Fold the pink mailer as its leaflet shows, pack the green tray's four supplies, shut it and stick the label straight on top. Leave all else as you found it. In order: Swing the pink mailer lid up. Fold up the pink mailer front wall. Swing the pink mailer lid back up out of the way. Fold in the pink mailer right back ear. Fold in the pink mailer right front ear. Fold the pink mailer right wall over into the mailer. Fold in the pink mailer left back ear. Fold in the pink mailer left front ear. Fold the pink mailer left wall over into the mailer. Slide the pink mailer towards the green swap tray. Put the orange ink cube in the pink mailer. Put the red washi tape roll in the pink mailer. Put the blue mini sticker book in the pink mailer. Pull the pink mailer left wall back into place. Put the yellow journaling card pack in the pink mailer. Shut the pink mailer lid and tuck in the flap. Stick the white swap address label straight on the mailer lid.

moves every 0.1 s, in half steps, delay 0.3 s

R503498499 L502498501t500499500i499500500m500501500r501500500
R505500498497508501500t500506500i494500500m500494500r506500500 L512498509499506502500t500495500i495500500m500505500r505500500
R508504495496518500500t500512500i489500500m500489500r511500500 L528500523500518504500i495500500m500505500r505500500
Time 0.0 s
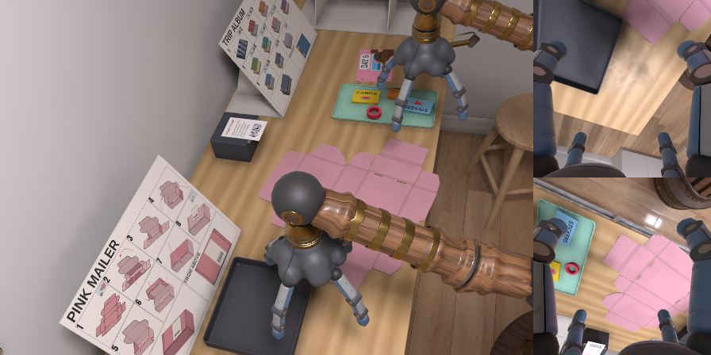C549 R555728497500600500436500423195t500390679i609500679m500609679r391500679e650686465 L483730376500600500564500577195t500610679i610500679m500390679r390500679e579694349

R514506492491532501500t500511500i489500500m500489500r511500500 L549504541499530508500t500496500i495500500m500505500r505500500
R519508488487546501500t500508500i489500500m500489500r511500500 L567506556498542510500t500497500i495500500m500505500r505500500
R520510486486554503500t500506500i489500500m500489500r511500500 L574506566500550513500t500497500i495500500m500505500r505500500
R520510486487556501500t500505500i489500500m500489500r511500500 L575506568500550513500t500497500i496500500m500504500r504500500
R520510486485554501500t500506500i489500500m500489500r511500500 L574508566500550513500t500497500i496500500m500504500r504500500
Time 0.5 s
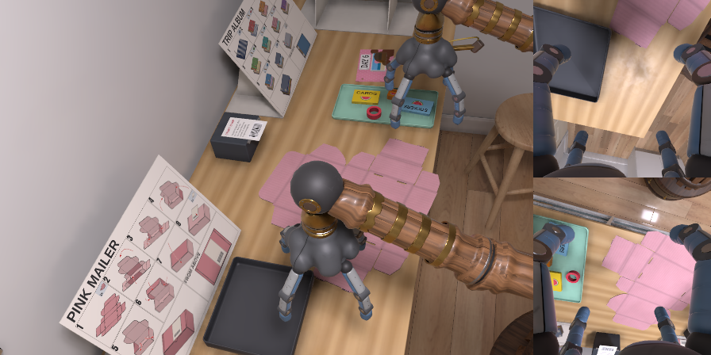C549 R557730495498600492416494445171t500404679i595500679m500595679r405500679e652688463 L494731386494600500582505557185t500603679i601500679m500399679r399500679e587696348

R518510485484554503500t500507500i489500500m500489500r511500500 L574508566500550513500t500497500i496500500m500504500r504500500
R518512485484554503500t500508500i489500500m500489500r511500500 L573508567500550513500t500497500i496500500m500504500r504500500
R519512483485554501500t500508500i489500500m500489500r511500500 L573508567500550513500t500497500i496500500m500504500r504500500
R521512484485554501500t500508500i489500500m500489500r511500500 L574508566500550511500t500496500i496500500m500504500r504500500
R521510484486554503500t500509500i489500500m500489500r511500500 L575508564500550511500t500496500i496500500m500504500r504500500
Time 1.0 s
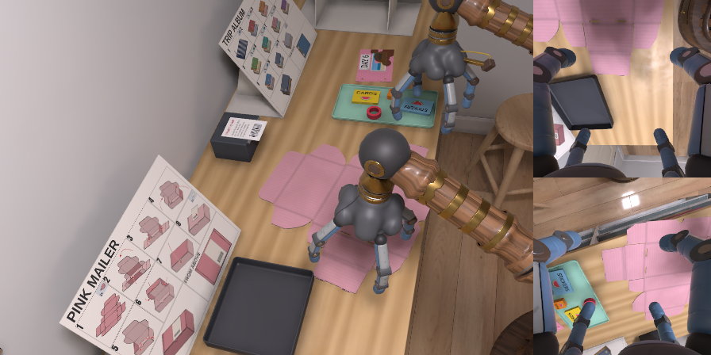C549 R561732491490598482401489492146t500414679i579500679m500579679r421500679e658691456 L512733403483598504597516517174t500598679i596500679m500404679r404500679e604699343

R521510484487554501500t500509500i488500500m500488500r512500500 L573508563500550513500t500496500i496500500m500504500r504500500
R519512483485554501500t500509500i488500500m500488500r512500500 L572508565500550513500t500497500i496500500m500504500r504500500
R519512483484554503500t500510500i488500500m500488500r512500500 L572508565500550513500t500497500i496500500m500504500r504500500
R519512483486554503500t500511500i487500500m500487500r513500500 L572508565500548511500t500497500i496500500m500505500r504500500
R519510483487554501500t500512500i487500500m500487500r513500500 L563506555501542509500t500496500i495500500m500505500r505500500
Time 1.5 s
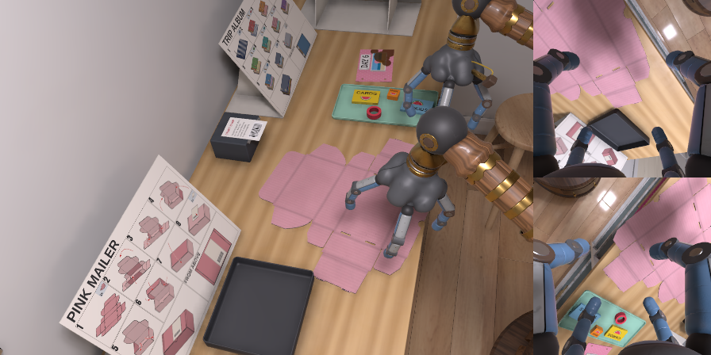C549 R566736486478595477411490545115t500428679i562500679m500562679r438500679e666696448 L531736422476596513591527469162t500592679i590500679m500410679r410500679e614700338

R520510482487554501500t500512500i487500500m500487500r513500500 L549504541501534509500t500496500i495500500m500505500r505500500
R517510483487548501500t500513500i487500500m500487500r513500500 L530502524500520504500t500496500i495500500m500505500r505500500
R513508488490536503500t500513499i488500499m500488499r512500499 L512500509502508501500t500496500i495500500m500505500r505500500
R507504492495522502500t500513499i493500499m500494499r507500499 Lt500496500i495500500m500505500r505500500
Rt500513500i495500500m500495500r505500500 Lt500496500i495500500m500505500r505500500
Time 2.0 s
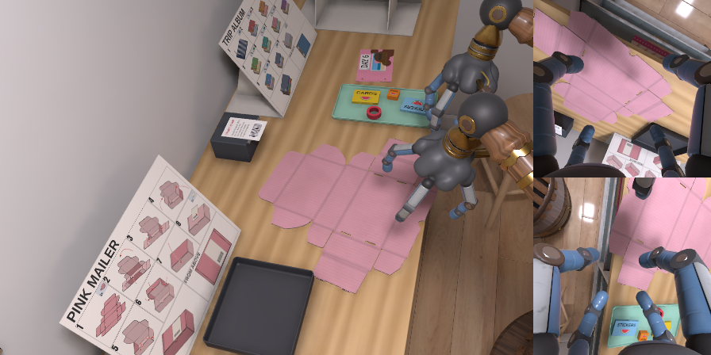C549 R571739482465591479445498583077t500446679i543500679m500543679r457500679e678699438 L546737436473594521572534440150t500587679i583500679m500417679r417500679e618700336

Rt500505500i499500500m500499500r501500500 Lt500496500i495500500m500505500r505500500
Rt500506498i487500496m500487496r513500496 Lt500496500i495500500m500505500r505500500
Rt500503500i499500500m500499500r501500500 Lt500496500i495500500m500505500r505500500
Rt500504499i494500498m500494498r505500498 Lt500496500i495500500m500505500r505500500
Rt500511496i488500494m500487494r513500494 Lt500496500i495500500m500505500r505500500
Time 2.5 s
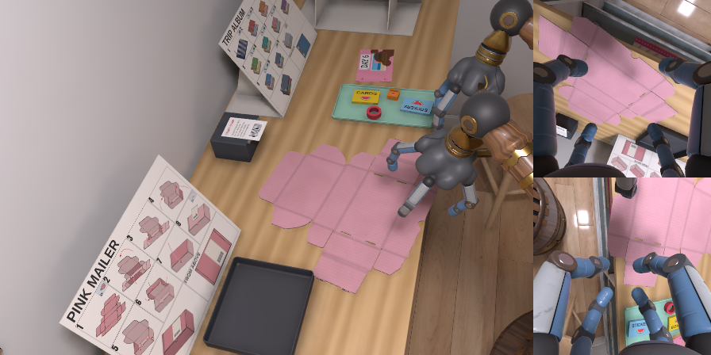C549 R571740481463591480453500588053t500461678i533500678m500534678r467500678e680699436 L546738436474594522572534439136t500580679i576500679m500424679r424500679e618700336

R503496497t500499501i503500501m500503501r497500501 L501498496t500496500i495500500m500505500r505500500
Rt500498502i508500503m500508503r493500503 Lt500495500i495500500m500505500r505500500
Lt500495500i495500500m500505500r505500500
L503498499t500495500i495500500m500505500r505500500
Lt500495500i495500500m500505500r505500500
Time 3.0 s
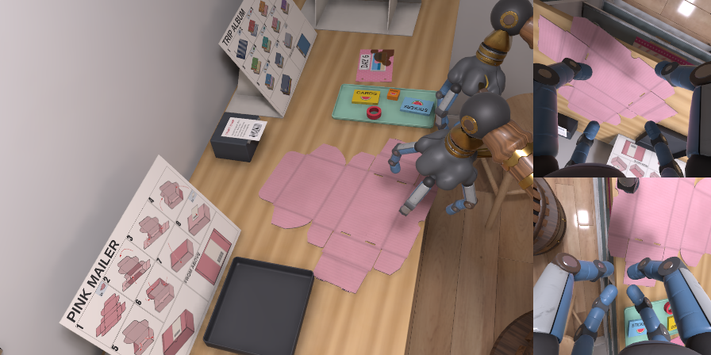C549 R571739481463591480453500588044t500466678i530500677m500530677r470500677e681699436 L546738436474594522572534440123t500574679i569500679m500431679r431500679e618700335

Rr499500500 Lt500495500i495500500m500505500r505500500
Lt500495500i495500500m500505500r505500500
Lt500495500i495500500m500505500r505500500
Lt500495500i495500500m500505500r505500500
Lt500495500i495500500m500505500r505500500 B504499503
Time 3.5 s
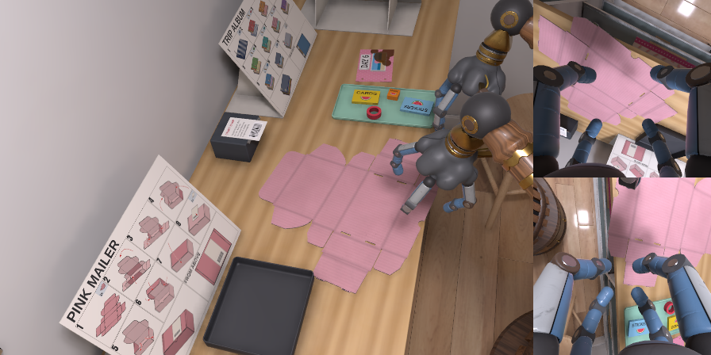C549 R571739481463591480453500588050t500465679i535500679m500535679r466500679e681699436 L546737436474594522572534440108t500566679i562500679m500439679r438500679e618700335

Lt500495500i495500500m500505500r505500500 B513498512
Lt500495500i495500500m500505500r505500500 B526497523
Lt500494500i495500500m500505500r505500500 B536496531
Lt500494500i495500500m500505500r505500500 B541496535
Lt500494500i495500500m500505500r505500500 B541496535
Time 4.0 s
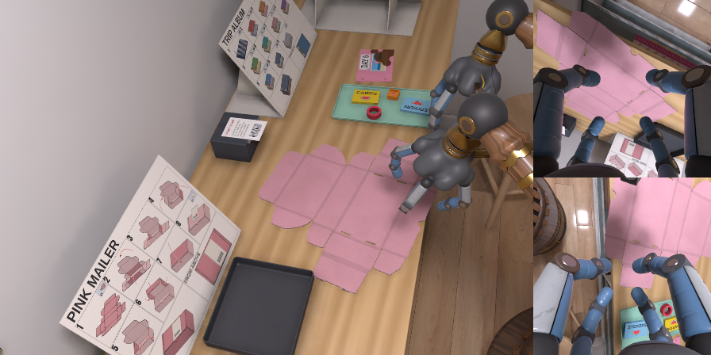C549 R562739481463590479449499586050t500465679i535500679m500535679r466500679e674699441 L539737435472594521575535443091t500557679i554500679m500447679r446500679e615700338

Lt500494500i495500500m500505500r505500500 B537496532
Lt500494500i495500500m500505500r505500500 B527496524
Lt500494500i495500500m500505500r505500500 B514498514
Lt500494500i495500500m500505500r505500500
Lt500495500i495500500m500505500r505500500
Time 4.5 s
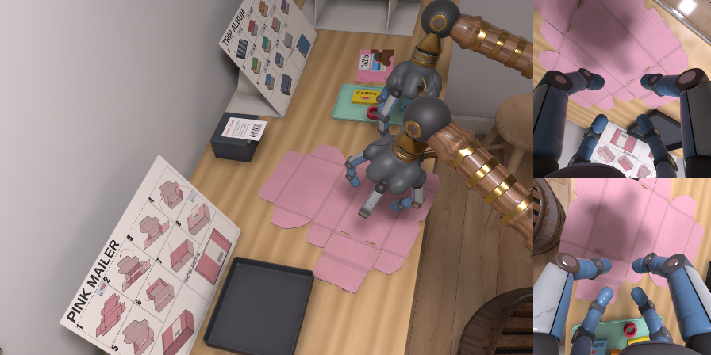C549 R535740483467591474440500580050t500465679i535500679m500535679r466500679e651699455 L517738435471594517581534451076t500548679i547500679m500453679r453500679e605700346

Lt500495500i495500500m500505500r505500500
Lt500495500i495500500m500505500r505500500
Lt500495500i495500500m500505500r505500500
Lt500495500i495500500m500505500r505500500
Lt500495500i495500500m500505500r505500500
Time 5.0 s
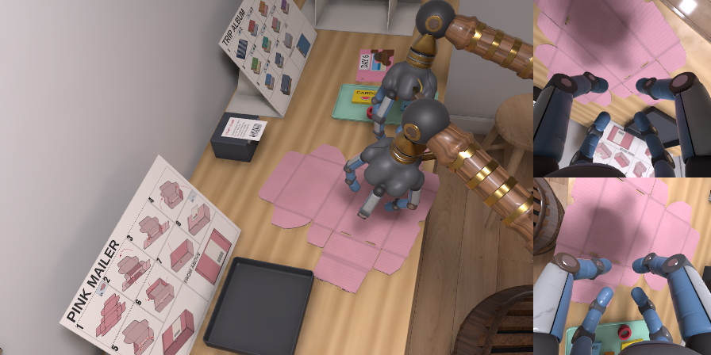C549 R536739482466591474439500579050t500465679i535500679m500535679r466500679e650699456 L518737433470594518581534452060t500540679i540500679m500460679r460500679e605700346

Lt500495500i495500500m500505500r505500500
Lt500495500i495500500m500505500r506500500
Lt500495500i494500500m500506500r506500500
Lt500495500i494500500m500506500r506500500
Lt500495500i494500500m500506500r506500500
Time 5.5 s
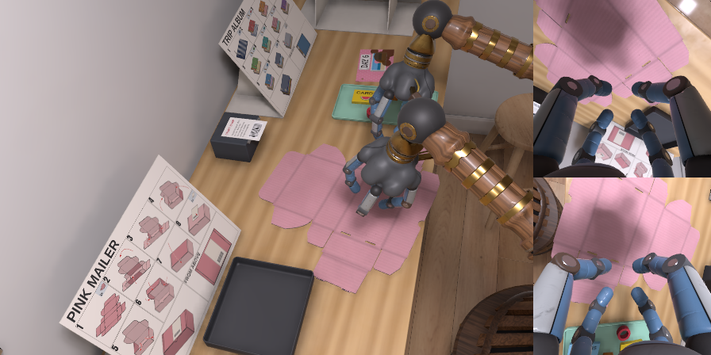C549 R535739482466591474439500579050t500465679i535500679m500535679r466500679e650699456 L517737434471594517581534452045t500532679i533500679m500468679r468500679e605700346

Lt500495500i494500500m500506500r506500500
Lt500495500i494500500m500506500r506500500
Lt500495500i494500500m500506500r506500500
Lt500495500i494500500m500506500r506500500
Lt500494499i494500499m500506499r506500499
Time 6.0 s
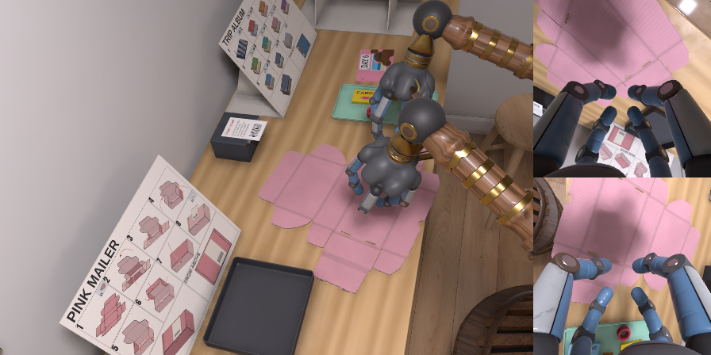C549 R535739482466591474439500579050t500465679i535500679m500535679r466500679e650699456 L517737434471594517581534452026t500523679i523500679m500477679r477500679e605700346

Lt500494499i494500499m500507499r507500499
Lt500495500i494500500m500506500r506500500
Lt500496501i495500500m500505500r505500500
Lt500496501i495500500m500506500r506500500
Lt500495500i494500500m500506500r506500500
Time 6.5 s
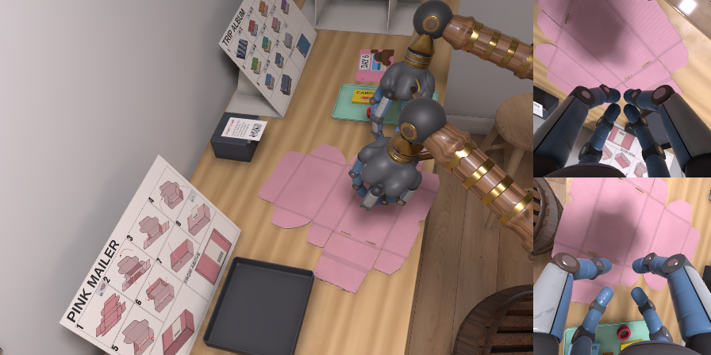C549 R535739482466591474439500579050t500465679i535500679m500535679r466500679e650699456 L517737434471594517581534452011t500515678i516500679m500485679r485500679e605700346

Lt500494499i494500499m500507499r507500499
R493500506 L491504507t500496499i496500498m500504498r504500498
R480504514499500502500 L477510521501500498500t500494497i492500496m500509495r509500495
R464508523497500503500 L458518538501500496500t500494497m500509495r509500495
R452512531496500505500 L443524551502500494500t500494497i492500496
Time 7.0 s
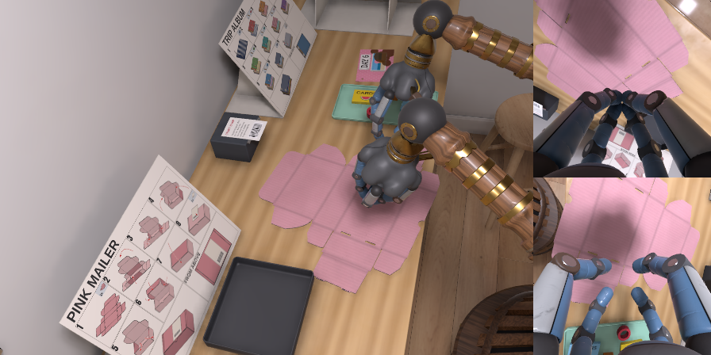C549 R534739483466591474439500579050t500465679i535500679m500535679r466500679e649699456 L517738434470594517581534452003t500512680i512500681m500489681r489500681e604700347

R446512538495500507500 L436528558503502492500i492500496
R447514540495500507500 L434528559503502492500
R448512538495500507500 L436526558502500494500
R448512536497500508500 L437526556502500494500
R448512536497500508500 L437526556504500495500t500495497r508499496
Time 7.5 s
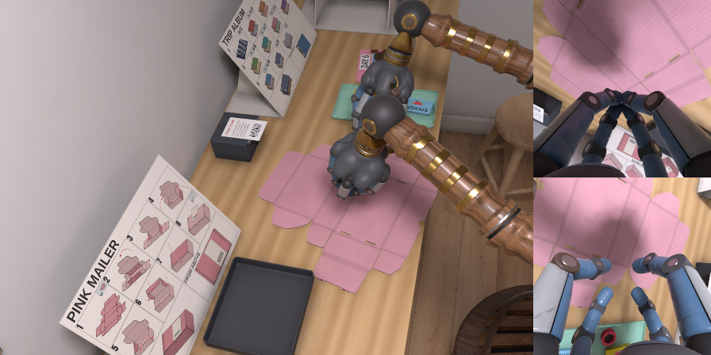C549 R521743492463588470439501579050t500465679i535500679m500535679r466500679e638697464 L501745448476595518582530452002t500511680i511500680m500489680r489500680e586698359

R448512538498502506500 L436526558504502495500i493501496m501508496
R446510538498502506500 L437530556504502495500
R446512538495500507500 L439532554504500495500r508500496
R453516536495500507500 L455538541504500495500
R460520534497502508500 L473548526
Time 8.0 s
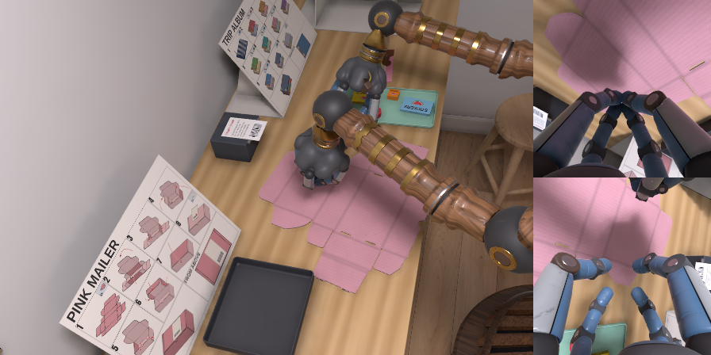C549 R505747502458585467439501579050t500465679i535500679m500535679r466500679e625692473 L483754465482596520584526452003t500511680i511500680m500489680r489500680e566691373

R473528528497502508500 L490554511
R488534521497500508500 L499554502502500501500t500495497m501507496r507500496
R501538515497500508500 L503546497
R507542511498502506500 L504532495r507499496
R508534507498502506500 L503522497t500496497i494501496
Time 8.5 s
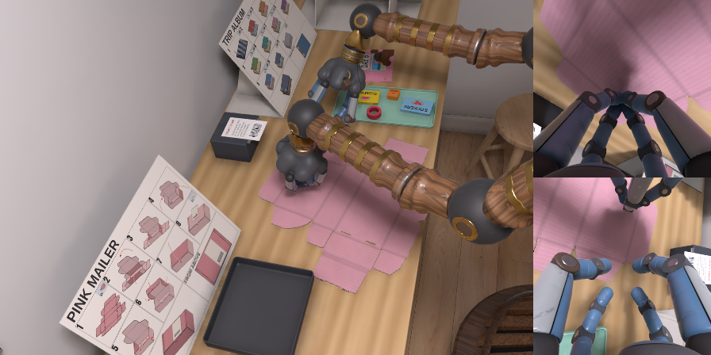C549 R495754511454581463438501579050t500465679i535500679m500535679r466500679e615686481 L476768472485597520585524452003t500511680i512500680m500489680r489500680e557686381

R507524505499500504500 L503526497t500490494i484501490m501517490r517500490
R503516503499500502500 L501528496t500480487i470501479m501531478r531500479
Lt500472481i459501467m500542466r541501467
hold
Li460501468
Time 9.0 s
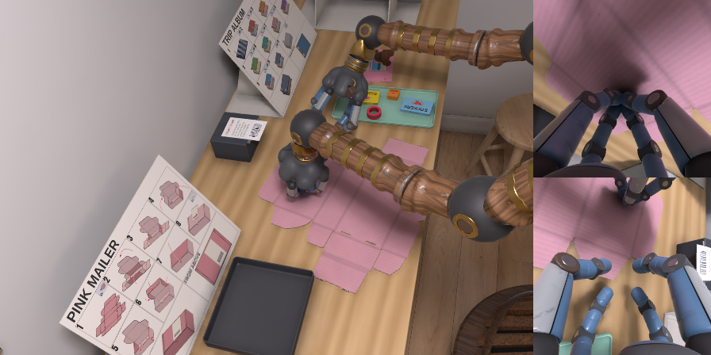C549 R496762513450578461439500579050t500465679i535500679m500535679r466500679e615685482 L476772471484596521584525452000t500509678i511500679m501489680r491499679e557685381

hold
R501498498 Li460500468m499542467r540502468
R501502498
R498512495
R496522494
R496526494
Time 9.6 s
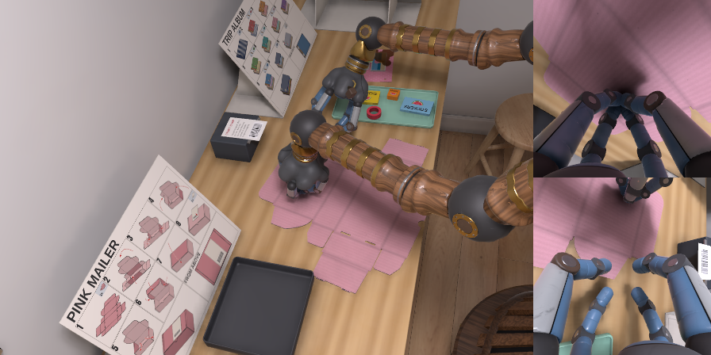C549 R496763513450578462439500579050t500465679i535500679m500535679r466500679e615685482 L476772471484597521585524452000t500508677i510499679m501490680r491498679e557685381

R498522495
R500512496
hold
hold
R499502497r498500501
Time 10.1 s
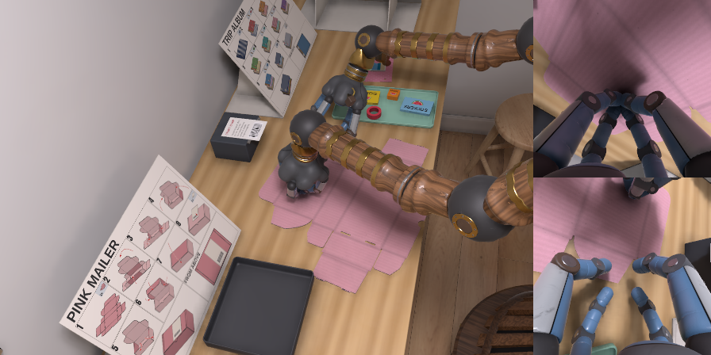C549 R495768512450578462439500579050t500465679i535500679m500535679r467500678e613684483 L476772471484597521585524452000t500508678i510500679m501490680r491498679e557685381

R495500492
R492500486
R492502486r498500501
R492502486
R492500486r497500501
R491502484r498499501
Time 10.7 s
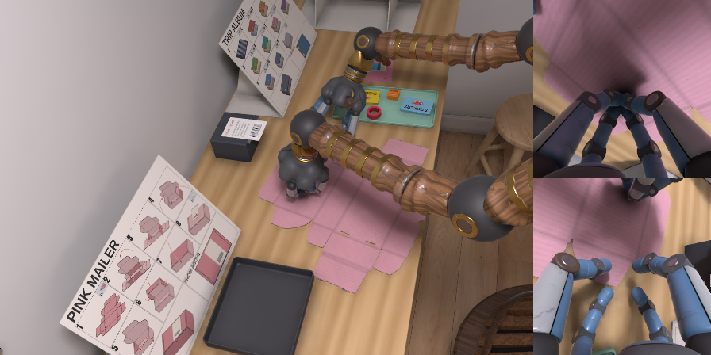C549 R494768510450578462439500579050t500465679i535500679m500535679r466500679e613684482 L476772471484597521585524452000t500508678i510500679m501490680r491498679e557685382

R492504486497500501500
hold
R495502490r503497500
R495498490
R493496489r505496500
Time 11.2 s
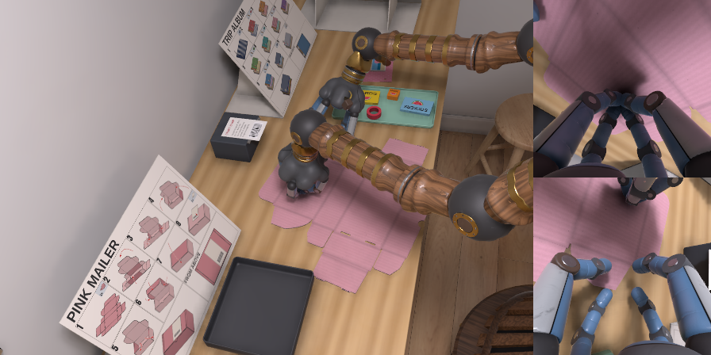C549 R494767509451579463439500579050t500465679i535500679m500535679r462502679e612684482 L476772471484597520584524452000t500508678i510500679m501490680r491498679e556685382

R494492487r507496499
R494486487r509495498
R494480487r512494496
R493474485r515494495
R490472481r517493494
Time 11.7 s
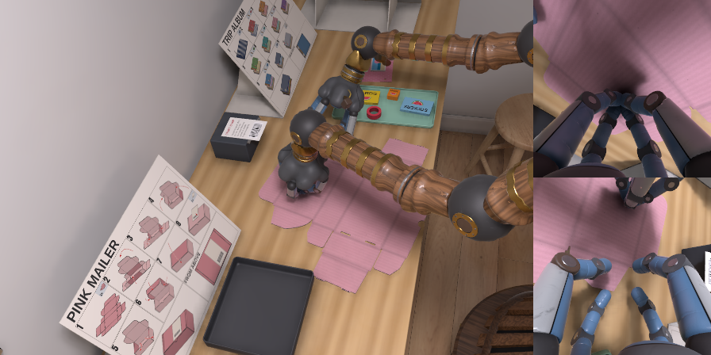C549 R493765508451579463439500579050t500465679i535500679m500535679r456503682e613685481 L476772471484597520585524452000t500508678i510500679m501490680r491498679e557685381

R487468476r518492494
R485466471r517493494
R483468470r508497498
R485472477r496503502
R492486486r492504503
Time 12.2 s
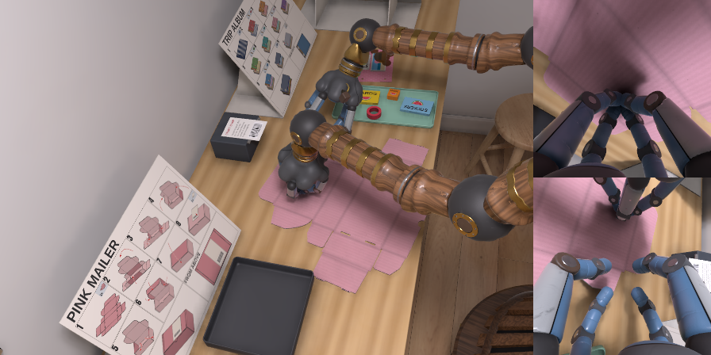C549 R491757504451578462439500579050t500465679i535500679m500535679r472496676e614686479 L476772471484597521585524452000t500508678i510500679m501490680r491498679e557685381

R500496500r492503503
R508500514
R514500524
R521506535499500502500
R523516541496500505500
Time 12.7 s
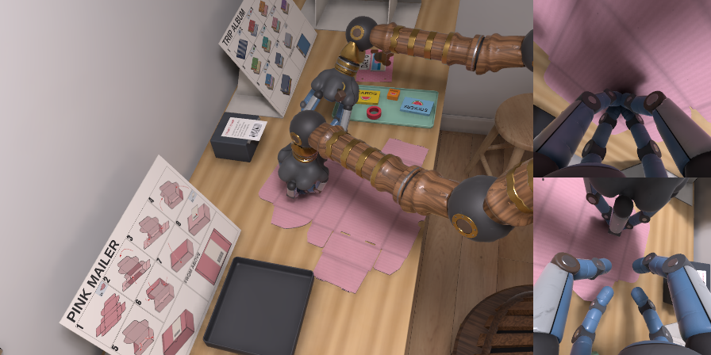C549 R490753503450578461439500579050t500465679i535500679m500535679r466500679e614686478 L476772471484597521585524452000t500508678i510500679m501490680r491498679e557685381

R519534535493500508500
R514544526492500510500
R510540519495500509500
R506526513496500505500
hold
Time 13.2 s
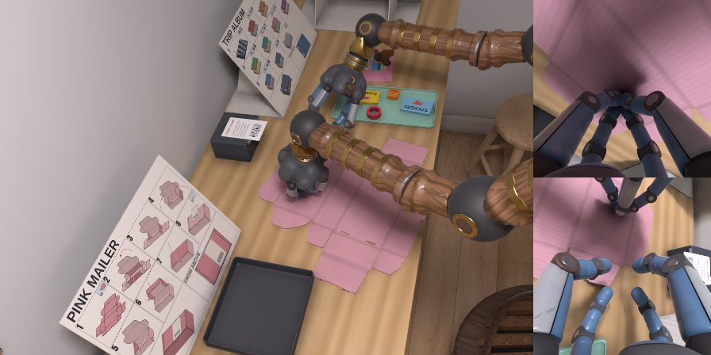C549 R495760511446573458439501579050t500465679i535500679m500535679r466500679e615685482 L476772471484597521585524452000t500508678i510500679m501490680r491498679e557685381

hold
R501500498
hold
hold
hold
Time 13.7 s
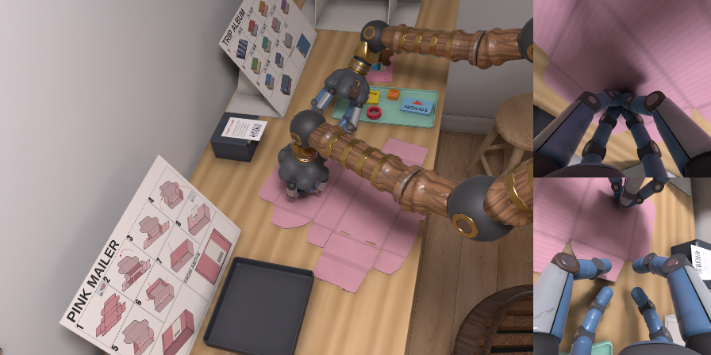C549 R495763513445571456439501579050t500465679i535500679m500535679r466500679e615684484 L476772471484597521585524452000t500508678i510500679m501490680r491498679e557685381

R497502501
hold
hold
R498500499
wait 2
R500512496506500496500
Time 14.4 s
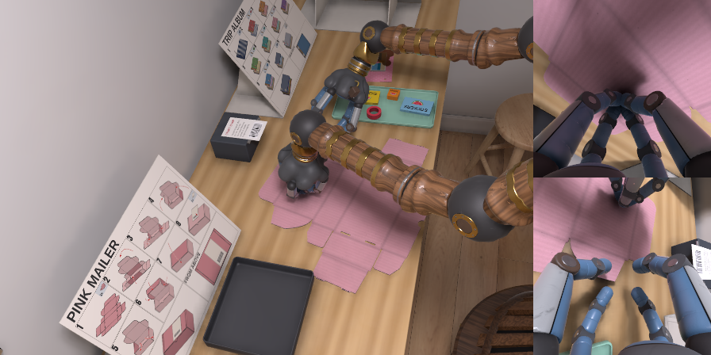C549 R495763513445571456439501579050t500465679i535500679m500535679r466500679e614684484 L476772471484597521585524452000t500508678i510500679m501490680r491498679e557685381

R497528490511500487500
R497526490511500487500
hold
hold
R500500500501500498500
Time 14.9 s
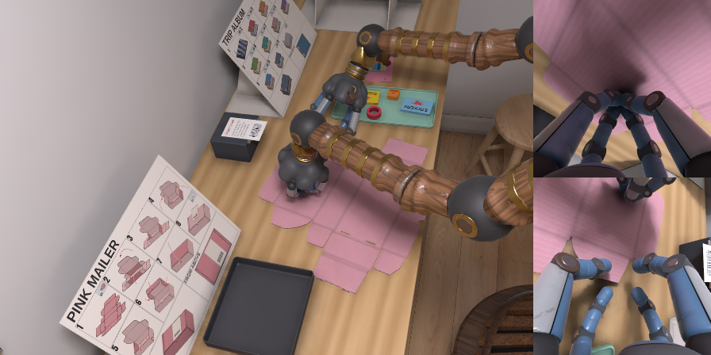C549 R495768512449577461439500579050t500465679i535500679m500535679r466500679e612684483 L476772471484597521585524452000t500508678i510500679m501490680r491498679e557685381

R499500497r499501500
R496500492
R493500489r499500500
R493500489
R493500489
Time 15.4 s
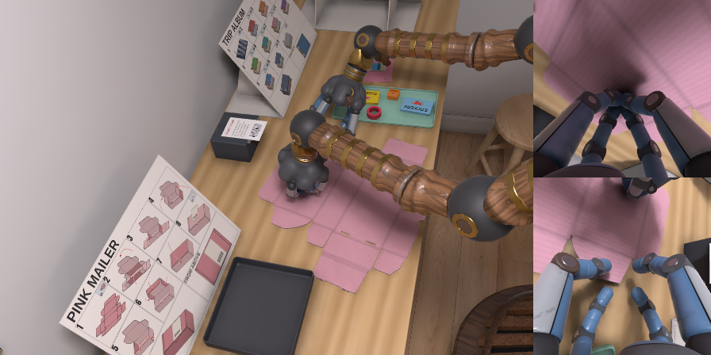C549 R494768512450578461439500579050t500465679i535500679m500535679r466500679e612684483 L476772471484597521585524452000t500508678i510500679m501490680r491498679e557685381

R493500489
R493500489
R494502487
hold
hold
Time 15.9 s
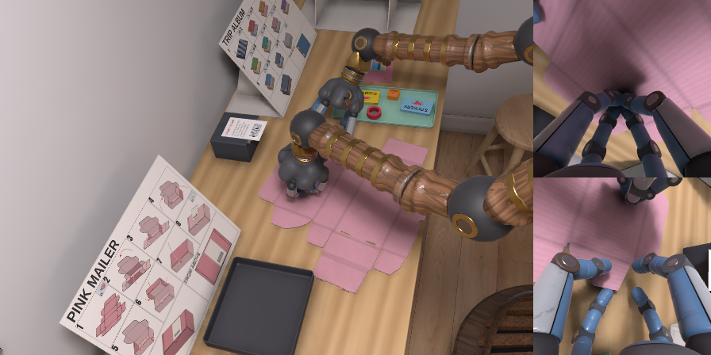C549 R493768509450578462439500579050t500465679i535500679m500535679r465500679e612684482 L476772471484597521585524452000t500508678i510500679m501490680r491498679e557685381

R499498497
R499494497
R499490497
R499488497
R498484495
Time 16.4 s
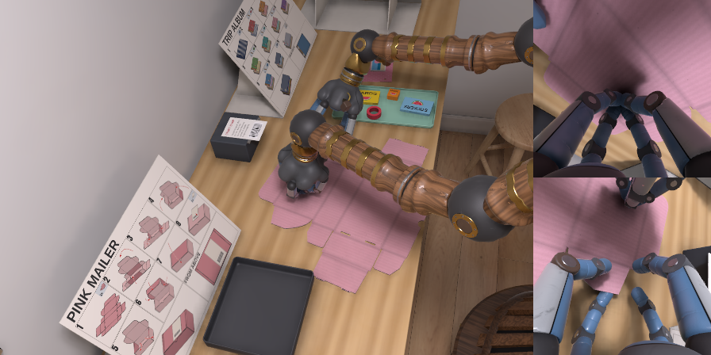C549 R492767508450578462439500579050t500465679i535500679m500535679r464500679e612684481 L476772471484597521585524452000t500508678i510500679m501490680r491498679e557685381

R498480495
R496476494r502499499
R496474492r503499499
R493470489r504499498
R491466484r505499498
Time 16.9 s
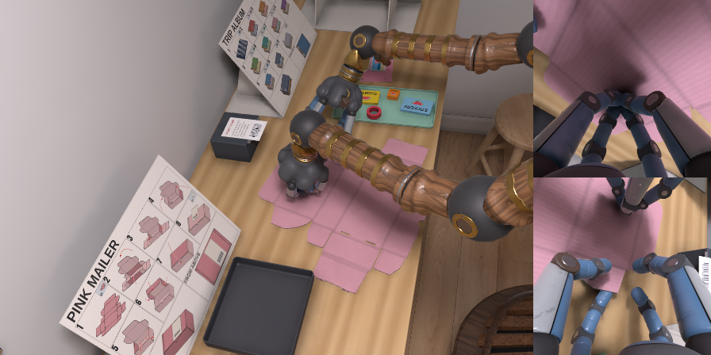C549 R491762506450578462439500579050t500465679i535500679m500535679r462500680e613685480 L476772471484597521585524452000t500508678i510500679m501490680r491498679e557685381

R489466479
R486472476r505499499
R487482483
R496494492r501500500
R504498506r498501501
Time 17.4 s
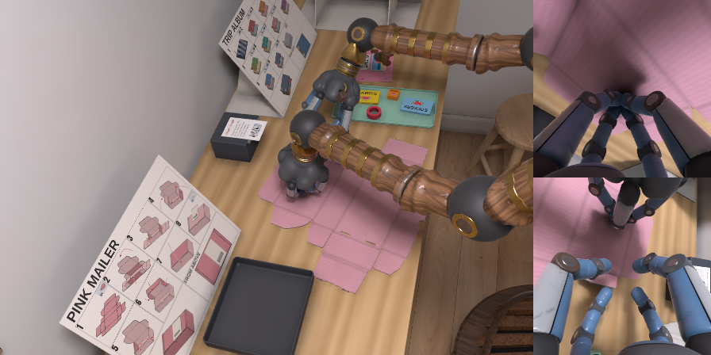C549 R489754502450578462439500579050t500465679i535500679m500535679r467499678e614686478 L476772471484597521585524452000t500508677i510500679m501490680r491498679e557685381

R512500519
R518504532497500501500
R523510541497500503500
R522524540495500507500
R519542530492500510500
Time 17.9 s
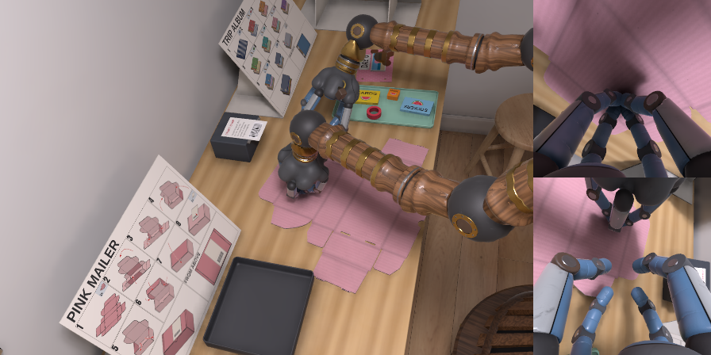C549 R491754505450577461439500579050t500465679i535500679m500535679r466500679e614686479 L476772471484597521585524452000t500508677i510500679m501490680r491498679e557685381

R513544522492502510500
R507534515495502507500
R504518508499500504500
hold
R502500501
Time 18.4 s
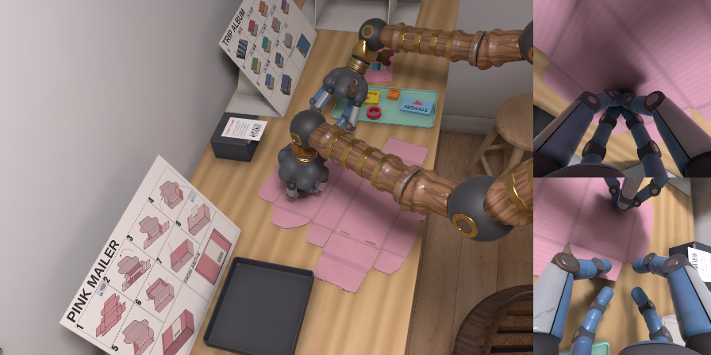C549 R495763513444571457439500579050t500465679i535500679m500535679r466500679e614685483 L476772471484597521585524452000t500508678i510500679m501490680r491498679e557685381

R500500500
Rt500499500i501500500m500501500r498500500
R499500497t500494500i507500500m500507500r493500500 L503514499
R499500497t500488500i512500500m500512500r488500500 L504502500
R498500495t500487500i514500500m500513500r486500500 L515484493503500503500
Rr490500500 L534464483505500510500
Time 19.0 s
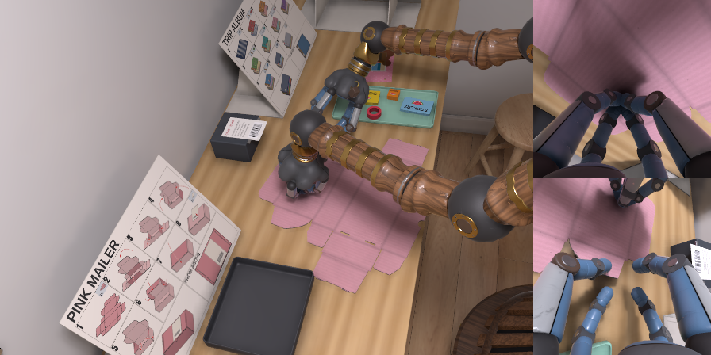C549 R495763513444571457439500579053t500463679i536500679m500536679r464500679e614684483 L476772471484597521585524452000t500508678i510500679m501490680r491498679e557685381

R502496494i505500500m500505500 L556464469506500517500t500473481i460500468
R503496492 L575480459509498522500
R500496494 L584494452510498525500
R498498495 L584496452511498528500
R497500497 L586496453511498528500
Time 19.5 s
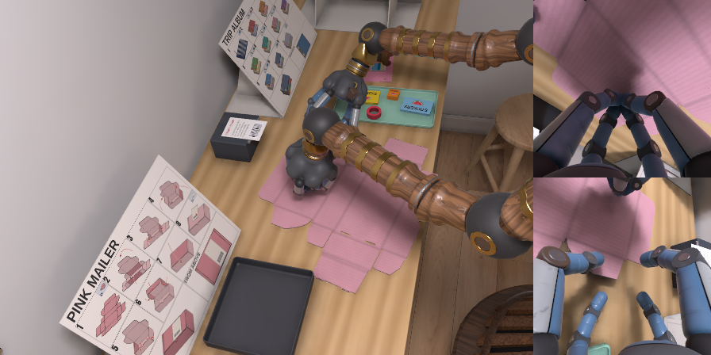C549 R494764513444571457439500579079t500450679i550500679m500549679r450500679e615685483 L484766467476594524582533453000t500508678i510500679m501490680r491499679e573694369

R497502497 L590496452510498529500t500474481i461500469m499540467r539501468
R498500495 L593494451512498532500t500480486i468499477m500533476r532500477
L594494447512496532500t500486490i477499484m500525483r524500484e620492418
R500498496 L589500450510496529500t500492495i486499491m501516490r515499491
R500500496 L573516459510498525500t500498498i495500497m501506496r505500497
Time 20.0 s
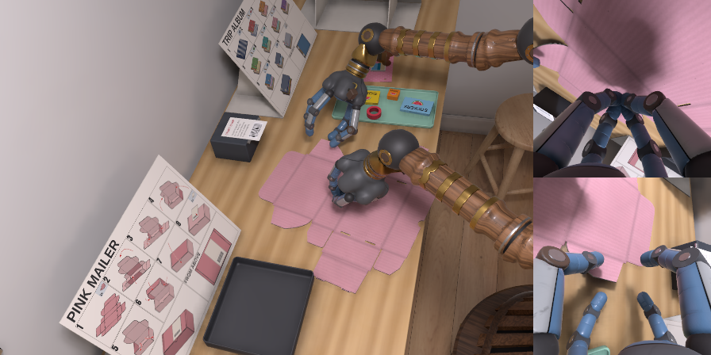C549 R493764512444571457439500579080t500450679i550500679m500550679r450500679e614684483 L509764454450580533570560460000t500508678i510500679m501490680r491499679e605700346

R498500495 L551534472508500518500t500499498i495500497m501506496r504500497
R498500495 L526542486t500498498i495500497m501506496
R497500497 L508542495
R497500497 L501540498
R496500492 L503532499t500497498i493500496m501508495r507500496
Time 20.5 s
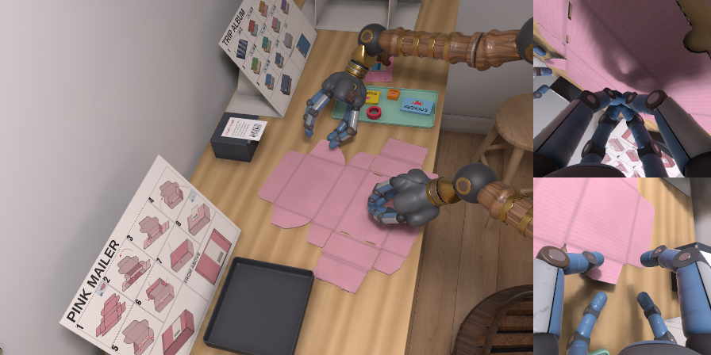C549 R493764511444571457439500579080t500450679i550500679m500550679r450500679e613684483 L524768445436567538558574466003t500511678i512500680m502489680r489499680e624696333

R492500482 L503528497t500490493i478502485m500524484r522502485
R484502473 Lt500483486i465502473m500537471r534502473
R482502468501496503500 Lt500481484i463502469m500540467r537502469
R483500466503494503500 L501522496t500481484i462502469m499541467r538503469
R486498463507490505500 Lt500481485
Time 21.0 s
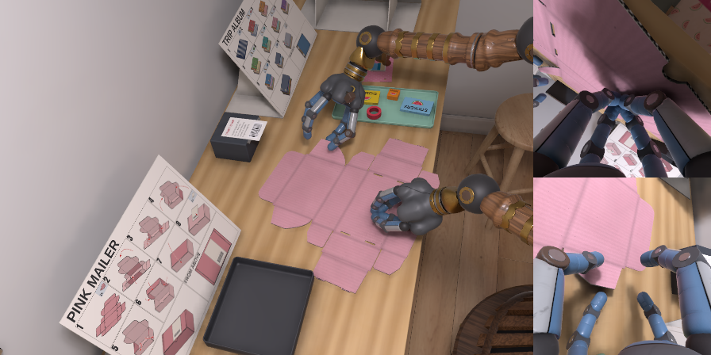C549 R491764508444571457439500579080t500450679i550500679m500550679r450500679e612684482 L525773445437568537559573465000t500505675i512498679m502488680r490496678e623697335

R489498462508486507500 Lt500480486i461503470m499542468r538504470
R487500459508484507500 Lr539504470
R485500458508484507500r502500500 Lm499543467
R485500460508484507500 Lt500480485i460503469r540505469
R490498464508482507500r503499499
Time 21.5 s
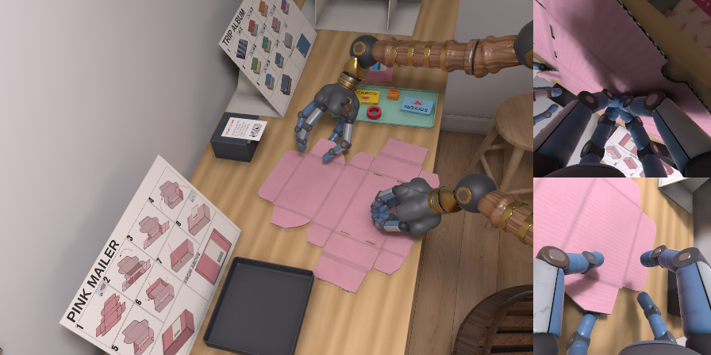C549 R486764497445571455431492572080t500450679i550500679m500550679r449501679e611684479 L525773445438569538559572464000t500503675i511497678m502488680r491495678e623697334

R501494475512478513500 Lr540505468
R510488484515474516500r503499499
R517482489517472517500 Lt500479485i459503469m498544466r541505468
R519476490517472517500
R519472490517472519500r504500500
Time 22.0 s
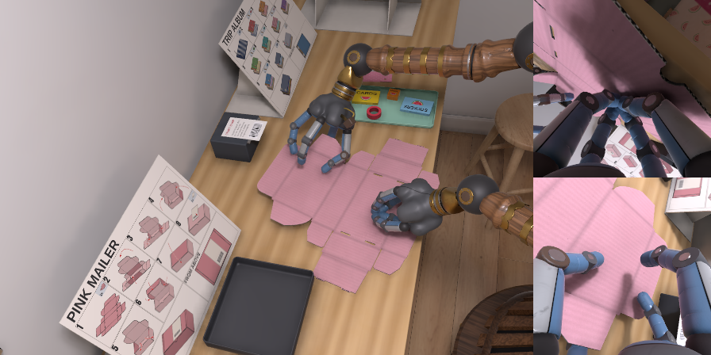C549 R485763489447570453420477555080t500450679i550500679m500550679r449500679e612685477 L525773445438568538559573465000t500503675i511497679m502488680r491495679e623697334

R521470491515470518500
R525468490517470519500r504500499 Li459504468
R528468487517474519500r504501499
R533466486518476520500r504501499
R536466483520478522500r504501499
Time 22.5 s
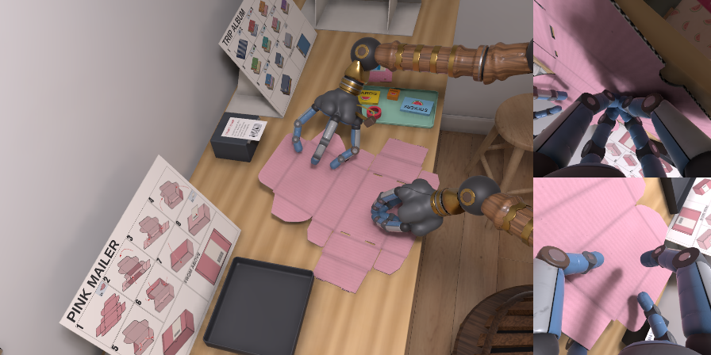C549 R490757487448569450414458530080t500450679i550500679m500550679r449499679e619689475 L525773445437567538558574466000t500503675i510496679m501487681r491495679e624696334

R539466480521480525500r504501499
R542468477521482525500
R547472477521482523500
R549476477523482523500r504502499
R551480476523480523500
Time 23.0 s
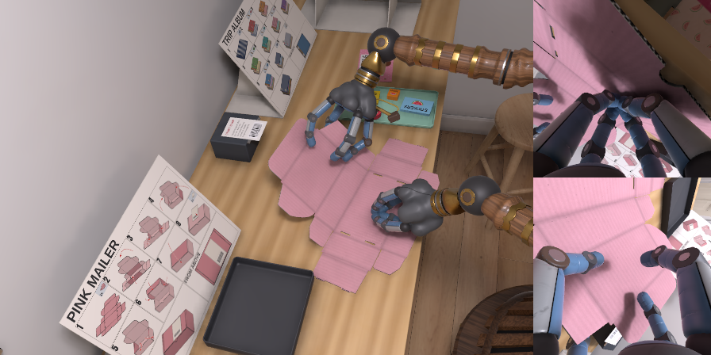C549 R500748483444568452422437501080t500450679i550500679m500550679r450499679e633695467 L525773445437567538558574466000t500503675i510496679m501487681r491495679e624696334

R556484474522478521500
R559488473521478518500
R561492473521476518500r503501498
R561496473524476517500
R560502475524476517500r503500499
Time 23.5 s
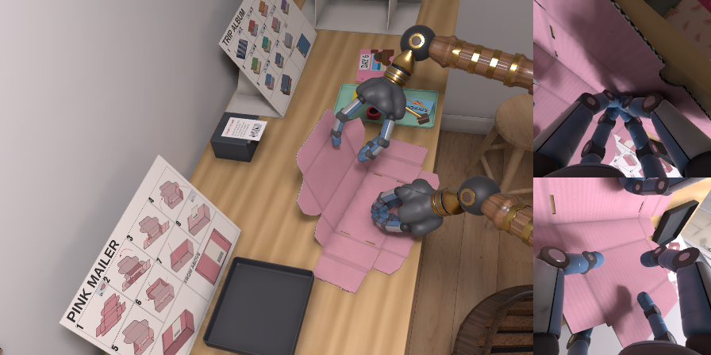C549 R514742476439566456440425472080t500450679i550500679m500550679r451501679e650699456 L525773445437567538558574466000t500503675i510496679m501487681r491495679e624696334

R557510478522474516500
R551514483522474516500
R546518485522476515500r502499499
R545520487522474515500
R543522488522474515500
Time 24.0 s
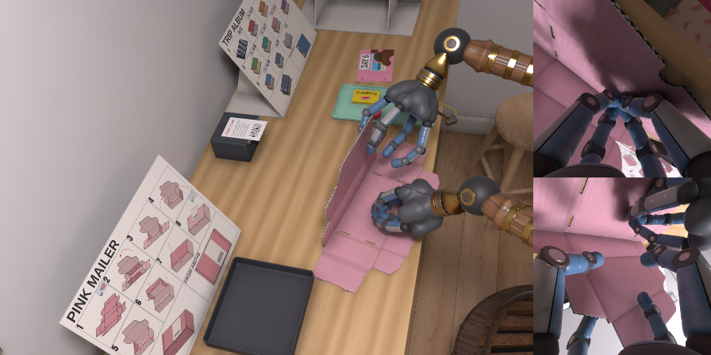C549 R531742470438565456463426444080t500450679i550500679m500550679r451501678e664700447 L525773445437567538558574466000t500503675i510496679m501487681r491495679e624696334

R540524491520474514500
R536528494520474514500r502499500
R531526497520476514500
R525522496517480511500
R516516497511486506500
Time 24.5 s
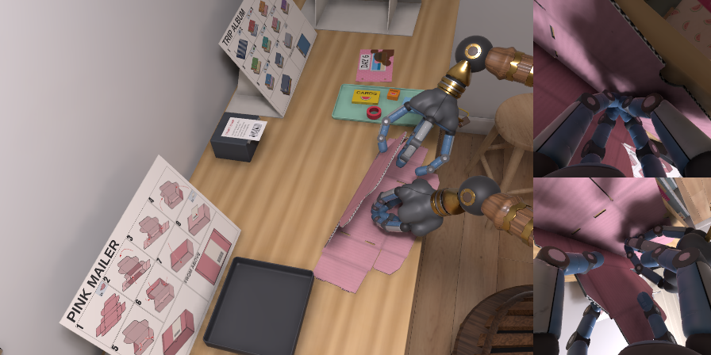C549 R543749467440566454493439421080t500450679i550500679m500550679r450501678e672699442 L525773445437567538558574466000t500503675i510496679m501487681r491495679e623696334

R507508498505494504500
Rr504499499
hold
hold
hold
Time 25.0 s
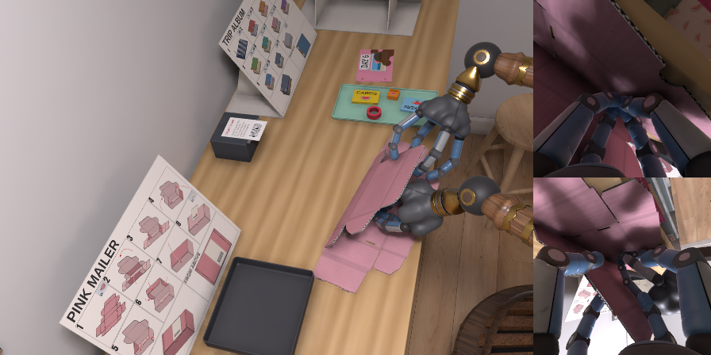C549 R547752466441566454505446416080t500450679i550500679m500550679r449500679e675698441 L525773445437567538558574466000t500503675i510496679m501487681r491495679e624696334

R497498501499502497500
R488494504495506496500
R478486507490510492500
R464478512485516488500r503499500
R449472517482520485500
R441472527479522482500
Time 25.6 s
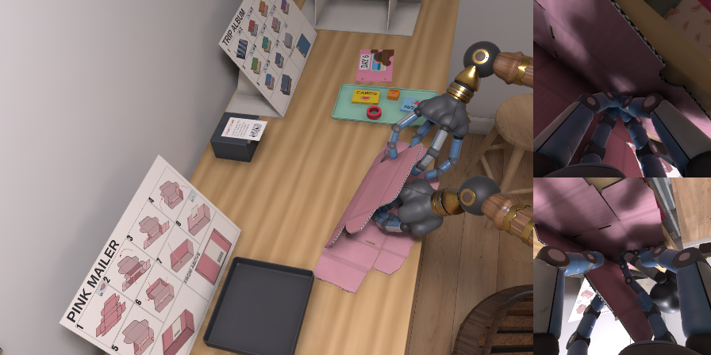C549 R545751467441566454500443418080t500450679i550500679m500550679r451500678e673699442 L525773445437567538558574466000t500503675i510496679m501487681r491495679e623697334

R437474539479520482500r501499500
R441482555483514483500r500499500
R457490571488506485500
R491496582497500490500r499500500
R525498584505494493500t500503500i497500500m500497500r503501500
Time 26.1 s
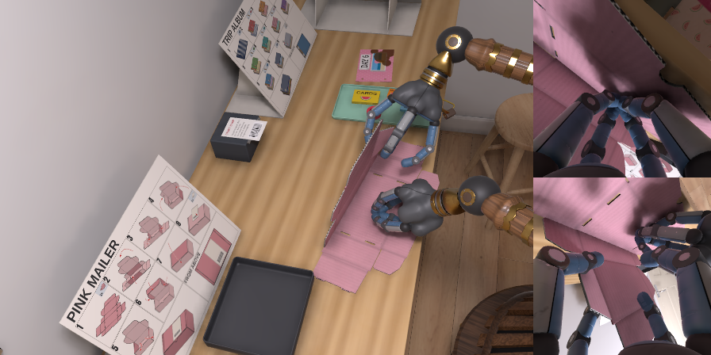C549 R530744476443567452476431432080t500450679i550500679m500550679r452499679e657700453 L525773445437567538558574466000t500503675i510496679m501487681r491495679e624696334

R540496577514490492500t500509500i492500500m500492500r509501500
R540492570522486491500t500512500i488500500m500488500r512501500
R529490555529484490500t500512500i488500500m500488500r512501500
R516492542531484490500t500512500i488500500m500488500r512500500
R512496530532482493500t500511500i488500500m500488500r511500500
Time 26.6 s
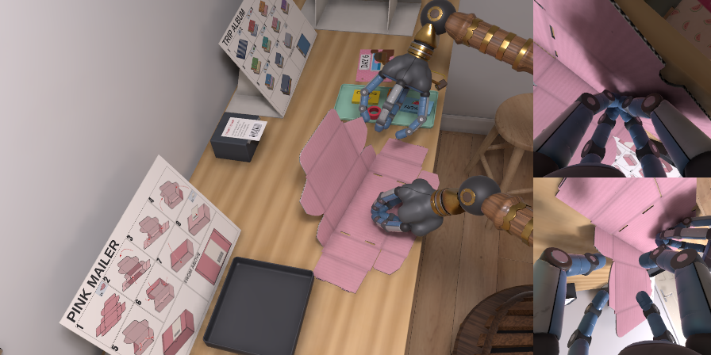C549 R535743498452575454475438426065t500458679i543500679m500543679r459500679e647698462 L525773445437567538558574466000t500503675i510496679m501487681r491495679e624696334

R513500522531478492500t500507497i490500496m500490496r510500496
R517510506529476491500t500502500i498500500m500498500r502500500
R517518494526476493500t500501499i498500499m500498499r502500499
R520524486525474494500t500510496i486500494m500486494r514500494
R519526483524474494500t500501501i500500501m500500501r500500501
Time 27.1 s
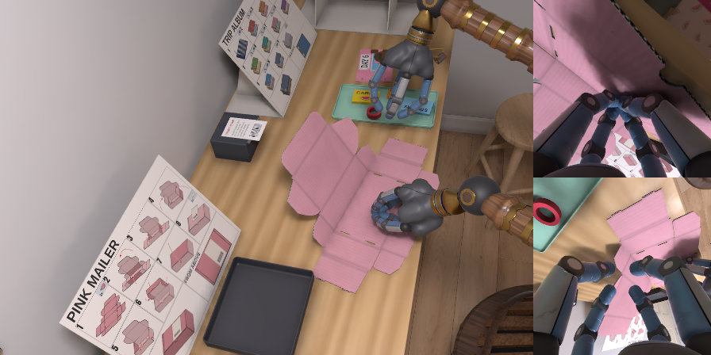C549 R540743506464588470487463408035t500472677i527500677m500527677r474500677e645698463 L525773445437567538558574466000t500503675i510496679m501487681r491495679e624696334

R519526483524474494500t500501500i497500499m500497499r503500499
R519526483524474494500t500507497i489500495m500489495r510500495
R519526483525476494500t500498501i503500502m500503502r496500502
R519526483524476494500
R516520487519480494500
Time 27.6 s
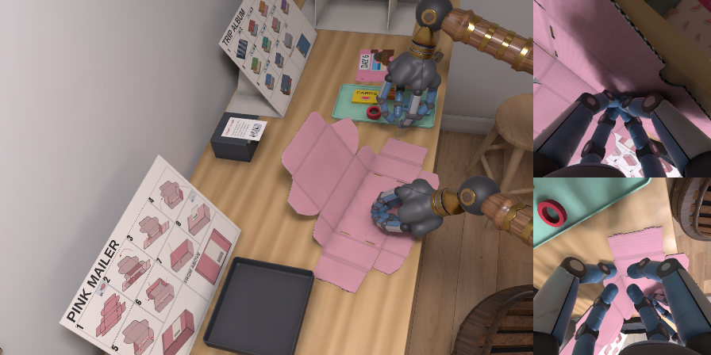C549 R546751503475595483510485402024t500477676i521500675m500521675r481500675e649699459 L525773445437567538558574466000t500503675i510496679m501487681r491495679e624696334

R512514491514486497500r495500502
R507508494507492498500
hold
hold
R486502486t500505500i495500500m500495500r505500500 L499504497499498502500t500482486i463504471m499541469r538504471
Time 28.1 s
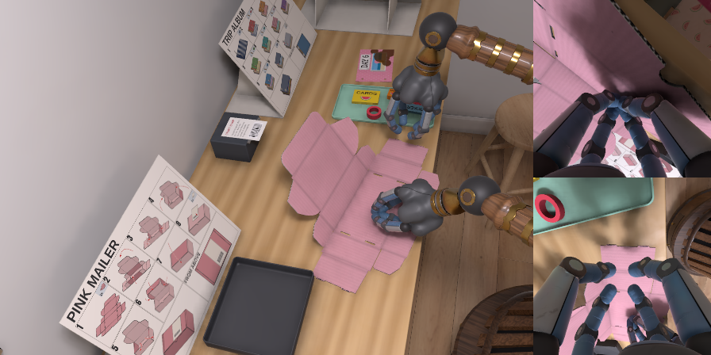C549 R550756500481598495525500403033t500474679i526500679m500526679r474500679e653699454 L525773445437567538558574466000t500503675i510496679m501487681r491495679e624696334

R469504467499500497500 L499486497t500492494i476504484m499527482r523504484
R451504448498500495500t500505500i495500500m500495500r505500500 L503470499t500508501i499503496m498503495r500504496
R439504433496500492500t500505500i495500500m500495500r505500500 L513460500500502500500t500513500i512502499m498489498r487504499
R436508425496498492500t500502499i497500498m500497498r504500498 L540466506499508497500t500518502i516501499m498482500r481503500
R436510425496498494500t500510495i485500492m500485492r515500492 L563476515499514497500t500519502i520500501m499479501r479502501
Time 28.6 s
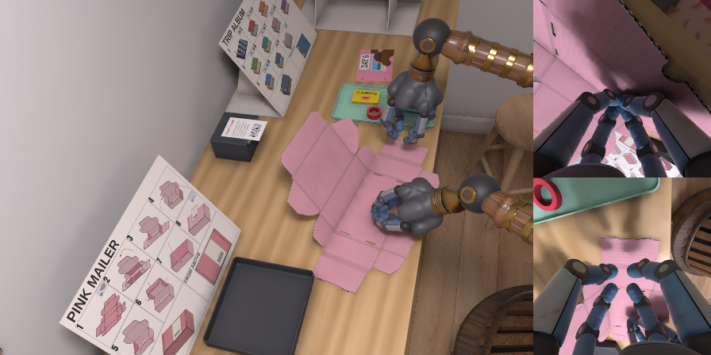C549 R543757494483598494526498403024t500478679i522500679m500522679r478500679e649699456 L525770445436567537558574466000t500507677i512499679m502488680r490497679e624696334

R437514428498500495500t500502499i497500498m500497498r503500498 L572480518497518497500t500522502i520500501m500480501r479501501
R436520432498500493500t500507497i489500495m500489495r511500495 L572480518497518497500t500520501i518500501m500482500r482500501
R437524434498500493500t500511494i484500491m500484491r516500491 L570482517497518497500i512500500m500488500r488500500
R441528440498500493500t500513492i481500488m500481488r519500488 L568486519497518497500
R459538455t500495504i507500505m500507505r493501505 L560496522499518497500
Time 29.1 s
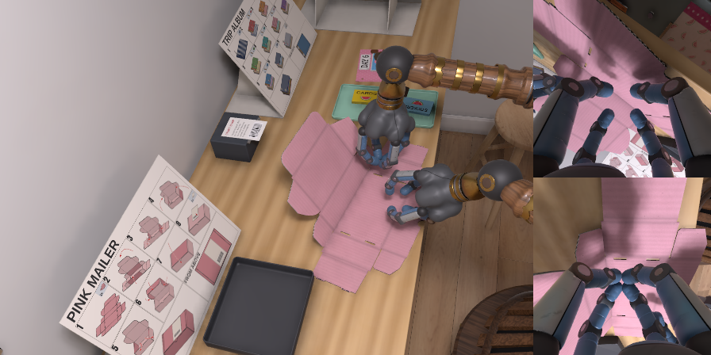C549 R525761474491599491526494404008t500486676i513500675m500513675r487500675e634696460 L541763449443570544555571457055t500537679i537500679m500463679r462500679e629694328

R477546475500500500500t500496502i506501503m500506503r495501503 L550506525499518497500
R493542489i505500502m501504502r496500502 L542514526501518498500
R501530498499500502500t500497501i504500502m500504502r496500502 L535518526500518500500
R504524501 L528516521500514500500
R504528500 L520510516500510500500
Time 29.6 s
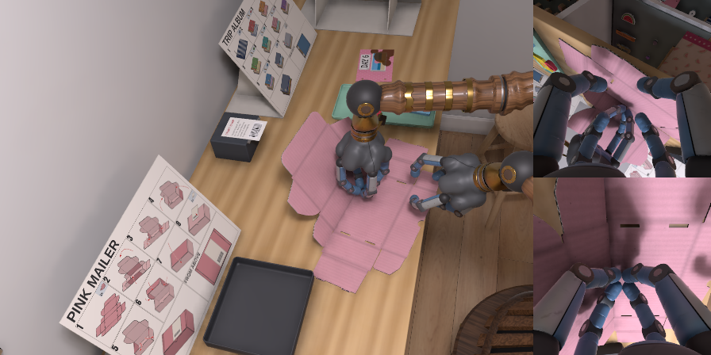C549 R515771464495600491526493404011t500484677i515500676m500515677r486500677e622693461 L556763456453572551549570447067t500544679i544500679m500457679r456500679e628694325

R504530500t500499501i498500500m500496498r504500498 L508506507
Rt500502499i494499497m500491495r509500495
Rt500503499i492499496m500489494r511500494 L497500501
Rm500491495
Rt500502500i493499496m500491495r509499495
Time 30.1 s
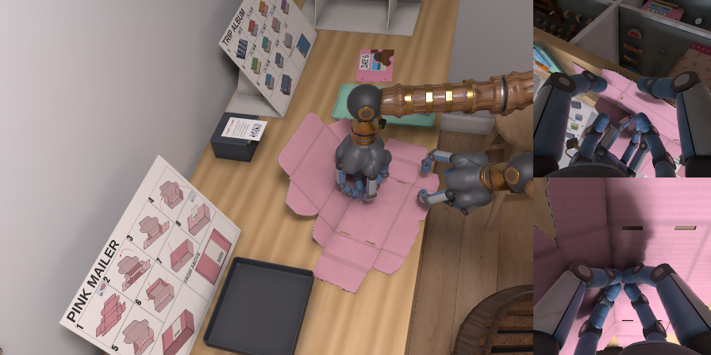C549 R515773465494599492526493404006t500488674i512501675m500514676r487500676e621692462 L561765459457572554544570443067t500544679i544500679m500456679r456500679e626694325

Rm500490495
L500500500
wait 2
L498498499
Ri494499497m500492496r508499496
hold
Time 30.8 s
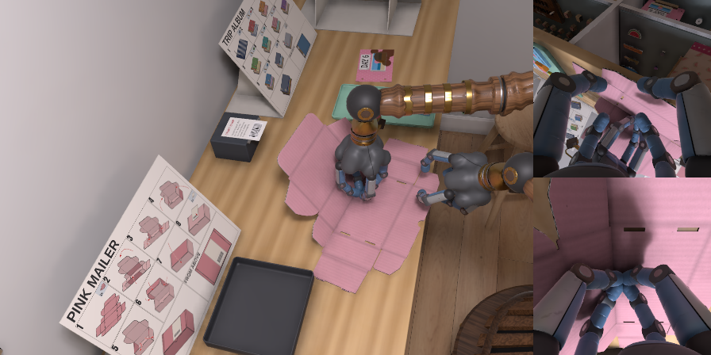C549 R515773465494599492526493404002t500490673i511501674m500512675r489501675e622692462 L560765460457572555544570443067t500544679i544500679m500456679r456500679e626695326

L500508500
L500522500500502500500
L495530502
Rt500501500i495499497m500493496r507499496 L488526504
L485514507
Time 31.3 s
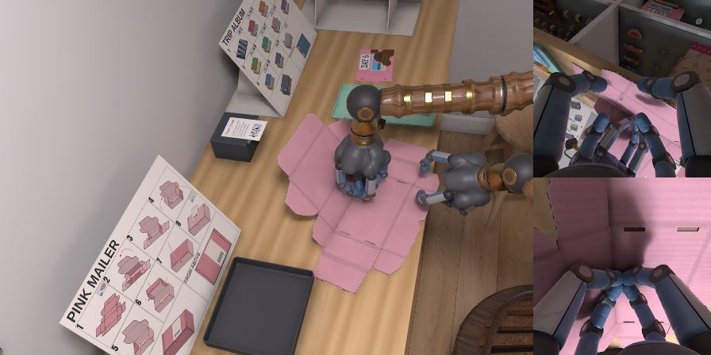C549 R515773465494599492526494404002t500490673i511501674m500512675r489501675e622692462 L560768460457572555544570443067t500544679i544500679m500456679r456500679e625695326

Ri495499498 L481506510
L484500509
Ri494499497m500492496r508499496 L492500504
L498494499
L501484498
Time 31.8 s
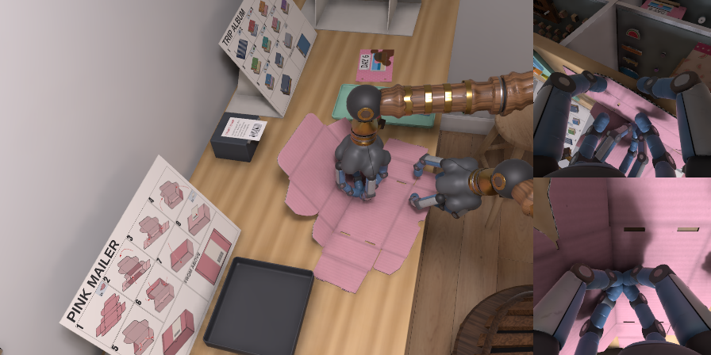C549 R515773465494599492526493404002t500490673i511501674m500512675r489501675e622692462 L556771462457572555544570443067t500544679i544500679m500456679r456500679e622696329

L501480498t500499500i499500500m500501500r501500500
L498478499
L492474497500498500500t500498499
L486474493500496500500t500493498i493500498m500507498r506500498
L476476483500492500500t500486495i484500494m500516494r516500494
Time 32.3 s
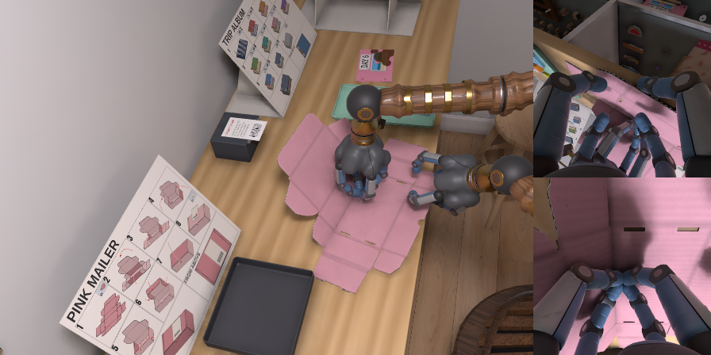C549 R515773465494599492526493404002t500490673i511501674m500512675r489501675e622692462 L555767462457572555544570443068t500545680i543500679m500457679r457500679e622696329

L470478472500488500500t500477490i472500487m500528487r528500487
L467482467500484500500t500473487i468500483m500532483r532500483
L468486465500484500500t500482491i481500490m500519490r519500490
R508530495t500503499i494500497m501493497r509500494 L468488465500484500500t500490496i494500499m500506499r506500499
L468490465499484502500t500494499i499499503m500501503r501499503
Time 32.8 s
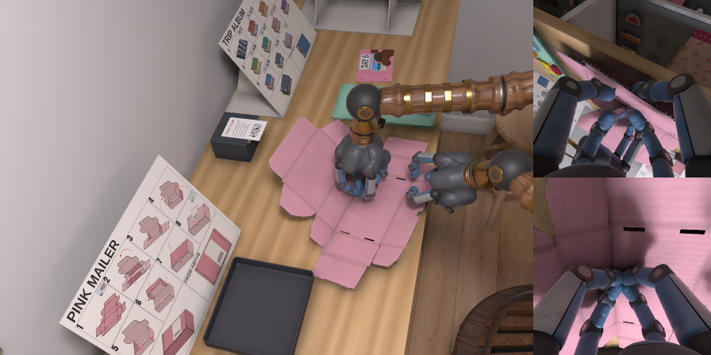C549 R515772465494599491526493404002t500489674i510500673m499510673r489500676e621692462 L549762457453572551549569447024t500527673i517500667m500483667r483500667e625695327

L467490462499484502500t500497501i503499505m500498505r497499505
Rt500504498i493500497m501493497r510501493 L467490462500486500500t500497501m500498504r497499504
Rm501492497r511501493 L466490464499484502500t500491496i494500497m500506497r506500498
Rt500505498i492500497 L466492466499482502500t500490496i494500497m500506496r506500497
Ri491501496m501491496r512501492 L465492468501484503500t500491497i496500499m500505498r504500499
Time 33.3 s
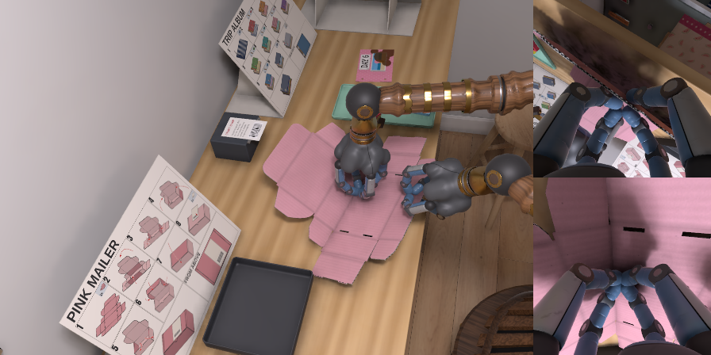C549 R514772465494599491526493404001t500489674i510500672m499510672r489499675e621692462 L541760447446572544556569455017t500523674i513500669m500486670r486500669e629694326

L473492480501490503500t500495499i501499503m500500502r499499502
Ri492501497r512501493 Lt500497500i504499504m500497504r496499504
Ri493501498m501492497r511501494 Lt500508504i518499509m500482509r482499509
R498500499 L498500499500500500500t500509504i518499508r483499508
Ri493501497 Lt500508503
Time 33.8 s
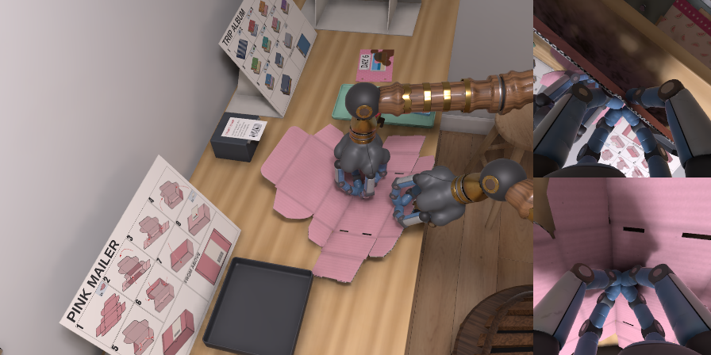C549 R514772465495599491526493404001t500489674i509499672m499509672r489499675e621692462 L535758440441571538560570462015t500522675i512501671m500487671r487501670e631693326

hold
Ri491500495m501491495r512501493 Lt500499500r498500501
Lt500497499
Rt500494504i508500505m501508505r494501503
Lt500497498
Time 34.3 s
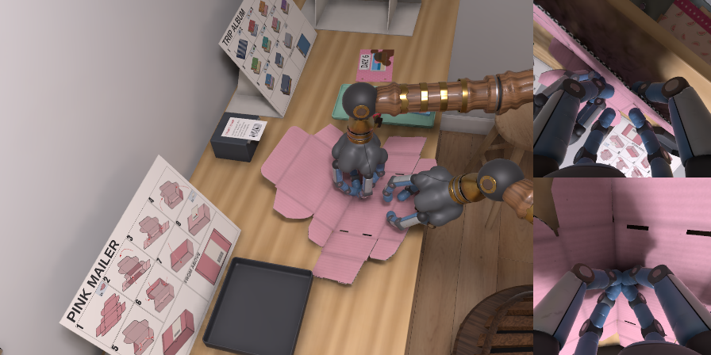C549 R513771465495599491526492404002t500489675i510500674m499510674r489499676e621692462 L534758440441571538560570462043t500533680i530500678m500471678r471500678e632693326

hold
R506506500i508501504m501507504
Rt500497501i509501505m501508504
Rt500496501i510501505m501509504
Ri512501506m501510505 Lt500498500
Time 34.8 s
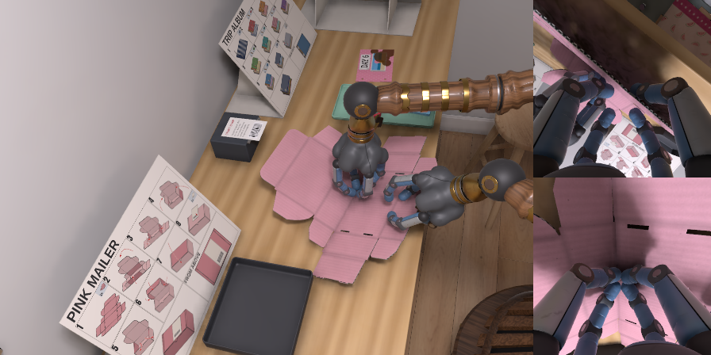C549 R513771465494599491526493404008t500485678i512500675m499512676r483500678e621692462 L535758440441571538560570462040t500530679i530500678m500471679r470500679e632693326

R514520497i513500506m501511505r499500500 L494498493501496503500
R524536494t500497502i514500507m502511506 L481494487500492504500t500499500r501500500
R525542494t500497502i515500507m502513506 L476496485502494505500t500499499i496500500m500504500r505500500
Ri518502509m504515508 L472502490504498508500t500498499
Ri520503510m506517509 L474510495505498508500i496500500m500505500r505500500
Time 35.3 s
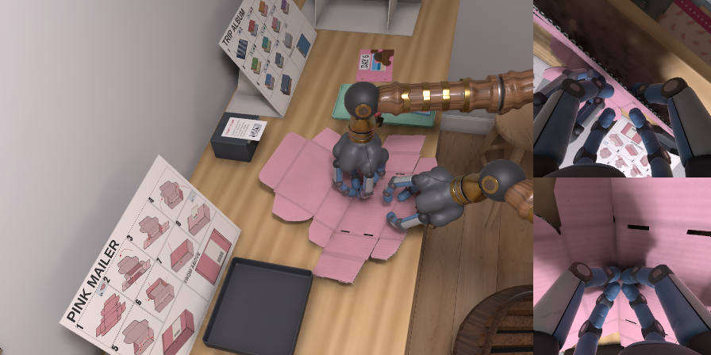C549 R514771465493599491526493404009t500483678i510499674m497512675r483500679e622692462 L533758439439570537560571464042t500532680i530500678m500471679r470500679e632693327

Ri522503511m506518509 L482516502504500506500i495500500m500505500r505500500
Rt500496503i524503511m507519510 L484514509502500505500t500496498m500505500r505500500
Ri525503512m507520510 L478508513i495500500m500505500r505500500
Rt500495503i527503512m508521510 L477506515i495500500m500505500r506500500
R519538494t500494503i529503512m508522511 L478508513499500497500t500496498i495500500m500505500r506500500
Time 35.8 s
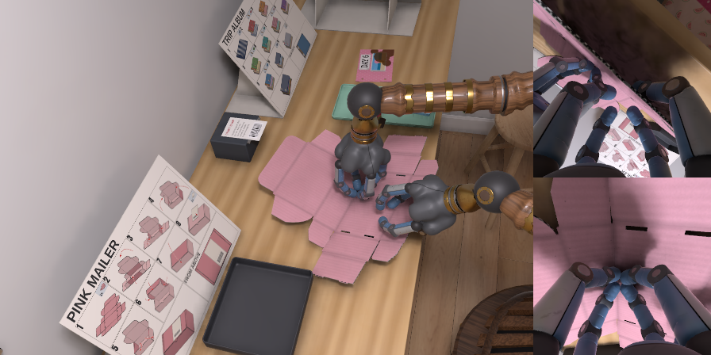C549 R514772465493599491526493404009t500484678i510499675m497513675r482500679e622692462 L528761438435566538557575467038t500535681i524500679m500477679r478500679e632693328

Ri530502512m509523511 L483514511498500495500i495500500m500505500r506500500
Rt500493503i532502512m509523511 L488518509498502495500i495500500m500505500r506500500
Rt500492504i533502513m510525511 L493520506498502495500t500497499i495500500m500505500r506500500
Ri533502513m510526511 L492520505498500495500i494500500m500506500r506500499
Ri534502513m510526511 L491522507498500495500i494500499m500506499r507500499
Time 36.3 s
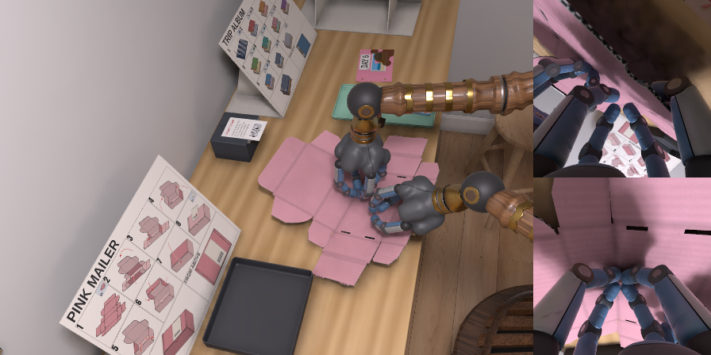C549 R514772465493599491525493404009t500484678i512500676m498513676r482500679e622692462 L524766440437568537559573466032t500536680i517500679m500484679r486500680e627695331

Rt500491505i535501513m511527511 L489526507496500494500i494500499m500507499
Rt500491504i536502512m510528510 L486524508i494500499m500507499
Rt500491504i536502512m510528510 Li494501500
Ri537502512m510529510 Lt500498500i489502493m499516490r513502492
Ri537503512 Lt500488495i475502482m499531478r528502481
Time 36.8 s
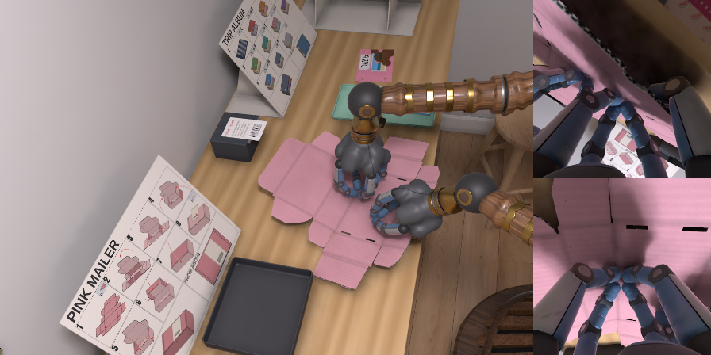C549 R514771465492599491525493404011t500483679i514500677m500514678r482500679e622692462 L524769440440572535562570464022t500528676i511498680m501486682r491498680e624696333

Ri538503512m510530509 Lt500479489i463503468m500543464r540502467
Lm499544464r539503467
Rt500491503i539503512m510531509 Lt500480489i465502471m499543465
Ri540503512 Lr538503468
hold
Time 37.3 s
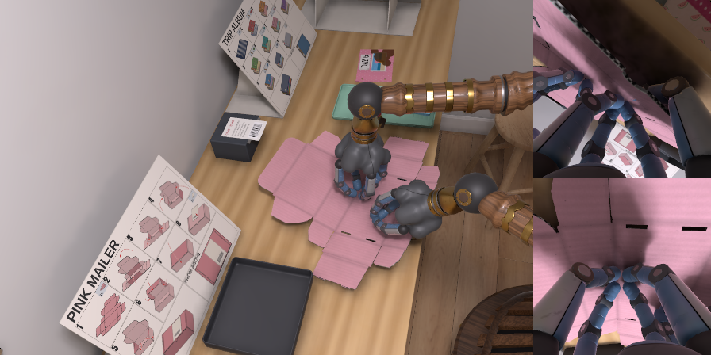C549 R514771465493599491525493404014t500483679i515500677m501516678r482500679e622692462 L524770440440571535562570464019t500526675i507498677m501487681r493497678e624696333

Rt500492504i541503512m508529510
Rm507528510
Ri541503512m506528510
Rt500493503
Rt500494503m505527509
hold
L489514507t500484492i474502478m499534474r530502476
Ri541502511m504527509 L494510504t500496498i498502493m499507491r502502493
Rt500495502m504526509 L497506501t500507503i522502501m499484497r477503500
Rm503526509 L502502501t500510504i526501503m498478499r474502502
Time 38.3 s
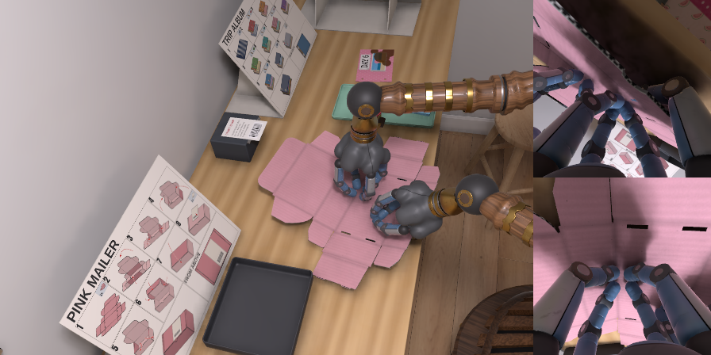C549 R514771465493599491526493404018t500481679i517501678m502519679r482500679e622692462 L524770440439571536561571464019t500526675i507498677m501487681r493498678e625696333

Rt500496502 L504498500t500513506i527501506r472502505
Ri540501511m502525509 L510498497t500513506i521501504r479502503
Rm501525509 L513498494t500514506i514501502r485502501
Rm500524509 L515498493t500514505i504500500m500498500r494501500
Rt500496502i540500511 L515496493t500514504i497500499r502500500
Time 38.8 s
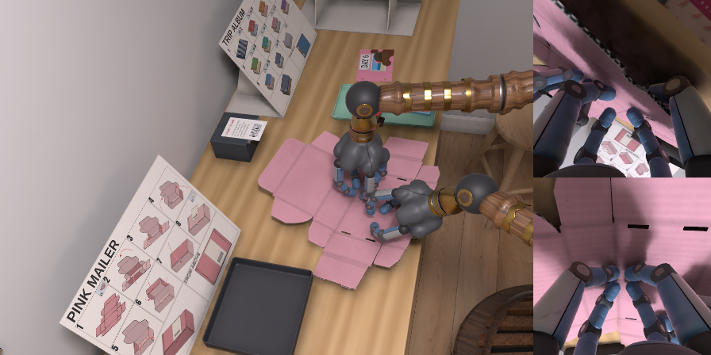C549 R514771465494599490526492404018t500481679i518501678m503520679r482500679e621692462 L524769440439571536561570464043t500529676i535500679m500466679r465500679e626696332

Rt500497502m499523509 L515496493t500514504r505499500
Ri539499511m498523509 L515498495i496500500
Lt500510503r503500500
Rm497522508
Ri538498511 Lr501500500
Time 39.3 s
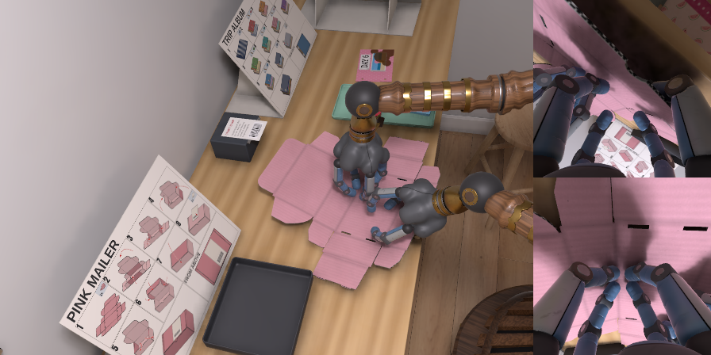C549 R514771465494599490526492404018t500482679i518501678m503520680r482500679e621692462 L526767439439571536561570464052t500537679i537500679m500464679r462500679e628695330

Rm496522508 L515504495t500508502
Rm495521508 L526504488
Rt500497501i537497511 L531504484
Rm494520508 L531502486497500497500t500507502
Rt500498501 L531502486
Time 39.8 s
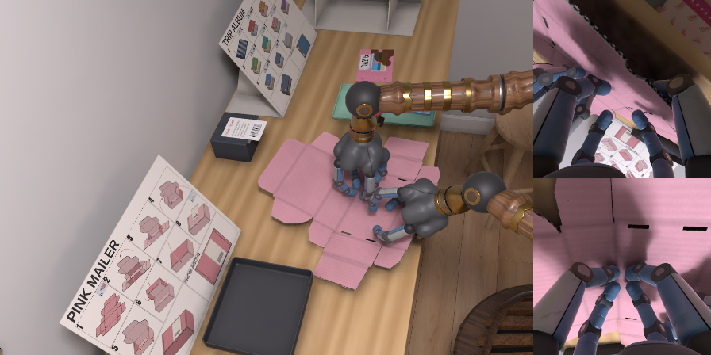C549 R514771465494599491526493404018t500482679i518501679m503520680r482500679e622692462 L528767438439571536561570464053t500537679i536500679m500464679r464500679e629694329

Ri537497511 L529504485
Rm494520507 L529504485499500497500t500505502
Rt500497502i536496511m493519507 L531502486t500505502
L522502491499500497500t500504502
L512504496
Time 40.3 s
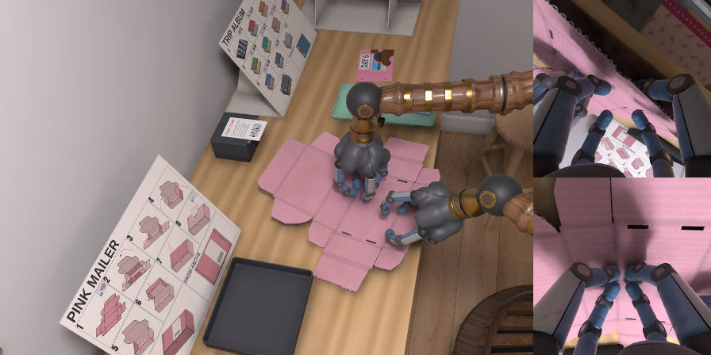C549 R514771465493599491526493404017t500483678i518501678m502519680r482500679e622692462 L535767434440572535562570464054t500538679i536500679m500464679r464500679e634692326

Rm495517506 Lt500503501
Ri535496511m495516506 Lt500503501
Rt500496502 Lt500503501
R519526494m495515505 Lt500502501
R519510494
R525502494503500499500t500496502i534498511m498513504
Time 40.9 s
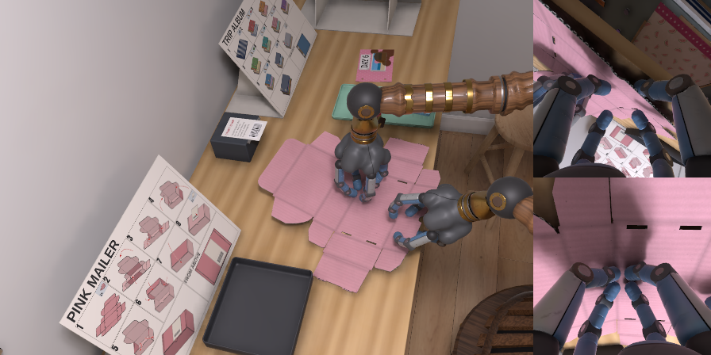C549 R514771465493599492526494404017t500483678i518500678m500520680r482500679e622692462 L538767433440572535563569464054t500538680i536500679m500464679r464500679e636691324

R532502493509500499500t500501500i531500509m500506502 Lt500502500
R532510493509502499500t500502499i527502508m503493498
R525524494506502500500t500503498i523503506m505486495
R518534498i519504505m504486495 L503500499
R513542499i517505505m502491496 Lt500501500
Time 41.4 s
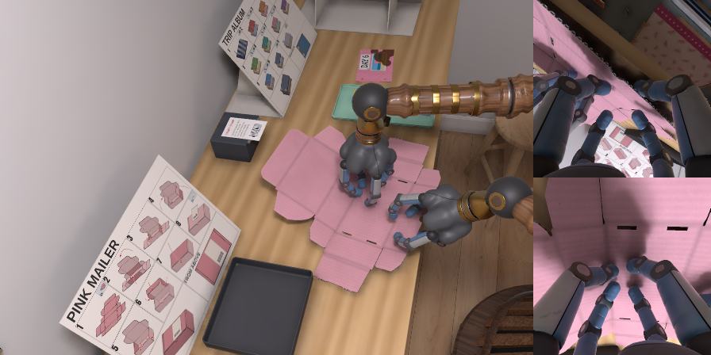C549 R519770463494600496526498403032t500480680i528496684m496532685r482500679e627694460 L538767432441573535563569463053t500537679i536500679m500464679r464500679e636691324

R510540497i517505506m501496498
R508538495i517505507 Li498500500m500501500r501500500
Ri517506507 L496490500499500497500t500499500i495500500m500505500r505500500
Ri517507507 L490474498498500495500i495500500r505500500
Ri516507507 L482464502500500500500i496500500m500505500r505500500
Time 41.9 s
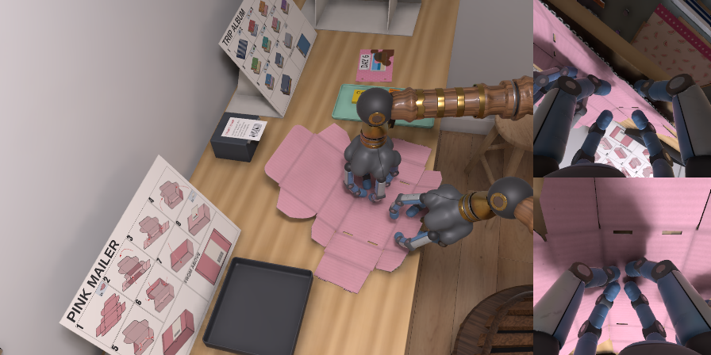C549 R521771464496600498525500403016t500482679i522497680m500518679r482500679e627694460 L538767432441573535563569463053t500538679i535500679m500465679r465500679e636691324

Ri516508508 L476462508502500505500t500491496i494500497m500505497r506500497
Ri515508508 L469466514504500506500t500481492i482500491m500516491r517500491
Ri515509508 L466472517504500506500t500472487i472500483m500527484r528500483
L476484514502500505500t500470485i470500481m500529482r529500481
R505532493i516510509 L488492509t500479489i483500489m500517489r517500489
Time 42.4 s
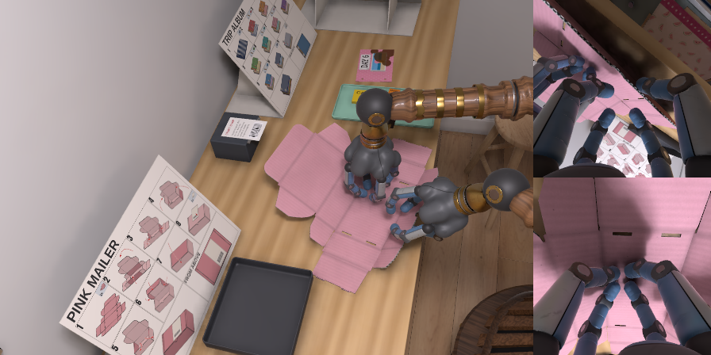C549 R521772464496600499525500403016t500482679i520497679m500518679r482500679e627694460 L533759434440571535562570464045t500539679i525500676m500474675r475500676e634692325

Lt500491496i492498497m500509496r508498497
Ri516510508 Lt500499501i498498501m500503500r502498501
Ri517510508 Lt500502502i503498503m500499502r497498503
Ri517511508 L490508503501504503500t500514509i522499511m500480510r478498511
L480514508504508506500t500516509
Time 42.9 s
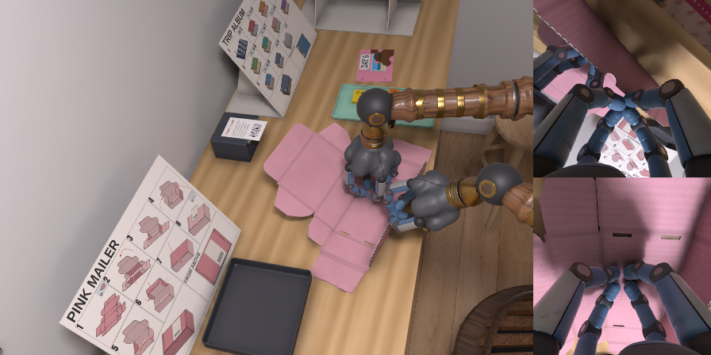C549 R521772464495600498525500403016t500482678i518498679m500518679r482500679e627694460 L530757436438570536560572465008t500517671i508502668m500489669r491502668e633693326

L476516513504506506500t500516509
Ri518511508 L476514514504504506500t500510505
Ri518512508 L476518514i502499501m500499501r499499501
L476522513501500503500t500499501i500499501
L483526505500500500500t500491499i495499500m500504500r505500500
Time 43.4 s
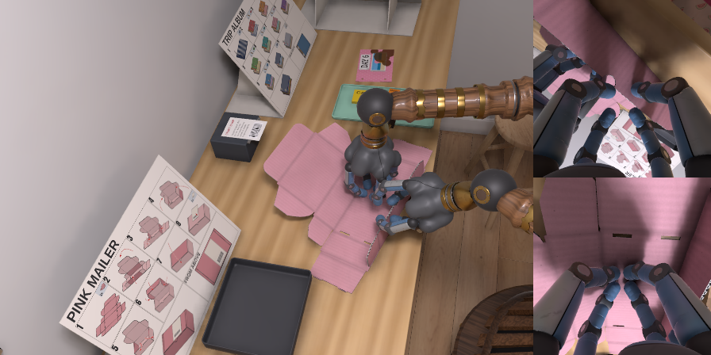C549 R521772464495600499525500403016t500482678i518499679m500518679r482500679e627694460 L526759439437566541555575464044t500534681i529501679m500470678r470500679e630694327

L490526498499500497500t500491499i499499500m500505500
Ri518512508 L493528495498498495500t500492499m500505500r506501500
L492528497498500495500t500493499m500505500r505500500
L489530500497500497500t500496501m500505500r505500500
L487534501495500496500t500498502m500505500r505501500
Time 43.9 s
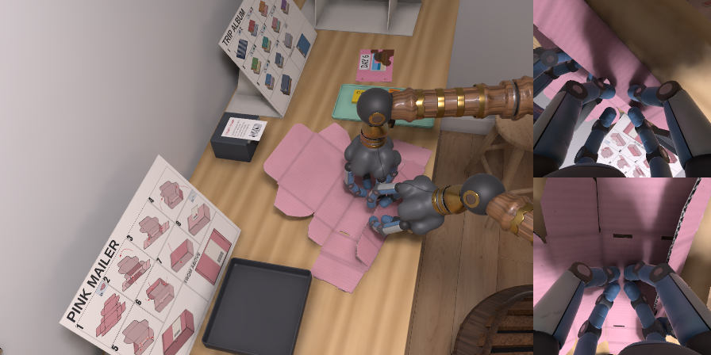C549 R521772464495600499525500403015t500482678i518499679m500518679r482500679e627694460 L524763440438567540557574464028t500521678i528500679m500474679r475500679e627695329

L486538503496500494500t500499502m500506500r505502500
L483544505496500494500t500499503m500506500r504503501
L483542506t500500503m500506500r504504501
Ri519514507m503502500 L481538506t500501503m500506499r503506501
Rm504502501 Lt500501503m500506499r503507501
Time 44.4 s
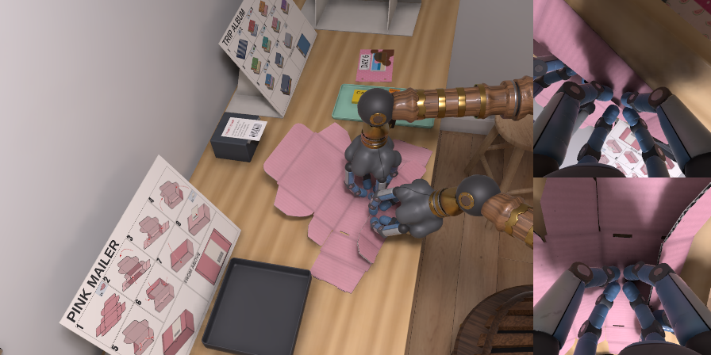C549 R521772464495600499525500403014t500482678i517499679m498516678r482500679e627694460 L524767439441571539559571462008t500509676i528494678m500481679r482494678e625695331

Rm505503501 Lt500501503i502508501m500506499r503507501
Lt500501503m500501500
Ri518515507m505503501
Rm505504502 Li502507501m499500499r503506501
hold
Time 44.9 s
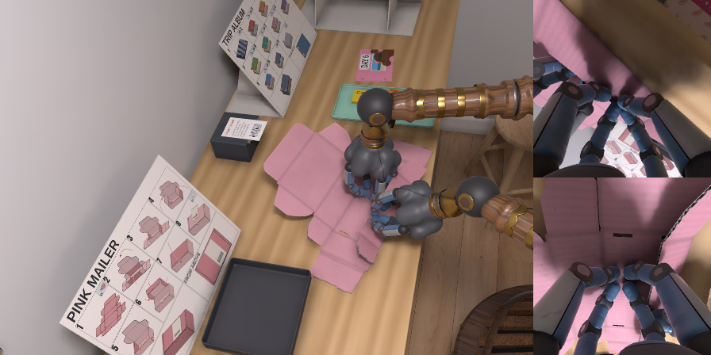C549 R520772464495600499525500403014t500482678i518499679m498516678r482500679e626694460 L524767439440570539559571462000t500503676i529493677m501486680r486494677e625696331

Ri518516507
Rm506504502 Li503506502
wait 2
R503520491m506504501 L489528507t500497498i492506497m499513493r509507495
R503508492i517516507 L495522502t500487491i478506489m499527482r523507485
R496506499493504502500m505504501 L495520502t500478483i466506479m499538470r535507473
R490508505490508503500 L497520503i473502483m498538471
R494520504490508503500i512510503m498499499 L496524505i482501488m498537472
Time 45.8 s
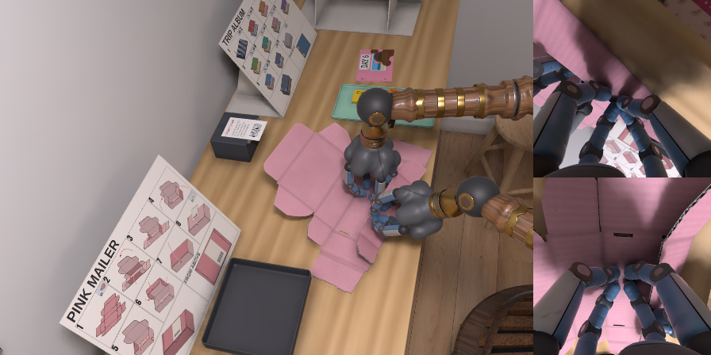C549 R520771464495600498525500403016t500482678i520501680m501518679r482500679e626694460 L524767439440571538559571462000t500502676i526496676m502486679r488493677e626696330

R501532498495504502500i508509502m496497499 L495528507
R502534494i505508501m496497499 L493532508t500505504i514501509m498500501r497507503
Ri505508502 L490536509i511501509m498503501r500507503
Ri505507502 Li509501508m498503501
R498530495i504506502 Li502501503
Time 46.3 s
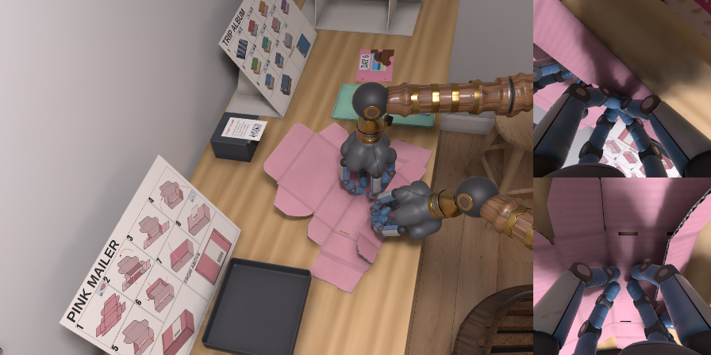C549 R519771465495600495521496402017t500482679i524507681m501519679r482500679e624693461 L524768439440570538559571462000t500501675i514499671m502487678r489493676e625695331

Ri503505502 Li501501503m498506500r502507502
Ri503504502 Li500501503r503507502
R498528495i502503502 Lm498507499
Ri501502502 Li499500502r505507501
Ri501502502 Li498500501r506507500
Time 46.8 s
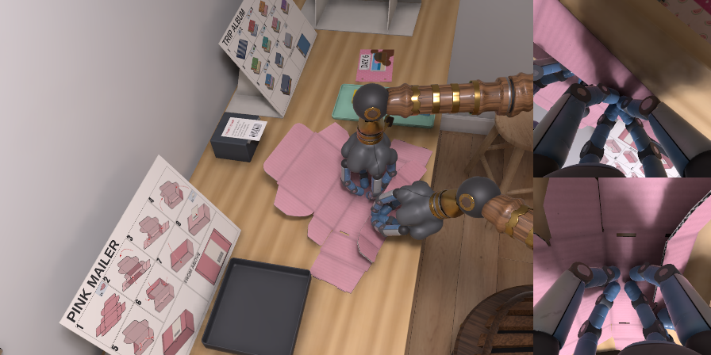C549 R519771465495600495521496402016t500482679i522507680m501518679r482500679e624693461 L524767439440570538559572462000t500502677i518500677m502487680r488493678e626695331

Ri501501502 Li497500501
Ri502500503 Li496501501
Ri503499503
Ri503498503 Li495502501
Rt500500501i504497504 Li495502500
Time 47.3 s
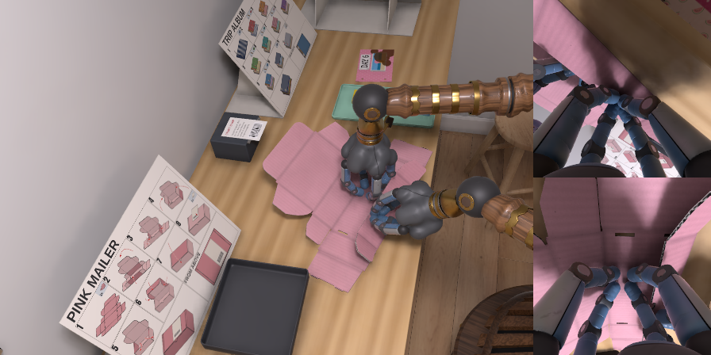C549 R519772465495600495521496402016t500482678i518505679m501518679r482500679e624693461 L524767439440570538558572462000t500504678i516498679m503486682r489491680e626696331

Ri505497504 Li495502500
R499528497i506496504 L486540508i494503500
R501532498t500499501i507495504 L486542510496502494500
Ri508494504 L484544513
Ri509493504 L482546515498502495500t500498499i494503497m498513494r509509496
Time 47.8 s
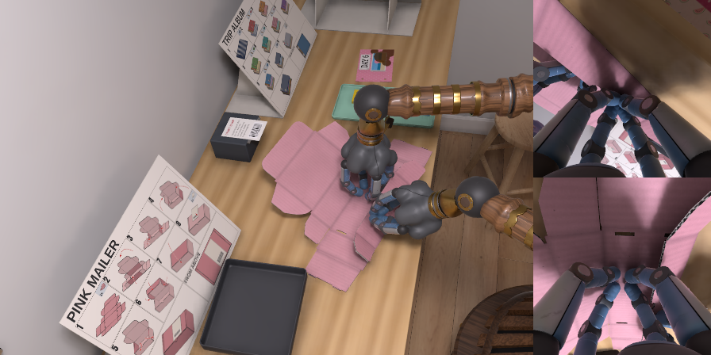C549 R518772465494600495521496402015t500483678i515504678m501518679r482500679e625693461 L524767439440570539559572462000t500504678i513497679m503485683r489491680e625696331

Rt500499501i509492504 Lt500489493i482503489m498526485r522509487
Rt500499501i510492504 Lt500481486i469503478m498539473r535509475
Rt500498501i510492504 Lt500475480i460503469m497548462r544509465
R503532497i510491504 Lt500476481r542508466
Ri511491505 L488544509t500476482m497546463
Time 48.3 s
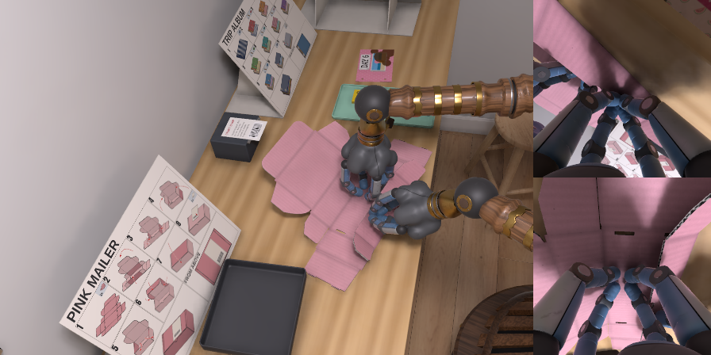C549 R518772465493600496521497402015t500483678i515503678m501518679r482500679e625693461 L523768440440570540558572462000t500503677i512497678m503487682r490492680e624696331

Rt500497502i511491505m499500500
Ri512492505
hold
Lt500481486i468502477m498539471r535508474
Rt500497503i513494506 Lt500487491i476502484m498531479r526509482
Ri513495506 Lt500493495i485502491m499522486r517509489
Lt500499499i494501497m499512493r508509495
Rt500496503i513496506 Lt500501499i497501499m500509495r505510497
Ri514496506 Lt500491494i483501491m499524486r519509488
Rt500495503 Lt500481487i469502479m499538473r533509476
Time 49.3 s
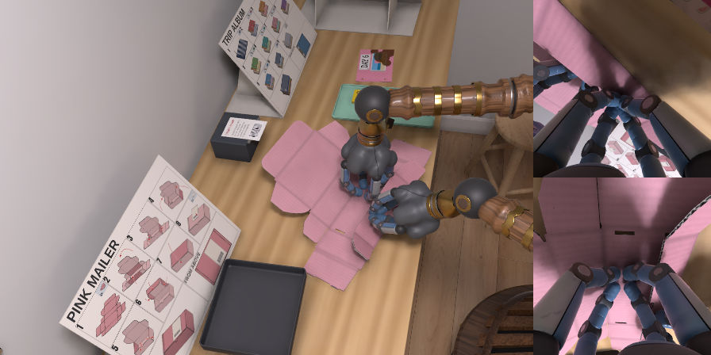C549 R518772465493600496521498402014t500484678i516498678m500518679r482500679e625693461 L523768440440569540558572462000t500503677i512497678m503487681r491492679e624696331

Ri514497506 L489532507t500475482i462502472m499545465r540508468
R503528497t500500502i505499504m500498500r502500500 L490520505495502492500m498545465
R505510498t500504501i498501502m500495500r504500500 L490510503496502494500t500476483m498544466r540507469
R509488499t500504500i497501501r504500500 L491500501497502497500t500479486i467501477m498539472r535507475
R519464505495502502500t500507499i494502500m500495500r505500500 L490494498t500482489i471501482m497533477r530507480
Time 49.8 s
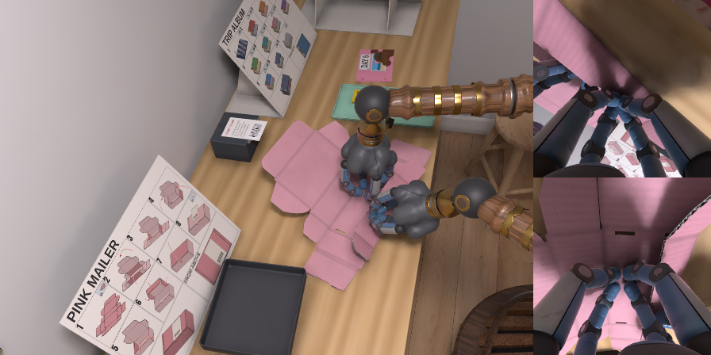C549 R518772465493600496521497402013t500484679i516499679m500517679r483500679e625694461 L523767440442571540559571460000t500503676i512499677m503489680r491494678e624696331

R527444514493506506500t500506499i493501499m501495500r505500500 L492490497499502497500t500485492i475501486m496529482r526506484
R541452509496504505500t500505500i493500499m500495500r505500500 L496490494t500489494i481501489m496523486r520506488
R549468501499502504500t500505499i493500498m500494499r506500499 L494494493t500495497i490501495m496514492r511506494
R549488495t500503499i495500498m500495499 L493500495t500498498i495500497m496509494r507506496
R546502491t500514492i480500488m500481489r519500489 L496504499t500498498
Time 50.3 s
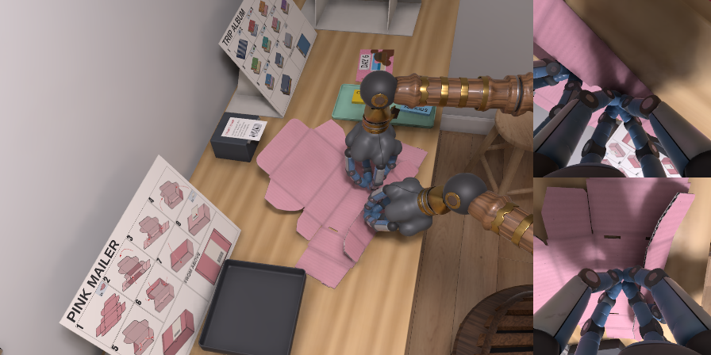C549 R523762467490599493519495402003t500490680i513500681m500512680r487500680e633696459 L520765440443572540559570459000t500504678i513499679m504488682r491494680e623696331

R532514493499500497500t500524485i465500476m501467477r533500477 Lt500498498m497509495r508504496
R523524496t500519488i472500482m501475483r526500483 L499506502r508503496
R511528498t500512493i482500489m501485490r516500490 L499512502i494498497
R505528498t500505497i492500496m502495497r506499496 L500520500m498507496r508503496
R503524499t500504497i493501496m501495497 L500524500
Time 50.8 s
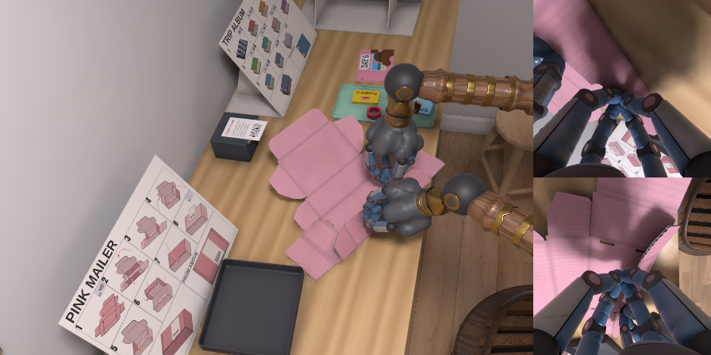C549 R533763465490599492518494402000t500492680i510500680m499509679r489500680e643698455 L519765440443572540559570459000t500507679i514501680m503490680r489496681e623696331

R503522499r506500497 L500522500
R503516499 L500516500r507503496
Rm501496497r507501496 L500512500t500497498i495501498
Rm502497497 Li496501498m498508496r507504496
Rt500505497i492501496r507500496
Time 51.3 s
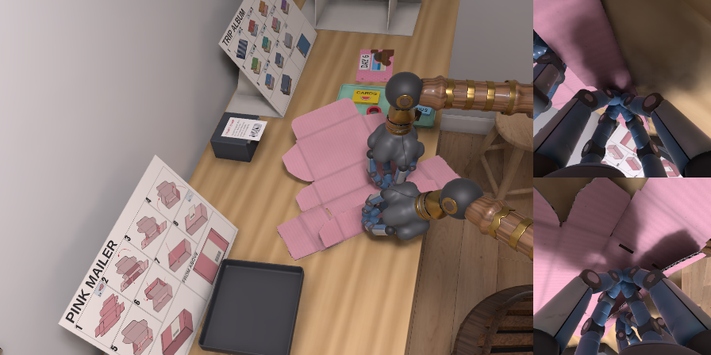C549 R533768466490599492518493402000t500490680i512500681m499508679r487499680e643698455 L519769440443572541559570459000t500507679i513498679m502489680r488496681e622696332

Ri493501496 Lm498507496
Li497502498
Rr506500497 Lm498507496
Rm503498499 Lt500498498r507504496
Rm503499499r506500496
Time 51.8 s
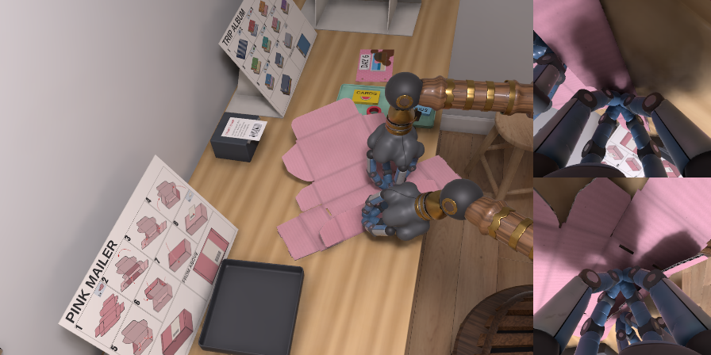C549 R533768466490599491518493402000t500490680i512500681m499507677r487499680e643698456 L519769440443572541559570459000t500507678i513498678m501489680r488497681e622697332

Ri493500496 Lm497506496
Li497503499
Lr506504496
R503506497r506499497 Li498503499m498506497
R502508505r505499497
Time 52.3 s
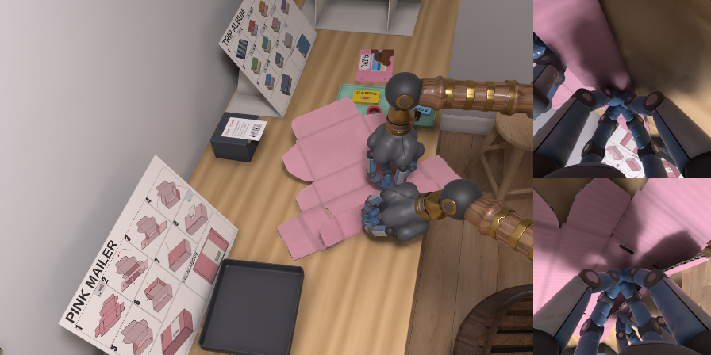C549 R533768466490599491518493402000t500490680i512500681m499507677r486498680e643698456 L518769440443572541559570459000t500508678i513498678m501489680r488497680e622697332

R499512515i494500496m504500499
R499518515 Lt500493497i491502496m499513493r513503493
R500524511m503499499 L503502499t500482489i476502485m499528481r529503481
R500524504 L506486496t500476484i466502476m499537472r538503472
R503522499t500504497 L508468490t500476483i466502475m499537471r539503471
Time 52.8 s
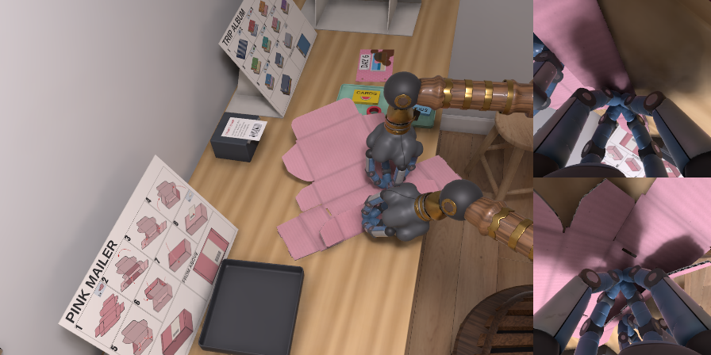C549 R532770468490599491518493402000t500490680i513500680m499508677r486499679e642698456 L518769440443572540559570459000t500507678i513499677m501489679r488498680e622697332

R501524498t500513492i480499488m502484490r519499488 L509456480t500475482i465501474m499538471r539503470
R501522498t500523485i466498477m502470478r533499476 L508452471498502499500t500475483r539502471
Rt500528480i459498469m502463470r540499468 L505454470494508498500t500485489i476500483m498526481r527502480
Rm502463471r540499470 L501460473490516498500t500507499i498500496m499501494r503502494
R501520496t500527481 L495470485482526496500t500518501i514500501m499482500r484502500
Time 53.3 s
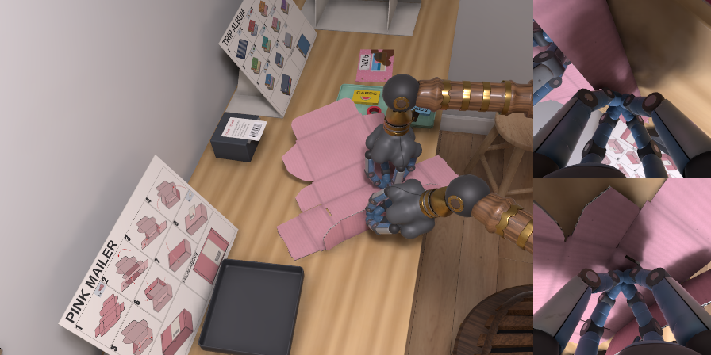C549 R532772469490599492518494402000t500492678i511502678m499508677r488500678e641698457 L521761436444572540559569458000t500506678i512500677m501491679r490498679e626695328

Rr540500469 L492480499477536494500i515500502m499482501r483502500
Ri460498470m502463471 L489484507474540490500t500514502i513499503
L489486507474542490500r493500501
Ri459498469 L489484507474542490500
Rt500528481m502462471r541501469 L489486507474540490500i500501500r500499500
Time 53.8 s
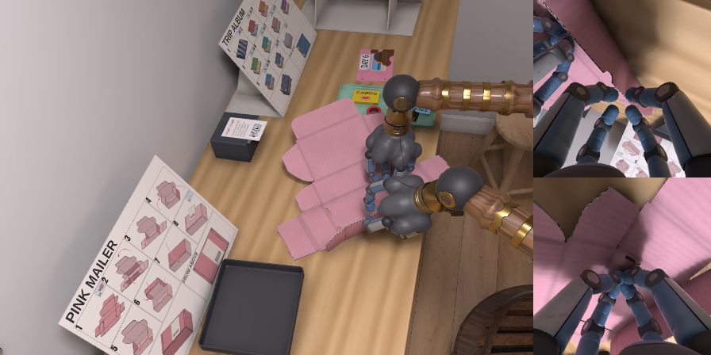C549 R532772469490599493518494402000t500493678i510502678m498508677r488500679e641698457 L520753432458582540547557433029t500524679i525500678m500475679r475500679e619696327

L489486507474540490500i499500500
Rt500528480m502462470r541501468 L491486507472542490500
L489486507472542490500
L489486507473540492500r500501500
L491486507473540492500
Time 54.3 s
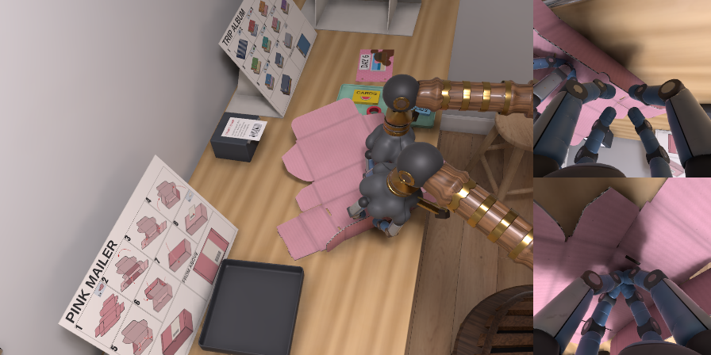C549 R532772469491599493518494402000t500493679i510502679m498508678r488499680e641698456 L518750433480593531519535408034t500527679i527500679m500473679r473499679e605699339

L491486507472540490500
L491486507472540490500
L491488507473540492500
L493500508475536493500
L497514508479530492500
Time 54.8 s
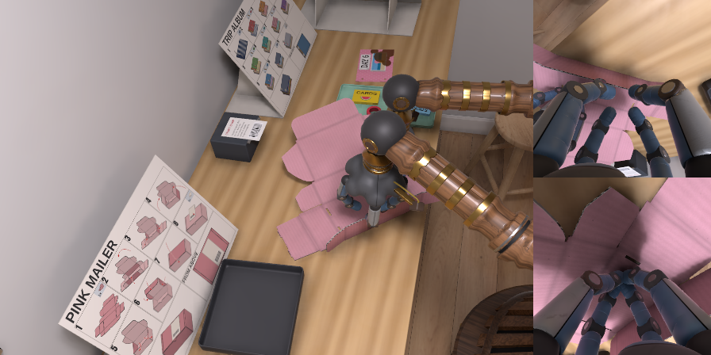C549 R532772469491599493518494402000t500493679i510502679m498508678r488499680e641698456 L516746435497600509480508402034t500527679i526500679m500473679r473500679e591699355

L502524507487518495500
L503528503
L502518501
hold
hold
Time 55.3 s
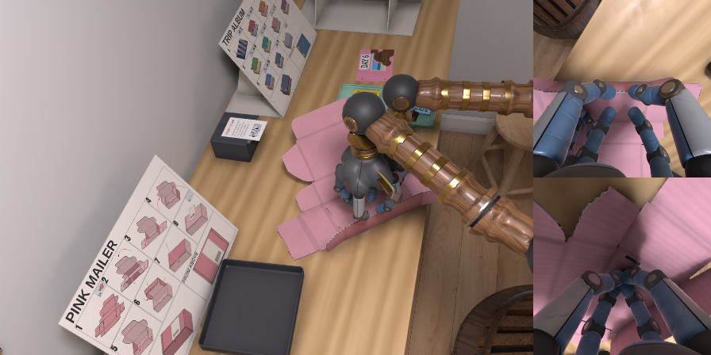C549 R532772469491599493518494402000t500493679i510502679m498508678r488499680e641698456 L516751436502600496462497408034t500527679i526500679m500473679r473500679e585697363

Rt500526481i461498471m502464472r539501470 L500518500
R501520496t500524483i463498474m502467475r537501473 L500536500498500499500
R501510496t500517488i472498481m502475482r528501480 L500542500496498499500
R501494496t500504496i490499493m502493494r511501492 L500540500496498499500
R502472494t500494499i503499499m502505500r499501498 L500540500496500499500
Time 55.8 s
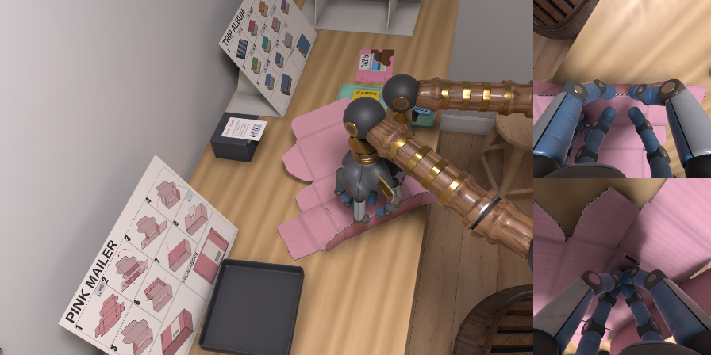C549 R532772469491599493518494402000t500493679i510501679m498508678r488499680e641698456 L516756436502600496462497408034t500527679i526500679m500473679r473500679e585698363

R504448495t500494500i504499499m501507501r498501499 L501536498496500499500t500497500i497500500m500503500r503500500
R506434496 L503520499t500495500i495500500m500506500r505500500
R513434500t500497501i502500500m501504501r498501500 Lt500495500i495500500r505500500
R532440512500498500500t500493500i507500500m500508500r493500500 Lt500495500i494500500m500506500r506500500
R552444526t500488500i513500500m500512500r487500500 L503500499t500495500i494500500m500506500r506500500
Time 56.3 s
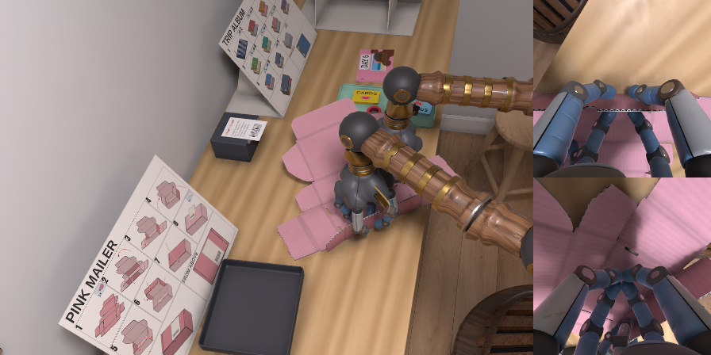C549 R533762468490599492518494402008t500486679i514500679m500514679r486500679e643698456 L515765436504600492463494407029t500524679i524500679m500475679r475500679e584697365

R569450534499496502500t500484500i517500500m500517500r483500500 Lt500495500i494500500m500506500r506500500
R577454539t500484500i517500501m500517501r483500501 Lt500495500i494500499m500506499r506500499
R580456538500496500500 Lt500495500i494500499m500507499r506500499
R577456539500494500500 Lt500495500i494500500m500506500r506500500
R578456537 Li500500499m500501500r501500500
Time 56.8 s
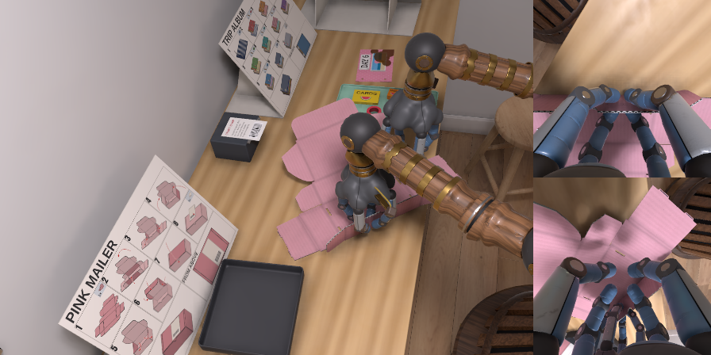C549 R549746476488599492521494402046t500467679i533500679m500533679r467500679e653700452 L516765436504600492463494407012t500516679i515500679m500484679r484500679e584697365

R576456536499496497500 Lt500495496i492500495m500508494r508500495
R562464529499496497500 Lt500490493i484500490m500516489r515500490
R543476522 Lt500487491i479499487m500522486r520500487
R526488512501498498500 L501500498i481499488m501519488
Lr518501489
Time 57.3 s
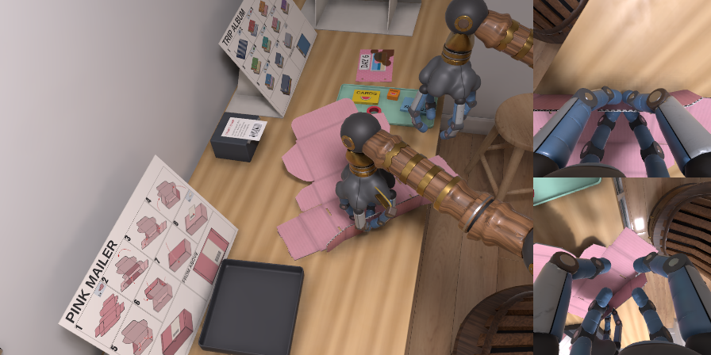C549 R568735486488599491525494403053t500464679i536500679m500537679r463500679e664700447 L516765436504600492463494407005t500513678i512501678m499488678r487500678e584697365

hold
Lm502518489
hold
hold
R503498499
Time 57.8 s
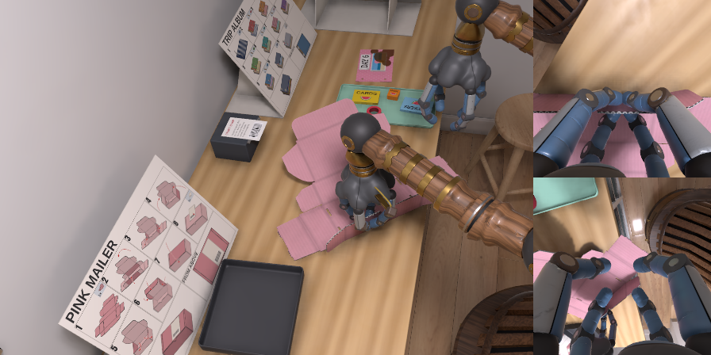C549 R570734487488599491525494403053t500464679i536500679m500537679r463500679e664700447 L516766436504600492463494407004t500512678i511501678m499488678r488499678e584697365

L503500499
R503498497 Li482498489r518502489
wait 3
L513496499500490500500
L523496500500480500500
L527496501500476500500
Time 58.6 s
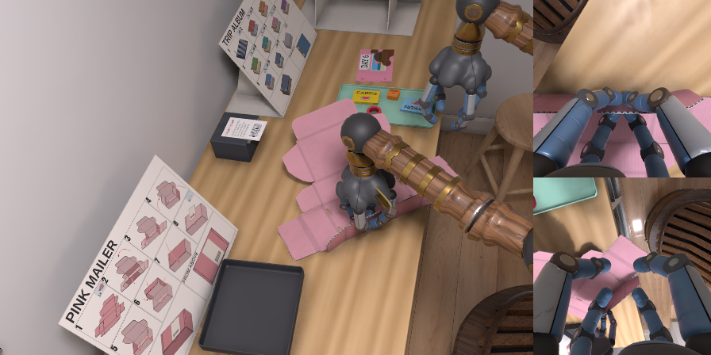C549 R570734486488599491525494403053t500464679i536500679m500537679r463500679e665700447 L516766436504600492463494407004t500512678i511501678m499488678r488500678e584697365

L527498501500476500500i482497489m503518489r518503489
L525500501500476500500
L521500501500476500500
L519500501500476500500
L519500501500474500500
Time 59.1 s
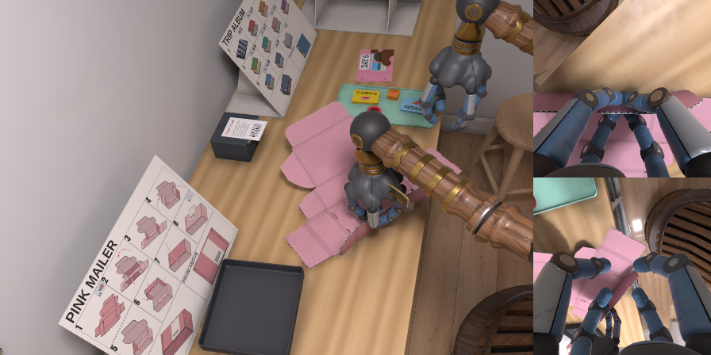C549 R570734486488599491525494403053t500464679i536500679m500537679r463500679e665700447 L523765437505600493486494401004t500512677i512501678m500488678r488500678e587698362

L518500502500474500500
L516498502501476498500
L516498502501476498500i482496489r518504489
L516500502500476500500
L516500502500476500500
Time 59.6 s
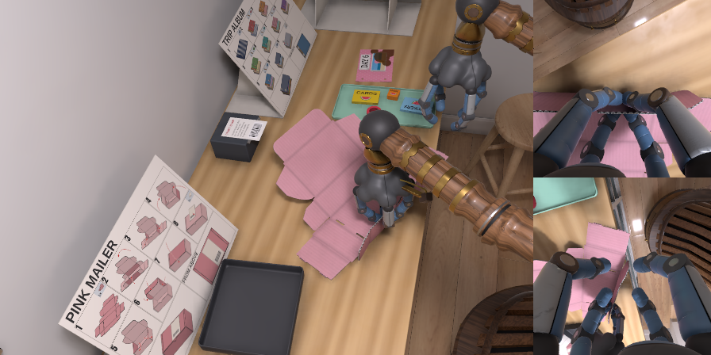C549 R570734486488599491525494403053t500464679i536500679m500537679r463500679e665700447 L527765438506600495507494400004t500512677i512501678m500488678r488499678e589698360

L515498499500476500500
L512498490500476500500
L508500477500474500500
L507500470501474498500
L505500468501476498500m503518489r518505488
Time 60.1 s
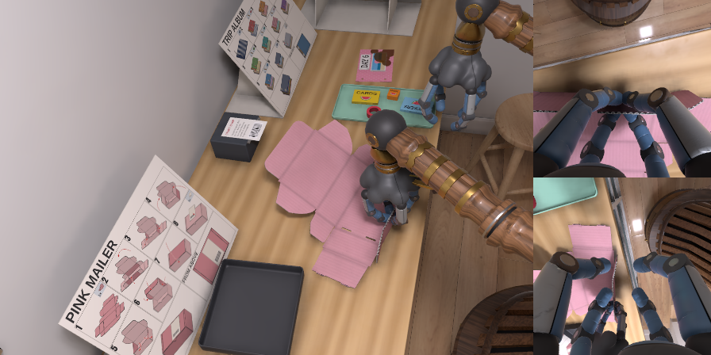C549 R570734486488599491525494403053t500464679i536500679m500537679r463500679e665700447 L531765438507600496530494405004t500512677i512501678m500488678r488500678e591699358

L505498470500476500500
L504500472500476500500
L501500473500476500500
L502500471498476499500
L504500472498476499500
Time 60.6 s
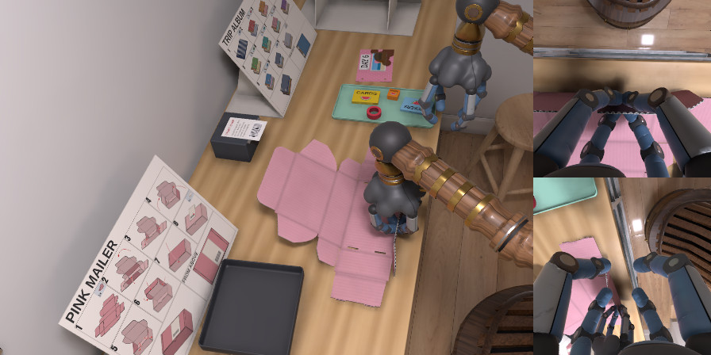C549 R570734486488599491525494403053t500464679i536500679m500537679r463500679e665700447 L533765430508600499552495415004t500512678i512501678m500488678r488500677e595700352

L503498474500474500500i482495488m504517489r518506488
L501500473500474500500
L501500475500476500500
L500500477500478500500
L501504479500480500500
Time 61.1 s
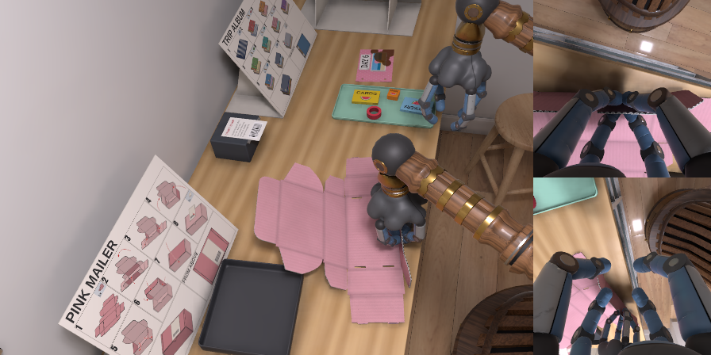C549 R570734486488599491525494403053t500464679i536500679m500537679r463500679e665700447 L533765423508600500571494430004t500512678i512501677m500488678r488500677e598700347

L500502487500488500500
Lt500491495i486496492m503513492r513504492
Lt500497499i495498498m501505498r505502498
Lt500501500i501500500m500499500r499500500
Lt500501500i501500500m500499500r499500500
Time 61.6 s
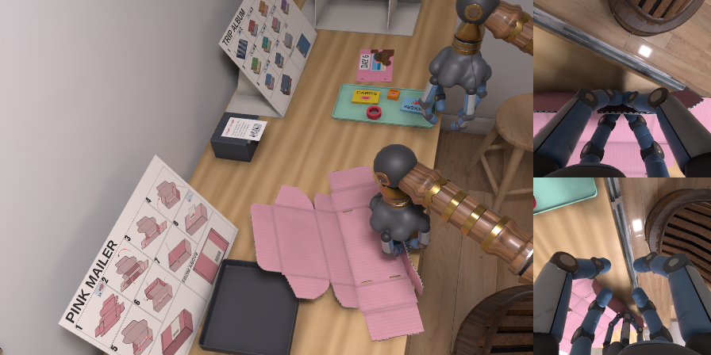C549 R570734486488599491525494403053t500464679i536500679m500537679r463500679e665700447 L533766419508600501580494440004t500512678i512501678m500488678r488500677e600700344

Lt500502499i502500499m501498499r498500499
Lt500502499i502499499m501498499r498501499
Lt500506500i506499500m501494500r494501500
Lt500511501i512499501m501488501r489501501
Lt500508501i510499501m500491501r492500501
Li506500501r495500501
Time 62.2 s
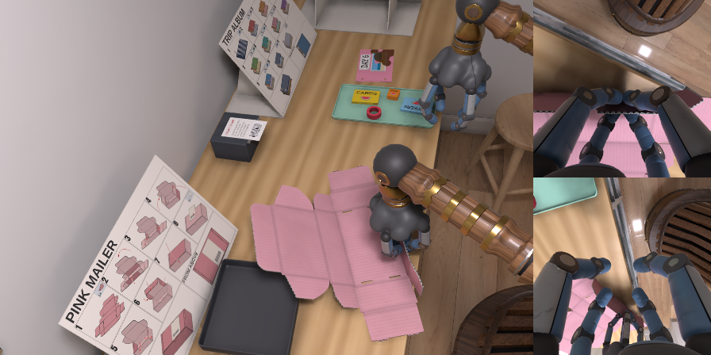C549 R570734486488599491525494403053t500464679i536500679m500537679r463500679e665700447 L533766419508600501580494440010t500516677i515501677m500485677r485499677e600700344

Li502500501
hold
L503498499t500502500i502500500m500498500r497500500
L503486499
L504470500
L505452498
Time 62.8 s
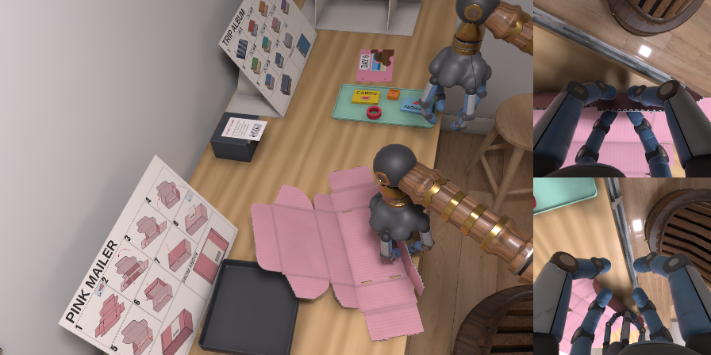C549 R570734486489599491525494403053t500464679i536500679m500537679r463500679e665700447 L533766419508600501580494440029t500525679i525500679m500476678r476500678e600700344

L507442498
L506448500
L504462500
L503480499
hold
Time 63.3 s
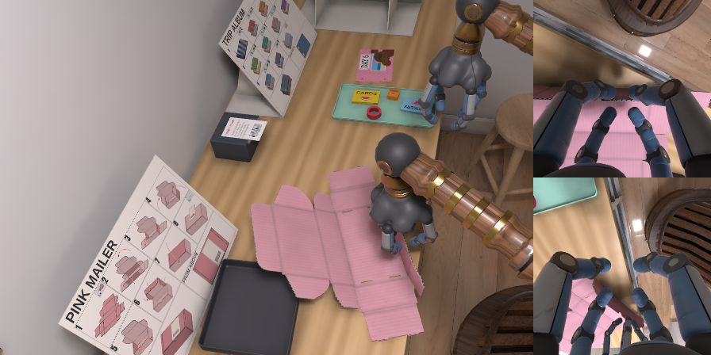C549 R570734486488599491525494403053t500464679i536500679m500537679r463500679e665700447 L534755419508600502580495440033t500526679i527500678m500474678r473500678e600700344

hold
hold
B501496507
B502488518
B503480531
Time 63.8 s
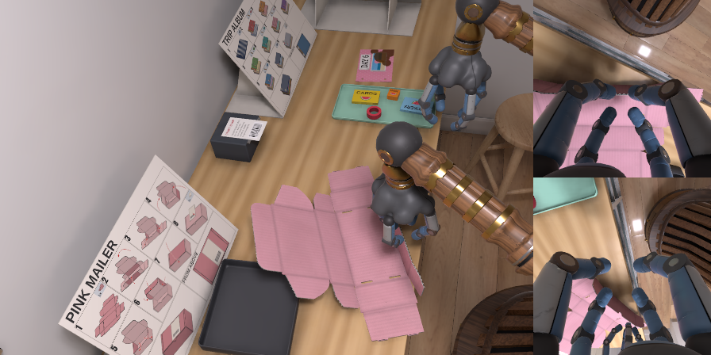C549 R570734486489599491525494403053t500464679i536500679m500537679r463500679e665700447 L534751419508600501580494440033t500526679i527500678m500474678r473500678e600700345

L505498504500498500500 B504473542
B505466552
R503500503 B507461561
B508457568
L500500500 B509455573
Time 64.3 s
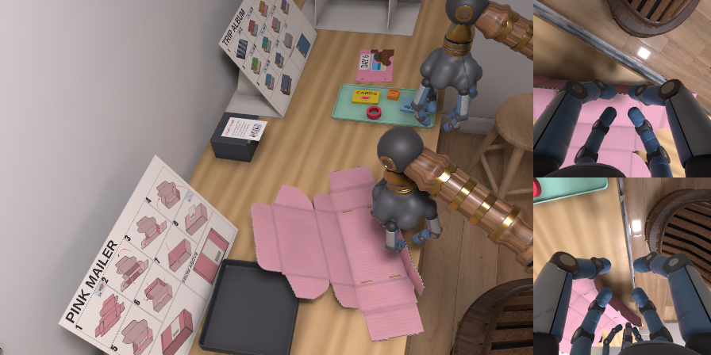C549 R563734486490599490536494407053t500464679i536500679m500537679r463500679e661700460 L535751415508600503586494450033t500526679i527500678m500474678r473500678e610700350

B509453575
B509453574
B509455572
B508458567
B507462560
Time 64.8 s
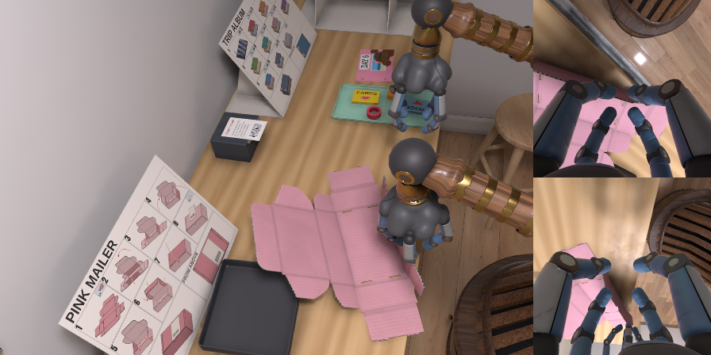C549 R547734485493599487559494420053t500464679i536500679m500537679r463500679e647700486 L538751409507600505597494475033t500526679i527500678m500474678r473500678e629700366

B506467552
B504474542
B503482530
B502490517
hold
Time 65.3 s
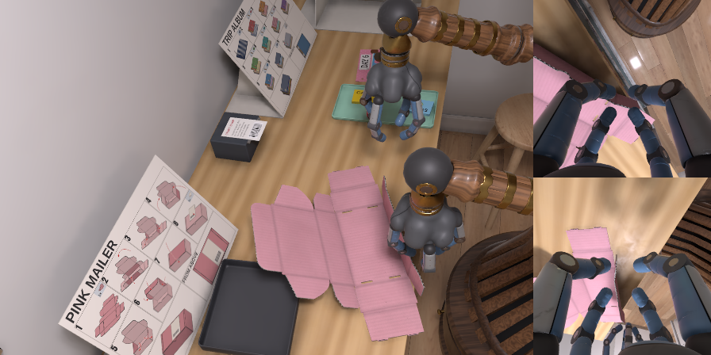C549 R532734480496599486577494437053t500464679i536500679m500537679r463500679e632700502 L543751404506600506600494499033t500526679i527500678m500474678r473500678e640700382

hold
hold
hold
hold
R488514504 L500500513499506504500t500499500i499500500m500501500
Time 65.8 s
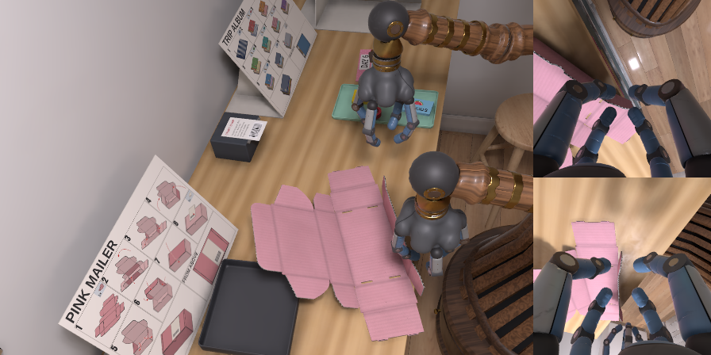C549 R531734478496599486579494439053t500464679i536500679m500537679r463500679e630700504 L544751402506600507600494502033t500526679i527500678m500474678r473500678e641700384

R471530504498500499500 L496500522495514509500t500496500i496500500m500504500r504500500
R454546504 L494502534493520514500
R443558505497500501500 L492504544491526518500t500496500i496500500m500504500
R438564505496500500500 L494504547491528518500t500496500i495500500m500504500r504500500
R440564506 L494504547491530518500t500496500m500504500r504500500
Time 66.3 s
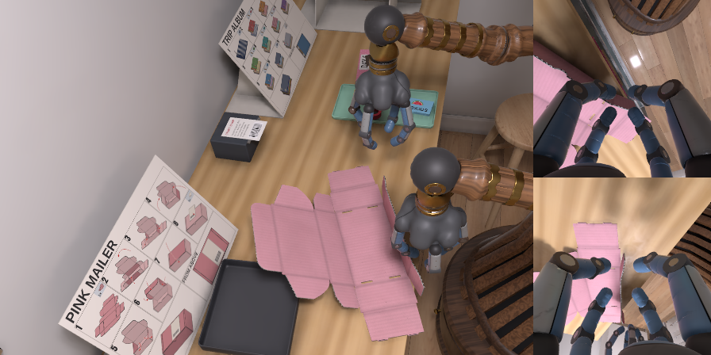C549 R526739478497599485579493439053t500464679i536500679m500537679r463500679e625700504 L543751406502600504600498495029t500524679i525500679m500476679r475500678e642700384

R453564506 L492504546491530520500t500496500i495500500m500504500r504500500
R468562505499500504500 L492502546491528520500t500496500i495500500m500505500r504500500
R485558501 L494502547492528521500t500496500i495500500m500505500r504500500
R498556499 L494504547492528521500t500496500i495500500m500505500r505500500
R504552500 L494504547491530520500t500496500i495500500m500505500r505500500
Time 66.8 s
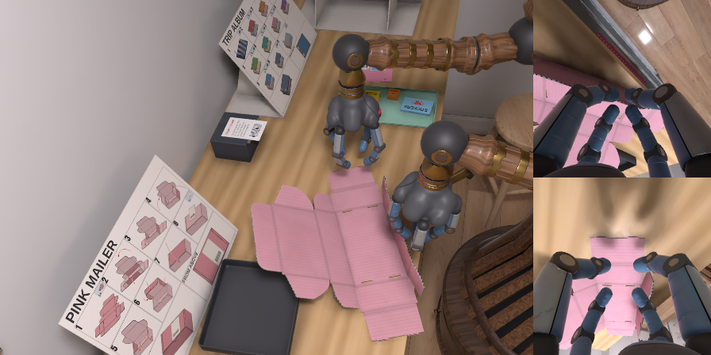C549 R511757480498598483579491439053t500464679i536500679m500537679r463500679e615699503 L539753418485599496594513467017t500518679i519500679m500481679r480500679e646700383

R504544500 L492504544491528518500t500496500i495500500m500505500r505500500
R503534499 L494504534494522515500t500495500i494500500m500505500r505500500
R502526501 L495504524496516511500t500495500i494500499m500506500r505500500
R503522499i503499502 L493514512t500494499i493500498m500506499r506500499
Ri504498503 L490524503501504503500t500496499i495500498m500505498
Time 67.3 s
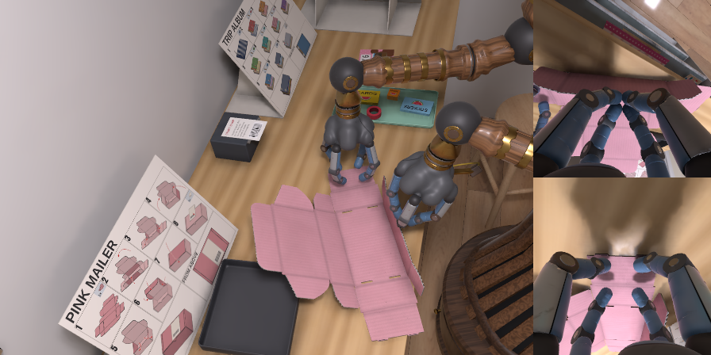C549 R509771480497598482579491440053t500464679i534500678m500537679r463500679e615699503 L536754431467594495578524443005t500512679i513500680m500488680r486500679e649699382

Rt500497502i505497504 L482522498500502504500t500494497i490500495m500509495r508500496
Rt500496502i506496504 L474516495500500506500m500509495r509500495
Rt500495502i507495504 L470518493i490500495
Ri508495504 L469522493t500494497
Rt500494503i509495505 L469524493m502508496r508500496
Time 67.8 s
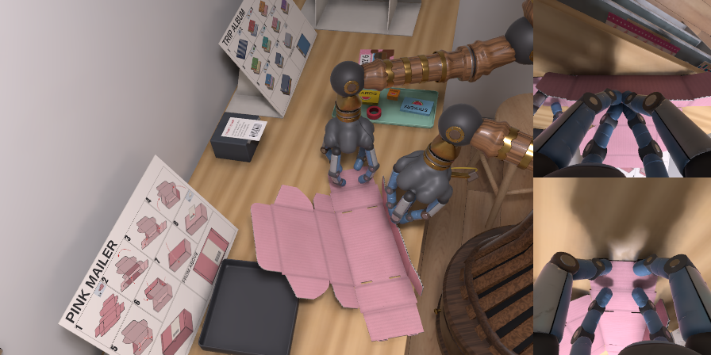C549 R509771480496599484579493439051t500466678i533503676m500537679r463500679e614699503 L531757433460592496573529438001t500510680i511500681m499490680r488500681e648699382

Ri509494506 L470526493499500491500r508501496
Ri510494506 L472526494500500483500t500495497
Rt500493503i511493506 L475524493501500479500i491500496m503509496
L487516495502500484500
Rt500493503i512493506 L497508497i492500496m503509495
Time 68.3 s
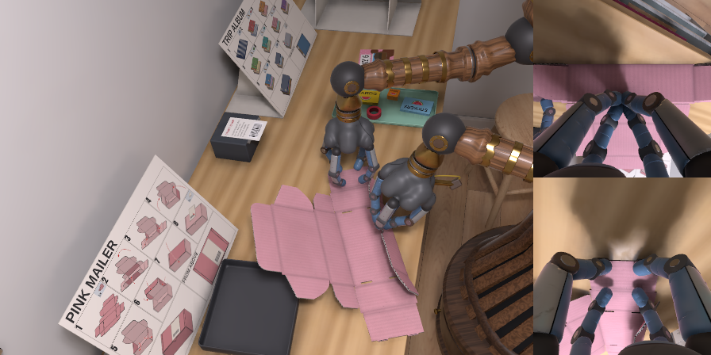C549 R509771480496599484579493439051t500465678i533502677m500537679r463500679e615699503 L523761432463593496574527438002t500510680i511499681m498488681r488500681e639700386

Rt500492503i514494506 Lt500495497
Ri514494506 Lr507501496
Ri515494506
Ri516494507 Lt500496497m504509495
Rt500492503i517494507 Li493499496
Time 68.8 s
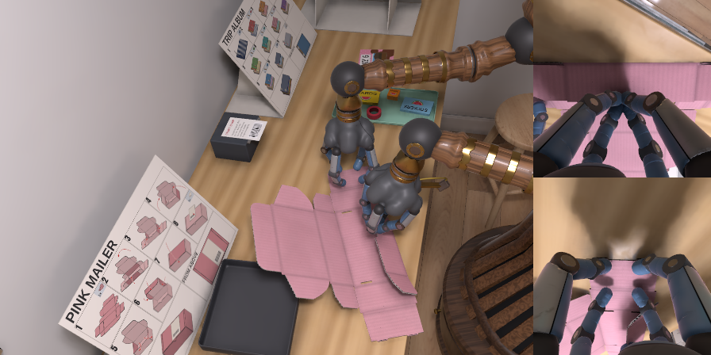C549 R509771480496599484579493439052t500465679i533500677m500537679r463500679e615699503 L521763431470595497575521438003t500510680i510499681m498488681r488500681e634700388

Ri518494507
Ri519494507
Lr506500496
Rt500491503i520494507 Lm504508495
Ri521494507 L501508498i493499496
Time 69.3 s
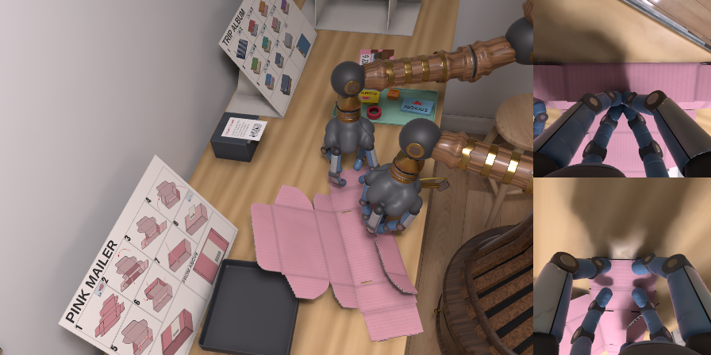C549 R509771480497599484579493439053t500464679i533500678m500537679r463500679e615699503 L520763431470595497575521438003t500511679i511499680m498488681r488501680e634700388

Ri522494507 L497516497
Ri523494507 L494522498499498497500
Rt500491502 L493526495500498496500
Ri524495507 L493528495t500496498i494498497m505508496
R502522501i525496507
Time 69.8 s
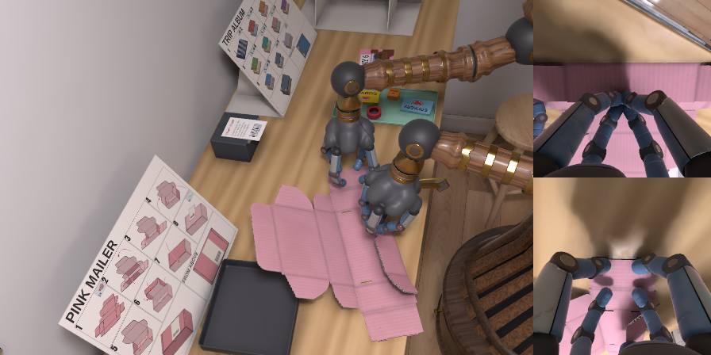C549 R509771480496599484579493439053t500463679i533499678m500537679r463500679e615699503 L520764432471596497575521438003t500511679i510499680m497488680r488500680e633699388

Rt500494502i526496507 Lt500497498i495498498r506500497
Ri526497507 L496524494i496498498
Rt500495502i527497507 Lt500495497i494499497m505511495r508500496
Rt500496502 L498522495t500489494i485499492m505519490r516500491
Ri528498507 Lt500484490i478500486m504526484r524500485
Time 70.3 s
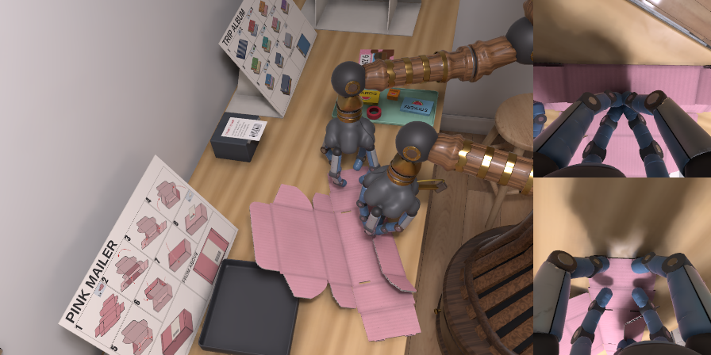C549 R509771479496599484579493439056t500461679i534498678m500537679r463500679e615699503 L519765432471596498576521438004t500511679i509499679m497487680r488500680e633699388

Rt500496502 Lt500484491i477500487
Rt500496502i529498508 Lm504526484r523500486
Rt500496502 Lt500484491
Rt500497502i530498508 Li477501486
hold
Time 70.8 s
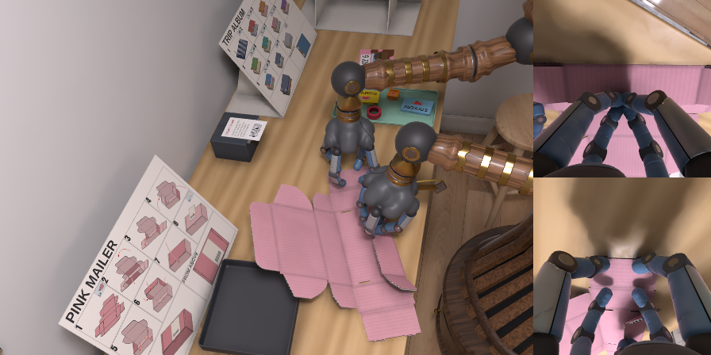C549 R509771480496599484579493439055t500462679i534499678m500537679r463500679e614699503 L519765432471596498576521438002t500510679i509499678m496488680r489501679e633699389

Ri531498508 Lt500484491m504527484r523500486
Li478501486
Ri532497508 Lt500490494i485500491m505519489r515499491
Rt500497501 Lt500492496i489500494m504515492r511499494
Ri533497508 Lt500487492i481501489m504523486r519499488
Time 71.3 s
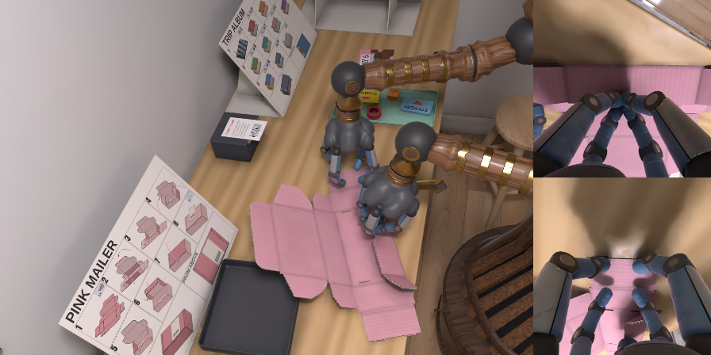C549 R509771480496599484579493439054t500462679i535500678m500537679r463500679e614699503 L519765432472596498576521438002t500509679i508499679m496488681r489500679e633699389

Lt500484490i477501486m504527483r523499485
Rt500498501i534497508
Lt500483490r523500485
hold
Ri535497508
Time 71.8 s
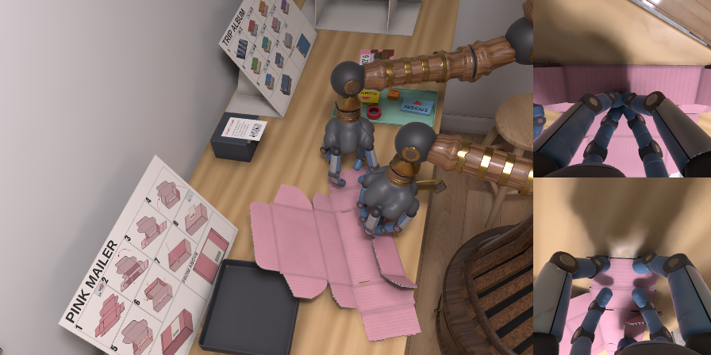C549 R509771480496599484579493439054t500462679i535500678m500537679r463500679e614699503 L519766432472596498576521438002t500509679i508499679m496488681r489500679e633699389

hold
Rt500499500
hold
Ri536497508
hold
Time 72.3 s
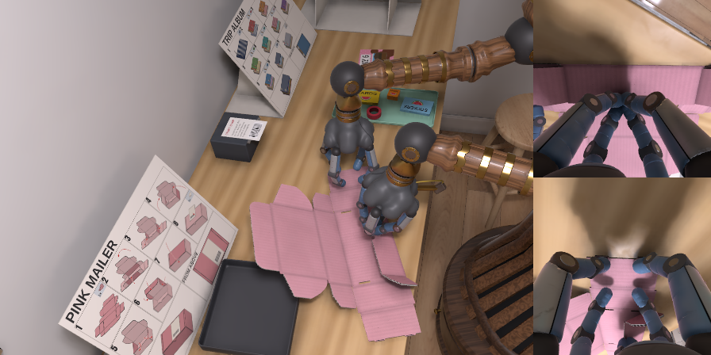C549 R509771479496599484579493439054t500462680i535500678m500537679r463500679e614699503 L519766432472596498576521438002t500509679i508498679m496488681r489500679e632699389

hold
hold
Rt500500499
hold
Rt500501500i537497508
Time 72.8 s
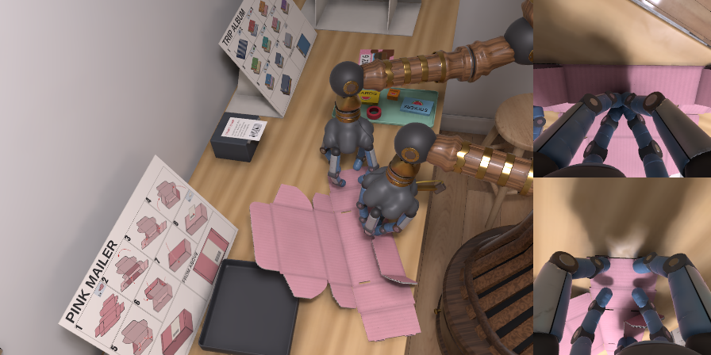C549 R509771479497599484579493439055t500462679i535500678m500537679r463500679e614699503 L519766432472596498576521438002t500509679i508498679m496487681r489500679e632699389

Ri537497507
hold
hold
hold
hold
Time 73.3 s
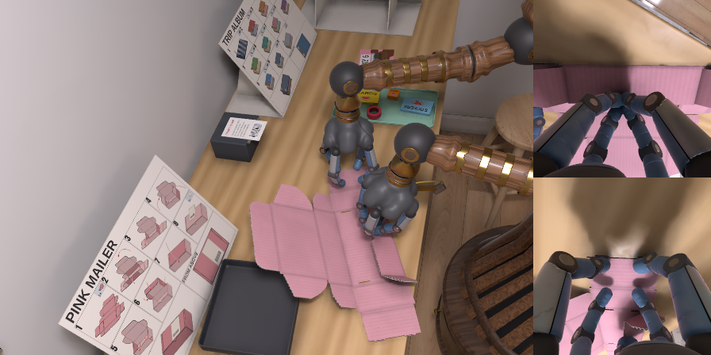C549 R509771479497599484579493439054t500463679i536500678m500537679r463500679e614699503 L519766432472596497576521438002t500509679i508498679m496487681r489500679e632699389

hold
hold
hold
hold
hold
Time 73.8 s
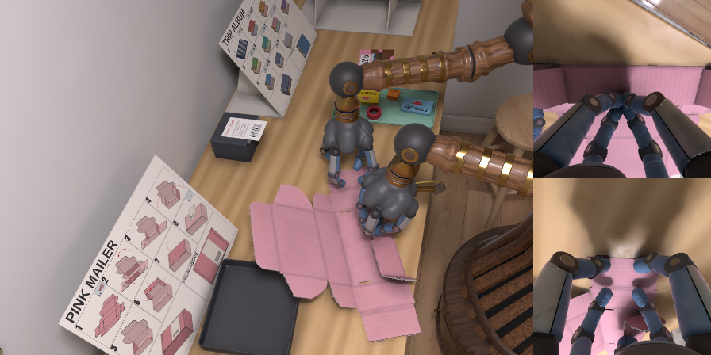C549 R509771479497599484579493439054t500463679i536500678m500537679r463500679e614699503 L519766432472596497576521438002t500509679i508498679m496487681r489500679e632699389

hold
Ri536496508
hold
Ri535496508
Lt500484491
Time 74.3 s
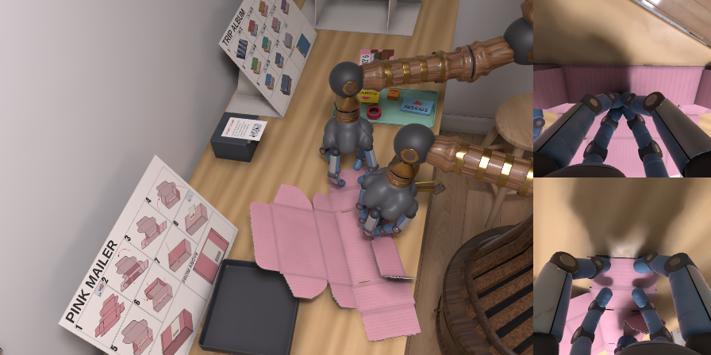C549 R509771479497599484579493439054t500463679i536500678m500537679r463500679e614699503 L519767432472596497576521438002t500509679i508498679m496487681r489500679e632699389

hold
hold
L500514496500500496500
L495518496498502493500
L493520495499502491500
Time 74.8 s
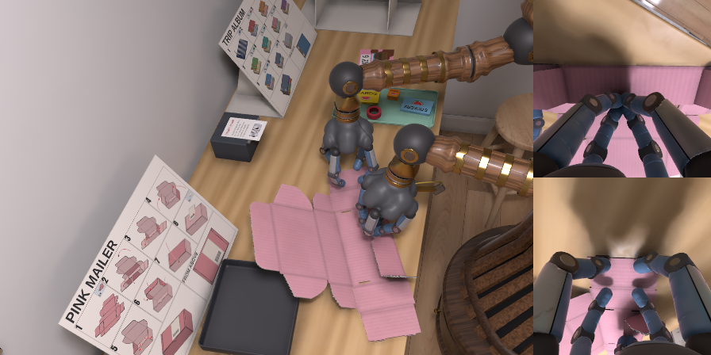C549 R509771479497599484579493439054t500463679i536500678m500537679r463500679e614699503 L519767431472596497576521438002t500508679i508497679m496487682r489499679e632699389

L491522495501500492500i477503486
L493522495
hold
Ri534497508
hold
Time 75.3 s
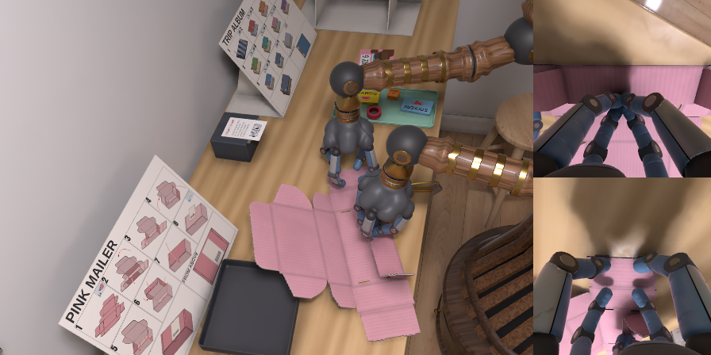C549 R509771479497599484579493439054t500463679i536500678m500537679r463500679e614699503 L518768431477597498576517437002t500508679i507497679m496487682r489499679e628699390

hold
hold
hold
hold
hold
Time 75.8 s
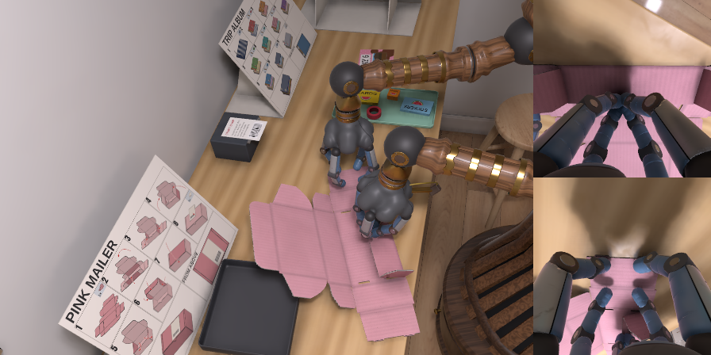C549 R509771479497599484579493439054t500463679i536500678m500537679r463500679e614699503 L518768431477597498576517437002t500508679i507497679m496487682r489499679e628699390

hold
hold
hold
Ri533497508
hold
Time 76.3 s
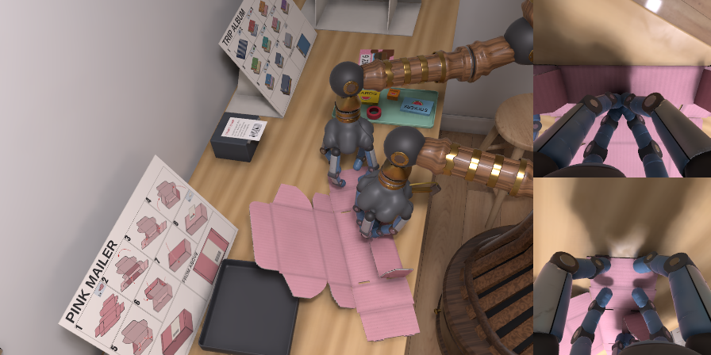C549 R509771479497599484579493439054t500463679i536500678m500537679r463500679e614699503 L518768431477597498576517437002t500508679i507497679m496487682r489499679e628699390

hold
L499514497
L503500497497500501500
L507482498499500504500t500485491i478503486r523501486
Ri533497508 L511466498t500493494i488503491m504518488r513501491
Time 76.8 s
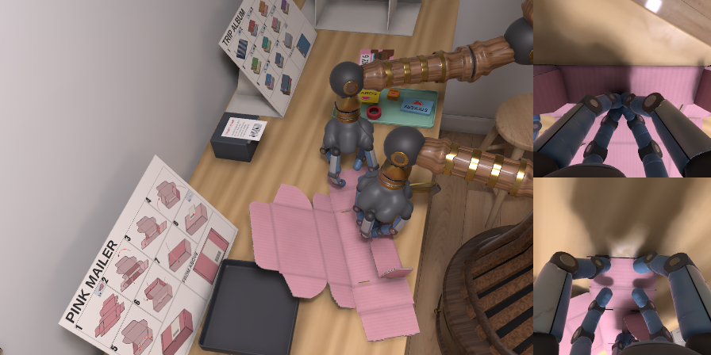C549 R509771479497599484579493439054t500463679i536500678m500537679r463500679e614699503 L518768431477597498576517437002t500508679i507497679m496487682r489499679e628699390

R509522503496500500500 L514452497501500503500t500496497i494503496m503511494r508501496
L507438494507504498500t500506499i507502499m503497497r496500499
L489428490515512495500t500511500i513502500m503490498r489499500
Ri532496508 L454434487518522498500t500517501i517501500m502485499r485499499
L423448489518532502500t500518500i519501500m501482500r481500500
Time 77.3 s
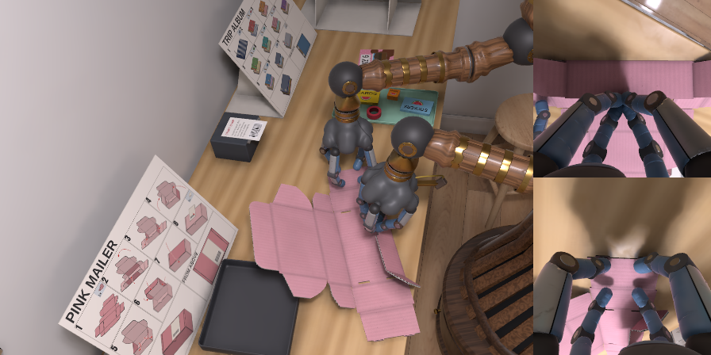C549 R509771479497599484579492439054t500463679i536500678m500537679r463500679e614699503 L519755430476597502574520436006t500513679i512499679m499487679r487501679e632699389

L411454488518538504500t500517500i519500501m500482501r481500501
L407454487519538507500
L407454487521536508500
L409456488520536509500i503500500m500497500
L407460487517534511500
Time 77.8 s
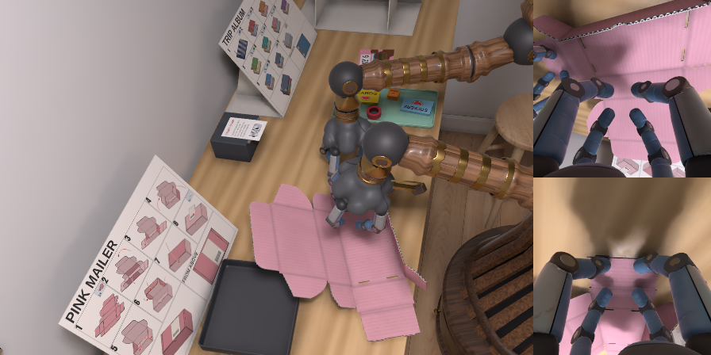C549 R509771479497599484579492439054t500463679i536500678m500537679r463500679e614699503 L500742428478594524553532421051t500536679i535500679m500465679r465500679e616697391

L405468486517530511500
L404476484517526513500
L402482483516524514500e410456497
Ri531495508 L399486484516522514500e406446495
L403492486517520513500
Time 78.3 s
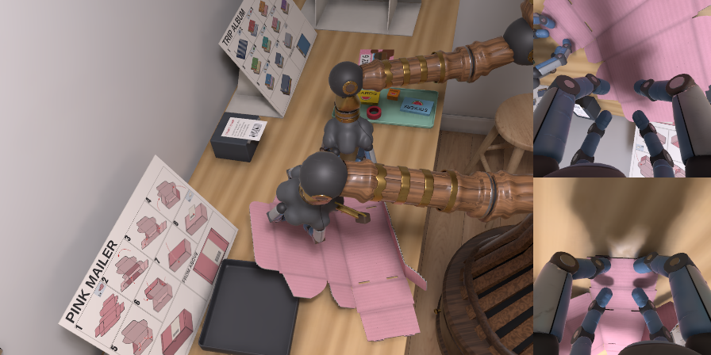C549 R509771479497599484579492439054t500463679i536500678m500537679r463500679e614699503 L474733425480586546523550417055t500538679i538500679m500462679r462500679e590688390

L415506488510512508500
L427522490505506504500
L447534493502504501500
Rt500500499 L475544497
L497540501498498499500
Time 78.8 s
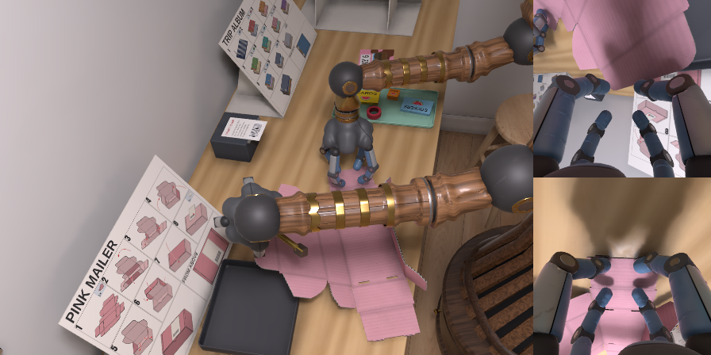C549 R509771479497599484579492439054t500463679i536500678m500537679r463500679e614699503 L448733421483578560505562421055t500538679i538500679m500462679r462500679e565671387

hold
Rt500500501 L504504501498498499500
Rt500500501
Ri531495508
R508524503496500499500
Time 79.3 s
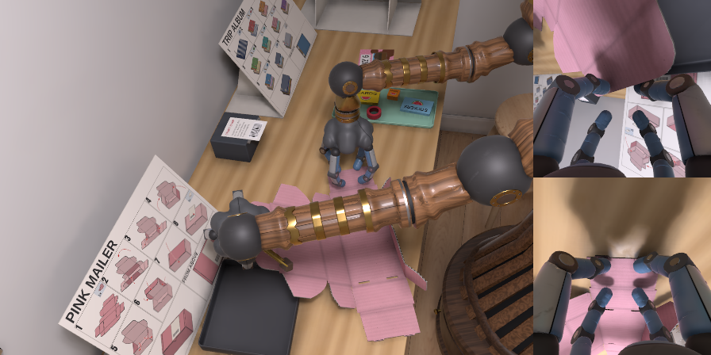C549 R509771479497599484579492439054t500463679i536500678m500537679r463500679e614699503 L445740421484578561505562422055t500538679i538500679m500462679r462500679e559666386

R506526502495500496500
R506528502496500494500i530495508 L508496503
R508530503496500492500i530495508 L519492507498502499500
R508532503496500492500 L529482508
R510532502t500498501 L533470510501502498500
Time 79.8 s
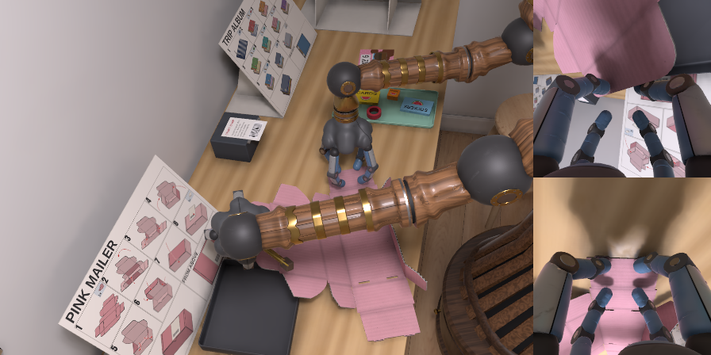C549 R508771479500599485578490439052t500465678i536501678m500537679r463500679e612699503 L446739421484578560505562421055t500538679i538500679m500462679r462500679e560666386

Rt500496502 L544460514502502494500
Ri529492508 L554450520501502492500
Rt500495503 L563448521
L570450517501502496500
Rt500495503i529492508 L576456513
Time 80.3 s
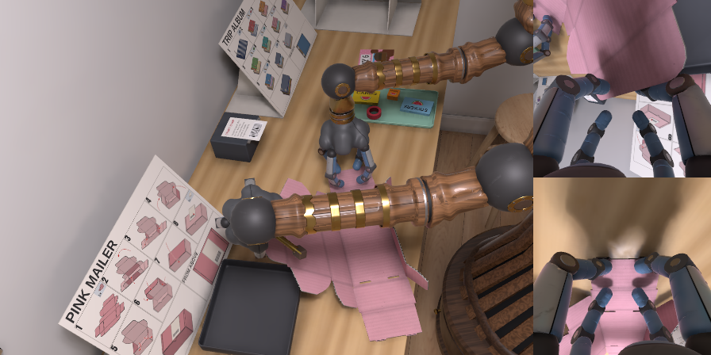C549 R508771480502599485578489438051t500466678i537502678m500537679r463500679e610699503 L456730424487579560506561421055t500538679i538500679m500462679r462500679e570675388

Rt500494502 L579462512503502497500
R512532502i529491507 L581468513
Rt500494502 L582474513t500500499
Rt500494503 L587480517502502501500
Rt500494503 L592488523501500503500
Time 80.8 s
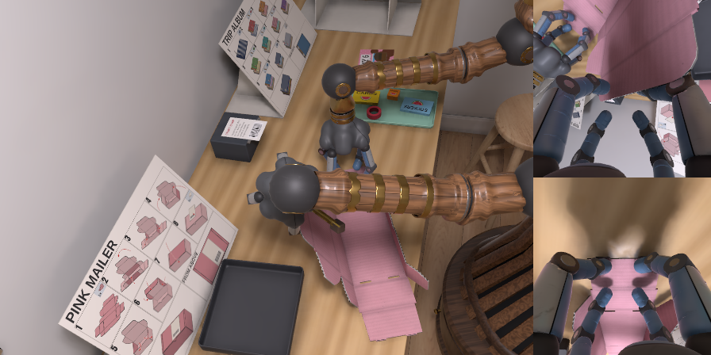C549 R508771479502599486578489438052t500465678i537501679m500537679r463500679e610699503 L477718427487579560506561421055t500538679i538500679m500462679r462500679e587686389

L595496524501500503500
Rt500493503 L597502521501500503500
Ri530491507 L596510516
L595520514502500501500
Rt500493504 L593528513
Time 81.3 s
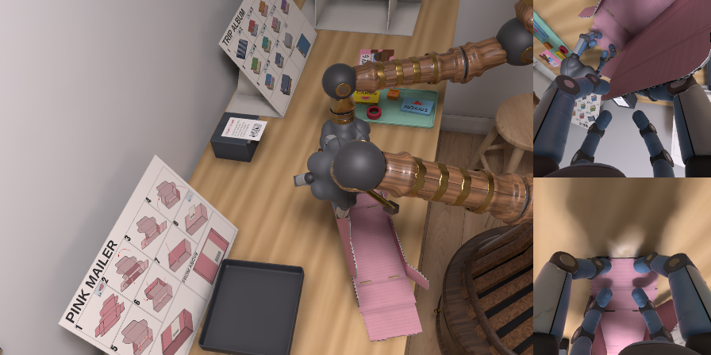C549 R508771479502599485578489438052t500464678i537500679m500537679r463500679e610699503 L502715431484579560505561421055t500538678i538500679m500462679r462500679e611696388

Rt500492504 L589536512501502498500t500500501
L584546510501502496500
L579554510502502494500
Rr499500500 L573562510501504492500
L565570509500504489500t500501500
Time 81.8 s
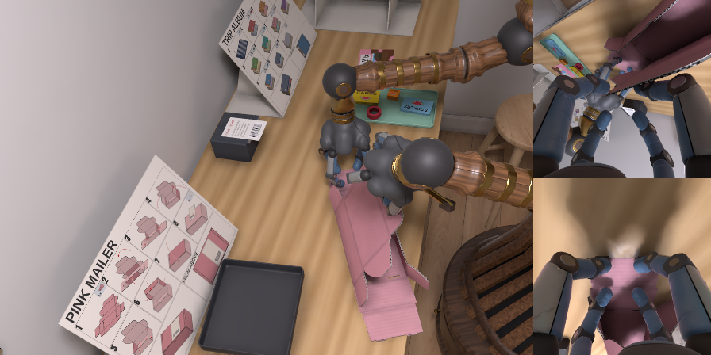C549 R508771479502599485578490438053t500464679i537500679m500537679r464500679e610699503 L529725434485578560505561421055t500537679i538500679m500462679r462500679e637700384

Rt500491504 L540572506500504489500
L504570501501504492500t500502500
L468560499495496490500
L450546503482486485500t500503501
Rt500491503 L449534505476480485500
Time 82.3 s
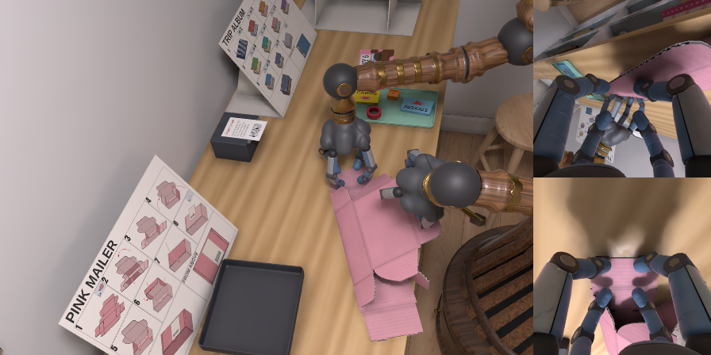C549 R508771479501599485578490438053t500464679i537500679m500537679r463500679e610699503 L540744435493579561508561421054t500536678i538500679m500462679r462500679e648699383

L459524506480482486500t500504502
L477514504486488491500
Rt500490503 L490506503492494497500t500505502
hold
Lt500506503
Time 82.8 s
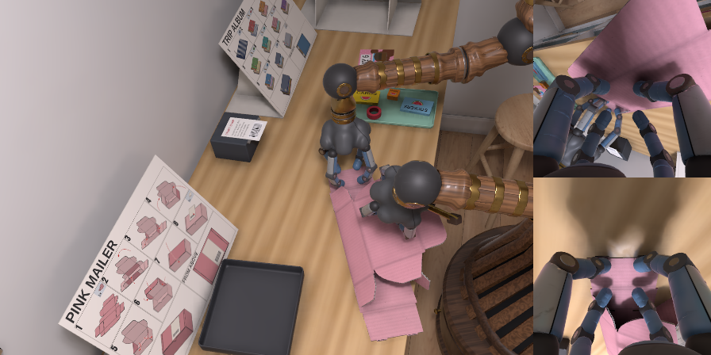C549 R508771479502599486578490438053t500464679i537500679m500537679r463500679e610699503 L530750436496588548525547415053t500535678i538500679m500462679r462500679e634699386

Ri530493507
L497504503494492498500t500507503
Rt500491504 L488508504486480493500t500507502
Ri530494507 L482512504480470491500
Ri530494506 L480512503476468489500t500507502
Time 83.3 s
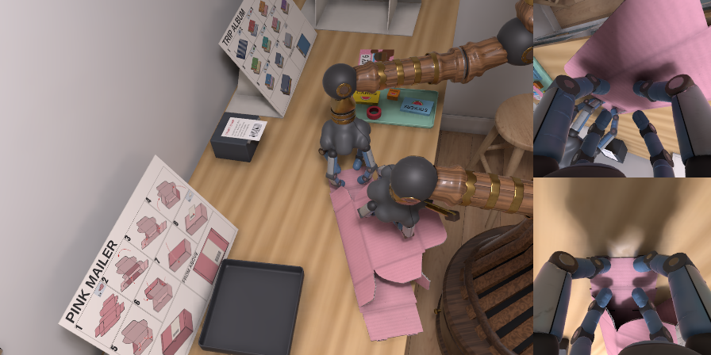C549 R508771479502599486578489438054t500463678i537499679m500537679r463500679e610699503 L529751435495589545529544415054t500536679i538500679m500462679r462500679e634699386

L480512503476468489500t500507502
L479512505476468489500
L476516502476466491500
L473520499477466494500
Ri529494507 L470522500475468497500
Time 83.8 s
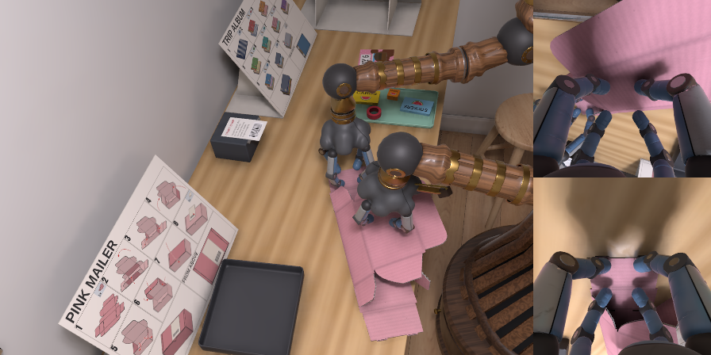C549 R508771479502599486578490438053t500464679i537500679m500537679r463500679e610699503 L523753435495597523557522421057t500539679i538500679m500462679r462500679e625699389

L470524500475470497500t500504502
L471524498481478499500t500503502
L471524498491490501500
L474526497
L480528497t500503502
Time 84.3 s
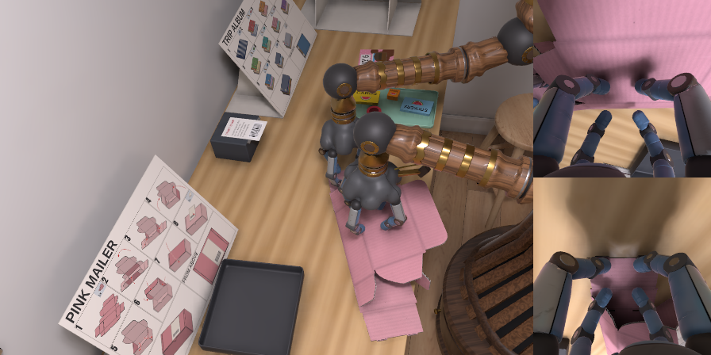C549 R508771479502599486578490438053t500464679i537500679m500537679r463500679e610699503 L515757433497600500578502437057t500539679i538500679m500462679r462500679e613696395

L488530498
Ri529495506 L496532500t500504502
L500536500
Rt500491503 L502540501
L502544501t500506503
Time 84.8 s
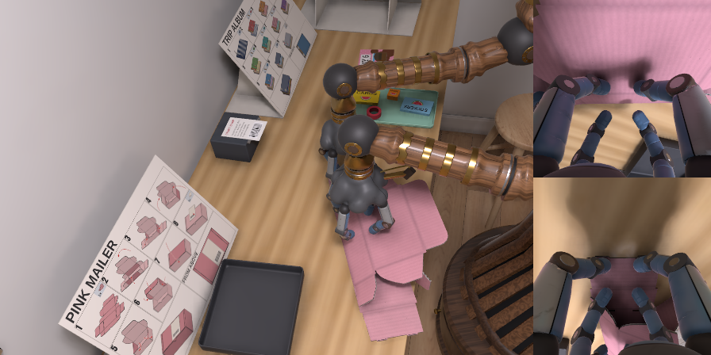C549 R508771479501599486578490438053t500464679i537500679m500537679r463500679e610699503 L510760433498600498579500438054t500537678i537500678m500462679r462500679e607694396

L504550501t500507504i503500502
L504550500t500508505
L506546500t500510506i506501504
Ri529496507 Lt500512506i507501504
Lt500514507i509501505
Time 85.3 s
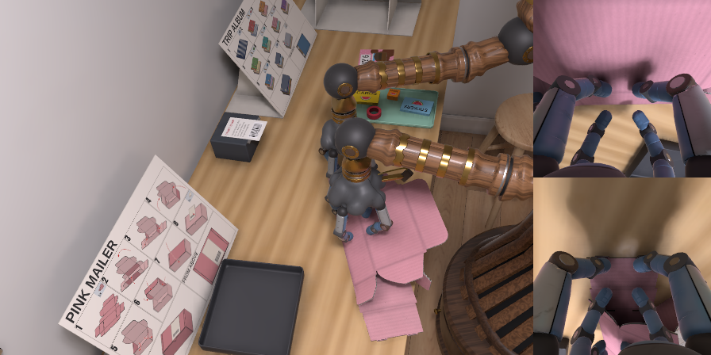C549 R509771479501599485578490439054t500463678i537499679m500537679r463500679e610699503 L509762433499600498579499438050t500533676i533499676m500462679r462500679e606694397

Lt500515507
Rt500492504 Lt500515507i511501505
Ri529497507 Lt500516507
Lt500517507i513500505
Lt500517507
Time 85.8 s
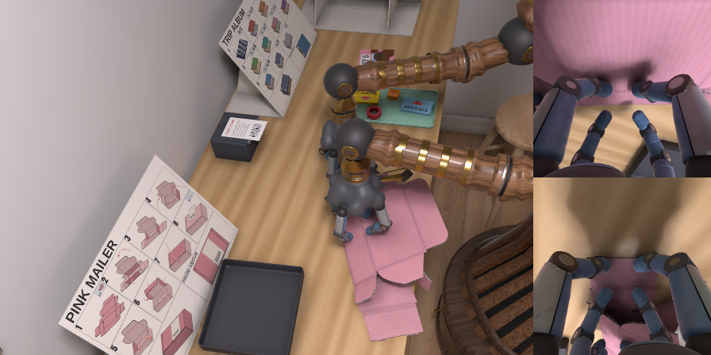C549 R509771479501599485578490439053t500463678i537499679m500537679r463500679e610699503 L509762433499600498579499438051t500533677i533500677m500462679r462500679e606694397

Rt500492503 Lt500518507i514499505
Li515499506
Lt500518507i516499506
Lt500518507i517498506
Lt500519507
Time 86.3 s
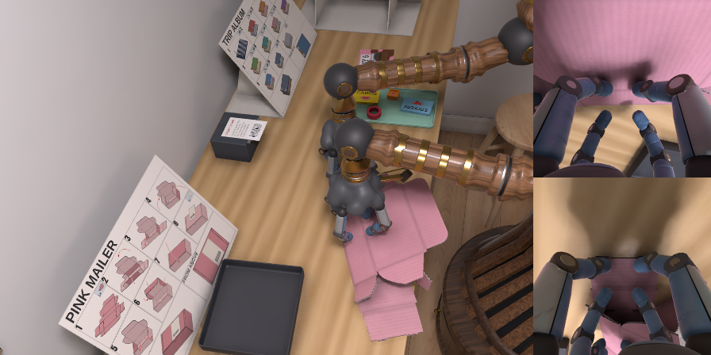C549 R508771479501599485578490438053t500464679i537500679m500537679r463500679e610699503 L509763433499600498579499438052t500534677i534502677m500462679r462500679e606694397

Lt500519506i518496505
Li519496505
hold
Li519497505
Rt500491503
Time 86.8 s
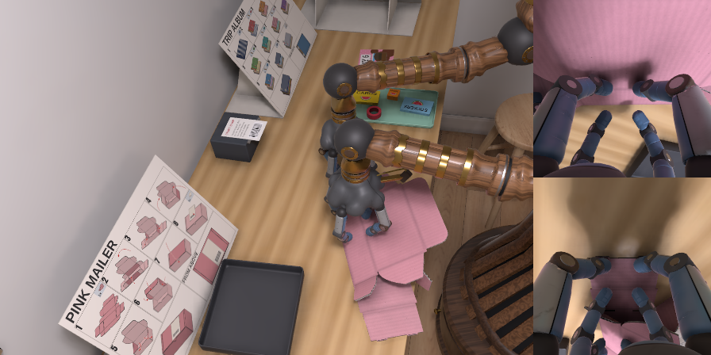C549 R508771479501599485578490439053t500464678i537500679m500537679r463500679e610699503 L509763433499600498579500438053t500535678i535501678m500462679r462500679e606694397

Li519497505
Li519497506
Li520497506
Lt500519506
hold
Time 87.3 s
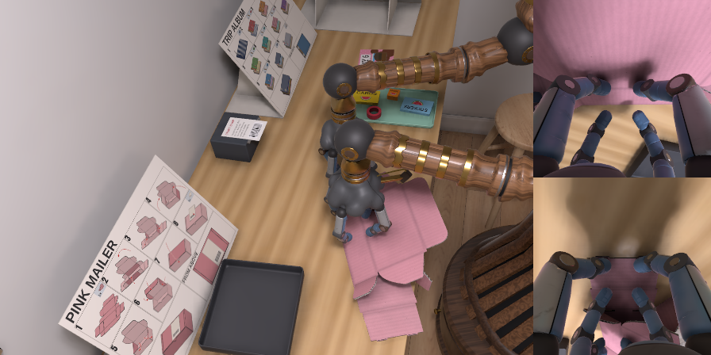C549 R508771479502599485578490439053t500464678i537500679m500537679r463500679e610699503 L509763433499600499579500438054t500536678i537500678m500462679r462500679e606694396

hold
Li520497506
Lt500518506
Li520497506
hold
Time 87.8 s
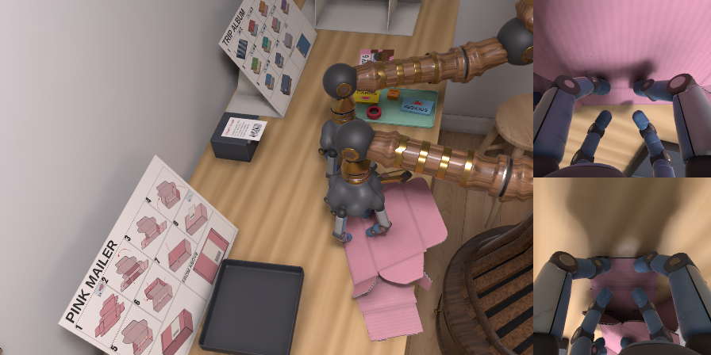C549 R508771479502599485578489439053t500464678i537500679m500537679r463500679e610699503 L509763433498600499579501438054t500536678i537500679m500462679r462500679e606694396

Li521497506
Rt500492504
hold
Ri528496508
Rt500491504 Lt500517505
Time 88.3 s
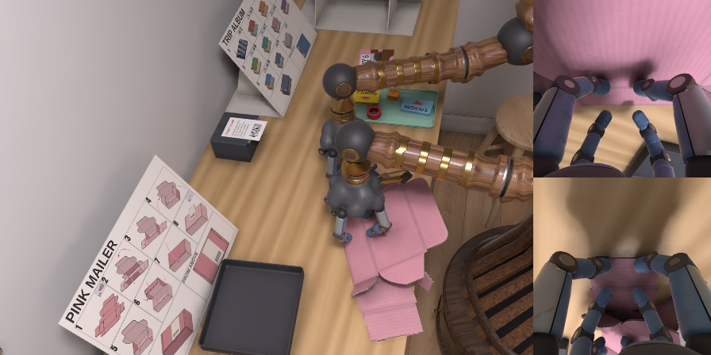C549 R508771479502599485578489439053t500464678i537500679m500537679r463500679e610699503 L509764433498600499579501438055t500537678i538500679m500462679r462500679e607694396

Lt500516505i520497505
hold
hold
Rt500491503i528495507 Lt500515505
Li519499505
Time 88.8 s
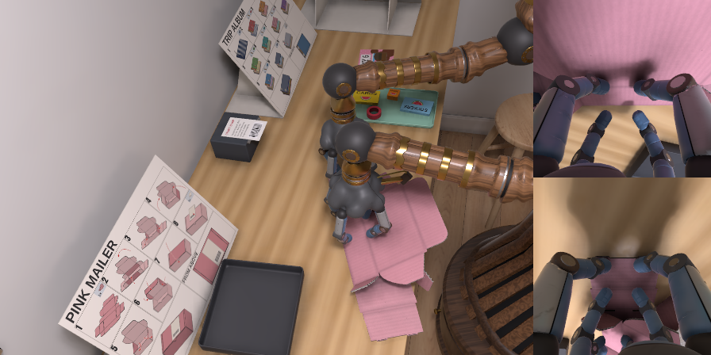C549 R508771479502599485578489439052t500464679i537500679m500537679r463500679e610699503 L509764433498600499579501438055t500537678i539499679m500462679r462500679e607694396

Li518499505
hold
Lt500514504i517500504
Rt500491503 Lt500513504
Li516500504
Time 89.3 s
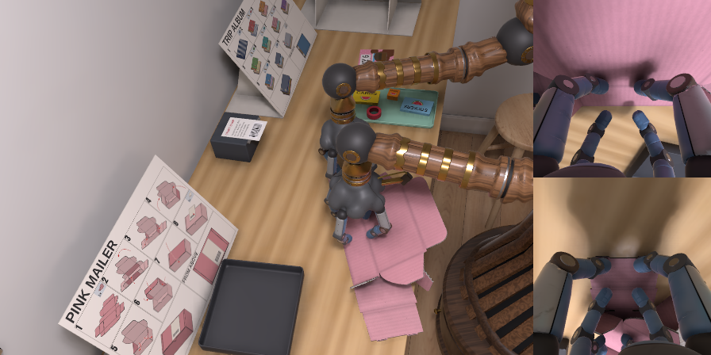C549 R508771479502599486578489439053t500464679i537500679m500537679r463500679e610699503 L509765433498600499579502438056t500538679i540499680m500462679r462500679e607694396

hold
Ri528495506 Lt500512504i515500504
Li514500504
hold
Lt500511504i513501504
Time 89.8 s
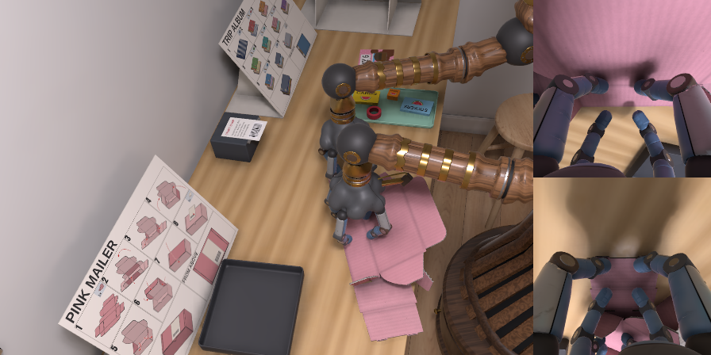C549 R508771479502599486578489439053t500464678i537500679m500537679r463500679e609699503 L509765433497600499579502438056t500538679i540499679m500462679r462500679e607694396

Lt500511504
Lt500510503
Li512501504
hold
Li511502504
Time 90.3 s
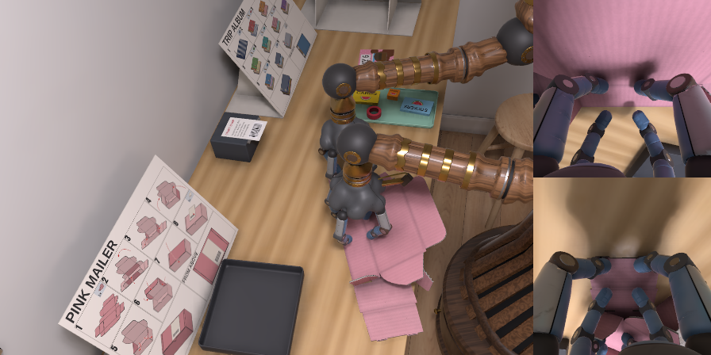C549 R508771479502599485578489438053t500464678i537500679m500537679r463500679e610699503 L509765433497600499579502438056t500538679i540499680m500462679r462500679e608694396

Li511502503
Ri528495507 L511522500t500509503i510502503
L513524500
L513528500i509503503
L513530500
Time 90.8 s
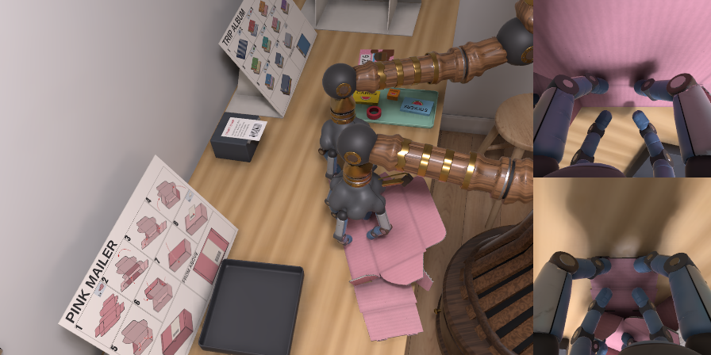C549 R508771479502599485578489438053t500464678i537500679m500537679r463500679e610699503 L509765433497600500579502438056t500538679i540499679m500462679r462500679e608694396

Lt500509503
Li508504503
hold
Li507505504
hold
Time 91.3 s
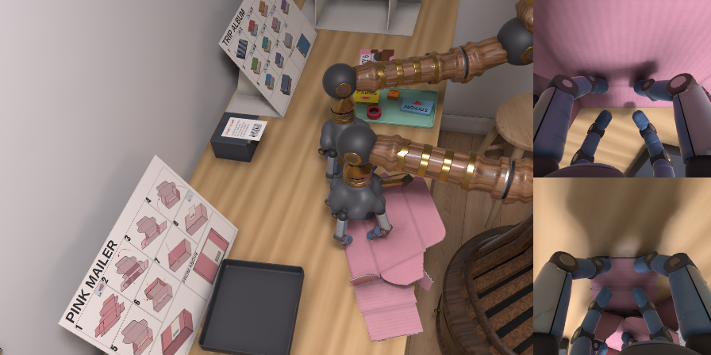C549 R508771479502599485578489438053t500464678i537500679m500537679r463500679e610699503 L509766433497600500579502438055t500537678i540498679m500462679r462500679e607694396

hold
Rt500490504 L511514500500500500500t500508504i507506503
L508498501501500496500e502502507
L504474500501500492500
Rt500490504i527496507 L504448501501500492500
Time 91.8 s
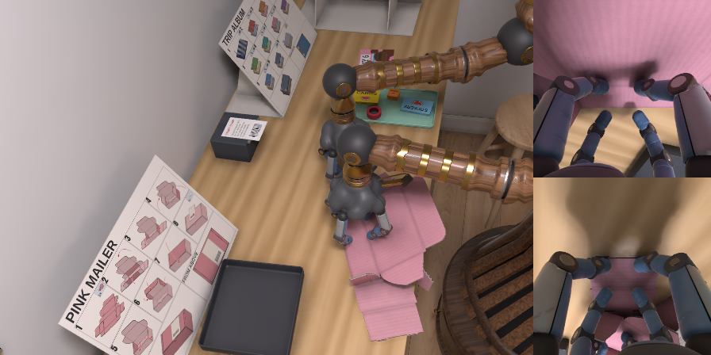C549 R508771479502599485578489439053t500464678i537500679m500537679r463500679e610699503 L509765433498600500579501438056t500538679i538499680m500462679r462500679e607694396

Ri526496507 L514424503500500500500t500499500i503502501
L527410501499502508500t500494498i500501500
L522410487498502512500i499500499
L505416470498500512500t500496498i497499498
L483428449499500508500t500498499i495497498
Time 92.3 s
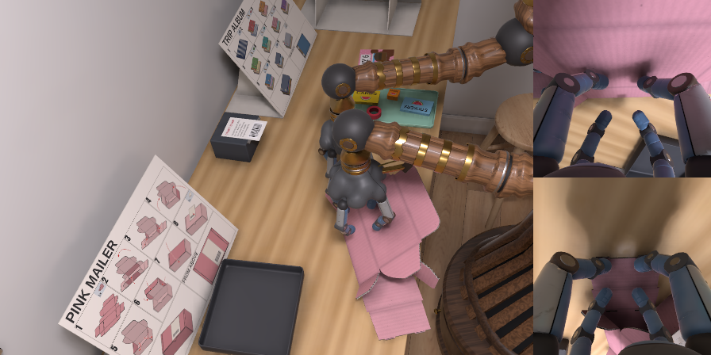C549 R508771479503599486578489439052t500465678i538500679m500537679r463500679e610699503 L512749433500600500579500438060t500542681i544504682m500462679r462500679e609695397

Ri525497507 L465440434500500506500i495497498
L461452422497500508500
L467464415497500508500i498499499
Rt500489504 L476474410498500506500
L481482406498500506500
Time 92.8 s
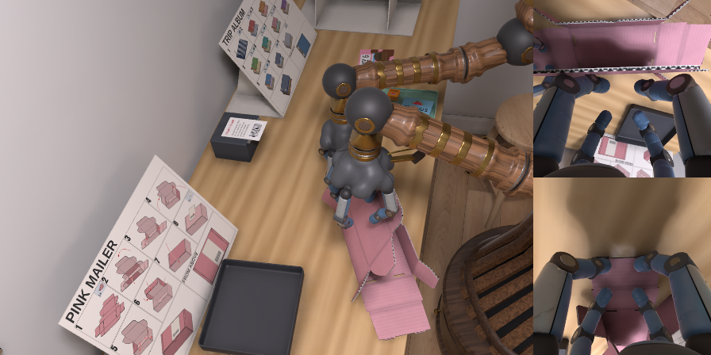C549 R508771479502599486578489439052t500465678i538500679m500537679r463500679e610699503 L507730418490600499578507438056t500538679i538501679m500462679r462500679e609695394

L483488402497500508500
Ri524497508 L490490407497500508500t500496500i497500500m500503500r504500500
L522494434497500508500t500491500i492500500m500509500r510500500
L558500464499498508500t500487500i488500500m500512500r513500500
Ri524497507 L583508494498498510500t500487500i488500500m500513500r514500499
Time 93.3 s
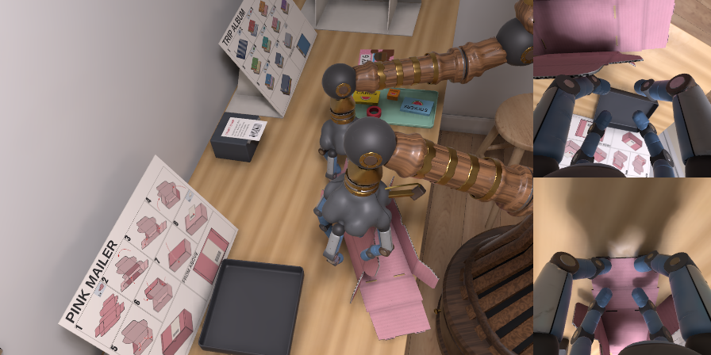C549 R508771479502599486578489439052t500464678i538500679m500537679r463500679e610699503 L502725389483599498577512438052t500536679i536500679m500464679r464500679e609695388

L591514519497500508500t500494500i488500500m500508500r507500499
Ri523498507 L579526546t500495499i494500499m500506499r506500499
L558536568i498500499m500502499r502500499
Rt500490503 L536546581t500494498i495500497m500507497r507500497
L520550586500500496500t500499500i499500500m500502500r502500500
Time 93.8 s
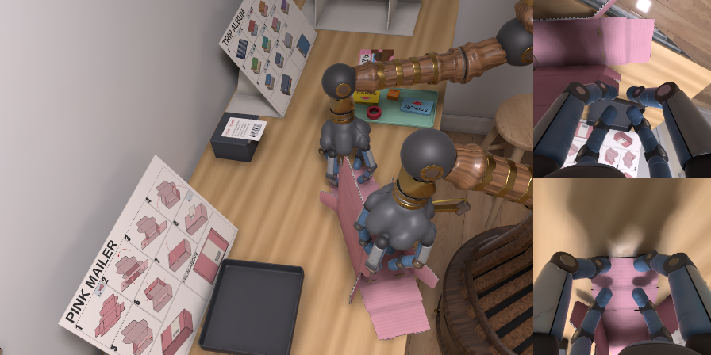C549 R509771479502599486578489439053t500464679i538499679m500537679r463500679e609699503 L522728391477597497577516438026t500523679i522500679m500477679r477500679e633700385

L497554584502500490500t500497499i495500498m500505498r505500498
Ri523499507 L479556575503500486500t500493497i489500495m500510495r510500495
Ri523499506 L473548556504500484500t500501501i501500501m500499501r499500501
L476534536502500488500
Rt500490503i522499506 L485516518502500494500
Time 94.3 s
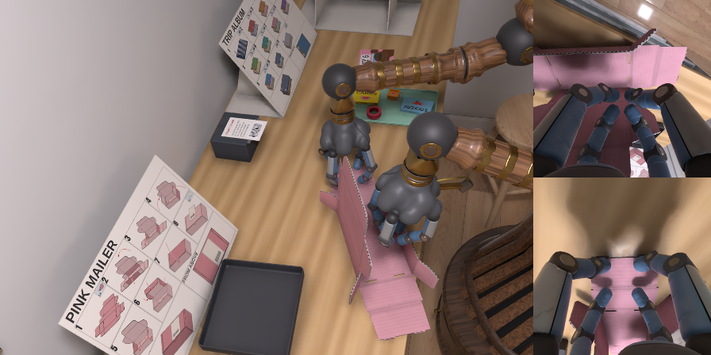C549 R509771479503599486578489439053t500464679i538499679m500537679r463500679e609699503 L525742412484599497578511438012t500516677i516500676m500484676r485500676e633700387

L495504507
hold
L502500501
hold
hold
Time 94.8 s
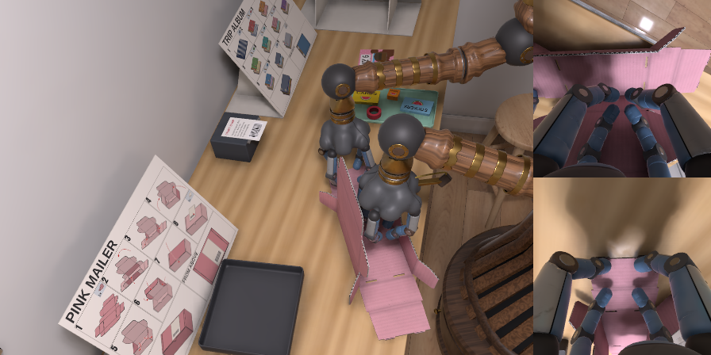C549 R508771479503599486578489439053t500464678i538500679m500537679r463500679e609699503 L522747417489599498578507439019t500519679i520500678m500481679r481500678e626699389

Ri521499507 L499500502
Rt500490504 L497502503
hold
Ri521500507
L502500501
hold
L500510500501498498500
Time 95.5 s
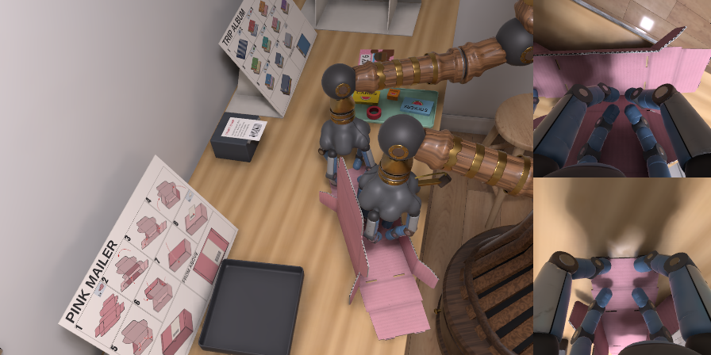C549 R508771480503599486578489439053t500464678i538500679m500537679r463500679e609699503 L521747417489599499578508438019t500520679i520500678m500481679r481500678e626699389

L496528500500496496500
L492548499500494496500
Ri520500507 L492564499501496496500
L494568500501498498500
L496566500
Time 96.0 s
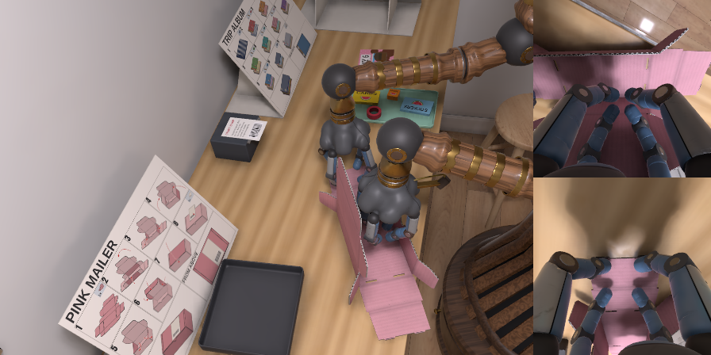C549 R508771480503599486578489439053t500464678i538500679m500537679r463500679e609699503 L521751417491600498580506440019t500520679i520500678m500481679r481500678e625699389

L496558500
L497550501
R509524503491500501500t500502502i500500503m500493500r506500500 L499542502
R509512505490498505500t500509501i490500501m500488500r512500500 L499534502
R505492508486498510500t500505501i494500500m500494500r506500500 L502528501
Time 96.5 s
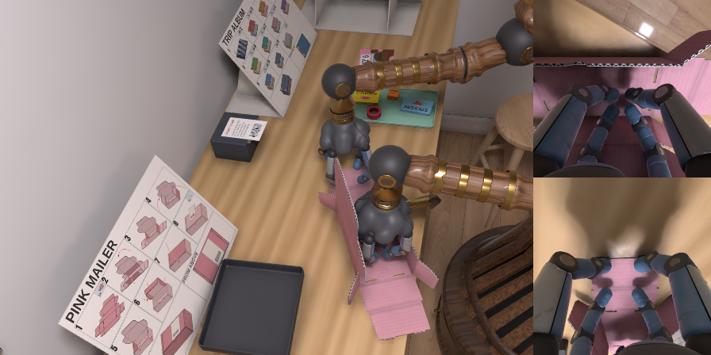C549 R508771480503599486578489439052t500464678i538500679m500537679r463500679e609699503 L519770417493600498581505441019t500520679i520500678m500481679r481500678e624699389

R497466508480496514500t500507499i493500499m500493499r506500499 L502528501i501499501
R479458505472496511500t500506499i493500499m500493499r506500499 L502528501t500503502i501499502
R464478500460496500500 Li502499502
R449498494451498493500t500505500i495500500m500495500r505500500 Lt500504503i502499503
R437504492450498490500t500504500i495500500m500495500r505500500
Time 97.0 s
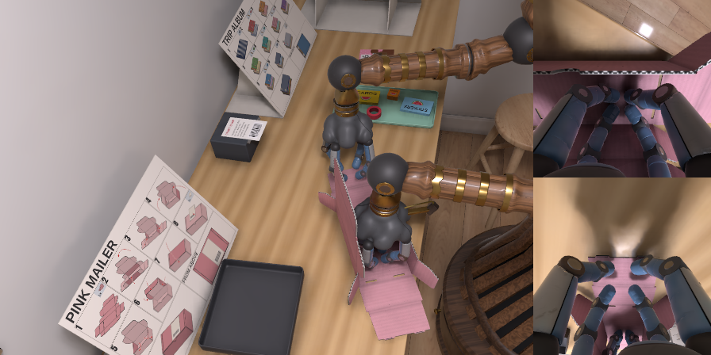C549 R508766481495597475581489442035t500472679i529500679m500527679r472500679e614699504 L519772417494600498581504441017t500518677i519500677m500481679r481500678e623699389

R423504489456498492500t500504500i495500500m500495500r505500500 Lt500505503i503499503
R409504486465500498500t500505500i494500500m500495500r505500500 Lt500505503
R413508475474500497500t500504500i494500500m500494500r505500500 L503530499501500503500
R431512456479498492500t500505500i494500500m500494500r505500500 Li504497503
R460512441483496489500t500505500i494500500r505500500 Lt500505503
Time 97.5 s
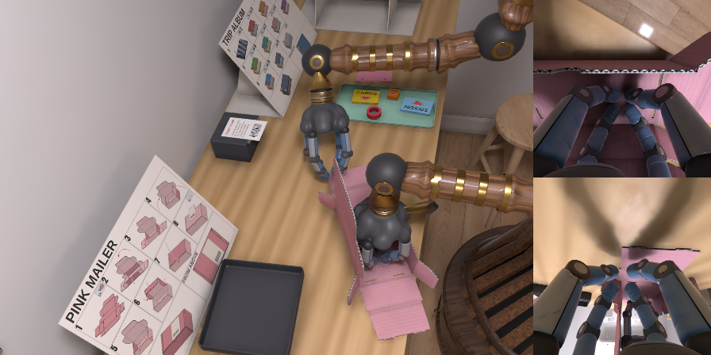C549 R491765477502579439581463454019t500480679i521500679m500518679r480500679e589694508 L519772417494600498581504441018t500519678i518501678m500480679r481500678e623698389

R499510438490496488500t500505500i495500499r505500500 Li505497503
R533508457493496489500t500505498i491500496m500491496r508500496 Lt500505504
R555504488495498496500t500501500i498500500m500499500r502500500 Li505496503
R565504509493504506500i499500500
R571508509494508517500t500501500m502508503r502502499 Lt500506504i506496503
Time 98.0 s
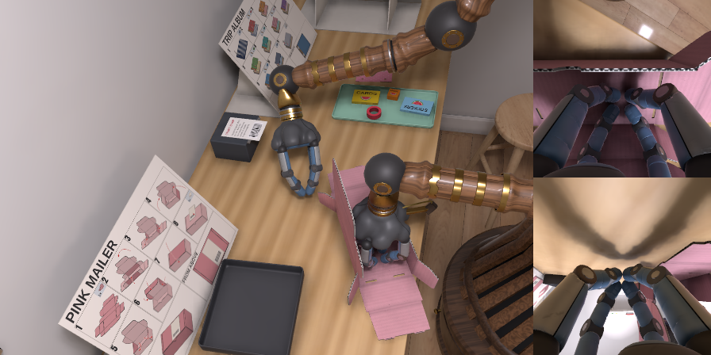C549 R482768464511566426577447465002t500488679i513500679m499509678r487499679e572687507 L519772417495600498581503441018t500519678i518501678m500480679r481500678e623698390

R565504509495512526500m501504501 Lt500507504i506496504
R564502504493516531500 Lt500508504i507496504
R565504498491516535500
R560502482493514531500
R554500464496514528500 Lt500509504i508496504
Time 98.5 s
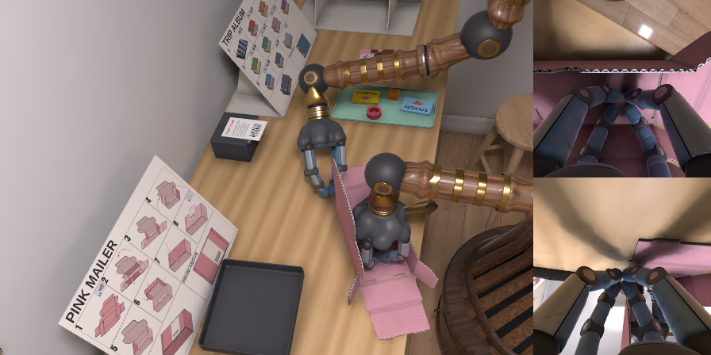C549 R497768466497563423582457461004t500488679i513500680m500512679r486500680e603698506 L519772417495600498581503441017t500518678i518500678m500480679r481500678e622698390

R536500447508512520500m501501501
R520498435522508510500 Lt500509505i508495504
R500498430533506504500 Li509495504
R489502432538508501500m500499500r502501500 Lt500509505i509494504
R482502444533508504500
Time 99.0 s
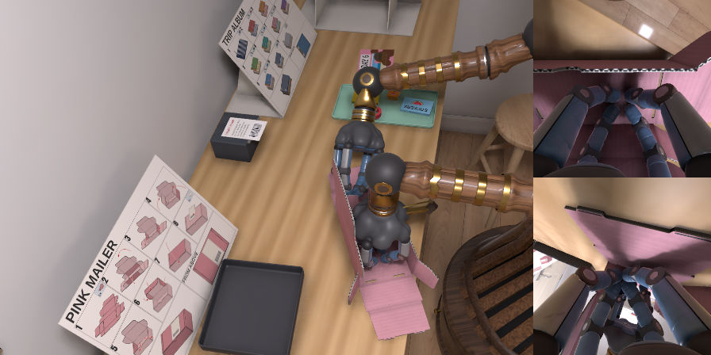C549 R509768458473561426585479451005t500488679i513500680m500512679r486500679e630700505 L519772417495600498581503441018t500519678i518501678m500480679r481500678e622698390

R485502460522506504500 Lt500510505
R491502479512502502500 Lt500511505i510494505
R496500492r501500499
hold
Li511494505
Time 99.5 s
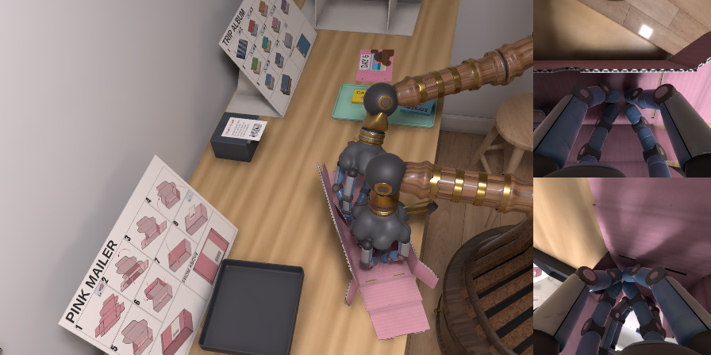C549 R507769444467578447582495443005t500488679i513500680m500513680r488500680e629700504 L519772417495600498581503441018t500518678i518501678m500480679r481500678e622698390

Lt500511506i511493505
Lt500512506
Li512493505
hold
R498502499 Lt500513506
R496504499 Li513493505
Li513493506
Lt500513506i513493506
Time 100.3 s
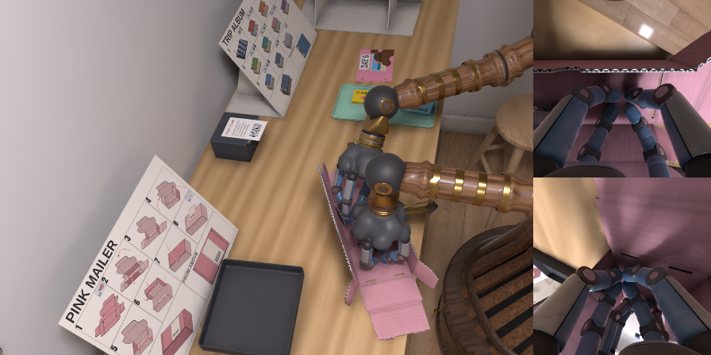C549 R506769444467578447582496443005t500488679i513500680m500513680r487500679e629700504 L519772417495600498581503441018t500518678i518501678m500480679r481500678e622698390

L504530500
Li513493506
R502500505496500499500
R508498518490498498500 Li514493506
R513496535482496498500
R514498550471494498500
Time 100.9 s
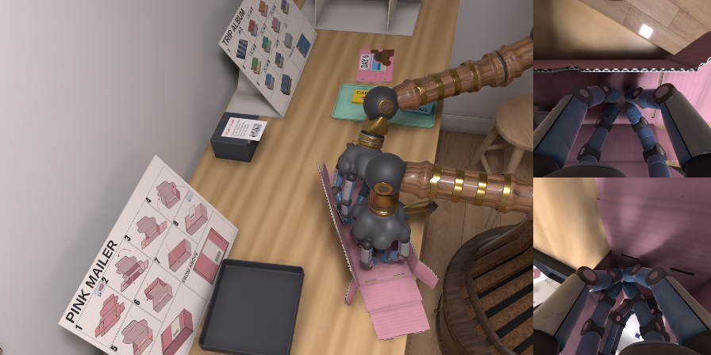C549 R506769444467578447582495443005t500488679i513500680m500513680r487500679e629700504 L519772417495600498581503441019t500519678i519500678m500480679r481500678e622698390

R508498560469494497500
R499498566474494495500 Li515493506
R489498564488494491500
R483496558508494484500
R469490555521494478500
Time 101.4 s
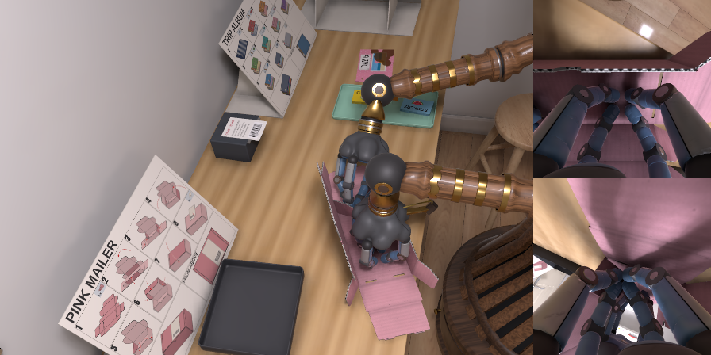C549 R509768456472566430584482449005t500488679i513500680m500513680r487500679e629700505 L519772417495600498581503441019t500519678i519500678m500480679r481500678e622698390

R441486555525494479500
R415486545521494482500 Li516493507
R401488525516496485500
R397492503513496488500
R398496477507498492500
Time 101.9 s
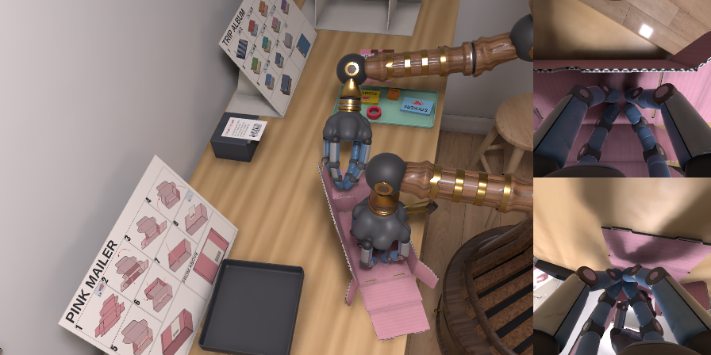C549 R500766472485575436583474451005t500488679i513500680m500513680r487500679e608699506 L519772417494600498581503441019t500519678i519500678m500480679r481500678e622698390

R412498455505498493500 Li517492507
R441500434505496491500 Lt500512506
R471502417504496489500
R498504408505498487500
R516504410505496487500
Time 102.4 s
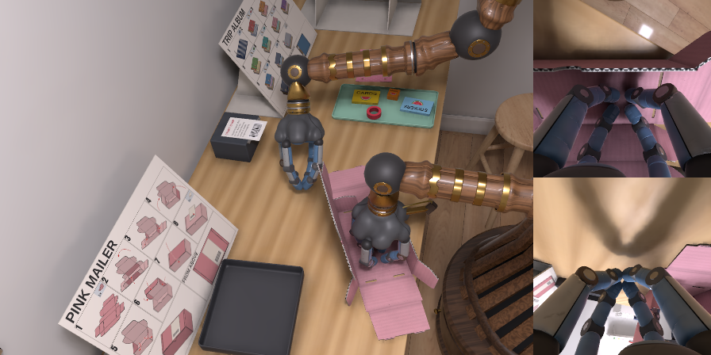C549 R474765467496580441582469452005t500488679i513500680m500513680r487500679e577689503 L519772417495600498581503441019t500519678i519500678m500480679r481500678e623698390

R528504423503496486500 Li518492507
R535502445502496488500
R541502475501498492500 Lt500512505
R544500495500498494500
R544500503500498496500
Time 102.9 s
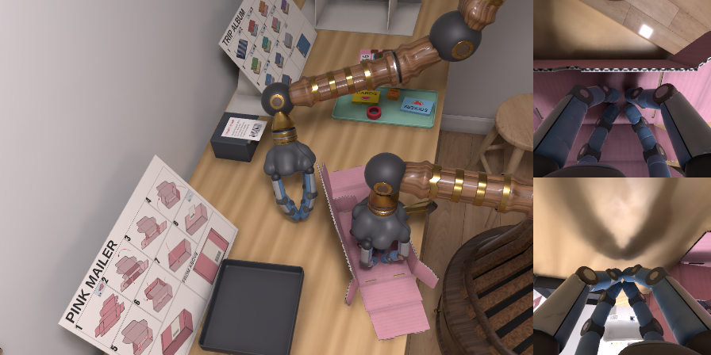C549 R477767445509582444579460454005t500488679i513500680m500513680r487500679e572686497 L519772417495600498581503441019t500519678i519500679m500480679r481500678e623698390

R544500503500498496500 Li519492507
R544502503500498494500 Lt500511505
R535502502m500499499 Li519491507
R522502499
hold
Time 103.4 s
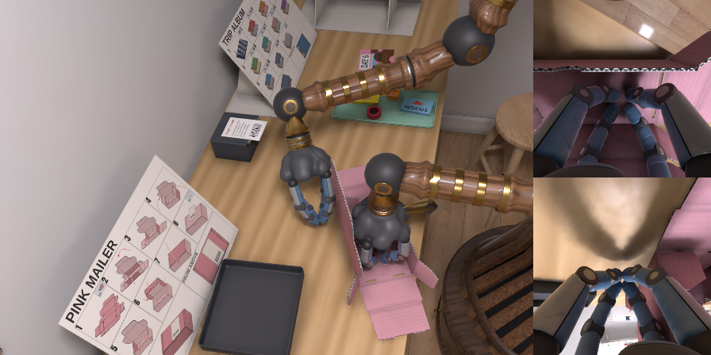C549 R488767444514582444577456455004t500488679i513500680m500512679r487500679e580690498 L519772417494600498581504441019t500519678i519500678m500480679r481500678e623699389

Rm502503500
Lt500510505
R508500495501500503500m502504501 Lt500510506i519490508
Rm502505501
R501502498m503506502
R485502501502502507500
R464500510500504511500m503506502
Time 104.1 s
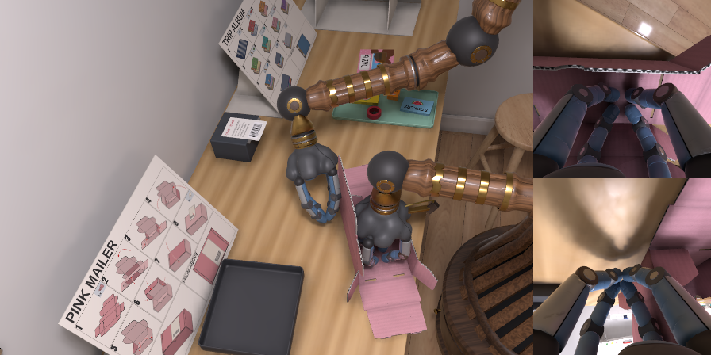C549 R491766445517581444576453456001t500487679i513500680m499509677r486499680e581691498 L519772417493600497580504440019t500519678i520501678m500480679r481500678e624699389

R444498526499504515500
R441496551500504517500m499498500
R460494579502506518500 Lt500511504i519490507
R481494598503506516500
R492496604503504514500m499498499
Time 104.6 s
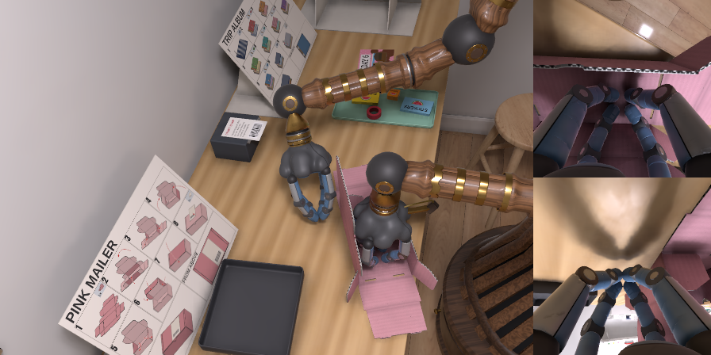C549 R482766448510582443579459454008t500488679i513500680m502515680r487500679e576689499 L519772417495600499581503441018t500518679i520500679m500480679r481500678e623698389

R512498590505504510500t500495499i504500499m500503499r496500499
R554502561509502503500t500490499i509500499m500509499r490500499
R588506534516500497500t500485501i515500500m500515500r485500500
R601508520517498494500t500483501i518500501m500518501r482500501 Lt500509505i520489508
R603508515516498491500t500487501i514500501m500515501r486500501
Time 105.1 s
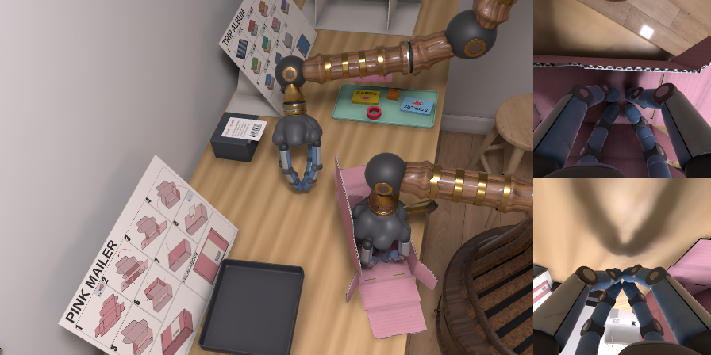C549 R482765475497585447581471449013t500483678i516500678m500516678r484500678e588694505 L519772417495600499581503441020t500520678i520501679m500480679r481500678e623698389

R603508515516498491500m500509500 Li520489508
R603508515518496492500t500497500i504500500
R605508515518496492500
R605506515517498494500 Li520489507
R605504515522498498500 Lt500509504
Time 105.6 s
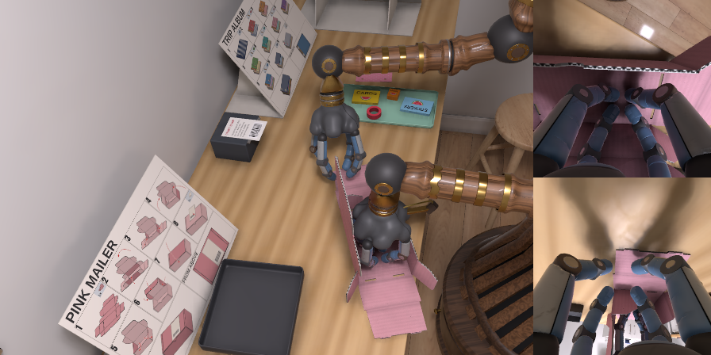C549 R508767481502591460580475446049t500466679i534500679m500534679r466500679e613699505 L519772417495600499581503441019t500519679i520501679m500480679r481500678e622698389

R605502511522498499500
R603502497515500501500 Li520488507
R598502476509500499500 Li520488508
R587502453
R555502437
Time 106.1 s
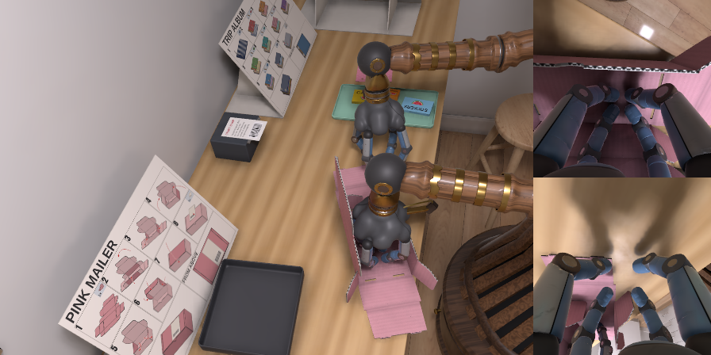C549 R537768486503597477581484443050t500465679i535500679m500535679r465500679e641699505 L519772417495600499581503441019t500519678i520500679m500480679r481500678e622698390

R503502435
R460500453
R441502487
R437502509500500500500 Lt500509505
R436502511504500501500
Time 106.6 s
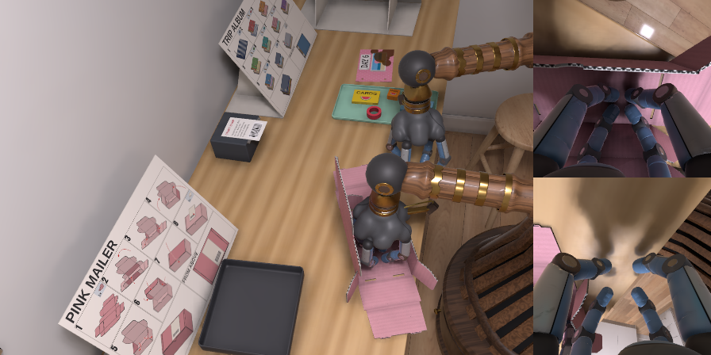C549 R548768472503598480581486443050t500465679i535500679m500535679r465500679e647697506 L519772417494600499581504441019t500519678i520500679m500480679r481500678e623698389

R436502500
R438502484r499498500
R447502465498500499500 Li520488508
R461500449494500500500 Lt500509504
R482500440488500498500r497500501
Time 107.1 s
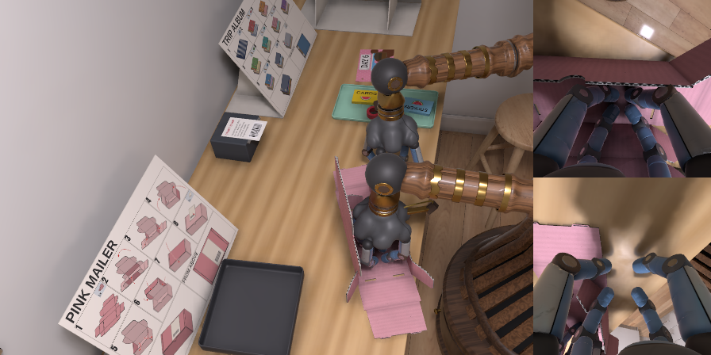C549 R533768473503598481581486443050t500465679i535500679m500535679r467501679e631700504 L519772417495600499581504441018t500519679i520500679m500480679r481500678e622698390

R501500439484500498500
R515498448484500498500
R524498464485500499500r498501500
R521498478490500498500r498502500
hold
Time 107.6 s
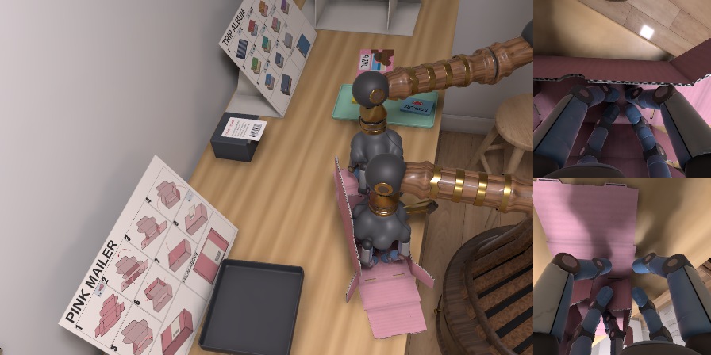C549 R527768458505596472581480444050t500465679i535500679m500535679r466499679e624700503 L519772417495600499581504441019t500519679i520500679m500480679r481500678e623698389

R495500502500500500500
R480502514504500501500
R472502524508500501500
R475502533510500502500r500501501
R483500541510500502500
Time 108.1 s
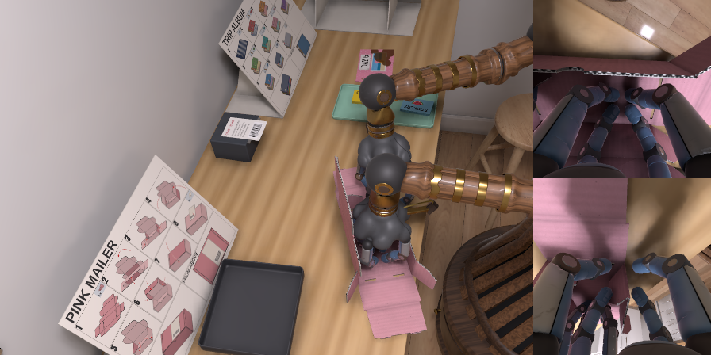C549 R530768455505594467580477445050t500465679i535500679m500535679r464500679e625700503 L519772417495600499581504441019t500519679i520500679m500480679r481500678e623698389

R492498546r501501500 Li521487507
R496496545m499496499
R500496536502500501500r502499499 Lt500508503
R498498523m500499500
R499500508
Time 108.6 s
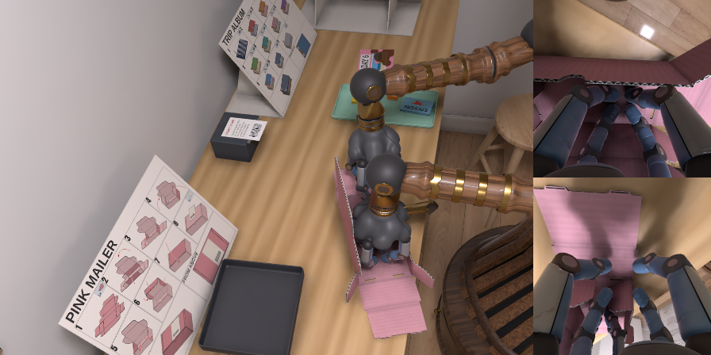C549 R525768466504596474581481444051t500465679i535500679m500536679r464501679e624700504 L519772417495600499581504441019t500519679i520500679m500480679r481500678e623698389

Lt500508504
hold
hold
Li521487508
R502500501
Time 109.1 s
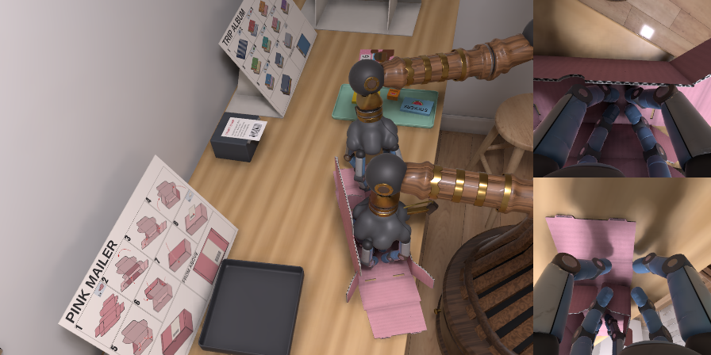C549 R525767470504597474581482444050t500465679i535500679m500534679r465500679e624700504 L519772417495600499581504441019t500519678i520500678m500480679r481500678e623698389

R515498501498502499500
R533498504
R556496505496504499500
R572492507494506498500
R574492502494504498500
R566494488496504500500 Lt500508505i521487509
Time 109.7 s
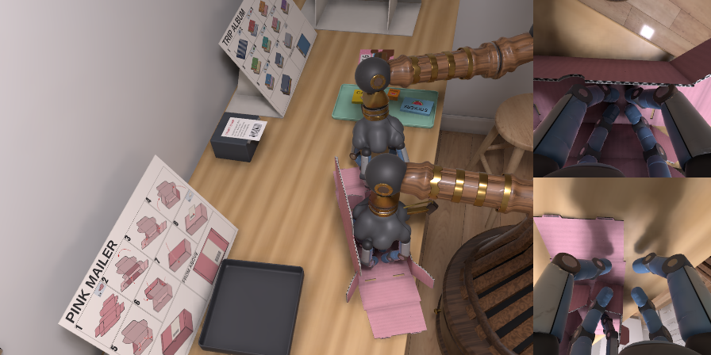C549 R532767471504596473579480443050t500465679i535500679m500534679r465500679e632700505 L519772417495600499581504441019t500519678i520500678m500480679r481500678e623698389

R538494465
R511496447
R489496449
R476498466499500497500
R471498481 Lt500509504
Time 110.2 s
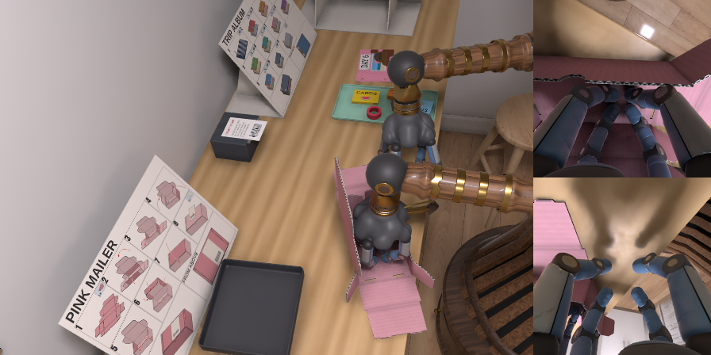C549 R546764464503595470578479441050t500465679i535500679m500534679r465500679e645698506 L519772417494600499581504441018t500519679i520500679m500480679r481500678e623698389

R472500490 Li521486508
R481500495
R494500500r497498501
R505500508r494497502
R516502521r494496503 Lt500509503i522486507
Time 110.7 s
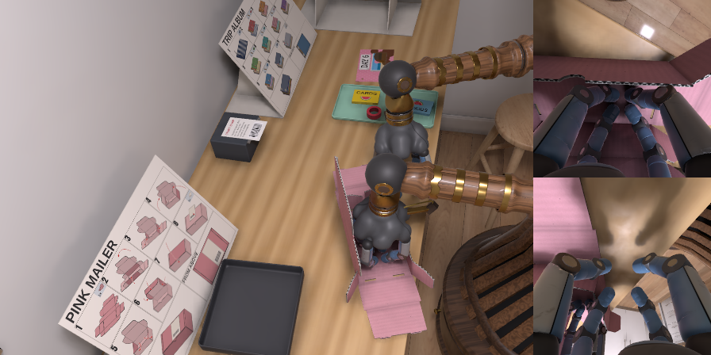C549 R540764459504595469578478441050t500465679i535500679m500534679r470503677e638699505 L519772417495600499581504441019t500519679i519500679m500480679r481500678e623698389

R511504551494500500500r495497502
R496504580488502498500r499500500
R478500573488512491500r501501499
R462496546488524485500r502501499
R454494526492530482500
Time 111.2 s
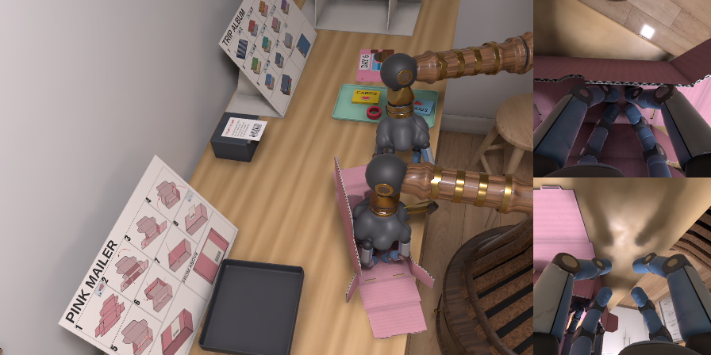C549 R541764470504594465577475442050t500465679i535500679m500534679r463499680e642699506 L519772417495600500581504441019t500519678i520500679m500480679r481500678e623698389

R453494517494530483500
R453494512492530482500
R453494512492532482500
R455494513494532483500 Li522486508
R455494513494532483500
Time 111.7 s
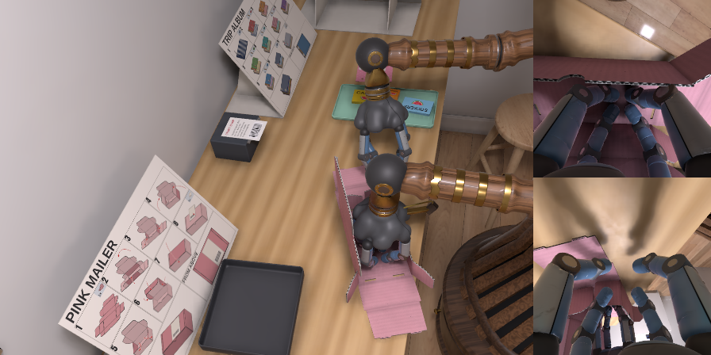C549 R530763478507589455554458427050t500465679i535500679m500534679r465500679e628700505 L519772417495600500581504441019t500519678i520500678m500480679r481500678e623698389

R455492513492532482500
R456494516492530482500
R459500525491528484500 Lt500508504
R464508534488524485500
R476514536488514491500 Lt500508505i522485508
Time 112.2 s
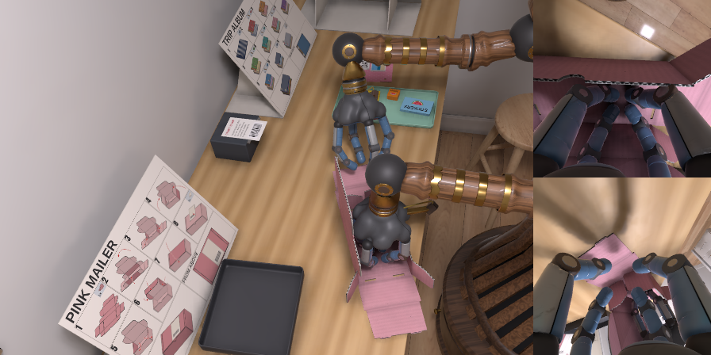C549 R516761482507583445519445419050t500465679i535500679m500534679r465500679e615699506 L519772417495600500581504441019t500519678i520500678m500480679r481500678e623698389

R489514530491504497500
R498508518
hold
R501500498500500500500 Li522486508
hold
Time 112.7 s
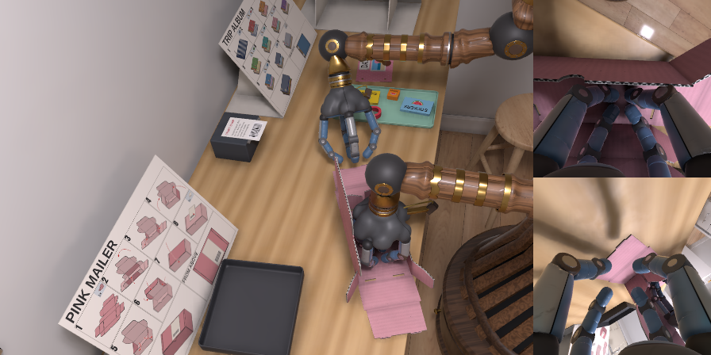C549 R512763489507578438508437423050t500465679i535500679m500534679r465500679e607698508 L519772417495600499581503441018t500518678i520499679m500480679r481500678e623698389

R501502498 Lt500510504
R501510496
R500518494
R501522492
R501522492
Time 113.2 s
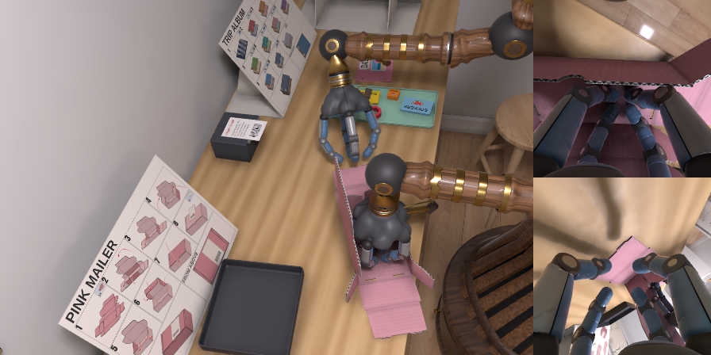C549 R512764489507578437508437423050t500465679i535500679m500534679r465500679e607698508 L519772417495600499581504441018t500519678i520500679m500480679r481500678e623698389

R500514494
Li522486508
hold
Lt500510505i522486509
R500502494
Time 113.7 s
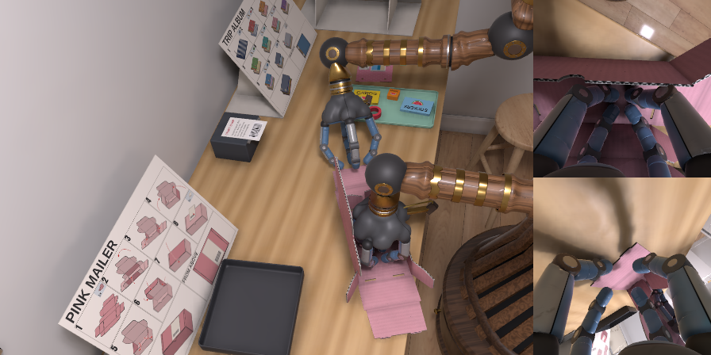C549 R512768488507578437508437423048t500467679i535500679m500534679r465500679e607698508 L519772417495600499581504441019t500519678i520500679m500480679r481500678e623698389

R502502488t500498501
R502502484t500497501
R502502484 Lt500509504
R502502484
R502502484t500497501 Li523485508
R502502488t500496501
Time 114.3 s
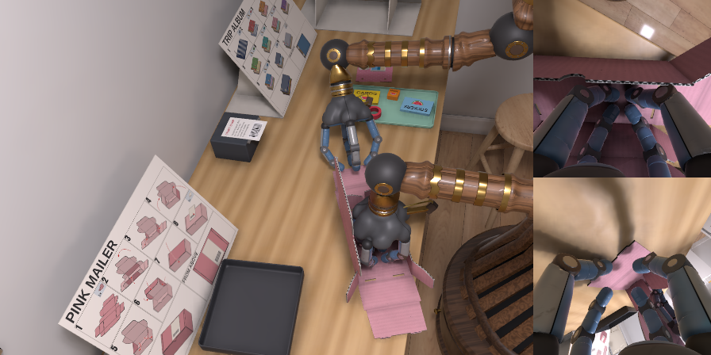C549 R513768485507578438508437423048t500466679i535500679m500534679r465500679e608698507 L519772417495600499580504441019t500520679i519501679m500480679r481500678e623698389

hold
R501500492
R501496492 Lt500508503i523485507
R501494492t500499501
R501490492t500501500
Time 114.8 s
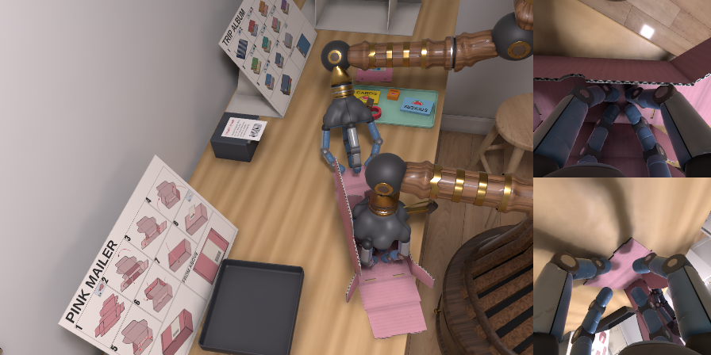C549 R513768484507578438508438422051t500464679i535500679m500534679r465500679e608699507 L519772417495600499580504441019t500520679i519501679m500480679r481500678e623698389

R501486492t500503500 Li523485508
R502482490t500505499
R502478488t500506498
R503476486497500501500t500508498 Lt500508504i523484508
R503474480t500509497
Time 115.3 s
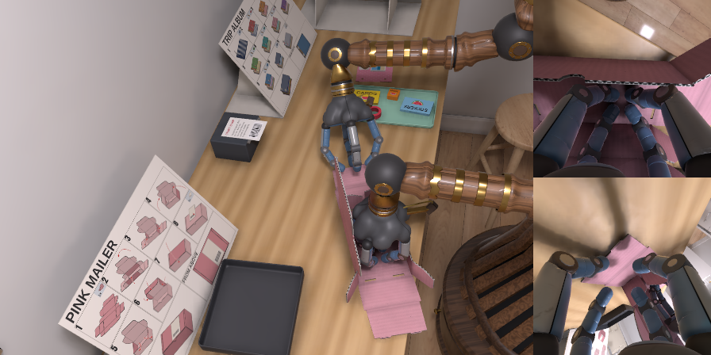C549 R513764483507578438508438422055t500459681i535500679m500534679r465500679e609699507 L519772417495600499581504441019t500519678i520500679m500480679r481500678e623698389

R503470474t500509497
R504470467t500509497
R505476463t500508498
R503488474
R500496487
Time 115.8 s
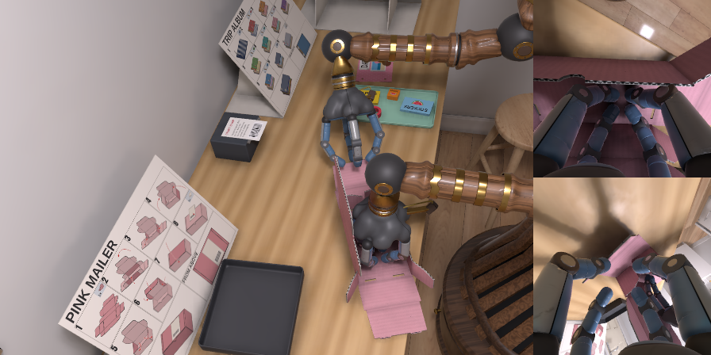C549 R513756479506579438508438422049t500466678i535500679m500534679r465500679e611699506 L519772417495600499581504441019t500519678i520500679m500480679r481500678e623698389

R498492506498500499500t500496501
R498486518t500495501
R496486528498500499500t500495501
R496492535496500499500
R496512535492500499500
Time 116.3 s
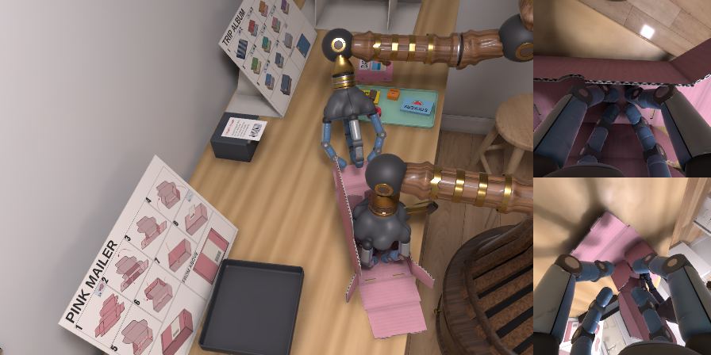C549 R513753478507578437508437423048t500467678i535500679m500534679r465500679e611699506 L519772417495600500581504441019t500519678i520500679m500480679r481500678e623698389

R497536531487500500500
R497546525488500498500
R499548521492500499500
R498546512496500500500
R499542504 Lt500508504
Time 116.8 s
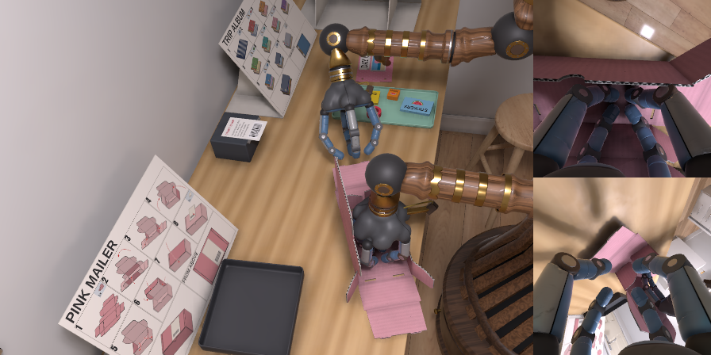C549 R512758486508572431507431428050t500465679i535500679m500534679r465500679e607698508 L519772417495600499581504441019t500519678i520500679m500480679r481500678e623698389

R501526498 Lt500508504
Lt500508505i524484509
hold
hold
Li524484508
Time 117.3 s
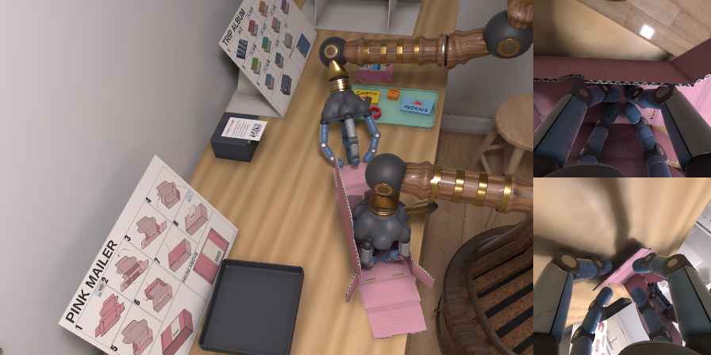C549 R512767488508570429508429430050t500465679i535500679m500534679r465500679e605698509 L519772417495600499581504441019t500519678i520500679m500480679r481500678e623698389

hold
hold
Lt500509504
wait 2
R500502487
R503502475
R504502467 Lt500509503
R502500465
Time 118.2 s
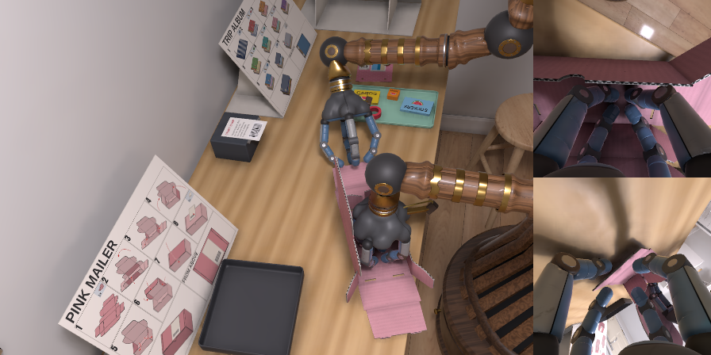C549 R512767488507571430508429430050t500465679i535500679m500534679r465500679e605698509 L519772417495600499581504441018t500519679i520500679m500480679r481500678e623698389

R504492461
R504482459
R507468462502500501500
R509456469504500500500
R514452467511500500500t500501500
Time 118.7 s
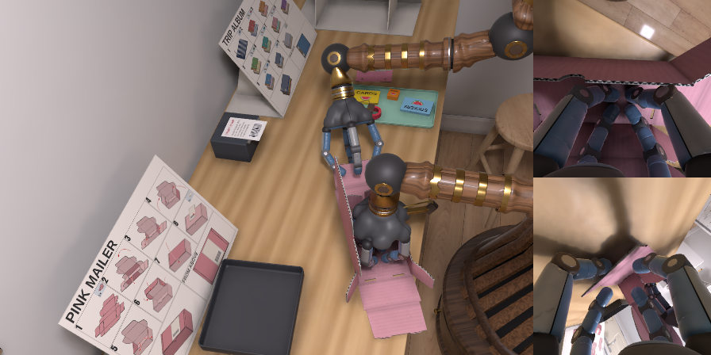C549 R513766478508571430508429430050t500465679i535500679m500534679r465500679e609699507 L519772417495600500580504441020t500520679i520500679m500480679r481500678e623698389

R520456463515500501500
R520460456520500503500t500502500
R521466454525500503500 Li525484507
R514474461521500501500t500503499
R511484470517498500500
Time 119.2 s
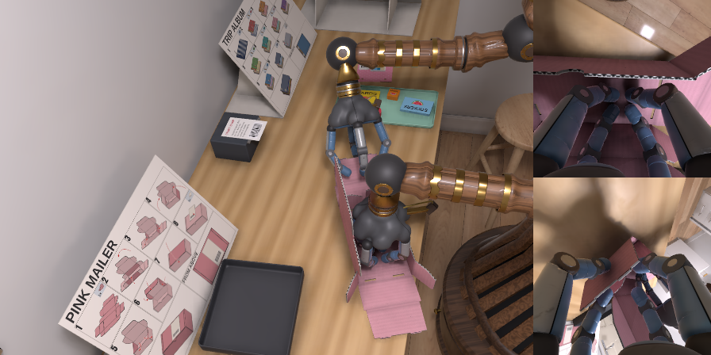C549 R517755470506578438508437423051t500464679i535500679m500534679r465500679e617700505 L519772417495600500580504441020t500520678i520500679m500480679r481500678e623698389

R504492482 Lt500508504
Rt500503499
hold
Li524485508
R499500502 Lt500508505i524485509
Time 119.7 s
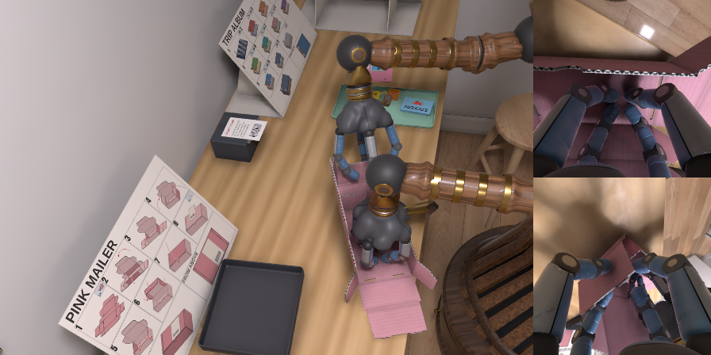C549 R520750462506587451509450414050t500465679i535500679m500534679r465500679e619700504 L519772417495600499581504441019t500519678i520499678m500480679r481500678e623698389

R496494518494502500500 Li524486509
R491488537487500500500t500502499i501500500m500501500r500499500
R484482560481498499500t500501499
R479482575475494504500t500500499r499500500 Lt500509504
R482494566479486511500
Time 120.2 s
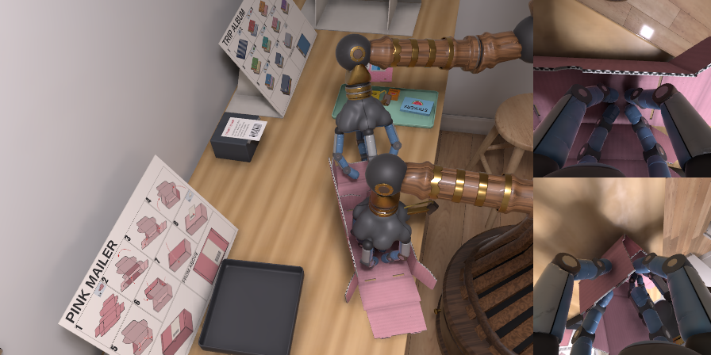C549 R519748466506584446509446416049t500466679i535500679m500535679r465500679e618700505 L519772417495600499581504441018t500518678i520499679m500480679r481500678e623698389

R487510548486480520500t500498501 Li524487509
R491518535490476526500t500498501 Lt500509504
R495520530492476527500
R496522528494478528500 Li525487509
R494522528494478528500 Lt500509504
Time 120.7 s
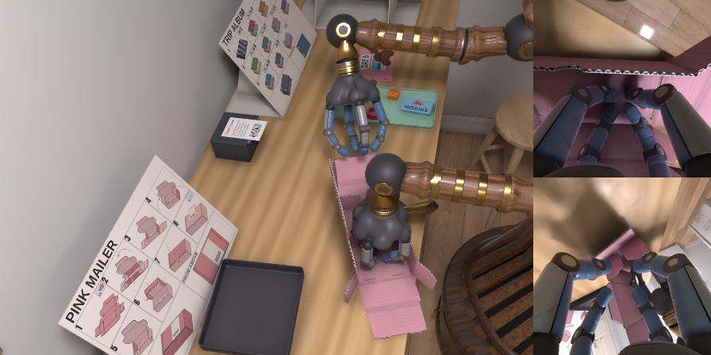C549 R515747481504575434526435428050t500465678i536500679m500535679r464500679e614699507 L519772417495600499581504441019t500519678i520499679m500480679r481500678e623698389

R494520528494476528500
R494520528494476528500
R496522528494476528500
R496526528494478528500
R495540519495482524500
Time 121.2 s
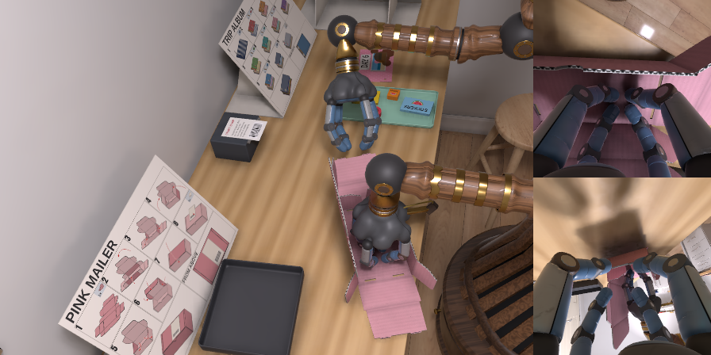C549 R514753489501570429558442443051t500465679i536500679m500535679r464500679e612699508 L519772417495600499581504441019t500519679i520500679m500480679r481500678e623698389

R498552506496486518500 Lt500508504
R502544482497492509500
R504526459495498502500
R505506444494500500500
R505488440494502500500
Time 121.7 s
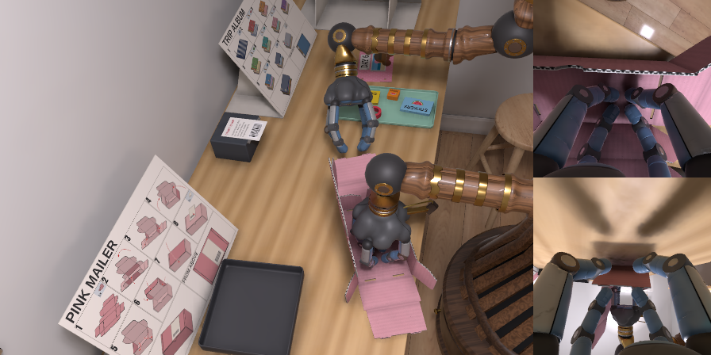C549 R513763493499566425578453458051t500464679i536500679m500535679r464500679e609699509 L519772417495600499581504441019t500519679i520500679m500480679r481500678e623698389

R506478443494500500500
R506476443492500499500
R506474443490500498500 Li525487508
R506476443492500499500m499501500
R505480440
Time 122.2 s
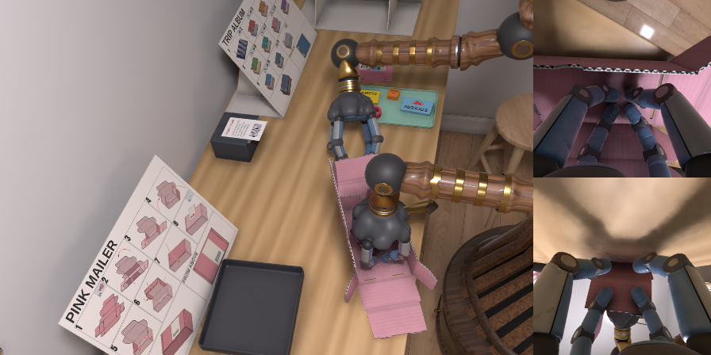C549 R514761478500561421578451462051t500464679i536500679m500535679r464500679e613699507 L519772417495600499581504441019t500519679i520500679m500480679r481500678e623698389

R506486438
R507494441502502501500m499502501
R505502444510502502500m499503501
R504506459523502502500
R504506472533502504500
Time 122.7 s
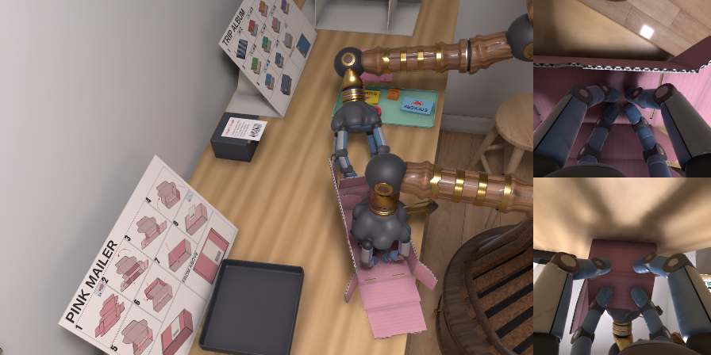C549 R516756461500558419578449463050t500464679i536500679m500534678r464500679e618700506 L519772417495600499581504441019t500519679i520500679m500480679r481500678e623698389

R504506482537502505500m499504502
R504508482537502503500m500504502
R504508484537502503500m501505502 Lt500507503
R501508485539502504500i500502500 Li525488508
R500510487539502504500
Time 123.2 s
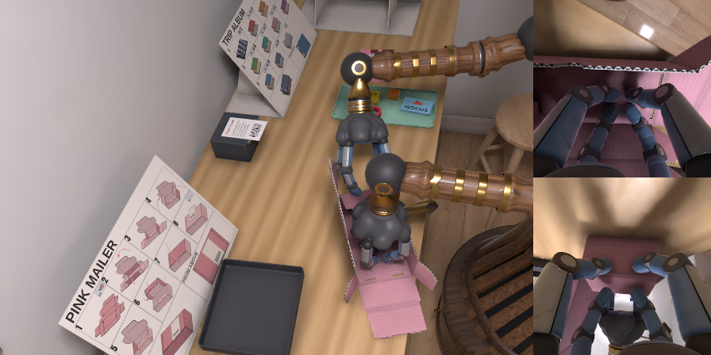C549 R517757455497577436578462451050t500464679i536499679m498534678r464500679e623700504 L519772417495600499581504441019t500519679i520500679m500480679r481500678e622698389

R500514487537502503500m502503502
R500524489534502500500i499502500 Li525488509
R498528493531500497500m502501501
R500522496m503500500 Lt500507504
R498510499506500500500i499502500m503499500
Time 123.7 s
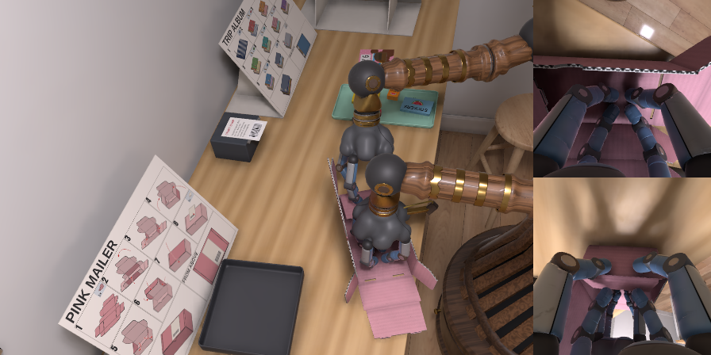C549 R517760453494594466578483440054t500464679i537499679m499538680r464500679e621700503 L519772417495600499581504441019t500519678i520500678m500480679r481500678e623698389

hold
Rm502498499
Rm502497499 L501528498t500508504
L502518501i525489509
Rm502496499 L503504503499504504500t500511504i528489509m500497500r496500500
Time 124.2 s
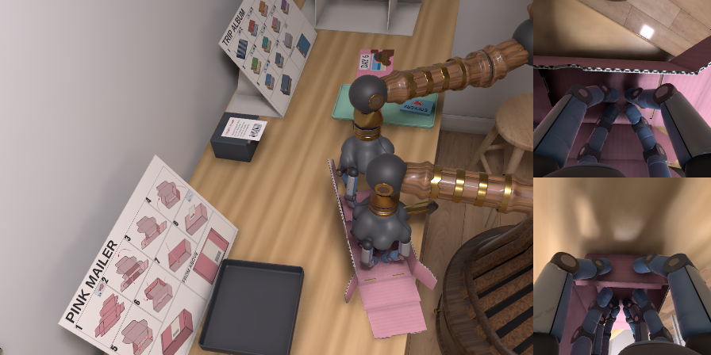C549 R517763452495597476578489438055t500464679i536500679m500539680r464500679e618700502 L519772417495600499581504441019t500519678i520499679m500480679r481500678e623698389

R502504501 L507480509500506504500t500517503i534489507m500491500r491500500
Ri498501499m501495498 L512456515503506503500t500515500i533493504m500490500r490500500
R504502501 L517436519509504503500t500502498i513502499
Rm501495498 L523430523516502504500t500495498i486509495
L541448528516500502500t500494498i478510494
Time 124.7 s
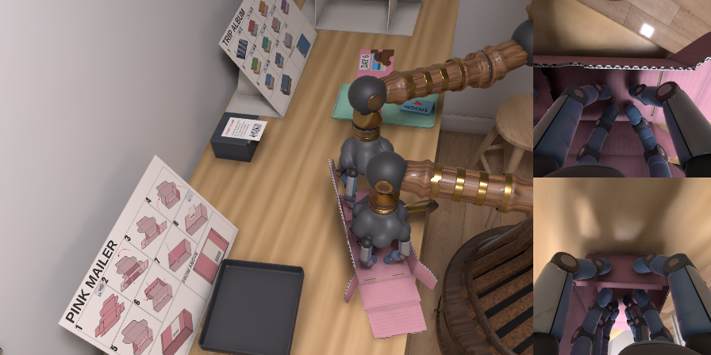C549 R517764452496597477578489438054t500464679i536500679m501538680r464500679e619700502 L519768418494600500579505439037t500533682i545489686m500476678r476500678e625699389

L555470531515500501500
L561492531513502500500t500499499i490503497
Rm502495498 L556508527510502502500
Ri499502500 L537526516506500500500
L513538505
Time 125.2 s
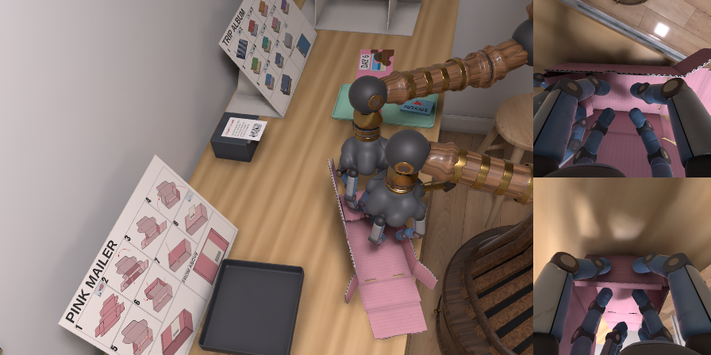C549 R517764452496597477578489438053t500464679i536500679m500537679r464500679e619700502 L529755426491599513578515439040t500530679i533499680m500470679r470500679e636700387

L494530500
Rm501496499 L484514498
Rt500501500 L482504496
Ri499502500 L484500496
L490500498
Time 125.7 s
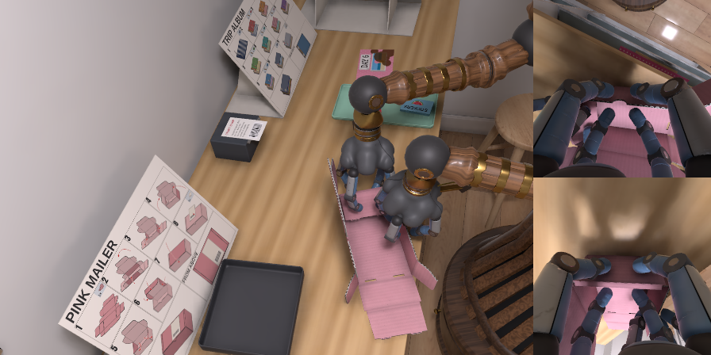C549 R517764452496597477578489438052t500464679i536500679m501535678r464500679e619700502 L534762429491598516578517439040t500530679i530500679m500470679r470500679e639700386

Rm501498500
hold
Lt500499500
Rt500501499 Li500500499
Rm501499499
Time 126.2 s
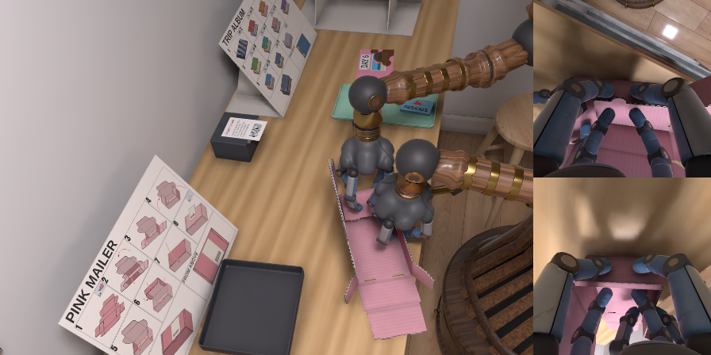C549 R517764452496597477578489438050t500464679i536500679m500534679r464500679e619700502 L531762429491598516578517439040t500530679i530500679m500470679r470500679e636700387

L503500499
Ri499502500m501500500 L504498500
hold
Li500500501
Ri500502500
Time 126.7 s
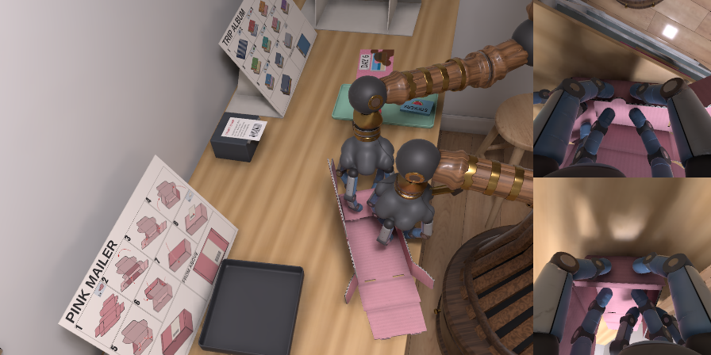C549 R517764452496597477578489438050t500464678i535500679m500535678r464500679e619700502 L531762428491598516578517439040t500530679i530500678m500470679r470500679e637700386

Rt500500501m501500500
L505490498
L510472497
L498462489494500500500t500495500i494500500m500505500r505500500
L472466473484500498500m500510500r510500500
L454486464478500496500t500495500i494500499m500505500r504500500
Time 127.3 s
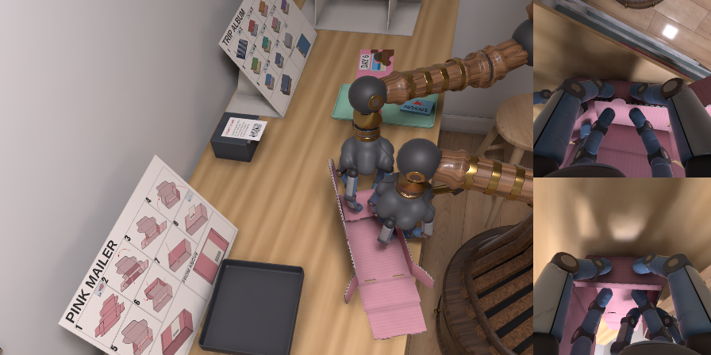C549 R517764452496597477578489438051t500465679i535501679m500535679r464500679e619700502 L532760428491598516578517439039t500529679i530500679m500470679r470500679e638700386

Rm502500500 L448510462478500496500t500500499i494500499m500505500r505500500
Rt500500499i501500500 L457534467484500498500t500497499i496500498m500503498r503500498
Rm502500500 L475554476t500493497i490500495m500509495r509500495
L490562486t500496500i498500500m500502500r502500500
Ri500499500 L496560494499500502500t500501501i500500501m500500501r499500501
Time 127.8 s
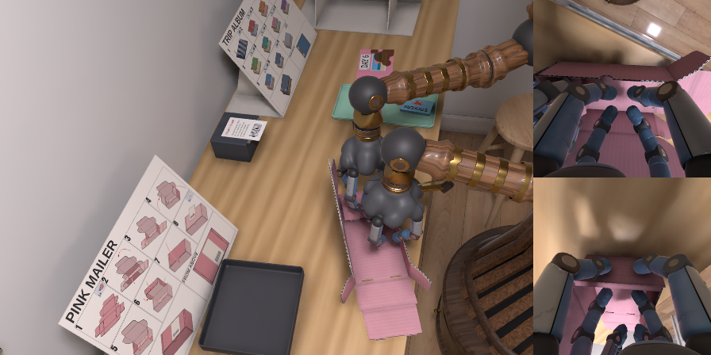C549 R517764452496597477578489438052t500465679i535502679m500536679r464500679e619700502 L522757420493600501578506437027t500525679i522500679m500477679r477500679e625699389

L501550498t500497499i495500498m500506498r505500498
L502538501t500501501i501500501m500499501r499500501
L502524501t500496498i494500497m500506497r506500497
Lt500494498i490500494m500511494r511500494
Lt500492496i486500492m500516491r516500491
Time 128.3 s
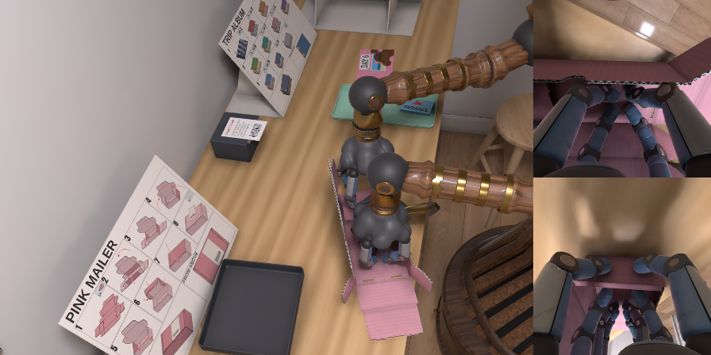C549 R517764452496597477578489438052t500464679i536500679m500536679r464500679e619700502 L519772417494600499578504437014t500518676i516500676m500484676r483500676e624699389

Rt500501500 Lm500512493
Lt500497499i491500495m500509494r509500495
R501500503t500499500i494500500m500499500r506500500 Lt500499500i494500497m500506496r506500497
R500498504i489500500r511500500 Lt500500501i495500498m500505497r505500498
R499496508496502499500i495500500r512500500 Li496499498m500504498r504500498
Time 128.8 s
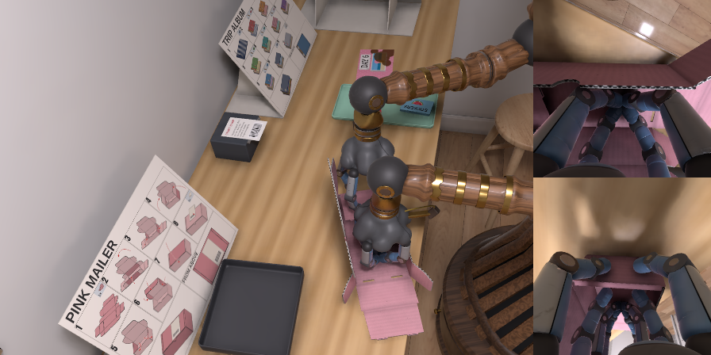C549 R517764452496597477578489438053t500464679i536500679m500536679r464500679e619700502 L519773417494600499578504437002t500512673i511500673m500490674r490500673e624699389

R497494514485502499500t500502500i497500498m500497499r502500499 L501514503t500501502i497499499m500503498r503500498
R497494514477502498500t500505498i494500495m500493497r505499495
R500494513469500497500t500506498m500493497 Li498499499r502500499
R498494512465498498500 Lm500503499
R498496512465500498500i498500500
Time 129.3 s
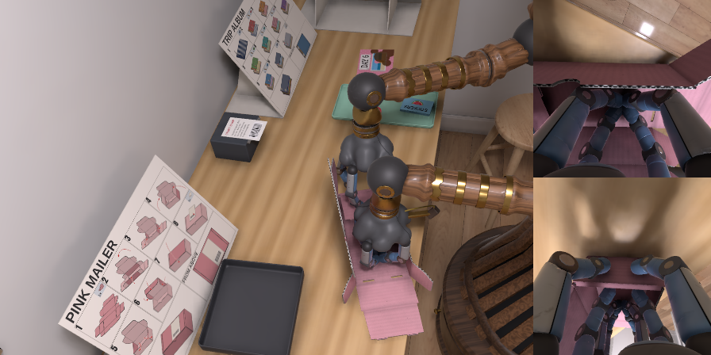C549 R517763454496595468577482439049t500465678i529500678m500534678r470502679e620700503 L519773417494600499578504437004t500512673i511500674m500489674r489500674e624699389

R498496510465500498500
R499496508465500498500
R500498506467500496500 Lt500501502
R498502506473498499500
R499510504481500499500
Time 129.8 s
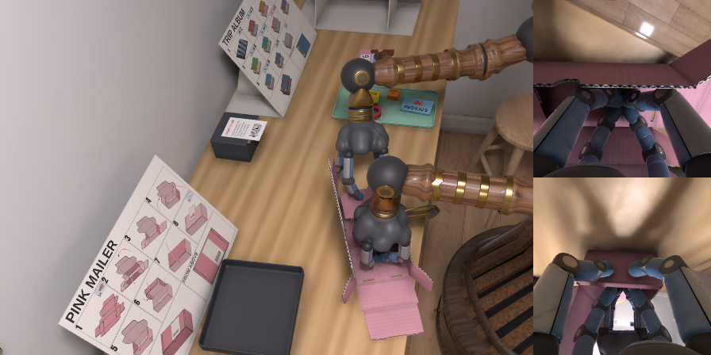C549 R516761456499581441577463448042t500469677i528498677m499531677r473501676e621700504 L519773417494600499578504437004t500512673i511500674m500489674r488500674e624699389

R499516502
R500516500498500499500 L500502506
L498480512506504502500
Ri498501499m502496499r504497499 L497470520518504502500i497500499
Rt500501500i497501499m502494498r505497499 L499474525537502505500t500499500m500504498r504500498
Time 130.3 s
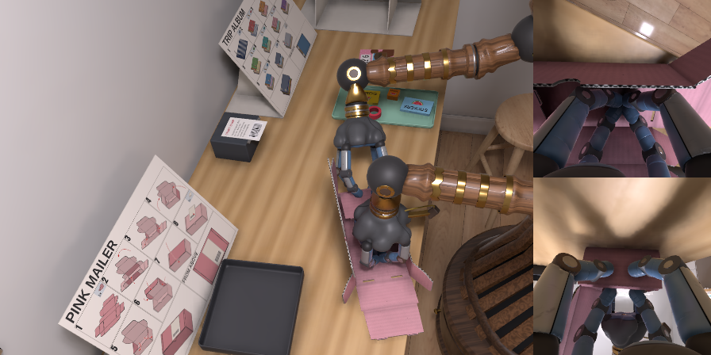C549 R516763457500569428577453456042t500469677i526499676m499531677r473502676e619700505 L519773417494600499578504437004t500512674i511500674m500488675r488500674e623699389

Rt500502499i496501498m502492497r506496498 L502486522541502504500t500503504i505500505m500496504r495500505
Rt500502499i495501498r507497498 Lt500502503i503500504m500497504r497499504
R503506499t500502499 Lt500503502i504500502m500496502r496499502
L500498500502500501500t500497498i495500497m500505497r505500497
Rr506497497 L500498500t500501500i501500500m500499500r499500500
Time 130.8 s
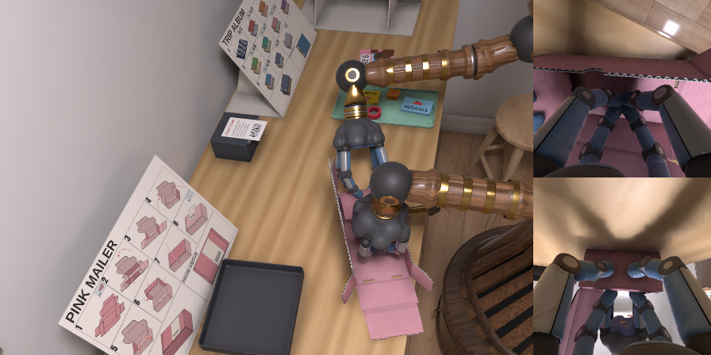C549 R516763457501569427577453456041t500470676i526499676m498531677r473503676e619700505 L518768423491597522576521438009t500515677i514500677m500486677r486501677e627699387

Lt500498499i497500499m500503499r503500499
R502498501500500500500 Lt500496498i494500497m500506497r506500497
Lt500493497i490500495m500510495r510500495
Ri496502498
R501502498t500497501i500502500m502498499r502498500 Lt500496498
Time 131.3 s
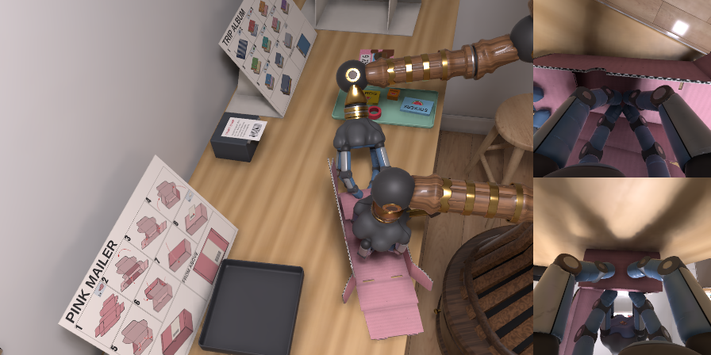C549 R516763457501569427577453457039t500472676i525498676m498531677r473503676e619700505 L518768423491597523576522438008t500515677i513500677m500487677r486500677e627699387

hold
Rt500498501i499502500m502497499r503498499 Lt500501500i499500500m500501500r501500500
Ri498502499m501496498 Lt500501501i501500501m500500501r499500501
Rt500502500i497502499m501494498r505498498
Rt500502499i496502498m501493497r506498497 Lm500501499
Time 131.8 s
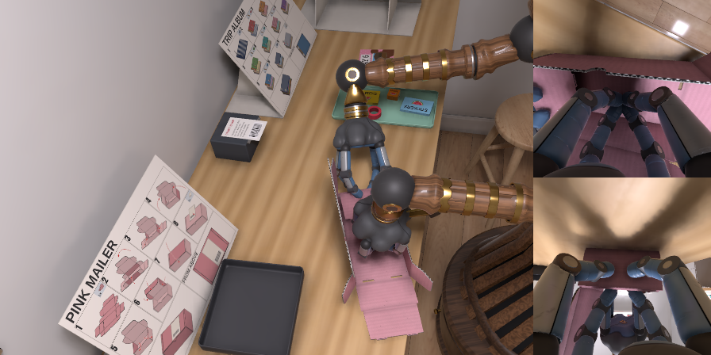C549 R516762457501568427577453457042t500469677i526498676m499531677r473502676e619700505 L518768423491597523576522438005t500513677i512501677m500488677r488500677e627699387

Rt500502499 L501498503504500501500t500501501i502499501m500498501r498500501
R503504499 L502496507515500501500
R504506500502502501500 L502494511523500502500
R504508500504502501500 L501494513526502503500i501500501m500499501r499500501
L502494518531502503500
L500496528544502503500
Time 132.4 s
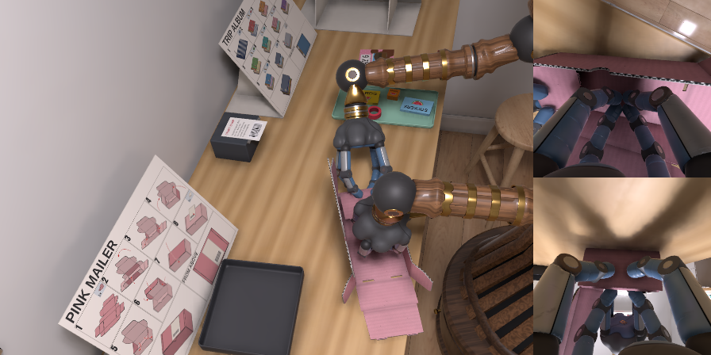C549 R516763457500568427577453456039t500471676i525498675m498530676r473502676e619700505 L518767425490594532576528441009t500515679i514500678m500486678r486500678e628699387

R502508501 L498500540549502505500
Rm503494498 L497508550545500506500
L496514552537500505500
L497516548525500503500
L500516540513500500500
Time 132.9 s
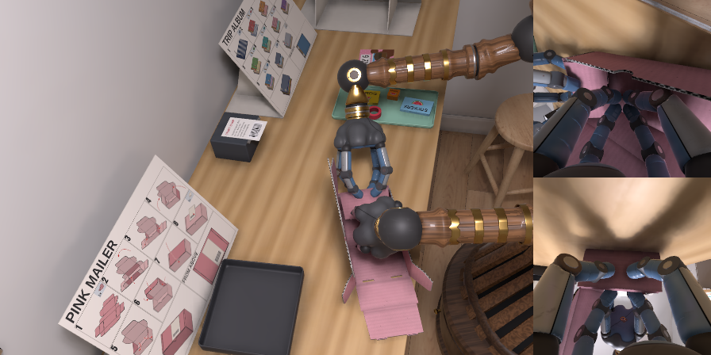C549 R516763457500569428577454456039t500471676i524499675m497530676r472503676e619700505 L517766435488576564573551454010t500515679i515500679m500485679r485500679e629699386

L500514534506500500500
R503500499 L499508525
R503488499r506498498 Li502499501
R502480501498500499500 L502500505i502499501m501499500
R501480503492500499500
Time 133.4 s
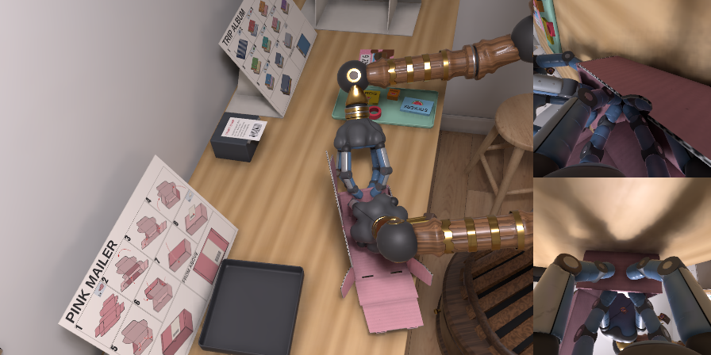C549 R516763457500569428577454456037t500472676i524498674m499528676r474501676e620700505 L516770446487567573573556461008t500514678i513501678m500486679r485500679e626699386

R500486504482500498500t500499501i498503500m501499500r500499500 Lt500501501i503499501m500499500
R501494503473500499500r499500501
R500500500468500499500t500501501i497502500m500500501r500500501 L502500501
R500502496471500498500t500503499i495502498m500497499r502500499 Li504499502
R498502493479500499500t500504499i493503498m500495499r504500499
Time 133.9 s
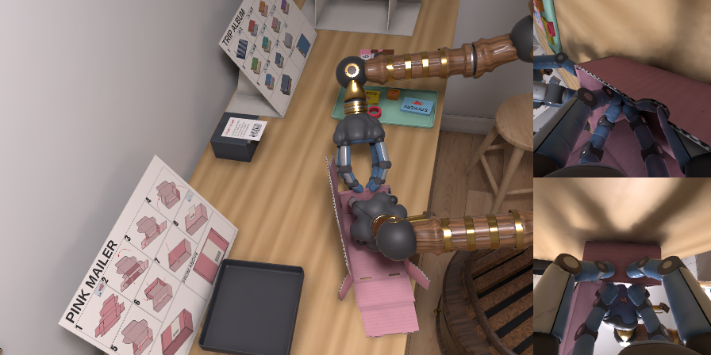C549 R516760458501560420576448462035t500471676i526498676m500525675r478500675e618700505 L516770446487567573573556461009t500514679i513500678m500486678r485500679e627699386

R501500492i492503497m500495498r505500498 Li505498503
Rm500497499 Li506498504m502498502
Rt500502499i492503497m500498499 Lm503497502
Rt500502500 Li507498504
Rr501500500 Li508498504
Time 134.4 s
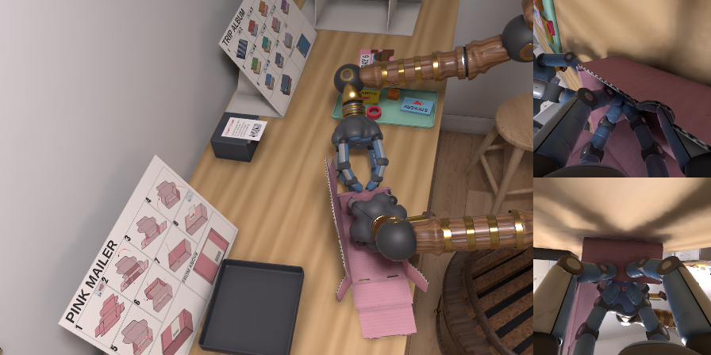C549 R516760458502548412576442470026t500475676i525497676m500521674r482500674e615699506 L516770446487567573573557461008t500515679i512501677m498487678r485500679e627699386

R502498494498502499500m500499500 L504502508500502500500m504497502
R502498494498506499500t500501500i493502498m500498500r502500500 L501502513500504500500i509498504m504496502
R502496494500508500500 L502504518500504500500i510498505
R503496492 L503504520500506500500
Rt500501499i493504498m500499500r501500500 L502504522500506500500i511497505m505495503
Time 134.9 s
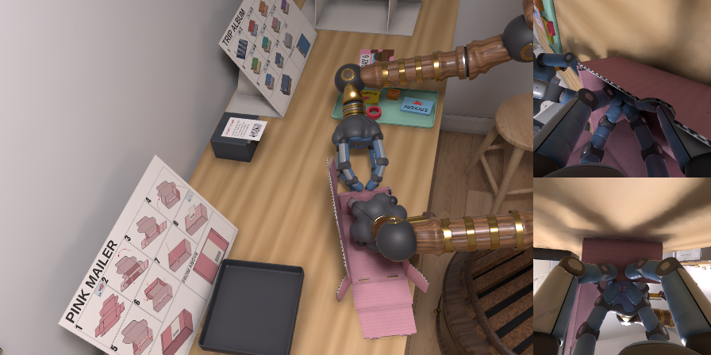C549 R516760458499548412575442468022t500477676i521496675m500519674r484500673e616699506 L516770446488567573572557460008t500515679i512501678m499487678r485500679e626699386

Rt500501500m500499500r501500500 L502504522500506500500
Rt500501500i493505498 L503504520i512497505
Lm503496502
Rt500501500m500499500r501500500
R503498499500500500500i494504499 L503498499500500500500i512497506
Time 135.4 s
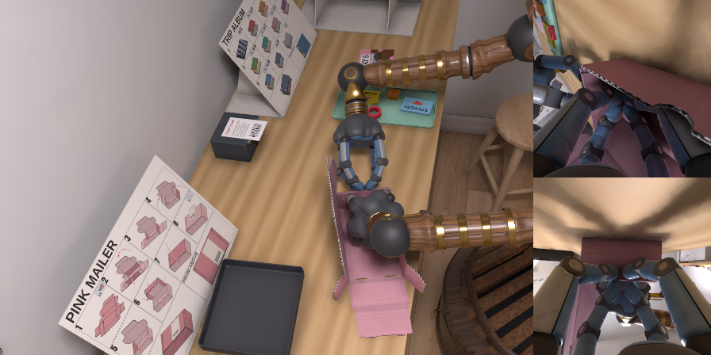C549 R516759458498548412574442467020t500478675i520496675m500518674r485500673e617700506 L515770449490567574571557458008t500514679i513501678m500486679r485500679e623699387

Lt500501500
Rt500501500m500498500r501500500 Li511497505m502496501
Ri497503499m500499500 Lm500498500
Rt500498501i500503500m500503501r497500502
hold
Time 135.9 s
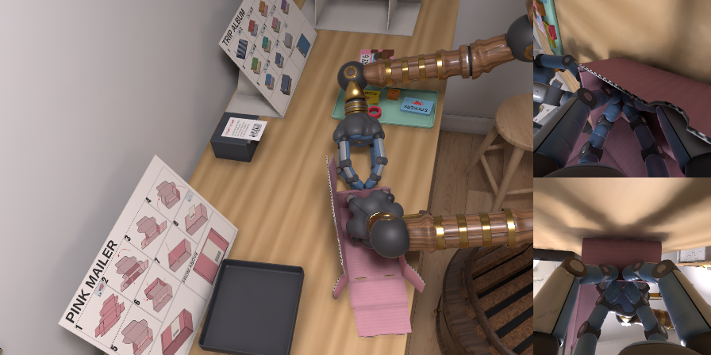C549 R516759459498548412574442467018t500479675i517497675m500517674r486500674e617700506 L515770448490567574571557458010t500514678i516500680m502484680r485500679e623699387

Ri500503501 Lt500502501i509498504m499500500
Rt500501500i499503500m500499500r501500500
Rt500502500i497503500m500497500 Li509498503m499501500
R503500492t500503499i496502498m500496499r504500498 L502500507m499502499
R503498486497500501500t500503499i495502498m500496498r504500498 L503502514500502500500
R502500482i496503499m501497499r503500499 L506502519t500502502i509497504
R502506484t500501500m501500500r501500500 L507502515500502500500
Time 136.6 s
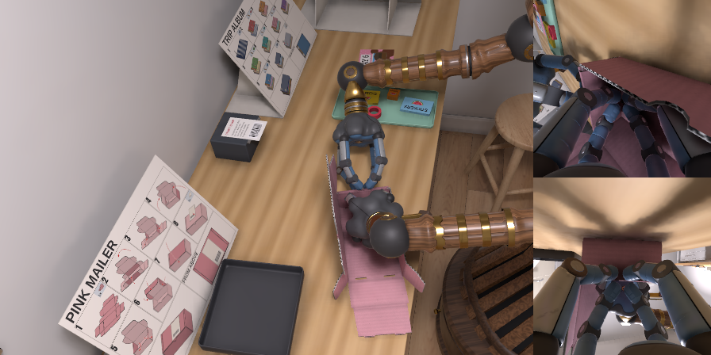C549 R516759459498548412574442467019t500479676i517497675m499517675r485500675e617700506 L515770449490567574571557458011t500514678i515500679m501484679r485500679e623699387

R504512484t500499501i499504501m501503502r497500502 L506504513
R503516486 Li515495507m504497502r500499500
R503520486 Li516495508
R504524484r499498501 Li517494508m505496503
R506528485 Lt500501500m506496503
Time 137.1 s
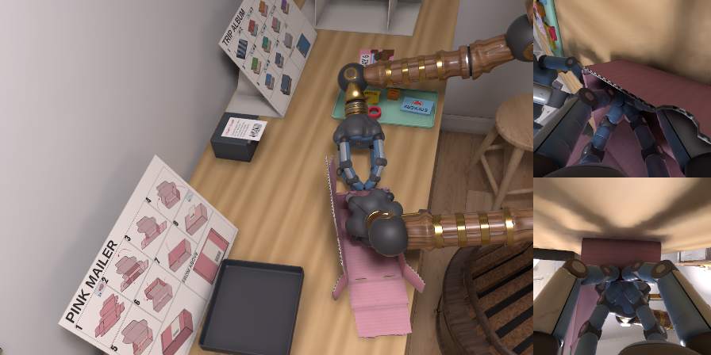C549 R516760459498547412575442467018t500479676i516497674m498517674r485502674e616699506 L515770449490567574571557458008t500515679i511502676m497487677r485501679e623698387

R506530485i502500502 Li518494509m507495503
R503528486 Li519493509m507495503
Li520493509m508495503
Li521493509m508494503
Li522493508
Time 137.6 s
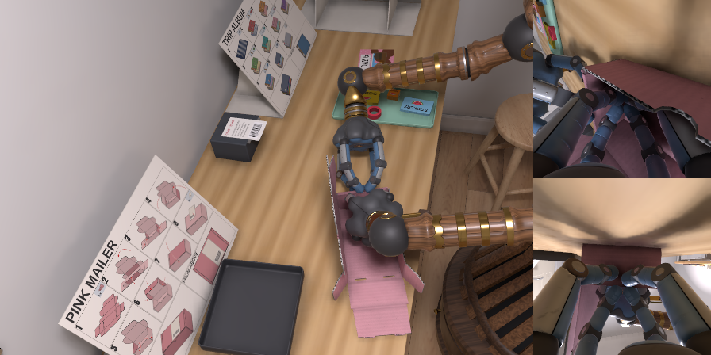C549 R515763459498545411575442469025t500479677i512501672m493523676r480508676e614699506 L515770449490567574571557458008t500515679i511501677m497487678r485500679e623698387

Lm509494502
Li523492509
Li523492509m509493503
Li524492509m509493503
hold
Li525492510m509492503
Lt500502501
Li526491510m510492503
hold
Li527491510m509491504
Lt500503501
Li528491510
Li528491509
Li529491509
Lm508491504
Lm508490504
Li529491510
Li530491510
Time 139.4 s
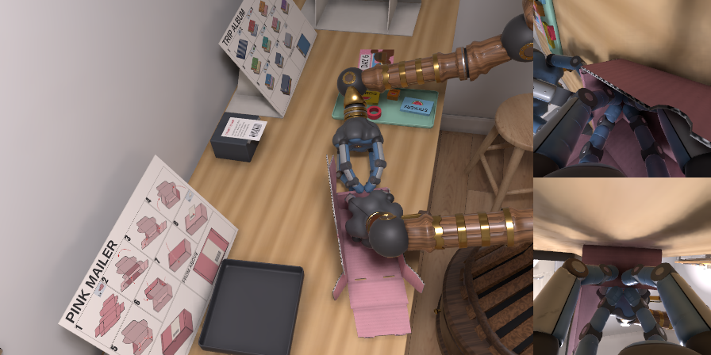C549 R515763459498545411575441469025t500479677i512500673m493523676r480508676e614699506 L515771449490567574571557458008t500514679i513500678m501486679r485500679e622699387

hold
Lt500504502
Li531490510m508489504
Lm507489505
hold
Lt500504503i532490511
hold
hold
Lm507489505
Lt500505502i533490510
hold
Lt500506502m506488504
hold
hold
Li534490511
hold
Li534490510m505489505
Lt500506503m505489505
Li535490510
Lm504489505
hold
hold
hold
hold
Li536490510m503489505
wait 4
Lm502489505
hold
hold
Li536489511
hold
L506500519t500506504i537489511
L504496506500504500500m501489505
L502488488498508499500t500506503
L502480465485506499500i534490509
L503472446467502498500t500501500i528491506m500501499
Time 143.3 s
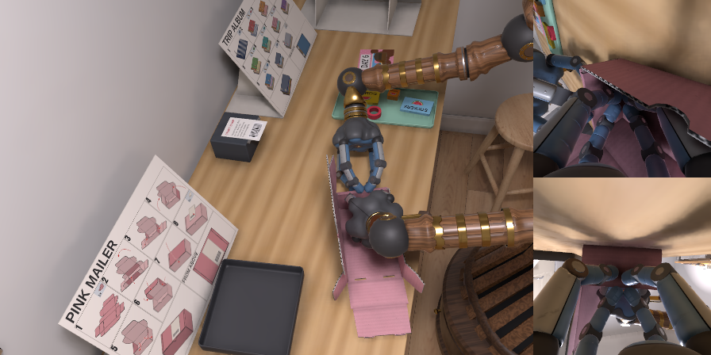C549 R515763459498545411575441469025t500479677i512500673m494523676r480508676e614699506 L515770448491567574570557457013t500516680i517500680m501482680r485500679e622698387

R508508490504502500500 L502468437453500500500t500501498i520495501m499503496r495500500
R508492496504504500500 L501468434445498499500t500500498i496503497m498504496
R506478502506506500500 L501470445443498498500t500500498i477508493m499502497r496500500
R504464508508506501500i500502500m505497499r505495498 L501474458441498499500i473509492
R506462507523504500500t500502499i498502499m502496498r504498498 L502476465439498499500
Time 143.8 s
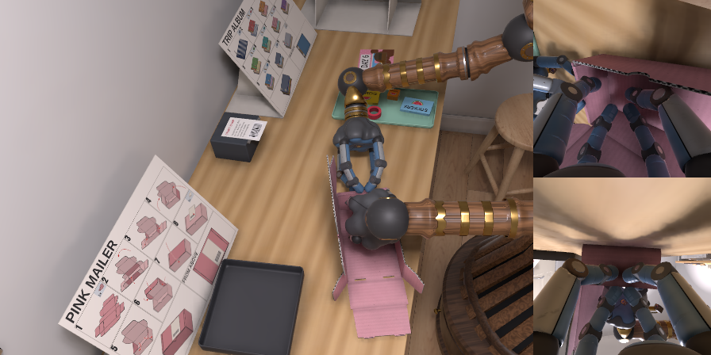C549 R516762459497545411574441468023t500479677i516498675m495521676r481505677e616700506 L516764433493587549570540440021t500520680i548491687m501479680r482500679e624699387

R511464500542502501500i496501499m502495498r505498498 L504472465441498499500t500498500i490503497m500502500r502500500
R512466496552502502500t500503499i495501498m501494497r506499497 L511454466459506502500t500495500i492501499m500505500r505500500
R511468493555502501500t500503499i494501498m501494497r505499498 L519434466483520506500t500495500i493500499
R510470491555502501500t500501500i498501499m501497499r501500500 L519446465495538507500t500494500i493500499m500505500r505500500
R508470490553504500500t500498501i501501500m501500500r498500501 L514474461498556506500t500498499i497500499m500502499r502500499
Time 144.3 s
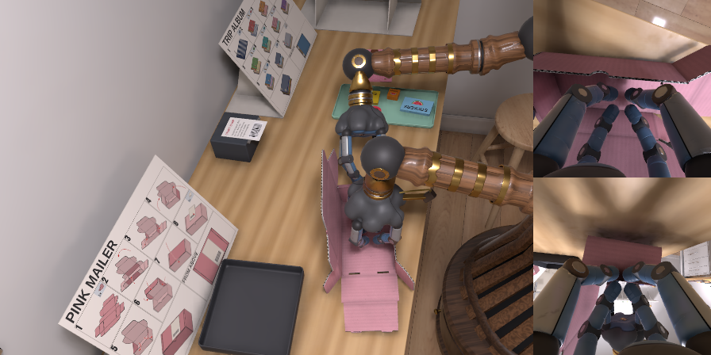C549 R517753460493569428573454450017t500481676i515499675m499518676r487500675e626700505 L516756421492600502569507428016t500518679i520500680m500481679r482500679e621698390

R506478485540522496500t500499501i500501500m502499500r498500501 L510490461499564504500t500496498i493500497m500506497r507500497
R505488476521546489500t500501500i498501499m501498499r501500500 L510494461499566504500t500499500i497500500m500503500r502500500
R507494470511560487500t500503499i497501499m500496499r503500499 L509494463500566506500t500497499i496500498m500503499r504500498
R507494470507562488500t500496502i507500504m500507504r493500504 L509492463500564506500
R507494470507562488500t500496503i507500504m500507504r493500504 L512492462500564506500t500499500i499500500m500501500r501500500
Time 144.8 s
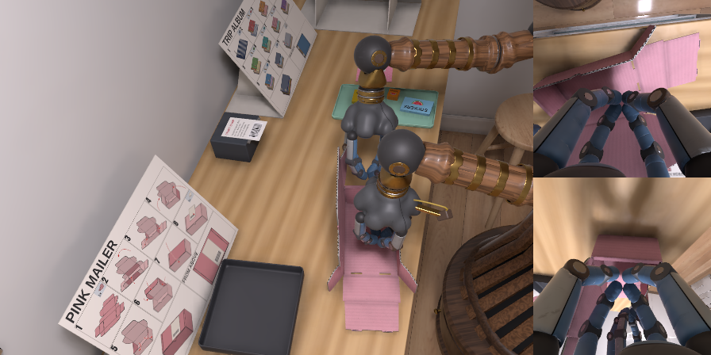C549 R518748458488592462559475423015t500481676i513500675m500516675r487500675e628700504 L520748411488599506524508403005t500512678i513500678m500487678r488500678e628699387

R505492470509562488500t500499501i502500501m500501501r499500501 L510492461500566506500
R503492469509560488500t500501501i502500502m500500501r497500502 L509492463498566506500
R502494471507560488500t500502499i498500499m500497499r502500499 L507494462500564506500
R504494472507562486500t500500501i502500502m500502502r497500502 L504502455504560506500
R505494470507562486500i502500501m500501501 L501514441511554506500
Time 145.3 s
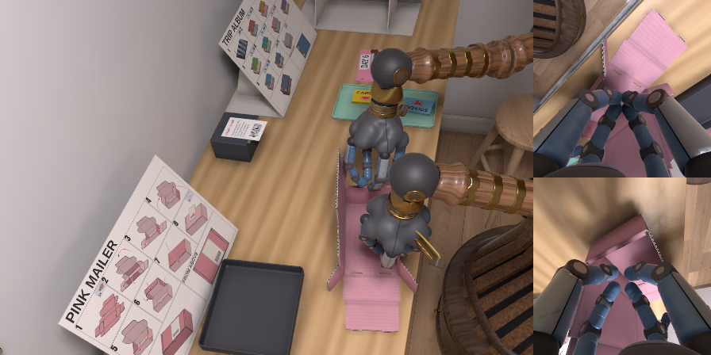C549 R519746450481596478503478402019t500480678i517500677m500519677r484500677e627700503 L522746401488598513462508408006t500512679i513500679m500487679r487500679e632700386

R503494469507562488500t500500501r497500501 L493532427521534506500
R502494471507562488500 L483548419529514502500
R502494477506550489500 L484546428527504501500
R502496484505536491500 L488536446523500502500
R505496493502522494500 L495518473
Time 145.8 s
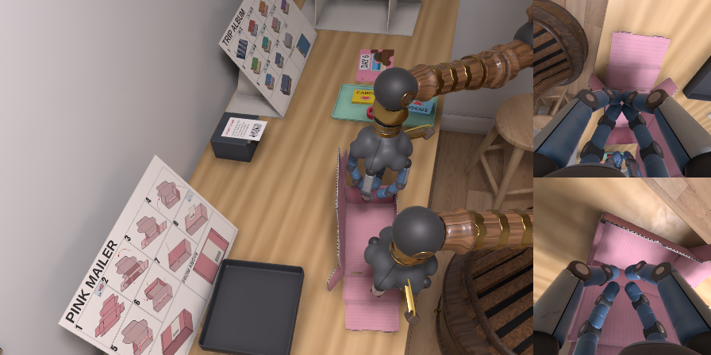C549 R520745442486599497441489420020t500480679i520500679m500520679r480500679e616699499 L520754383492593535429519433005t500512679i513500679m500487679r487500679e628699383

R504496500 L501504492502498501500
hold
hold
hold
hold
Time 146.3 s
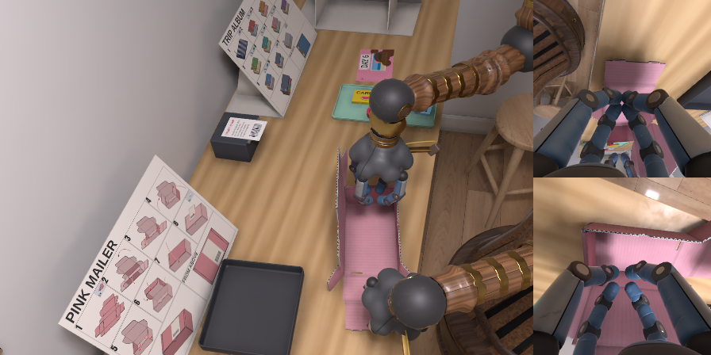C549 R520744440489599500430492429020t500480679i520500679m500520679r480500679e612699498 L519757377491590543429524434005t500512679i513500679m500487679r487500679e624699381

hold
R503500503 L499498504
hold
hold
R501498503
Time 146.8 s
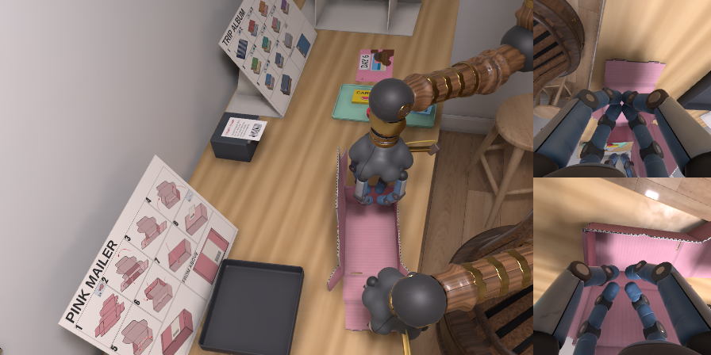C549 R520745440489599500430492429020t500480679i520500679m500520679r480500679e612699498 L518757377491590542429524434005t500512679i513500679m500487679r487500679e624699381

hold
R499504502500502500500 L495502502502502501500
R497520501501510498500 L475506506506506502500
R493540502501516496500 L449512511511508504500
R489562502500514496500 L422518516516512508500
R489576502499510497500 L403520520518512509500
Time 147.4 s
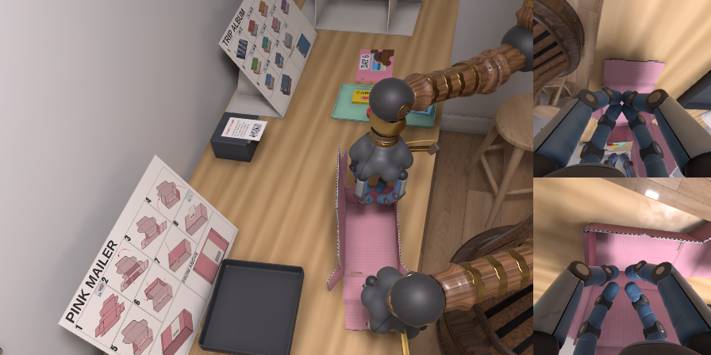C549 R520745441489599500429493430020t500480679i520500679m500520679r480500679e611699498 L517758378491590543428524435005t500512679i513500679m500487679r487500679e621698380

R494576504498506499500 L397514520518508509500
R499568504498502499500 L400508523516504508500
R501560503 L412506531517500506500
R502550501 L433506544516500502500
R504538501 L469510557516502497500
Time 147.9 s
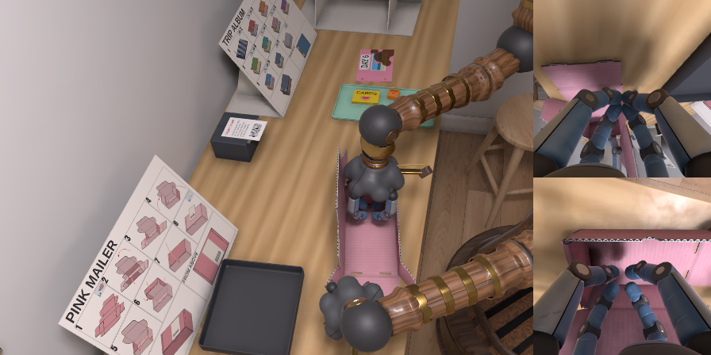C549 R517766441493600501422496437020t500480679i520500679m500520679r480500679e609699497 L490763384491580560420530448005t500512679i513500679m500487679r487500679e594690376

R504528501 L508512554517502494500
R503528503t500498501 L542516526517502494500
Rt500497502 L558514498516500497500
Ri502499502 L567516486514498503500
Rt500496503 L568516489511496510500
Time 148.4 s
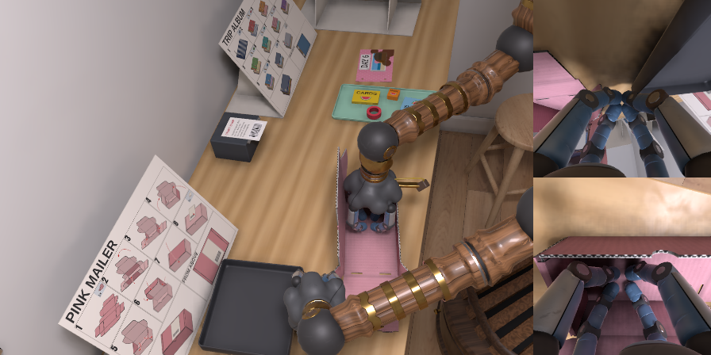C549 R517772441493600501422495437017t500483677i519501677m500520679r480500679e609698497 L483765396495570571420540455005t500512679i513500679m500487679r487500679e583683374

L569512498508492520500
Rt500495503i503499502 L569508508507488528500
Ri503499503 L565504526506486530500m500501500
Rt500494504 L552500543499488525500
L532498557488490515500m500502500
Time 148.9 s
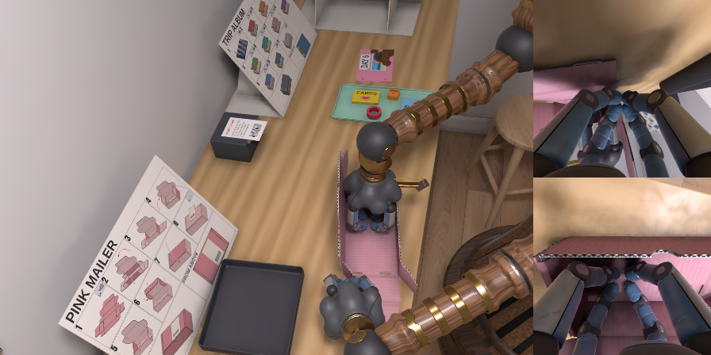C549 R517772441494600501422496437017t500482677i519500678m500519679r480500679e608698497 L501768394484561577418536455005t500512679i513500679m500488679r487500679e607695377

Rt500494504i504499503 L513498569476492506500
Rt500493504i504499503 L495498573465492502500
L484498567463492501500m500501499
Rt500492505i505499504 L481500553471494502500m500500499
L485502535480496501500
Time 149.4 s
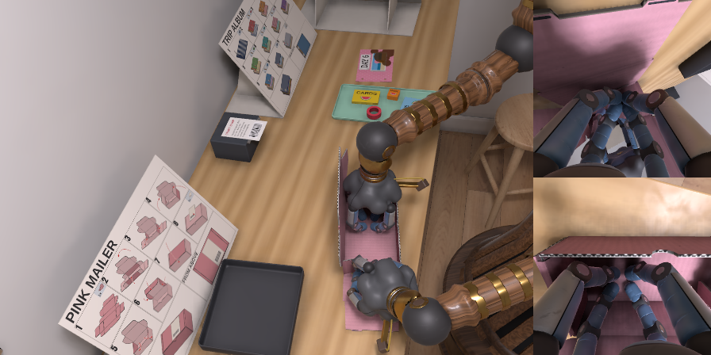C549 R517772441494600501422496437018t500482678i518500678m500520679r480500679e608698497 L509769407468567567419517444005t500512679i513500679m500488680r487500679e631699383

Rt500491505 L493500519
Ri506499504 L496498505497498501500
hold
Rt500490504i507499503
Lt500501500r501502500
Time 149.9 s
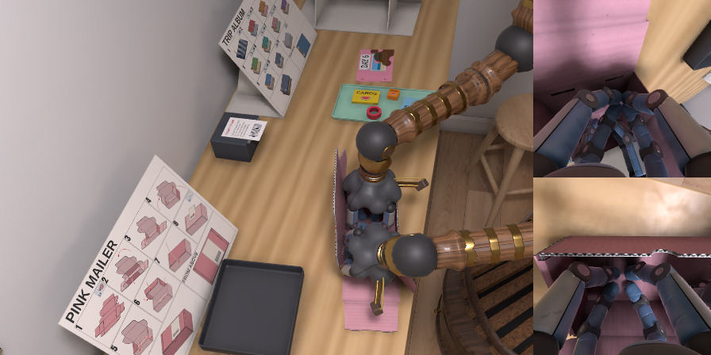C549 R517772441494600501422496437018t500482678i518500679m500520679r480500679e608698497 L506769416465578551421505439005t500511679i513500679m500487679r488499679e633700384

Ri508499504
Rt500490505 L500498500502502501500
L505498487509504499500r500501500
Ri508500504 L509496469518504498500
Rt500490505i509500504 L514498450528506500500t500499500
L512498438532508499500
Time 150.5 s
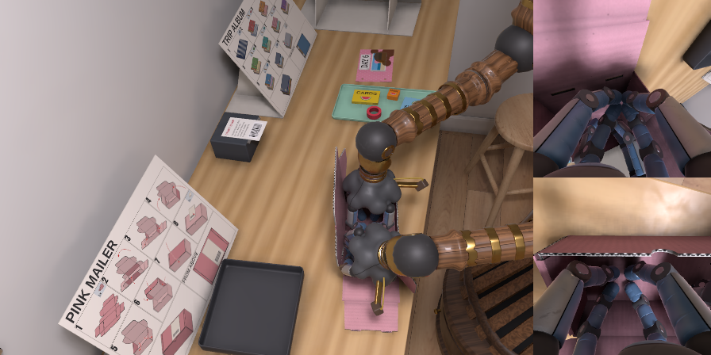C549 R517772441494600501422496437019t500481678i518499678m500520679r480500679e608698497 L507769414466576555420508440006t500513679i513500679m500487679r488500679e633700384

Rt500489506i509500505 L503498433527506497500
L494496434514506492500t500503499i503500499m500497499r497500499
Rt500488506i510500505 L492494440494506483500t500509499i508500499m500492499r491500499
L496492447479506477500t500515501i514500500m500486500r486500500
L515492454470506476500t500517501i517500501m500483501r482500501
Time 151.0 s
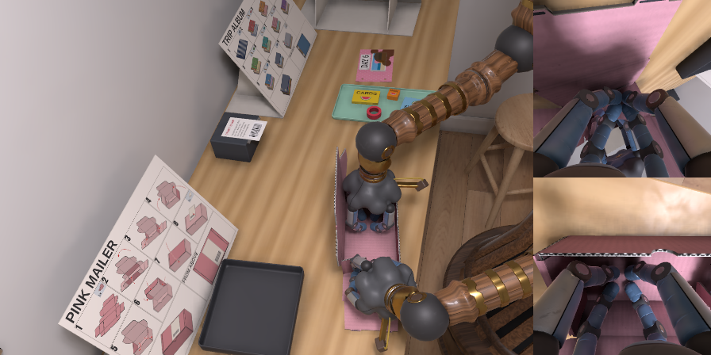C549 R517772441494600501422496437018t500481678i518500678m500520679r480500679e608698497 L508768399471564571418521447007t500513679i513500679m500487679r487500679e624699381

Ri511501505 L530496460466506477500t500514500i515500501m500485501r485500501
Rt500487506 L540498461466506477500r490500500
L541500464466506477500i505500500
Ri512501505 L541500464466504477500
L547500464467504479500
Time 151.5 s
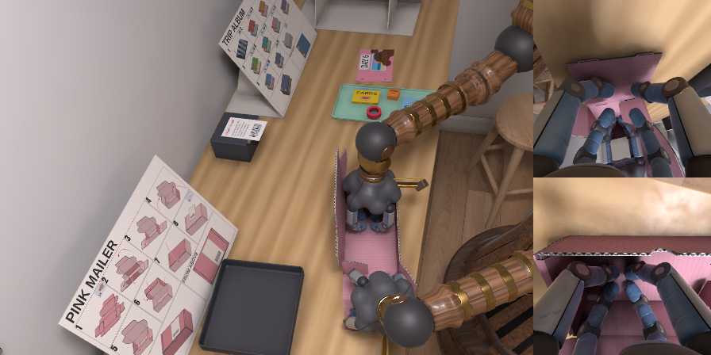C549 R517772441494600501422496437019t500481678i518499678m500520679r480500679e608698497 L515767384491586551420525445048t500535679i533500679m500467679r467500679e619698381

L571500471468504488500
Ri513501505 L594500483470502495500
L607500499477500498500
L605500517485500499500
Ri513501506 L595502543e603496499
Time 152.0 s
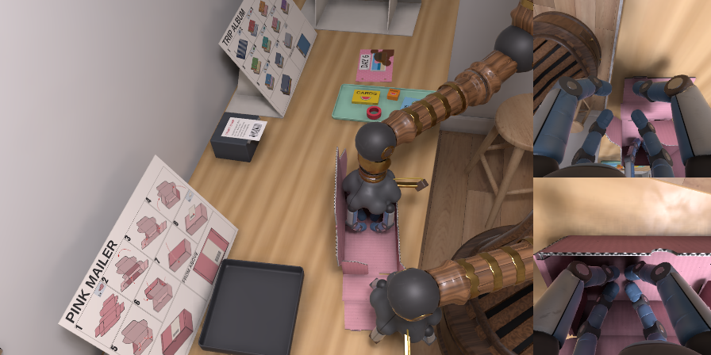C549 R517772441495600501422496437018t500481678i518500678m500520679r480500679e608698497 L531768376502596527422518440050t500535679i535500679m500466679r465500679e631699383

Ri513501506 L571502562498502499500
Ri514501506 L524500568
L480500561
L452500527
L440500495
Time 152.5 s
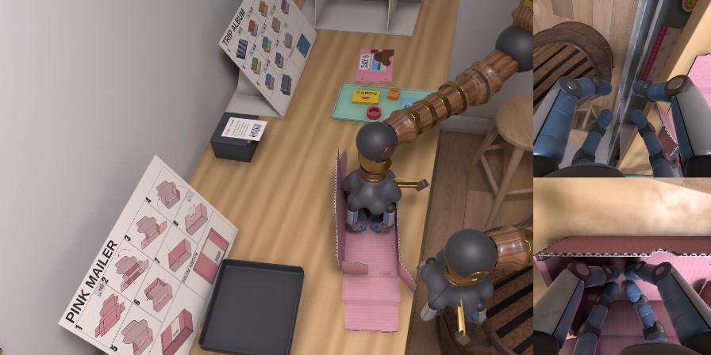C549 R517772441494600501422496437018t500482678i519500678m500520679r480500679e608698497 L551768387501598520422514440050t500535679i535500679m500466679r465500679e653699383

L437500481498500499500
Ri515501506 L437500485494500500500
L438500505
L444500526500498500500r499502501
L457500546506498500500r498502501
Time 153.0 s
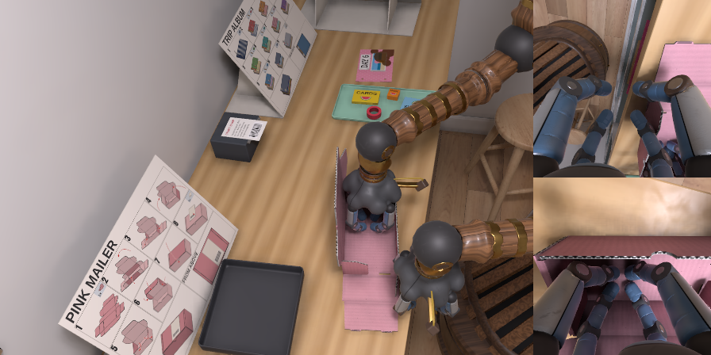C549 R517772441494600501422496437018t500482678i519500678m500520679r480500679e608698497 L534768388503598518422513439050t500535679i535500679m500466679r467499678e638700384

Ri516502507 L474500559511500500500r497501501
L494498562515500499500
L511498557517500500500
L521498542515500499500
Ri517502507 L522498527511500500500r498498501
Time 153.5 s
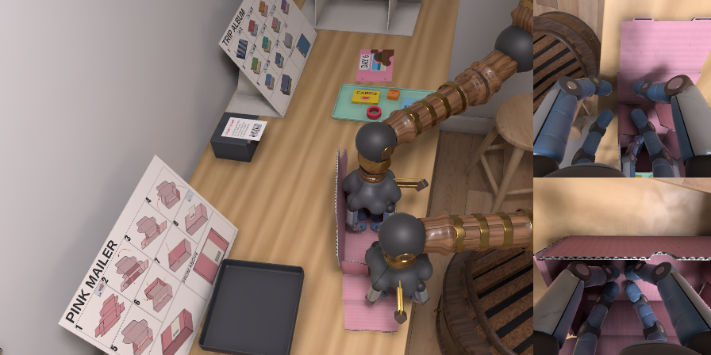C549 R517772441494600501422496437018t500481678i519500678m500520679r480500679e608698497 L526768400503597526422519440050t500535679i535500679m500466679r466502679e628699385

L512500513506500500500
L498500499r499497500
L481500482496500500500
L471500468489500500500
Ri518502507 L476500455487500500500
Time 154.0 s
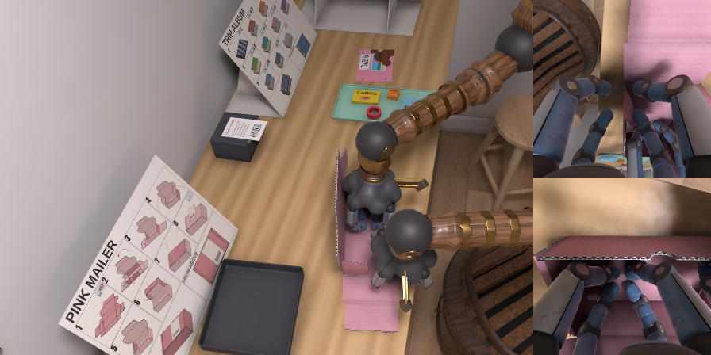C549 R517772441494600501422496437018t500482678i519500678m500520679r480500679e608698497 L530768407503594534422524442050t500535679i535500679m500466679r464501680e631699385

L487498448491500501500r501499500
L493492444498494499500r502500500
L492490446502488494500
Ri519502508 L485490460507480488500r501501500
L479490475510472484500
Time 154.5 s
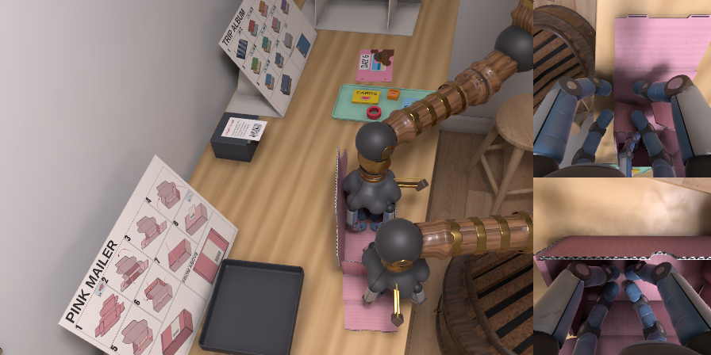C549 R517772441494600501422496437018t500482678i519500678m500520679r480500679e608698497 L524767392503596528424520438050t500535679i535500679m500466679r465499679e626699384

L477488481512470485500
Ri519503508 L478488484512470485500
Ri520503508 L479488482513468483500
L477488481513470483500
L479490482512470485500
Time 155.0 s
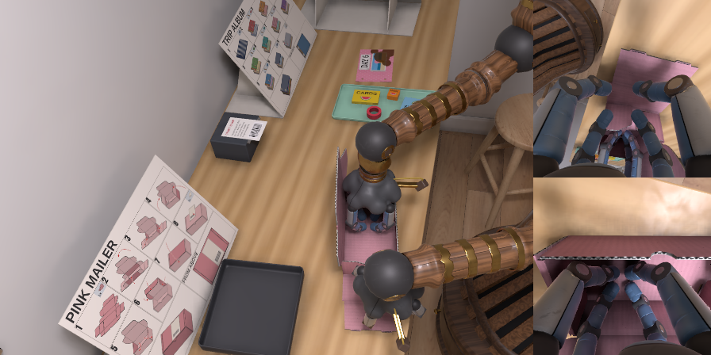C549 R517772441494600501422496437019t500481678i519500678m500520679r480500679e608698497 L520764386507592538444535425050t500535679i535500679m500466679r465500679e616697382

L478490484512470485500
Rt500487505 L479488482513470483500
Ri521503508 L478490479513472483500
L480500467514474486500
Ri521504508 L485508460515480488500
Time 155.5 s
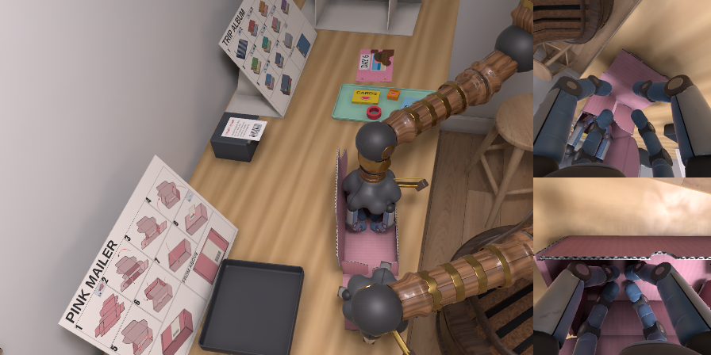C549 R517772441494600501422496437019t500481678i519499678m500520679r480500679e608698497 L513761381508585553478553418050t500535679i535500679m500466679r465500679e606694380

L490512464513490494500
Ri522505508 L494510475509498499500
Rt500489506 L499506487
hold
Ri522506508
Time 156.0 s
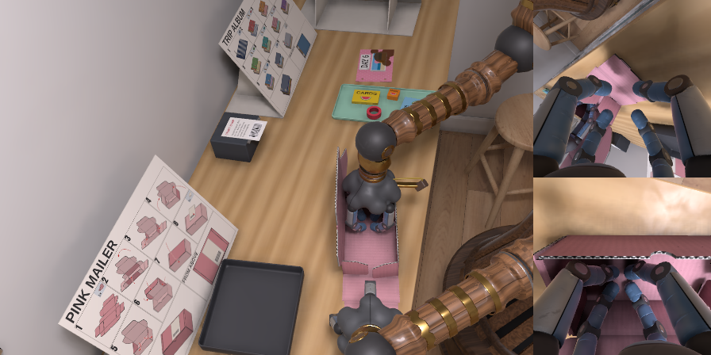C549 R516772441494600501422496437020t500480678i519499678m500520679r480500679e608698497 L510763372507577563491564423050t500535679i535500679m500466679r465500679e596690374

Ri523505508
Rt500488506 L501502503
Ri523505509 L502512505
L504520508500498500500
Ri523505509 L504522508
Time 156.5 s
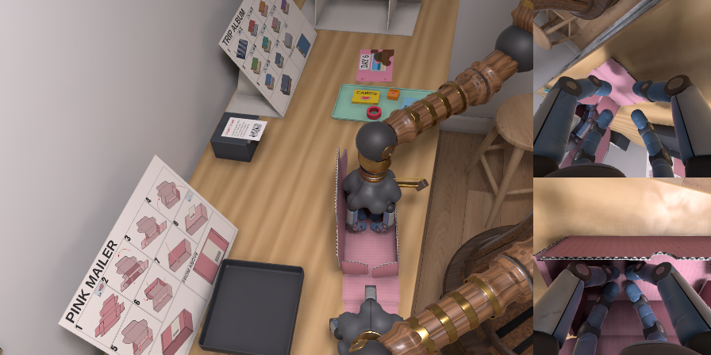C549 R517772441494600501422496437018t500482678i519500678m500520679r480500679e608698497 L510763372507578563491563423050t500535679i535500679m500466679r465500679e596690374

L504518506
Ri524505509 L502510505
L501504503
hold
L501500503
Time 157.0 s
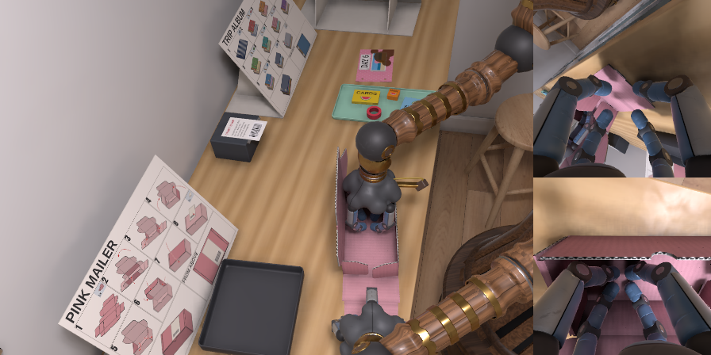C549 R517772441494600501422496437018t500482678i519500678m500520679r480500679e608698497 L510768374507577563491563423049t500534679i535500679m500466679r465500679e597691374

L501500509
Ri525505509 L501500515
L503500516
L503500516
L501500515t500502501
Rt500487506 L501500515500500500500
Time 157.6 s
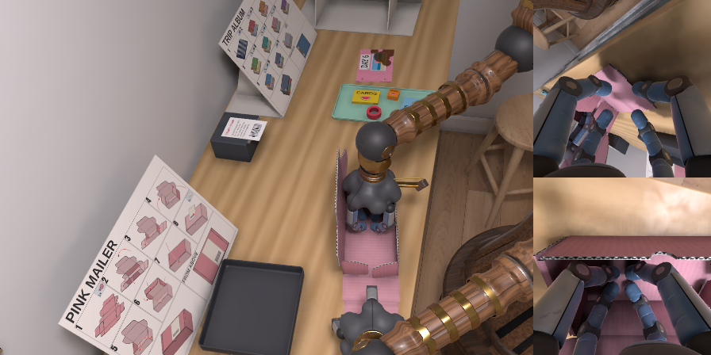C549 R517772441494600501422496437018t500482678i519500678m500520679r480500679e608698497 L511768376507578563492563423049t500534678i535500679m500466679r465500679e598691375

Ri526505509
hold
L500500511t500499501
L502496511t500498501
L502494511t500497500
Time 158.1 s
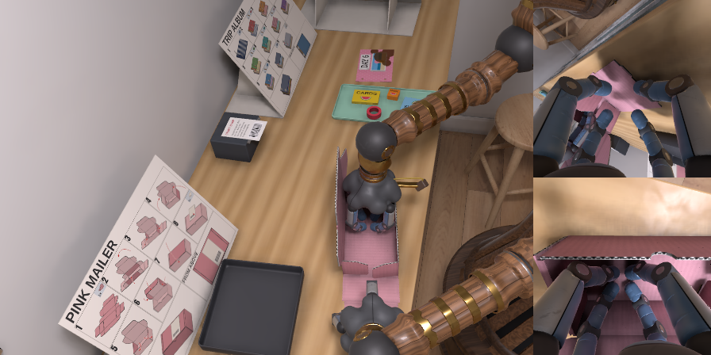C549 R517772441494600501422496437019t500481678i519500678m500520679r480500679e608698497 L511767377506578562492562422051t500537679i535500679m500466679r465500679e599692376

L502490511
Ri526505509 L501486513t500493498
Rt500488505 L501482513t500492497
L503478516t500490496
L503474520t500489496
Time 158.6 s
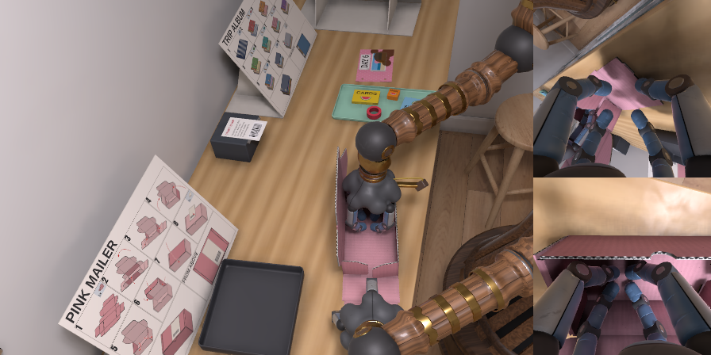C549 R517772441494600501422496437019t500481678i520500679m500520679r480500679e608698497 L511765378506579561492562422056t500541681i535500679m500466679r465500679e600692377

L503472527t500489496
L503472531t500489496
L503474537t500490497
Ri526506509 L504480536
L503490520t500500501
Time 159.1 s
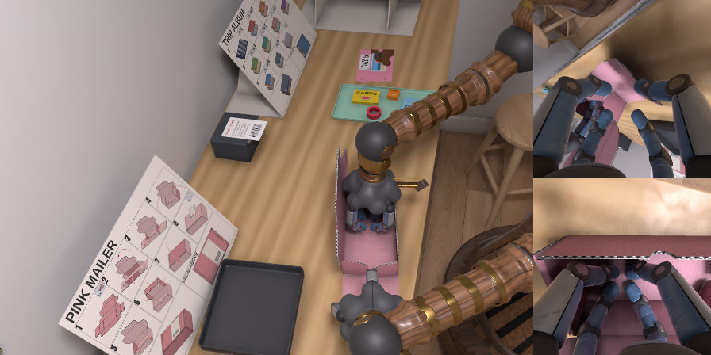C549 R516772441494600501422496437019t500481678i520499679m500520679r480500679e608698497 L511758380506579561492561421050t500535679i535500679m500466679r465500679e603693378

L501494503t500506502
L498490489t500507502
L497484480
Rt500489505 L497484469503500499500
Ri527507509 L496496464504500500500
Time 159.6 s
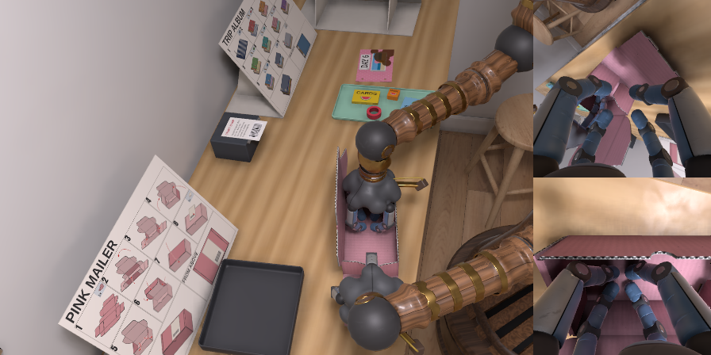C549 R516772441494600500422496437019t500481678i520500679m500520679r480500679e608698497 L512754385507578562491563423045t500531678i535500679m500466679r465500679e603694379

Ri527507510 L497520467509500499500
L496540471511500498500
L498548476511500500500
L498546482506500500500
Rt500490505 L501546492
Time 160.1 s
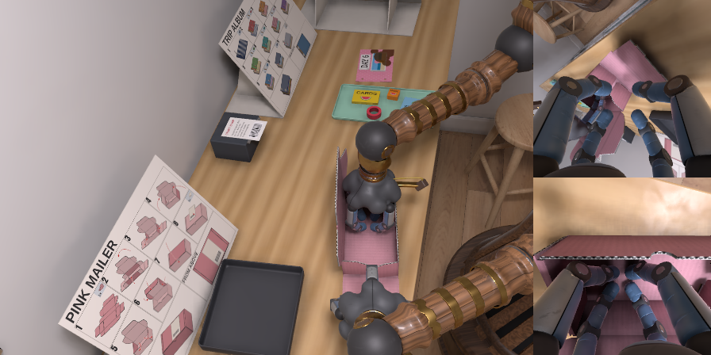C549 R516772441494600500422496437019t500481678i520500679m500520679r480500679e608698497 L511755377507574567492567426049t500534678i535500679m500466679r465500679e597691375

L500538500
L501520503
L499504502
hold
Ri528508509 L500500500500500500500
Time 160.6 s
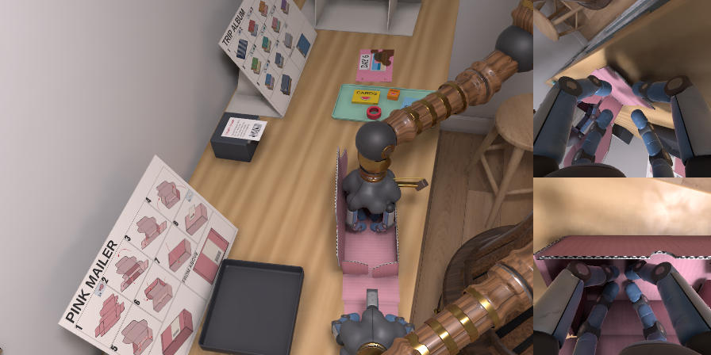C549 R516772441494600500422496437019t500481678i519500679m500520679r480500679e608698497 L511767373508571570492571430049t500534678i535500679m500466679r465500679e593689372

hold
hold
L500500511
Rt500490505 L499502521
L499502527
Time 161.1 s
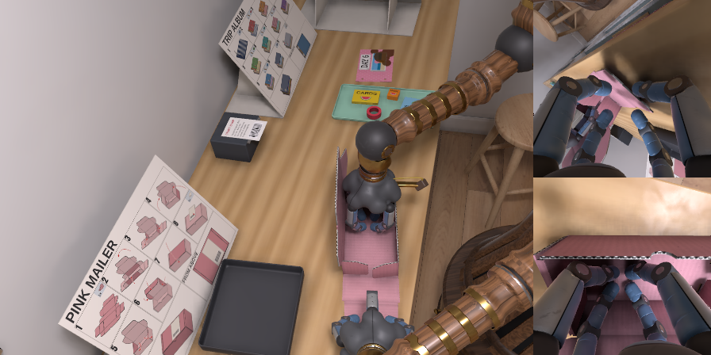C549 R516772441494600500422496437019t500481678i519500679m500520679r480500679e608698497 L510767373508571570492571430049t500534678i535500679m500466679r465500679e593689371

L501500532
L504498536
L505496534
L505484534
L505470534
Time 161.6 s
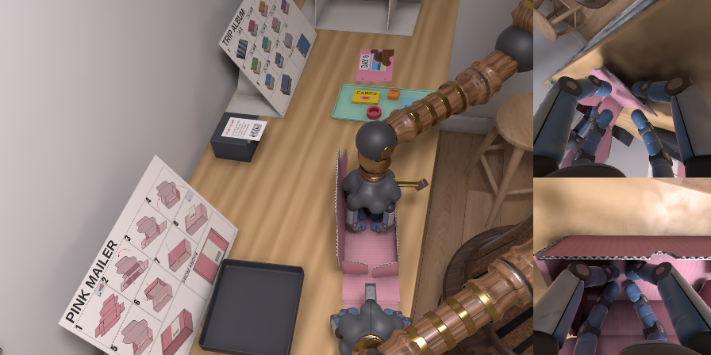C549 R517772441494600500422496437019t500481678i520500679m500520679r480500679e608698497 L510767379508571570492570429049t500535679i535500679m500466679r465500679e596690374

L508460531497500501500
Ri529508510 L514458531494500500500
L518458532489500500500t500499500
L519462535485502501500
L520466539480502501500t500498500
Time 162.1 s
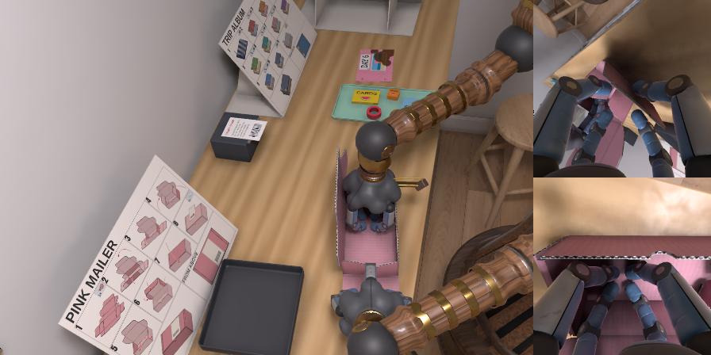C549 R517772441494600500422496437019t500481678i520500679m500520679r480500679e608698497 L512759388507573568492568427050t500536679i535500679m500466679r465500679e603694379

L516470542478500502500
L514478537480500501500t500497499
L509486527487500501500
L505494515494500500500
hold
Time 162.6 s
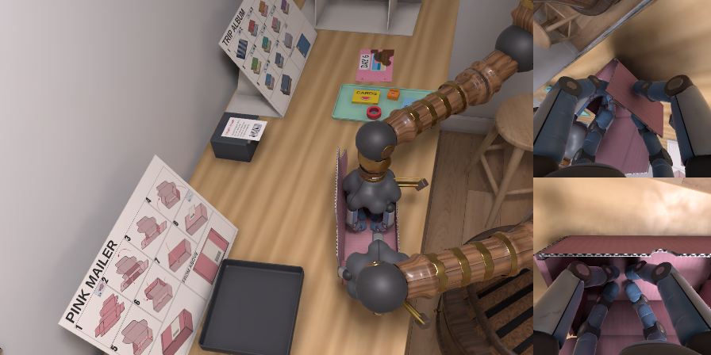C549 R517772441494600500422496437018t500481678i520500679m500520679r480500679e608698497 L517751397506584554491554416051t500536680i535500679m500466679r465500679e614697383

hold
Lt500497499r500501499
Rt500489504 L501498498
L495494483506500500500
L490486464513500499500t500499499i501500500m500499500r499501500
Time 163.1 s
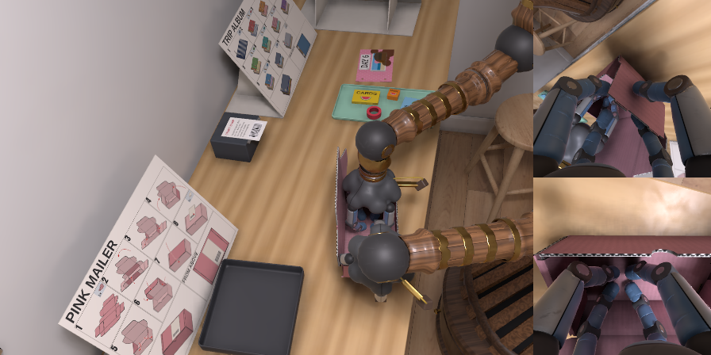C549 R517772441494600500422496437018t500481678i520500679m500520679r480500679e608698497 L518750399505587549490550414050t500535679i535500679m500466679r465500679e616697384

Ri529508509 L483480441522502499500
L477480423525506503500
L482494434521514512500e455486483
Rt500491505 L489508453513520522500t500501500r500499500
Ri529508510 L495516466507524526500
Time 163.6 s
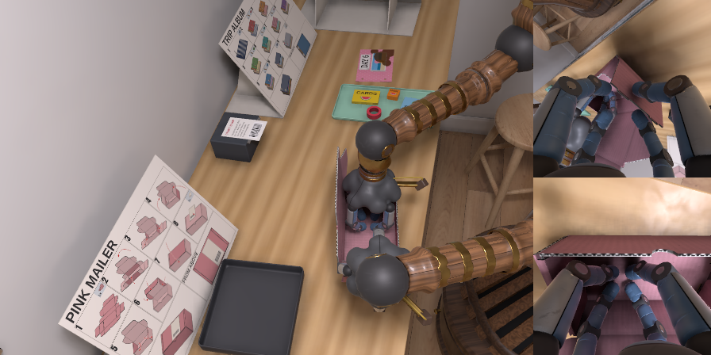C549 R516772441494600500422495437020t500480678i520500679m500520679r480500679e608698497 L515746390506580559489560421050t500534678i535500679m500465679r465501678e607695380

L494518470507524528500
L493520472507524528500
L495522473507522528500
L495522473507522528500
L496522471505524527500
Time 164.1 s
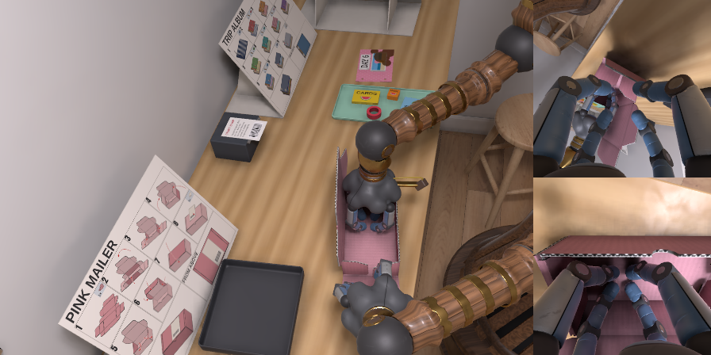C549 R517772441494600500422496437019t500481678i520501679m500520679r480500679e608698497 L512750377503573569457563435051t500535678i536500679m500465679r465500678e602693376

L494520470505524527500
L494524475505522527500
L496538482504518523500
Rt500491504i529506509 L498552493504514518500
Ri529506510 L502544518505508510500
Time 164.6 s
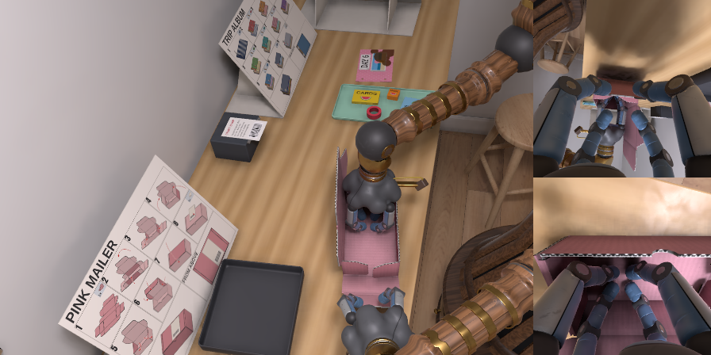C549 R517772441494600500422496437019t500481678i520501679m500520679r480500679e608698497 L510755370500568573431553451051t500535678i536500679m500465679r465500678e598691371

L504526540503502503500
L507504556504498500500
L508488560507498498500
L508480560509500499500
L506476558509500499500r499500501
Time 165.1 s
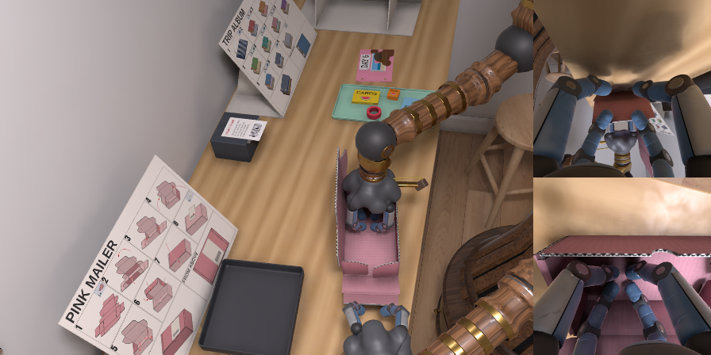C549 R517772441494600501422496437019t500480678i520500679m500520679r480500679e608698497 L511765373500564577421547460051t500535678i536500679m500465679r465500678e598691371

L507474556509500499500
Rt500492504 L507474556509500499500m499499500
L506480558
L505486562502500501500
L508494560497500501500m499497501
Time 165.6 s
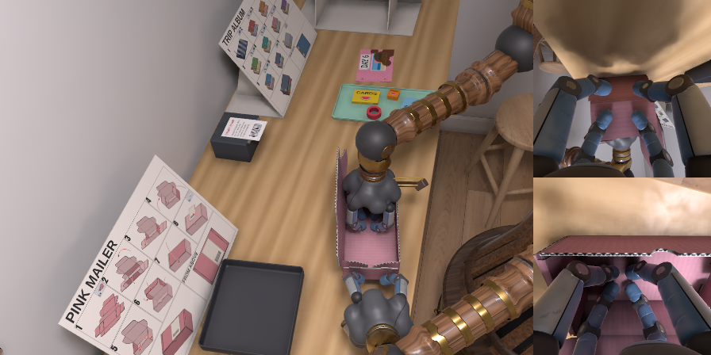C549 R517772441494600500422496437019t500481678i520500679m500520679r480500679e608698497 L512759389500558581422551464050t500535678i536500679m501466679r464500679e604694376

L507502556491500501500
L506504543478498502500m499497501
Ri529506510 L505506527467498503500
L504508523464498504500m499496501
L505508521464498506500m500495502
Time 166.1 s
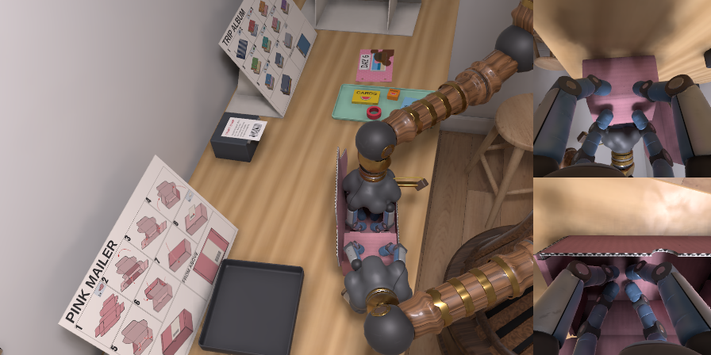C549 R517772441494600500422496437019t500481678i520500679m500520679r480500679e608698497 L514757404500562578422549461049t500535678i536501679m500466678r464500679e613696381

L506508519464498506500i500497501
Rt500493504 L504510518463496503500m501496502
L503512516463496503500i500495501m502497502
L501514515463498503500t500501501i499494500
L501524513466500500500
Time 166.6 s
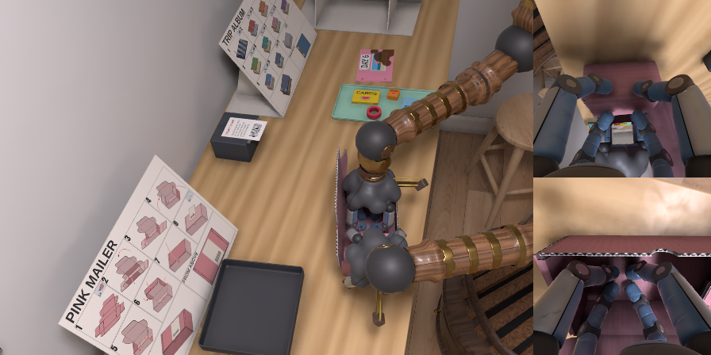C549 R517772441494600500422496437019t500481678i520500679m500520679r480500679e608698497 L515758407496585552421529446052t500535678i536503679m498464679r464500679e621698384

Ri529505510 L500530511471500498500i498495499m502499500
L499524508484500498500m502500500
Rt500492504 L500512504i497496499m502501500
hold
Lt500499499m501502499
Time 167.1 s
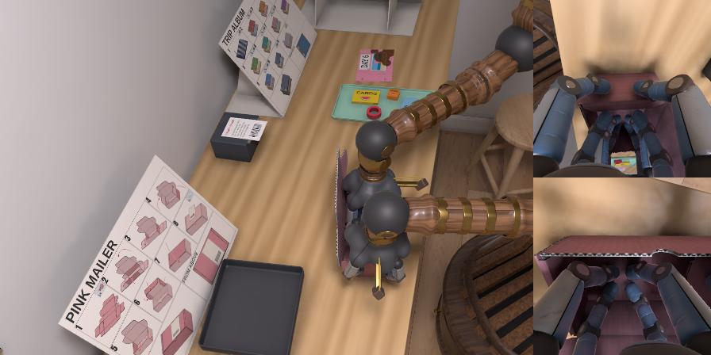C549 R517772441494600500422496437019t500481679i520501679m500520679r480500679e608698497 L515763409495597524421511439056t500537679i537500679m500462680r464500679e621698387

Lt500498499i497497499m501502499
Li498498500m501503499r504500500
Ri529504510 L502504501t500499500i499500500m500502499r509500499
L501504496m500503499r503500499
L500502494t500496498i494500498m500508497r504500497
L502502490503500499500t500492497i489500496m501511496r507501496
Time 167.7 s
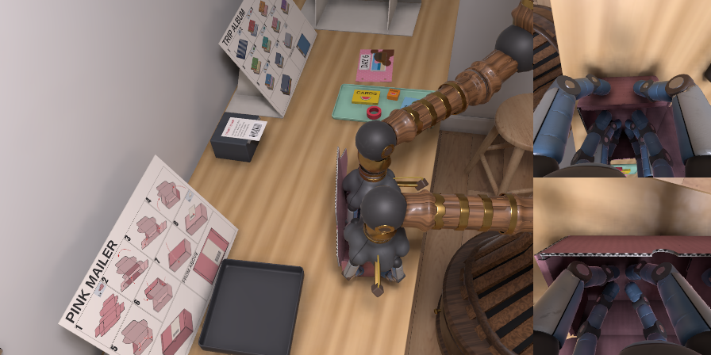C549 R517772441494600500422496437019t500481679i520501679m500520679r480500679e608698497 L515763409495597523421510439055t500537679i537500679m500462680r467500679e622698387

L499498487511500498500t500493497i490500496m501511496
L497494484522500498500t500496499i494500498m501506498r504500499
L497494484529500496500t500499500i498499499m501502499r501500500
L499496487533502497500t500501500
L499496487533502497500t500501500i501500500
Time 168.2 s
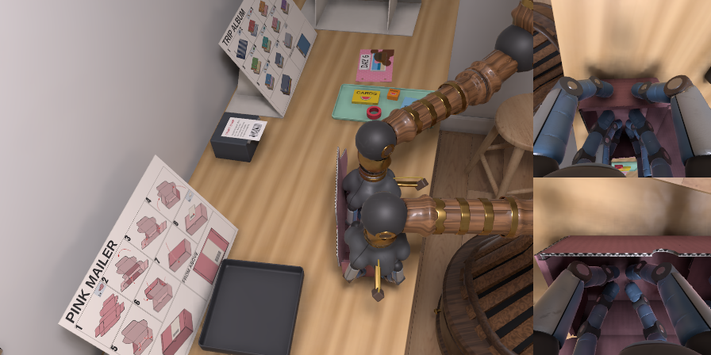C549 R517772441494600500422496437019t500481679i520501679m500520679r480500679e608698497 L515763407496596529421515440041t500530677i529501676m499470677r473500676e621698386

L499498491527500497500
Ri529503509 L500500496514500497500
L501500498
hold
R500500500500500500500 L500500500500500500500
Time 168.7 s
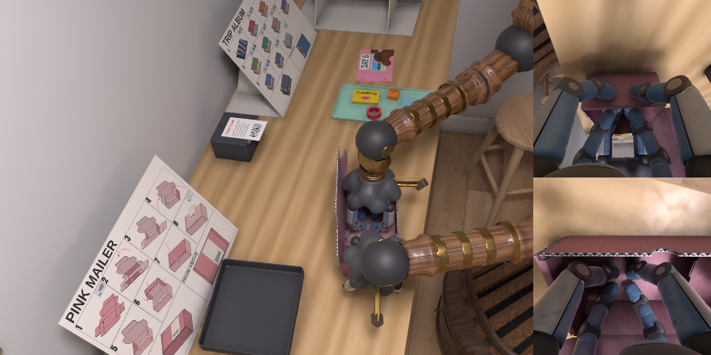C549 R517772441494600500422496437019t500481679i520500679m500520679r480500679e608698497 L514761405500584554422533447041t500531677i529501676m498470677r473499677e617698383

hold
Rt500499500i522501507
Rt500505497i516502505
Rt500506497i513502504
Ri511502504 L502500501
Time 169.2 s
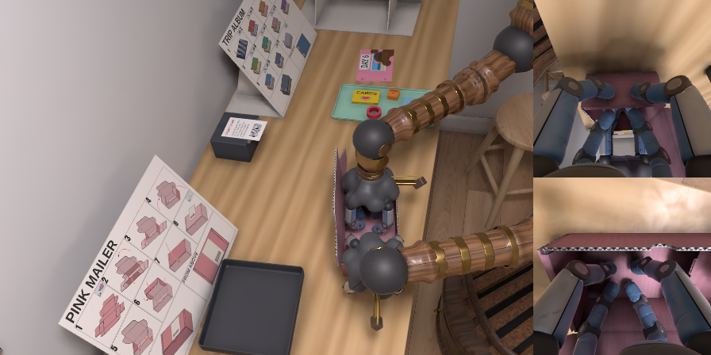C549 R516770441495600500422496438026t500474682i530501683m500520679r480500679e607698497 L514761405500584554422534448042t500531677i529501676m499469677r473499676e617698383

Ri509501503
Ri507501503
Ri505501502
Ri504500502
R506516502i502500501
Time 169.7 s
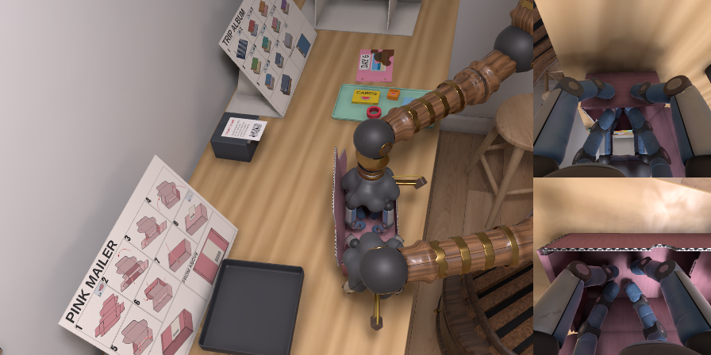C549 R516771441495600500422496437020t500480679i529501683m500520679r480500679e608698497 L514761405500584554422534448042t500531677i529501676m499469677r473499676e617698383

R510534502502500505500i501500501 L503502497502500501500
R511544504504500506500i500500501 L502502494509500499500
R509542510i501500502 L501502492522500498500
L498502493529502498500
Ri503497504 L495506496527502497500m502501500
Rt500496502 L496508499518500498500
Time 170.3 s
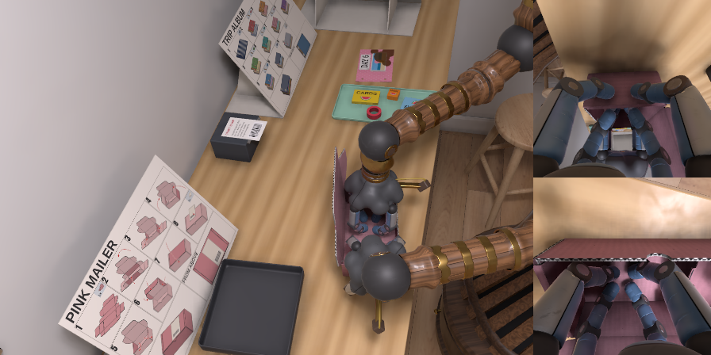C549 R518772439493600499423494437017t500483677i522503678m500520679r480500679e609698497 L515761403501577564422540452041t500531677i529501676m498470676r473499677e616697382

Ri502496504 L497514501509500499500
R501530513t500496502i502495504 L499518502
R501510515t500495503i502495505
R501496513499500504500t500501502i498497502m500496500r504500500
R503490499479500505500t500505500i494497499m500495500r505500500 Lr502504499
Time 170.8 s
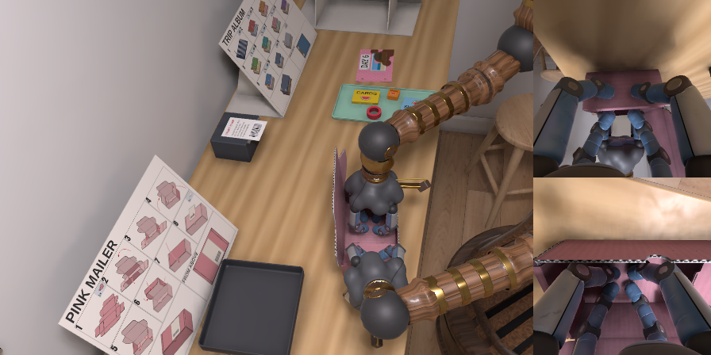C549 R518772439494600499423494437018t500482678i521503678m500520679r480500679e609698497 L514762403502568573422547458043t500531677i529501676m497468677r471497677e611696381

R504486484463498508500t500503498m500499499r501500499
R502484477454498509500t500505497i489500495m500494497r505500497
R501486475452498508500t500501500i498500499m500499500r501500500
R499488474452498508500t500502500i497500499m500498500r502500500
R497492469451498505500t500503498i495500497m500495497r505500497
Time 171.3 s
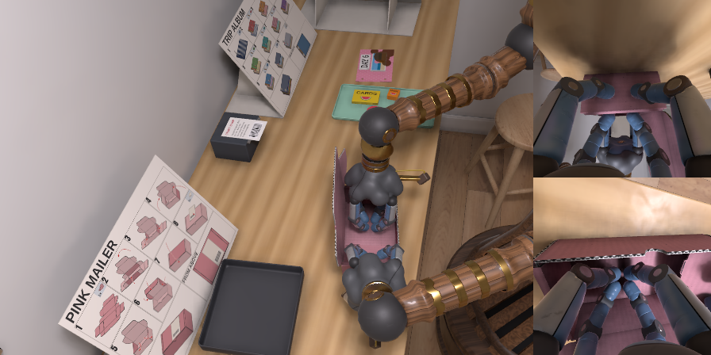C549 R517769437490596476423477440012t500484678i515500679m500516678r484500678e618700500 L514763403502568573422547458044t500531677i529501676m496467677r471496676e611696381

R495498462451498505500t500507496i490500494m500489494r511500494
R495506456457498508500i491500495r509500495
R495510456466500507500t500501500i499500500m500499500r501500500
R494512457473500503500t500500501r499500501
R497514461482500502500
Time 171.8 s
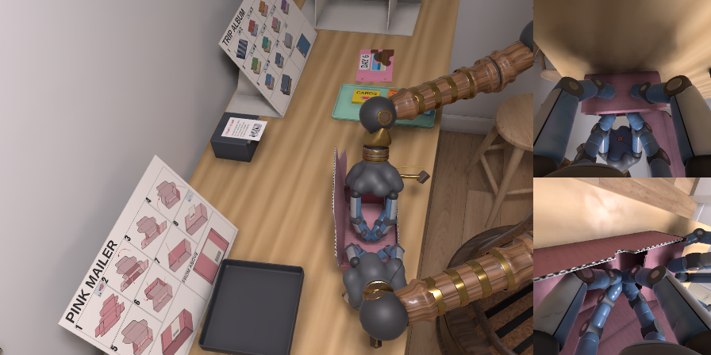C549 R516768424486575436426449456004t500488677i511500676m500511676r489500676e624700502 L514763403502568573422547458044t500531677i529501676m496467677r471496676e611696381

R499512461490500503500t500499501i505501503m501504503r498501502
R500508464495498502500t500498501i508503504m502506504
R501504468i509504504m504507504 L507500511
Ri510504504m505508504r499501501 L506490513
Rt500496502i511504505m506509504r498501501 L504484512504502500500
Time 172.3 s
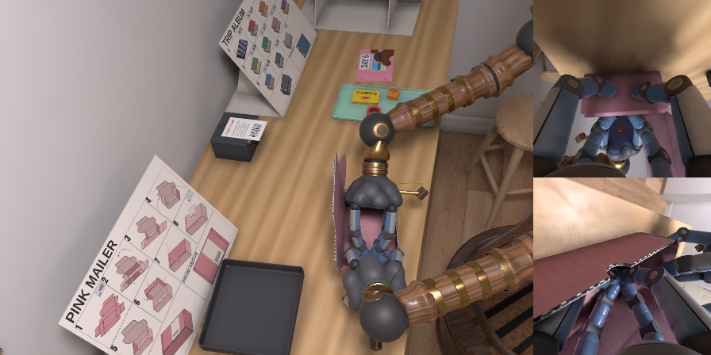C549 R514771416485568428427443462003t500487677i509498676m497510677r486499678e621700502 L514763401501570571422546457042t500533677i531506676m500471676r472500676e611696381

R504504484t500495502i512504505m507509504 L502482511511502500500
Rt500494503i511504505m507510505r497500502 L502486511522502499500
Rt500493504i512504506m508511505r496499503 L500492511531502497500
Rm509511505 L500496513536504496500
Ri513503507 L501498520530504498500
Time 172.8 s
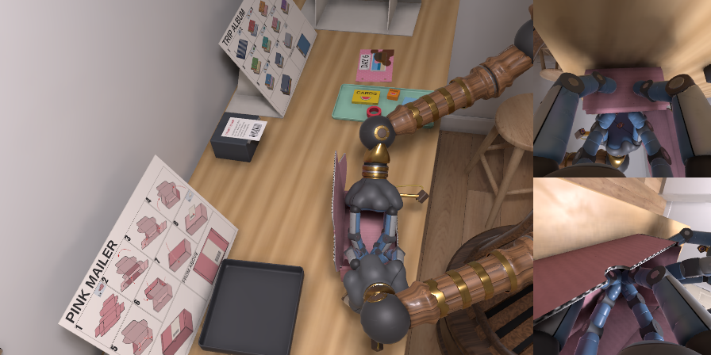C549 R514770416485568428427443462004t500488676i510500676m497512677r487501677e621700502 L514760401501566575423549459046t500536679i534509677m500471676r472500676e610696380

Rt500492505m509511505 L502498524524502498500t500493497i492490498m500502499r502500499
Rt500491505i514502507m510512505r495498503 L504498525515502499500
Rt500490506i515502507m510512506r494498503 Lt500491497i489490498m500504499r504500499
Rt500489506i516502508m511512506 L506498525
Rt500489507i516501508
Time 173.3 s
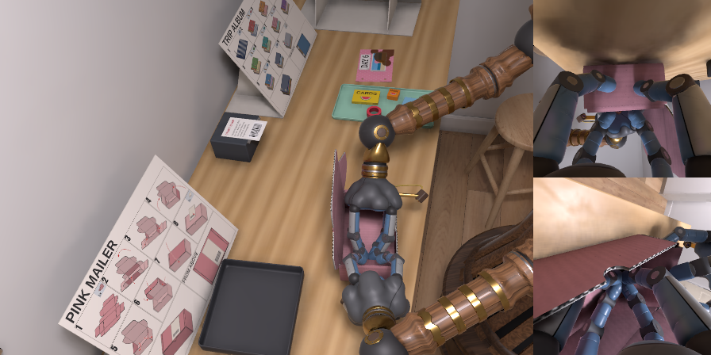C549 R514770416485568428427443462004t500489676i510500676m497512677r487501678e621700502 L513760400503549587424558470044t500536678i536510677m500472676r474500675e603693377

Rt500487507i518502508m512514506r493497504
Rt500486507i519502508m513515506r492497504 Lt500493498i490490497m500502499r502500499
Rt500485507i520502508m514515506r492496504
Rt500484507i521503509m514516506r491496504
Rt500483507i522503509m515517506
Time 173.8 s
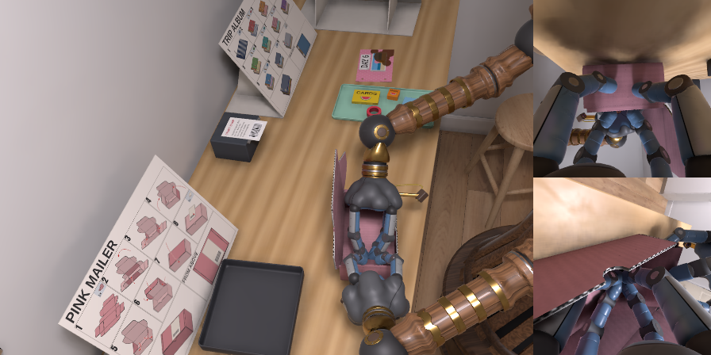C549 R514770416485568428427443462003t500489677i511500677m498512678r487501678e621700502 L513759400503549587424557470038t500533677i532509676m500475675r476500675e603693377

R507506481496498500500t500482507i523504509m516518506r490495504
Rt500481507i524504509r489495504
Rt500480508m517520507r489495505
R506508479i526505510m518521507r488494506 L505498521
R504508472t500479509i527506510m519522507 L501498515
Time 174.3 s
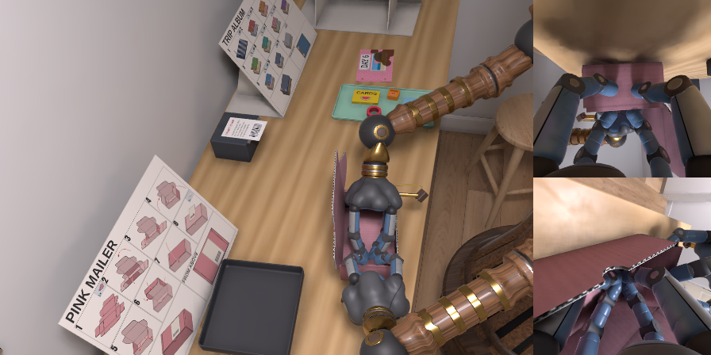C549 R514770416485568428427443462003t500489677i511499677m498512677r487501677e621700502 L513759400503549587424557470037t500532677i530508675m500476675r477499675e603694377

R502508465m519523507r487494506 L498498510504506500500
R501508462497500501500t500478509i529507511m520524507r486494506 L497498508
R501510462i530508511m521525507 L498496510
R502510460i531508511m522526508r485494507 L501496515506504500500
R504510459t500477509m523527508r484493507
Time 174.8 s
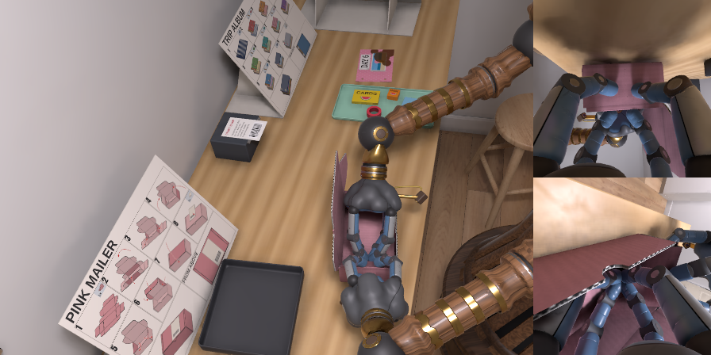C549 R513770414484568428426444462003t500488677i511499677m497511677r487500677e619700502 L512759399504549587424557471037t500532677i530508675m500476675r477499674e601693376

R505510457t500478510i532508512r484494508
R504510459m523527509
R506510462r484495508
Ri533508512m523528509 L509504533
Rt500478510i534508512m524528509r484495508 L509510533
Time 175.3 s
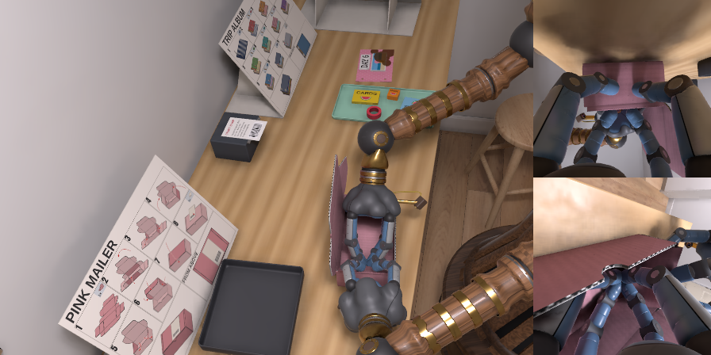C549 R512770412484569429426444463003t500488676i511499677m497511677r487500677e617699501 L511759396503550587424557470038t500534678i530511674m500476674r477500674e600692375

Rm524529509 L509514533
Rt500478510i535508512r483496508 L509516533
Ri536508513m525530509r483496508 L509518533
Rt500479510m525531509 L511522534
Rt500478510i537509513m526532509r482496508 L511524534
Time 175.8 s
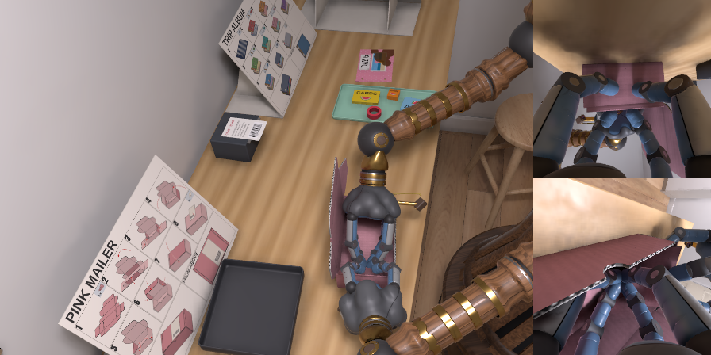C549 R512771411484569429426444462003t500488677i511498677m497511677r488500678e617699501 L511761396503550587423557470036t500532677i530509674m500476674r477500674e599692375

Rt500477510i539509512m527533509r481495508 L511528534
Ri540509512m528534508 L511528534
Ri541510512m529535508r480494507
Rt500475509i542510512m530536508r479494507
Ri543511512m531537508r478493508
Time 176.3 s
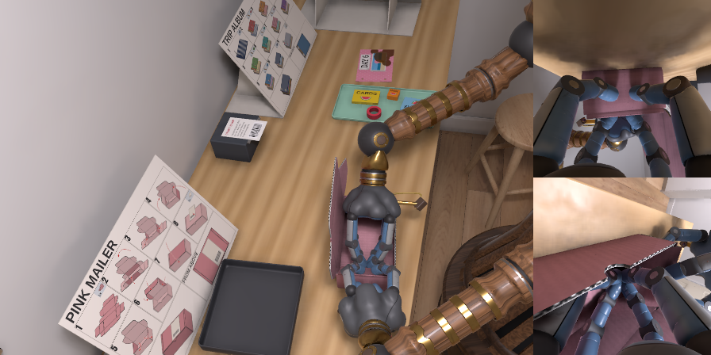C549 R512771411484569429426444463003t500489678i511499678m497512678r488501679e617699501 L511763396503549587423557471034t500527675i524504670m496473675r473495676e597691374

Rt500474510i544511512r478493508
Ri545511512m532539508r477492509
Rt500474510i546512512m533540508r476492509
Rt500473510i547512512m534541508 L510514536
R506504462i548513512m535542508r475491509 L512504536
Ri549513512m536543508r474491509 L511496538
Rt500472511i550514513m536544508r473491510 L510490538
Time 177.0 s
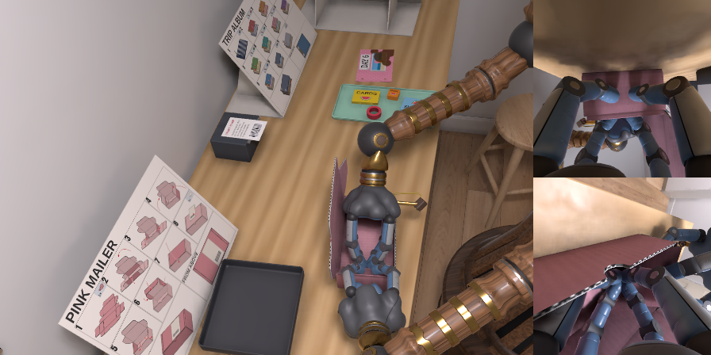C549 R512771411484569429426445463003t500488677i511499677m497511677r487500678e617699501 L511764396503548587423557471035t500527675i523504670m496473676r473495676e597691374

Ri551514513m537545508 L510484538
Ri552515513m538546508r472490510 L509480540
Rt500471511i553515513m539547508r471490510 L509482540
Ri554515513m540548507r470489510
Ri555516513m541549507
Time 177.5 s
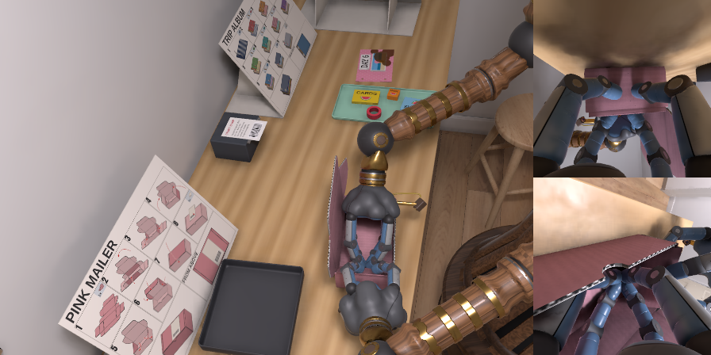C549 R512770411483569429426444463003t500488676i511499677m497511677r487500677e617700501 L511760396503550586424557469038t500533677i523511671m499475675r474499676e600692375

Rt500470512i556516513m542550507r469488511
Rm543551507r468488511
Rt500469512i557517513
Rm543552507r467487512
Rt500468512
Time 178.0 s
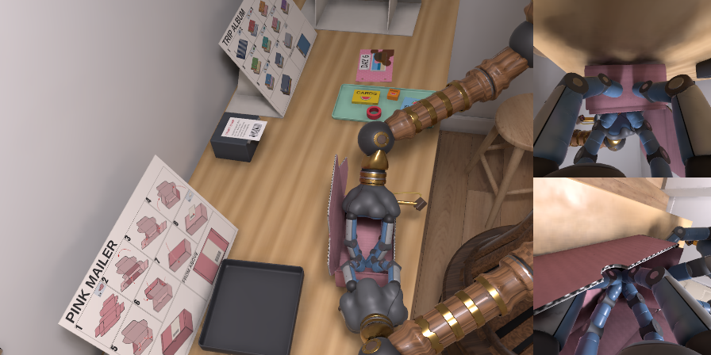C549 R512770411483569430426444463003t500489676i511499678m497512678r487501677e617700501 L511759396502550586424557469038t500534678i525512672m500476674r476499675e601693376

Ri556517511r466486511
Ri555517510m543551505r465486511
Rt500467512i553517510m543550504r464485511 L508502537
L508510535
Ri552518511m543549505r463484512 L508516535
Rm543548505r462484512 L508518535
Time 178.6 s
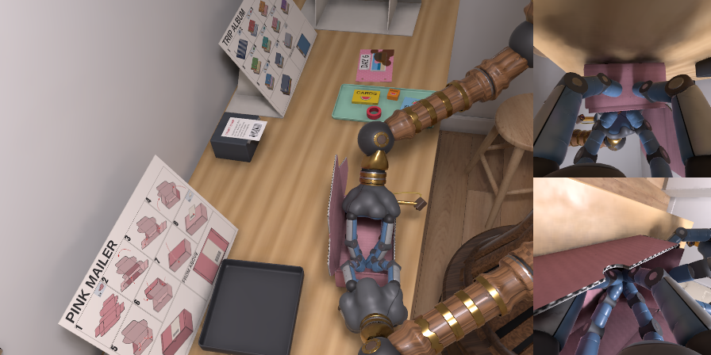C549 R512770411483569430426445463004t500489676i512499679m498512679r488502678e617700501 L511759396502550586424557469038t500534678i526512672m500476674r477499674e601692376

Ri551518510 L510520536
Rr461484511 L510522536
Ri550519510m543548505 L512524536
Rt500468512r460484511 L512528536
Ri550520511 L512528536
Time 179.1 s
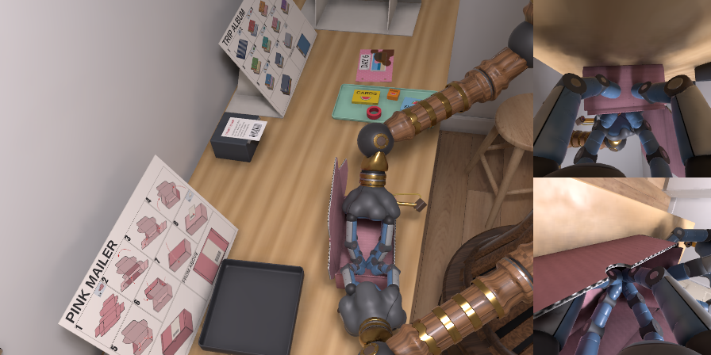C549 R512771411484570430426445462004t500488676i512499678m497512678r488501678e617699501 L511762396503550587423556470035t500531676i525508671m499476675r477498674e598691374

Rr459483511
Rt500469511
Ri551521511m543548505r458483511
hold
Rt500470512r457483512
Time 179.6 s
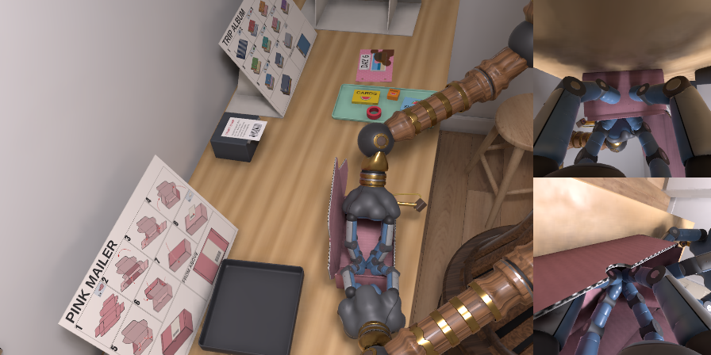C549 R512771411484569430426444462004t500488676i512499678m497512678r488501678e617699501 L511764395503549587423556471035t500528675i521504669m496473676r473495676e597691374

Rr456482512
Ri551522511 L513516539
R508504460t500471512m543548506r455482512 L513506539
Rt500471511i552522511 L513498541
Ri552523511r454482512 L513490541
Rt500472511 L510484542
Rm543549506r453481511 L510480542
Ri552523511r452481511 L510482542
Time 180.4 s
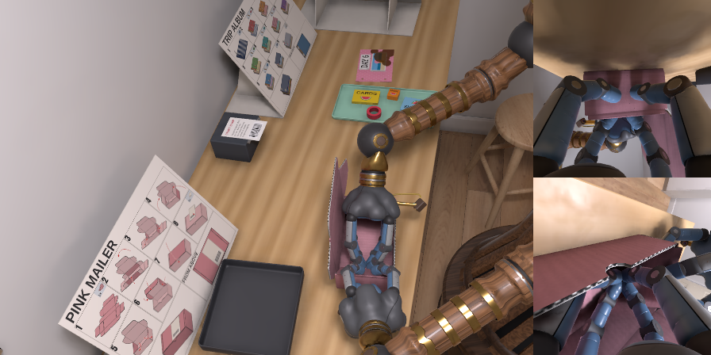C549 R512771411484569430426444462004t500488676i512499678m497512678r488501678e617700501 L511762396503550587424557469037t500532676i522509669m498475675r473498676e599692375

Rt500472511
Ri552523511r451480512
Rt500472512
Rt500473512r450479512
hold
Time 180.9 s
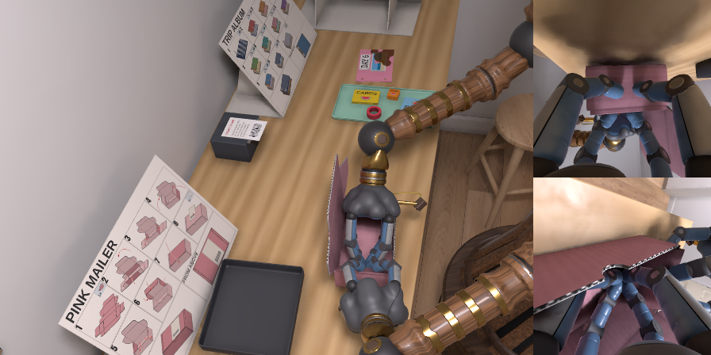C549 R512770411483569430426444463004t500489676i512499678m497513678r488501678e617700501 L511759396502551586424557468039t500535678i523513671m500476674r476499675e601693376

Rt500473511i552523511r449479512
Rr448478512
hold
Rr447477511 L507502539
Ri551523510 L508508537
Rr446476511 L508514537
L508518537
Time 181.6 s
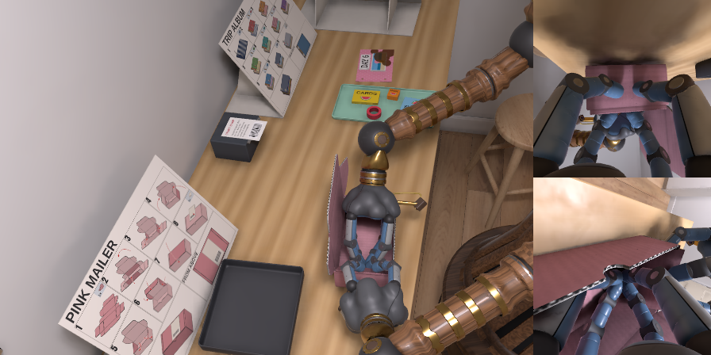C549 R512770411483569430426444463004t500489676i512500678m497513678r488502678e617700501 L511760396502550586424557468039t500535678i523513671m500476674r476499675e601693376

Rm543549506r445476511 L508520537
R510506461491496501500 L510522538
Ri550524510r444475511 L512524536
L512530536
L512530536
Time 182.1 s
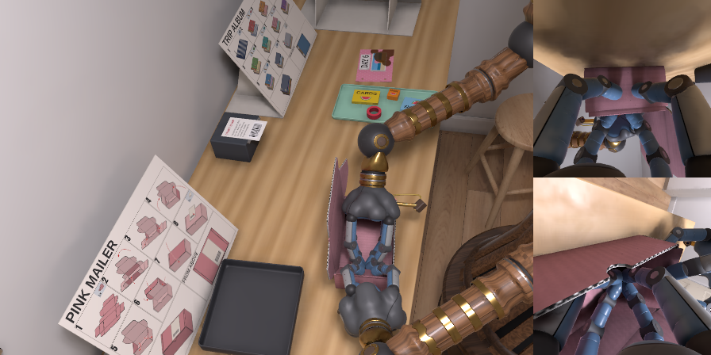C549 R512771411483569430426444462004t500489676i512500678m497513678r488501678e617699501 L511762396502550587423557470036t500531676i523508670m499475675r476497675e598691374

L514526537
Rr444474511
hold
Ri549524510r444474510
Rr445473510
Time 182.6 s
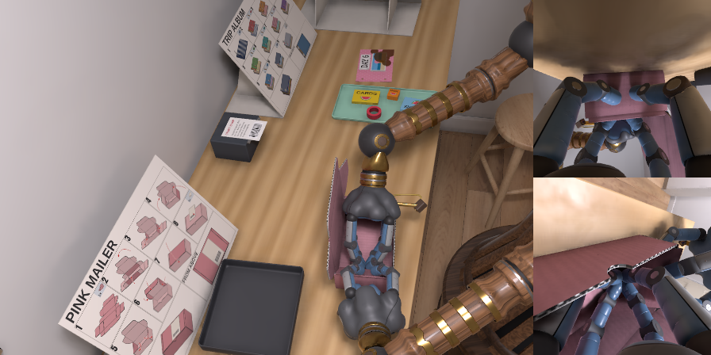C549 R512771411483569430426444463004t500489676i512500678m497513678r488501678e617699501 L510764395503548587423556471036t500528675i519504668m496472676r472494676e596690373

hold
R509504465r446473510 L513520535
R507504470492498499500r446473509 L512516530503504497500
R506504479492500497500r447472509 L510514525501502498500
R505504487494500498500t500474510i548525509r448472509 L508512520
R502504494494502498500t500475510 L506508513501502498500
R501504498494502498500t500477510i545523509r450472508 L504506508500500500500
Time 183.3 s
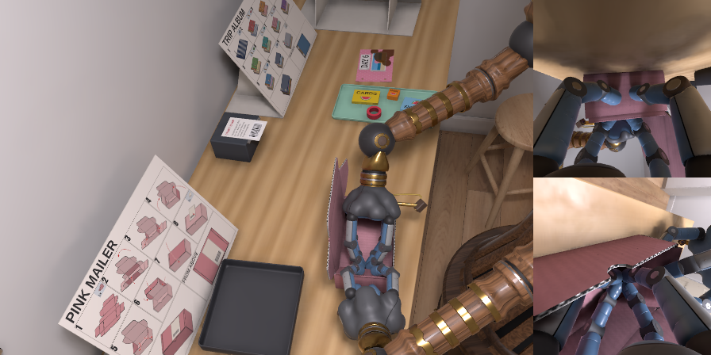C549 R512771411483569429425444464005t500488677i512500678m498513678r487501679e617700501 L510764395502549587423556471036t500528675i519504668m495472676r472494676e597691374

R501502503501502498500t500479510i542521508m538546505r452473508 L502506507t500498500i505495507m505506498r507506498
R504498506510502495500t500482509i536518507m533543504r455475507 Li504495506
R507494509517502494500t500486506i530516505m527539503r460478506
R508488507522500493500t500490504i520506504m517531502r466481505
R510476508519500494500t500497501i514499502m508521501r472483503 Lt500501500i503492504m507503500r503505499
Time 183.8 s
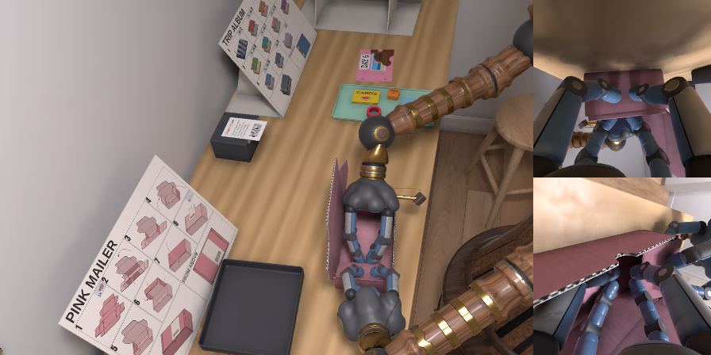C549 R511769416482570431423446465027t500478683i531512683m516525682r477495682e620700502 L510763393502549587422555470035t500527676i522507671m494472676r474495676e596690373

R508460501t500505499i502494501m502515502r479485503 L508512520t500502500i504493503m508502500r501506500
R503456491498498499500t500512495i503494501m499511502r485491502 Li502494501
R498470471490498503500t500512494i491494499m495497501r508505500
R495486466489498502500t500509494i496495499m480479497r527515495
Rt500504497i481492495m479474496r528515494
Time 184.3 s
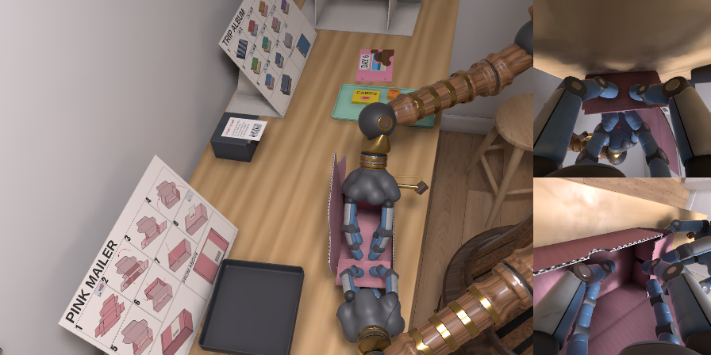C549 R512760418483577439422452461050t500478683i539511685m526548685r450477687e620700501 L510763394503548588422556472039t500529676i528504676m492470676r473495676e596690373

R499498497t500502499i481492494m483476494r523512493
Ri483494495m491484496r513510496
Ri487495496
Ri487495496
Ri487494494
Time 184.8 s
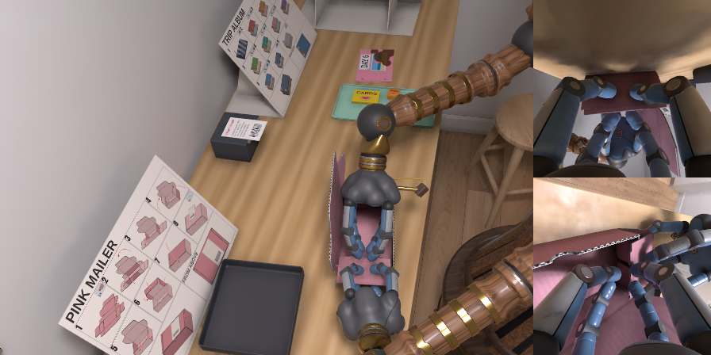C549 R512759413483574435422450462013t500485679i523504682m502517680r483498680e619700501 L510763395502548588422556472040t500530676i529503676m492470677r472495676e596690373

Ri486493494
R502500511506498500500t500495500i491493493m499505500r496500500
R504492529522494498500i492492493
R506490541536494494500i498495496r496500500
R508494543545498493500i506502502m500502500
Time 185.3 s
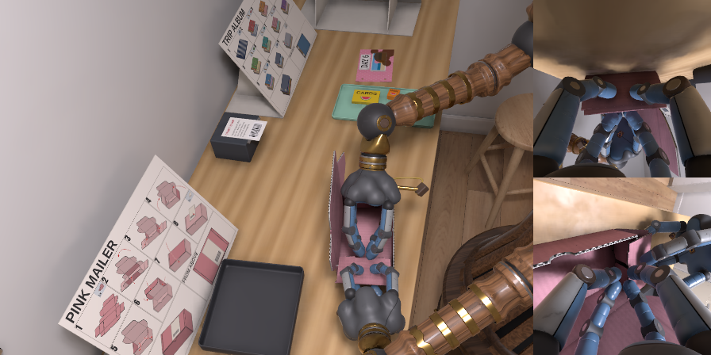C549 R512758414484575436423450461012t500484679i517501680m500515679r484500679e619700501 L510763395502548588422556472040t500530676i528503676m492470677r472495676e596690373

R512500543551500493500i507503504
R512502543555502495500i505503503
R511504545555502495500
R511510545553502494500
R506522541543502494500
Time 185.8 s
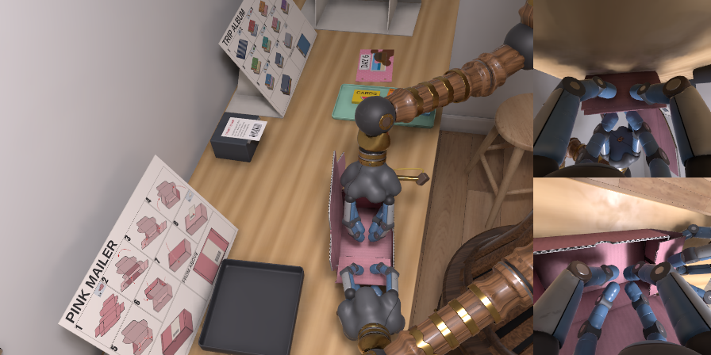C549 R514759427489595471421474444020t500480679i519499678m500520679r481500679e612699499 L510763395502548588422556472040t500530677i528503676m492470677r472495676e596690373

R502542529525502496500
R499554521
R501554515
R500546511
R500538506
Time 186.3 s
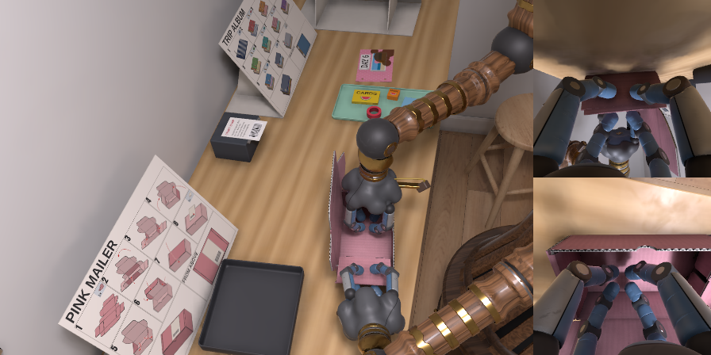C549 R515768436493600501420495441020t500480679i519500679m500520679r480500679e606698496 L510763395502548588422556472040t500530677i529503676m492470677r472494676e596690373

R502536505 L504504508m508503499
R500538504 L500494506497504497500
Ri503499502 L497486509495506496500
Rt500497503 L494480511497506497500
Rt500498502i501500501m500497499r503500499 L496480511
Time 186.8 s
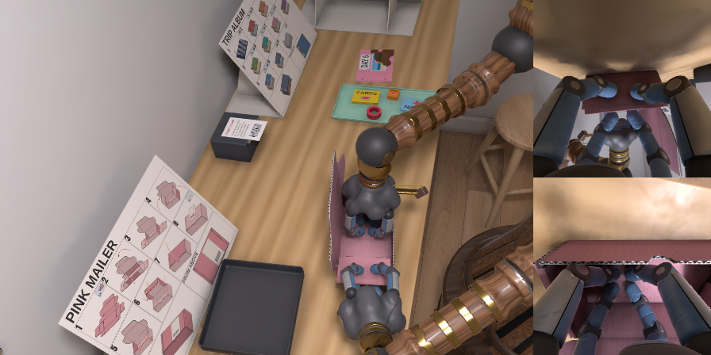C549 R515772437493600501420495440018t500482677i518500677m500520679r481500679e605698496 L511763395503548588422556472040t500531677i529505677m495471676r473498677e596690373

Rt500501499i496500498m500493496r507500496 L499486519503502499500
Rt500504499i493500497m500490495r510500495 L501494520503502499500
Rt500503499i493499497 L500498511t500498500i496499499m500502500r502500499
Rt500501501m500495498r505500498 Lt500497499i495499498m500504499r503500498
R500500500500500500500i497500499r504500498 Lt500496499i494499497m500505498r505500498
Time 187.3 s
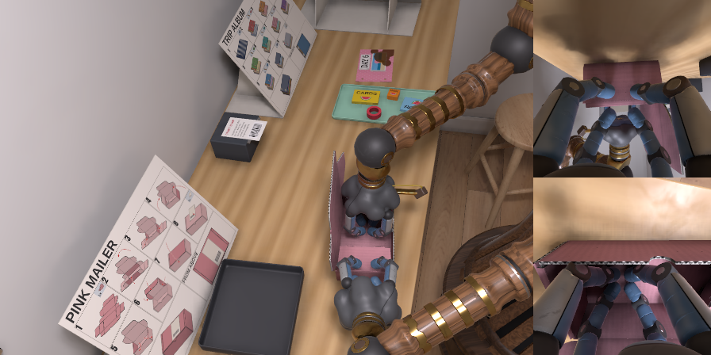C549 R515773437494600502420496440008t500486674i513501675m500514675r487500675e605698495 L510759399507549587422558474038t500530677i529501677m500472676r474500676e595690375

Lt500496499i494499498m500505498r505500499
Rm500496498
Rt500500501 Lm500503500
Lt500498500i497500499m500502500r502500499
Rt500493504i508500504m500508504r492500504 Li497499499m500502500r502500499
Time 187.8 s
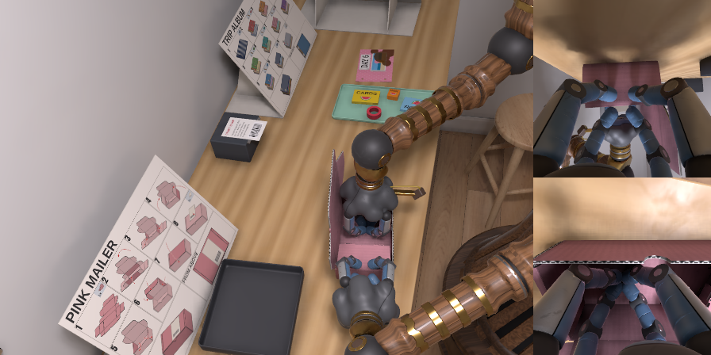C549 R515773437495600502420497440005t500487674i512500674m500512675r488500675e604698495 L509759399507548587422558474027t500525675i523500675m500478674r479500674e596691375

Rt500491505 Lt500498500r502500500
Rt500489506 Li497499500m500502500r502500500
Rt500489506i507500504m500506503r495500503 Li499499500m500501500r501500500
R505506504t500489506i507500504r496500502 Lt500502501i502500501m500498501r497500501
R504512506t500489506i507500504m500505502r496500502 L502500505496500500500i502500501
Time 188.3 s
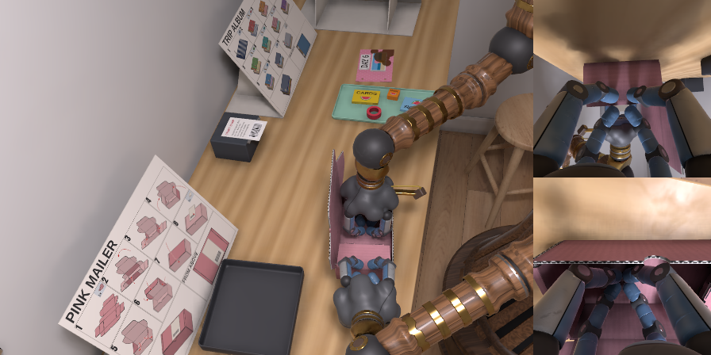C549 R515772437494600502420496440012t500485676i515500676m500517677r483500677e605698495 L510759399507548587422558474023t500522675i521500674m500480674r482500674e596691375

R505522508499500502500t500488506i507500504 L505498510485500501500
R505528508499500504500i508501504m500504502 L506498513475500504500t500499500i499499500m501501500r501500500
Rt500487506r496501501 L505498510468498505500t500499500i500499500m501501500r501500500
Rt500486506i509500504 L502502505471498504500i500499501r501500501
Rt500485507i510500505r496500502 L500510504482500502500m501500500
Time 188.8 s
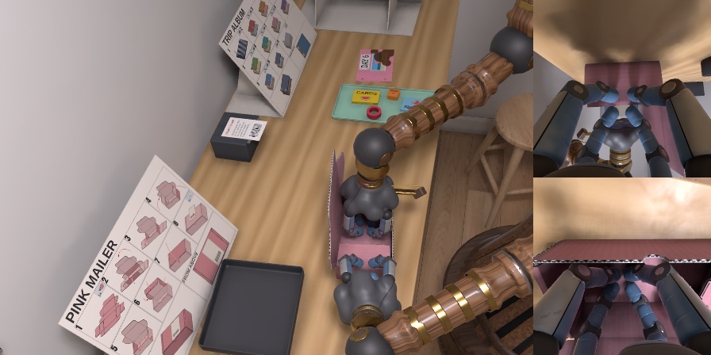C549 R515772437493600501420495440016t500484677i517500677m500520679r481500679e605698496 L511759400507557582422554469026t500524676i521501675m499478675r479500675e601692377

Rt500484507 L499512502493500502500
R505528508t500483508i511500506 L501510503497500501500i499500500m501501500r501501499
Rt500482508i512500506 Lt500499500i498500499m502503499r503502499
Ri512501506 Lt500498499i497500498m502505498r504502498
Rt500481508i513501506 Lt500498499i496500498m502506498r505502498
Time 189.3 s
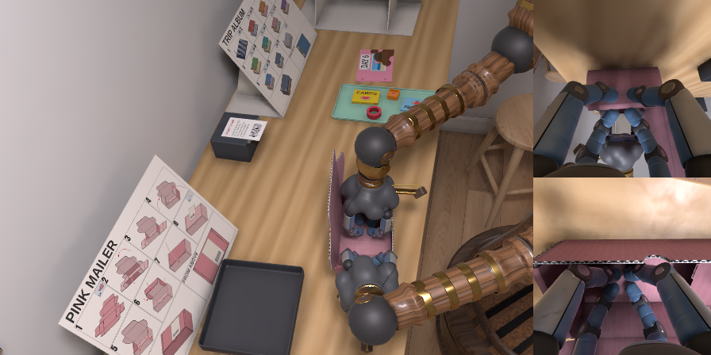C549 R515772437493600500420494440016t500484677i517500677m500520679r480500679e605698496 L511760400504569572421546460026t500523676i521500676m498477676r479498676e606694379

Rt500480508i514501506 Lt500498499
hold
Rt500479508i515501507r496501502
Ri516501507 Li498499499
Ri516502507
Ri517502507
Rt500480509
Ri518503508
Rt500480509
Ri519503508
Rm499502501
hold
Ri519503508m499501501
hold
Ri520503508m499500500r498500501
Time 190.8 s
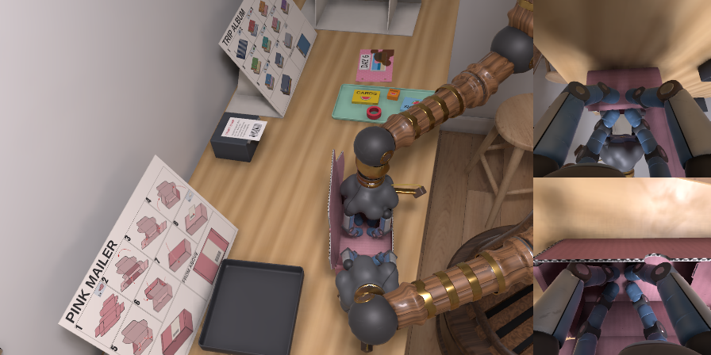C549 R514772437493600500420494440020t500481678i519500678m500521680r479501680e605698496 L511760400504569572420546460023t500520675i519501675m497478676r479498676e606694379

hold
Rr499500501
hold
Rt500482508i520503508m501499500r499499501
Rm501499499r500499500
Ri521503508
Rt500482507
hold
Rr501500499
Ri522503508
Rt500483507
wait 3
Ri523503508
hold
Rt500483507
Ri523503509 L500506504
L499508508r505502498
R506520507i524502509 L500508513
R505498508
R505480504493500502500t500500503i503500504m500495500r505500500 Lm503506497
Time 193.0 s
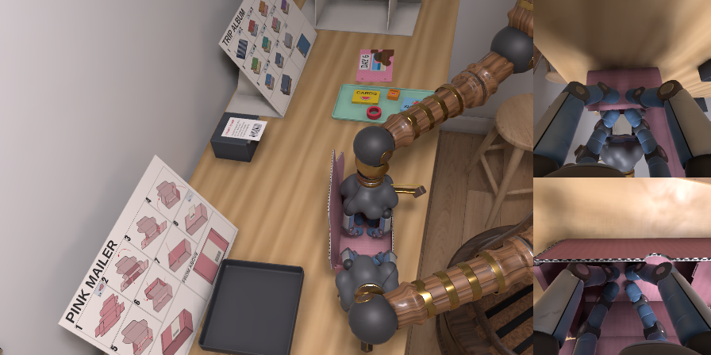C549 R514772437493600500420495440018t500482678i519500678m500520679r480500679e605698496 L511760400504569572421546460023t500520675i520501674m497478676r480498675e606694379

R504468495480498503500t500510498i490499498 L500508504500498500500
R500458489466498507500t500512495i484498494m500499500r501500500 L502506505
R497462484453498506500t500510495i483499492m500494497r506500497
R498470482447498506500t500503499i495499498m500499500r501500500
R497472480445498505500t500502500
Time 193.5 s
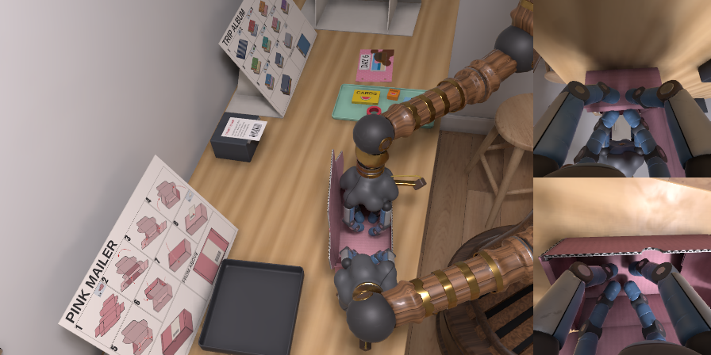C549 R514765436491599486421485441015t500482680i520501681m500516679r484500679e611699498 L510761401504569572421546460024t500520675i520502674m497477676r480496675e606695380

R493472472444498507500
R491472456445498510500
R492480446452498508500
R492494446464500506500
R492508457477500504500
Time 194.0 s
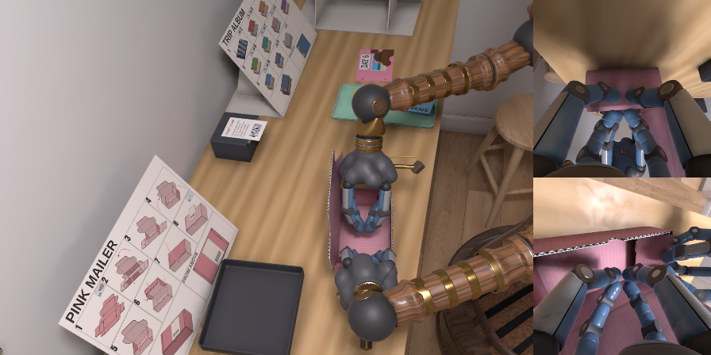C549 R513757426487579441424454455010t500485679i515500679m500515679r485500679e620700502 L510761401504570572421546460023t500520675i520502674m497478676r480497675e606695380

R498522471489500502500
R500528483
R501530492497500501500
R500530496
R500530496
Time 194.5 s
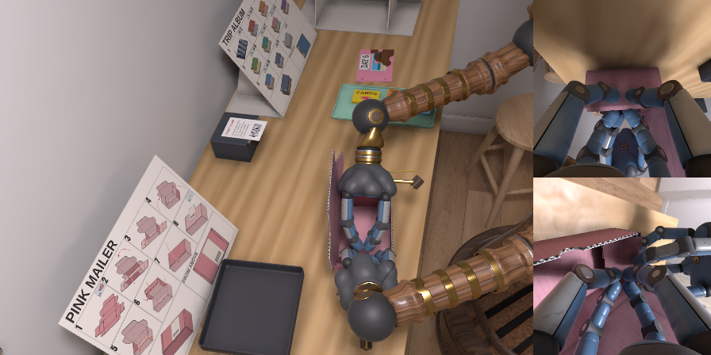C549 R511760415485567427425444464010t500485679i515500679m500515679r485500679e619700502 L510761401504570572421546460023t500520675i520502674m497478676r480497675e606695380

R500526494 L501502503503500499500
R501524492 L501494498505500498500
R500520489 L500490496513500499500
R500518489 L499494497527500497500t500501501i499497500m502503499r502502499
R501512492 L501500498534500495500t500502501i500498501m501500501r499501501
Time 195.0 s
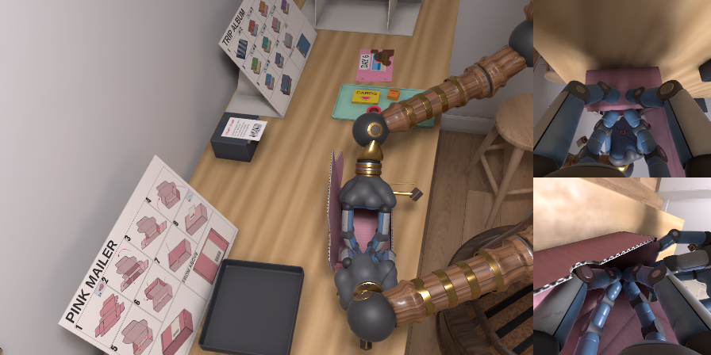C549 R510767414485566427425444465010t500485679i514500679m500515679r485500679e617700501 L510760401505569573421547461022t500521675i520503675m498479676r481498675e606694379

L499502502531502497500i501498501
L500502504522502498500t500500501i499499500r500500501
Ri502501501 L502500505511500498500t500498499i498499499m500502499r502500499
Lt500497499i496500498m500504498r504500498
Lt500496499i495500498m500505498r504500498
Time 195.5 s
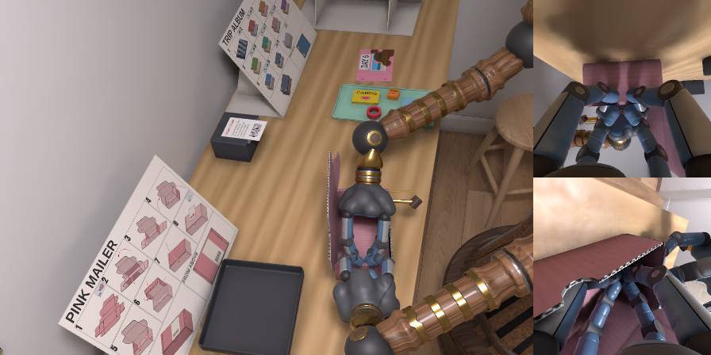C549 R510770412485567427425444465009t500485679i513499678m499514678r485500679e616699501 L510759401507547588423558475022t500522676i520500675m500480676r482500675e597691375

R503500499i503502501 Lt500497499
R501500496m501501501 L504500506500498500500
R501500492499496502500i503502502 L505498508500492500500
R502502488501494503500i504502502 L507498509500492500500
R504502484501494503500 L505498508499496502500
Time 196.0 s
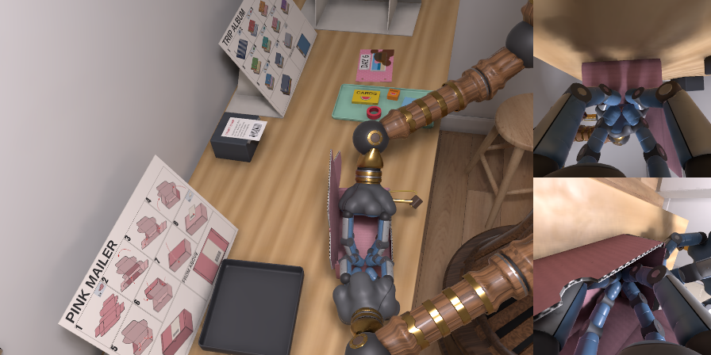C549 R510770412485566427425444465009t500485679i513499678m499514678r485500679e616699501 L510759401506546588423559475016t500519676i516501673m499483675r486500673e597691375

R506502485 Lt500499500r502500500
R504502489499498502500i507503503m504503502
Ri508503504m504504502 L503502510
R505502491500498500500m505505503 L503508510
Ri509504505m506505503 L503514510t500499500i499497501
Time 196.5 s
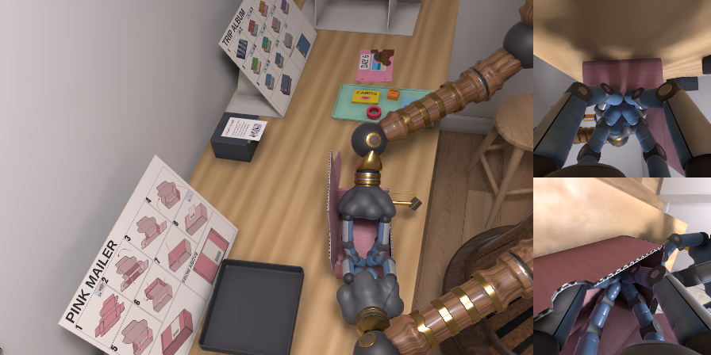C549 R510770410486566426428442462007t500485679i511499677m497512678r485500679e614699501 L510759401503547588424558471014t500519675i515503673m500485674r487500673e600692376

Ri510504505m506506503 L503518510m501502499
Ri510504506 L505522510
Ri511504506m507506503 L505526510m502504498
Rt500499501i512504506 L507530511
Rm508507503 L509528512t500501500i502500501m504505498r501506501
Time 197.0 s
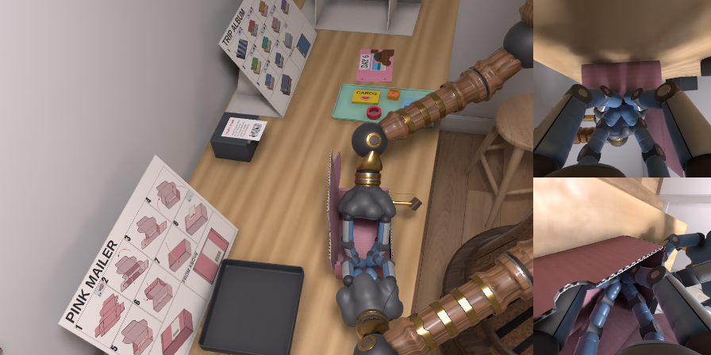C549 R510771410486566426428442462007t500486678i511500677m498513678r485500679e614699500 L510760401502546589423558472016t500517675i513499672m497481676r486496673e599691375

R500500500500500500500i514504506 L500500500500500500500t500503501i504500502m504503498r499508502
Rt500497501m509507503 Lm504504498r500508502
Rt500497502i512502505m506506503 Lm503503499
Rt500496502 Li502500501
Rm504505502
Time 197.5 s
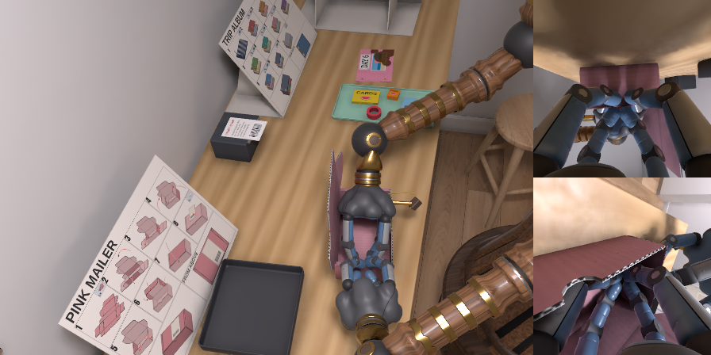C549 R510771411486566427428442462008t500487678i515501680m502515679r486500678e614699501 L509761400502544590423558473021t500520676i516500674m497479677r485495674e597691375

Rt500495502i510501503m503505502
Ri509501503 Li501500501
Rm502505501 Lt500499500i500499500m502504498r500505501
Ri508501503 Lt500498499i499500499m502505497r501505500
Rt500495503m501505502 Lt500497499i498500499m502507497r502505500
R504498489t500494503i507501503 L507520511496500499500i497500499m502507496r503505499
R504498482501496498500m500504502 L511536517493500495500
R502498482m501505503 L513540517t500502501i503500502m503503499r499506502
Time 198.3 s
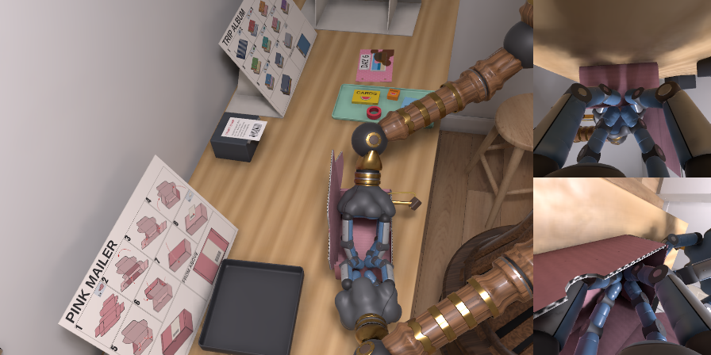C549 R510771411485566427428442462009t500487678i517501679m503516679r485500679e614699501 L509761400502544590423558473019t500518676i516500674m498480677r485495674e597691375

R502500484 Lt500503501
Rm504508504 L514532520492502497500
Ri511505505m505509504 Lm506505498r504510501
hold
Ri511506506m506510505 L508524518
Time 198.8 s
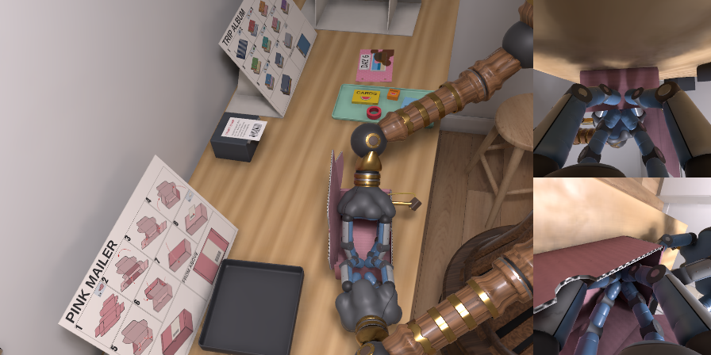C549 R510770410486567427428443461008t500485679i513497678m498512677r485500679e613699500 L510763400502545589424558472022t500520676i515501674m491478676r478492676e596690374

Ri512507506
Rm507511505
Ri513508506
Rm508512505
Ri514509506
Rm509512506
Rt500496502i514509506m509513506
Ri515510506m510513506
R503498497
R504492512i515511506m511514506
R505482534509500499500i514509505
R506474553525500496500i511505504 Li503499502
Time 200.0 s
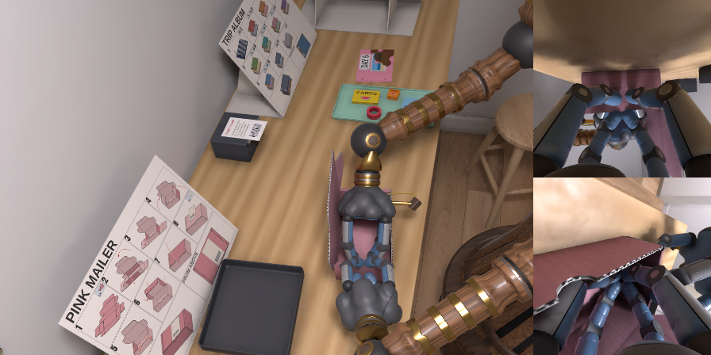C549 R510770410487567427428443461008t500485679i513499678m498513678r485500679e613699500 L509763400502546589424558472023t500520676i515501674m491478676r478492676e596690374

R507470569540500496500t500498499i504498499m497503499r495500500 L510514514
R507468573551502495500t500499498i495493496m493496496 L509498512
R506468564558502494500i493493495m493494495r496500500 L508482507
R505470549560502492500i494495497m495495497 L504468500492500499500
R505472538562502493500m498498499 L505464498482498502500m504503499
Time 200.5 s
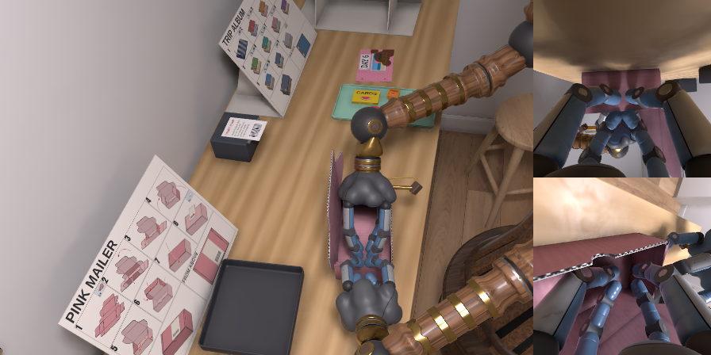C549 R512765423488581443427454450025t500481680i527506683m506525683r483500679e617700501 L510763400503546589424558472022t500520676i517501675m492478676r478493677e598691375

R507476534560502494500 L508466501466498505500t500499500i498499499m502503499r503501499
R507466528550502497500t500498500i501500500m500502500r498500500 L511468504456498505500t500498499i497499498m502504498r504501498
R513442516528502500500 L511468506449498505500t500497499i495499498m501505498r505500498
R519434518510492502500t500496500i504500500m500504500r495500500 L510470508447498506500t500497499i495499498m501505498r505500498
R524452551504466500500t500491500i509500500m500509500r491500500 L510470508447500506500
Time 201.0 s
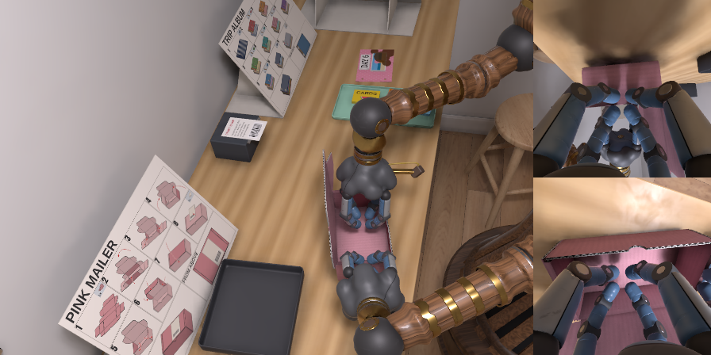C549 R513759437492599492424489436020t500480679i520500679m500520679r480500679e607698497 L511755400501563578423550460018t500520676i518501676m499482676r483500676e610696379

R523470583505446498500t500487500i513500500m500513500r487500500 L515470495454494504500i498499499r501500499
R523476594506440496500 L526474463468482501500t500505502i504499502m501497501r493500502
R525476594506438496500 L541478436479474499500t500511503i512499504m501489503r485500504
R526476593506438496500 L545480425485470499500t500513503i516500504m500485504r482500505
R526480593506444496500 L546480421485470499500t500509502i512500503m500488503
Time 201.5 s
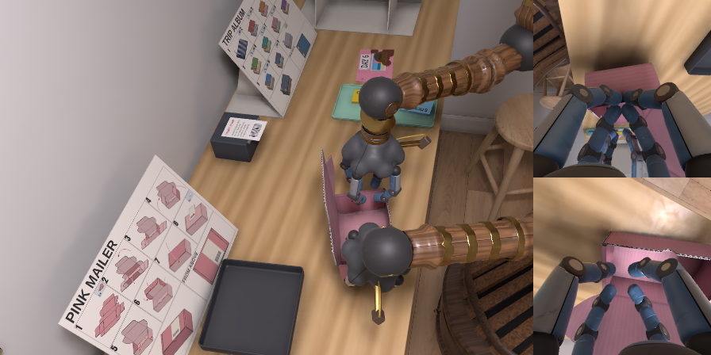C549 R519745453492600499450496414046t500467679i532500679m500532679r468500678e615699500 L515748396493592539426522436013t500518675i515500674m500484675r487500674e622698383

R525486594505458498500 L545480423484470498500
R524494598503472497500 L544480427484470496500
R525498599503484497500 L544480427484468496500
R525502599503490497500 L540482432484472498500
R525502599501492498500 L533486446488478498500
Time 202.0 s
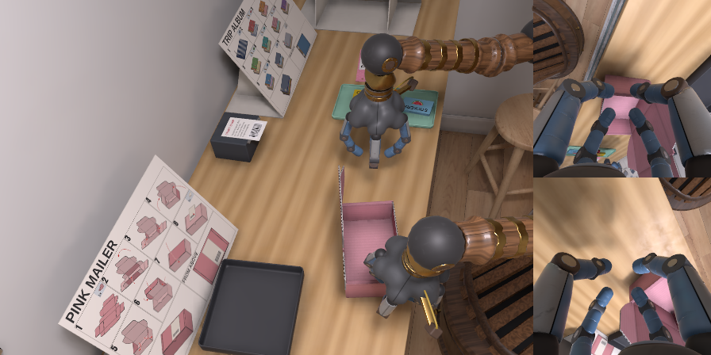C549 R525741475495600499491499400050t500465679i534500679m500535679r465500679e626700503 L526742376486596523446512417041t500531679i530500679m500470679r470500679e635700383

R524502596501492498500 L522490463492484497500
R525502594503490497500 L511496483
R525502594503490497500
R524502596501492498500
R524502596501492498500
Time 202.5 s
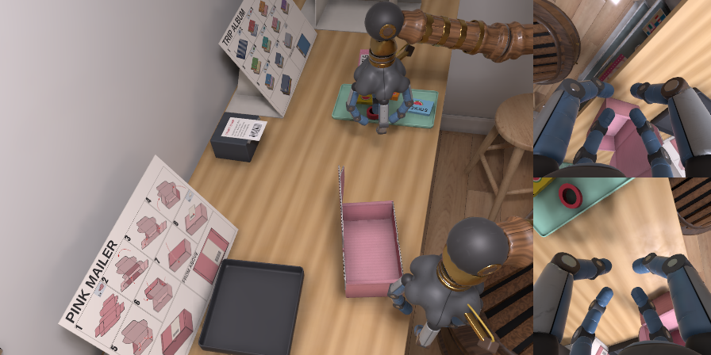C549 R532742505497600499503499400050t500465679i534500679m500535679r465500679e634699505 L534738361484598510465504406041t500531679i530500679m500470679r469500679e641700383

R527502595501492498500
R525502588503492499500
R519502569503494499500
R511500545501496498500
R506500519
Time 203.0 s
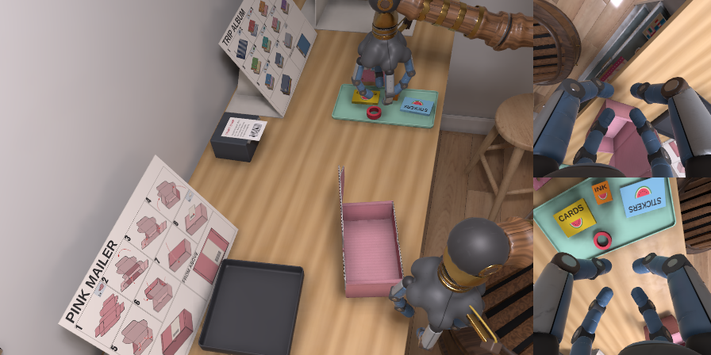C549 R538742529499600499510499401050t500465679i534500679m500535679r465500679e636699506 L534738361484598510465504406041t500531679i530500679m500470679r469500679e640700383

R503500503503500499500
hold
hold
hold
R502498501
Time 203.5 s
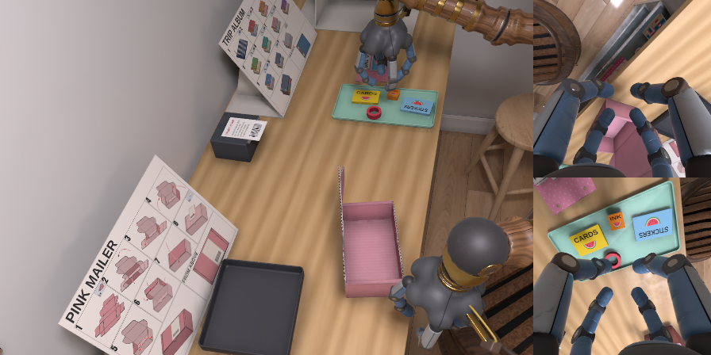C549 R540743537500600499513499401050t500465679i534500679m500535679r465500679e635699506 L534738361484598510465504406041t500531679i530500679m500470679r469500679e640700383

L503498499
R503498499
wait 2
R511512517500506500500t500502500i498500500m500499500r501500500 L502504522498506499500t500498500i499500500m500502500r502500500
R521528535500516500500t500505500i495500500m500495500r504500500 L501508549496512499500t500498499i498500499m500502499r502500499
R531544554500524500500 L498512576494516498500t500495498i493500497m500507497r507500497
R537552567499530502500t500505500i495500500m500495500r505500500 L496516597492522497500t500499500i499500500m500501500r501500500
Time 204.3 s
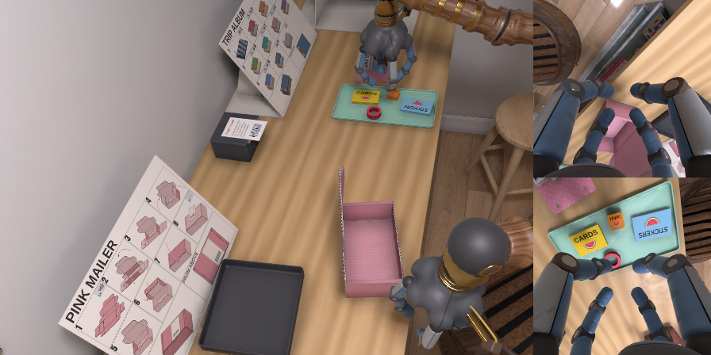C549 R540743538500600500511500401050t500465679i534500679m500535679r465500679e636699506 L534739363485598510463503407041t500530679i530500679m500470679r470500679e641700383

R534546559499526502500t500501499i498500499m500498499r502500499 L496518605492524497500t500498499i497500499m500504499r504500499
R525534541502520501500t500504498i493500497m500494497r506500497 L495518607492524497500t500496498i494500497m500506497r506500497
R514516520t500501500i499500500m500499500r501500500 L494518604492524497500t500501501i501500501m500499501r499500501
Rt500503500i496500499m500496499r504500499 L496518603492524497500t500499500i499500500m500501500r501500500
Rt500505498i493500497m500493497r507500497 L496518603492524497500t500497499i496500498m500504498r504500498
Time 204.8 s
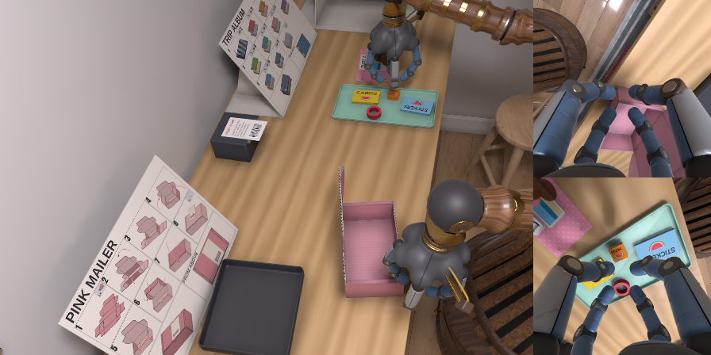C549 R548755552500600499490499401038t500471678i529500678m500529678r471500678e639699505 L533743385489599506448499415033t500527678i526500677m500474678r474500678e641700385

Rt500507497i490500496m500490496r510500496 L497518601494524498500t500501501i502500501m500499501r499500501
Rt500497501i504500502m500503502r497500502 L497512582496518499500t500499500i499500500m500502500r502500500
Rt500495503 L500508558497512497500t500503501i504500502m500496502r496500502
L500504528499508497500t500501501i503500502m500497502r497500502
L502500507
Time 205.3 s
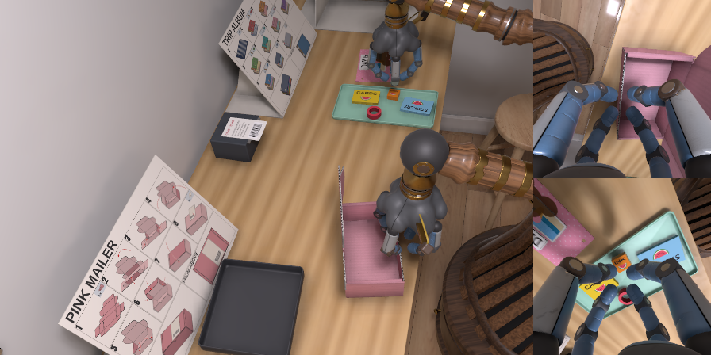C549 R549756553500600500487500401022t500478676i519500675m500520675r480500675e640699505 L531748414492600500430495429028t500525678i524500677m500477677r477500677e634700387

Li501500501m500498501
R503498499
hold
hold
L501510498
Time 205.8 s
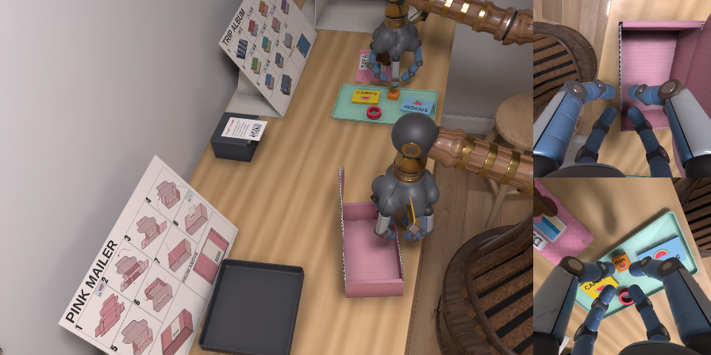C549 R549756554500600500487500401036t500472679i528500679m500527679r472500678e640699505 L531749419494600499426495432033t500527679i527500679m500474679r473500679e632700388

L501522498
L503534497
L503544497501500503500
L503546497
L503544497
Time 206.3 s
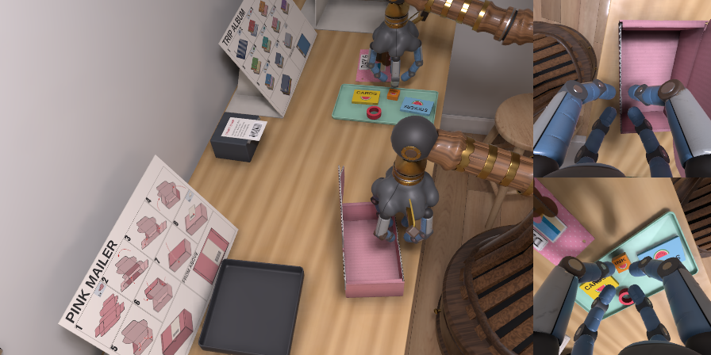C549 R549756554500600500487500401036t500472679i528500679m500527679r472500678e640699505 L531752419494600499426495432033t500527679i527500679m500473679r473500679e633700388

L501536498
L501526498
L503512499
hold
L503498499
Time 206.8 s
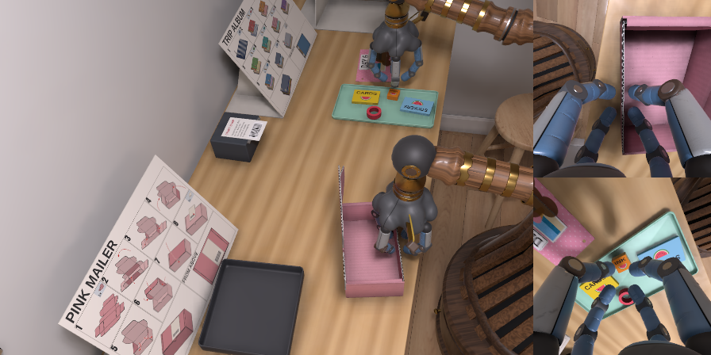C549 R549756554500600500487500401036t500472679i528500679m500527679r472500678e640699505 L531764419493600500427495432033t500527679i527500679m500473679r473500679e635700387

Lt500497500i498500500m500503500r503500500
Lt500495500i495500500m500505500r505500500
Lt500495500m500505500r506500500
Lt500495500i495500500m500505500r506500500
Lt500495500i495500500m500506500r506500500
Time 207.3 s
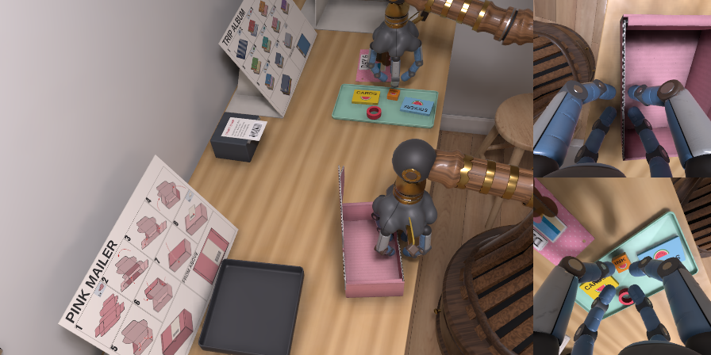C549 R549756554500600500487500401036t500472679i528500679m500527679r472500678e640699505 L531765419493600500427494432029t500524679i525500679m500475679r475500679e635700387

Lt500495500i495500500m500506500r506500500
Lt500495500i495500500m500506500r506500500
Lt500495500i495500500m500506499r507500499
Lt500495500i495500500m500506499r507500499
Lt500494499i494500499m500501499r504500499
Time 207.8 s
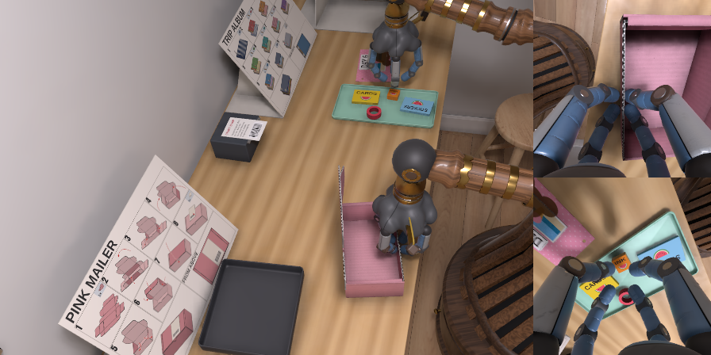C549 R549756554500600500487500401036t500472679i528500679m500527679r472500678e640699505 L531765419493600500427494432013t500516679i518500679m500483679r484500680e635700387

Lt500498499i498500499m500503499r503500498
Lt500494496i492500495m499509495r510500494
Lt500491494i485501491m499517491r516500490
Lt500488492i482501489m499520488r519500488
Lm499518489
Li484501490r518499489
hold
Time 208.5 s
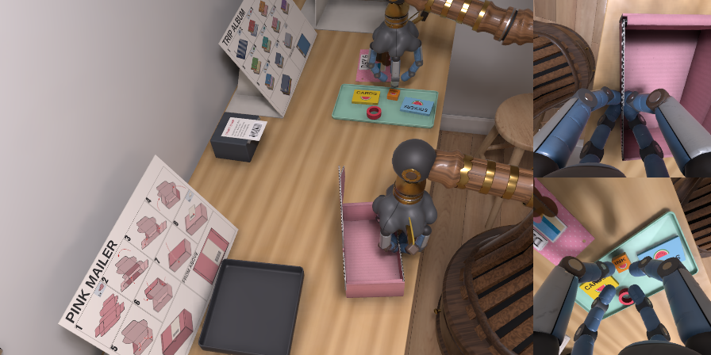C549 R549756554500600500487500401036t500472679i528500679m500527679r472500678e640699505 L531765419493600500427494432005t500512679i513500678m501487679r488500679e635700387

hold
L497498509
L492498523500498500500
L486498538
L482500549
L481498553
L481498551502498501500
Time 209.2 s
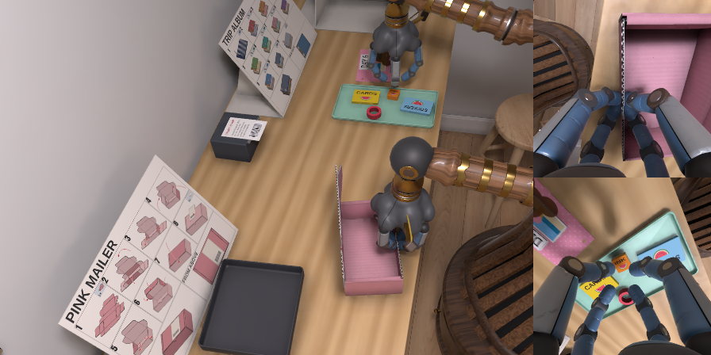C549 R549756554500600500487500401036t500472679i528500679m500527679r472500678e640699505 L529765423493600500427495432004t500512678i513500678m501488678r489501678e631699388

L481498553
L481498553
L479498550
L479498550500498500500
L481498551
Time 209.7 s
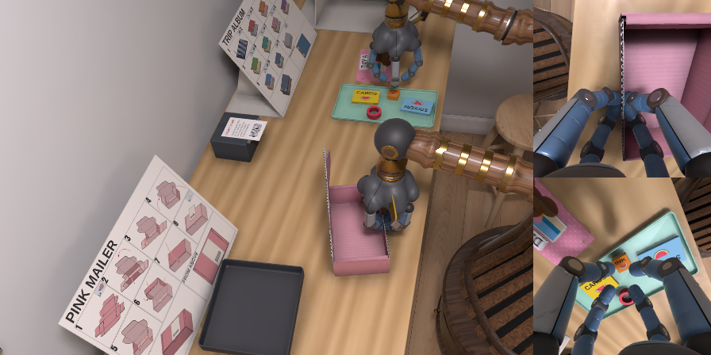C549 R549756554500600500487500401036t500472679i528500679m500527679r472500678e640699505 L523765437493600500428495431004t500512678i513500678m501488678r489501678e621698392

L481498551t500489494i485502491m498517490r517498490
L486498539
L490496528
L497498514
Lt500491495i488502493m498513492r513498492
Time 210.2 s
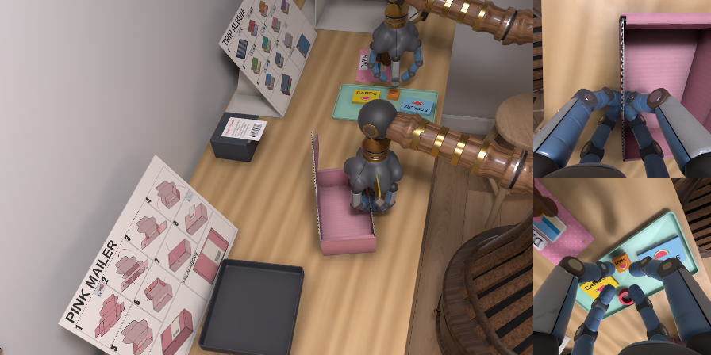C549 R549756554500600500487500401036t500472679i528500679m500527679r472500678e640699505 L517766452493600499429495430004t500512678i513500678m501488678r489501678e610695397

Lt500497499i496501498m499504498r505499498
Lt500501500i501500500m500499500r499500500
Lt500501500i501500500m500499500r499500500
Lt500502499i502500499m500499499r498500499
Lt500502499i502501499m499498499r498500499
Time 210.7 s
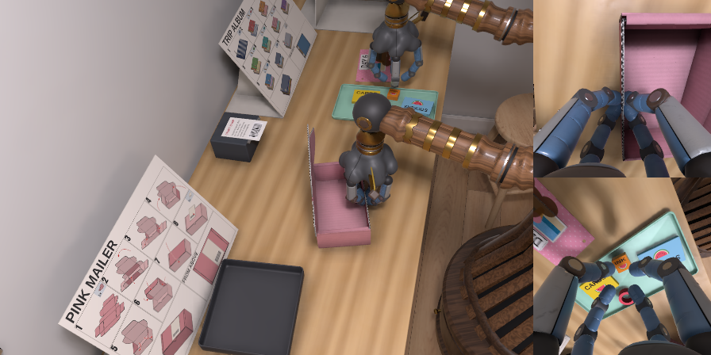C549 R549756554500600500487500401036t500472679i528500679m500527679r472500678e640699505 L516765454493600499428495430006t500513679i513500678m501487679r488501679e609695398

Lt500506500i506501500m499494500r493499500
Lt500511500i511501500m499488500r488499500
Lt500509501i509500501m500491501r490499501
Li505500501
Lt500501500
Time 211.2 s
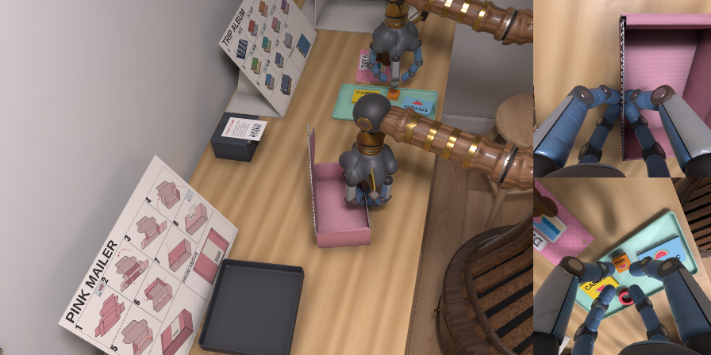C549 R549756554500600500487500401036t500472679i528500679m500527679r472500678e640699505 L516765454493600500428495430024t500522678i522500678m500479678r479500678e609695398

hold
L503496499t500503500i503500500m500497500r497500500
L503484499
L503472499
L501456498
L502446494502498501500t500502500i503500500m500497500r497500500
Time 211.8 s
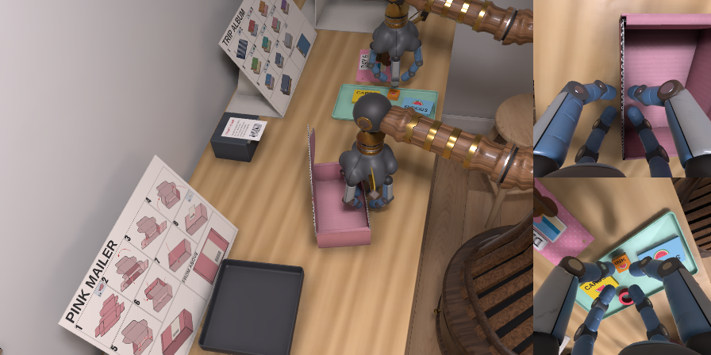C549 R549756554500600500487500401036t500472679i528500679m500527679r472500678e640699505 L516764454493600500428495430034t500527679i527500679m500474679r473500679e609695398

L509444476502494501500t500503500i503500500m500497500r497500500
L515450452504490501500
L522462429505486504500
L527474414505484504500
L529478409506484502500
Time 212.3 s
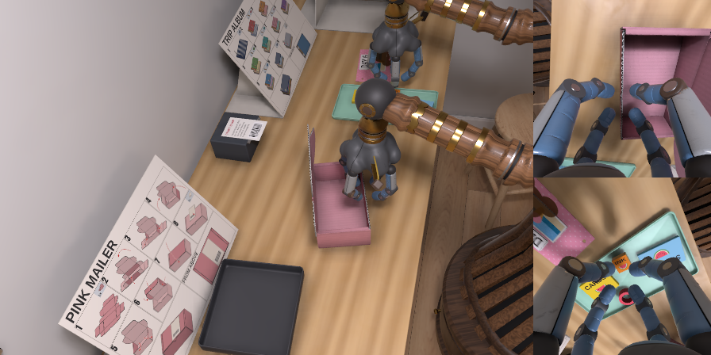C549 R549756554500600500487500401036t500472679i528500679m500527679r472500678e640699505 L518750448491600502432495426041t500530679i530500679m500470679r470500679e612696396

L527478408505482504500
L527478408505482504500
L527478408505482504500
L527478408505482504500
L527478410506484502500
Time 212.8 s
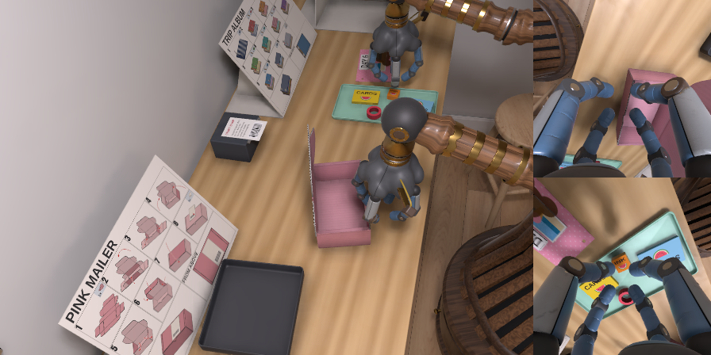C549 R549756554500600500487500401036t500472679i528500679m500527679r472500678e640699505 L524744425487599506444497417041t500531679i531500679m500470679r470500679e629699389

L522482427506486502500
L516488451503490503500
L510494474
hold
hold
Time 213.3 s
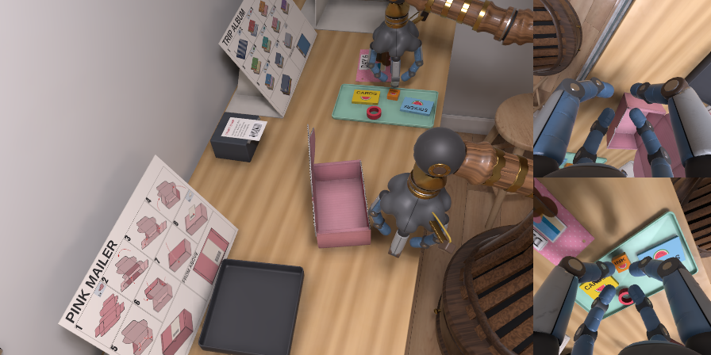C549 R549756554500600500487500401036t500472679i528500679m500527679r472500678e640699505 L530739405482598509456500410041t500531679i531500679m500470679r470500679e641700385

hold
R501506498500508500500t500501500
R501516498500516500500i499500500r501500500
R498526499500524500500
R498532499500530500500
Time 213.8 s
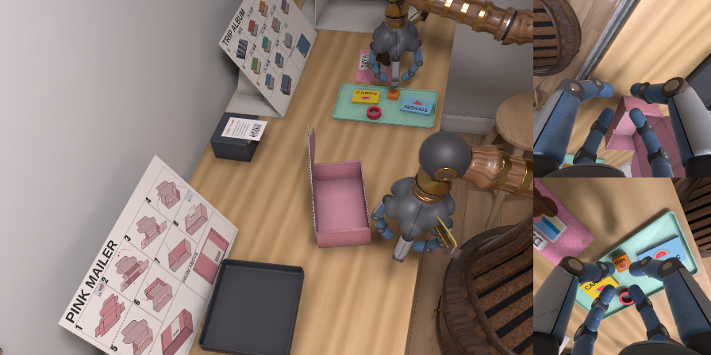C549 R549757554500600500485500401035t500472679i528500679m500527679r472500678e640699505 L531739404483598508456500410041t500531679i531500679m500470679r470500679e642700385

R498538499499528502500
R501542498499524502500
R501538496502514501500
R498528493502504501500
R498520489
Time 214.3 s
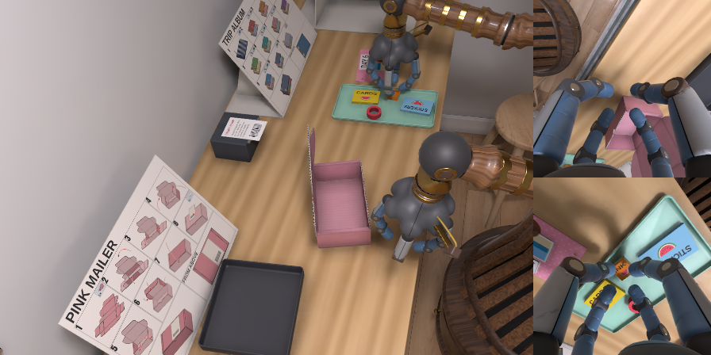C549 R548767554500600499461499408035t500473679i527500679m500527679r473500678e639699504 L530739404483598508456500410041t500531679i531500679m500470679r470500679e642700385

R496514488
hold
R500504496
Rt500505500i495500500m500495500r504500500
Rm500490500
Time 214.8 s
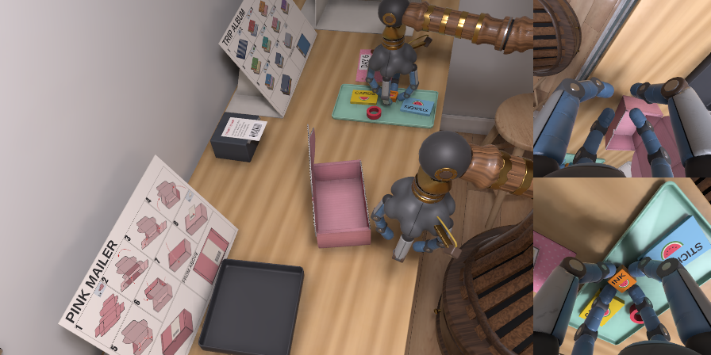C549 R547772552500600500460500409034t500473679i527500679m500527679r473500678e639699504 L531739404482598508456500410041t500531679i531500679m500470679r470500679e642700385

Rt500505500m500496500r504500500
Rt500502499i497500499m500498499r503500499
Rt500507496i490500495m500492495r509501495
Rt500511493i484500491m500485491r516500491
Rt500512494i483500491m500483491r517500491
Rt500511494
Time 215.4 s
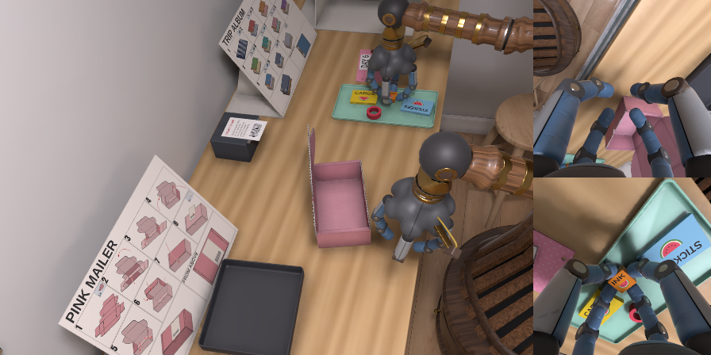C549 R546771551500600500460500408028t500476679i524500679m500524679r475500679e639699504 L531739404483598508456500410041t500531679i531500679m500470679r470500679e642700385

Rr516500492
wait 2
R503488499
R501470496
R491450484
R480436467
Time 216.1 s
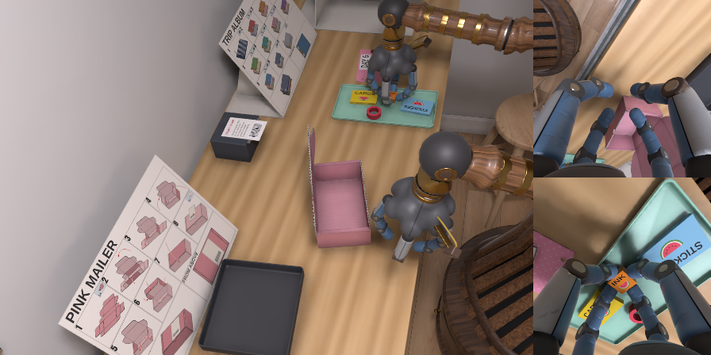C549 R547771551500600500460500408026t500477678i523500678m500523678r477500678e639699504 L531739404483598508456500410041t500531679i531500679m500470679r470500679e642700385

R464436446
R452444429
R447448423
R448450421498502499500
R450460416498508499500
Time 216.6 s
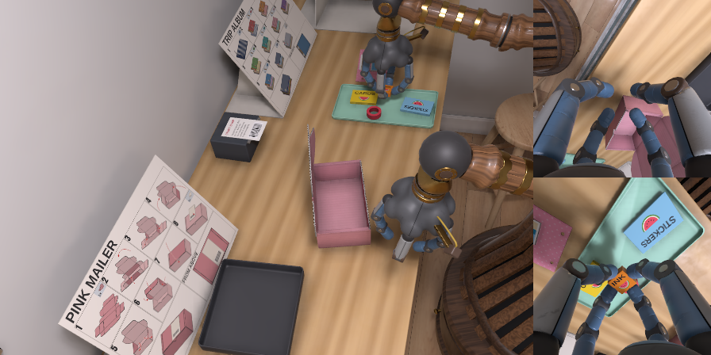C549 R537754538500600500460500408026t500477678i523500678m500523678r477500678e636699505 L531739404483598508456500410041t500531679i531500679m500470679r470500679e642700385

R450474409500514500500 L503498499
R454488404500520500500
R457494403497524501500
R457498403497524501500
R457498403498524499500
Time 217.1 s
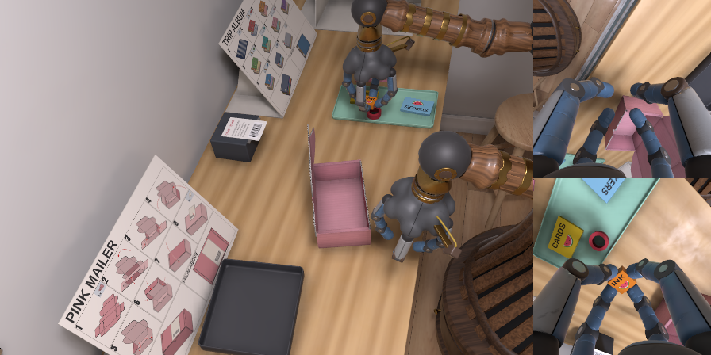C549 R524747514500600501448501414026t500477678i523500678m500523678r477500678e626700505 L530738404483598508456500410041t500531679i531500679m500470679r470500679e642700385

R457498401498524499500
R460500400497522501500
R467502398499516502500
R474504397499508502500
R480506397497504503500
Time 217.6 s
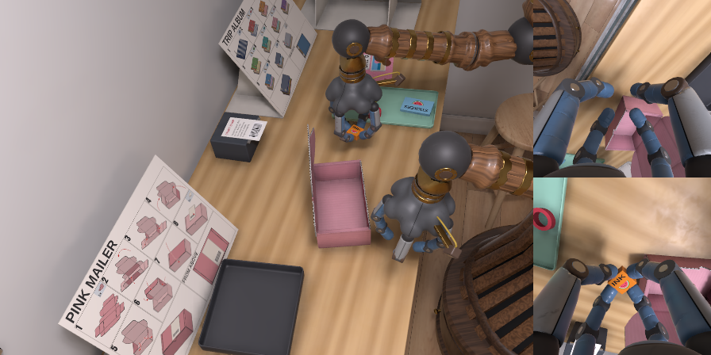C549 R512747486501600500430501428026t500477678i523500678m500523678r477500678e613699503 L530739404483598508456500410041t500531679i531500679m500470679r470500679e642700385

R483506396
R485508396
R483508400499498504500
R487506419
R492504442
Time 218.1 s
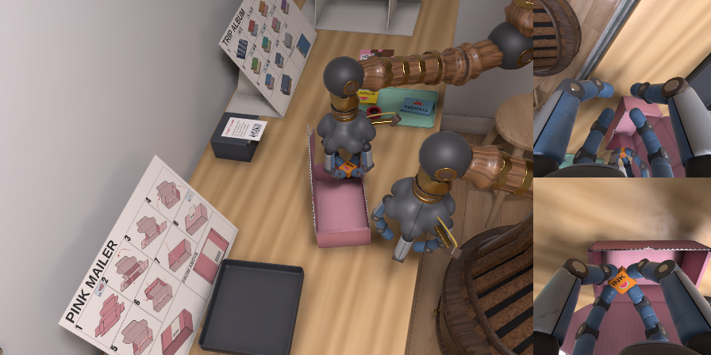C549 R506749460500600500428500430026t500477678i523500678m500523678r477500678e602697498 L531738404482598508456500410041t500531679i531500679m500470679r470500679e642700385

R498502471
R500498494
hold
hold
hold
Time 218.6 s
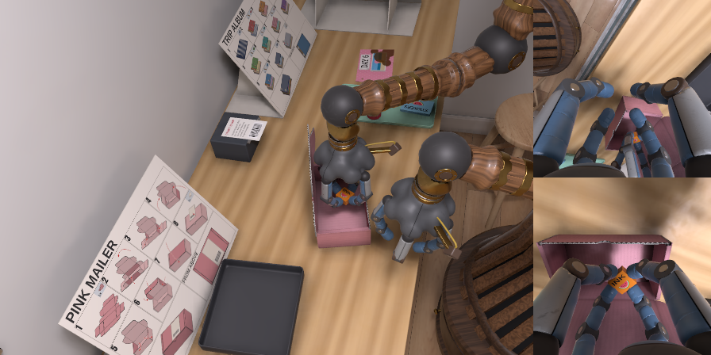C549 R504751447498600500429499430026t500477678i523500678m500523678r477500678e596696495 L530739404483598508456500410041t500531679i531500679m500470679r470500679e642700385

hold
R498514499i484500491r516499492
R494532500
R491548501
R490556503
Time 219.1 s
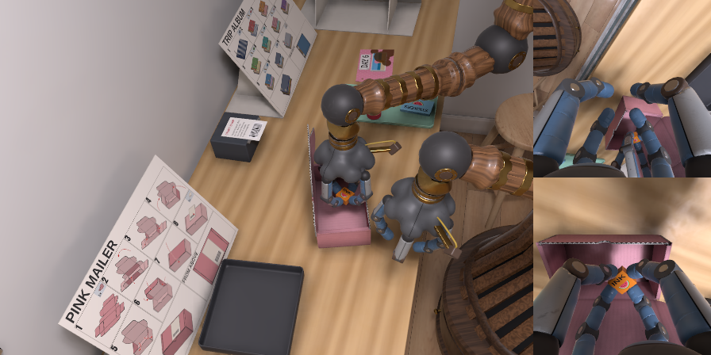C549 R504752447498600500429499430026t500477678i523500678m500523678r477500678e596696495 L531739404483598508456500410041t500531679i531500679m500470679r470500679e642700385

R491556501
R496548500
R497542501
R500536500
R500522500
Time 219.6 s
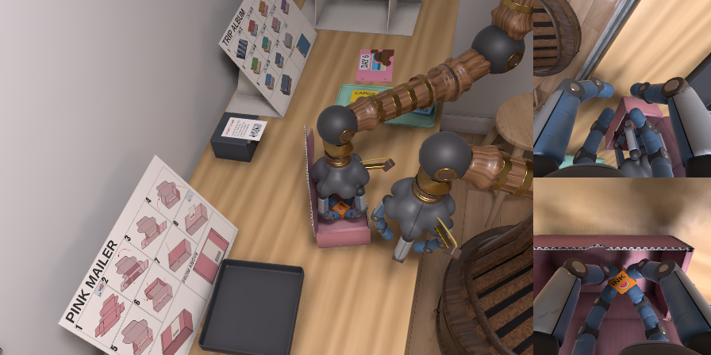C549 R501768447499600500429499430026t500477678i523500678m500523678r477500678e594695495 L530739404482598508456500410041t500531679i531500679m500470679r470500679e642700385

Rt500508496i488500494m500488494r512499494
Rt500503499i496500498m500496498r504500498
Rt500499500i501500500m500501500r499500500
Rt500499500i501500500m500501500r499500500
Rt500498500i501500500m500501500r498500500
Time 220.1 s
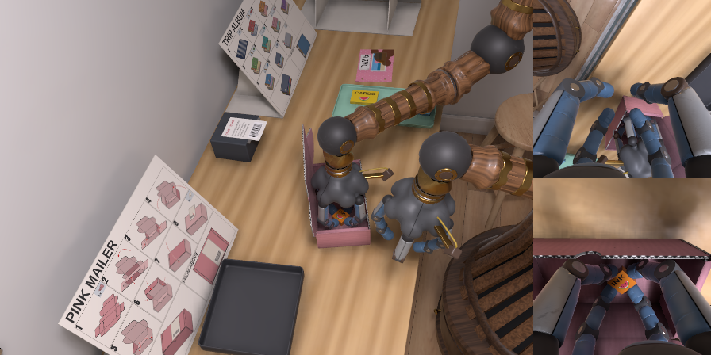C549 R500772447498600500429499430027t500477678i523500678m500524678r476500678e594695495 L531739404483598508456500410041t500531679i531500679m500470679r470500679e642700385

Ri501500500m500501500
Rt500498500
hold
hold
hold
hold
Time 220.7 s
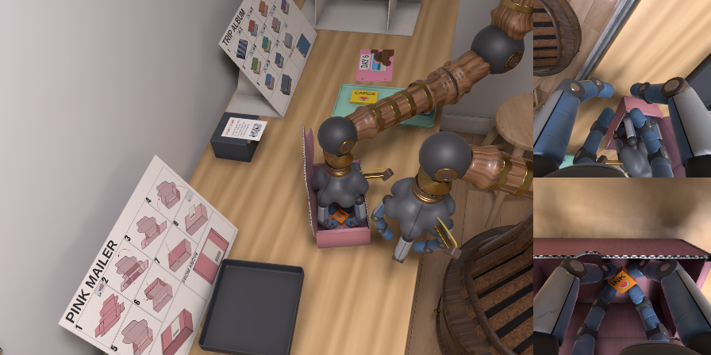C549 R500772447498600500429498430032t500474678i525500679m500526679r474500678e594695495 L531739404483598508456500410041t500531679i531500679m500470679r470500679e642700385

hold
R504484501
R504468501
R506446500i502500500m500501500
R511428504t500499500r499500500
R518420520
R523424541m500501500
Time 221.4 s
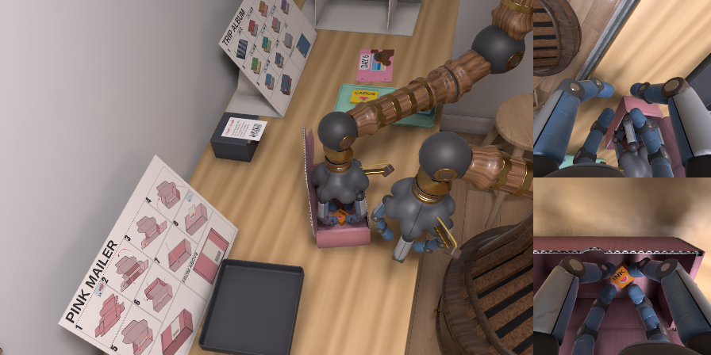C549 R501765447498600499429498430033t500474678i526500679m500526679r474500678e595696495 L530739404483598508456500410041t500531679i531500679m500470679r470500679e642700385

R523448570501500498500i501500500
R521476593501500496500
R520488603
R521490606t500496500i503500500m500503500r496500500
R523492604501496496500t500494500i506500500m500506500r494500500
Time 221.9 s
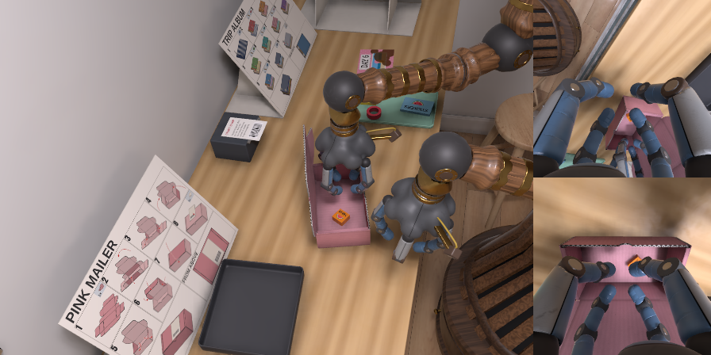C549 R506749461498600499429498430035t500473678i528500679m500528679r473500678e603698499 L531739404483598509456500410041t500531679i531500679m500470679r470500679e642700385

R524494603501490496500
R528502598503472499500
R533508591502454501500
R537512586502444501500
R538514582502440501500
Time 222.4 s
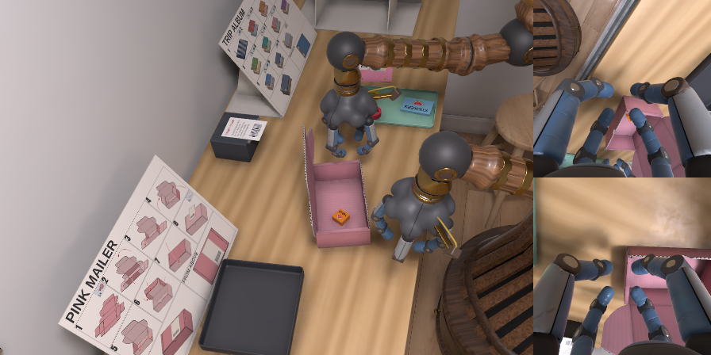C549 R512748489500600499437499422046t500467678i533500678m500533679r467500678e613699503 L530739404483598508456500410041t500531679i531500679m500470679r470500679e642700385

R537514580503438499500
R536514581503438499500
R536514581502438501500
R536514581502440501500
R538514582502440501500
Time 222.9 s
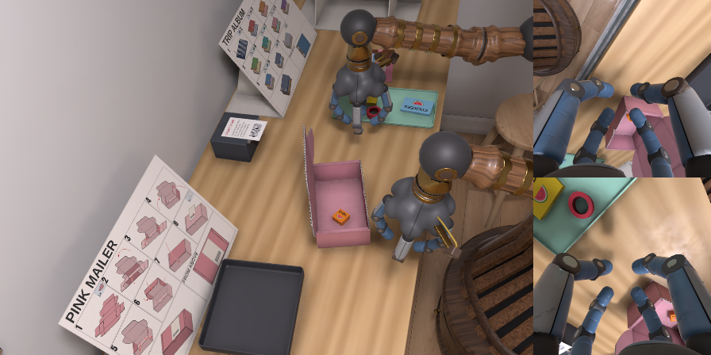C549 R523752515500600499495499400047t500467678i534500679m500533679r467500678e624700505 L531739404483598508456500410041t500531679i531500679m500470679r470500679e642700385

R536512577502440501500
R528510562502452501500
R522506544502466501500
R513502524502482501500
hold
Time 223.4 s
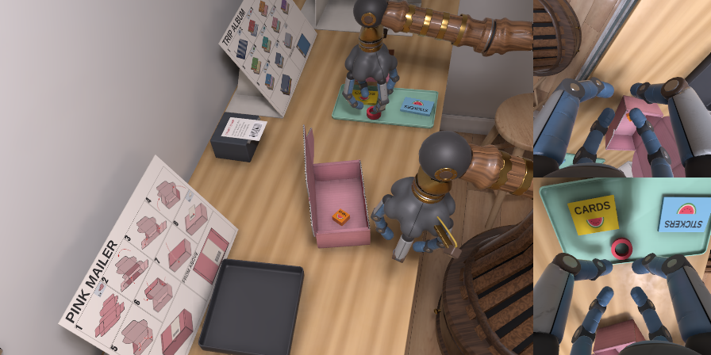C549 R531756535500600499545499411047t500467678i534500679m500533679r467500678e630700506 L531738404482598508456500410041t500531679i531500679m500470679r470500679e642700385

hold
hold
hold
hold
R501498498
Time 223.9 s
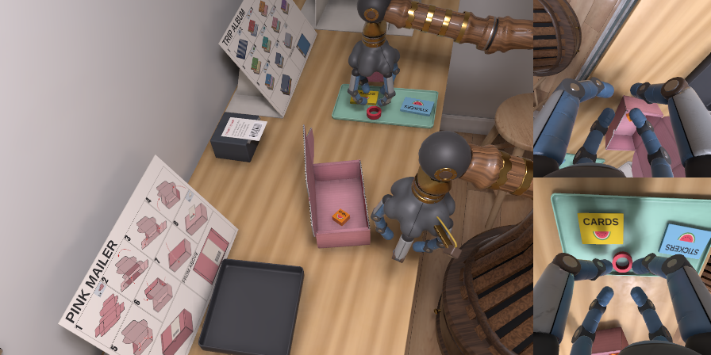C549 R532756537500600500550500413047t500467678i534500679m500533679r467500678e631700506 L530739404483598508456500410041t500531679i531500679m500470679r470500679e642700385

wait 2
R503498499
hold
R503500499
R503514499
R503532499
R503546499
R504550500500500500500
R504544501
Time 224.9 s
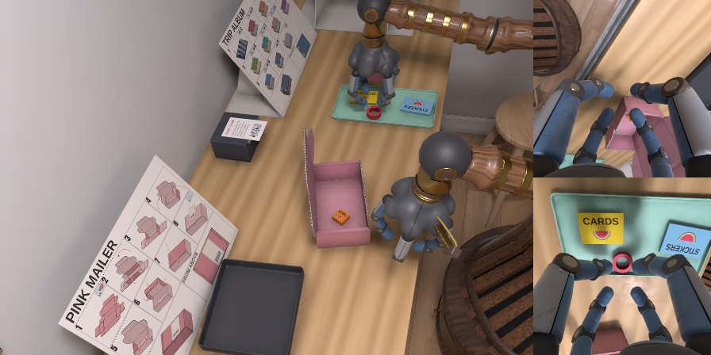C549 R532758536500600500550500413047t500467678i534500679m500533679r467500678e631700506 L531738404483598508456500410041t500531679i531500679m500470679r470500679e642700385

R506534502
R507524505
R509516505
R507508505
hold
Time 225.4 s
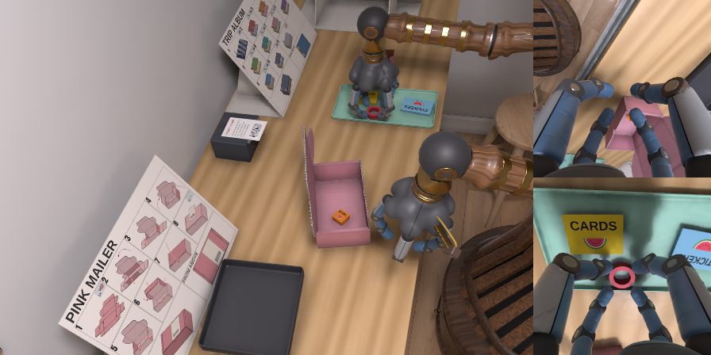C549 R533771537500600500550500413047t500467678i534500679m500533679r467500678e632700506 L530739404483598508456500410041t500531679i531500679m500470679r470500679e642700385

Rt500504501i496500501m500495501r504500501
Rt500510501i490500501m500490501r510500501
Rt500503499i494500498m500494498r506500498
Rt500508496i487500494m500487494r513500494
Rt500512493i483500490m500482490r518500490
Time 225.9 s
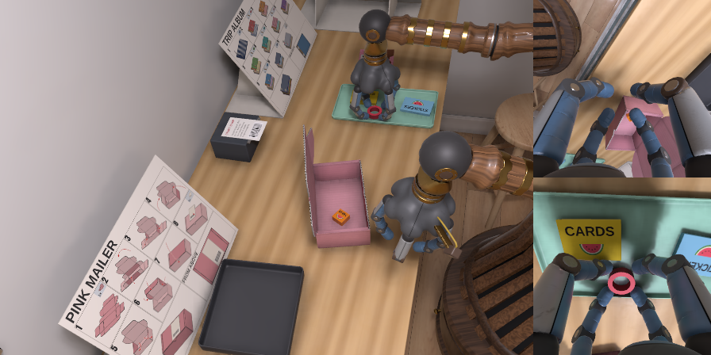C549 R533772538500600500550500413043t500469679i532500679m500531679r469500679e632699506 L531739404482598508456500410041t500531679i531500679m500470679r470500679e642700385

Ri484500492r517501492
Rt500511495m500484492
Rr516500492
hold
hold
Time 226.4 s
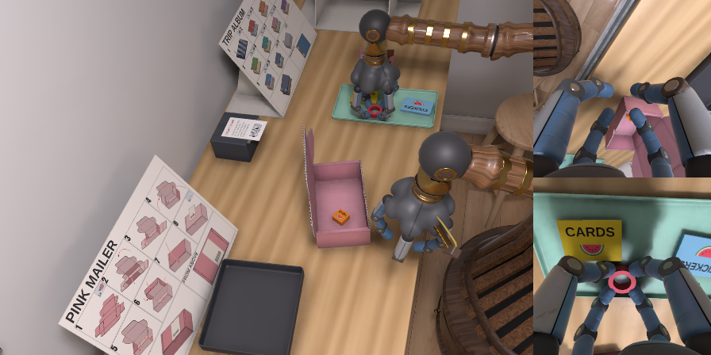C549 R533772538500600500550500413035t500473678i528500678m500528678r473500678e632700506 L530739404483598508456500410041t500531679i531500679m500470679r470500679e642700385

R503486499
R501470496
R497450486
R489436472
R474430454
R464432440
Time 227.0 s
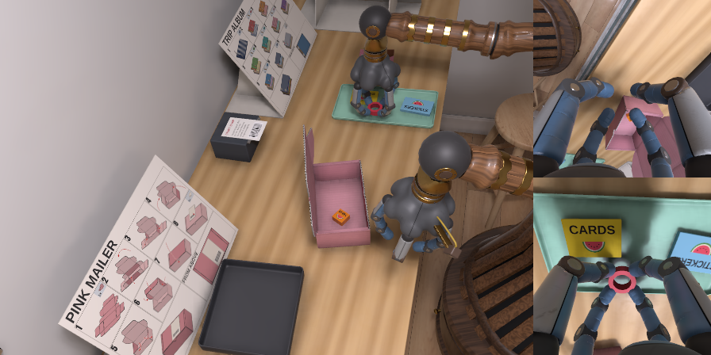C549 R533766537500600500550500413035t500473678i528500678m500527678r473500678e633700506 L530739404483598508456500410041t500531679i531500679m500470679r470500679e642700385

R460438428499498497500
R461448422499494497500
R463468414500488500500
R465486408500484500500
R467494405498482499500
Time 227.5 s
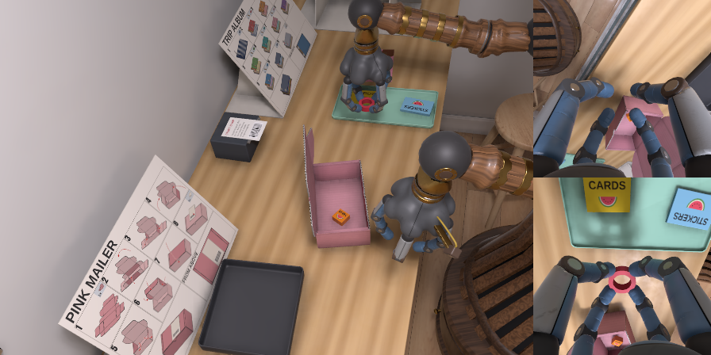C549 R523749520500600500551500414035t500473678i528500678m500527678r473500678e624700506 L530739404483598508456500410041t500531679i531500679m500470679r470500679e642700385

R467496405498480499500
R467498405499480502500
R469500404499482502500
R472504402497488501500
R472508402497494501500
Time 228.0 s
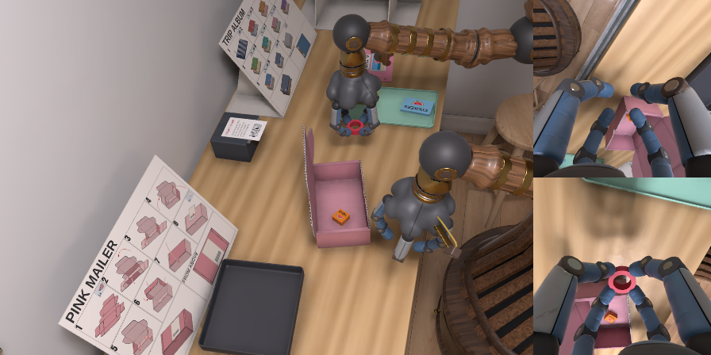C549 R513747491500600501567500426035t500473678i528500678m500527678r473500678e615699504 L530739404483598508456500410041t500531679i531500679m500470679r470500679e642700385

R476510404499498502500i485501493m498484493r516499493
R477510406499500504500
R483508424
R490506445
R495502473
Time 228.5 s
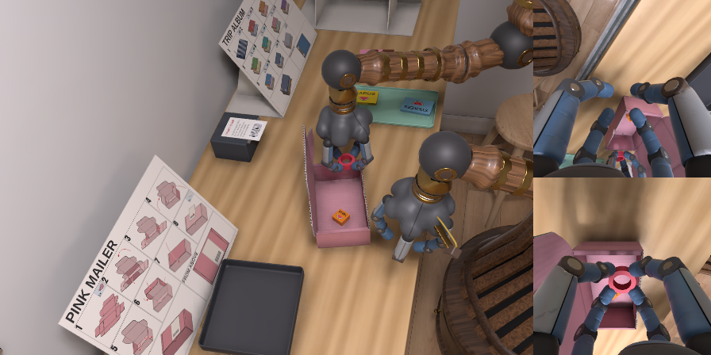C549 R506750467499600501570501428035t500473678i527500678m499527678r472499678e604698499 L530739404483598508456500410041t500531679i531500679m500470679r470500679e642700385

hold
hold
hold
hold
hold
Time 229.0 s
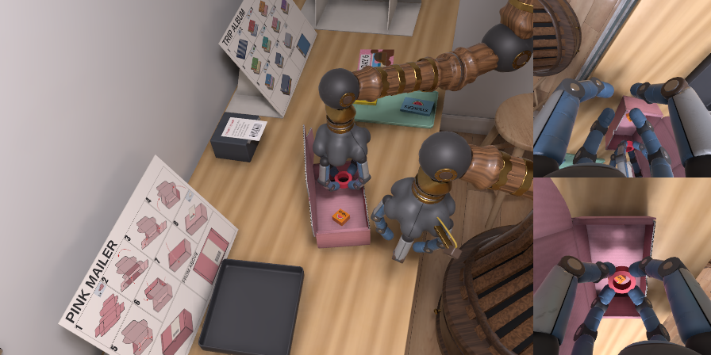C549 R504751460499600500570501428035t500473678i527500678m499527678r472499678e601697497 L531738404482598508456500410041t500531679i531500679m500470679r470500679e642700385

Rm500484492r517500491
R501498503
hold
hold
hold
R498514499
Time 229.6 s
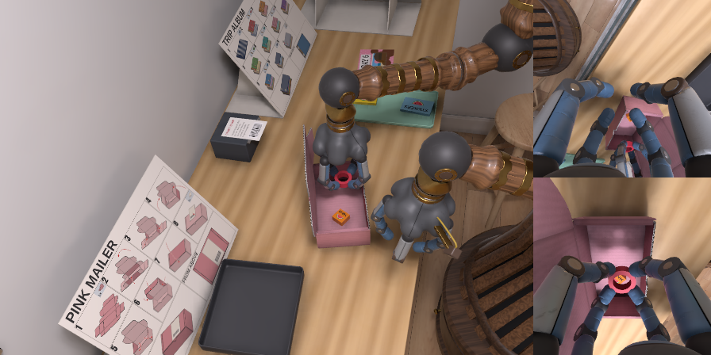C549 R504751460499600500570501428035t500473678i527500678m499527678r473499678e601697497 L530739404483598508456500410041t500531679i531500679m500470679r470500679e642700385

R494532500
R492548499
R490558498
R492556499
R494548500
R496542500
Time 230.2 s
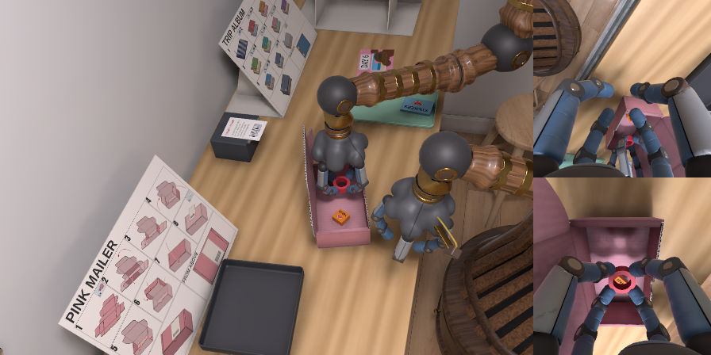C549 R502759460499600500570501428035t500473678i527500678m500527678r473499678e599697497 L531739404482598508456500410041t500531679i531500679m500470679r470500679e642700385

R500536500
R502520501
R502506501t500508496i489500495m500488494r512500494
Rt500503498i496500498m500496498r504500498
Rt500499500i501500500m500501500r499500500
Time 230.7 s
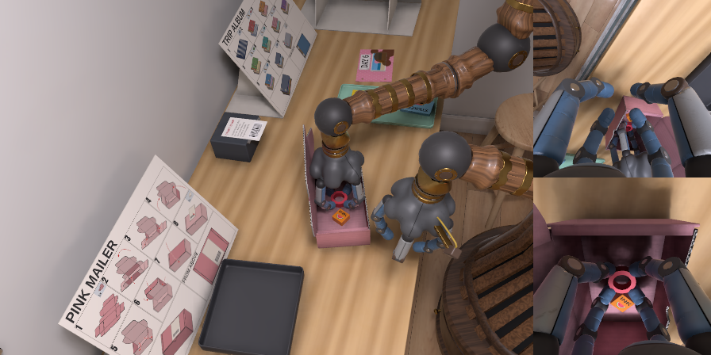C549 R500772459499600500570501428035t500473678i527500678m500527678r473499678e599696497 L530739404482598508456500410041t500531679i531500679m500470679r470500679e642700385

Rt500499500i501500500m500501500r499500500
Rt500498500i502500500m500502500r499500500
Rt500498500i502500500m500502500r498500500
Rt500497500i503500500m500504500r497500500
Ri503500500
Rm500502500
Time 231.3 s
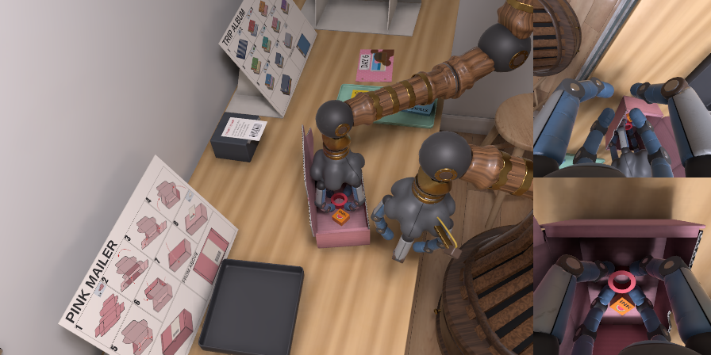C549 R500772459498600500570501428040t500470678i530500678m500529678r470499679e599697497 L531739404483598508456500410041t500531679i531500679m500470679r470500679e642700385

Ri502501500
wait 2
Ri502501500
Ri502502500
hold
Ri502502501
hold
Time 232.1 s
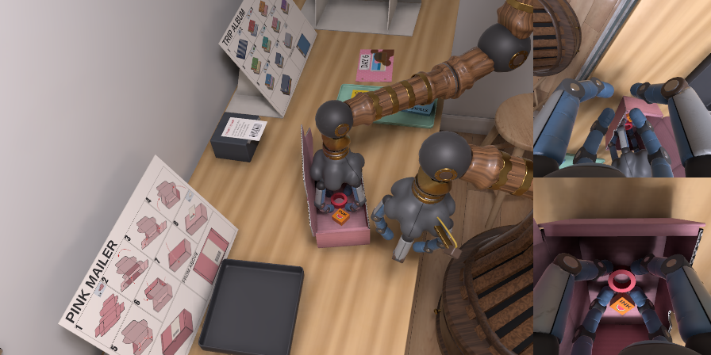C549 R500772459499600500570501428045t500468678i532500677m500532678r468499679e599697497 L530739404483598508456500410041t500531679i531500679m500470679r470500679e642700385

R502496501
R504484501
R504468500t500499499
R506446500
R510428502t500499500i500499500m500501500r499500500
R517420517t500499501
R525422537r499501500
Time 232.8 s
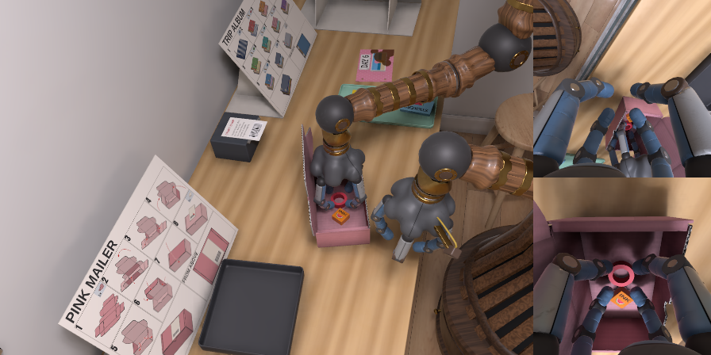C549 R501765460498600500570501428045t500467677i533501678m500532678r468499679e600697497 L530739404483598508456500410041t500531679i531500679m500470679r470500679e642700385

R529446566i501499501m500501501
R531472590501500496500t500496500i504500500m500505500r496501500
R533486602501502496500t500491500i510500500m500510500r490500500
R536490599500508496500t500486500i514500500m500514500r485500500
R550498591501526498500t500484500i517500500m500517500r482500500
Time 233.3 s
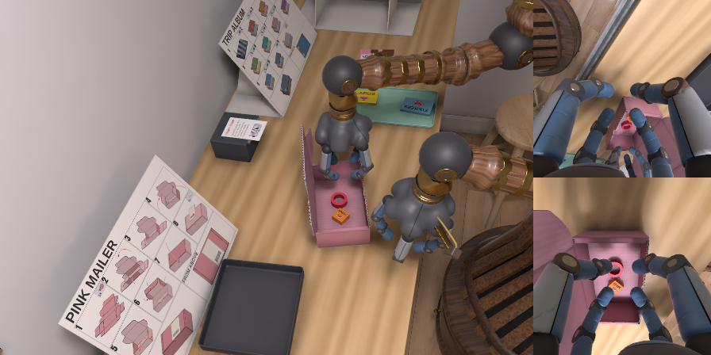C549 R507749473498600500570501428049t500465678i534500679m500534679r466500679e607698500 L531739404483598509456500410041t500531679i531500679m500470679r470500679e642700385

R566506582501540498500r487500500
R574510576501548498500m500508500
R575512574503552499500
R576512573503554499500
R574512572501554498500e569494491
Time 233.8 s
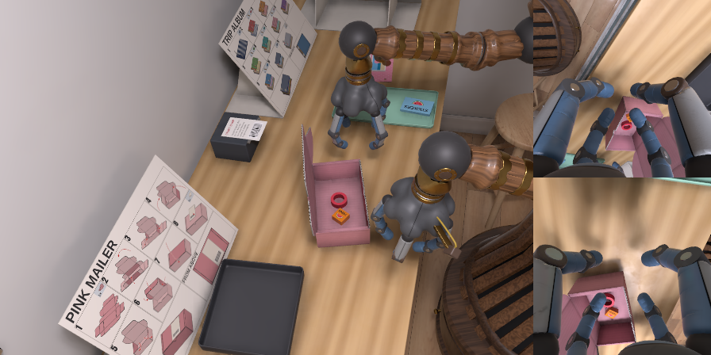C549 R524749499500600499543499410088t500446678i553500679m500554678r446500679e624700505 L531738404483598508456500410041t500531679i531500679m500470679r470500679e642700385

R574512572501554498500
R576512573501552498500
R576512573501552498500
R576512573502552501500
R576512571502552501500e558486500
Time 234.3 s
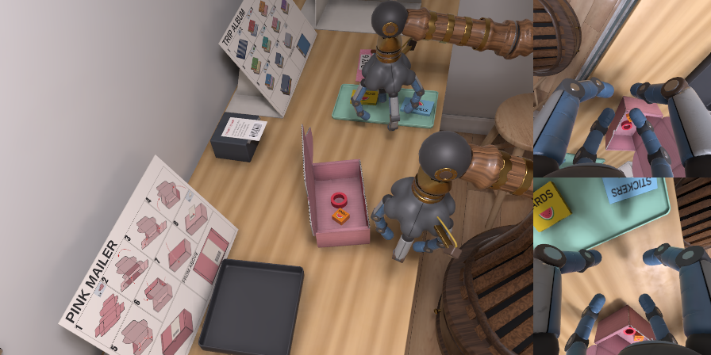C549 R544753520500600499493499400088t500446678i554500679m500554678r445500679e644698503 L530739404483598508456500410041t500531679i531500679m500470679r470500679e642700385

R573512569501552498500e555486514
R558508557501542498500e539488510
R542506541503528499500e528492506
R522502521502514501500e515496506
hold
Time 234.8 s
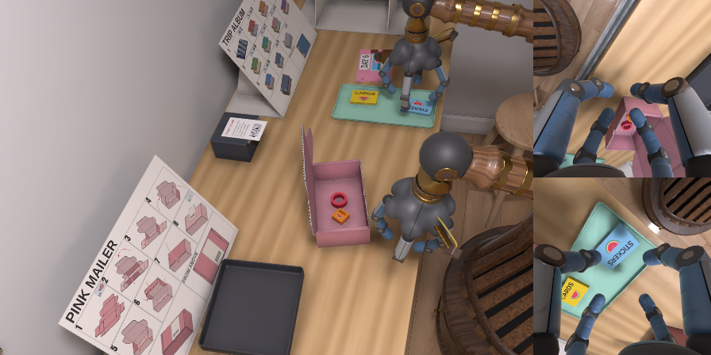C549 R561755536500600499452499412089t500446678i554500679m500554678r445500679e659694502 L531738404482598508456500410041t500531679i531500679m500470679r470500679e642700385

hold
hold
R503500499
hold
R503508499t500498500i502500500m500502500r498500500
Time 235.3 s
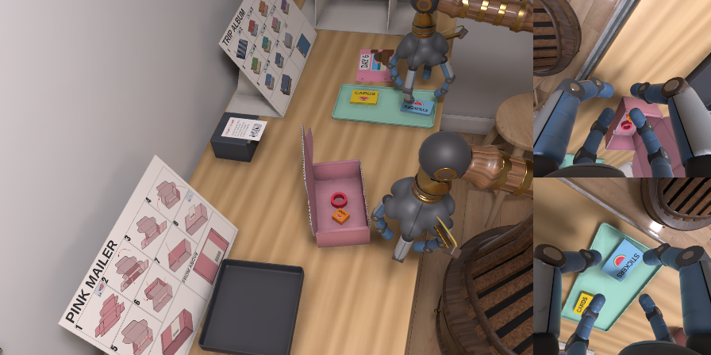C549 R563756539500600500446500416089t500446678i554500679m500554678r445500679e661694503 L530739404483598508456500410041t500531679i531500679m500470679r470500679e642700385

R501524498
R501538498
R501548498
R500548500
R498538499
R496526500
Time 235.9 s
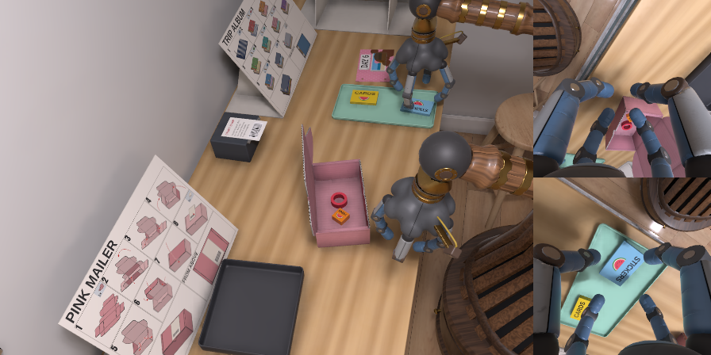C549 R563763539500600500446500416092t500444678i556500679m500556678r444500679e661694503 L531739404483598508456500410041t500531679i531500679m500470679r470500679e642700385

R489514500
R485510501i500500501
R483514500
R485514501
Ri493505501
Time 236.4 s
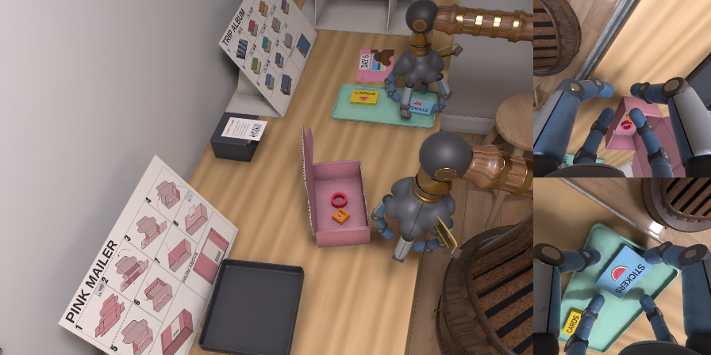C549 R562770539501600499447500415092t500444678i559498678m500556678r444500679e658695504 L531738404482598508456500410041t500531679i531500679m500470679r470500679e642700385

Rt500505500i494505501m500495500r505500500
Rt500510500i488505501m500490500r511500500
R497512501504502508500t500511500m500489500r512500500
Rt500511500m500489500r512500500
Rt500511500m500489500r512500500
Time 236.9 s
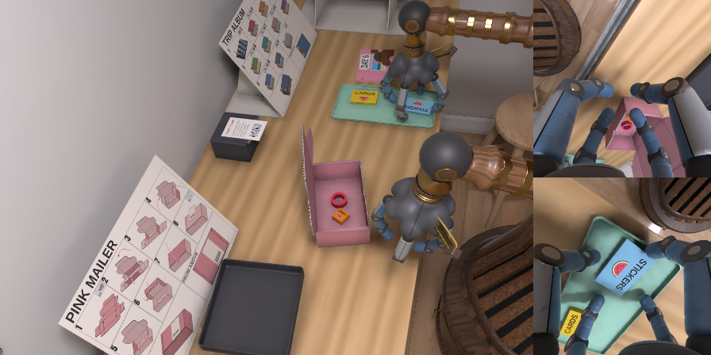C549 R560770539503600498447500415087t500447678i564495678m500554678r446500679e655696504 L531739404482598508456500410041t500531679i531500679m500470679r470500679e642700385

R496512500t500511500m500489500r512500500
Rt500511500i488504500m500489500r512500500
Rt500497500i488502500m500494500r500500499
Rm500495500r499499499
Rm500496500
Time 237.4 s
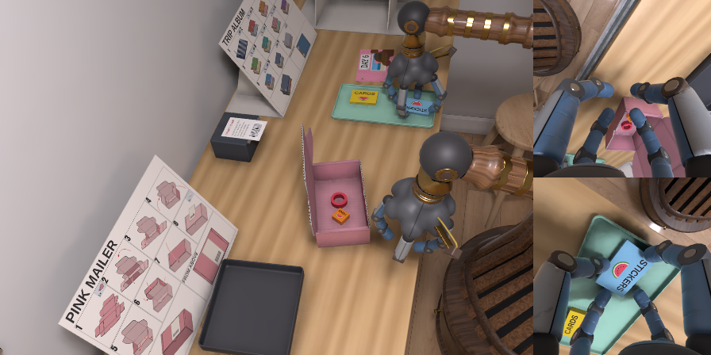C549 R559771539503600499446501416054t500463679i558499679m500537679r462501680e655696504 L531739404482598508456500410041t500531679i531500679m500470679r470500679e641700385

Ri487501500
Ri487501500
Rm501500500
Ri487502500r503500499
Ri486502500
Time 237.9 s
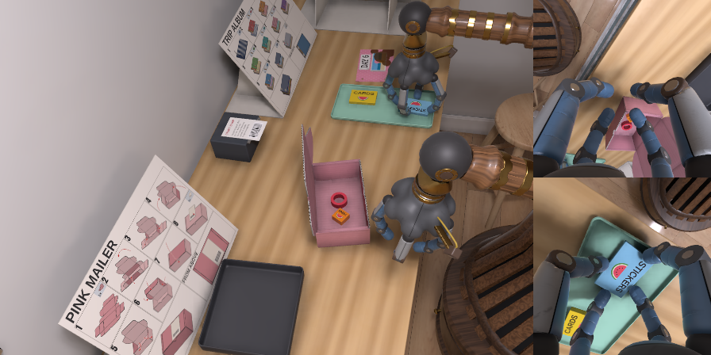C549 R559771539502600499446500416051t500460679i554498679m499530679r458500680e655695504 L531739404482598508456500410041t500531679i531500679m500470679r470500679e641700385

hold
Ri485501499
Ri484501499r504499499
hold
Ri483501498
Ri482501498
Rr506500498
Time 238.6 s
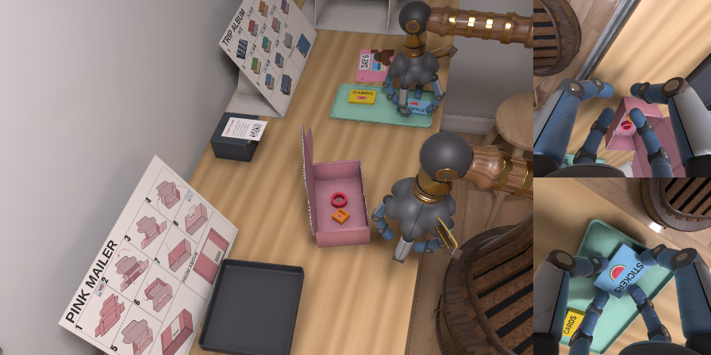C549 R560770539502600499446500416051t500460679i549499681m500530679r454500681e655695504 L531738404482598508456500410041t500531679i531500679m500470679r470500679e641700385

Ri482502498r506500498
Rt500503499i491502496m500495498r512500496
Rt500505498i488501495m500492497r516500495
hold
hold
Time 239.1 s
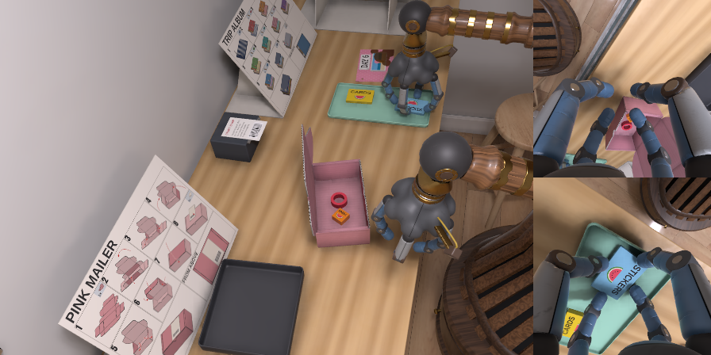C549 R559770539502600499446500416050t500460679i544499681m500530679r449500681e655695504 L531739404482598508456500410041t500531679i531500679m500470679r470500679e641700385

hold
hold
hold
hold
hold
R504498501
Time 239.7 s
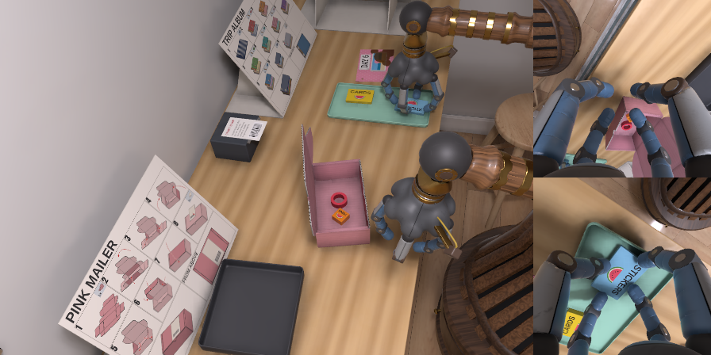C549 R559771539501600499446500416042t500463677i546498679m501525677r451500680e656695504 L531738404482598508456500410041t500531679i531500679m500470679r470500679e641700385

R500482500
R490460492
R476442478t500501500i488500497m499498499r512500497
R459440466t500502499i487500496m500497498r513500496
R467464473t500503499i486500495m500496498r515500495
Rt500503499i485500495m500496498r516500495
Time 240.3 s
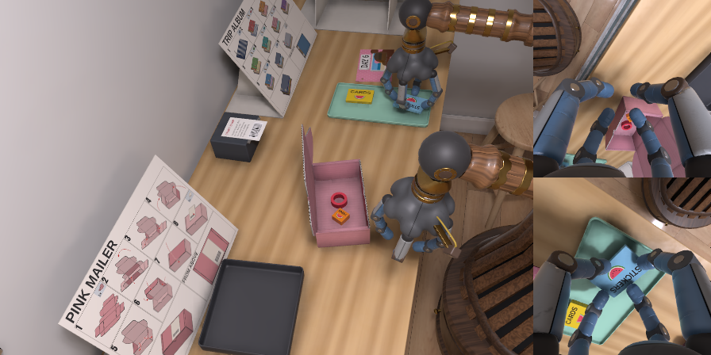C549 R556763537500600500446500416038t500465677i543500679m500523676r455500679e655696504 L530738404483598508456500410041t500531679i531500679m500470679r470500679e642700385

R501500498t500503499i483500494m500496498r517500494
Rt500503499i482500493m500496498r518501493
Rt500503499i481500493m500496498r519501493
Ri480499492m500496498r521501492
Rt500502499i479499492r521500492
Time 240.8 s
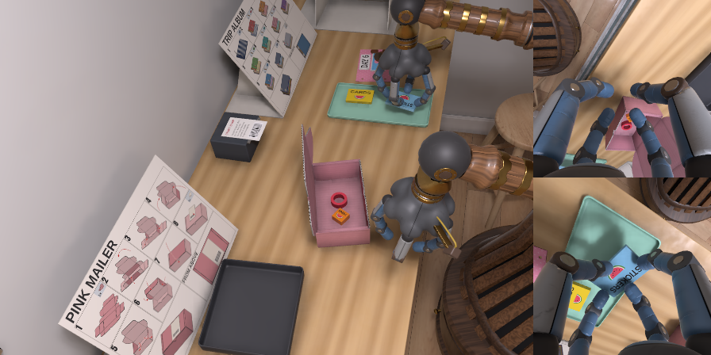C549 R552758534500600500446500416029t500469675i543501680m500517673r456499680e651696505 L530738404483598508456500410041t500531679i531500679m500470679r470500679e642700385

hold
hold
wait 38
R488494491500502500500
R473490480500504500500
R457488467500506500500
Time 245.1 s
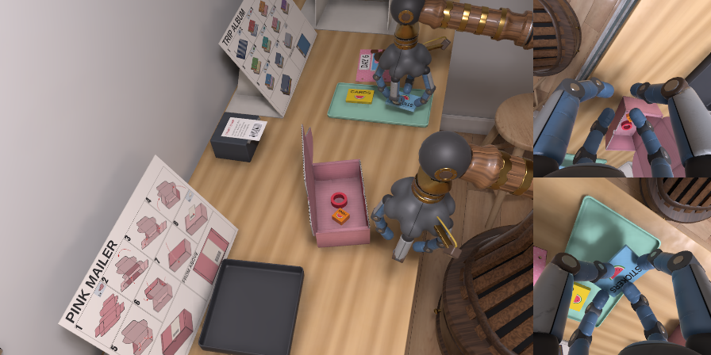C549 R552758534500600500446500416022t500471674i543500680m500514671r456499680e651696505 L531738404483598508456500410041t500531679i531500679m500470679r470500679e642700385

R446486461500508500500
R441482457500510500500
R439482456500510500500
R439482456500508500500
R441482457500508500500
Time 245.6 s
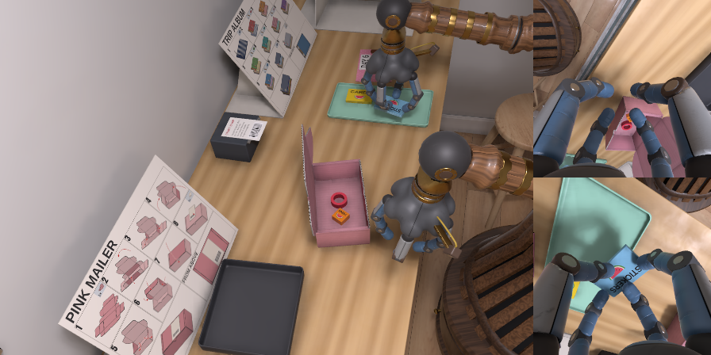C549 R539755525500600500441500420022t500471674i543500680m500514671r456499680e640699505 L530739404483598508456500410041t500531679i531500679m500470679r470500679e642700385

R441482457499510502500
R441482457499510502500
R439482456500508500500
R440482455500508500500
R449486447499508502500
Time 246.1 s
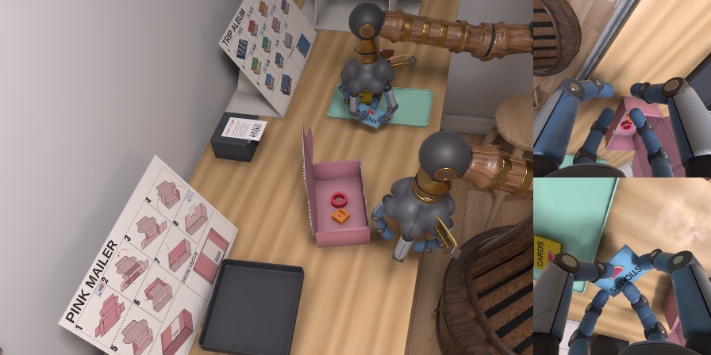C549 R522751513500600500434500425022t500471674i543500680m500514671r456499680e624700505 L530739404482598508456500410041t500531679i531500679m500470679r470500679e642700385

R463488439499506502500
R479490430
R492494424
R498498425
R501500428
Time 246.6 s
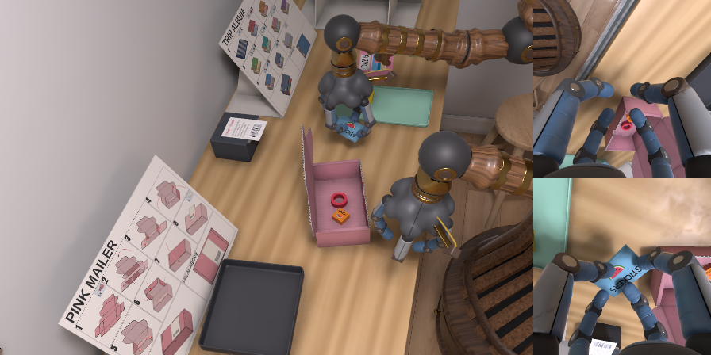C549 R509748498500600500429501429022t500471674i543500680m500514671r456499680e611699504 L530739404483598508456500410041t500531679i531500679m500470679r470500679e642700385

R498500431499500502500
R494500434499500504500
R493500438499500504500
R494502440499500504500
R494502442498500506500
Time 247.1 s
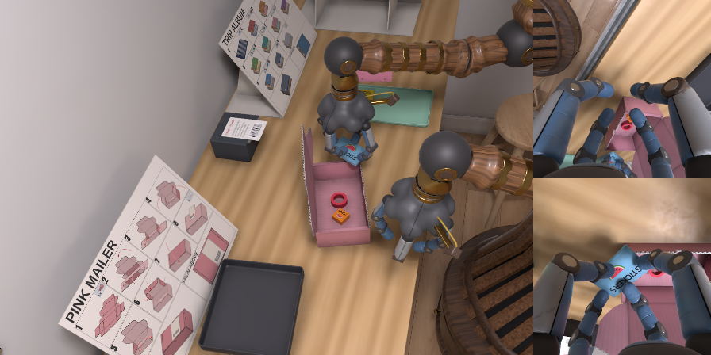C549 R508748476499600501429499430022t500471674i543500680m500514671r456499680e608698501 L530739404483598508456500410041t500531679i531500679m500470679r470500679e642700385

R492502442498500506500
R492500442499500504500
R493502444499500504500
R495502456499500504500
R497500469499500504500
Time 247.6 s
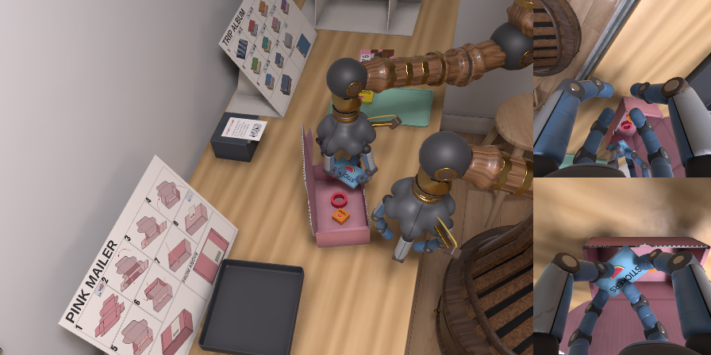C549 R505749461495600500429497430022t500471674i543500680m500514671r456499680e604698498 L531738404482598508456500410041t500531679i531500679m500470679r470500679e642700385

R498498482
hold
hold
hold
hold
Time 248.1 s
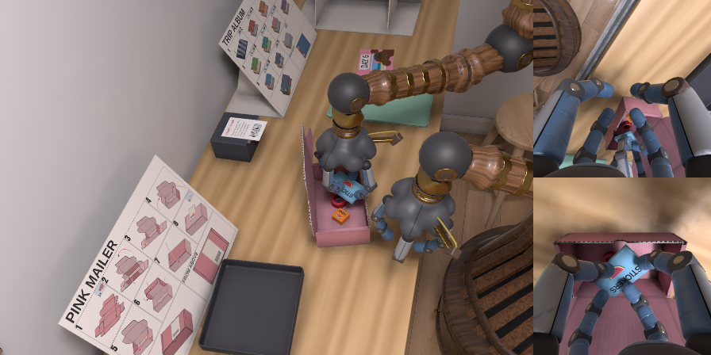C549 R504749454493600500429495430022t500471674i543500680m500514671r456499680e602697497 L531739404482598508456500410041t500531679i531500679m500470679r470500679e642700385

hold
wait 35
R496510499
R490524498
R486536497
R484544496
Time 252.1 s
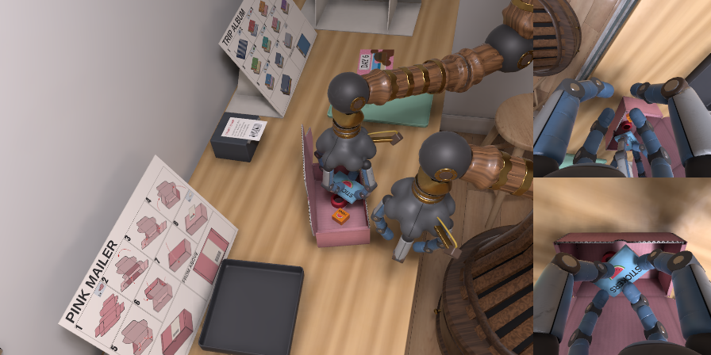C549 R503750454493600500429495430022t500471674i543500680m500514671r456499680e602697497 L531738404482598508456500410041t500531679i531500679m500470679r470500679e642700385

R488542498
R492536497
R498532499
R500530500
R502518501
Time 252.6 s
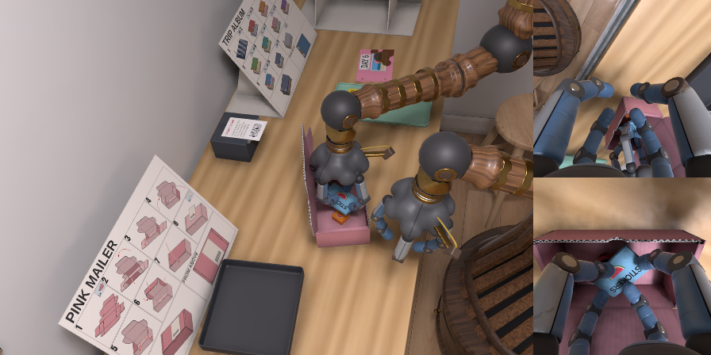C549 R500762453494600500429495430022t500472674i543500680m500514671r456499680e599696496 L530739404482598508456500410041t500531679i531500679m500470679r470500679e642700385

hold
Rt500494502i487500495m500510504r514501495
Rt500482504i501500498m500528507r500501498
Rt500476504i511500499m500538507r491501499
Rt500481503i513500500m500532504r489501500
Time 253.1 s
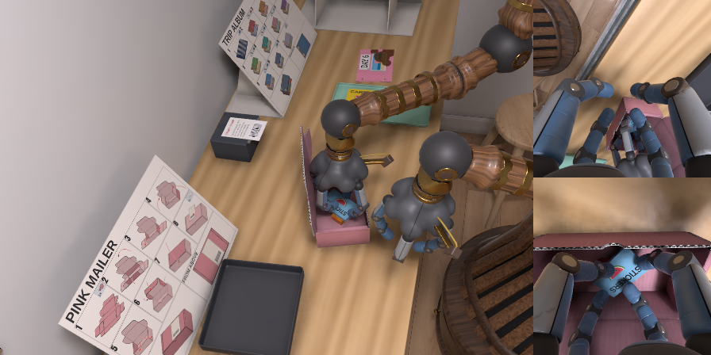C549 R499766453493600500429495430030t500468675i543500679m500518673r455499680e599696496 L531739404482598508456500410041t500531679i531500679m500470679r470500679e642700385

Rt500490501r488501500
Ri507499500m499510500r495500500
Ri506498500m499506500r499500500
Ri505497500m498505500
Ri505497501
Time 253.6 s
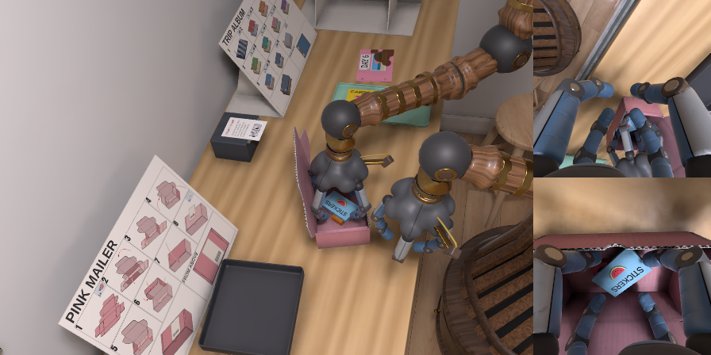C549 R499766453493600500429495430088t500446679i553502679m501553679r444500679e599697496 L530739404483598508456500410041t500531679i531500679m500470679r470500679e642700385

hold
Ri504496501m497504500
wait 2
R502484501i503496500
R504468501m496504501
R508446501
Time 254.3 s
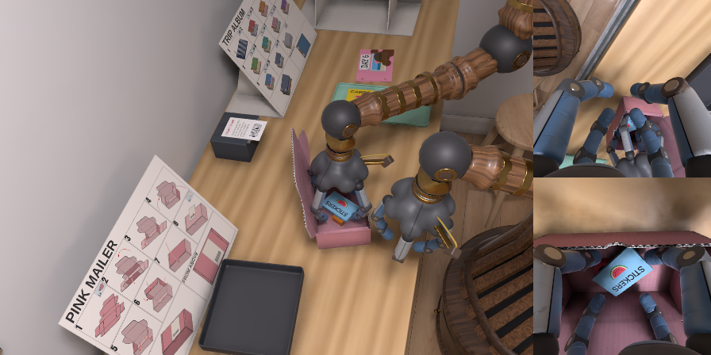C549 R499766453493600500429495430089t500445679i556501679m501555678r445500679e599697496 L530739404483598508456500410041t500531679i531500679m500470679r470500679e642700385

R515432506i503496500m496504501
R522438534501498498500m496504500
R528456568501498496500
R530474588500500494500i503497500m496503500
R524484596501500492500
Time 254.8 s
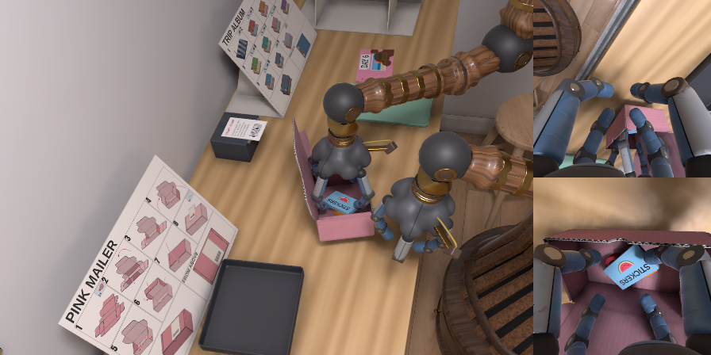C549 R503751458493600500430495429091t500445679i555499679m500556679r445500679e602697497 L531739404483598509456500410041t500531679i531500679m500470679r470500679e642700385

R524490598501500492500m497502500
R524492598500500494500t500502500i499499500m499499500r503500500
R525498599502494494500t500503499i497501499m501496499r504500499
R526502597501488496500t500507498i490501498m501490498r509500498
R526506597501484498500t500511497i484501496m501483496r515500496
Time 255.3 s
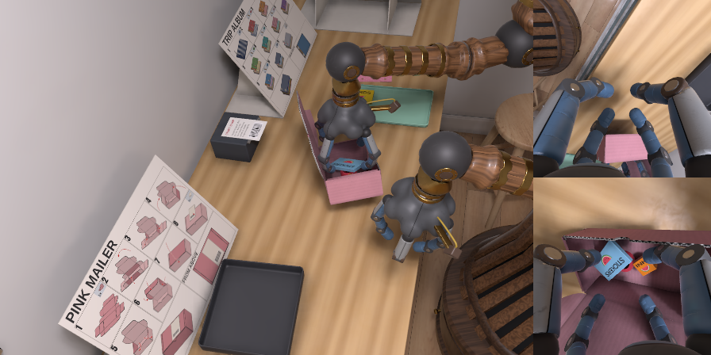C549 R509747481498600499430498429091t500446679i555499679m499556679r445500679e610699502 L530739404483598508456500410041t500531679i531500679m500470679r470500679e642700385

R526510597503480499500t500510497i484501496m501484496r515500496
R527512595503478499500t500495502i506501502m500505502r494500502
R525512594502478501500
R525514594502480501500
R525512594502480501500m500505501
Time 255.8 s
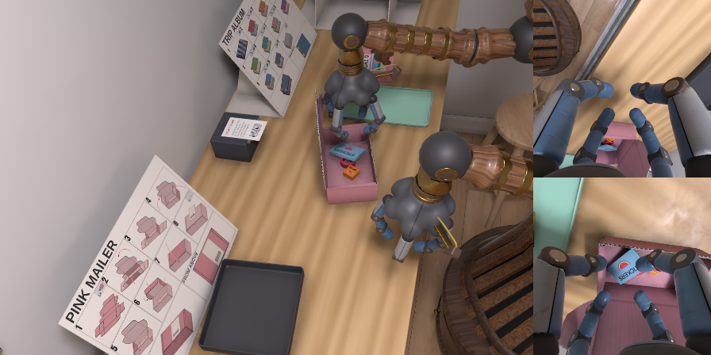C549 R516750508500600499443499418065t500456676i540500675m500541676r459500676e618700505 L531738404483598508456500410041t500531679i531500679m500470679r470500679e642700385

R527512595502478501500
R527512595503478499500
R527512595503478499500
R524510590502480501500
R520508573502484501500
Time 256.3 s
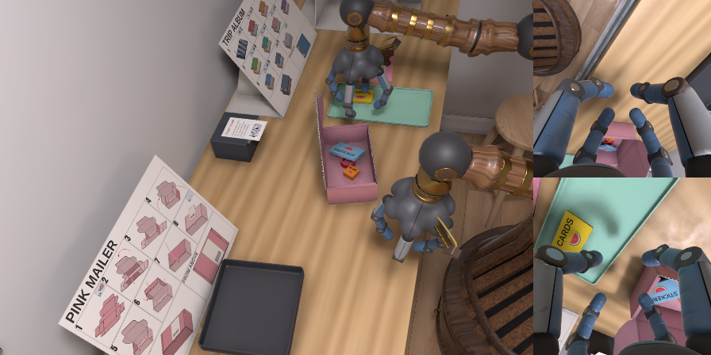C549 R522754535500600499461499408084t500448679i552500679m500552679r448500679e621700507 L531738404482598508456500410041t500531679i531500679m500470679r470500679e642700385

R515504552502488501500
R509500527
hold
hold
hold
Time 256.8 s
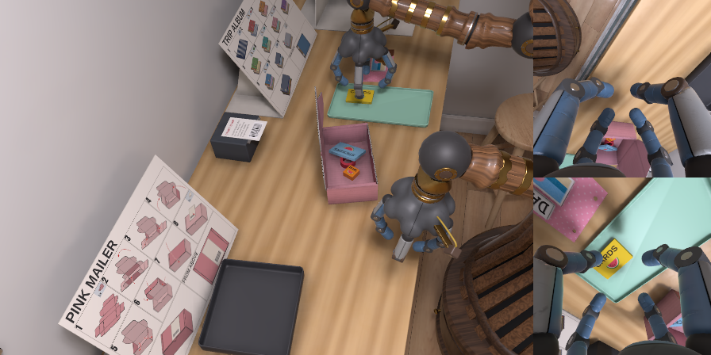C549 R527756552500600499474499403085t500448679i552500679m500552679r448500679e620700508 L530738404483598508456500410041t500531679i531500679m500470679r470500679e642700385

hold
hold
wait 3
R511488498 L496502518498504499500
R522478493500498500500m500499500 L488506538498506499500
R525476473500496500500t500504499i495500499m500494499r505500499 L480510561497510497500
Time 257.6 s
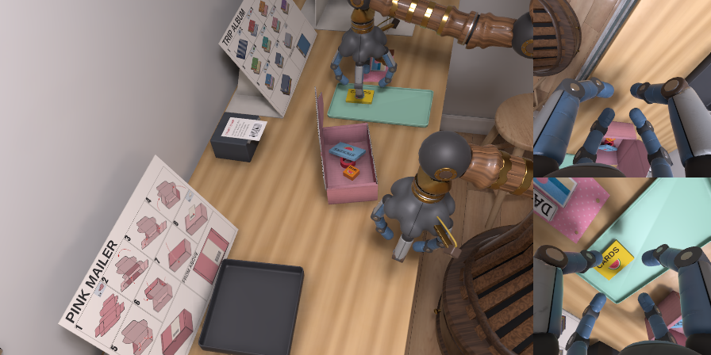C549 R527756552500600500474500403085t500448679i552500679m500552679r448500679e620700508 L530738404483598508456500410041t500531679i531500679m500470679r470500679e642700385

R521480450500492500500t500501500i499500500m500499500r501500500 L476514576495514496500
R512490434500490500500t500503499i496500499m500496499r504500499 L472514583495514496500
R502498424500488500500t500499500i501500500m500502500r499500500 L472514583495514496500
R497500420498486499500 L472514583494516498500
R499500421498488499500i502500501r498500501 L472514583496516499500
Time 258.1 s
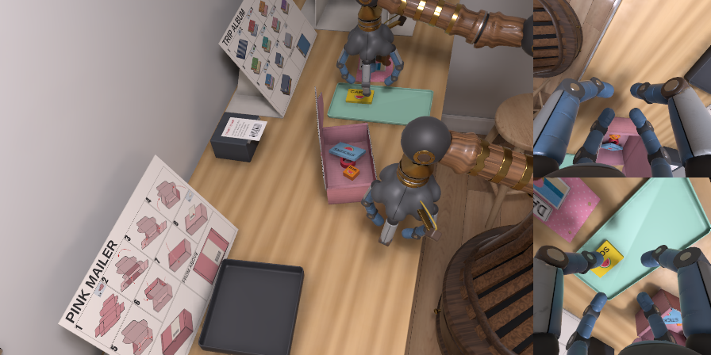C549 R531751545500600500478500402080t500450679i550500678m500549679r450500678e628700507 L525741419486599506448498414041t500531679i531500679m500470679r470500679e630699388

R499500421498488499500 L472514583497514497500
R499500421500488500500 L473514584497514497500
R499500423500488500500 L472512583496514499500
R500500425498488499500 L473512580496514499500
R499500438498490499500 L478510565497512497500
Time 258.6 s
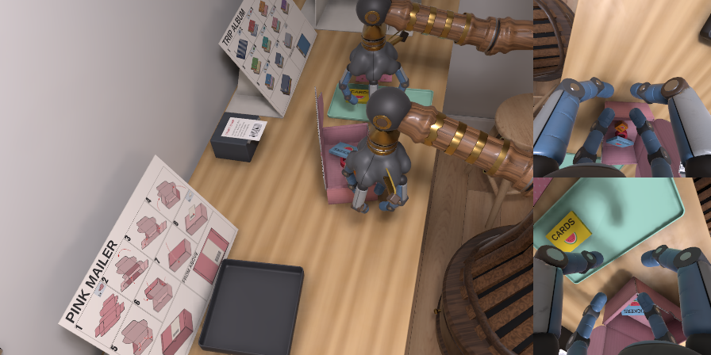C549 R530751523500600500490500401082t500449678i551500679m500551678r449500679e632699506 L517746442491600502437496422041t500531679i531500679m500470679r470500679e613696395

R499500455498492499500 L486506544499508497500
R503498475 L494502521
hold
R503498497499500502500 L503496499
hold
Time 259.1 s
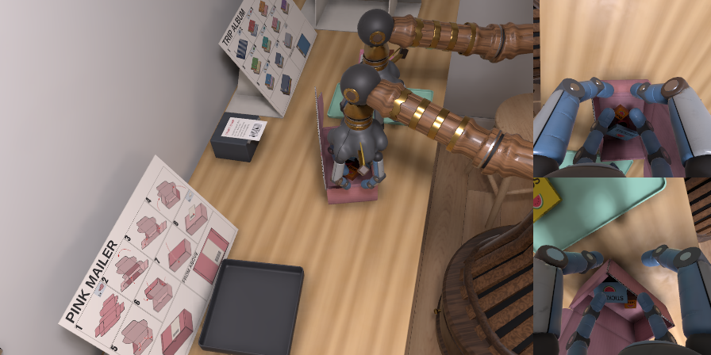C549 R530752507501600500499500400082t500449678i551500679m500551678r449500679e632699505 L510749460494600499429495430041t500531679i531500679m500470679r470500679e600691401

hold
hold
hold
hold
L501498496
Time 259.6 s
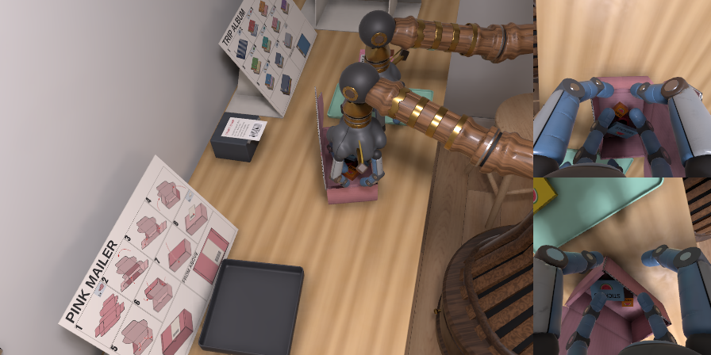C549 R530752507500600500499500400082t500449678i551500679m500551678r449500679e633699505 L510749460493600500429495430041t500531679i531500679m500470679r470500679e600691401

hold
hold
hold
R503512499 L503518499
R503526499 L503538497500502500500
R503542497 L503546497
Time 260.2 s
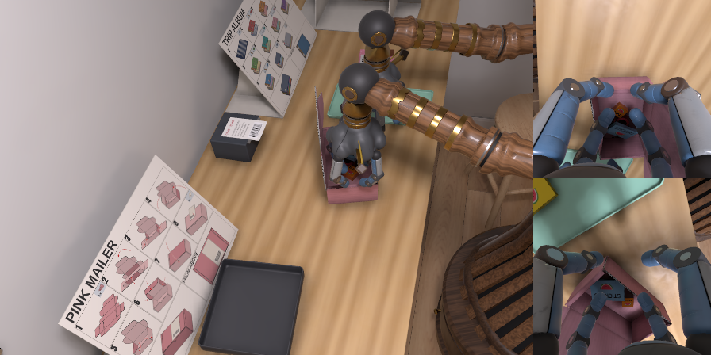C549 R530752507500600500499500400082t500449678i551500679m500551678r449500679e633699505 L510749460493600500429495430041t500531679i531500679m500470679r470500679e600691401

R501554496 L501542498
R503554497 L501542498
R503548499 L503540497
R503540499 L503524497
R503532499
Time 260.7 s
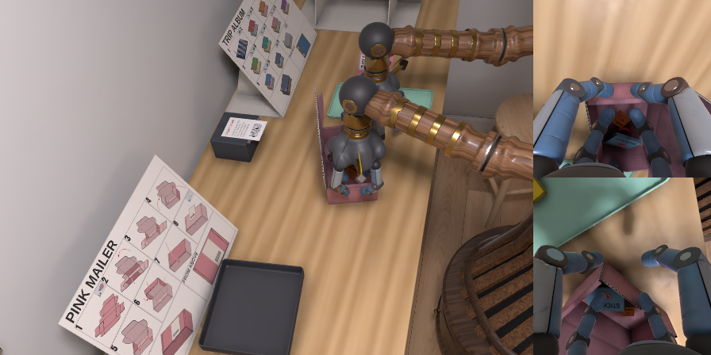C549 R530763506501600500499500400082t500449678i551500679m500551678r449500679e634699505 L510760460494600500428495430041t500531679i531500679m500470679r470500679e601692401

R503518499
hold
hold
Lt500497500i498500500m500503500r503500500
Lt500495500i495500500m500505500r505500500
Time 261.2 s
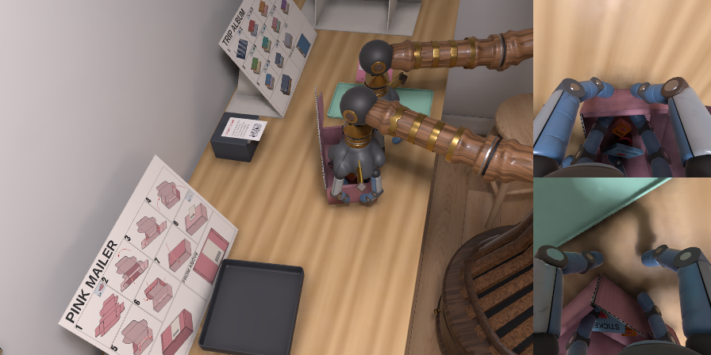C549 R530772507500600500499500400082t500449678i551500679m500551678r449500679e634699505 L510764460493600500428495430041t500531679i531500679m500470679r470500679e601692401

Lt500495500r505500500
Lt500495500i495500500m500505500r505500500
Lt500495500i495500500m500505500r506500500
Lt500495500i495500500m500505500r506500500
Lt500495500i495500500m500506500r506500500
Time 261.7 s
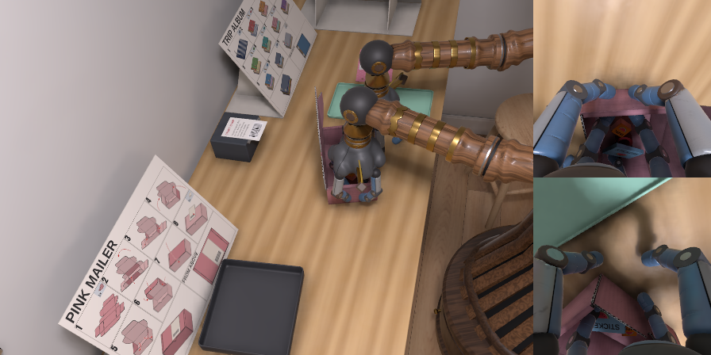C549 R530771507500600500499500400082t500449678i551500679m500551678r449500679e634699505 L510764460493600500428495430031t500525679i526500679m500475679r475500679e601692401

Lt500495500i495500500m500506500r506500500
Lt500495500i495500500m500506500r506500500
Lt500500499i494500500m500501499r501500499
Lt500498499i498500499m500504498r504500498
Lt500494497i493500496m500510495r510500495
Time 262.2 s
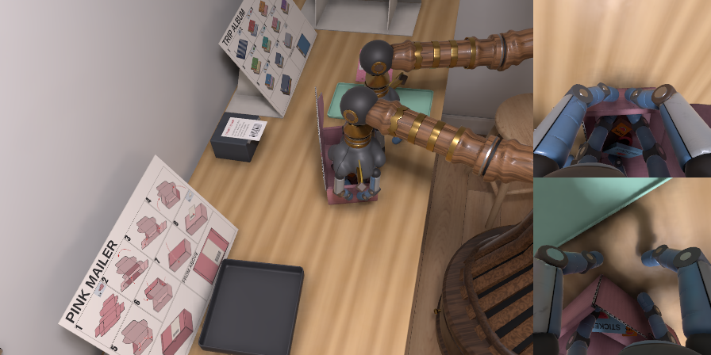C549 R530771507500600500499500400082t500449678i551500679m500551678r449500679e634699505 L510764460493600500428495430018t500519680i519500679m500480680r481500680e601692401

Lt500490495i489499493m500515492r515501492
Lt500488494i486499492m500517491r517501491
Lt500489494m501515492
L503498499
R503498497 Lm503514493r515503492
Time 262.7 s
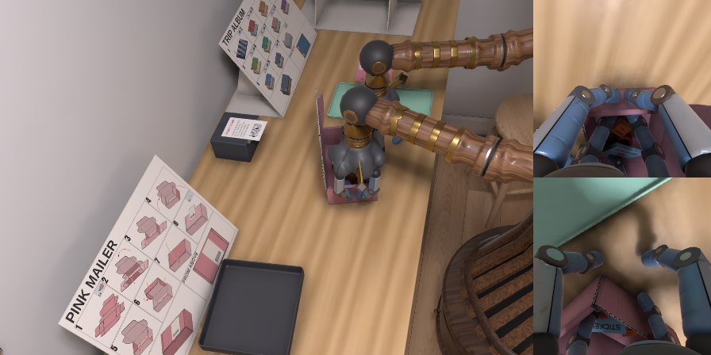C549 R530771507500600500499500400082t500449678i551500679m500551678r449500679e634699505 L510764460493600500429495430013t500516678i516501678m498484678r484499679e601692401

R502498490
R502498482
R502500477
R502500477
R501498479
R501498479 Li488498493m504514492r515504491
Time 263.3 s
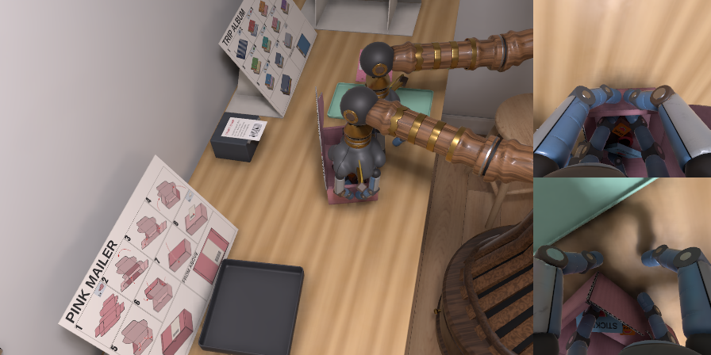C549 R530772503500600500499500400082t500449678i551500679m500551678r449500679e634699505 L510764460493600500429495430013t500516678i516501678m498484679r484499679e601692401

R502498477
R502498477
R501498479
R501498481
R500498487 Lm505513493r515505492
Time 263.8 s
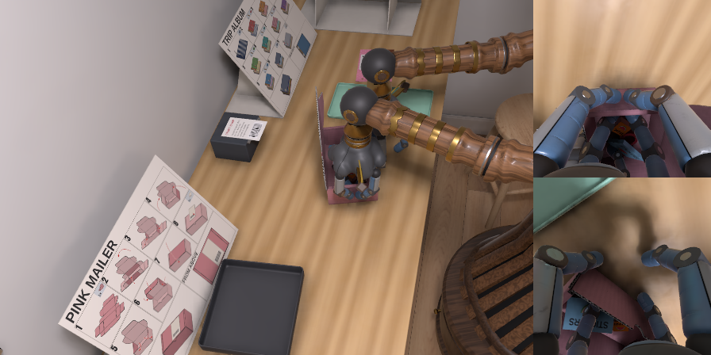C549 R530772497500600500499500400082t500449678i551500679m500551678r449500679e634699505 L510764460493600500429495430012t500516678i516501678m499484679r484499679e601692401

R501498496
R504492512
R504482523
R504462518
R502442507
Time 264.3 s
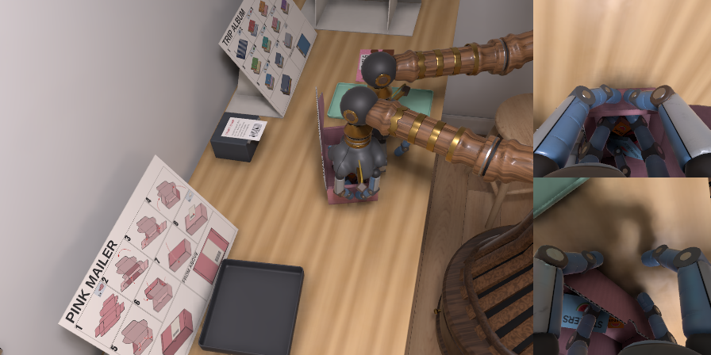C549 R530770497500600500499500400082t500449678i551500679m500551678r449500679e634699505 L510764460493600500429495430013t500516678i516501678m499484679r484499679e601692401

R501434503 Lt499490495i488497493m506513493r515506492
R502436501
R502448501
R502462501
R502480501
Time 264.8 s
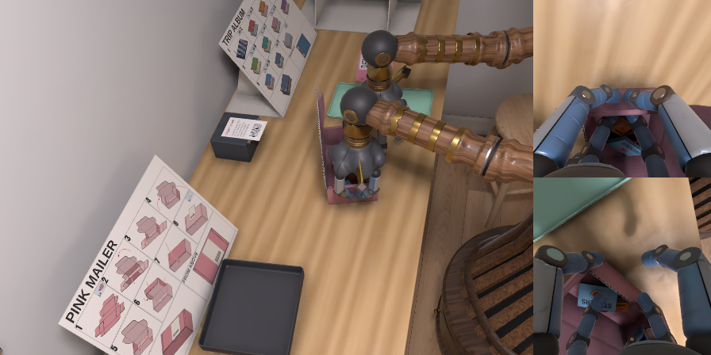C549 R530757499499600500499500400082t500449678i551500679m500551678r449500679e634699505 L510764460493600500429495430013t500517679i516501678m499484679r484499679e601692401

hold
Lt499490494i488496493r515507491
hold
R502498501t500498501i501500500m500502501r499500500 L502498494
R502500518500504500500 L498498478
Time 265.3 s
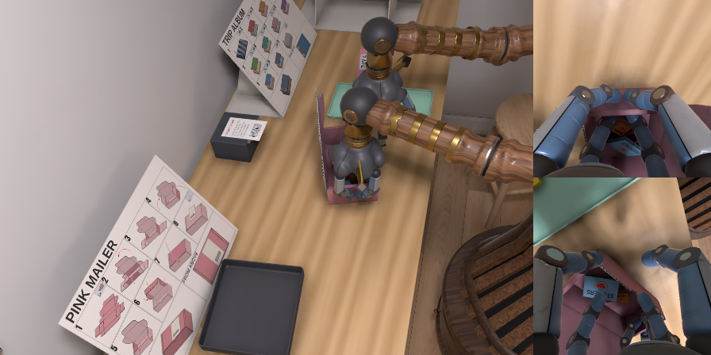C549 R530752500500600500499500400082t500449678i551500679m500551678r449500679e633699505 L510764460493600500429495430013t500517679i516501678m499484679r484499679e601692401

R500502540500506500500t500499500m500501500 L491498460
R497504565500508500500r499500500 L488498451
R497504584500512500500 L488498451t499490495m506513493r515508492
R496506592502514501500 L488498451
R496506592502514501500 L488498451
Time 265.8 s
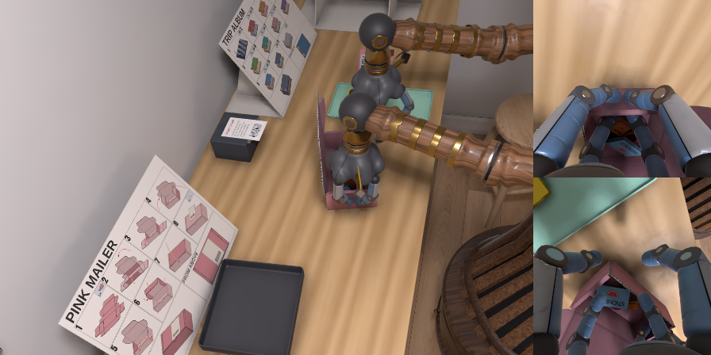C549 R529752509500600500495500400084t500448679i552500679m500552679r448500679e632699506 L508764453493600500428495430013t500517678i516501678m500484679r484499679e602693399

R496504592502512501500 L490498452499498502500
R496504592502512501500 L490498452t499489494i487495493m506512493r515509491
R496506592502514501500 L490498452
R495504590502514501500 L488498451
R497502571502510501500 L488498451
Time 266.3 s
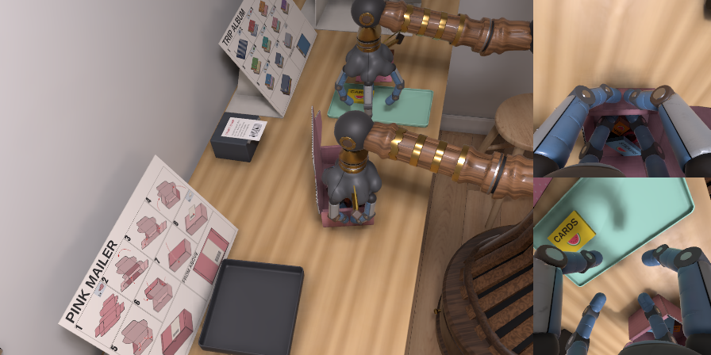C549 R528755535500600499483499402084t500448679i552500679m500552679r448500679e627700507 L505764440493600500429495430013t500517679i517501678m500484679r484499679e604694395

R498502551502506501500 L489498453
R501500526 L494498470
R502496505502502501500 Lt499492496i490496495m504509495r511504494
Lt500497498i497498498m502503498r504502498
Lt500501500i501500500m500499500r499500500
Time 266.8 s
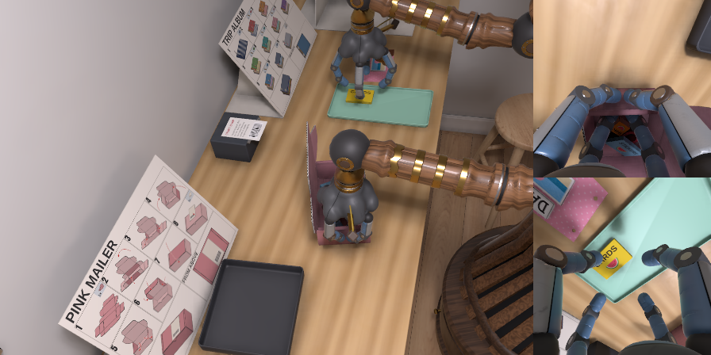C549 R526756552500600499475499403084t500448679i552500679m500552679r448500679e620700508 L502764428493600500429495430013t500517679i517501678m500484679r484499679e605694392

Lt500501500i501500500m500499500r499501500
Lt500502500i502500500m501498500r498501500
Lt500502500i502499500m501498500r498501500
R503498499 Lt500506500i506499500m501493500r493501500
Lt500508500i508498500m501491500r491501499
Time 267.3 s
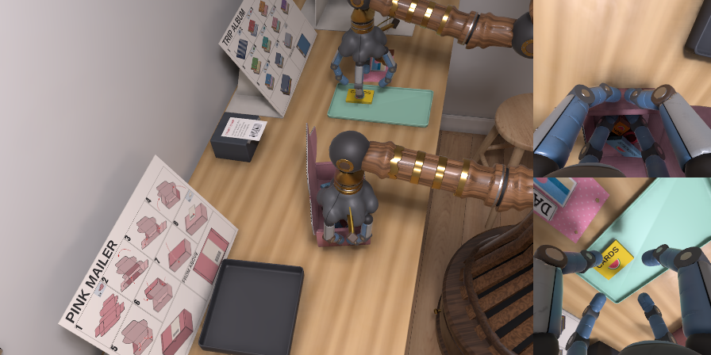C549 R527756552500600500474500403084t500448679i552500679m500552679r448500679e620700508 L502764428493600500429495430017t500519679i518502678m499482679r482498680e605694392

Lt500505500m501493500
Li503499501m500497500r497501500
hold
hold
L503496499t500502500i503500500m500497500r498500500
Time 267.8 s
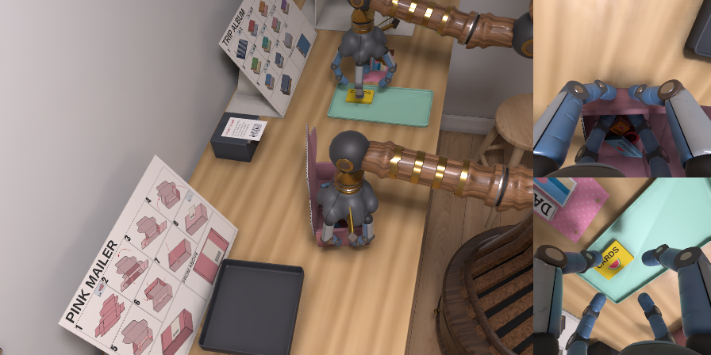C549 R527756552500600500474500403084t500448679i552500679m500552679r448500679e620700508 L502764428493600500429495430032t500526679i526500679m500474679r474500679e605694392

L503484499t500503500i504500500m500496500r496500500
L503468499t500503500r497500500
L503450497r498500500
L507438492500498500500t500502500i502500500m500498500r498500500
L524440468504490501500
L544448444508482503500m500499500
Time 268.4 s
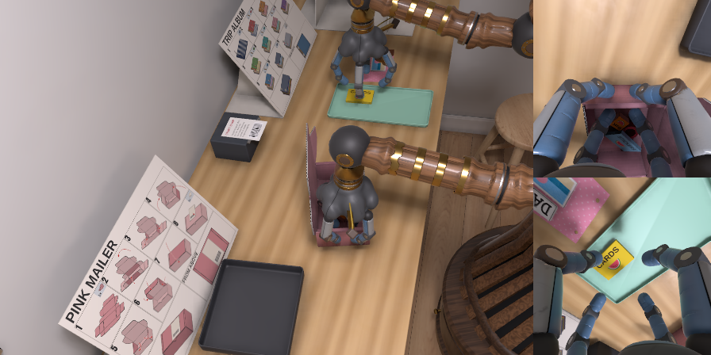C549 R527756552500600500474500403084t500448679i552500679m500552679r448500679e620700508 L502756428492600500429494430039t500529679i530500679m500470679r471500679e605694392

L561458427509478505500
L566464418509474505500
L569468417511474506500
L566470420511474506500
L554476435508478503500
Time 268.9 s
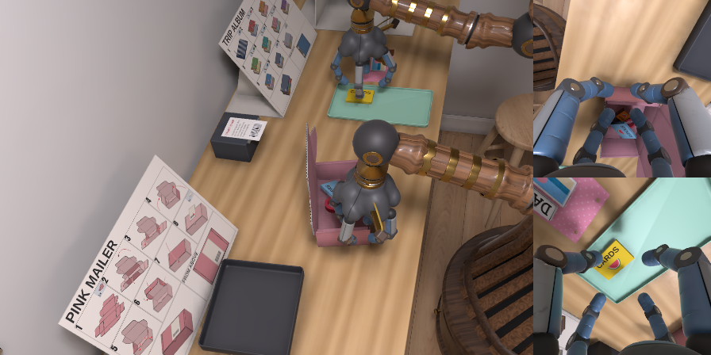C549 R527756552500600500474500403084t500448679i552500679m500552679r448500679e620700508 L513744413487599505442496419042t500531679i531500679m500469679r469500679e621698388

L539482452504484501500
L520490473502492501500
hold
hold
hold
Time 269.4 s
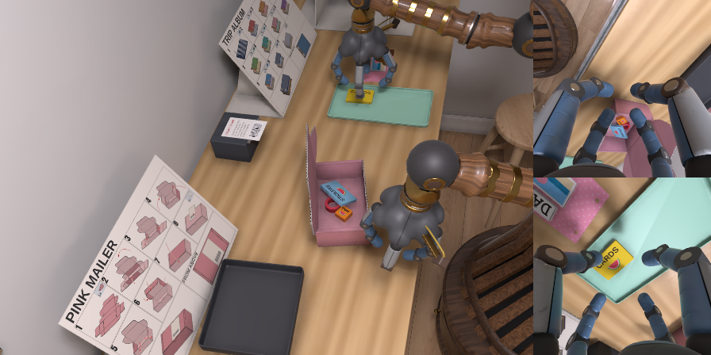C549 R527756552500600500474500403084t500448679i552500679m500552679r448500679e620700508 L525738399482598509457500410042t500531679i531500679m500469679r469500679e637700386

R497514503
R492530505
R487542506500502500500
R487550506
R492546504
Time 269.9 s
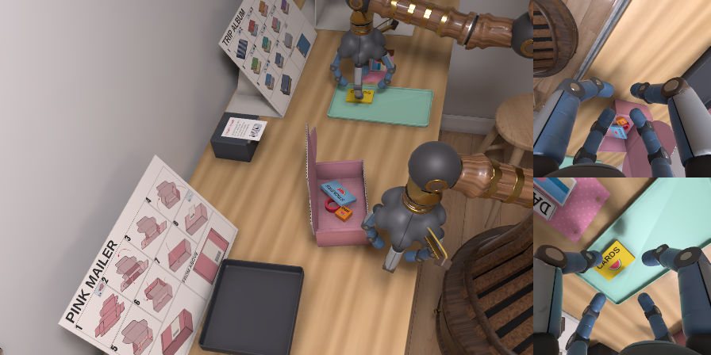C549 R525759553500600500474500403084t500448679i552500679m500552679r448500679e619700508 L525738399482598509457500410042t500531679i531500679m500469679r469500679e637700386

R500536500
R501526496
R501516496
R501508496
hold
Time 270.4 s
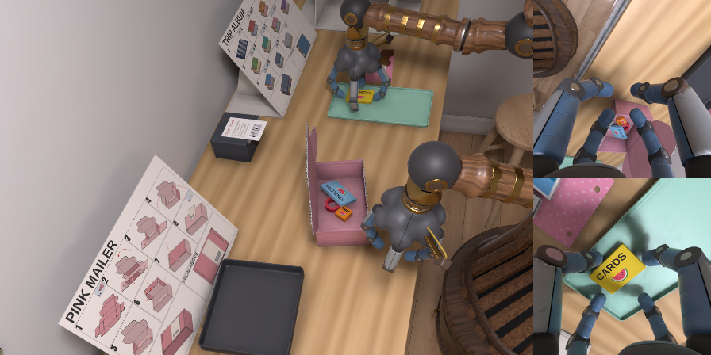C549 R523771554500600500473500404084t500448679i552500679m500552679r448500679e617699509 L525738399482598508457500410042t500531679i531500679m500469679r469500679e637700386

hold
Rt500502500i498500500m500498500r503500500
Rt500508500i492500500m500492500r508500500
Rt500511500i488500500m500488500r512500500
R503502499t500512500i488500500m500488500r512500500
Rt500499500i501500500m500488500r499500500
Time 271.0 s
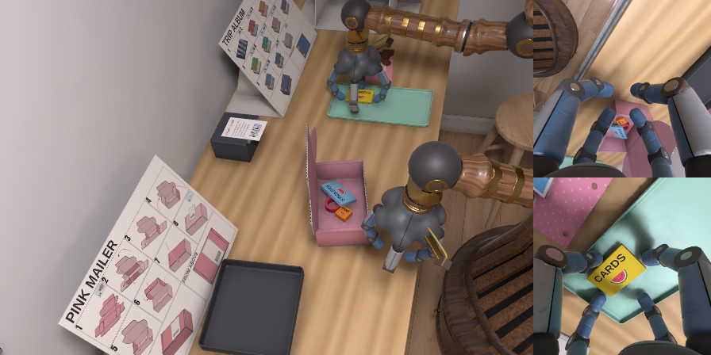C549 R523772553500600500473500404079t500451679i550500679m500550679r450500679e617699509 L525738399482598509457500410042t500531679i531500679m500469679r469500679e637700386

Rm500488500
Rt500505498i493499498m500498499r507499498
Rt500510498i488500497m500497497r512500497
Rt500512497i484500496m500496496r516500496
Ri484499496
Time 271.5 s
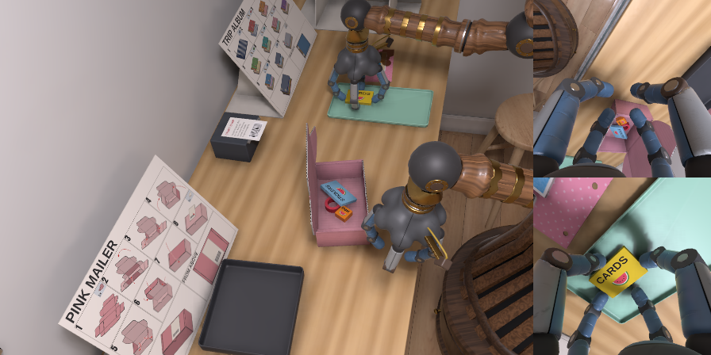C549 R523772553500600500473500404058t500455679i548500679m500533679r453500679e617699509 L525738399482598509457500410042t500531679i531500679m500469679r469500679e637700386

Rt500508497i485498496r515498496
hold
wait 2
R503480497
R503456492500502500500
R498442478500504500500
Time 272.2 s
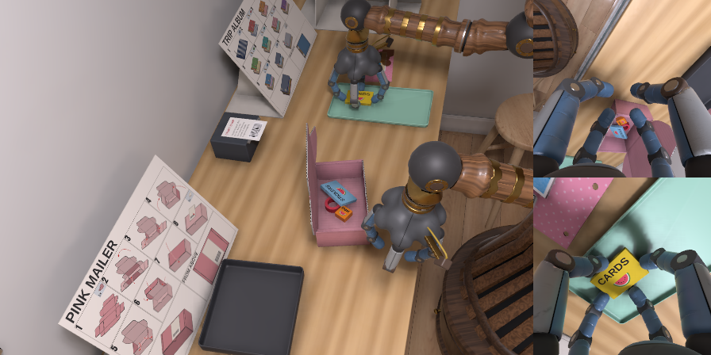C549 R523772553500600500473500404051t500459679i546502679m500529675r454502679e617699509 L525738399482598509457500410042t500531679i531500679m500469679r469500679e637700386

R496442458500508500500
R494446440500512500500
R491450431501514498500
R491452426499514497500
R490454424498514499500
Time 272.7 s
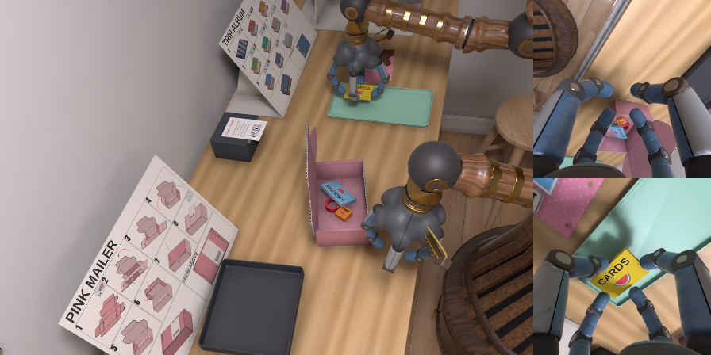C549 R522759547499600500469500405050t500459678i546503679m500529675r454502679e619700508 L525738399482598508457500410042t500531679i531500679m500469679r469500679e637700386

R488464421498516499500
R488474417498518499500
R487486414498520499500
R485494413500522500500
R486498412500520500500
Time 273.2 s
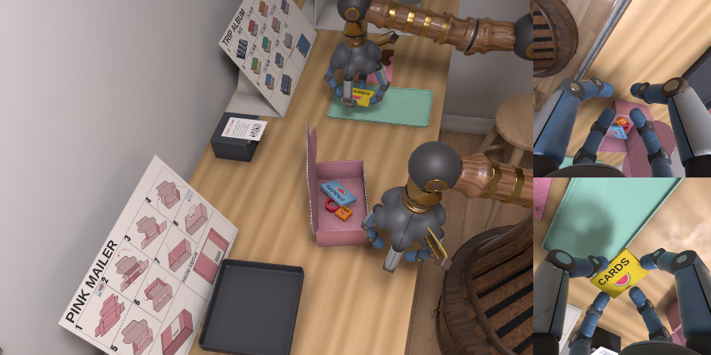C549 R519747524500600501453501412050t500459678i546503679m500529675r454502679e619700506 L525738399482598508457500410042t500531679i531500679m500469679r469500679e637700386

R487500412498520499500
R487500414497520501500
R485498413497520501500
R486498416497518501500t500506498i485496495r515496495
R485498418499516502500
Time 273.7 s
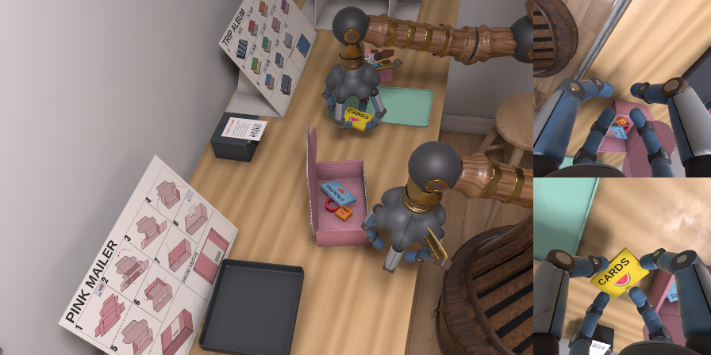C549 R515747502501600501438501422050t500459678i546503679m500529675r454503679e616699504 L525738399482598508457500410042t500531679i531500679m500469679r469500679e637700386

R486500422499512502500
R486502427499506504500
R487502431498502506500
R486502433498500506500
R484502432500500506500
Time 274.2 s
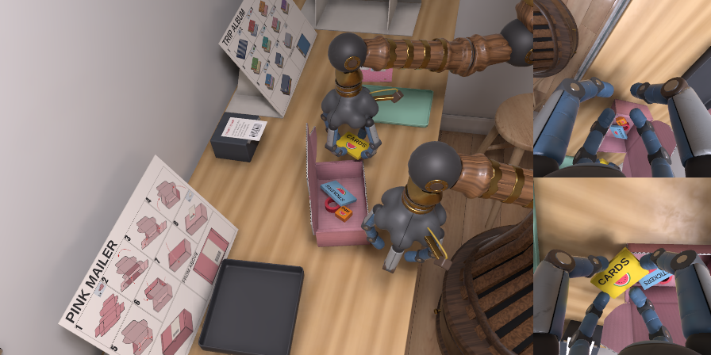C549 R510747479499600501427500432050t500459678i546503679m500529675r454502679e610699501 L525738398482598509457500410042t500531679i531500679m500469679r469500679e637700386

R486502433500500506500
R490502447
R494500464499500504500
R498500482
hold
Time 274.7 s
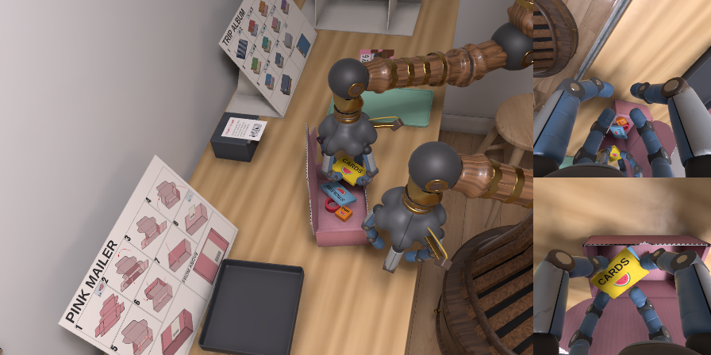C549 R505749460494600501426497432050t500459678i546503679m500529675r454502679e604698498 L525738398482598509457500410042t500531679i531500679m500469679r469500679e637700386

hold
hold
hold
hold
hold
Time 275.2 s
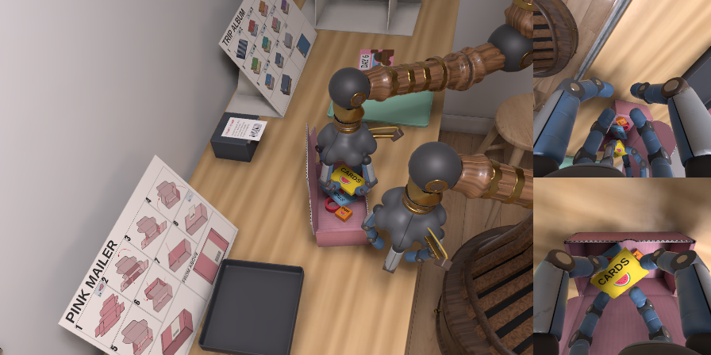C549 R505749457493600501426496433050t500459678i546503679m500529675r454502679e604698497 L525738398482598509457500410042t500531679i531500679m500469679r469500679e637700386

R501498503
hold
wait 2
R498512499
R492526497
R486538497
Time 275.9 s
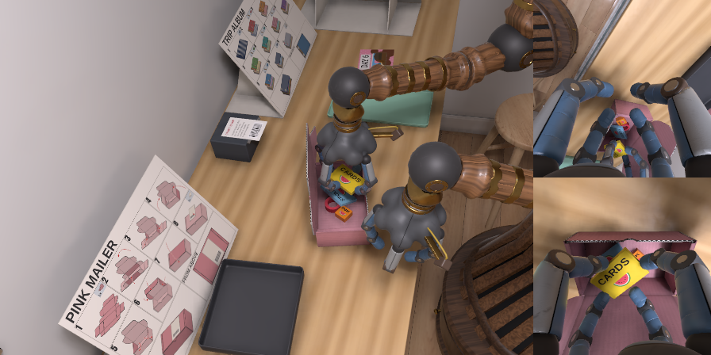C549 R505749458493600500426495433050t500459678i546503679m500529675r454502679e604698497 L525738398482598509457500410042t500531679i531500679m500469679r469500679e637700386

R484544496
R490542498
R496536499
R498530499
R499526502
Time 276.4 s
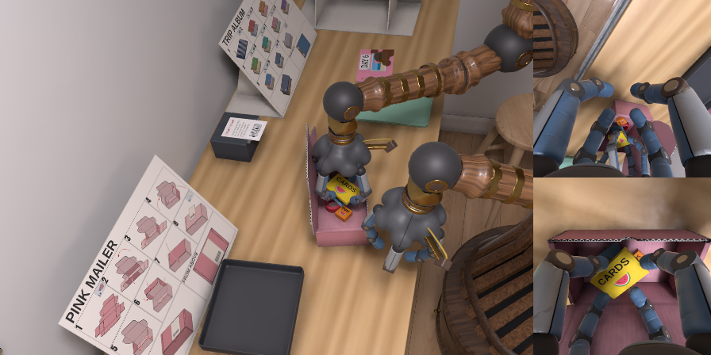C549 R501759457494600501426496433050t500459678i546503679m500529675r454502679e602697497 L525738398482598509457500410042t500531679i531500679m500469679r469500679e637700386

R499516502
Rt500504499i488497496r512497496
Rt500501500i496499499r504499499
Rt500499500i501500500m500501500r499500500
Ri501500500m500502500r499500500
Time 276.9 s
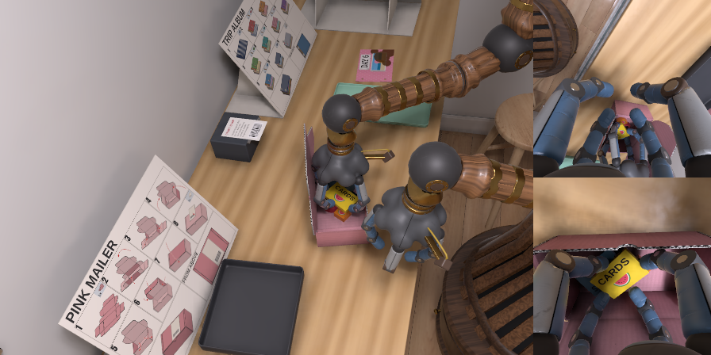C549 R500765457493600501426495433051t500459679i546503679m500529675r454502679e601697497 L525738398482598509457500410042t500531679i531500679m500469679r469500679e637700386

Rt500499499i502500500m500503500r498500500
Rt500498500i502500500m500503501r498500500
Rt500494500i506499500m500509502r495500500
Rt500494500i504498499m500514502r494499499
Ri502498499m500514502r495498499
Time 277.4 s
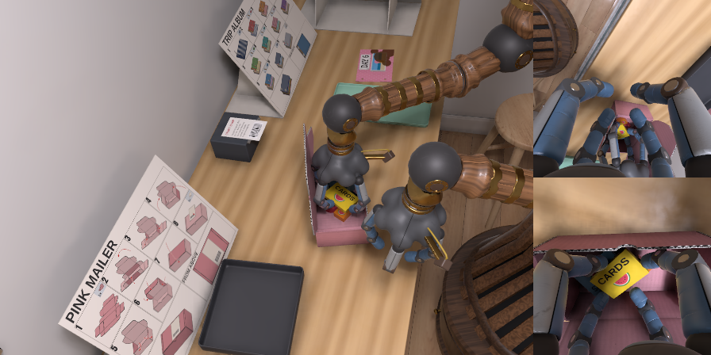C549 R500765457493600501426495433056t500456679i549503679m500532675r451502679e601697497 L525738398482598509457500410042t500531679i531500679m500469679r469500679e637700386

Rt500498500i500498500m500512502r498498499
Ri500497500m500510502r502499500
Ri501497501m500508502r504500500
Ri499498500m500504501
Rt500503499i496498499m499496499r503500499
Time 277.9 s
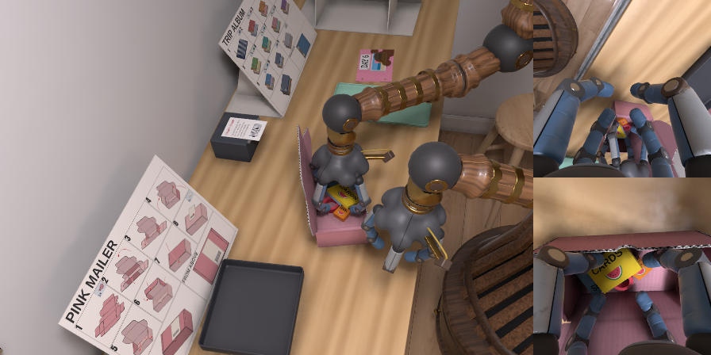C549 R500765457493600501426495433077t500451679i551502678m500548678r447500678e602697497 L525738398482598509457500410042t500531679i531500679m500469679r469500679e637700386

Rt500506498i491499497m499489497r507500498
Ri492499498
Rt500497501i503500501m500504501r500499501
Ri505500502
Ri506500502m500509502r498499501
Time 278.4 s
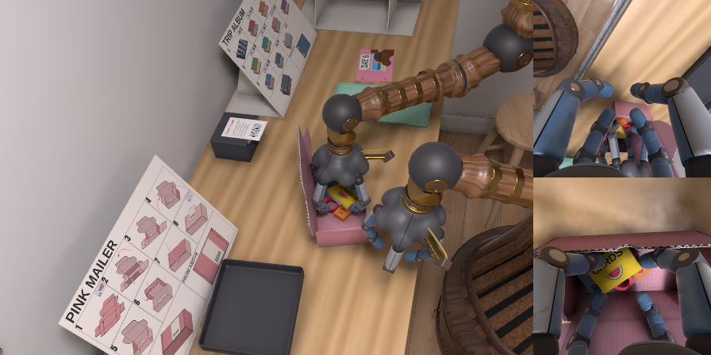C549 R500765457493600501426495432067t500456677i545500677m500542677r452501678e602697497 L525738398482598509457500410042t500531679i531500679m500469679r469500679e637700386

Ri503500501m500506501
hold
Ri502499501m499504501r501500500
R503490499
R504472500i502498500m499502500
R511456500m499501500
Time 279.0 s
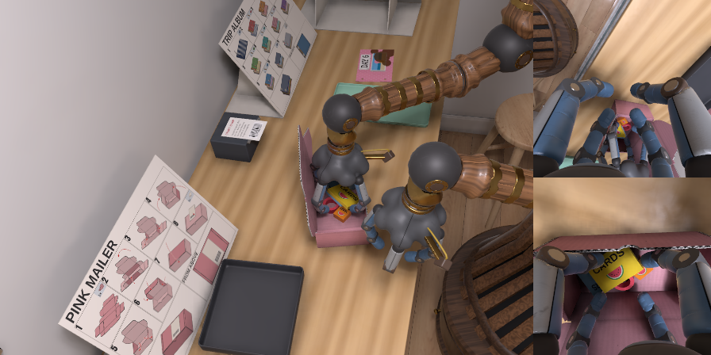C549 R500765457493600500426495432080t500451679i549501679m501550679r450500679e602697497 L525738398482598509457500410042t500531679i531500679m500469679r469500679e637700386

R517450500i500500499m499499499
R522446499i499500500m500498500
R526442499m500498500
R526446499i499500500
R522458499
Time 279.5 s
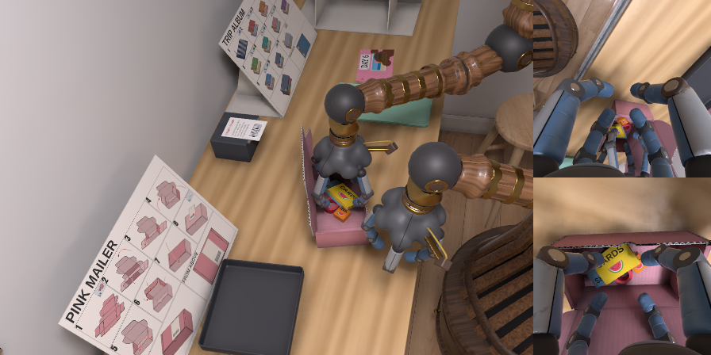C549 R503755457493600500426495433082t500451679i551500679m499552679r451500679e604698497 L525738398482598509457500410042t500531679i531500679m500469679r469500679e637700386

R515474499
hold
R502498501
hold
hold
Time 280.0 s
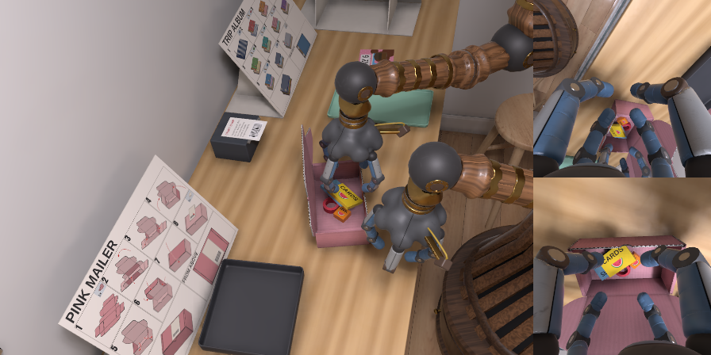C549 R508744456493600500426495432080t500451679i550500679m500550679r451500679e606698498 L525738398482598509457500410042t500531679i531500679m500469679r469500679e637700386

R514498507t500494500i506500500m500505500r494500500
R529500513500498500500t500488500i511500500m500511500r488500500
R544502518500492500500t500484500i516500500m500515500r484500500
R550502521498484499500t500485500i515500500m500515500r485500500
R539506514496472499500t500491500r490500500
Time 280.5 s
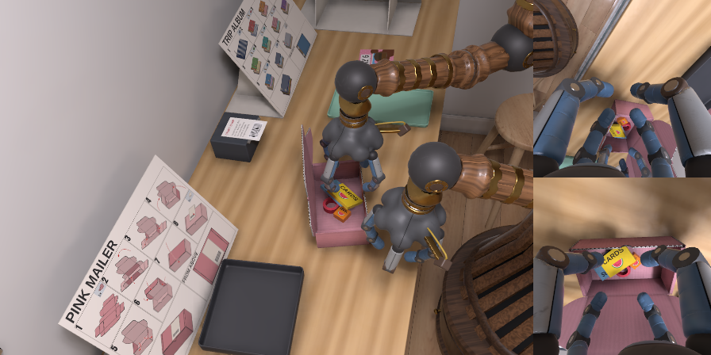C549 R511745458493600500427495432090t500445679i555500679m500555679r446500679e608698498 L525738398482598509457500410042t500531679i531500679m500469679r469500679e637700386

R525510507496462499500 L499500502
R518512504496458499500 L488506515499504497500
R516510504496456499500 L473512533495510496500
R518510504496458499500 L459518553493518495500
R518510504496458499500 L447522568491522495500
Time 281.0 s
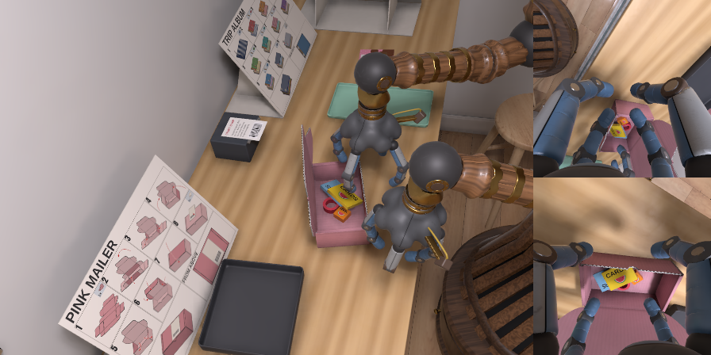C549 R520747461495600496449493414119t500431679i569500679m500569679r431500679e618699502 L524738400483598509456500410042t500531679i531500679m500469679r469500679e635700386

R518510504496458499500 L443522573491524495500
R516512504496460499500 L443522573491524495500
R515522501498466499500 L443522573491524495500
R512532502498474499500 L447524568492522497500
R508540501 L466534545496516499500
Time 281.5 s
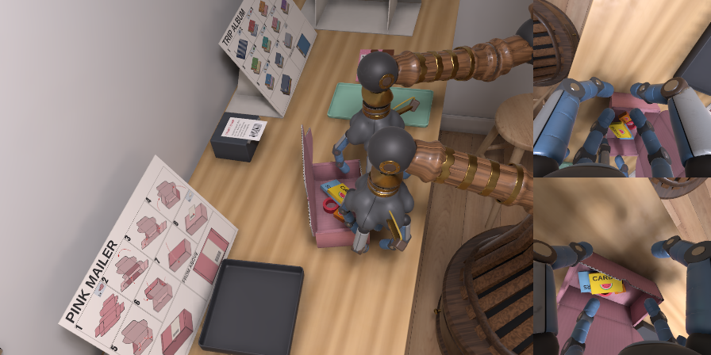C549 R524750461499600491488491401119t500431679i569500679m500569679r431500679e621700503 L510745417491600503438497421042t500531679i531500679m500469679r469500679e615697389

R504546500 L486542520498508499500
R503548499499500502500 L498546506
R501546498 L502546501
R501528498 L504546500
L503544499t500497500i497500500m500502500r503500500
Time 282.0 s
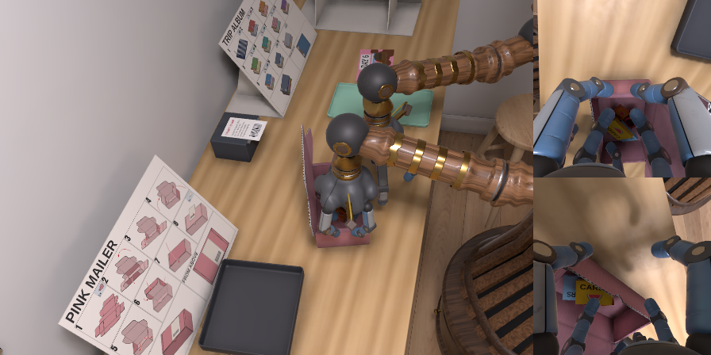C549 R525760462501599490499490401119t500431679i569500679m500569679r431500679e624700503 L501754428494600499429495430042t500531679i531500679m500469679r469500679e603693392

L503526499t500494500i494500500m500505500r505500500
L503506499r505500500
Lt500494500i494500500m500505500r506500500
Lt500494500i494500500m500505500r506500500
Lt500494500i494500500m500505500r506500500
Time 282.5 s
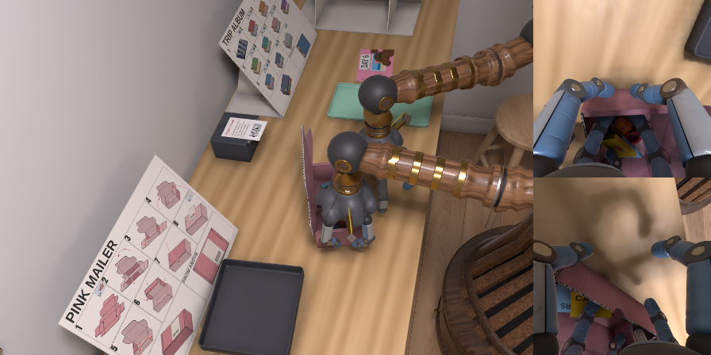C549 R525766462500599489499489401119t500431679i569500679m500569679r431500679e624700503 L501765428494600500429495430035t500527679i528500679m500472679r472500679e604694392

Lt500494500i494500500m500505500r506500500
Lt500494500i494500500m500505500r506500500
Lt500494499i493500499m500505499r501500499
Lt500500499i493500499m500501500
Lt500496498i495500498m500505498r507500497
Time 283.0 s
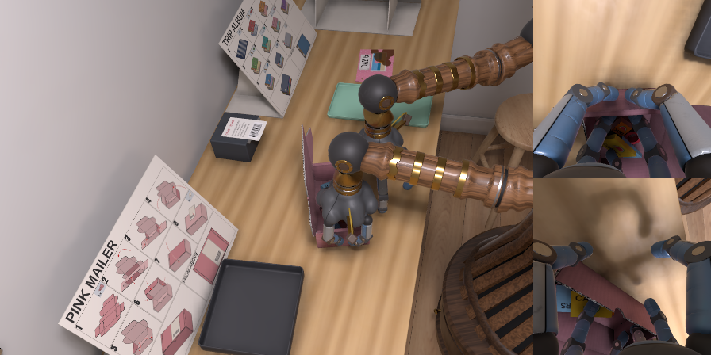C549 R525766462500599489499489401119t500431679i569500679m500569679r431500679e624700504 L501764428493600500429495430020t500518679i519500680m500478679r479500680e604694392

Lt500492496i492499495m500510495r513501495
Lt500488494i487499491m501516491r518501491
Lt500489494i486499491m501516491r518501491
hold
Li488498493r516502491
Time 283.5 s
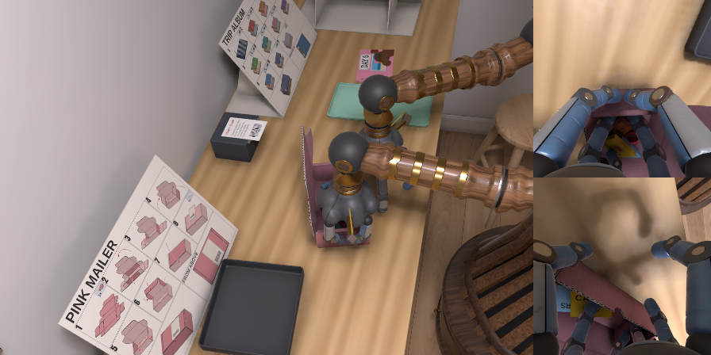C549 R525766461500599489499489401119t500431679i569500679m500569679r431500679e624700503 L501764428493600500429495430013t500515679i514501678m499482678r482499679e604694392

Lr516503491
hold
hold
hold
hold
L502498501i489497493m503514492r516504491
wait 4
R503500499 Li489496494r516505491
R503502499
hold
R500502500
R496500499r499500500
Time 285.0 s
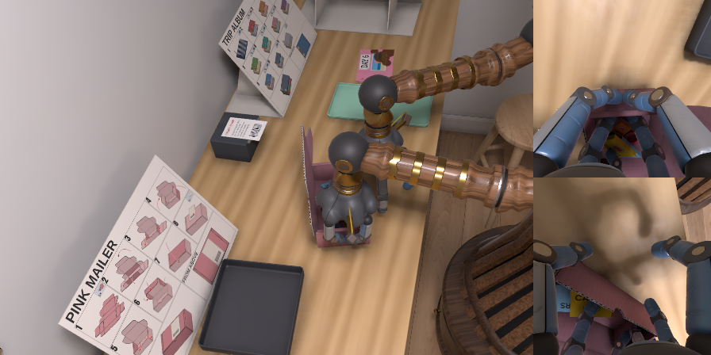C549 R525766461500599489499489401119t500431679i569500679m500569679r431500679e624700504 L501764428493600500429495430013t500514679i514501678m499482678r483499679e604694392

R492500497
R491500497 Lt499490494i489495494r516506491
R491498497r497501501
R491500497r496501501
R492500497
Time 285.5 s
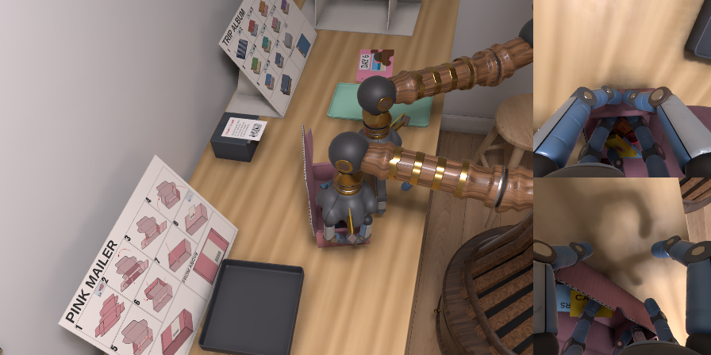C549 R524766461499599489499489401119t500431679i569500679m500569679r432500678e622700503 L501764428493600500429495430013t500514679i514501678m499482678r483499679e604694392

R492500497
R494500498r496500500
Lt499490495i489494494m504514492r516507491
R500500500 Lt499490495
Rr496499500 Lt499490495
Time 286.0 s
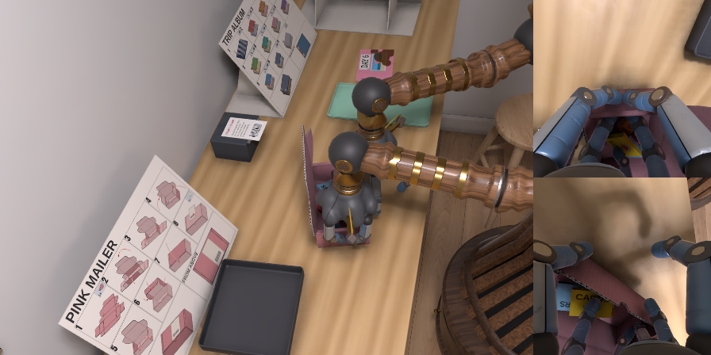C549 R521766460500599489499489401119t500431679i569500679m500569679r431501679e620700502 L501765428493600500429495430013t500515678i514501678m499482678r483499679e604694392

Lt499490494r516508491
R503492499t500506500i494500500m500494500r505499500 Lt499490494
R503478499t500511500i489500500m500489500r512500500 Lt499490494
R504460500t500512500i488500500m500488500r512500500 Lt499490494
R511444500t500505500i495500500m500495500r511500500 Lt499490494
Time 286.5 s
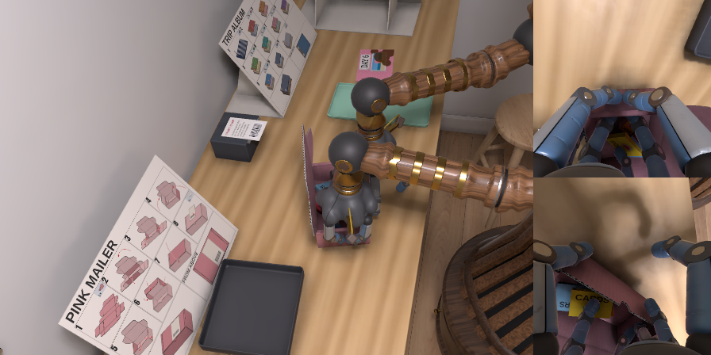C549 R521765460500599489499489401117t500432679i569500679m500569679r430500679e620700502 L501764428493600500429495430013t500515679i514501678m499482678r482499679e604694392

R515442499t500505500i495500500m500494500r505500500 Lt498490495
R513452499t500501500i498500500m500498499r501500500 Lt498490495
R509470499t500505499i493500499m500492498r505500499 Lt498490494
Rt500502500i498500500m500498500r502500500 Lt498490494i490493494m505514492
Rt500503499i495500499m500495499r505500499 Lt498490494
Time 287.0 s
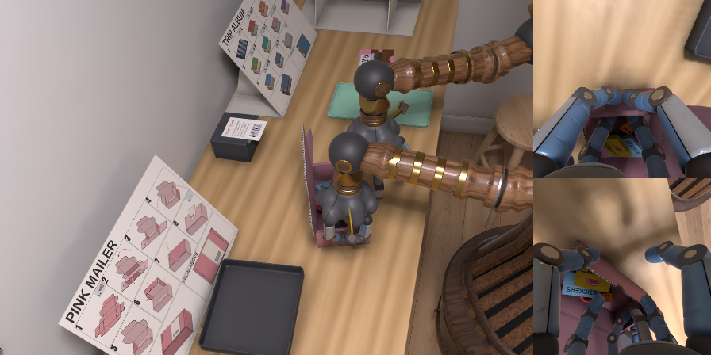C549 R523752460499599489499489401093t500444679i557500679m500557679r443500679e621700503 L501764428493600500429495430013t500515679i514501678m499482678r482499679e604694392

Rt500499500i501500500m500501500r500500501 Lt498490494r516509490
R502498501m500501500r499500500 Lt498490494
R500496511500498500500t500493501i507500501m500508501r493500501 Lt498490494
R499492527502496501500t500489501i512500500m500513501r488500500 Lt498490495r516509491
R494494534502486501500t500485500i516500500m500517500r484500500 Lt498490495
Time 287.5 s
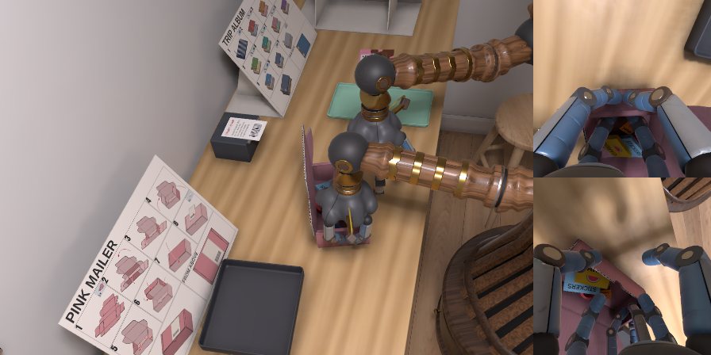C549 R523751460500599489499489401088t500445678i554500678m500553678r446500679e620700503 L501764428493600500429495430013t500515678i514501678m499482678r483499679e604694392

R485496531504470501500t500483500i518500500m500518500r482500500 Lt498490495
R478498524506460502500t500482500i518500500m500518500r482500500 Lt498490494
R477500521506456502500t500482500i519500500m500518500r482500500 Lt498490494
R478500520508456503500t500483500i518500500m500518500r482500500 Lt498490494
R478498520508458503500t500485500i518500500m500518500r481500500 Lt498490495
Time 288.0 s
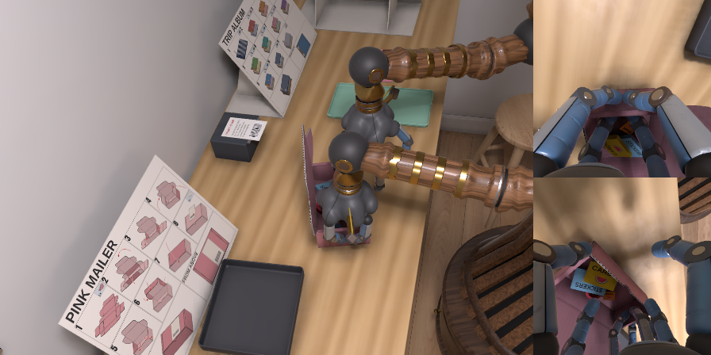C549 R520750468501600492520492402133t500423679i576500679m500576679r424500679e618699502 L501764428493600500429495430013t500515679i514501678m499482678r482499679e604694392

R479500518506458502500t500483500i518500500m500518500r482500500 Lt498490495
R478500520506456502500t500485500i517500499m500517499r483500499 Lt498490495
R479498516506462502500t500491500 Lt498490494
R485498512506472502500t500494500 Lt498490494
R493500508503482503500 Lt498490494
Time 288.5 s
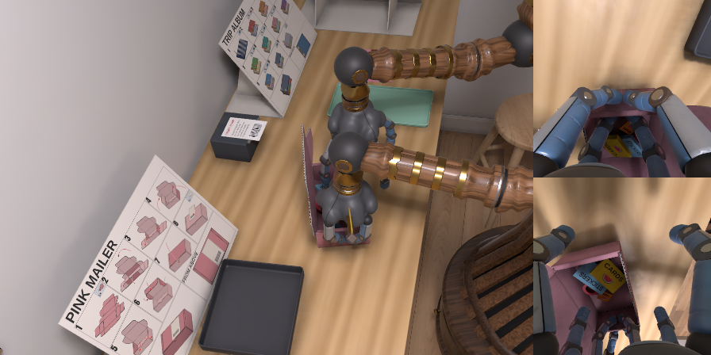C549 R513751474501600498559497419189t500396679i605500679m500605679r395500679e612699501 L501764428493600500429495430013t500515679i514501678m499482678r482499679e604694392

Lt498490495
Lt498490495
Rt500501500 Lt498490495
Lt498489494i490493495
Lt498489494m506514492
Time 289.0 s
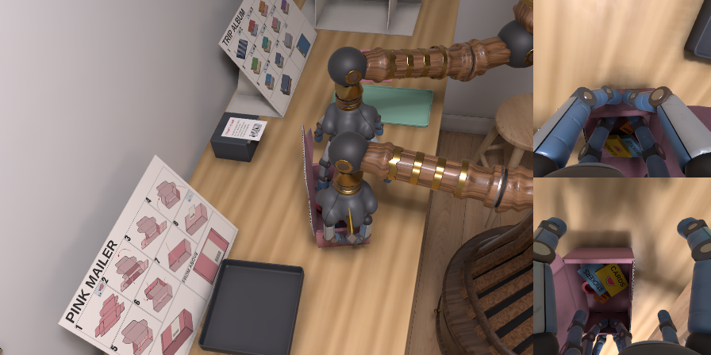C549 R511751476500600500570500429195t500390679i610500678m500610678r390500678e610699501 L501764428493600500429495430013t500515679i514501678m499482678r482499679e604694392

Lt498489494
R503498497 Lt498490494
Lt498490494
Lt498489494
Lt498490494
Lt498490494
R503500499 Lt498490494
R500512500 Lt498490494
R500526500 Lt498490494
R500540500 Lt498490494
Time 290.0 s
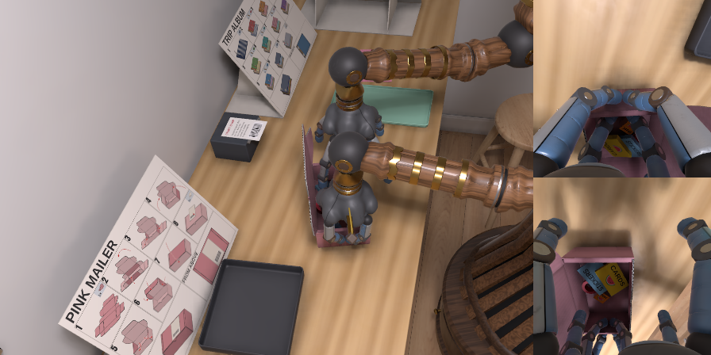C549 R511751476500600500570500429195t500391679i610500678m500610678r390500678e610699501 L501764428493600500429495430013t500515678i514501678m499482678r482499679e604694392

R501550498 Lt498490494
R501554498 Lt498490495
R500550500 Lt498490495
R500538500 Lt498490495
R503526499 Lt498489494
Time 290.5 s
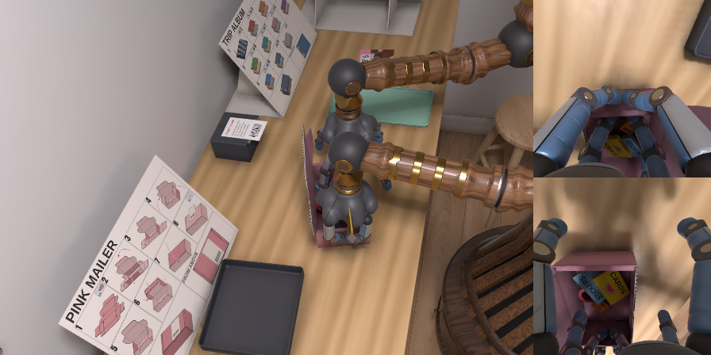C549 R510763475501600500570500429195t500391679i610500678m500610678r390500679e611699501 L501764428493600500429495430013t500515678i514501678m499482678r482499679e604694392

R503522499 Lt498489494
R504520500 Lt498489494
R502510501 Lt498490494
R503502499500498500500 Lt498490494
R503500492 Lt498490494
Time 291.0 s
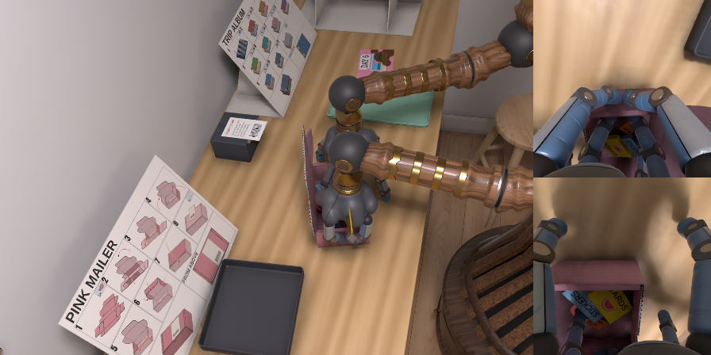C549 R510771475500600500570500429195t500391679i610500678m500610678r390500678e611699501 L501764428493600500429495430013t500515679i514501678m499482678r482499679e604694392

R502498484 Lt498490494
R502498482 Lt498490494i490492494
R502498482 Lt498490495
R502498482 Lt498490495
R502498482 Lt498490495
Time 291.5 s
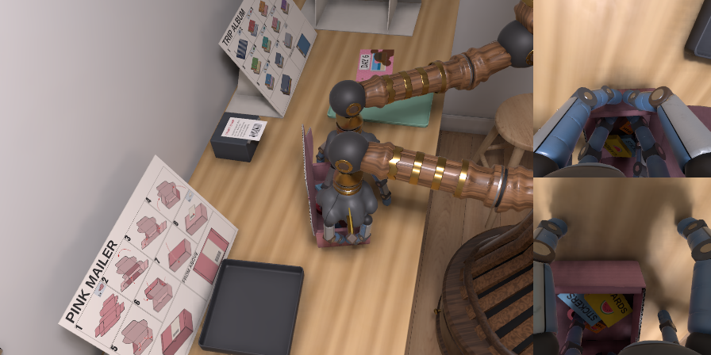C549 R510772473500600500571500429195t500391679i610500678m500610678r390500678e611699501 L501764428493600500429495430013t500515678i514501678m499482678r482499679e604694392

R502498484 Lt498490494m506515492
R502498484 Lt498490494
R502498488 Lt498490494
R501496496 Lt498490494
R501488503 Lt498490494
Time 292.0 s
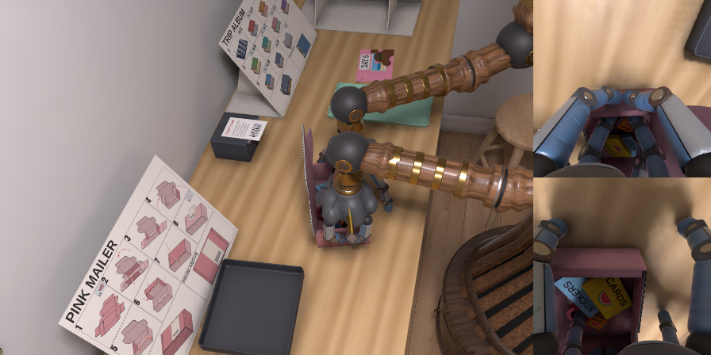C549 R510772469500600500571500429195t500391679i610500678m500610678r390500679e610699500 L501764428493600500429495430013t500515678i514501678m499482678r482499679e604694392

R504478508 Lt498490494
R505466508 Lt498490494
R509462510 Lt498490494
R522464521 Lt498490494
R533472533 Lt498490495m507515492
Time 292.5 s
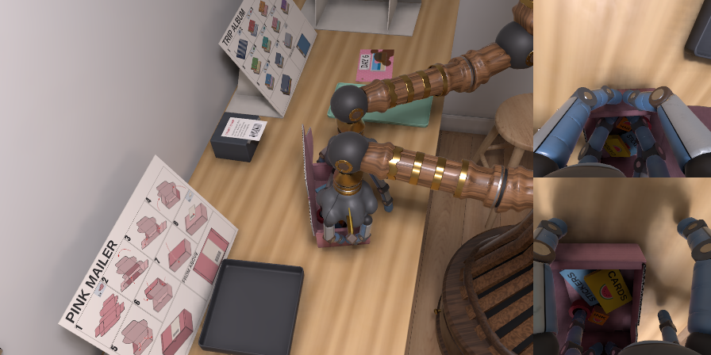C549 R511768469500600500571500429195t500391679i610500678m500610678r390500679e610699500 L501764428493600500429495430013t500515678i514501678m499482678r482499679e604694392

R531480531 Lt498490495
R524486522 Lt498490494
R513492511 Lt498490494
Lt498490494
Lt498490494
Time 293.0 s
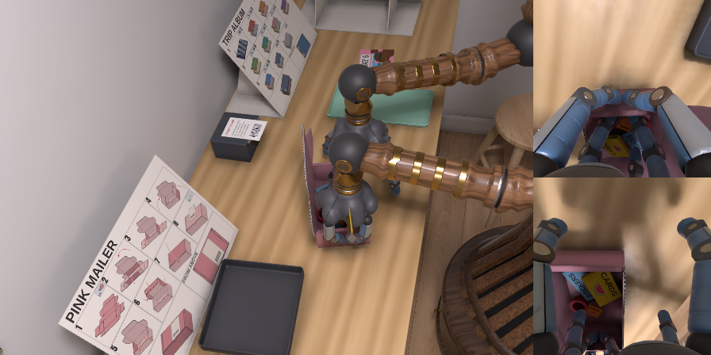C549 R517760476500600500571500429195t500391679i610500678m500610678r390500679e618699503 L502764428493600500429495430013t500515678i514501678m499482678r482499679e604694392

Lt498490494
R506500502 Lt498490494m507515491
R517508513 Lt498490495
R525516524 Lt498490495
R527520525500502500500 Lt498490494
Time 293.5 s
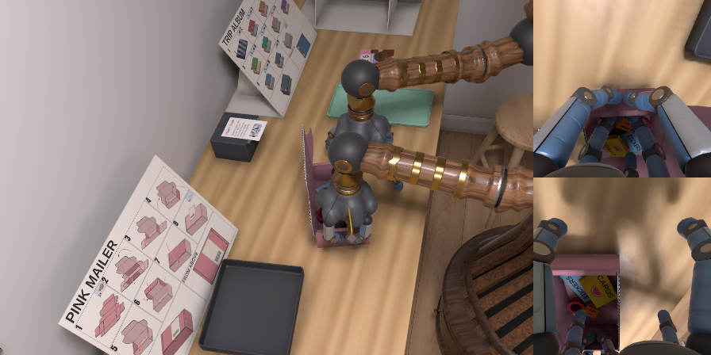C549 R517760476500600500571500429195t500391679i610500678m500610678r390500679e618700503 L501764428493600500429495430013t500515678i514501678m499482678r482499679e604694392

R522520521 Lt498490494
R513520511 Lt498490494
R505518504 Lt498490494
R503510499 Lt498490494
R503502499 Lt498490494
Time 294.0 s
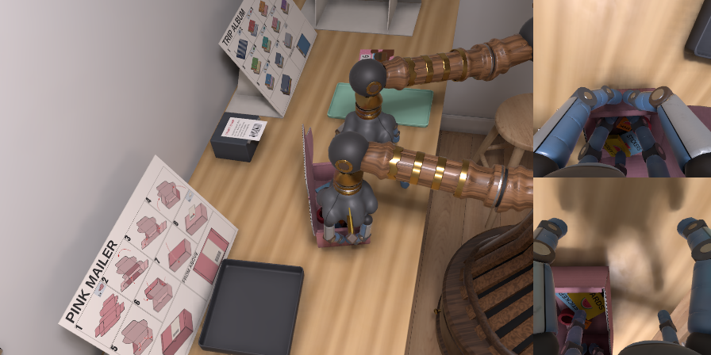C549 R523765482501600500570500429195t500391679i610500678m500610678r390500679e624700504 L502764428493600500429495430013t500515678i514501678m499482678r482499679e604694392

Lt498490495
Lt498490495
Lt498490495
R500500500 Lt498490494
R500502500 Lt498490494
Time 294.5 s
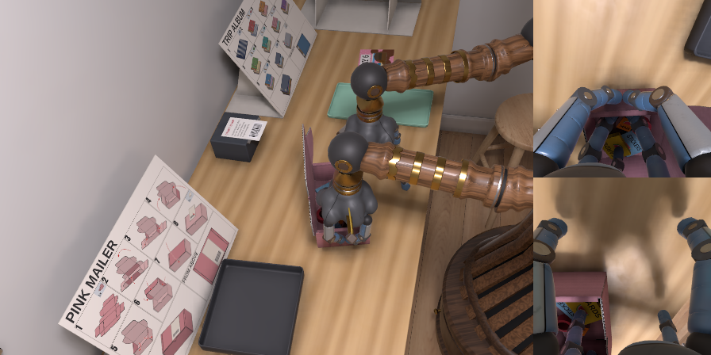C549 R523767482501600500570500429195t500391679i610500678m500610678r390500679e625700504 L501764428493600500429495430013t500515678i514501678m499482678r482499679e604694392

R503502499 Lt498490494
R503502499 Lt498490494
R498502499 Lt498490494
R492502499 Lt498490495
R490500498 Lt498490495
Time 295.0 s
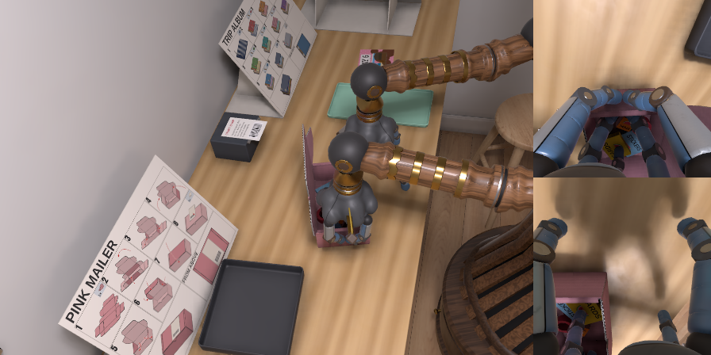C549 R523768482500600500570500429195t500391679i610500678m500610678r390500678e625700504 L501764428493600500429495430013t500515678i514501678m499482678r482499679e604694392

R489500496502500501500r500499501 Lt498490494
R489502496 Lt498490494
R490502498r501499501 Lt498490494
R492500499 Lt498490494
R492500499 Lt498490494
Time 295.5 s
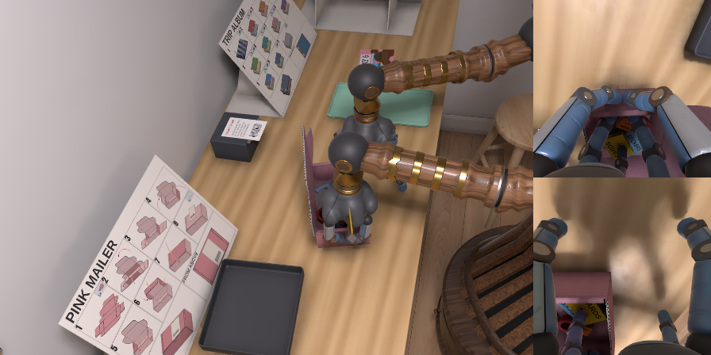C549 R520768481500600500570500429195t500391679i610500678m500610678r390500679e622700504 L501765428493600500429495430013t500515678i514501678m499482678r482499679e604694392

R494502498 Lt498490495
Lt498490495
Rr501498500 Lt498490495
Lt498490494
R503496499500500500500 Lt498490494
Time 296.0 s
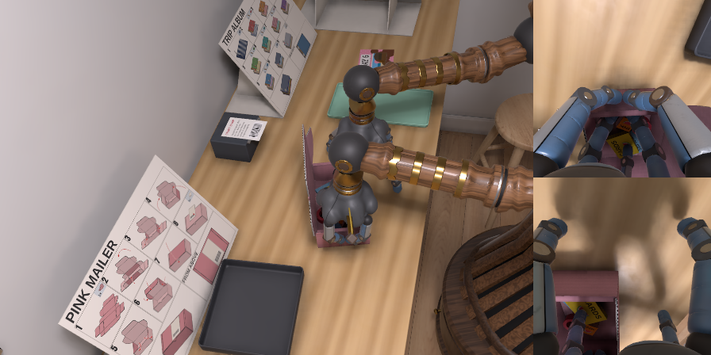C549 R517768481499600500570500429195t500391679i610500678m500610678r390501679e620700503 L501765428493600500429495430013t500515678i514501678m499482678r482499679e604694392

R504478500501500498500 Lt498490494
R508460501 Lt498490494
R513438500r500501500 Lt498490495
R520428499 Lt498490495
R518436498 Lt498490495
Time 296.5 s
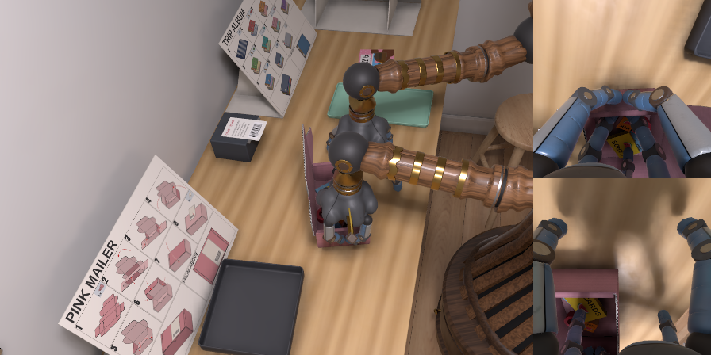C549 R518762481500600500570500429195t500391679i610500678m500610678r391499679e620700504 L501764428493600500429495430013t500515678i514501678m499482678r482499679e604694392

R513454499 Lt498490494
R506476500 Lt498490494
R503492499 Lt498490494
Lt498490494
Lt498490494
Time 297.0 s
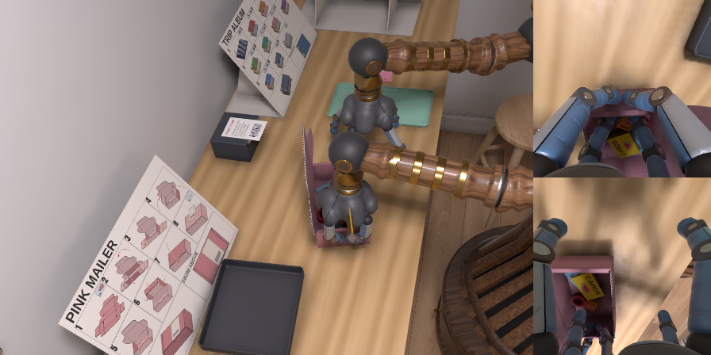C549 R521750481499600500570500429195t500391679i610500678m500610678r390500679e622700504 L502764428493600500429495430013t500515678i514501678m499482678r482499679e604694392

Rt500502500i496500501m500496501r503500500 Lt498492496i492496496m504511494r512504494
Rt500508500i490500501m500490501r508500500 Lt499497499i497498499m502504498r504502498
Rt500511500i487500501m500487501r511500500 Lt500501500i501500500m500499500r499500500
Rt500510500i489500500m500489500r511500500 Lt500501500m500499500r499500500
Rt500507499i490500499m500490499r511500499 Lt500502500i502499500m501498500r499501500
Rt500505499i490500499m500490499r511500499 Lt500502500i503499500m501498500r498501500
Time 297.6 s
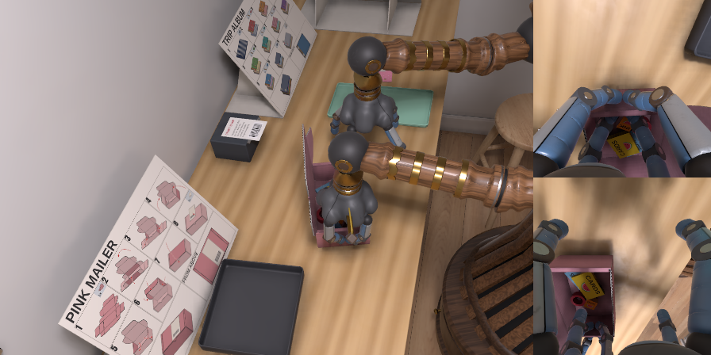C549 R521750481500600500570500429182t500398679i600500680m500600680r399500679e621700504 L501764428493600500429495430015t500516679i515502679m498481679r481499679e604694392

Rt500505500i489500500m500489500r511500500 Lt500507500i508499500m501494500r495501500
Rt500507500i488500500m500488500r512500500 Lt500510499i511499500m502491500r492502499
Rt500508500i488500500m500488500r513500500 Lt500507499i508499500m501493500
Rt500509500i488500500m500488500r512500500 Lt500503500m501498501r497501500
Rt500509500i488500500m500488500r512500500
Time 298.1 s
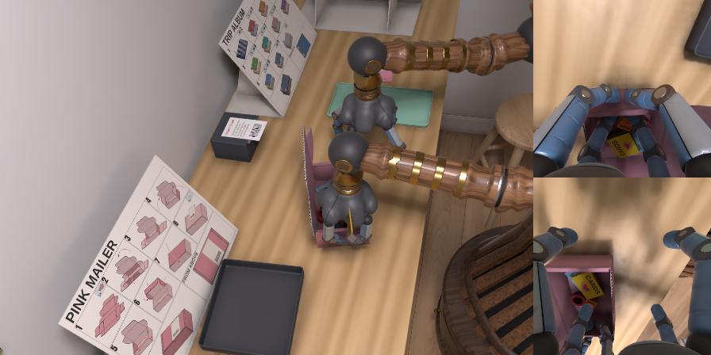C549 R521750481500600500570500429158t500408679i586500679m500586679r414500679e621700504 L501764428493600500429495430024t500521679i520501678m499477678r478499679e604694392

Rt500509500i488500500m500488500r512500500 Lm500502500r501500500
Rt500509500i488500500m500488500r512500500
Rt500509500i488500500m500488500r512500500
Rt500510500i488500500m500488500r512500500
Rt500512500i488500500m500488500r512500500
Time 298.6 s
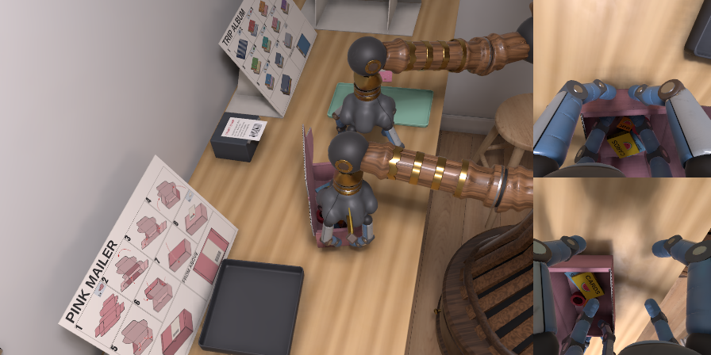C549 R521750481500600500570500429122t500424679i565500679m500565679r435500679e621700504 L501764428493600500429495430033t500526679i526500678m500474679r473500679e604694392

Rt500512500i488500500m500488500r512500500
Rt500512500i488500500m500488500r512500500
Rt500512500i488500500m500488500r512500500
Rt500512500i488500500m500488500r512500500
Rt500512500i494500500m500494500r505500500
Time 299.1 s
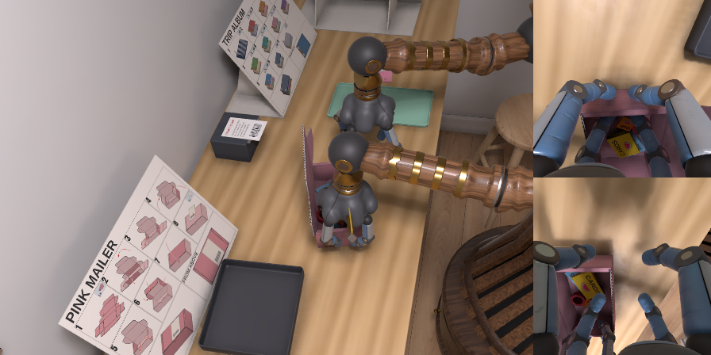C549 R521750481500600500570500429090t500439679i549500679m500549679r451500679e621700504 L501764428493600500429495430033t500526679i526500678m500474679r474500679e604694392

Rt500512500i494500500m500494500r505500500
Rt500512500r503500500
Rt500501499i494500498m500494498r506500498
Rt500504498i490500496m500490496r510500496
Rt500501500i500501500m501500500r500501500
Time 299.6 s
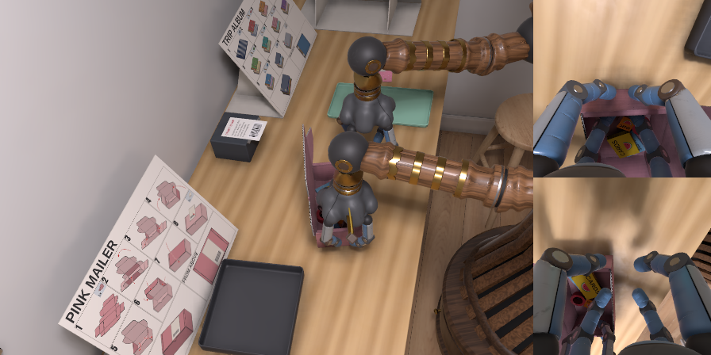C549 R521750481500600500570500429058t500459679i537500679m500537679r463500679e621700504 L501764428493600500429495430033t500526679i526500678m500474679r474500679e604694392

Rt500505499i497500499m500497499r502500499
Rt500507498i494500498m500494498r506500498
Rt500509497i488500495m500488495r512500495
Rt500498502i506500502m500506502r495500502
R501496503t500496503r491500504 L503496499t500503500i503500500m500497500r497500500
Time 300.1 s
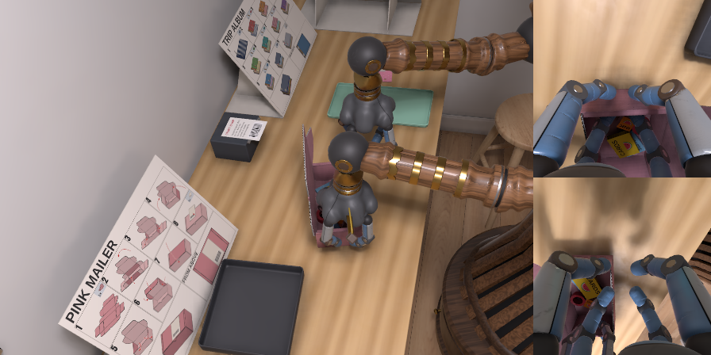C549 R521750481500600500570500429046t500465678i530500677m500530677r469500677e621700504 L501764428493600500429495430033t500526679i526500678m500474679r474500679e604694392

R501492513499502502500 L503486499t500504500i505500500m500495500r496500500
R500484528 L503472499t500504500
R499476544497504503500 L503454499
R498468559494504504500 L502442494
R497468565496504505500 L506438472502496501500
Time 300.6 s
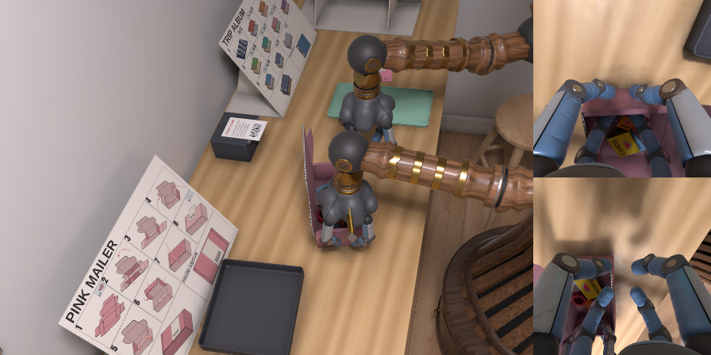C549 R521748484499600499570500428049t500465679i534500678m500534678r466500679e622700504 L501761428493600500429495430040t500530679i530500678m500470679r470500679e604694392

R496468564496504505500 L512440445504492500500
R496466563496506505500 L517446425507488498500
R495466560496506505500 L518450417509486499500
R487466557496506505500 L519450413508486501500
R477468551494508504500 L513452419506488500500
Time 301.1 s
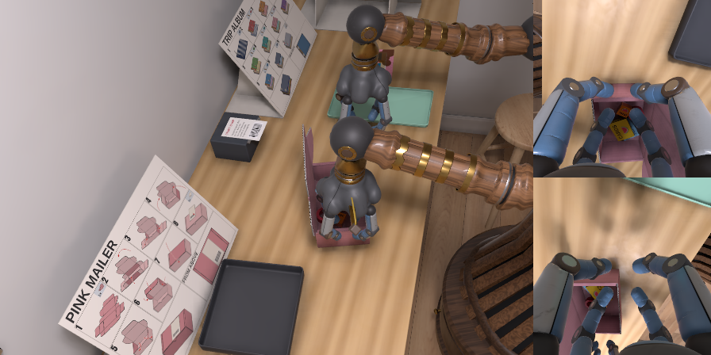C549 R520740500495600495567499426050t500465679i535500679m500535679r466500679e623700505 L503747420492600502432496427042t500531679i531500678m500469679r470500679e608695389

R461474526494510504500 L483456441508494501500
R444484496494510504500 L452464468508502501500
R435492478494510504500 L428476499508508503500
R434494471494510504500 L420488522507512505500
R436492472496510505500 L433492526505510504500
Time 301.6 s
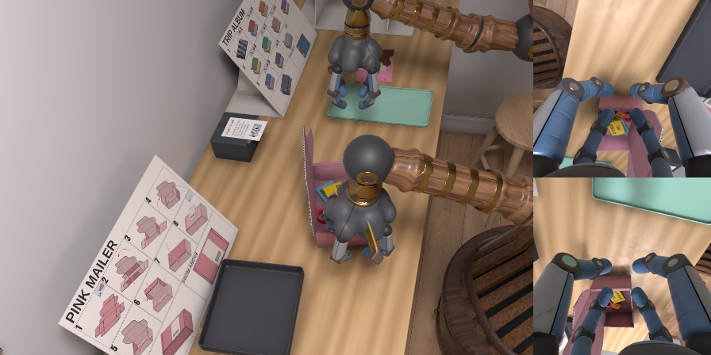C549 R512733511490599490561498421050t500465679i535500679m500535679r466500679e614699506 L503734401490599510439502421042t500531679i531500678m500469679r470500679e607695385

R441490474496510505500 L454494521503508503500
R455492477496508505500 L479496511
R470494483496506505500
R484496490 L504496500
hold
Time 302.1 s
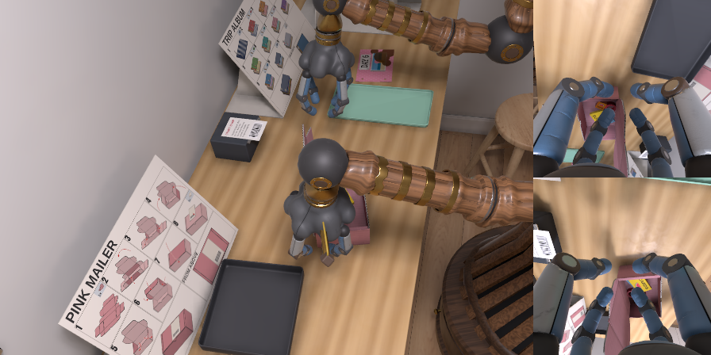C549 R494731504486598486554495416050t500465679i535500679m500535679r466500679e601697505 L485732406490598515432504427042t500531679i531500678m500469679r470500679e593689385

hold
Rt500503500i498500500m500498500r503500500
Rt500502499i498500499m500498499r503500499
Rt500506498i493500497m500493497r508500497
Rt500501500i500500501m500500501r501500500
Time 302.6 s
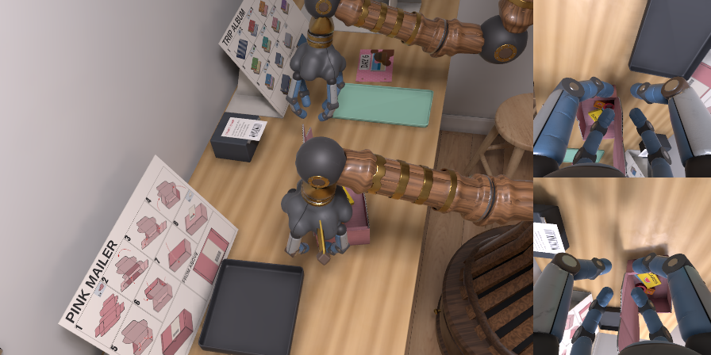C549 R490731502484598485552495415049t500466679i534500679m500534679r466500679e600697504 L485731406489598515432504427042t500531679i531500678m500469679r470500679e593690385

Rt500503499i496500499m500496499r504500499
Rt500506498i492500497m500492497r508500497
Rt500499500i501500500m500501500r499500500
Rt500501500i498500500m500498500r502500500
Rt500497502i504500503m500504503r494500503
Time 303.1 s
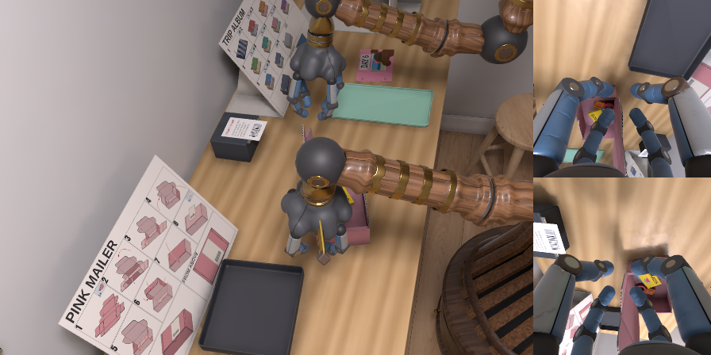C549 R490731502484598485552495415037t500471677i528500677m500528677r473500677e600697504 L485731406489598515432504427042t500531679i531500678m500469679r470500679e593690385

Rt500501500i499500500m500499500r501500500
Rt500498501i502500501m500502501r497500501
Rr498500501
Ri502500501m500502501
R501498496 L501500503
R499500485502500501500 L501502513
R496506471504500500500 L502504529496500500500
R493510455506500500500 L501510545493502502500
R488512445508500501500 L500514558491502501500
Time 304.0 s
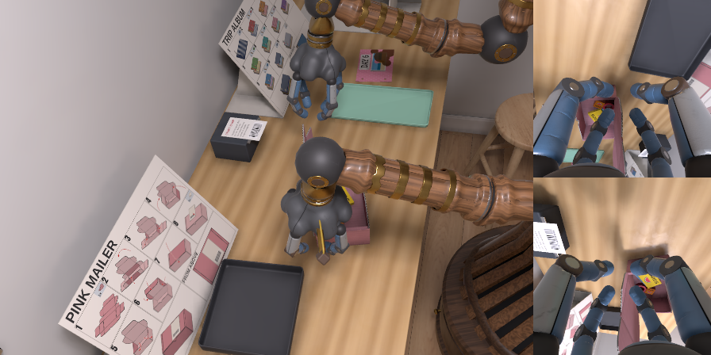C549 R490731501484598485552496415041t500469679i530500679m500530679r470500679e600697504 L485732407489598515432504427042t500531679i531500678m500469679r470500679e593690385

R489512443508500501500 L501512560491502501500
R491510448508500501500 L500510551493500502500
R493510455506500500500 L502510546494500500500
R495508462504502501500 L503508539496498500500
R498504476502512501500 L502502522499488502500
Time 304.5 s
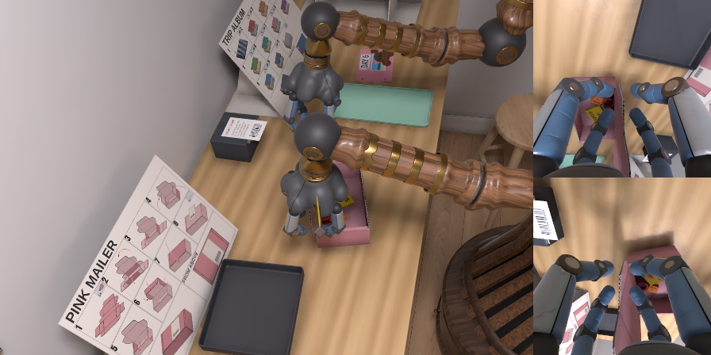C549 R487735488484598493552502415041t500469679i530500679m500530679r470500679e598696501 L484735421488599508431498427042t500531679i531500678m500469679r470500679e591689390

R502500490497522501500 L504500508502476501500
R501498496496526500500 L504498501504472500500
R503498497496526500500 L504498501504470500500
R503498497496526500500 L502500501504470500500
R503498497496526499500 L502500501503472499500
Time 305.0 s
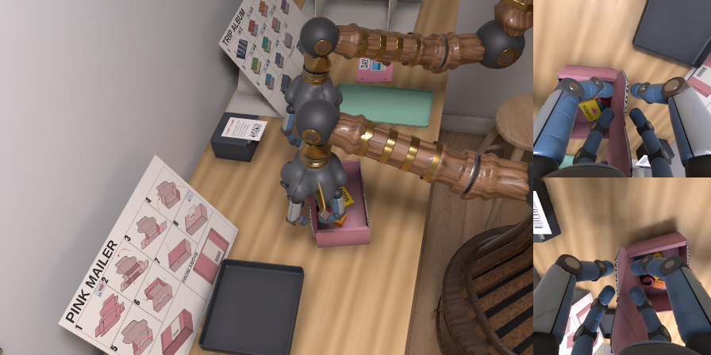C549 R486736482483599495540502408041t500469679i530500679m500531679r470500679e597696500 L484736427488599505443497418042t500531679i531500678m500469679r470500679e590688392

R501498496494526498500 L504498501503472499500
R501500496494526500500 L504498501504470500500
R505498498495526502500 L506498502506470502500
R508496496495526502500 L508498501505472504500
R510496495492524504500 L511496500504472506500
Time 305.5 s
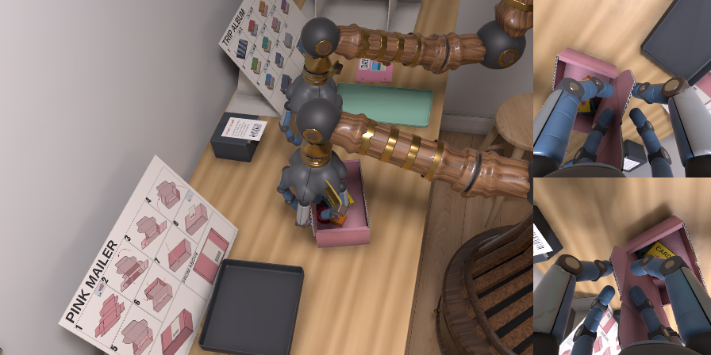C549 R486736481483598495515497401042t500469679i530500679m500530679r470500679e597696499 L484737427487599505469501405042t500531679i531500678m500469679r470500679e591688394

R510496495491524507500 L511496500506472507500
R512496496490524509500 L512496502508472507500m497500500
R515496495488522509500 L514496503510472508500m496501500
R514498490486520510500 L516496504511474510500t500499500m494501500
R515498488483518511500t500501500 L516496504513476511500
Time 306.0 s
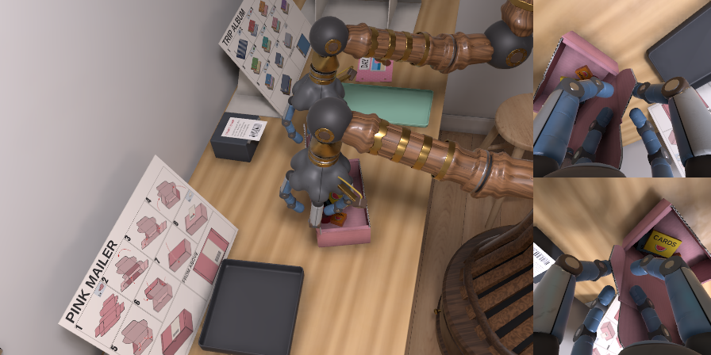C549 R488735480476597492490489401042t500469679i531500679m501530679r470500679e603698500 L487736428480598506498506400043t500531679i531500678m504469679r470500679e597691394

R517500487481514512500m498501501 L514496507516476510500m493500500
R517502487479510511500m499500500 L516498510519478511500
R520506486477506511500 L517502513523484513500m494499500
R520508486476500513500t500503500m501500500 L519504513526488512500t500498499m495498500
R522510487479498518500t500503499m501500500 L520506514527494512500t500497499
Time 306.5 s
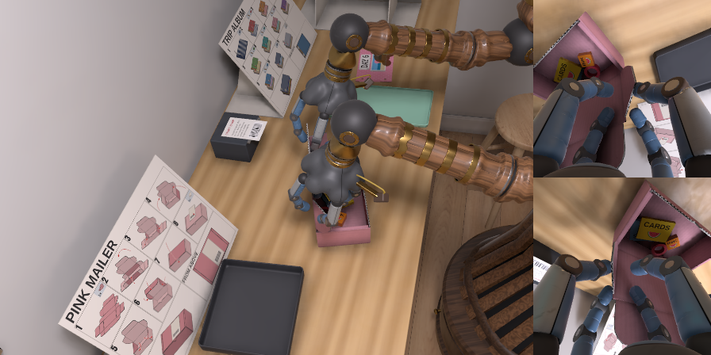C549 R491735477464591480478471407043t500468679i531500679m499531679r468499679e615699503 L490735430468594515518521404041t500532679i531500678m500471678r470500679e608695392

R526510488485496522500 L520508514527500514500r500499500
R529512491493496525500 L526510512518504520500m498496501
R528514493497498526500r504501498 L530512507510502525500r503498499
R527516495499500527500r505501498 L530514505507502528500r504498499
R527518497500500528500r506501498 L528516504503502531500m499496501r505498498
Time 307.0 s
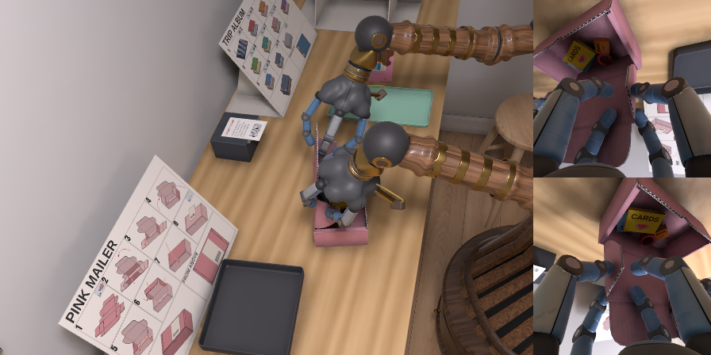C549 R496737475451581468485456411041t500470679i531500679m500531679r466499680e633699508 L494737434457585531516541410040t500530679i531500678m498471678r466501680e624699388

R527518497500498528500r506501498 L528518504501500532500m500497501r506499498
R525520496502496529500 L529520502499500532500r506499498
R525522496507494528500r506501497 L526522503496504528500r507499498
R524522494510492525500t500500501r506501497 L526524505492508527500t500499500m501499501
R522524493513492524500r506501498 L526526505488508527500r507499498
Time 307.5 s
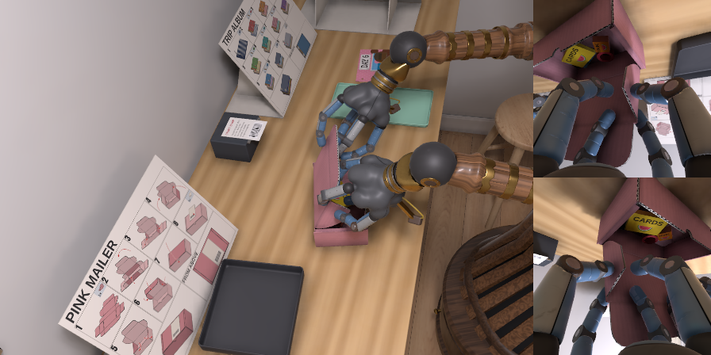C549 R502741475433567468498455411041t500470679i531500679m500531679r467500679e652696512 L501740434435569533503546411042t500530679i531500678m498468679r466500680e647699384

R519526494513492524500 L524528505486508527500r507499497
R519528494513494524500t500501499r505500499 L521530506486508527500m501502499r507499497e534494483
R517528495513494522500 L521530506486506527500
R513522494512494519500 L518524504488506521500t500498499
R510516495510496514500r503500499 L513518505491504514500
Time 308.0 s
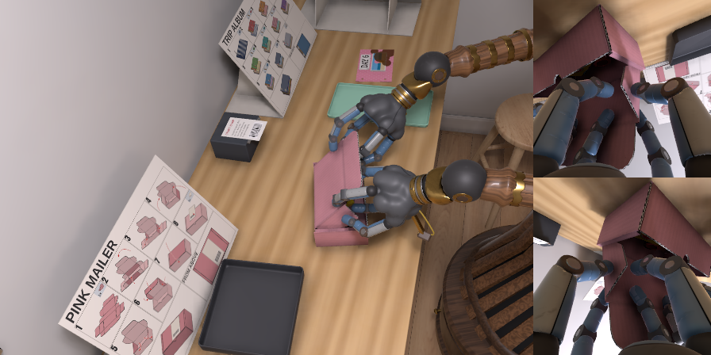C549 R507748474420552470513467406043t500468680i531500679m500531679r471501678e663692516 L506747434421553531486533407044t500531679i531500678m499468679r470500679e659698381

L507512505495502509500
Rt500503498r502501499 Li500500501
Ri505498502 L503506503t500497498
Rt500504498r501501500 Li502500502
Rt500501498i510498502m500503500r497501500 Li503500501
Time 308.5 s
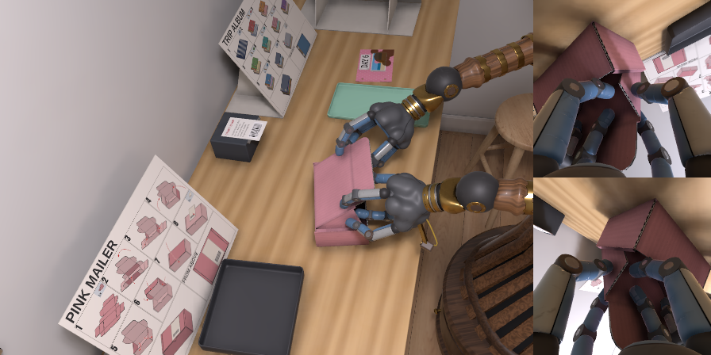C549 R509750474417547471517473405044t500467679i527501677m500531679r471500678e665691518 L508750434417547530481527405043t500532679i529500678m500469679r470500679e663697380

R503502499504498500500t500498499i513498502m500505500r494501500 Lr505498498
R503498499510498497500t500498499i515498503r493501500 Li504500501
R502496501515498493500i516497503r495500500 Lt500496499
R501494503518496492500t500499500i514497503r498499501
R499494504515496493500t500499501i510498502
R501496503512498496500i504499500m500499499 Li505502502
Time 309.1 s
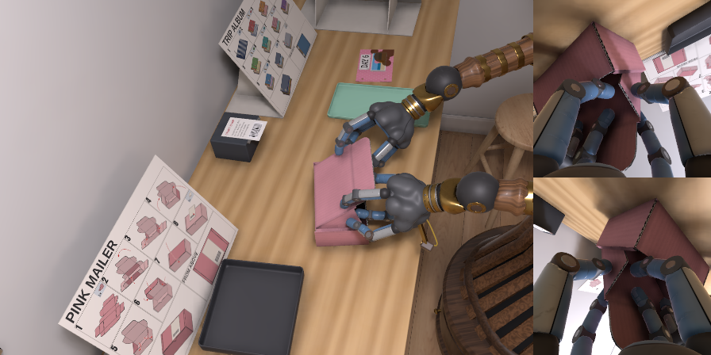C549 R509749474418550473518477404050t500465678i534501678m500535679r466501678e665691516 L508750434417547530481527406043t500531679i529499678m500469679r470500679e663697380

R501498503507500498500t500502499i493500498m500494498r505500498 Lr504499499
R504498501t500500501i495500500m500501500r500501500 Lt500498499i505503502r504500499
R511490500t500500501i495500500m500502501r499500500
R523480500t500499501m500503501
R537470499 Li505503501
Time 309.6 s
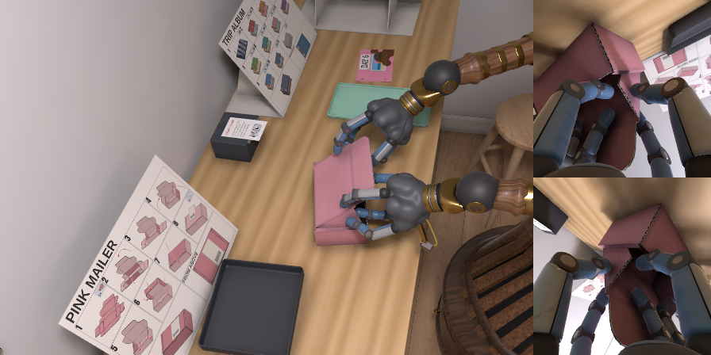C549 R509748475421557477518486403048t500465678i537500678m500533678r467500678e665692514 L508750435417547530481527406042t500530679i530499679m500469679r470499679e663697380

R544466503 Li506503501
R535476532
R521486565 Li506503502r503500498
R510494583 Li505503502
R502496582501500498500t500504500i497500500m500498500r502500500 Li505503502
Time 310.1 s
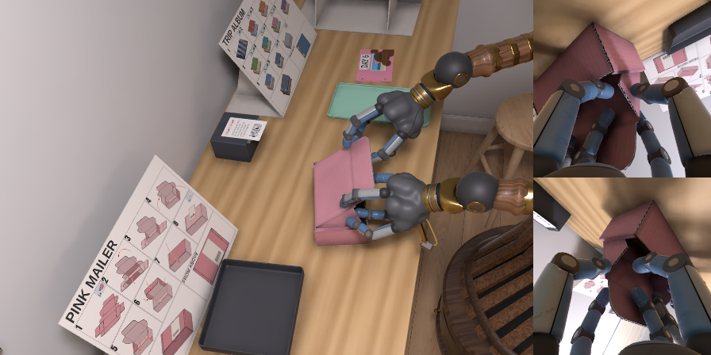C549 R517742476421557477518486403051t500464679i536500679m500536679r464500679e674688516 L508750435417547530481527406042t500530679i530499678m500469679r470500679e663697380

R483492547501500485500t500506500i495500500m500495500r504500500 Lt500498499i505503502
R468486507501502473500r504500500 Lr503500499
R457484489502504465500t500501500i499500500m500499500r501500500 L501506498
R455482488503504463500t500504498i495500498m500495498r505500498 Li504503501
R456482486502502465500t500501500i498500500m499500501r502500500
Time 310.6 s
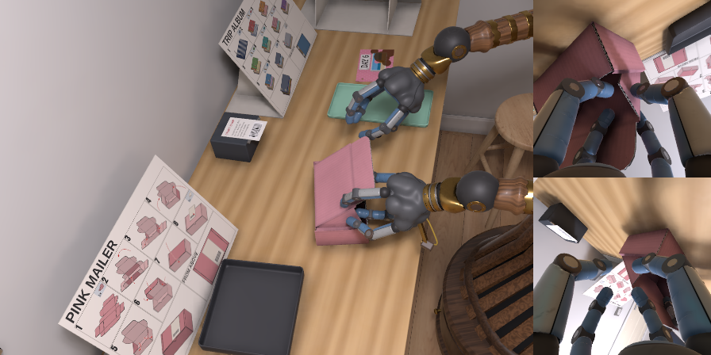C549 R516740492427565477517485403043t500470679i532500679m500532679r467500679e669689524 L508750435417547530481527406042t500531679i531500679m500469679r470500678e663697380

R456482486502502465500
R457484489503504463500t500498501m499503502r500500501 Lt500498500i503502501
R458482487501504462500t500499500
R458482487501502462500
R455482488503502463500 Li503502501r505499498
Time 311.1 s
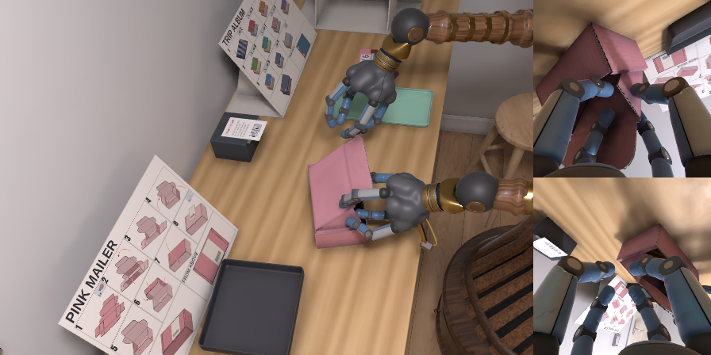C549 R505737490449583480510482402038t500471679i529500679m500529679r470500678e640698514 L508750435417547530481527406042t500531679i532501679m500469679r468501679e663697380

R455482488503502463500 Li502502501
R458482487503504463500 Lt500499499
R464486470502504467500
R472494449500502470500 Lr505499498
R490506428500500483500
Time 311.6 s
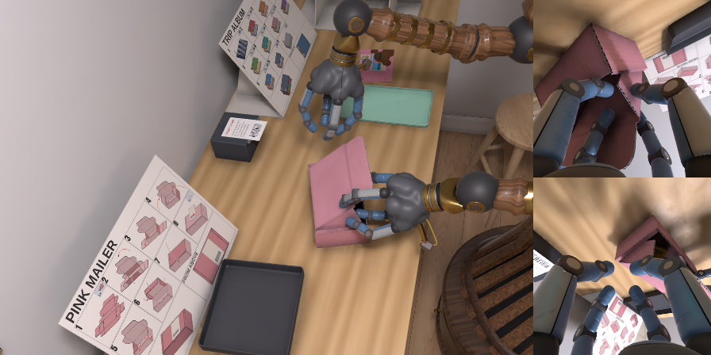C549 R494733486479596481501481402040t500470679i529500679m500530679r470500679e605698501 L508750435417547530481527406042t500530679i531500679m500469679r469500679e663697380

R508514415498500495500
R515514425 Li502502500r505499498
R511510447497500501500
R506504472
Lt500499500i502501501
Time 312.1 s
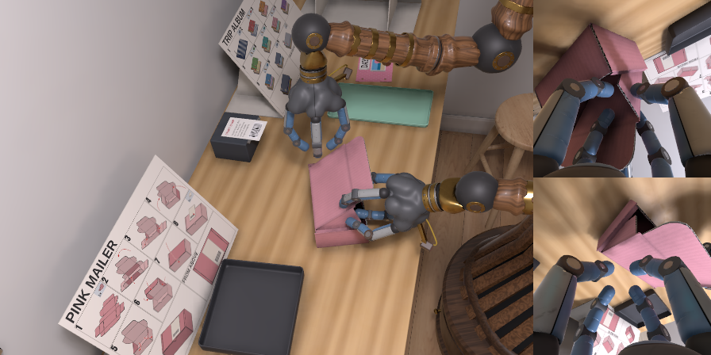C549 R491735469496598481497480402040t500470679i529500679m500530679r470500679e594695494 L508750435417547530481527406042t500531679i531500679m500469679r469500679e663697380

L502504501498502499500
Lr505500498
hold
R503500497498498499500 L504504501
R508512490498494499500 Li502501500
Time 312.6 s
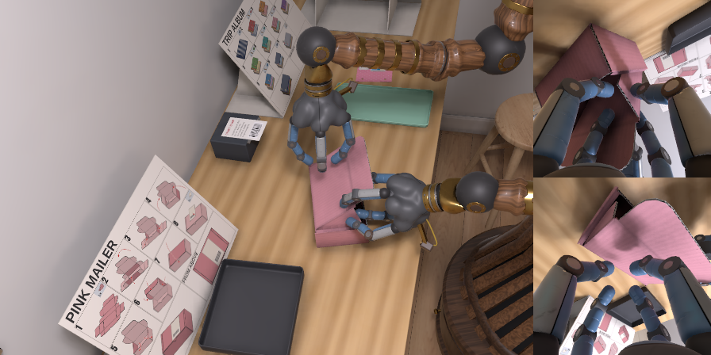C549 R492736464496598480497480402040t500470679i529500679m500530679r470500679e595695494 L508750435417547530481527406042t500531679i531500679m500469679r469500679e663697379

R514524486496490500500
R517528489496492500500
R516522497496496500500 Lt500502500i505500501m500497500r502500499
R510510502 L503504503491502501500t500509500i512500501m500492500r496500499
R504502501 L502504507485504501500t500514500i517500501m500489500r489500499
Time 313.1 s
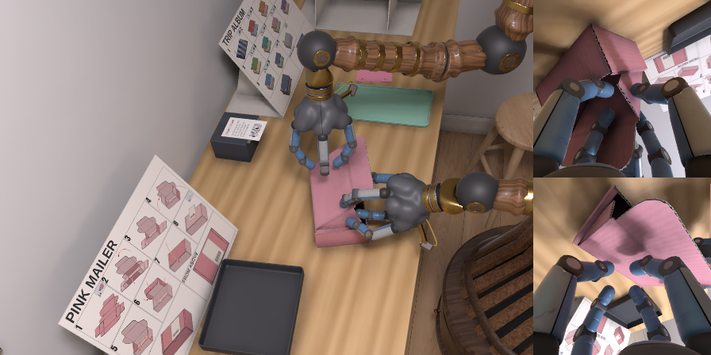C549 R494739461497597477502477403040t500470679i529500679m500530679r470500679e597696494 L508750435417547530481527406042t500531679i531500679m500469679r469500679e663697379

R502502501i502500501 L499504508478504502500t500511500i519500501r488500500
R502504501499500502500 L498504510471506504500t500504500i520501502r491500501
R504504501499500504500 L498506510467506503500i520501503
R504506501499500504500i503500501 L497506509467506503500i521502505
R504508500499500504500 L497506508468506505500i521503505
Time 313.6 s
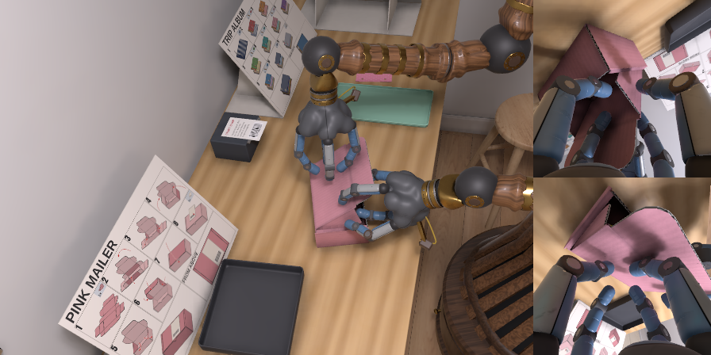C549 R495742461497597476503476403040t500470679i528500678m500530679r470500679e598696495 L508749436417549526478515404065t500544679i534499675m500459679r460500678e662697381

R504508500499500504500i504499501 L497508508468506505500i521505505
R504508500499500504500 L495510507466506505500i521506505
R504508500499500504500 L493508506466508505500t500497499i522507506
R504506500i505498502 L493508502473506505500i516506505m500501500r501500500
R504504500499500502500 L496510500481504506500t500495498i501502501m500506498r505500498
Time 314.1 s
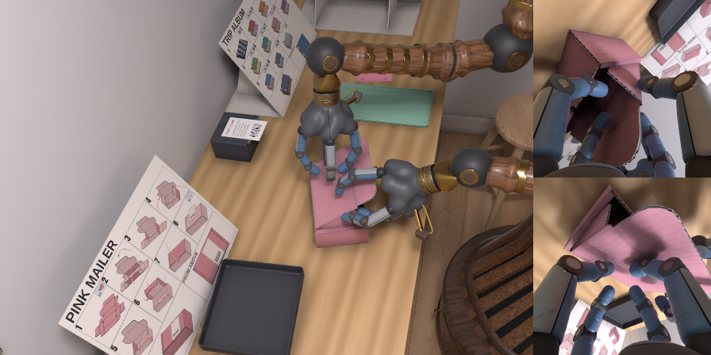C549 R496743461494596474503474403040t500470679i528501678m500530679r470500679e601697496 L507749439417553515472483406068t500546680i539496676m500458679r457500679e659698384

Lt500494498i494500498m500509497r509500497
Ri504498502 L500506496495502502500t500501500i501499501m500498500r499500500
Li504499503r496500502
Lt500504502i507500503m500494502r494500502
Li507500503
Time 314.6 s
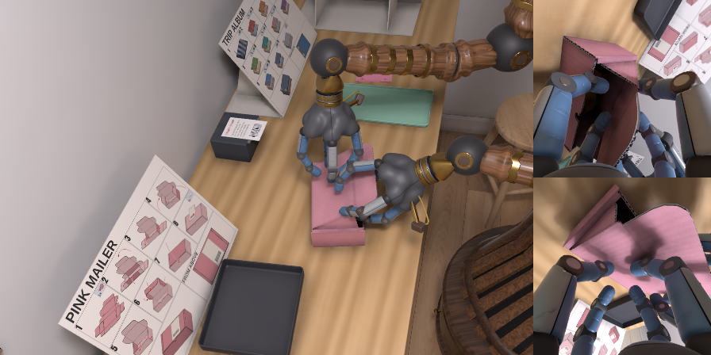C549 R496744461493596474504474404040t500470679i530500679m500530679r470500679e602697497 L506749440416554510469469410056t500539677i538501677m500464677r463500677e657698384

R502500501 Li507500502
R500500500 L501500498i507500502
R496500499 L501498498t500499499i508500502
R496502500 L501496498
R497502501i502499501 L501494498i506500501
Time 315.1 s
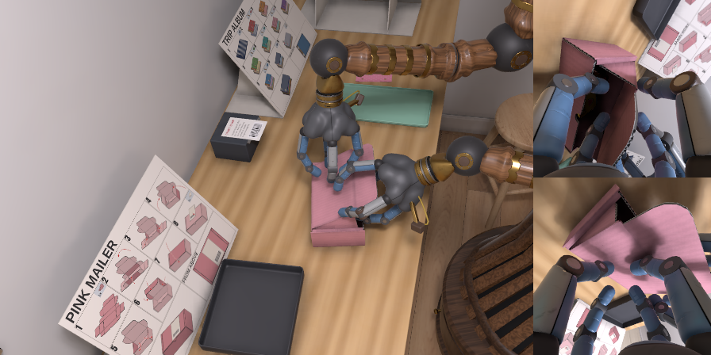C549 R496744461493596474504474404040t500470679i531500679m500530679r470500679e602697497 L506749440416553510469469410066t500543679i541500679m500457679r457500679e657698384

R498500499i501499501 L504494500i505500501
L519486501
Ri500499500 L536478500i499500499
L542476501i496500498
Ri500500499 L542476503i496500499
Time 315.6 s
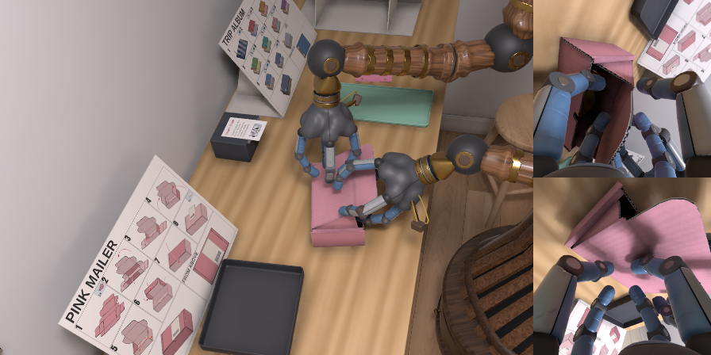C549 R495745461493596474504474404040t500470679i532499680m500530679r470500679e601697497 L508747440416554510469469410065t500542678i548500680m500457679r457500679e658698384

L542476503
Ri500501500 L539478499i498500500
L522486498
L509496499
hold
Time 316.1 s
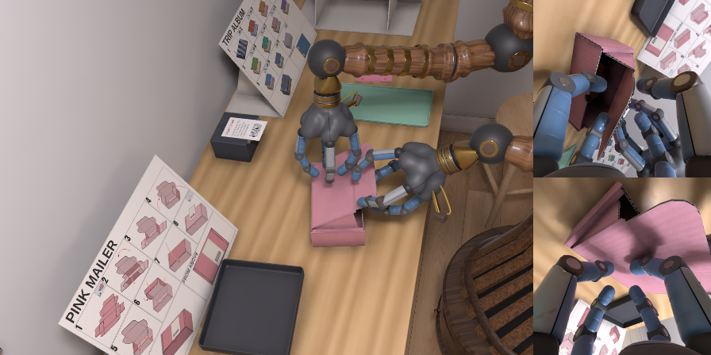C549 R495745461493596474504474404040t500470679i530499679m500530679r470500679e601697497 L519741440416553510469469410065t500542678i544500679m500457679r457500679e668696382

hold
L500498487t500498500i497500500m500503500r502500500
L500498470t500499500i496500499m500503499r503500499
L500498453t500495499i492500498m500508498r508500498
L500498442t500501500i499500500m500501500r501500500
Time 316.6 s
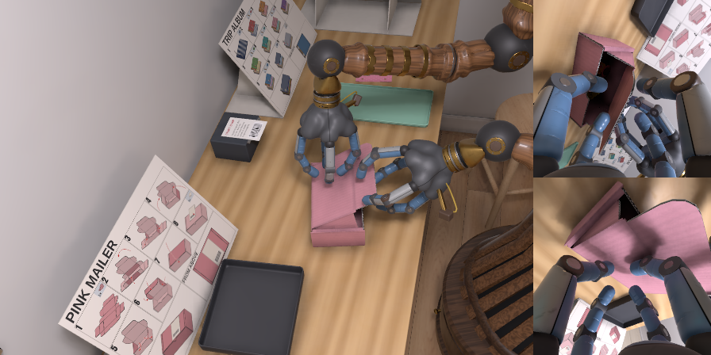C549 R495745461493596474504474404040t500470679i530500679m500530679r470500679e601697497 L520740439416553510469468410064t500542678i542500679m500458679r457500679e670696381

L500500436t500497499i495500499m500505499r504500499
L498500435t500500501i502500501m500497501r498500501
L499498434t500498499i497500499m500503499r503500499
R504502500501502503500 L496498437501500496500t500500501i500500501m500500501r499500501
R512508496506508513500 L475496446506496479500t500497501i498500501m500503501r503500501
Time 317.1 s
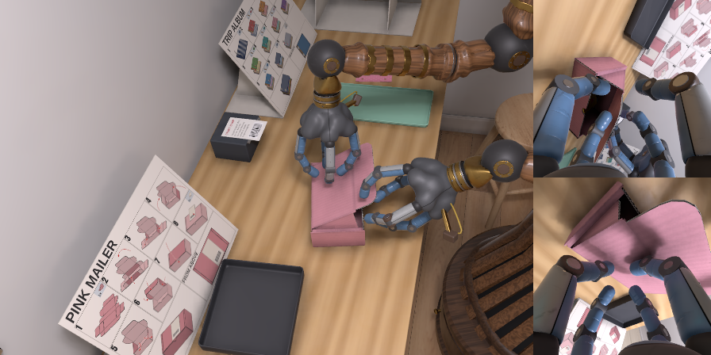C549 R495745461493596474504474404040t500470679i529500679m500530679r470500679e601697497 L519740424416553510469469410056t500539678i537500678m500463678r462500678e674694377

R520516492511512523500 L454492457513494460500
R524520494511514528500 L448488468517494449500t500499500i499500500m500501500r501500500
R524522494509512529500i504501502 L449488471517496447500t500499500i499500500
R521522495506510530500i505501502 L446488474513498452500t500498500r501500500
R519524494503506531500i506501502 L444490479508502454500t500498500
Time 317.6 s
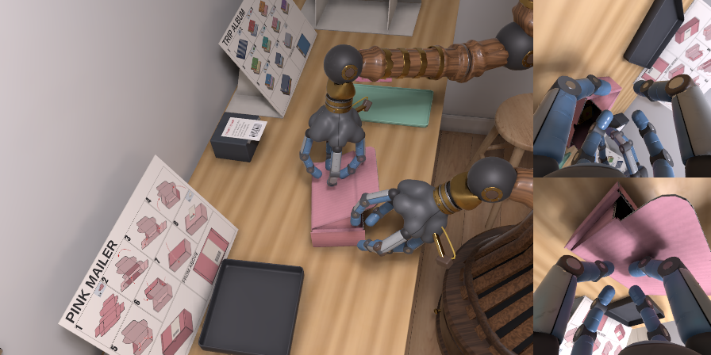C549 R498747460478596481500480402040t500470679i527499678m500530679r470500679e612699500 L511740410431572513466485407052t500536679i535500679m500465679r464500679e660697376

R518522498501502526500i506501503 L441492487505506457500
R511512498500500517500i507501503 L433494503499516463500m500501500
L425494519492526469500
L421494529491530473500e349460530
Ri507501502 L422496531490530475500e355450517
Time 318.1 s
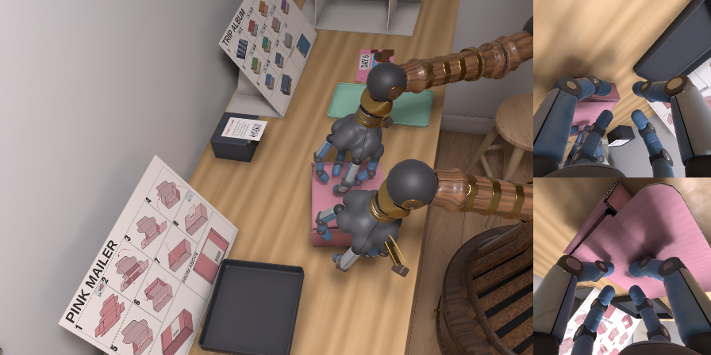C549 R501752460456589486499484401040t500470679i528500678m500530679r470500679e628700508 L496739406465591522459507409050t500535679i535500679m500465678r465500679e622698388

L428500533489528479500
L443508556490526486500
R504500500 L459516577492522493500
L472524588492516499500
L478528590495512502500
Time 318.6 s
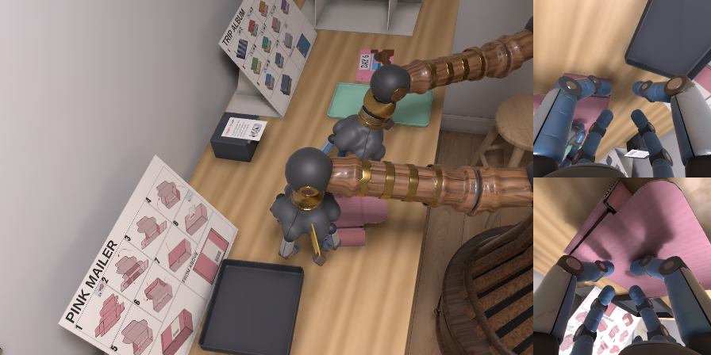C549 R500752460456588486499484401040t500470679i530500679m500530679r470500679e628699509 L475741419493598519436511424049t500535679i535500679m500466678r465500679e585685394

L480528590495512502500
Ri504500502 L480528589497512503500
L489528581497508503500
Ri504499502 L499526572499504504500
Ri503499502 L506524564501502503500
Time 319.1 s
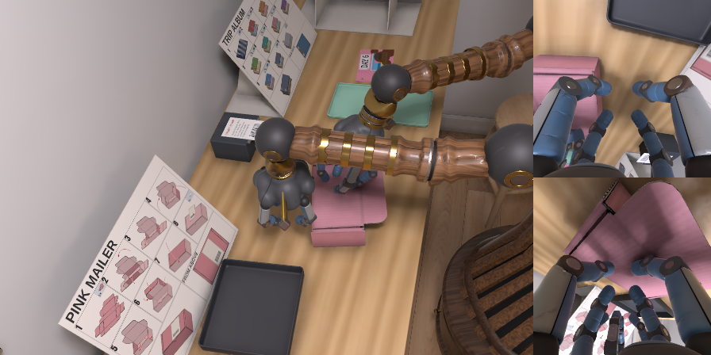C549 R501752460455588486499483401040t500470679i531501679m500530679r470500679e629699509 L469748440496599515427507432049t500535679i535500679m500466678r465500679e573676404

L510522555
L508516541501500503500
Ri503499501 L509512529
Ri503498501
Ri502498501
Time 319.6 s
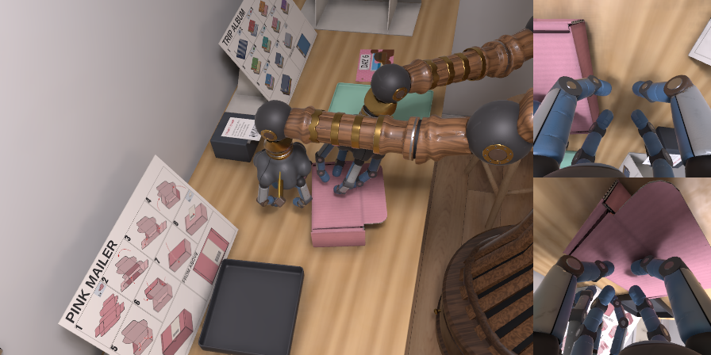C549 R501752460456588485499483401040t500470679i531501680m500530679r470500679e629699509 L469755458496599514426506434049t500535679i535500679m500466678r465500679e569671411

hold
Ri502498500 L503498499
R505498504499500502500 L502496494
R515492516497500509500 L503488475501500498500
R525490524492500516500 L501482458
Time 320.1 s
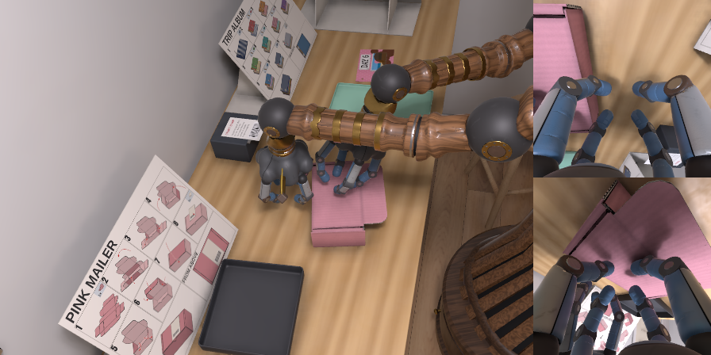C549 R501752460456588485499483401040t500470679i531501680m500530679r470500679e629699509 L469755458495599514426506433049t500535679i535500679m500466678r465500679e570671411

R535496526491500520500i500499500 L500478453501500498500
R534502519493500519500 L504480459
R520502509 L516490474
R508502501499500504500i502500501 L529502490e521518501
L544508497
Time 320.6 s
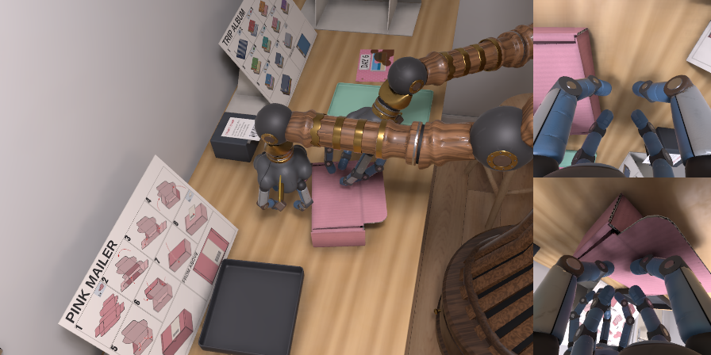C549 R507751465445581481501478403040t500470679i529499678m500530679r470500679e643697517 L469751449496599515426507433049t500535679i535500679m500466678r465500679e571674407

R501500498 L552510498
L548516496
L535518498
Ri502501501 L518522498
R505498498 L505522498
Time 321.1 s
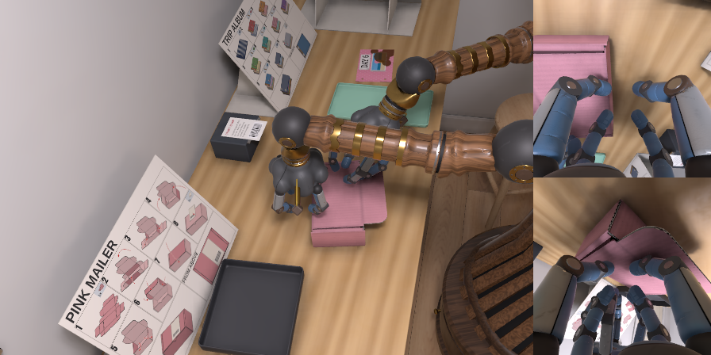C549 R507751466444580480502477403040t500470679i530499679m500530679r470500679e644697518 L480754448496599514426507433049t500535679i535500679m500466678r465500679e582682405

R513492494503500497500 L503518499
R528484489507500492500 Li503501503
R545478482509502486500i499500500 Li505501504
R563480479509502482500
R581494477503500480500 Li507501505
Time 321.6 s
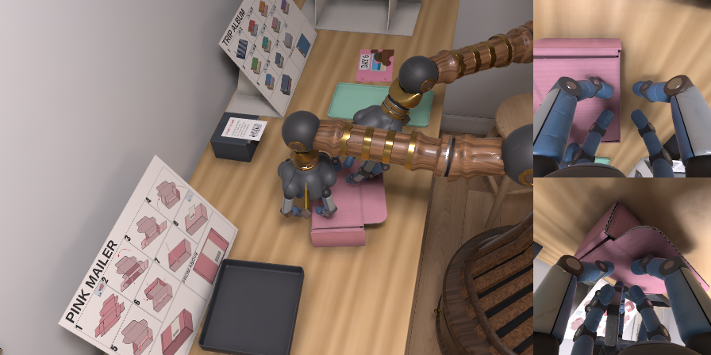C549 R512749464447583483501480402040t500470679i531500679m500530679r470500679e644697518 L482756447497599513426507433049t500535679i531500676m500466678r465500679e583682405

R584510475501498481500 Li508501506
R567526475500498483500 Li509501506
R545538476500500489500 L501514503i509501506
R522546480500500494500 Li510501506
R507546486 Li510501506
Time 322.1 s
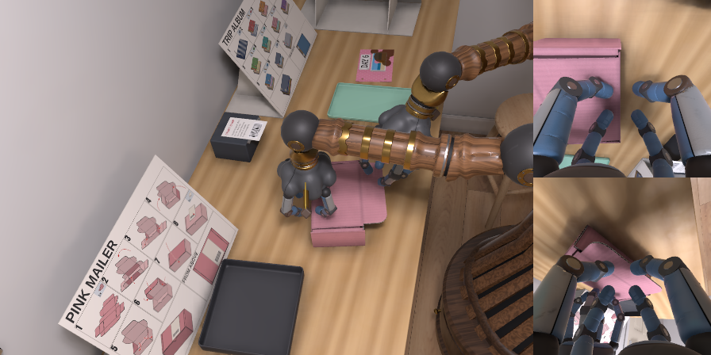C549 R531752458460591485498483401040t500470679i530500679m500530679r470500679e649696520 L482756447497599513426507433049t500535679i532500677m500466678r465500679e583682405

R501542492 Li510501506
R499538497 Li511502505
R494534500 Li511502505
R487530501499500502500 Li512502505
R480524501500500504500
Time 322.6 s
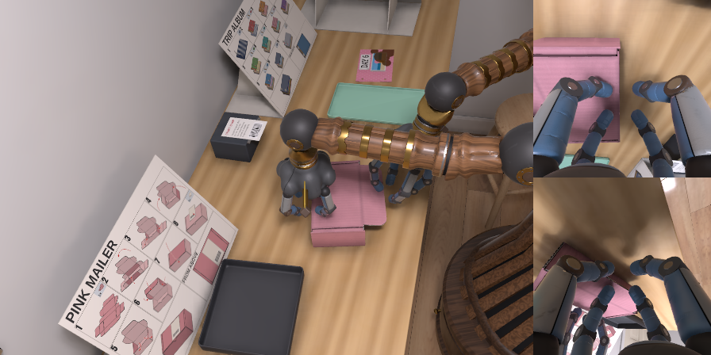C549 R533762455462591485498483401040t500470679i530500679m500530679r470499678e648696520 L482755448498599513426507433049t500535679i533499678m500466678r465500679e582682405

R478520501500500506500
R478516501499500508500r497501503 Li512502505
R482512502501500509500r494501505 Li513502506
R489510500500500506500r489501507
R494508500r486500508 Li514502506
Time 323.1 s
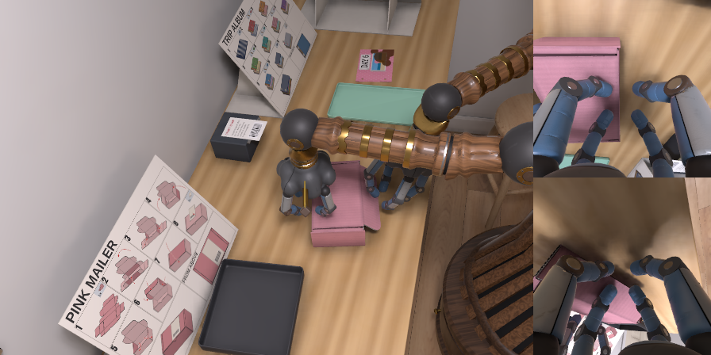C549 R527767455455588485499483401040t500470679i530500679m500530679r479500674e647696519 L482755448497599513426507433049t500535679i533500678m500466678r465500679e582682405

Rr483500508
Rr481500509
Rr479500509 Li515502506
Rr477500509
Rr475500510
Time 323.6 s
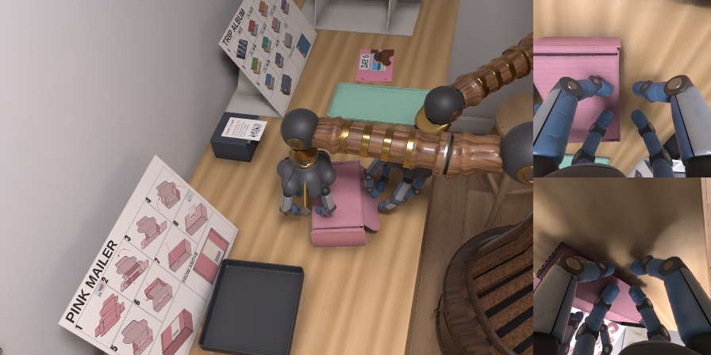C549 R527767455453587485499483401040t500470679i530500679m500530679r480500675e648696520 L482755448497599513426507433049t500535679i533500678m500466678r465500679e582682405

Rr474500509 L503518499500502500500i515502506
Rr480501506 L503518499491502501500i517499506
R494502500499502502500 L502518501486500503500
R492500499501502509500r485502504 L504516501484502503500i518498506
R490496498502504518500r486502504 L506516500484502503500i518499506
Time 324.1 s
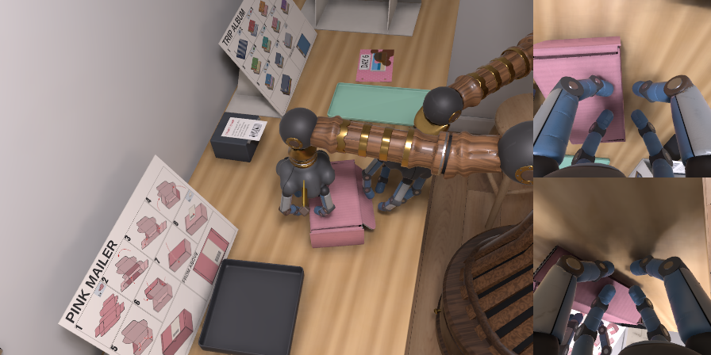C549 R527768456454587485499483401040t500470679i530500679m500530679r467499681e648696519 L481755448498600509425504434049t500535679i532503678m500466678r465500679e581681406

R492496497501504520500r490502503 L507514498491500501500i517497506
R494496498501502522500r492502503 Li517497506
R492496497501502522500r493501502 L507512494i517496505m500499501
R494496498501502522500r495501502 L507510494i517495505
R494494498501502522500r496501501 Li517495505m500499501
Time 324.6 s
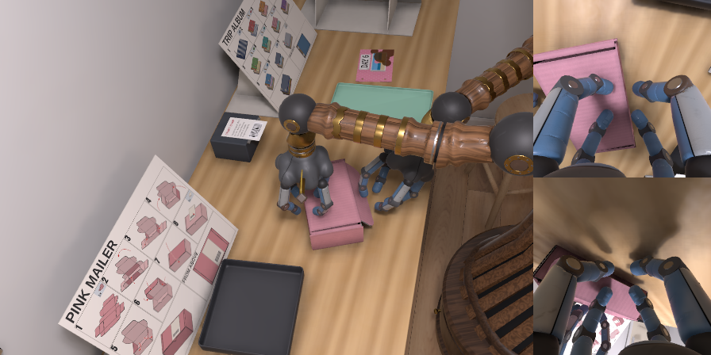C549 R524767456440579488499484401040t500470679i530500679m500530679r464501682e652695521 L481756448497600498425496434049t500535679i535503679m500466678r465500679e579679409

R496494499501500520500r497501501 L506510496i516495505
Rr498500501 Li515495504m500499501
Rr499500500
Rr501500499 Li514495504
Rr503499499 Li512495504
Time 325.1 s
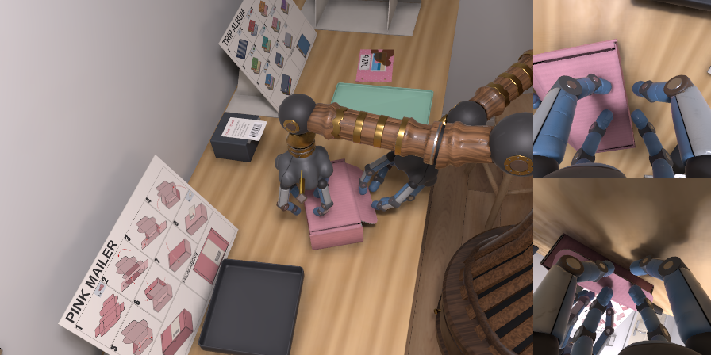C549 R523766455429570489500484401040t500470679i530500679m500530679r463501682e656694522 L481756448497600498425496434050t500535679i537501680m500465679r465500679e579679409

Rr505499498 Li511496503
Rr506499498
R504498500 Li510496503
R519494501 Li509496503
R535488504
R546486508502498494500 L508510496i508496503
R551484512504494489500 L508504496i507496502
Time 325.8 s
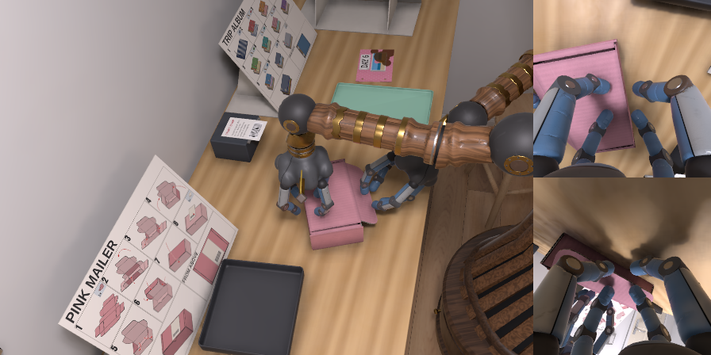C549 R524765455429570489500484401040t500470679i530500679m500530679r469500679e658693523 L481756448497600498425496434050t500535679i538500680m500465679r465500679e579679409

R551482519507490486500 L506488496i507496502m500499500
R548484520508490484500 L496476499501496503500i506497502
R539488516506492485500 L468478505505490510500i499500500
R526490510504494489500 L445490510508484514500i493503498m500501500
R514496503 L434500512510480514500i492503497
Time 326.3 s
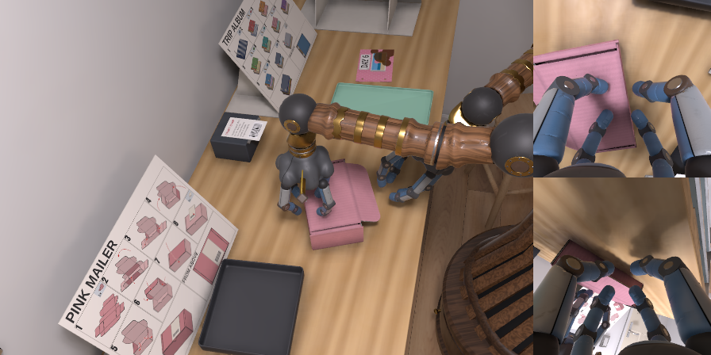C549 R537762459436576488504488401040t500470679i530500679m500530679r470500679e664689530 L481754448497600498425496434050t500535679i543496682m500465679r465500679e580680408

L438508513508482514500i494503498
R501500498 L457520514505488510500
L478530513502494507500
L495532513i499500500
L505524510
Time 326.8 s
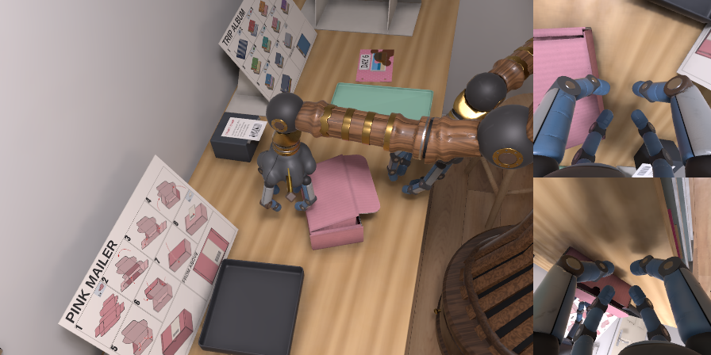C549 R541760461442580488507490401040t500470679i530500679m500530679r470500679e665688532 L466754451486599503436493423050t500535679i536500679m500465679r465500679e572673411

L515514506501502503500
L522506504502504501500
L524500505502506501500
L522498504500506500500
L522500504500506500500
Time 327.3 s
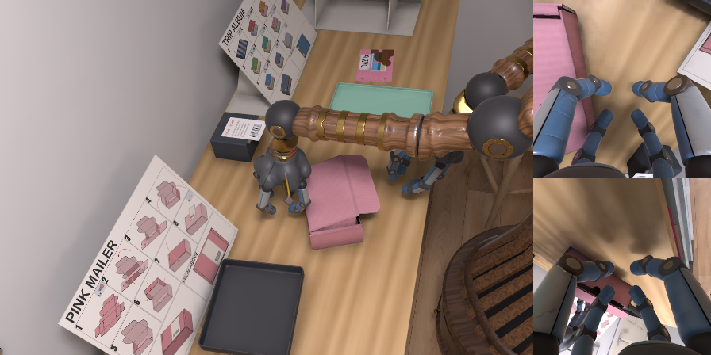C549 R541760462442580488507490401040t500470679i530500679m500530679r470500679e665688532 L466761454484599503437492423049t500535679i535500679m500466679r465500679e572673412

L518500504500506500500
L512500502m501499500
hold
hold
R487500506500494500500
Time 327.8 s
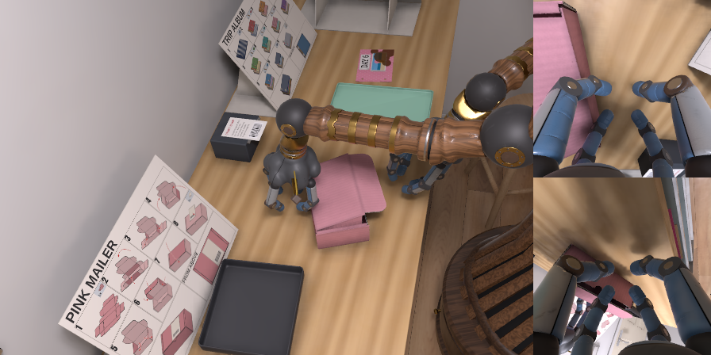C549 R541760462442580488507490401040t500470679i530500679m500530679r470500679e665688532 L471761456484599504433493426049t500535679i535500679m499466679r465500679e576676411

R472500511500488500500 L505498498m501498500
R471500509500490500500
R479500505
R485500501501498503500
R486500497
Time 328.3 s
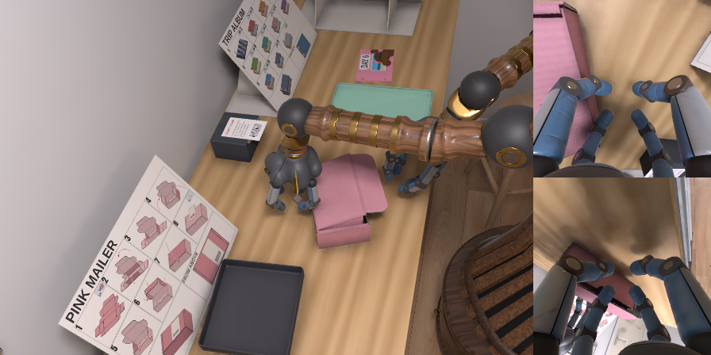C549 R537761463443580484513490401040t500470679i530500679m500530679r470500679e662689533 L471761456485599504433493426049t500535679i535500679m500466678r465500679e577677411

R484500496r497500501
R484500496499500502500r495500502 L503500499
R484500496r493500503 Li501499500
R484502496499500504500r491500504 Lm502497501
R482502496500500504500r489500504 Li502498500
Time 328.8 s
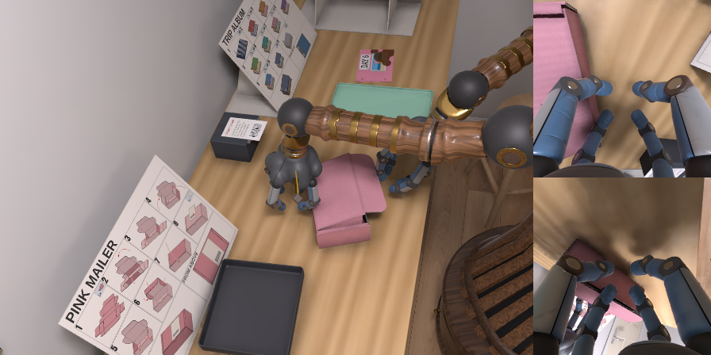C549 R533761463442580484514490401040t500470679i530500679m500530679r476500676e659691532 L471760456484599505433493426049t500535679i534501679m499466678r465500679e576677411

R482502496500502504500r488500505
R482500496500502506500r487500505 Li503497500m503496502
R484502496r487500505
R491502497499500502500r487500505 Li504497501m503495502
Rr488500504 Li504497501
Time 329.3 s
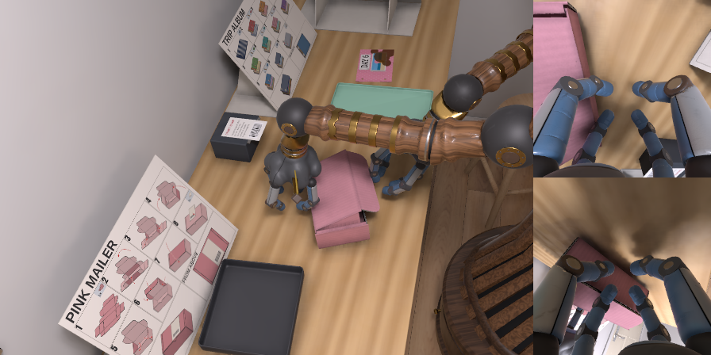C549 R529762463439577484514490401040t500470679i530500679m500530679r475500677e658691531 L470760456484599505433493426048t500535679i533502678m499467678r465500679e576676411

R499498497r490500503 Lm503496501
Li504497501
Rr493500502
Rr494500501 Li503498502
Rr495500501
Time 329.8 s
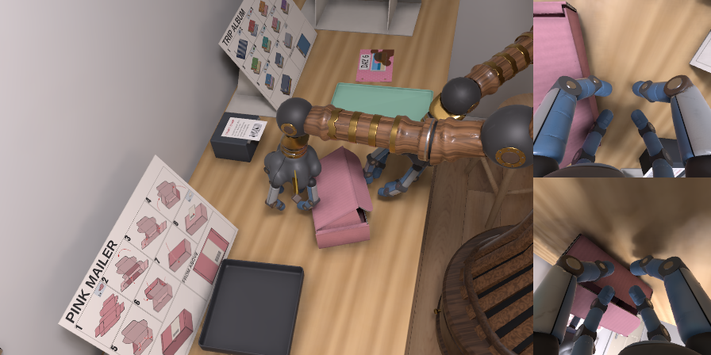C549 R527762463437576484514490401040t500470679i530500679m500530679r468500680e657692530 L471760456485599505433493426050t500535679i534500678m500465679r465500679e576676411

R499498497r496500501
R492498497499500502500 Lm501497501
R486496497r496500501
R484496498501502503500r496500501
R484496498501502503500r497500501 Lm501498500
R484496498 Li501499500
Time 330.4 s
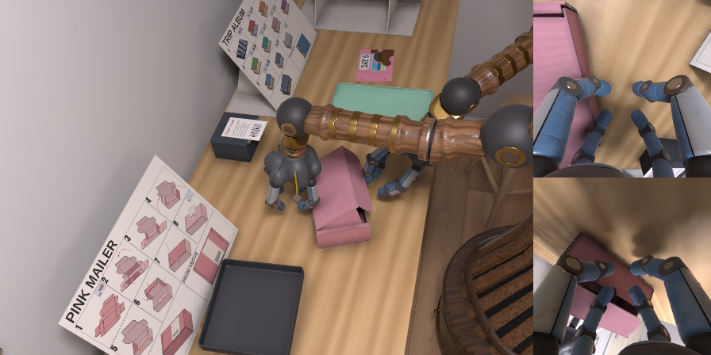C549 R526762463437576483514490401040t500470679i530500679m500530679r468500679e657692530 L471760456485599505433493426050t500535679i535499679m501465679r465500679e576676411

R484498498499500502500
R484500498499500504500
R484500498r496499502 Li502499500
R485500499501502503500
R488504498501502503500
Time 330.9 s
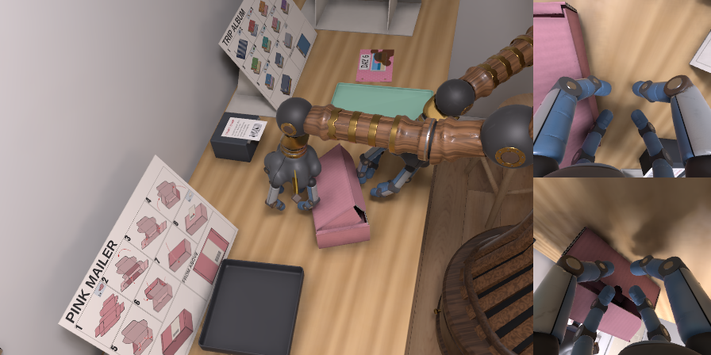C549 R521762462435574484514490401040t500470679i530500679m500530679r470501679e655693528 L471760456485599504433493426050t500535679i535500679m500465679r465500679e576676411

R490510498499500502500r491499504
R494512498r492499503
Rr494499502 Li502500501
Lm502497502
hold
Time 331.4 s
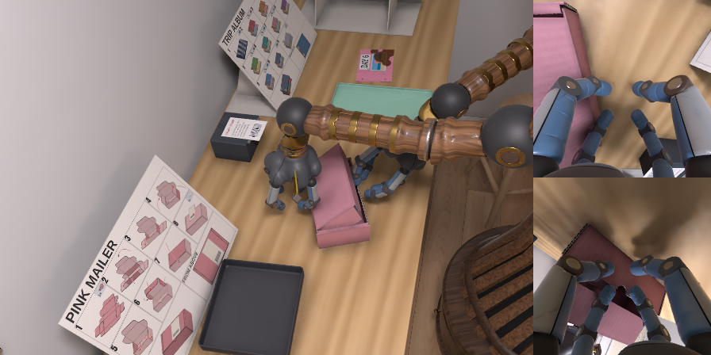C549 R518763462433572484514490401040t500470679i530500679m500530679r469500679e653694527 L471760456485599505433493426049t500535679i535500679m500466678r465500679e576676411

hold
R498506499500498500500r497499502
R498510499499496502500r498499501 L503502497499498502500m502496501
L494498493499492502500i501500500
Rr501500500 L485488488500488500500m502497500
Rr502500499 L493464489500492496500m500500499
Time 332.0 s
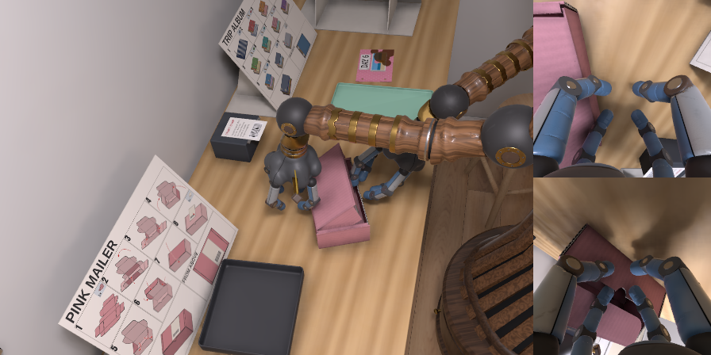C549 R518764462432571482515490402040t500470679i530500679m500530679r466500681e653694527 L471760456485599505433493426050t500535679i535500679m500465680r465500679e576676411

Rr503500499 L510442495501496492500i499500500m499502499
Rr504500499 L536438500501498492500m498502499
Rr504500499 L556444504500500489500m499502500e526516505
Rr505500499 L568454506498500489500
Rr505500498 L566462507498500489500
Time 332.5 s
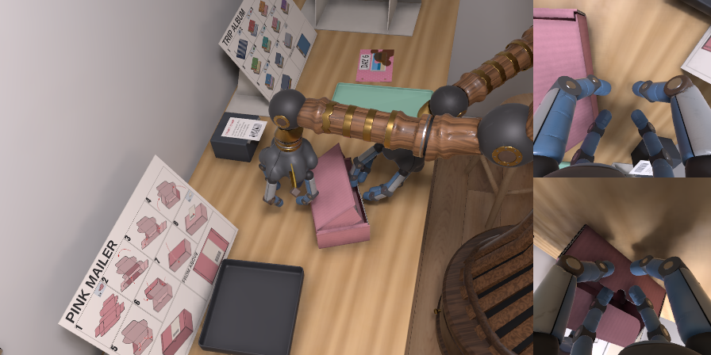C549 R518764462432571482516490402040t500470679i530500679m500530679r466500680e653693528 L472750455489599504438496421051t500535679i535500679m501464679r465500679e576677411

Rr506500498 L552488502498500489500
L537508503500500489500
Rr506500498 L526518503
Rr506500498 L521516501501502496500
Rr506500497 L517516500
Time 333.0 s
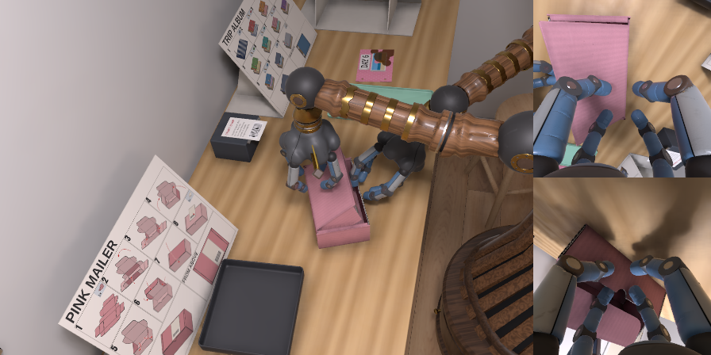C549 R518764462432571482516490402040t500470679i530500679m500530679r468500680e653693527 L487744456498600503438501421050t500535679i535500679m500465679r465500679e584681411

Rr506500497 L515518499
R504498500r506500497 L513516499
R504494500 L511512500i503498501
R505492498 L509510499
R507490498502500501500r505500498 L509512499i504497501m501498500
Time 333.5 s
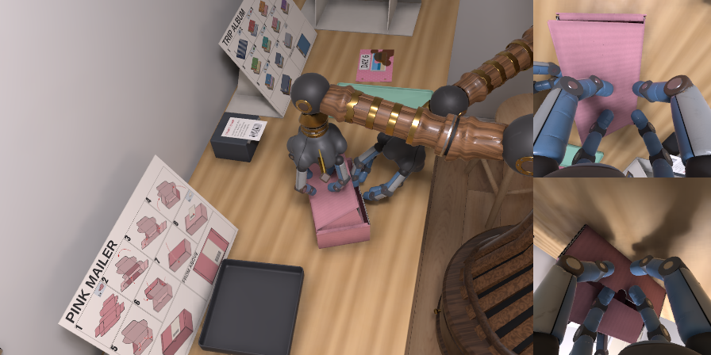C549 R518764462432571482515490402040t500470679i530500679m500530679r470500679e653693528 L491748457499600504438502422049t500535679i532502678m499466679r465500679e586682410

R509490499501500503500 L509512499i505497502m502498500
R509492499 L509510499i505496502
R505496498499500502500r499500501 L507506498i506496503m502498501
Rr497500501 Lm500499501
R503498499r496500501
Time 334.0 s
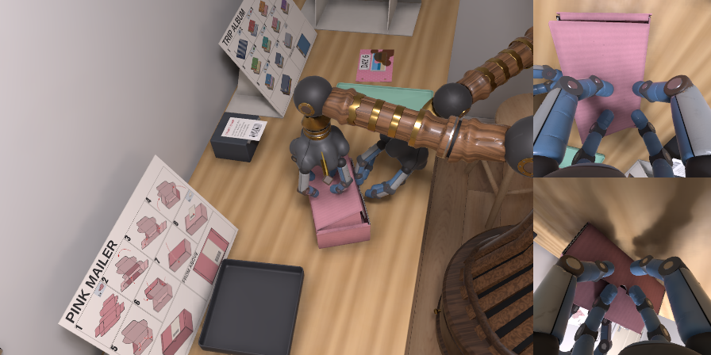C549 R519762462431571483515491402040t500470679i530500679m500530679r476500677e655693528 L492750457500600504438503422049t500535679i533501678m500466678r465500679e587683410

Rr495500502 Li506497502
Rr494500502
Rr493500502
Rr493500503 Lm499500500
Rr492500503 L507506498500498500500i507498503
R503498499r492500503 L509508499
R511494500r491500503 L511508500
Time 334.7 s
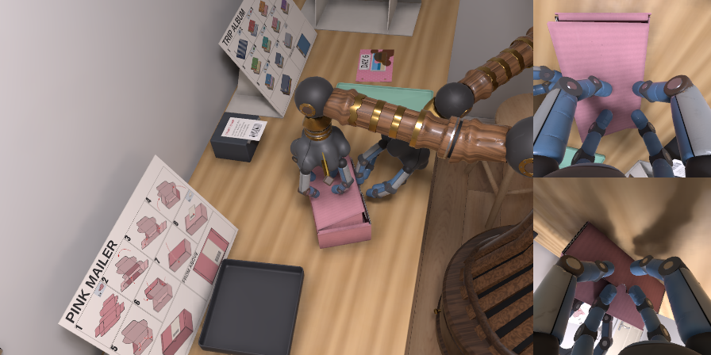C549 R520762462431570482516491402040t500470679i530500679m500530679r474500677e655693529 L492750457499600504438502422050t500535679i534500678m500465679r465500679e587683410

R521490506 L511510500
R533482514 L511512500i506498502
R541474522501500498500r502500500 L511512500
R545466527r504500499 L511512500i504499501
R544464531 L511512500500500500500
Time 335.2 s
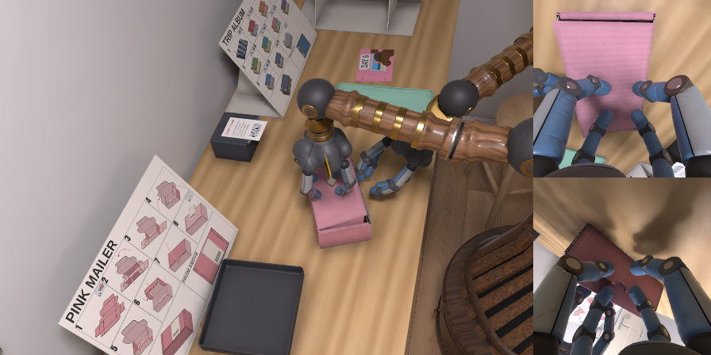C549 R524760464431570482516491402040t500470679i530500679m500530679r465500680e659691531 L493752457500600503438502421050t500535679i537499680m500465679r465500679e588684410

R537472526501500498500r503500499 L509514499497500501500i502500500
R526480516 L509514499496500500500
R514488507 L507514498i502500501
L506512500497500501500
L506510500i501500501
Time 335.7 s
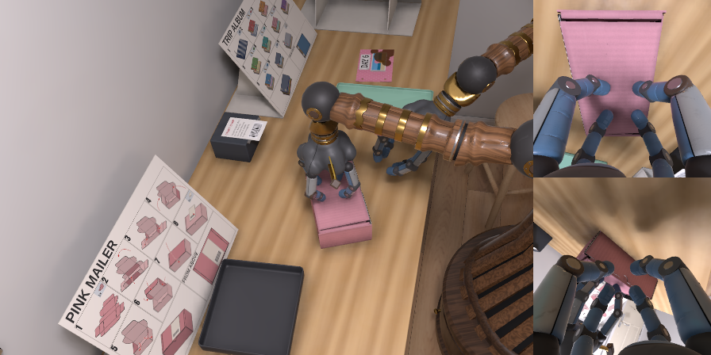C549 R534752471432572483515491402040t500470679i530500679m500530679r470500679e669685538 L496756457500600501438501421050t500535679i536499679m500465679r465500679e589684410

hold
hold
R495496507492508499500t500501500i499500500m500499500r501500500 L503486497i499501500
R489492517482516498500 L501462492
R483488528472526496500 L486444476504498500500i498501499
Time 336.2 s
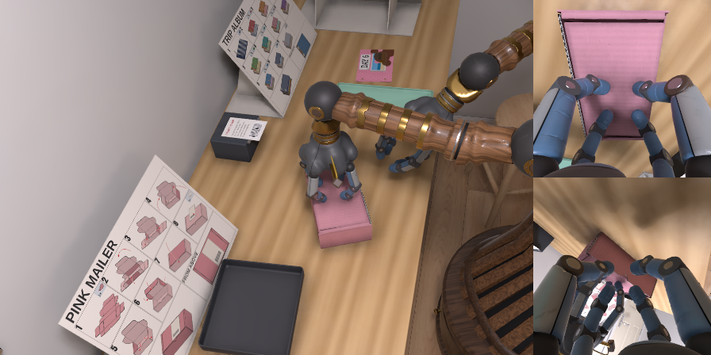C549 R535751472432572483515491402040t500470679i530500679m500530679r470500679e669684539 L496757457499600499438499421050t500535679i537499680m500465679r465500679e589685410

R481484535465532496500 L475442459i498500499
R477482539463536497500 L467444450504500500500
R477484540463538497500 L465446449506500500500
R475484540463536497500 L466448447506500500500
R477484540461536496500 L468448448504500500500
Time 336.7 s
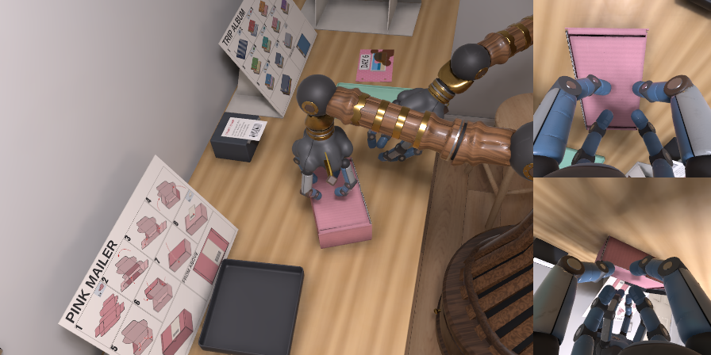C549 R529748480430569481490464407038t500471679i529500679m500529679r471500679e673684535 L491744450499600502439501421050t500535679i536500679m500465679r465500679e587684407

R477484540461536496500 L473456458504500500500
R477484540463536497500 L481470470
R477484539463536495500 L493484485
R477484539462536494500
R477484539461538496500 L503498499
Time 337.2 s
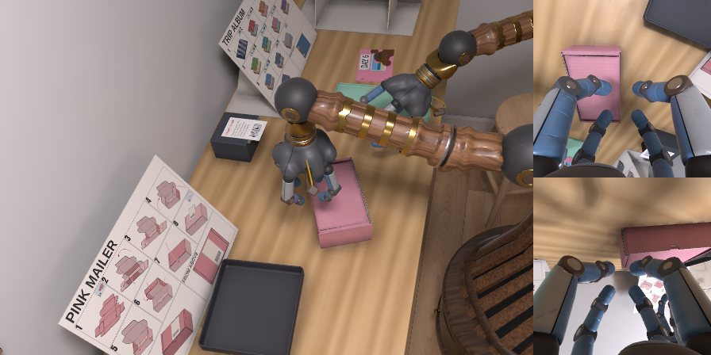C549 R522744492426565481459435436038t500471679i529500679m500529679r471500679e675685527 L483732438499600507439505421050t500535679i535500679m500465679r465500679e581682404

R478484537465534496500
R486490520480520497500e489508496
Re493500525
R503498499e495496537
Re495496537
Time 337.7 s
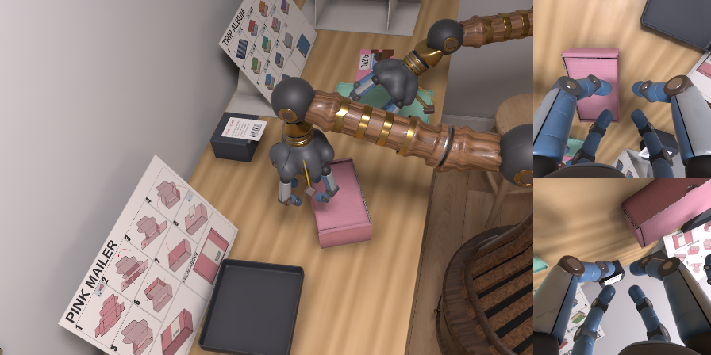C549 R515740501424563483442423474038t500471679i529500679m500529679r471500679e673687520 L482731438499600507439505421050t500535679i535500679m500465679r465500679e581681404

Re493496536
Re491496535
Re491496535
Re489496536
Re489494536
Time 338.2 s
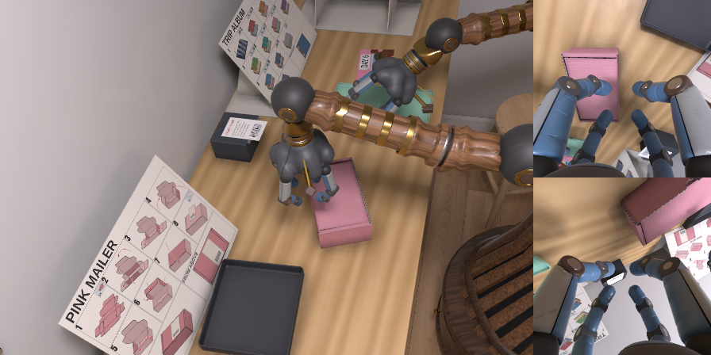C549 R516740501424563484442423474038t500471679i529500679m500529679r471500679e672686530 L482731438499600507439505421050t500535679i535500679m500465679r465500679e581681404

Re489494536
R503500499e487494536
Re487492536
Re485492535
R495496507491510501500t500501500i499500500m500499500r501500500e490498516
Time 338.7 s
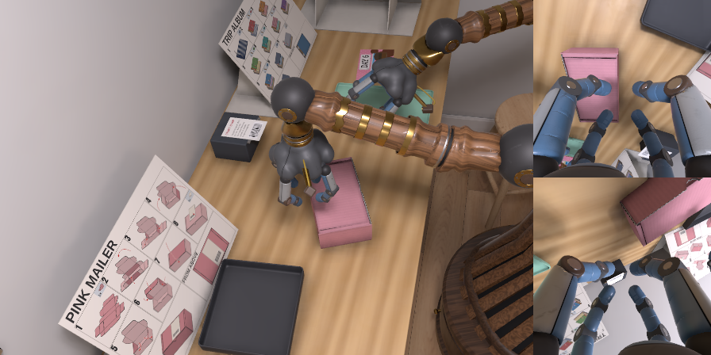C549 R515741501424563484442423474038t500471679i529500679m500529679r471500679e669684541 L482731438499600507439505421050t500535679i535500679m500465679r465500679e581682404

R482492519477526500500
R469492521467536503500r501500500
R459500513466538507500
R449506505468540512500e479532418
R445510499469542514500e469532422
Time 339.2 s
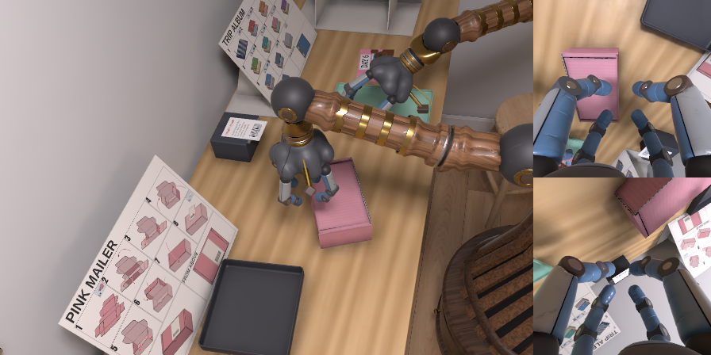C549 R511740505421560487440420496036t500472679i528500679m500528679r472500679e668685539 L482731438499600507439505421050t500535679i535500679m500465679r465500679e581681404

R446510495469542514500e462530429
R446510495470542512500e457526431
R446510495472542513500e450524433
R447508493472540513500e447520442
R449510494472538513500e441518451
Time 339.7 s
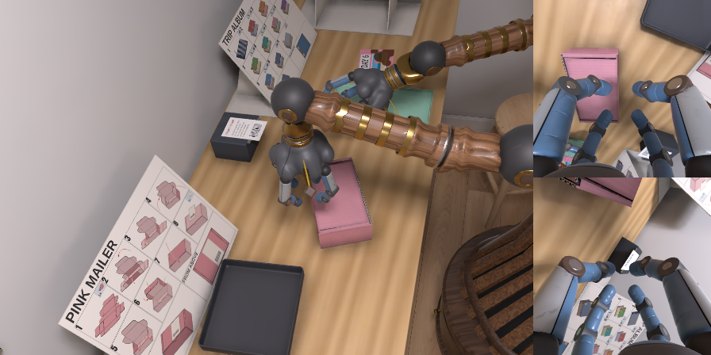C549 R496742506413549503457420542036t500472679i528500679m500528679r472500679e660693518 L482731438499600507439505421050t500535679i535500679m500465679r465500679e581681404

R444512496472540513500e433518452
R441518499476536514500
R440526506486524516500
R443534511493512512500
R448536513498504510500 L503498499
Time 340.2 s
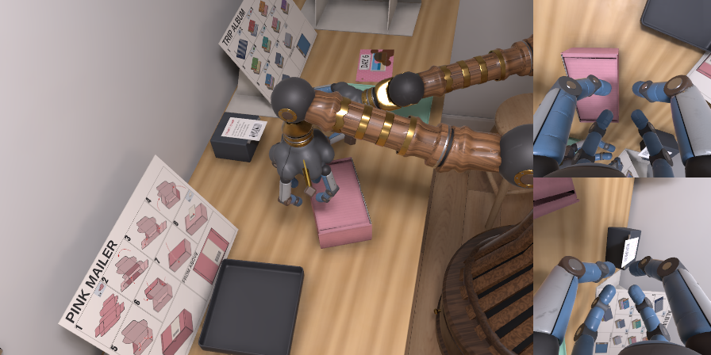C549 R479746506412541524488432573036t500472679i528500679m500528679r472500679e643698505 L482731438499600507439505421050t500535679i535500679m500465679r465500679e581681404

R457534512503502510500
R469526508502500507500
R482516504500500504500
R493508502
hold
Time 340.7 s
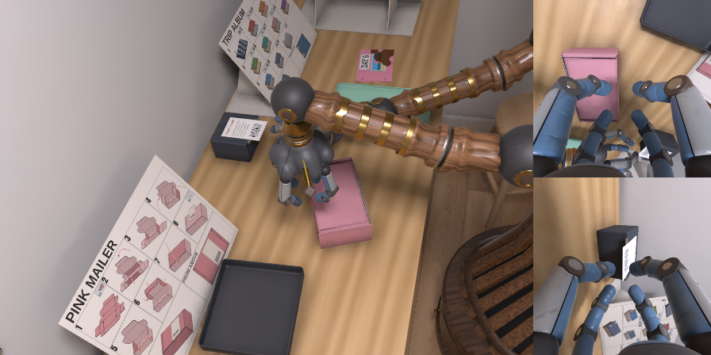C549 R465755510410532528500433574036t500472679i528500679m500528679r472500679e628700503 L482731438499600507439505421050t500535679i535500679m500465679r465500679e581682404

hold
R485502507
R465508515
R458508515
R464504510
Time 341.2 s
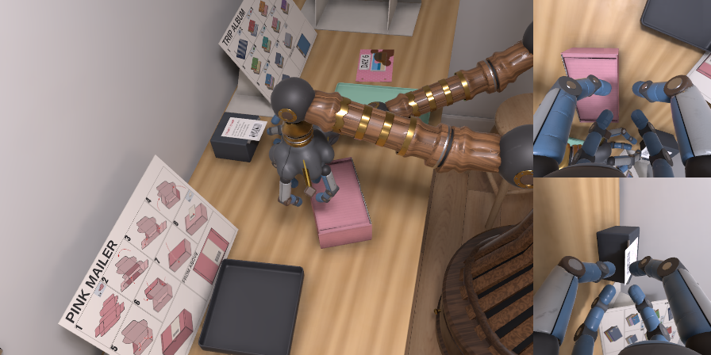C549 R463756511409531529500433574036t500472679i528500679m500528679r472500679e624700503 L482731438499600507439505421050t500535679i535500679m500465679r465500679e581682404

R469500510
R473498509
R485496505
hold
hold
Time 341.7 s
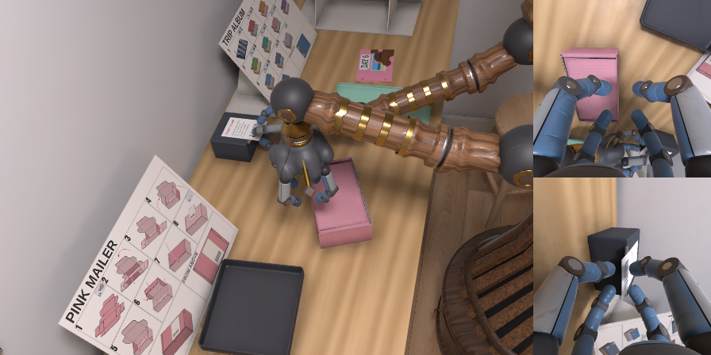C549 R452758515409531529501433574036t500472679i528500679m500528679r472500679e614699504 L482731438499600507439505421050t500535679i535500679m500465679r465500679e581682404

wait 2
Rt500503500i496500500m500497500r503500500
Rt500505500i494500500m500495500r505500500
Rt500505500i494500500m500495500r505500500
Rt500505500i494500499m500494500r506500500
Rt500505500i494500499m500494500r506500500
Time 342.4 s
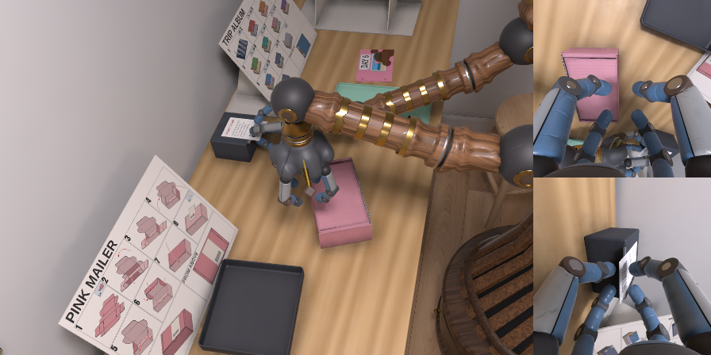C549 R452758515409531529500433574031t500475679i525500679m500526679r474500679e613699504 L482731438499600507439505421050t500535679i535500679m500465679r465500679e581682404

Rt500505500i494500500m500494500r506500500
Rt500505500i495500500m500494500r506500500
Rt500505500i495500500m500494500r506500500
Rt500505500i494500500m500494500r506500500
Rt500505500i494500500m500493499r506500499
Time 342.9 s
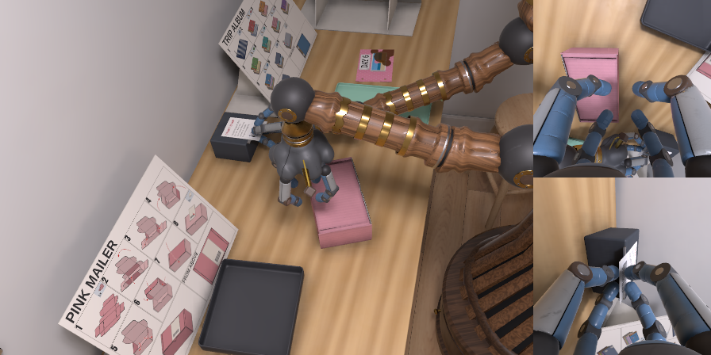C549 R452758515409531529500433574015t500483679i517500679m500518679r482500679e613699504 L482731438499600507439505421050t500535679i535500679m500465679r465500679e581682404

Rt500505500i494500499m500498499r507500499
Rt500500499i499500499r507500499
Rt500504497i493500496m500493496r506500496
Rt500507495i488499493m500486493r510500493
Rt500511494i482499490m500482490r515501490
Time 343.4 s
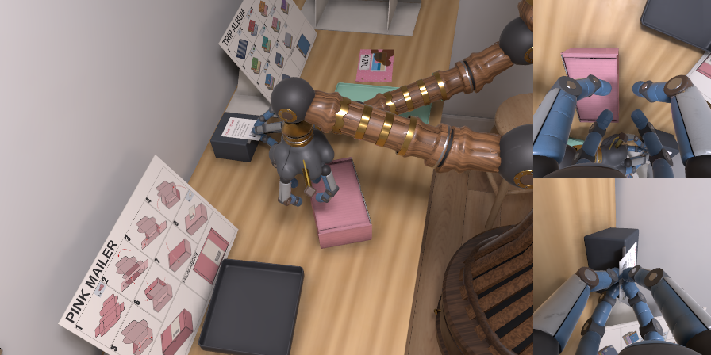C549 R452758514409531529500433574007t500487680i513501680m500514680r488500681e613699504 L482731438499600507439505421050t500535679i535500679m500465679r465500679e581682404

Rt500511494
hold
Rr515500491
hold
hold
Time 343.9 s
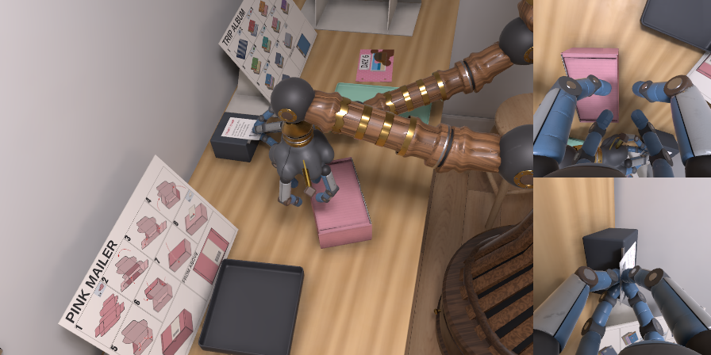C549 R451757515409531529501433574003t500489678i511501679m500512679r489500679e613699504 L482731438499600507439505421050t500535679i535500679m500465679r465500679e581682404

R503490499
R501480498
R500472500
R500468500
R500466500
R498464499
R498460499
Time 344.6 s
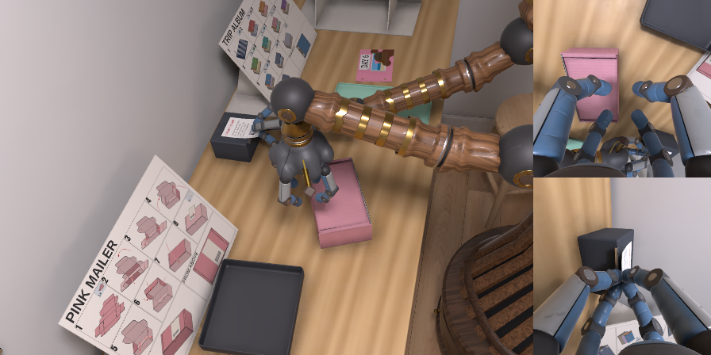C549 R451753515409531529500433574002t500489678i511500679m500511679r489500679e614699504 L482731438499600507439505421050t500535679i535500679m500465679r465500679e581682404

R501458498
R505458498
R507460498
R505472498
Rt500510494i485500491m500485492r515499491
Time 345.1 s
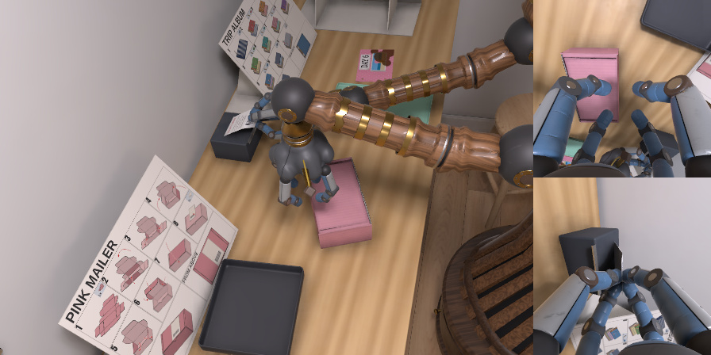C549 R451742515409532529500433574002t500489678i511500679m500511679r489500679e617699504 L482731438499600507439505421050t500535679i535500679m500465679r465500679e581682404

hold
hold
hold
hold
hold
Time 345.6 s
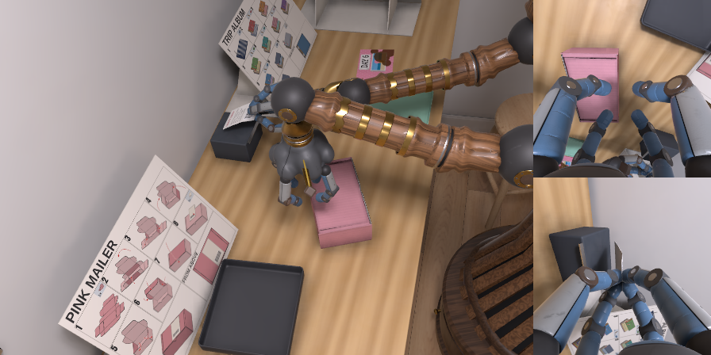C549 R451739515409531529500433574002t500489678i511500679m500511679r489500679e618700503 L482731438499600507439505421050t500535679i535500679m500465679r465500679e581682404

hold
hold
R518498485500498500500
R538498471500492500500
R557498455502486501500e554500509
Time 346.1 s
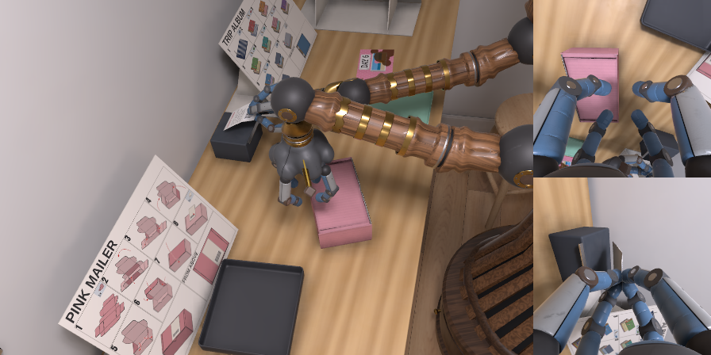C549 R451739515409531529500433574002t500489678i511500679m500511679r489500679e618700503 L482731438499600507439505421050t500535679i535500679m500465679r465500679e581682404

R572498443501484503500
R582500434499480502500
R580500440500480500500
R575498440502482501500
R575502440501482503500
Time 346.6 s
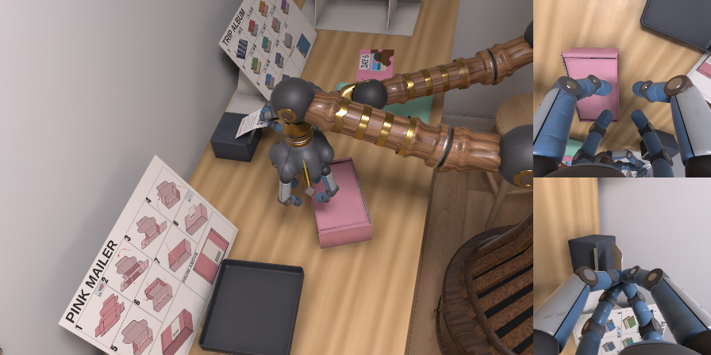C549 R467740502407531517491433574002t500489678i511500679m500511679r489500679e634699506 L482731438499600507439505421050t500535679i535500679m500465679r465500679e581681404

R576502438499482502500
R575500440500482500500
R573500441500482500500t500511493m500486492
R569502440499482502500
R562504442499486502500
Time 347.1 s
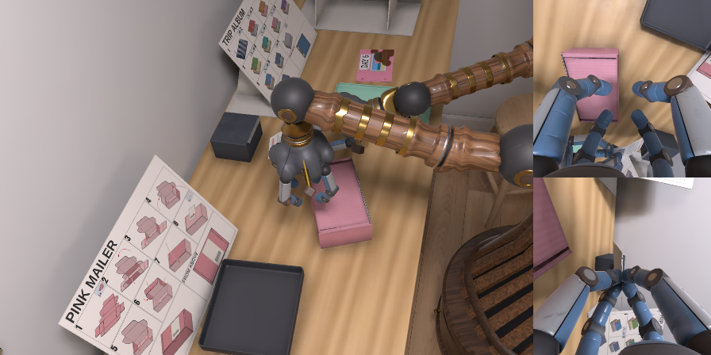C549 R487740485405531501478433571002t500489678i511500679m500511679r489500679e653696509 L482731438499600507439505421050t500535679i535500679m500465679r465500679e581681404

R555506443500490500500
R547506443500492500500e526492486
R540508444499494502500e522492476
R533510446e518494462
R529512449e512496468
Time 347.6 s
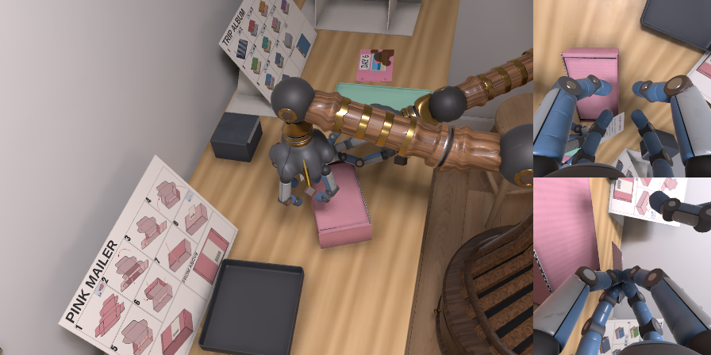C549 R502741471406532490470433568002t500489678i511500679m500511679r489500679e665692509 L482731438499600507439505421050t500535679i535500679m500465679r465500679e581681404

R522508457e502500490
R515506469
R510502484
R506500496
hold
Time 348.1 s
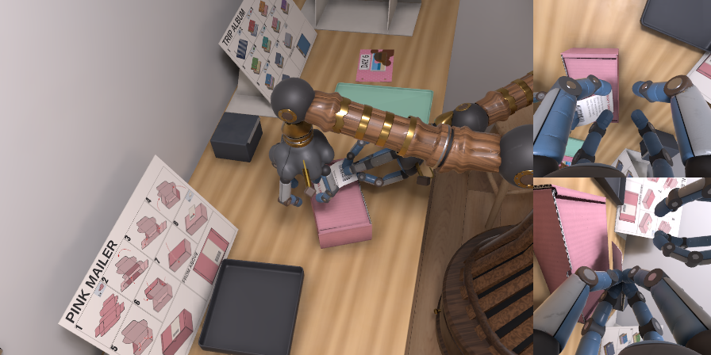C549 R510744457406531488470433568002t500489678i511500679m500511679r489500679e669691502 L482731438499600507439505421050t500535679i535500679m500465679r465500679e581681404

hold
R492506499 L501510509
R484514498 L498522518497500501500
R486516497 L496534528496500500500
R494516498t500512493i486501492m501487492r514498491e480508508 L495542537494500500500e488486526
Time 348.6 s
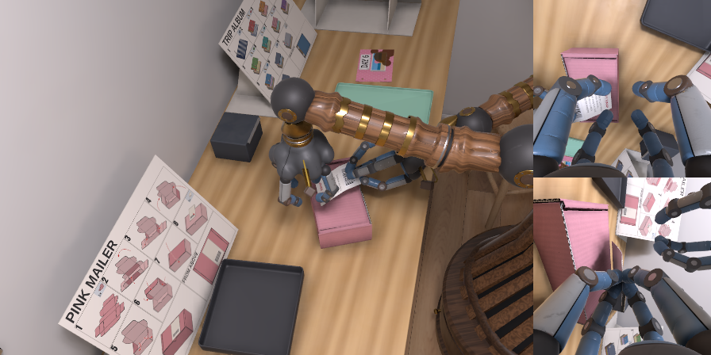C549 R510745456406531488470433568002t500489678i511500679m500511679r489500679e668691502 L482732439499600507439505421050t500535679i535500679m500465679r465500679e581681404

R503518499e486506516 L496548539494502500500
R508516501e491504514 L496546539496502500500
R512516502501502498500e495502507 L498542533496500500500
R513516500t500508496i490500495m501491496r510498495 L502538524
R509516499500500500500 L501532515
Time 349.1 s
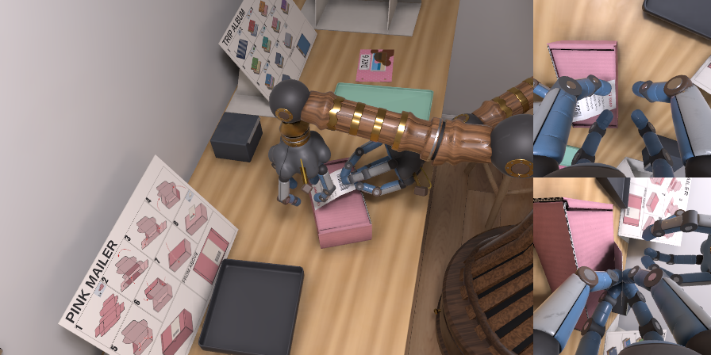C549 R508749456406531488470433568002t500490678i511500679m500511679r489500679e664692503 L480743447500600502438502422050t500535679i535500679m500465679r465500679e578678410

R507516498t500508495 L502528511
R505510498 L504516508
L504504501
hold
hold
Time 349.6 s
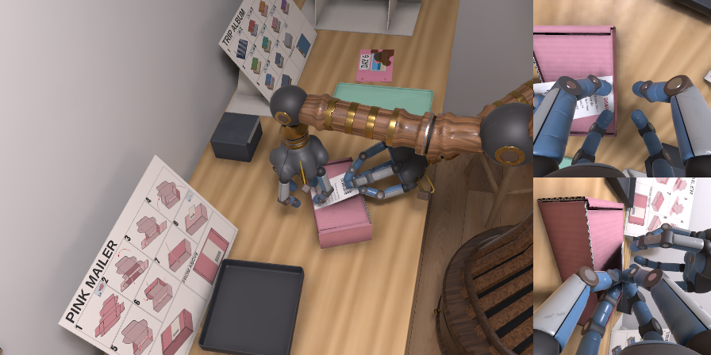C549 R510754456406531489470433568003t500489678i511500680m500512680r489500679e664693504 L480753453501600500438501421050t500535679i535500679m500465679r465500679e576676412

hold
hold
L503508499
L503518499
L503520499
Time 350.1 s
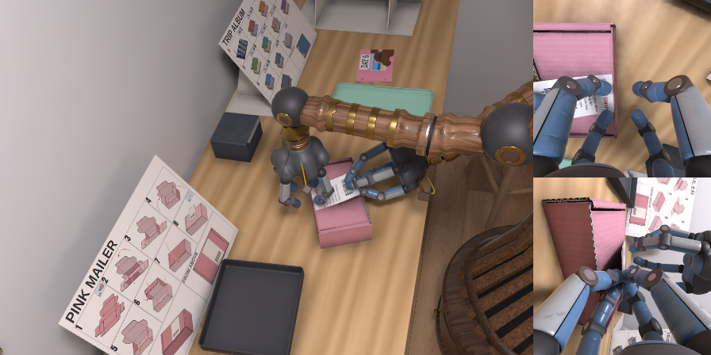C549 R510754456406531489470433568003t500489678i511500680m500511680r489500679e664693504 L480753453500600500438500421050t500535679i535500679m500465679r465500679e576676412

L503518499
L503514499499500502500
Rt500511494i488501493m500489494r513500492
Rt500512493i486501491m500487492r515500491
Rm500486492r515500490
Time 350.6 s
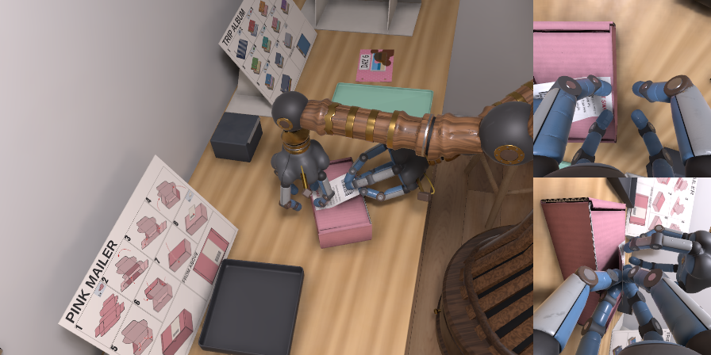C549 R510754456406531489470433568003t500489678i511500680m500511680r489500679e664693504 L480756453500600500438500421049t500535679i535500678m500466678r465500679e575675412

Lm500499501
L503512497
Rt500508495i489500494m500490494r511500493 Li500500502m500499502
Rt500503498i496500498m500496498r504500498
Rt500499500i501500500m500501500r499500500
Rt500499500i501500500m500501500r499500500
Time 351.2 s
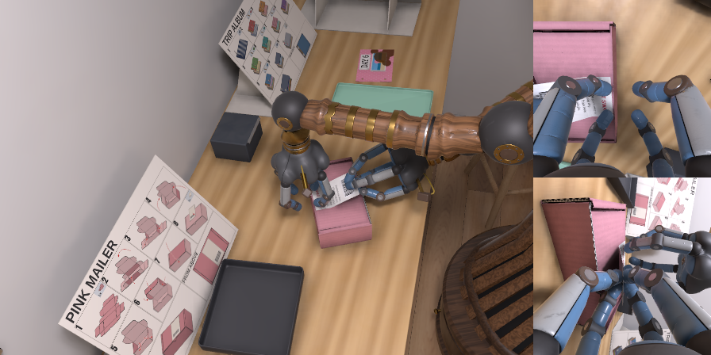C549 R510754456406531489470433568002t500490678i511501679m500512680r489500679e664693504 L480756453501600500438501421049t500535679i535500678m500466678r465500679e575675412

Rt500498500i502500500m500502500r498500500
Rt500497500i502500500m500502500r497501500
Rt500495500i504500500m500504500r495501500 Li501500501m501498501
R504500500t500495500r494501500
Rt500495501i502500500r493501501
Rt500495501m500501500r493502502
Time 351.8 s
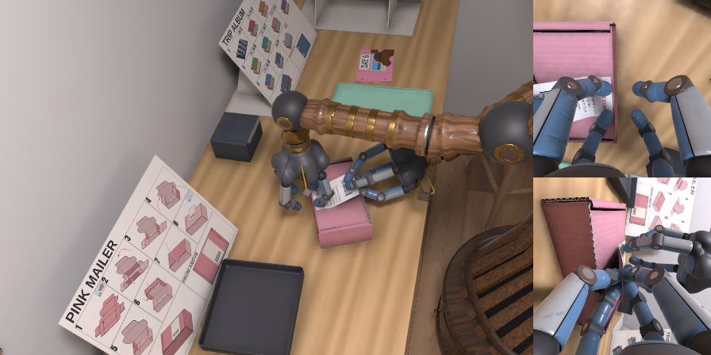C549 R509754456406531489470433568007t500487678i514500680m500514680r488499678e664693504 L480756453501600500438501421049t500535679i534500679m500466679r465500679e575675412

Rr492502503
Rt500495502
R508502501r491503503
R518502504t500499502r491502504
R527500508t500503500r491501503
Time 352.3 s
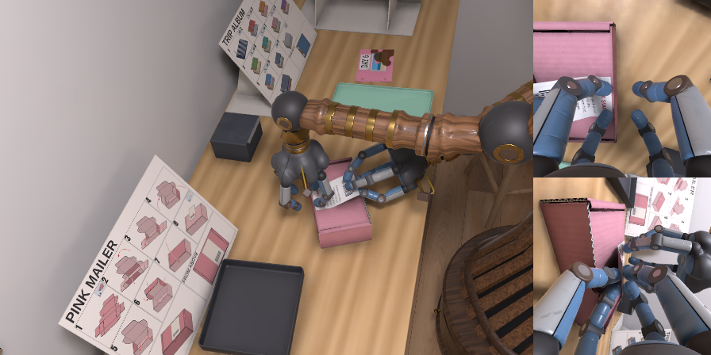C549 R509754456406531489470433568013t500485676i516500680m500517680r487499677e664693504 L480756453501600500438501421050t500535679i534500679m500465679r465500679e575675412

R540500508t500504499 Li502500501
R546496508t500500499i504500499m500504499r494499499 Li501502501
R549488516502500501500t500492500i509500499m500509499r492498499 Lm499499502
R543480529503500499500t500487501i513500500m500513500r492498499
R535476543504500495500m500510500r495499499
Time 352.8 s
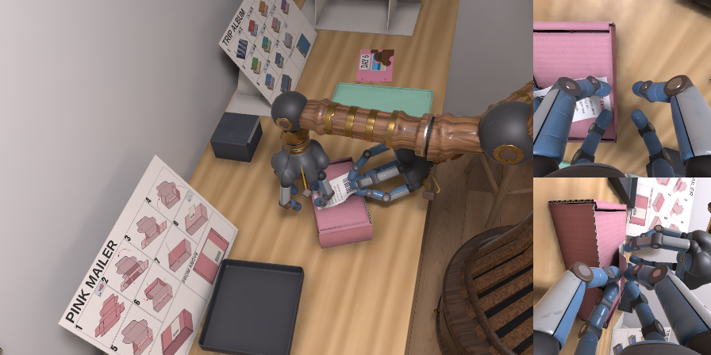C549 R515754457406532489469433568013t500484678i516500679m500517680r477502680e670690506 L480756453501600500438501421050t500535679i535499679m501465679r465500679e575675412

R525470554504498495500t500497500i503500500m500503500r502500499e544476514 Li502501502
R514468561506498496500t500497500i504500500m500503500r499500500e522484557 Lm499497502
R504470563507496494500t500492500i508500500m500508500r493500500e507488575
R499474568508498495500t500486500i514500500m500514500r486500500e502490571 Lm500497502
R491476578508498495500t500483500i517500500m500517500r483500500e495490577
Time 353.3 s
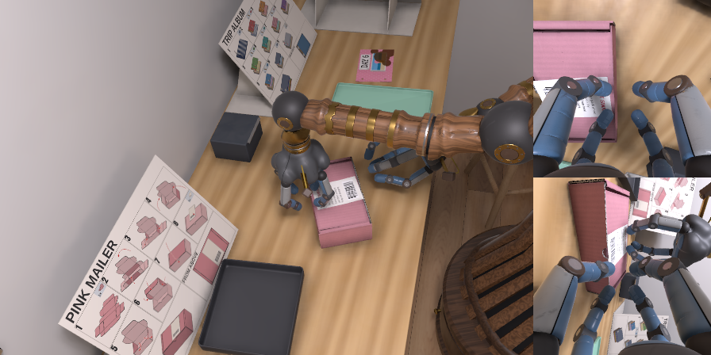C549 R526747470407536489466432565037t500472679i528500679m500528679r472500679e681684513 L480756453501600501438501421049t500535679i534500679m500466679r465500679e575675412

R483474587511496493500t500482500i519500500m500518500r481500500e487490581 Li504501502m500496502
R481472593512496491500t500482500i519500500m500519500r481500500e486486580
R481474591512496491500i514500500m500514500r486500500e487484570
R483478575509498493500e489486553 Lm499495502
R489484553506498496500e489490541
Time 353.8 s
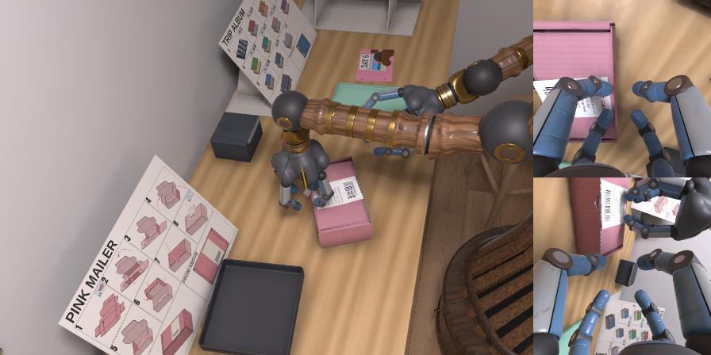C549 R523741490410542488459429558079t500450679i549500679m500549679r451500679e679681536 L480756453501600500438501421049t500535679i534500679m500466679r465500679e575675412

R494490528504500500500e494494523
Re498500506 Li504502502
hold
hold
R504504489495504496500t500502500i498500500m500498500r502500500 L505492498m498495501
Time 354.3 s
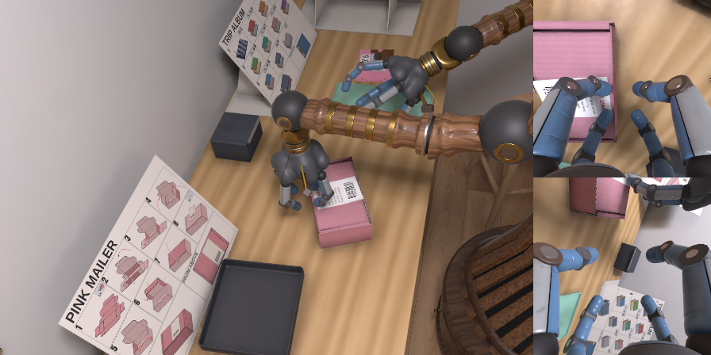C549 R519736505412547489455428552099t500441679i560500679m500560679r440500679e676678546 L480756453501600500438501421049t500535679i534499679m501466679r465500679e575675412

R508510477488508493500t500508500i492500500m500492500r508500500 L508472503
R513516464479514492500t500512500i488500500m500488500r512500500 L511456517i501500500m500499500
R517520455476518489500t500512500i488500500m500488500r512500500 L521454531i498499498m501503499
R518522451474520488500t500512500i488500500m500488500r512500500 L524456539i497499498
R518522451473520488500t500512500i488500500m500488500r512500500 L523460541i498499499
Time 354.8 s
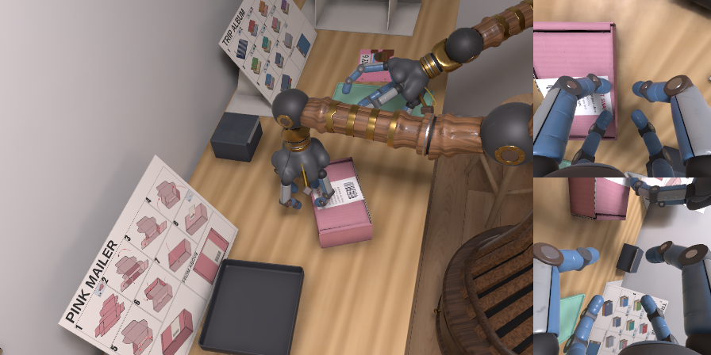C549 R520738502413549490455433559090t500446679i555500679m500555679r445500679e678680541 L480752454500600500438500421053t500535679i538501681m499462680r465500679e577677412

R515524452473518488500t500512500i488500500m500488500r512500500 L519468535
R515524452473518488500t500511500i488500500m500488500r512500500 L513478524
R513524452473518488500t500505500i495500500m500495500r505500500 L507488511m500501500
R515524452473518488500t500503500i494500500m500495500r506500500
R516524451475518487500t500503499i496500499m500496499r504500499
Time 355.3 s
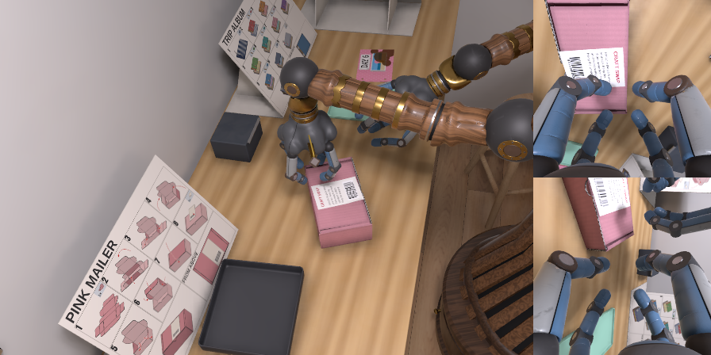C549 R525745490418556492462456581052t500465679i537500679m500537679r463500679e680683524 L486742464499600500438499421051t500535679i535500679m500464679r465500679e579677416

R513524452475518487500t500506497i491500496m500491496r509500496
R508524454478516490500t500501499i498500499m500498499r502500499
R506524455482514491500t500498501i501500501m500501501r499500501e485510471
R502522460486510491500t500497502e480510478
R500522464490508492500e480510478
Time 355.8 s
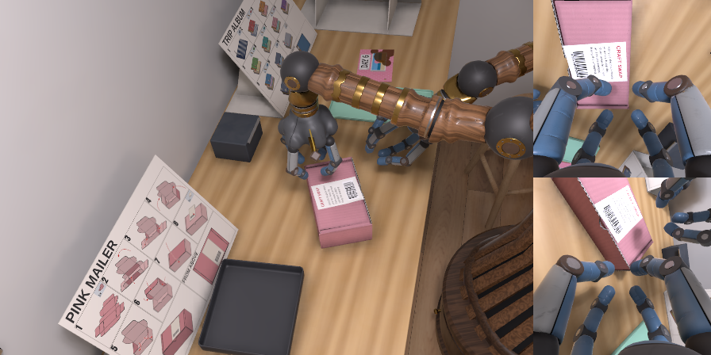C549 R528752477423563492475482595035t500473677i527500677m500527677r473500677e679685511 L486741465500600500438500421050t500535679i535500679m500465679r465500679e579677416

R499520468494506493500
R499518468493506495500
R498516470493506495500
R498516470494506493500
R497518469494506493500e474512495
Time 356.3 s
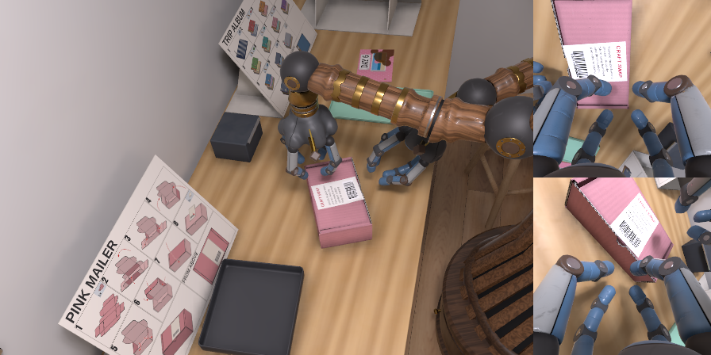C549 R528759467427568492483493598040t500470679i529500679m500530679r471500679e675688504 L486741465500600500438500421050t500535679i535500679m500465679r465500679e579676416

R498518471495504496500e477512500
R500510483
R500500494498500499500
R503498499
hold
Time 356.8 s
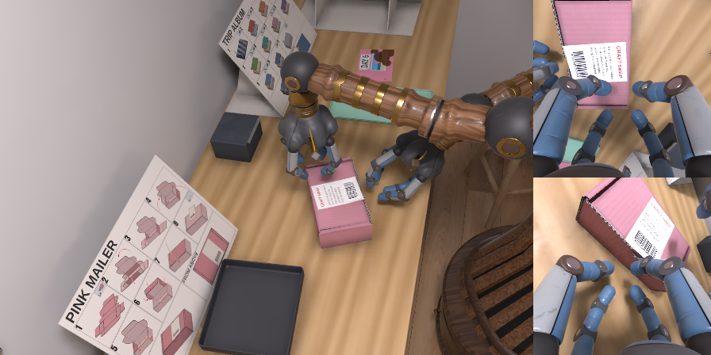C549 R527764459430571492488499599040t500470679i529500679m500530679r471500679e671690502 L486741465500600500438500421050t500535679i535500679m500465679r465500679e579677416

hold
hold
R492498497
R484496496
R484496496
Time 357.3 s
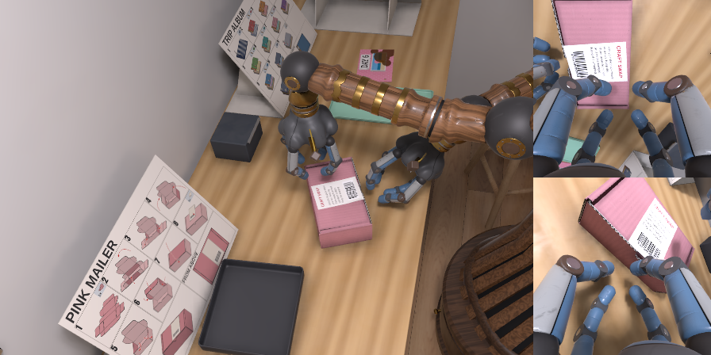C549 R527764459430571491488500599040t500470679i529500679m500530679r471500679e671690502 L486741465500600500438500421050t500535679i535500679m500465679r465500679e579677416

R487498495
R491498497
R495498496
R498498495
R498498495
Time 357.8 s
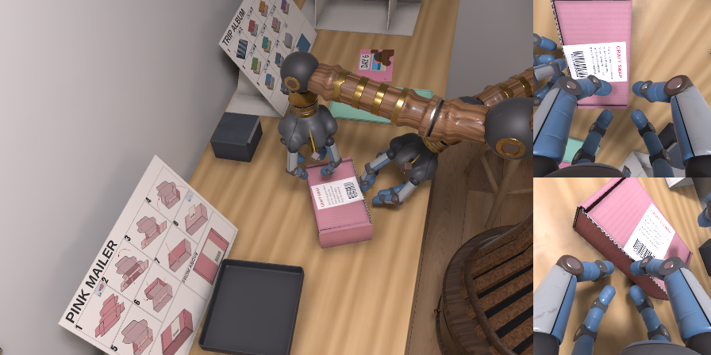C549 R522764458430571491488500599040t500470679i529500679m500530679r471500679e667691502 L486741465500600500438500421050t500535679i535500679m500465679r465500679e579677416

R498498495
R498498493
hold
Ri501499500
hold
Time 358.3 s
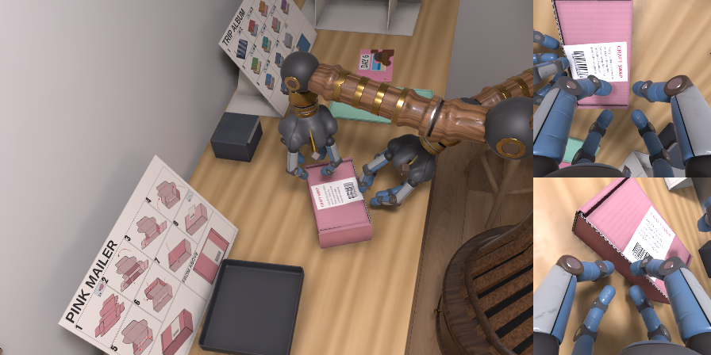C549 R521764457430571491488500599040t500470679i529501679m500530679r471500679e666692501 L486741465500600500438500421050t500535679i535500679m500465679r465500679e579677416

hold
hold
R518494504t500495500i506500501m500505500r495500500 L511510487
R535484515502500501500i507500501 L522524474
R546468538504498501500i504500500 L534536459499500502500
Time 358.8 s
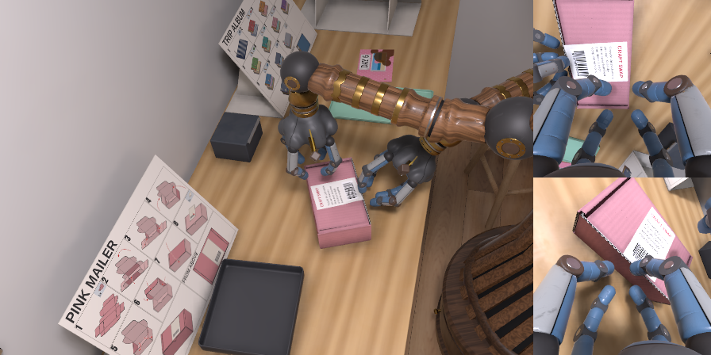C549 R521764457430571491488500599040t500470679i529500678m500530679r471500679e666692501 L486741465500600500438500421050t500535679i535500679m500465679r465500679e579677416

R544454561507496505500r498500500 L539544452
R540448572508494507500e554472545 L528548464501502503500
R533448578509492505500t500498500i503500500m500503500r497500500 L514546480
R514448584509492503500t500492500i508500500m500509500r491500500 L505538493
R495448590509492503500t500487500i513500500m500514500r486500500 L503528499
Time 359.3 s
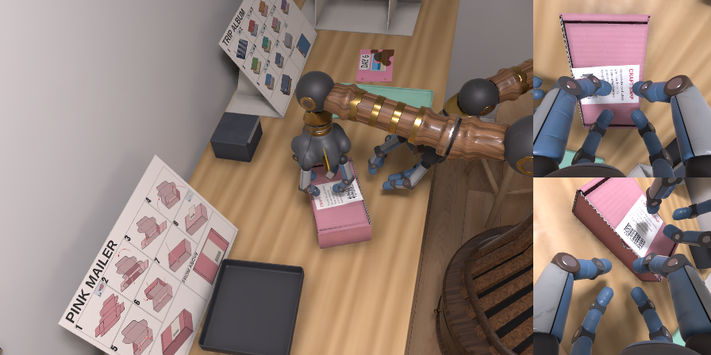C549 R532754469428569492485496599050t500465679i535500679m500534679r466500679e679686508 L493752455498600500438499422050t500535679i535500679m500465679r465500679e588684409

R483450592510492502500t500484500i517500500m500517500r483500500 L502514501
R479450592510492502500t500483500i518500500m500518500r482500500e490496562
R477450592510492502500t500483500i518500500m500518500r482500500e487496564
R478452590510492502500e486494555 L503510499t500502501
R482460572508494501500e489494541 L503498499r498501501
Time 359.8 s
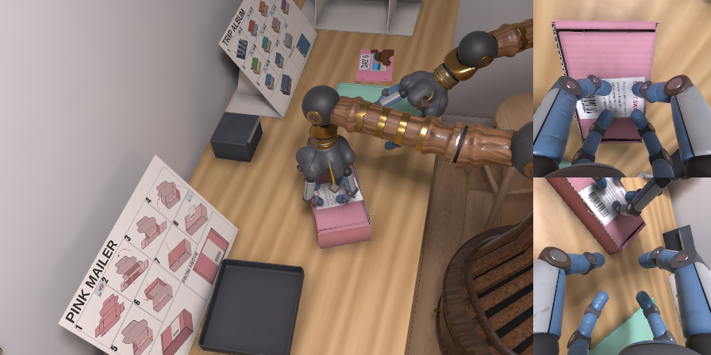C549 R530739496427568491475486596092t500444679i555500679m500555679r445500679e682682524 L494756455498600500438498422049t500534678i535500679m500465679r466500678e589685409

R488470549506496502500e492496527 L507488498
R495484524e496498511 L517486500500500500500t500502501
L527492501t500500501r500499500
L523508500t500499500
L511522498
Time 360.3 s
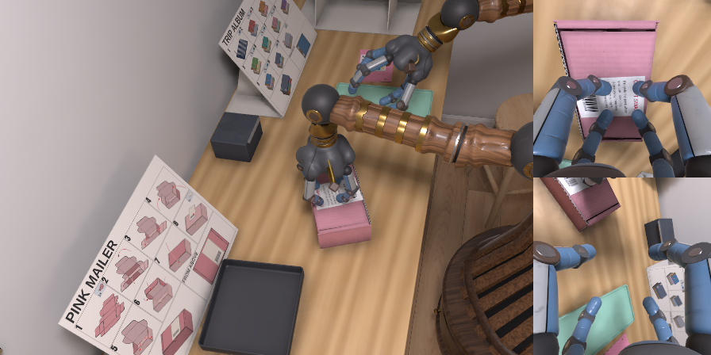C549 R526731511428568491471482594109t500436679i564500679m500565679r435500679e680680535 L495755455498600500438499422050t500536679i535500679m500465679r465501679e590686408

L503516499
L502514501r500501500
hold
L503510499t500501500
L503498499
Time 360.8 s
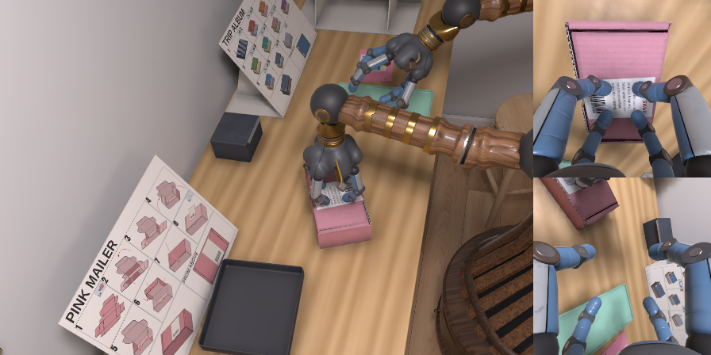C549 R526731511427568492471481594109t500435679i564500679m500565679r435500679e680680535 L497757455497600499438498422049t500534679i535500679m500465679r465499678e592686408

L505486498
R503496499 L517484500
L530494500
L523512500
L509522499
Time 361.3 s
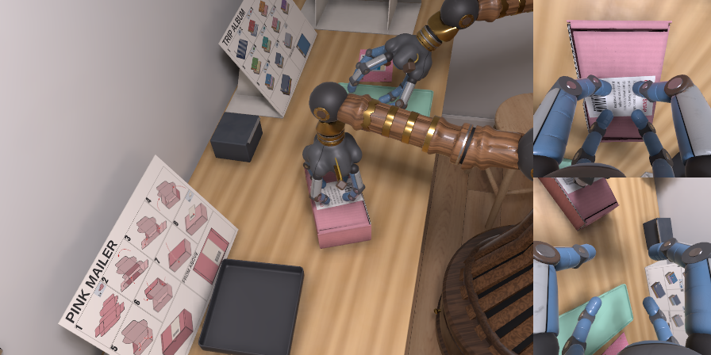C549 R526731511427568492471481594109t500435679i564500679m500565679r435500679e680680535 L499755455498600500438498422050t500535679i535500679m500465679r465500679e593687408

L503516499
L501512498
hold
L501510496
L501498496t500500501r499500501
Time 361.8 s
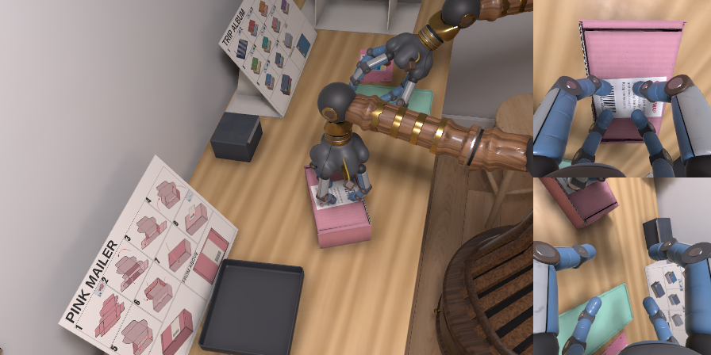C549 R526731511427568492471481594109t500435679i564500679m500565679r435500679e680680535 L502757456498600499438498422049t500535678i535500679m500466679r466500678e595688407

L505486498e504500506
L517484500e513504505
L529492502
L523512500
L511524500
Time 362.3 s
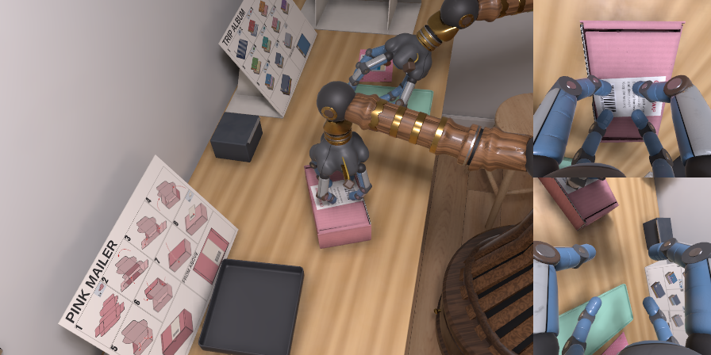C549 R526731511427568492471481594109t500435679i564500679m500565679r435500679e680680535 L503755456498600500438499422050t500535679i535500679m500465679r465500679e597689407

L501516498
Lt500501500
hold
hold
hold
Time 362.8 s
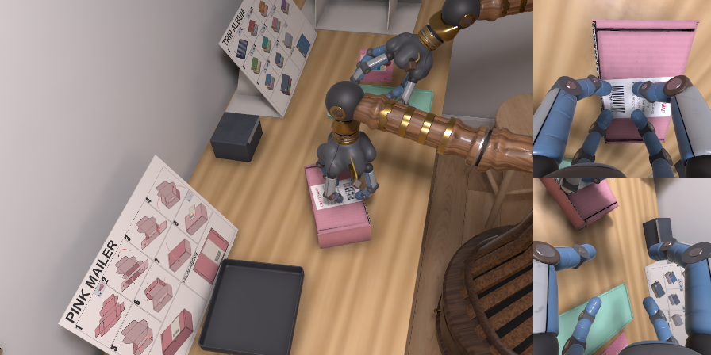C549 R526731511427568492471481594109t500435679i564500679m500565679r435500679e680680535 L505757456497600500438498422049t500534678i535500679m500465679r466500678e599690407

L503498497t500502501i499500500
L503482497t500505501i502500500m499497500r495500501
L502458494t500510500i508500500m500491500r489500500
L505436491502500501500t500513500i514500500m500486500r486500500
L511422481504500501500t500516500i518500500m500483500r484500500
L515422471504500501500t500511500i513500500
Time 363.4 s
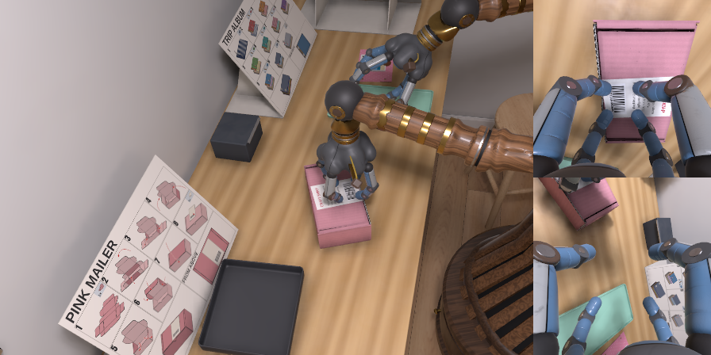C549 R526731511427568492471481594109t500435679i564500679m500565679r435500679e680680535 L506754456498600500438498422054t500537679i536500679m500464679r463500679e599690406

L512450479
Le491500484
L501498498500500500500e484498479
Le486498480
Le487498483
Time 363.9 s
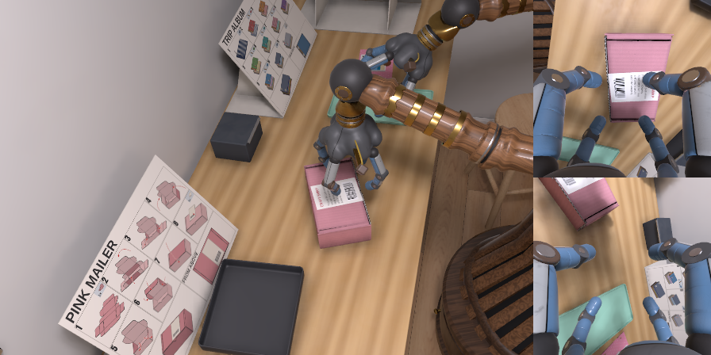C549 R526731511427568492471481594109t500435679i564500679m500565679r435500679e680680535 L508738452496600502438499422089t500555679i554500679m500446679r446500679e600691403

Le486498480
Le486496480
Le486496480
Le486496480
Le484496479
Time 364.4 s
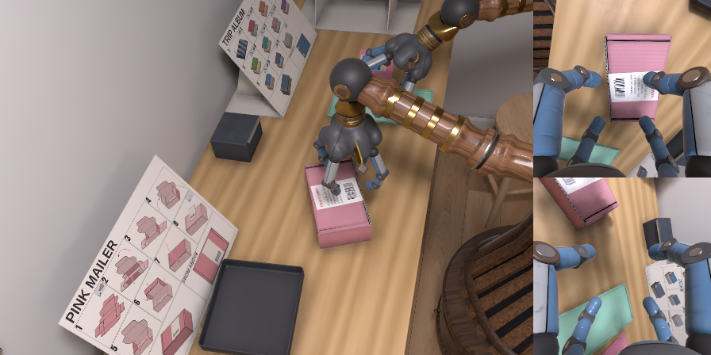C549 R526731511427568492471481594109t500435679i564500679m500565679r435500679e680680535 L507738452496600502438499422089t500555679i554500679m500446679r446500679e597691397

Le484496479
Le484494479
L503498499e482494479
Le481492476
Le481492476
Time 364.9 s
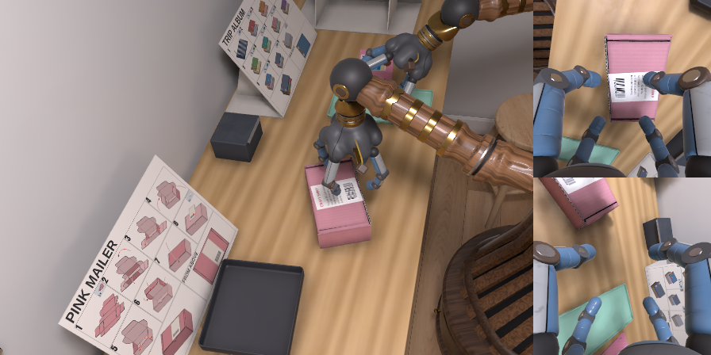C549 R526731511427568492471481594109t500435679i564500679m500565679r435500679e680680535 L507738452496600502438499422089t500555679i554500679m500446679r445500679e594690392

Le481490476
Le479490475
Le477490475
Le475488474
Le475486474
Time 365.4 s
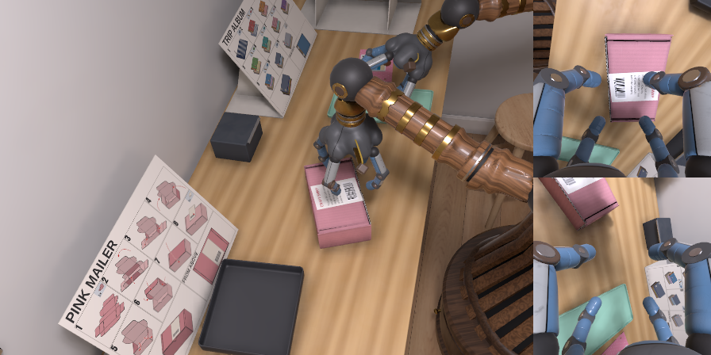C549 R526731511427568491471481594109t500435679i564500679m500565679r435500679e680680535 L508738452496600502438499422089t500555679i554500679m500446679r445500679e589688385

Le474484471
Le472482471
Le472482473
Le470480472
Le468476471
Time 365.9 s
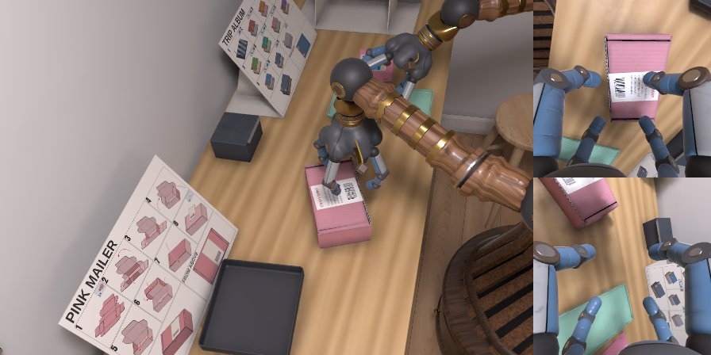C549 R526731511427568492471481594109t500435679i564500679m500565679r435500679e680680535 L507738452496600502438499422090t500555679i554500679m500446679r445500679e583684377

Le468474471
Le468472471
Le465472472
Le465468472
Le465466474
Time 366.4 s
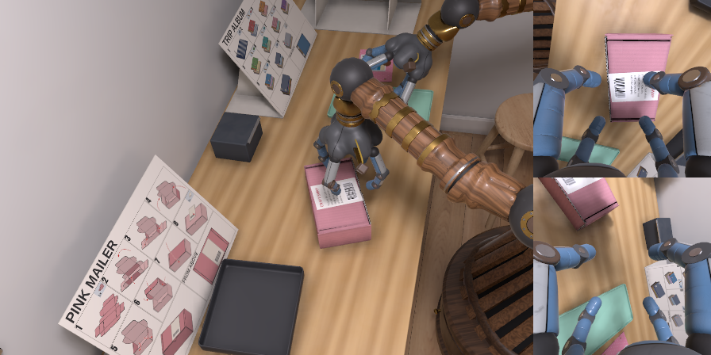C549 R526731511427568492471481594109t500435679i564500679m500565679r435500679e680680535 L508738452496600502438499422090t500555679i554500679m500446679r445500679e575678369

Le464464476
Le464462476
Le461460477
Le463458480
Le464456482
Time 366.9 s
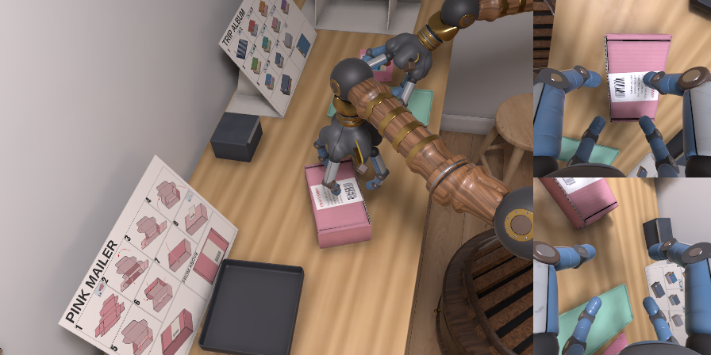C549 R526731511427568492471481594109t500435679i564500679m500565679r435500679e680680535 L508738452496600502438499422090t500555679i554500679m500446679r445500679e566669362

Le463454484
Le462452486
L507484488503498499500t500505500i505500500m500495500r495500500e475460476
L519456465504496501500t500510500i511500500m500489500r489500500e500474449
L529438445503494503500t500514500i514500500m500486500r486500500
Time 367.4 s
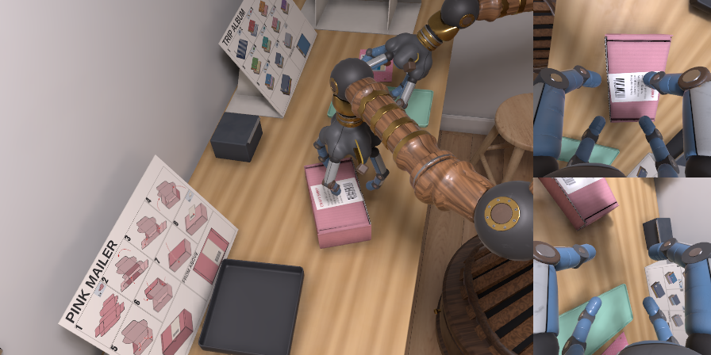C549 R526731511427568492471481594109t500435679i564500679m500565679r435500679e680680535 L508738452496600502438499422090t500555679i554500679m500446679r445500679e555656357

L533436433503492503500i511500500m500489500
L532444437502492501500
L524456451500492500500
L515474469500494500500
L507488486
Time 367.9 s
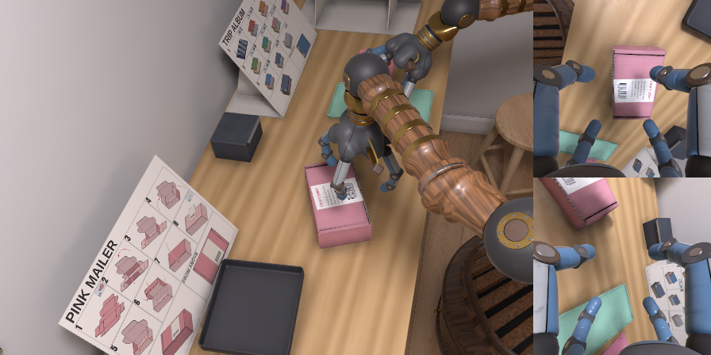C549 R526731511427568491471481594109t500435679i564500679m500565679r435500679e680680535 L513725440493600504442499418117t500569679i568500679m500432679r432500679e560652339

hold
hold
hold
hold
hold
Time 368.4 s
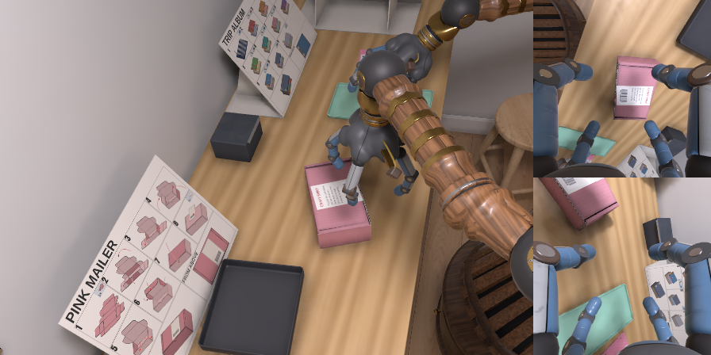C549 R526731511427568492471481594109t500435679i564500679m500565679r435500679e680680535 L516721434492600505445500416119t500570679i569500679m500431679r431500679e562652335

hold
hold
hold
hold
hold
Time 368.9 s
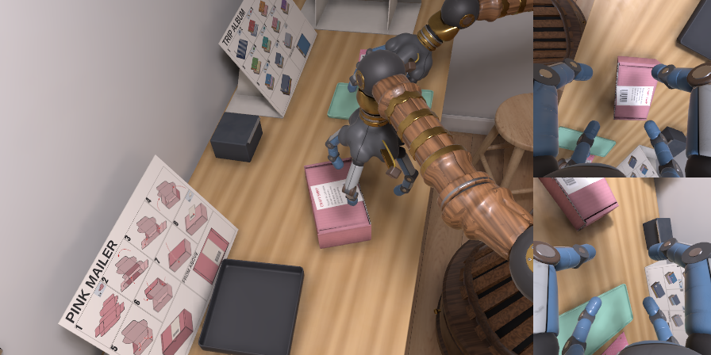C549 R526731511427568492471481594109t500435679i564500679m500565679r435500679e680680535 L516721434492600504445500416119t500570679i569500679m500431679r431500679e562652335

hold
hold
hold
hold
hold
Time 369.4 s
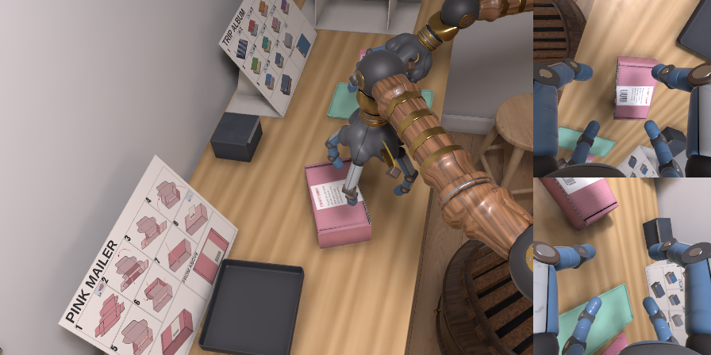C549 R526731511427568492471481594109t500435679i564500679m500565679r435500679e680680535 L516721434493600504445499416119t500570679i569500679m500431679r431500679e562652335

done
